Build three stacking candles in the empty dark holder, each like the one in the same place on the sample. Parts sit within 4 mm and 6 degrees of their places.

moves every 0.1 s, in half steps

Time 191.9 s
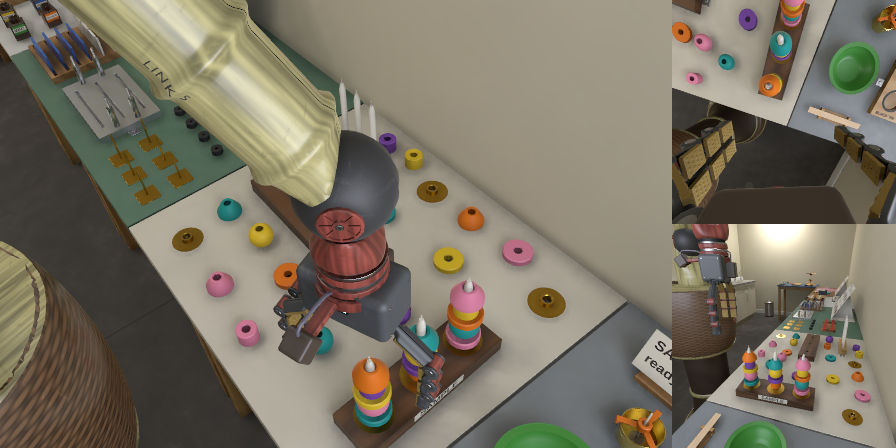C548 R494651331500600500585500447132e427501336

R496496499
B503500500
B512500500
B521500500
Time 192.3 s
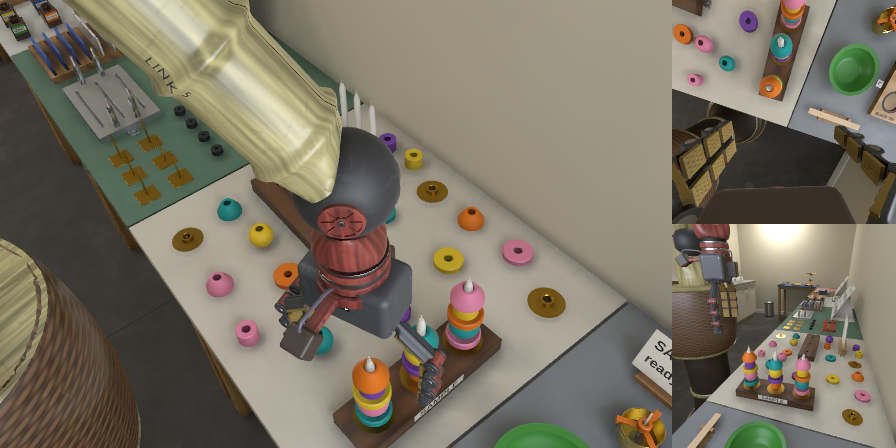C548 R495650333500600500585500447132e428501338

B525500500
B522500500
B514500500
hold
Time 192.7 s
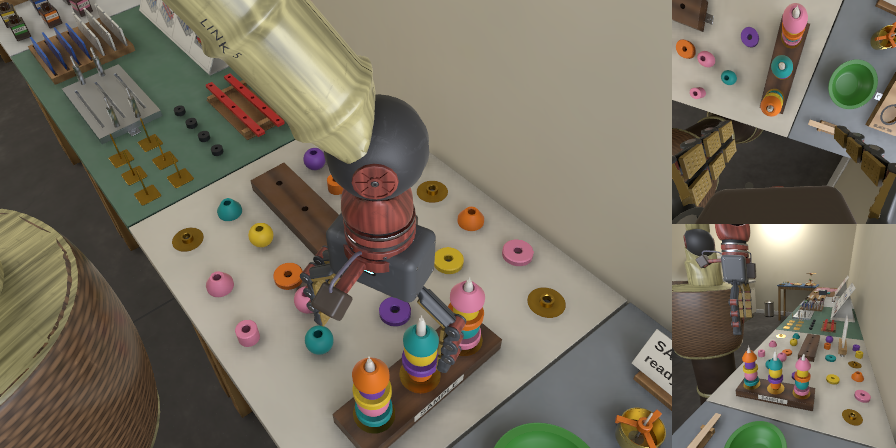C548 R501651341500600499585500447132e433501345

hold
hold
hold
hold
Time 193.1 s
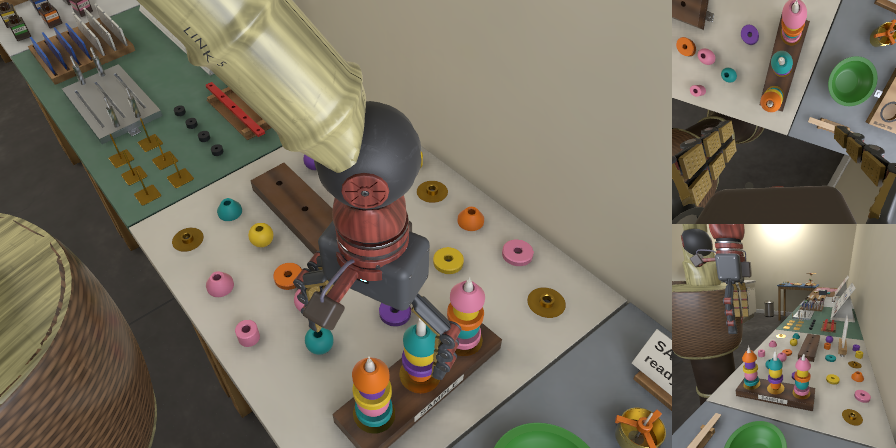C548 R499650339500600500585500447132e433501345

hold
hold
hold
R509504507500508500460
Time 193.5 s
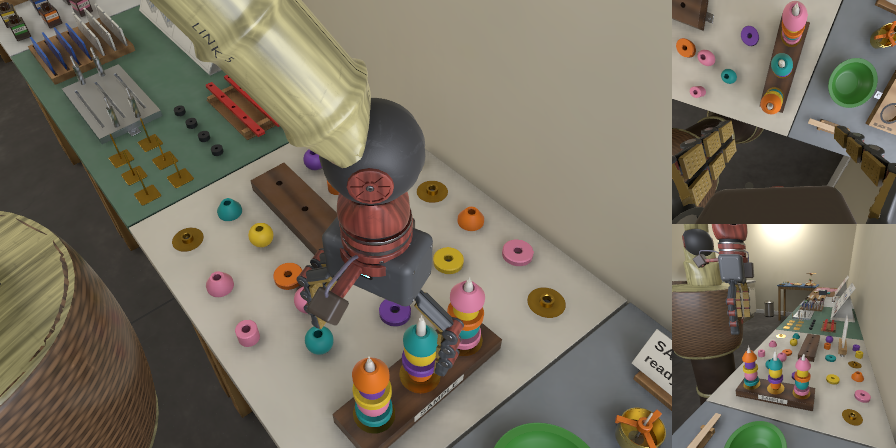C548 R500651340500600500584500446132e433501345

R525514524500520500460
R549528543500534500460
R565538555500544500500
R575544560500548498500
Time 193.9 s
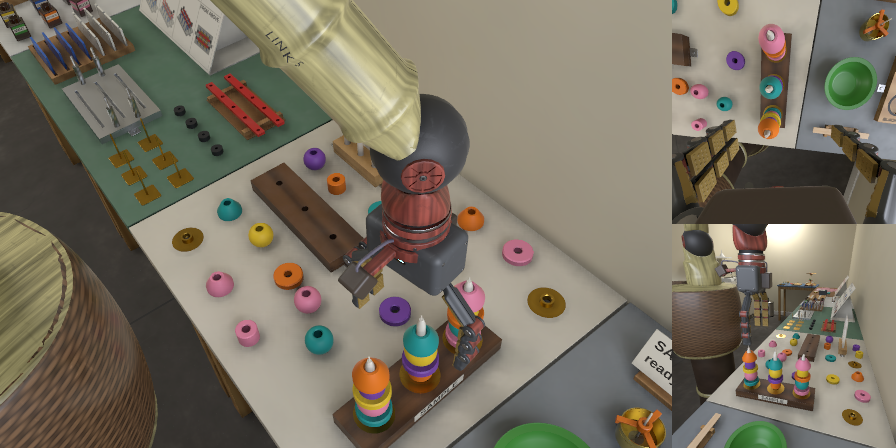C548 R511657349499600499568500427122e442507349

R574546562501550496460
R572544562501552496460
R572544562500554498460
R574544562500552498460
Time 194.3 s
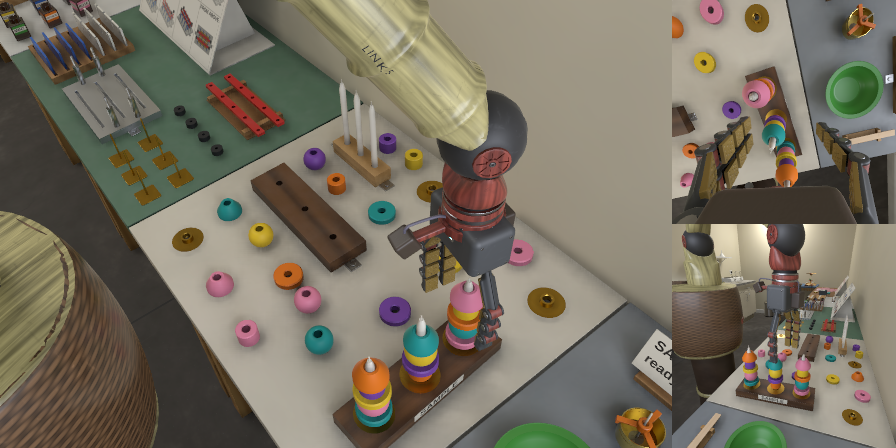C548 R527667362499600499536500407092e454520356

R576548563500552498460
R577548561501552496460
R577554561501554496460
R575556560500554498460
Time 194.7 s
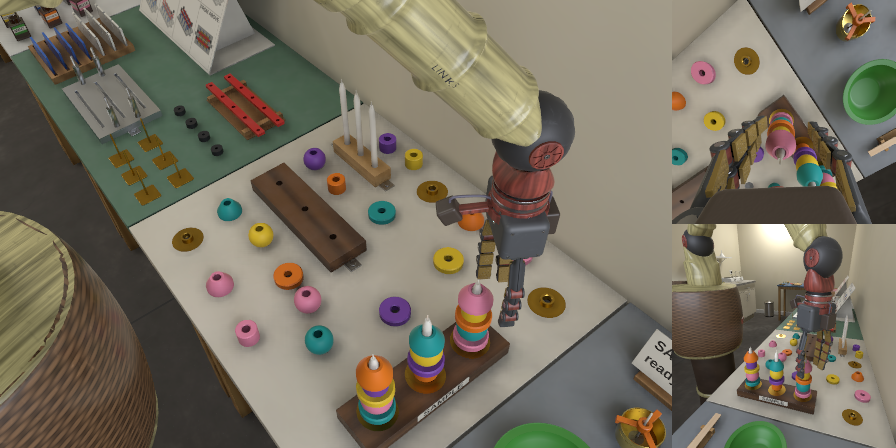C548 R543678375499600499500499400064e466535363

R575550560500552498465
R571552560501552496500
R569552560501550496500
R563554555501538496500
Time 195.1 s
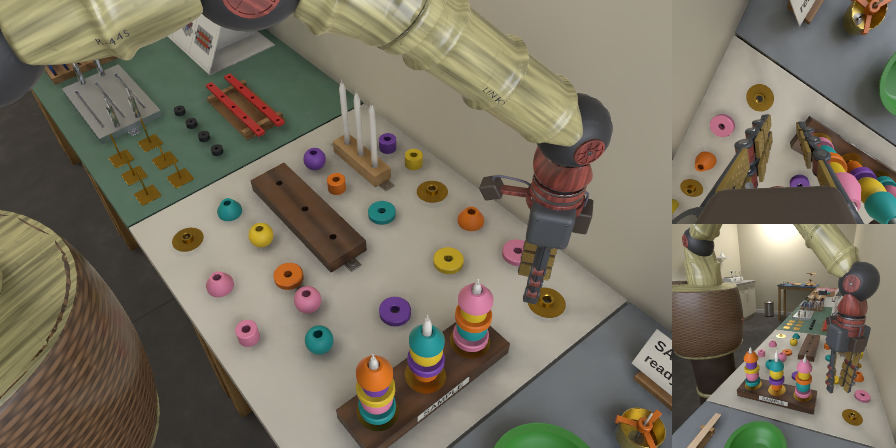C548 R558690387499600499465499406036e475555370

R558554548501520496500
R546550536501508496500
R533542525
R518528515
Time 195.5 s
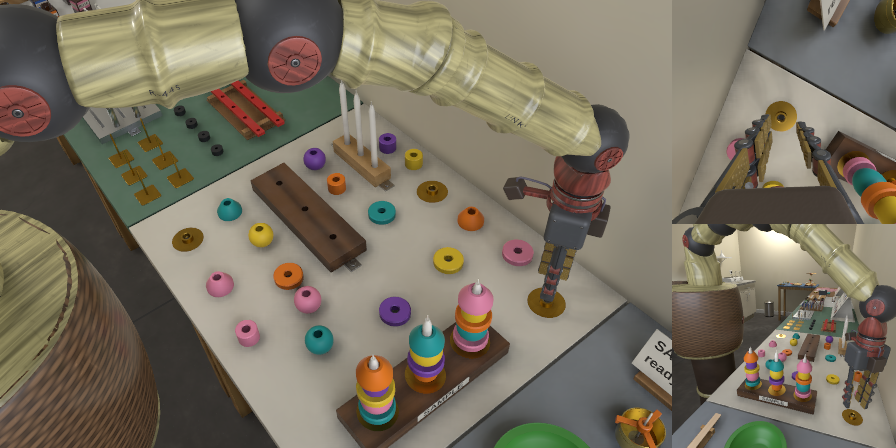C548 R567701394499600499459499409036e479574375

R507516507
R500506502502500498500
hold
hold
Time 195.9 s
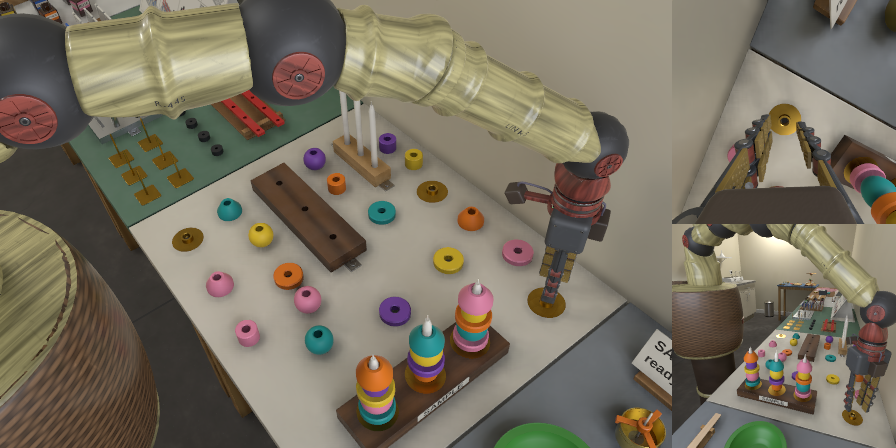C548 R568703395500600500459500409036e480578375

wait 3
R496492499
R494490497
hold
hold
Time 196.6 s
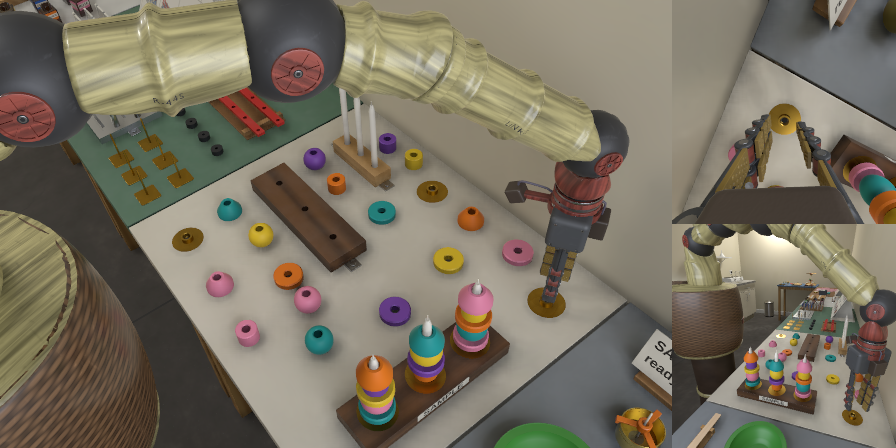C548 R568702395500600500459500409036e480577375

hold
hold
R496510499
R496524499
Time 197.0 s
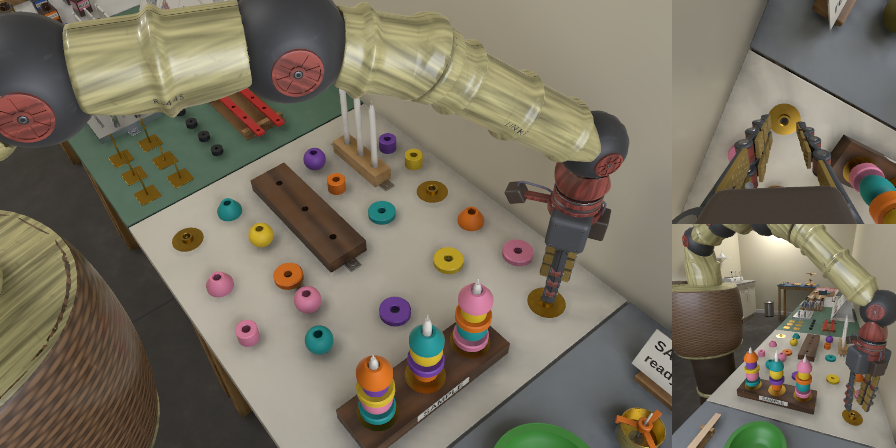C548 R568703395500600500459500409036e480578375

R494534497
R498530498
R496522497
R496512499
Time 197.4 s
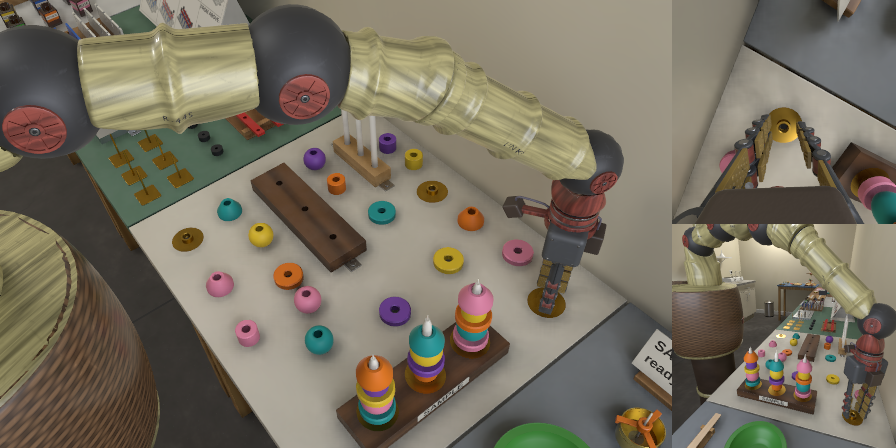C548 R568710394500600500459500409036e481584375

hold
hold
hold
R496496499500498500478
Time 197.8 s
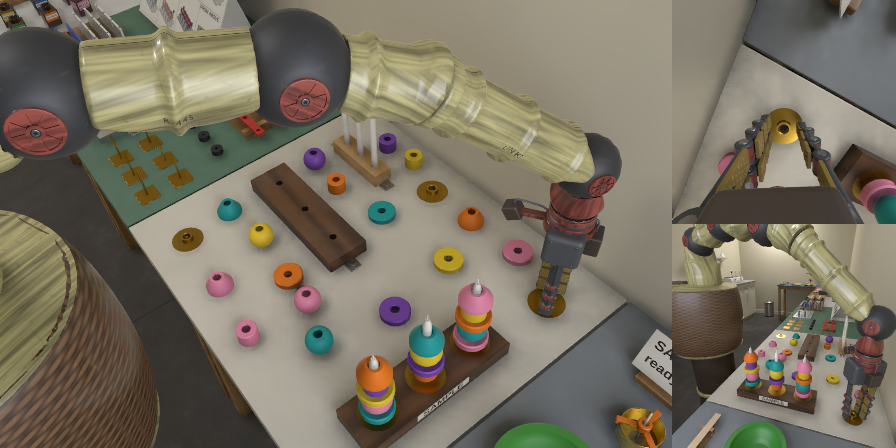C548 R568711395500600500459500409036e481584375

hold
hold
hold
hold
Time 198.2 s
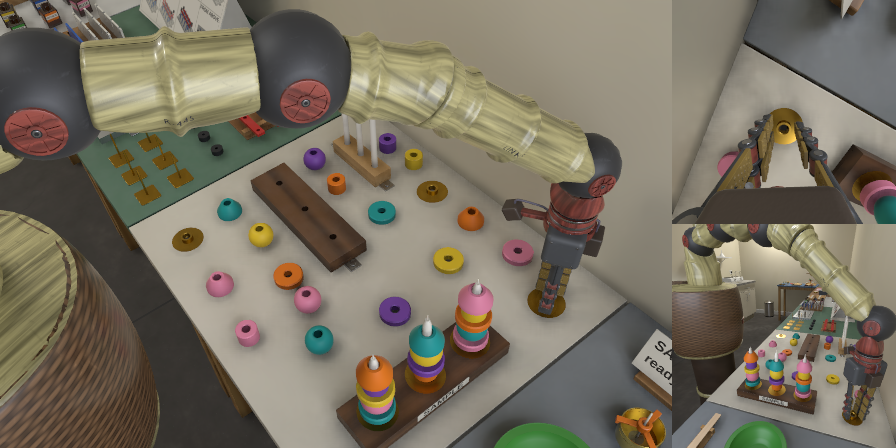C548 R568711395500600500460500408027e481585375

hold
hold
hold
R496486499
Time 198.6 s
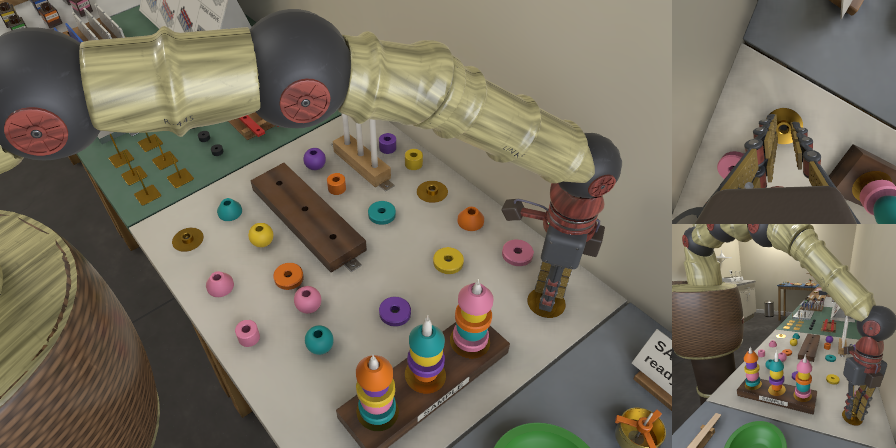C548 R568711395500600500460500408019e481585375

R492468503
R476452513
R448448527
R422454542
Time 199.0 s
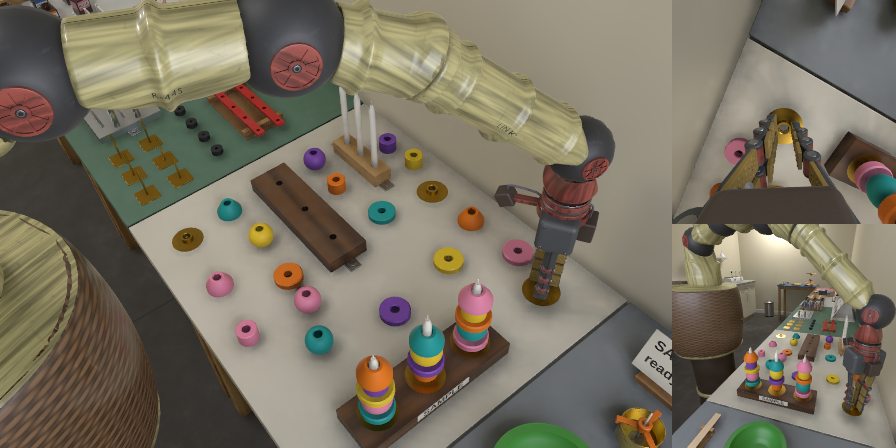C548 R563704397500600500460500408019e478574377

R411462551
R406474554
R404482554
R404484554
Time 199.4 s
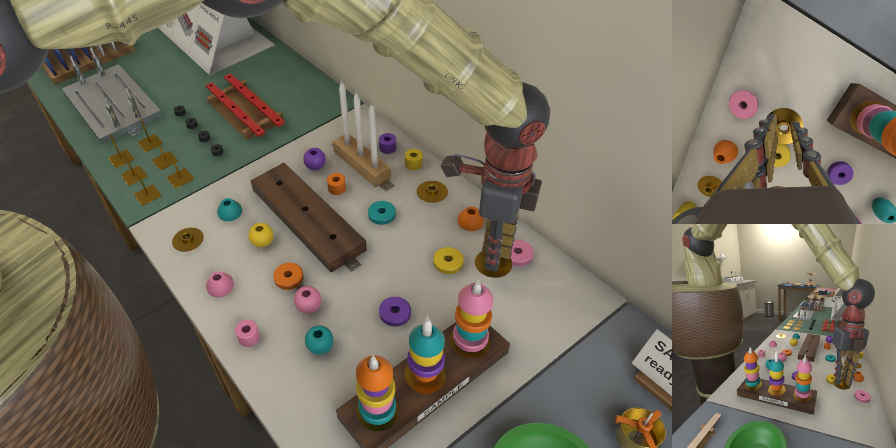C548 R545699408501600500460500408019e471557384

R404486556
R404488556
R402490555
R404490554
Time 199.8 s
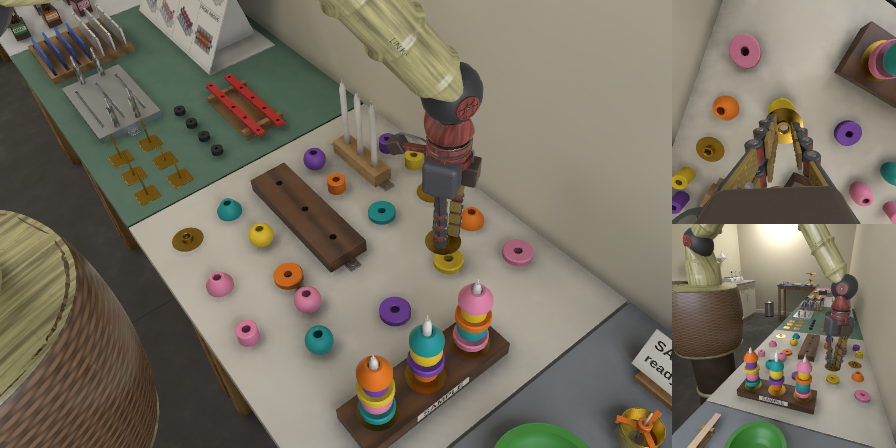C548 R526697420501600500460500408019e462548392

R404492554
R404494556
R402494555
R406496554
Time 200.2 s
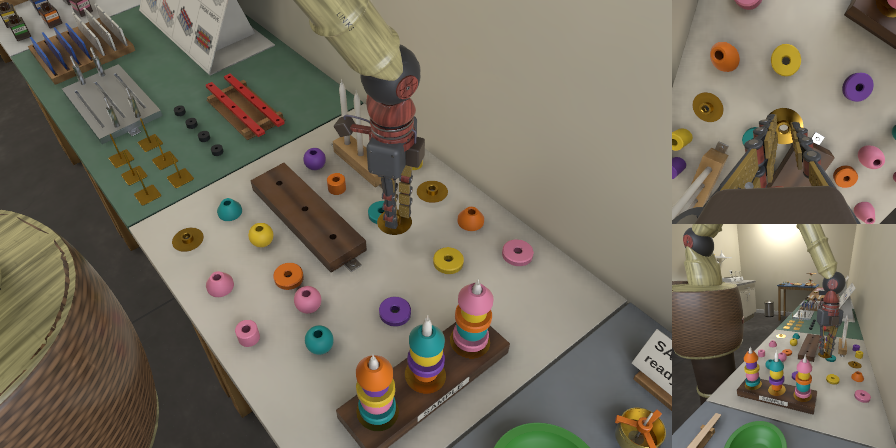C548 R506696432500600499460500408019e453541400

R412496551
R424496542
R437496534
R454496524
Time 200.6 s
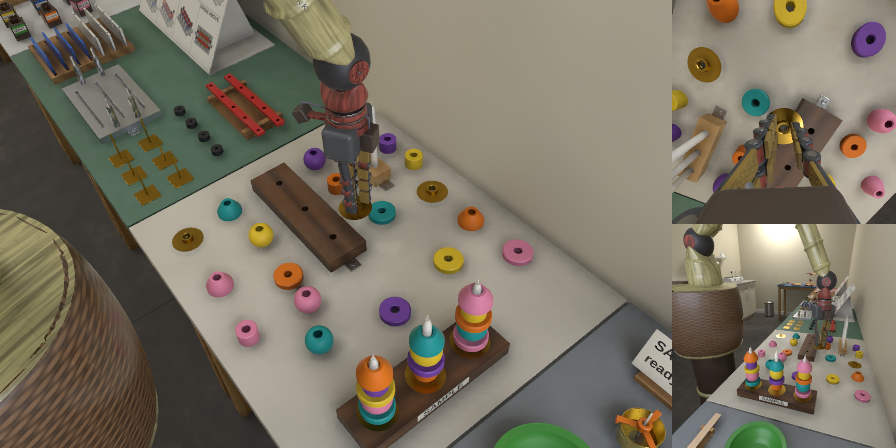C548 R490696441500600500460500408019e445538407

R470498516
R483498508
hold
hold
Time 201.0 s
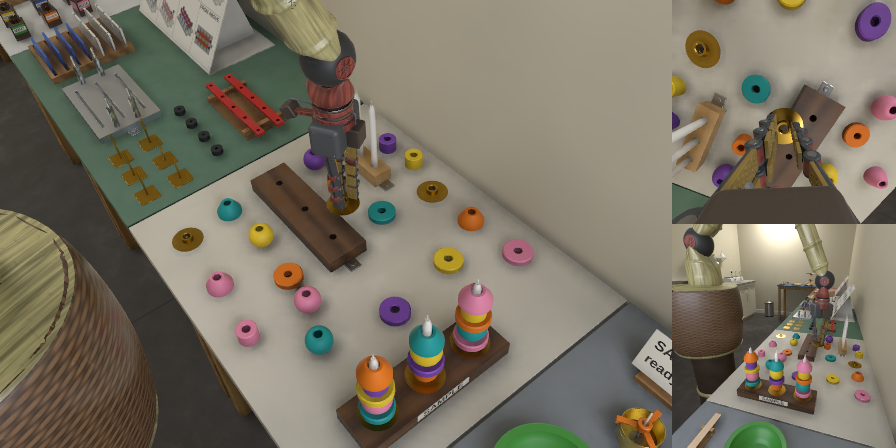C548 R486696444500600500460500408019e443538408

hold
hold
hold
R498498500
hold
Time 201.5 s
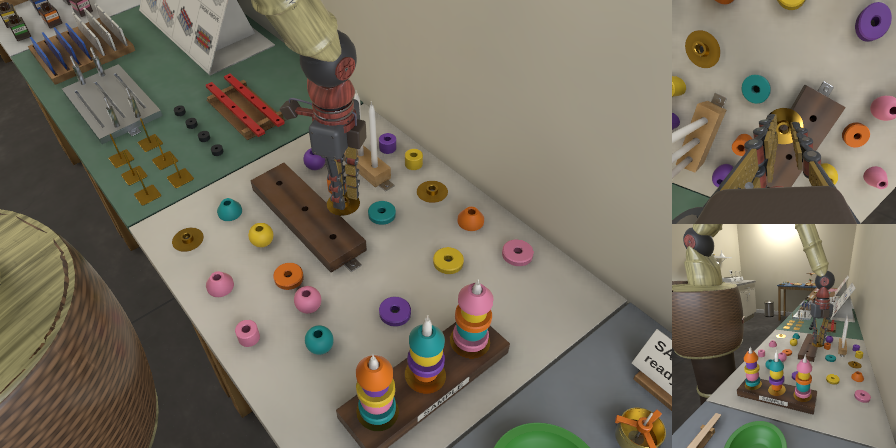C548 R487696444500600500460500408019e444538408

hold
hold
R492496485
R486498470
R480502455
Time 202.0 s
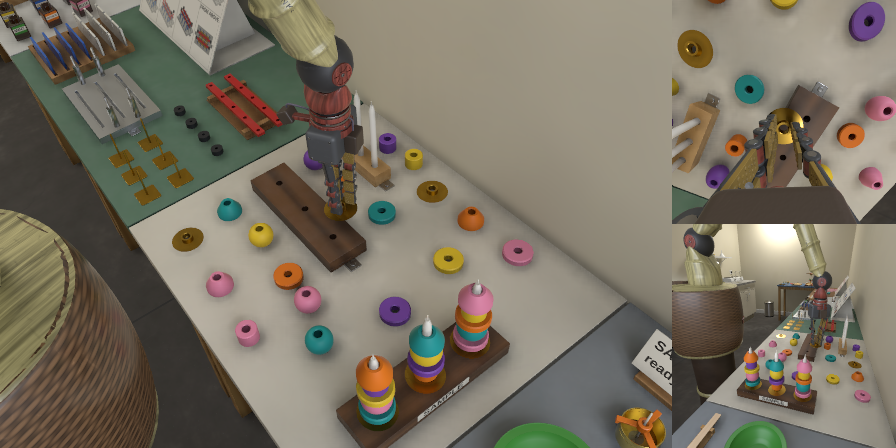C548 R485697440500600500460500408019e443537407

R478506451
R478516457
R482522467
R490522483
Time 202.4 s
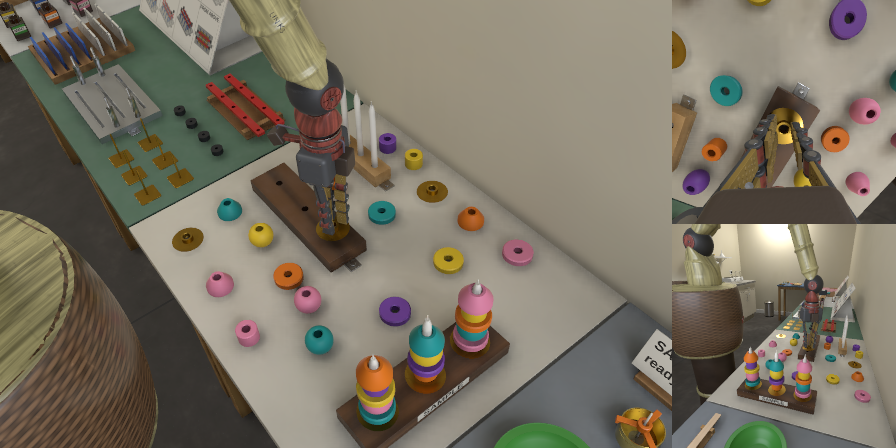C548 R481701432500600500460500408019e444537404

R495520491
R496514497
R496508497
R498502500
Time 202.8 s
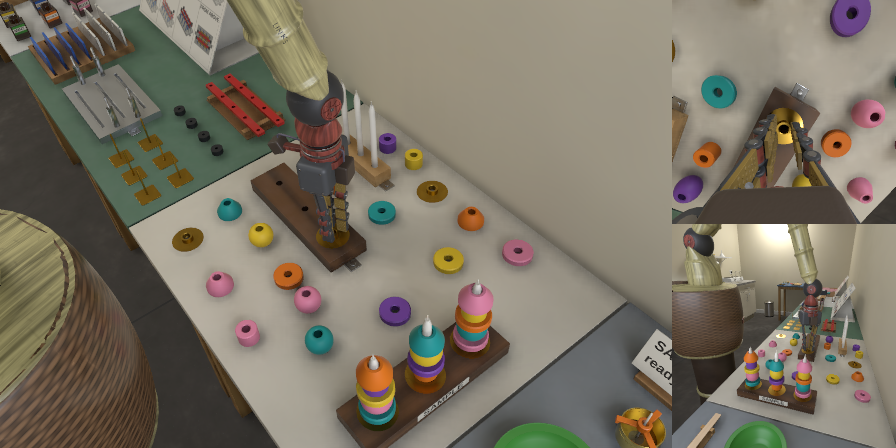C548 R481704431500600500460500408019e446540405

hold
hold
hold
R498498500500502498516
hold
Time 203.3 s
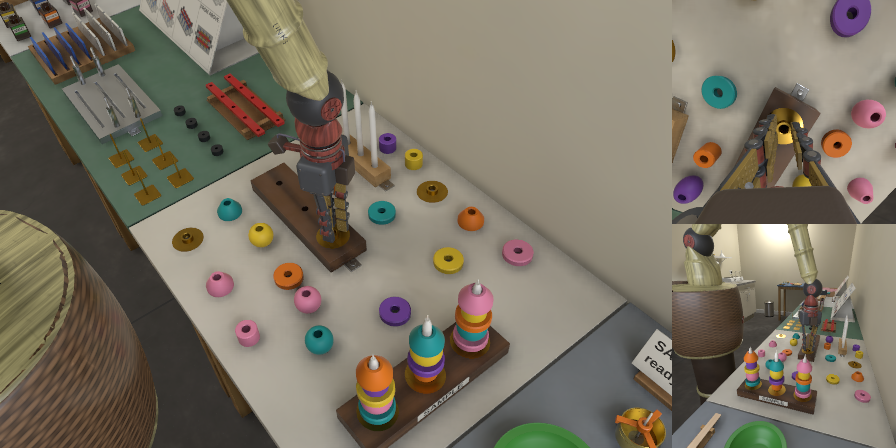C548 R481704432500600500459500409019e446540405

R496498499500500500500
hold
hold
hold
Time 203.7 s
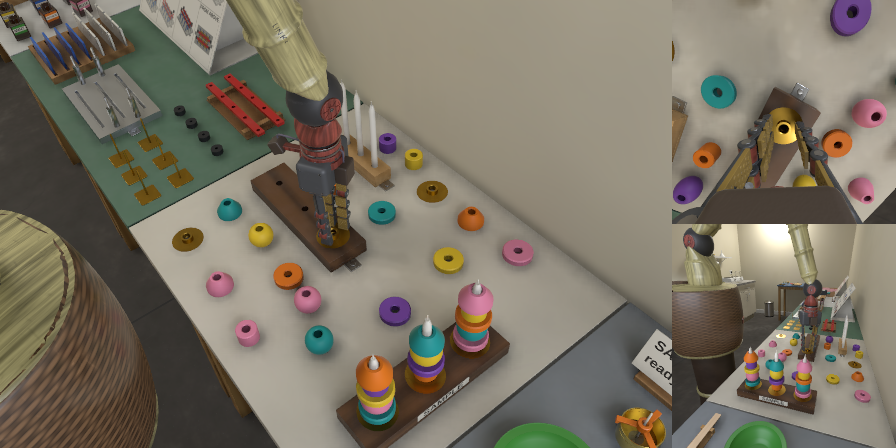C548 R481704432500600500459500409035e446540405

R498492498
R498480498
R502466500
R517454510
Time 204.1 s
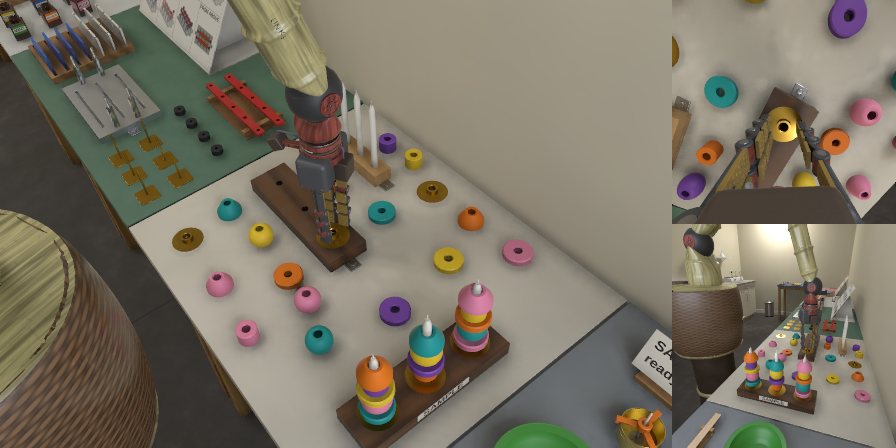C548 R481701432500600500459500409036e445537404

R535452523
R561464540
R580482553
R589500558
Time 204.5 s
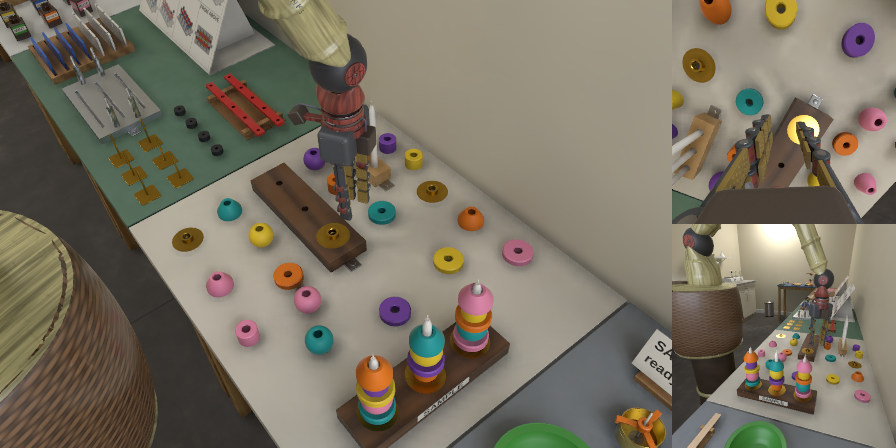C548 R493694439500600500459500409035e446538405

R591508559
R589514556
R587514556
R582516553
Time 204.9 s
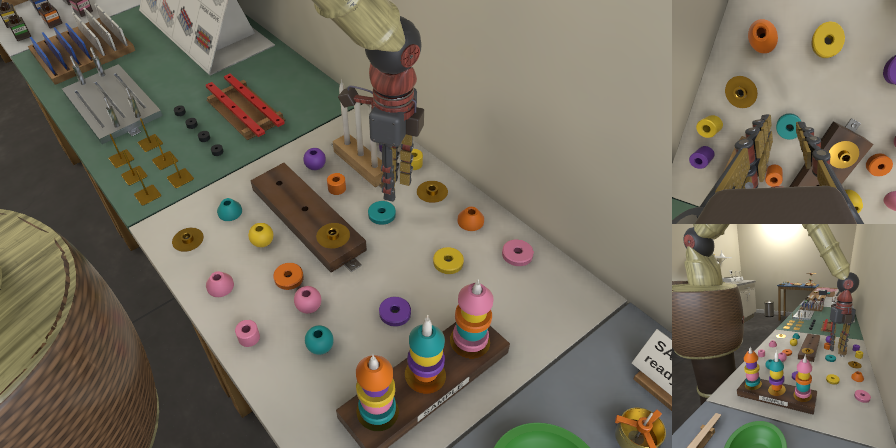C548 R512698451499600499459499409036e454551409

R576516549
R561514540
R548512531
R532506520
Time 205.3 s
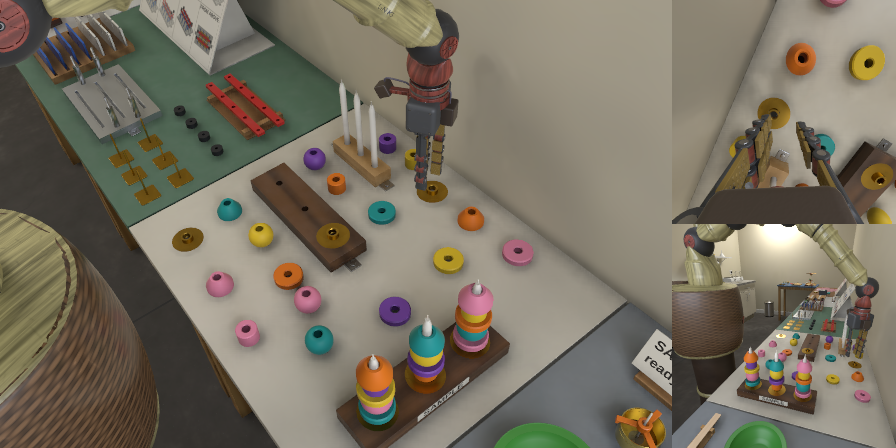C548 R526701460499600499459499409036e459565412

R518502513
hold
hold
R496498497
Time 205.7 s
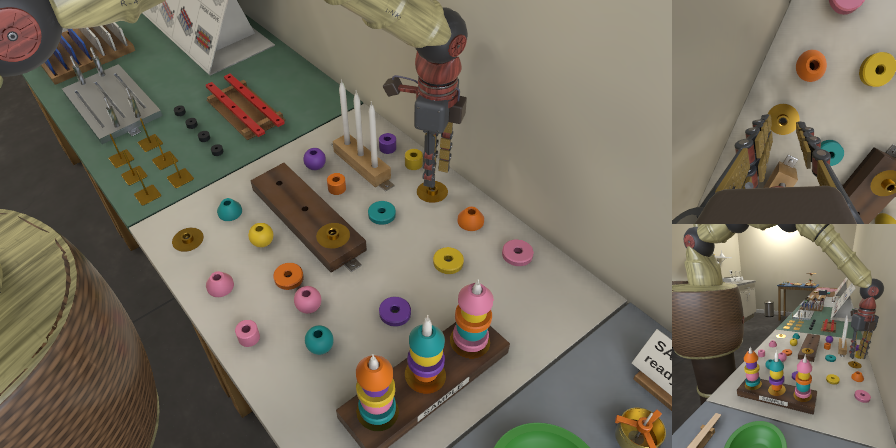C548 R529702461500600500459500409036e460569413

hold
R498500500
R498510500
R498524502
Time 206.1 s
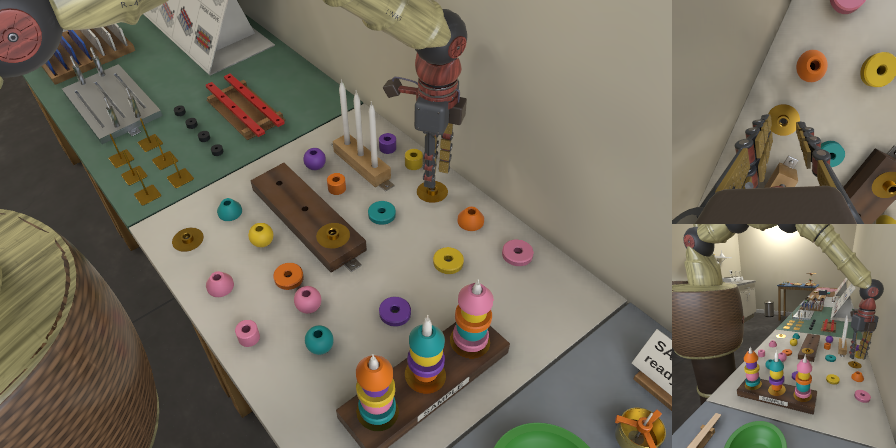C548 R529703462500600500459500409036e460570413

R498532502
R498530502
R496522499
R496510497
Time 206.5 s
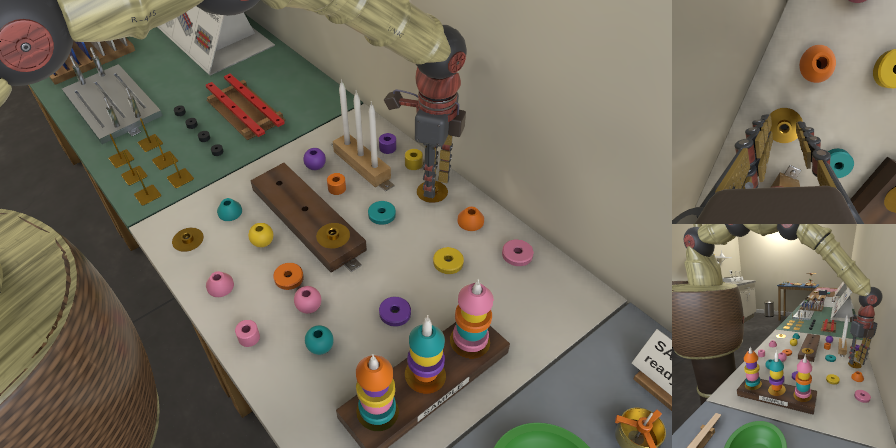C548 R529710462500600500459499409035e461576414

R496502497
hold
hold
R498496500500500500479
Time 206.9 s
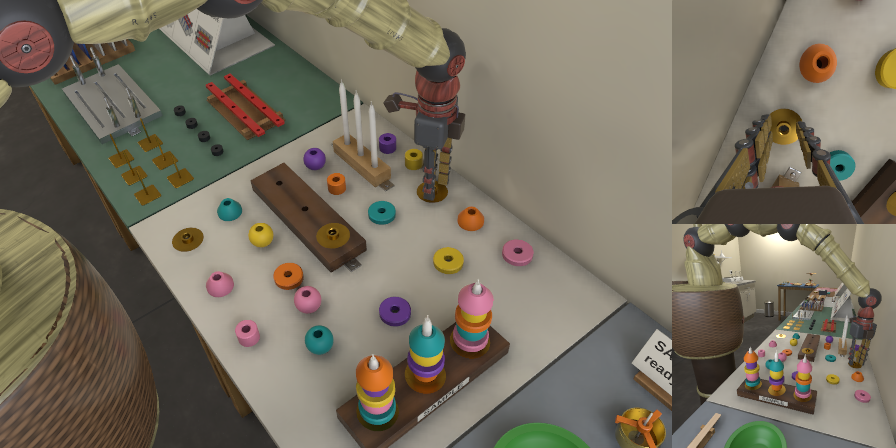C548 R529711462500600500459500409036e461576414

hold
hold
hold
hold
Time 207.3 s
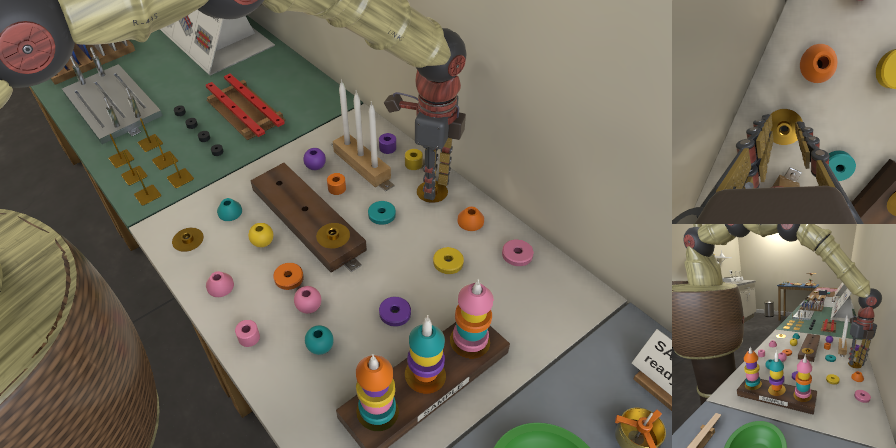C548 R529711462500600500459500409030e461576414

hold
hold
hold
R496492499
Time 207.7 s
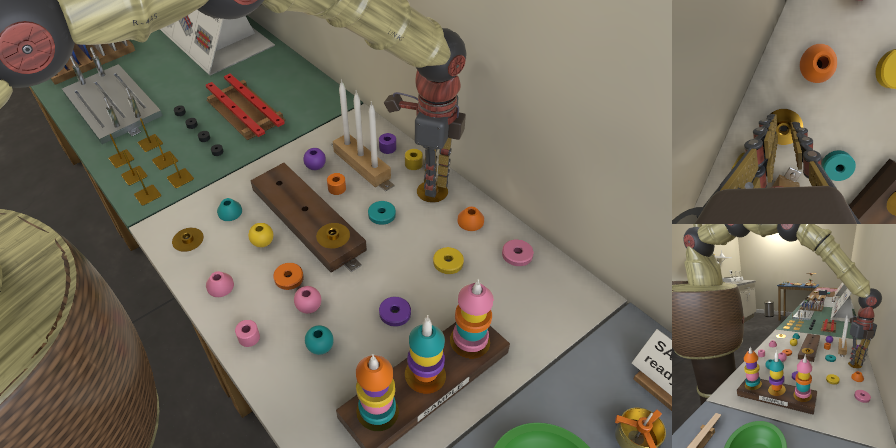C548 R529711462500600500459500409020e461576414

R496476499
R492456497
R475436493
R450428485
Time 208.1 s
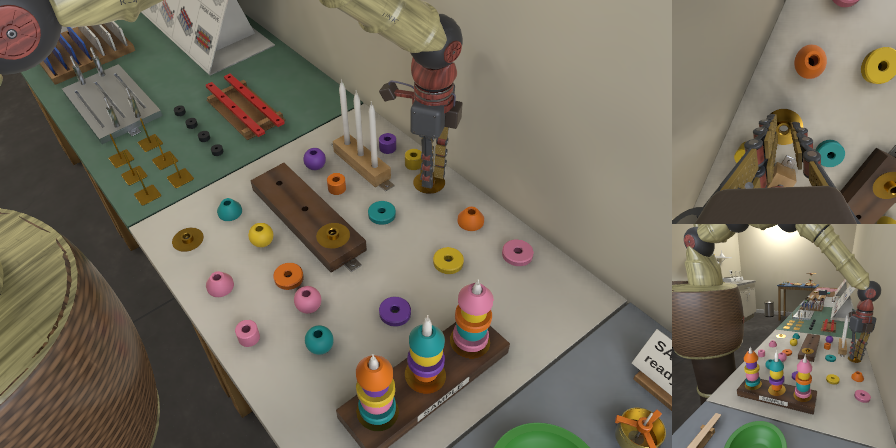C548 R526702461500600500459500409019e460569413

R422440479
R402460475
R391484473
R392492478
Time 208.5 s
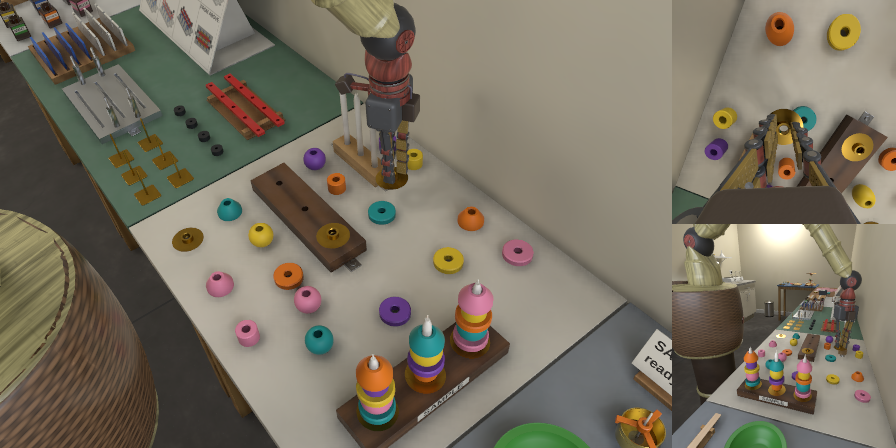C548 R506696456501600500459500409019e451550412

R389500485
R390500495
R394500510
R407498520500500500500
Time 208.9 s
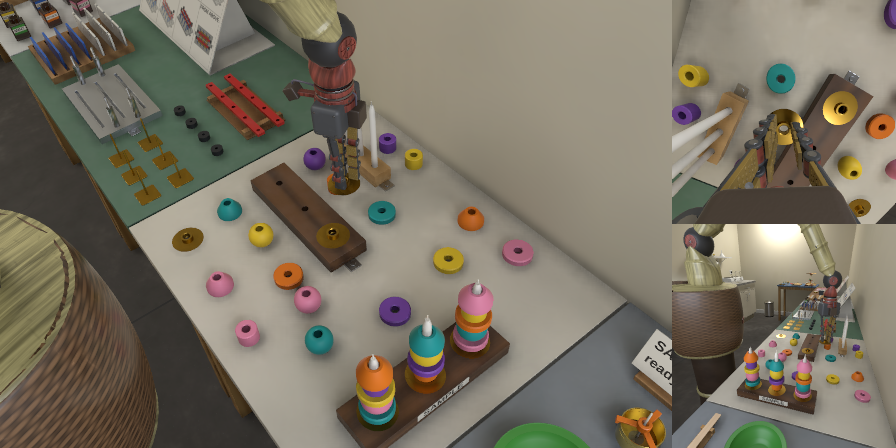C548 R485696457500600500459500409019e442542414

R426498526
R442498527
R463498521
R478496513
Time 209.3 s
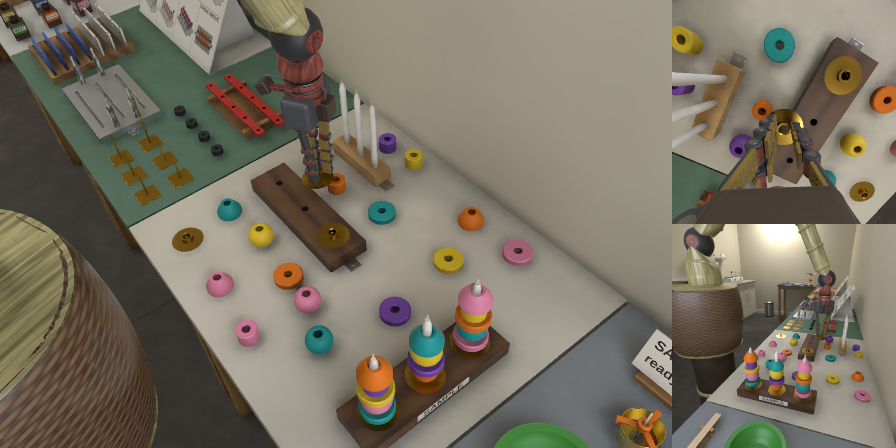C548 R474697462501600500459500409019e435540419

R491496505
hold
hold
hold
hold
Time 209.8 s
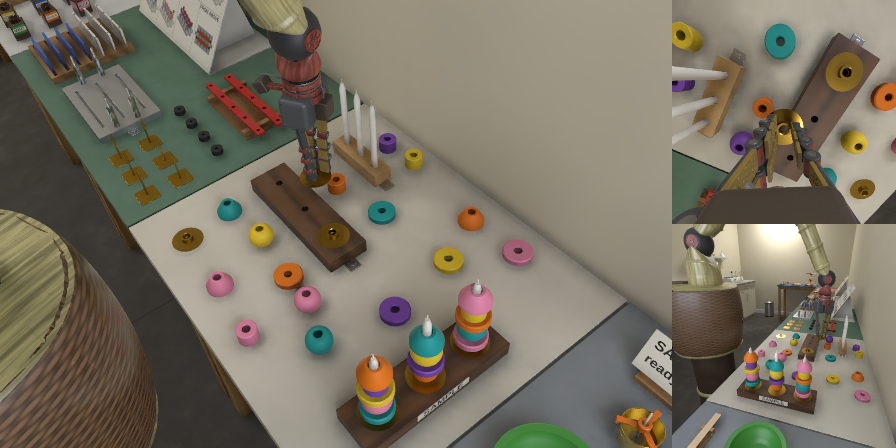C548 R474696462500600500459500409019e434540419

hold
R492498485
R486498470
R478502453
R477506448
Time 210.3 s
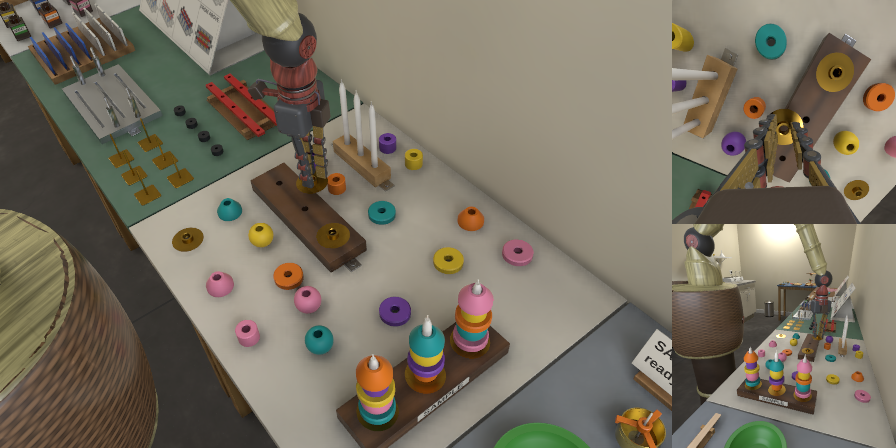C548 R472697457501600500459500409019e434538417

R478516453
R484520466
R491524479
R495522491
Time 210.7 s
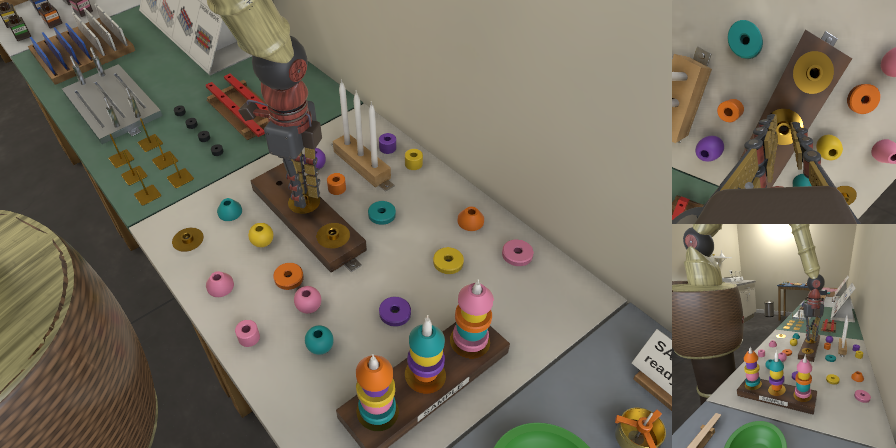C548 R468701450500600500459500409019e435539416

R498514498
R498508498
hold
hold
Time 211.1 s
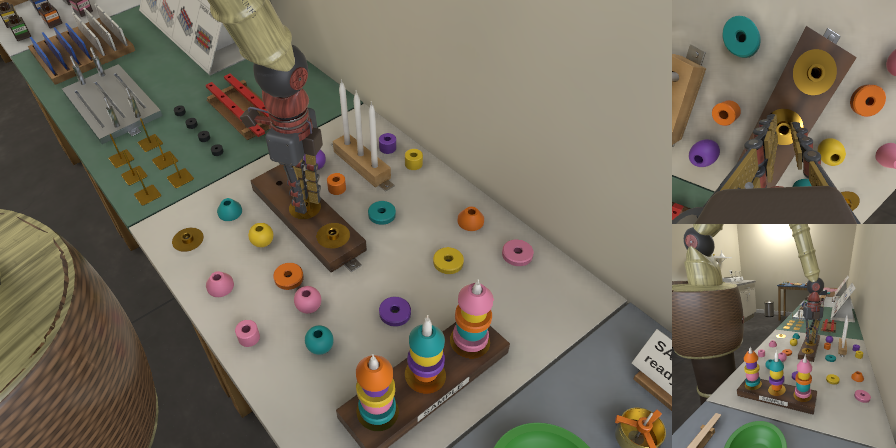C548 R468704450500600500459500409020e436541416

hold
hold
R498498500500500500516
hold
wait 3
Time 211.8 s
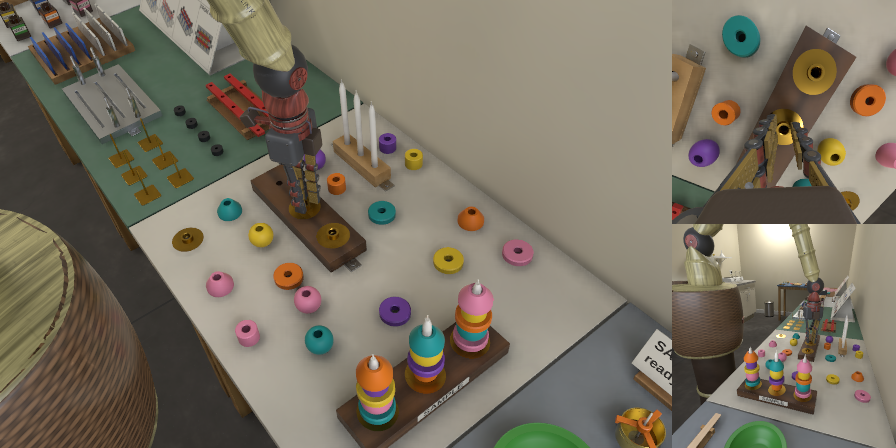C548 R468704450500600500459500409019e436541416

hold
hold
hold
hold
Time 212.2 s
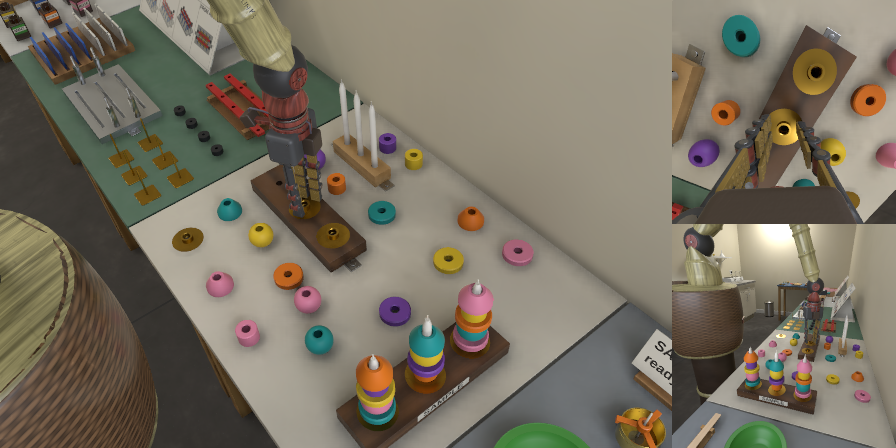C548 R468704450500600500459500409036e436541416

hold
R498488498
R498474498
R488460496
R469452492
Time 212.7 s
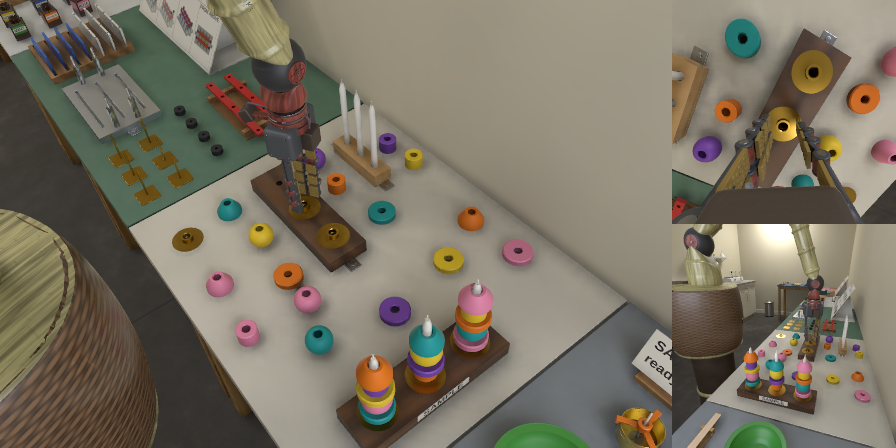C548 R467700450500600500459500409036e434537415

R439456488
R411472484
R393490482
R389504483
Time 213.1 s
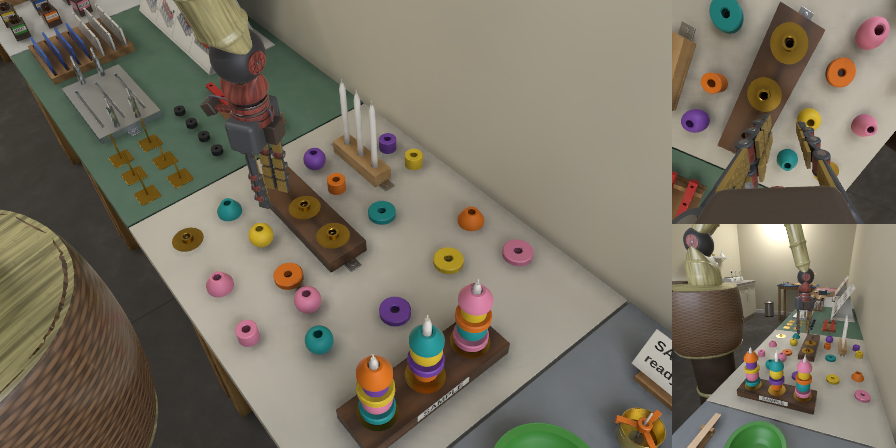C548 R451694447501600500459500409036e424529415

R390512481
R392516479
R398518478
R404518479
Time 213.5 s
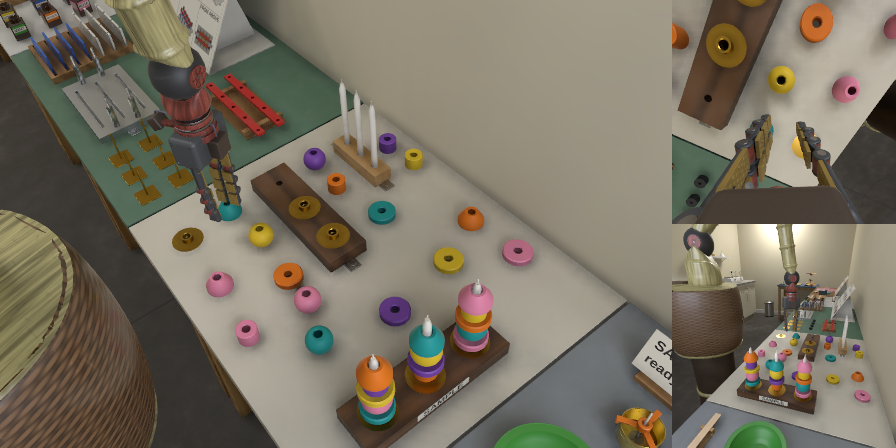C548 R429698443501600500459500409036e413528419

R418516483
R431514485
R451510489
R469506492
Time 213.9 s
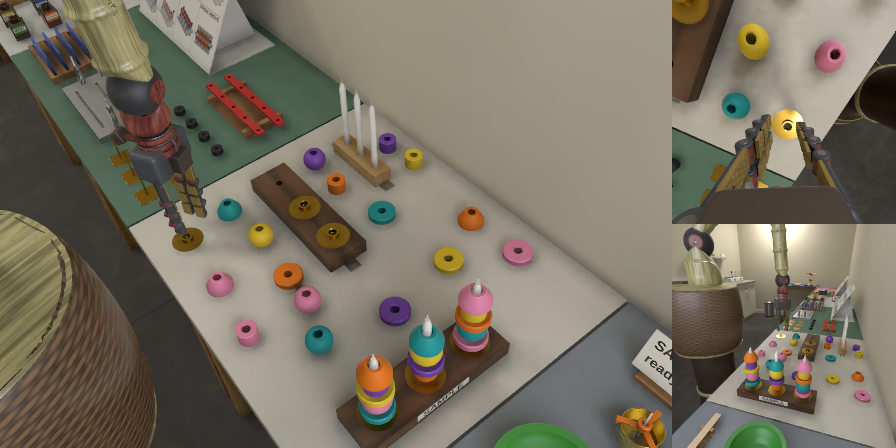C548 R414702441501600500459500409036e405530422

R484500496
hold
hold
R500498498
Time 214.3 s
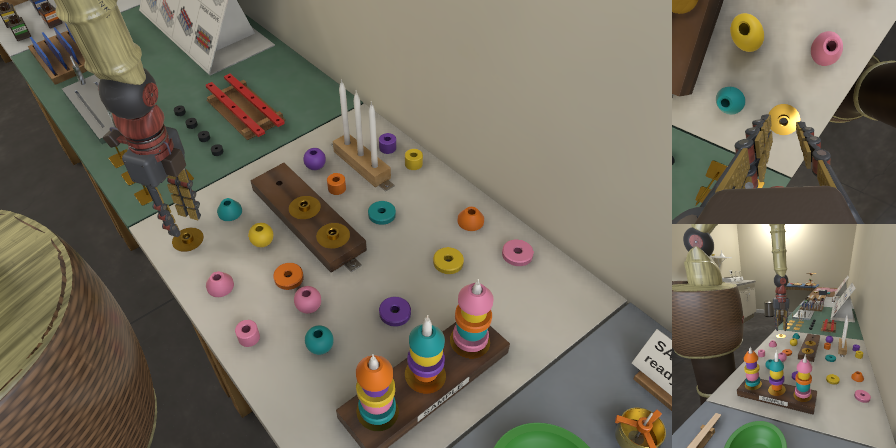C548 R412702441500600500459500409036e404530423

hold
hold
hold
R502498498
hold
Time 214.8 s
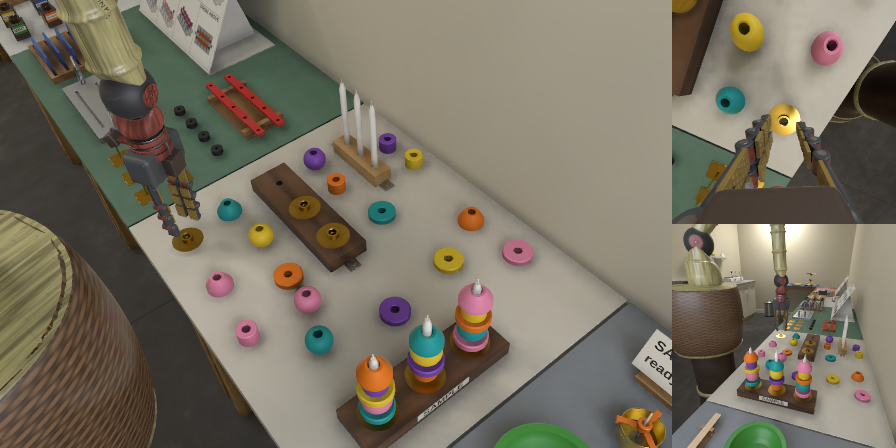C548 R412702441500600500459500409036e404530423

R503496496
R503496496
hold
R500500498
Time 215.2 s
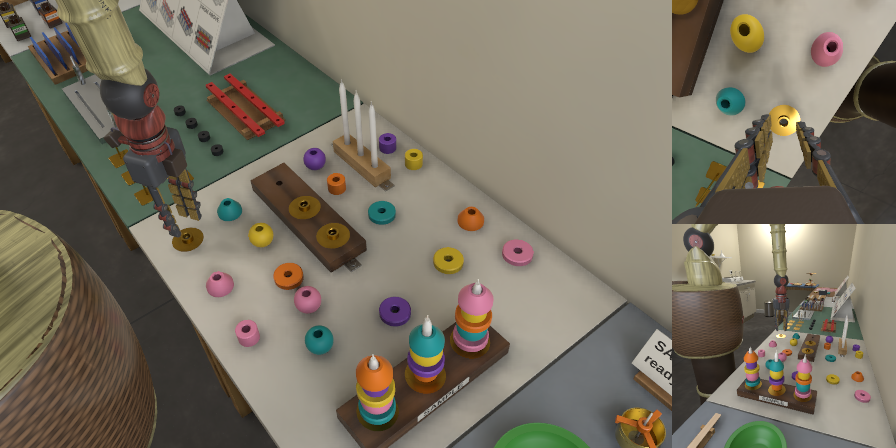C548 R413702441500600500459500409036e404530423

R500512498
R498526498
R498534498
R498532498
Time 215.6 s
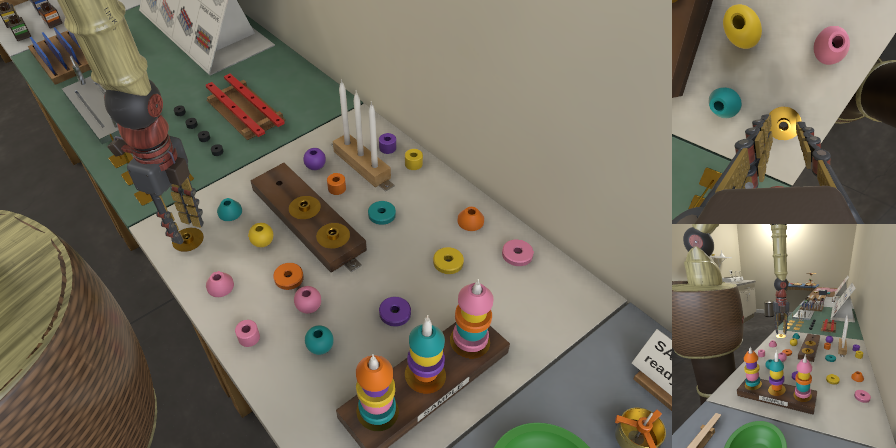C548 R412708441500600500459500409036e405535425

R500522498
R501512496
R500504498
Re510504517
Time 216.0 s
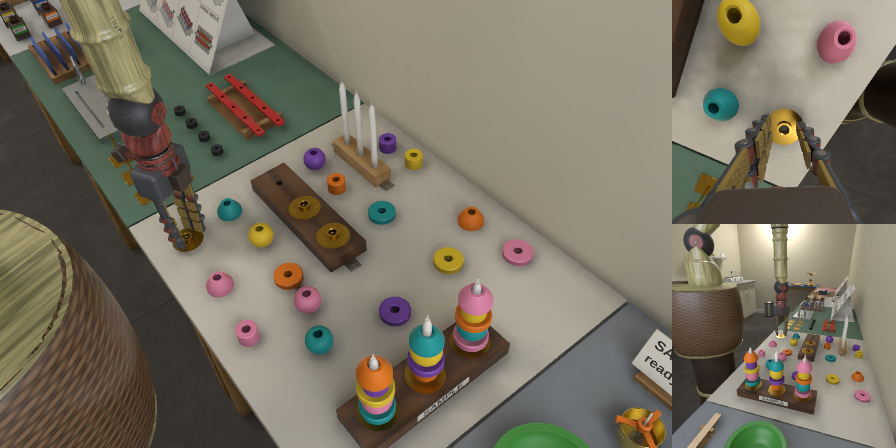C548 R412711441500600500459500409036e406538427

Re510502517
hold
hold
R503496496500500500479
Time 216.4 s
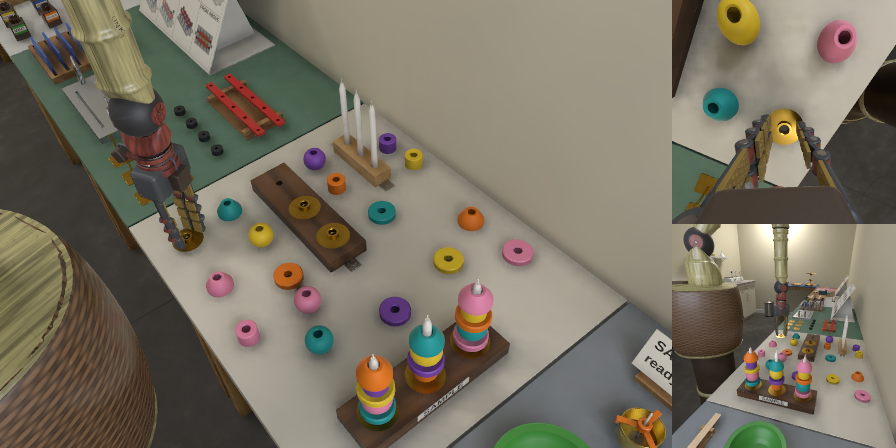C548 R412711441500600500459500409036e406538428

R501496496
hold
hold
hold
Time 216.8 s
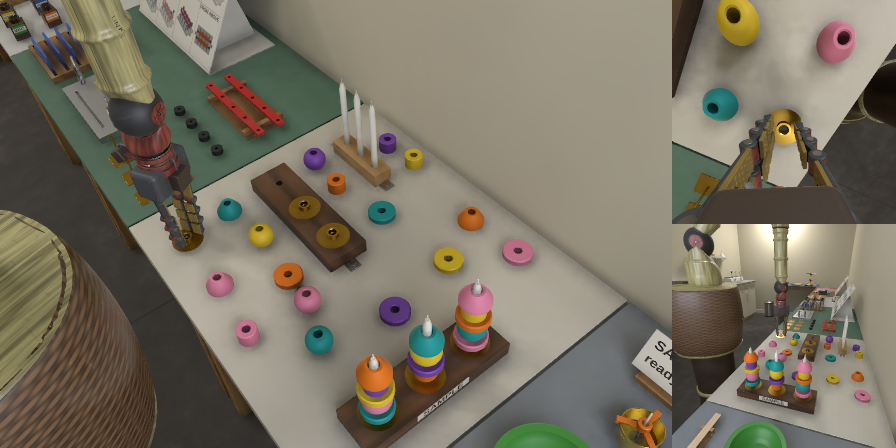C548 R412711441500600500459500409025e406538428

hold
hold
hold
R502494498
R504476499
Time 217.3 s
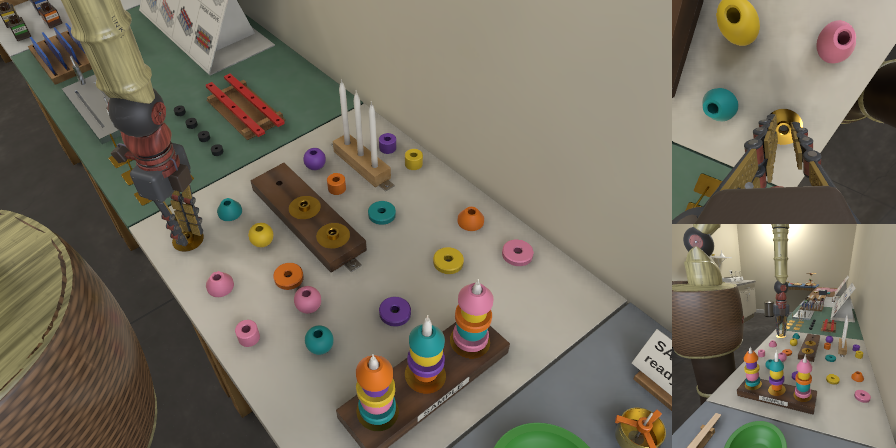C548 R412711441500600500459500409020e407538428

R510456501
R537440513
R566436523
R592444537
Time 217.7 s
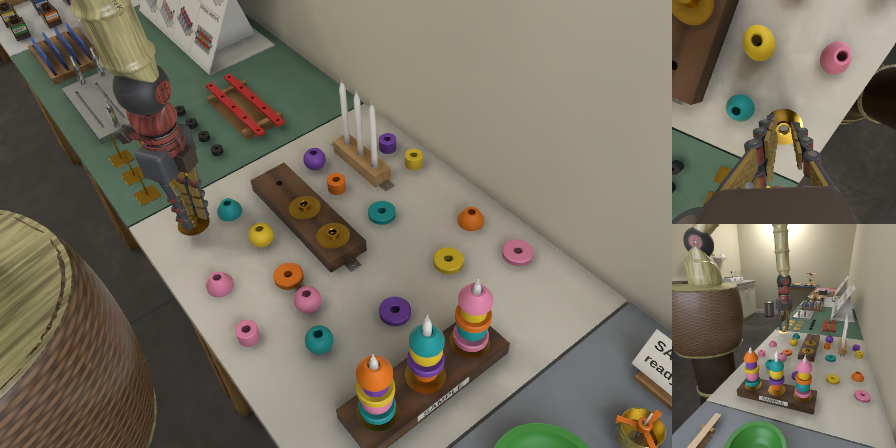C548 R419700443500600500459500409020e409529423

R604460540
R604474540
R598480537
R583490531
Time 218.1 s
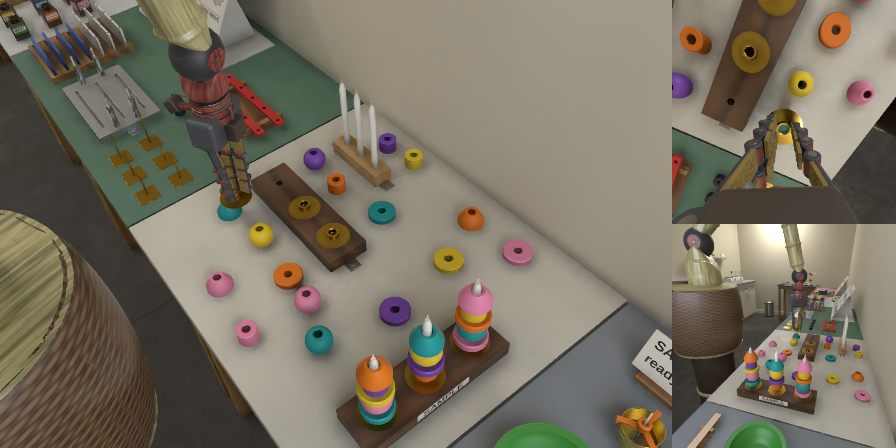C548 R440695452499600500459499409020e418528419

R564498523
R539508511
R520512505
R506508501
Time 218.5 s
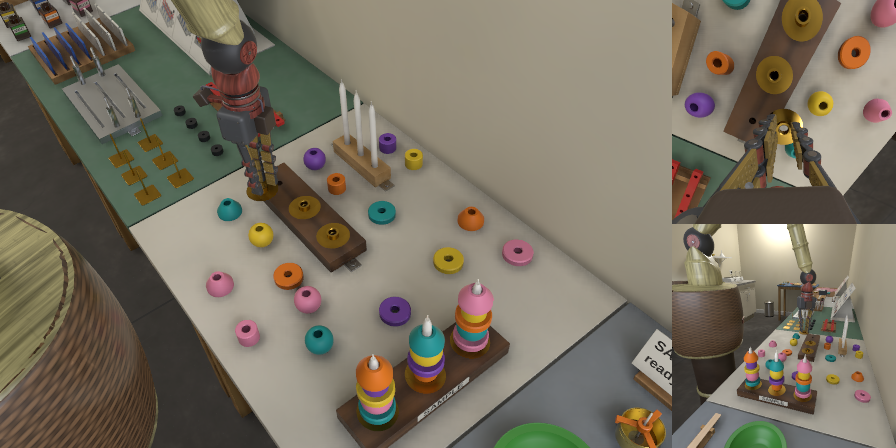C548 R450696455500600499459499409020e423532420

hold
hold
hold
R506498513
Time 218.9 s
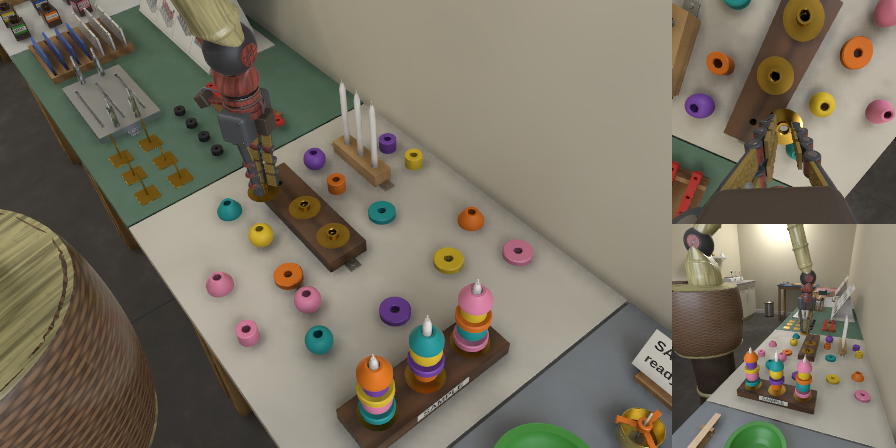C548 R450697455500600500459500409020e423532420

R512498528
R518502543
R520508547
R519514541
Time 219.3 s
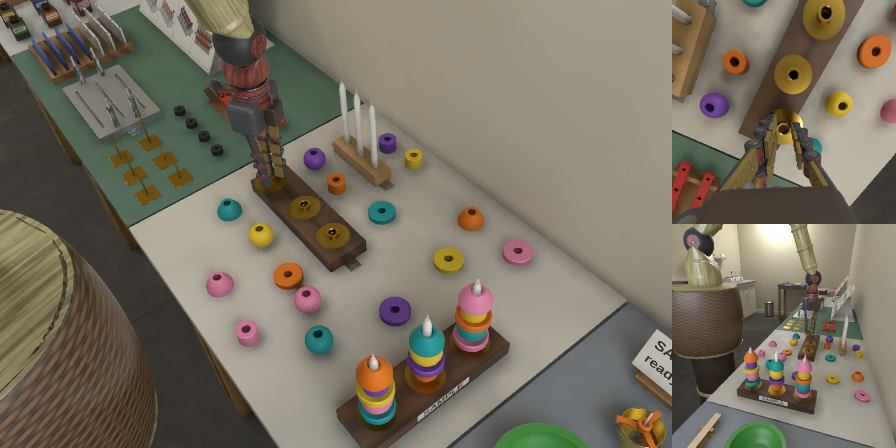C548 R453698463500600499459499409020e424536423

R516518530
R510520515
R503520504
R500514500
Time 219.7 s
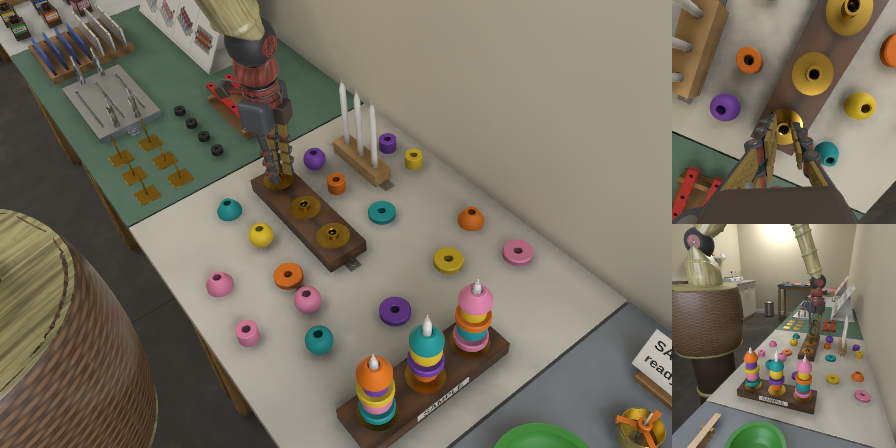C548 R455702468500600499459499409020e426541426

R498508498
R500502498
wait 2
R500498498500500500511
hold
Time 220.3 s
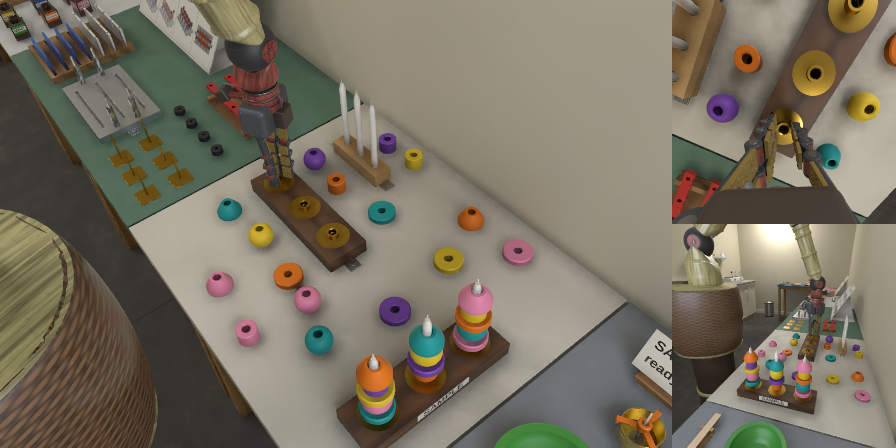C548 R455704468500600500459500409020e426542427

hold
hold
hold
hold
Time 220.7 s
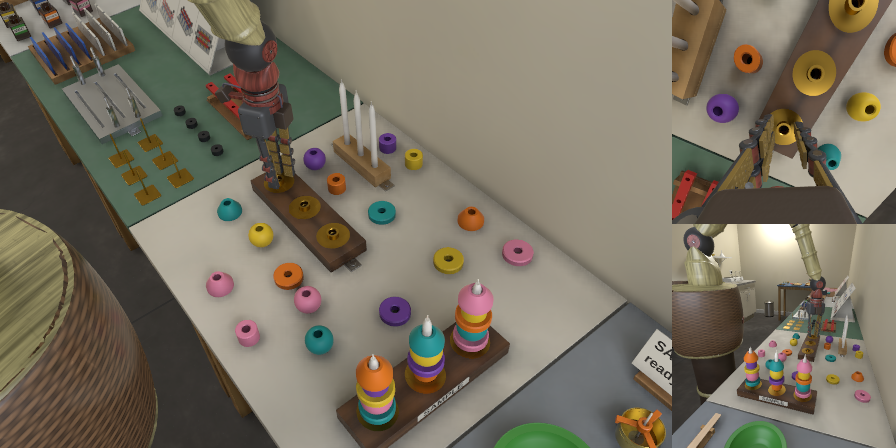C548 R455704468500600499459500409031e426543427

hold
hold
R501488496
R500472498
R504446501
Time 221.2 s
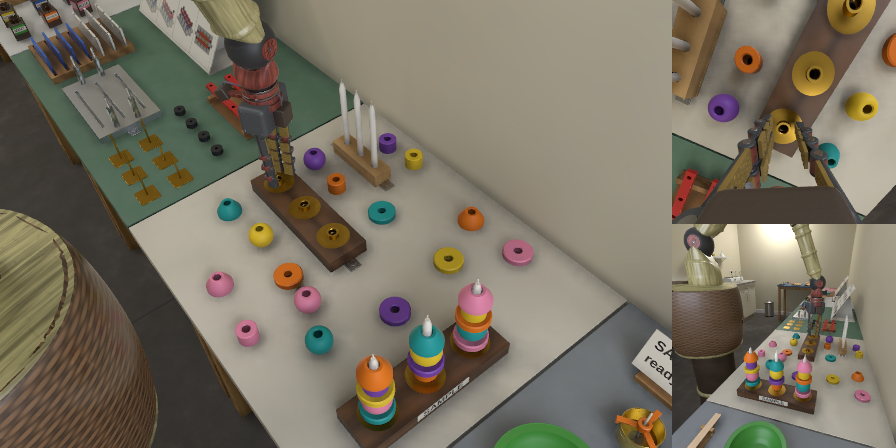C548 R455702468500600500459500409031e426541426

R509418505
R520400513
R533394525
R548398535
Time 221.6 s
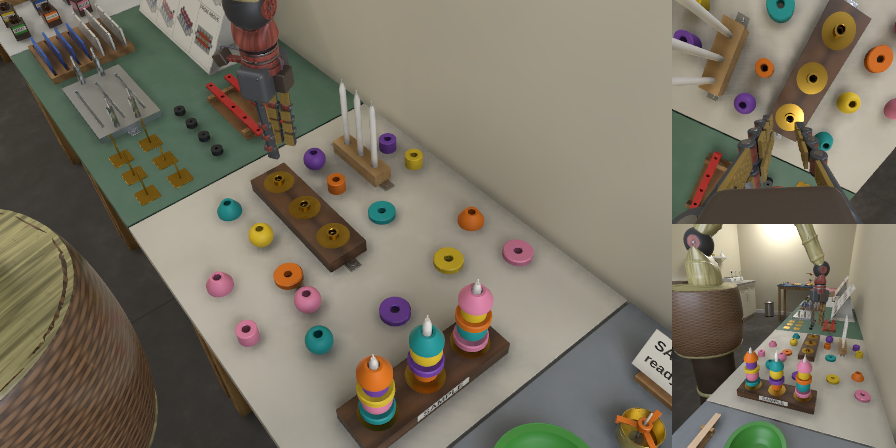C548 R459684471501600500459500409031e423529421

R561406544
R570416552
R575426556
R577436557
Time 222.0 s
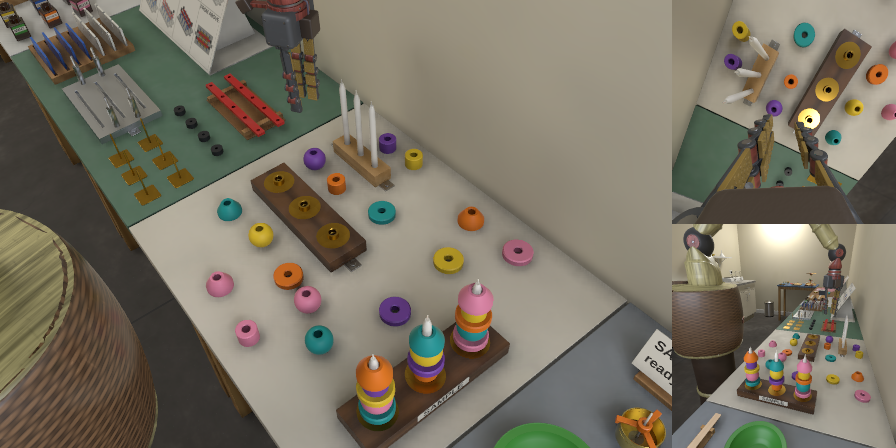C548 R473667481500600499459500409031e425526420

R577446557
R568468551
R555496542
R535518525
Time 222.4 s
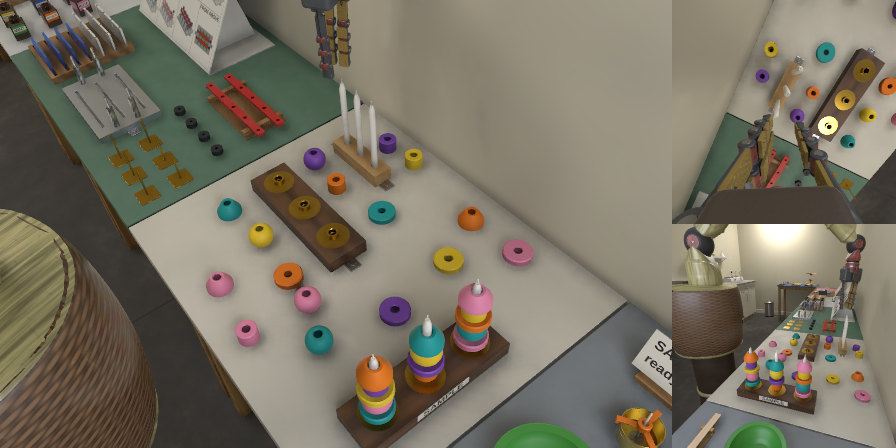C548 R487660492500600499459499409031e431534423

R517522510
R504514501
hold
hold
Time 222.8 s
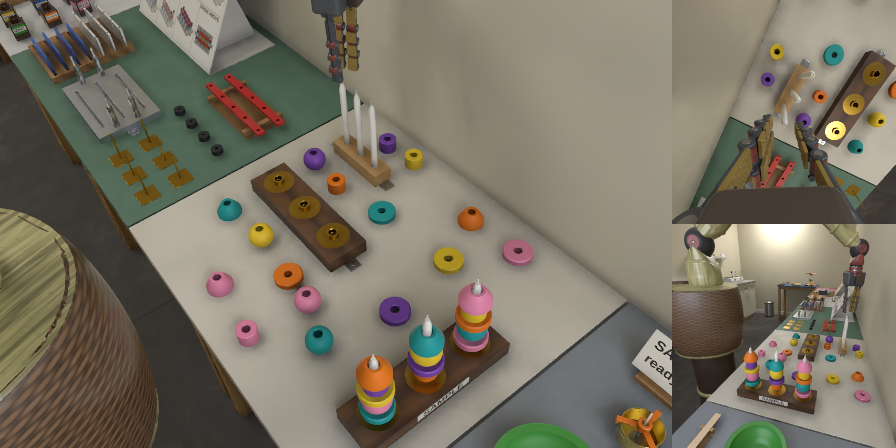C548 R489664494500600499459499409031e433538425

hold
hold
hold
R498512498502500500494
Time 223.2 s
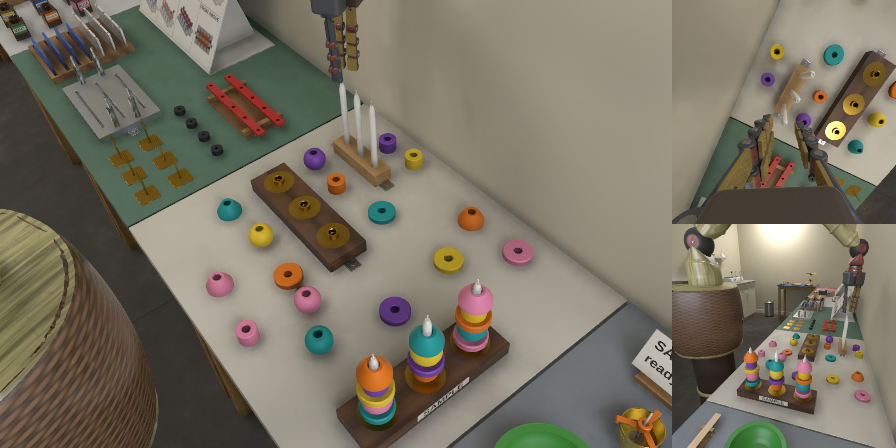C548 R489664494500600499459500409031e433538425

R498530498
R497548496
R498552498
R498548498
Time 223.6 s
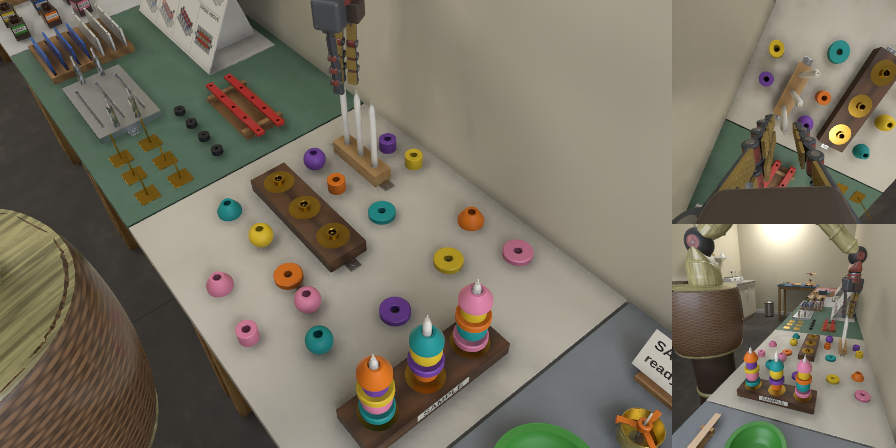C548 R489673494500600500459500409025e434543427

R498538498
R498522498
R498512498
hold
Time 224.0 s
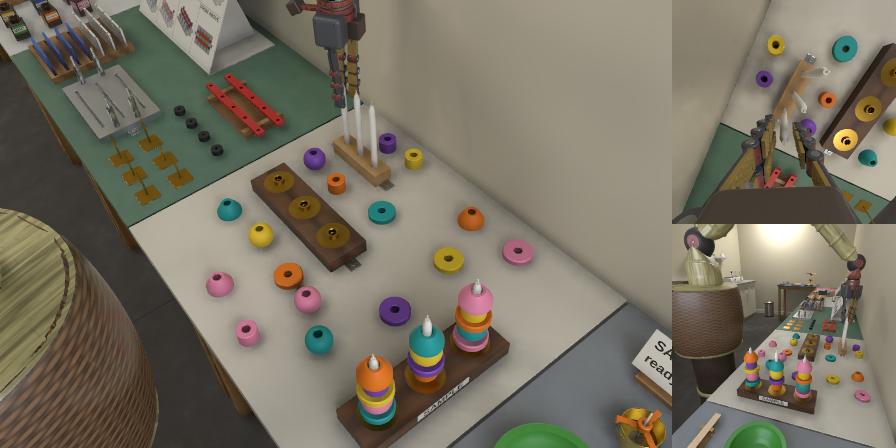C548 R489679494500600500459500409025e435547428

R498498498
hold
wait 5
R498496498500502500482
hold
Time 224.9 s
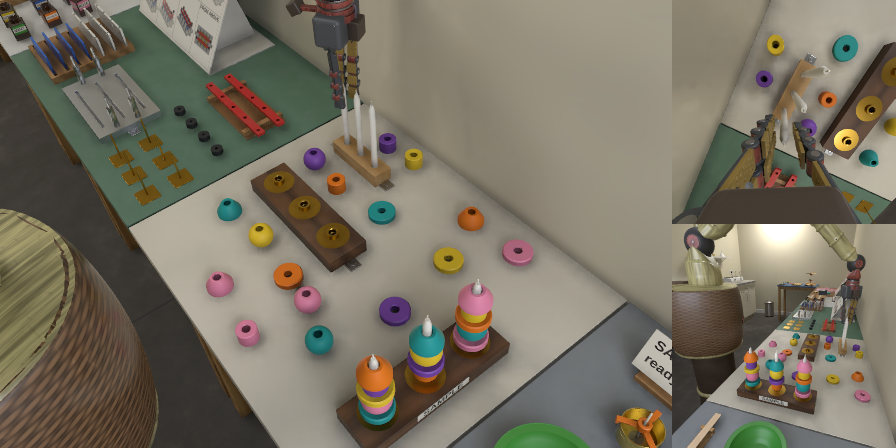C548 R489680494500600500459500409025e435547428

R498496498500500500500
hold
hold
hold
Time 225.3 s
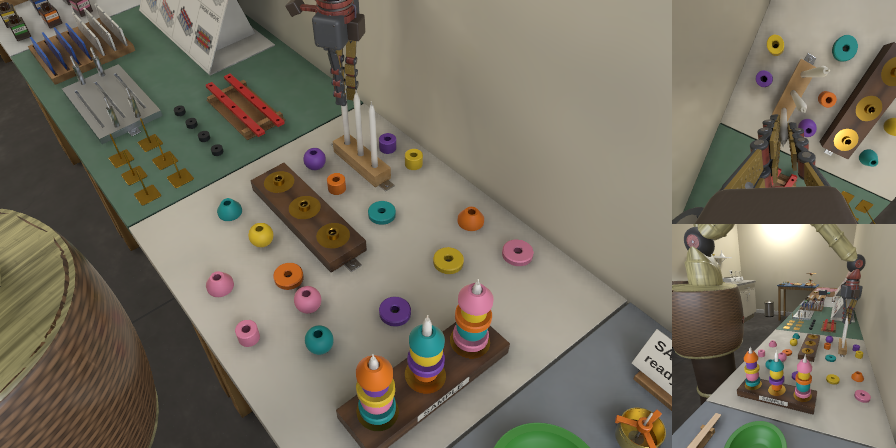C548 R489680494500600500459500409010e435547428

hold
hold
R498486498
R498468498
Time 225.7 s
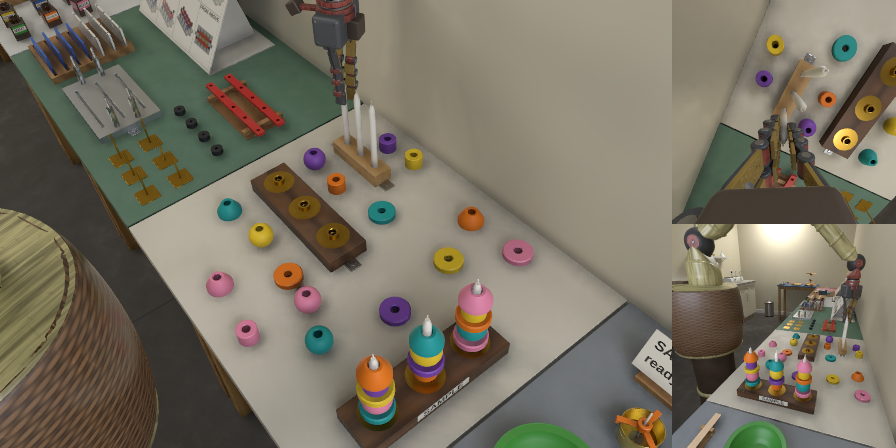C548 R489678494500600500459500409009e435546428

R495446493
R486432486
R466434471
R440446454
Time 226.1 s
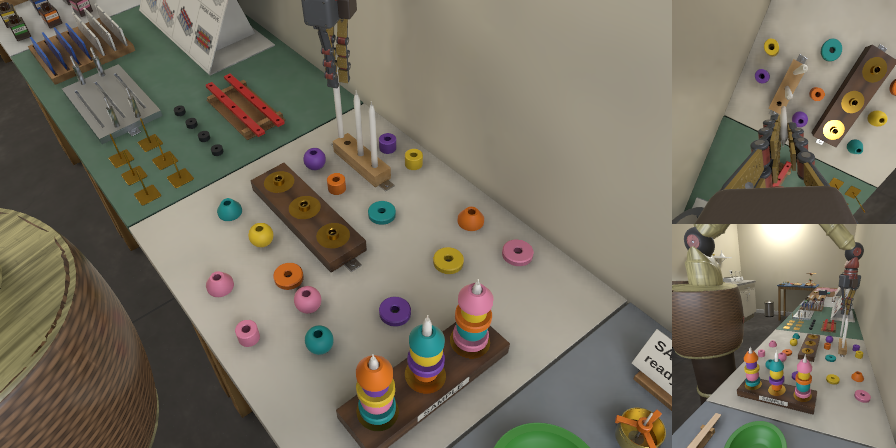C548 R484666490500600501459501409009e432536424

R418466437
R411480430
R411492430
R416500434
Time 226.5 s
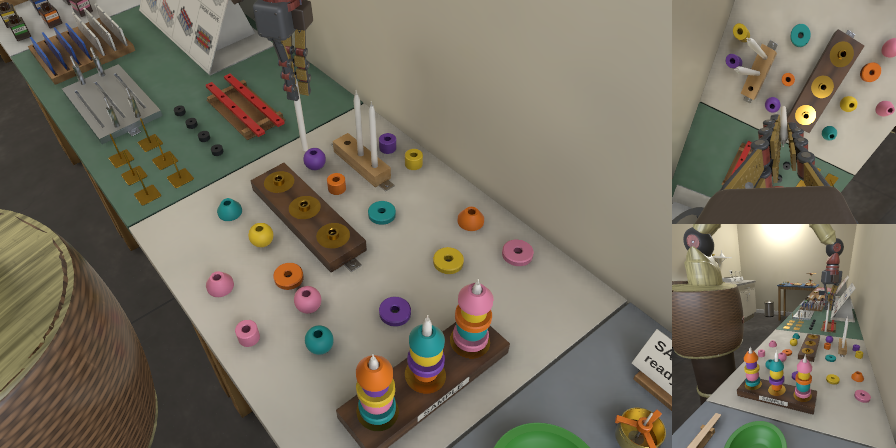C548 R466663477501600501459501409009e422522416

R427506444
R442514454
R460516468
R479516479
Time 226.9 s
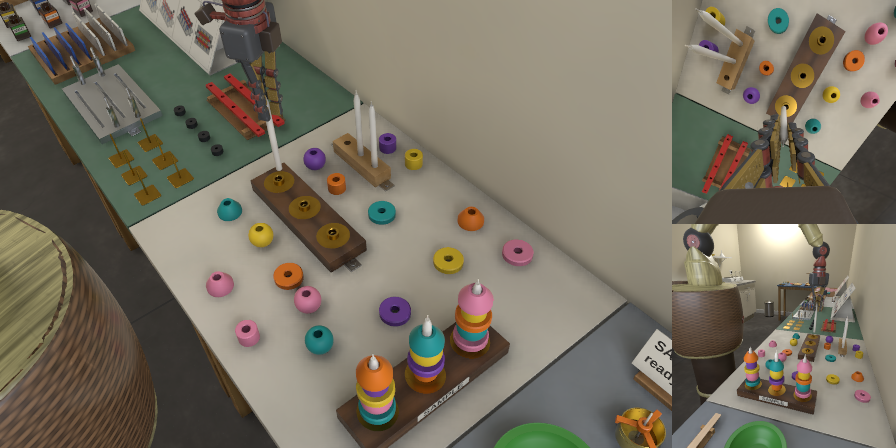C548 R455666469500600500459500409009e416517413

R493510491
hold
hold
hold
hold
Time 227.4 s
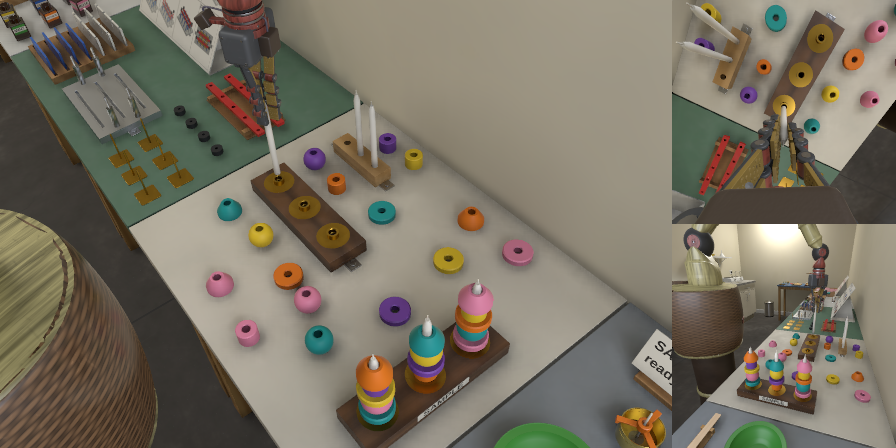C548 R455668468500600500459500409009e416517413

R499498496
R499502496
R501504496
R500506498
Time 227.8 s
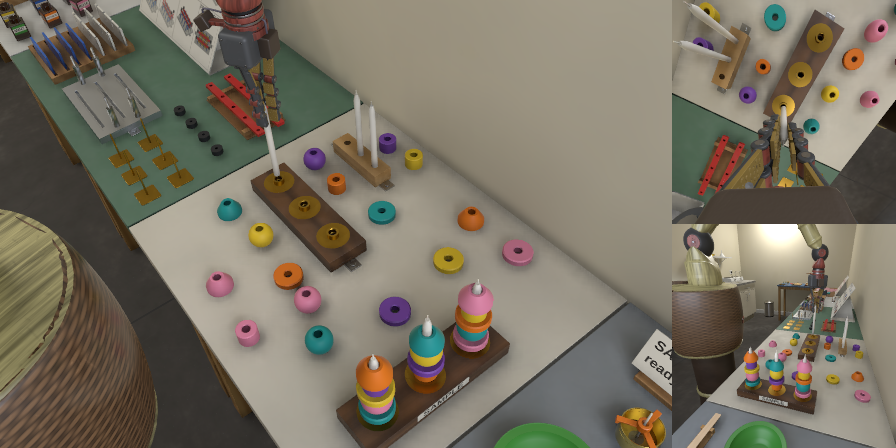C548 R455668468500600500459500409009e417518413

R500508498
R498510498
R501508496
R501508496
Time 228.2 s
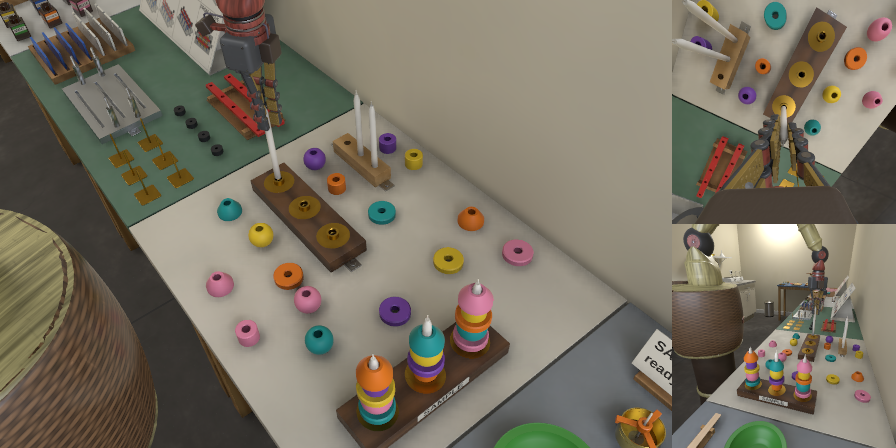C548 R455671468500600500459500409009e417519414

R501508496
R499510496
R498510498
R500508498
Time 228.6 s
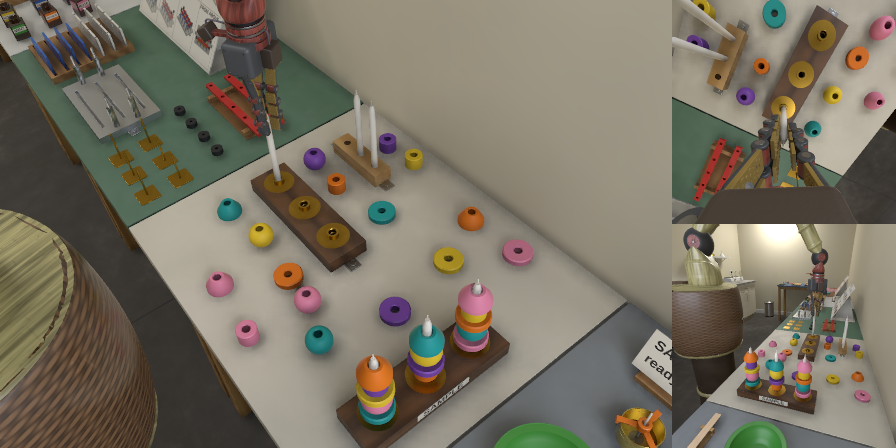C548 R455673468500600500459500409009e418521415

R500508498
R500508498
R501508496
R500506498
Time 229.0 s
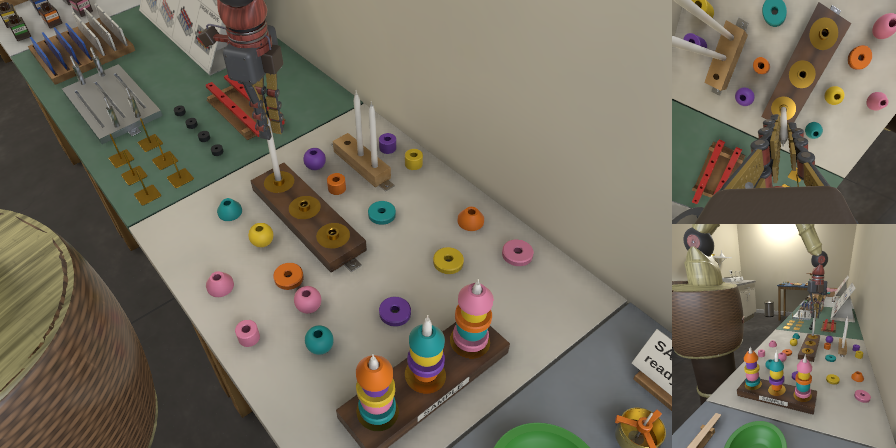C548 R455676468500600500459500409009e419522416

R500508498
R498508498
R501508496
R500508498
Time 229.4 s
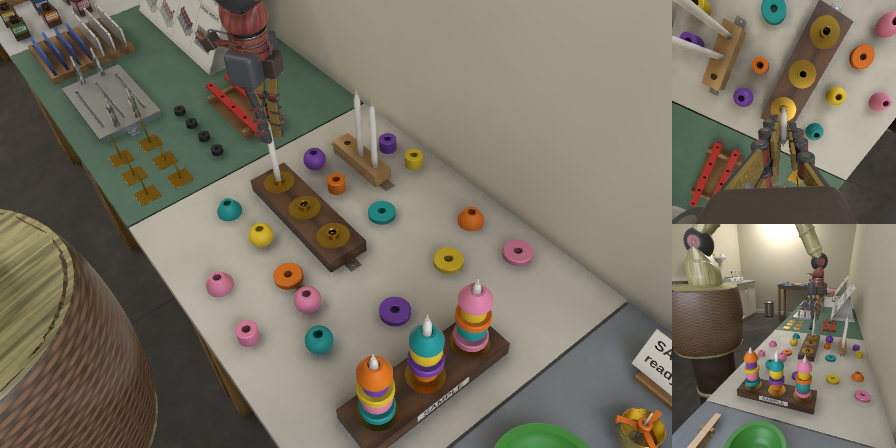C548 R455678468500600500459500409009e419524417

R500506498
hold
hold
R500498498500500500516
hold
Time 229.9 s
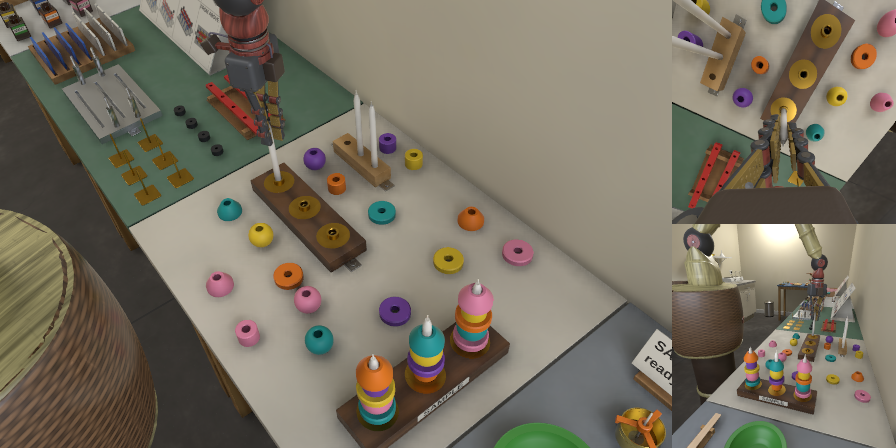C548 R455679468500600500459500409009e420524418

hold
hold
hold
hold
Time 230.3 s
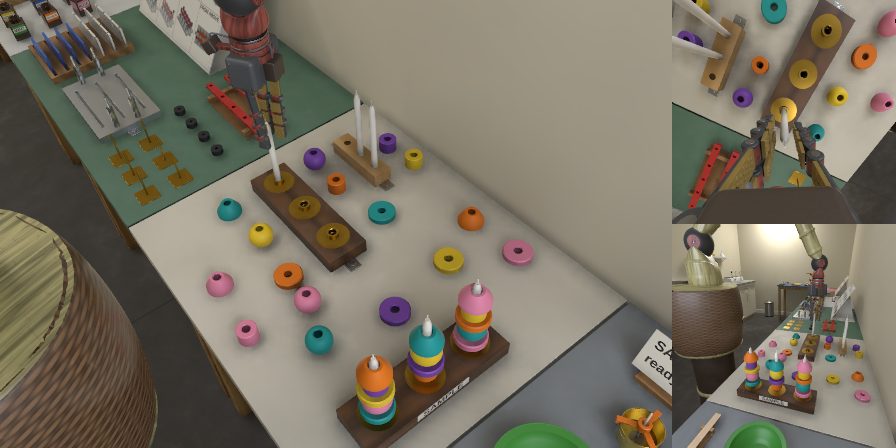C548 R455679468500600500459500409025e420525418

R499494496
R501480496
R500462498
R502436498
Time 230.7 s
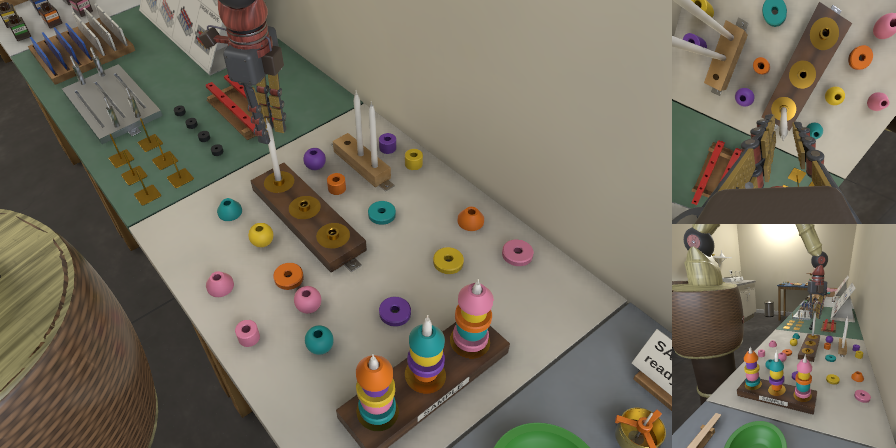C548 R455675468500600500459500409025e419522416

R503416496
R513400496
R525394495
R545396496
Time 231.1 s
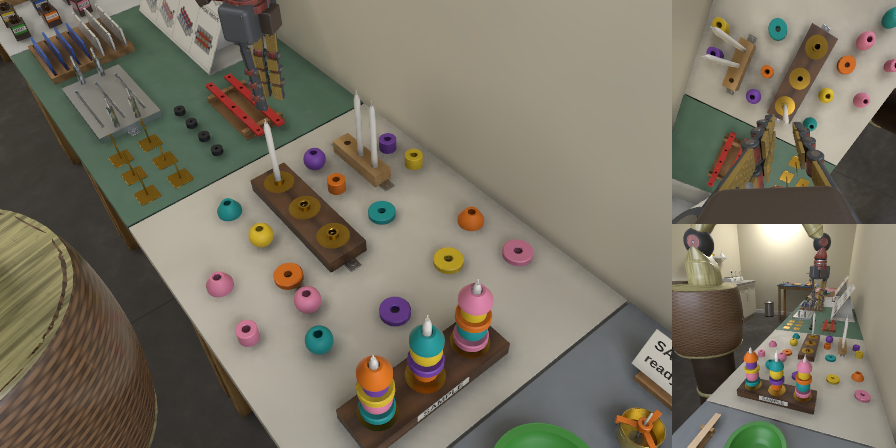C548 R458655468500600500459501409025e415512409

R559402496
R571410495
R575416496
R576418506
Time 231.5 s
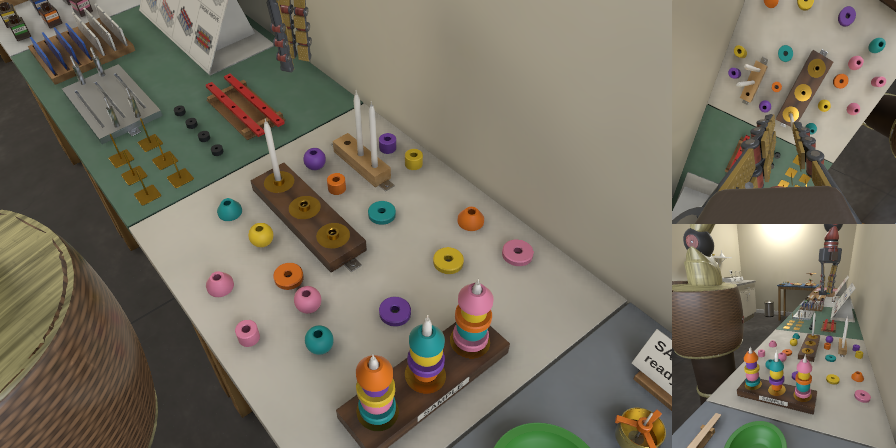C548 R473637467500600500459500409025e416507402

R571416515
R565416529
R559420538
R551436543
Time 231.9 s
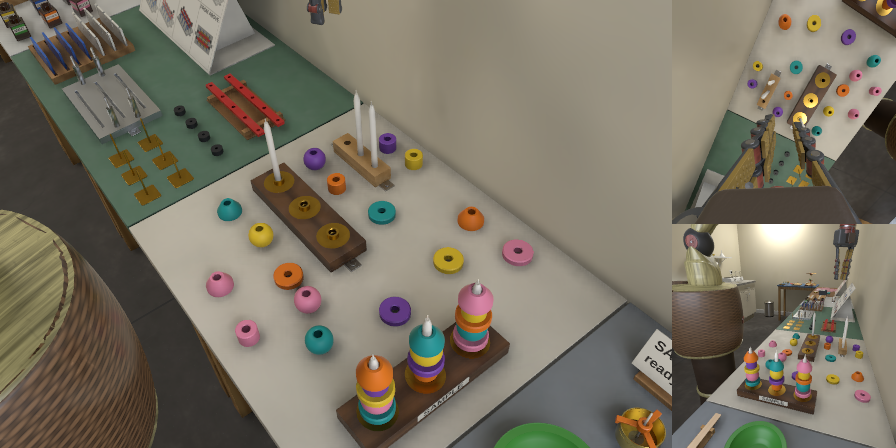C548 R486621474500600500459500409025e421507403

R543458544
R533500541
R528542534
R519580525
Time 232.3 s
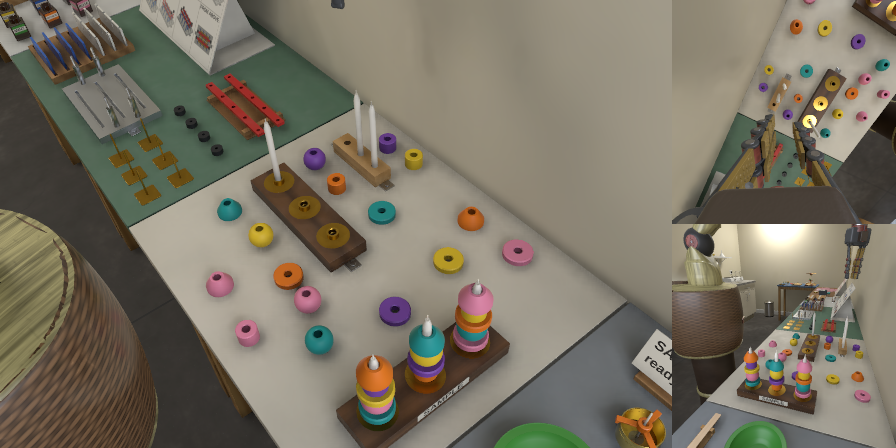C548 R493623482499600499459499409025e426514409

R514600516
R507610509
R503610504
R500604500
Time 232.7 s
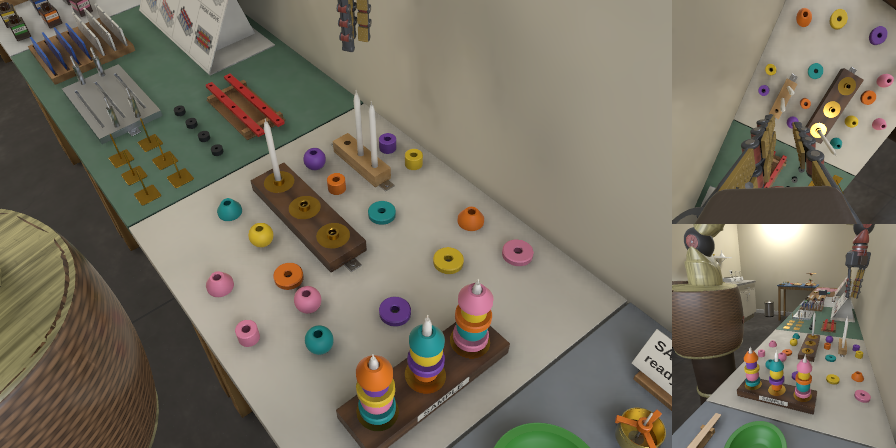C548 R495646485499600499459499409025e432525415

R498596500
R498580498
R498562498
R498538498
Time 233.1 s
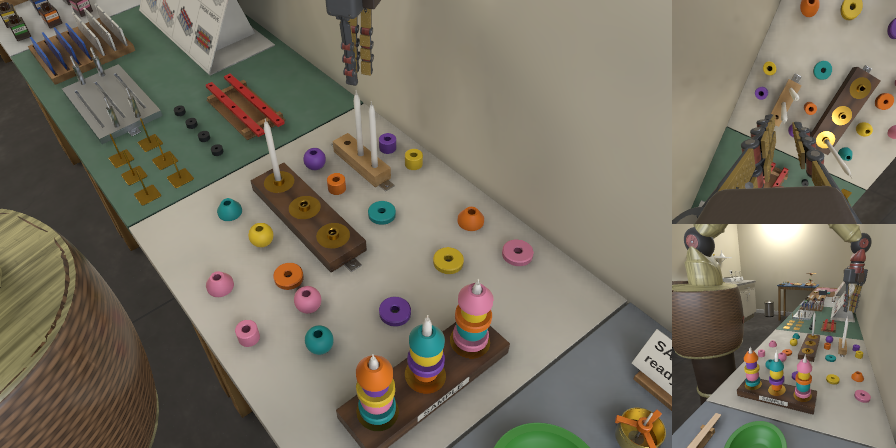C548 R496661485500600500459499409025e435534419

R496524497
R498508498
hold
R498496498
hold
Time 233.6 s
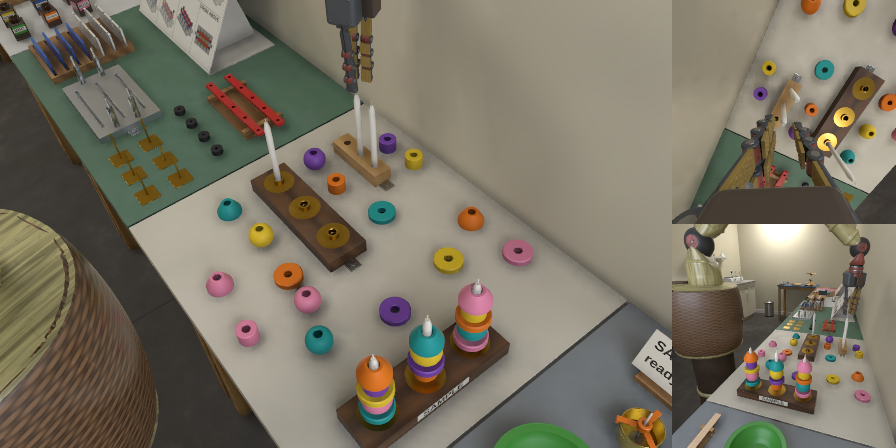C548 R495664485500600500459500409025e436536420

R498500500
R498512498
R498530498
R498546498
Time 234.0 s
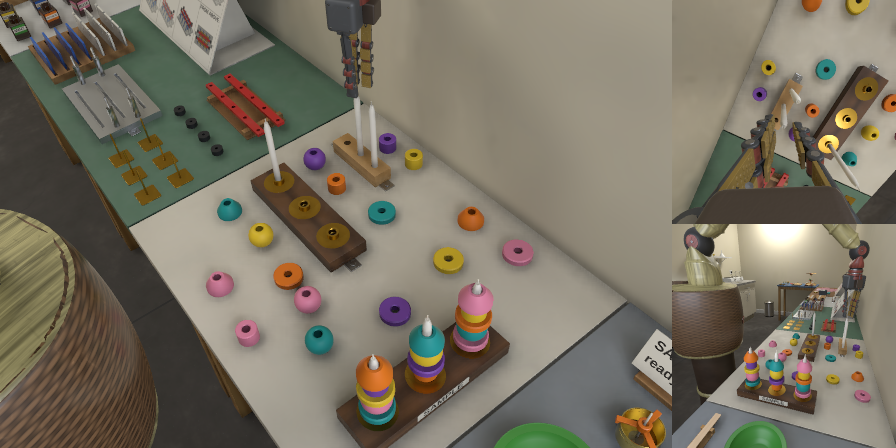C548 R495668485500600500459500409025e437538420

R498554498
R498546498
R498536498
R498522498
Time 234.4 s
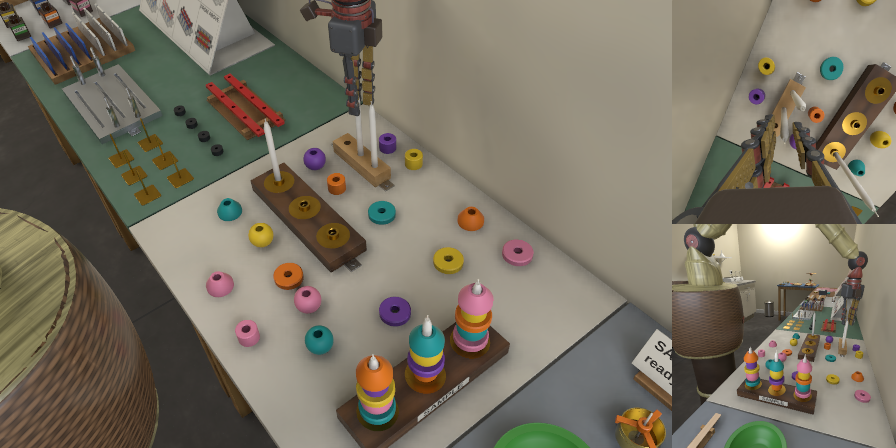C548 R496678485500600500459500409025e439544423

R497514496
hold
R498498498
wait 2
R498498498500500500482
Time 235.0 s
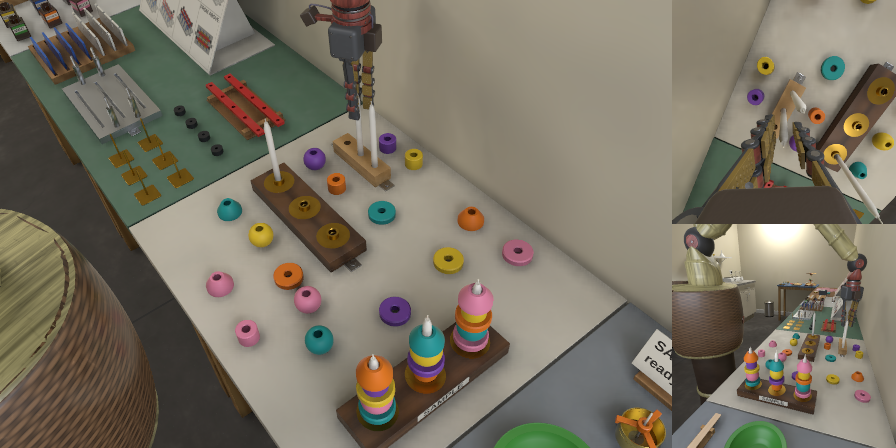C548 R495679485500600500459500409025e439545423

Re507506509
hold
hold
hold
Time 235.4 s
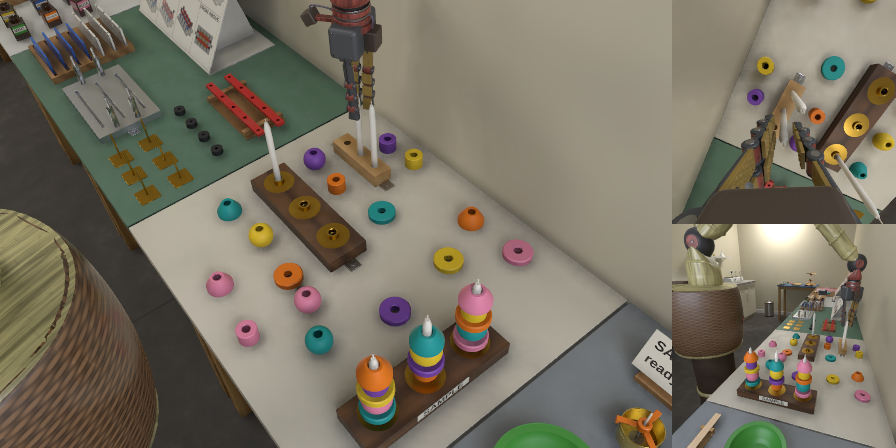C548 R496680485500600500459500409024e439545423

hold
hold
hold
R498496500
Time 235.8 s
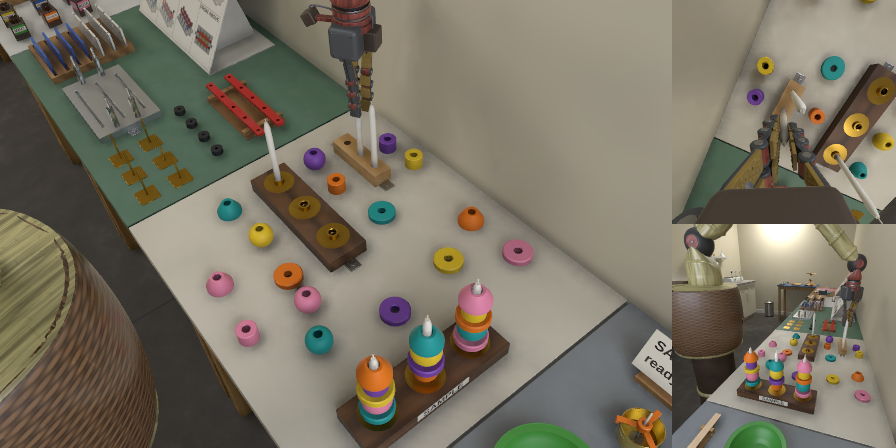C548 R495680484500600500459500409010e439545423

hold
R498486498
R498466498
R495444493
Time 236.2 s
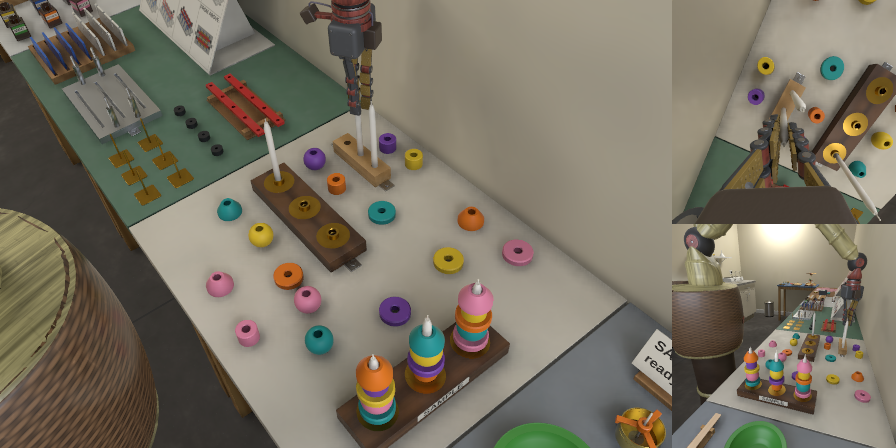C548 R495677485500600500459500409010e439543423

R486430484
R471434462500500500500
R450448435
R435466415
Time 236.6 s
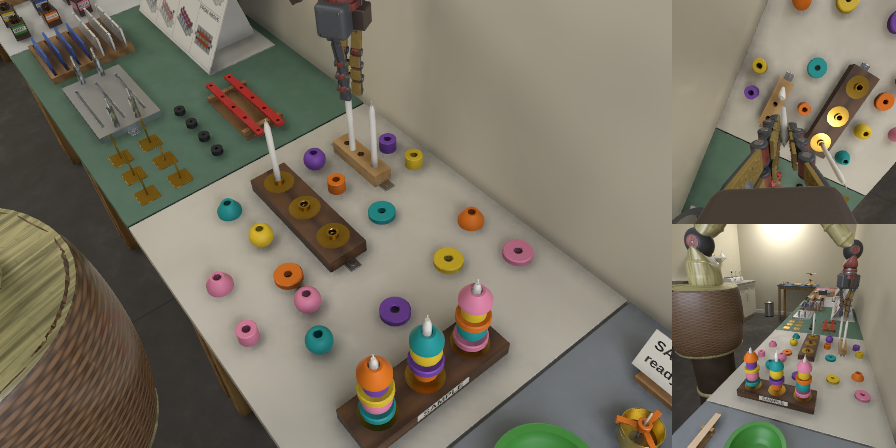C548 R490665478500600501459501409010e433530416

R430480408
R429492410
R433500414
R441506426
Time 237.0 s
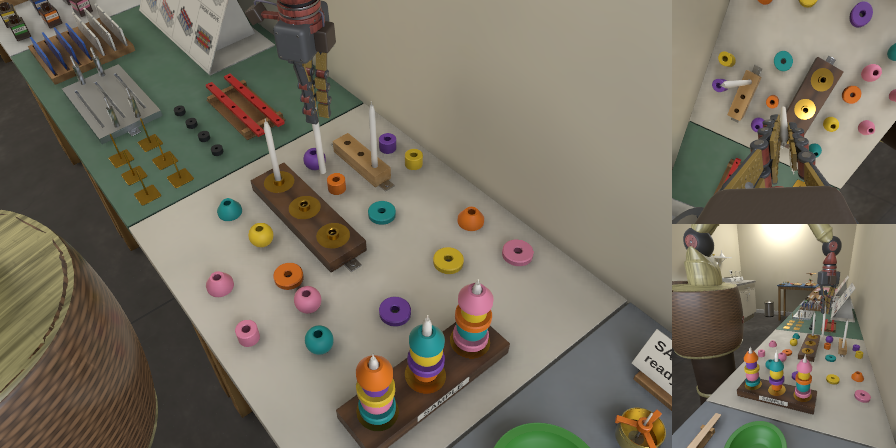C548 R476663459501600501459501409010e426517407

R452512439
R467516457
R481516475
R493510489
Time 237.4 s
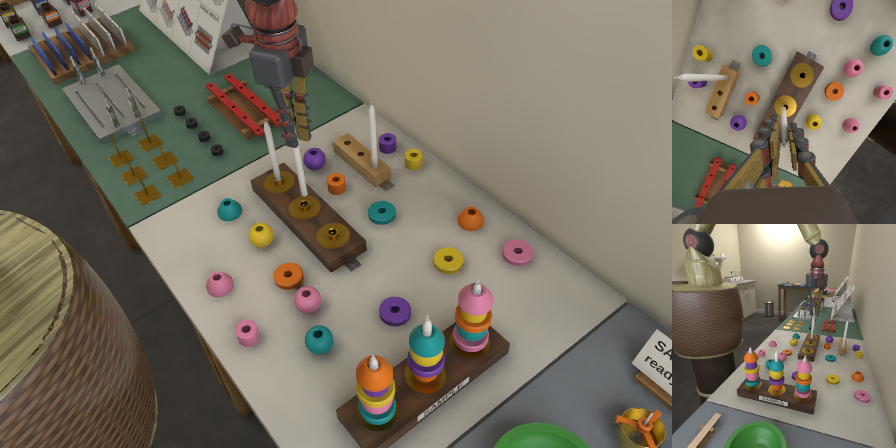C548 R469666450500600500459500409010e424514404

R497504494
hold
R498496498
hold
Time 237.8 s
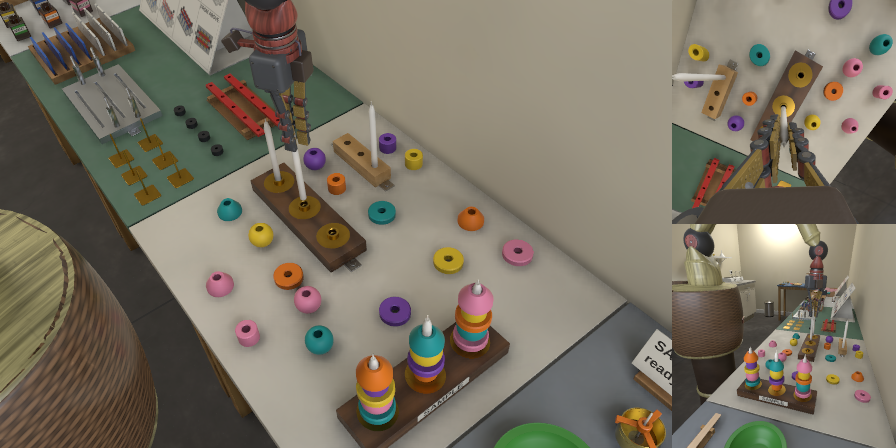C548 R468667450500600500459500409010e424515404

R498498498
R499502496
R499506496
R501508496
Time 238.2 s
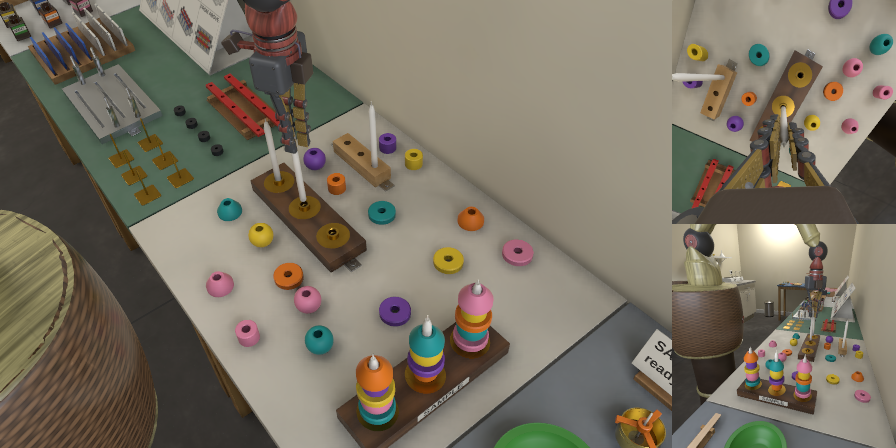C548 R468668449500600500459500409010e424515404

R500506498
R498506498
R498508498
R498508498
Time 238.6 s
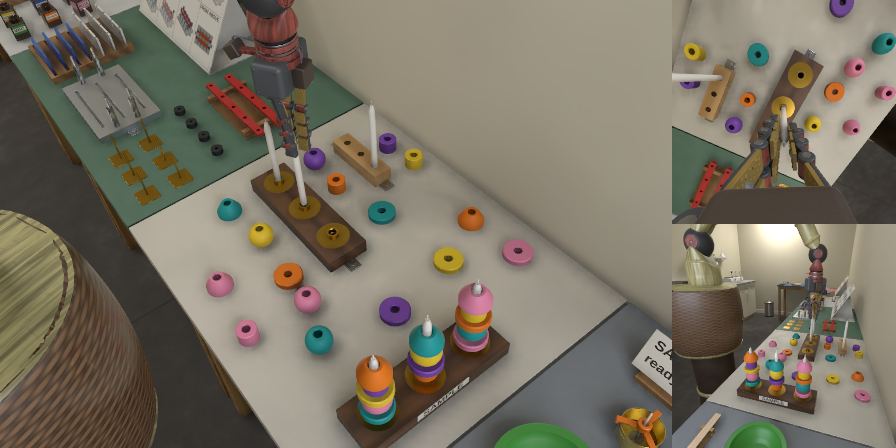C548 R468671449500600500459500409010e425517405

R498508498
R498508500
R498510498
R500508498
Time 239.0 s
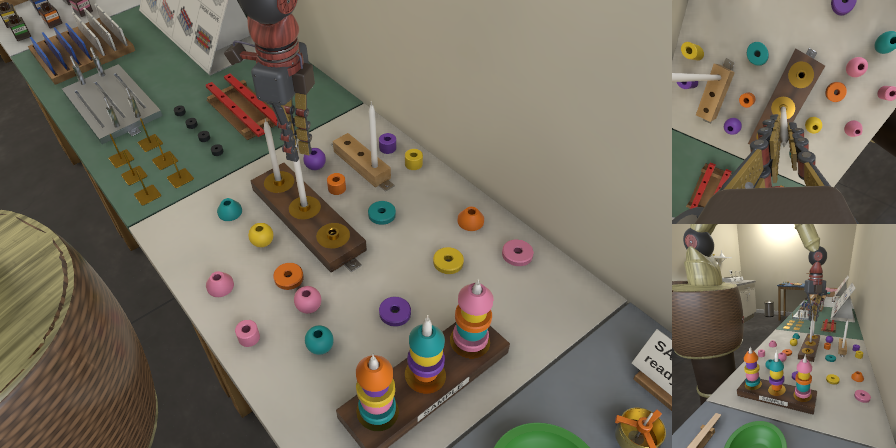C548 R468673449500600500459500409010e426518406

R498508498
R498508498
R498508498
R498508498
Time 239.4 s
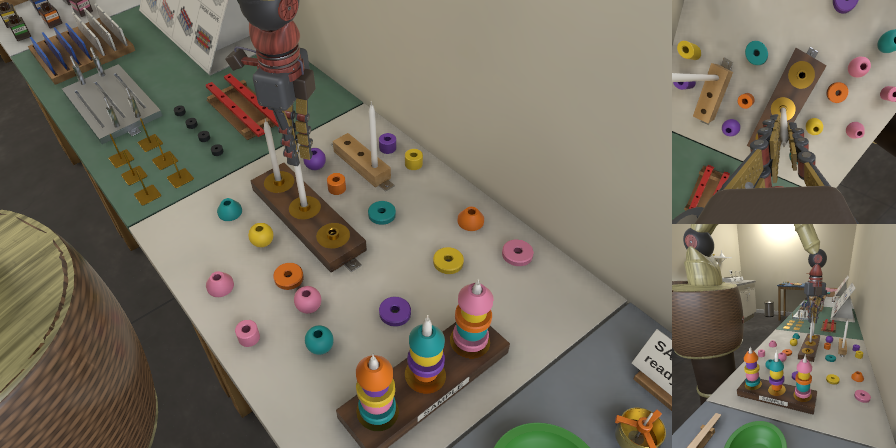C548 R468675449500600500459500409010e427520406

R498508498
R498510498
R500508498
R500508498
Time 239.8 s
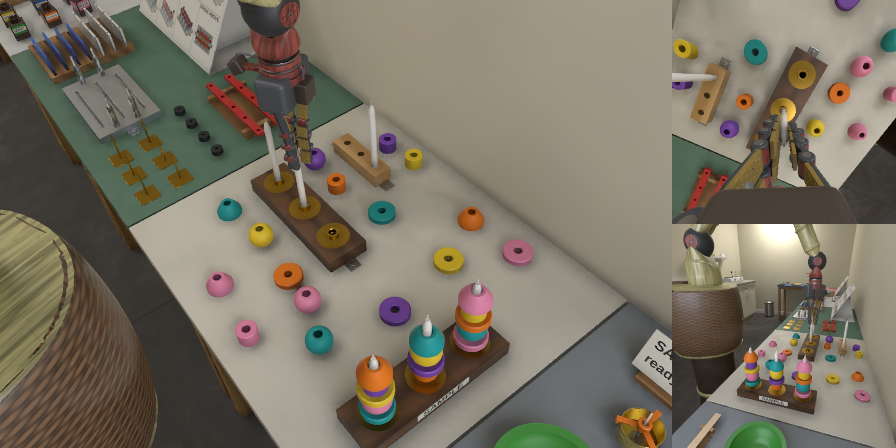C548 R468678449500600500459500409010e428521407

R498506498
hold
hold
hold
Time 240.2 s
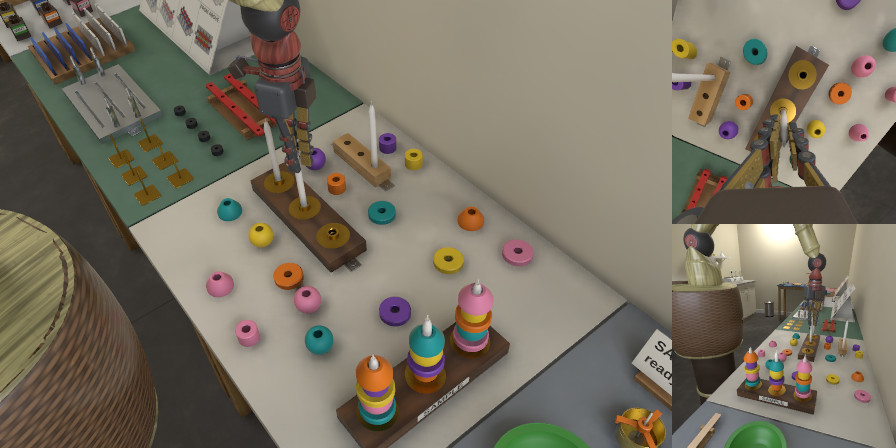C548 R468679449500600500459500409010e428522408

R498496500500500500515
hold
hold
R500496498
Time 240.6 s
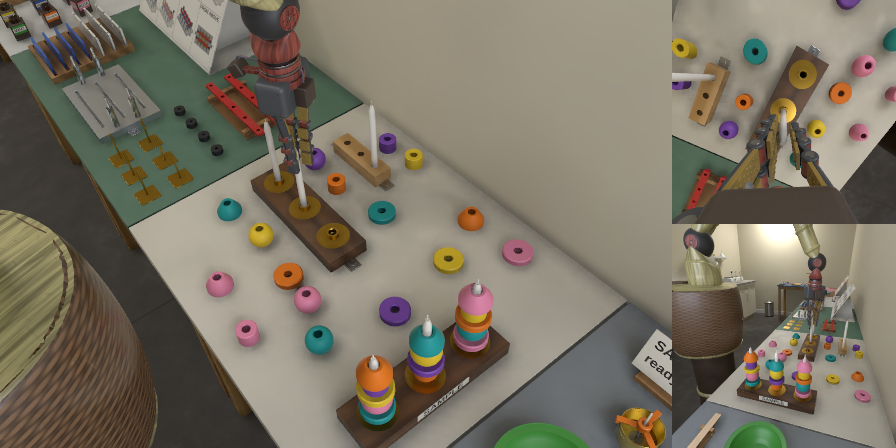C548 R468679450500600500459500409020e428522408

hold
hold
R498490498
R498474498
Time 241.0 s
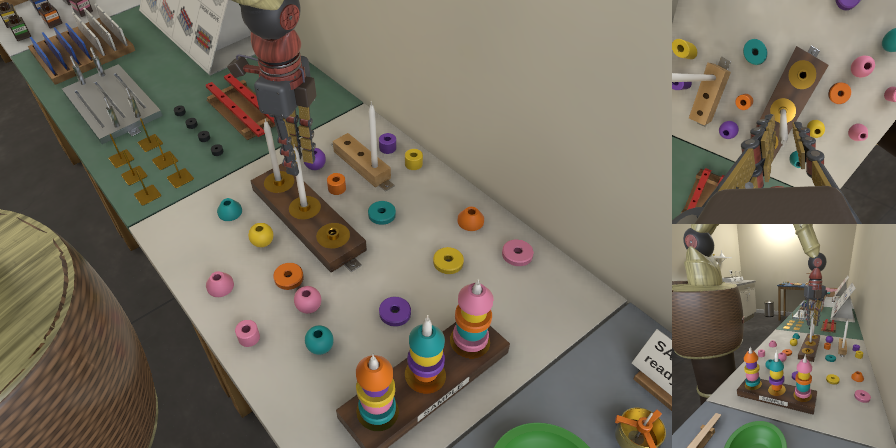C548 R468678449500600500459500409025e428522408

R500450500
R500426500
R501406508
R507398525
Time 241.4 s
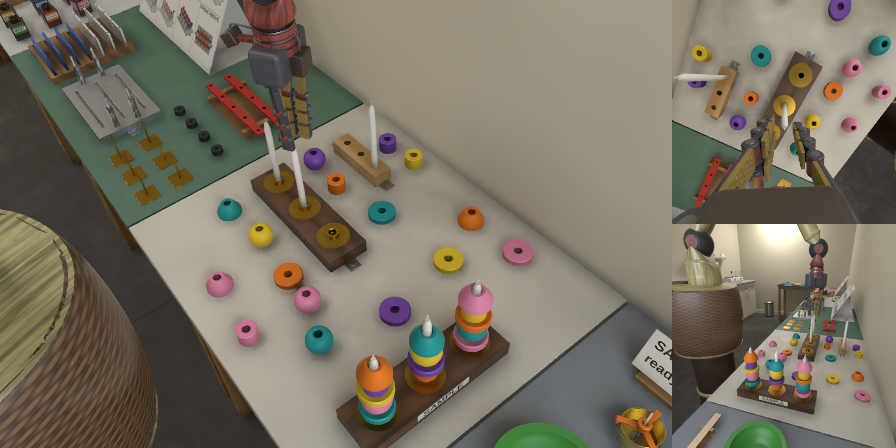C548 R469663451500600500459501409025e423514403

R514400546
R520410565
R522422578
R525430584
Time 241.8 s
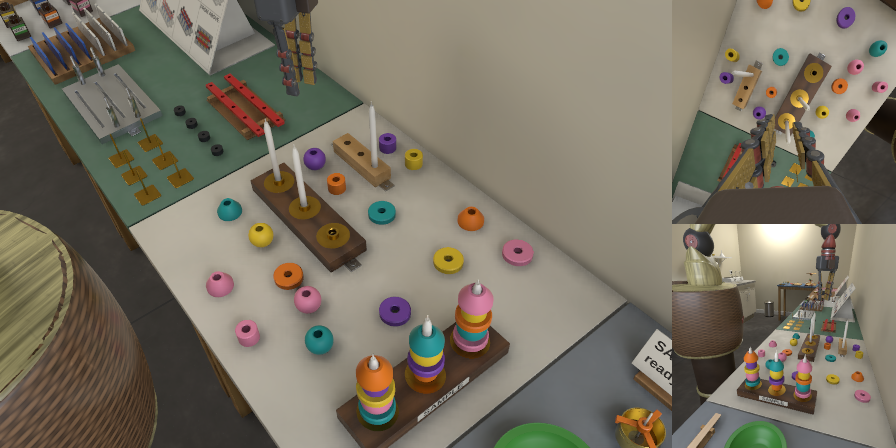C548 R473645464500600500459500409025e419509403

R529432585
R536430581
R548432567
R562434547
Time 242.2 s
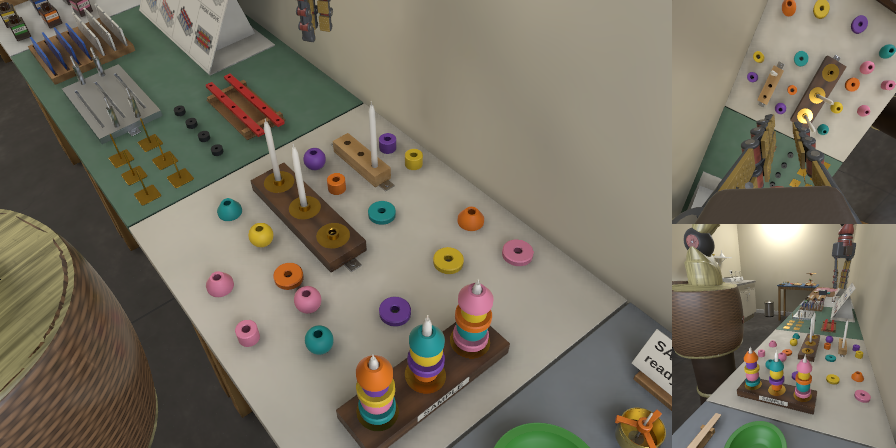C548 R481632480500600499459499409025e421512409

R572446518
R576464490
R568500471
R557542469
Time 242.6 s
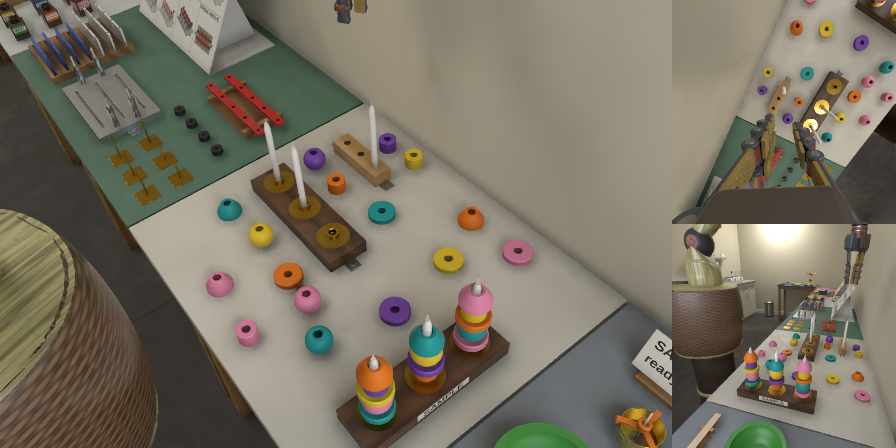C548 R496628479500600500459500409025e428516409

R540578475
R526600485
R513606492
R507602495
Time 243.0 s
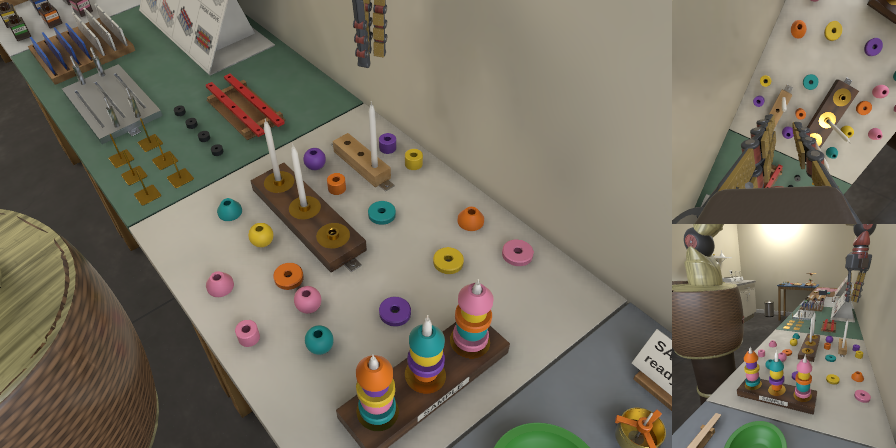C548 R502648476499600500459499409025e435525412

R501586494
R499570494
R498548498
R496532497
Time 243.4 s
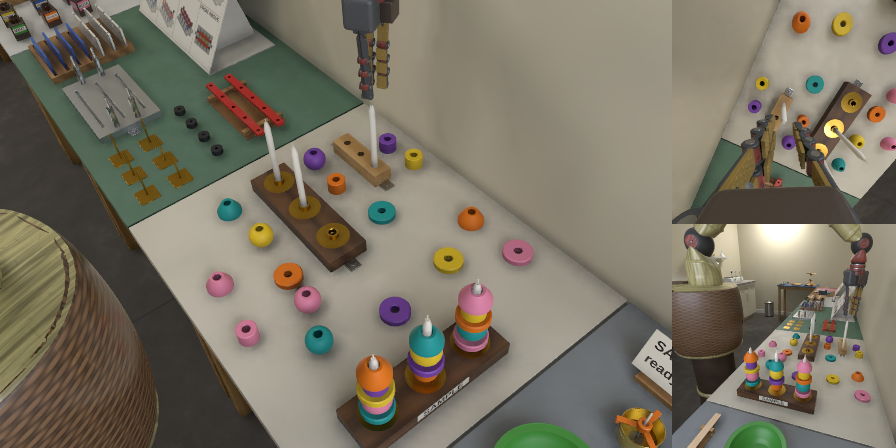C548 R502662476500600500459500409025e439533415

R496516499
hold
hold
hold
hold
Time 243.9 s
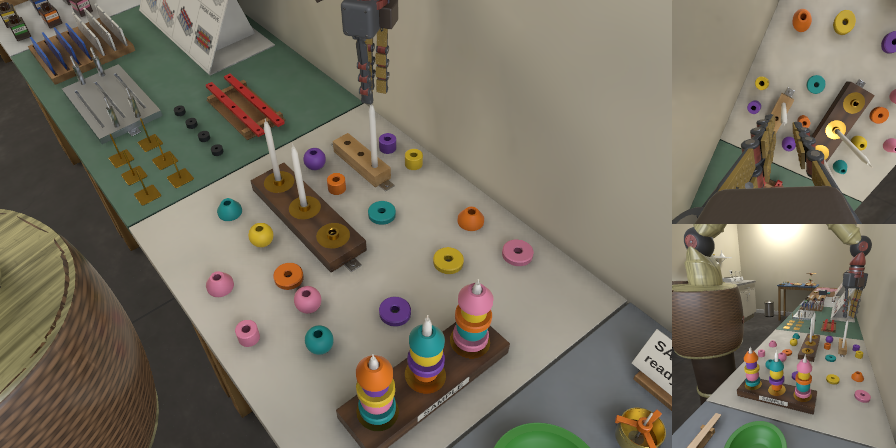C548 R502664476500600500459500409025e439534415

R500512498
R500530498
R498548498
R498552500
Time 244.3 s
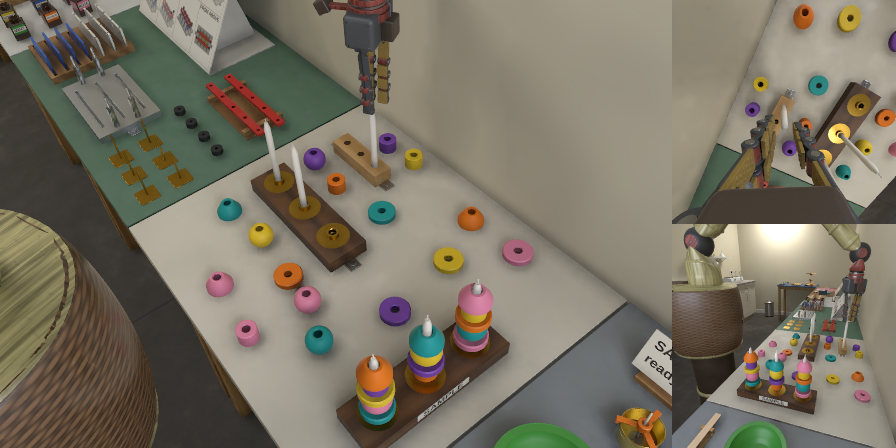C548 R502671476500600500459500409025e441538416

R496548497
R496536497
R496522497
R498512498
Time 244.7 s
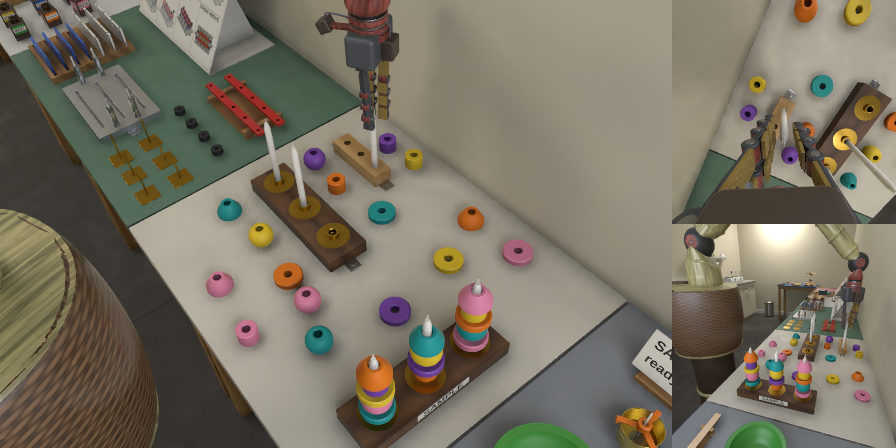C548 R502679476500600500459500409025e443543418

R498502498
R498500498
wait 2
R498496500500500500482
hold
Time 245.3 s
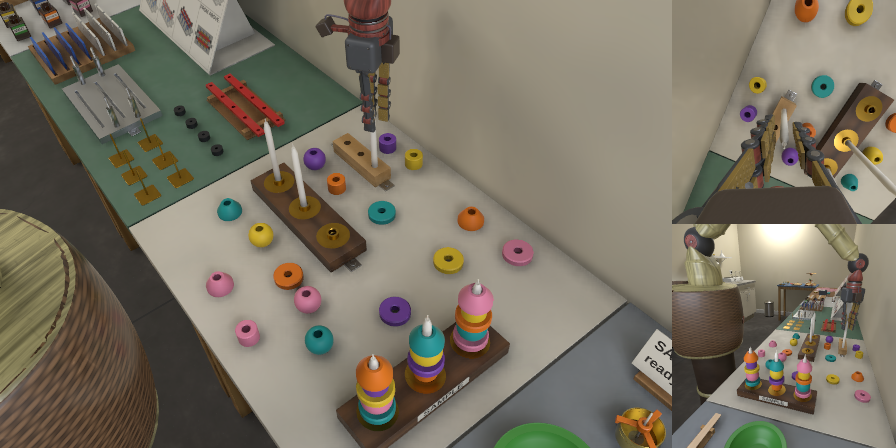C548 R502680476500600500459500409025e443544418

hold
R496496497
hold
hold
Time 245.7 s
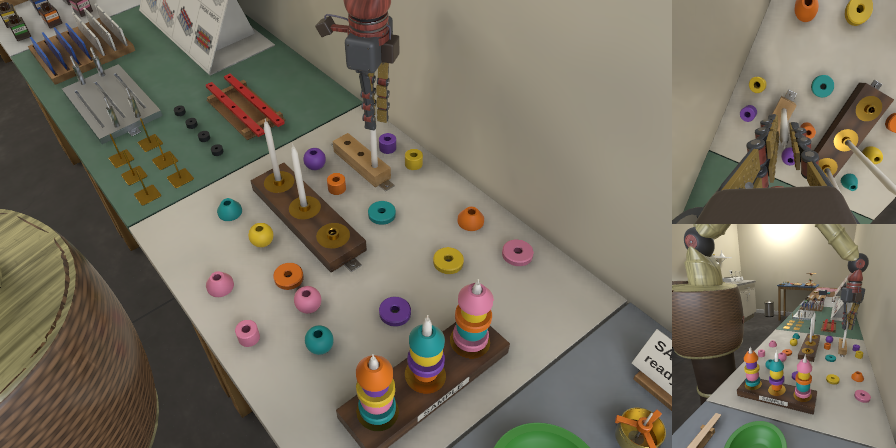C548 R502680476500600500459500409012e443544418

hold
hold
R498492498
R498478498
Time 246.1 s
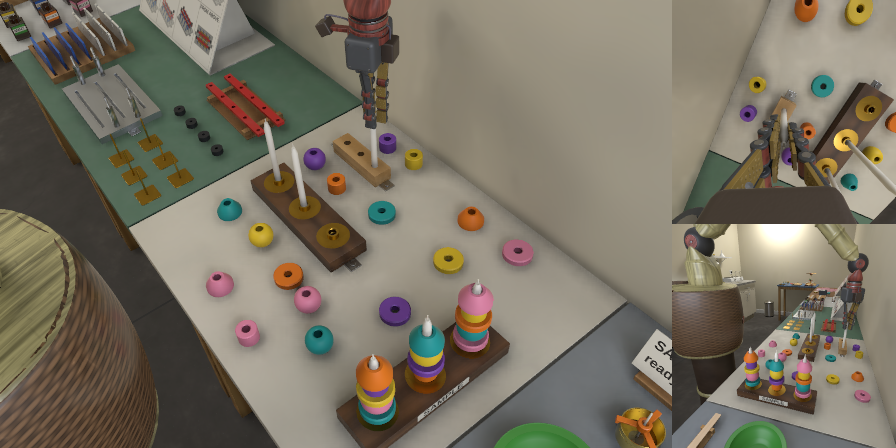C548 R502679475500600500459500409010e443544418

R498460498
R495442493
R490436483
R480442457
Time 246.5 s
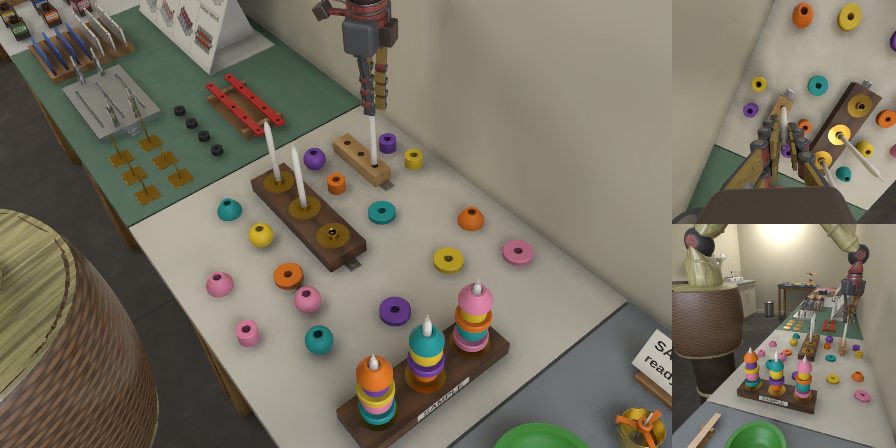C548 R502670474500600500459500409010e440536415

R467456431
R457474412
R454488405
R455500401
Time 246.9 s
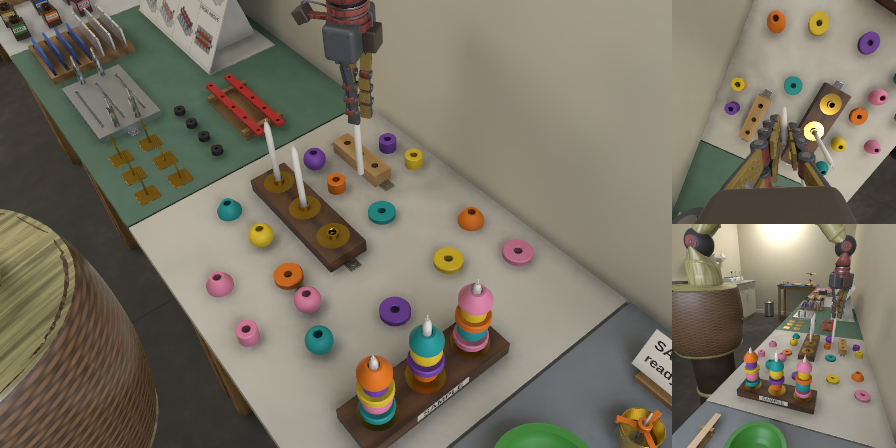C548 R494664458500600501459501409010e435524406

R456504405
R457508412
R460508420
R467508433
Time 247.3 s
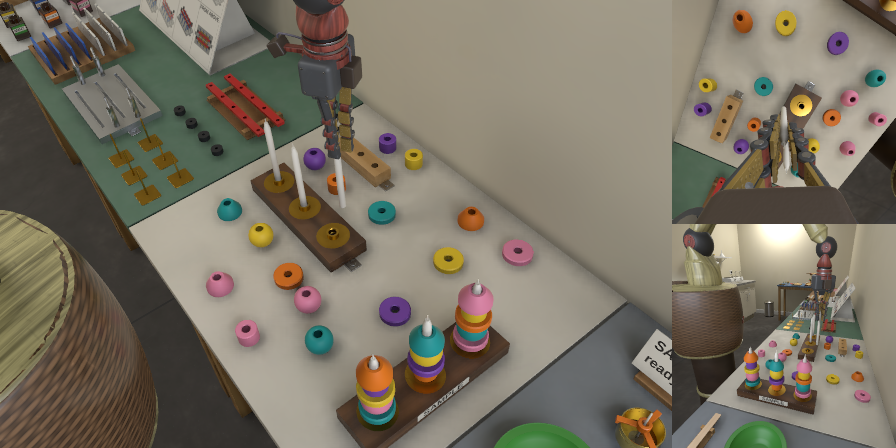C548 R486666440500600501459501409010e432517397

R475506446
R482502465
R489500478
R493498489
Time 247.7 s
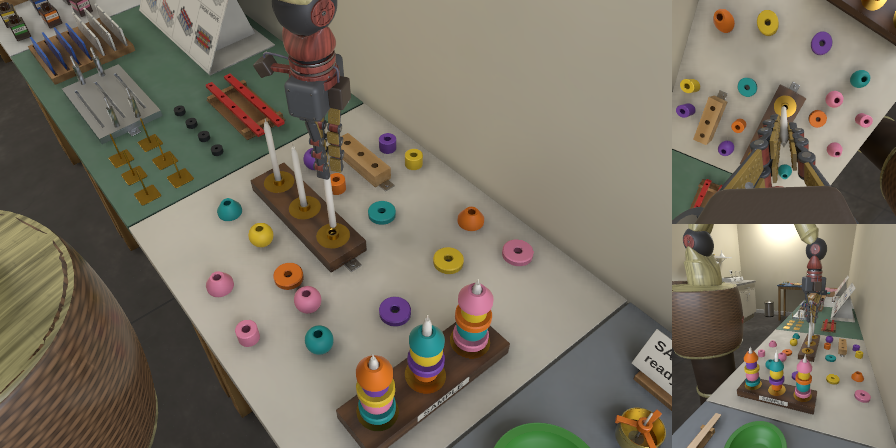C548 R482668432500600500459500409010e431515394

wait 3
R498496500
hold
R498496502
hold
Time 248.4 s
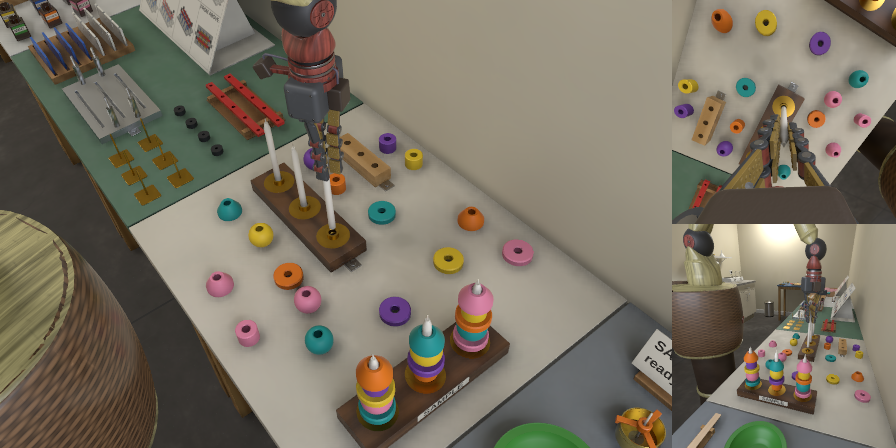C548 R482668431500600500459500409010e431515394

hold
hold
R496498497
R496502497
R496504499
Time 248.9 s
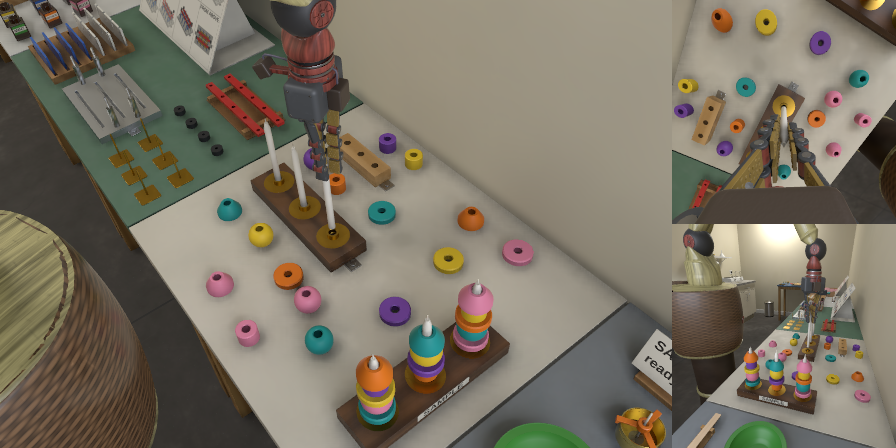C548 R482668431500600500459500409010e431515394

R498506500
R498508500
R498508498
R498508498
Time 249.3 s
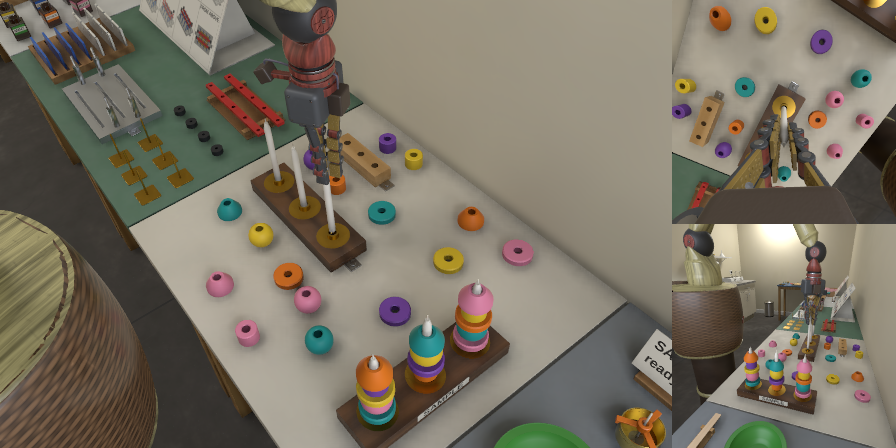C548 R482670432500600500459500409010e432516395

R498508498
R496508499
R496508499
R496508499
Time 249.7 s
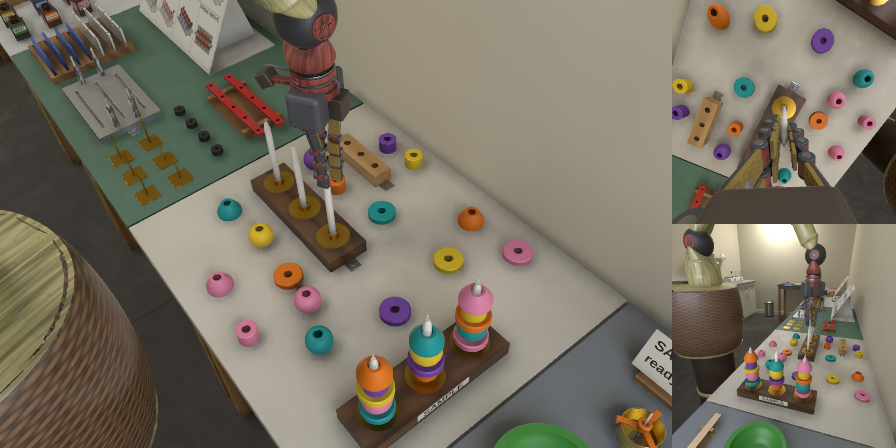C548 R482673432500600500459500409010e433518395

R498510498
R498508498
R498508498
R498508500
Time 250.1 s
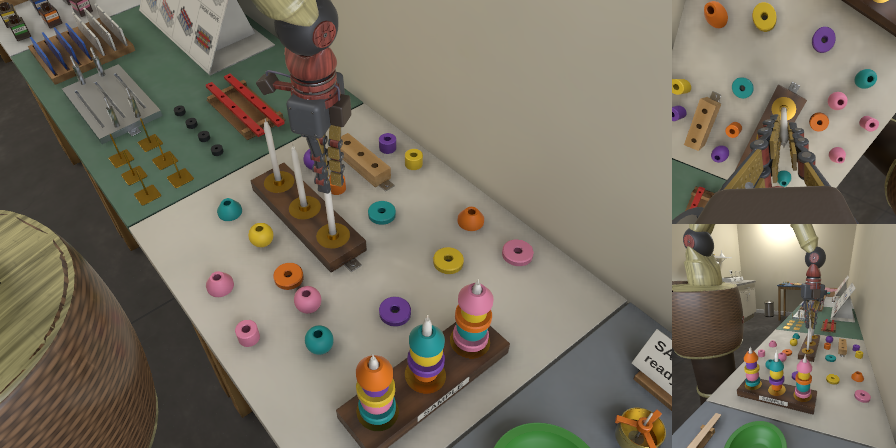C548 R482675431500600500459500409010e434519396

R496508499
R496508499
R498508500
R498508498
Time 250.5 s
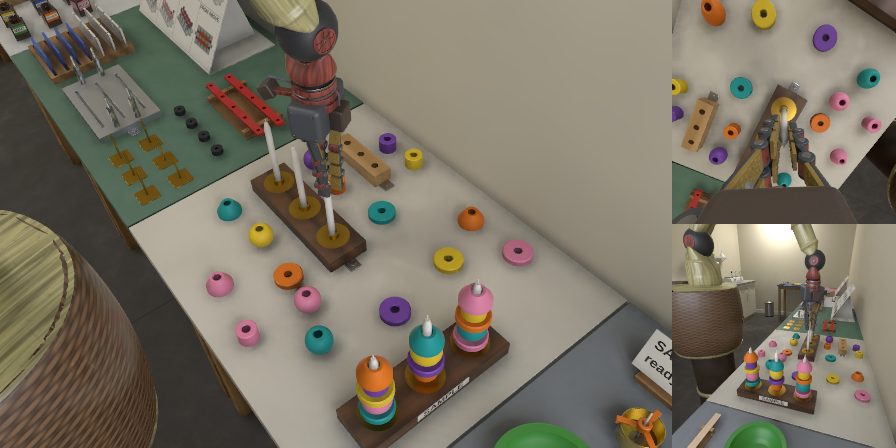C548 R482678432500600500459500409010e435521397

R498508498
R498506500
hold
hold
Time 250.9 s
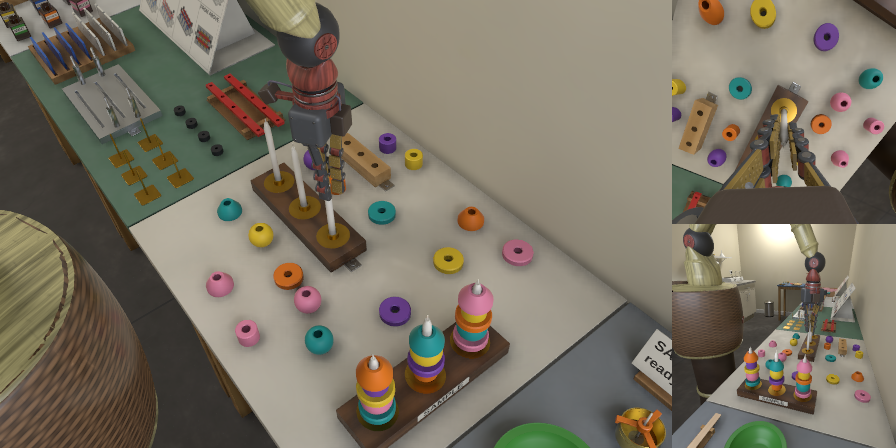C548 R482679432500600500459500409010e436522397

hold
R498498498500500500540
R498498498500500500540
R498498498500500500540e511496510
R496498497500500498540
R496498499500500498540
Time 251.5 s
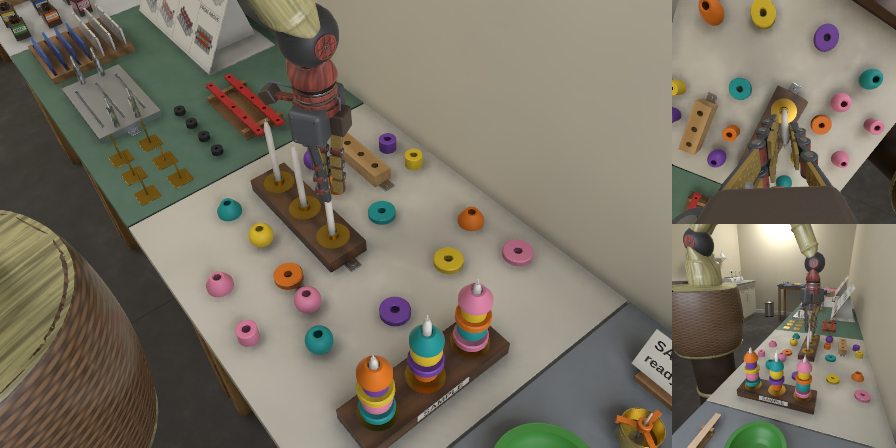C548 R482679431500600500459500409018e436522398

R496496499500500500540
R498496500500500500540
R498496498500500500535
hold
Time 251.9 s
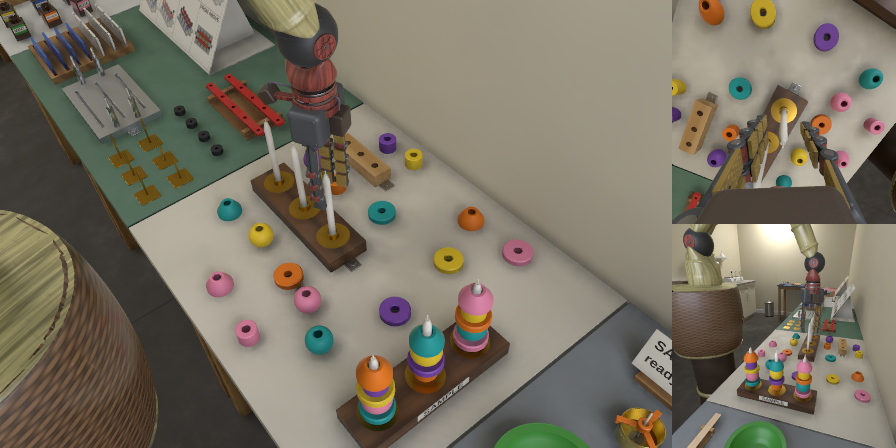C548 R482679431500600500459500409053e436522398

hold
R498496500
hold
R498488500
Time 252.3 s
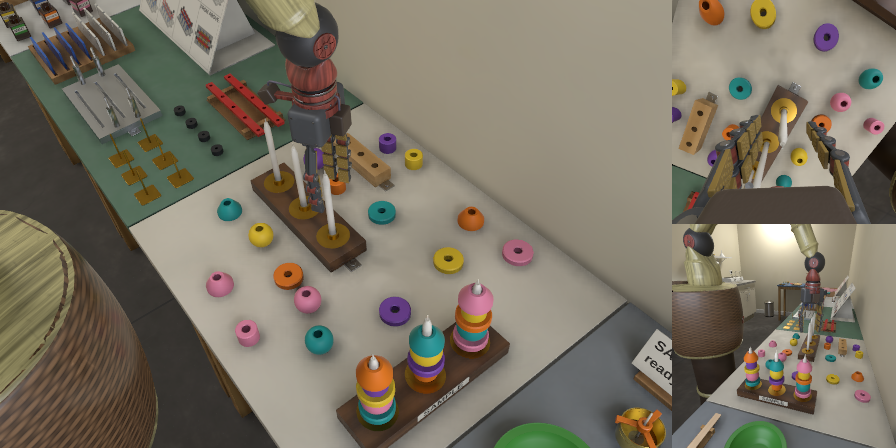C548 R482679432500600500459500409065e436521398

R498474500
R498454500
R498438498
R512450502
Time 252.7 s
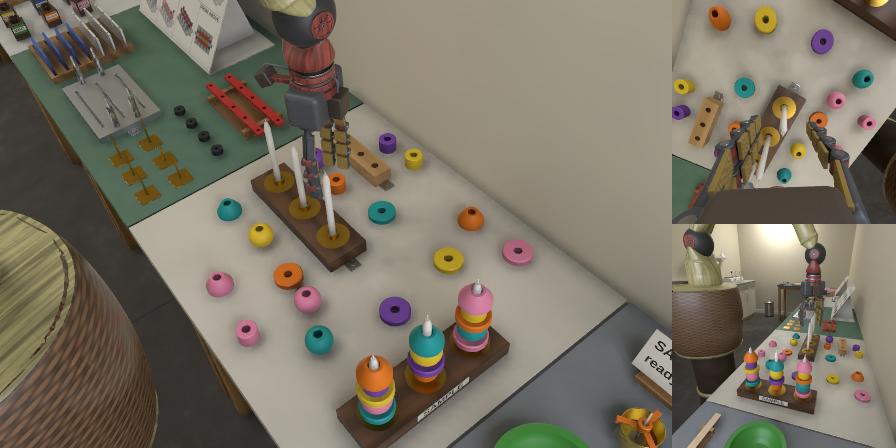C548 R482670432500600500459500409065e433516395

R532484504
R555528511
R573560516
R576578520
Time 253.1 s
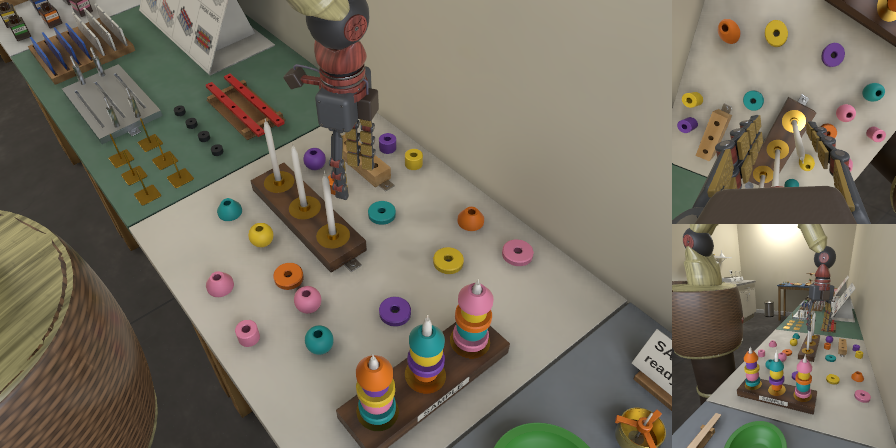C548 R494677434499600499459499409065e439523397

R571584524
R554578537
R531570555
R510558560
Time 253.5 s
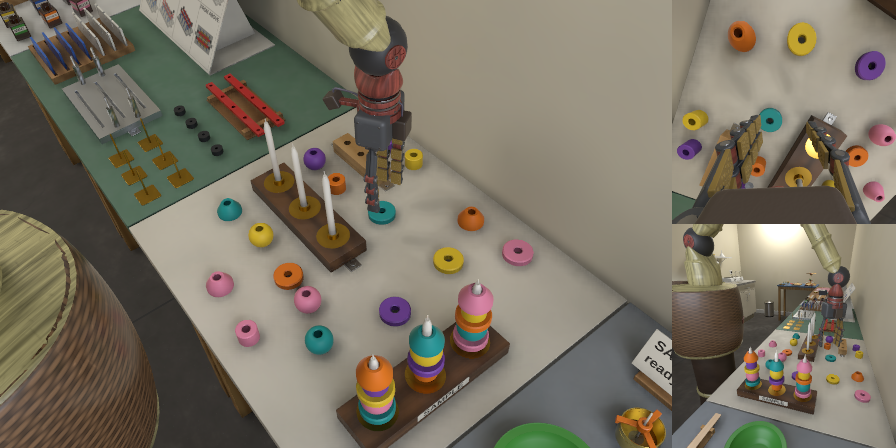C548 R504693443499600499459499409065e450540404

R497552550
R494542533
R496530516
R499514504
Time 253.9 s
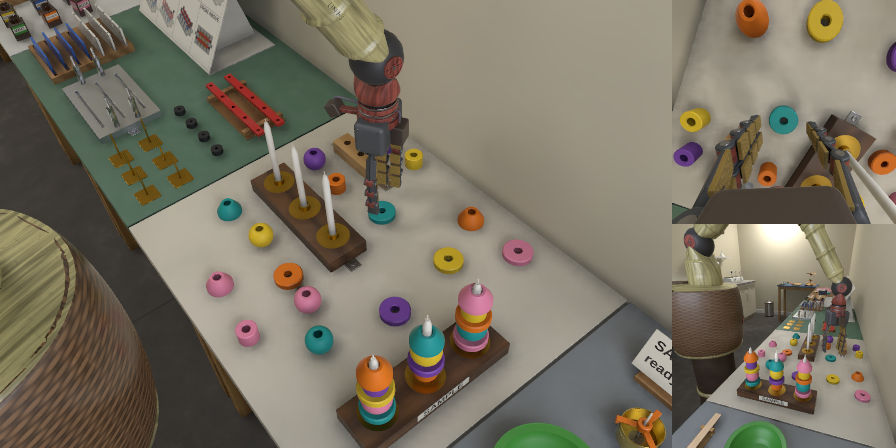C548 R504702449500600499459499409065e451550410

R498504500
R496498499
hold
hold
R498512500
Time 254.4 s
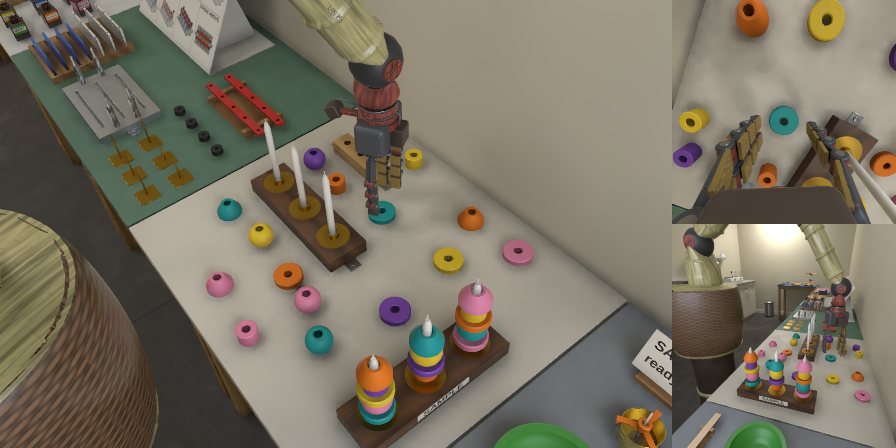C548 R504702449500600500459500409065e451550410

R498526500
R496536497
R498530500
R496524499
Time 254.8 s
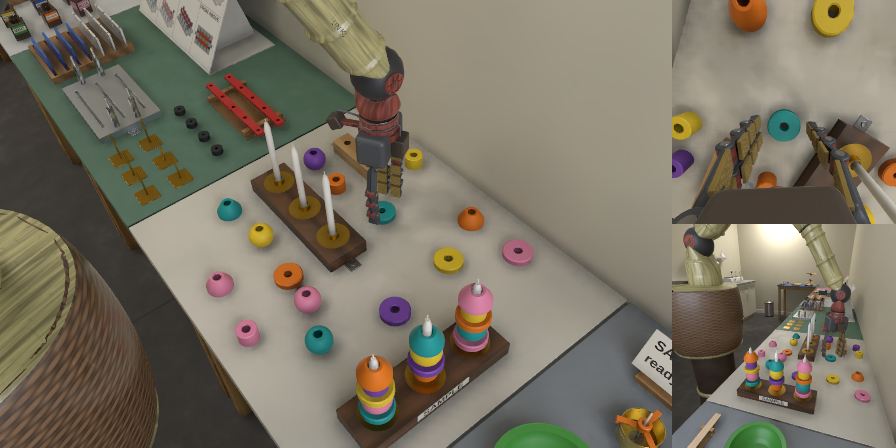C548 R504709449500600499459499409065e453556411

R498512500
hold
hold
R498496500
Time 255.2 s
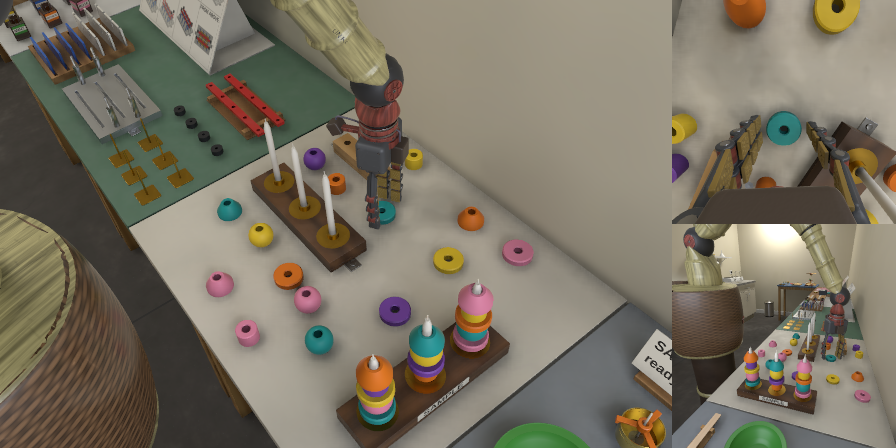C548 R504711449500600500459500409065e453557411

hold
R498498500502500500479
hold
R496496497500500500500
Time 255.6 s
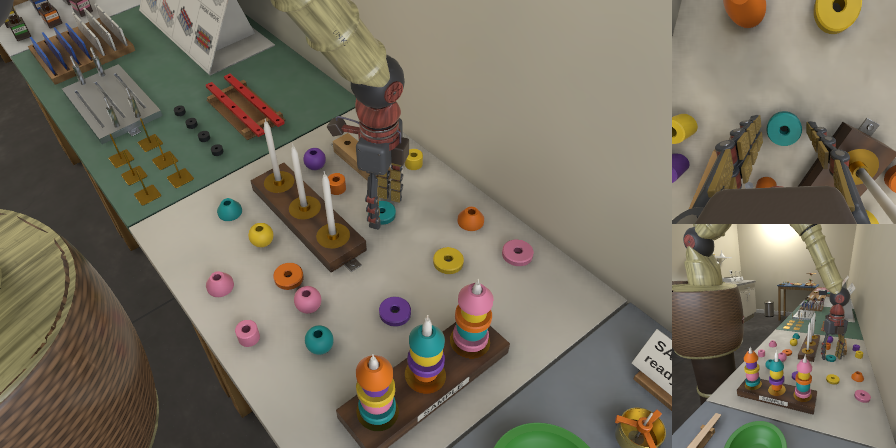C548 R504711449500600501459500409065e454557411

hold
hold
hold
R498496500
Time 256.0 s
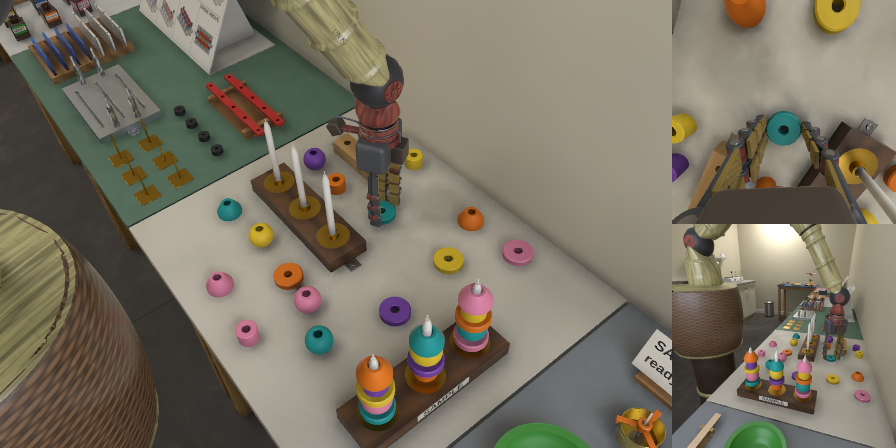C548 R504711449500600500459500409050e453557411

hold
R498492500
R498478500
R496456499
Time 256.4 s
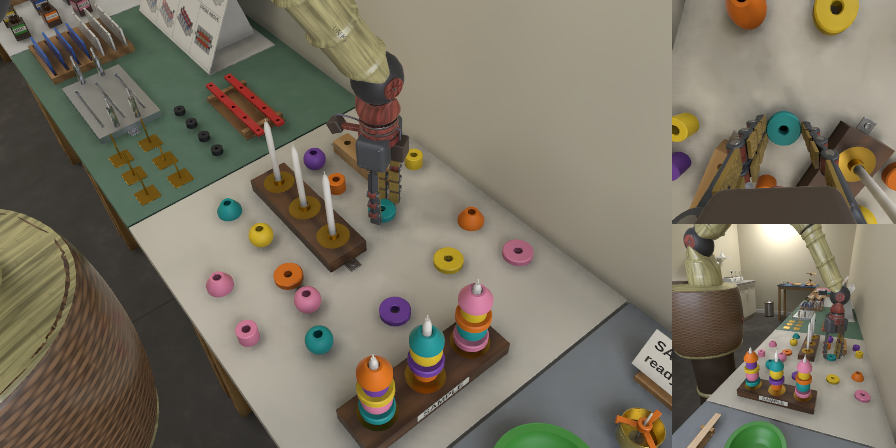C548 R504709449500600500459500409050e453556411

R494426501
R490402503
R483388506
R475388509
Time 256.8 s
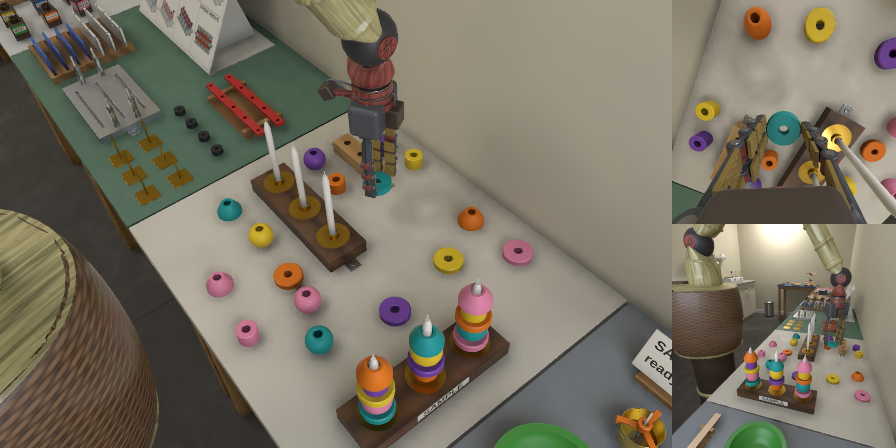C548 R502690450501600501459501409050e448542408

R464392513
R453396518
R441404522
R428414527
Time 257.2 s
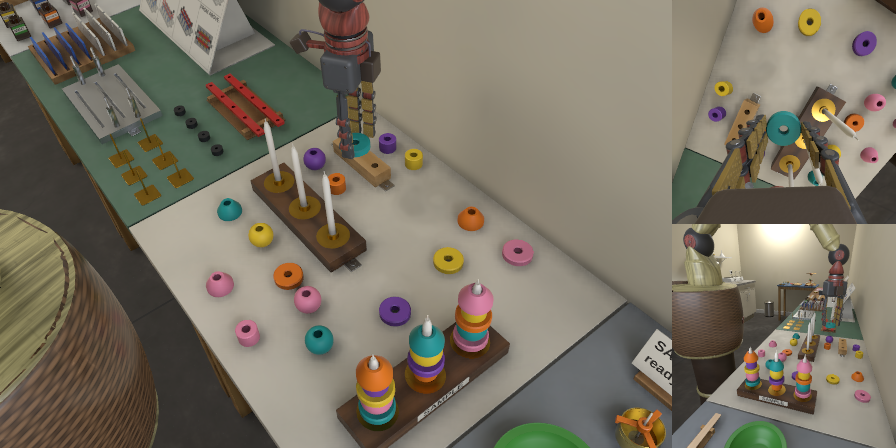C548 R492670454501600500459501409050e438526406

R415428531
R407440534
R402452535
R400462537
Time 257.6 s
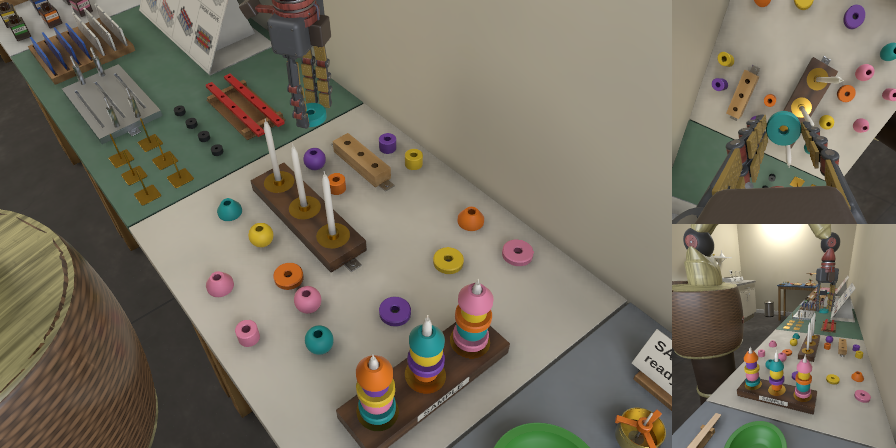C548 R473659461501600500459500409050e425516406

R402474535
R409488532
R428508525
R450524515
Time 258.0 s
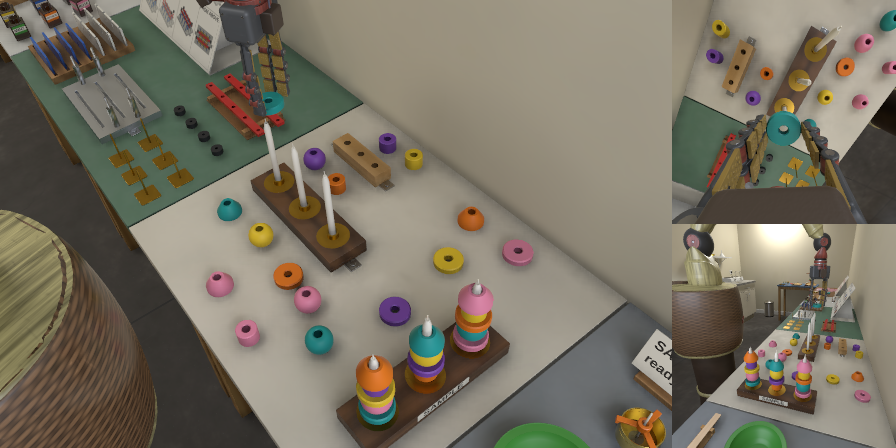C548 R457658467501600500459500409050e415512408

R475526507
R492520501
R500508498
hold
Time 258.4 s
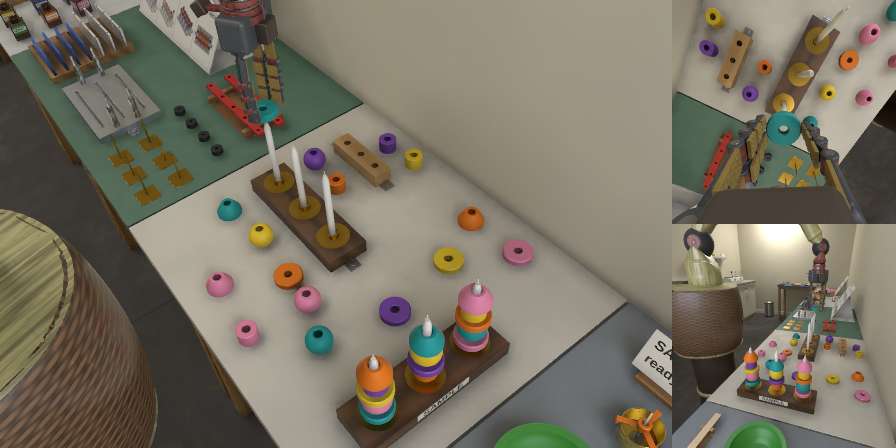C548 R455662468500600500459500409050e415514411

R500496498
hold
Re507500511
hold
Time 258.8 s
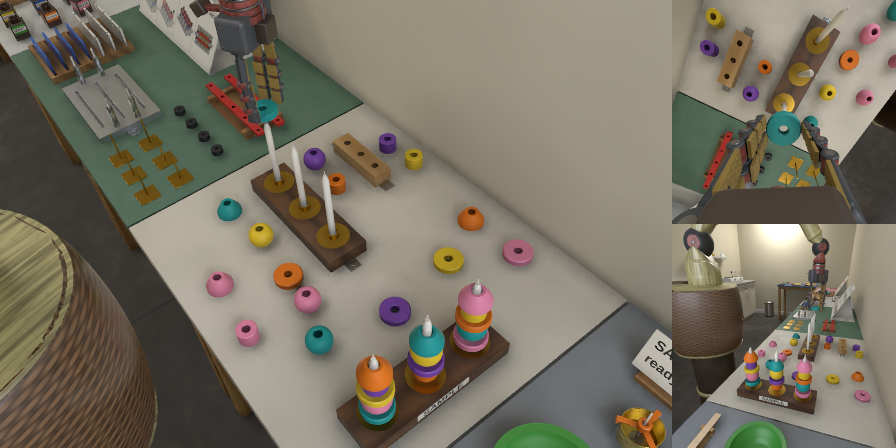C548 R455662468500600500459500409050e415514411

R501506496
R499522496
R499538496
R499550496
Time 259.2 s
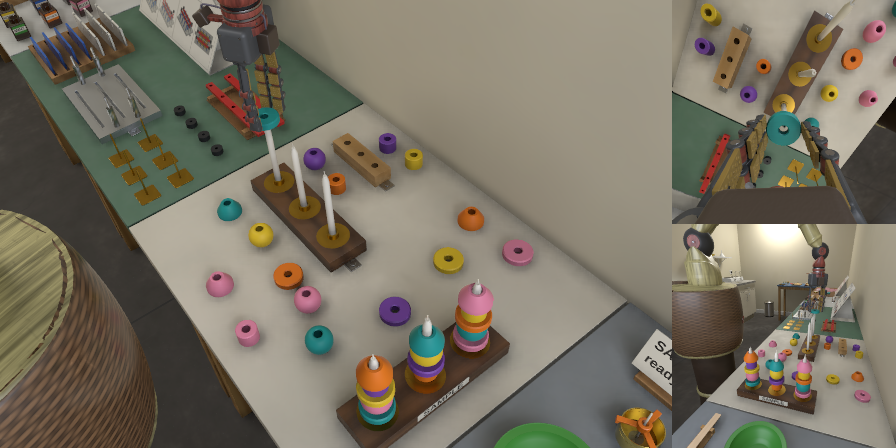C548 R454668468500600500459500409050e416517413

R501564496
R502582498
R502594498
R499596496
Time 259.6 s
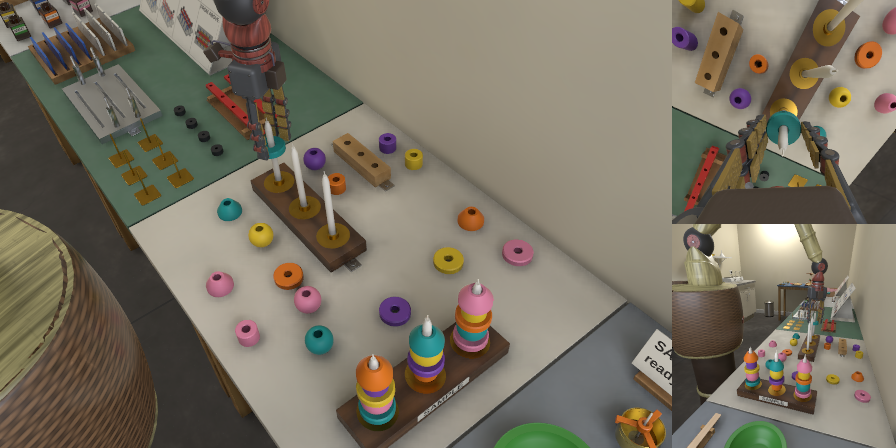C548 R455686468499600499459499409050e421527420

R499584496
R499568496
R501548496
R500530498
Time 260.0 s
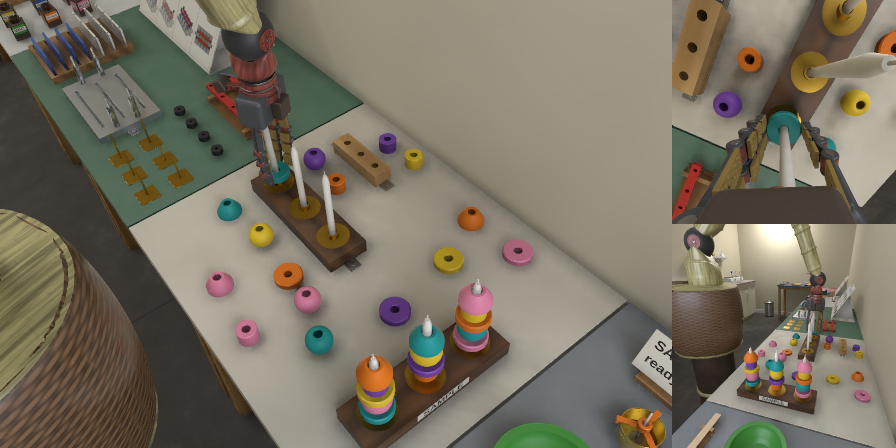C548 R455700468500600500459500409050e425538425

R500514498
R498504498
hold
hold
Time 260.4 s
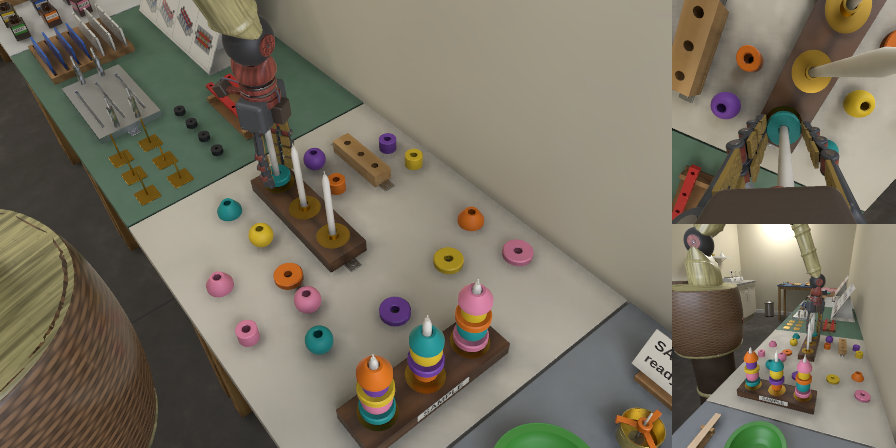C548 R455701468500600500459500409050e425540426

hold
hold
R503496496
hold
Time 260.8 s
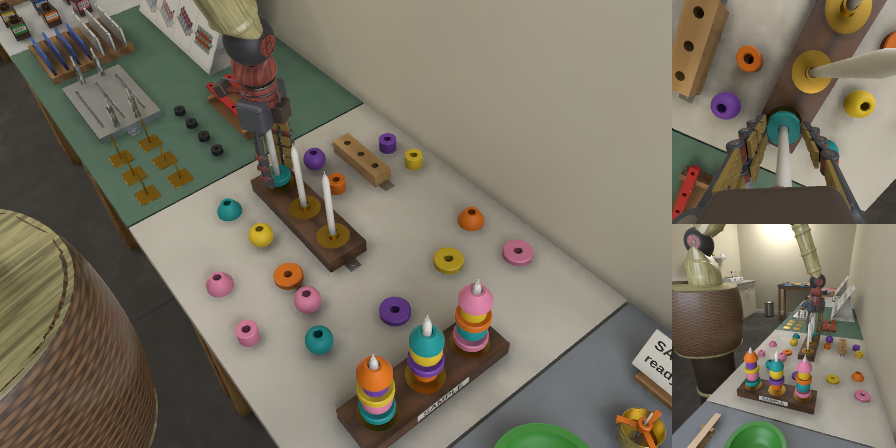C548 R455701468500600500459500409050e425540426

hold
hold
R500498498500500500511
hold
hold
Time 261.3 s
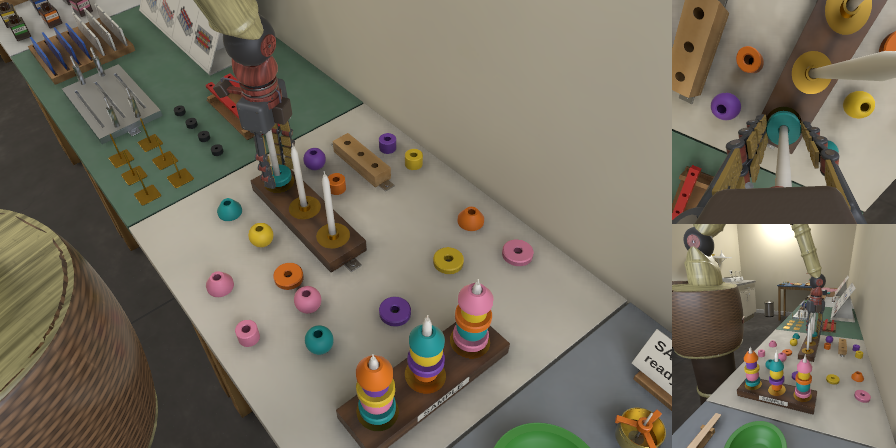C548 R455701468500600500459500409050e425540426

hold
hold
hold
R501488496
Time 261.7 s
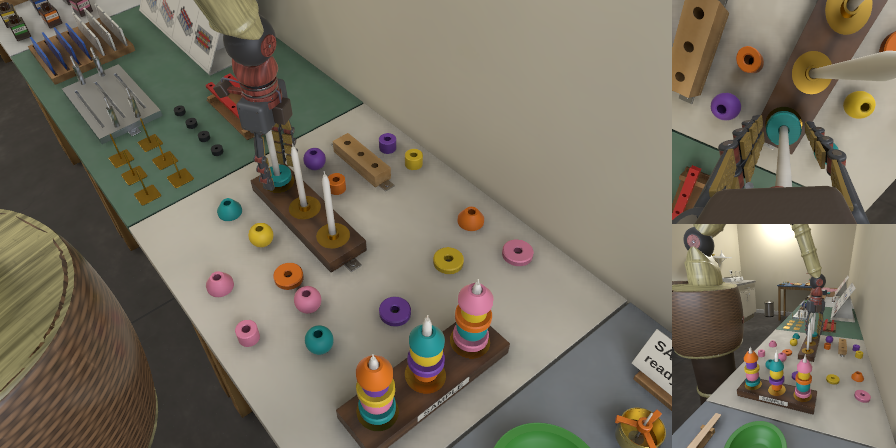C548 R455701468500600500459500409061e425540426

R501472496
R500444498
R500418498
R500396500
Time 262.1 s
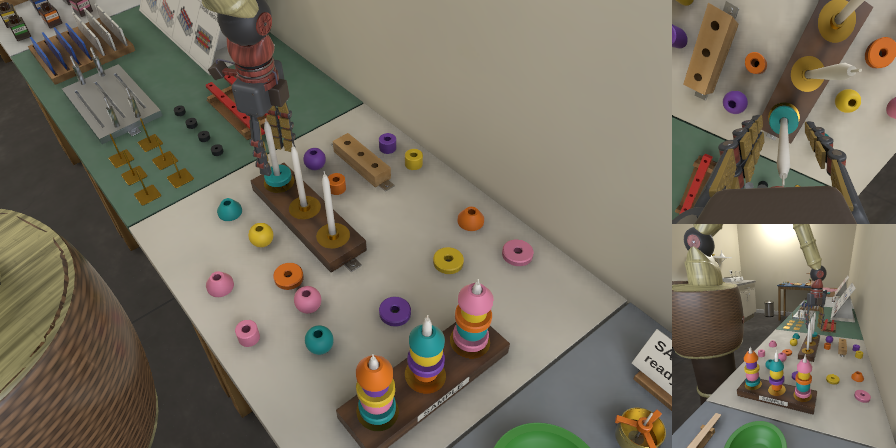C548 R455689468500600500459500409061e423533422

R498386498
R501382494
R504384486
R509398463
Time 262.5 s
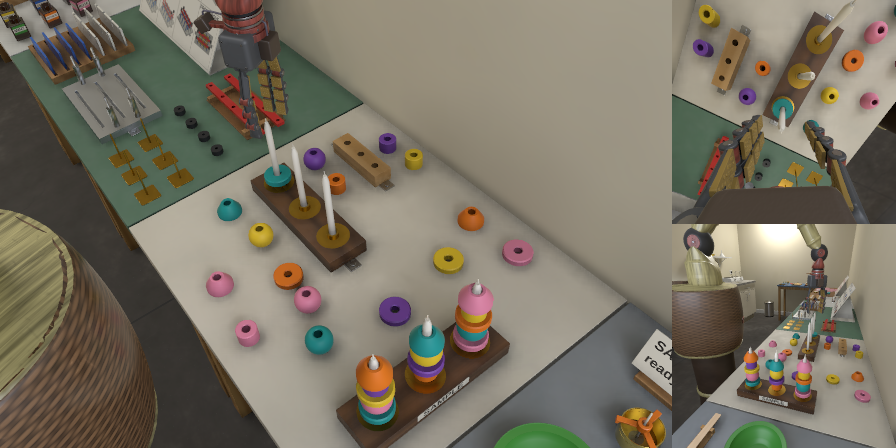C548 R455666467501600501459501409061e417517413

R515422431
R523454404
R527480391
R528504385
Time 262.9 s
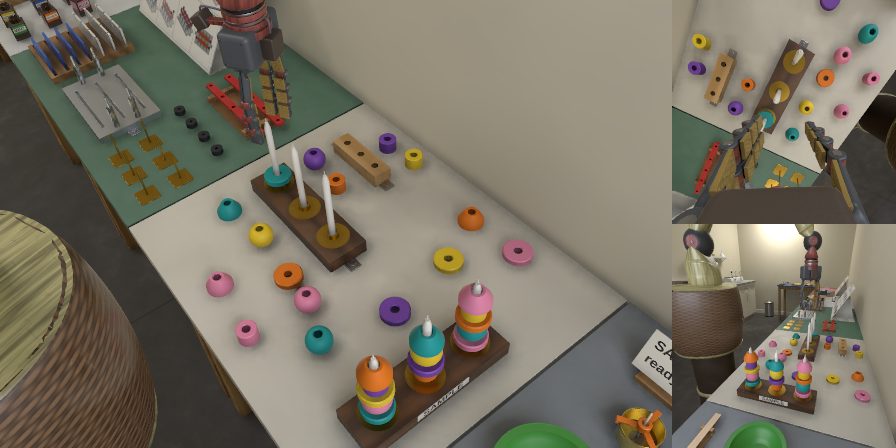C548 R460658447500600501459501409061e415507399

R526518384
R525526386
R525532388
R523544390
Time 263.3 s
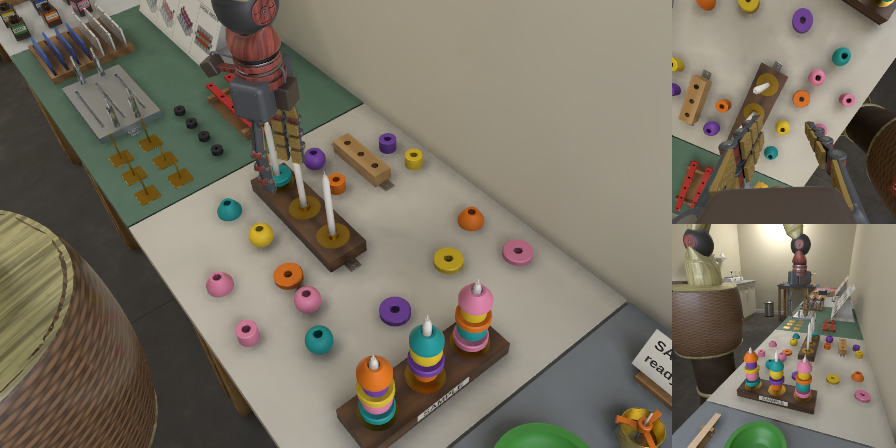C548 R465664425500600501459501409061e420506390

R522554396
R521566406
R517580416
R513590431
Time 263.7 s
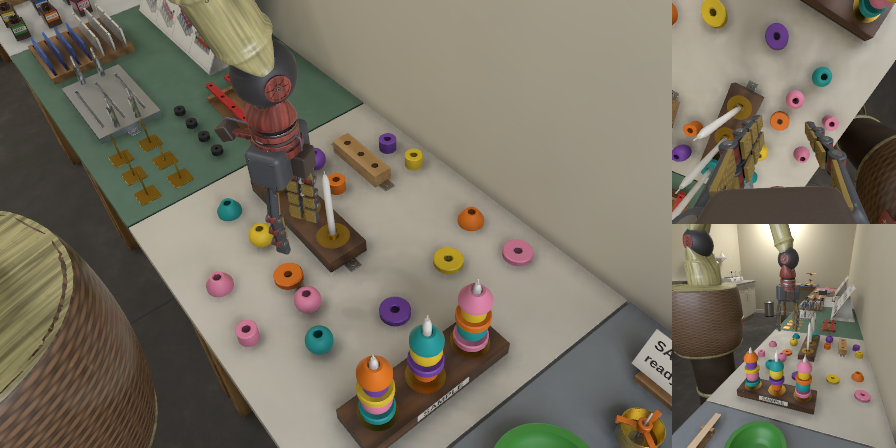C548 R469678406499600501459500409061e431512385

R509596449
R505590466
R501578480
R499558490
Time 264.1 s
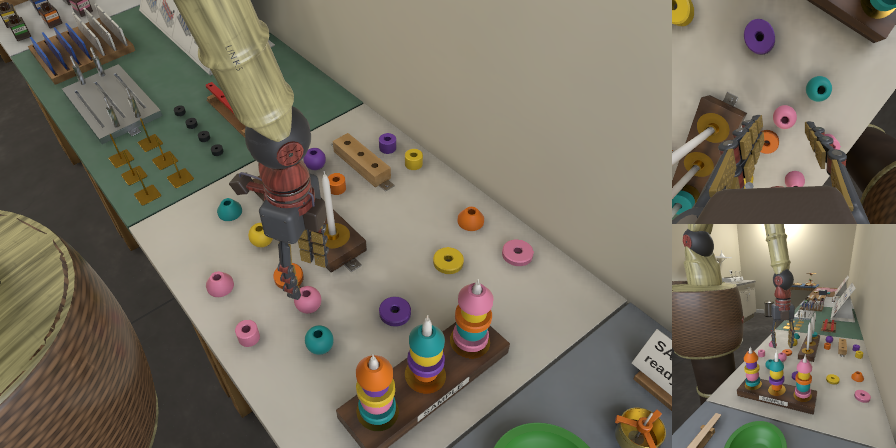C548 R471696400499600500459500409061e442526385

R497536496
R498518500
R496506499
hold
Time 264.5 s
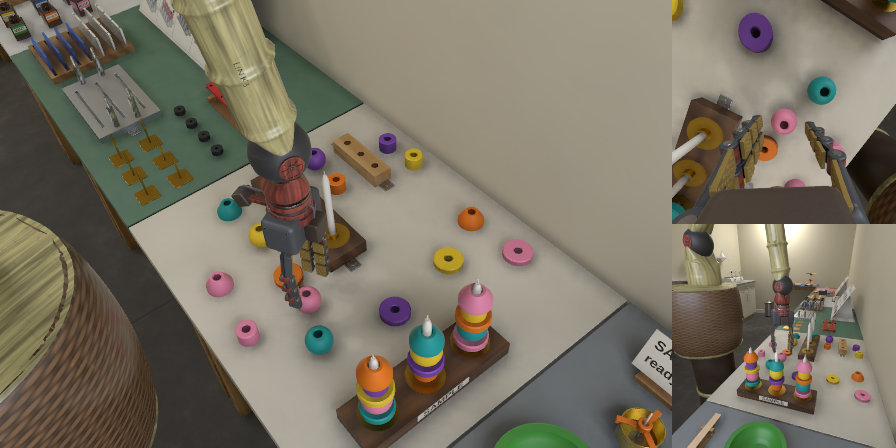C548 R471700400500600500459500409061e445531387

hold
hold
hold
R496496499
R496496501
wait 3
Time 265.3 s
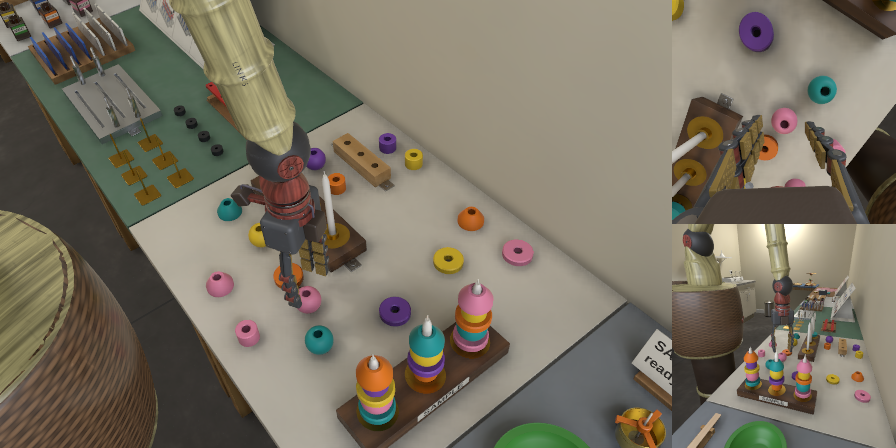C548 R471700400500600500459500409061e445530387

R498514498
R498532498
R496542499
R500538500
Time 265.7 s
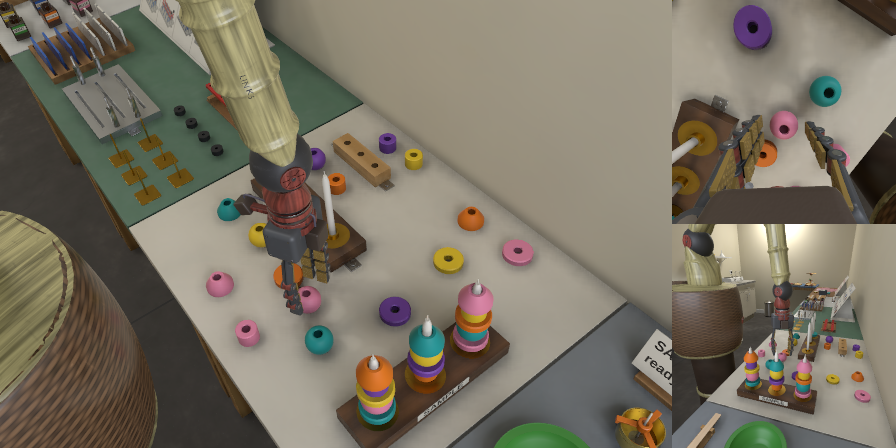C548 R471706400500600500459500409061e448535388

R498528500
R498516500
hold
hold
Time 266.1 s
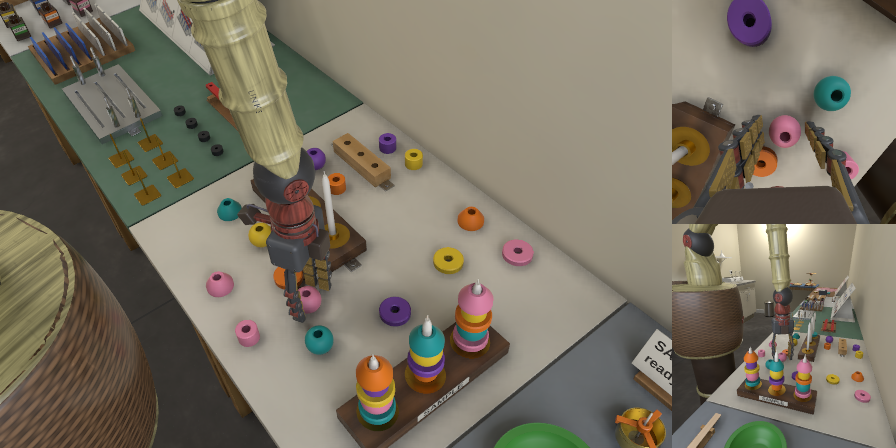C548 R471711400500600500459500409061e450540389

hold
hold
R498498500500500500478
hold
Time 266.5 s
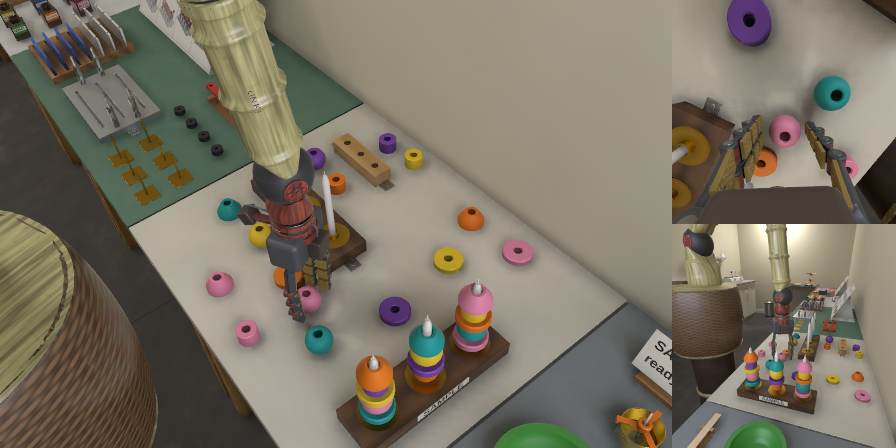C548 R471711400500600500459500409061e450540389

hold
hold
R496496497
hold
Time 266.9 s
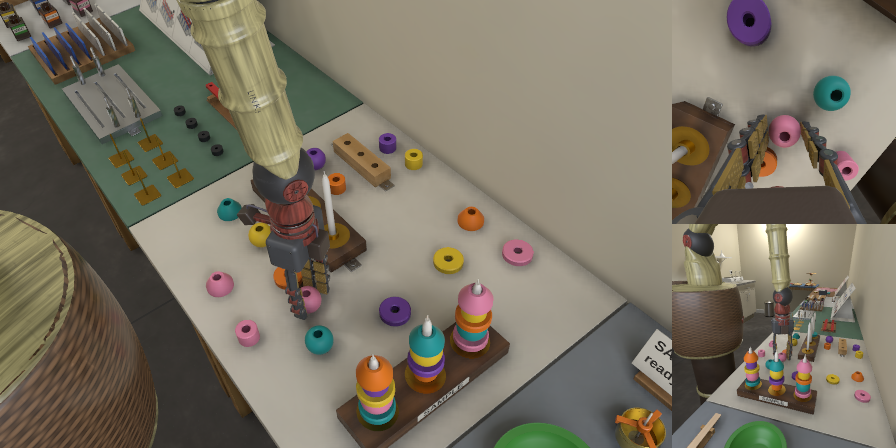C548 R471711400500600500459500409044e450540389

hold
hold
R498494500
R498476502
R497454504
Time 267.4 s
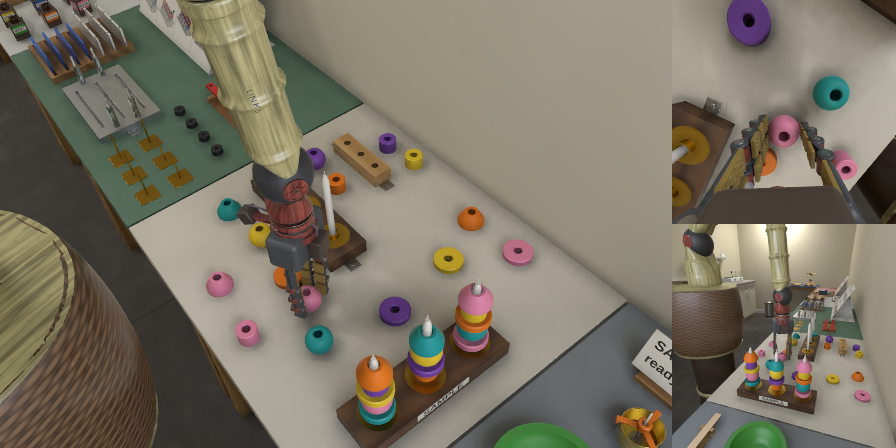C548 R471709400500600500459500409043e449538389

R494426513
R490406527
R488398545
R486402559
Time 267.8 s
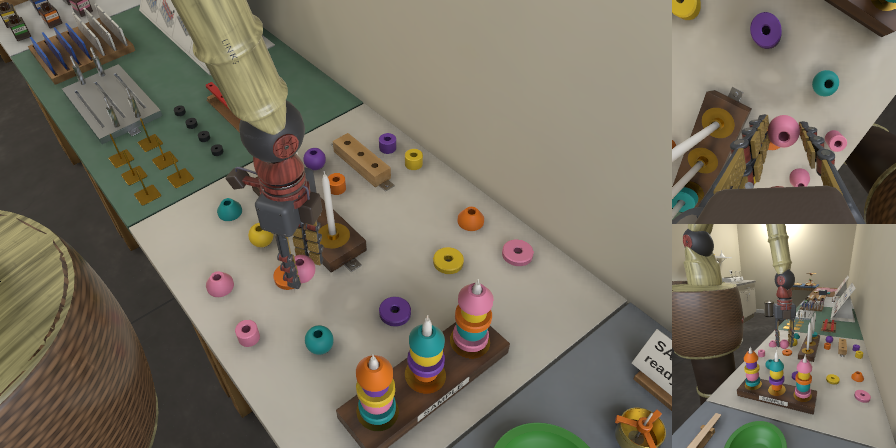C548 R469692405501600500459500409043e439524388

R483410570
R482414576
R481420582
R478424586
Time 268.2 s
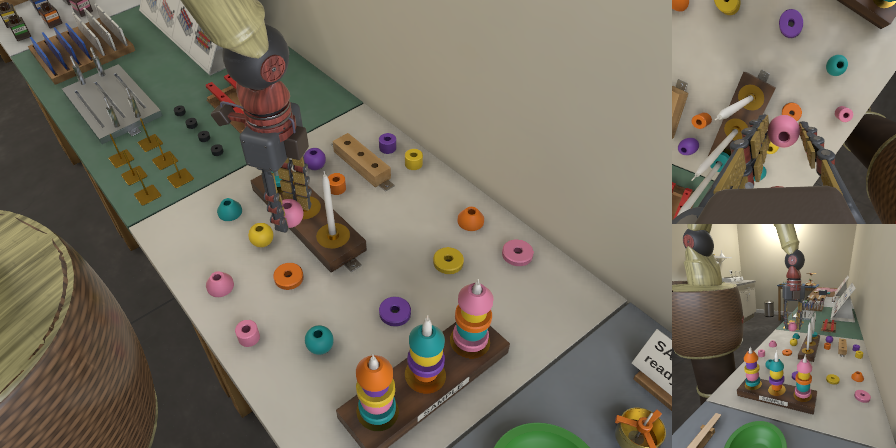C548 R466675420500600499459500409043e427513391

R478428590
R478430592
R477434594502500500500
R477438596
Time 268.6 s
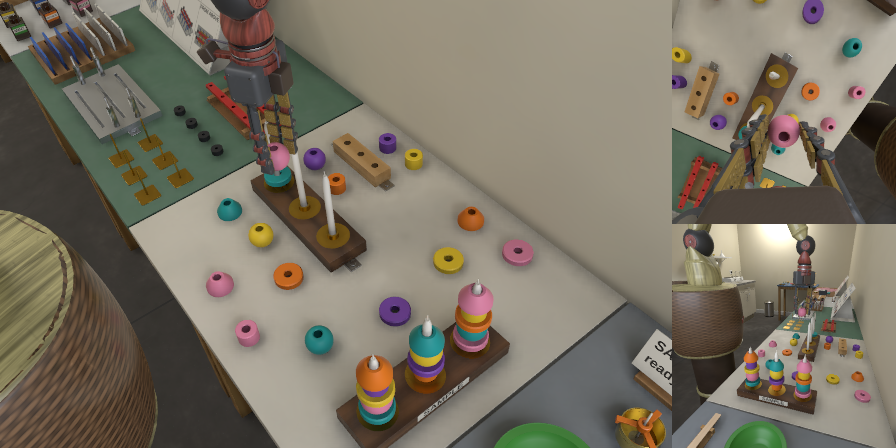C548 R462661439500600500459500409043e418507395

R477446600
R477454600
R477476596
R481498584
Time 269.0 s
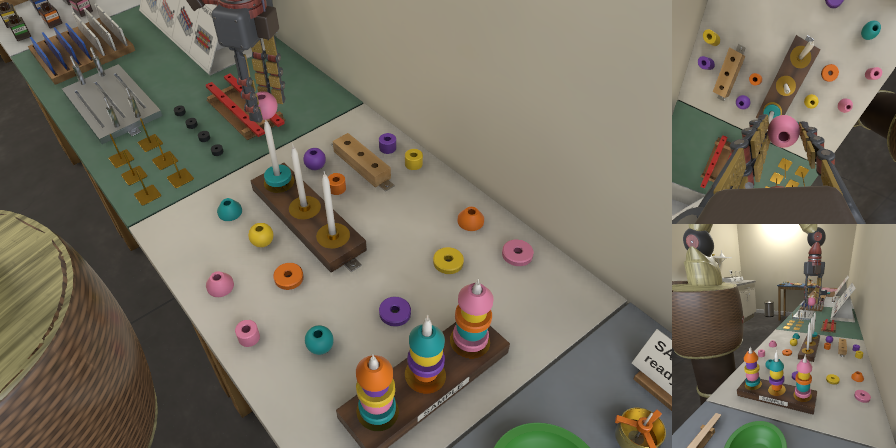C548 R457653459501600500459500409043e413507402

R486526559
R492540533
R496538512
R500522500
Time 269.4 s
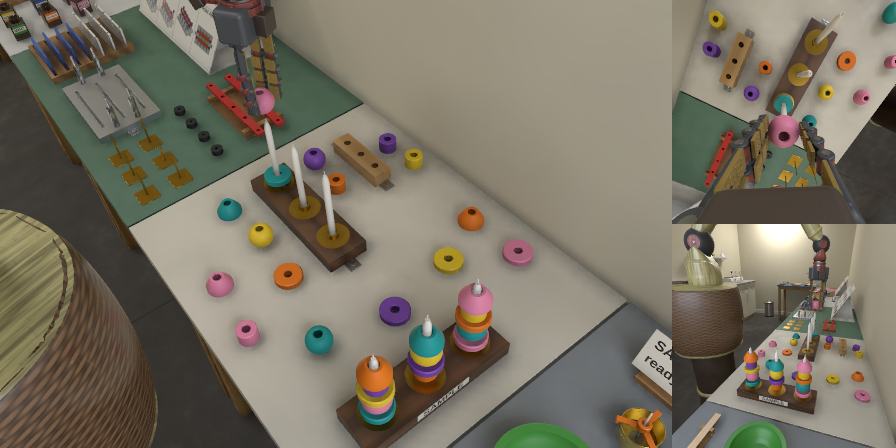C548 R455660469500600500459500409043e414513410

R503508496
hold
hold
hold
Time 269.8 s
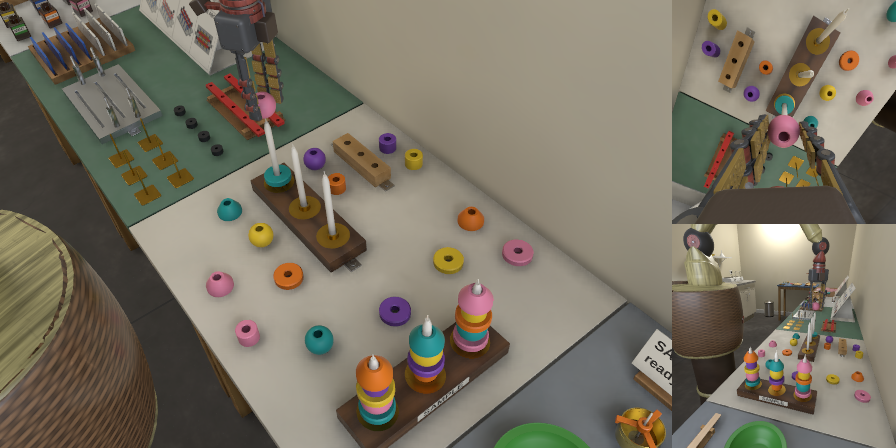C548 R455661469500600500459500409043e414514410

hold
hold
R501496496
R501496494
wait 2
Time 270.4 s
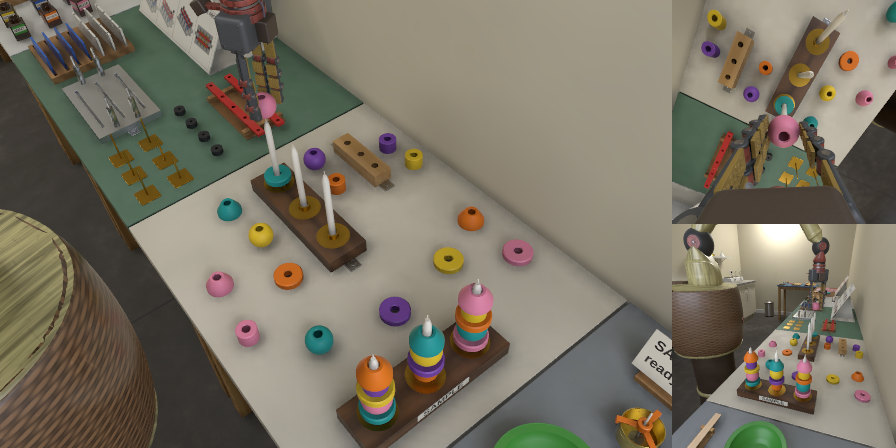C548 R455661468500600500459500409043e415514410

hold
R500512498
R500528498
R499544496
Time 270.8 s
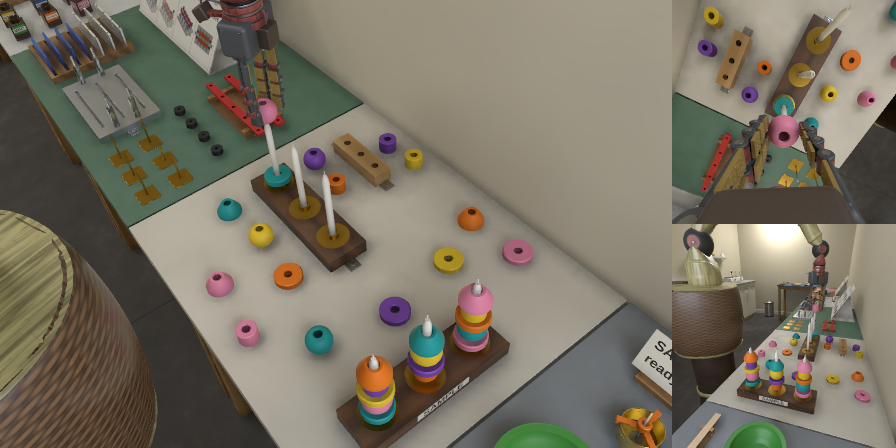C548 R455666468500600500459500409043e415516412

R500550498
R499566496
R501580496
R499588494
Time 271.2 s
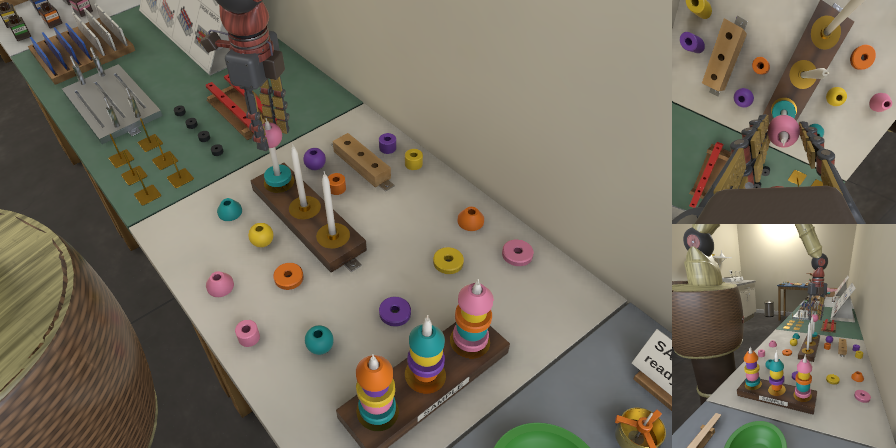C548 R455681468500600500459500409043e419524417

R501584496
R500568498
R501552496
R499534496
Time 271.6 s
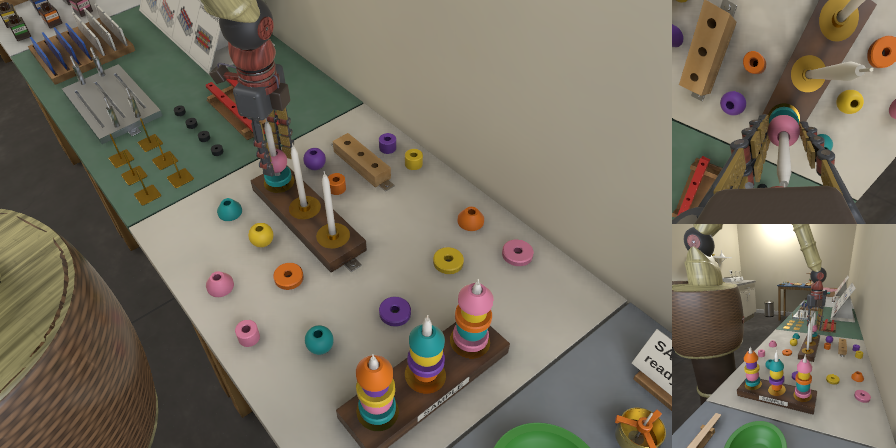C548 R455695468500600500459500409043e423535423

R499520496
hold
R500500498
hold
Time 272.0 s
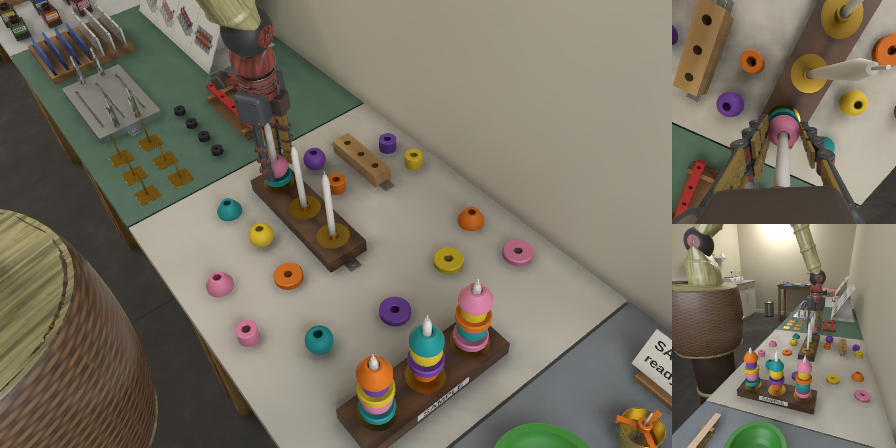C548 R455697468500600500459500409043e424537424

hold
hold
hold
R500496498500500500523
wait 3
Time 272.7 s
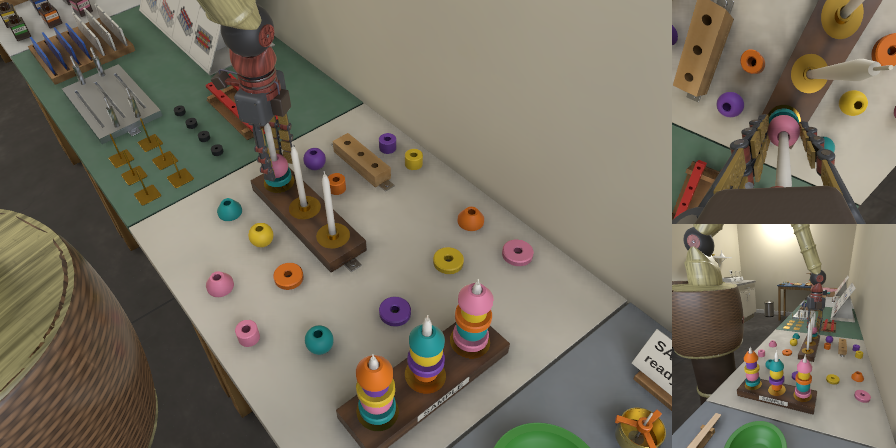C548 R455697468500600500459500409044e424537424

hold
hold
hold
hold
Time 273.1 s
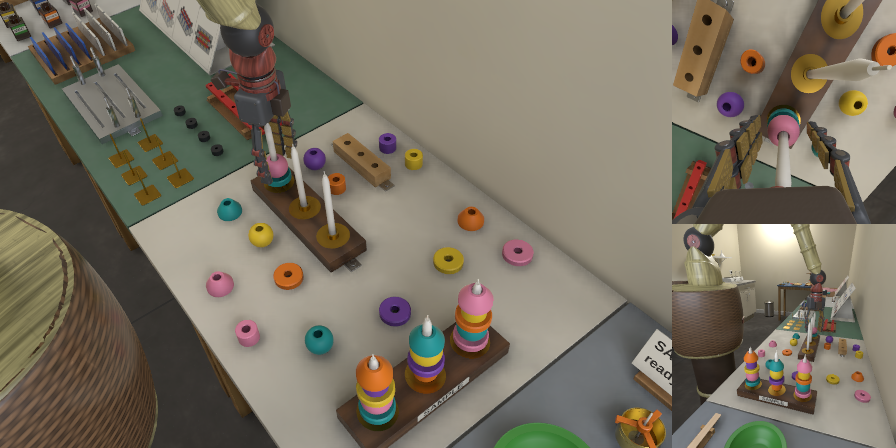C548 R455697468500600500459500409066e424537424

R500494498
R500480498
R500458498
R500432498
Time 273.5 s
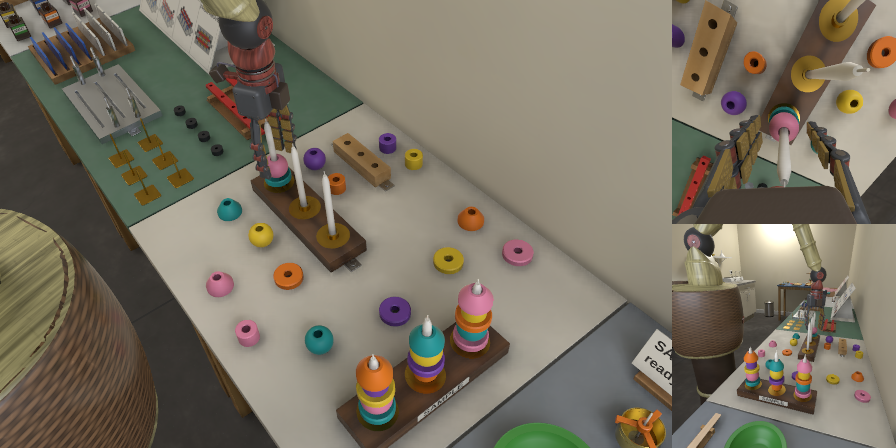C548 R455692468500600500459500409066e423534422

R498412498
R500396498
R503392494
R515394490
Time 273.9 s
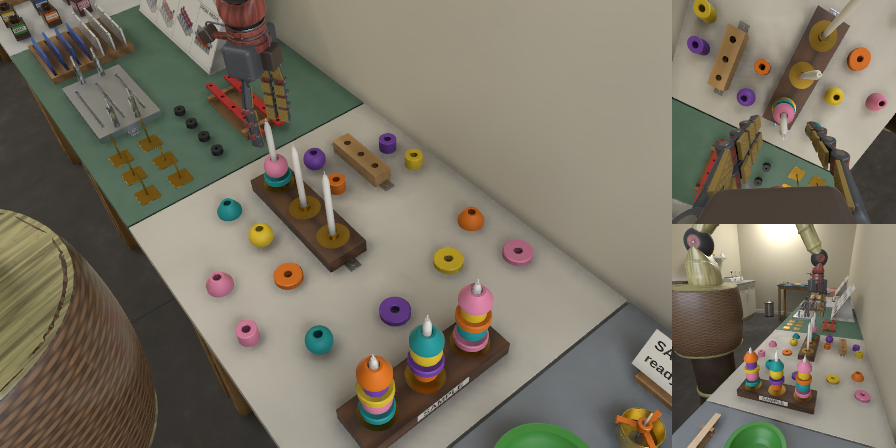C548 R455671468501600501459501409066e418521415

R531406478
R558430461
R578454448
R591478439
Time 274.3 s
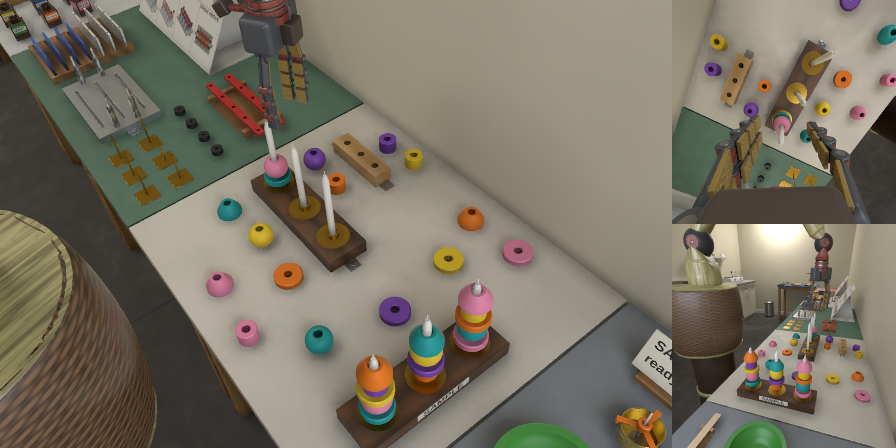C548 R468658460500600501459501409066e419513406

R595494438
R593506438
R591510438
R589516437
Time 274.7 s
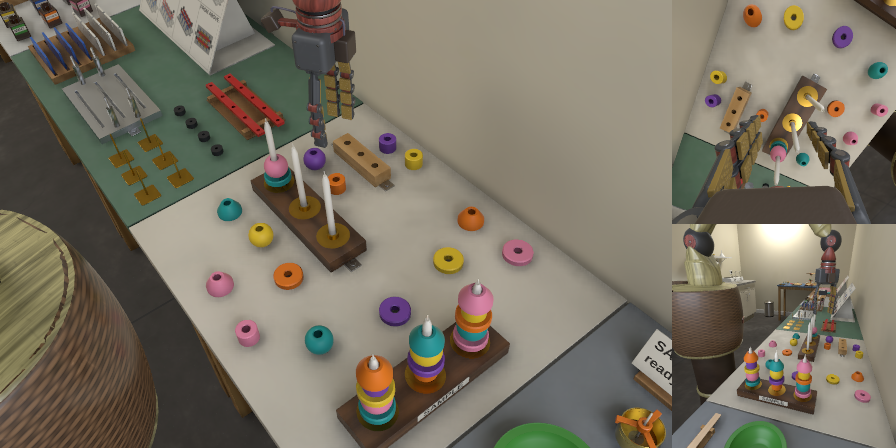C548 R487660447499600500459500409066e429515400

R591520439
R589526439
R587530441
R584536443
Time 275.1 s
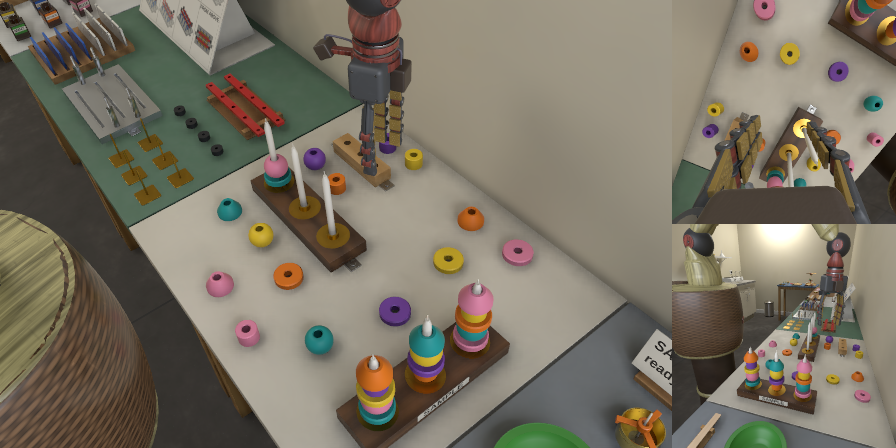C548 R506666435499600500459500409066e441522395

R582542444
R578550448
R573558451
R564570456
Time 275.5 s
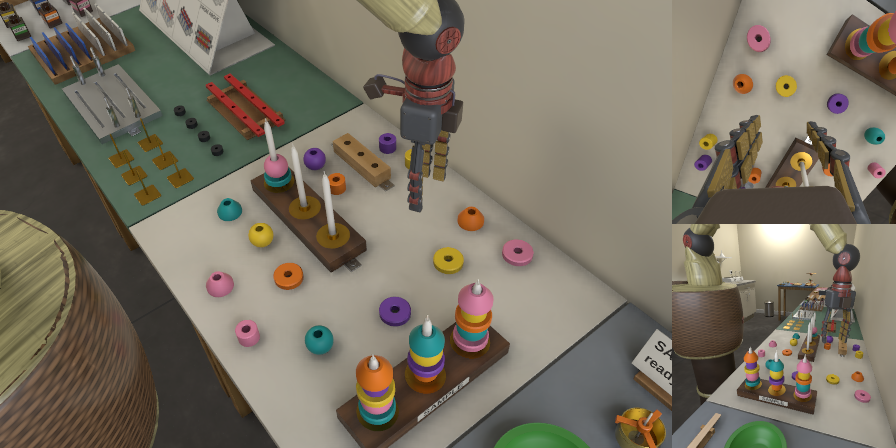C548 R522678424499600500459500409066e453533391

R556578461
R540584469
R529582480
R514572488
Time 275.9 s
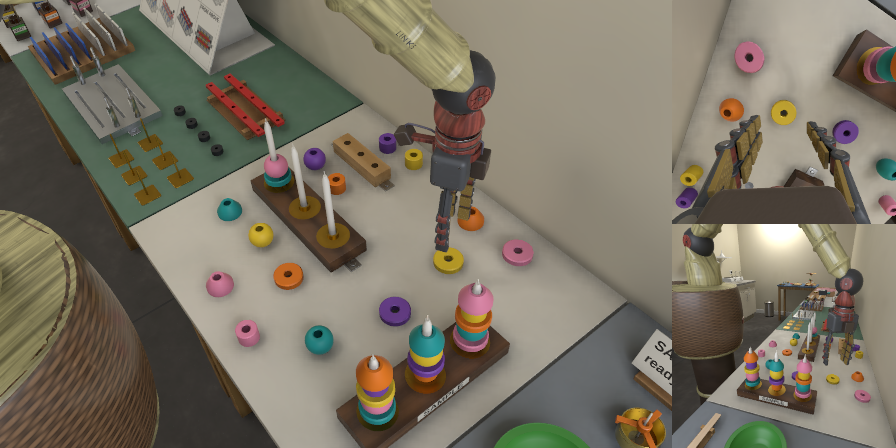C548 R531695418499600500459500409066e463548389

R504554497
R498534500
R496518499
R496506499
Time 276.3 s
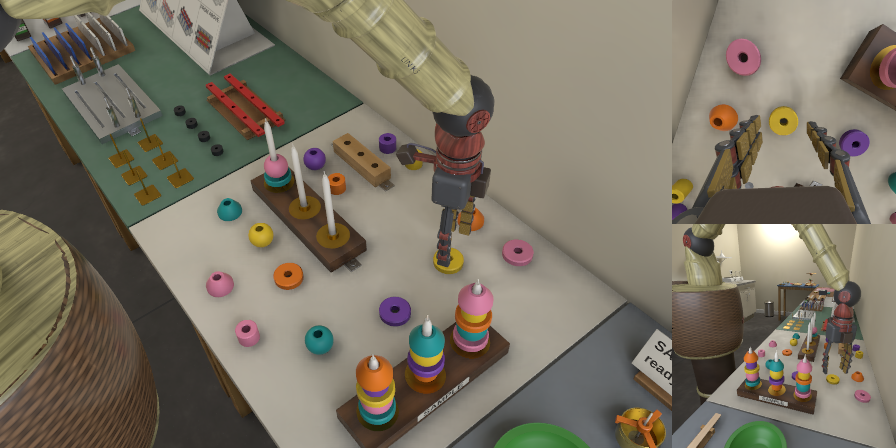C548 R531702418500600500459500409066e465555390

hold
hold
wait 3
R494496501
hold
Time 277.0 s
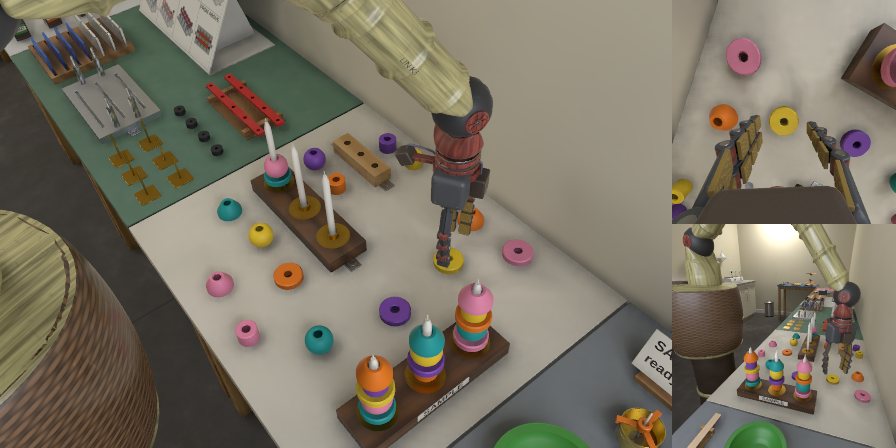C548 R531702418500600500459500409066e465555390

hold
hold
R498510500
R498526500
R498538498
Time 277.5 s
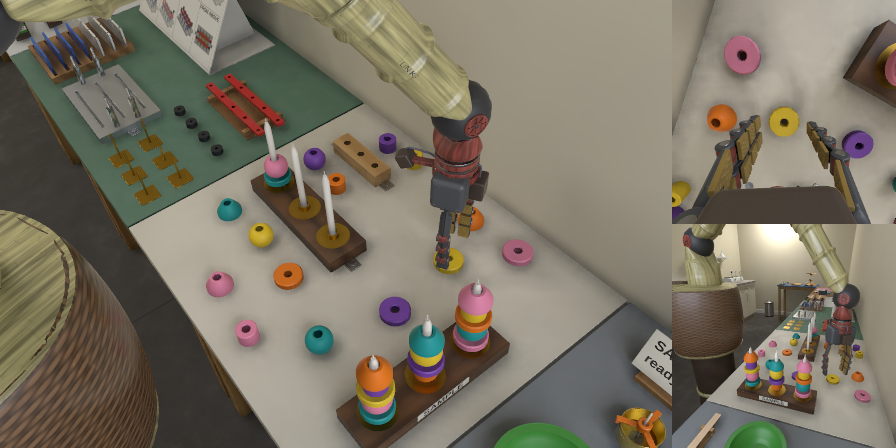C548 R531705418500600500459500409066e466558391

R498534500
R498524500
R496512499
R498502500
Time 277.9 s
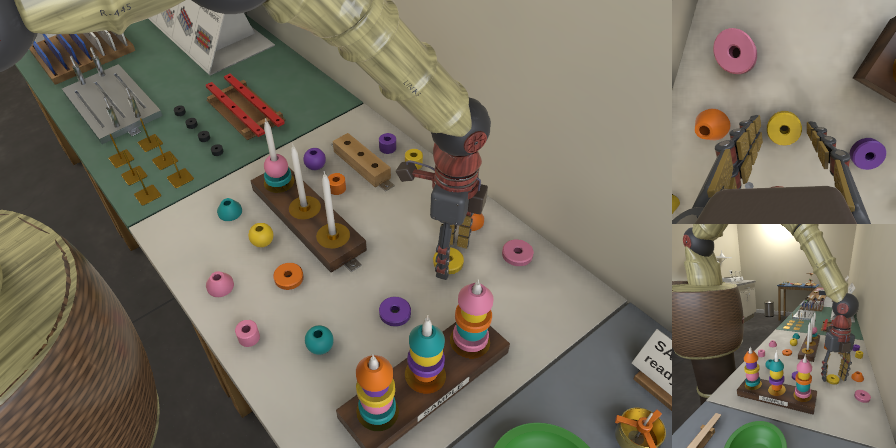C548 R531711418500600500459500409066e467562391

hold
hold
hold
R498496498500500500478
hold
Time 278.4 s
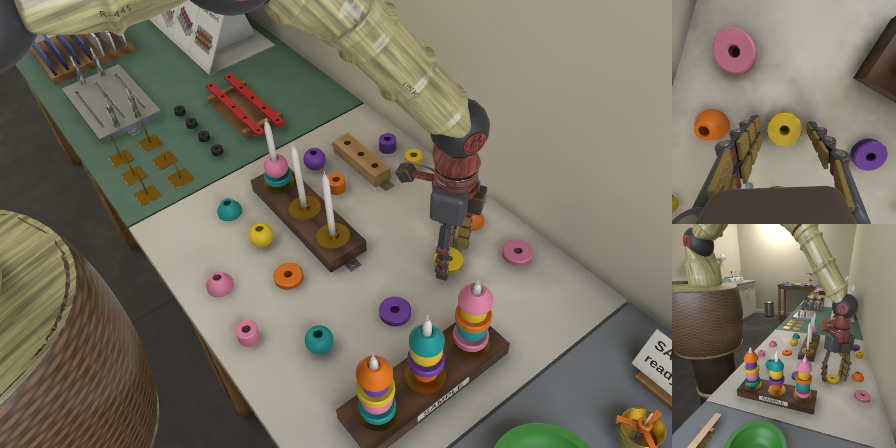C548 R531712418500600500459500409066e467563391

hold
hold
hold
hold
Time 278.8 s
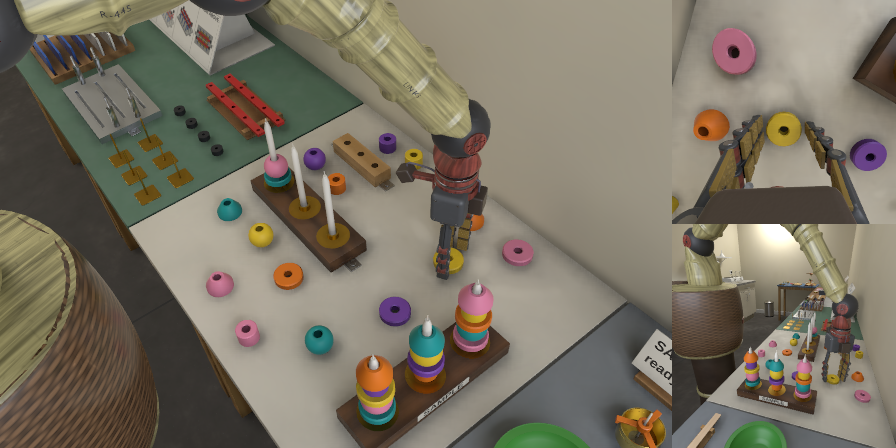C548 R531712418500600500459500409057e467563391

hold
hold
hold
hold
R496484499
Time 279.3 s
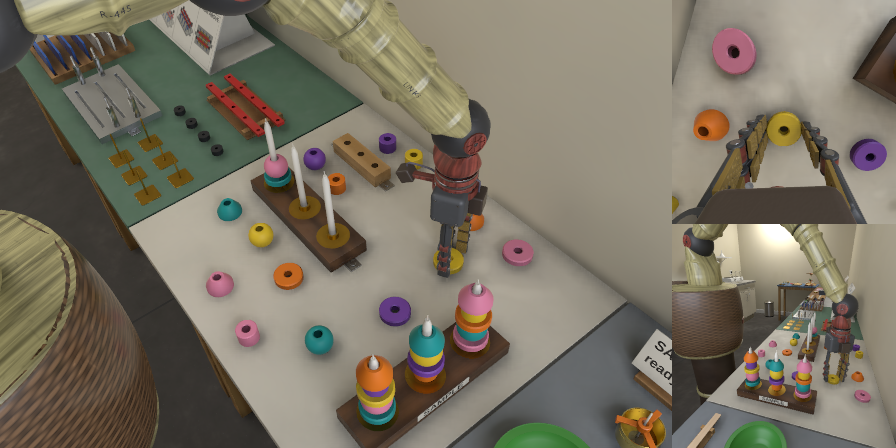C548 R531712418500600500459500409049e467563391

R496466501
R491438505
R483410510
R469396518
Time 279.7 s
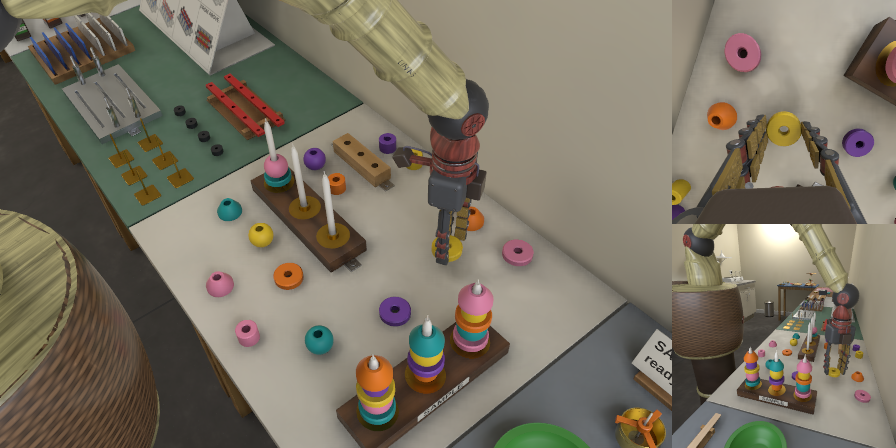C548 R530701419501600500459500409049e464553391

R454396528
R439406536
R430416543
R423426548
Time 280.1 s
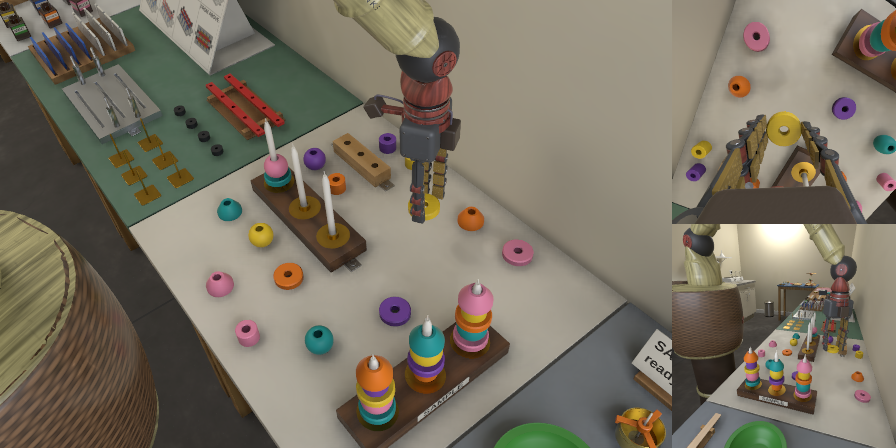C548 R519682426501600500459501409049e454536393

R416436551
R412442555
R410448557
R407452558
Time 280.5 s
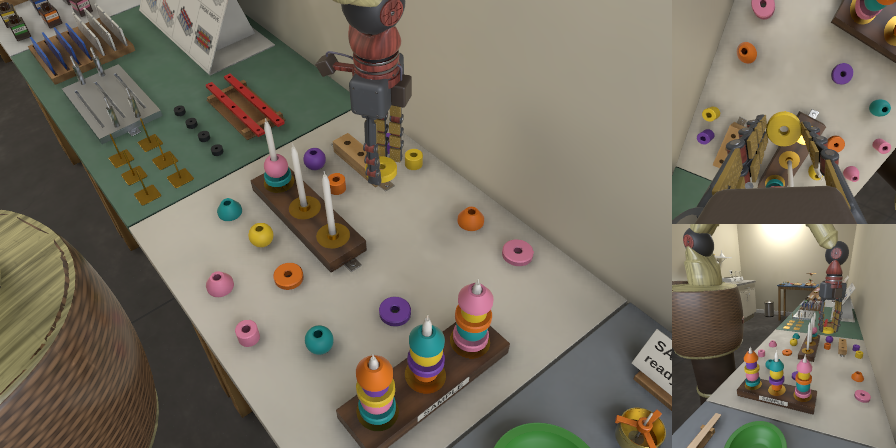C548 R502670438501600500459500409049e441525397

R405458558
R403462560
R403464560
R403466560
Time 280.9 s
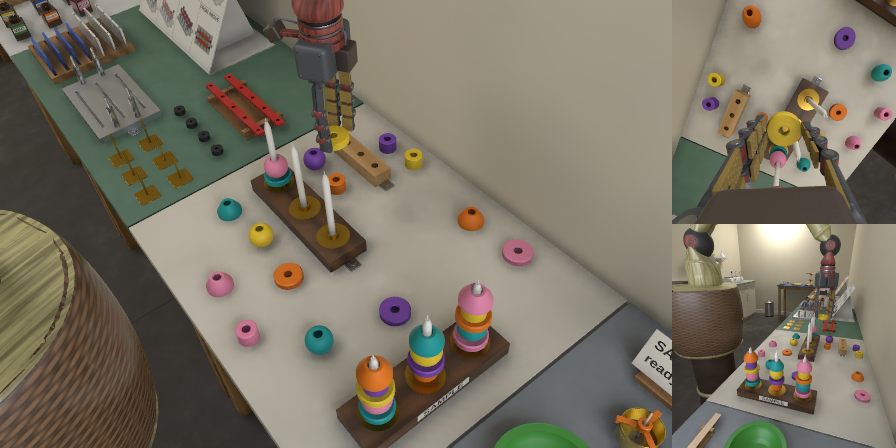C548 R483663450501600500459500409049e429517401

R403470560
R407476560
R410484557
R421496550
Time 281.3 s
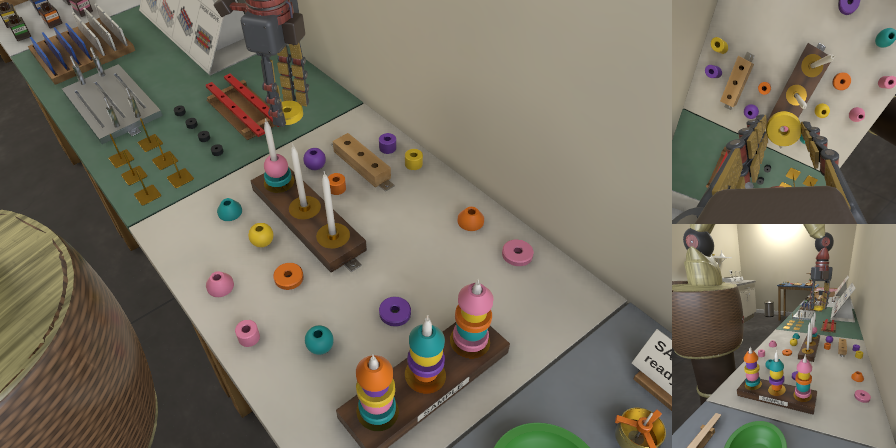C548 R464658462501600500459500409049e418513406

R436510538
R459520523
R483520510
R496514501
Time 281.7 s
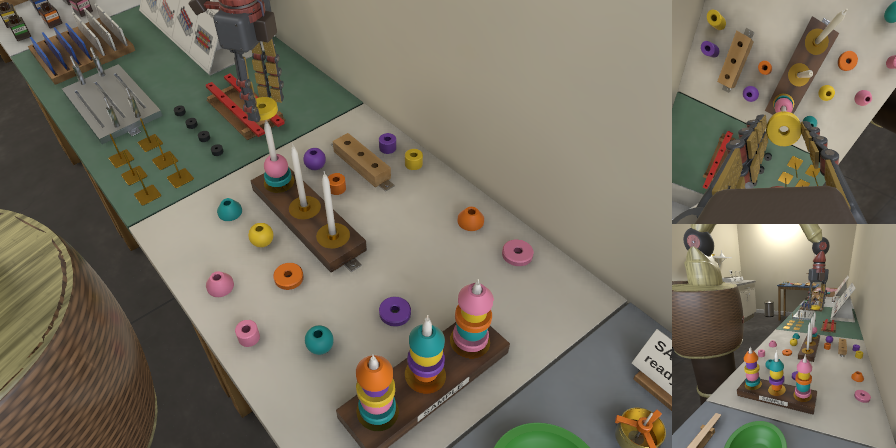C548 R455662469500600500459500409049e414515410

hold
hold
hold
hold
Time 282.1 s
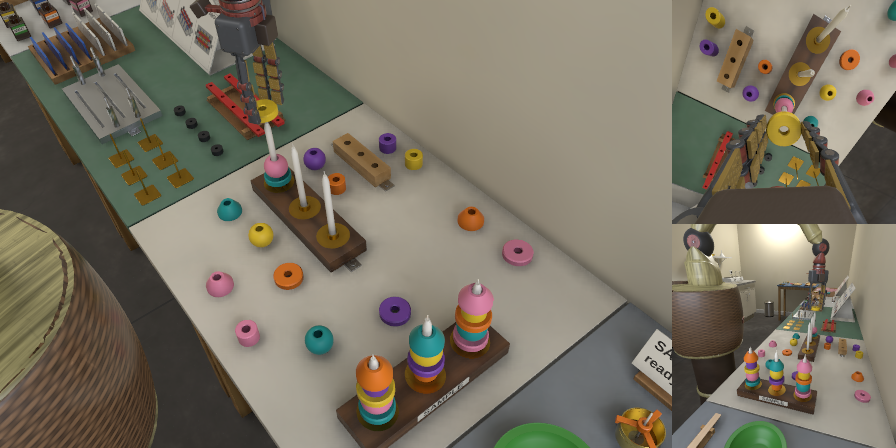C548 R455663469500600500459500409049e414515411

hold
hold
R503498496
R503498494
hold
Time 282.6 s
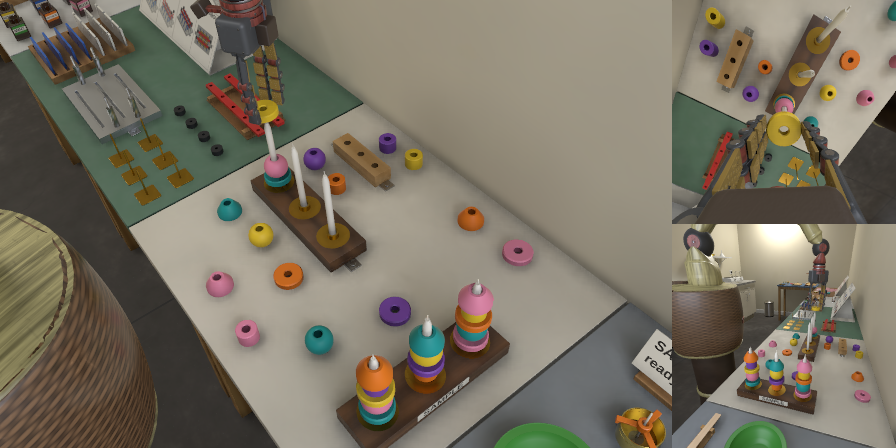C548 R455663468500600500459500409049e415515411

hold
hold
R500512498
R502528498
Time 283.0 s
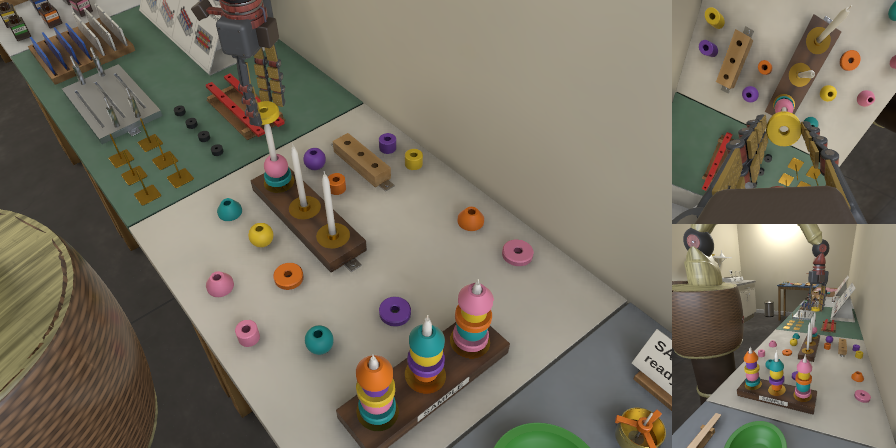C548 R455665468500600500459500409049e415516411

R503544496
R503550496
R499562496
R499572496
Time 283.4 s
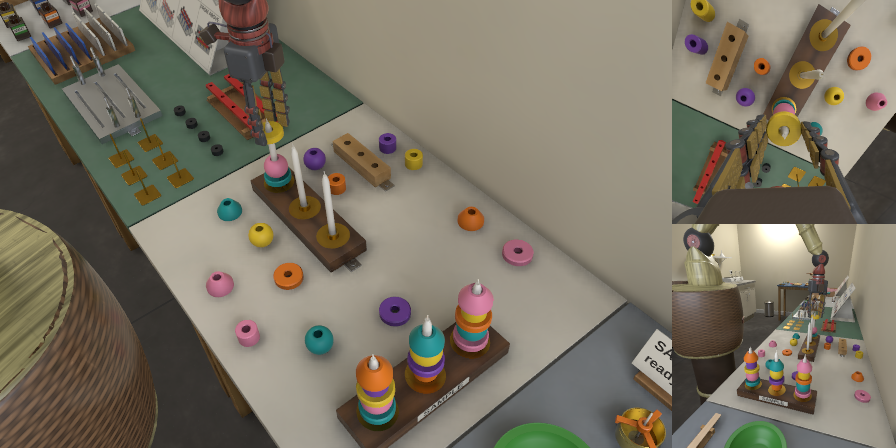C548 R455677468500600500459499409049e418522415

R499568496
R501556496
R500534498
R499520496
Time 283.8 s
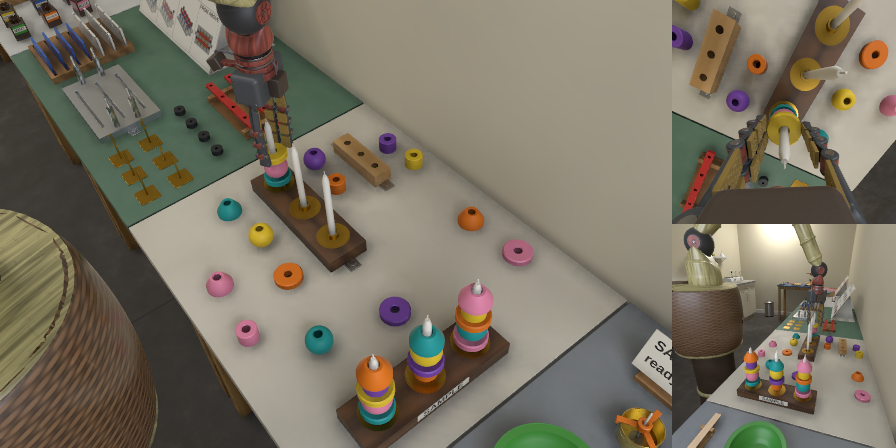C548 R455688468500600500459500409049e421531420

R500506498
hold
hold
hold
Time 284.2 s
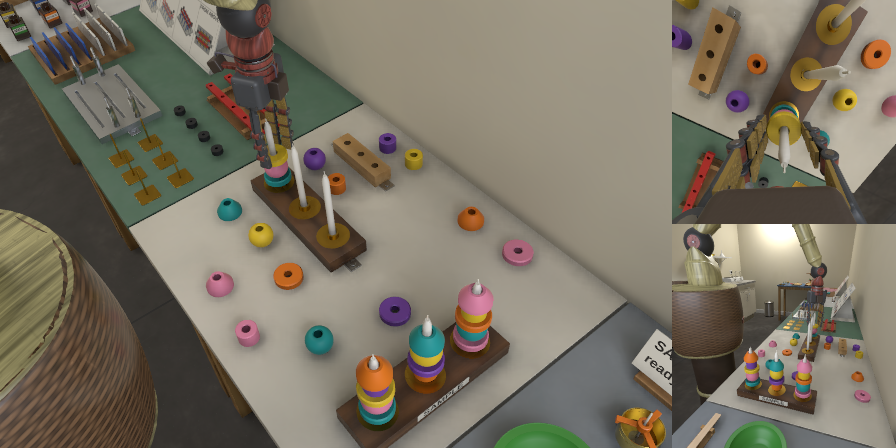C548 R455688468500600500459500409049e422532420

hold
R498498498500498500511
hold
hold
hold
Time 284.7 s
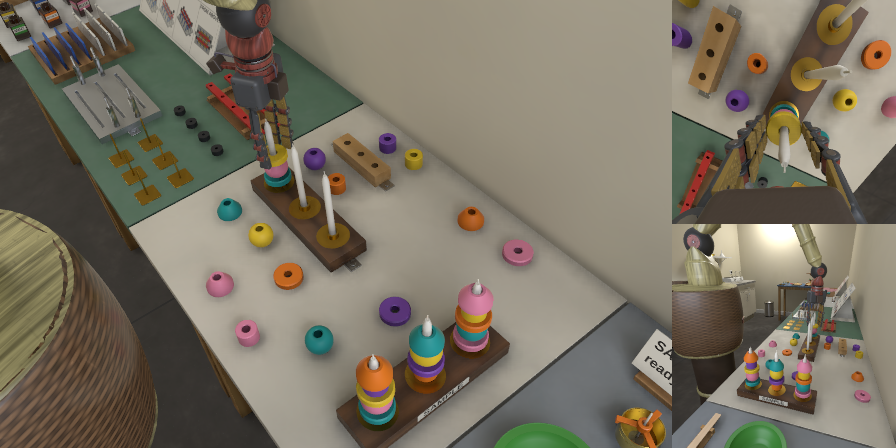C548 R455689468500600500460500408055e422532420

hold
hold
R501494496
R501484496
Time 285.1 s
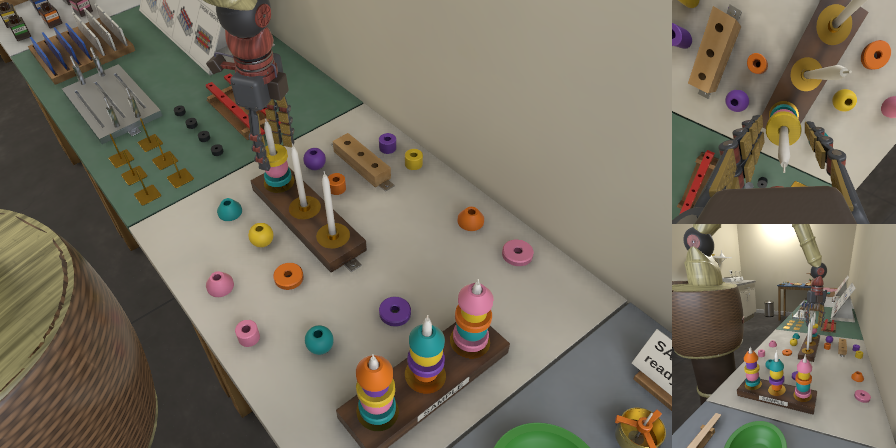C548 R455688468500600500460500408060e422532420

R500468498
R500440500
R500416498
R504400499
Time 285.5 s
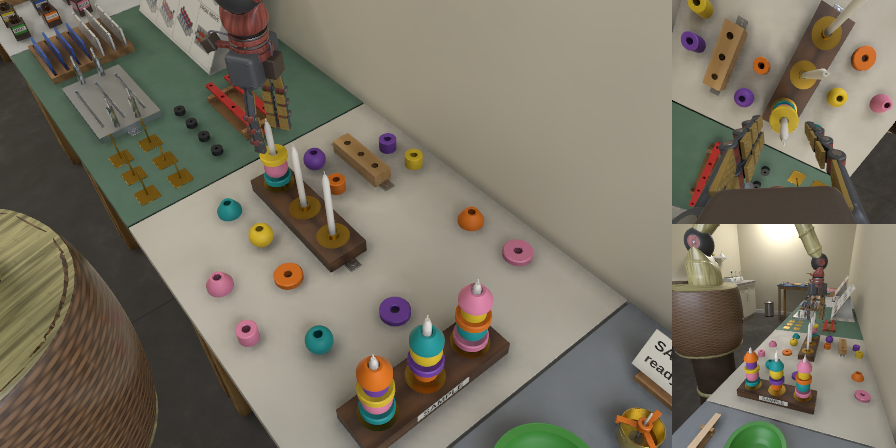C548 R455676468500600500460500408060e419524416

R512400502
R530422514
R553454525
R576492538
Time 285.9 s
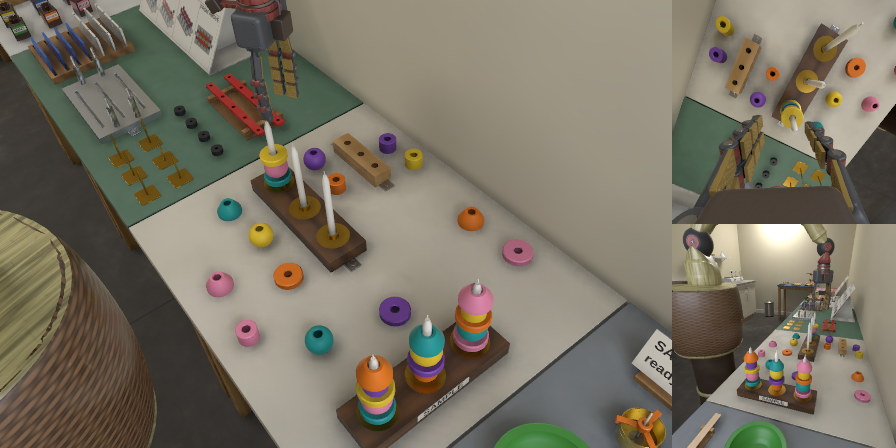C548 R463662472500600500460500408060e418518412

R589524544
R591546542
R587554542
R582560539
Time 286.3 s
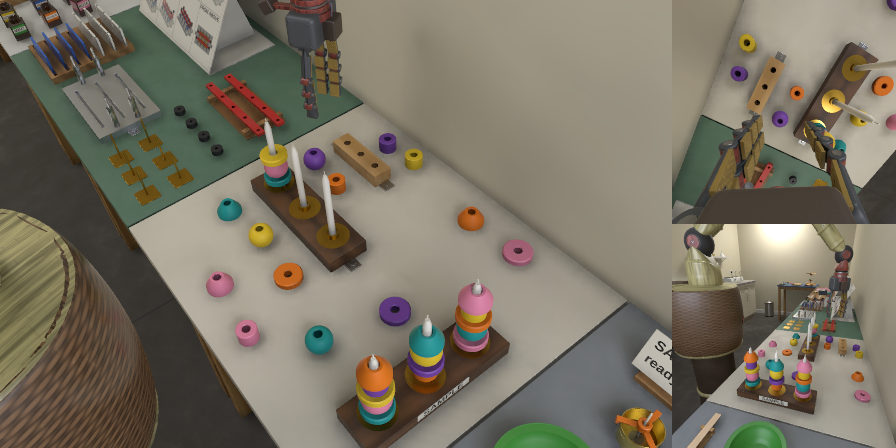C548 R481672481499600499460499408060e429531419

R580564537
R580566537
R580566539
R574568538
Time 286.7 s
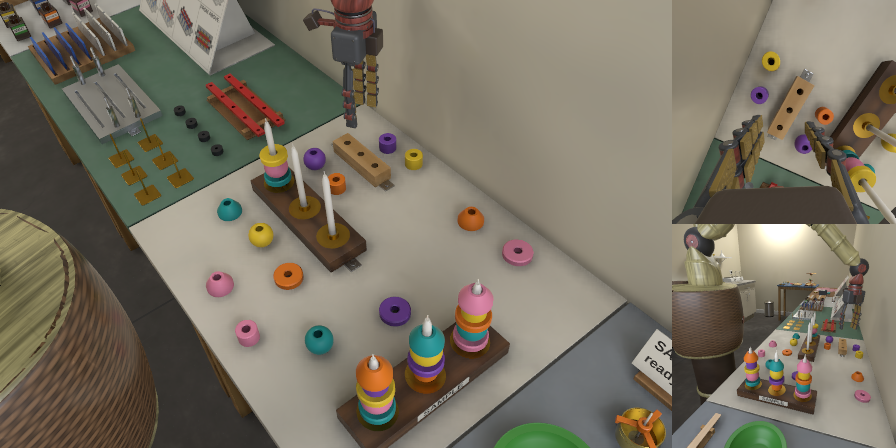C548 R498686490499600499460499408060e440552426

R568566533
R555558526
R542548520
R524534513
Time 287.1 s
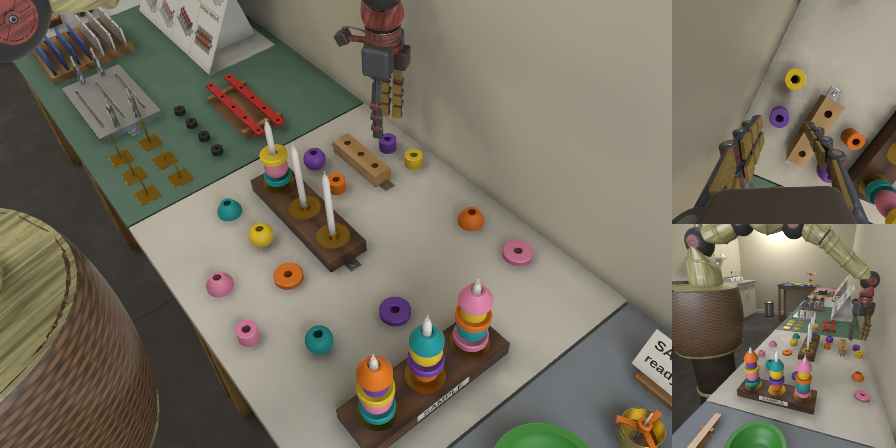C548 R509698495499600499460499408060e446572429

R511522506
R502510500
R498500500
Re503510506
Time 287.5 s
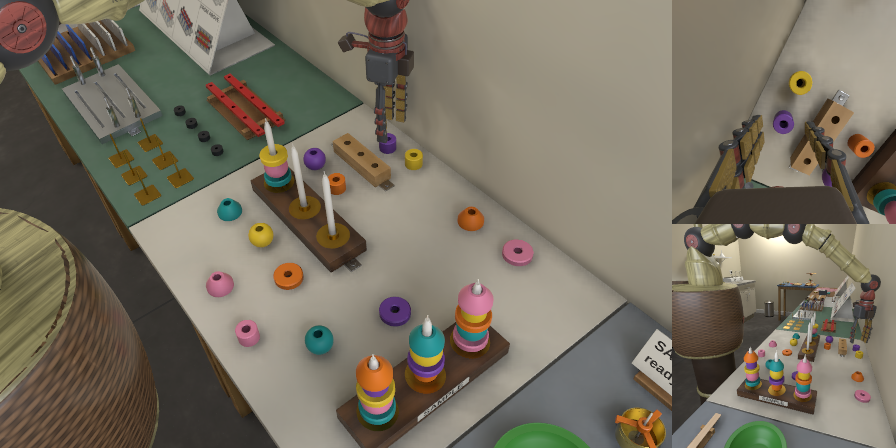C548 R510700495500600500460500408060e447577429

hold
hold
R498514498500500500489
R498530500
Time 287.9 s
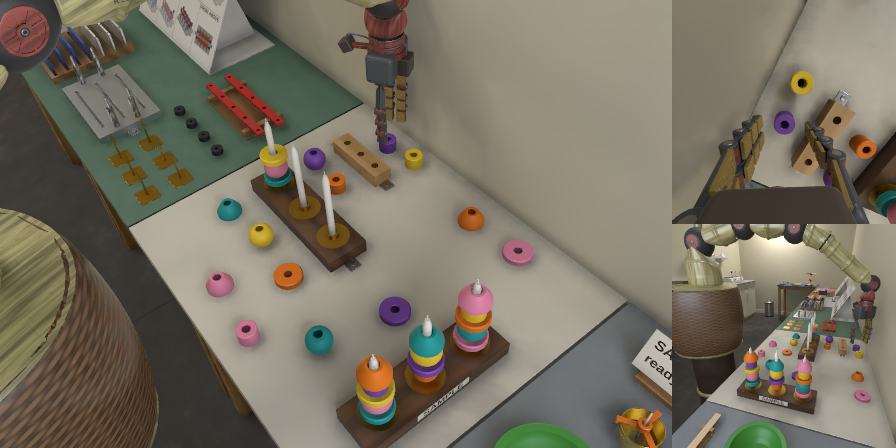C548 R510702496500600500460500408060e448577430

R496542497
R498536500
R498524498
R496514497
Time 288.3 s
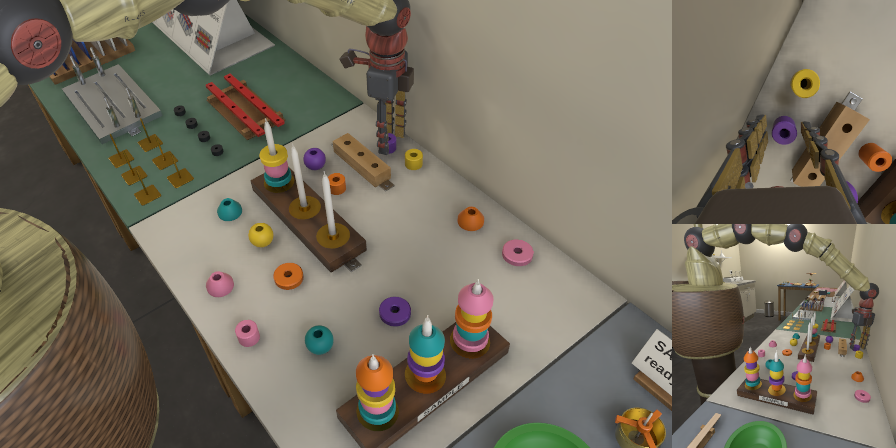C548 R510710496500600500460499408049e448584430

R498502498502502498500
hold
hold
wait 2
R496496499
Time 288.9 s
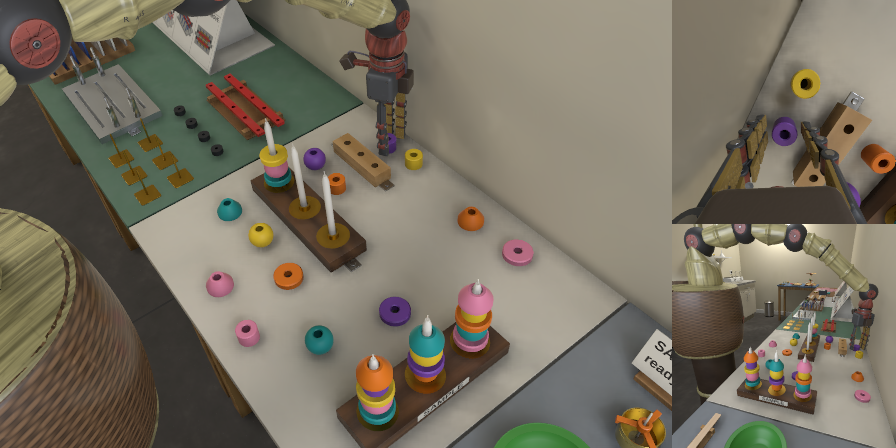C548 R510710496500600500459500409049e448584430

R494494499
hold
hold
hold
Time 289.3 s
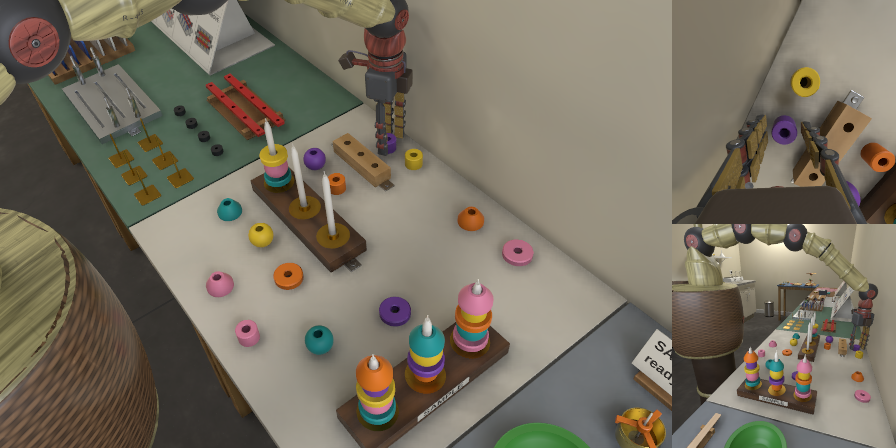C548 R510710496500600500459500409049e448584430

R498496498500500500479
hold
hold
hold
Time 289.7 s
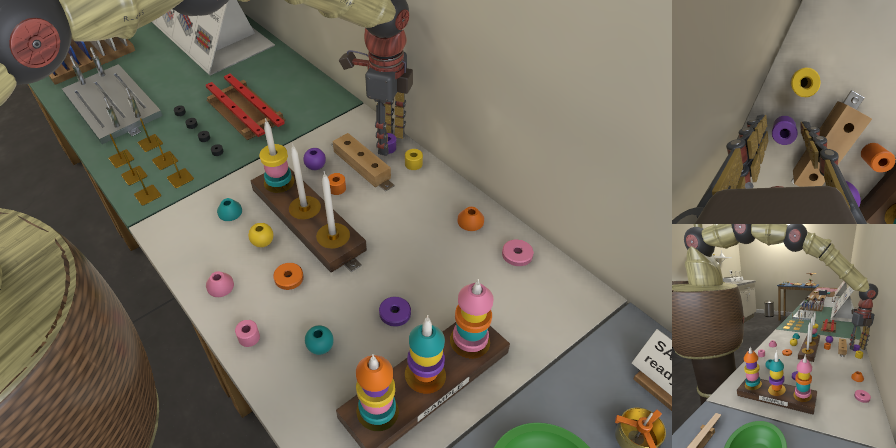C548 R510710496500600500459500409046e448584430

hold
hold
hold
hold
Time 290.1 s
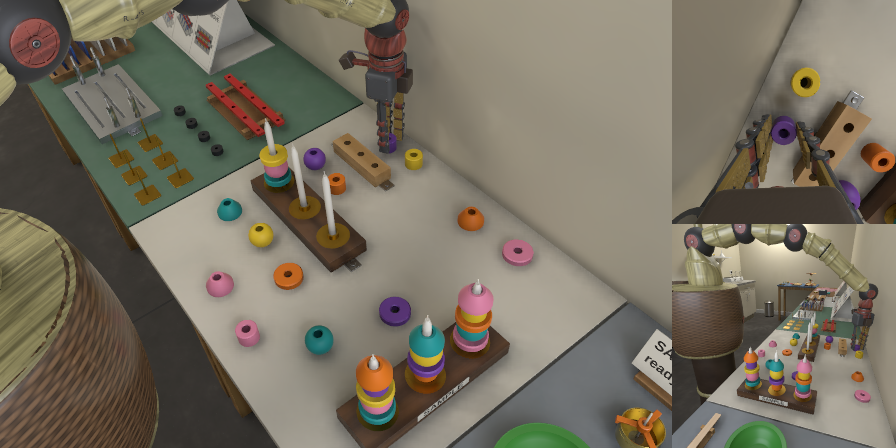C548 R510710496500600500459500409034e448584430

R496492497
R496478497
R494458497
R483430492
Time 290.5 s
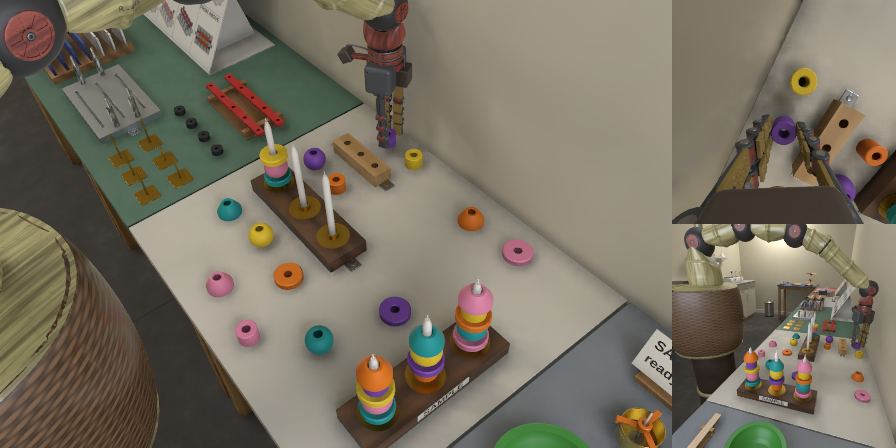C548 R509705496500600500459501409034e448580430

R466414481
R451406473
R440410468
R432416465
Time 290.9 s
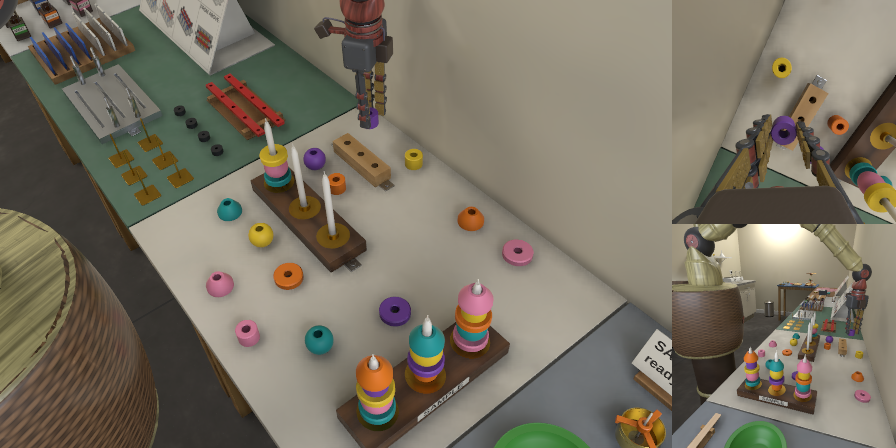C548 R499687491501600501459502409034e442558427

R428422462
R425428460
R421430459
R421432459
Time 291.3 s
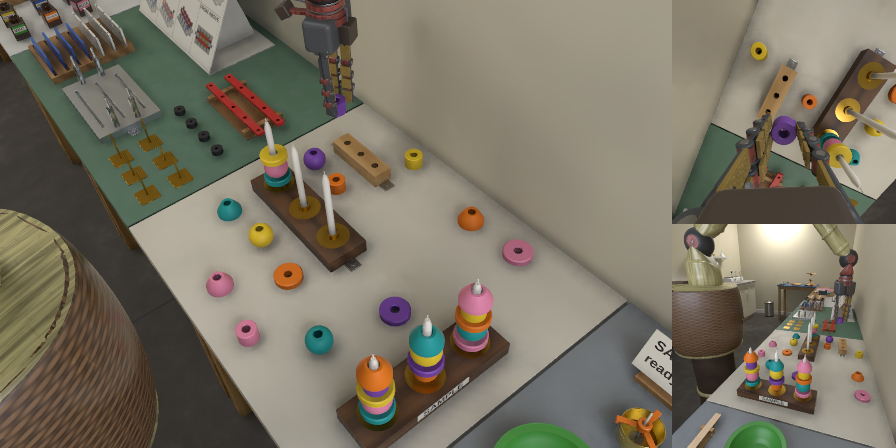C548 R484673483501600501459501409034e433537422

R419434457
R417438457
R417442457
R421450457
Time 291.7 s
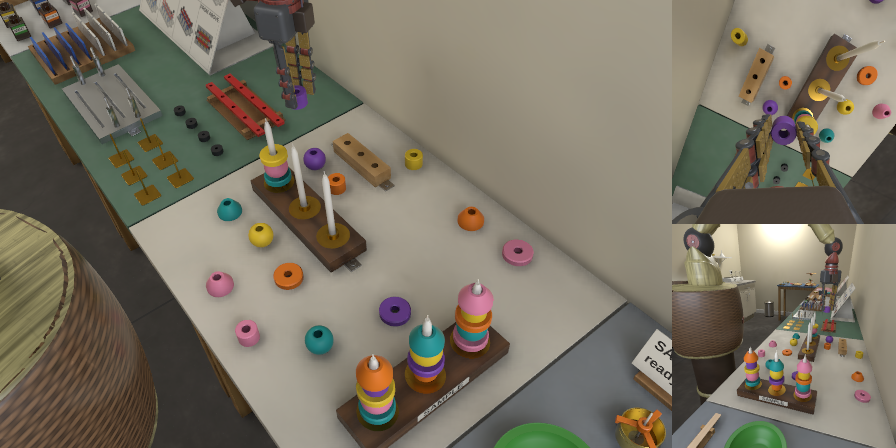C548 R467661475501600501459501409034e422520414

R425462460
R438484465
R453506474
R474516484
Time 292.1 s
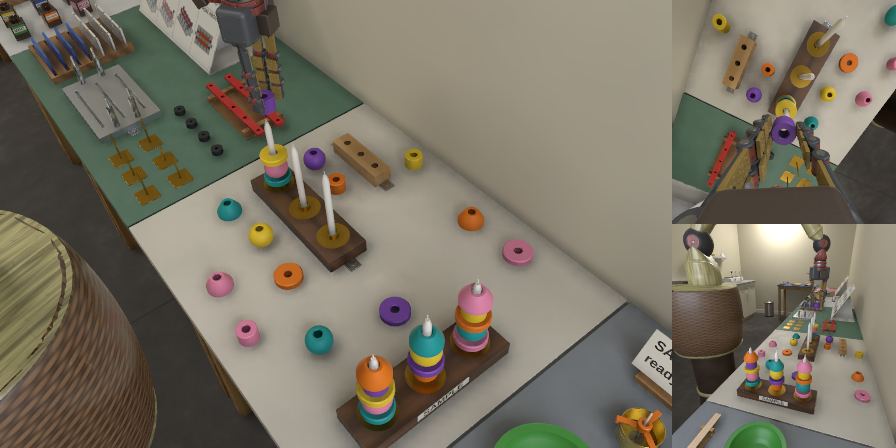C548 R455659469500600500459500409034e414513410

R491516493
R499508496
hold
hold
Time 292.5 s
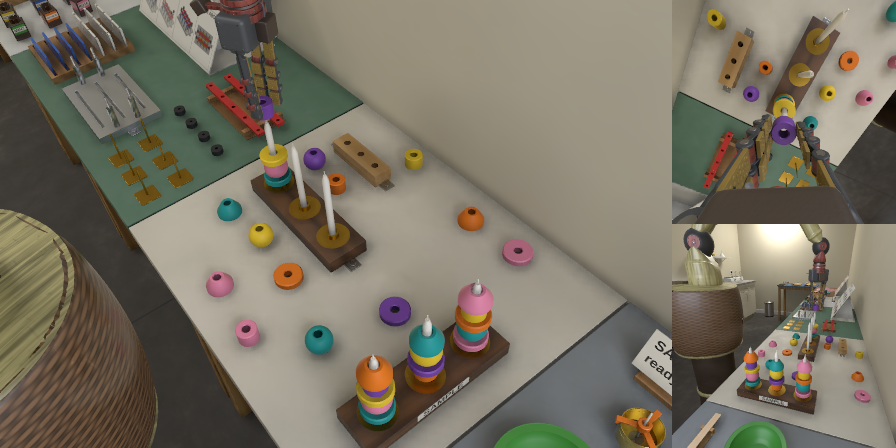C548 R455661468500600500459500409034e414514410

hold
hold
hold
R502498498
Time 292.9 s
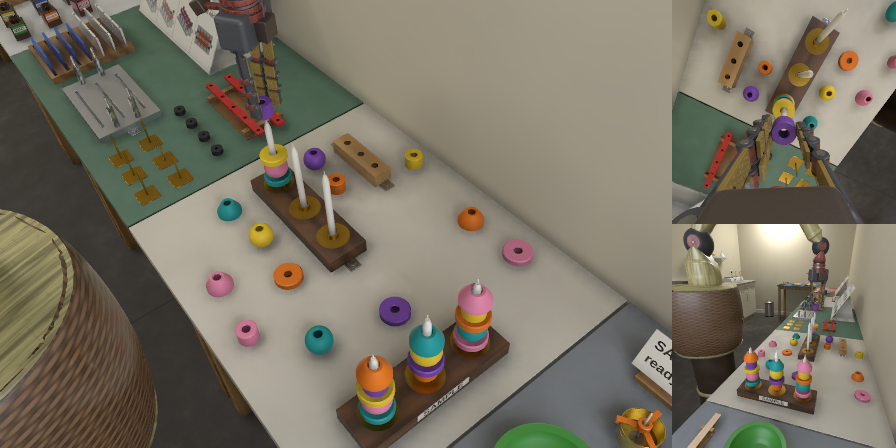C548 R455661468500600500459500409034e414514410

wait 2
R501496496
hold
R501504496
R501518496
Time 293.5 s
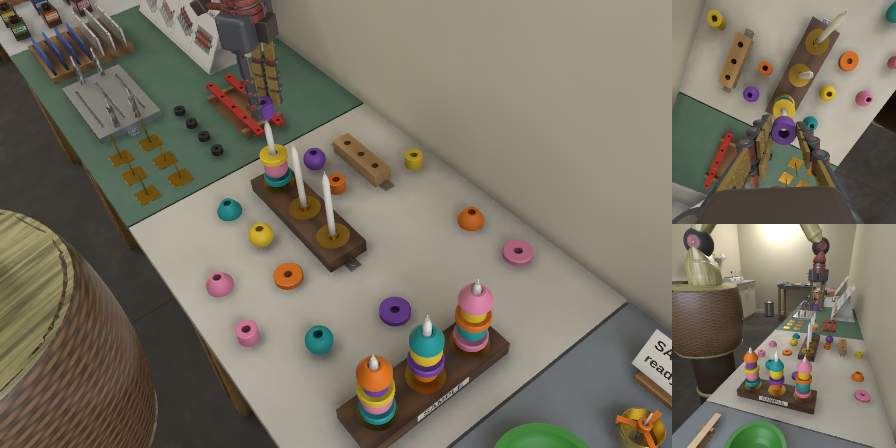C548 R455662468500600500459500409034e415514410

R501532496
R500540498
R500548498
R499558496
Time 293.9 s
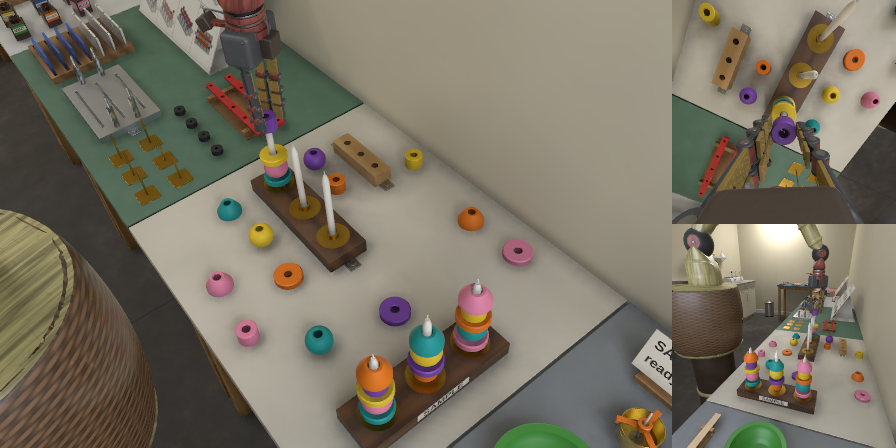C548 R455670468500600500459500409034e417519414

R499560496
R499552496
R500536498
R500522498
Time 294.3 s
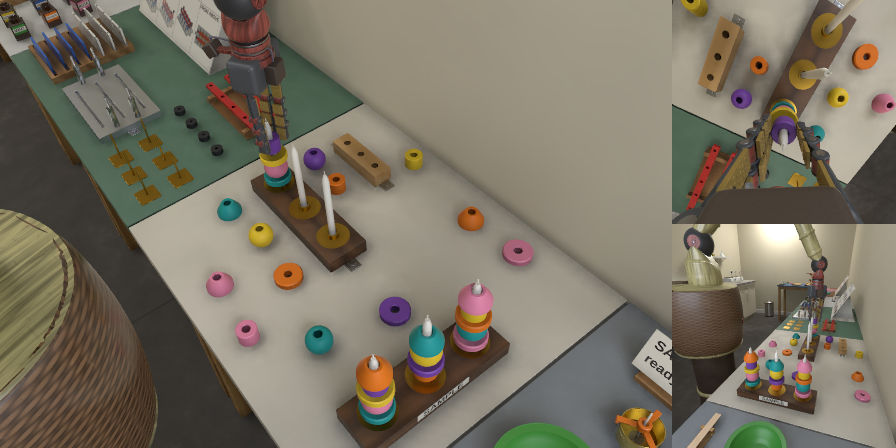C548 R455682468500600500459500409034e420526418

R500510498
hold
hold
hold
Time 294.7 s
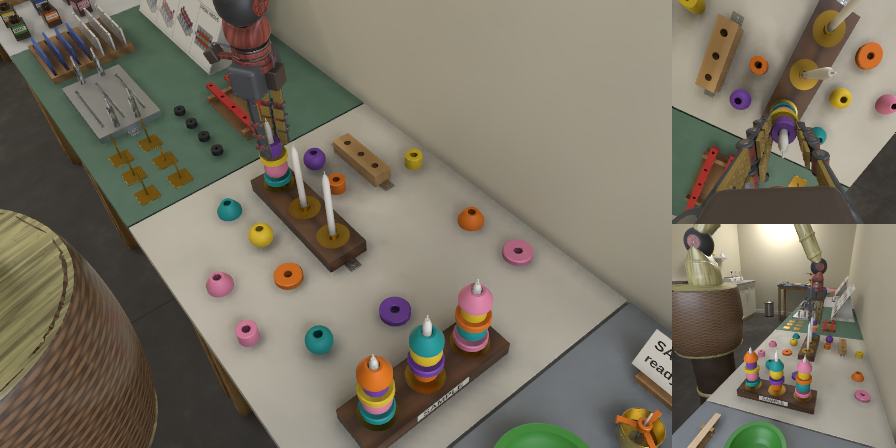C548 R455683468500600500459500409034e420528419

R500498498500498500528
hold
R500496498500500500500
hold
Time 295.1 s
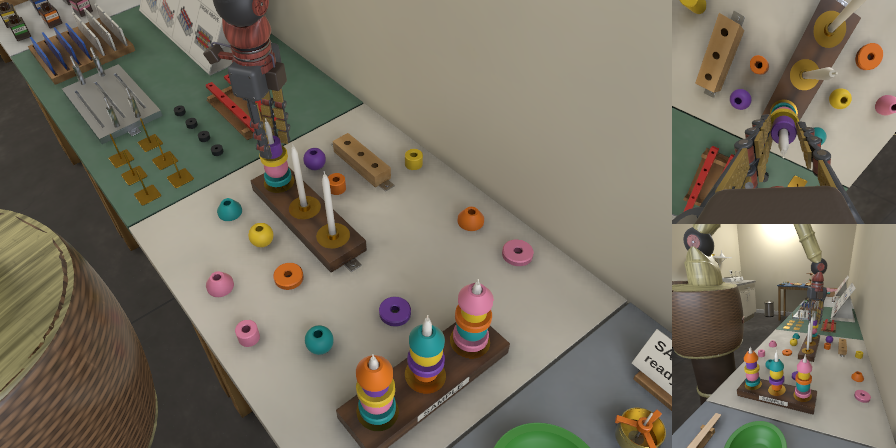C548 R455683468500600500459500409039e421528419

hold
hold
hold
hold
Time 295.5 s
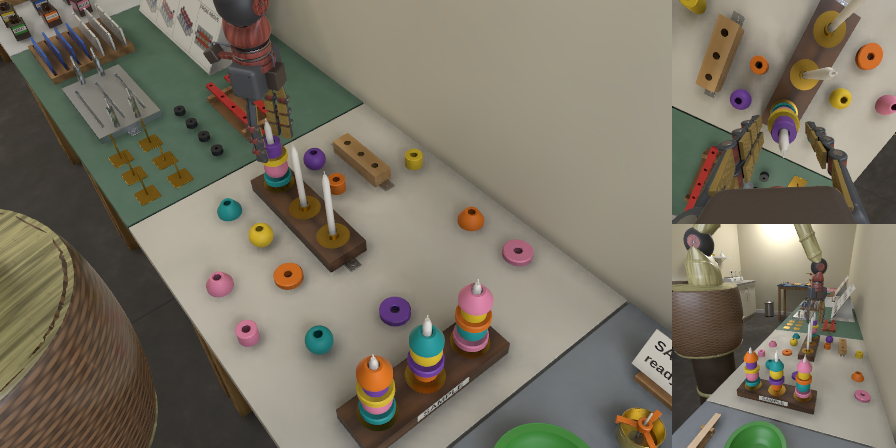C548 R455683468500600500459500409062e421528419

R501490496
R501474496
R500450498
R500424498
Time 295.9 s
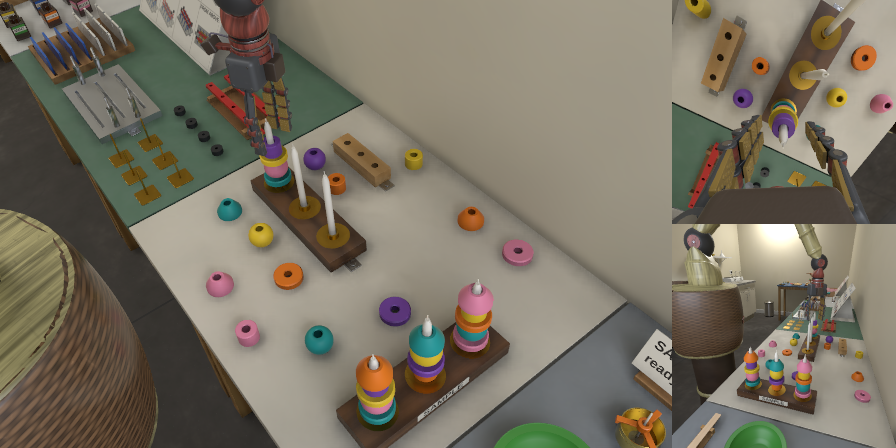C548 R455677468500600500459500409062e419524417

R511410495
R528412490
R555434481
R582462475
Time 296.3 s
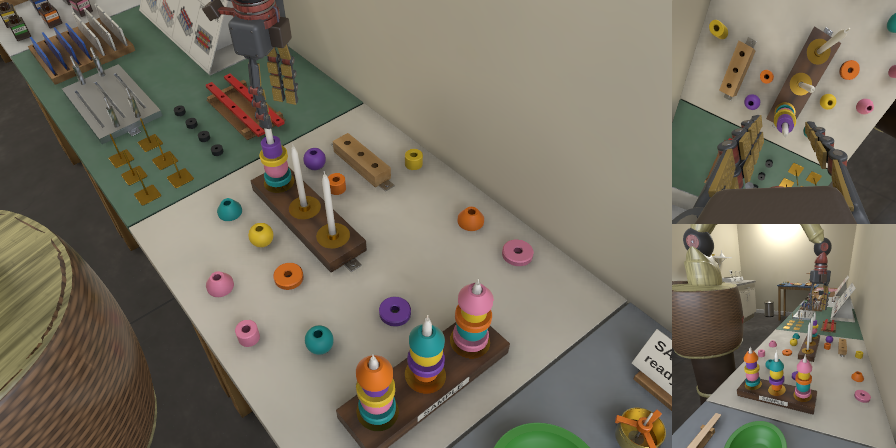C548 R463662465500600501459501409062e418515410

R603488469
R609508466
R607522466
R603528467
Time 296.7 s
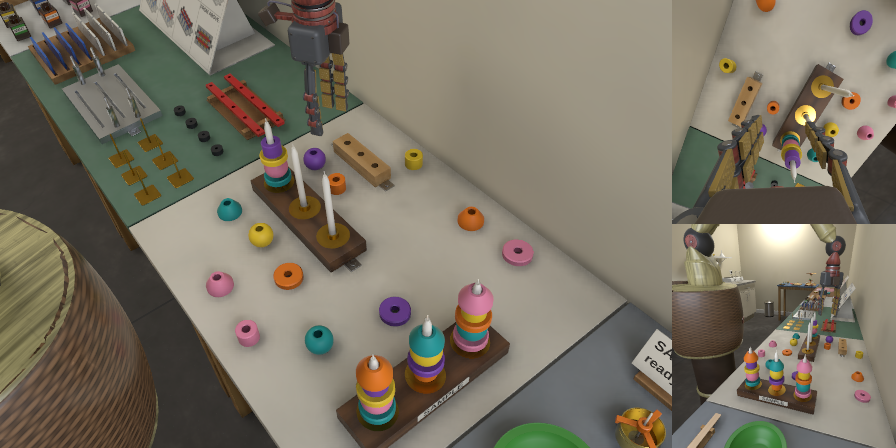C548 R485664459499600500459500409062e429520407

R599532467
R599536467
R601540469
R599542469
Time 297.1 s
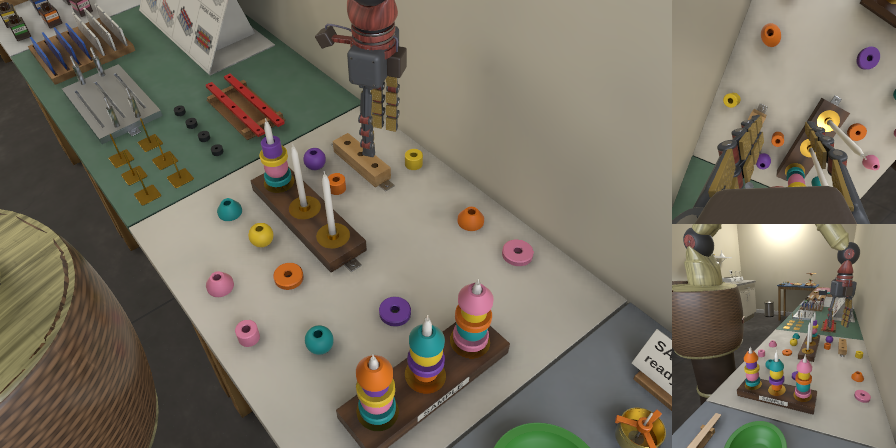C548 R506672453499600500459500409062e442531405

R597544471
R595544470
R593548472
R593550472
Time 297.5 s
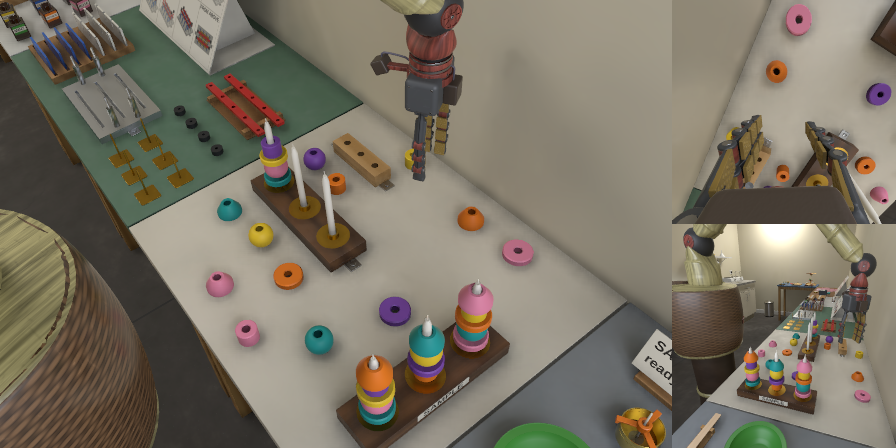C548 R526683447499600500459500409062e455545403

R588554473
R580556476
R563556480
R544550486
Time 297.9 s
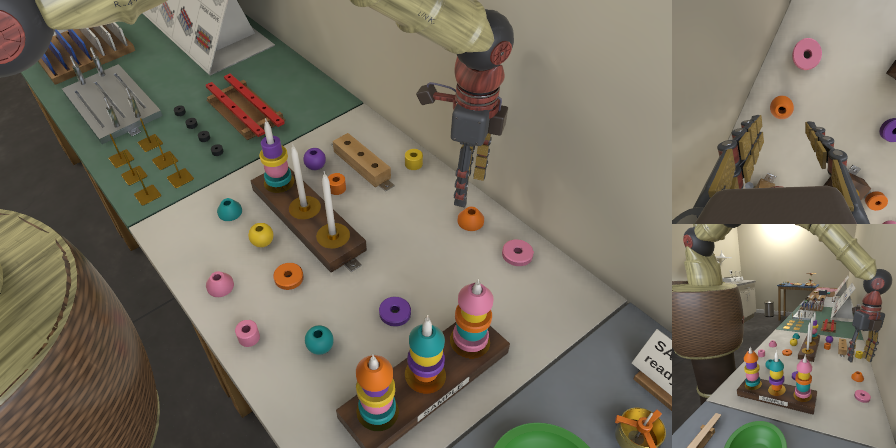C548 R542695442499600500459499409062e465563401

R523540493
R510526497
R500514498
hold
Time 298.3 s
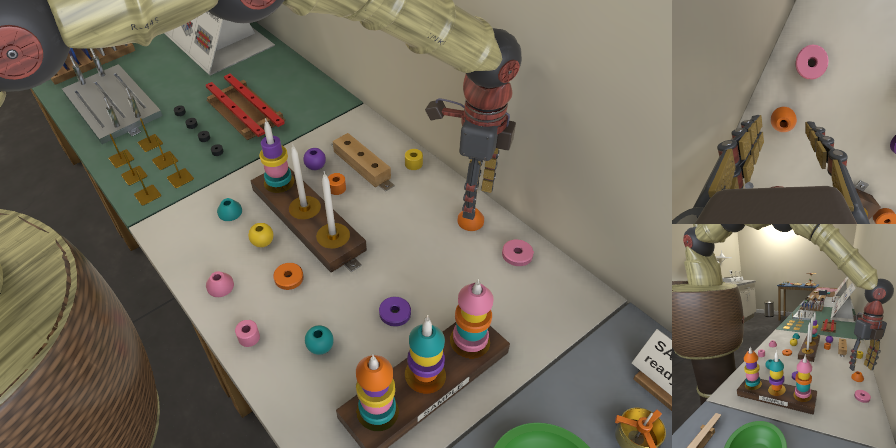C548 R544700441500600500459500409062e468570401

hold
hold
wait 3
R494496501
hold
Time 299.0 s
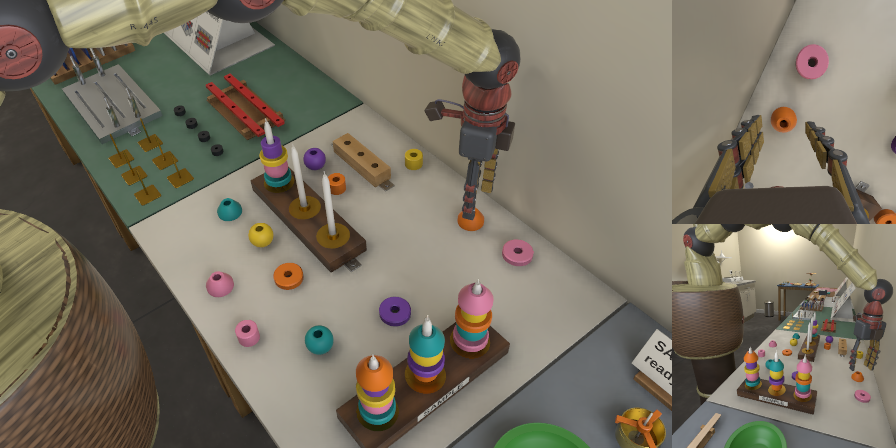C548 R544700441500600500459500409062e467570401

hold
R496494499
hold
R498498500
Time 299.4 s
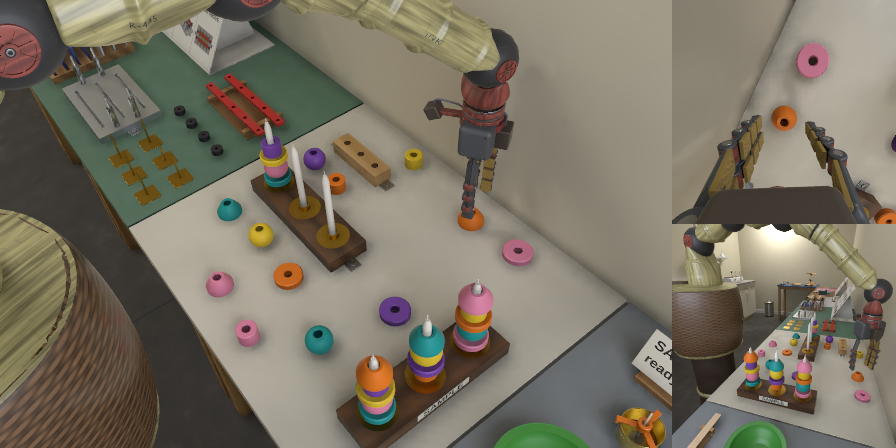C548 R544700442500600500459500409062e467570401

R498516500
R498534498
R496546497
R496542497
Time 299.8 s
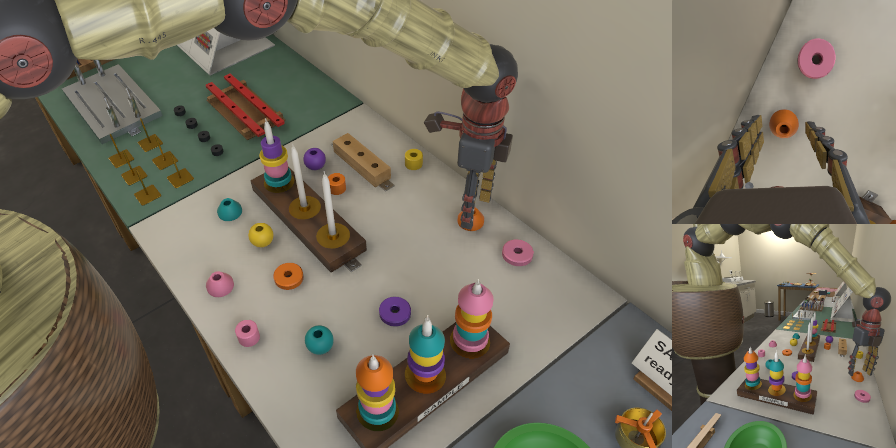C548 R544708442500600500459500409062e468576401

R496530499
R496516499
R498504500
hold
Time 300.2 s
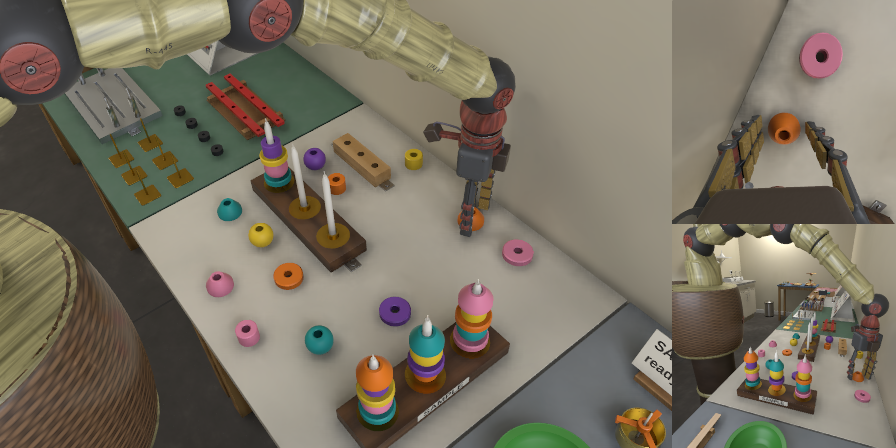C548 R544712442500600500459500409062e469580402

hold
hold
R496496499500500500478
hold
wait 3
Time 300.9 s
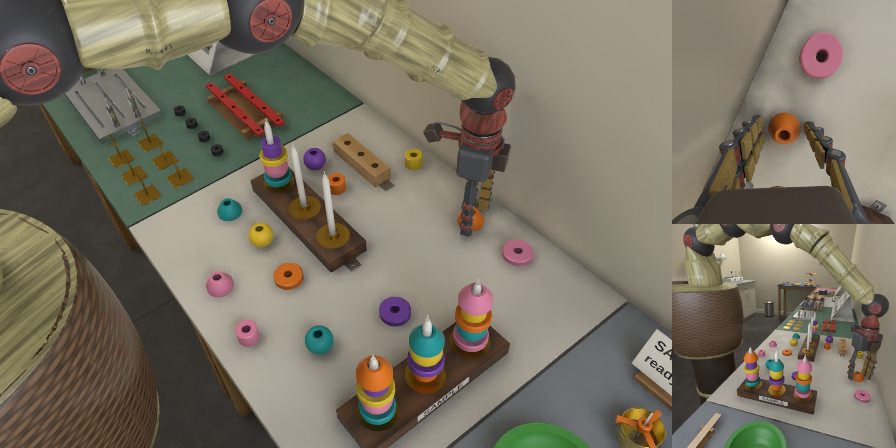C548 R544712442500600500459500409056e469580402

hold
hold
hold
hold
hold
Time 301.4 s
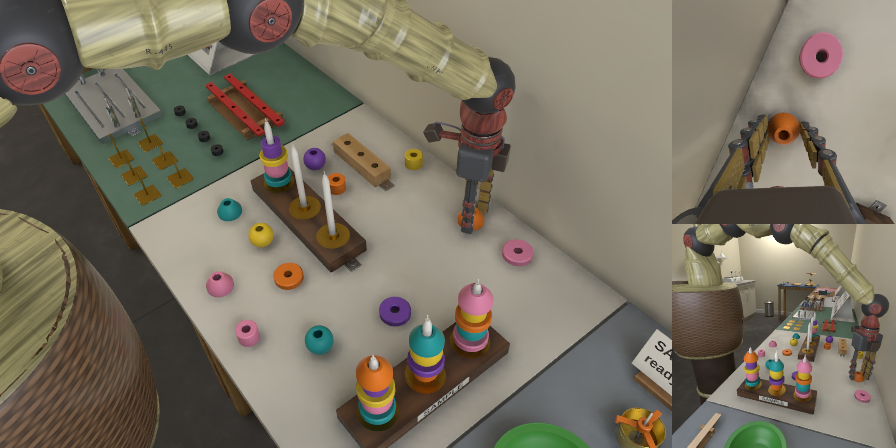C548 R544712442500600500459500409046e469580402

R496486497
R496466499
R483442504
R462422509
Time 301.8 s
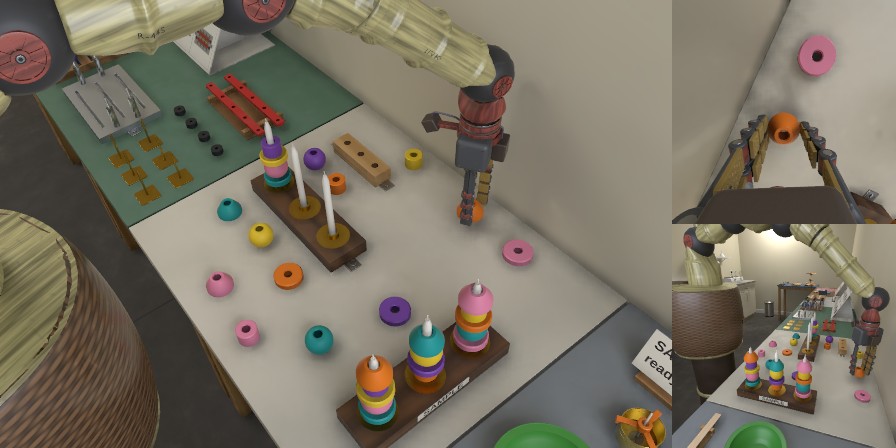C548 R542705442500600500459500409046e468574401

R439416516
R422416522
R412426525
R408432524
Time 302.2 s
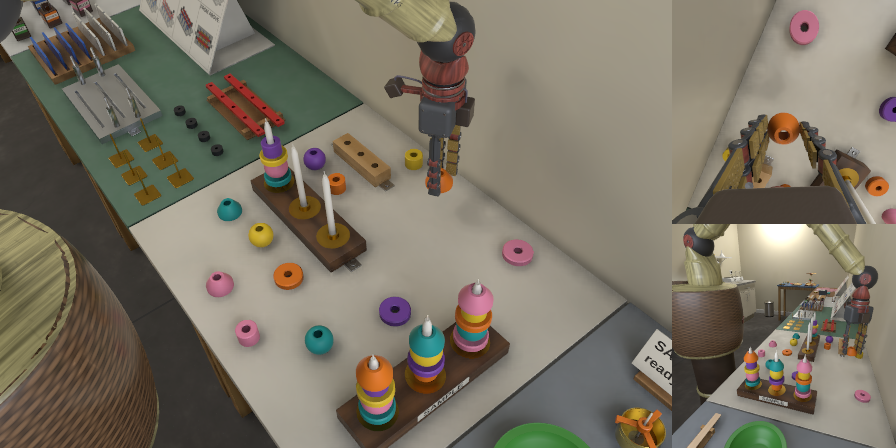C548 R527689447501600500459501409045e459554403

R406438526
R404442527
R404444527
R401444529
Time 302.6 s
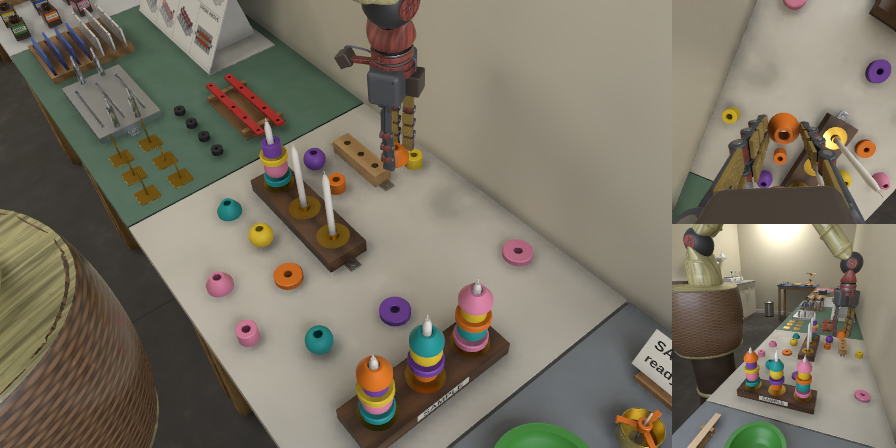C548 R508678452501600500459501409045e448538406

R399446529
R399448529
R400452527
R399454529
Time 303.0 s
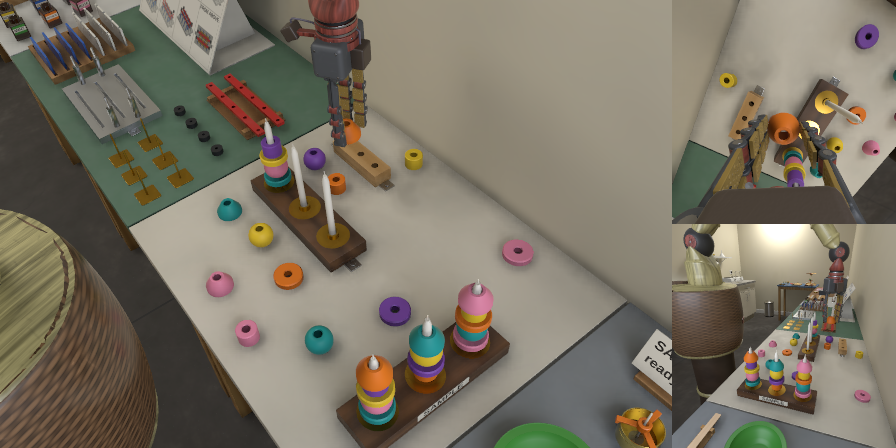C548 R488668458501600500459501409045e435526407

R397454531
R395456530
R397464529
R402472527
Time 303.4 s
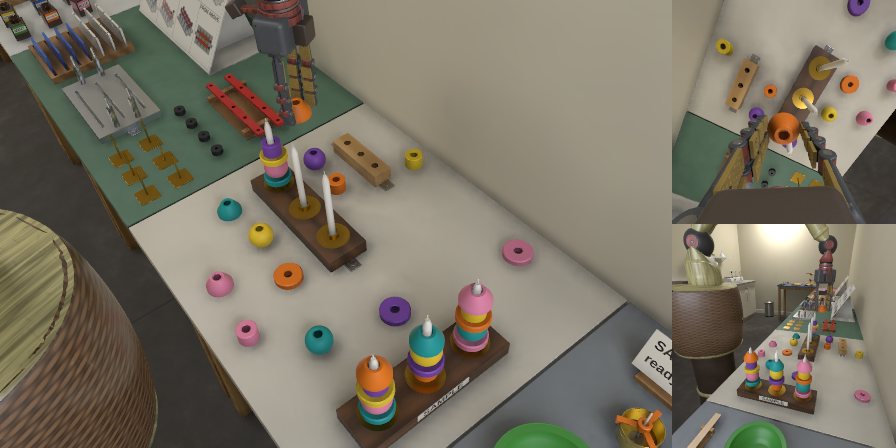C548 R467661465501600500459500409045e421516408

R416486523
R433500519
R456512512
R477516505
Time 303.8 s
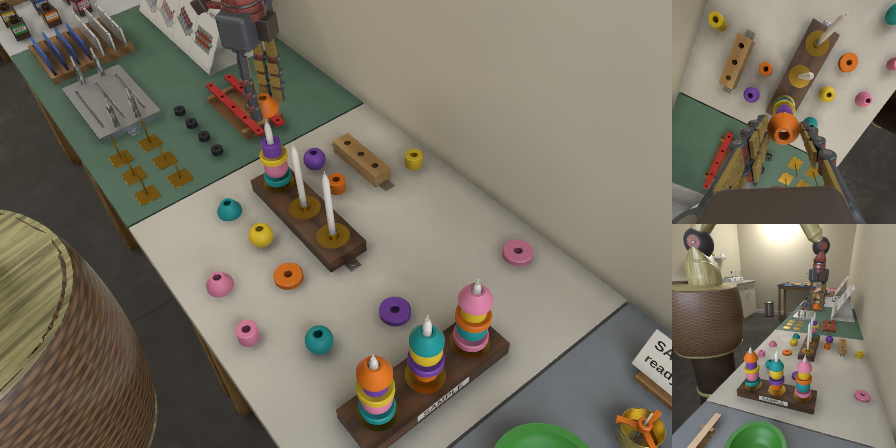C548 R455662469500600500459500409045e414514410

R494512499
R501504496
R501498496
hold
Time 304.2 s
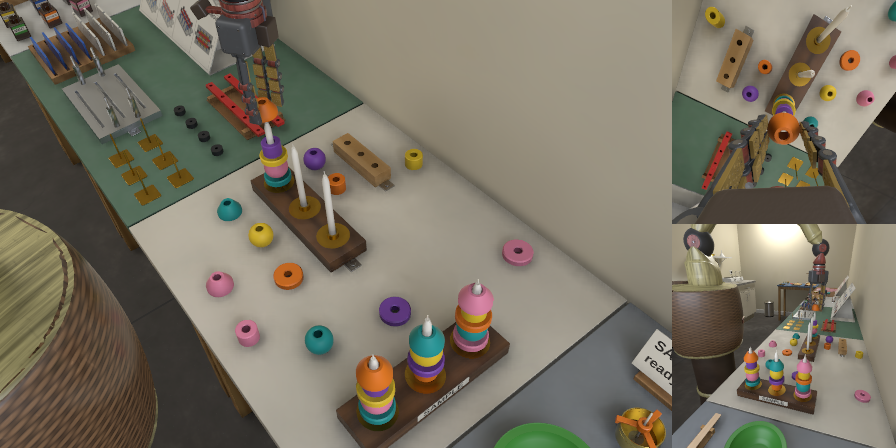C548 R455663468500600500459500409045e415515411

hold
hold
hold
R504496497
hold
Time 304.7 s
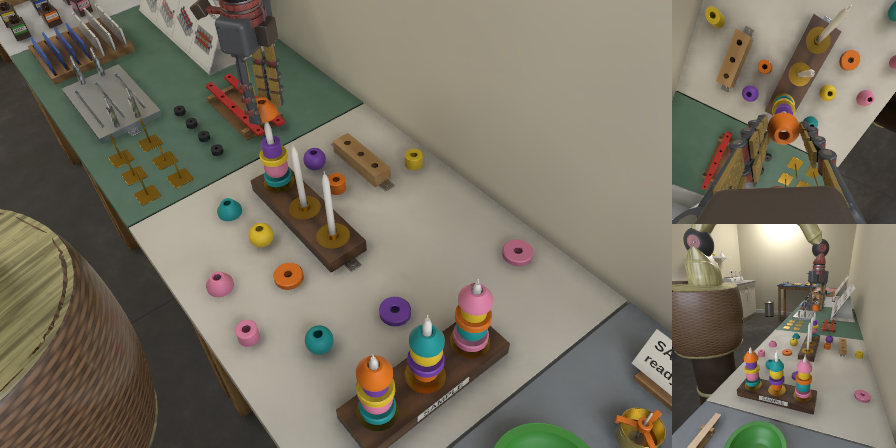C548 R455663468500600500459500409045e415515411

hold
hold
R498512498
R499528496
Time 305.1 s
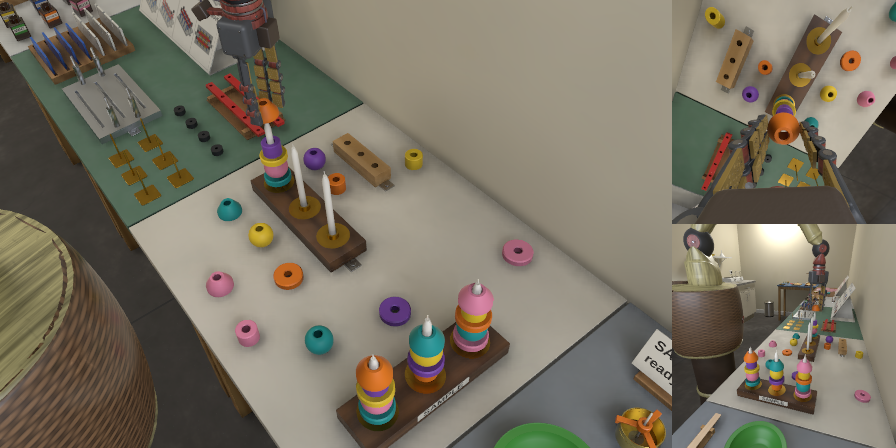C548 R455665468500600500459500409045e415516411

R499540496
R500542498
R501544496
R501542496
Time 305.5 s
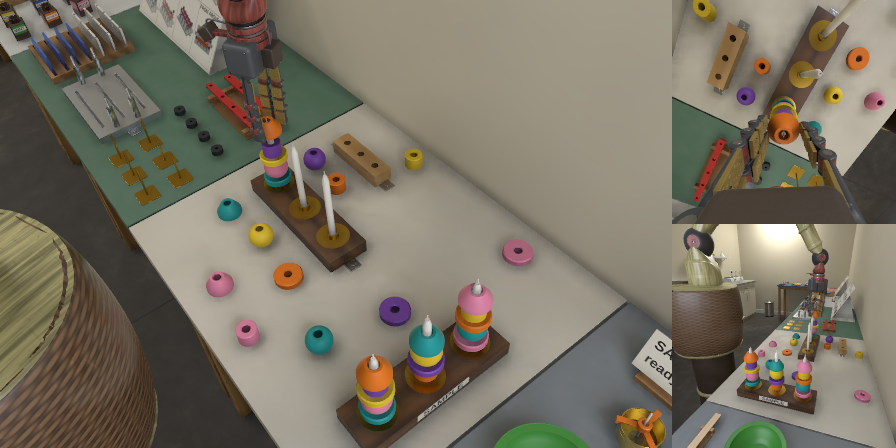C548 R455674468500600500459500409045e418521415

R501530496
R500518498
hold
hold
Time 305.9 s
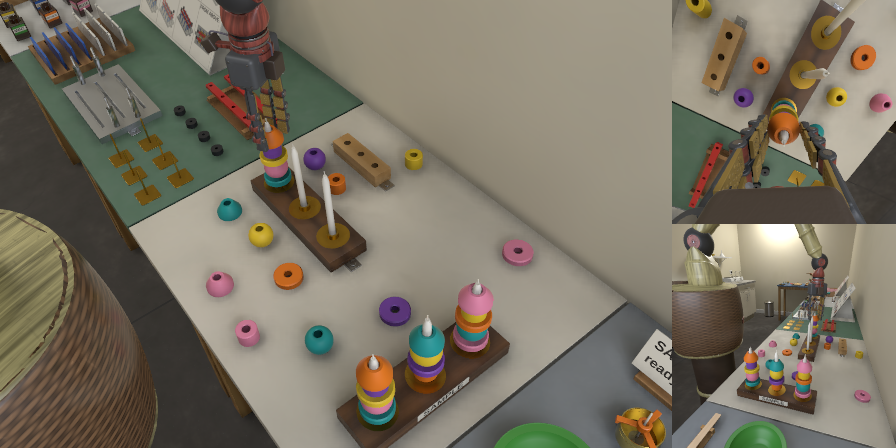C548 R455678468500600500459500409045e419525417

R499496496
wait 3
R500496498500500500511
hold
hold
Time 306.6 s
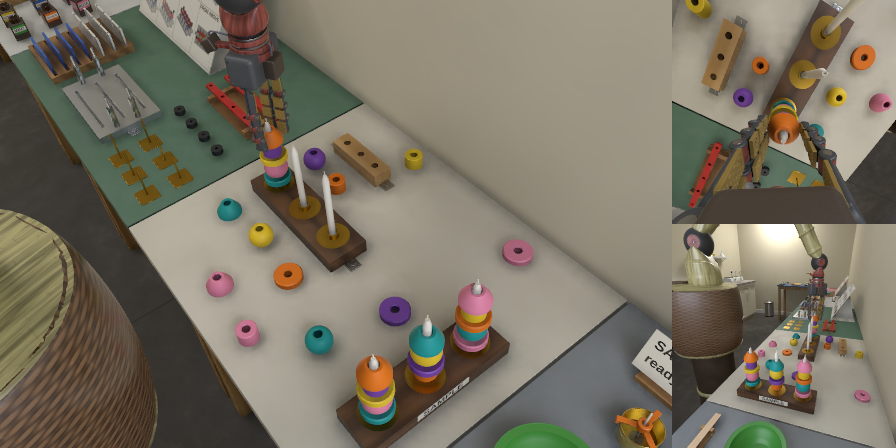C548 R455678468500600500459500409045e419525417

hold
hold
hold
R500490498
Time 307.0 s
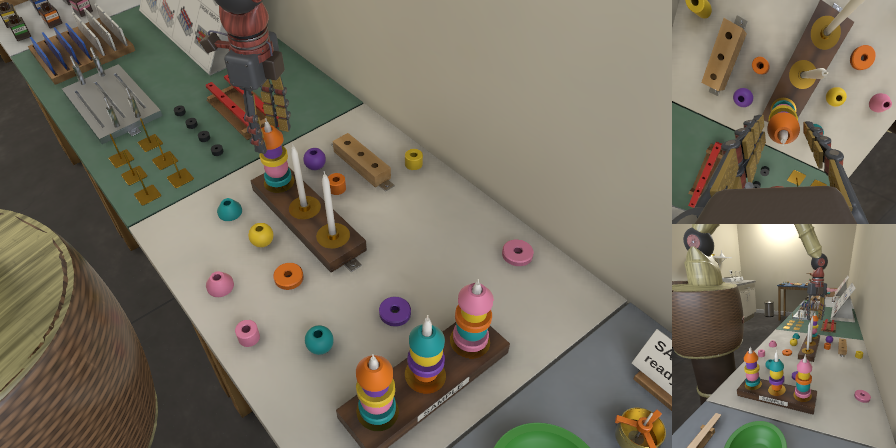C548 R455678468500600500459500409057e419525417

R500474498
R504458499
R510444497
R533450498500498500500
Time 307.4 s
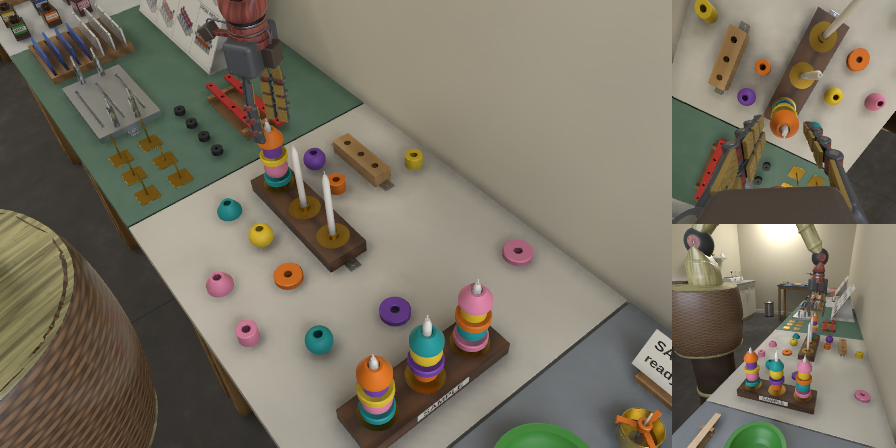C548 R456671468500600500459500409057e417520414

R563468498500494500500
R587500498500490500500
R599524499500488500500
R589550500500488500500
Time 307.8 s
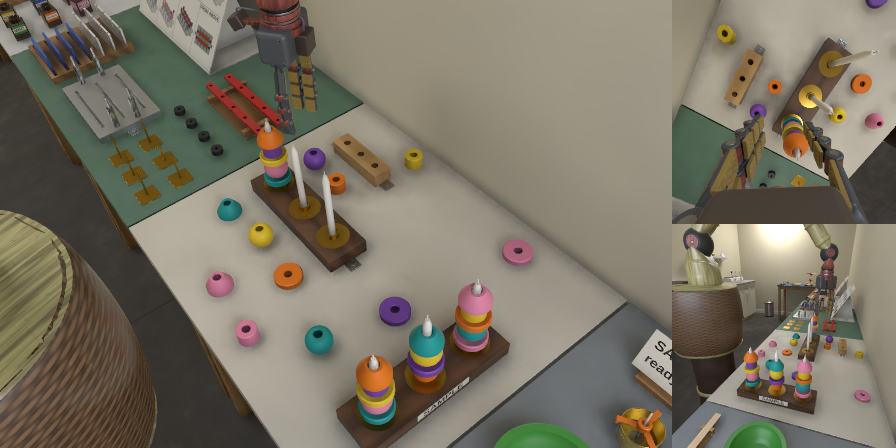C548 R471670468500600500465500406057e425524413

R567574499500486500500
R541592497500486498500
R523596497500488498500
R510584497502490498500
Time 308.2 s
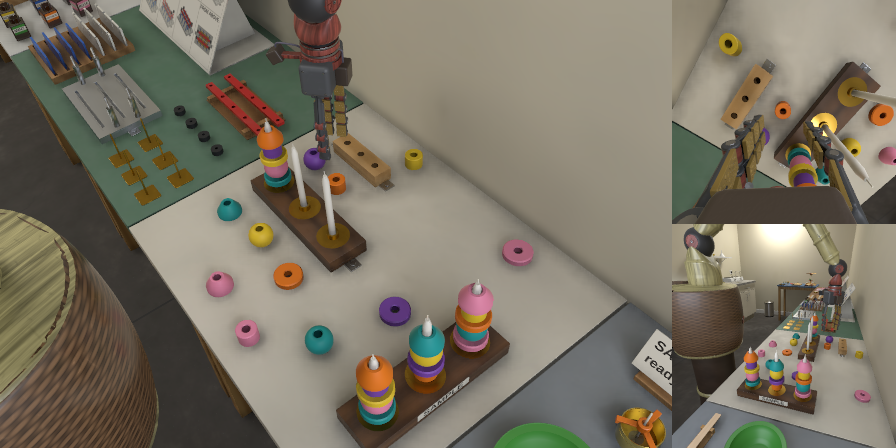C548 R482687468499600499474499404057e435539418

R502570498
R500550498
R498532498
R498514498500500498500
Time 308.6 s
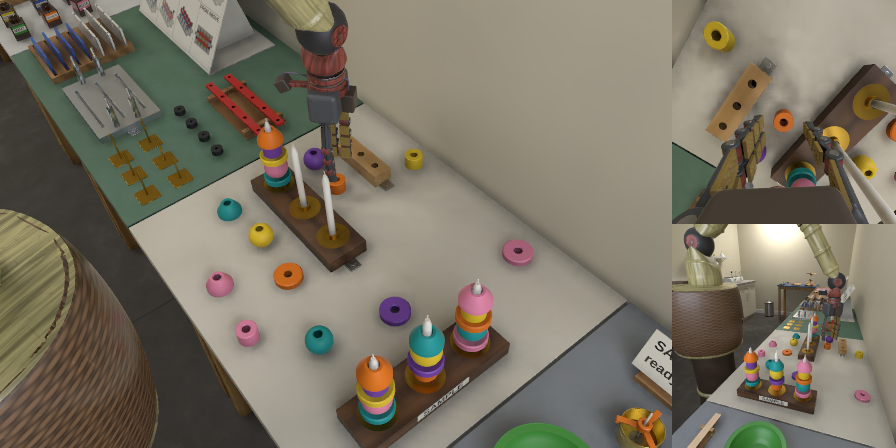C548 R483699468499600500476500403057e438547420

R498504500
hold
hold
R498496498
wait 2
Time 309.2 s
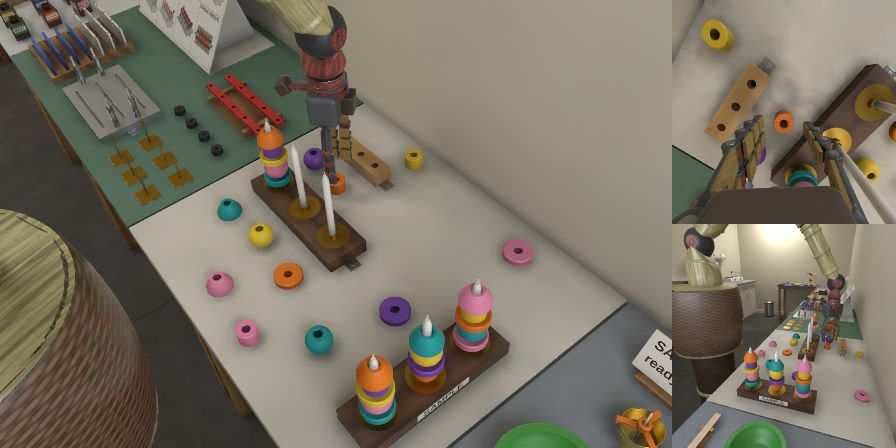C548 R483700468500600500476500403057e438548421

R496496497
hold
hold
hold
R498514500500500500493
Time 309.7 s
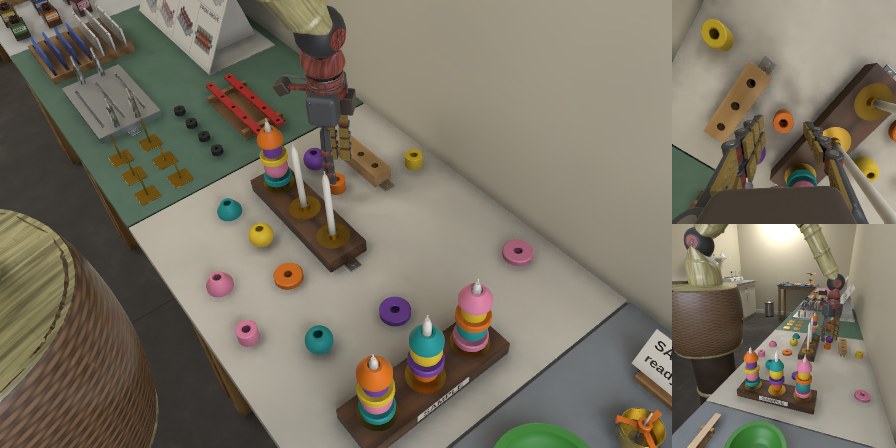C548 R483700468500600500476500403057e438548421

R498530500
R496542497
R498536500
R498528498
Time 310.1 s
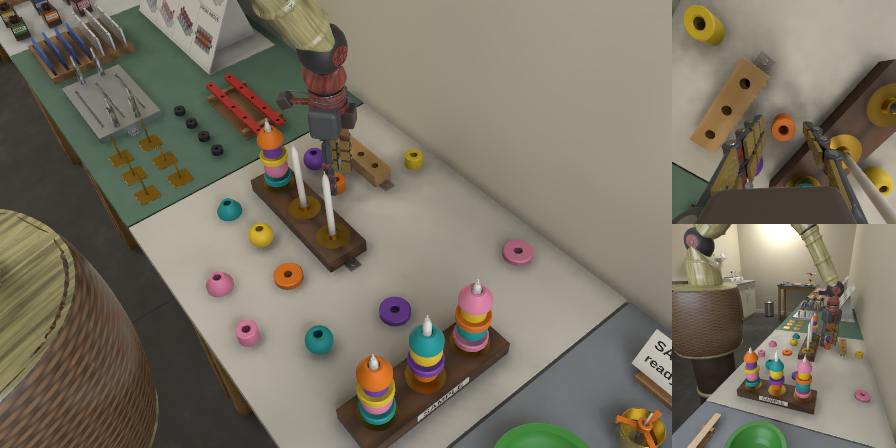C548 R483709468500600500476500403053e440554422

R498514498
hold
R498498498
hold
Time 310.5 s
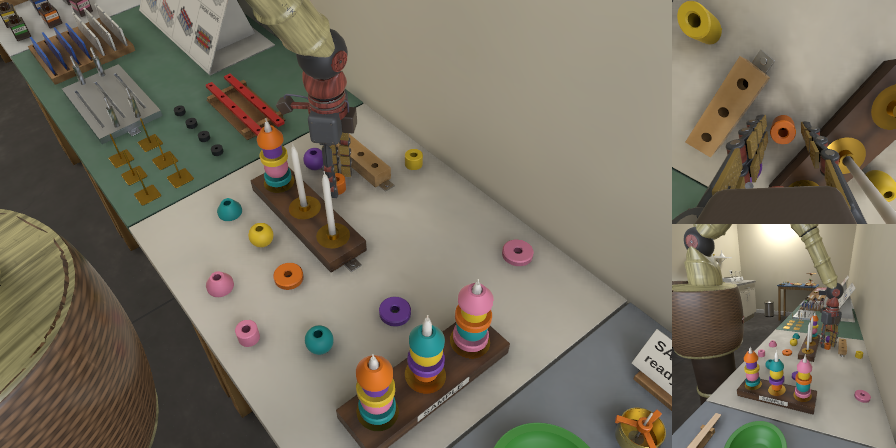C548 R483710468500600500476500403050e440556423

hold
hold
hold
R498496498500500500479
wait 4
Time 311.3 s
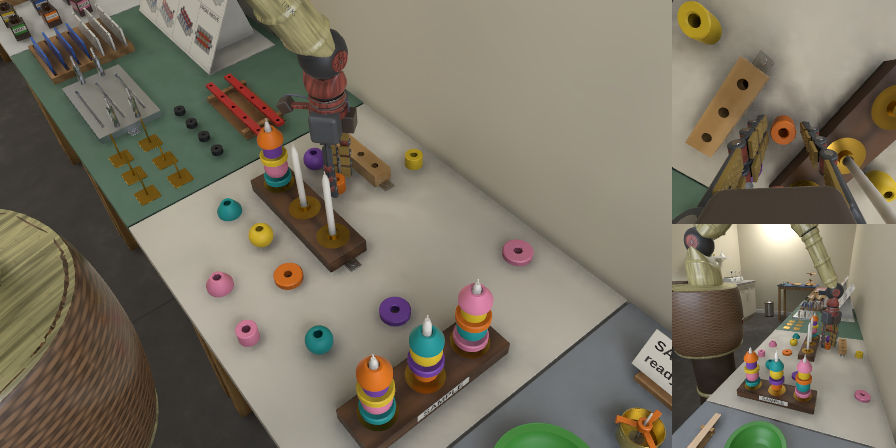C548 R483710468500600500476500403045e440556423

hold
hold
hold
R498486500
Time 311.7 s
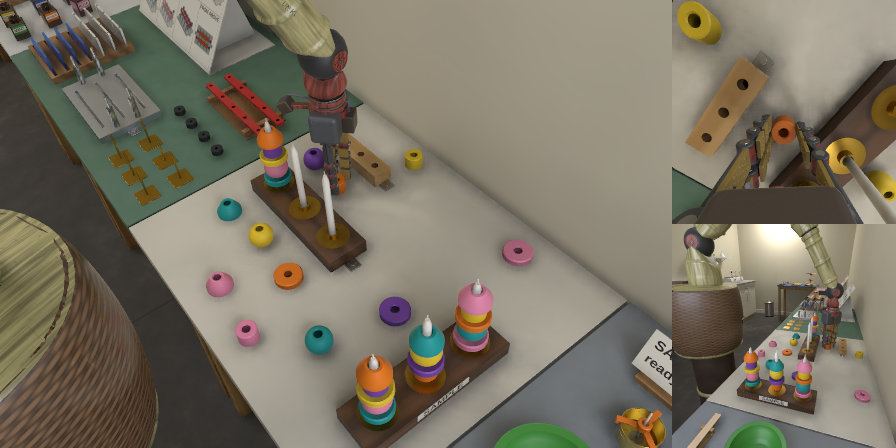C548 R483710468500600500476500403034e440556423

R498466500
R498436498500502498500
R497408496500504500500
R495388493500508500500
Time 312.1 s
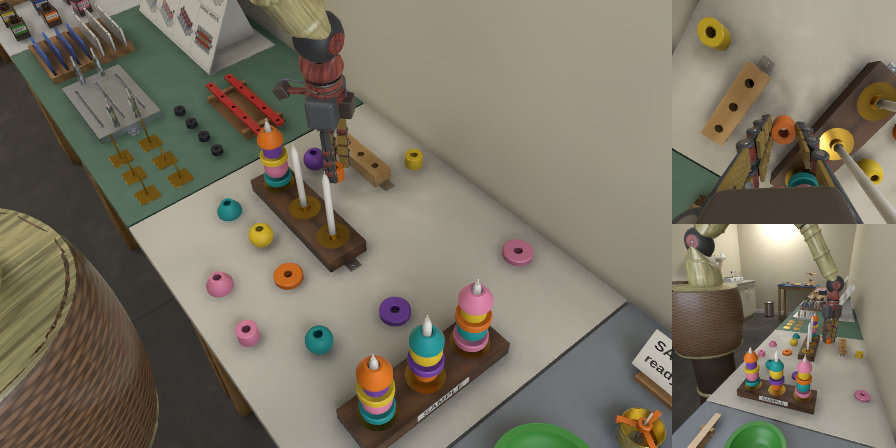C548 R482699468501600500475500403034e438547420

R493380491500510502500
R488380486500512502500
R485382480500512502500
R476386471498512500500
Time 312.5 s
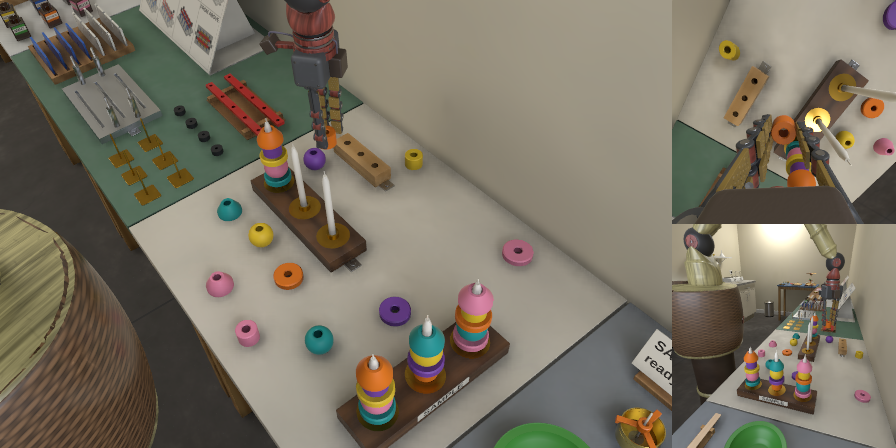C548 R480676466500600501467501406034e431529413

R467392457498510500500
R459410448498510502500
R453432441498510502500
R457466446
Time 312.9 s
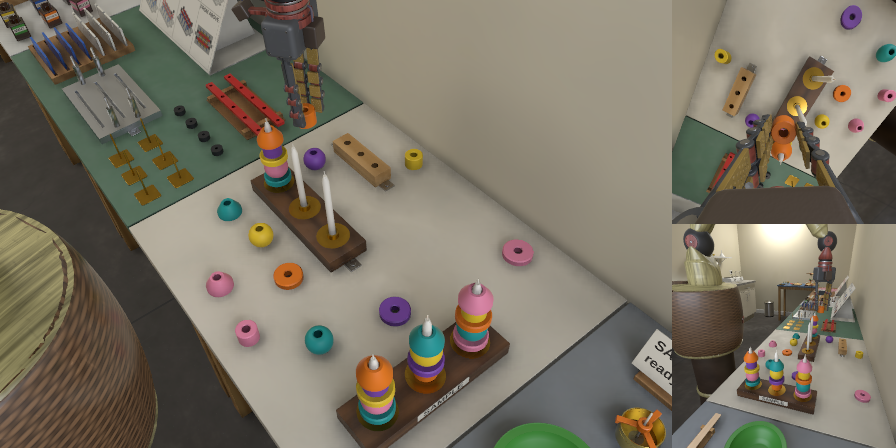C548 R473657456501600501460501408034e422513402

R465502457
R479524473
R491526489
R497516496
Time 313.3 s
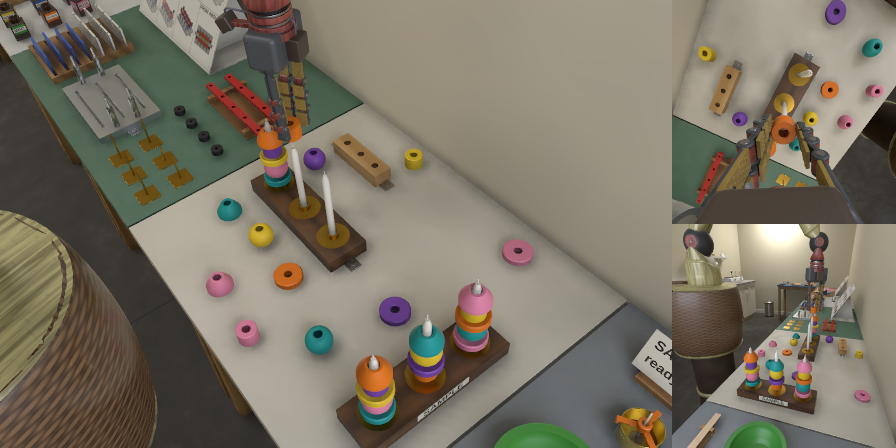C548 R468660450500600500460500409034e420512400

hold
hold
R499496496
hold
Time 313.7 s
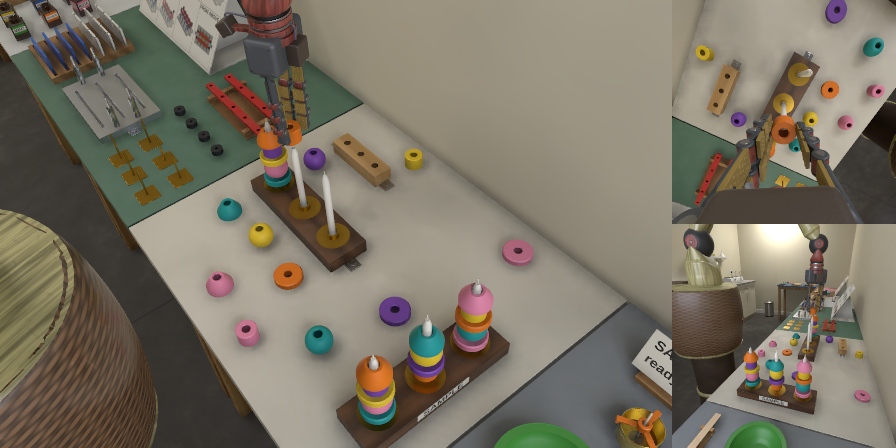C548 R468661450500600500460500409034e420512400

hold
hold
R500498500
hold
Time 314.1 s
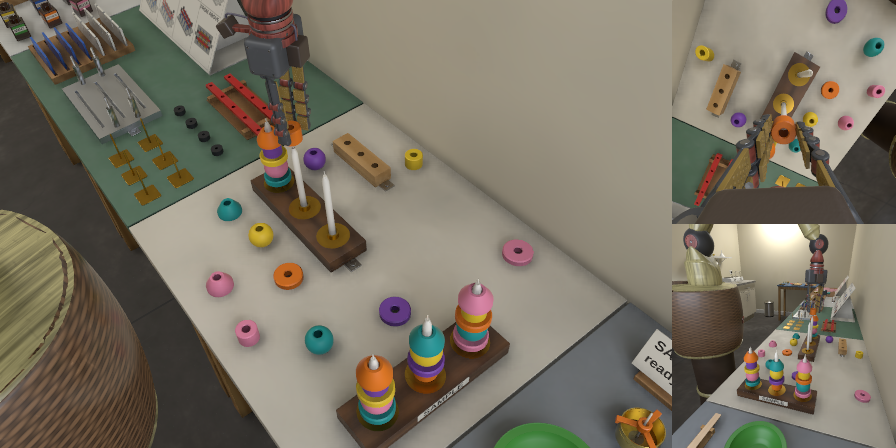C548 R468661450500600500460500409034e420512401

hold
hold
R498512498
R498530498
R499546496
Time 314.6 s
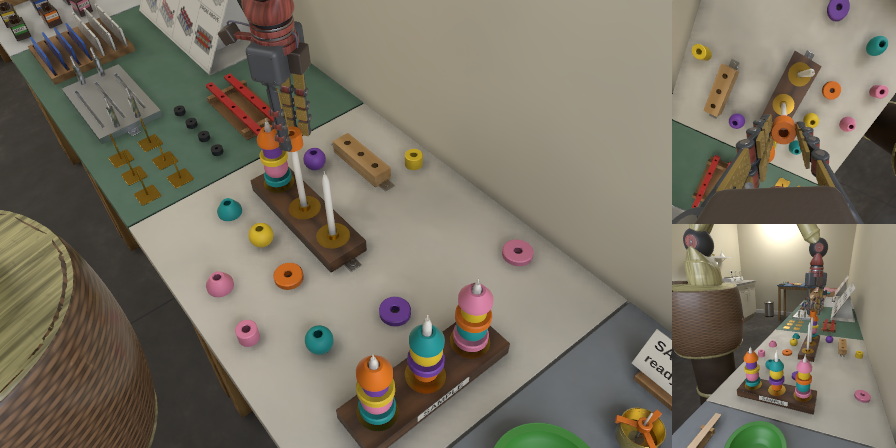C548 R468666450500600499460499409034e422514402

R503556496
R503574496
R501590496
R499596496
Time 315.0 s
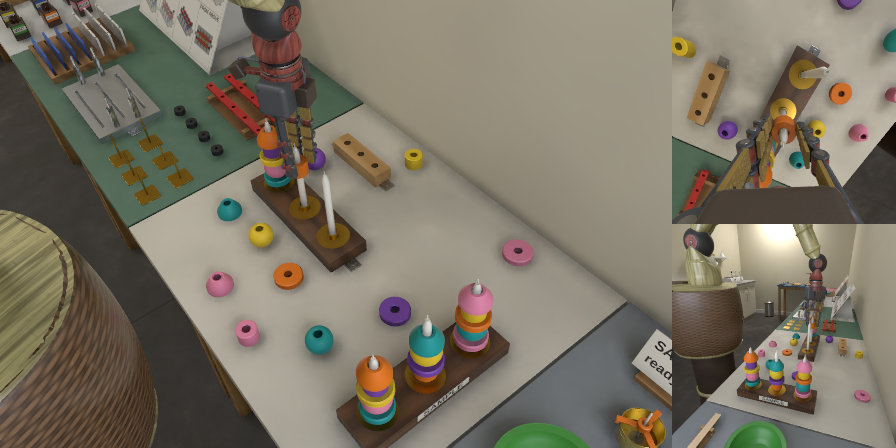C548 R468682450500600499460499409034e427524407

R500590498
R499576496
R498558498
R498538498
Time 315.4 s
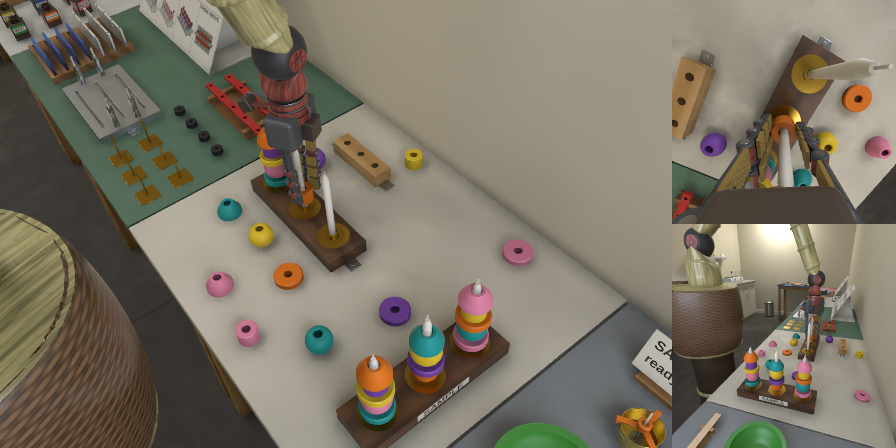C548 R469698450500600499460500409034e432536413

R498522498
R498508498
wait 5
R498496498
hold
hold
hold
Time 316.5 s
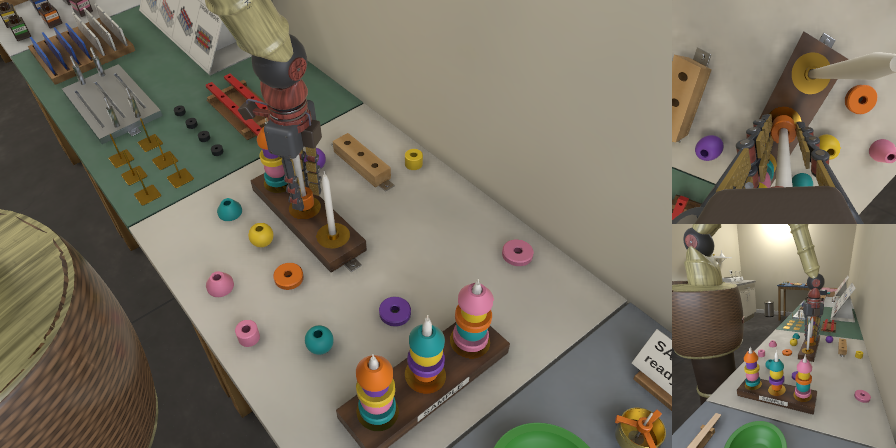C548 R468700450500600500460500409034e433538414

R498496498502500500532
hold
hold
hold
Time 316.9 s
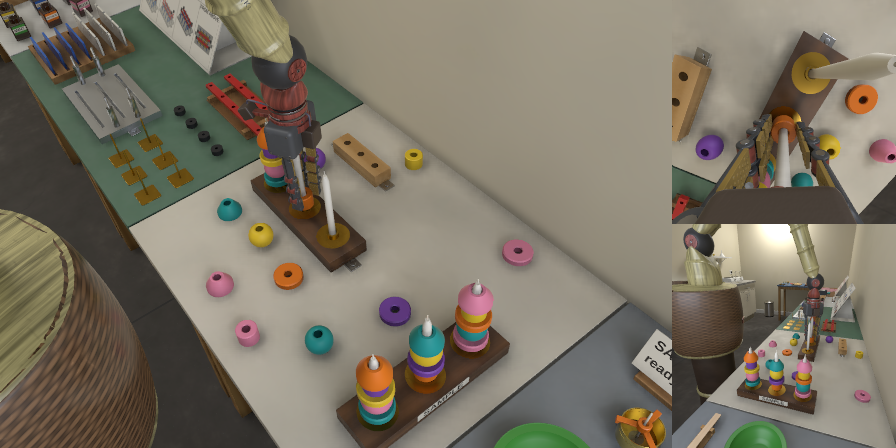C548 R468700450500600500460500409035e433538413

hold
hold
hold
hold
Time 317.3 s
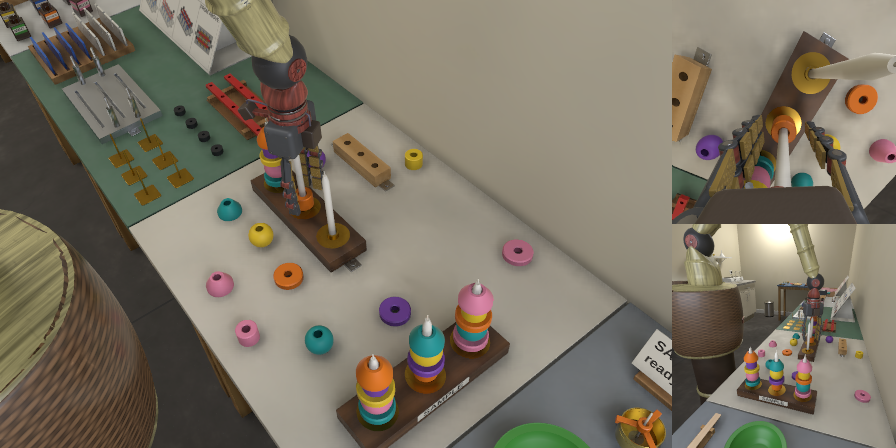C548 R468700450500600500460500409065e433538413

hold
hold
R498490498
R498474500
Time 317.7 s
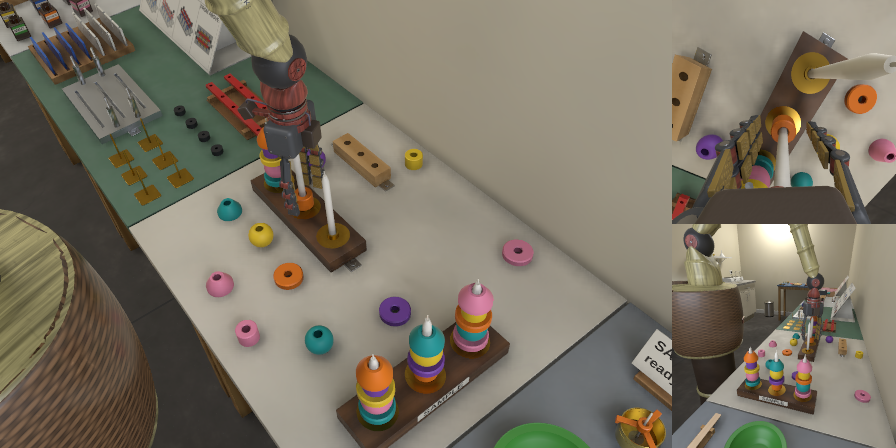C548 R468699450500600500460500409066e433538413

R498448500
R500420500
R500400498
R498388498
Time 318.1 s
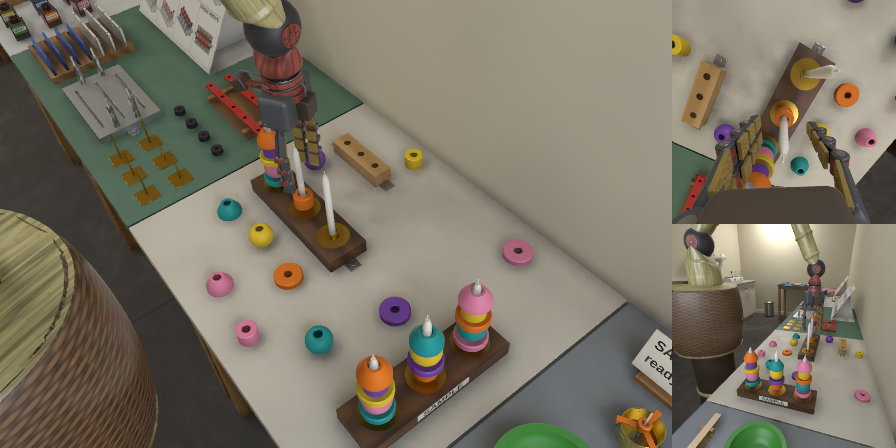C548 R468683450500600501460501409066e429527409

R501384494
R508384487
R520402468
R540428443
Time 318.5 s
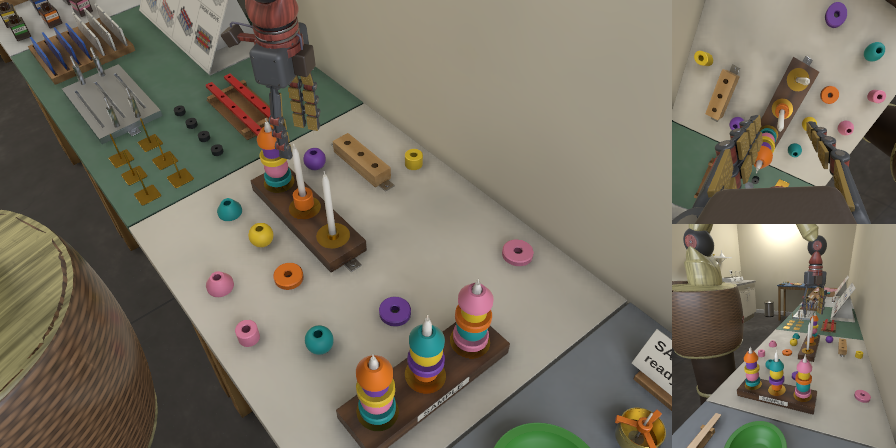C548 R471661446501600501460501408066e422513399

R553460420
R563486408
R565508404
R563522404
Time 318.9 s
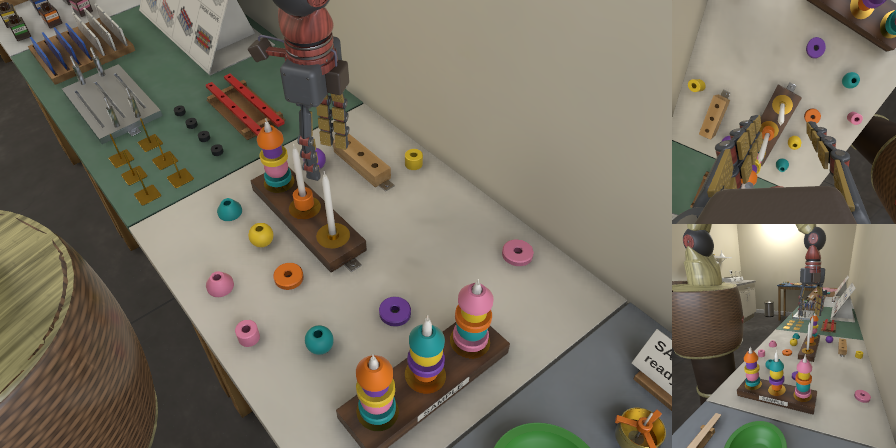C548 R484660427500600501460501409066e427510389

R561530407
R559538409
R556548413
R554558416
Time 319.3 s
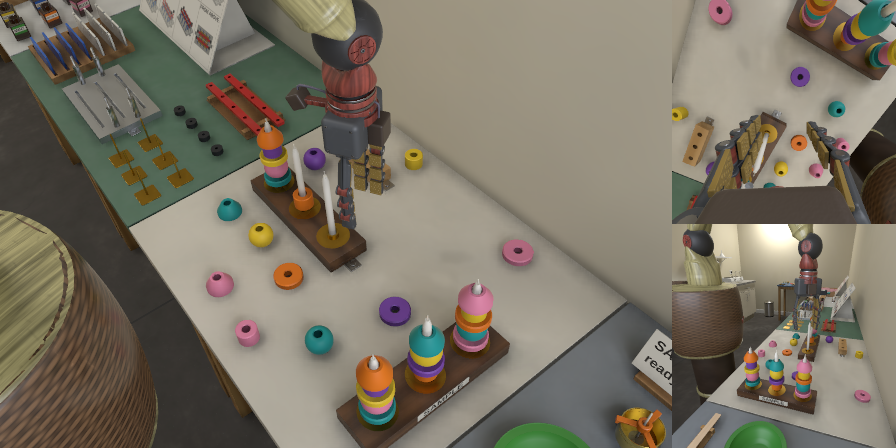C548 R496669409499600501460501409066e437515382

R549570424
R543582435
R531590448
R523594461
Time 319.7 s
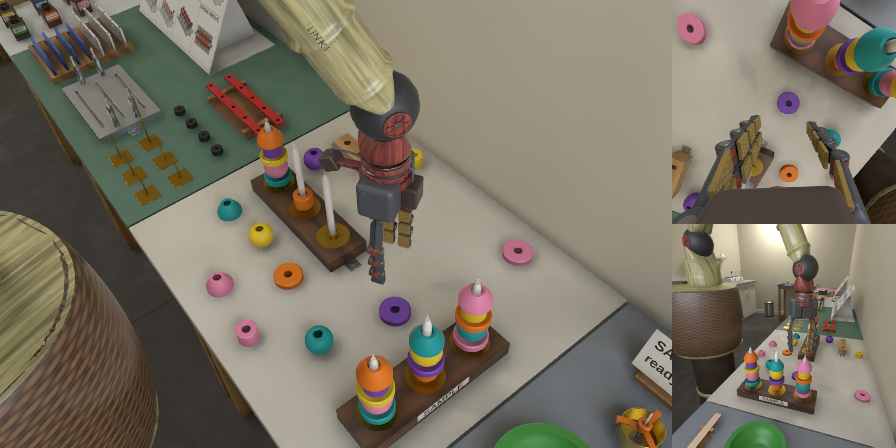C548 R505686396499600501459500409066e449527377

R514590474
R506576485
R501556494
R496534497
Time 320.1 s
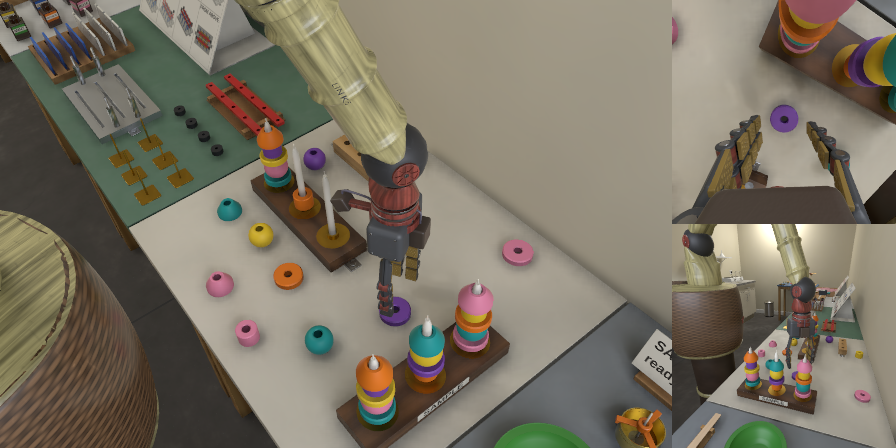C548 R507700394500600500460500409066e457539377

R496518499
hold
hold
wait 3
R496496501
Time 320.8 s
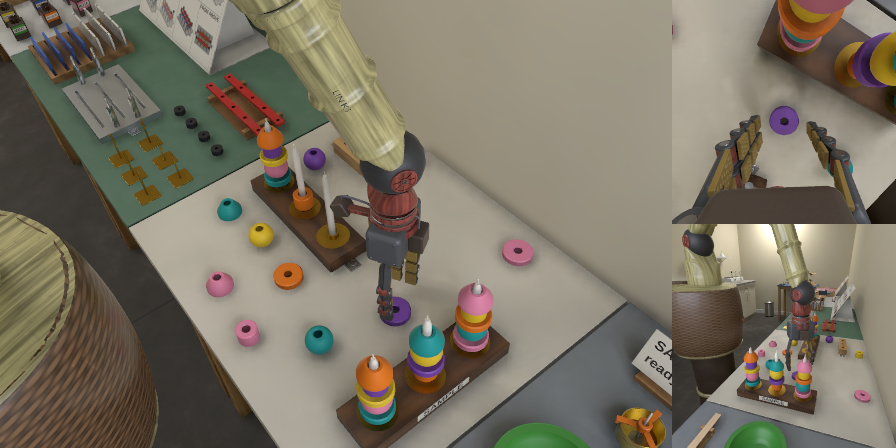C548 R506702394500600500460500409066e458541378

hold
hold
hold
R498512498
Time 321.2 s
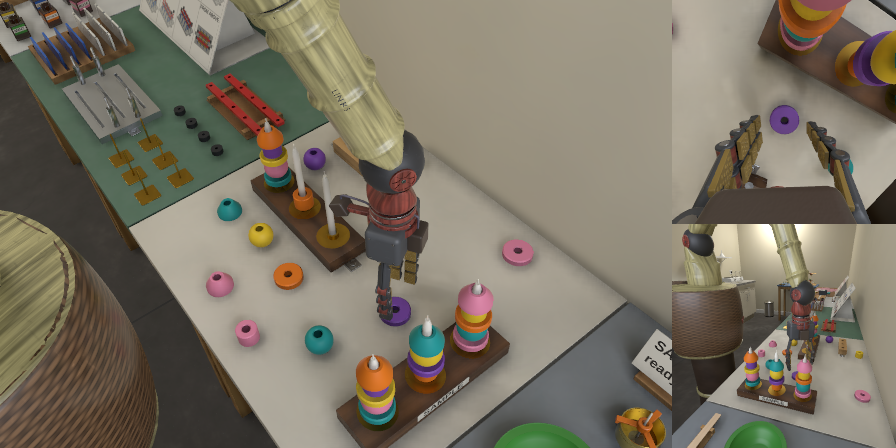C548 R506702394500600500460500409066e458541378

R498528498
R498540498
R500534500
R496524499
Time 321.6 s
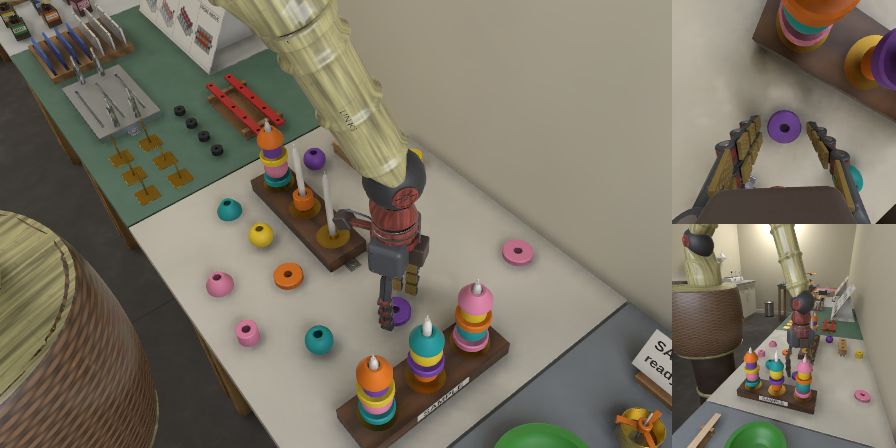C548 R507710394500600500460500409066e461547379

R496512499
R496504499
hold
hold
R498496500500502500479
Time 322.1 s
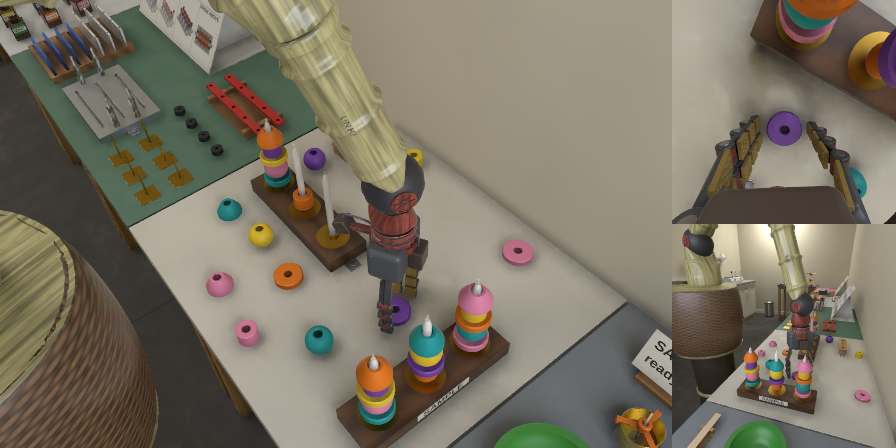C548 R506712394500600500460500409066e461549379

hold
hold
hold
hold
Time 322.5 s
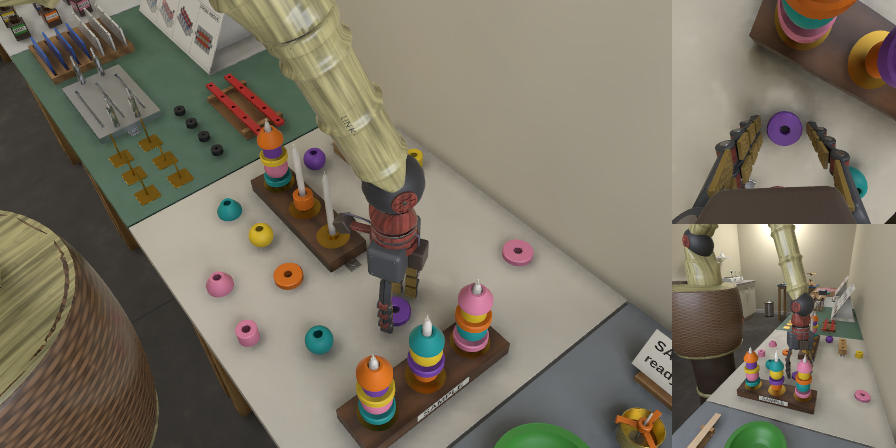C548 R506712394500600500459500409064e461549379

hold
hold
hold
R498494498
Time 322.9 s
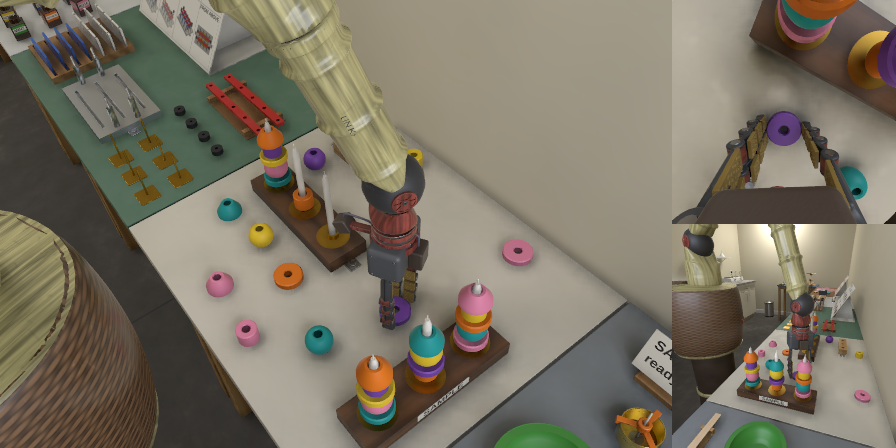C548 R506712394500600500459500409049e461549379

R498478498
R498454500
R495424505
R491402509
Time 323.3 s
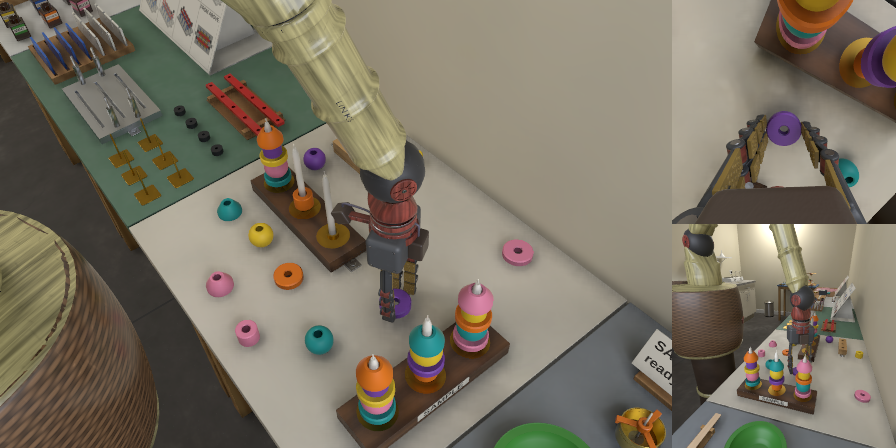C548 R506704394500600500459501409049e458542378

R486390516
R478390525
R471396536
R465402548
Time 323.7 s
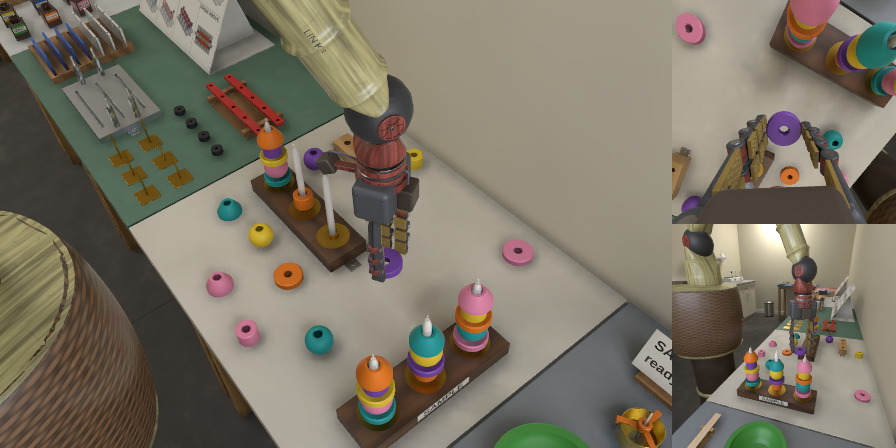C548 R503682399501600500459501409049e448526378

R458412559
R453422568
R444434575
R441444581
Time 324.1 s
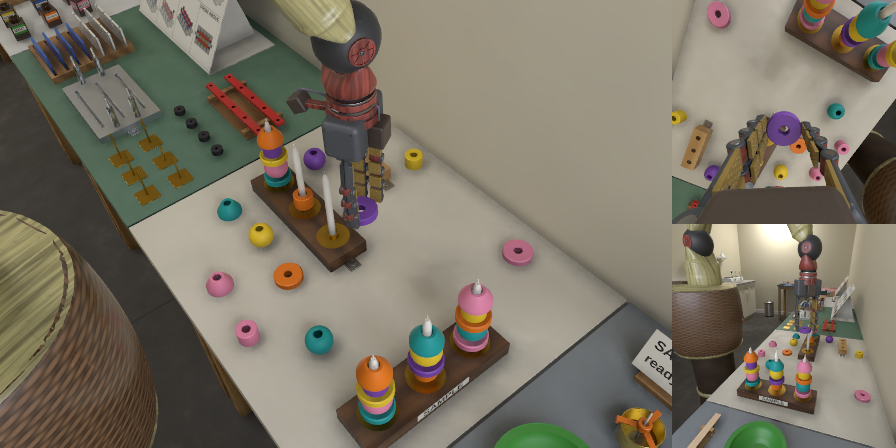C548 R494666412501600500459500409049e436515383

R438454587
R438462589
R435470590
R433476590
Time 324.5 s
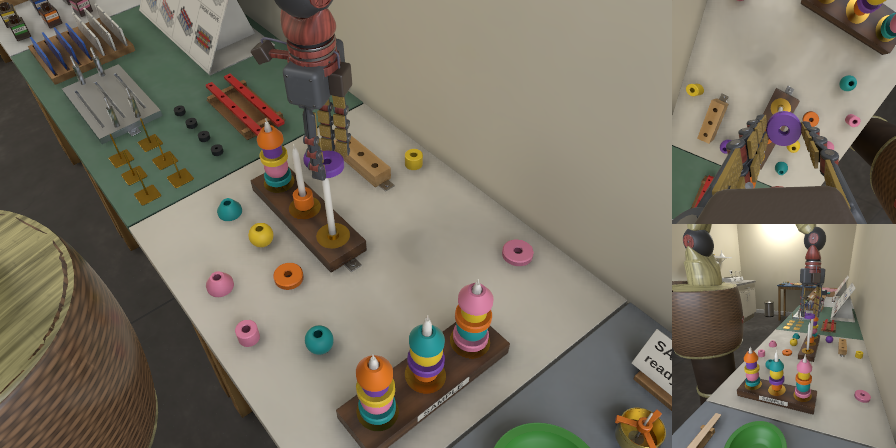C548 R482659430501600500459500409049e426510390

R436486586
R443496581
R455512563
R468522544
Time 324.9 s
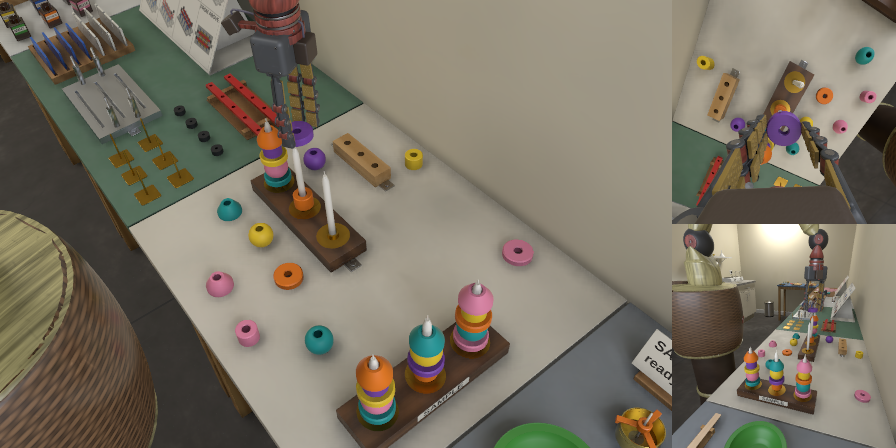C548 R470658447500600500459500409049e420511398

R483526522
R493520507
hold
R498500498
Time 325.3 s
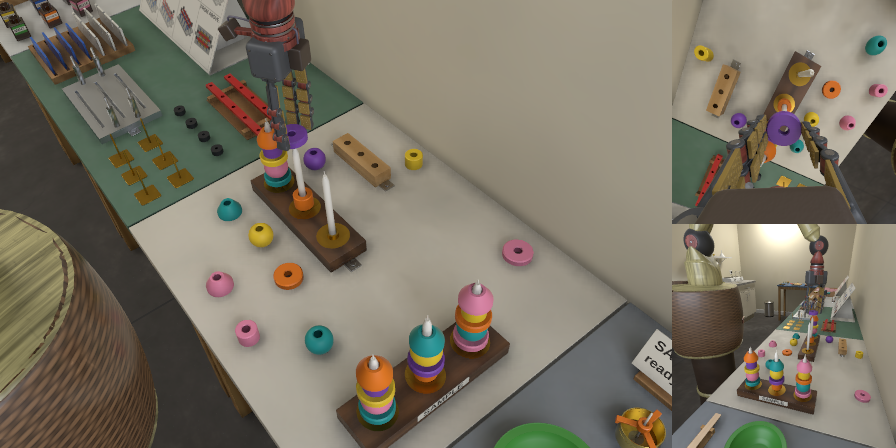C548 R468663450500600500459500409049e421513401

hold
R498498498
hold
hold
R501496496
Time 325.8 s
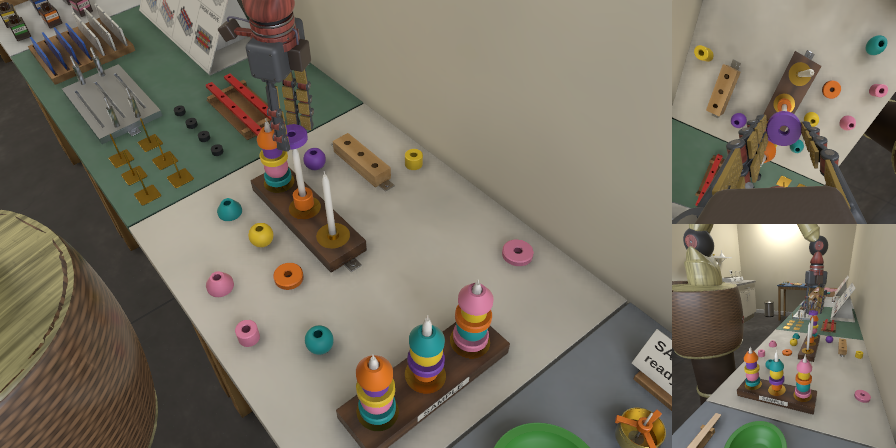C548 R468663450500600500459500409049e421513401

hold
hold
hold
R500512498
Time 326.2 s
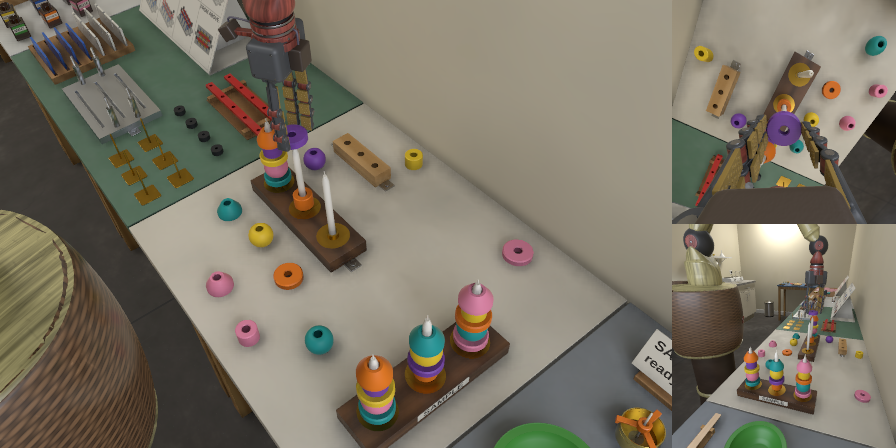C548 R468663450500600500459500409049e421513401

R500526498
R498540498
R500544498
R498560498
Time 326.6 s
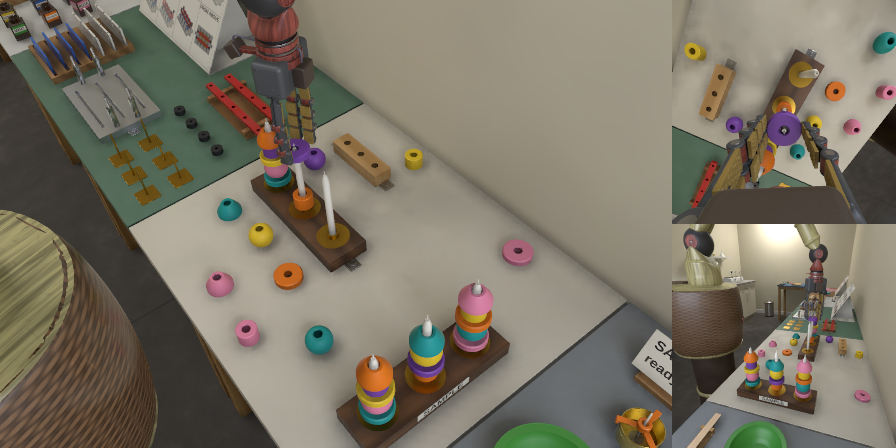C548 R468672450500600500459500409049e424518404

R498572498
R497578496
R498574498
R498562498
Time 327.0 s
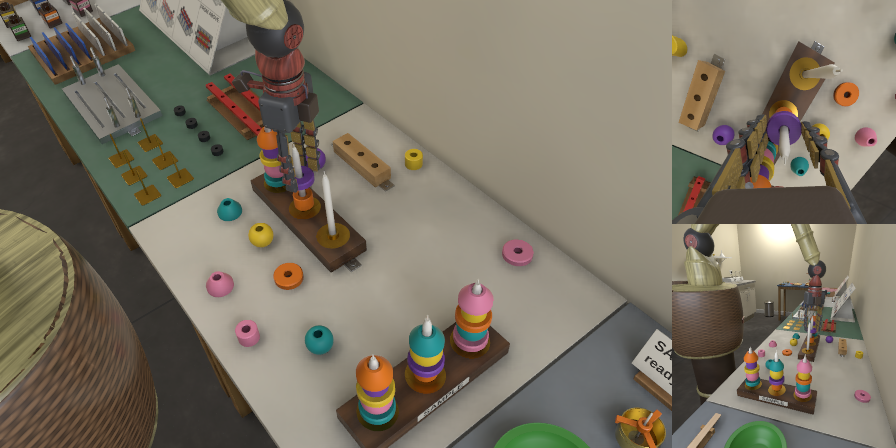C548 R468688450499600500459500409049e429528409

R498546498
R498528498
R498516498
hold
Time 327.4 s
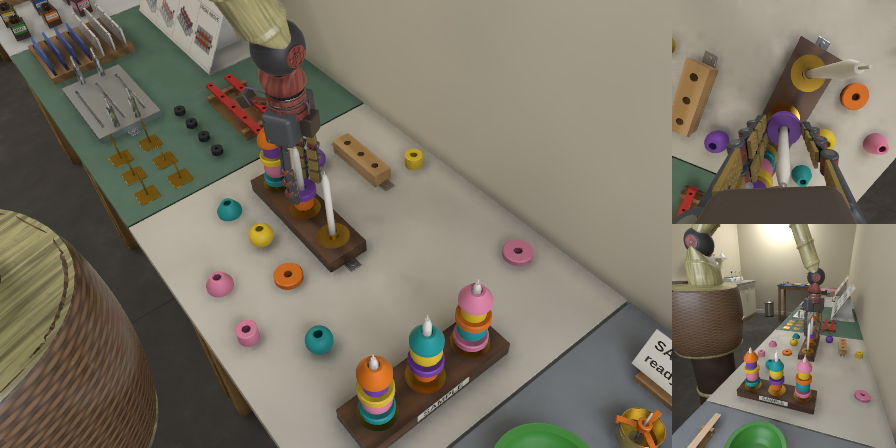C548 R468694450500600500459500409049e432534411

R498500498
hold
hold
R500498498500500500512
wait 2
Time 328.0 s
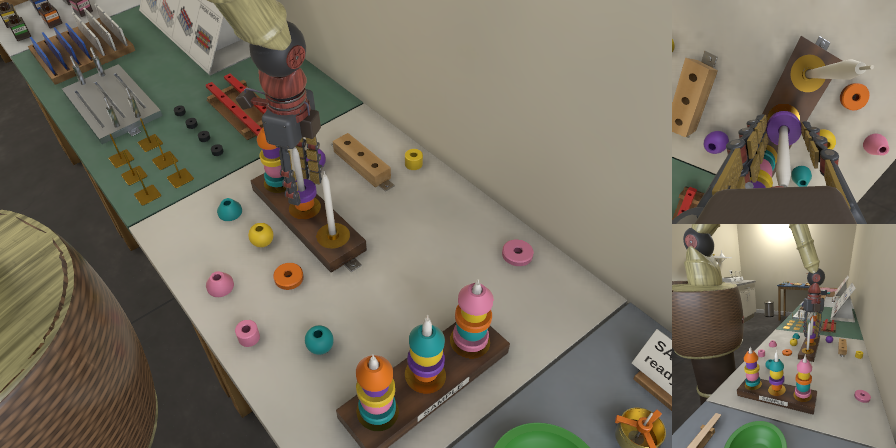C548 R468694450500600500459500409049e432534412

hold
hold
hold
R498486498
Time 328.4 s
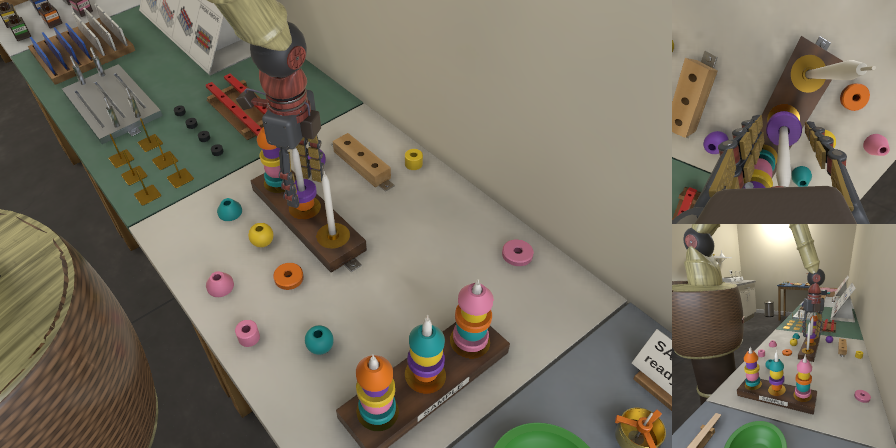C548 R468695450500600500459500409061e432534412

R498472498
R498448500
R498424500
R498400500
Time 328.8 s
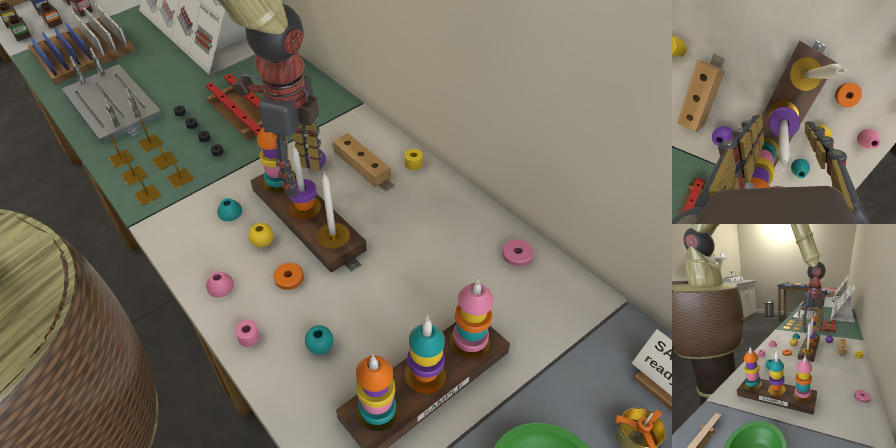C548 R468685450500600500459500409061e429527409

R498390498
R485394490498494500500
R467408477498488500500
R444436464498480502500
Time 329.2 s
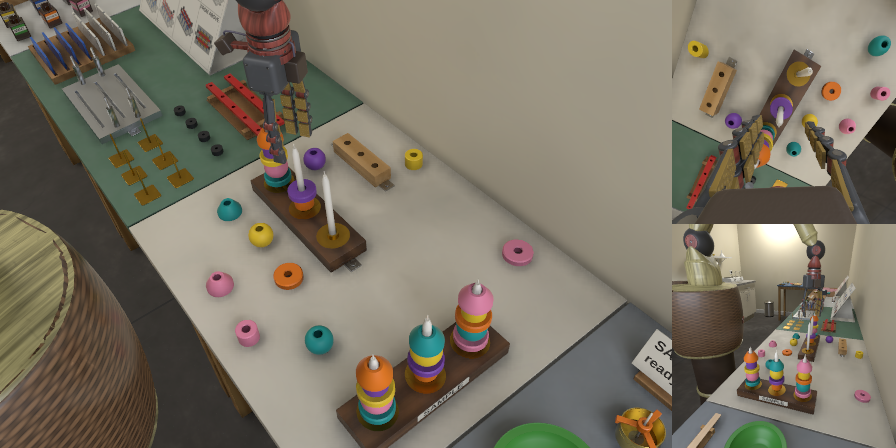C548 R465665448501600500462501407061e420513400

R433464457500476502500
R433506457500472502500
R445548462500468502500
R459584472498466502500
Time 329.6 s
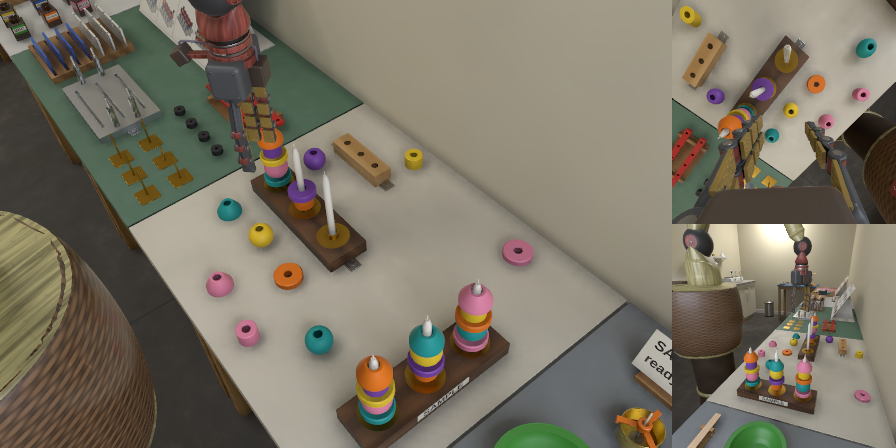C548 R453665440500600501481501402061e414509396

R472604482498466500500
R483606488500466500500
R489602490502468500500
R495588493502476500500
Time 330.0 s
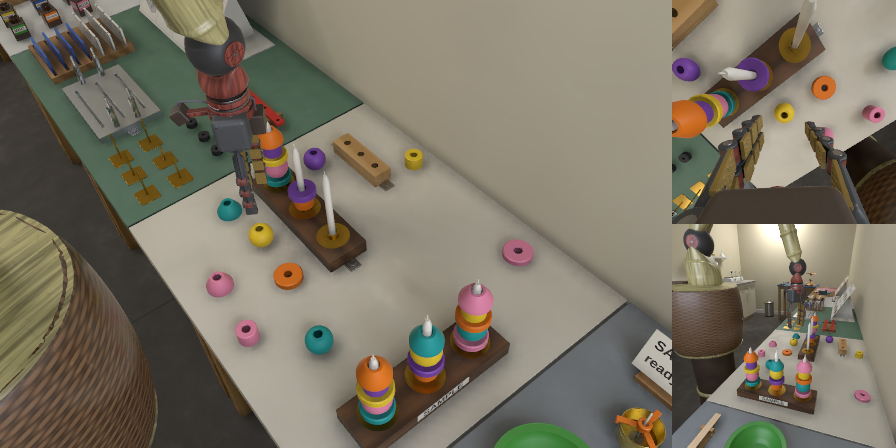C548 R449687438500600500505500400061e421522405

R495572493
R498552498
R498534498
R498516498
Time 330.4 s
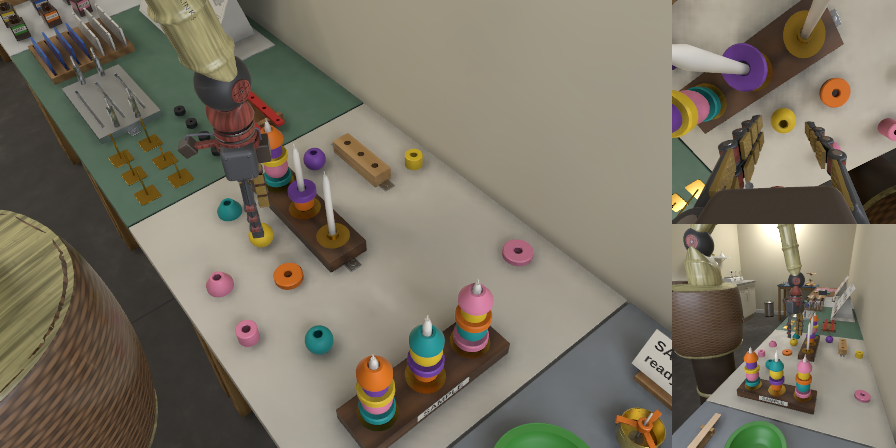C548 R448699437500600500510500400061e425532410

hold
hold
hold
R500514500
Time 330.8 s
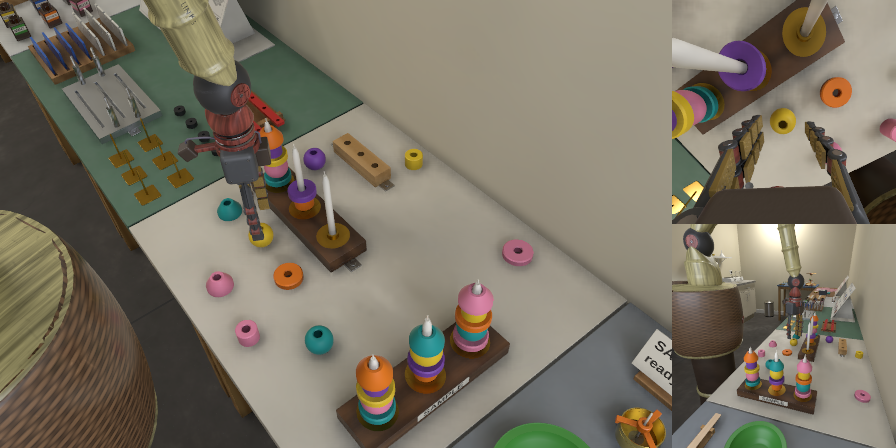C548 R448700437500600500510500400061e425532411

R500532500
R498544500
R500538500
R500528498
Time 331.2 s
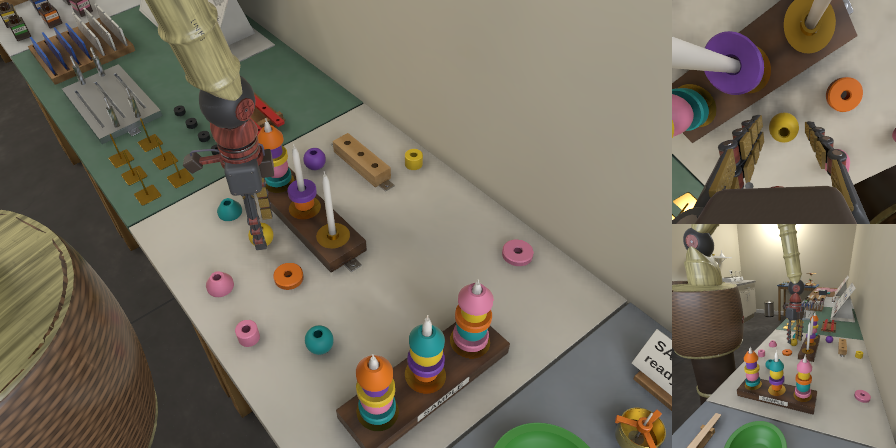C548 R448708437500600500510500400061e428539414

R499516496
hold
hold
R500496500
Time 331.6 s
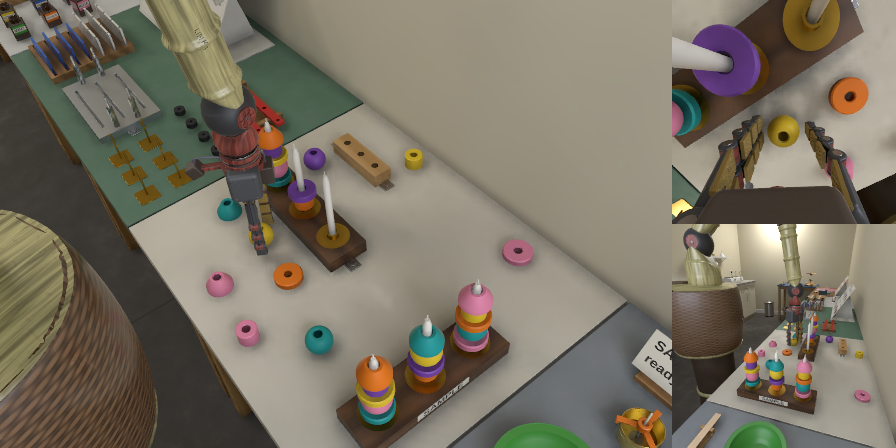C548 R448710437500600500510500400061e428541414

hold
hold
hold
R500498498500498500477
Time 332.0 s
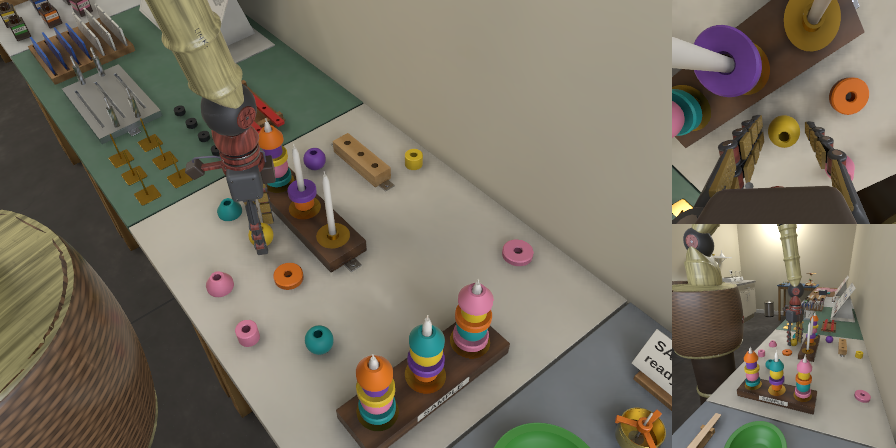C548 R448711437500600500510500400061e428541415

hold
hold
R498496498
hold
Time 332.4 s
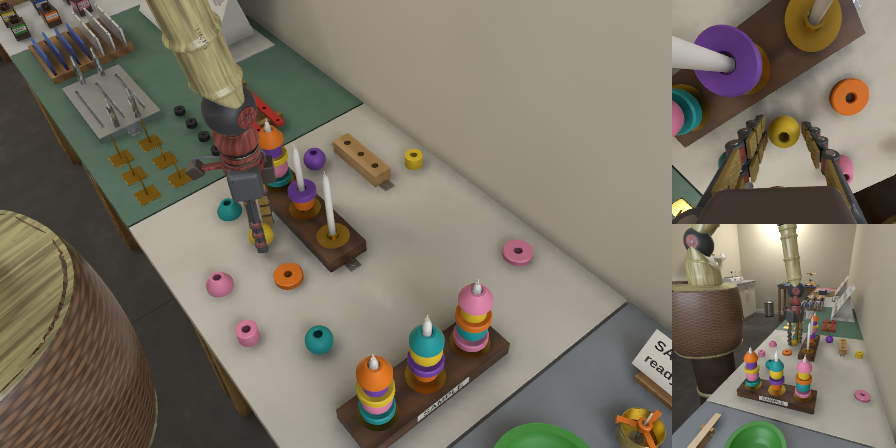C548 R448711437500600500511500401047e428541415

hold
hold
hold
R500486498
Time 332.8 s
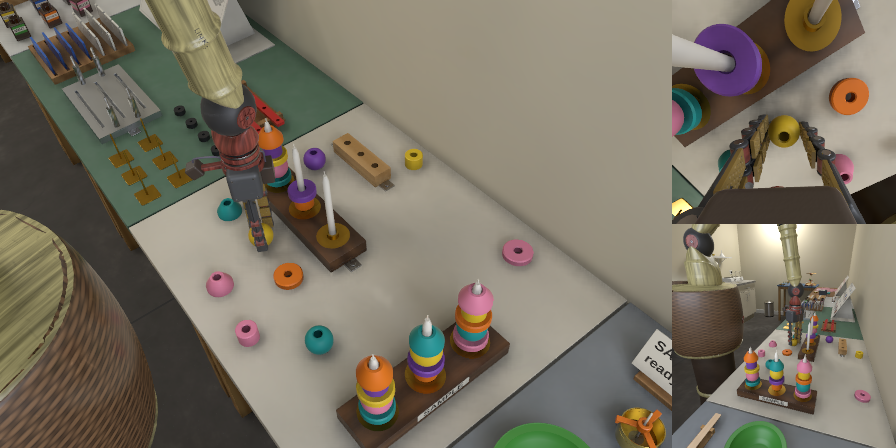C548 R448710437500600500511500401044e428541415

R500466498
R500436500500506500500
R500408500500514500500
R506388503500522500500
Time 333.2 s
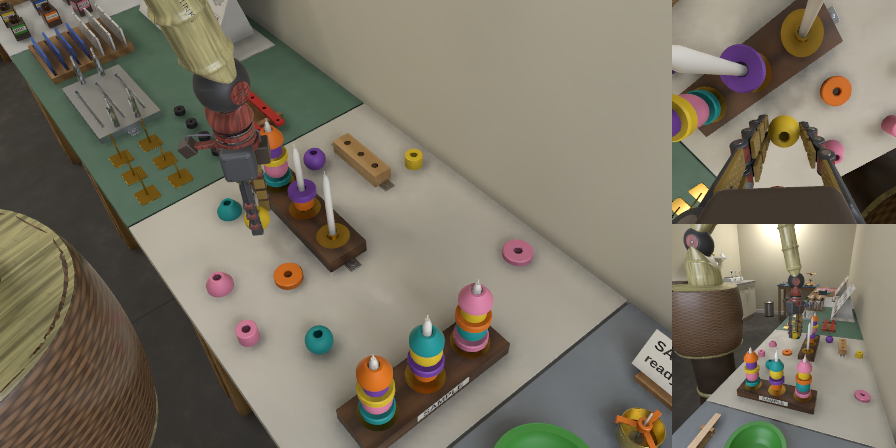C548 R448697438500600500504500400044e425532410

R510382503500530500500
R515382508500534502500
R522384513498534502500
R534388521498534502500
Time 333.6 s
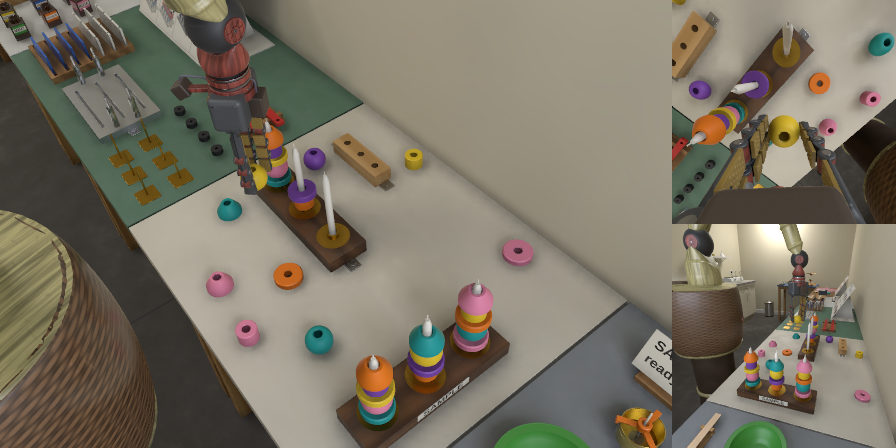C548 R452673439500600500482500402044e417515401

R547394528498536500500
R556410534500534500500
R562432536500526500500
R556466534500518500500
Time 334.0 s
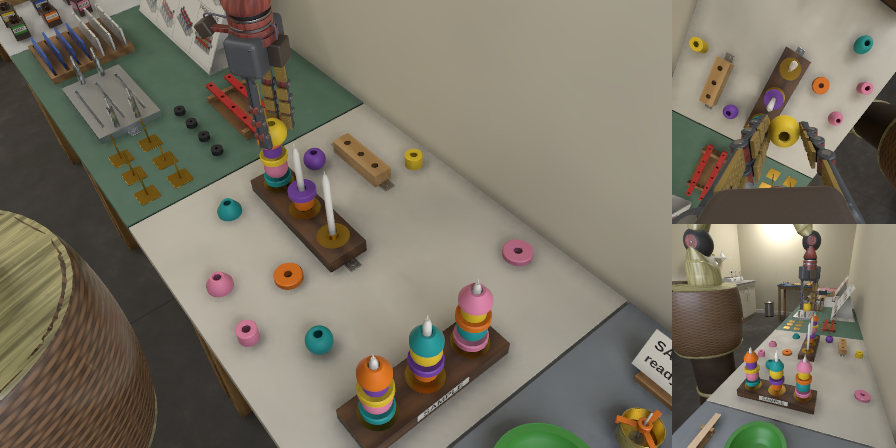C548 R463657447500600500461500408044e416508396

R545502528
R528524516
R511524506
R502512498
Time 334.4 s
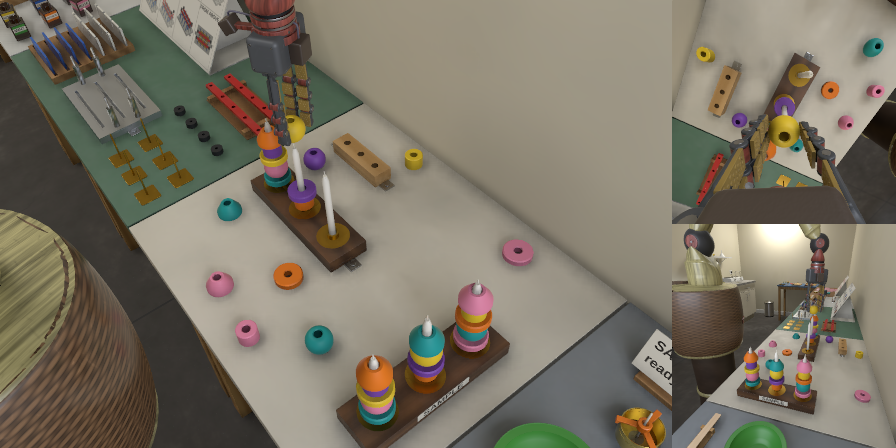C548 R468661450500600500459500409044e420512400

R497504496
hold
hold
hold
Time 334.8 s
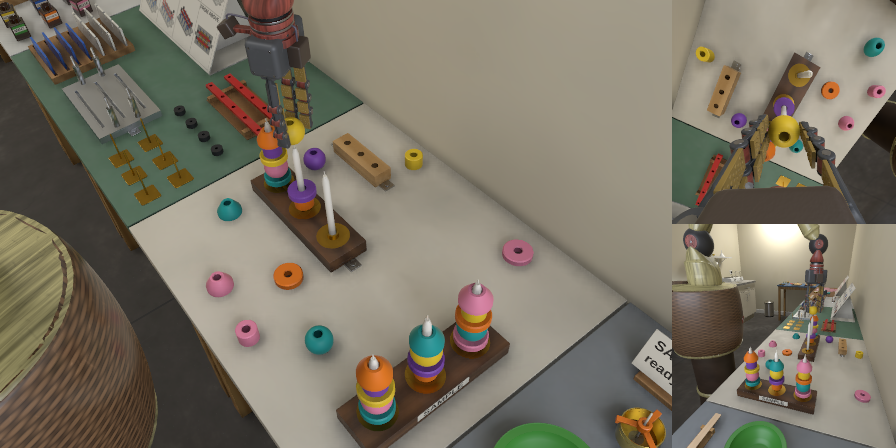C548 R468661450500600500459500409044e420513400

hold
R500514498
R500530498
R499546496
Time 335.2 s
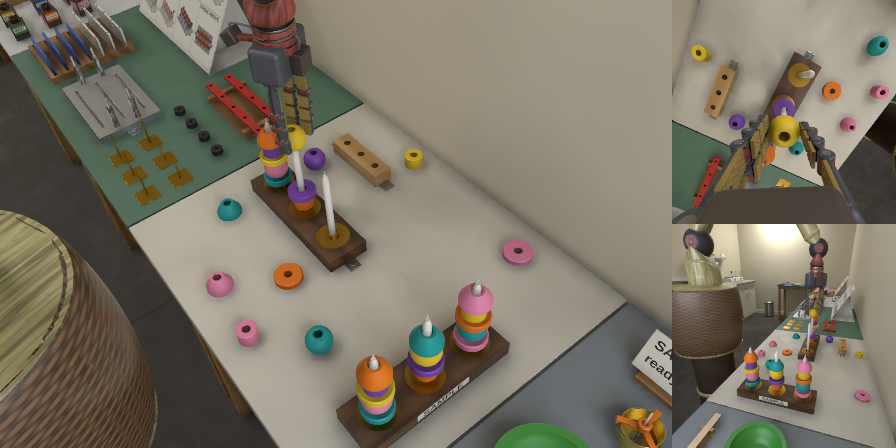C548 R468666450500600500459500409044e422515402

R500554498
R498570498
R498580498
R498576498
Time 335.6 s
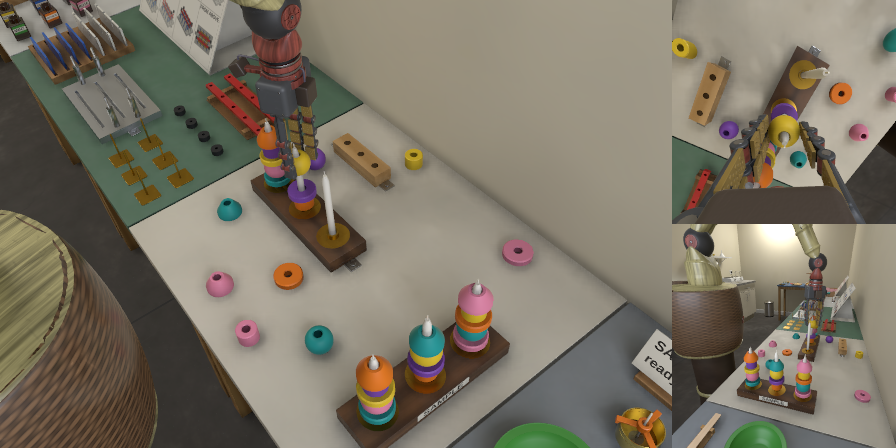C548 R468681450500600499459499409044e427524407

R498562498
R498538498
R497522496
R498506498
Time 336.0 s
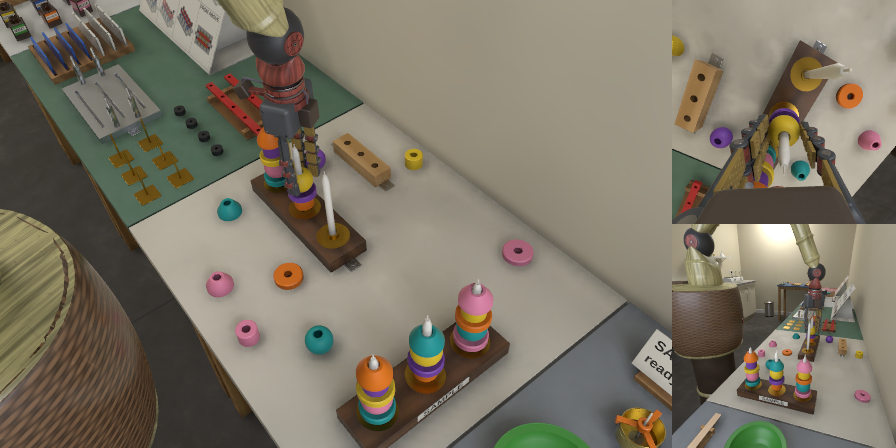C548 R468690450500600500459500409044e430530410

hold
hold
R500498498500500500518
hold
hold
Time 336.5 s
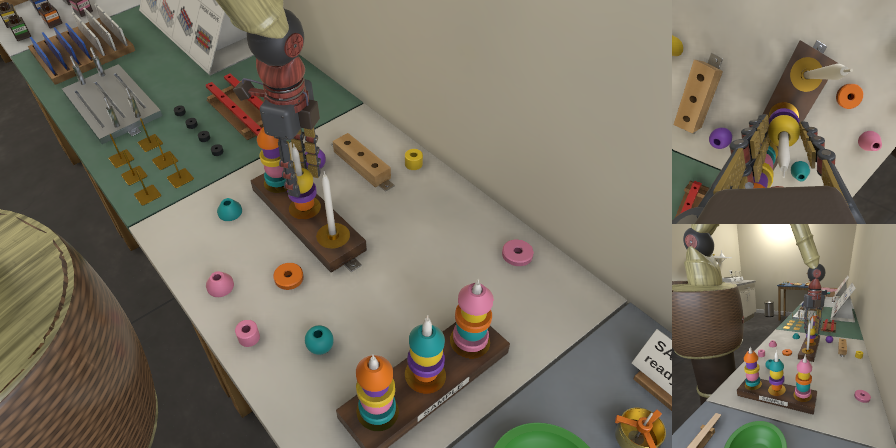C548 R468690450500600500459500409044e430531410

hold
hold
hold
hold
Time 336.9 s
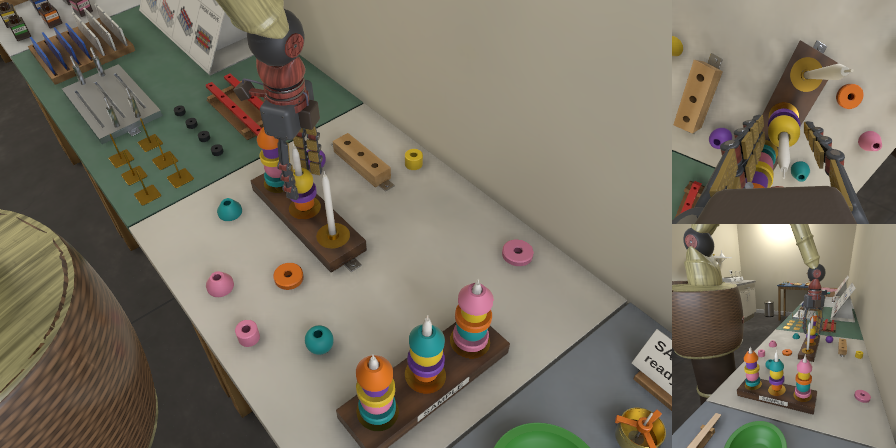C548 R469690450500600500459500409062e430531410

hold
R498494500
R498480500
R498460498
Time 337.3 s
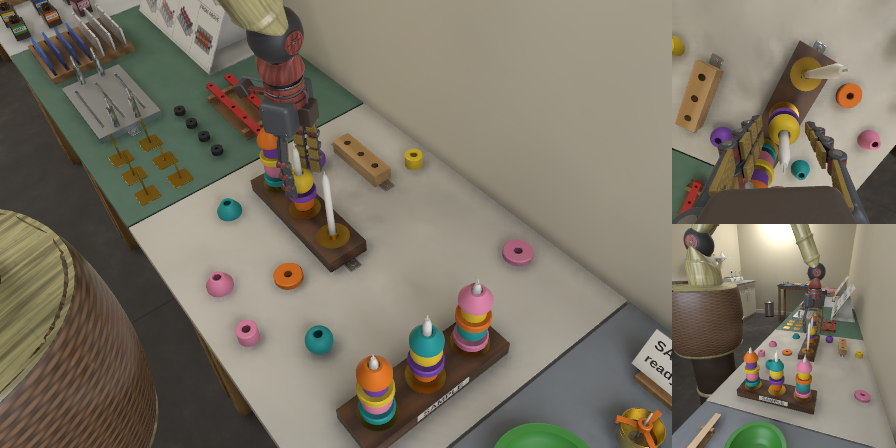C548 R468688450500600500459500409062e430530410

R498430498
R496408497
R490400501
R475406503
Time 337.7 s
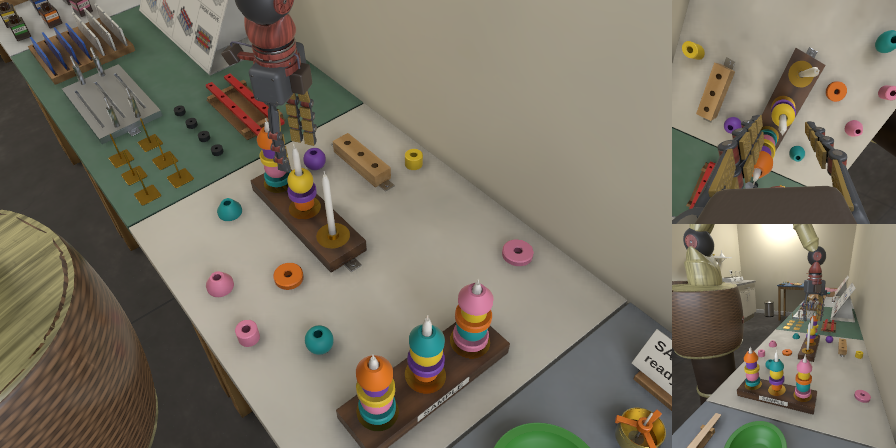C548 R467670450501600501459501409062e424519404

R446424511
R413444517
R390470520
R386490521
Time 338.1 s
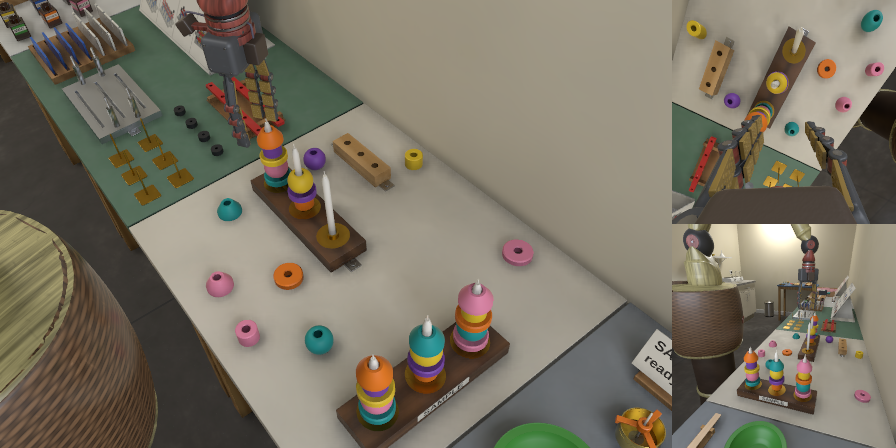C548 R449661453501600500459501409062e412509401

R399528517
R417562515
R440592508
R459606505
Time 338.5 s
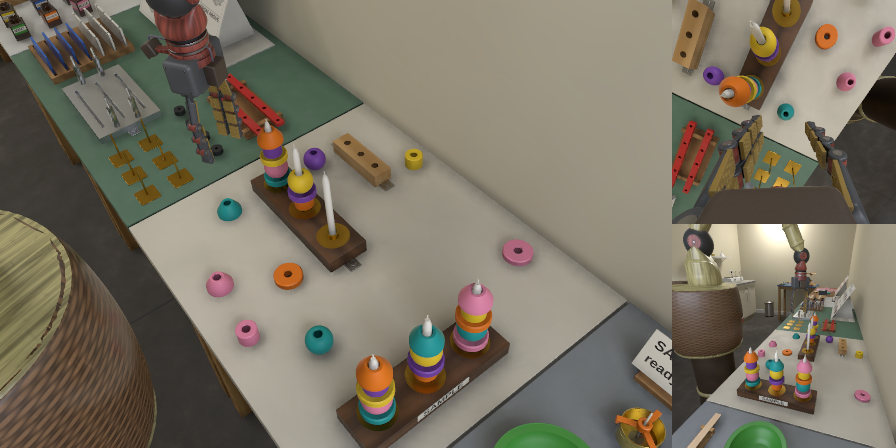C548 R434674457501600499459500409062e406514408

R476610501
R484606498
R492588499
R496570497
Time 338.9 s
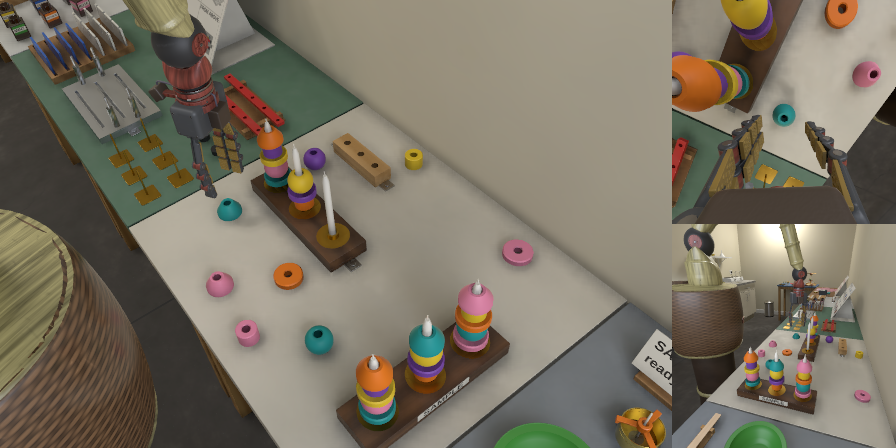C548 R431695457500600499459499409062e410528419

R499546496
R499528496
R500510498
hold
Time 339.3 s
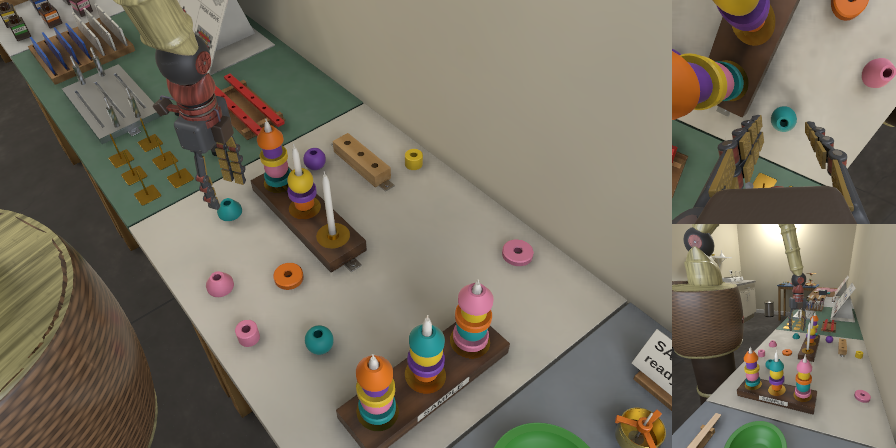C548 R431700457500600500459500409062e411534422

hold
R500516498
R500538498
R498550498
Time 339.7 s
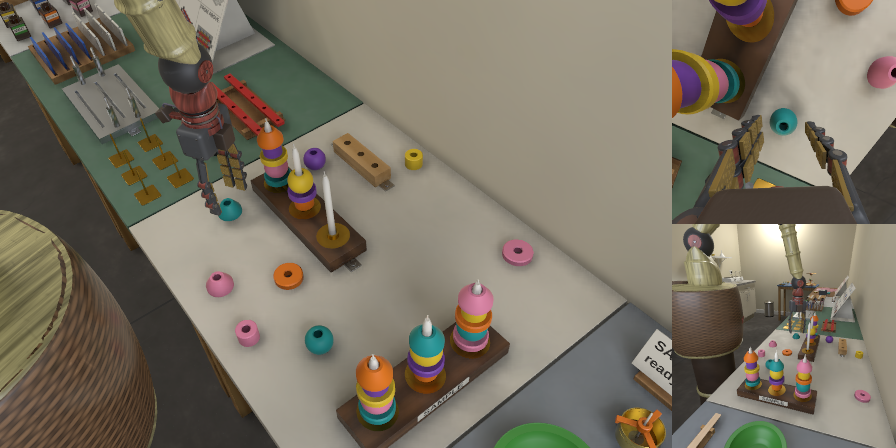C548 R431706457500600500459500409062e412537424

R500546500
R500532498
R499518496
R501506496
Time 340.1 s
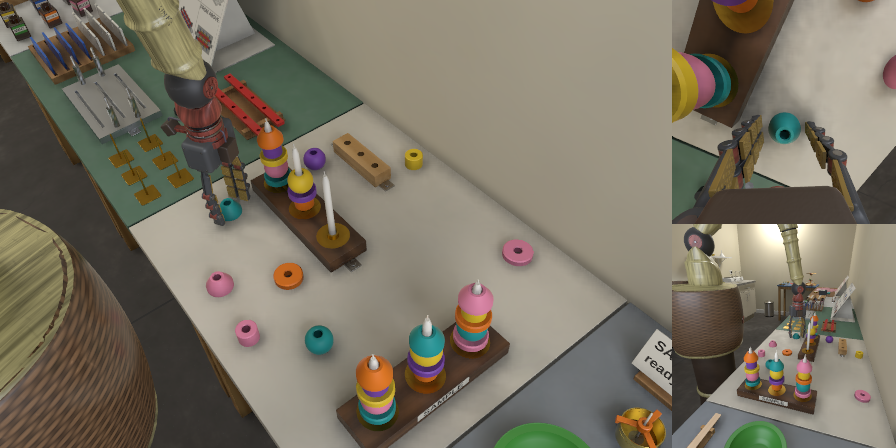C548 R430712457500600500459500409062e414544427

R501500496
hold
hold
hold
R500498498500500500479
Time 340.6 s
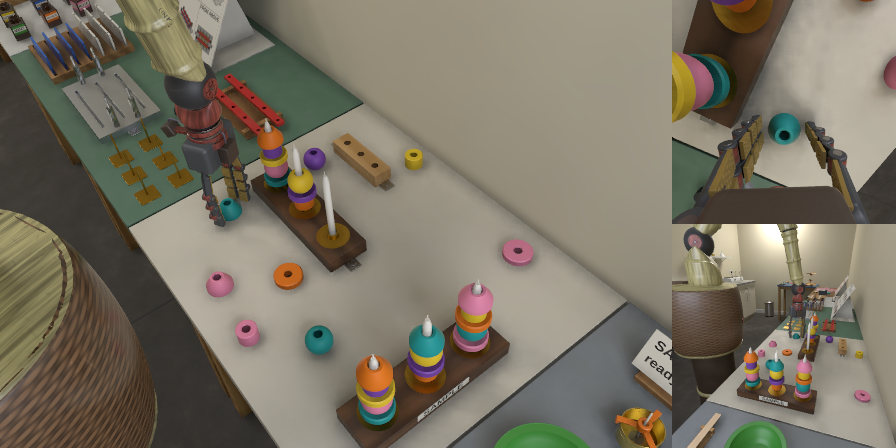C548 R430712457500600500459500409062e414544427

hold
hold
hold
hold
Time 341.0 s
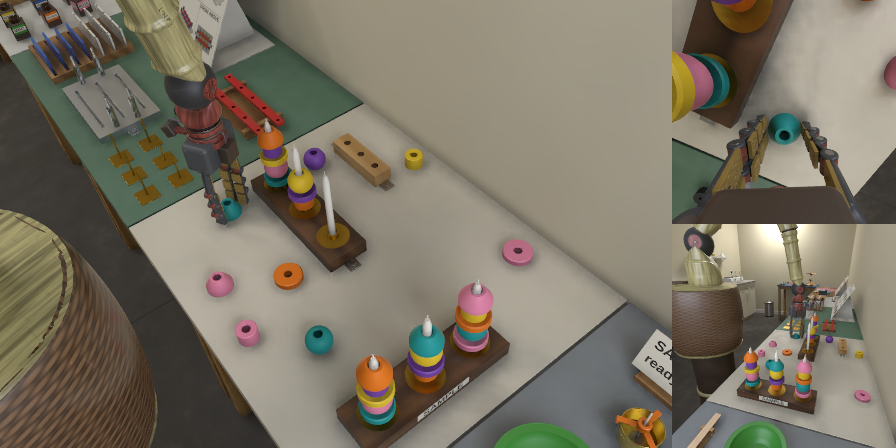C548 R430712457500600500459500409046e414544427

hold
hold
hold
R500492498
R500476498
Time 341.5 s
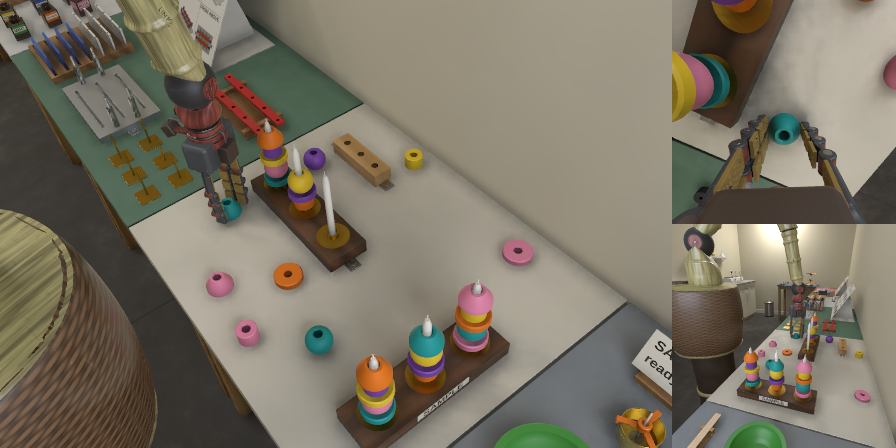C548 R430712457500600500459500409046e414544427

R500454498
R503424496
R504400497
R508386497
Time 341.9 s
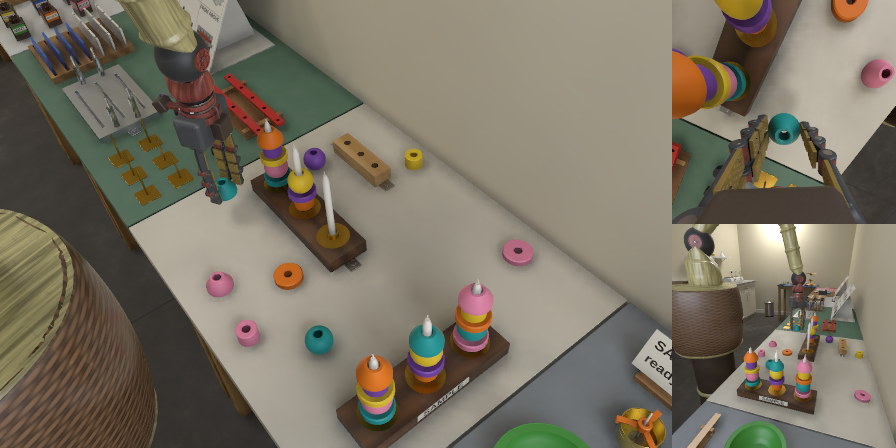C548 R431696457501600501459501409046e411532421

R513384496
R519384494
R527386494
R542390491
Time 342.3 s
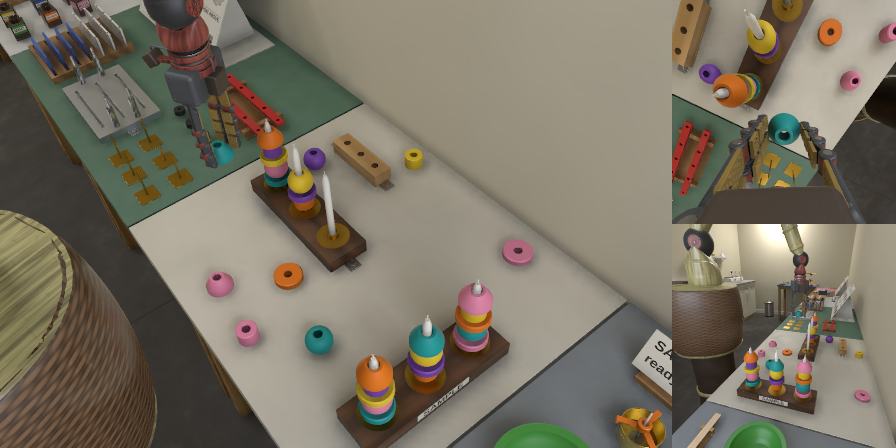C548 R435673456501600501459501409046e407516410

R556400487
R577424484
R595450480
R602478477
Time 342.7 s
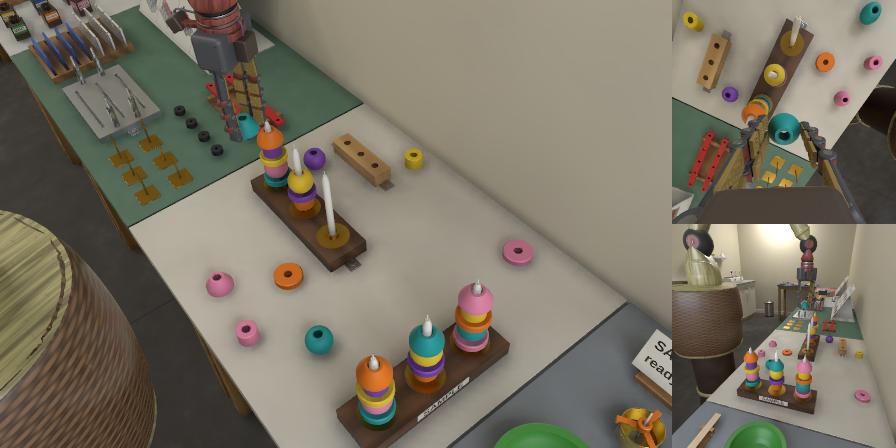C548 R451659453500600500459500409046e410509401

R600494479
R583508481
R563514484
R536516491
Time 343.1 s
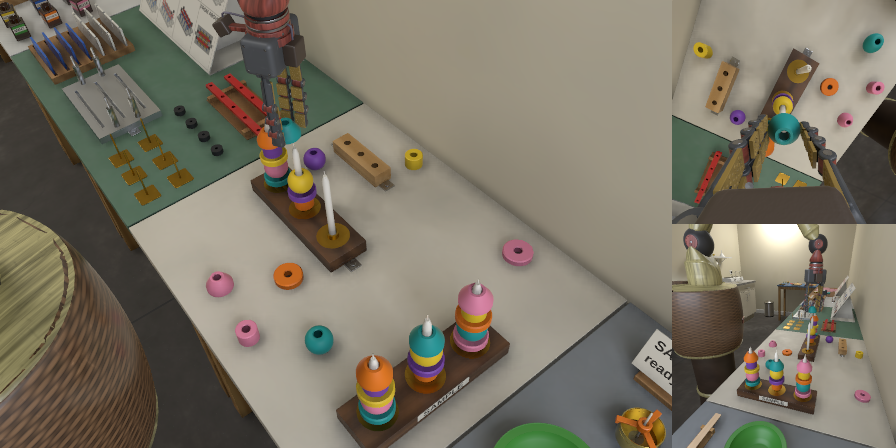C548 R467662450499600500459500409046e419512400

R515514494
hold
R500500498
hold
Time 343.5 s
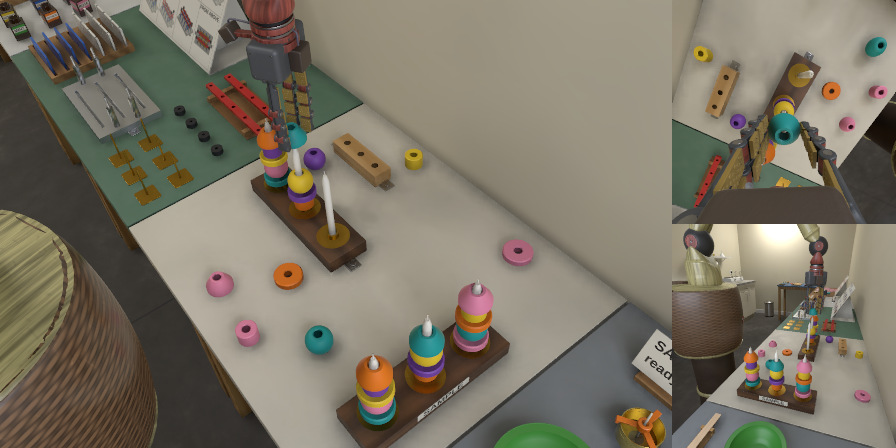C548 R468663450500600500459500409046e421514401

hold
R498510498
R498524498
R498534498
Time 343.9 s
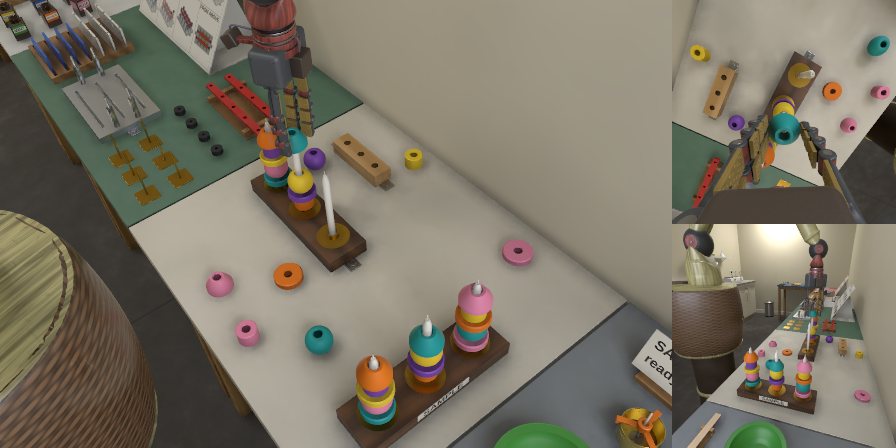C548 R468667450500600500459500409046e422515402

R500536500
R498544498
R496550497
R499548496
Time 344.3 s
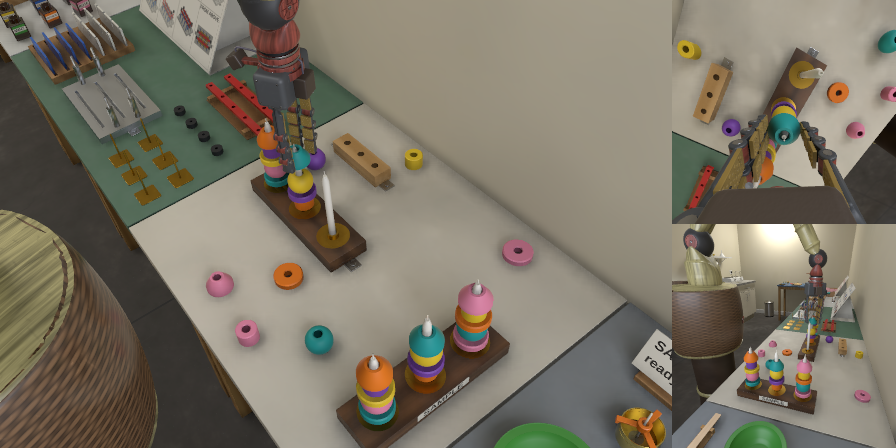C548 R468677450500600500459500409046e425521405

R498538498
R498524498
R498514498
hold
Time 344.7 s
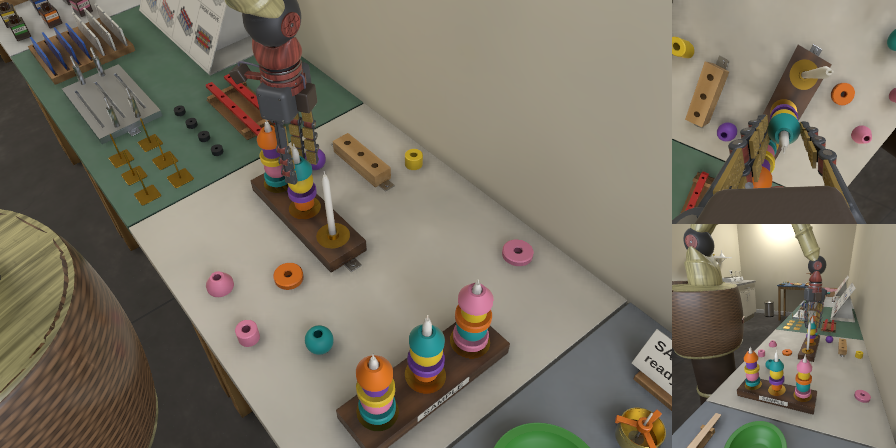C548 R468682450500600500459500409046e427525407

hold
hold
R498498498500500500520
hold
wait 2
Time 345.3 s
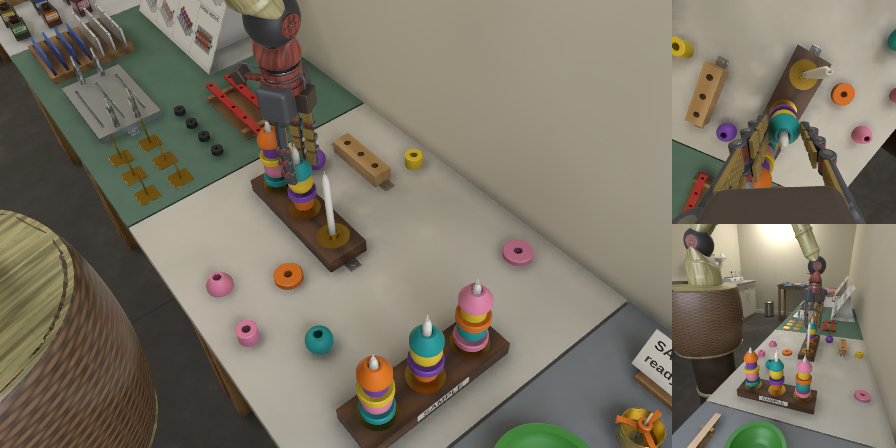C548 R468682450500600500459500409048e428526408

hold
hold
hold
hold
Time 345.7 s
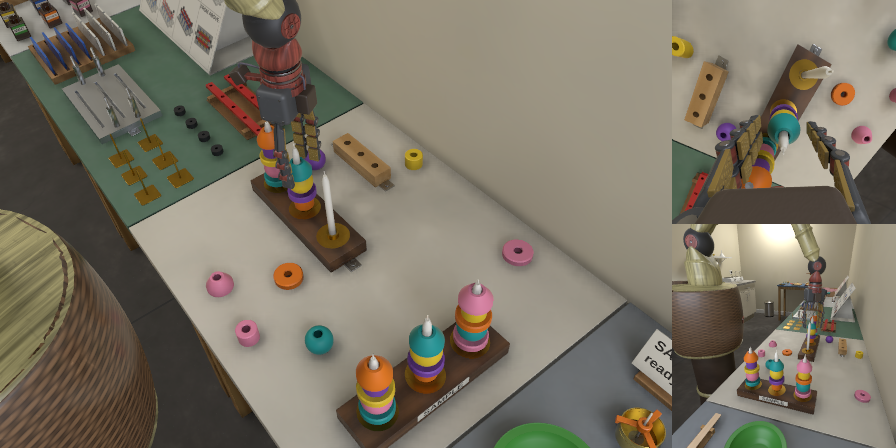C548 R468682450500600500459500409066e428526408

R500488498
R500472500
R500448500
R500424498
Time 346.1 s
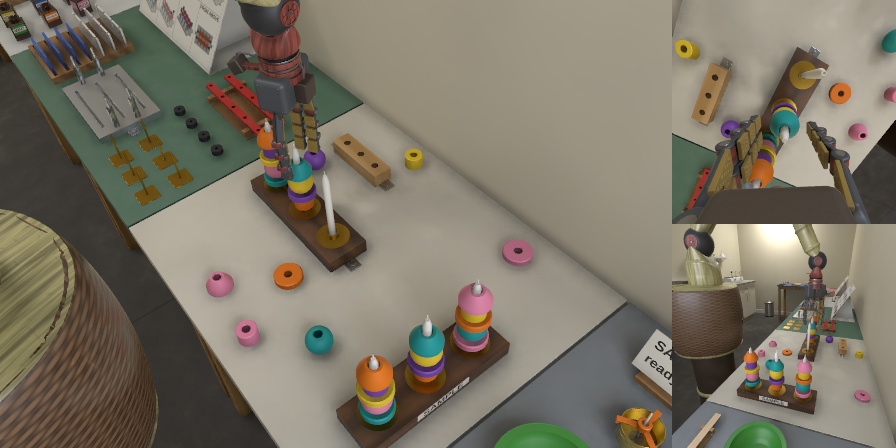C548 R468676450500600500459500409066e426522406

R513412492
R538418487
R566444476
R593474472
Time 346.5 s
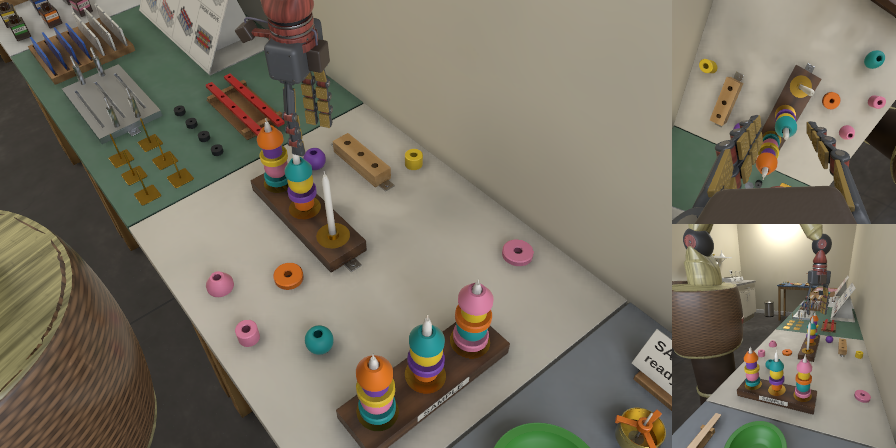C548 R478662447501600500459500409066e424515399

R607500466
R610516464
R606524464
R603530465
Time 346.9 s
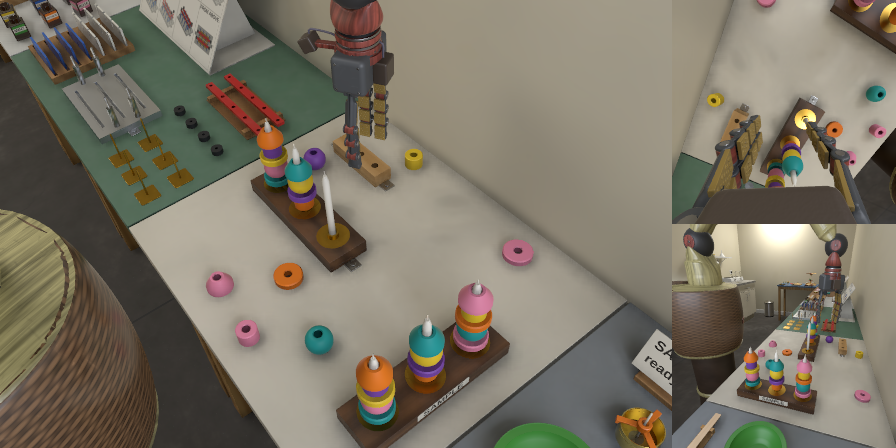C548 R500666440499600500459500409066e437522397

R602534465500500498500
R599538467
R599540467
R599542469
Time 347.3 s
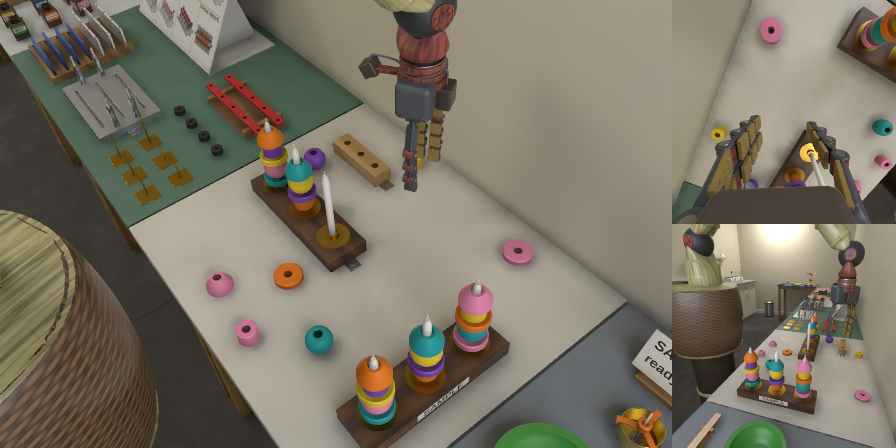C548 R522674433499600500459499409066e451534395

R597544469
R597546469
R597548469
R595552468
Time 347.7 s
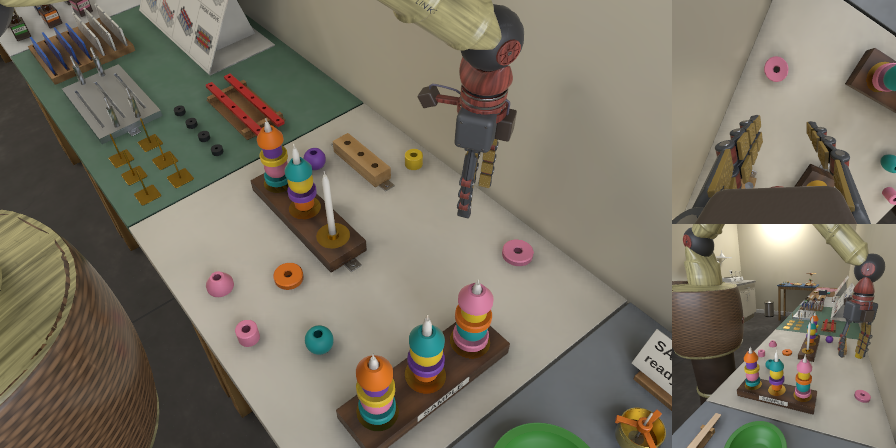C548 R542684426499600500459499409066e463550392

R589554471
R582558475
R567556479
R549552484
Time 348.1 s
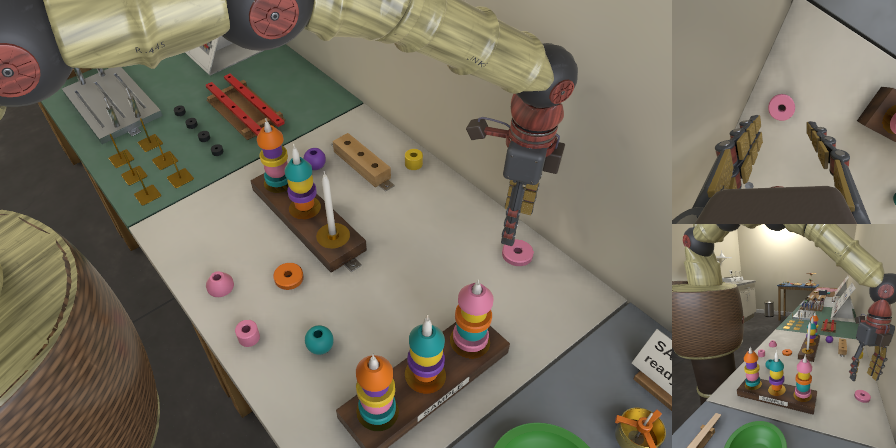C548 R558696421499600500459499409066e473571389

R527542492
R511528495
R500514500
hold
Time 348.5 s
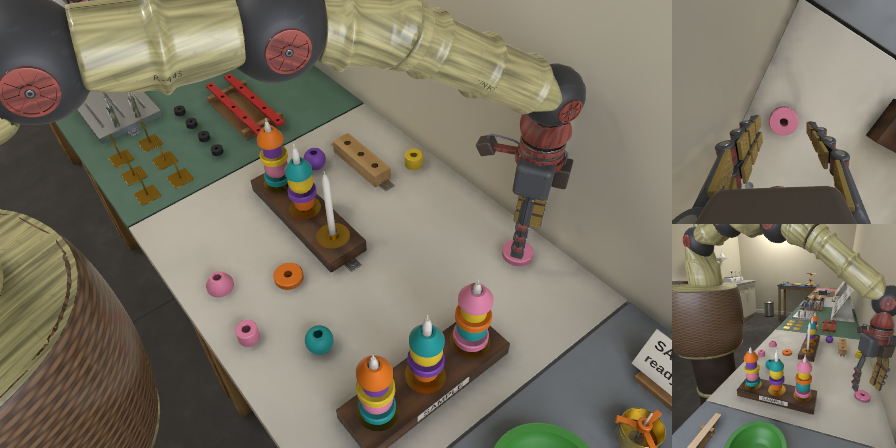C548 R561702420500600500459500409066e475580388

R496498499
hold
hold
hold
hold
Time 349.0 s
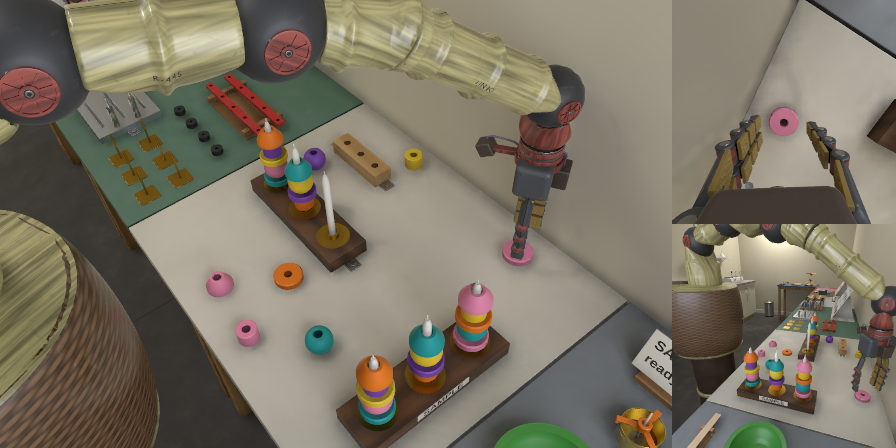C548 R561702420500600500459500409066e475581388

R494494501
hold
R494494501
hold
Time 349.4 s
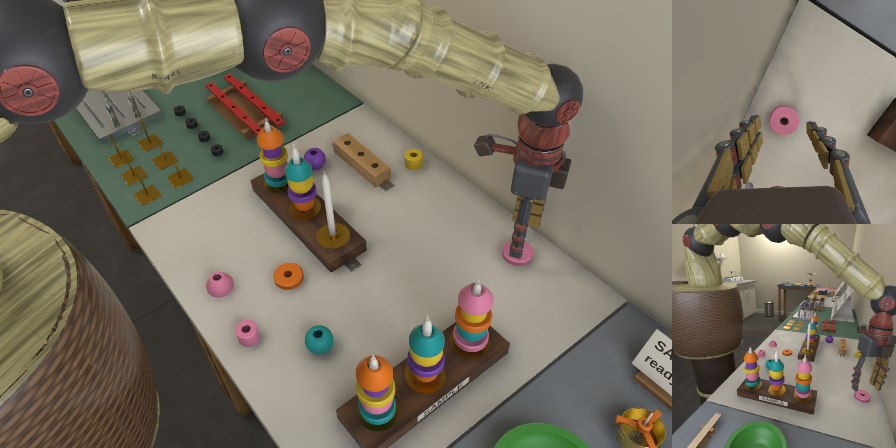C548 R561702421500600500459500409066e475580389

hold
R496510497
R496524497
R496536497
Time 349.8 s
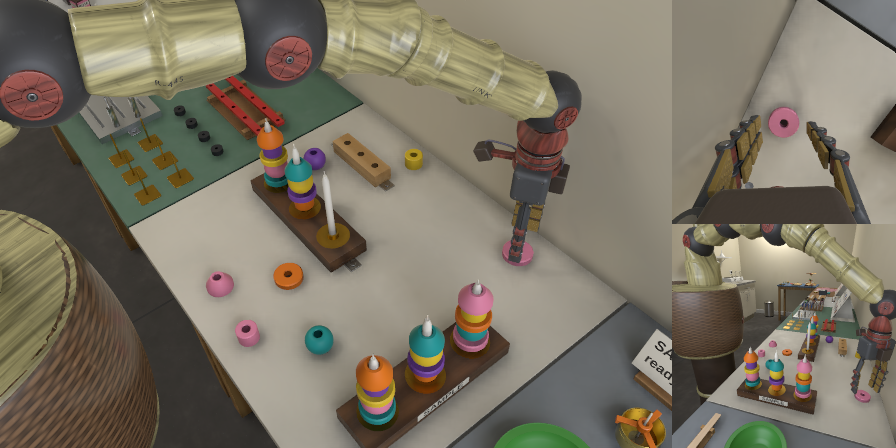C548 R561706420500600500459500409066e475583389

R498532500
R496522499
R496510499
R496500499
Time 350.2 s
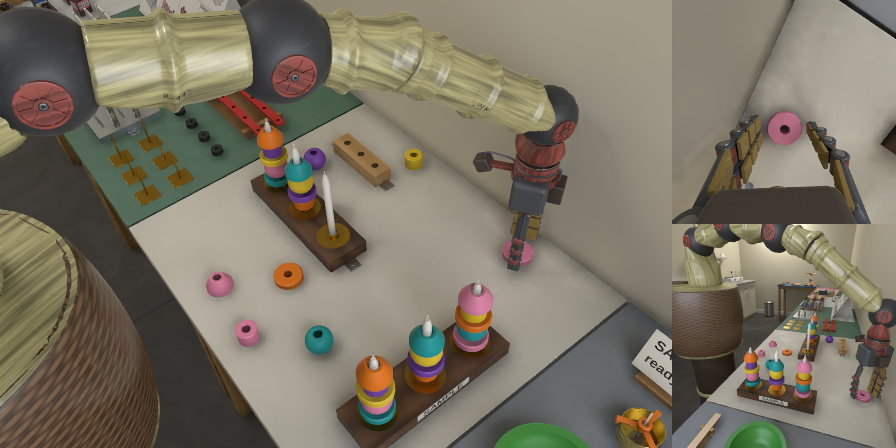C548 R561711421500600500459500409066e475588389

hold
hold
hold
R496496497500500500479
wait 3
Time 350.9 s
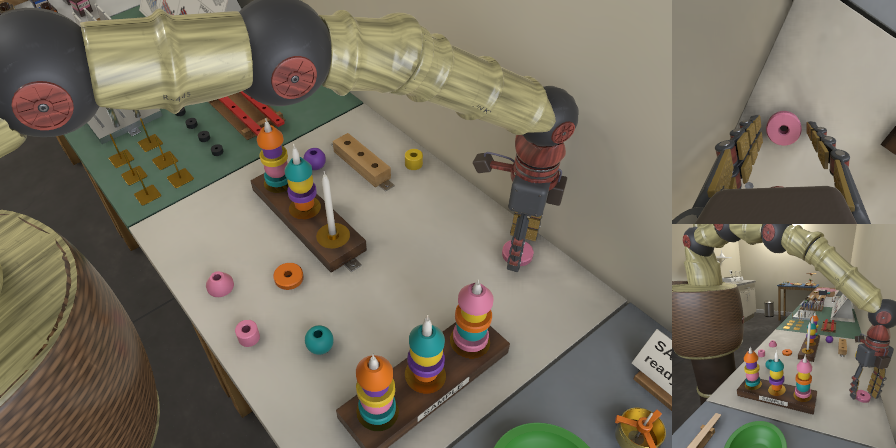C548 R561711420500600500459500409066e476588389

hold
hold
hold
hold
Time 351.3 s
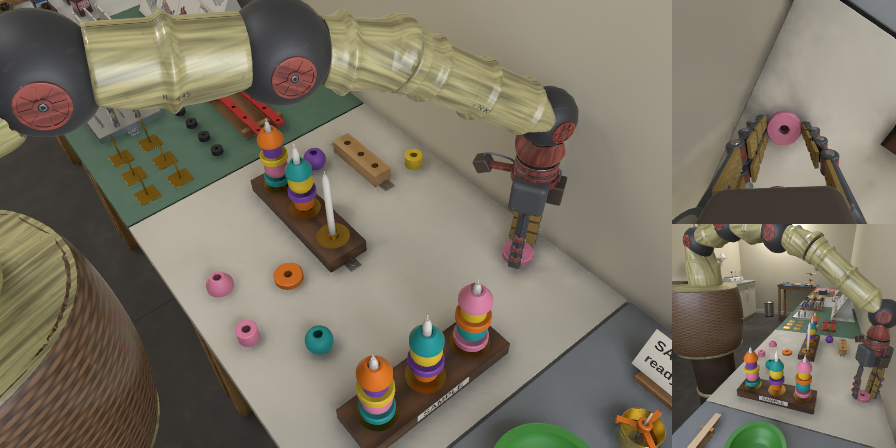C548 R561711420500600500459500409050e475588389

hold
hold
R496486499
R494466499
R484440502
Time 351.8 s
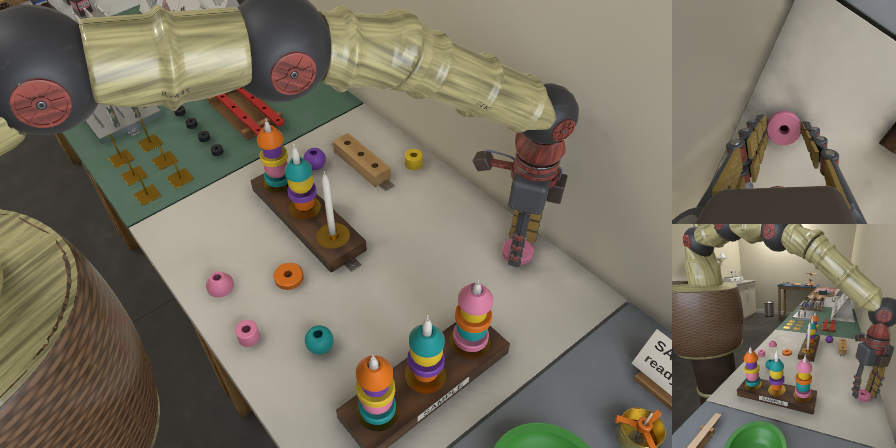C548 R561709421500600500459500409049e475586389

R463418505
R441410506
R424412508
R412422510
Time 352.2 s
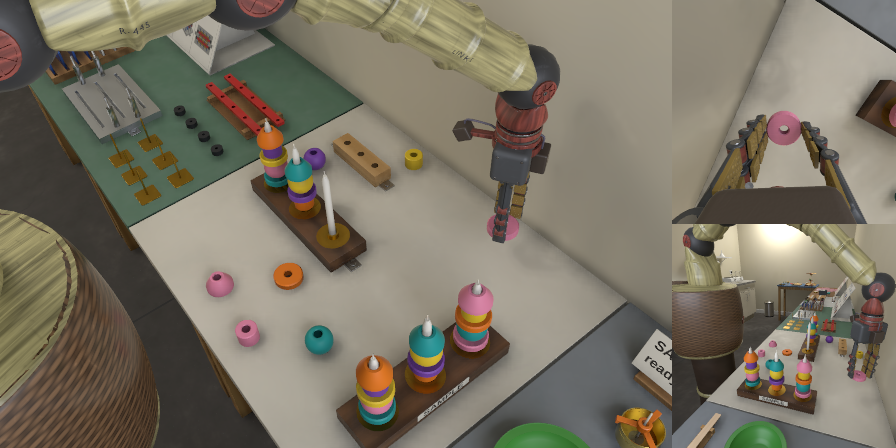C548 R551693422501600500459501409049e470563389

R407428514
R406432512
R404436511
R399438513
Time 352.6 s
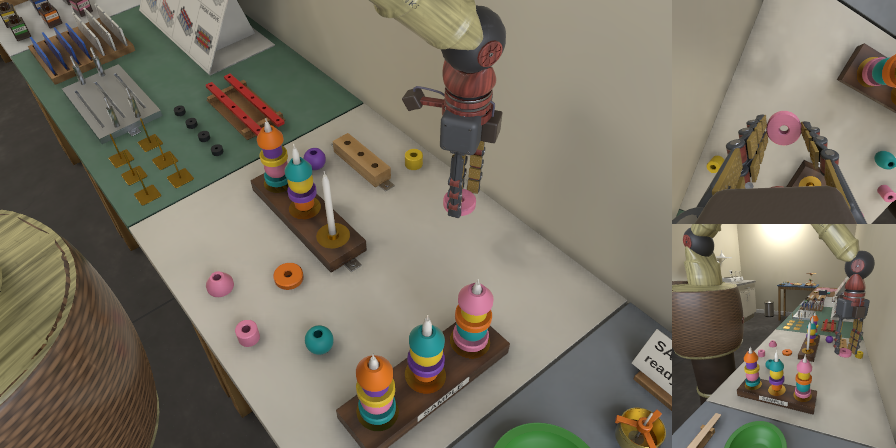C548 R532679424501600500459501409049e458542390

R399440513
R399442515
R397446513
R397448515
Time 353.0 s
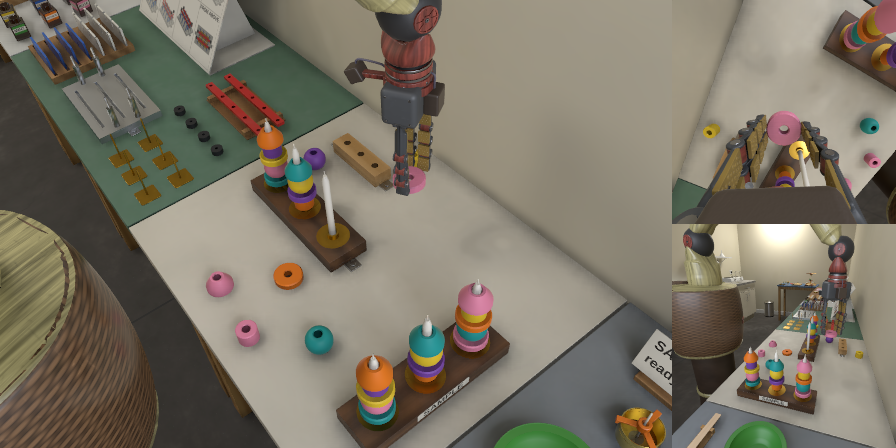C548 R512668427501600500459501409049e445526390

R395450514
R397454515
R399464513
R412480510
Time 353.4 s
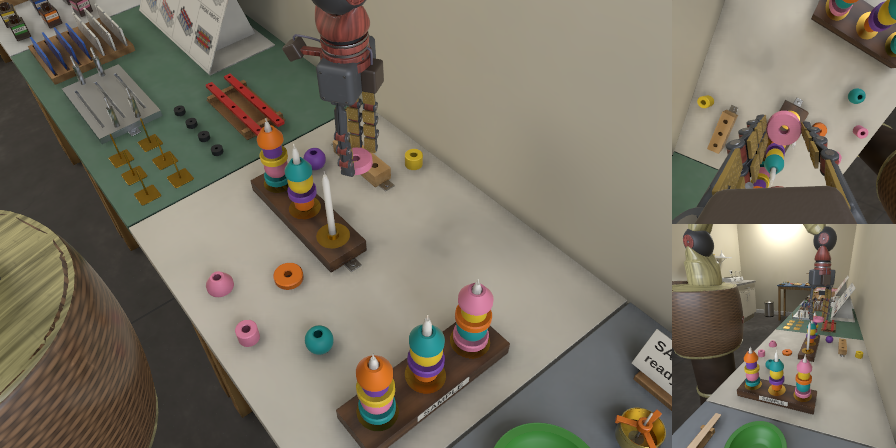C548 R492659430501600500459500409049e431514390

R428498509
R453512508
R475516505
R490514499
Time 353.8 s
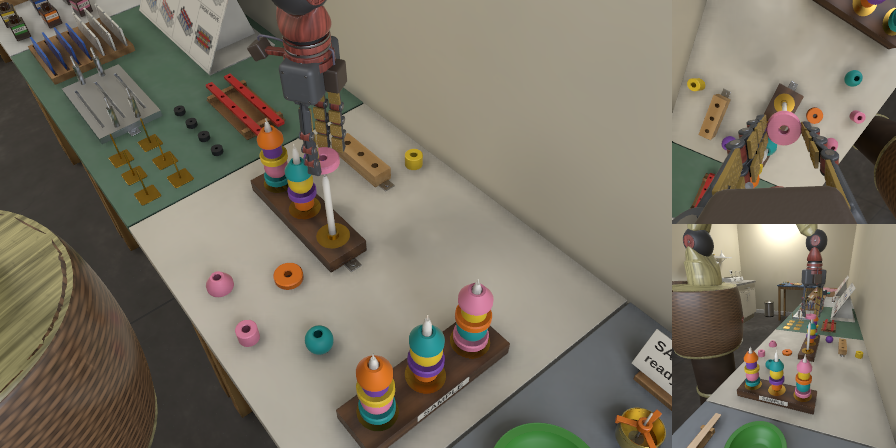C548 R481661432500600500459500409049e427512391

hold
hold
hold
R498496500
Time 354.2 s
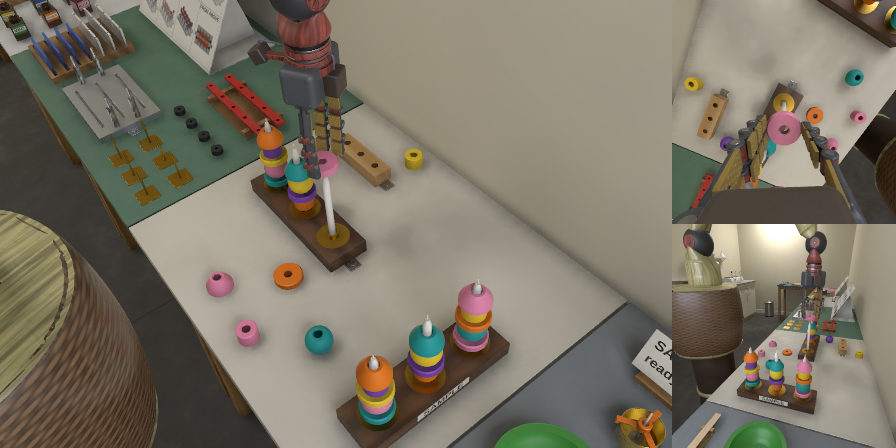C548 R481662432500600500459500409049e427513391

R498506500
R498522500
R498538498
R500548498
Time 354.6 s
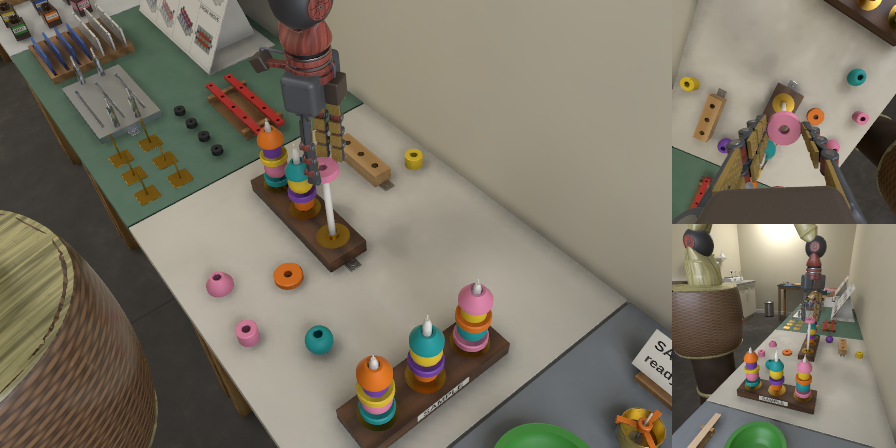C548 R481667432500600500459500409049e429515393

R498562498
R496582497
R496596497
R498596498
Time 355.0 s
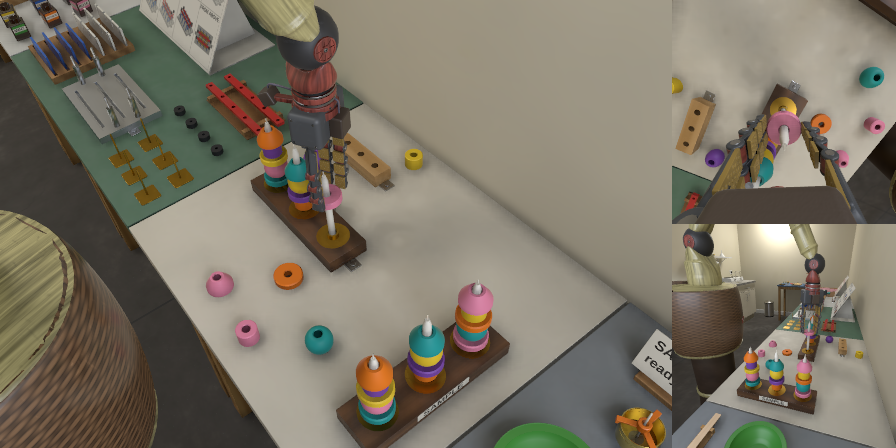C548 R481683432499600499459499409049e436526398

R498584498
R496568497
R498548498
R496530497
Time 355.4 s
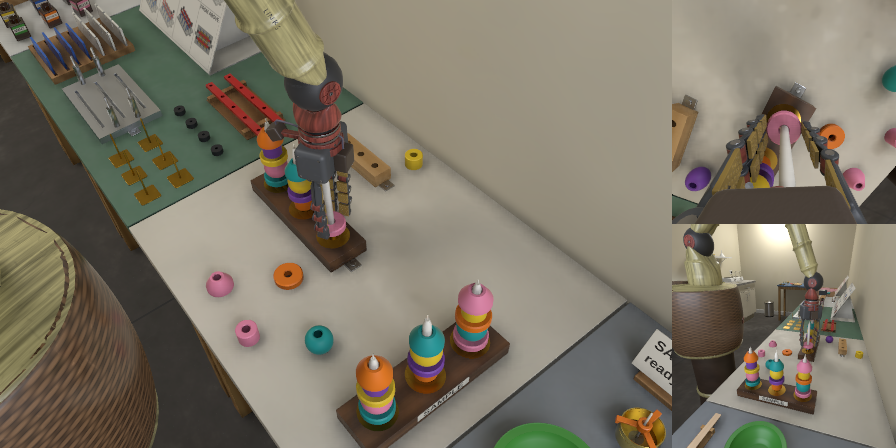C548 R481699432499600500459499409049e441537402

R496514499
R498502500
hold
hold
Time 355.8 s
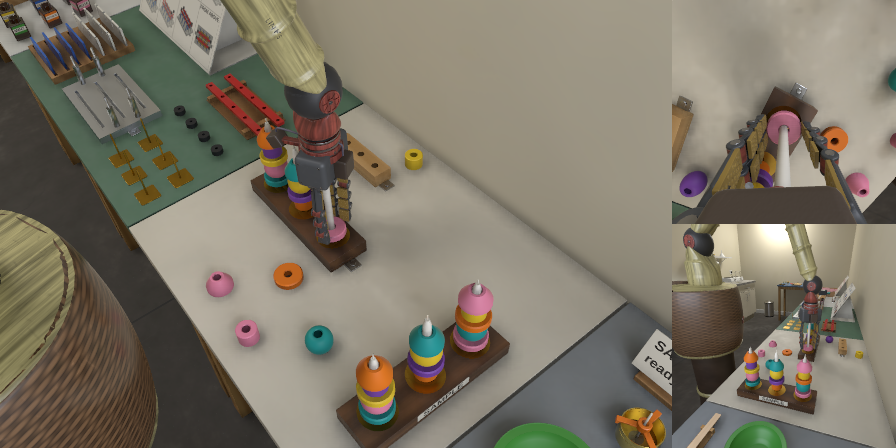C548 R481701431500600500459500409049e442539402

hold
hold
hold
R498498500
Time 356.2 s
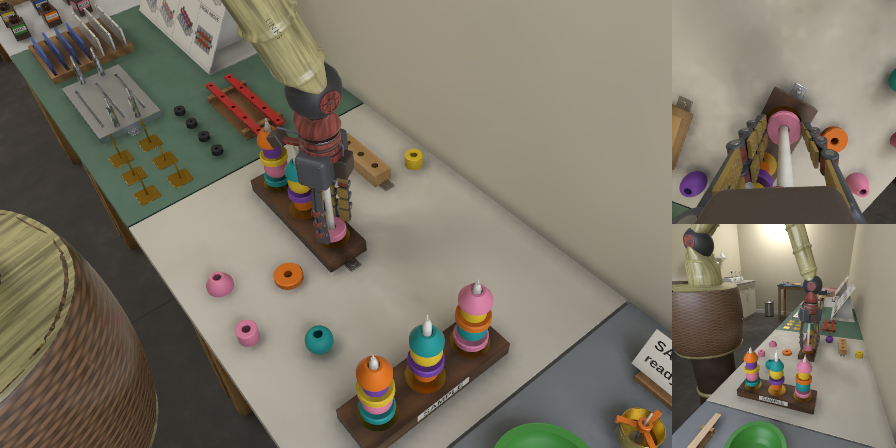C548 R481701431500600500459500409049e442539402

hold
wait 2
R498496498500500500511
hold
hold
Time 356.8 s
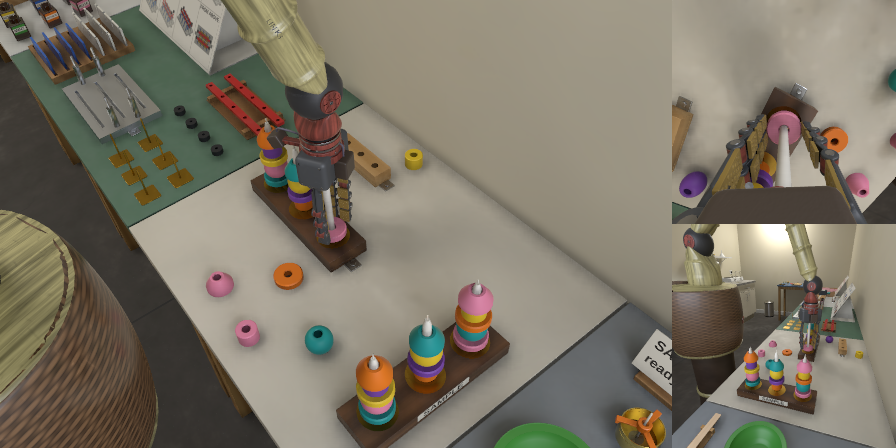C548 R481701431500600500459500409049e442539402

hold
hold
hold
R498488500
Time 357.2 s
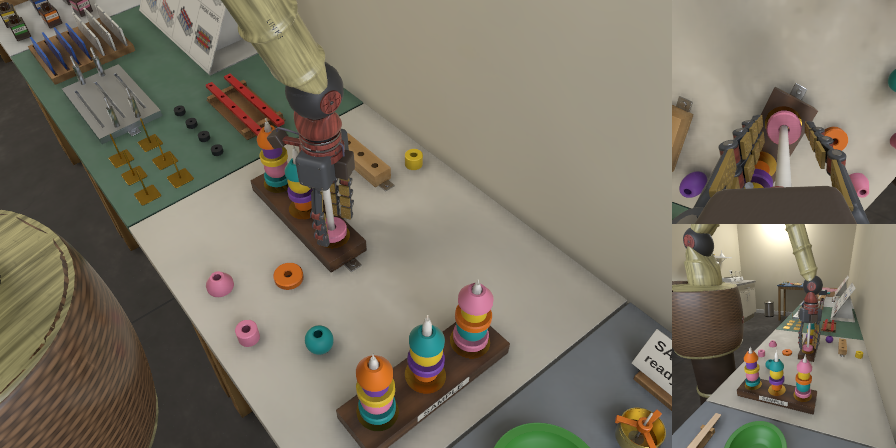C548 R481701431500600500459500409060e442539402

R498474500
R498450500
R498424500
R498404500
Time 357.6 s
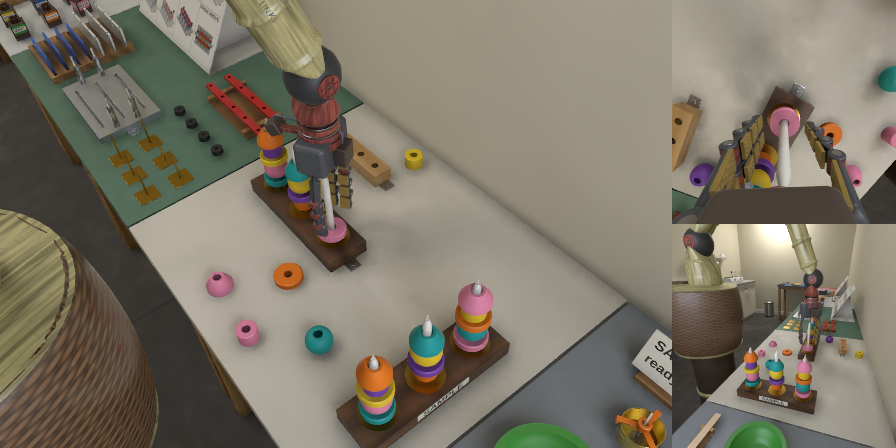C548 R481692431500600500459500409060e439532400

R498390500
R498386498500500500500
R499386494
R497400479
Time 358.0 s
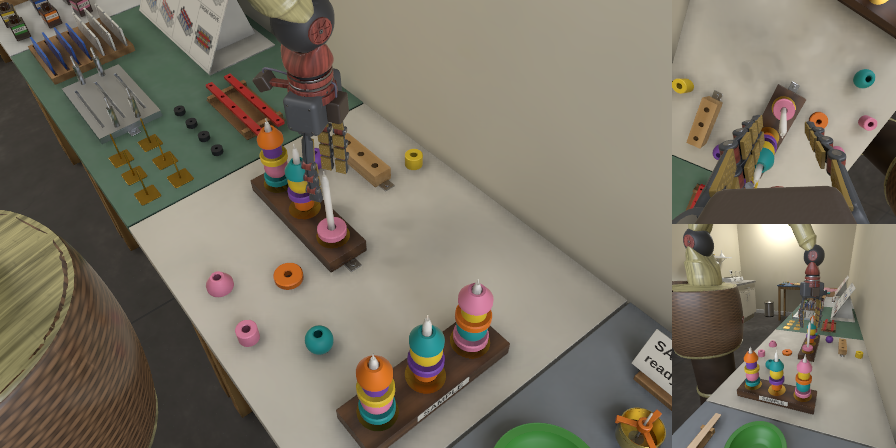C548 R481670431501600501459501409060e430517393

R494422457
R489458430
R488492408
R488522395
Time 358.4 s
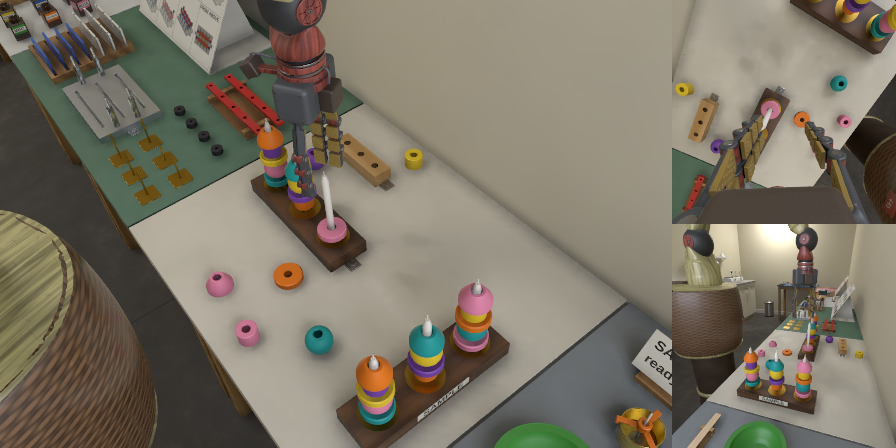C548 R480660418500600501459501409060e425509383

R488542395
R489552402
R486560405
R488566412
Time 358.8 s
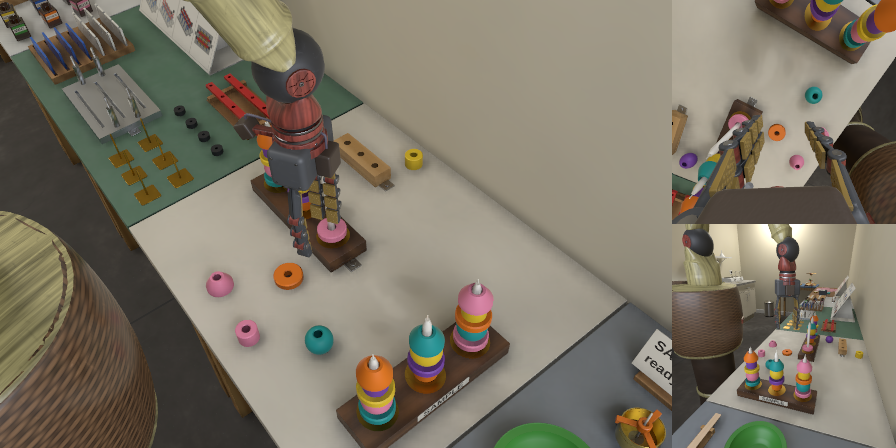C548 R478671398500600501459501409060e430511376

R487574418
R489580430
R491584444
R493580463
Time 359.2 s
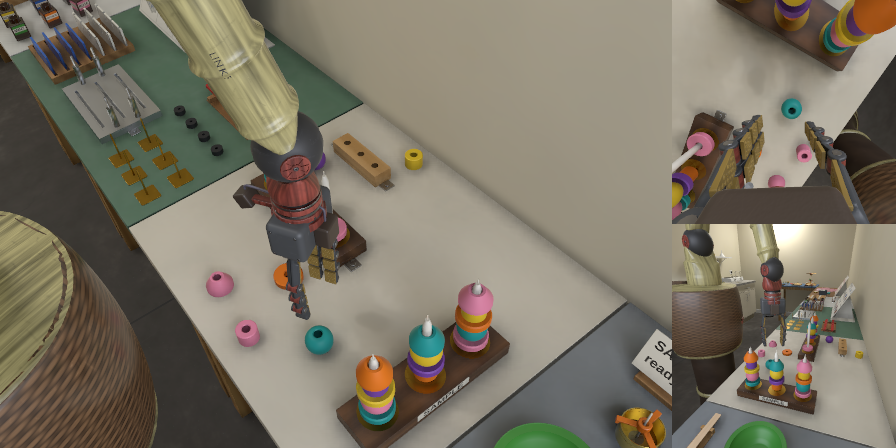C548 R476687383500600501459500409060e440521371

R495568479
R495550489
R495532495
R496516497
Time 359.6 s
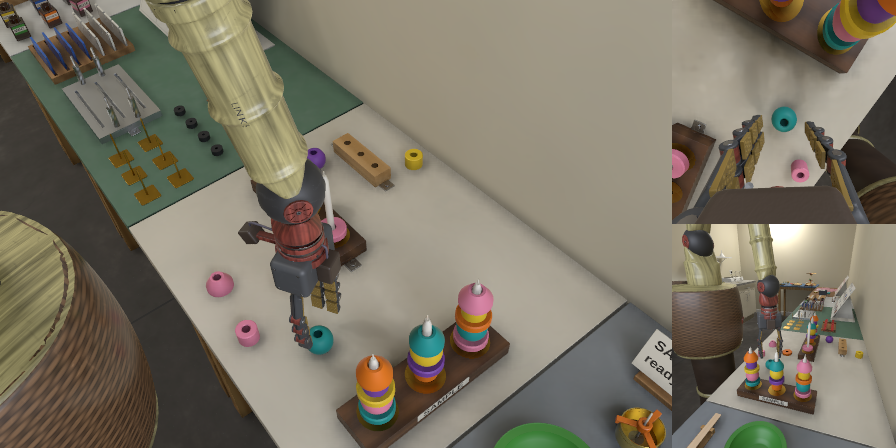C548 R475699380500600500459500409060e446530371

hold
hold
hold
R500514500
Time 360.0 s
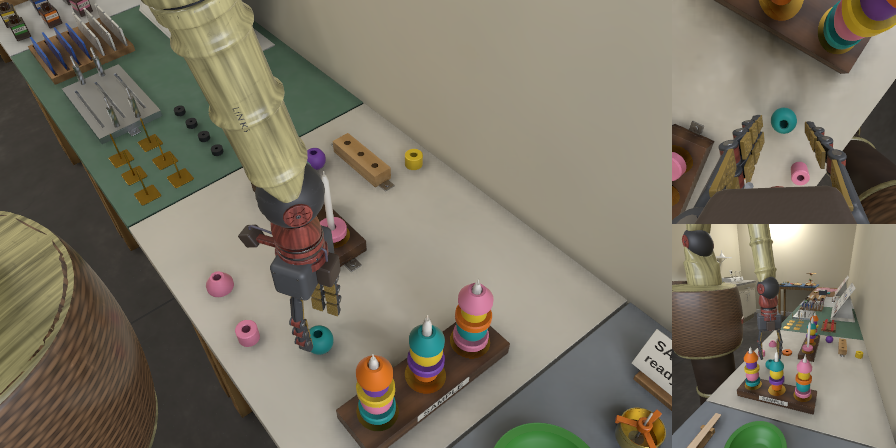C548 R475700380500600500459500409060e446531372

R500532498
R498542498
R500538498
R496528497
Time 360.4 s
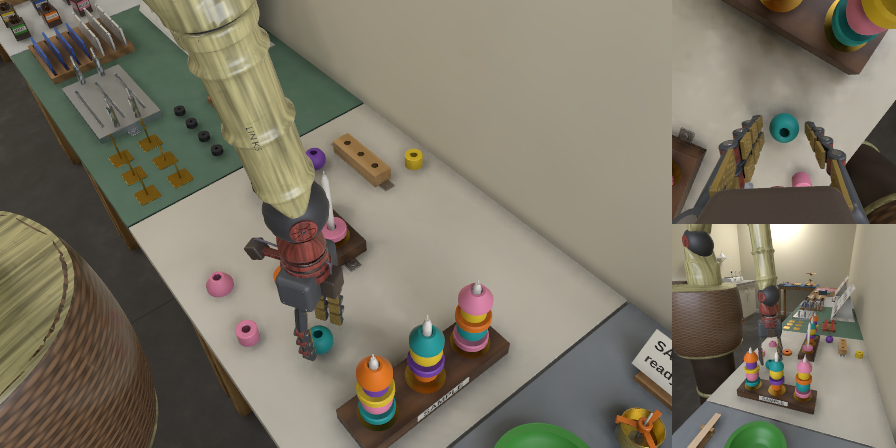C548 R476708380500600500459500409060e451538373

R496516499
R496504499
hold
hold
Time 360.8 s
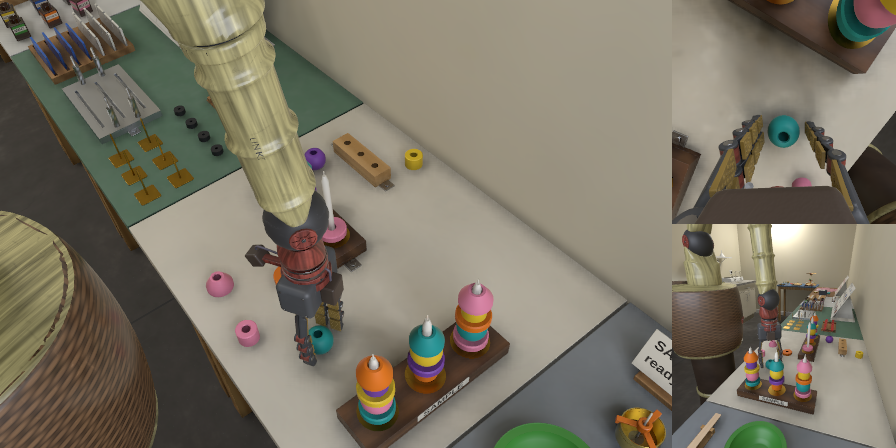C548 R476711380500600500459500409060e452540373

R498496500500500500478
hold
hold
hold
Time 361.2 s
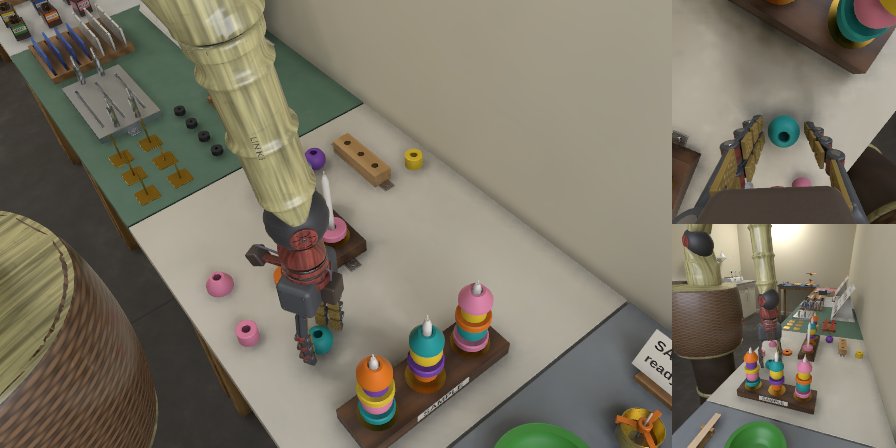C548 R476710380500600500459500409056e452540373

hold
hold
hold
hold
R498494500
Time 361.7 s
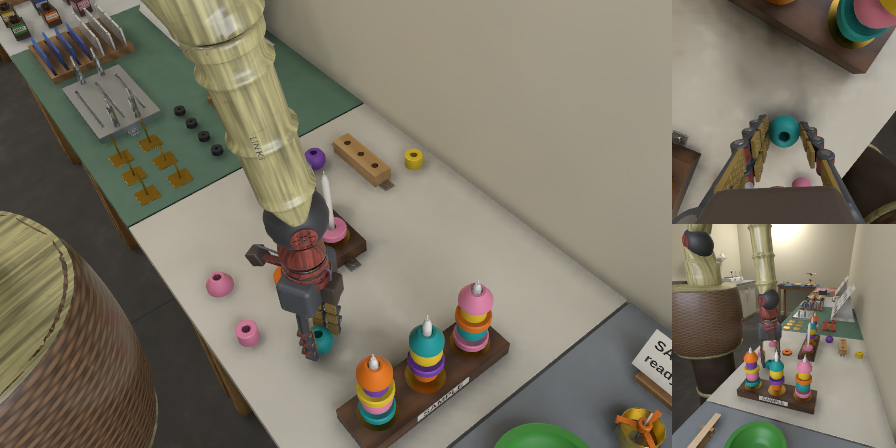C548 R476710380500600500459500409043e452540373

R498478500
R498454502
R500424512
R501402524
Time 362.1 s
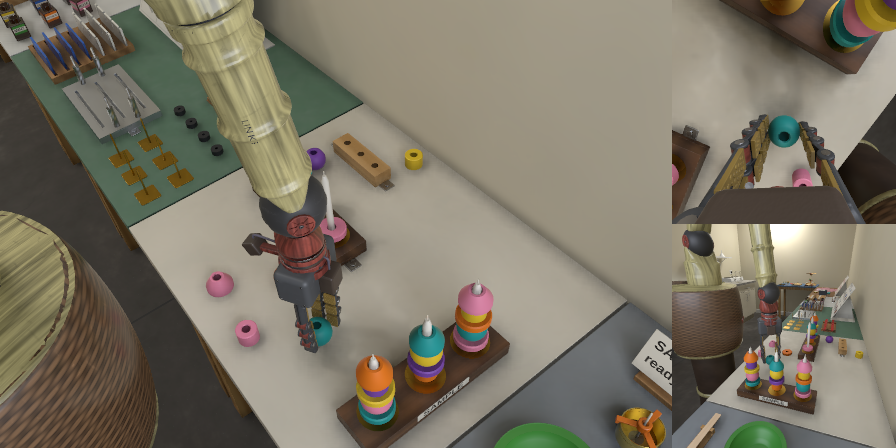C548 R476702381500600500459500409043e448533372

R501394540
R503398555
R505406567
R508412578
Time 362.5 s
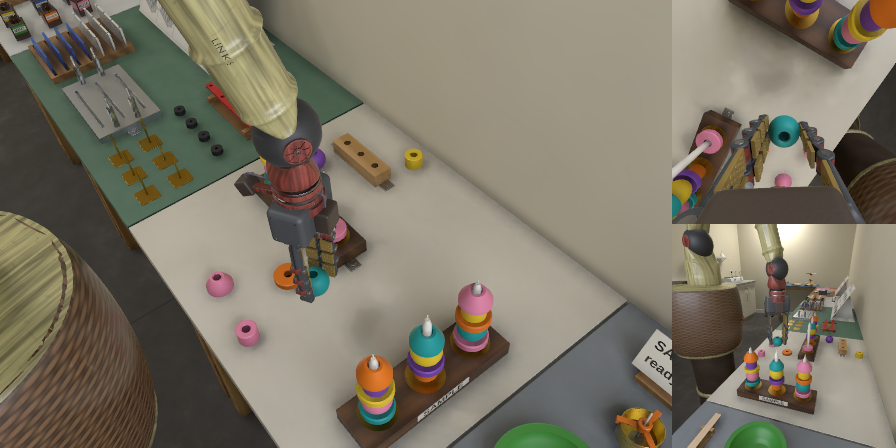C548 R477682391501600500459500409043e436518375

R507418584
R508422590
R508428592
R507432596
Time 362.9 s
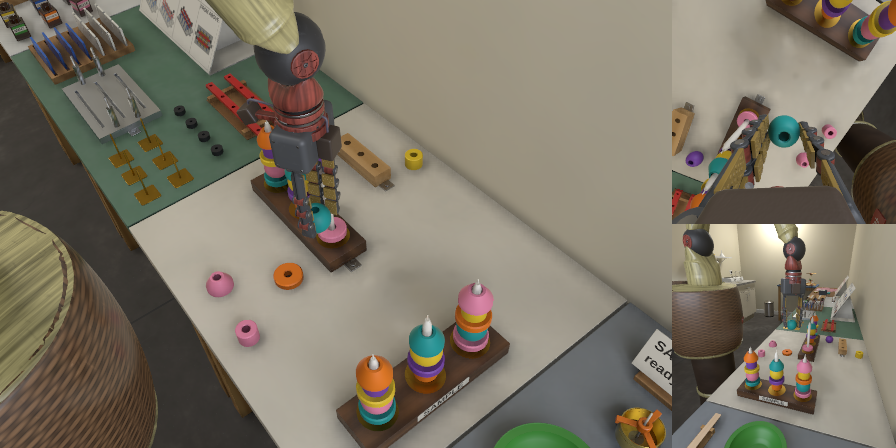C548 R479667409500600499459500409043e428511381

R508442594
R508452592
R506478577
R502502559
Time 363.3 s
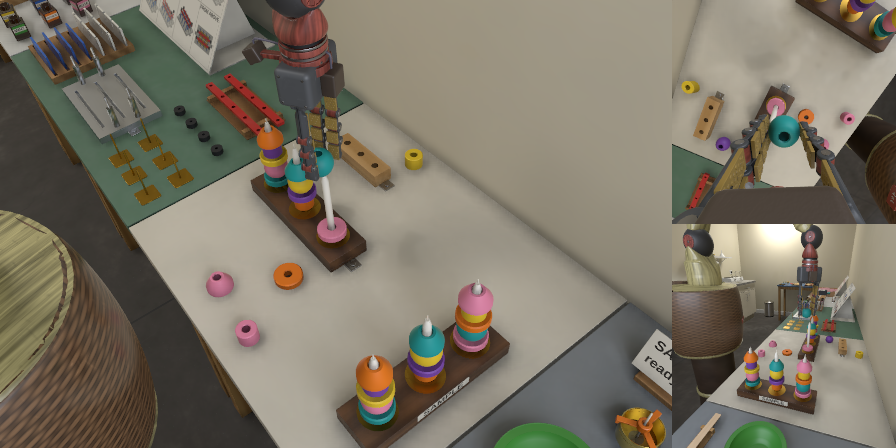C548 R481658428500600499459499409043e425509388

R500516530
R501516510
R498508498
hold
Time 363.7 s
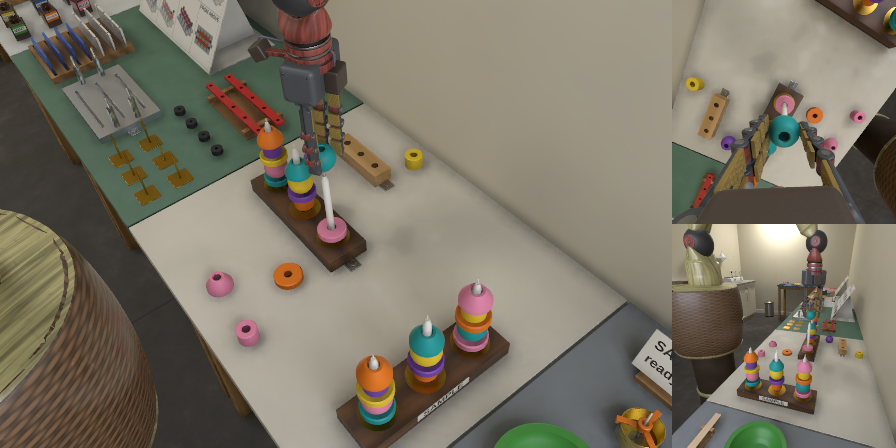C548 R481661432500600500459500409043e426512391

hold
R498498500
hold
hold
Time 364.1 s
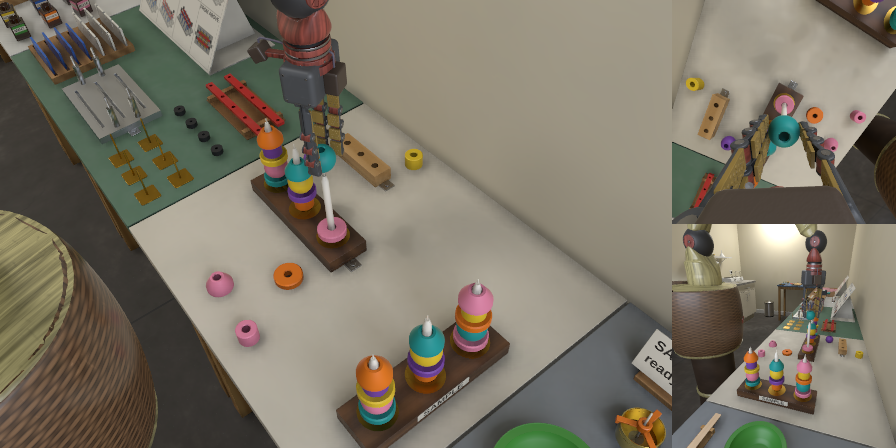C548 R481661432500600500459500409043e427512391

hold
hold
hold
R498512500
R498528500
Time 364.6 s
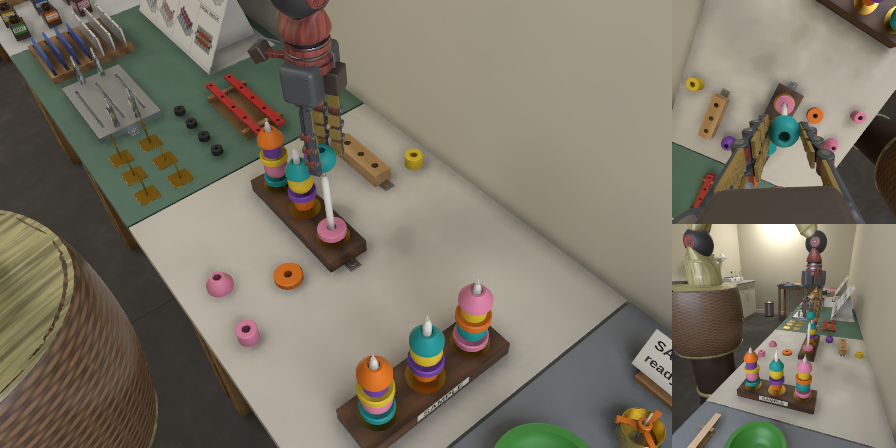C548 R481662432500600500459500409043e427513391

R498544498
R500548498
R499566496
R499582496
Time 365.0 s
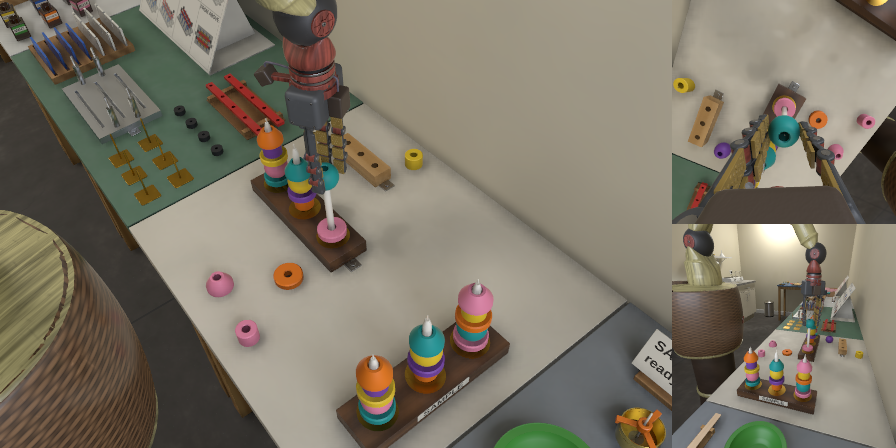C548 R482673432500600500459500409043e432520395

R499588496
R498582498
R498568500
R496554497
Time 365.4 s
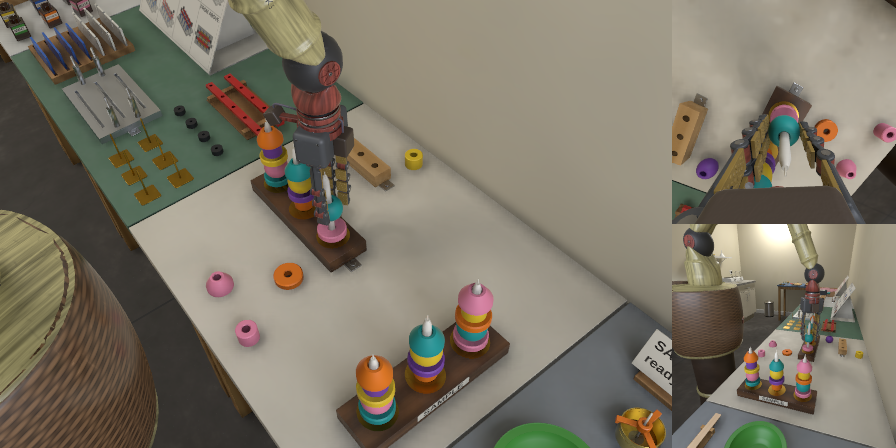C548 R482691431499600500459499409043e439532400

R498532500
R496518497
R496506499
hold
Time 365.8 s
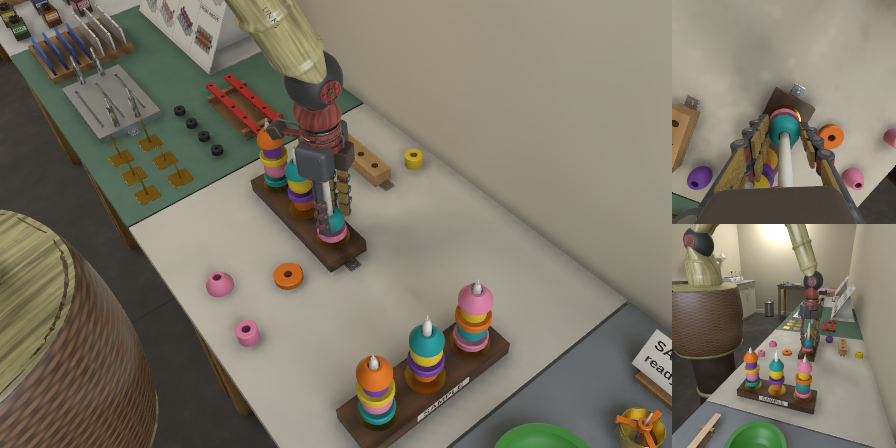C548 R482697431500600500459500409043e441536401

hold
hold
R498496500500500500523
hold
hold
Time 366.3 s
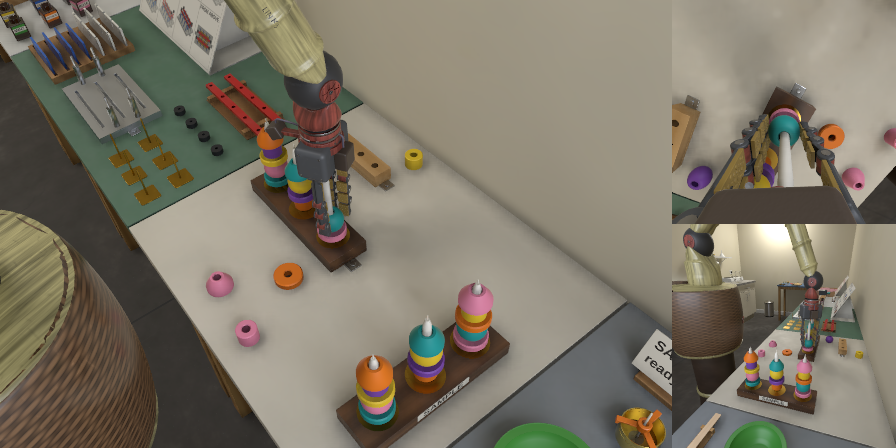C548 R482697432500600500459500409043e441536401

hold
hold
R498498498
hold
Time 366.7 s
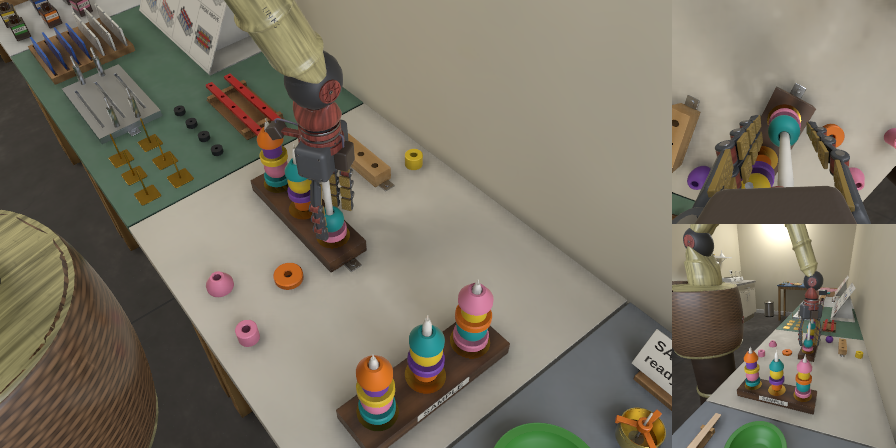C548 R482697432500600500459500409066e441536401

hold
R498488500
R496474499
R498452500
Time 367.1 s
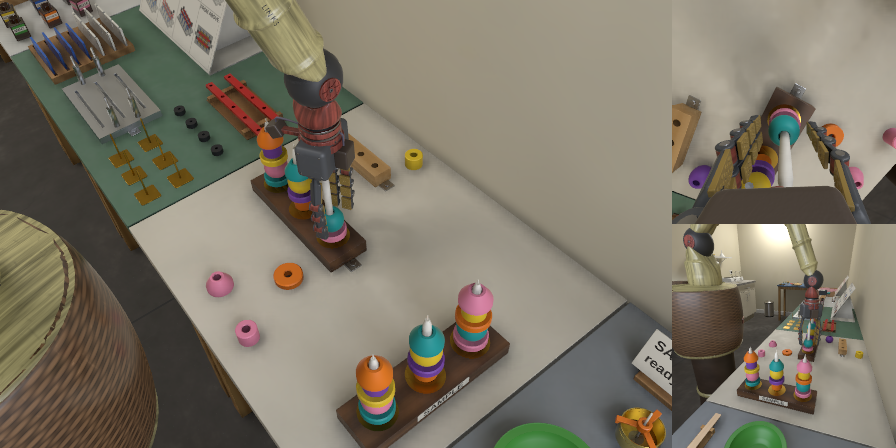C548 R482695432500600500459500409066e440534400

R496430497
R498412500
R498402500
R494406501
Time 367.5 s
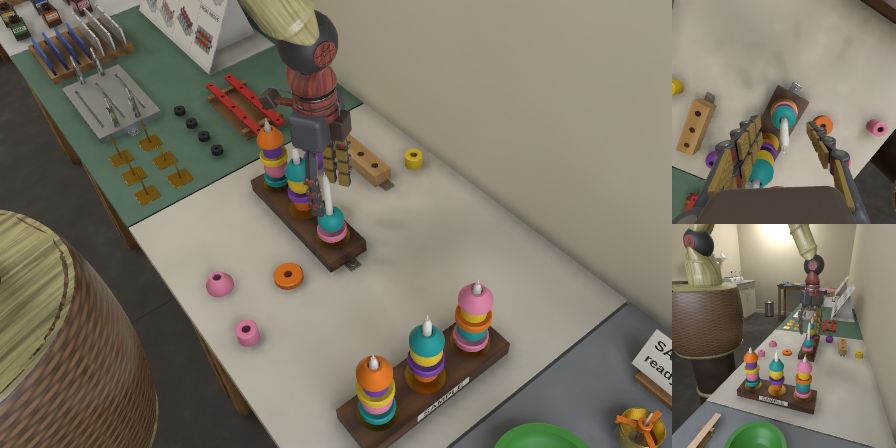C548 R482679432500600500459501409066e434523396

R486422500
R464448499500496500500
R436478497500490500500
R419500485498484502500
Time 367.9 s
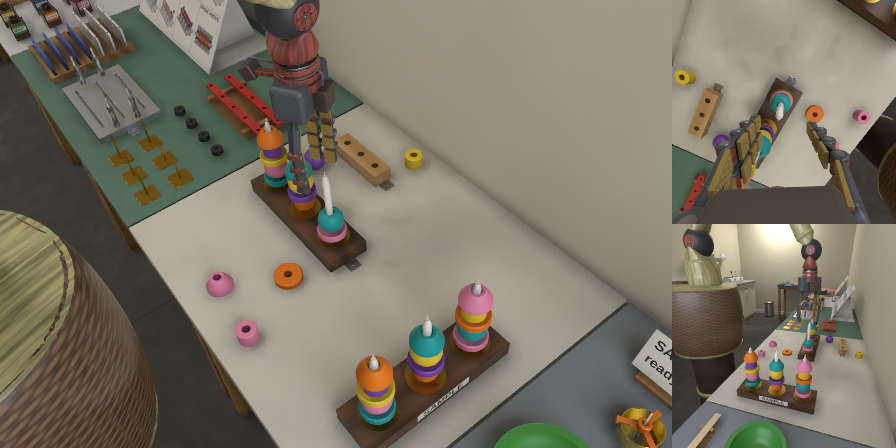C548 R475668431501600501462501407066e426514392

R424510468500482502500
R442520448500480500500
R464532435500480500500
R482552437500480502500
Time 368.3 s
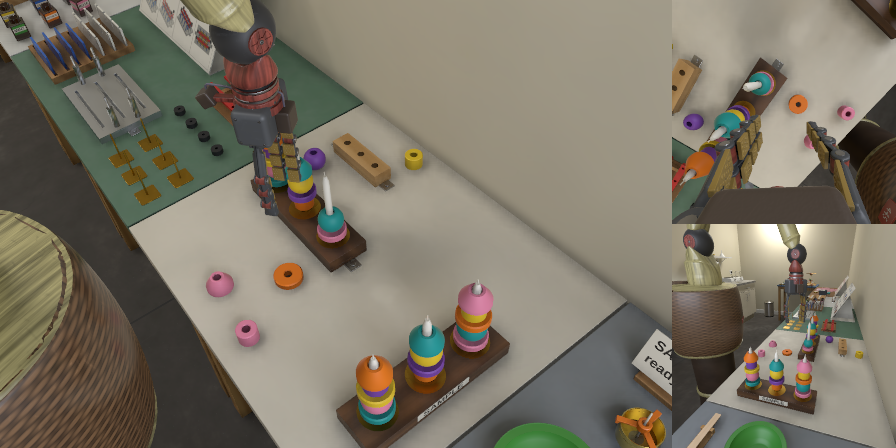C548 R462672423501600500475500403066e422512390

R494578453500478502500
R496594471500478500500
R496594483500480500500
R495580491500486500500
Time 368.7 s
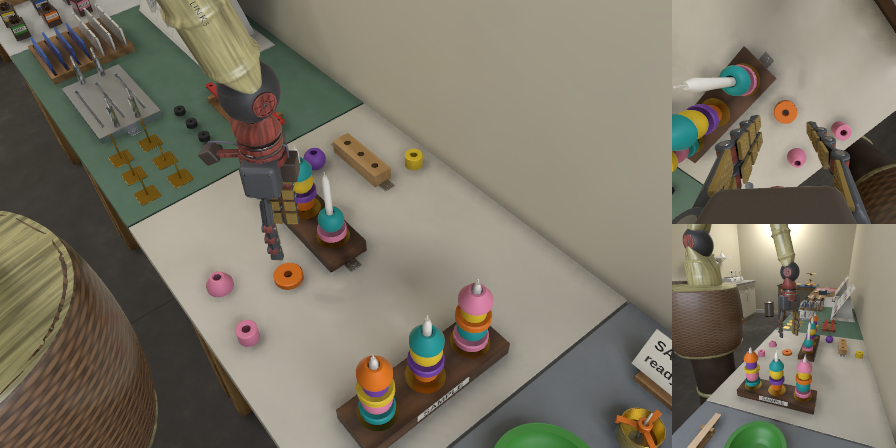C548 R462690416499600500490500401066e431524393

R495564493
R496544497
R498528498
R498514500500500498500
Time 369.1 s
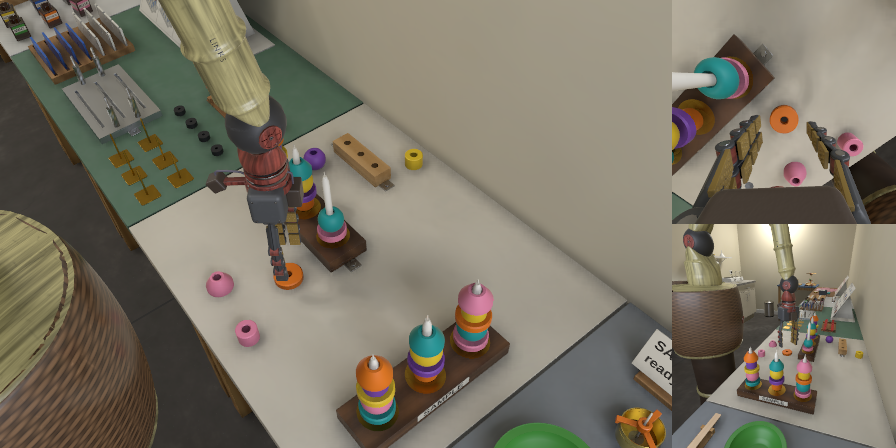C548 R461701415499600500493500400066e436533396

hold
R498498500
hold
hold
R498512498
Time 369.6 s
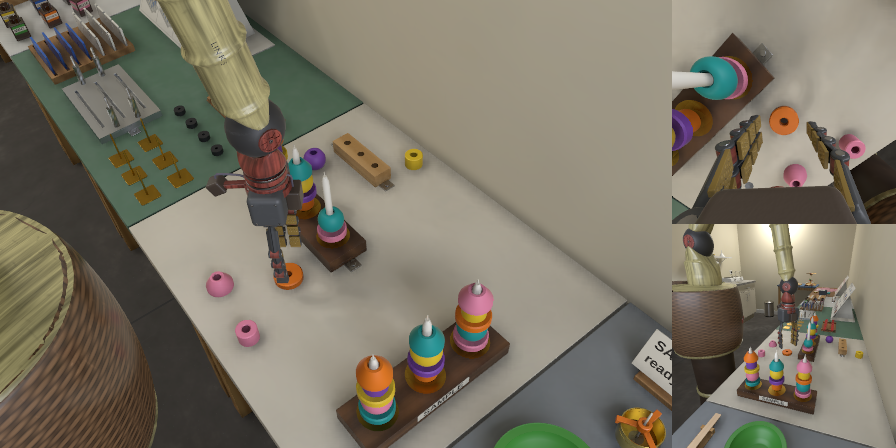C548 R461702415500600500493500400066e436533397

R498528500
R498538500
R500534500
R498526498
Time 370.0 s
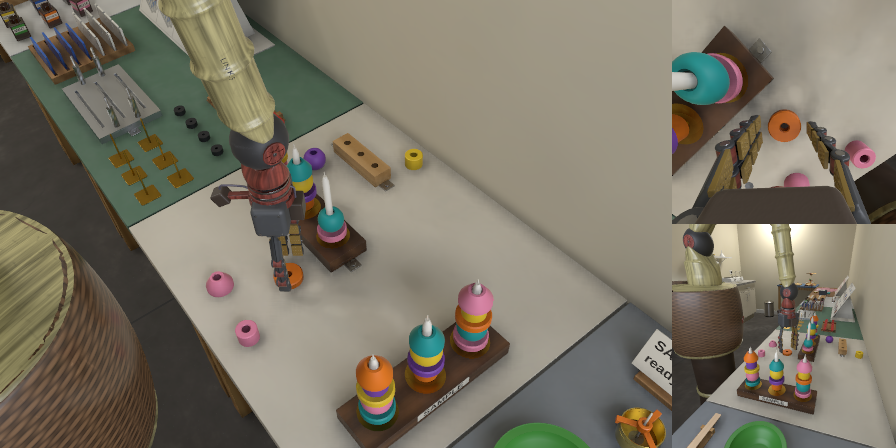C548 R462709415500600500493500400066e439539399

R498514498
R496504497
hold
R498498500
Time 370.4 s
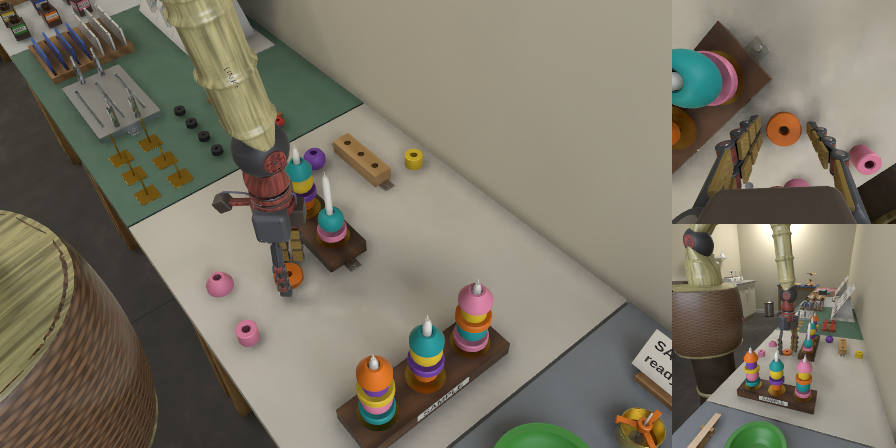C548 R462712415500600500493500400066e440541399

hold
R498498500500500500479
hold
hold
hold
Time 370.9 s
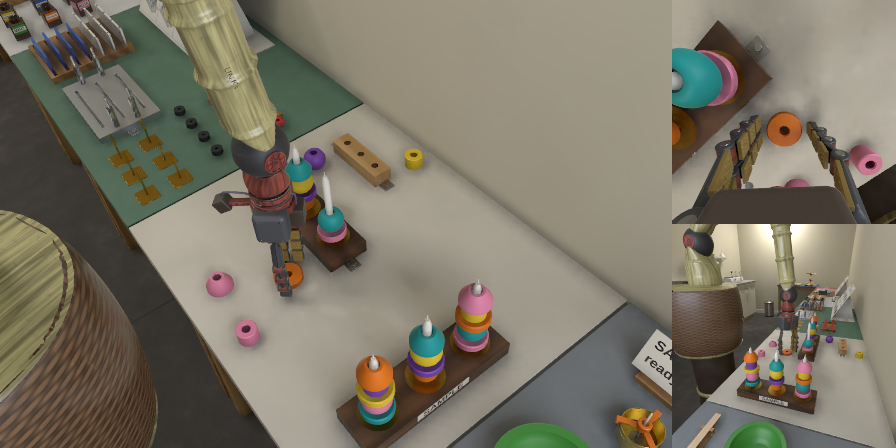C548 R461712415500600500493500400065e440542399

hold
hold
hold
hold
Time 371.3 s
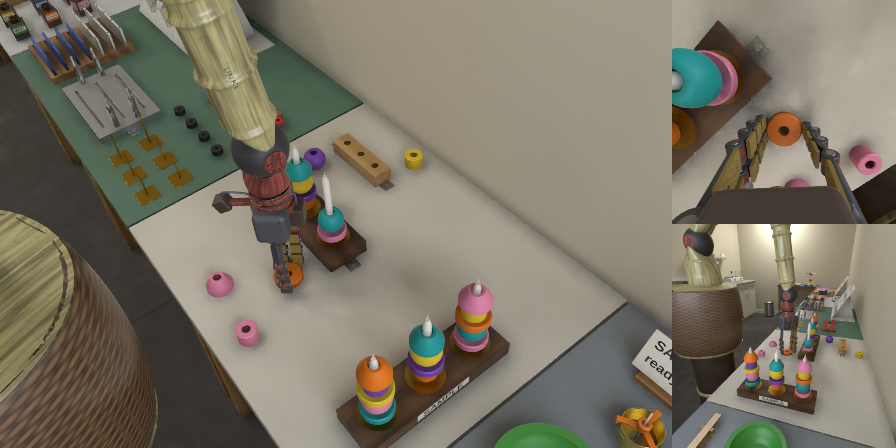C548 R461712415500600500493500400051e440542399

R498494498
R498478498
R498458500
R500432500500504500500
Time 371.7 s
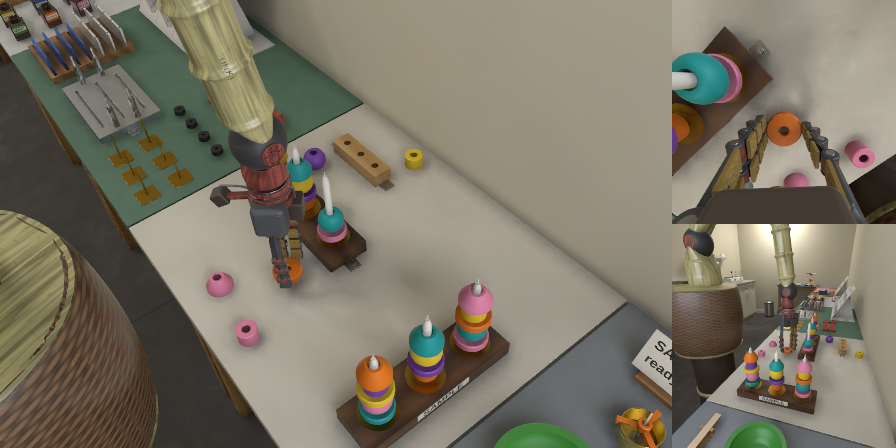C548 R461707415500600500492500400050e439538398

R500410500500508500500
R502396502500514500500
R503392504500518500500
R505392507500520502500
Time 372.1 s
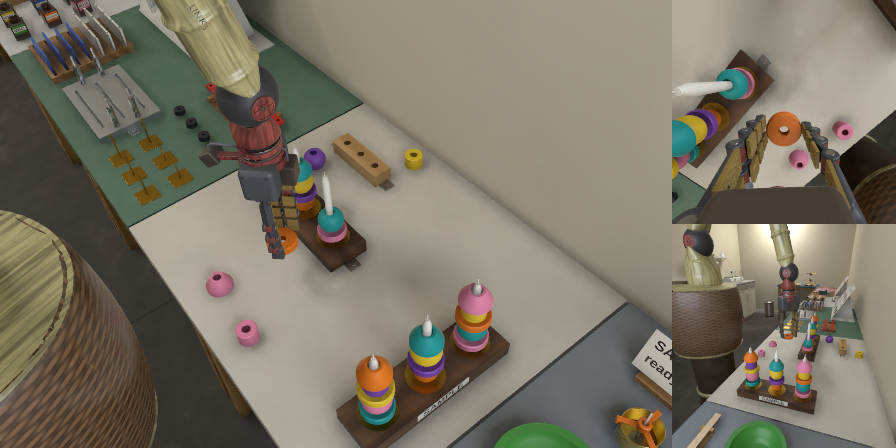C548 R462686416501600501482501402050e430522392

R511392510500520502500
R517394512498520502500
R522398517498520502500
R533410529500520500500
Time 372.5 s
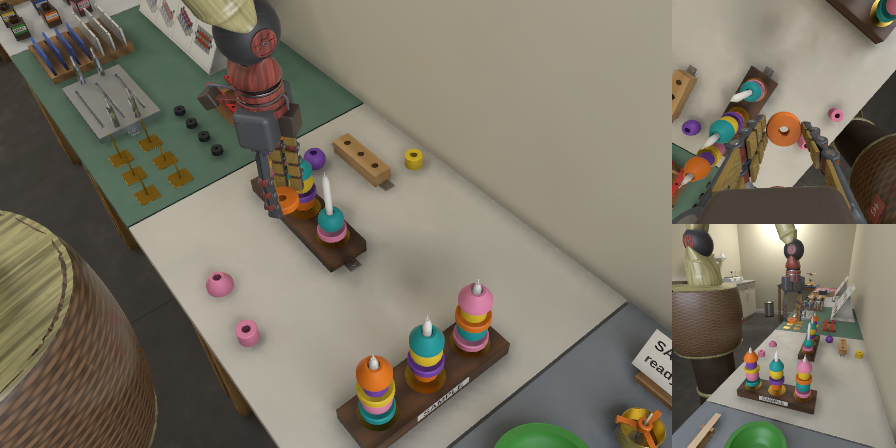C548 R466665419500600500469500405050e421509386

R543430538500518500500
R554460546500516500500
R560488548500512500500
R553508543500506500500
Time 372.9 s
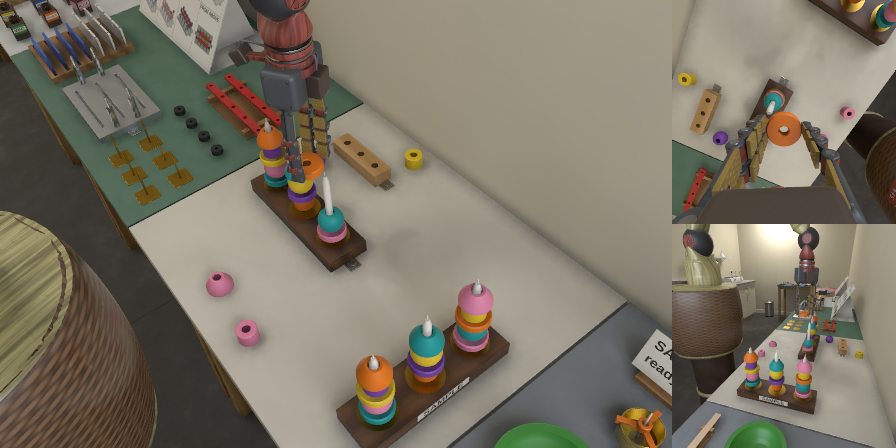C548 R477659428500600500459500409050e423508387

R538516531
R520516517
R507512505
hold
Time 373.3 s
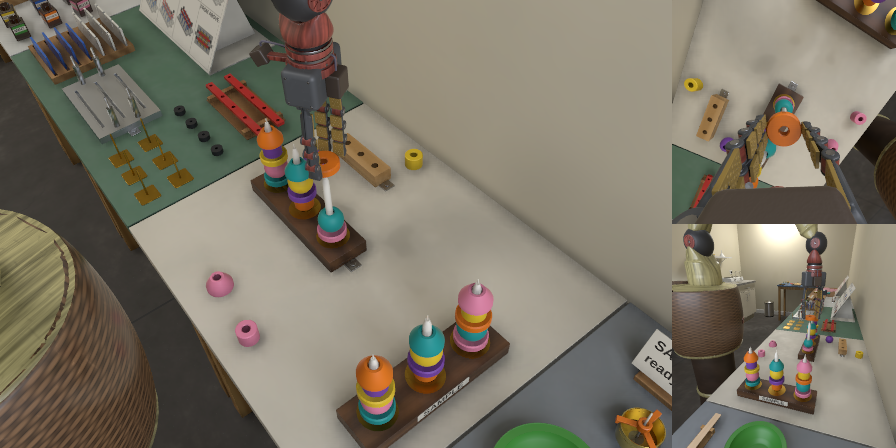C548 R482663431500600500459500409050e427513391

hold
hold
R498498500
R498500500
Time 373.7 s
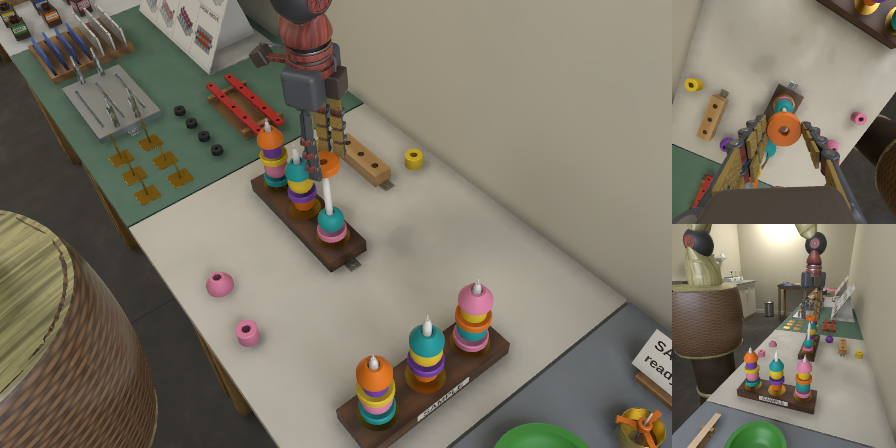C548 R482663431500600500459500409050e427513391

R498512500
R496528499
R496542497
R498550498
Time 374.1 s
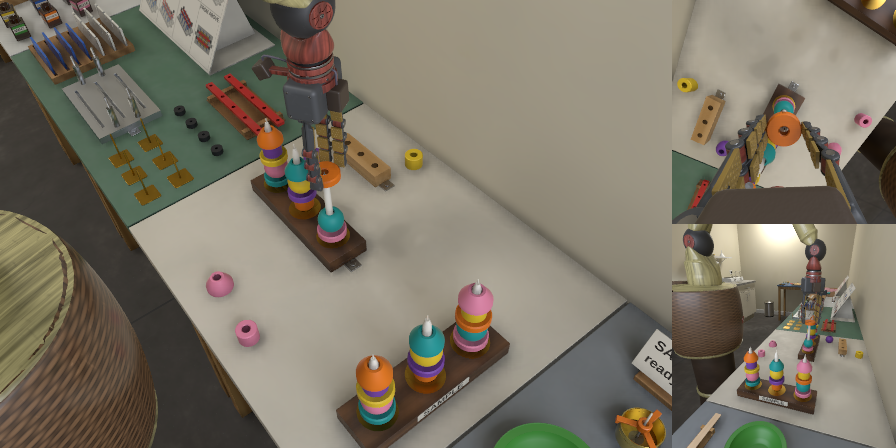C548 R481670432500600500459500409050e430516393

R498562498
R498574498
R498570498
R498554498
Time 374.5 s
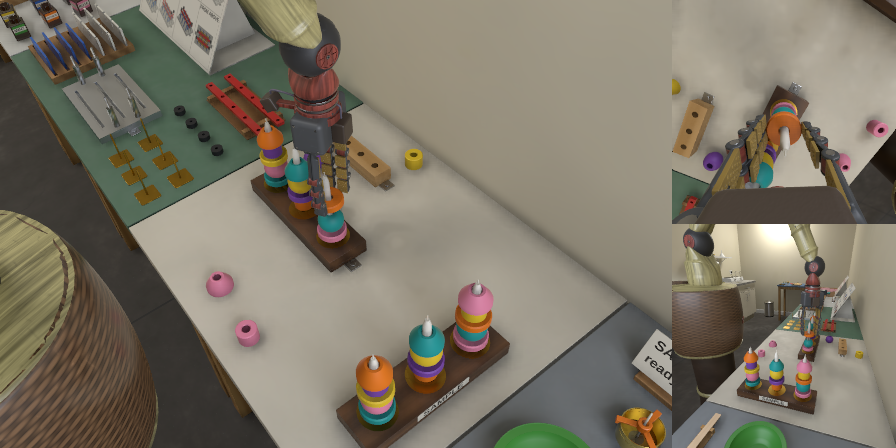C548 R482684432500600500459500409050e436526397

R496534499
R496520499
R496506499
hold
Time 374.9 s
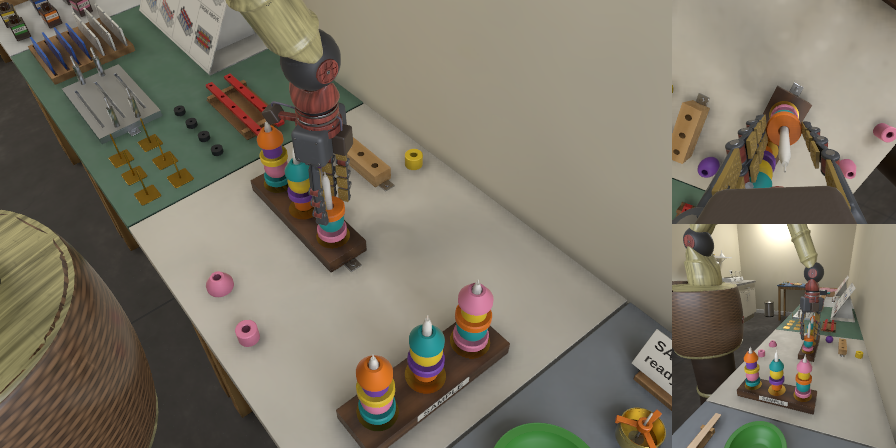C548 R482689432500600500459500409050e438530399

hold
hold
hold
R498498498500500500510
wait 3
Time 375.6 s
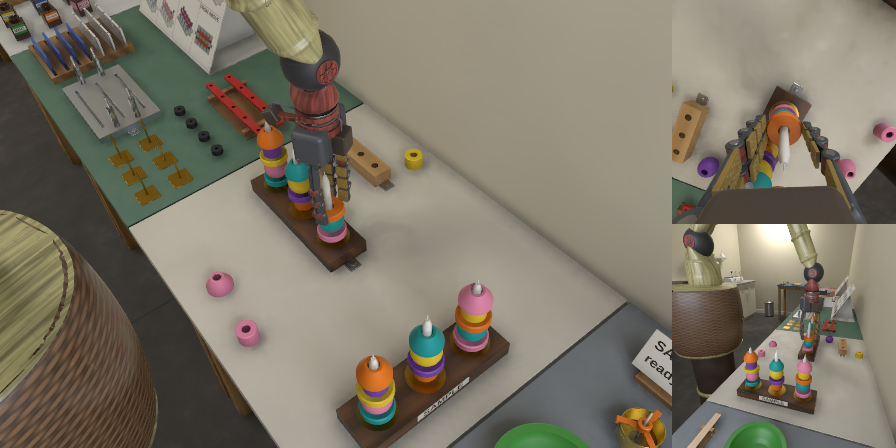C548 R481689431500600500459500409052e438530399

hold
R498496500
R498492500
R498480500
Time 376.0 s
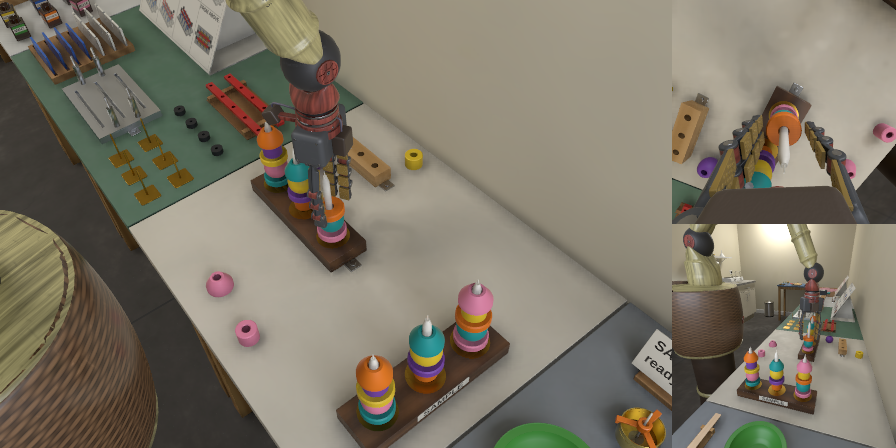C548 R482689431500600500459500409061e438530399

R498460500
R498432500
R500408500
R503396506
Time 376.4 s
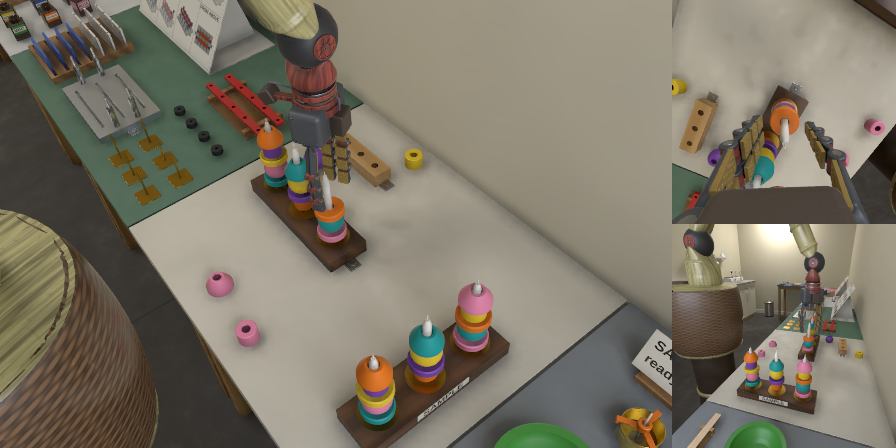C548 R482677431500600500459500409060e433521395

R510398515
R527426538500496500500
R546462561500490502500
R560502579498484502500
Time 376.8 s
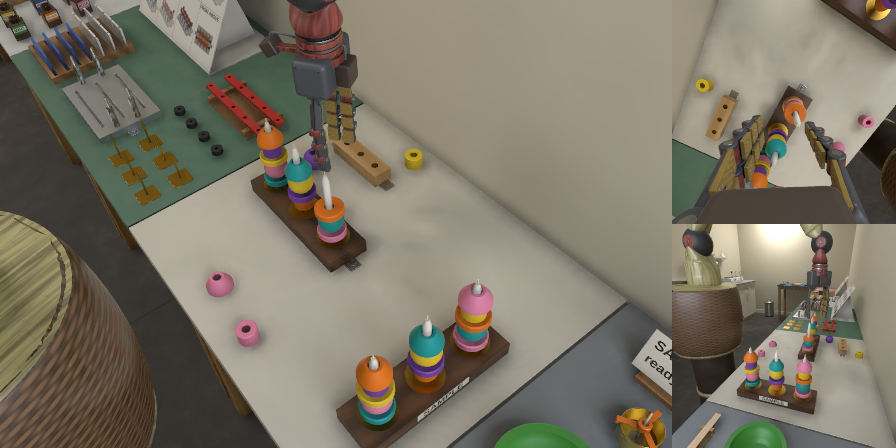C548 R487661438500600501462501407060e430516394

R569526586500482500500
R565544585500482500500
R562548581502482498500
R558554576502480498500
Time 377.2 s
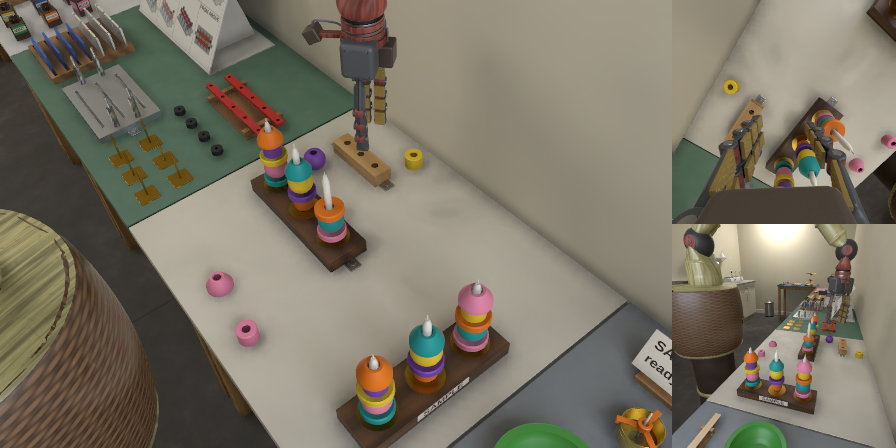C548 R501670456499600499474499403060e440531406

R558558576502480498500
R558564576502482498500
R557568574502482498500
R552572567502486498500
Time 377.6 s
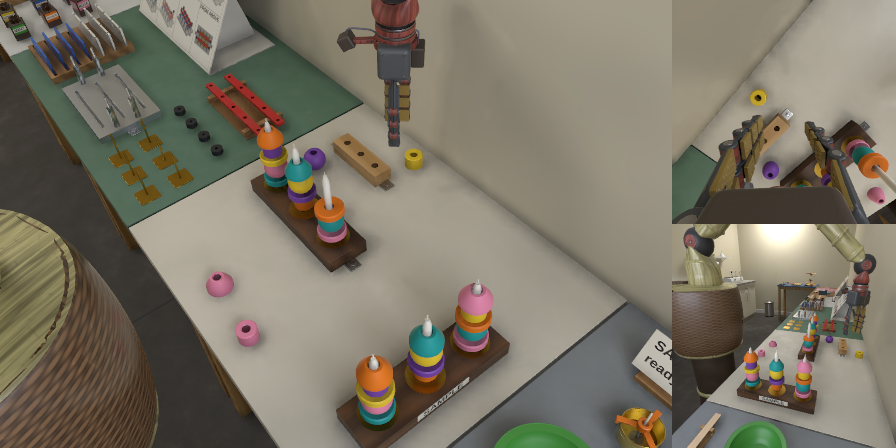C548 R513682472499600499487499401060e449552416

R545572558503488496500
R533566543
R520556529
R508540515
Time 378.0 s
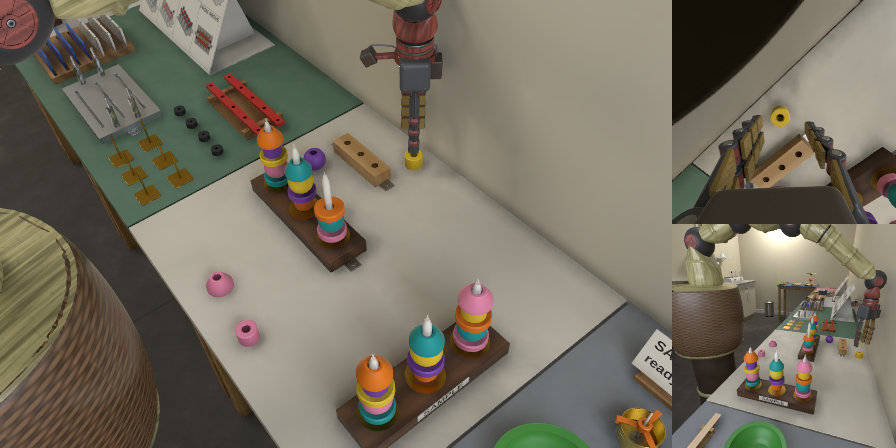C548 R521697481499600499493499400060e453573422

R501524504
R498508500
hold
hold
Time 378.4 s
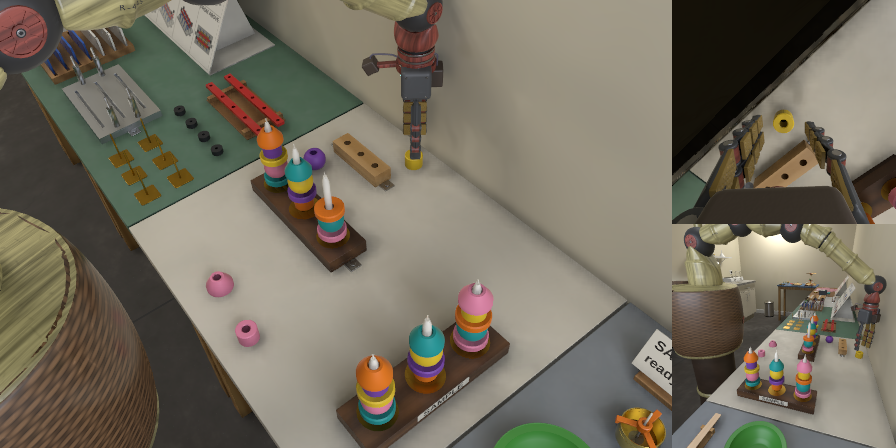C548 R522700482500600500493500400060e454576422

hold
hold
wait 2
R496494497
hold
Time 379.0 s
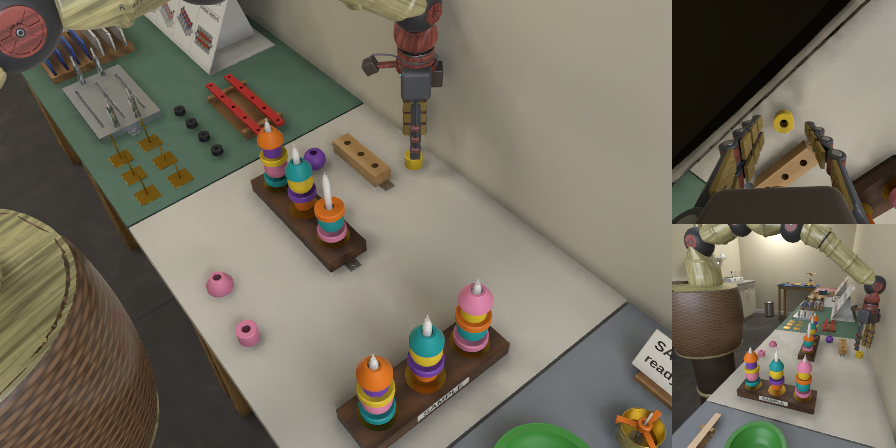C548 R522700482500600500493500400060e453576422

hold
hold
R496512499500500500489
R496528499
R496540499
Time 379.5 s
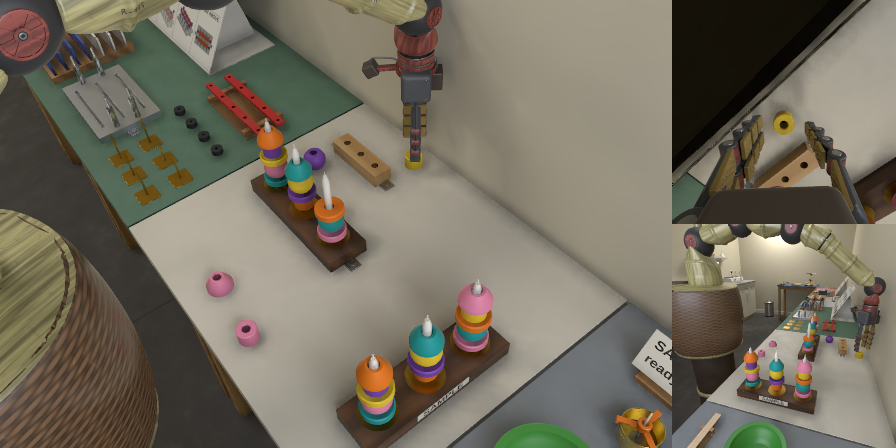C548 R522703482500600500492500400060e454579422

R496536499
R496526497
R496514497
R496504497
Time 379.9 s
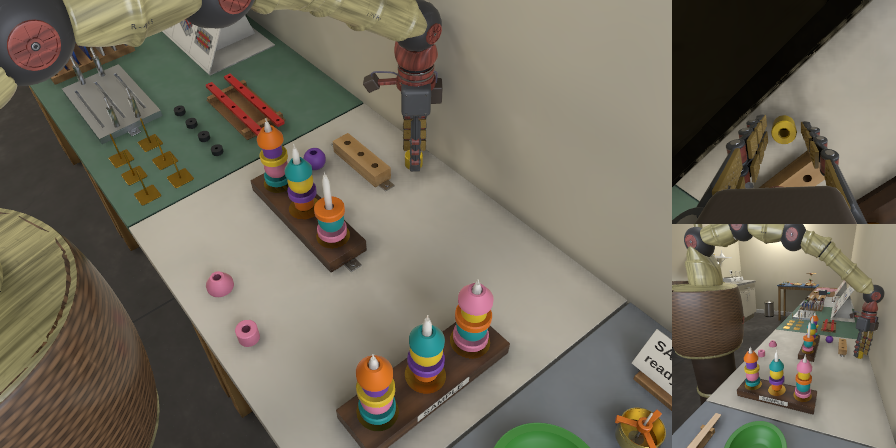C548 R522710482500600500492500400050e454585423

hold
hold
R496494499500500500479
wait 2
R498496498
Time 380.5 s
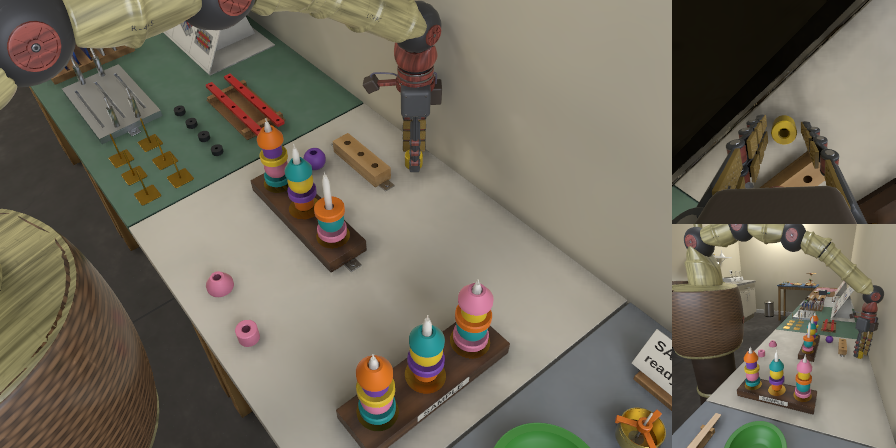C548 R522710482500600500492500400049e454585423

hold
hold
hold
hold
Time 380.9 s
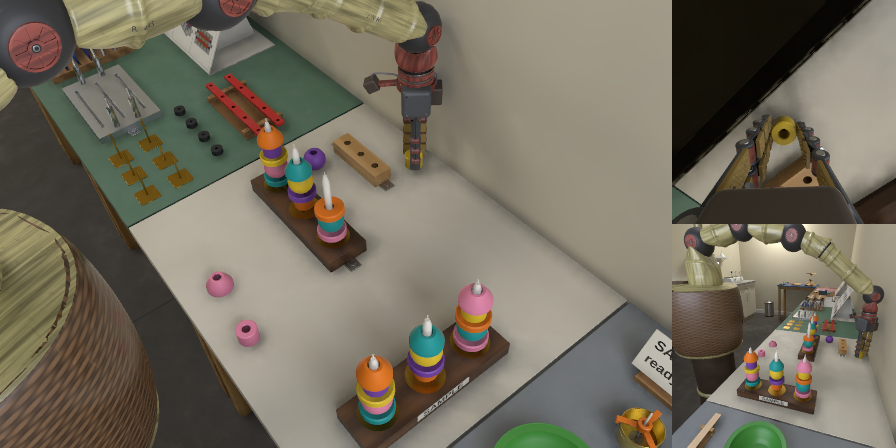C548 R522710482500600500492500400034e454585423

R496492499
R496476497
R493456495
R484428484500502500500
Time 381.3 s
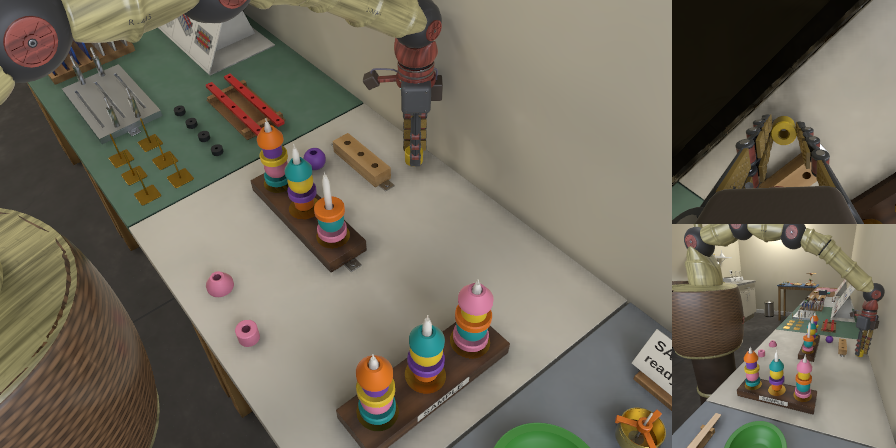C548 R522706482500600500492500400034e454581422

R472412468500506500500
R464404455500510500500
R453410443500514502500
R448418435498516502500
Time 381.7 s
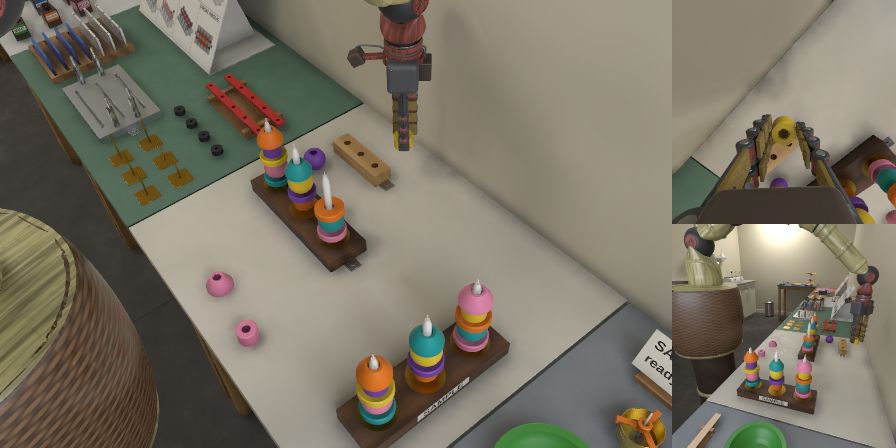C548 R515689474501600501486501401034e450557417

R446424432498518502500
R445428430498518502500
R443430428498518502500
R441432426498518502500
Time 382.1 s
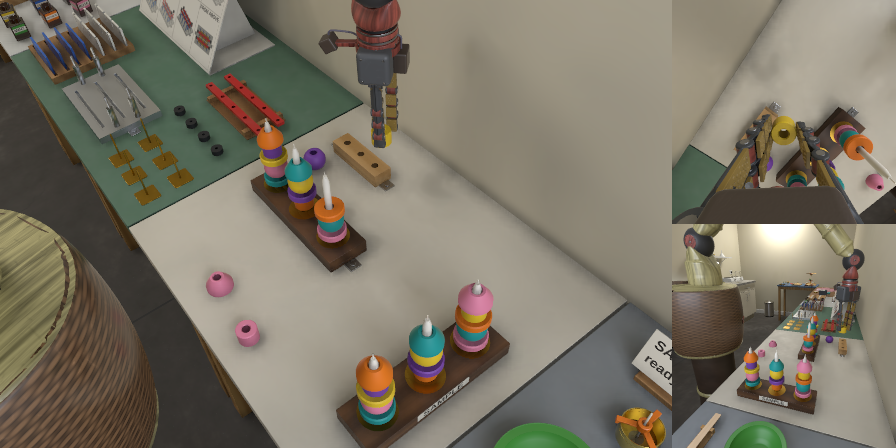C548 R504675460501600501474501403034e442536408

R439436425498518502500
R438438423498516502500
R438442423498516502500
R440450423498514502500
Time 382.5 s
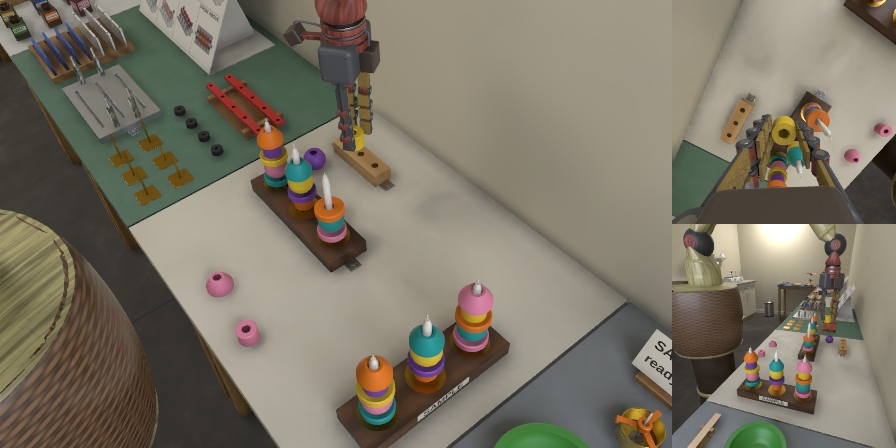C548 R492663445501600501463501407034e432519398

R443462430500510502500
R451484441
R464502455
R479514473
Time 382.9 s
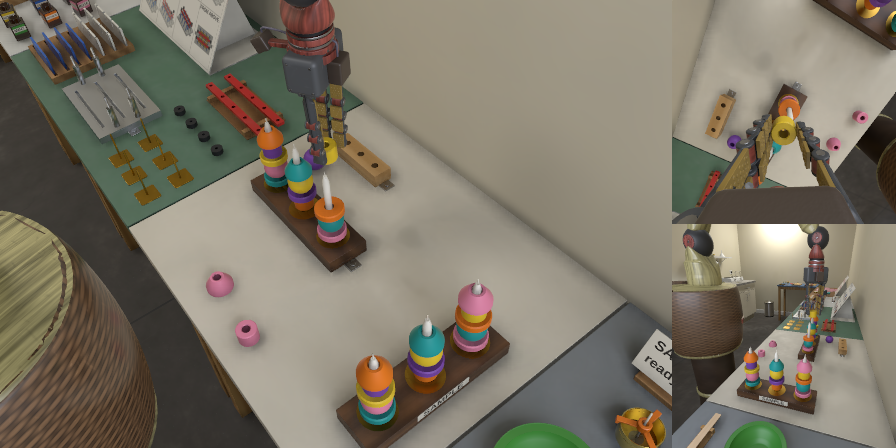C548 R482659433501600501459501409034e426512390

R491516489
R498508498
hold
hold
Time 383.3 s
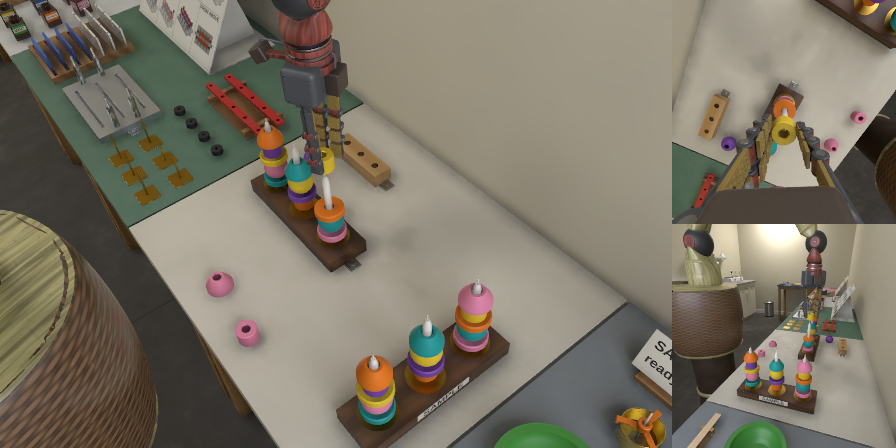C548 R482661432500600500459500409034e426512390

hold
hold
R498512498
R498526498
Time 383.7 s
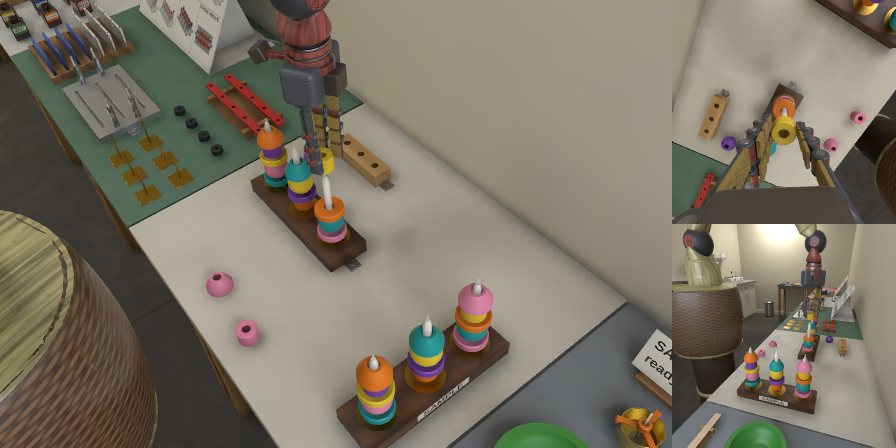C548 R481662431500600501459501409034e427513390

R498540498
R498542500
R496554497
R496560497
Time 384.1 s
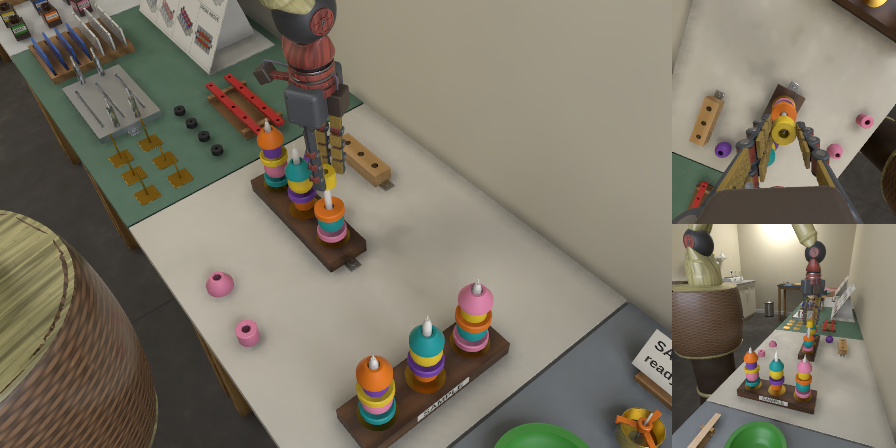C548 R481672431500600500459500409034e431519394

R498556498
R498544500
R496530497
R498518500
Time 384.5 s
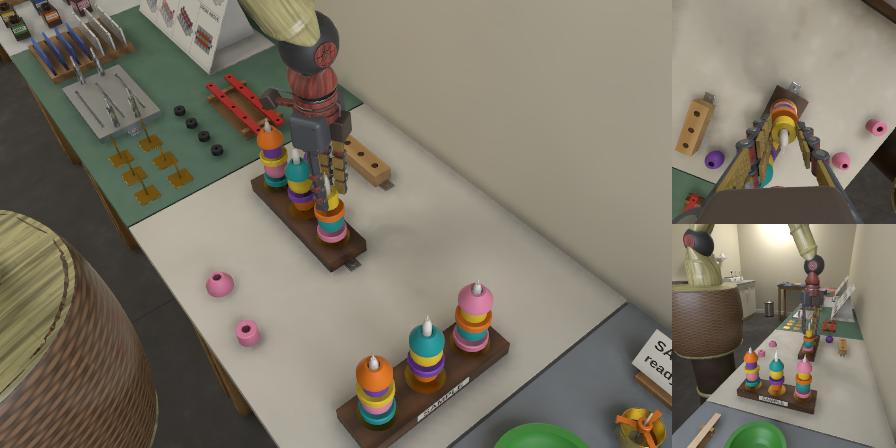C548 R481682431500600500459500409034e435525397

hold
hold
hold
R498496498500500500528
hold
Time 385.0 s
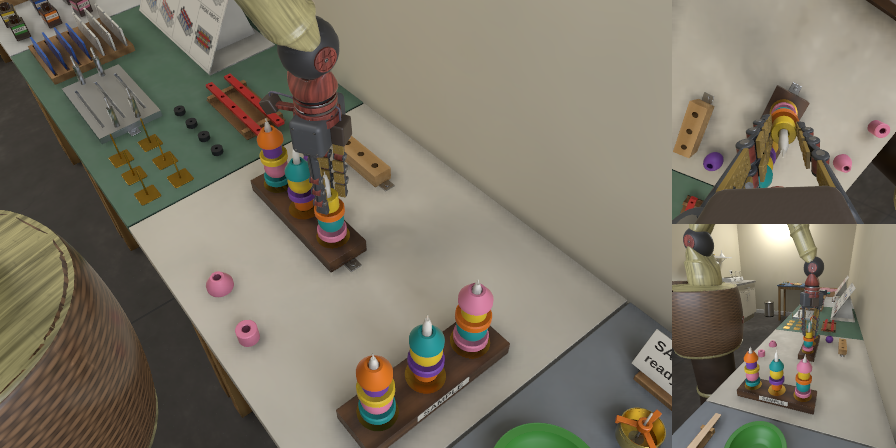C548 R482683431500600500459500409034e436526397

hold
hold
hold
hold
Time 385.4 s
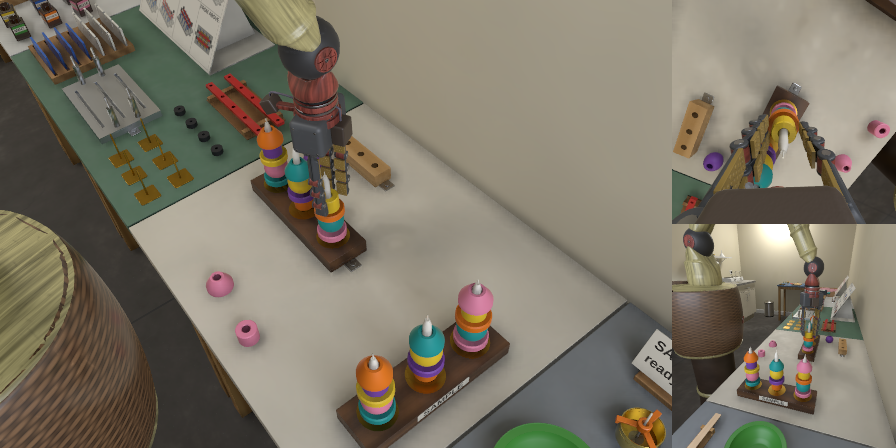C548 R482683431500600500459500409048e436526397

hold
hold
hold
hold
R496488499
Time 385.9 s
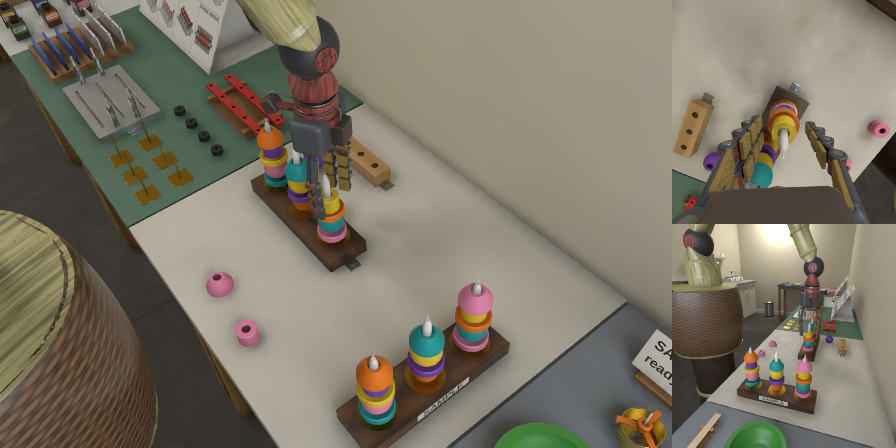C548 R482683431500600500459500409062e436526397

R496472499
R498446500
R498420500
R490408497
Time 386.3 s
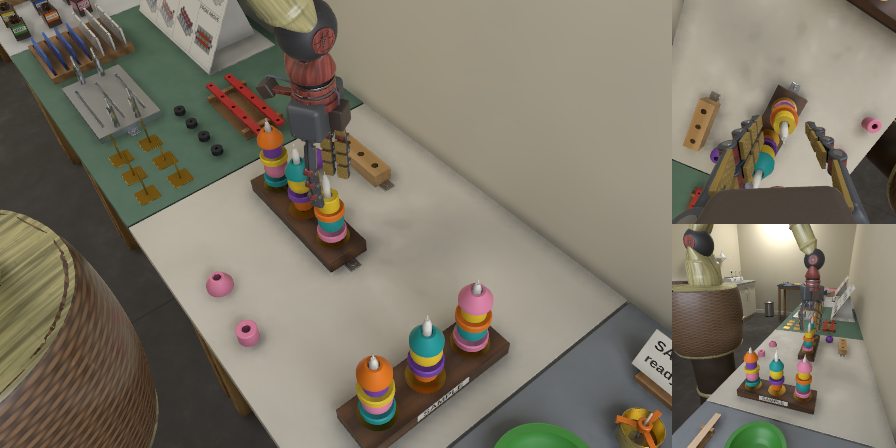C548 R482674431500600501459501409062e432520394

R475412491
R450438481
R425474472
R406514465
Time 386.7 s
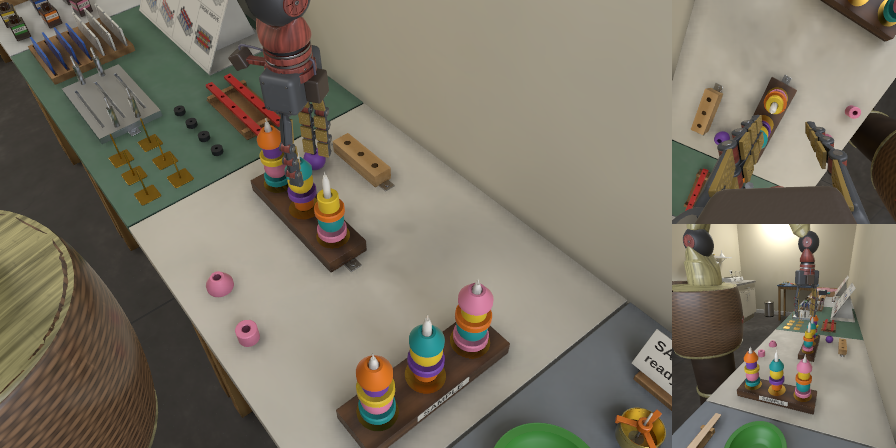C548 R473662428501600501459501409062e422509388

R402538465
R404554463
R408564463
R412568466
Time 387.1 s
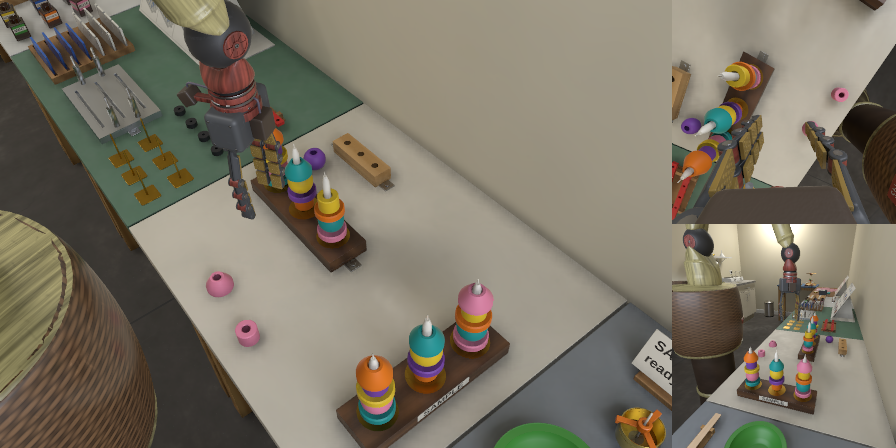C548 R453672421501600500459501409062e417510389

R414570466
R420572467e507540537
R427576470e514548544
R443572476
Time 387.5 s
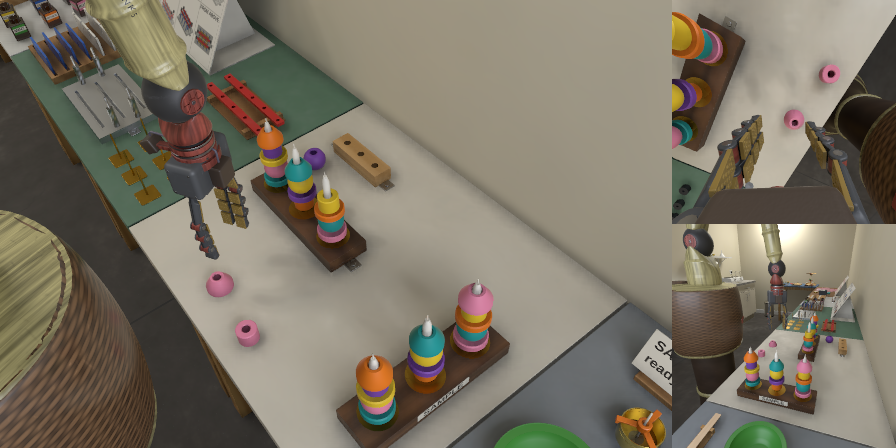C548 R437688415500600500459500409062e418518396

R460564483
R477548491500500500500
R489532494
R496516497
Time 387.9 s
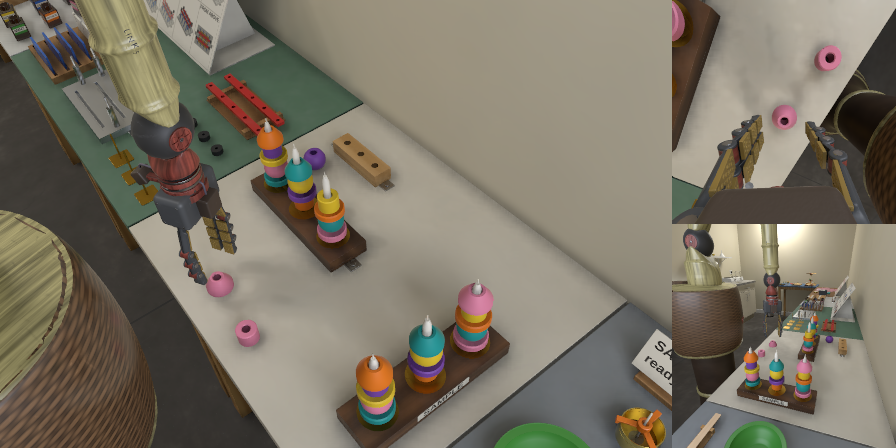C548 R431699413500600500459500409062e421527402

hold
hold
hold
hold
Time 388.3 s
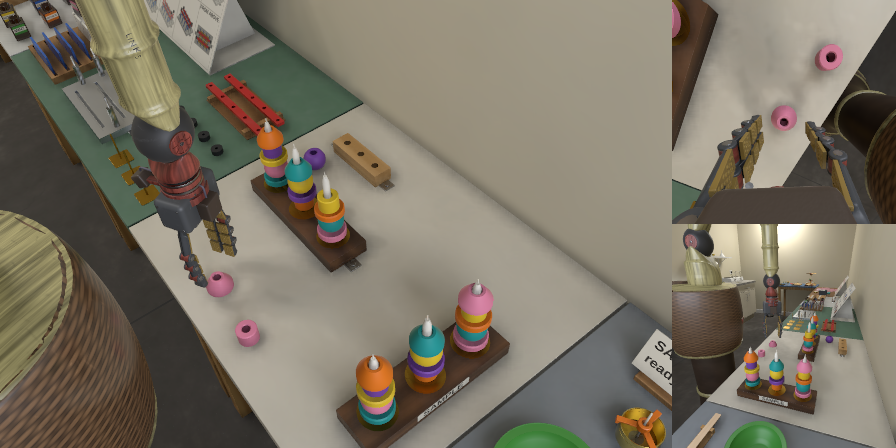C548 R431700413500600500459500409062e421527402

hold
R502498498
hold
hold
hold
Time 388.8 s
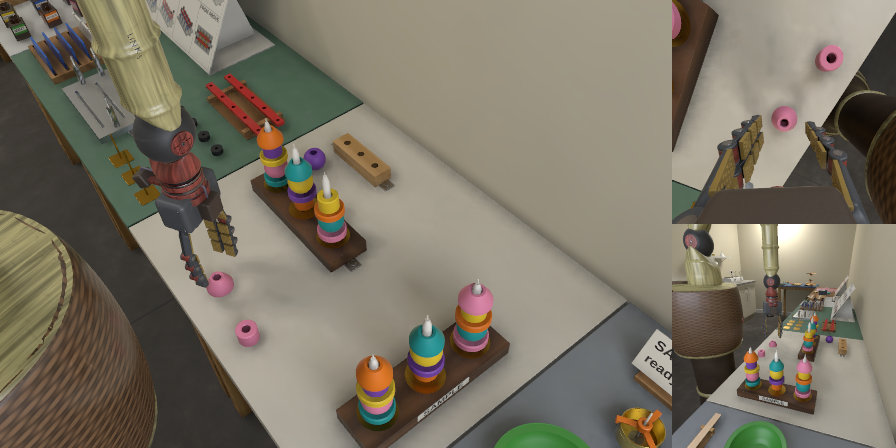C548 R431700413500600500459500409062e421528402

R498518498
R498538498
R498550498
R502546498
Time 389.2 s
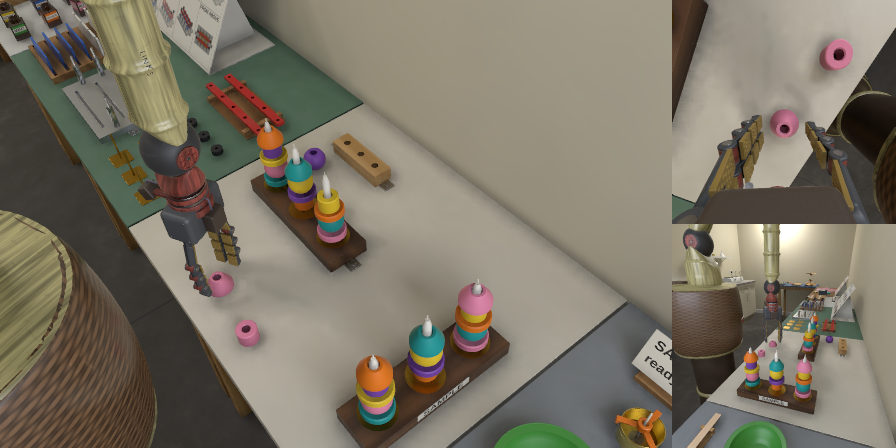C548 R431708413500600500459500409062e424534405

R501534496
R499520496
hold
R498500498
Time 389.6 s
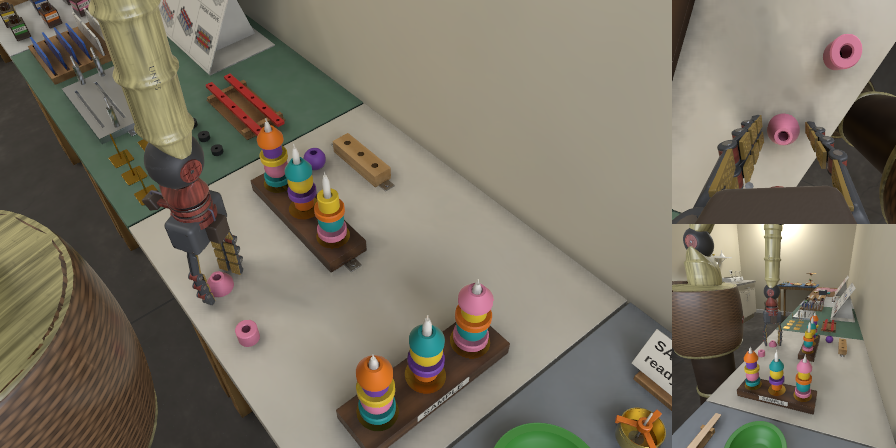C548 R431712412500600500459500409062e426539407

hold
R500498500
R500498500500500500478
hold
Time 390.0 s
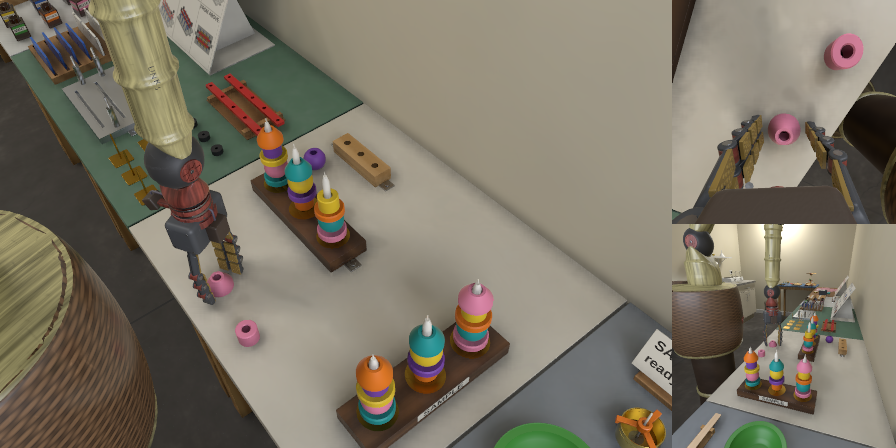C548 R431712413500600500459500409062e426539407

hold
hold
hold
hold
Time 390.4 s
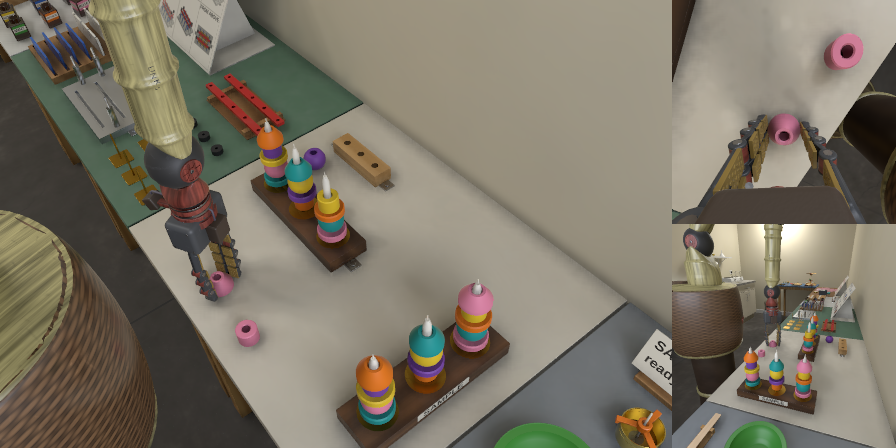C548 R431712413500600500459500409046e426539407

hold
hold
R500492498
R500476498
R502454500
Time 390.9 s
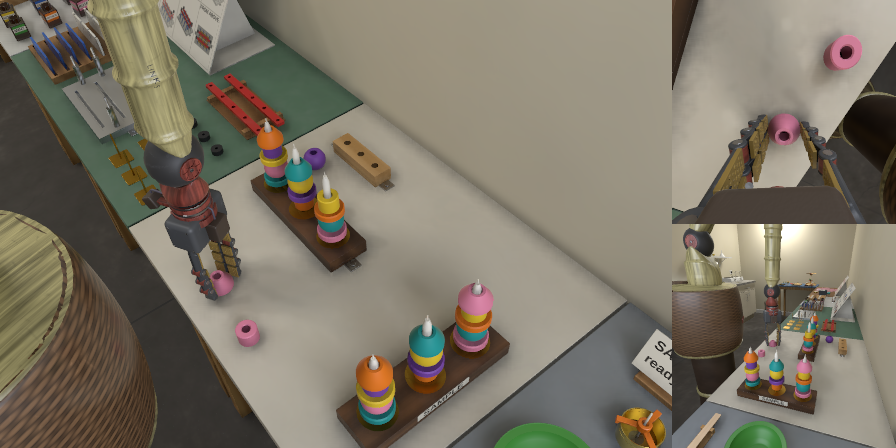C548 R432711413500600500459500409046e426538407

R510424503
R523402507
R541396513
R556400518
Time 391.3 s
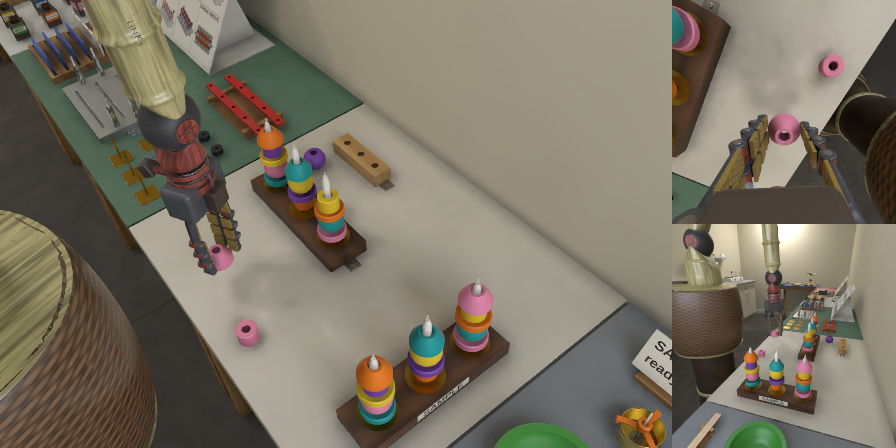C548 R436693414501600500459501409046e421522399

R569406525
R577412528
R583420529
R587424532
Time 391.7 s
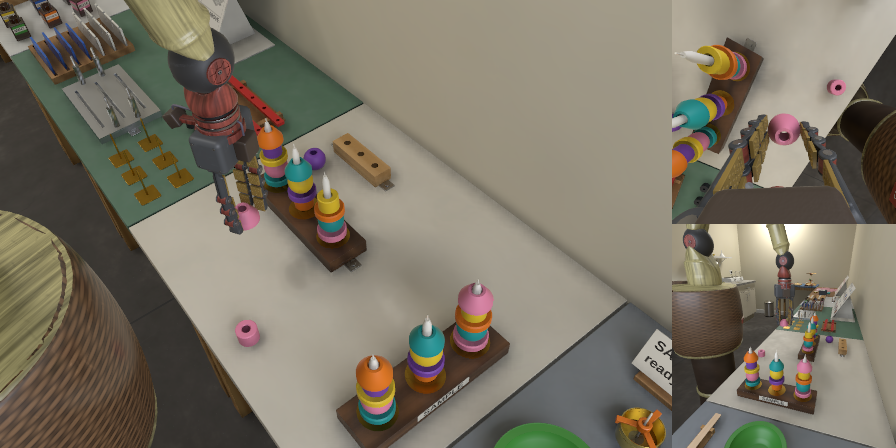C548 R451676420500600500459500409046e419511391

R589430532
R591434532
R591444532
R587454532
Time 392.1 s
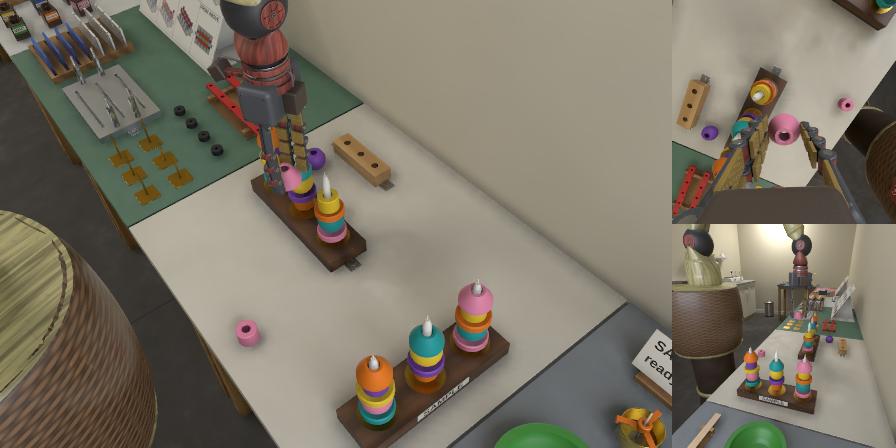C548 R469663427500600500459500409046e422508389

R573480526
R554502519
R529516510
R510514503
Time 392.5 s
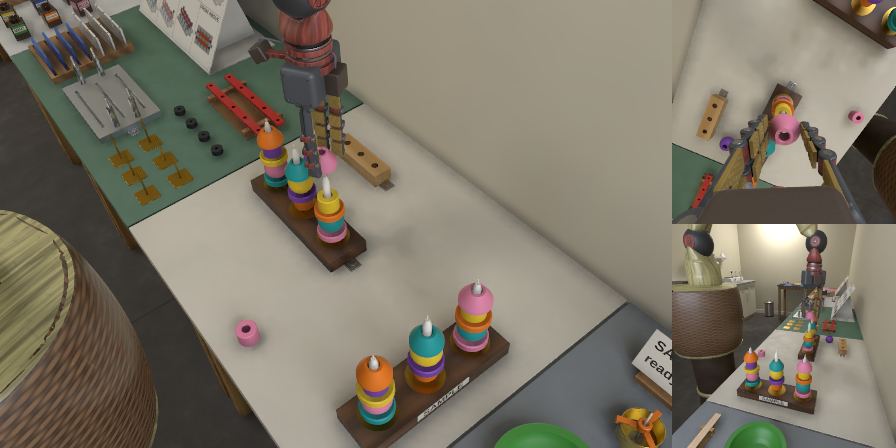C548 R482662431499600499459499409046e428512391

R498508500
hold
hold
hold
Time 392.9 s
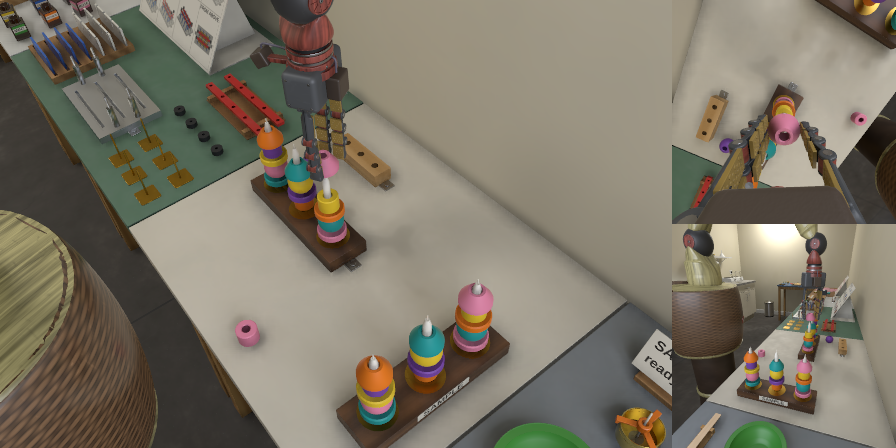C548 R482663431500600500459500409046e428513391

hold
hold
hold
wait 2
R496512499
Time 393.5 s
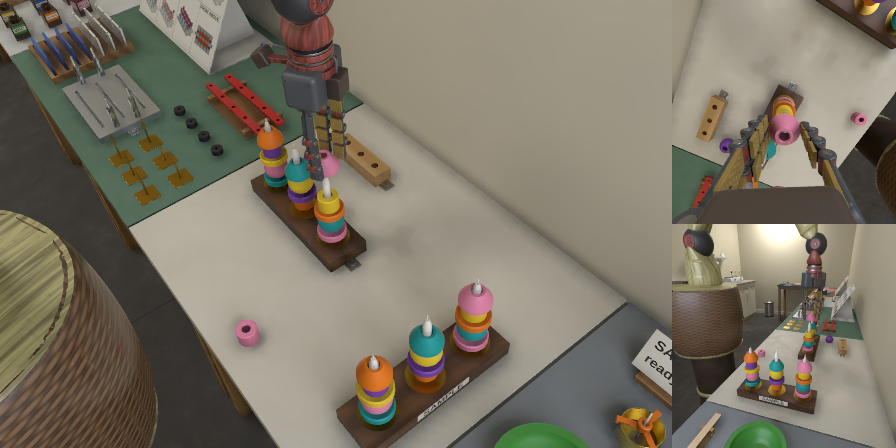C548 R482663431500600500459500409046e428513392

R496526499
R496540499
R500540500
R498544498
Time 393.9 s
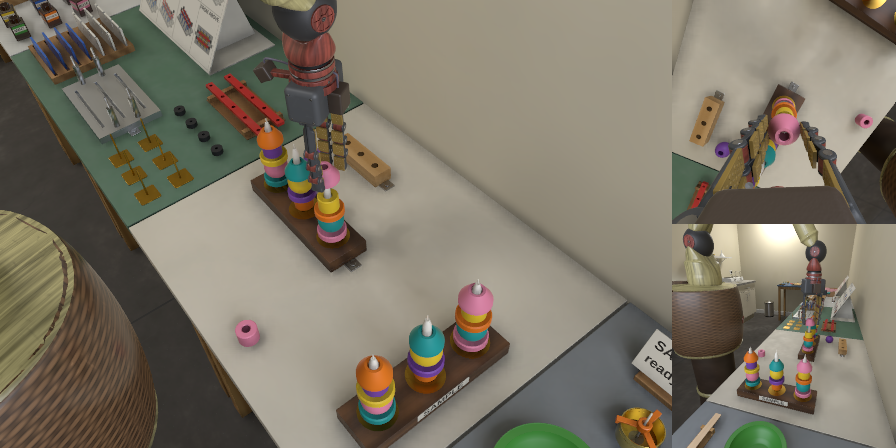C548 R482671432500600499459499409046e431518394

R498540498
R496532497
R496518497
R496506497
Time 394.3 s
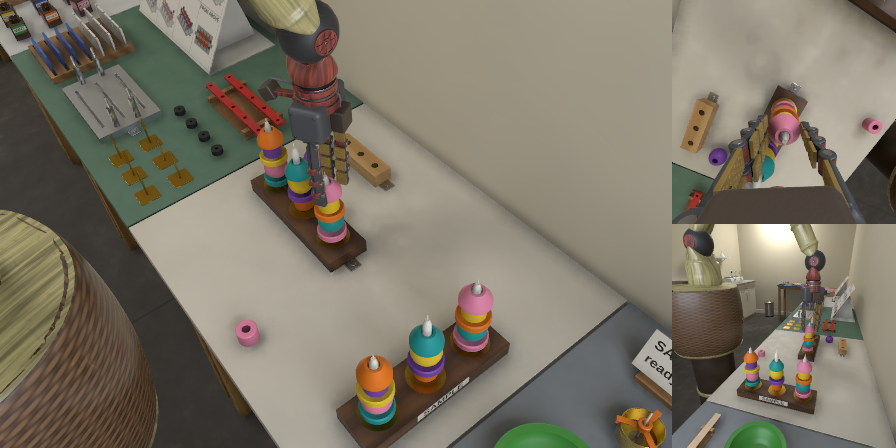C548 R482678431500600500459500409046e434522396

hold
hold
R498496500500500500517
hold
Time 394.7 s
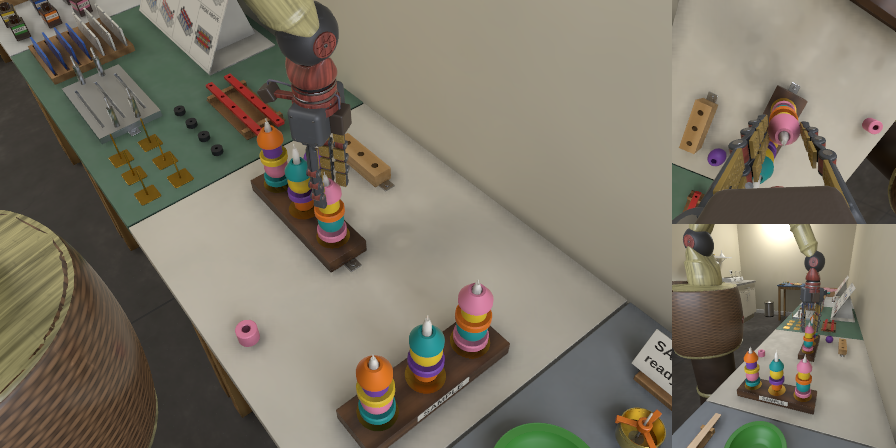C548 R482678431500600500459500409046e434522396

hold
hold
hold
hold
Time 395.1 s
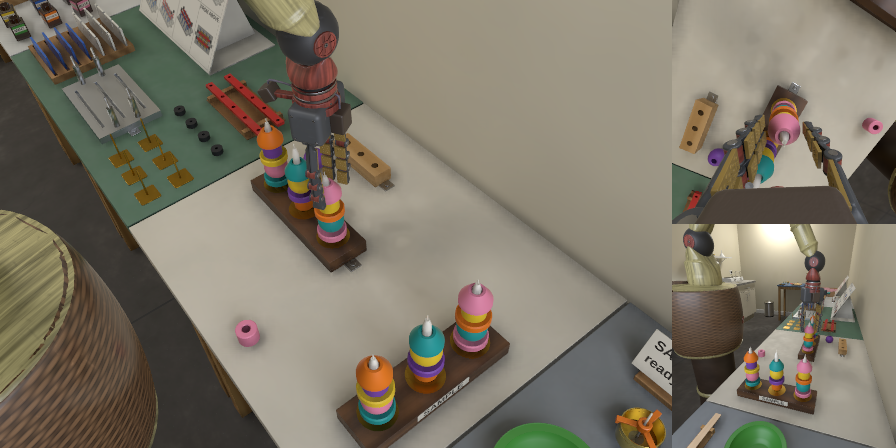C548 R482678431500600500459500409058e434522396

hold
hold
hold
R498484500
R498468500
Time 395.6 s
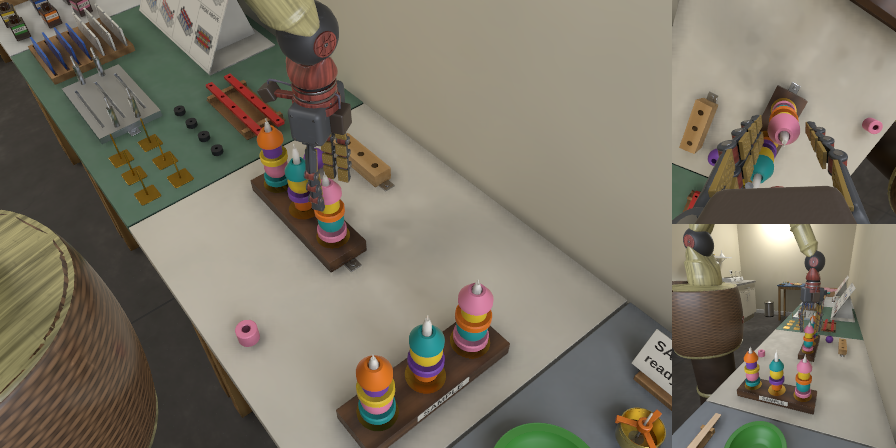C548 R482678431500600500459500409063e434522396

R498444500
R494428497
R489410492
R478406483
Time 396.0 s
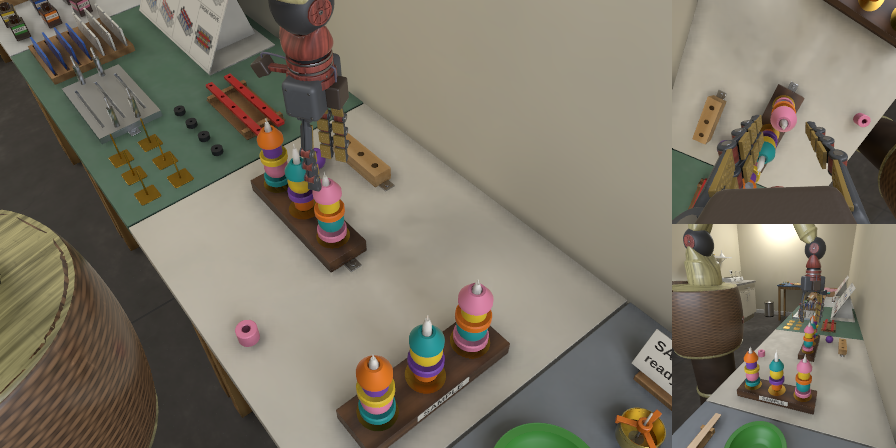C548 R481665431500600500459500409063e428513392

R467416475
R458436468
R456458468
R463470473
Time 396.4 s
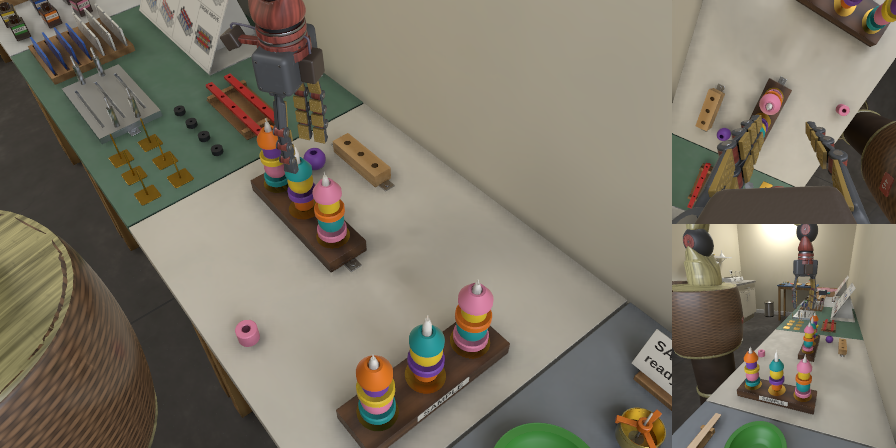C548 R474651425501600500459501409063e418503384

R472482480
R482490487
R491496493
hold
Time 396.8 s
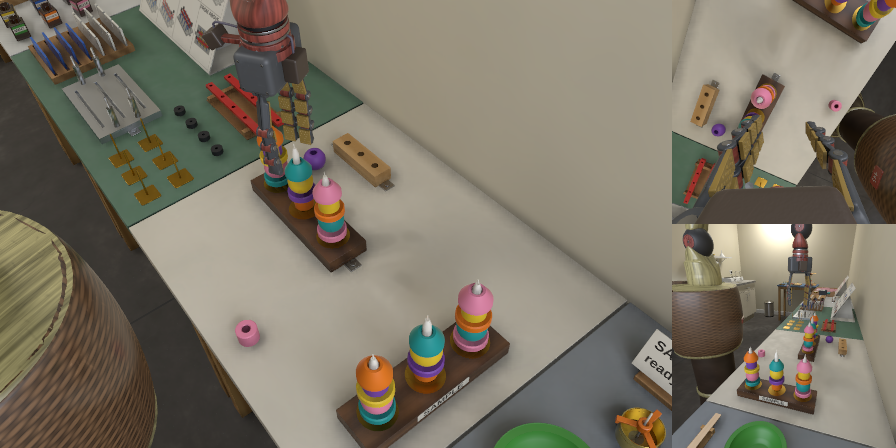C548 R470649423500600500459500409063e414501381

hold
R498496498
hold
hold
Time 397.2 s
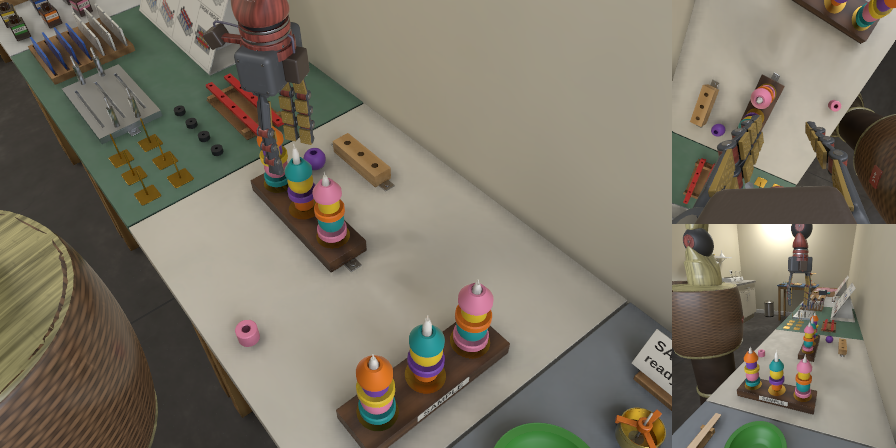C548 R470649422500600500459500409063e414500381

R496496497
hold
R498496498
hold
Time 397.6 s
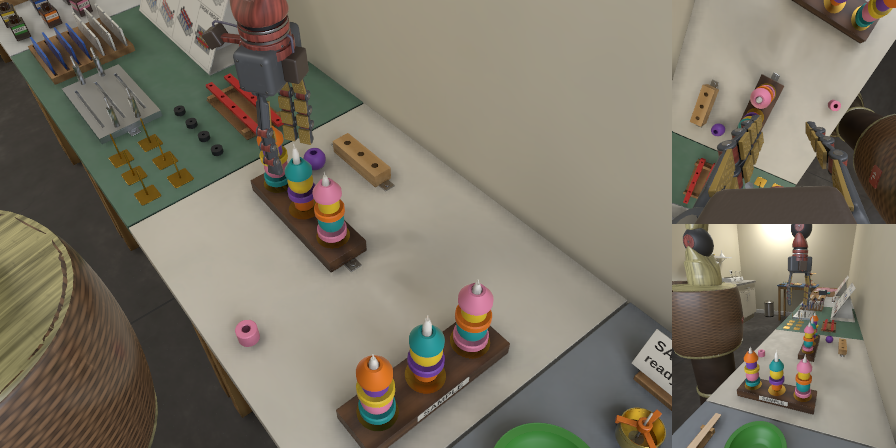C548 R469649422500600500459500409063e414500381

done
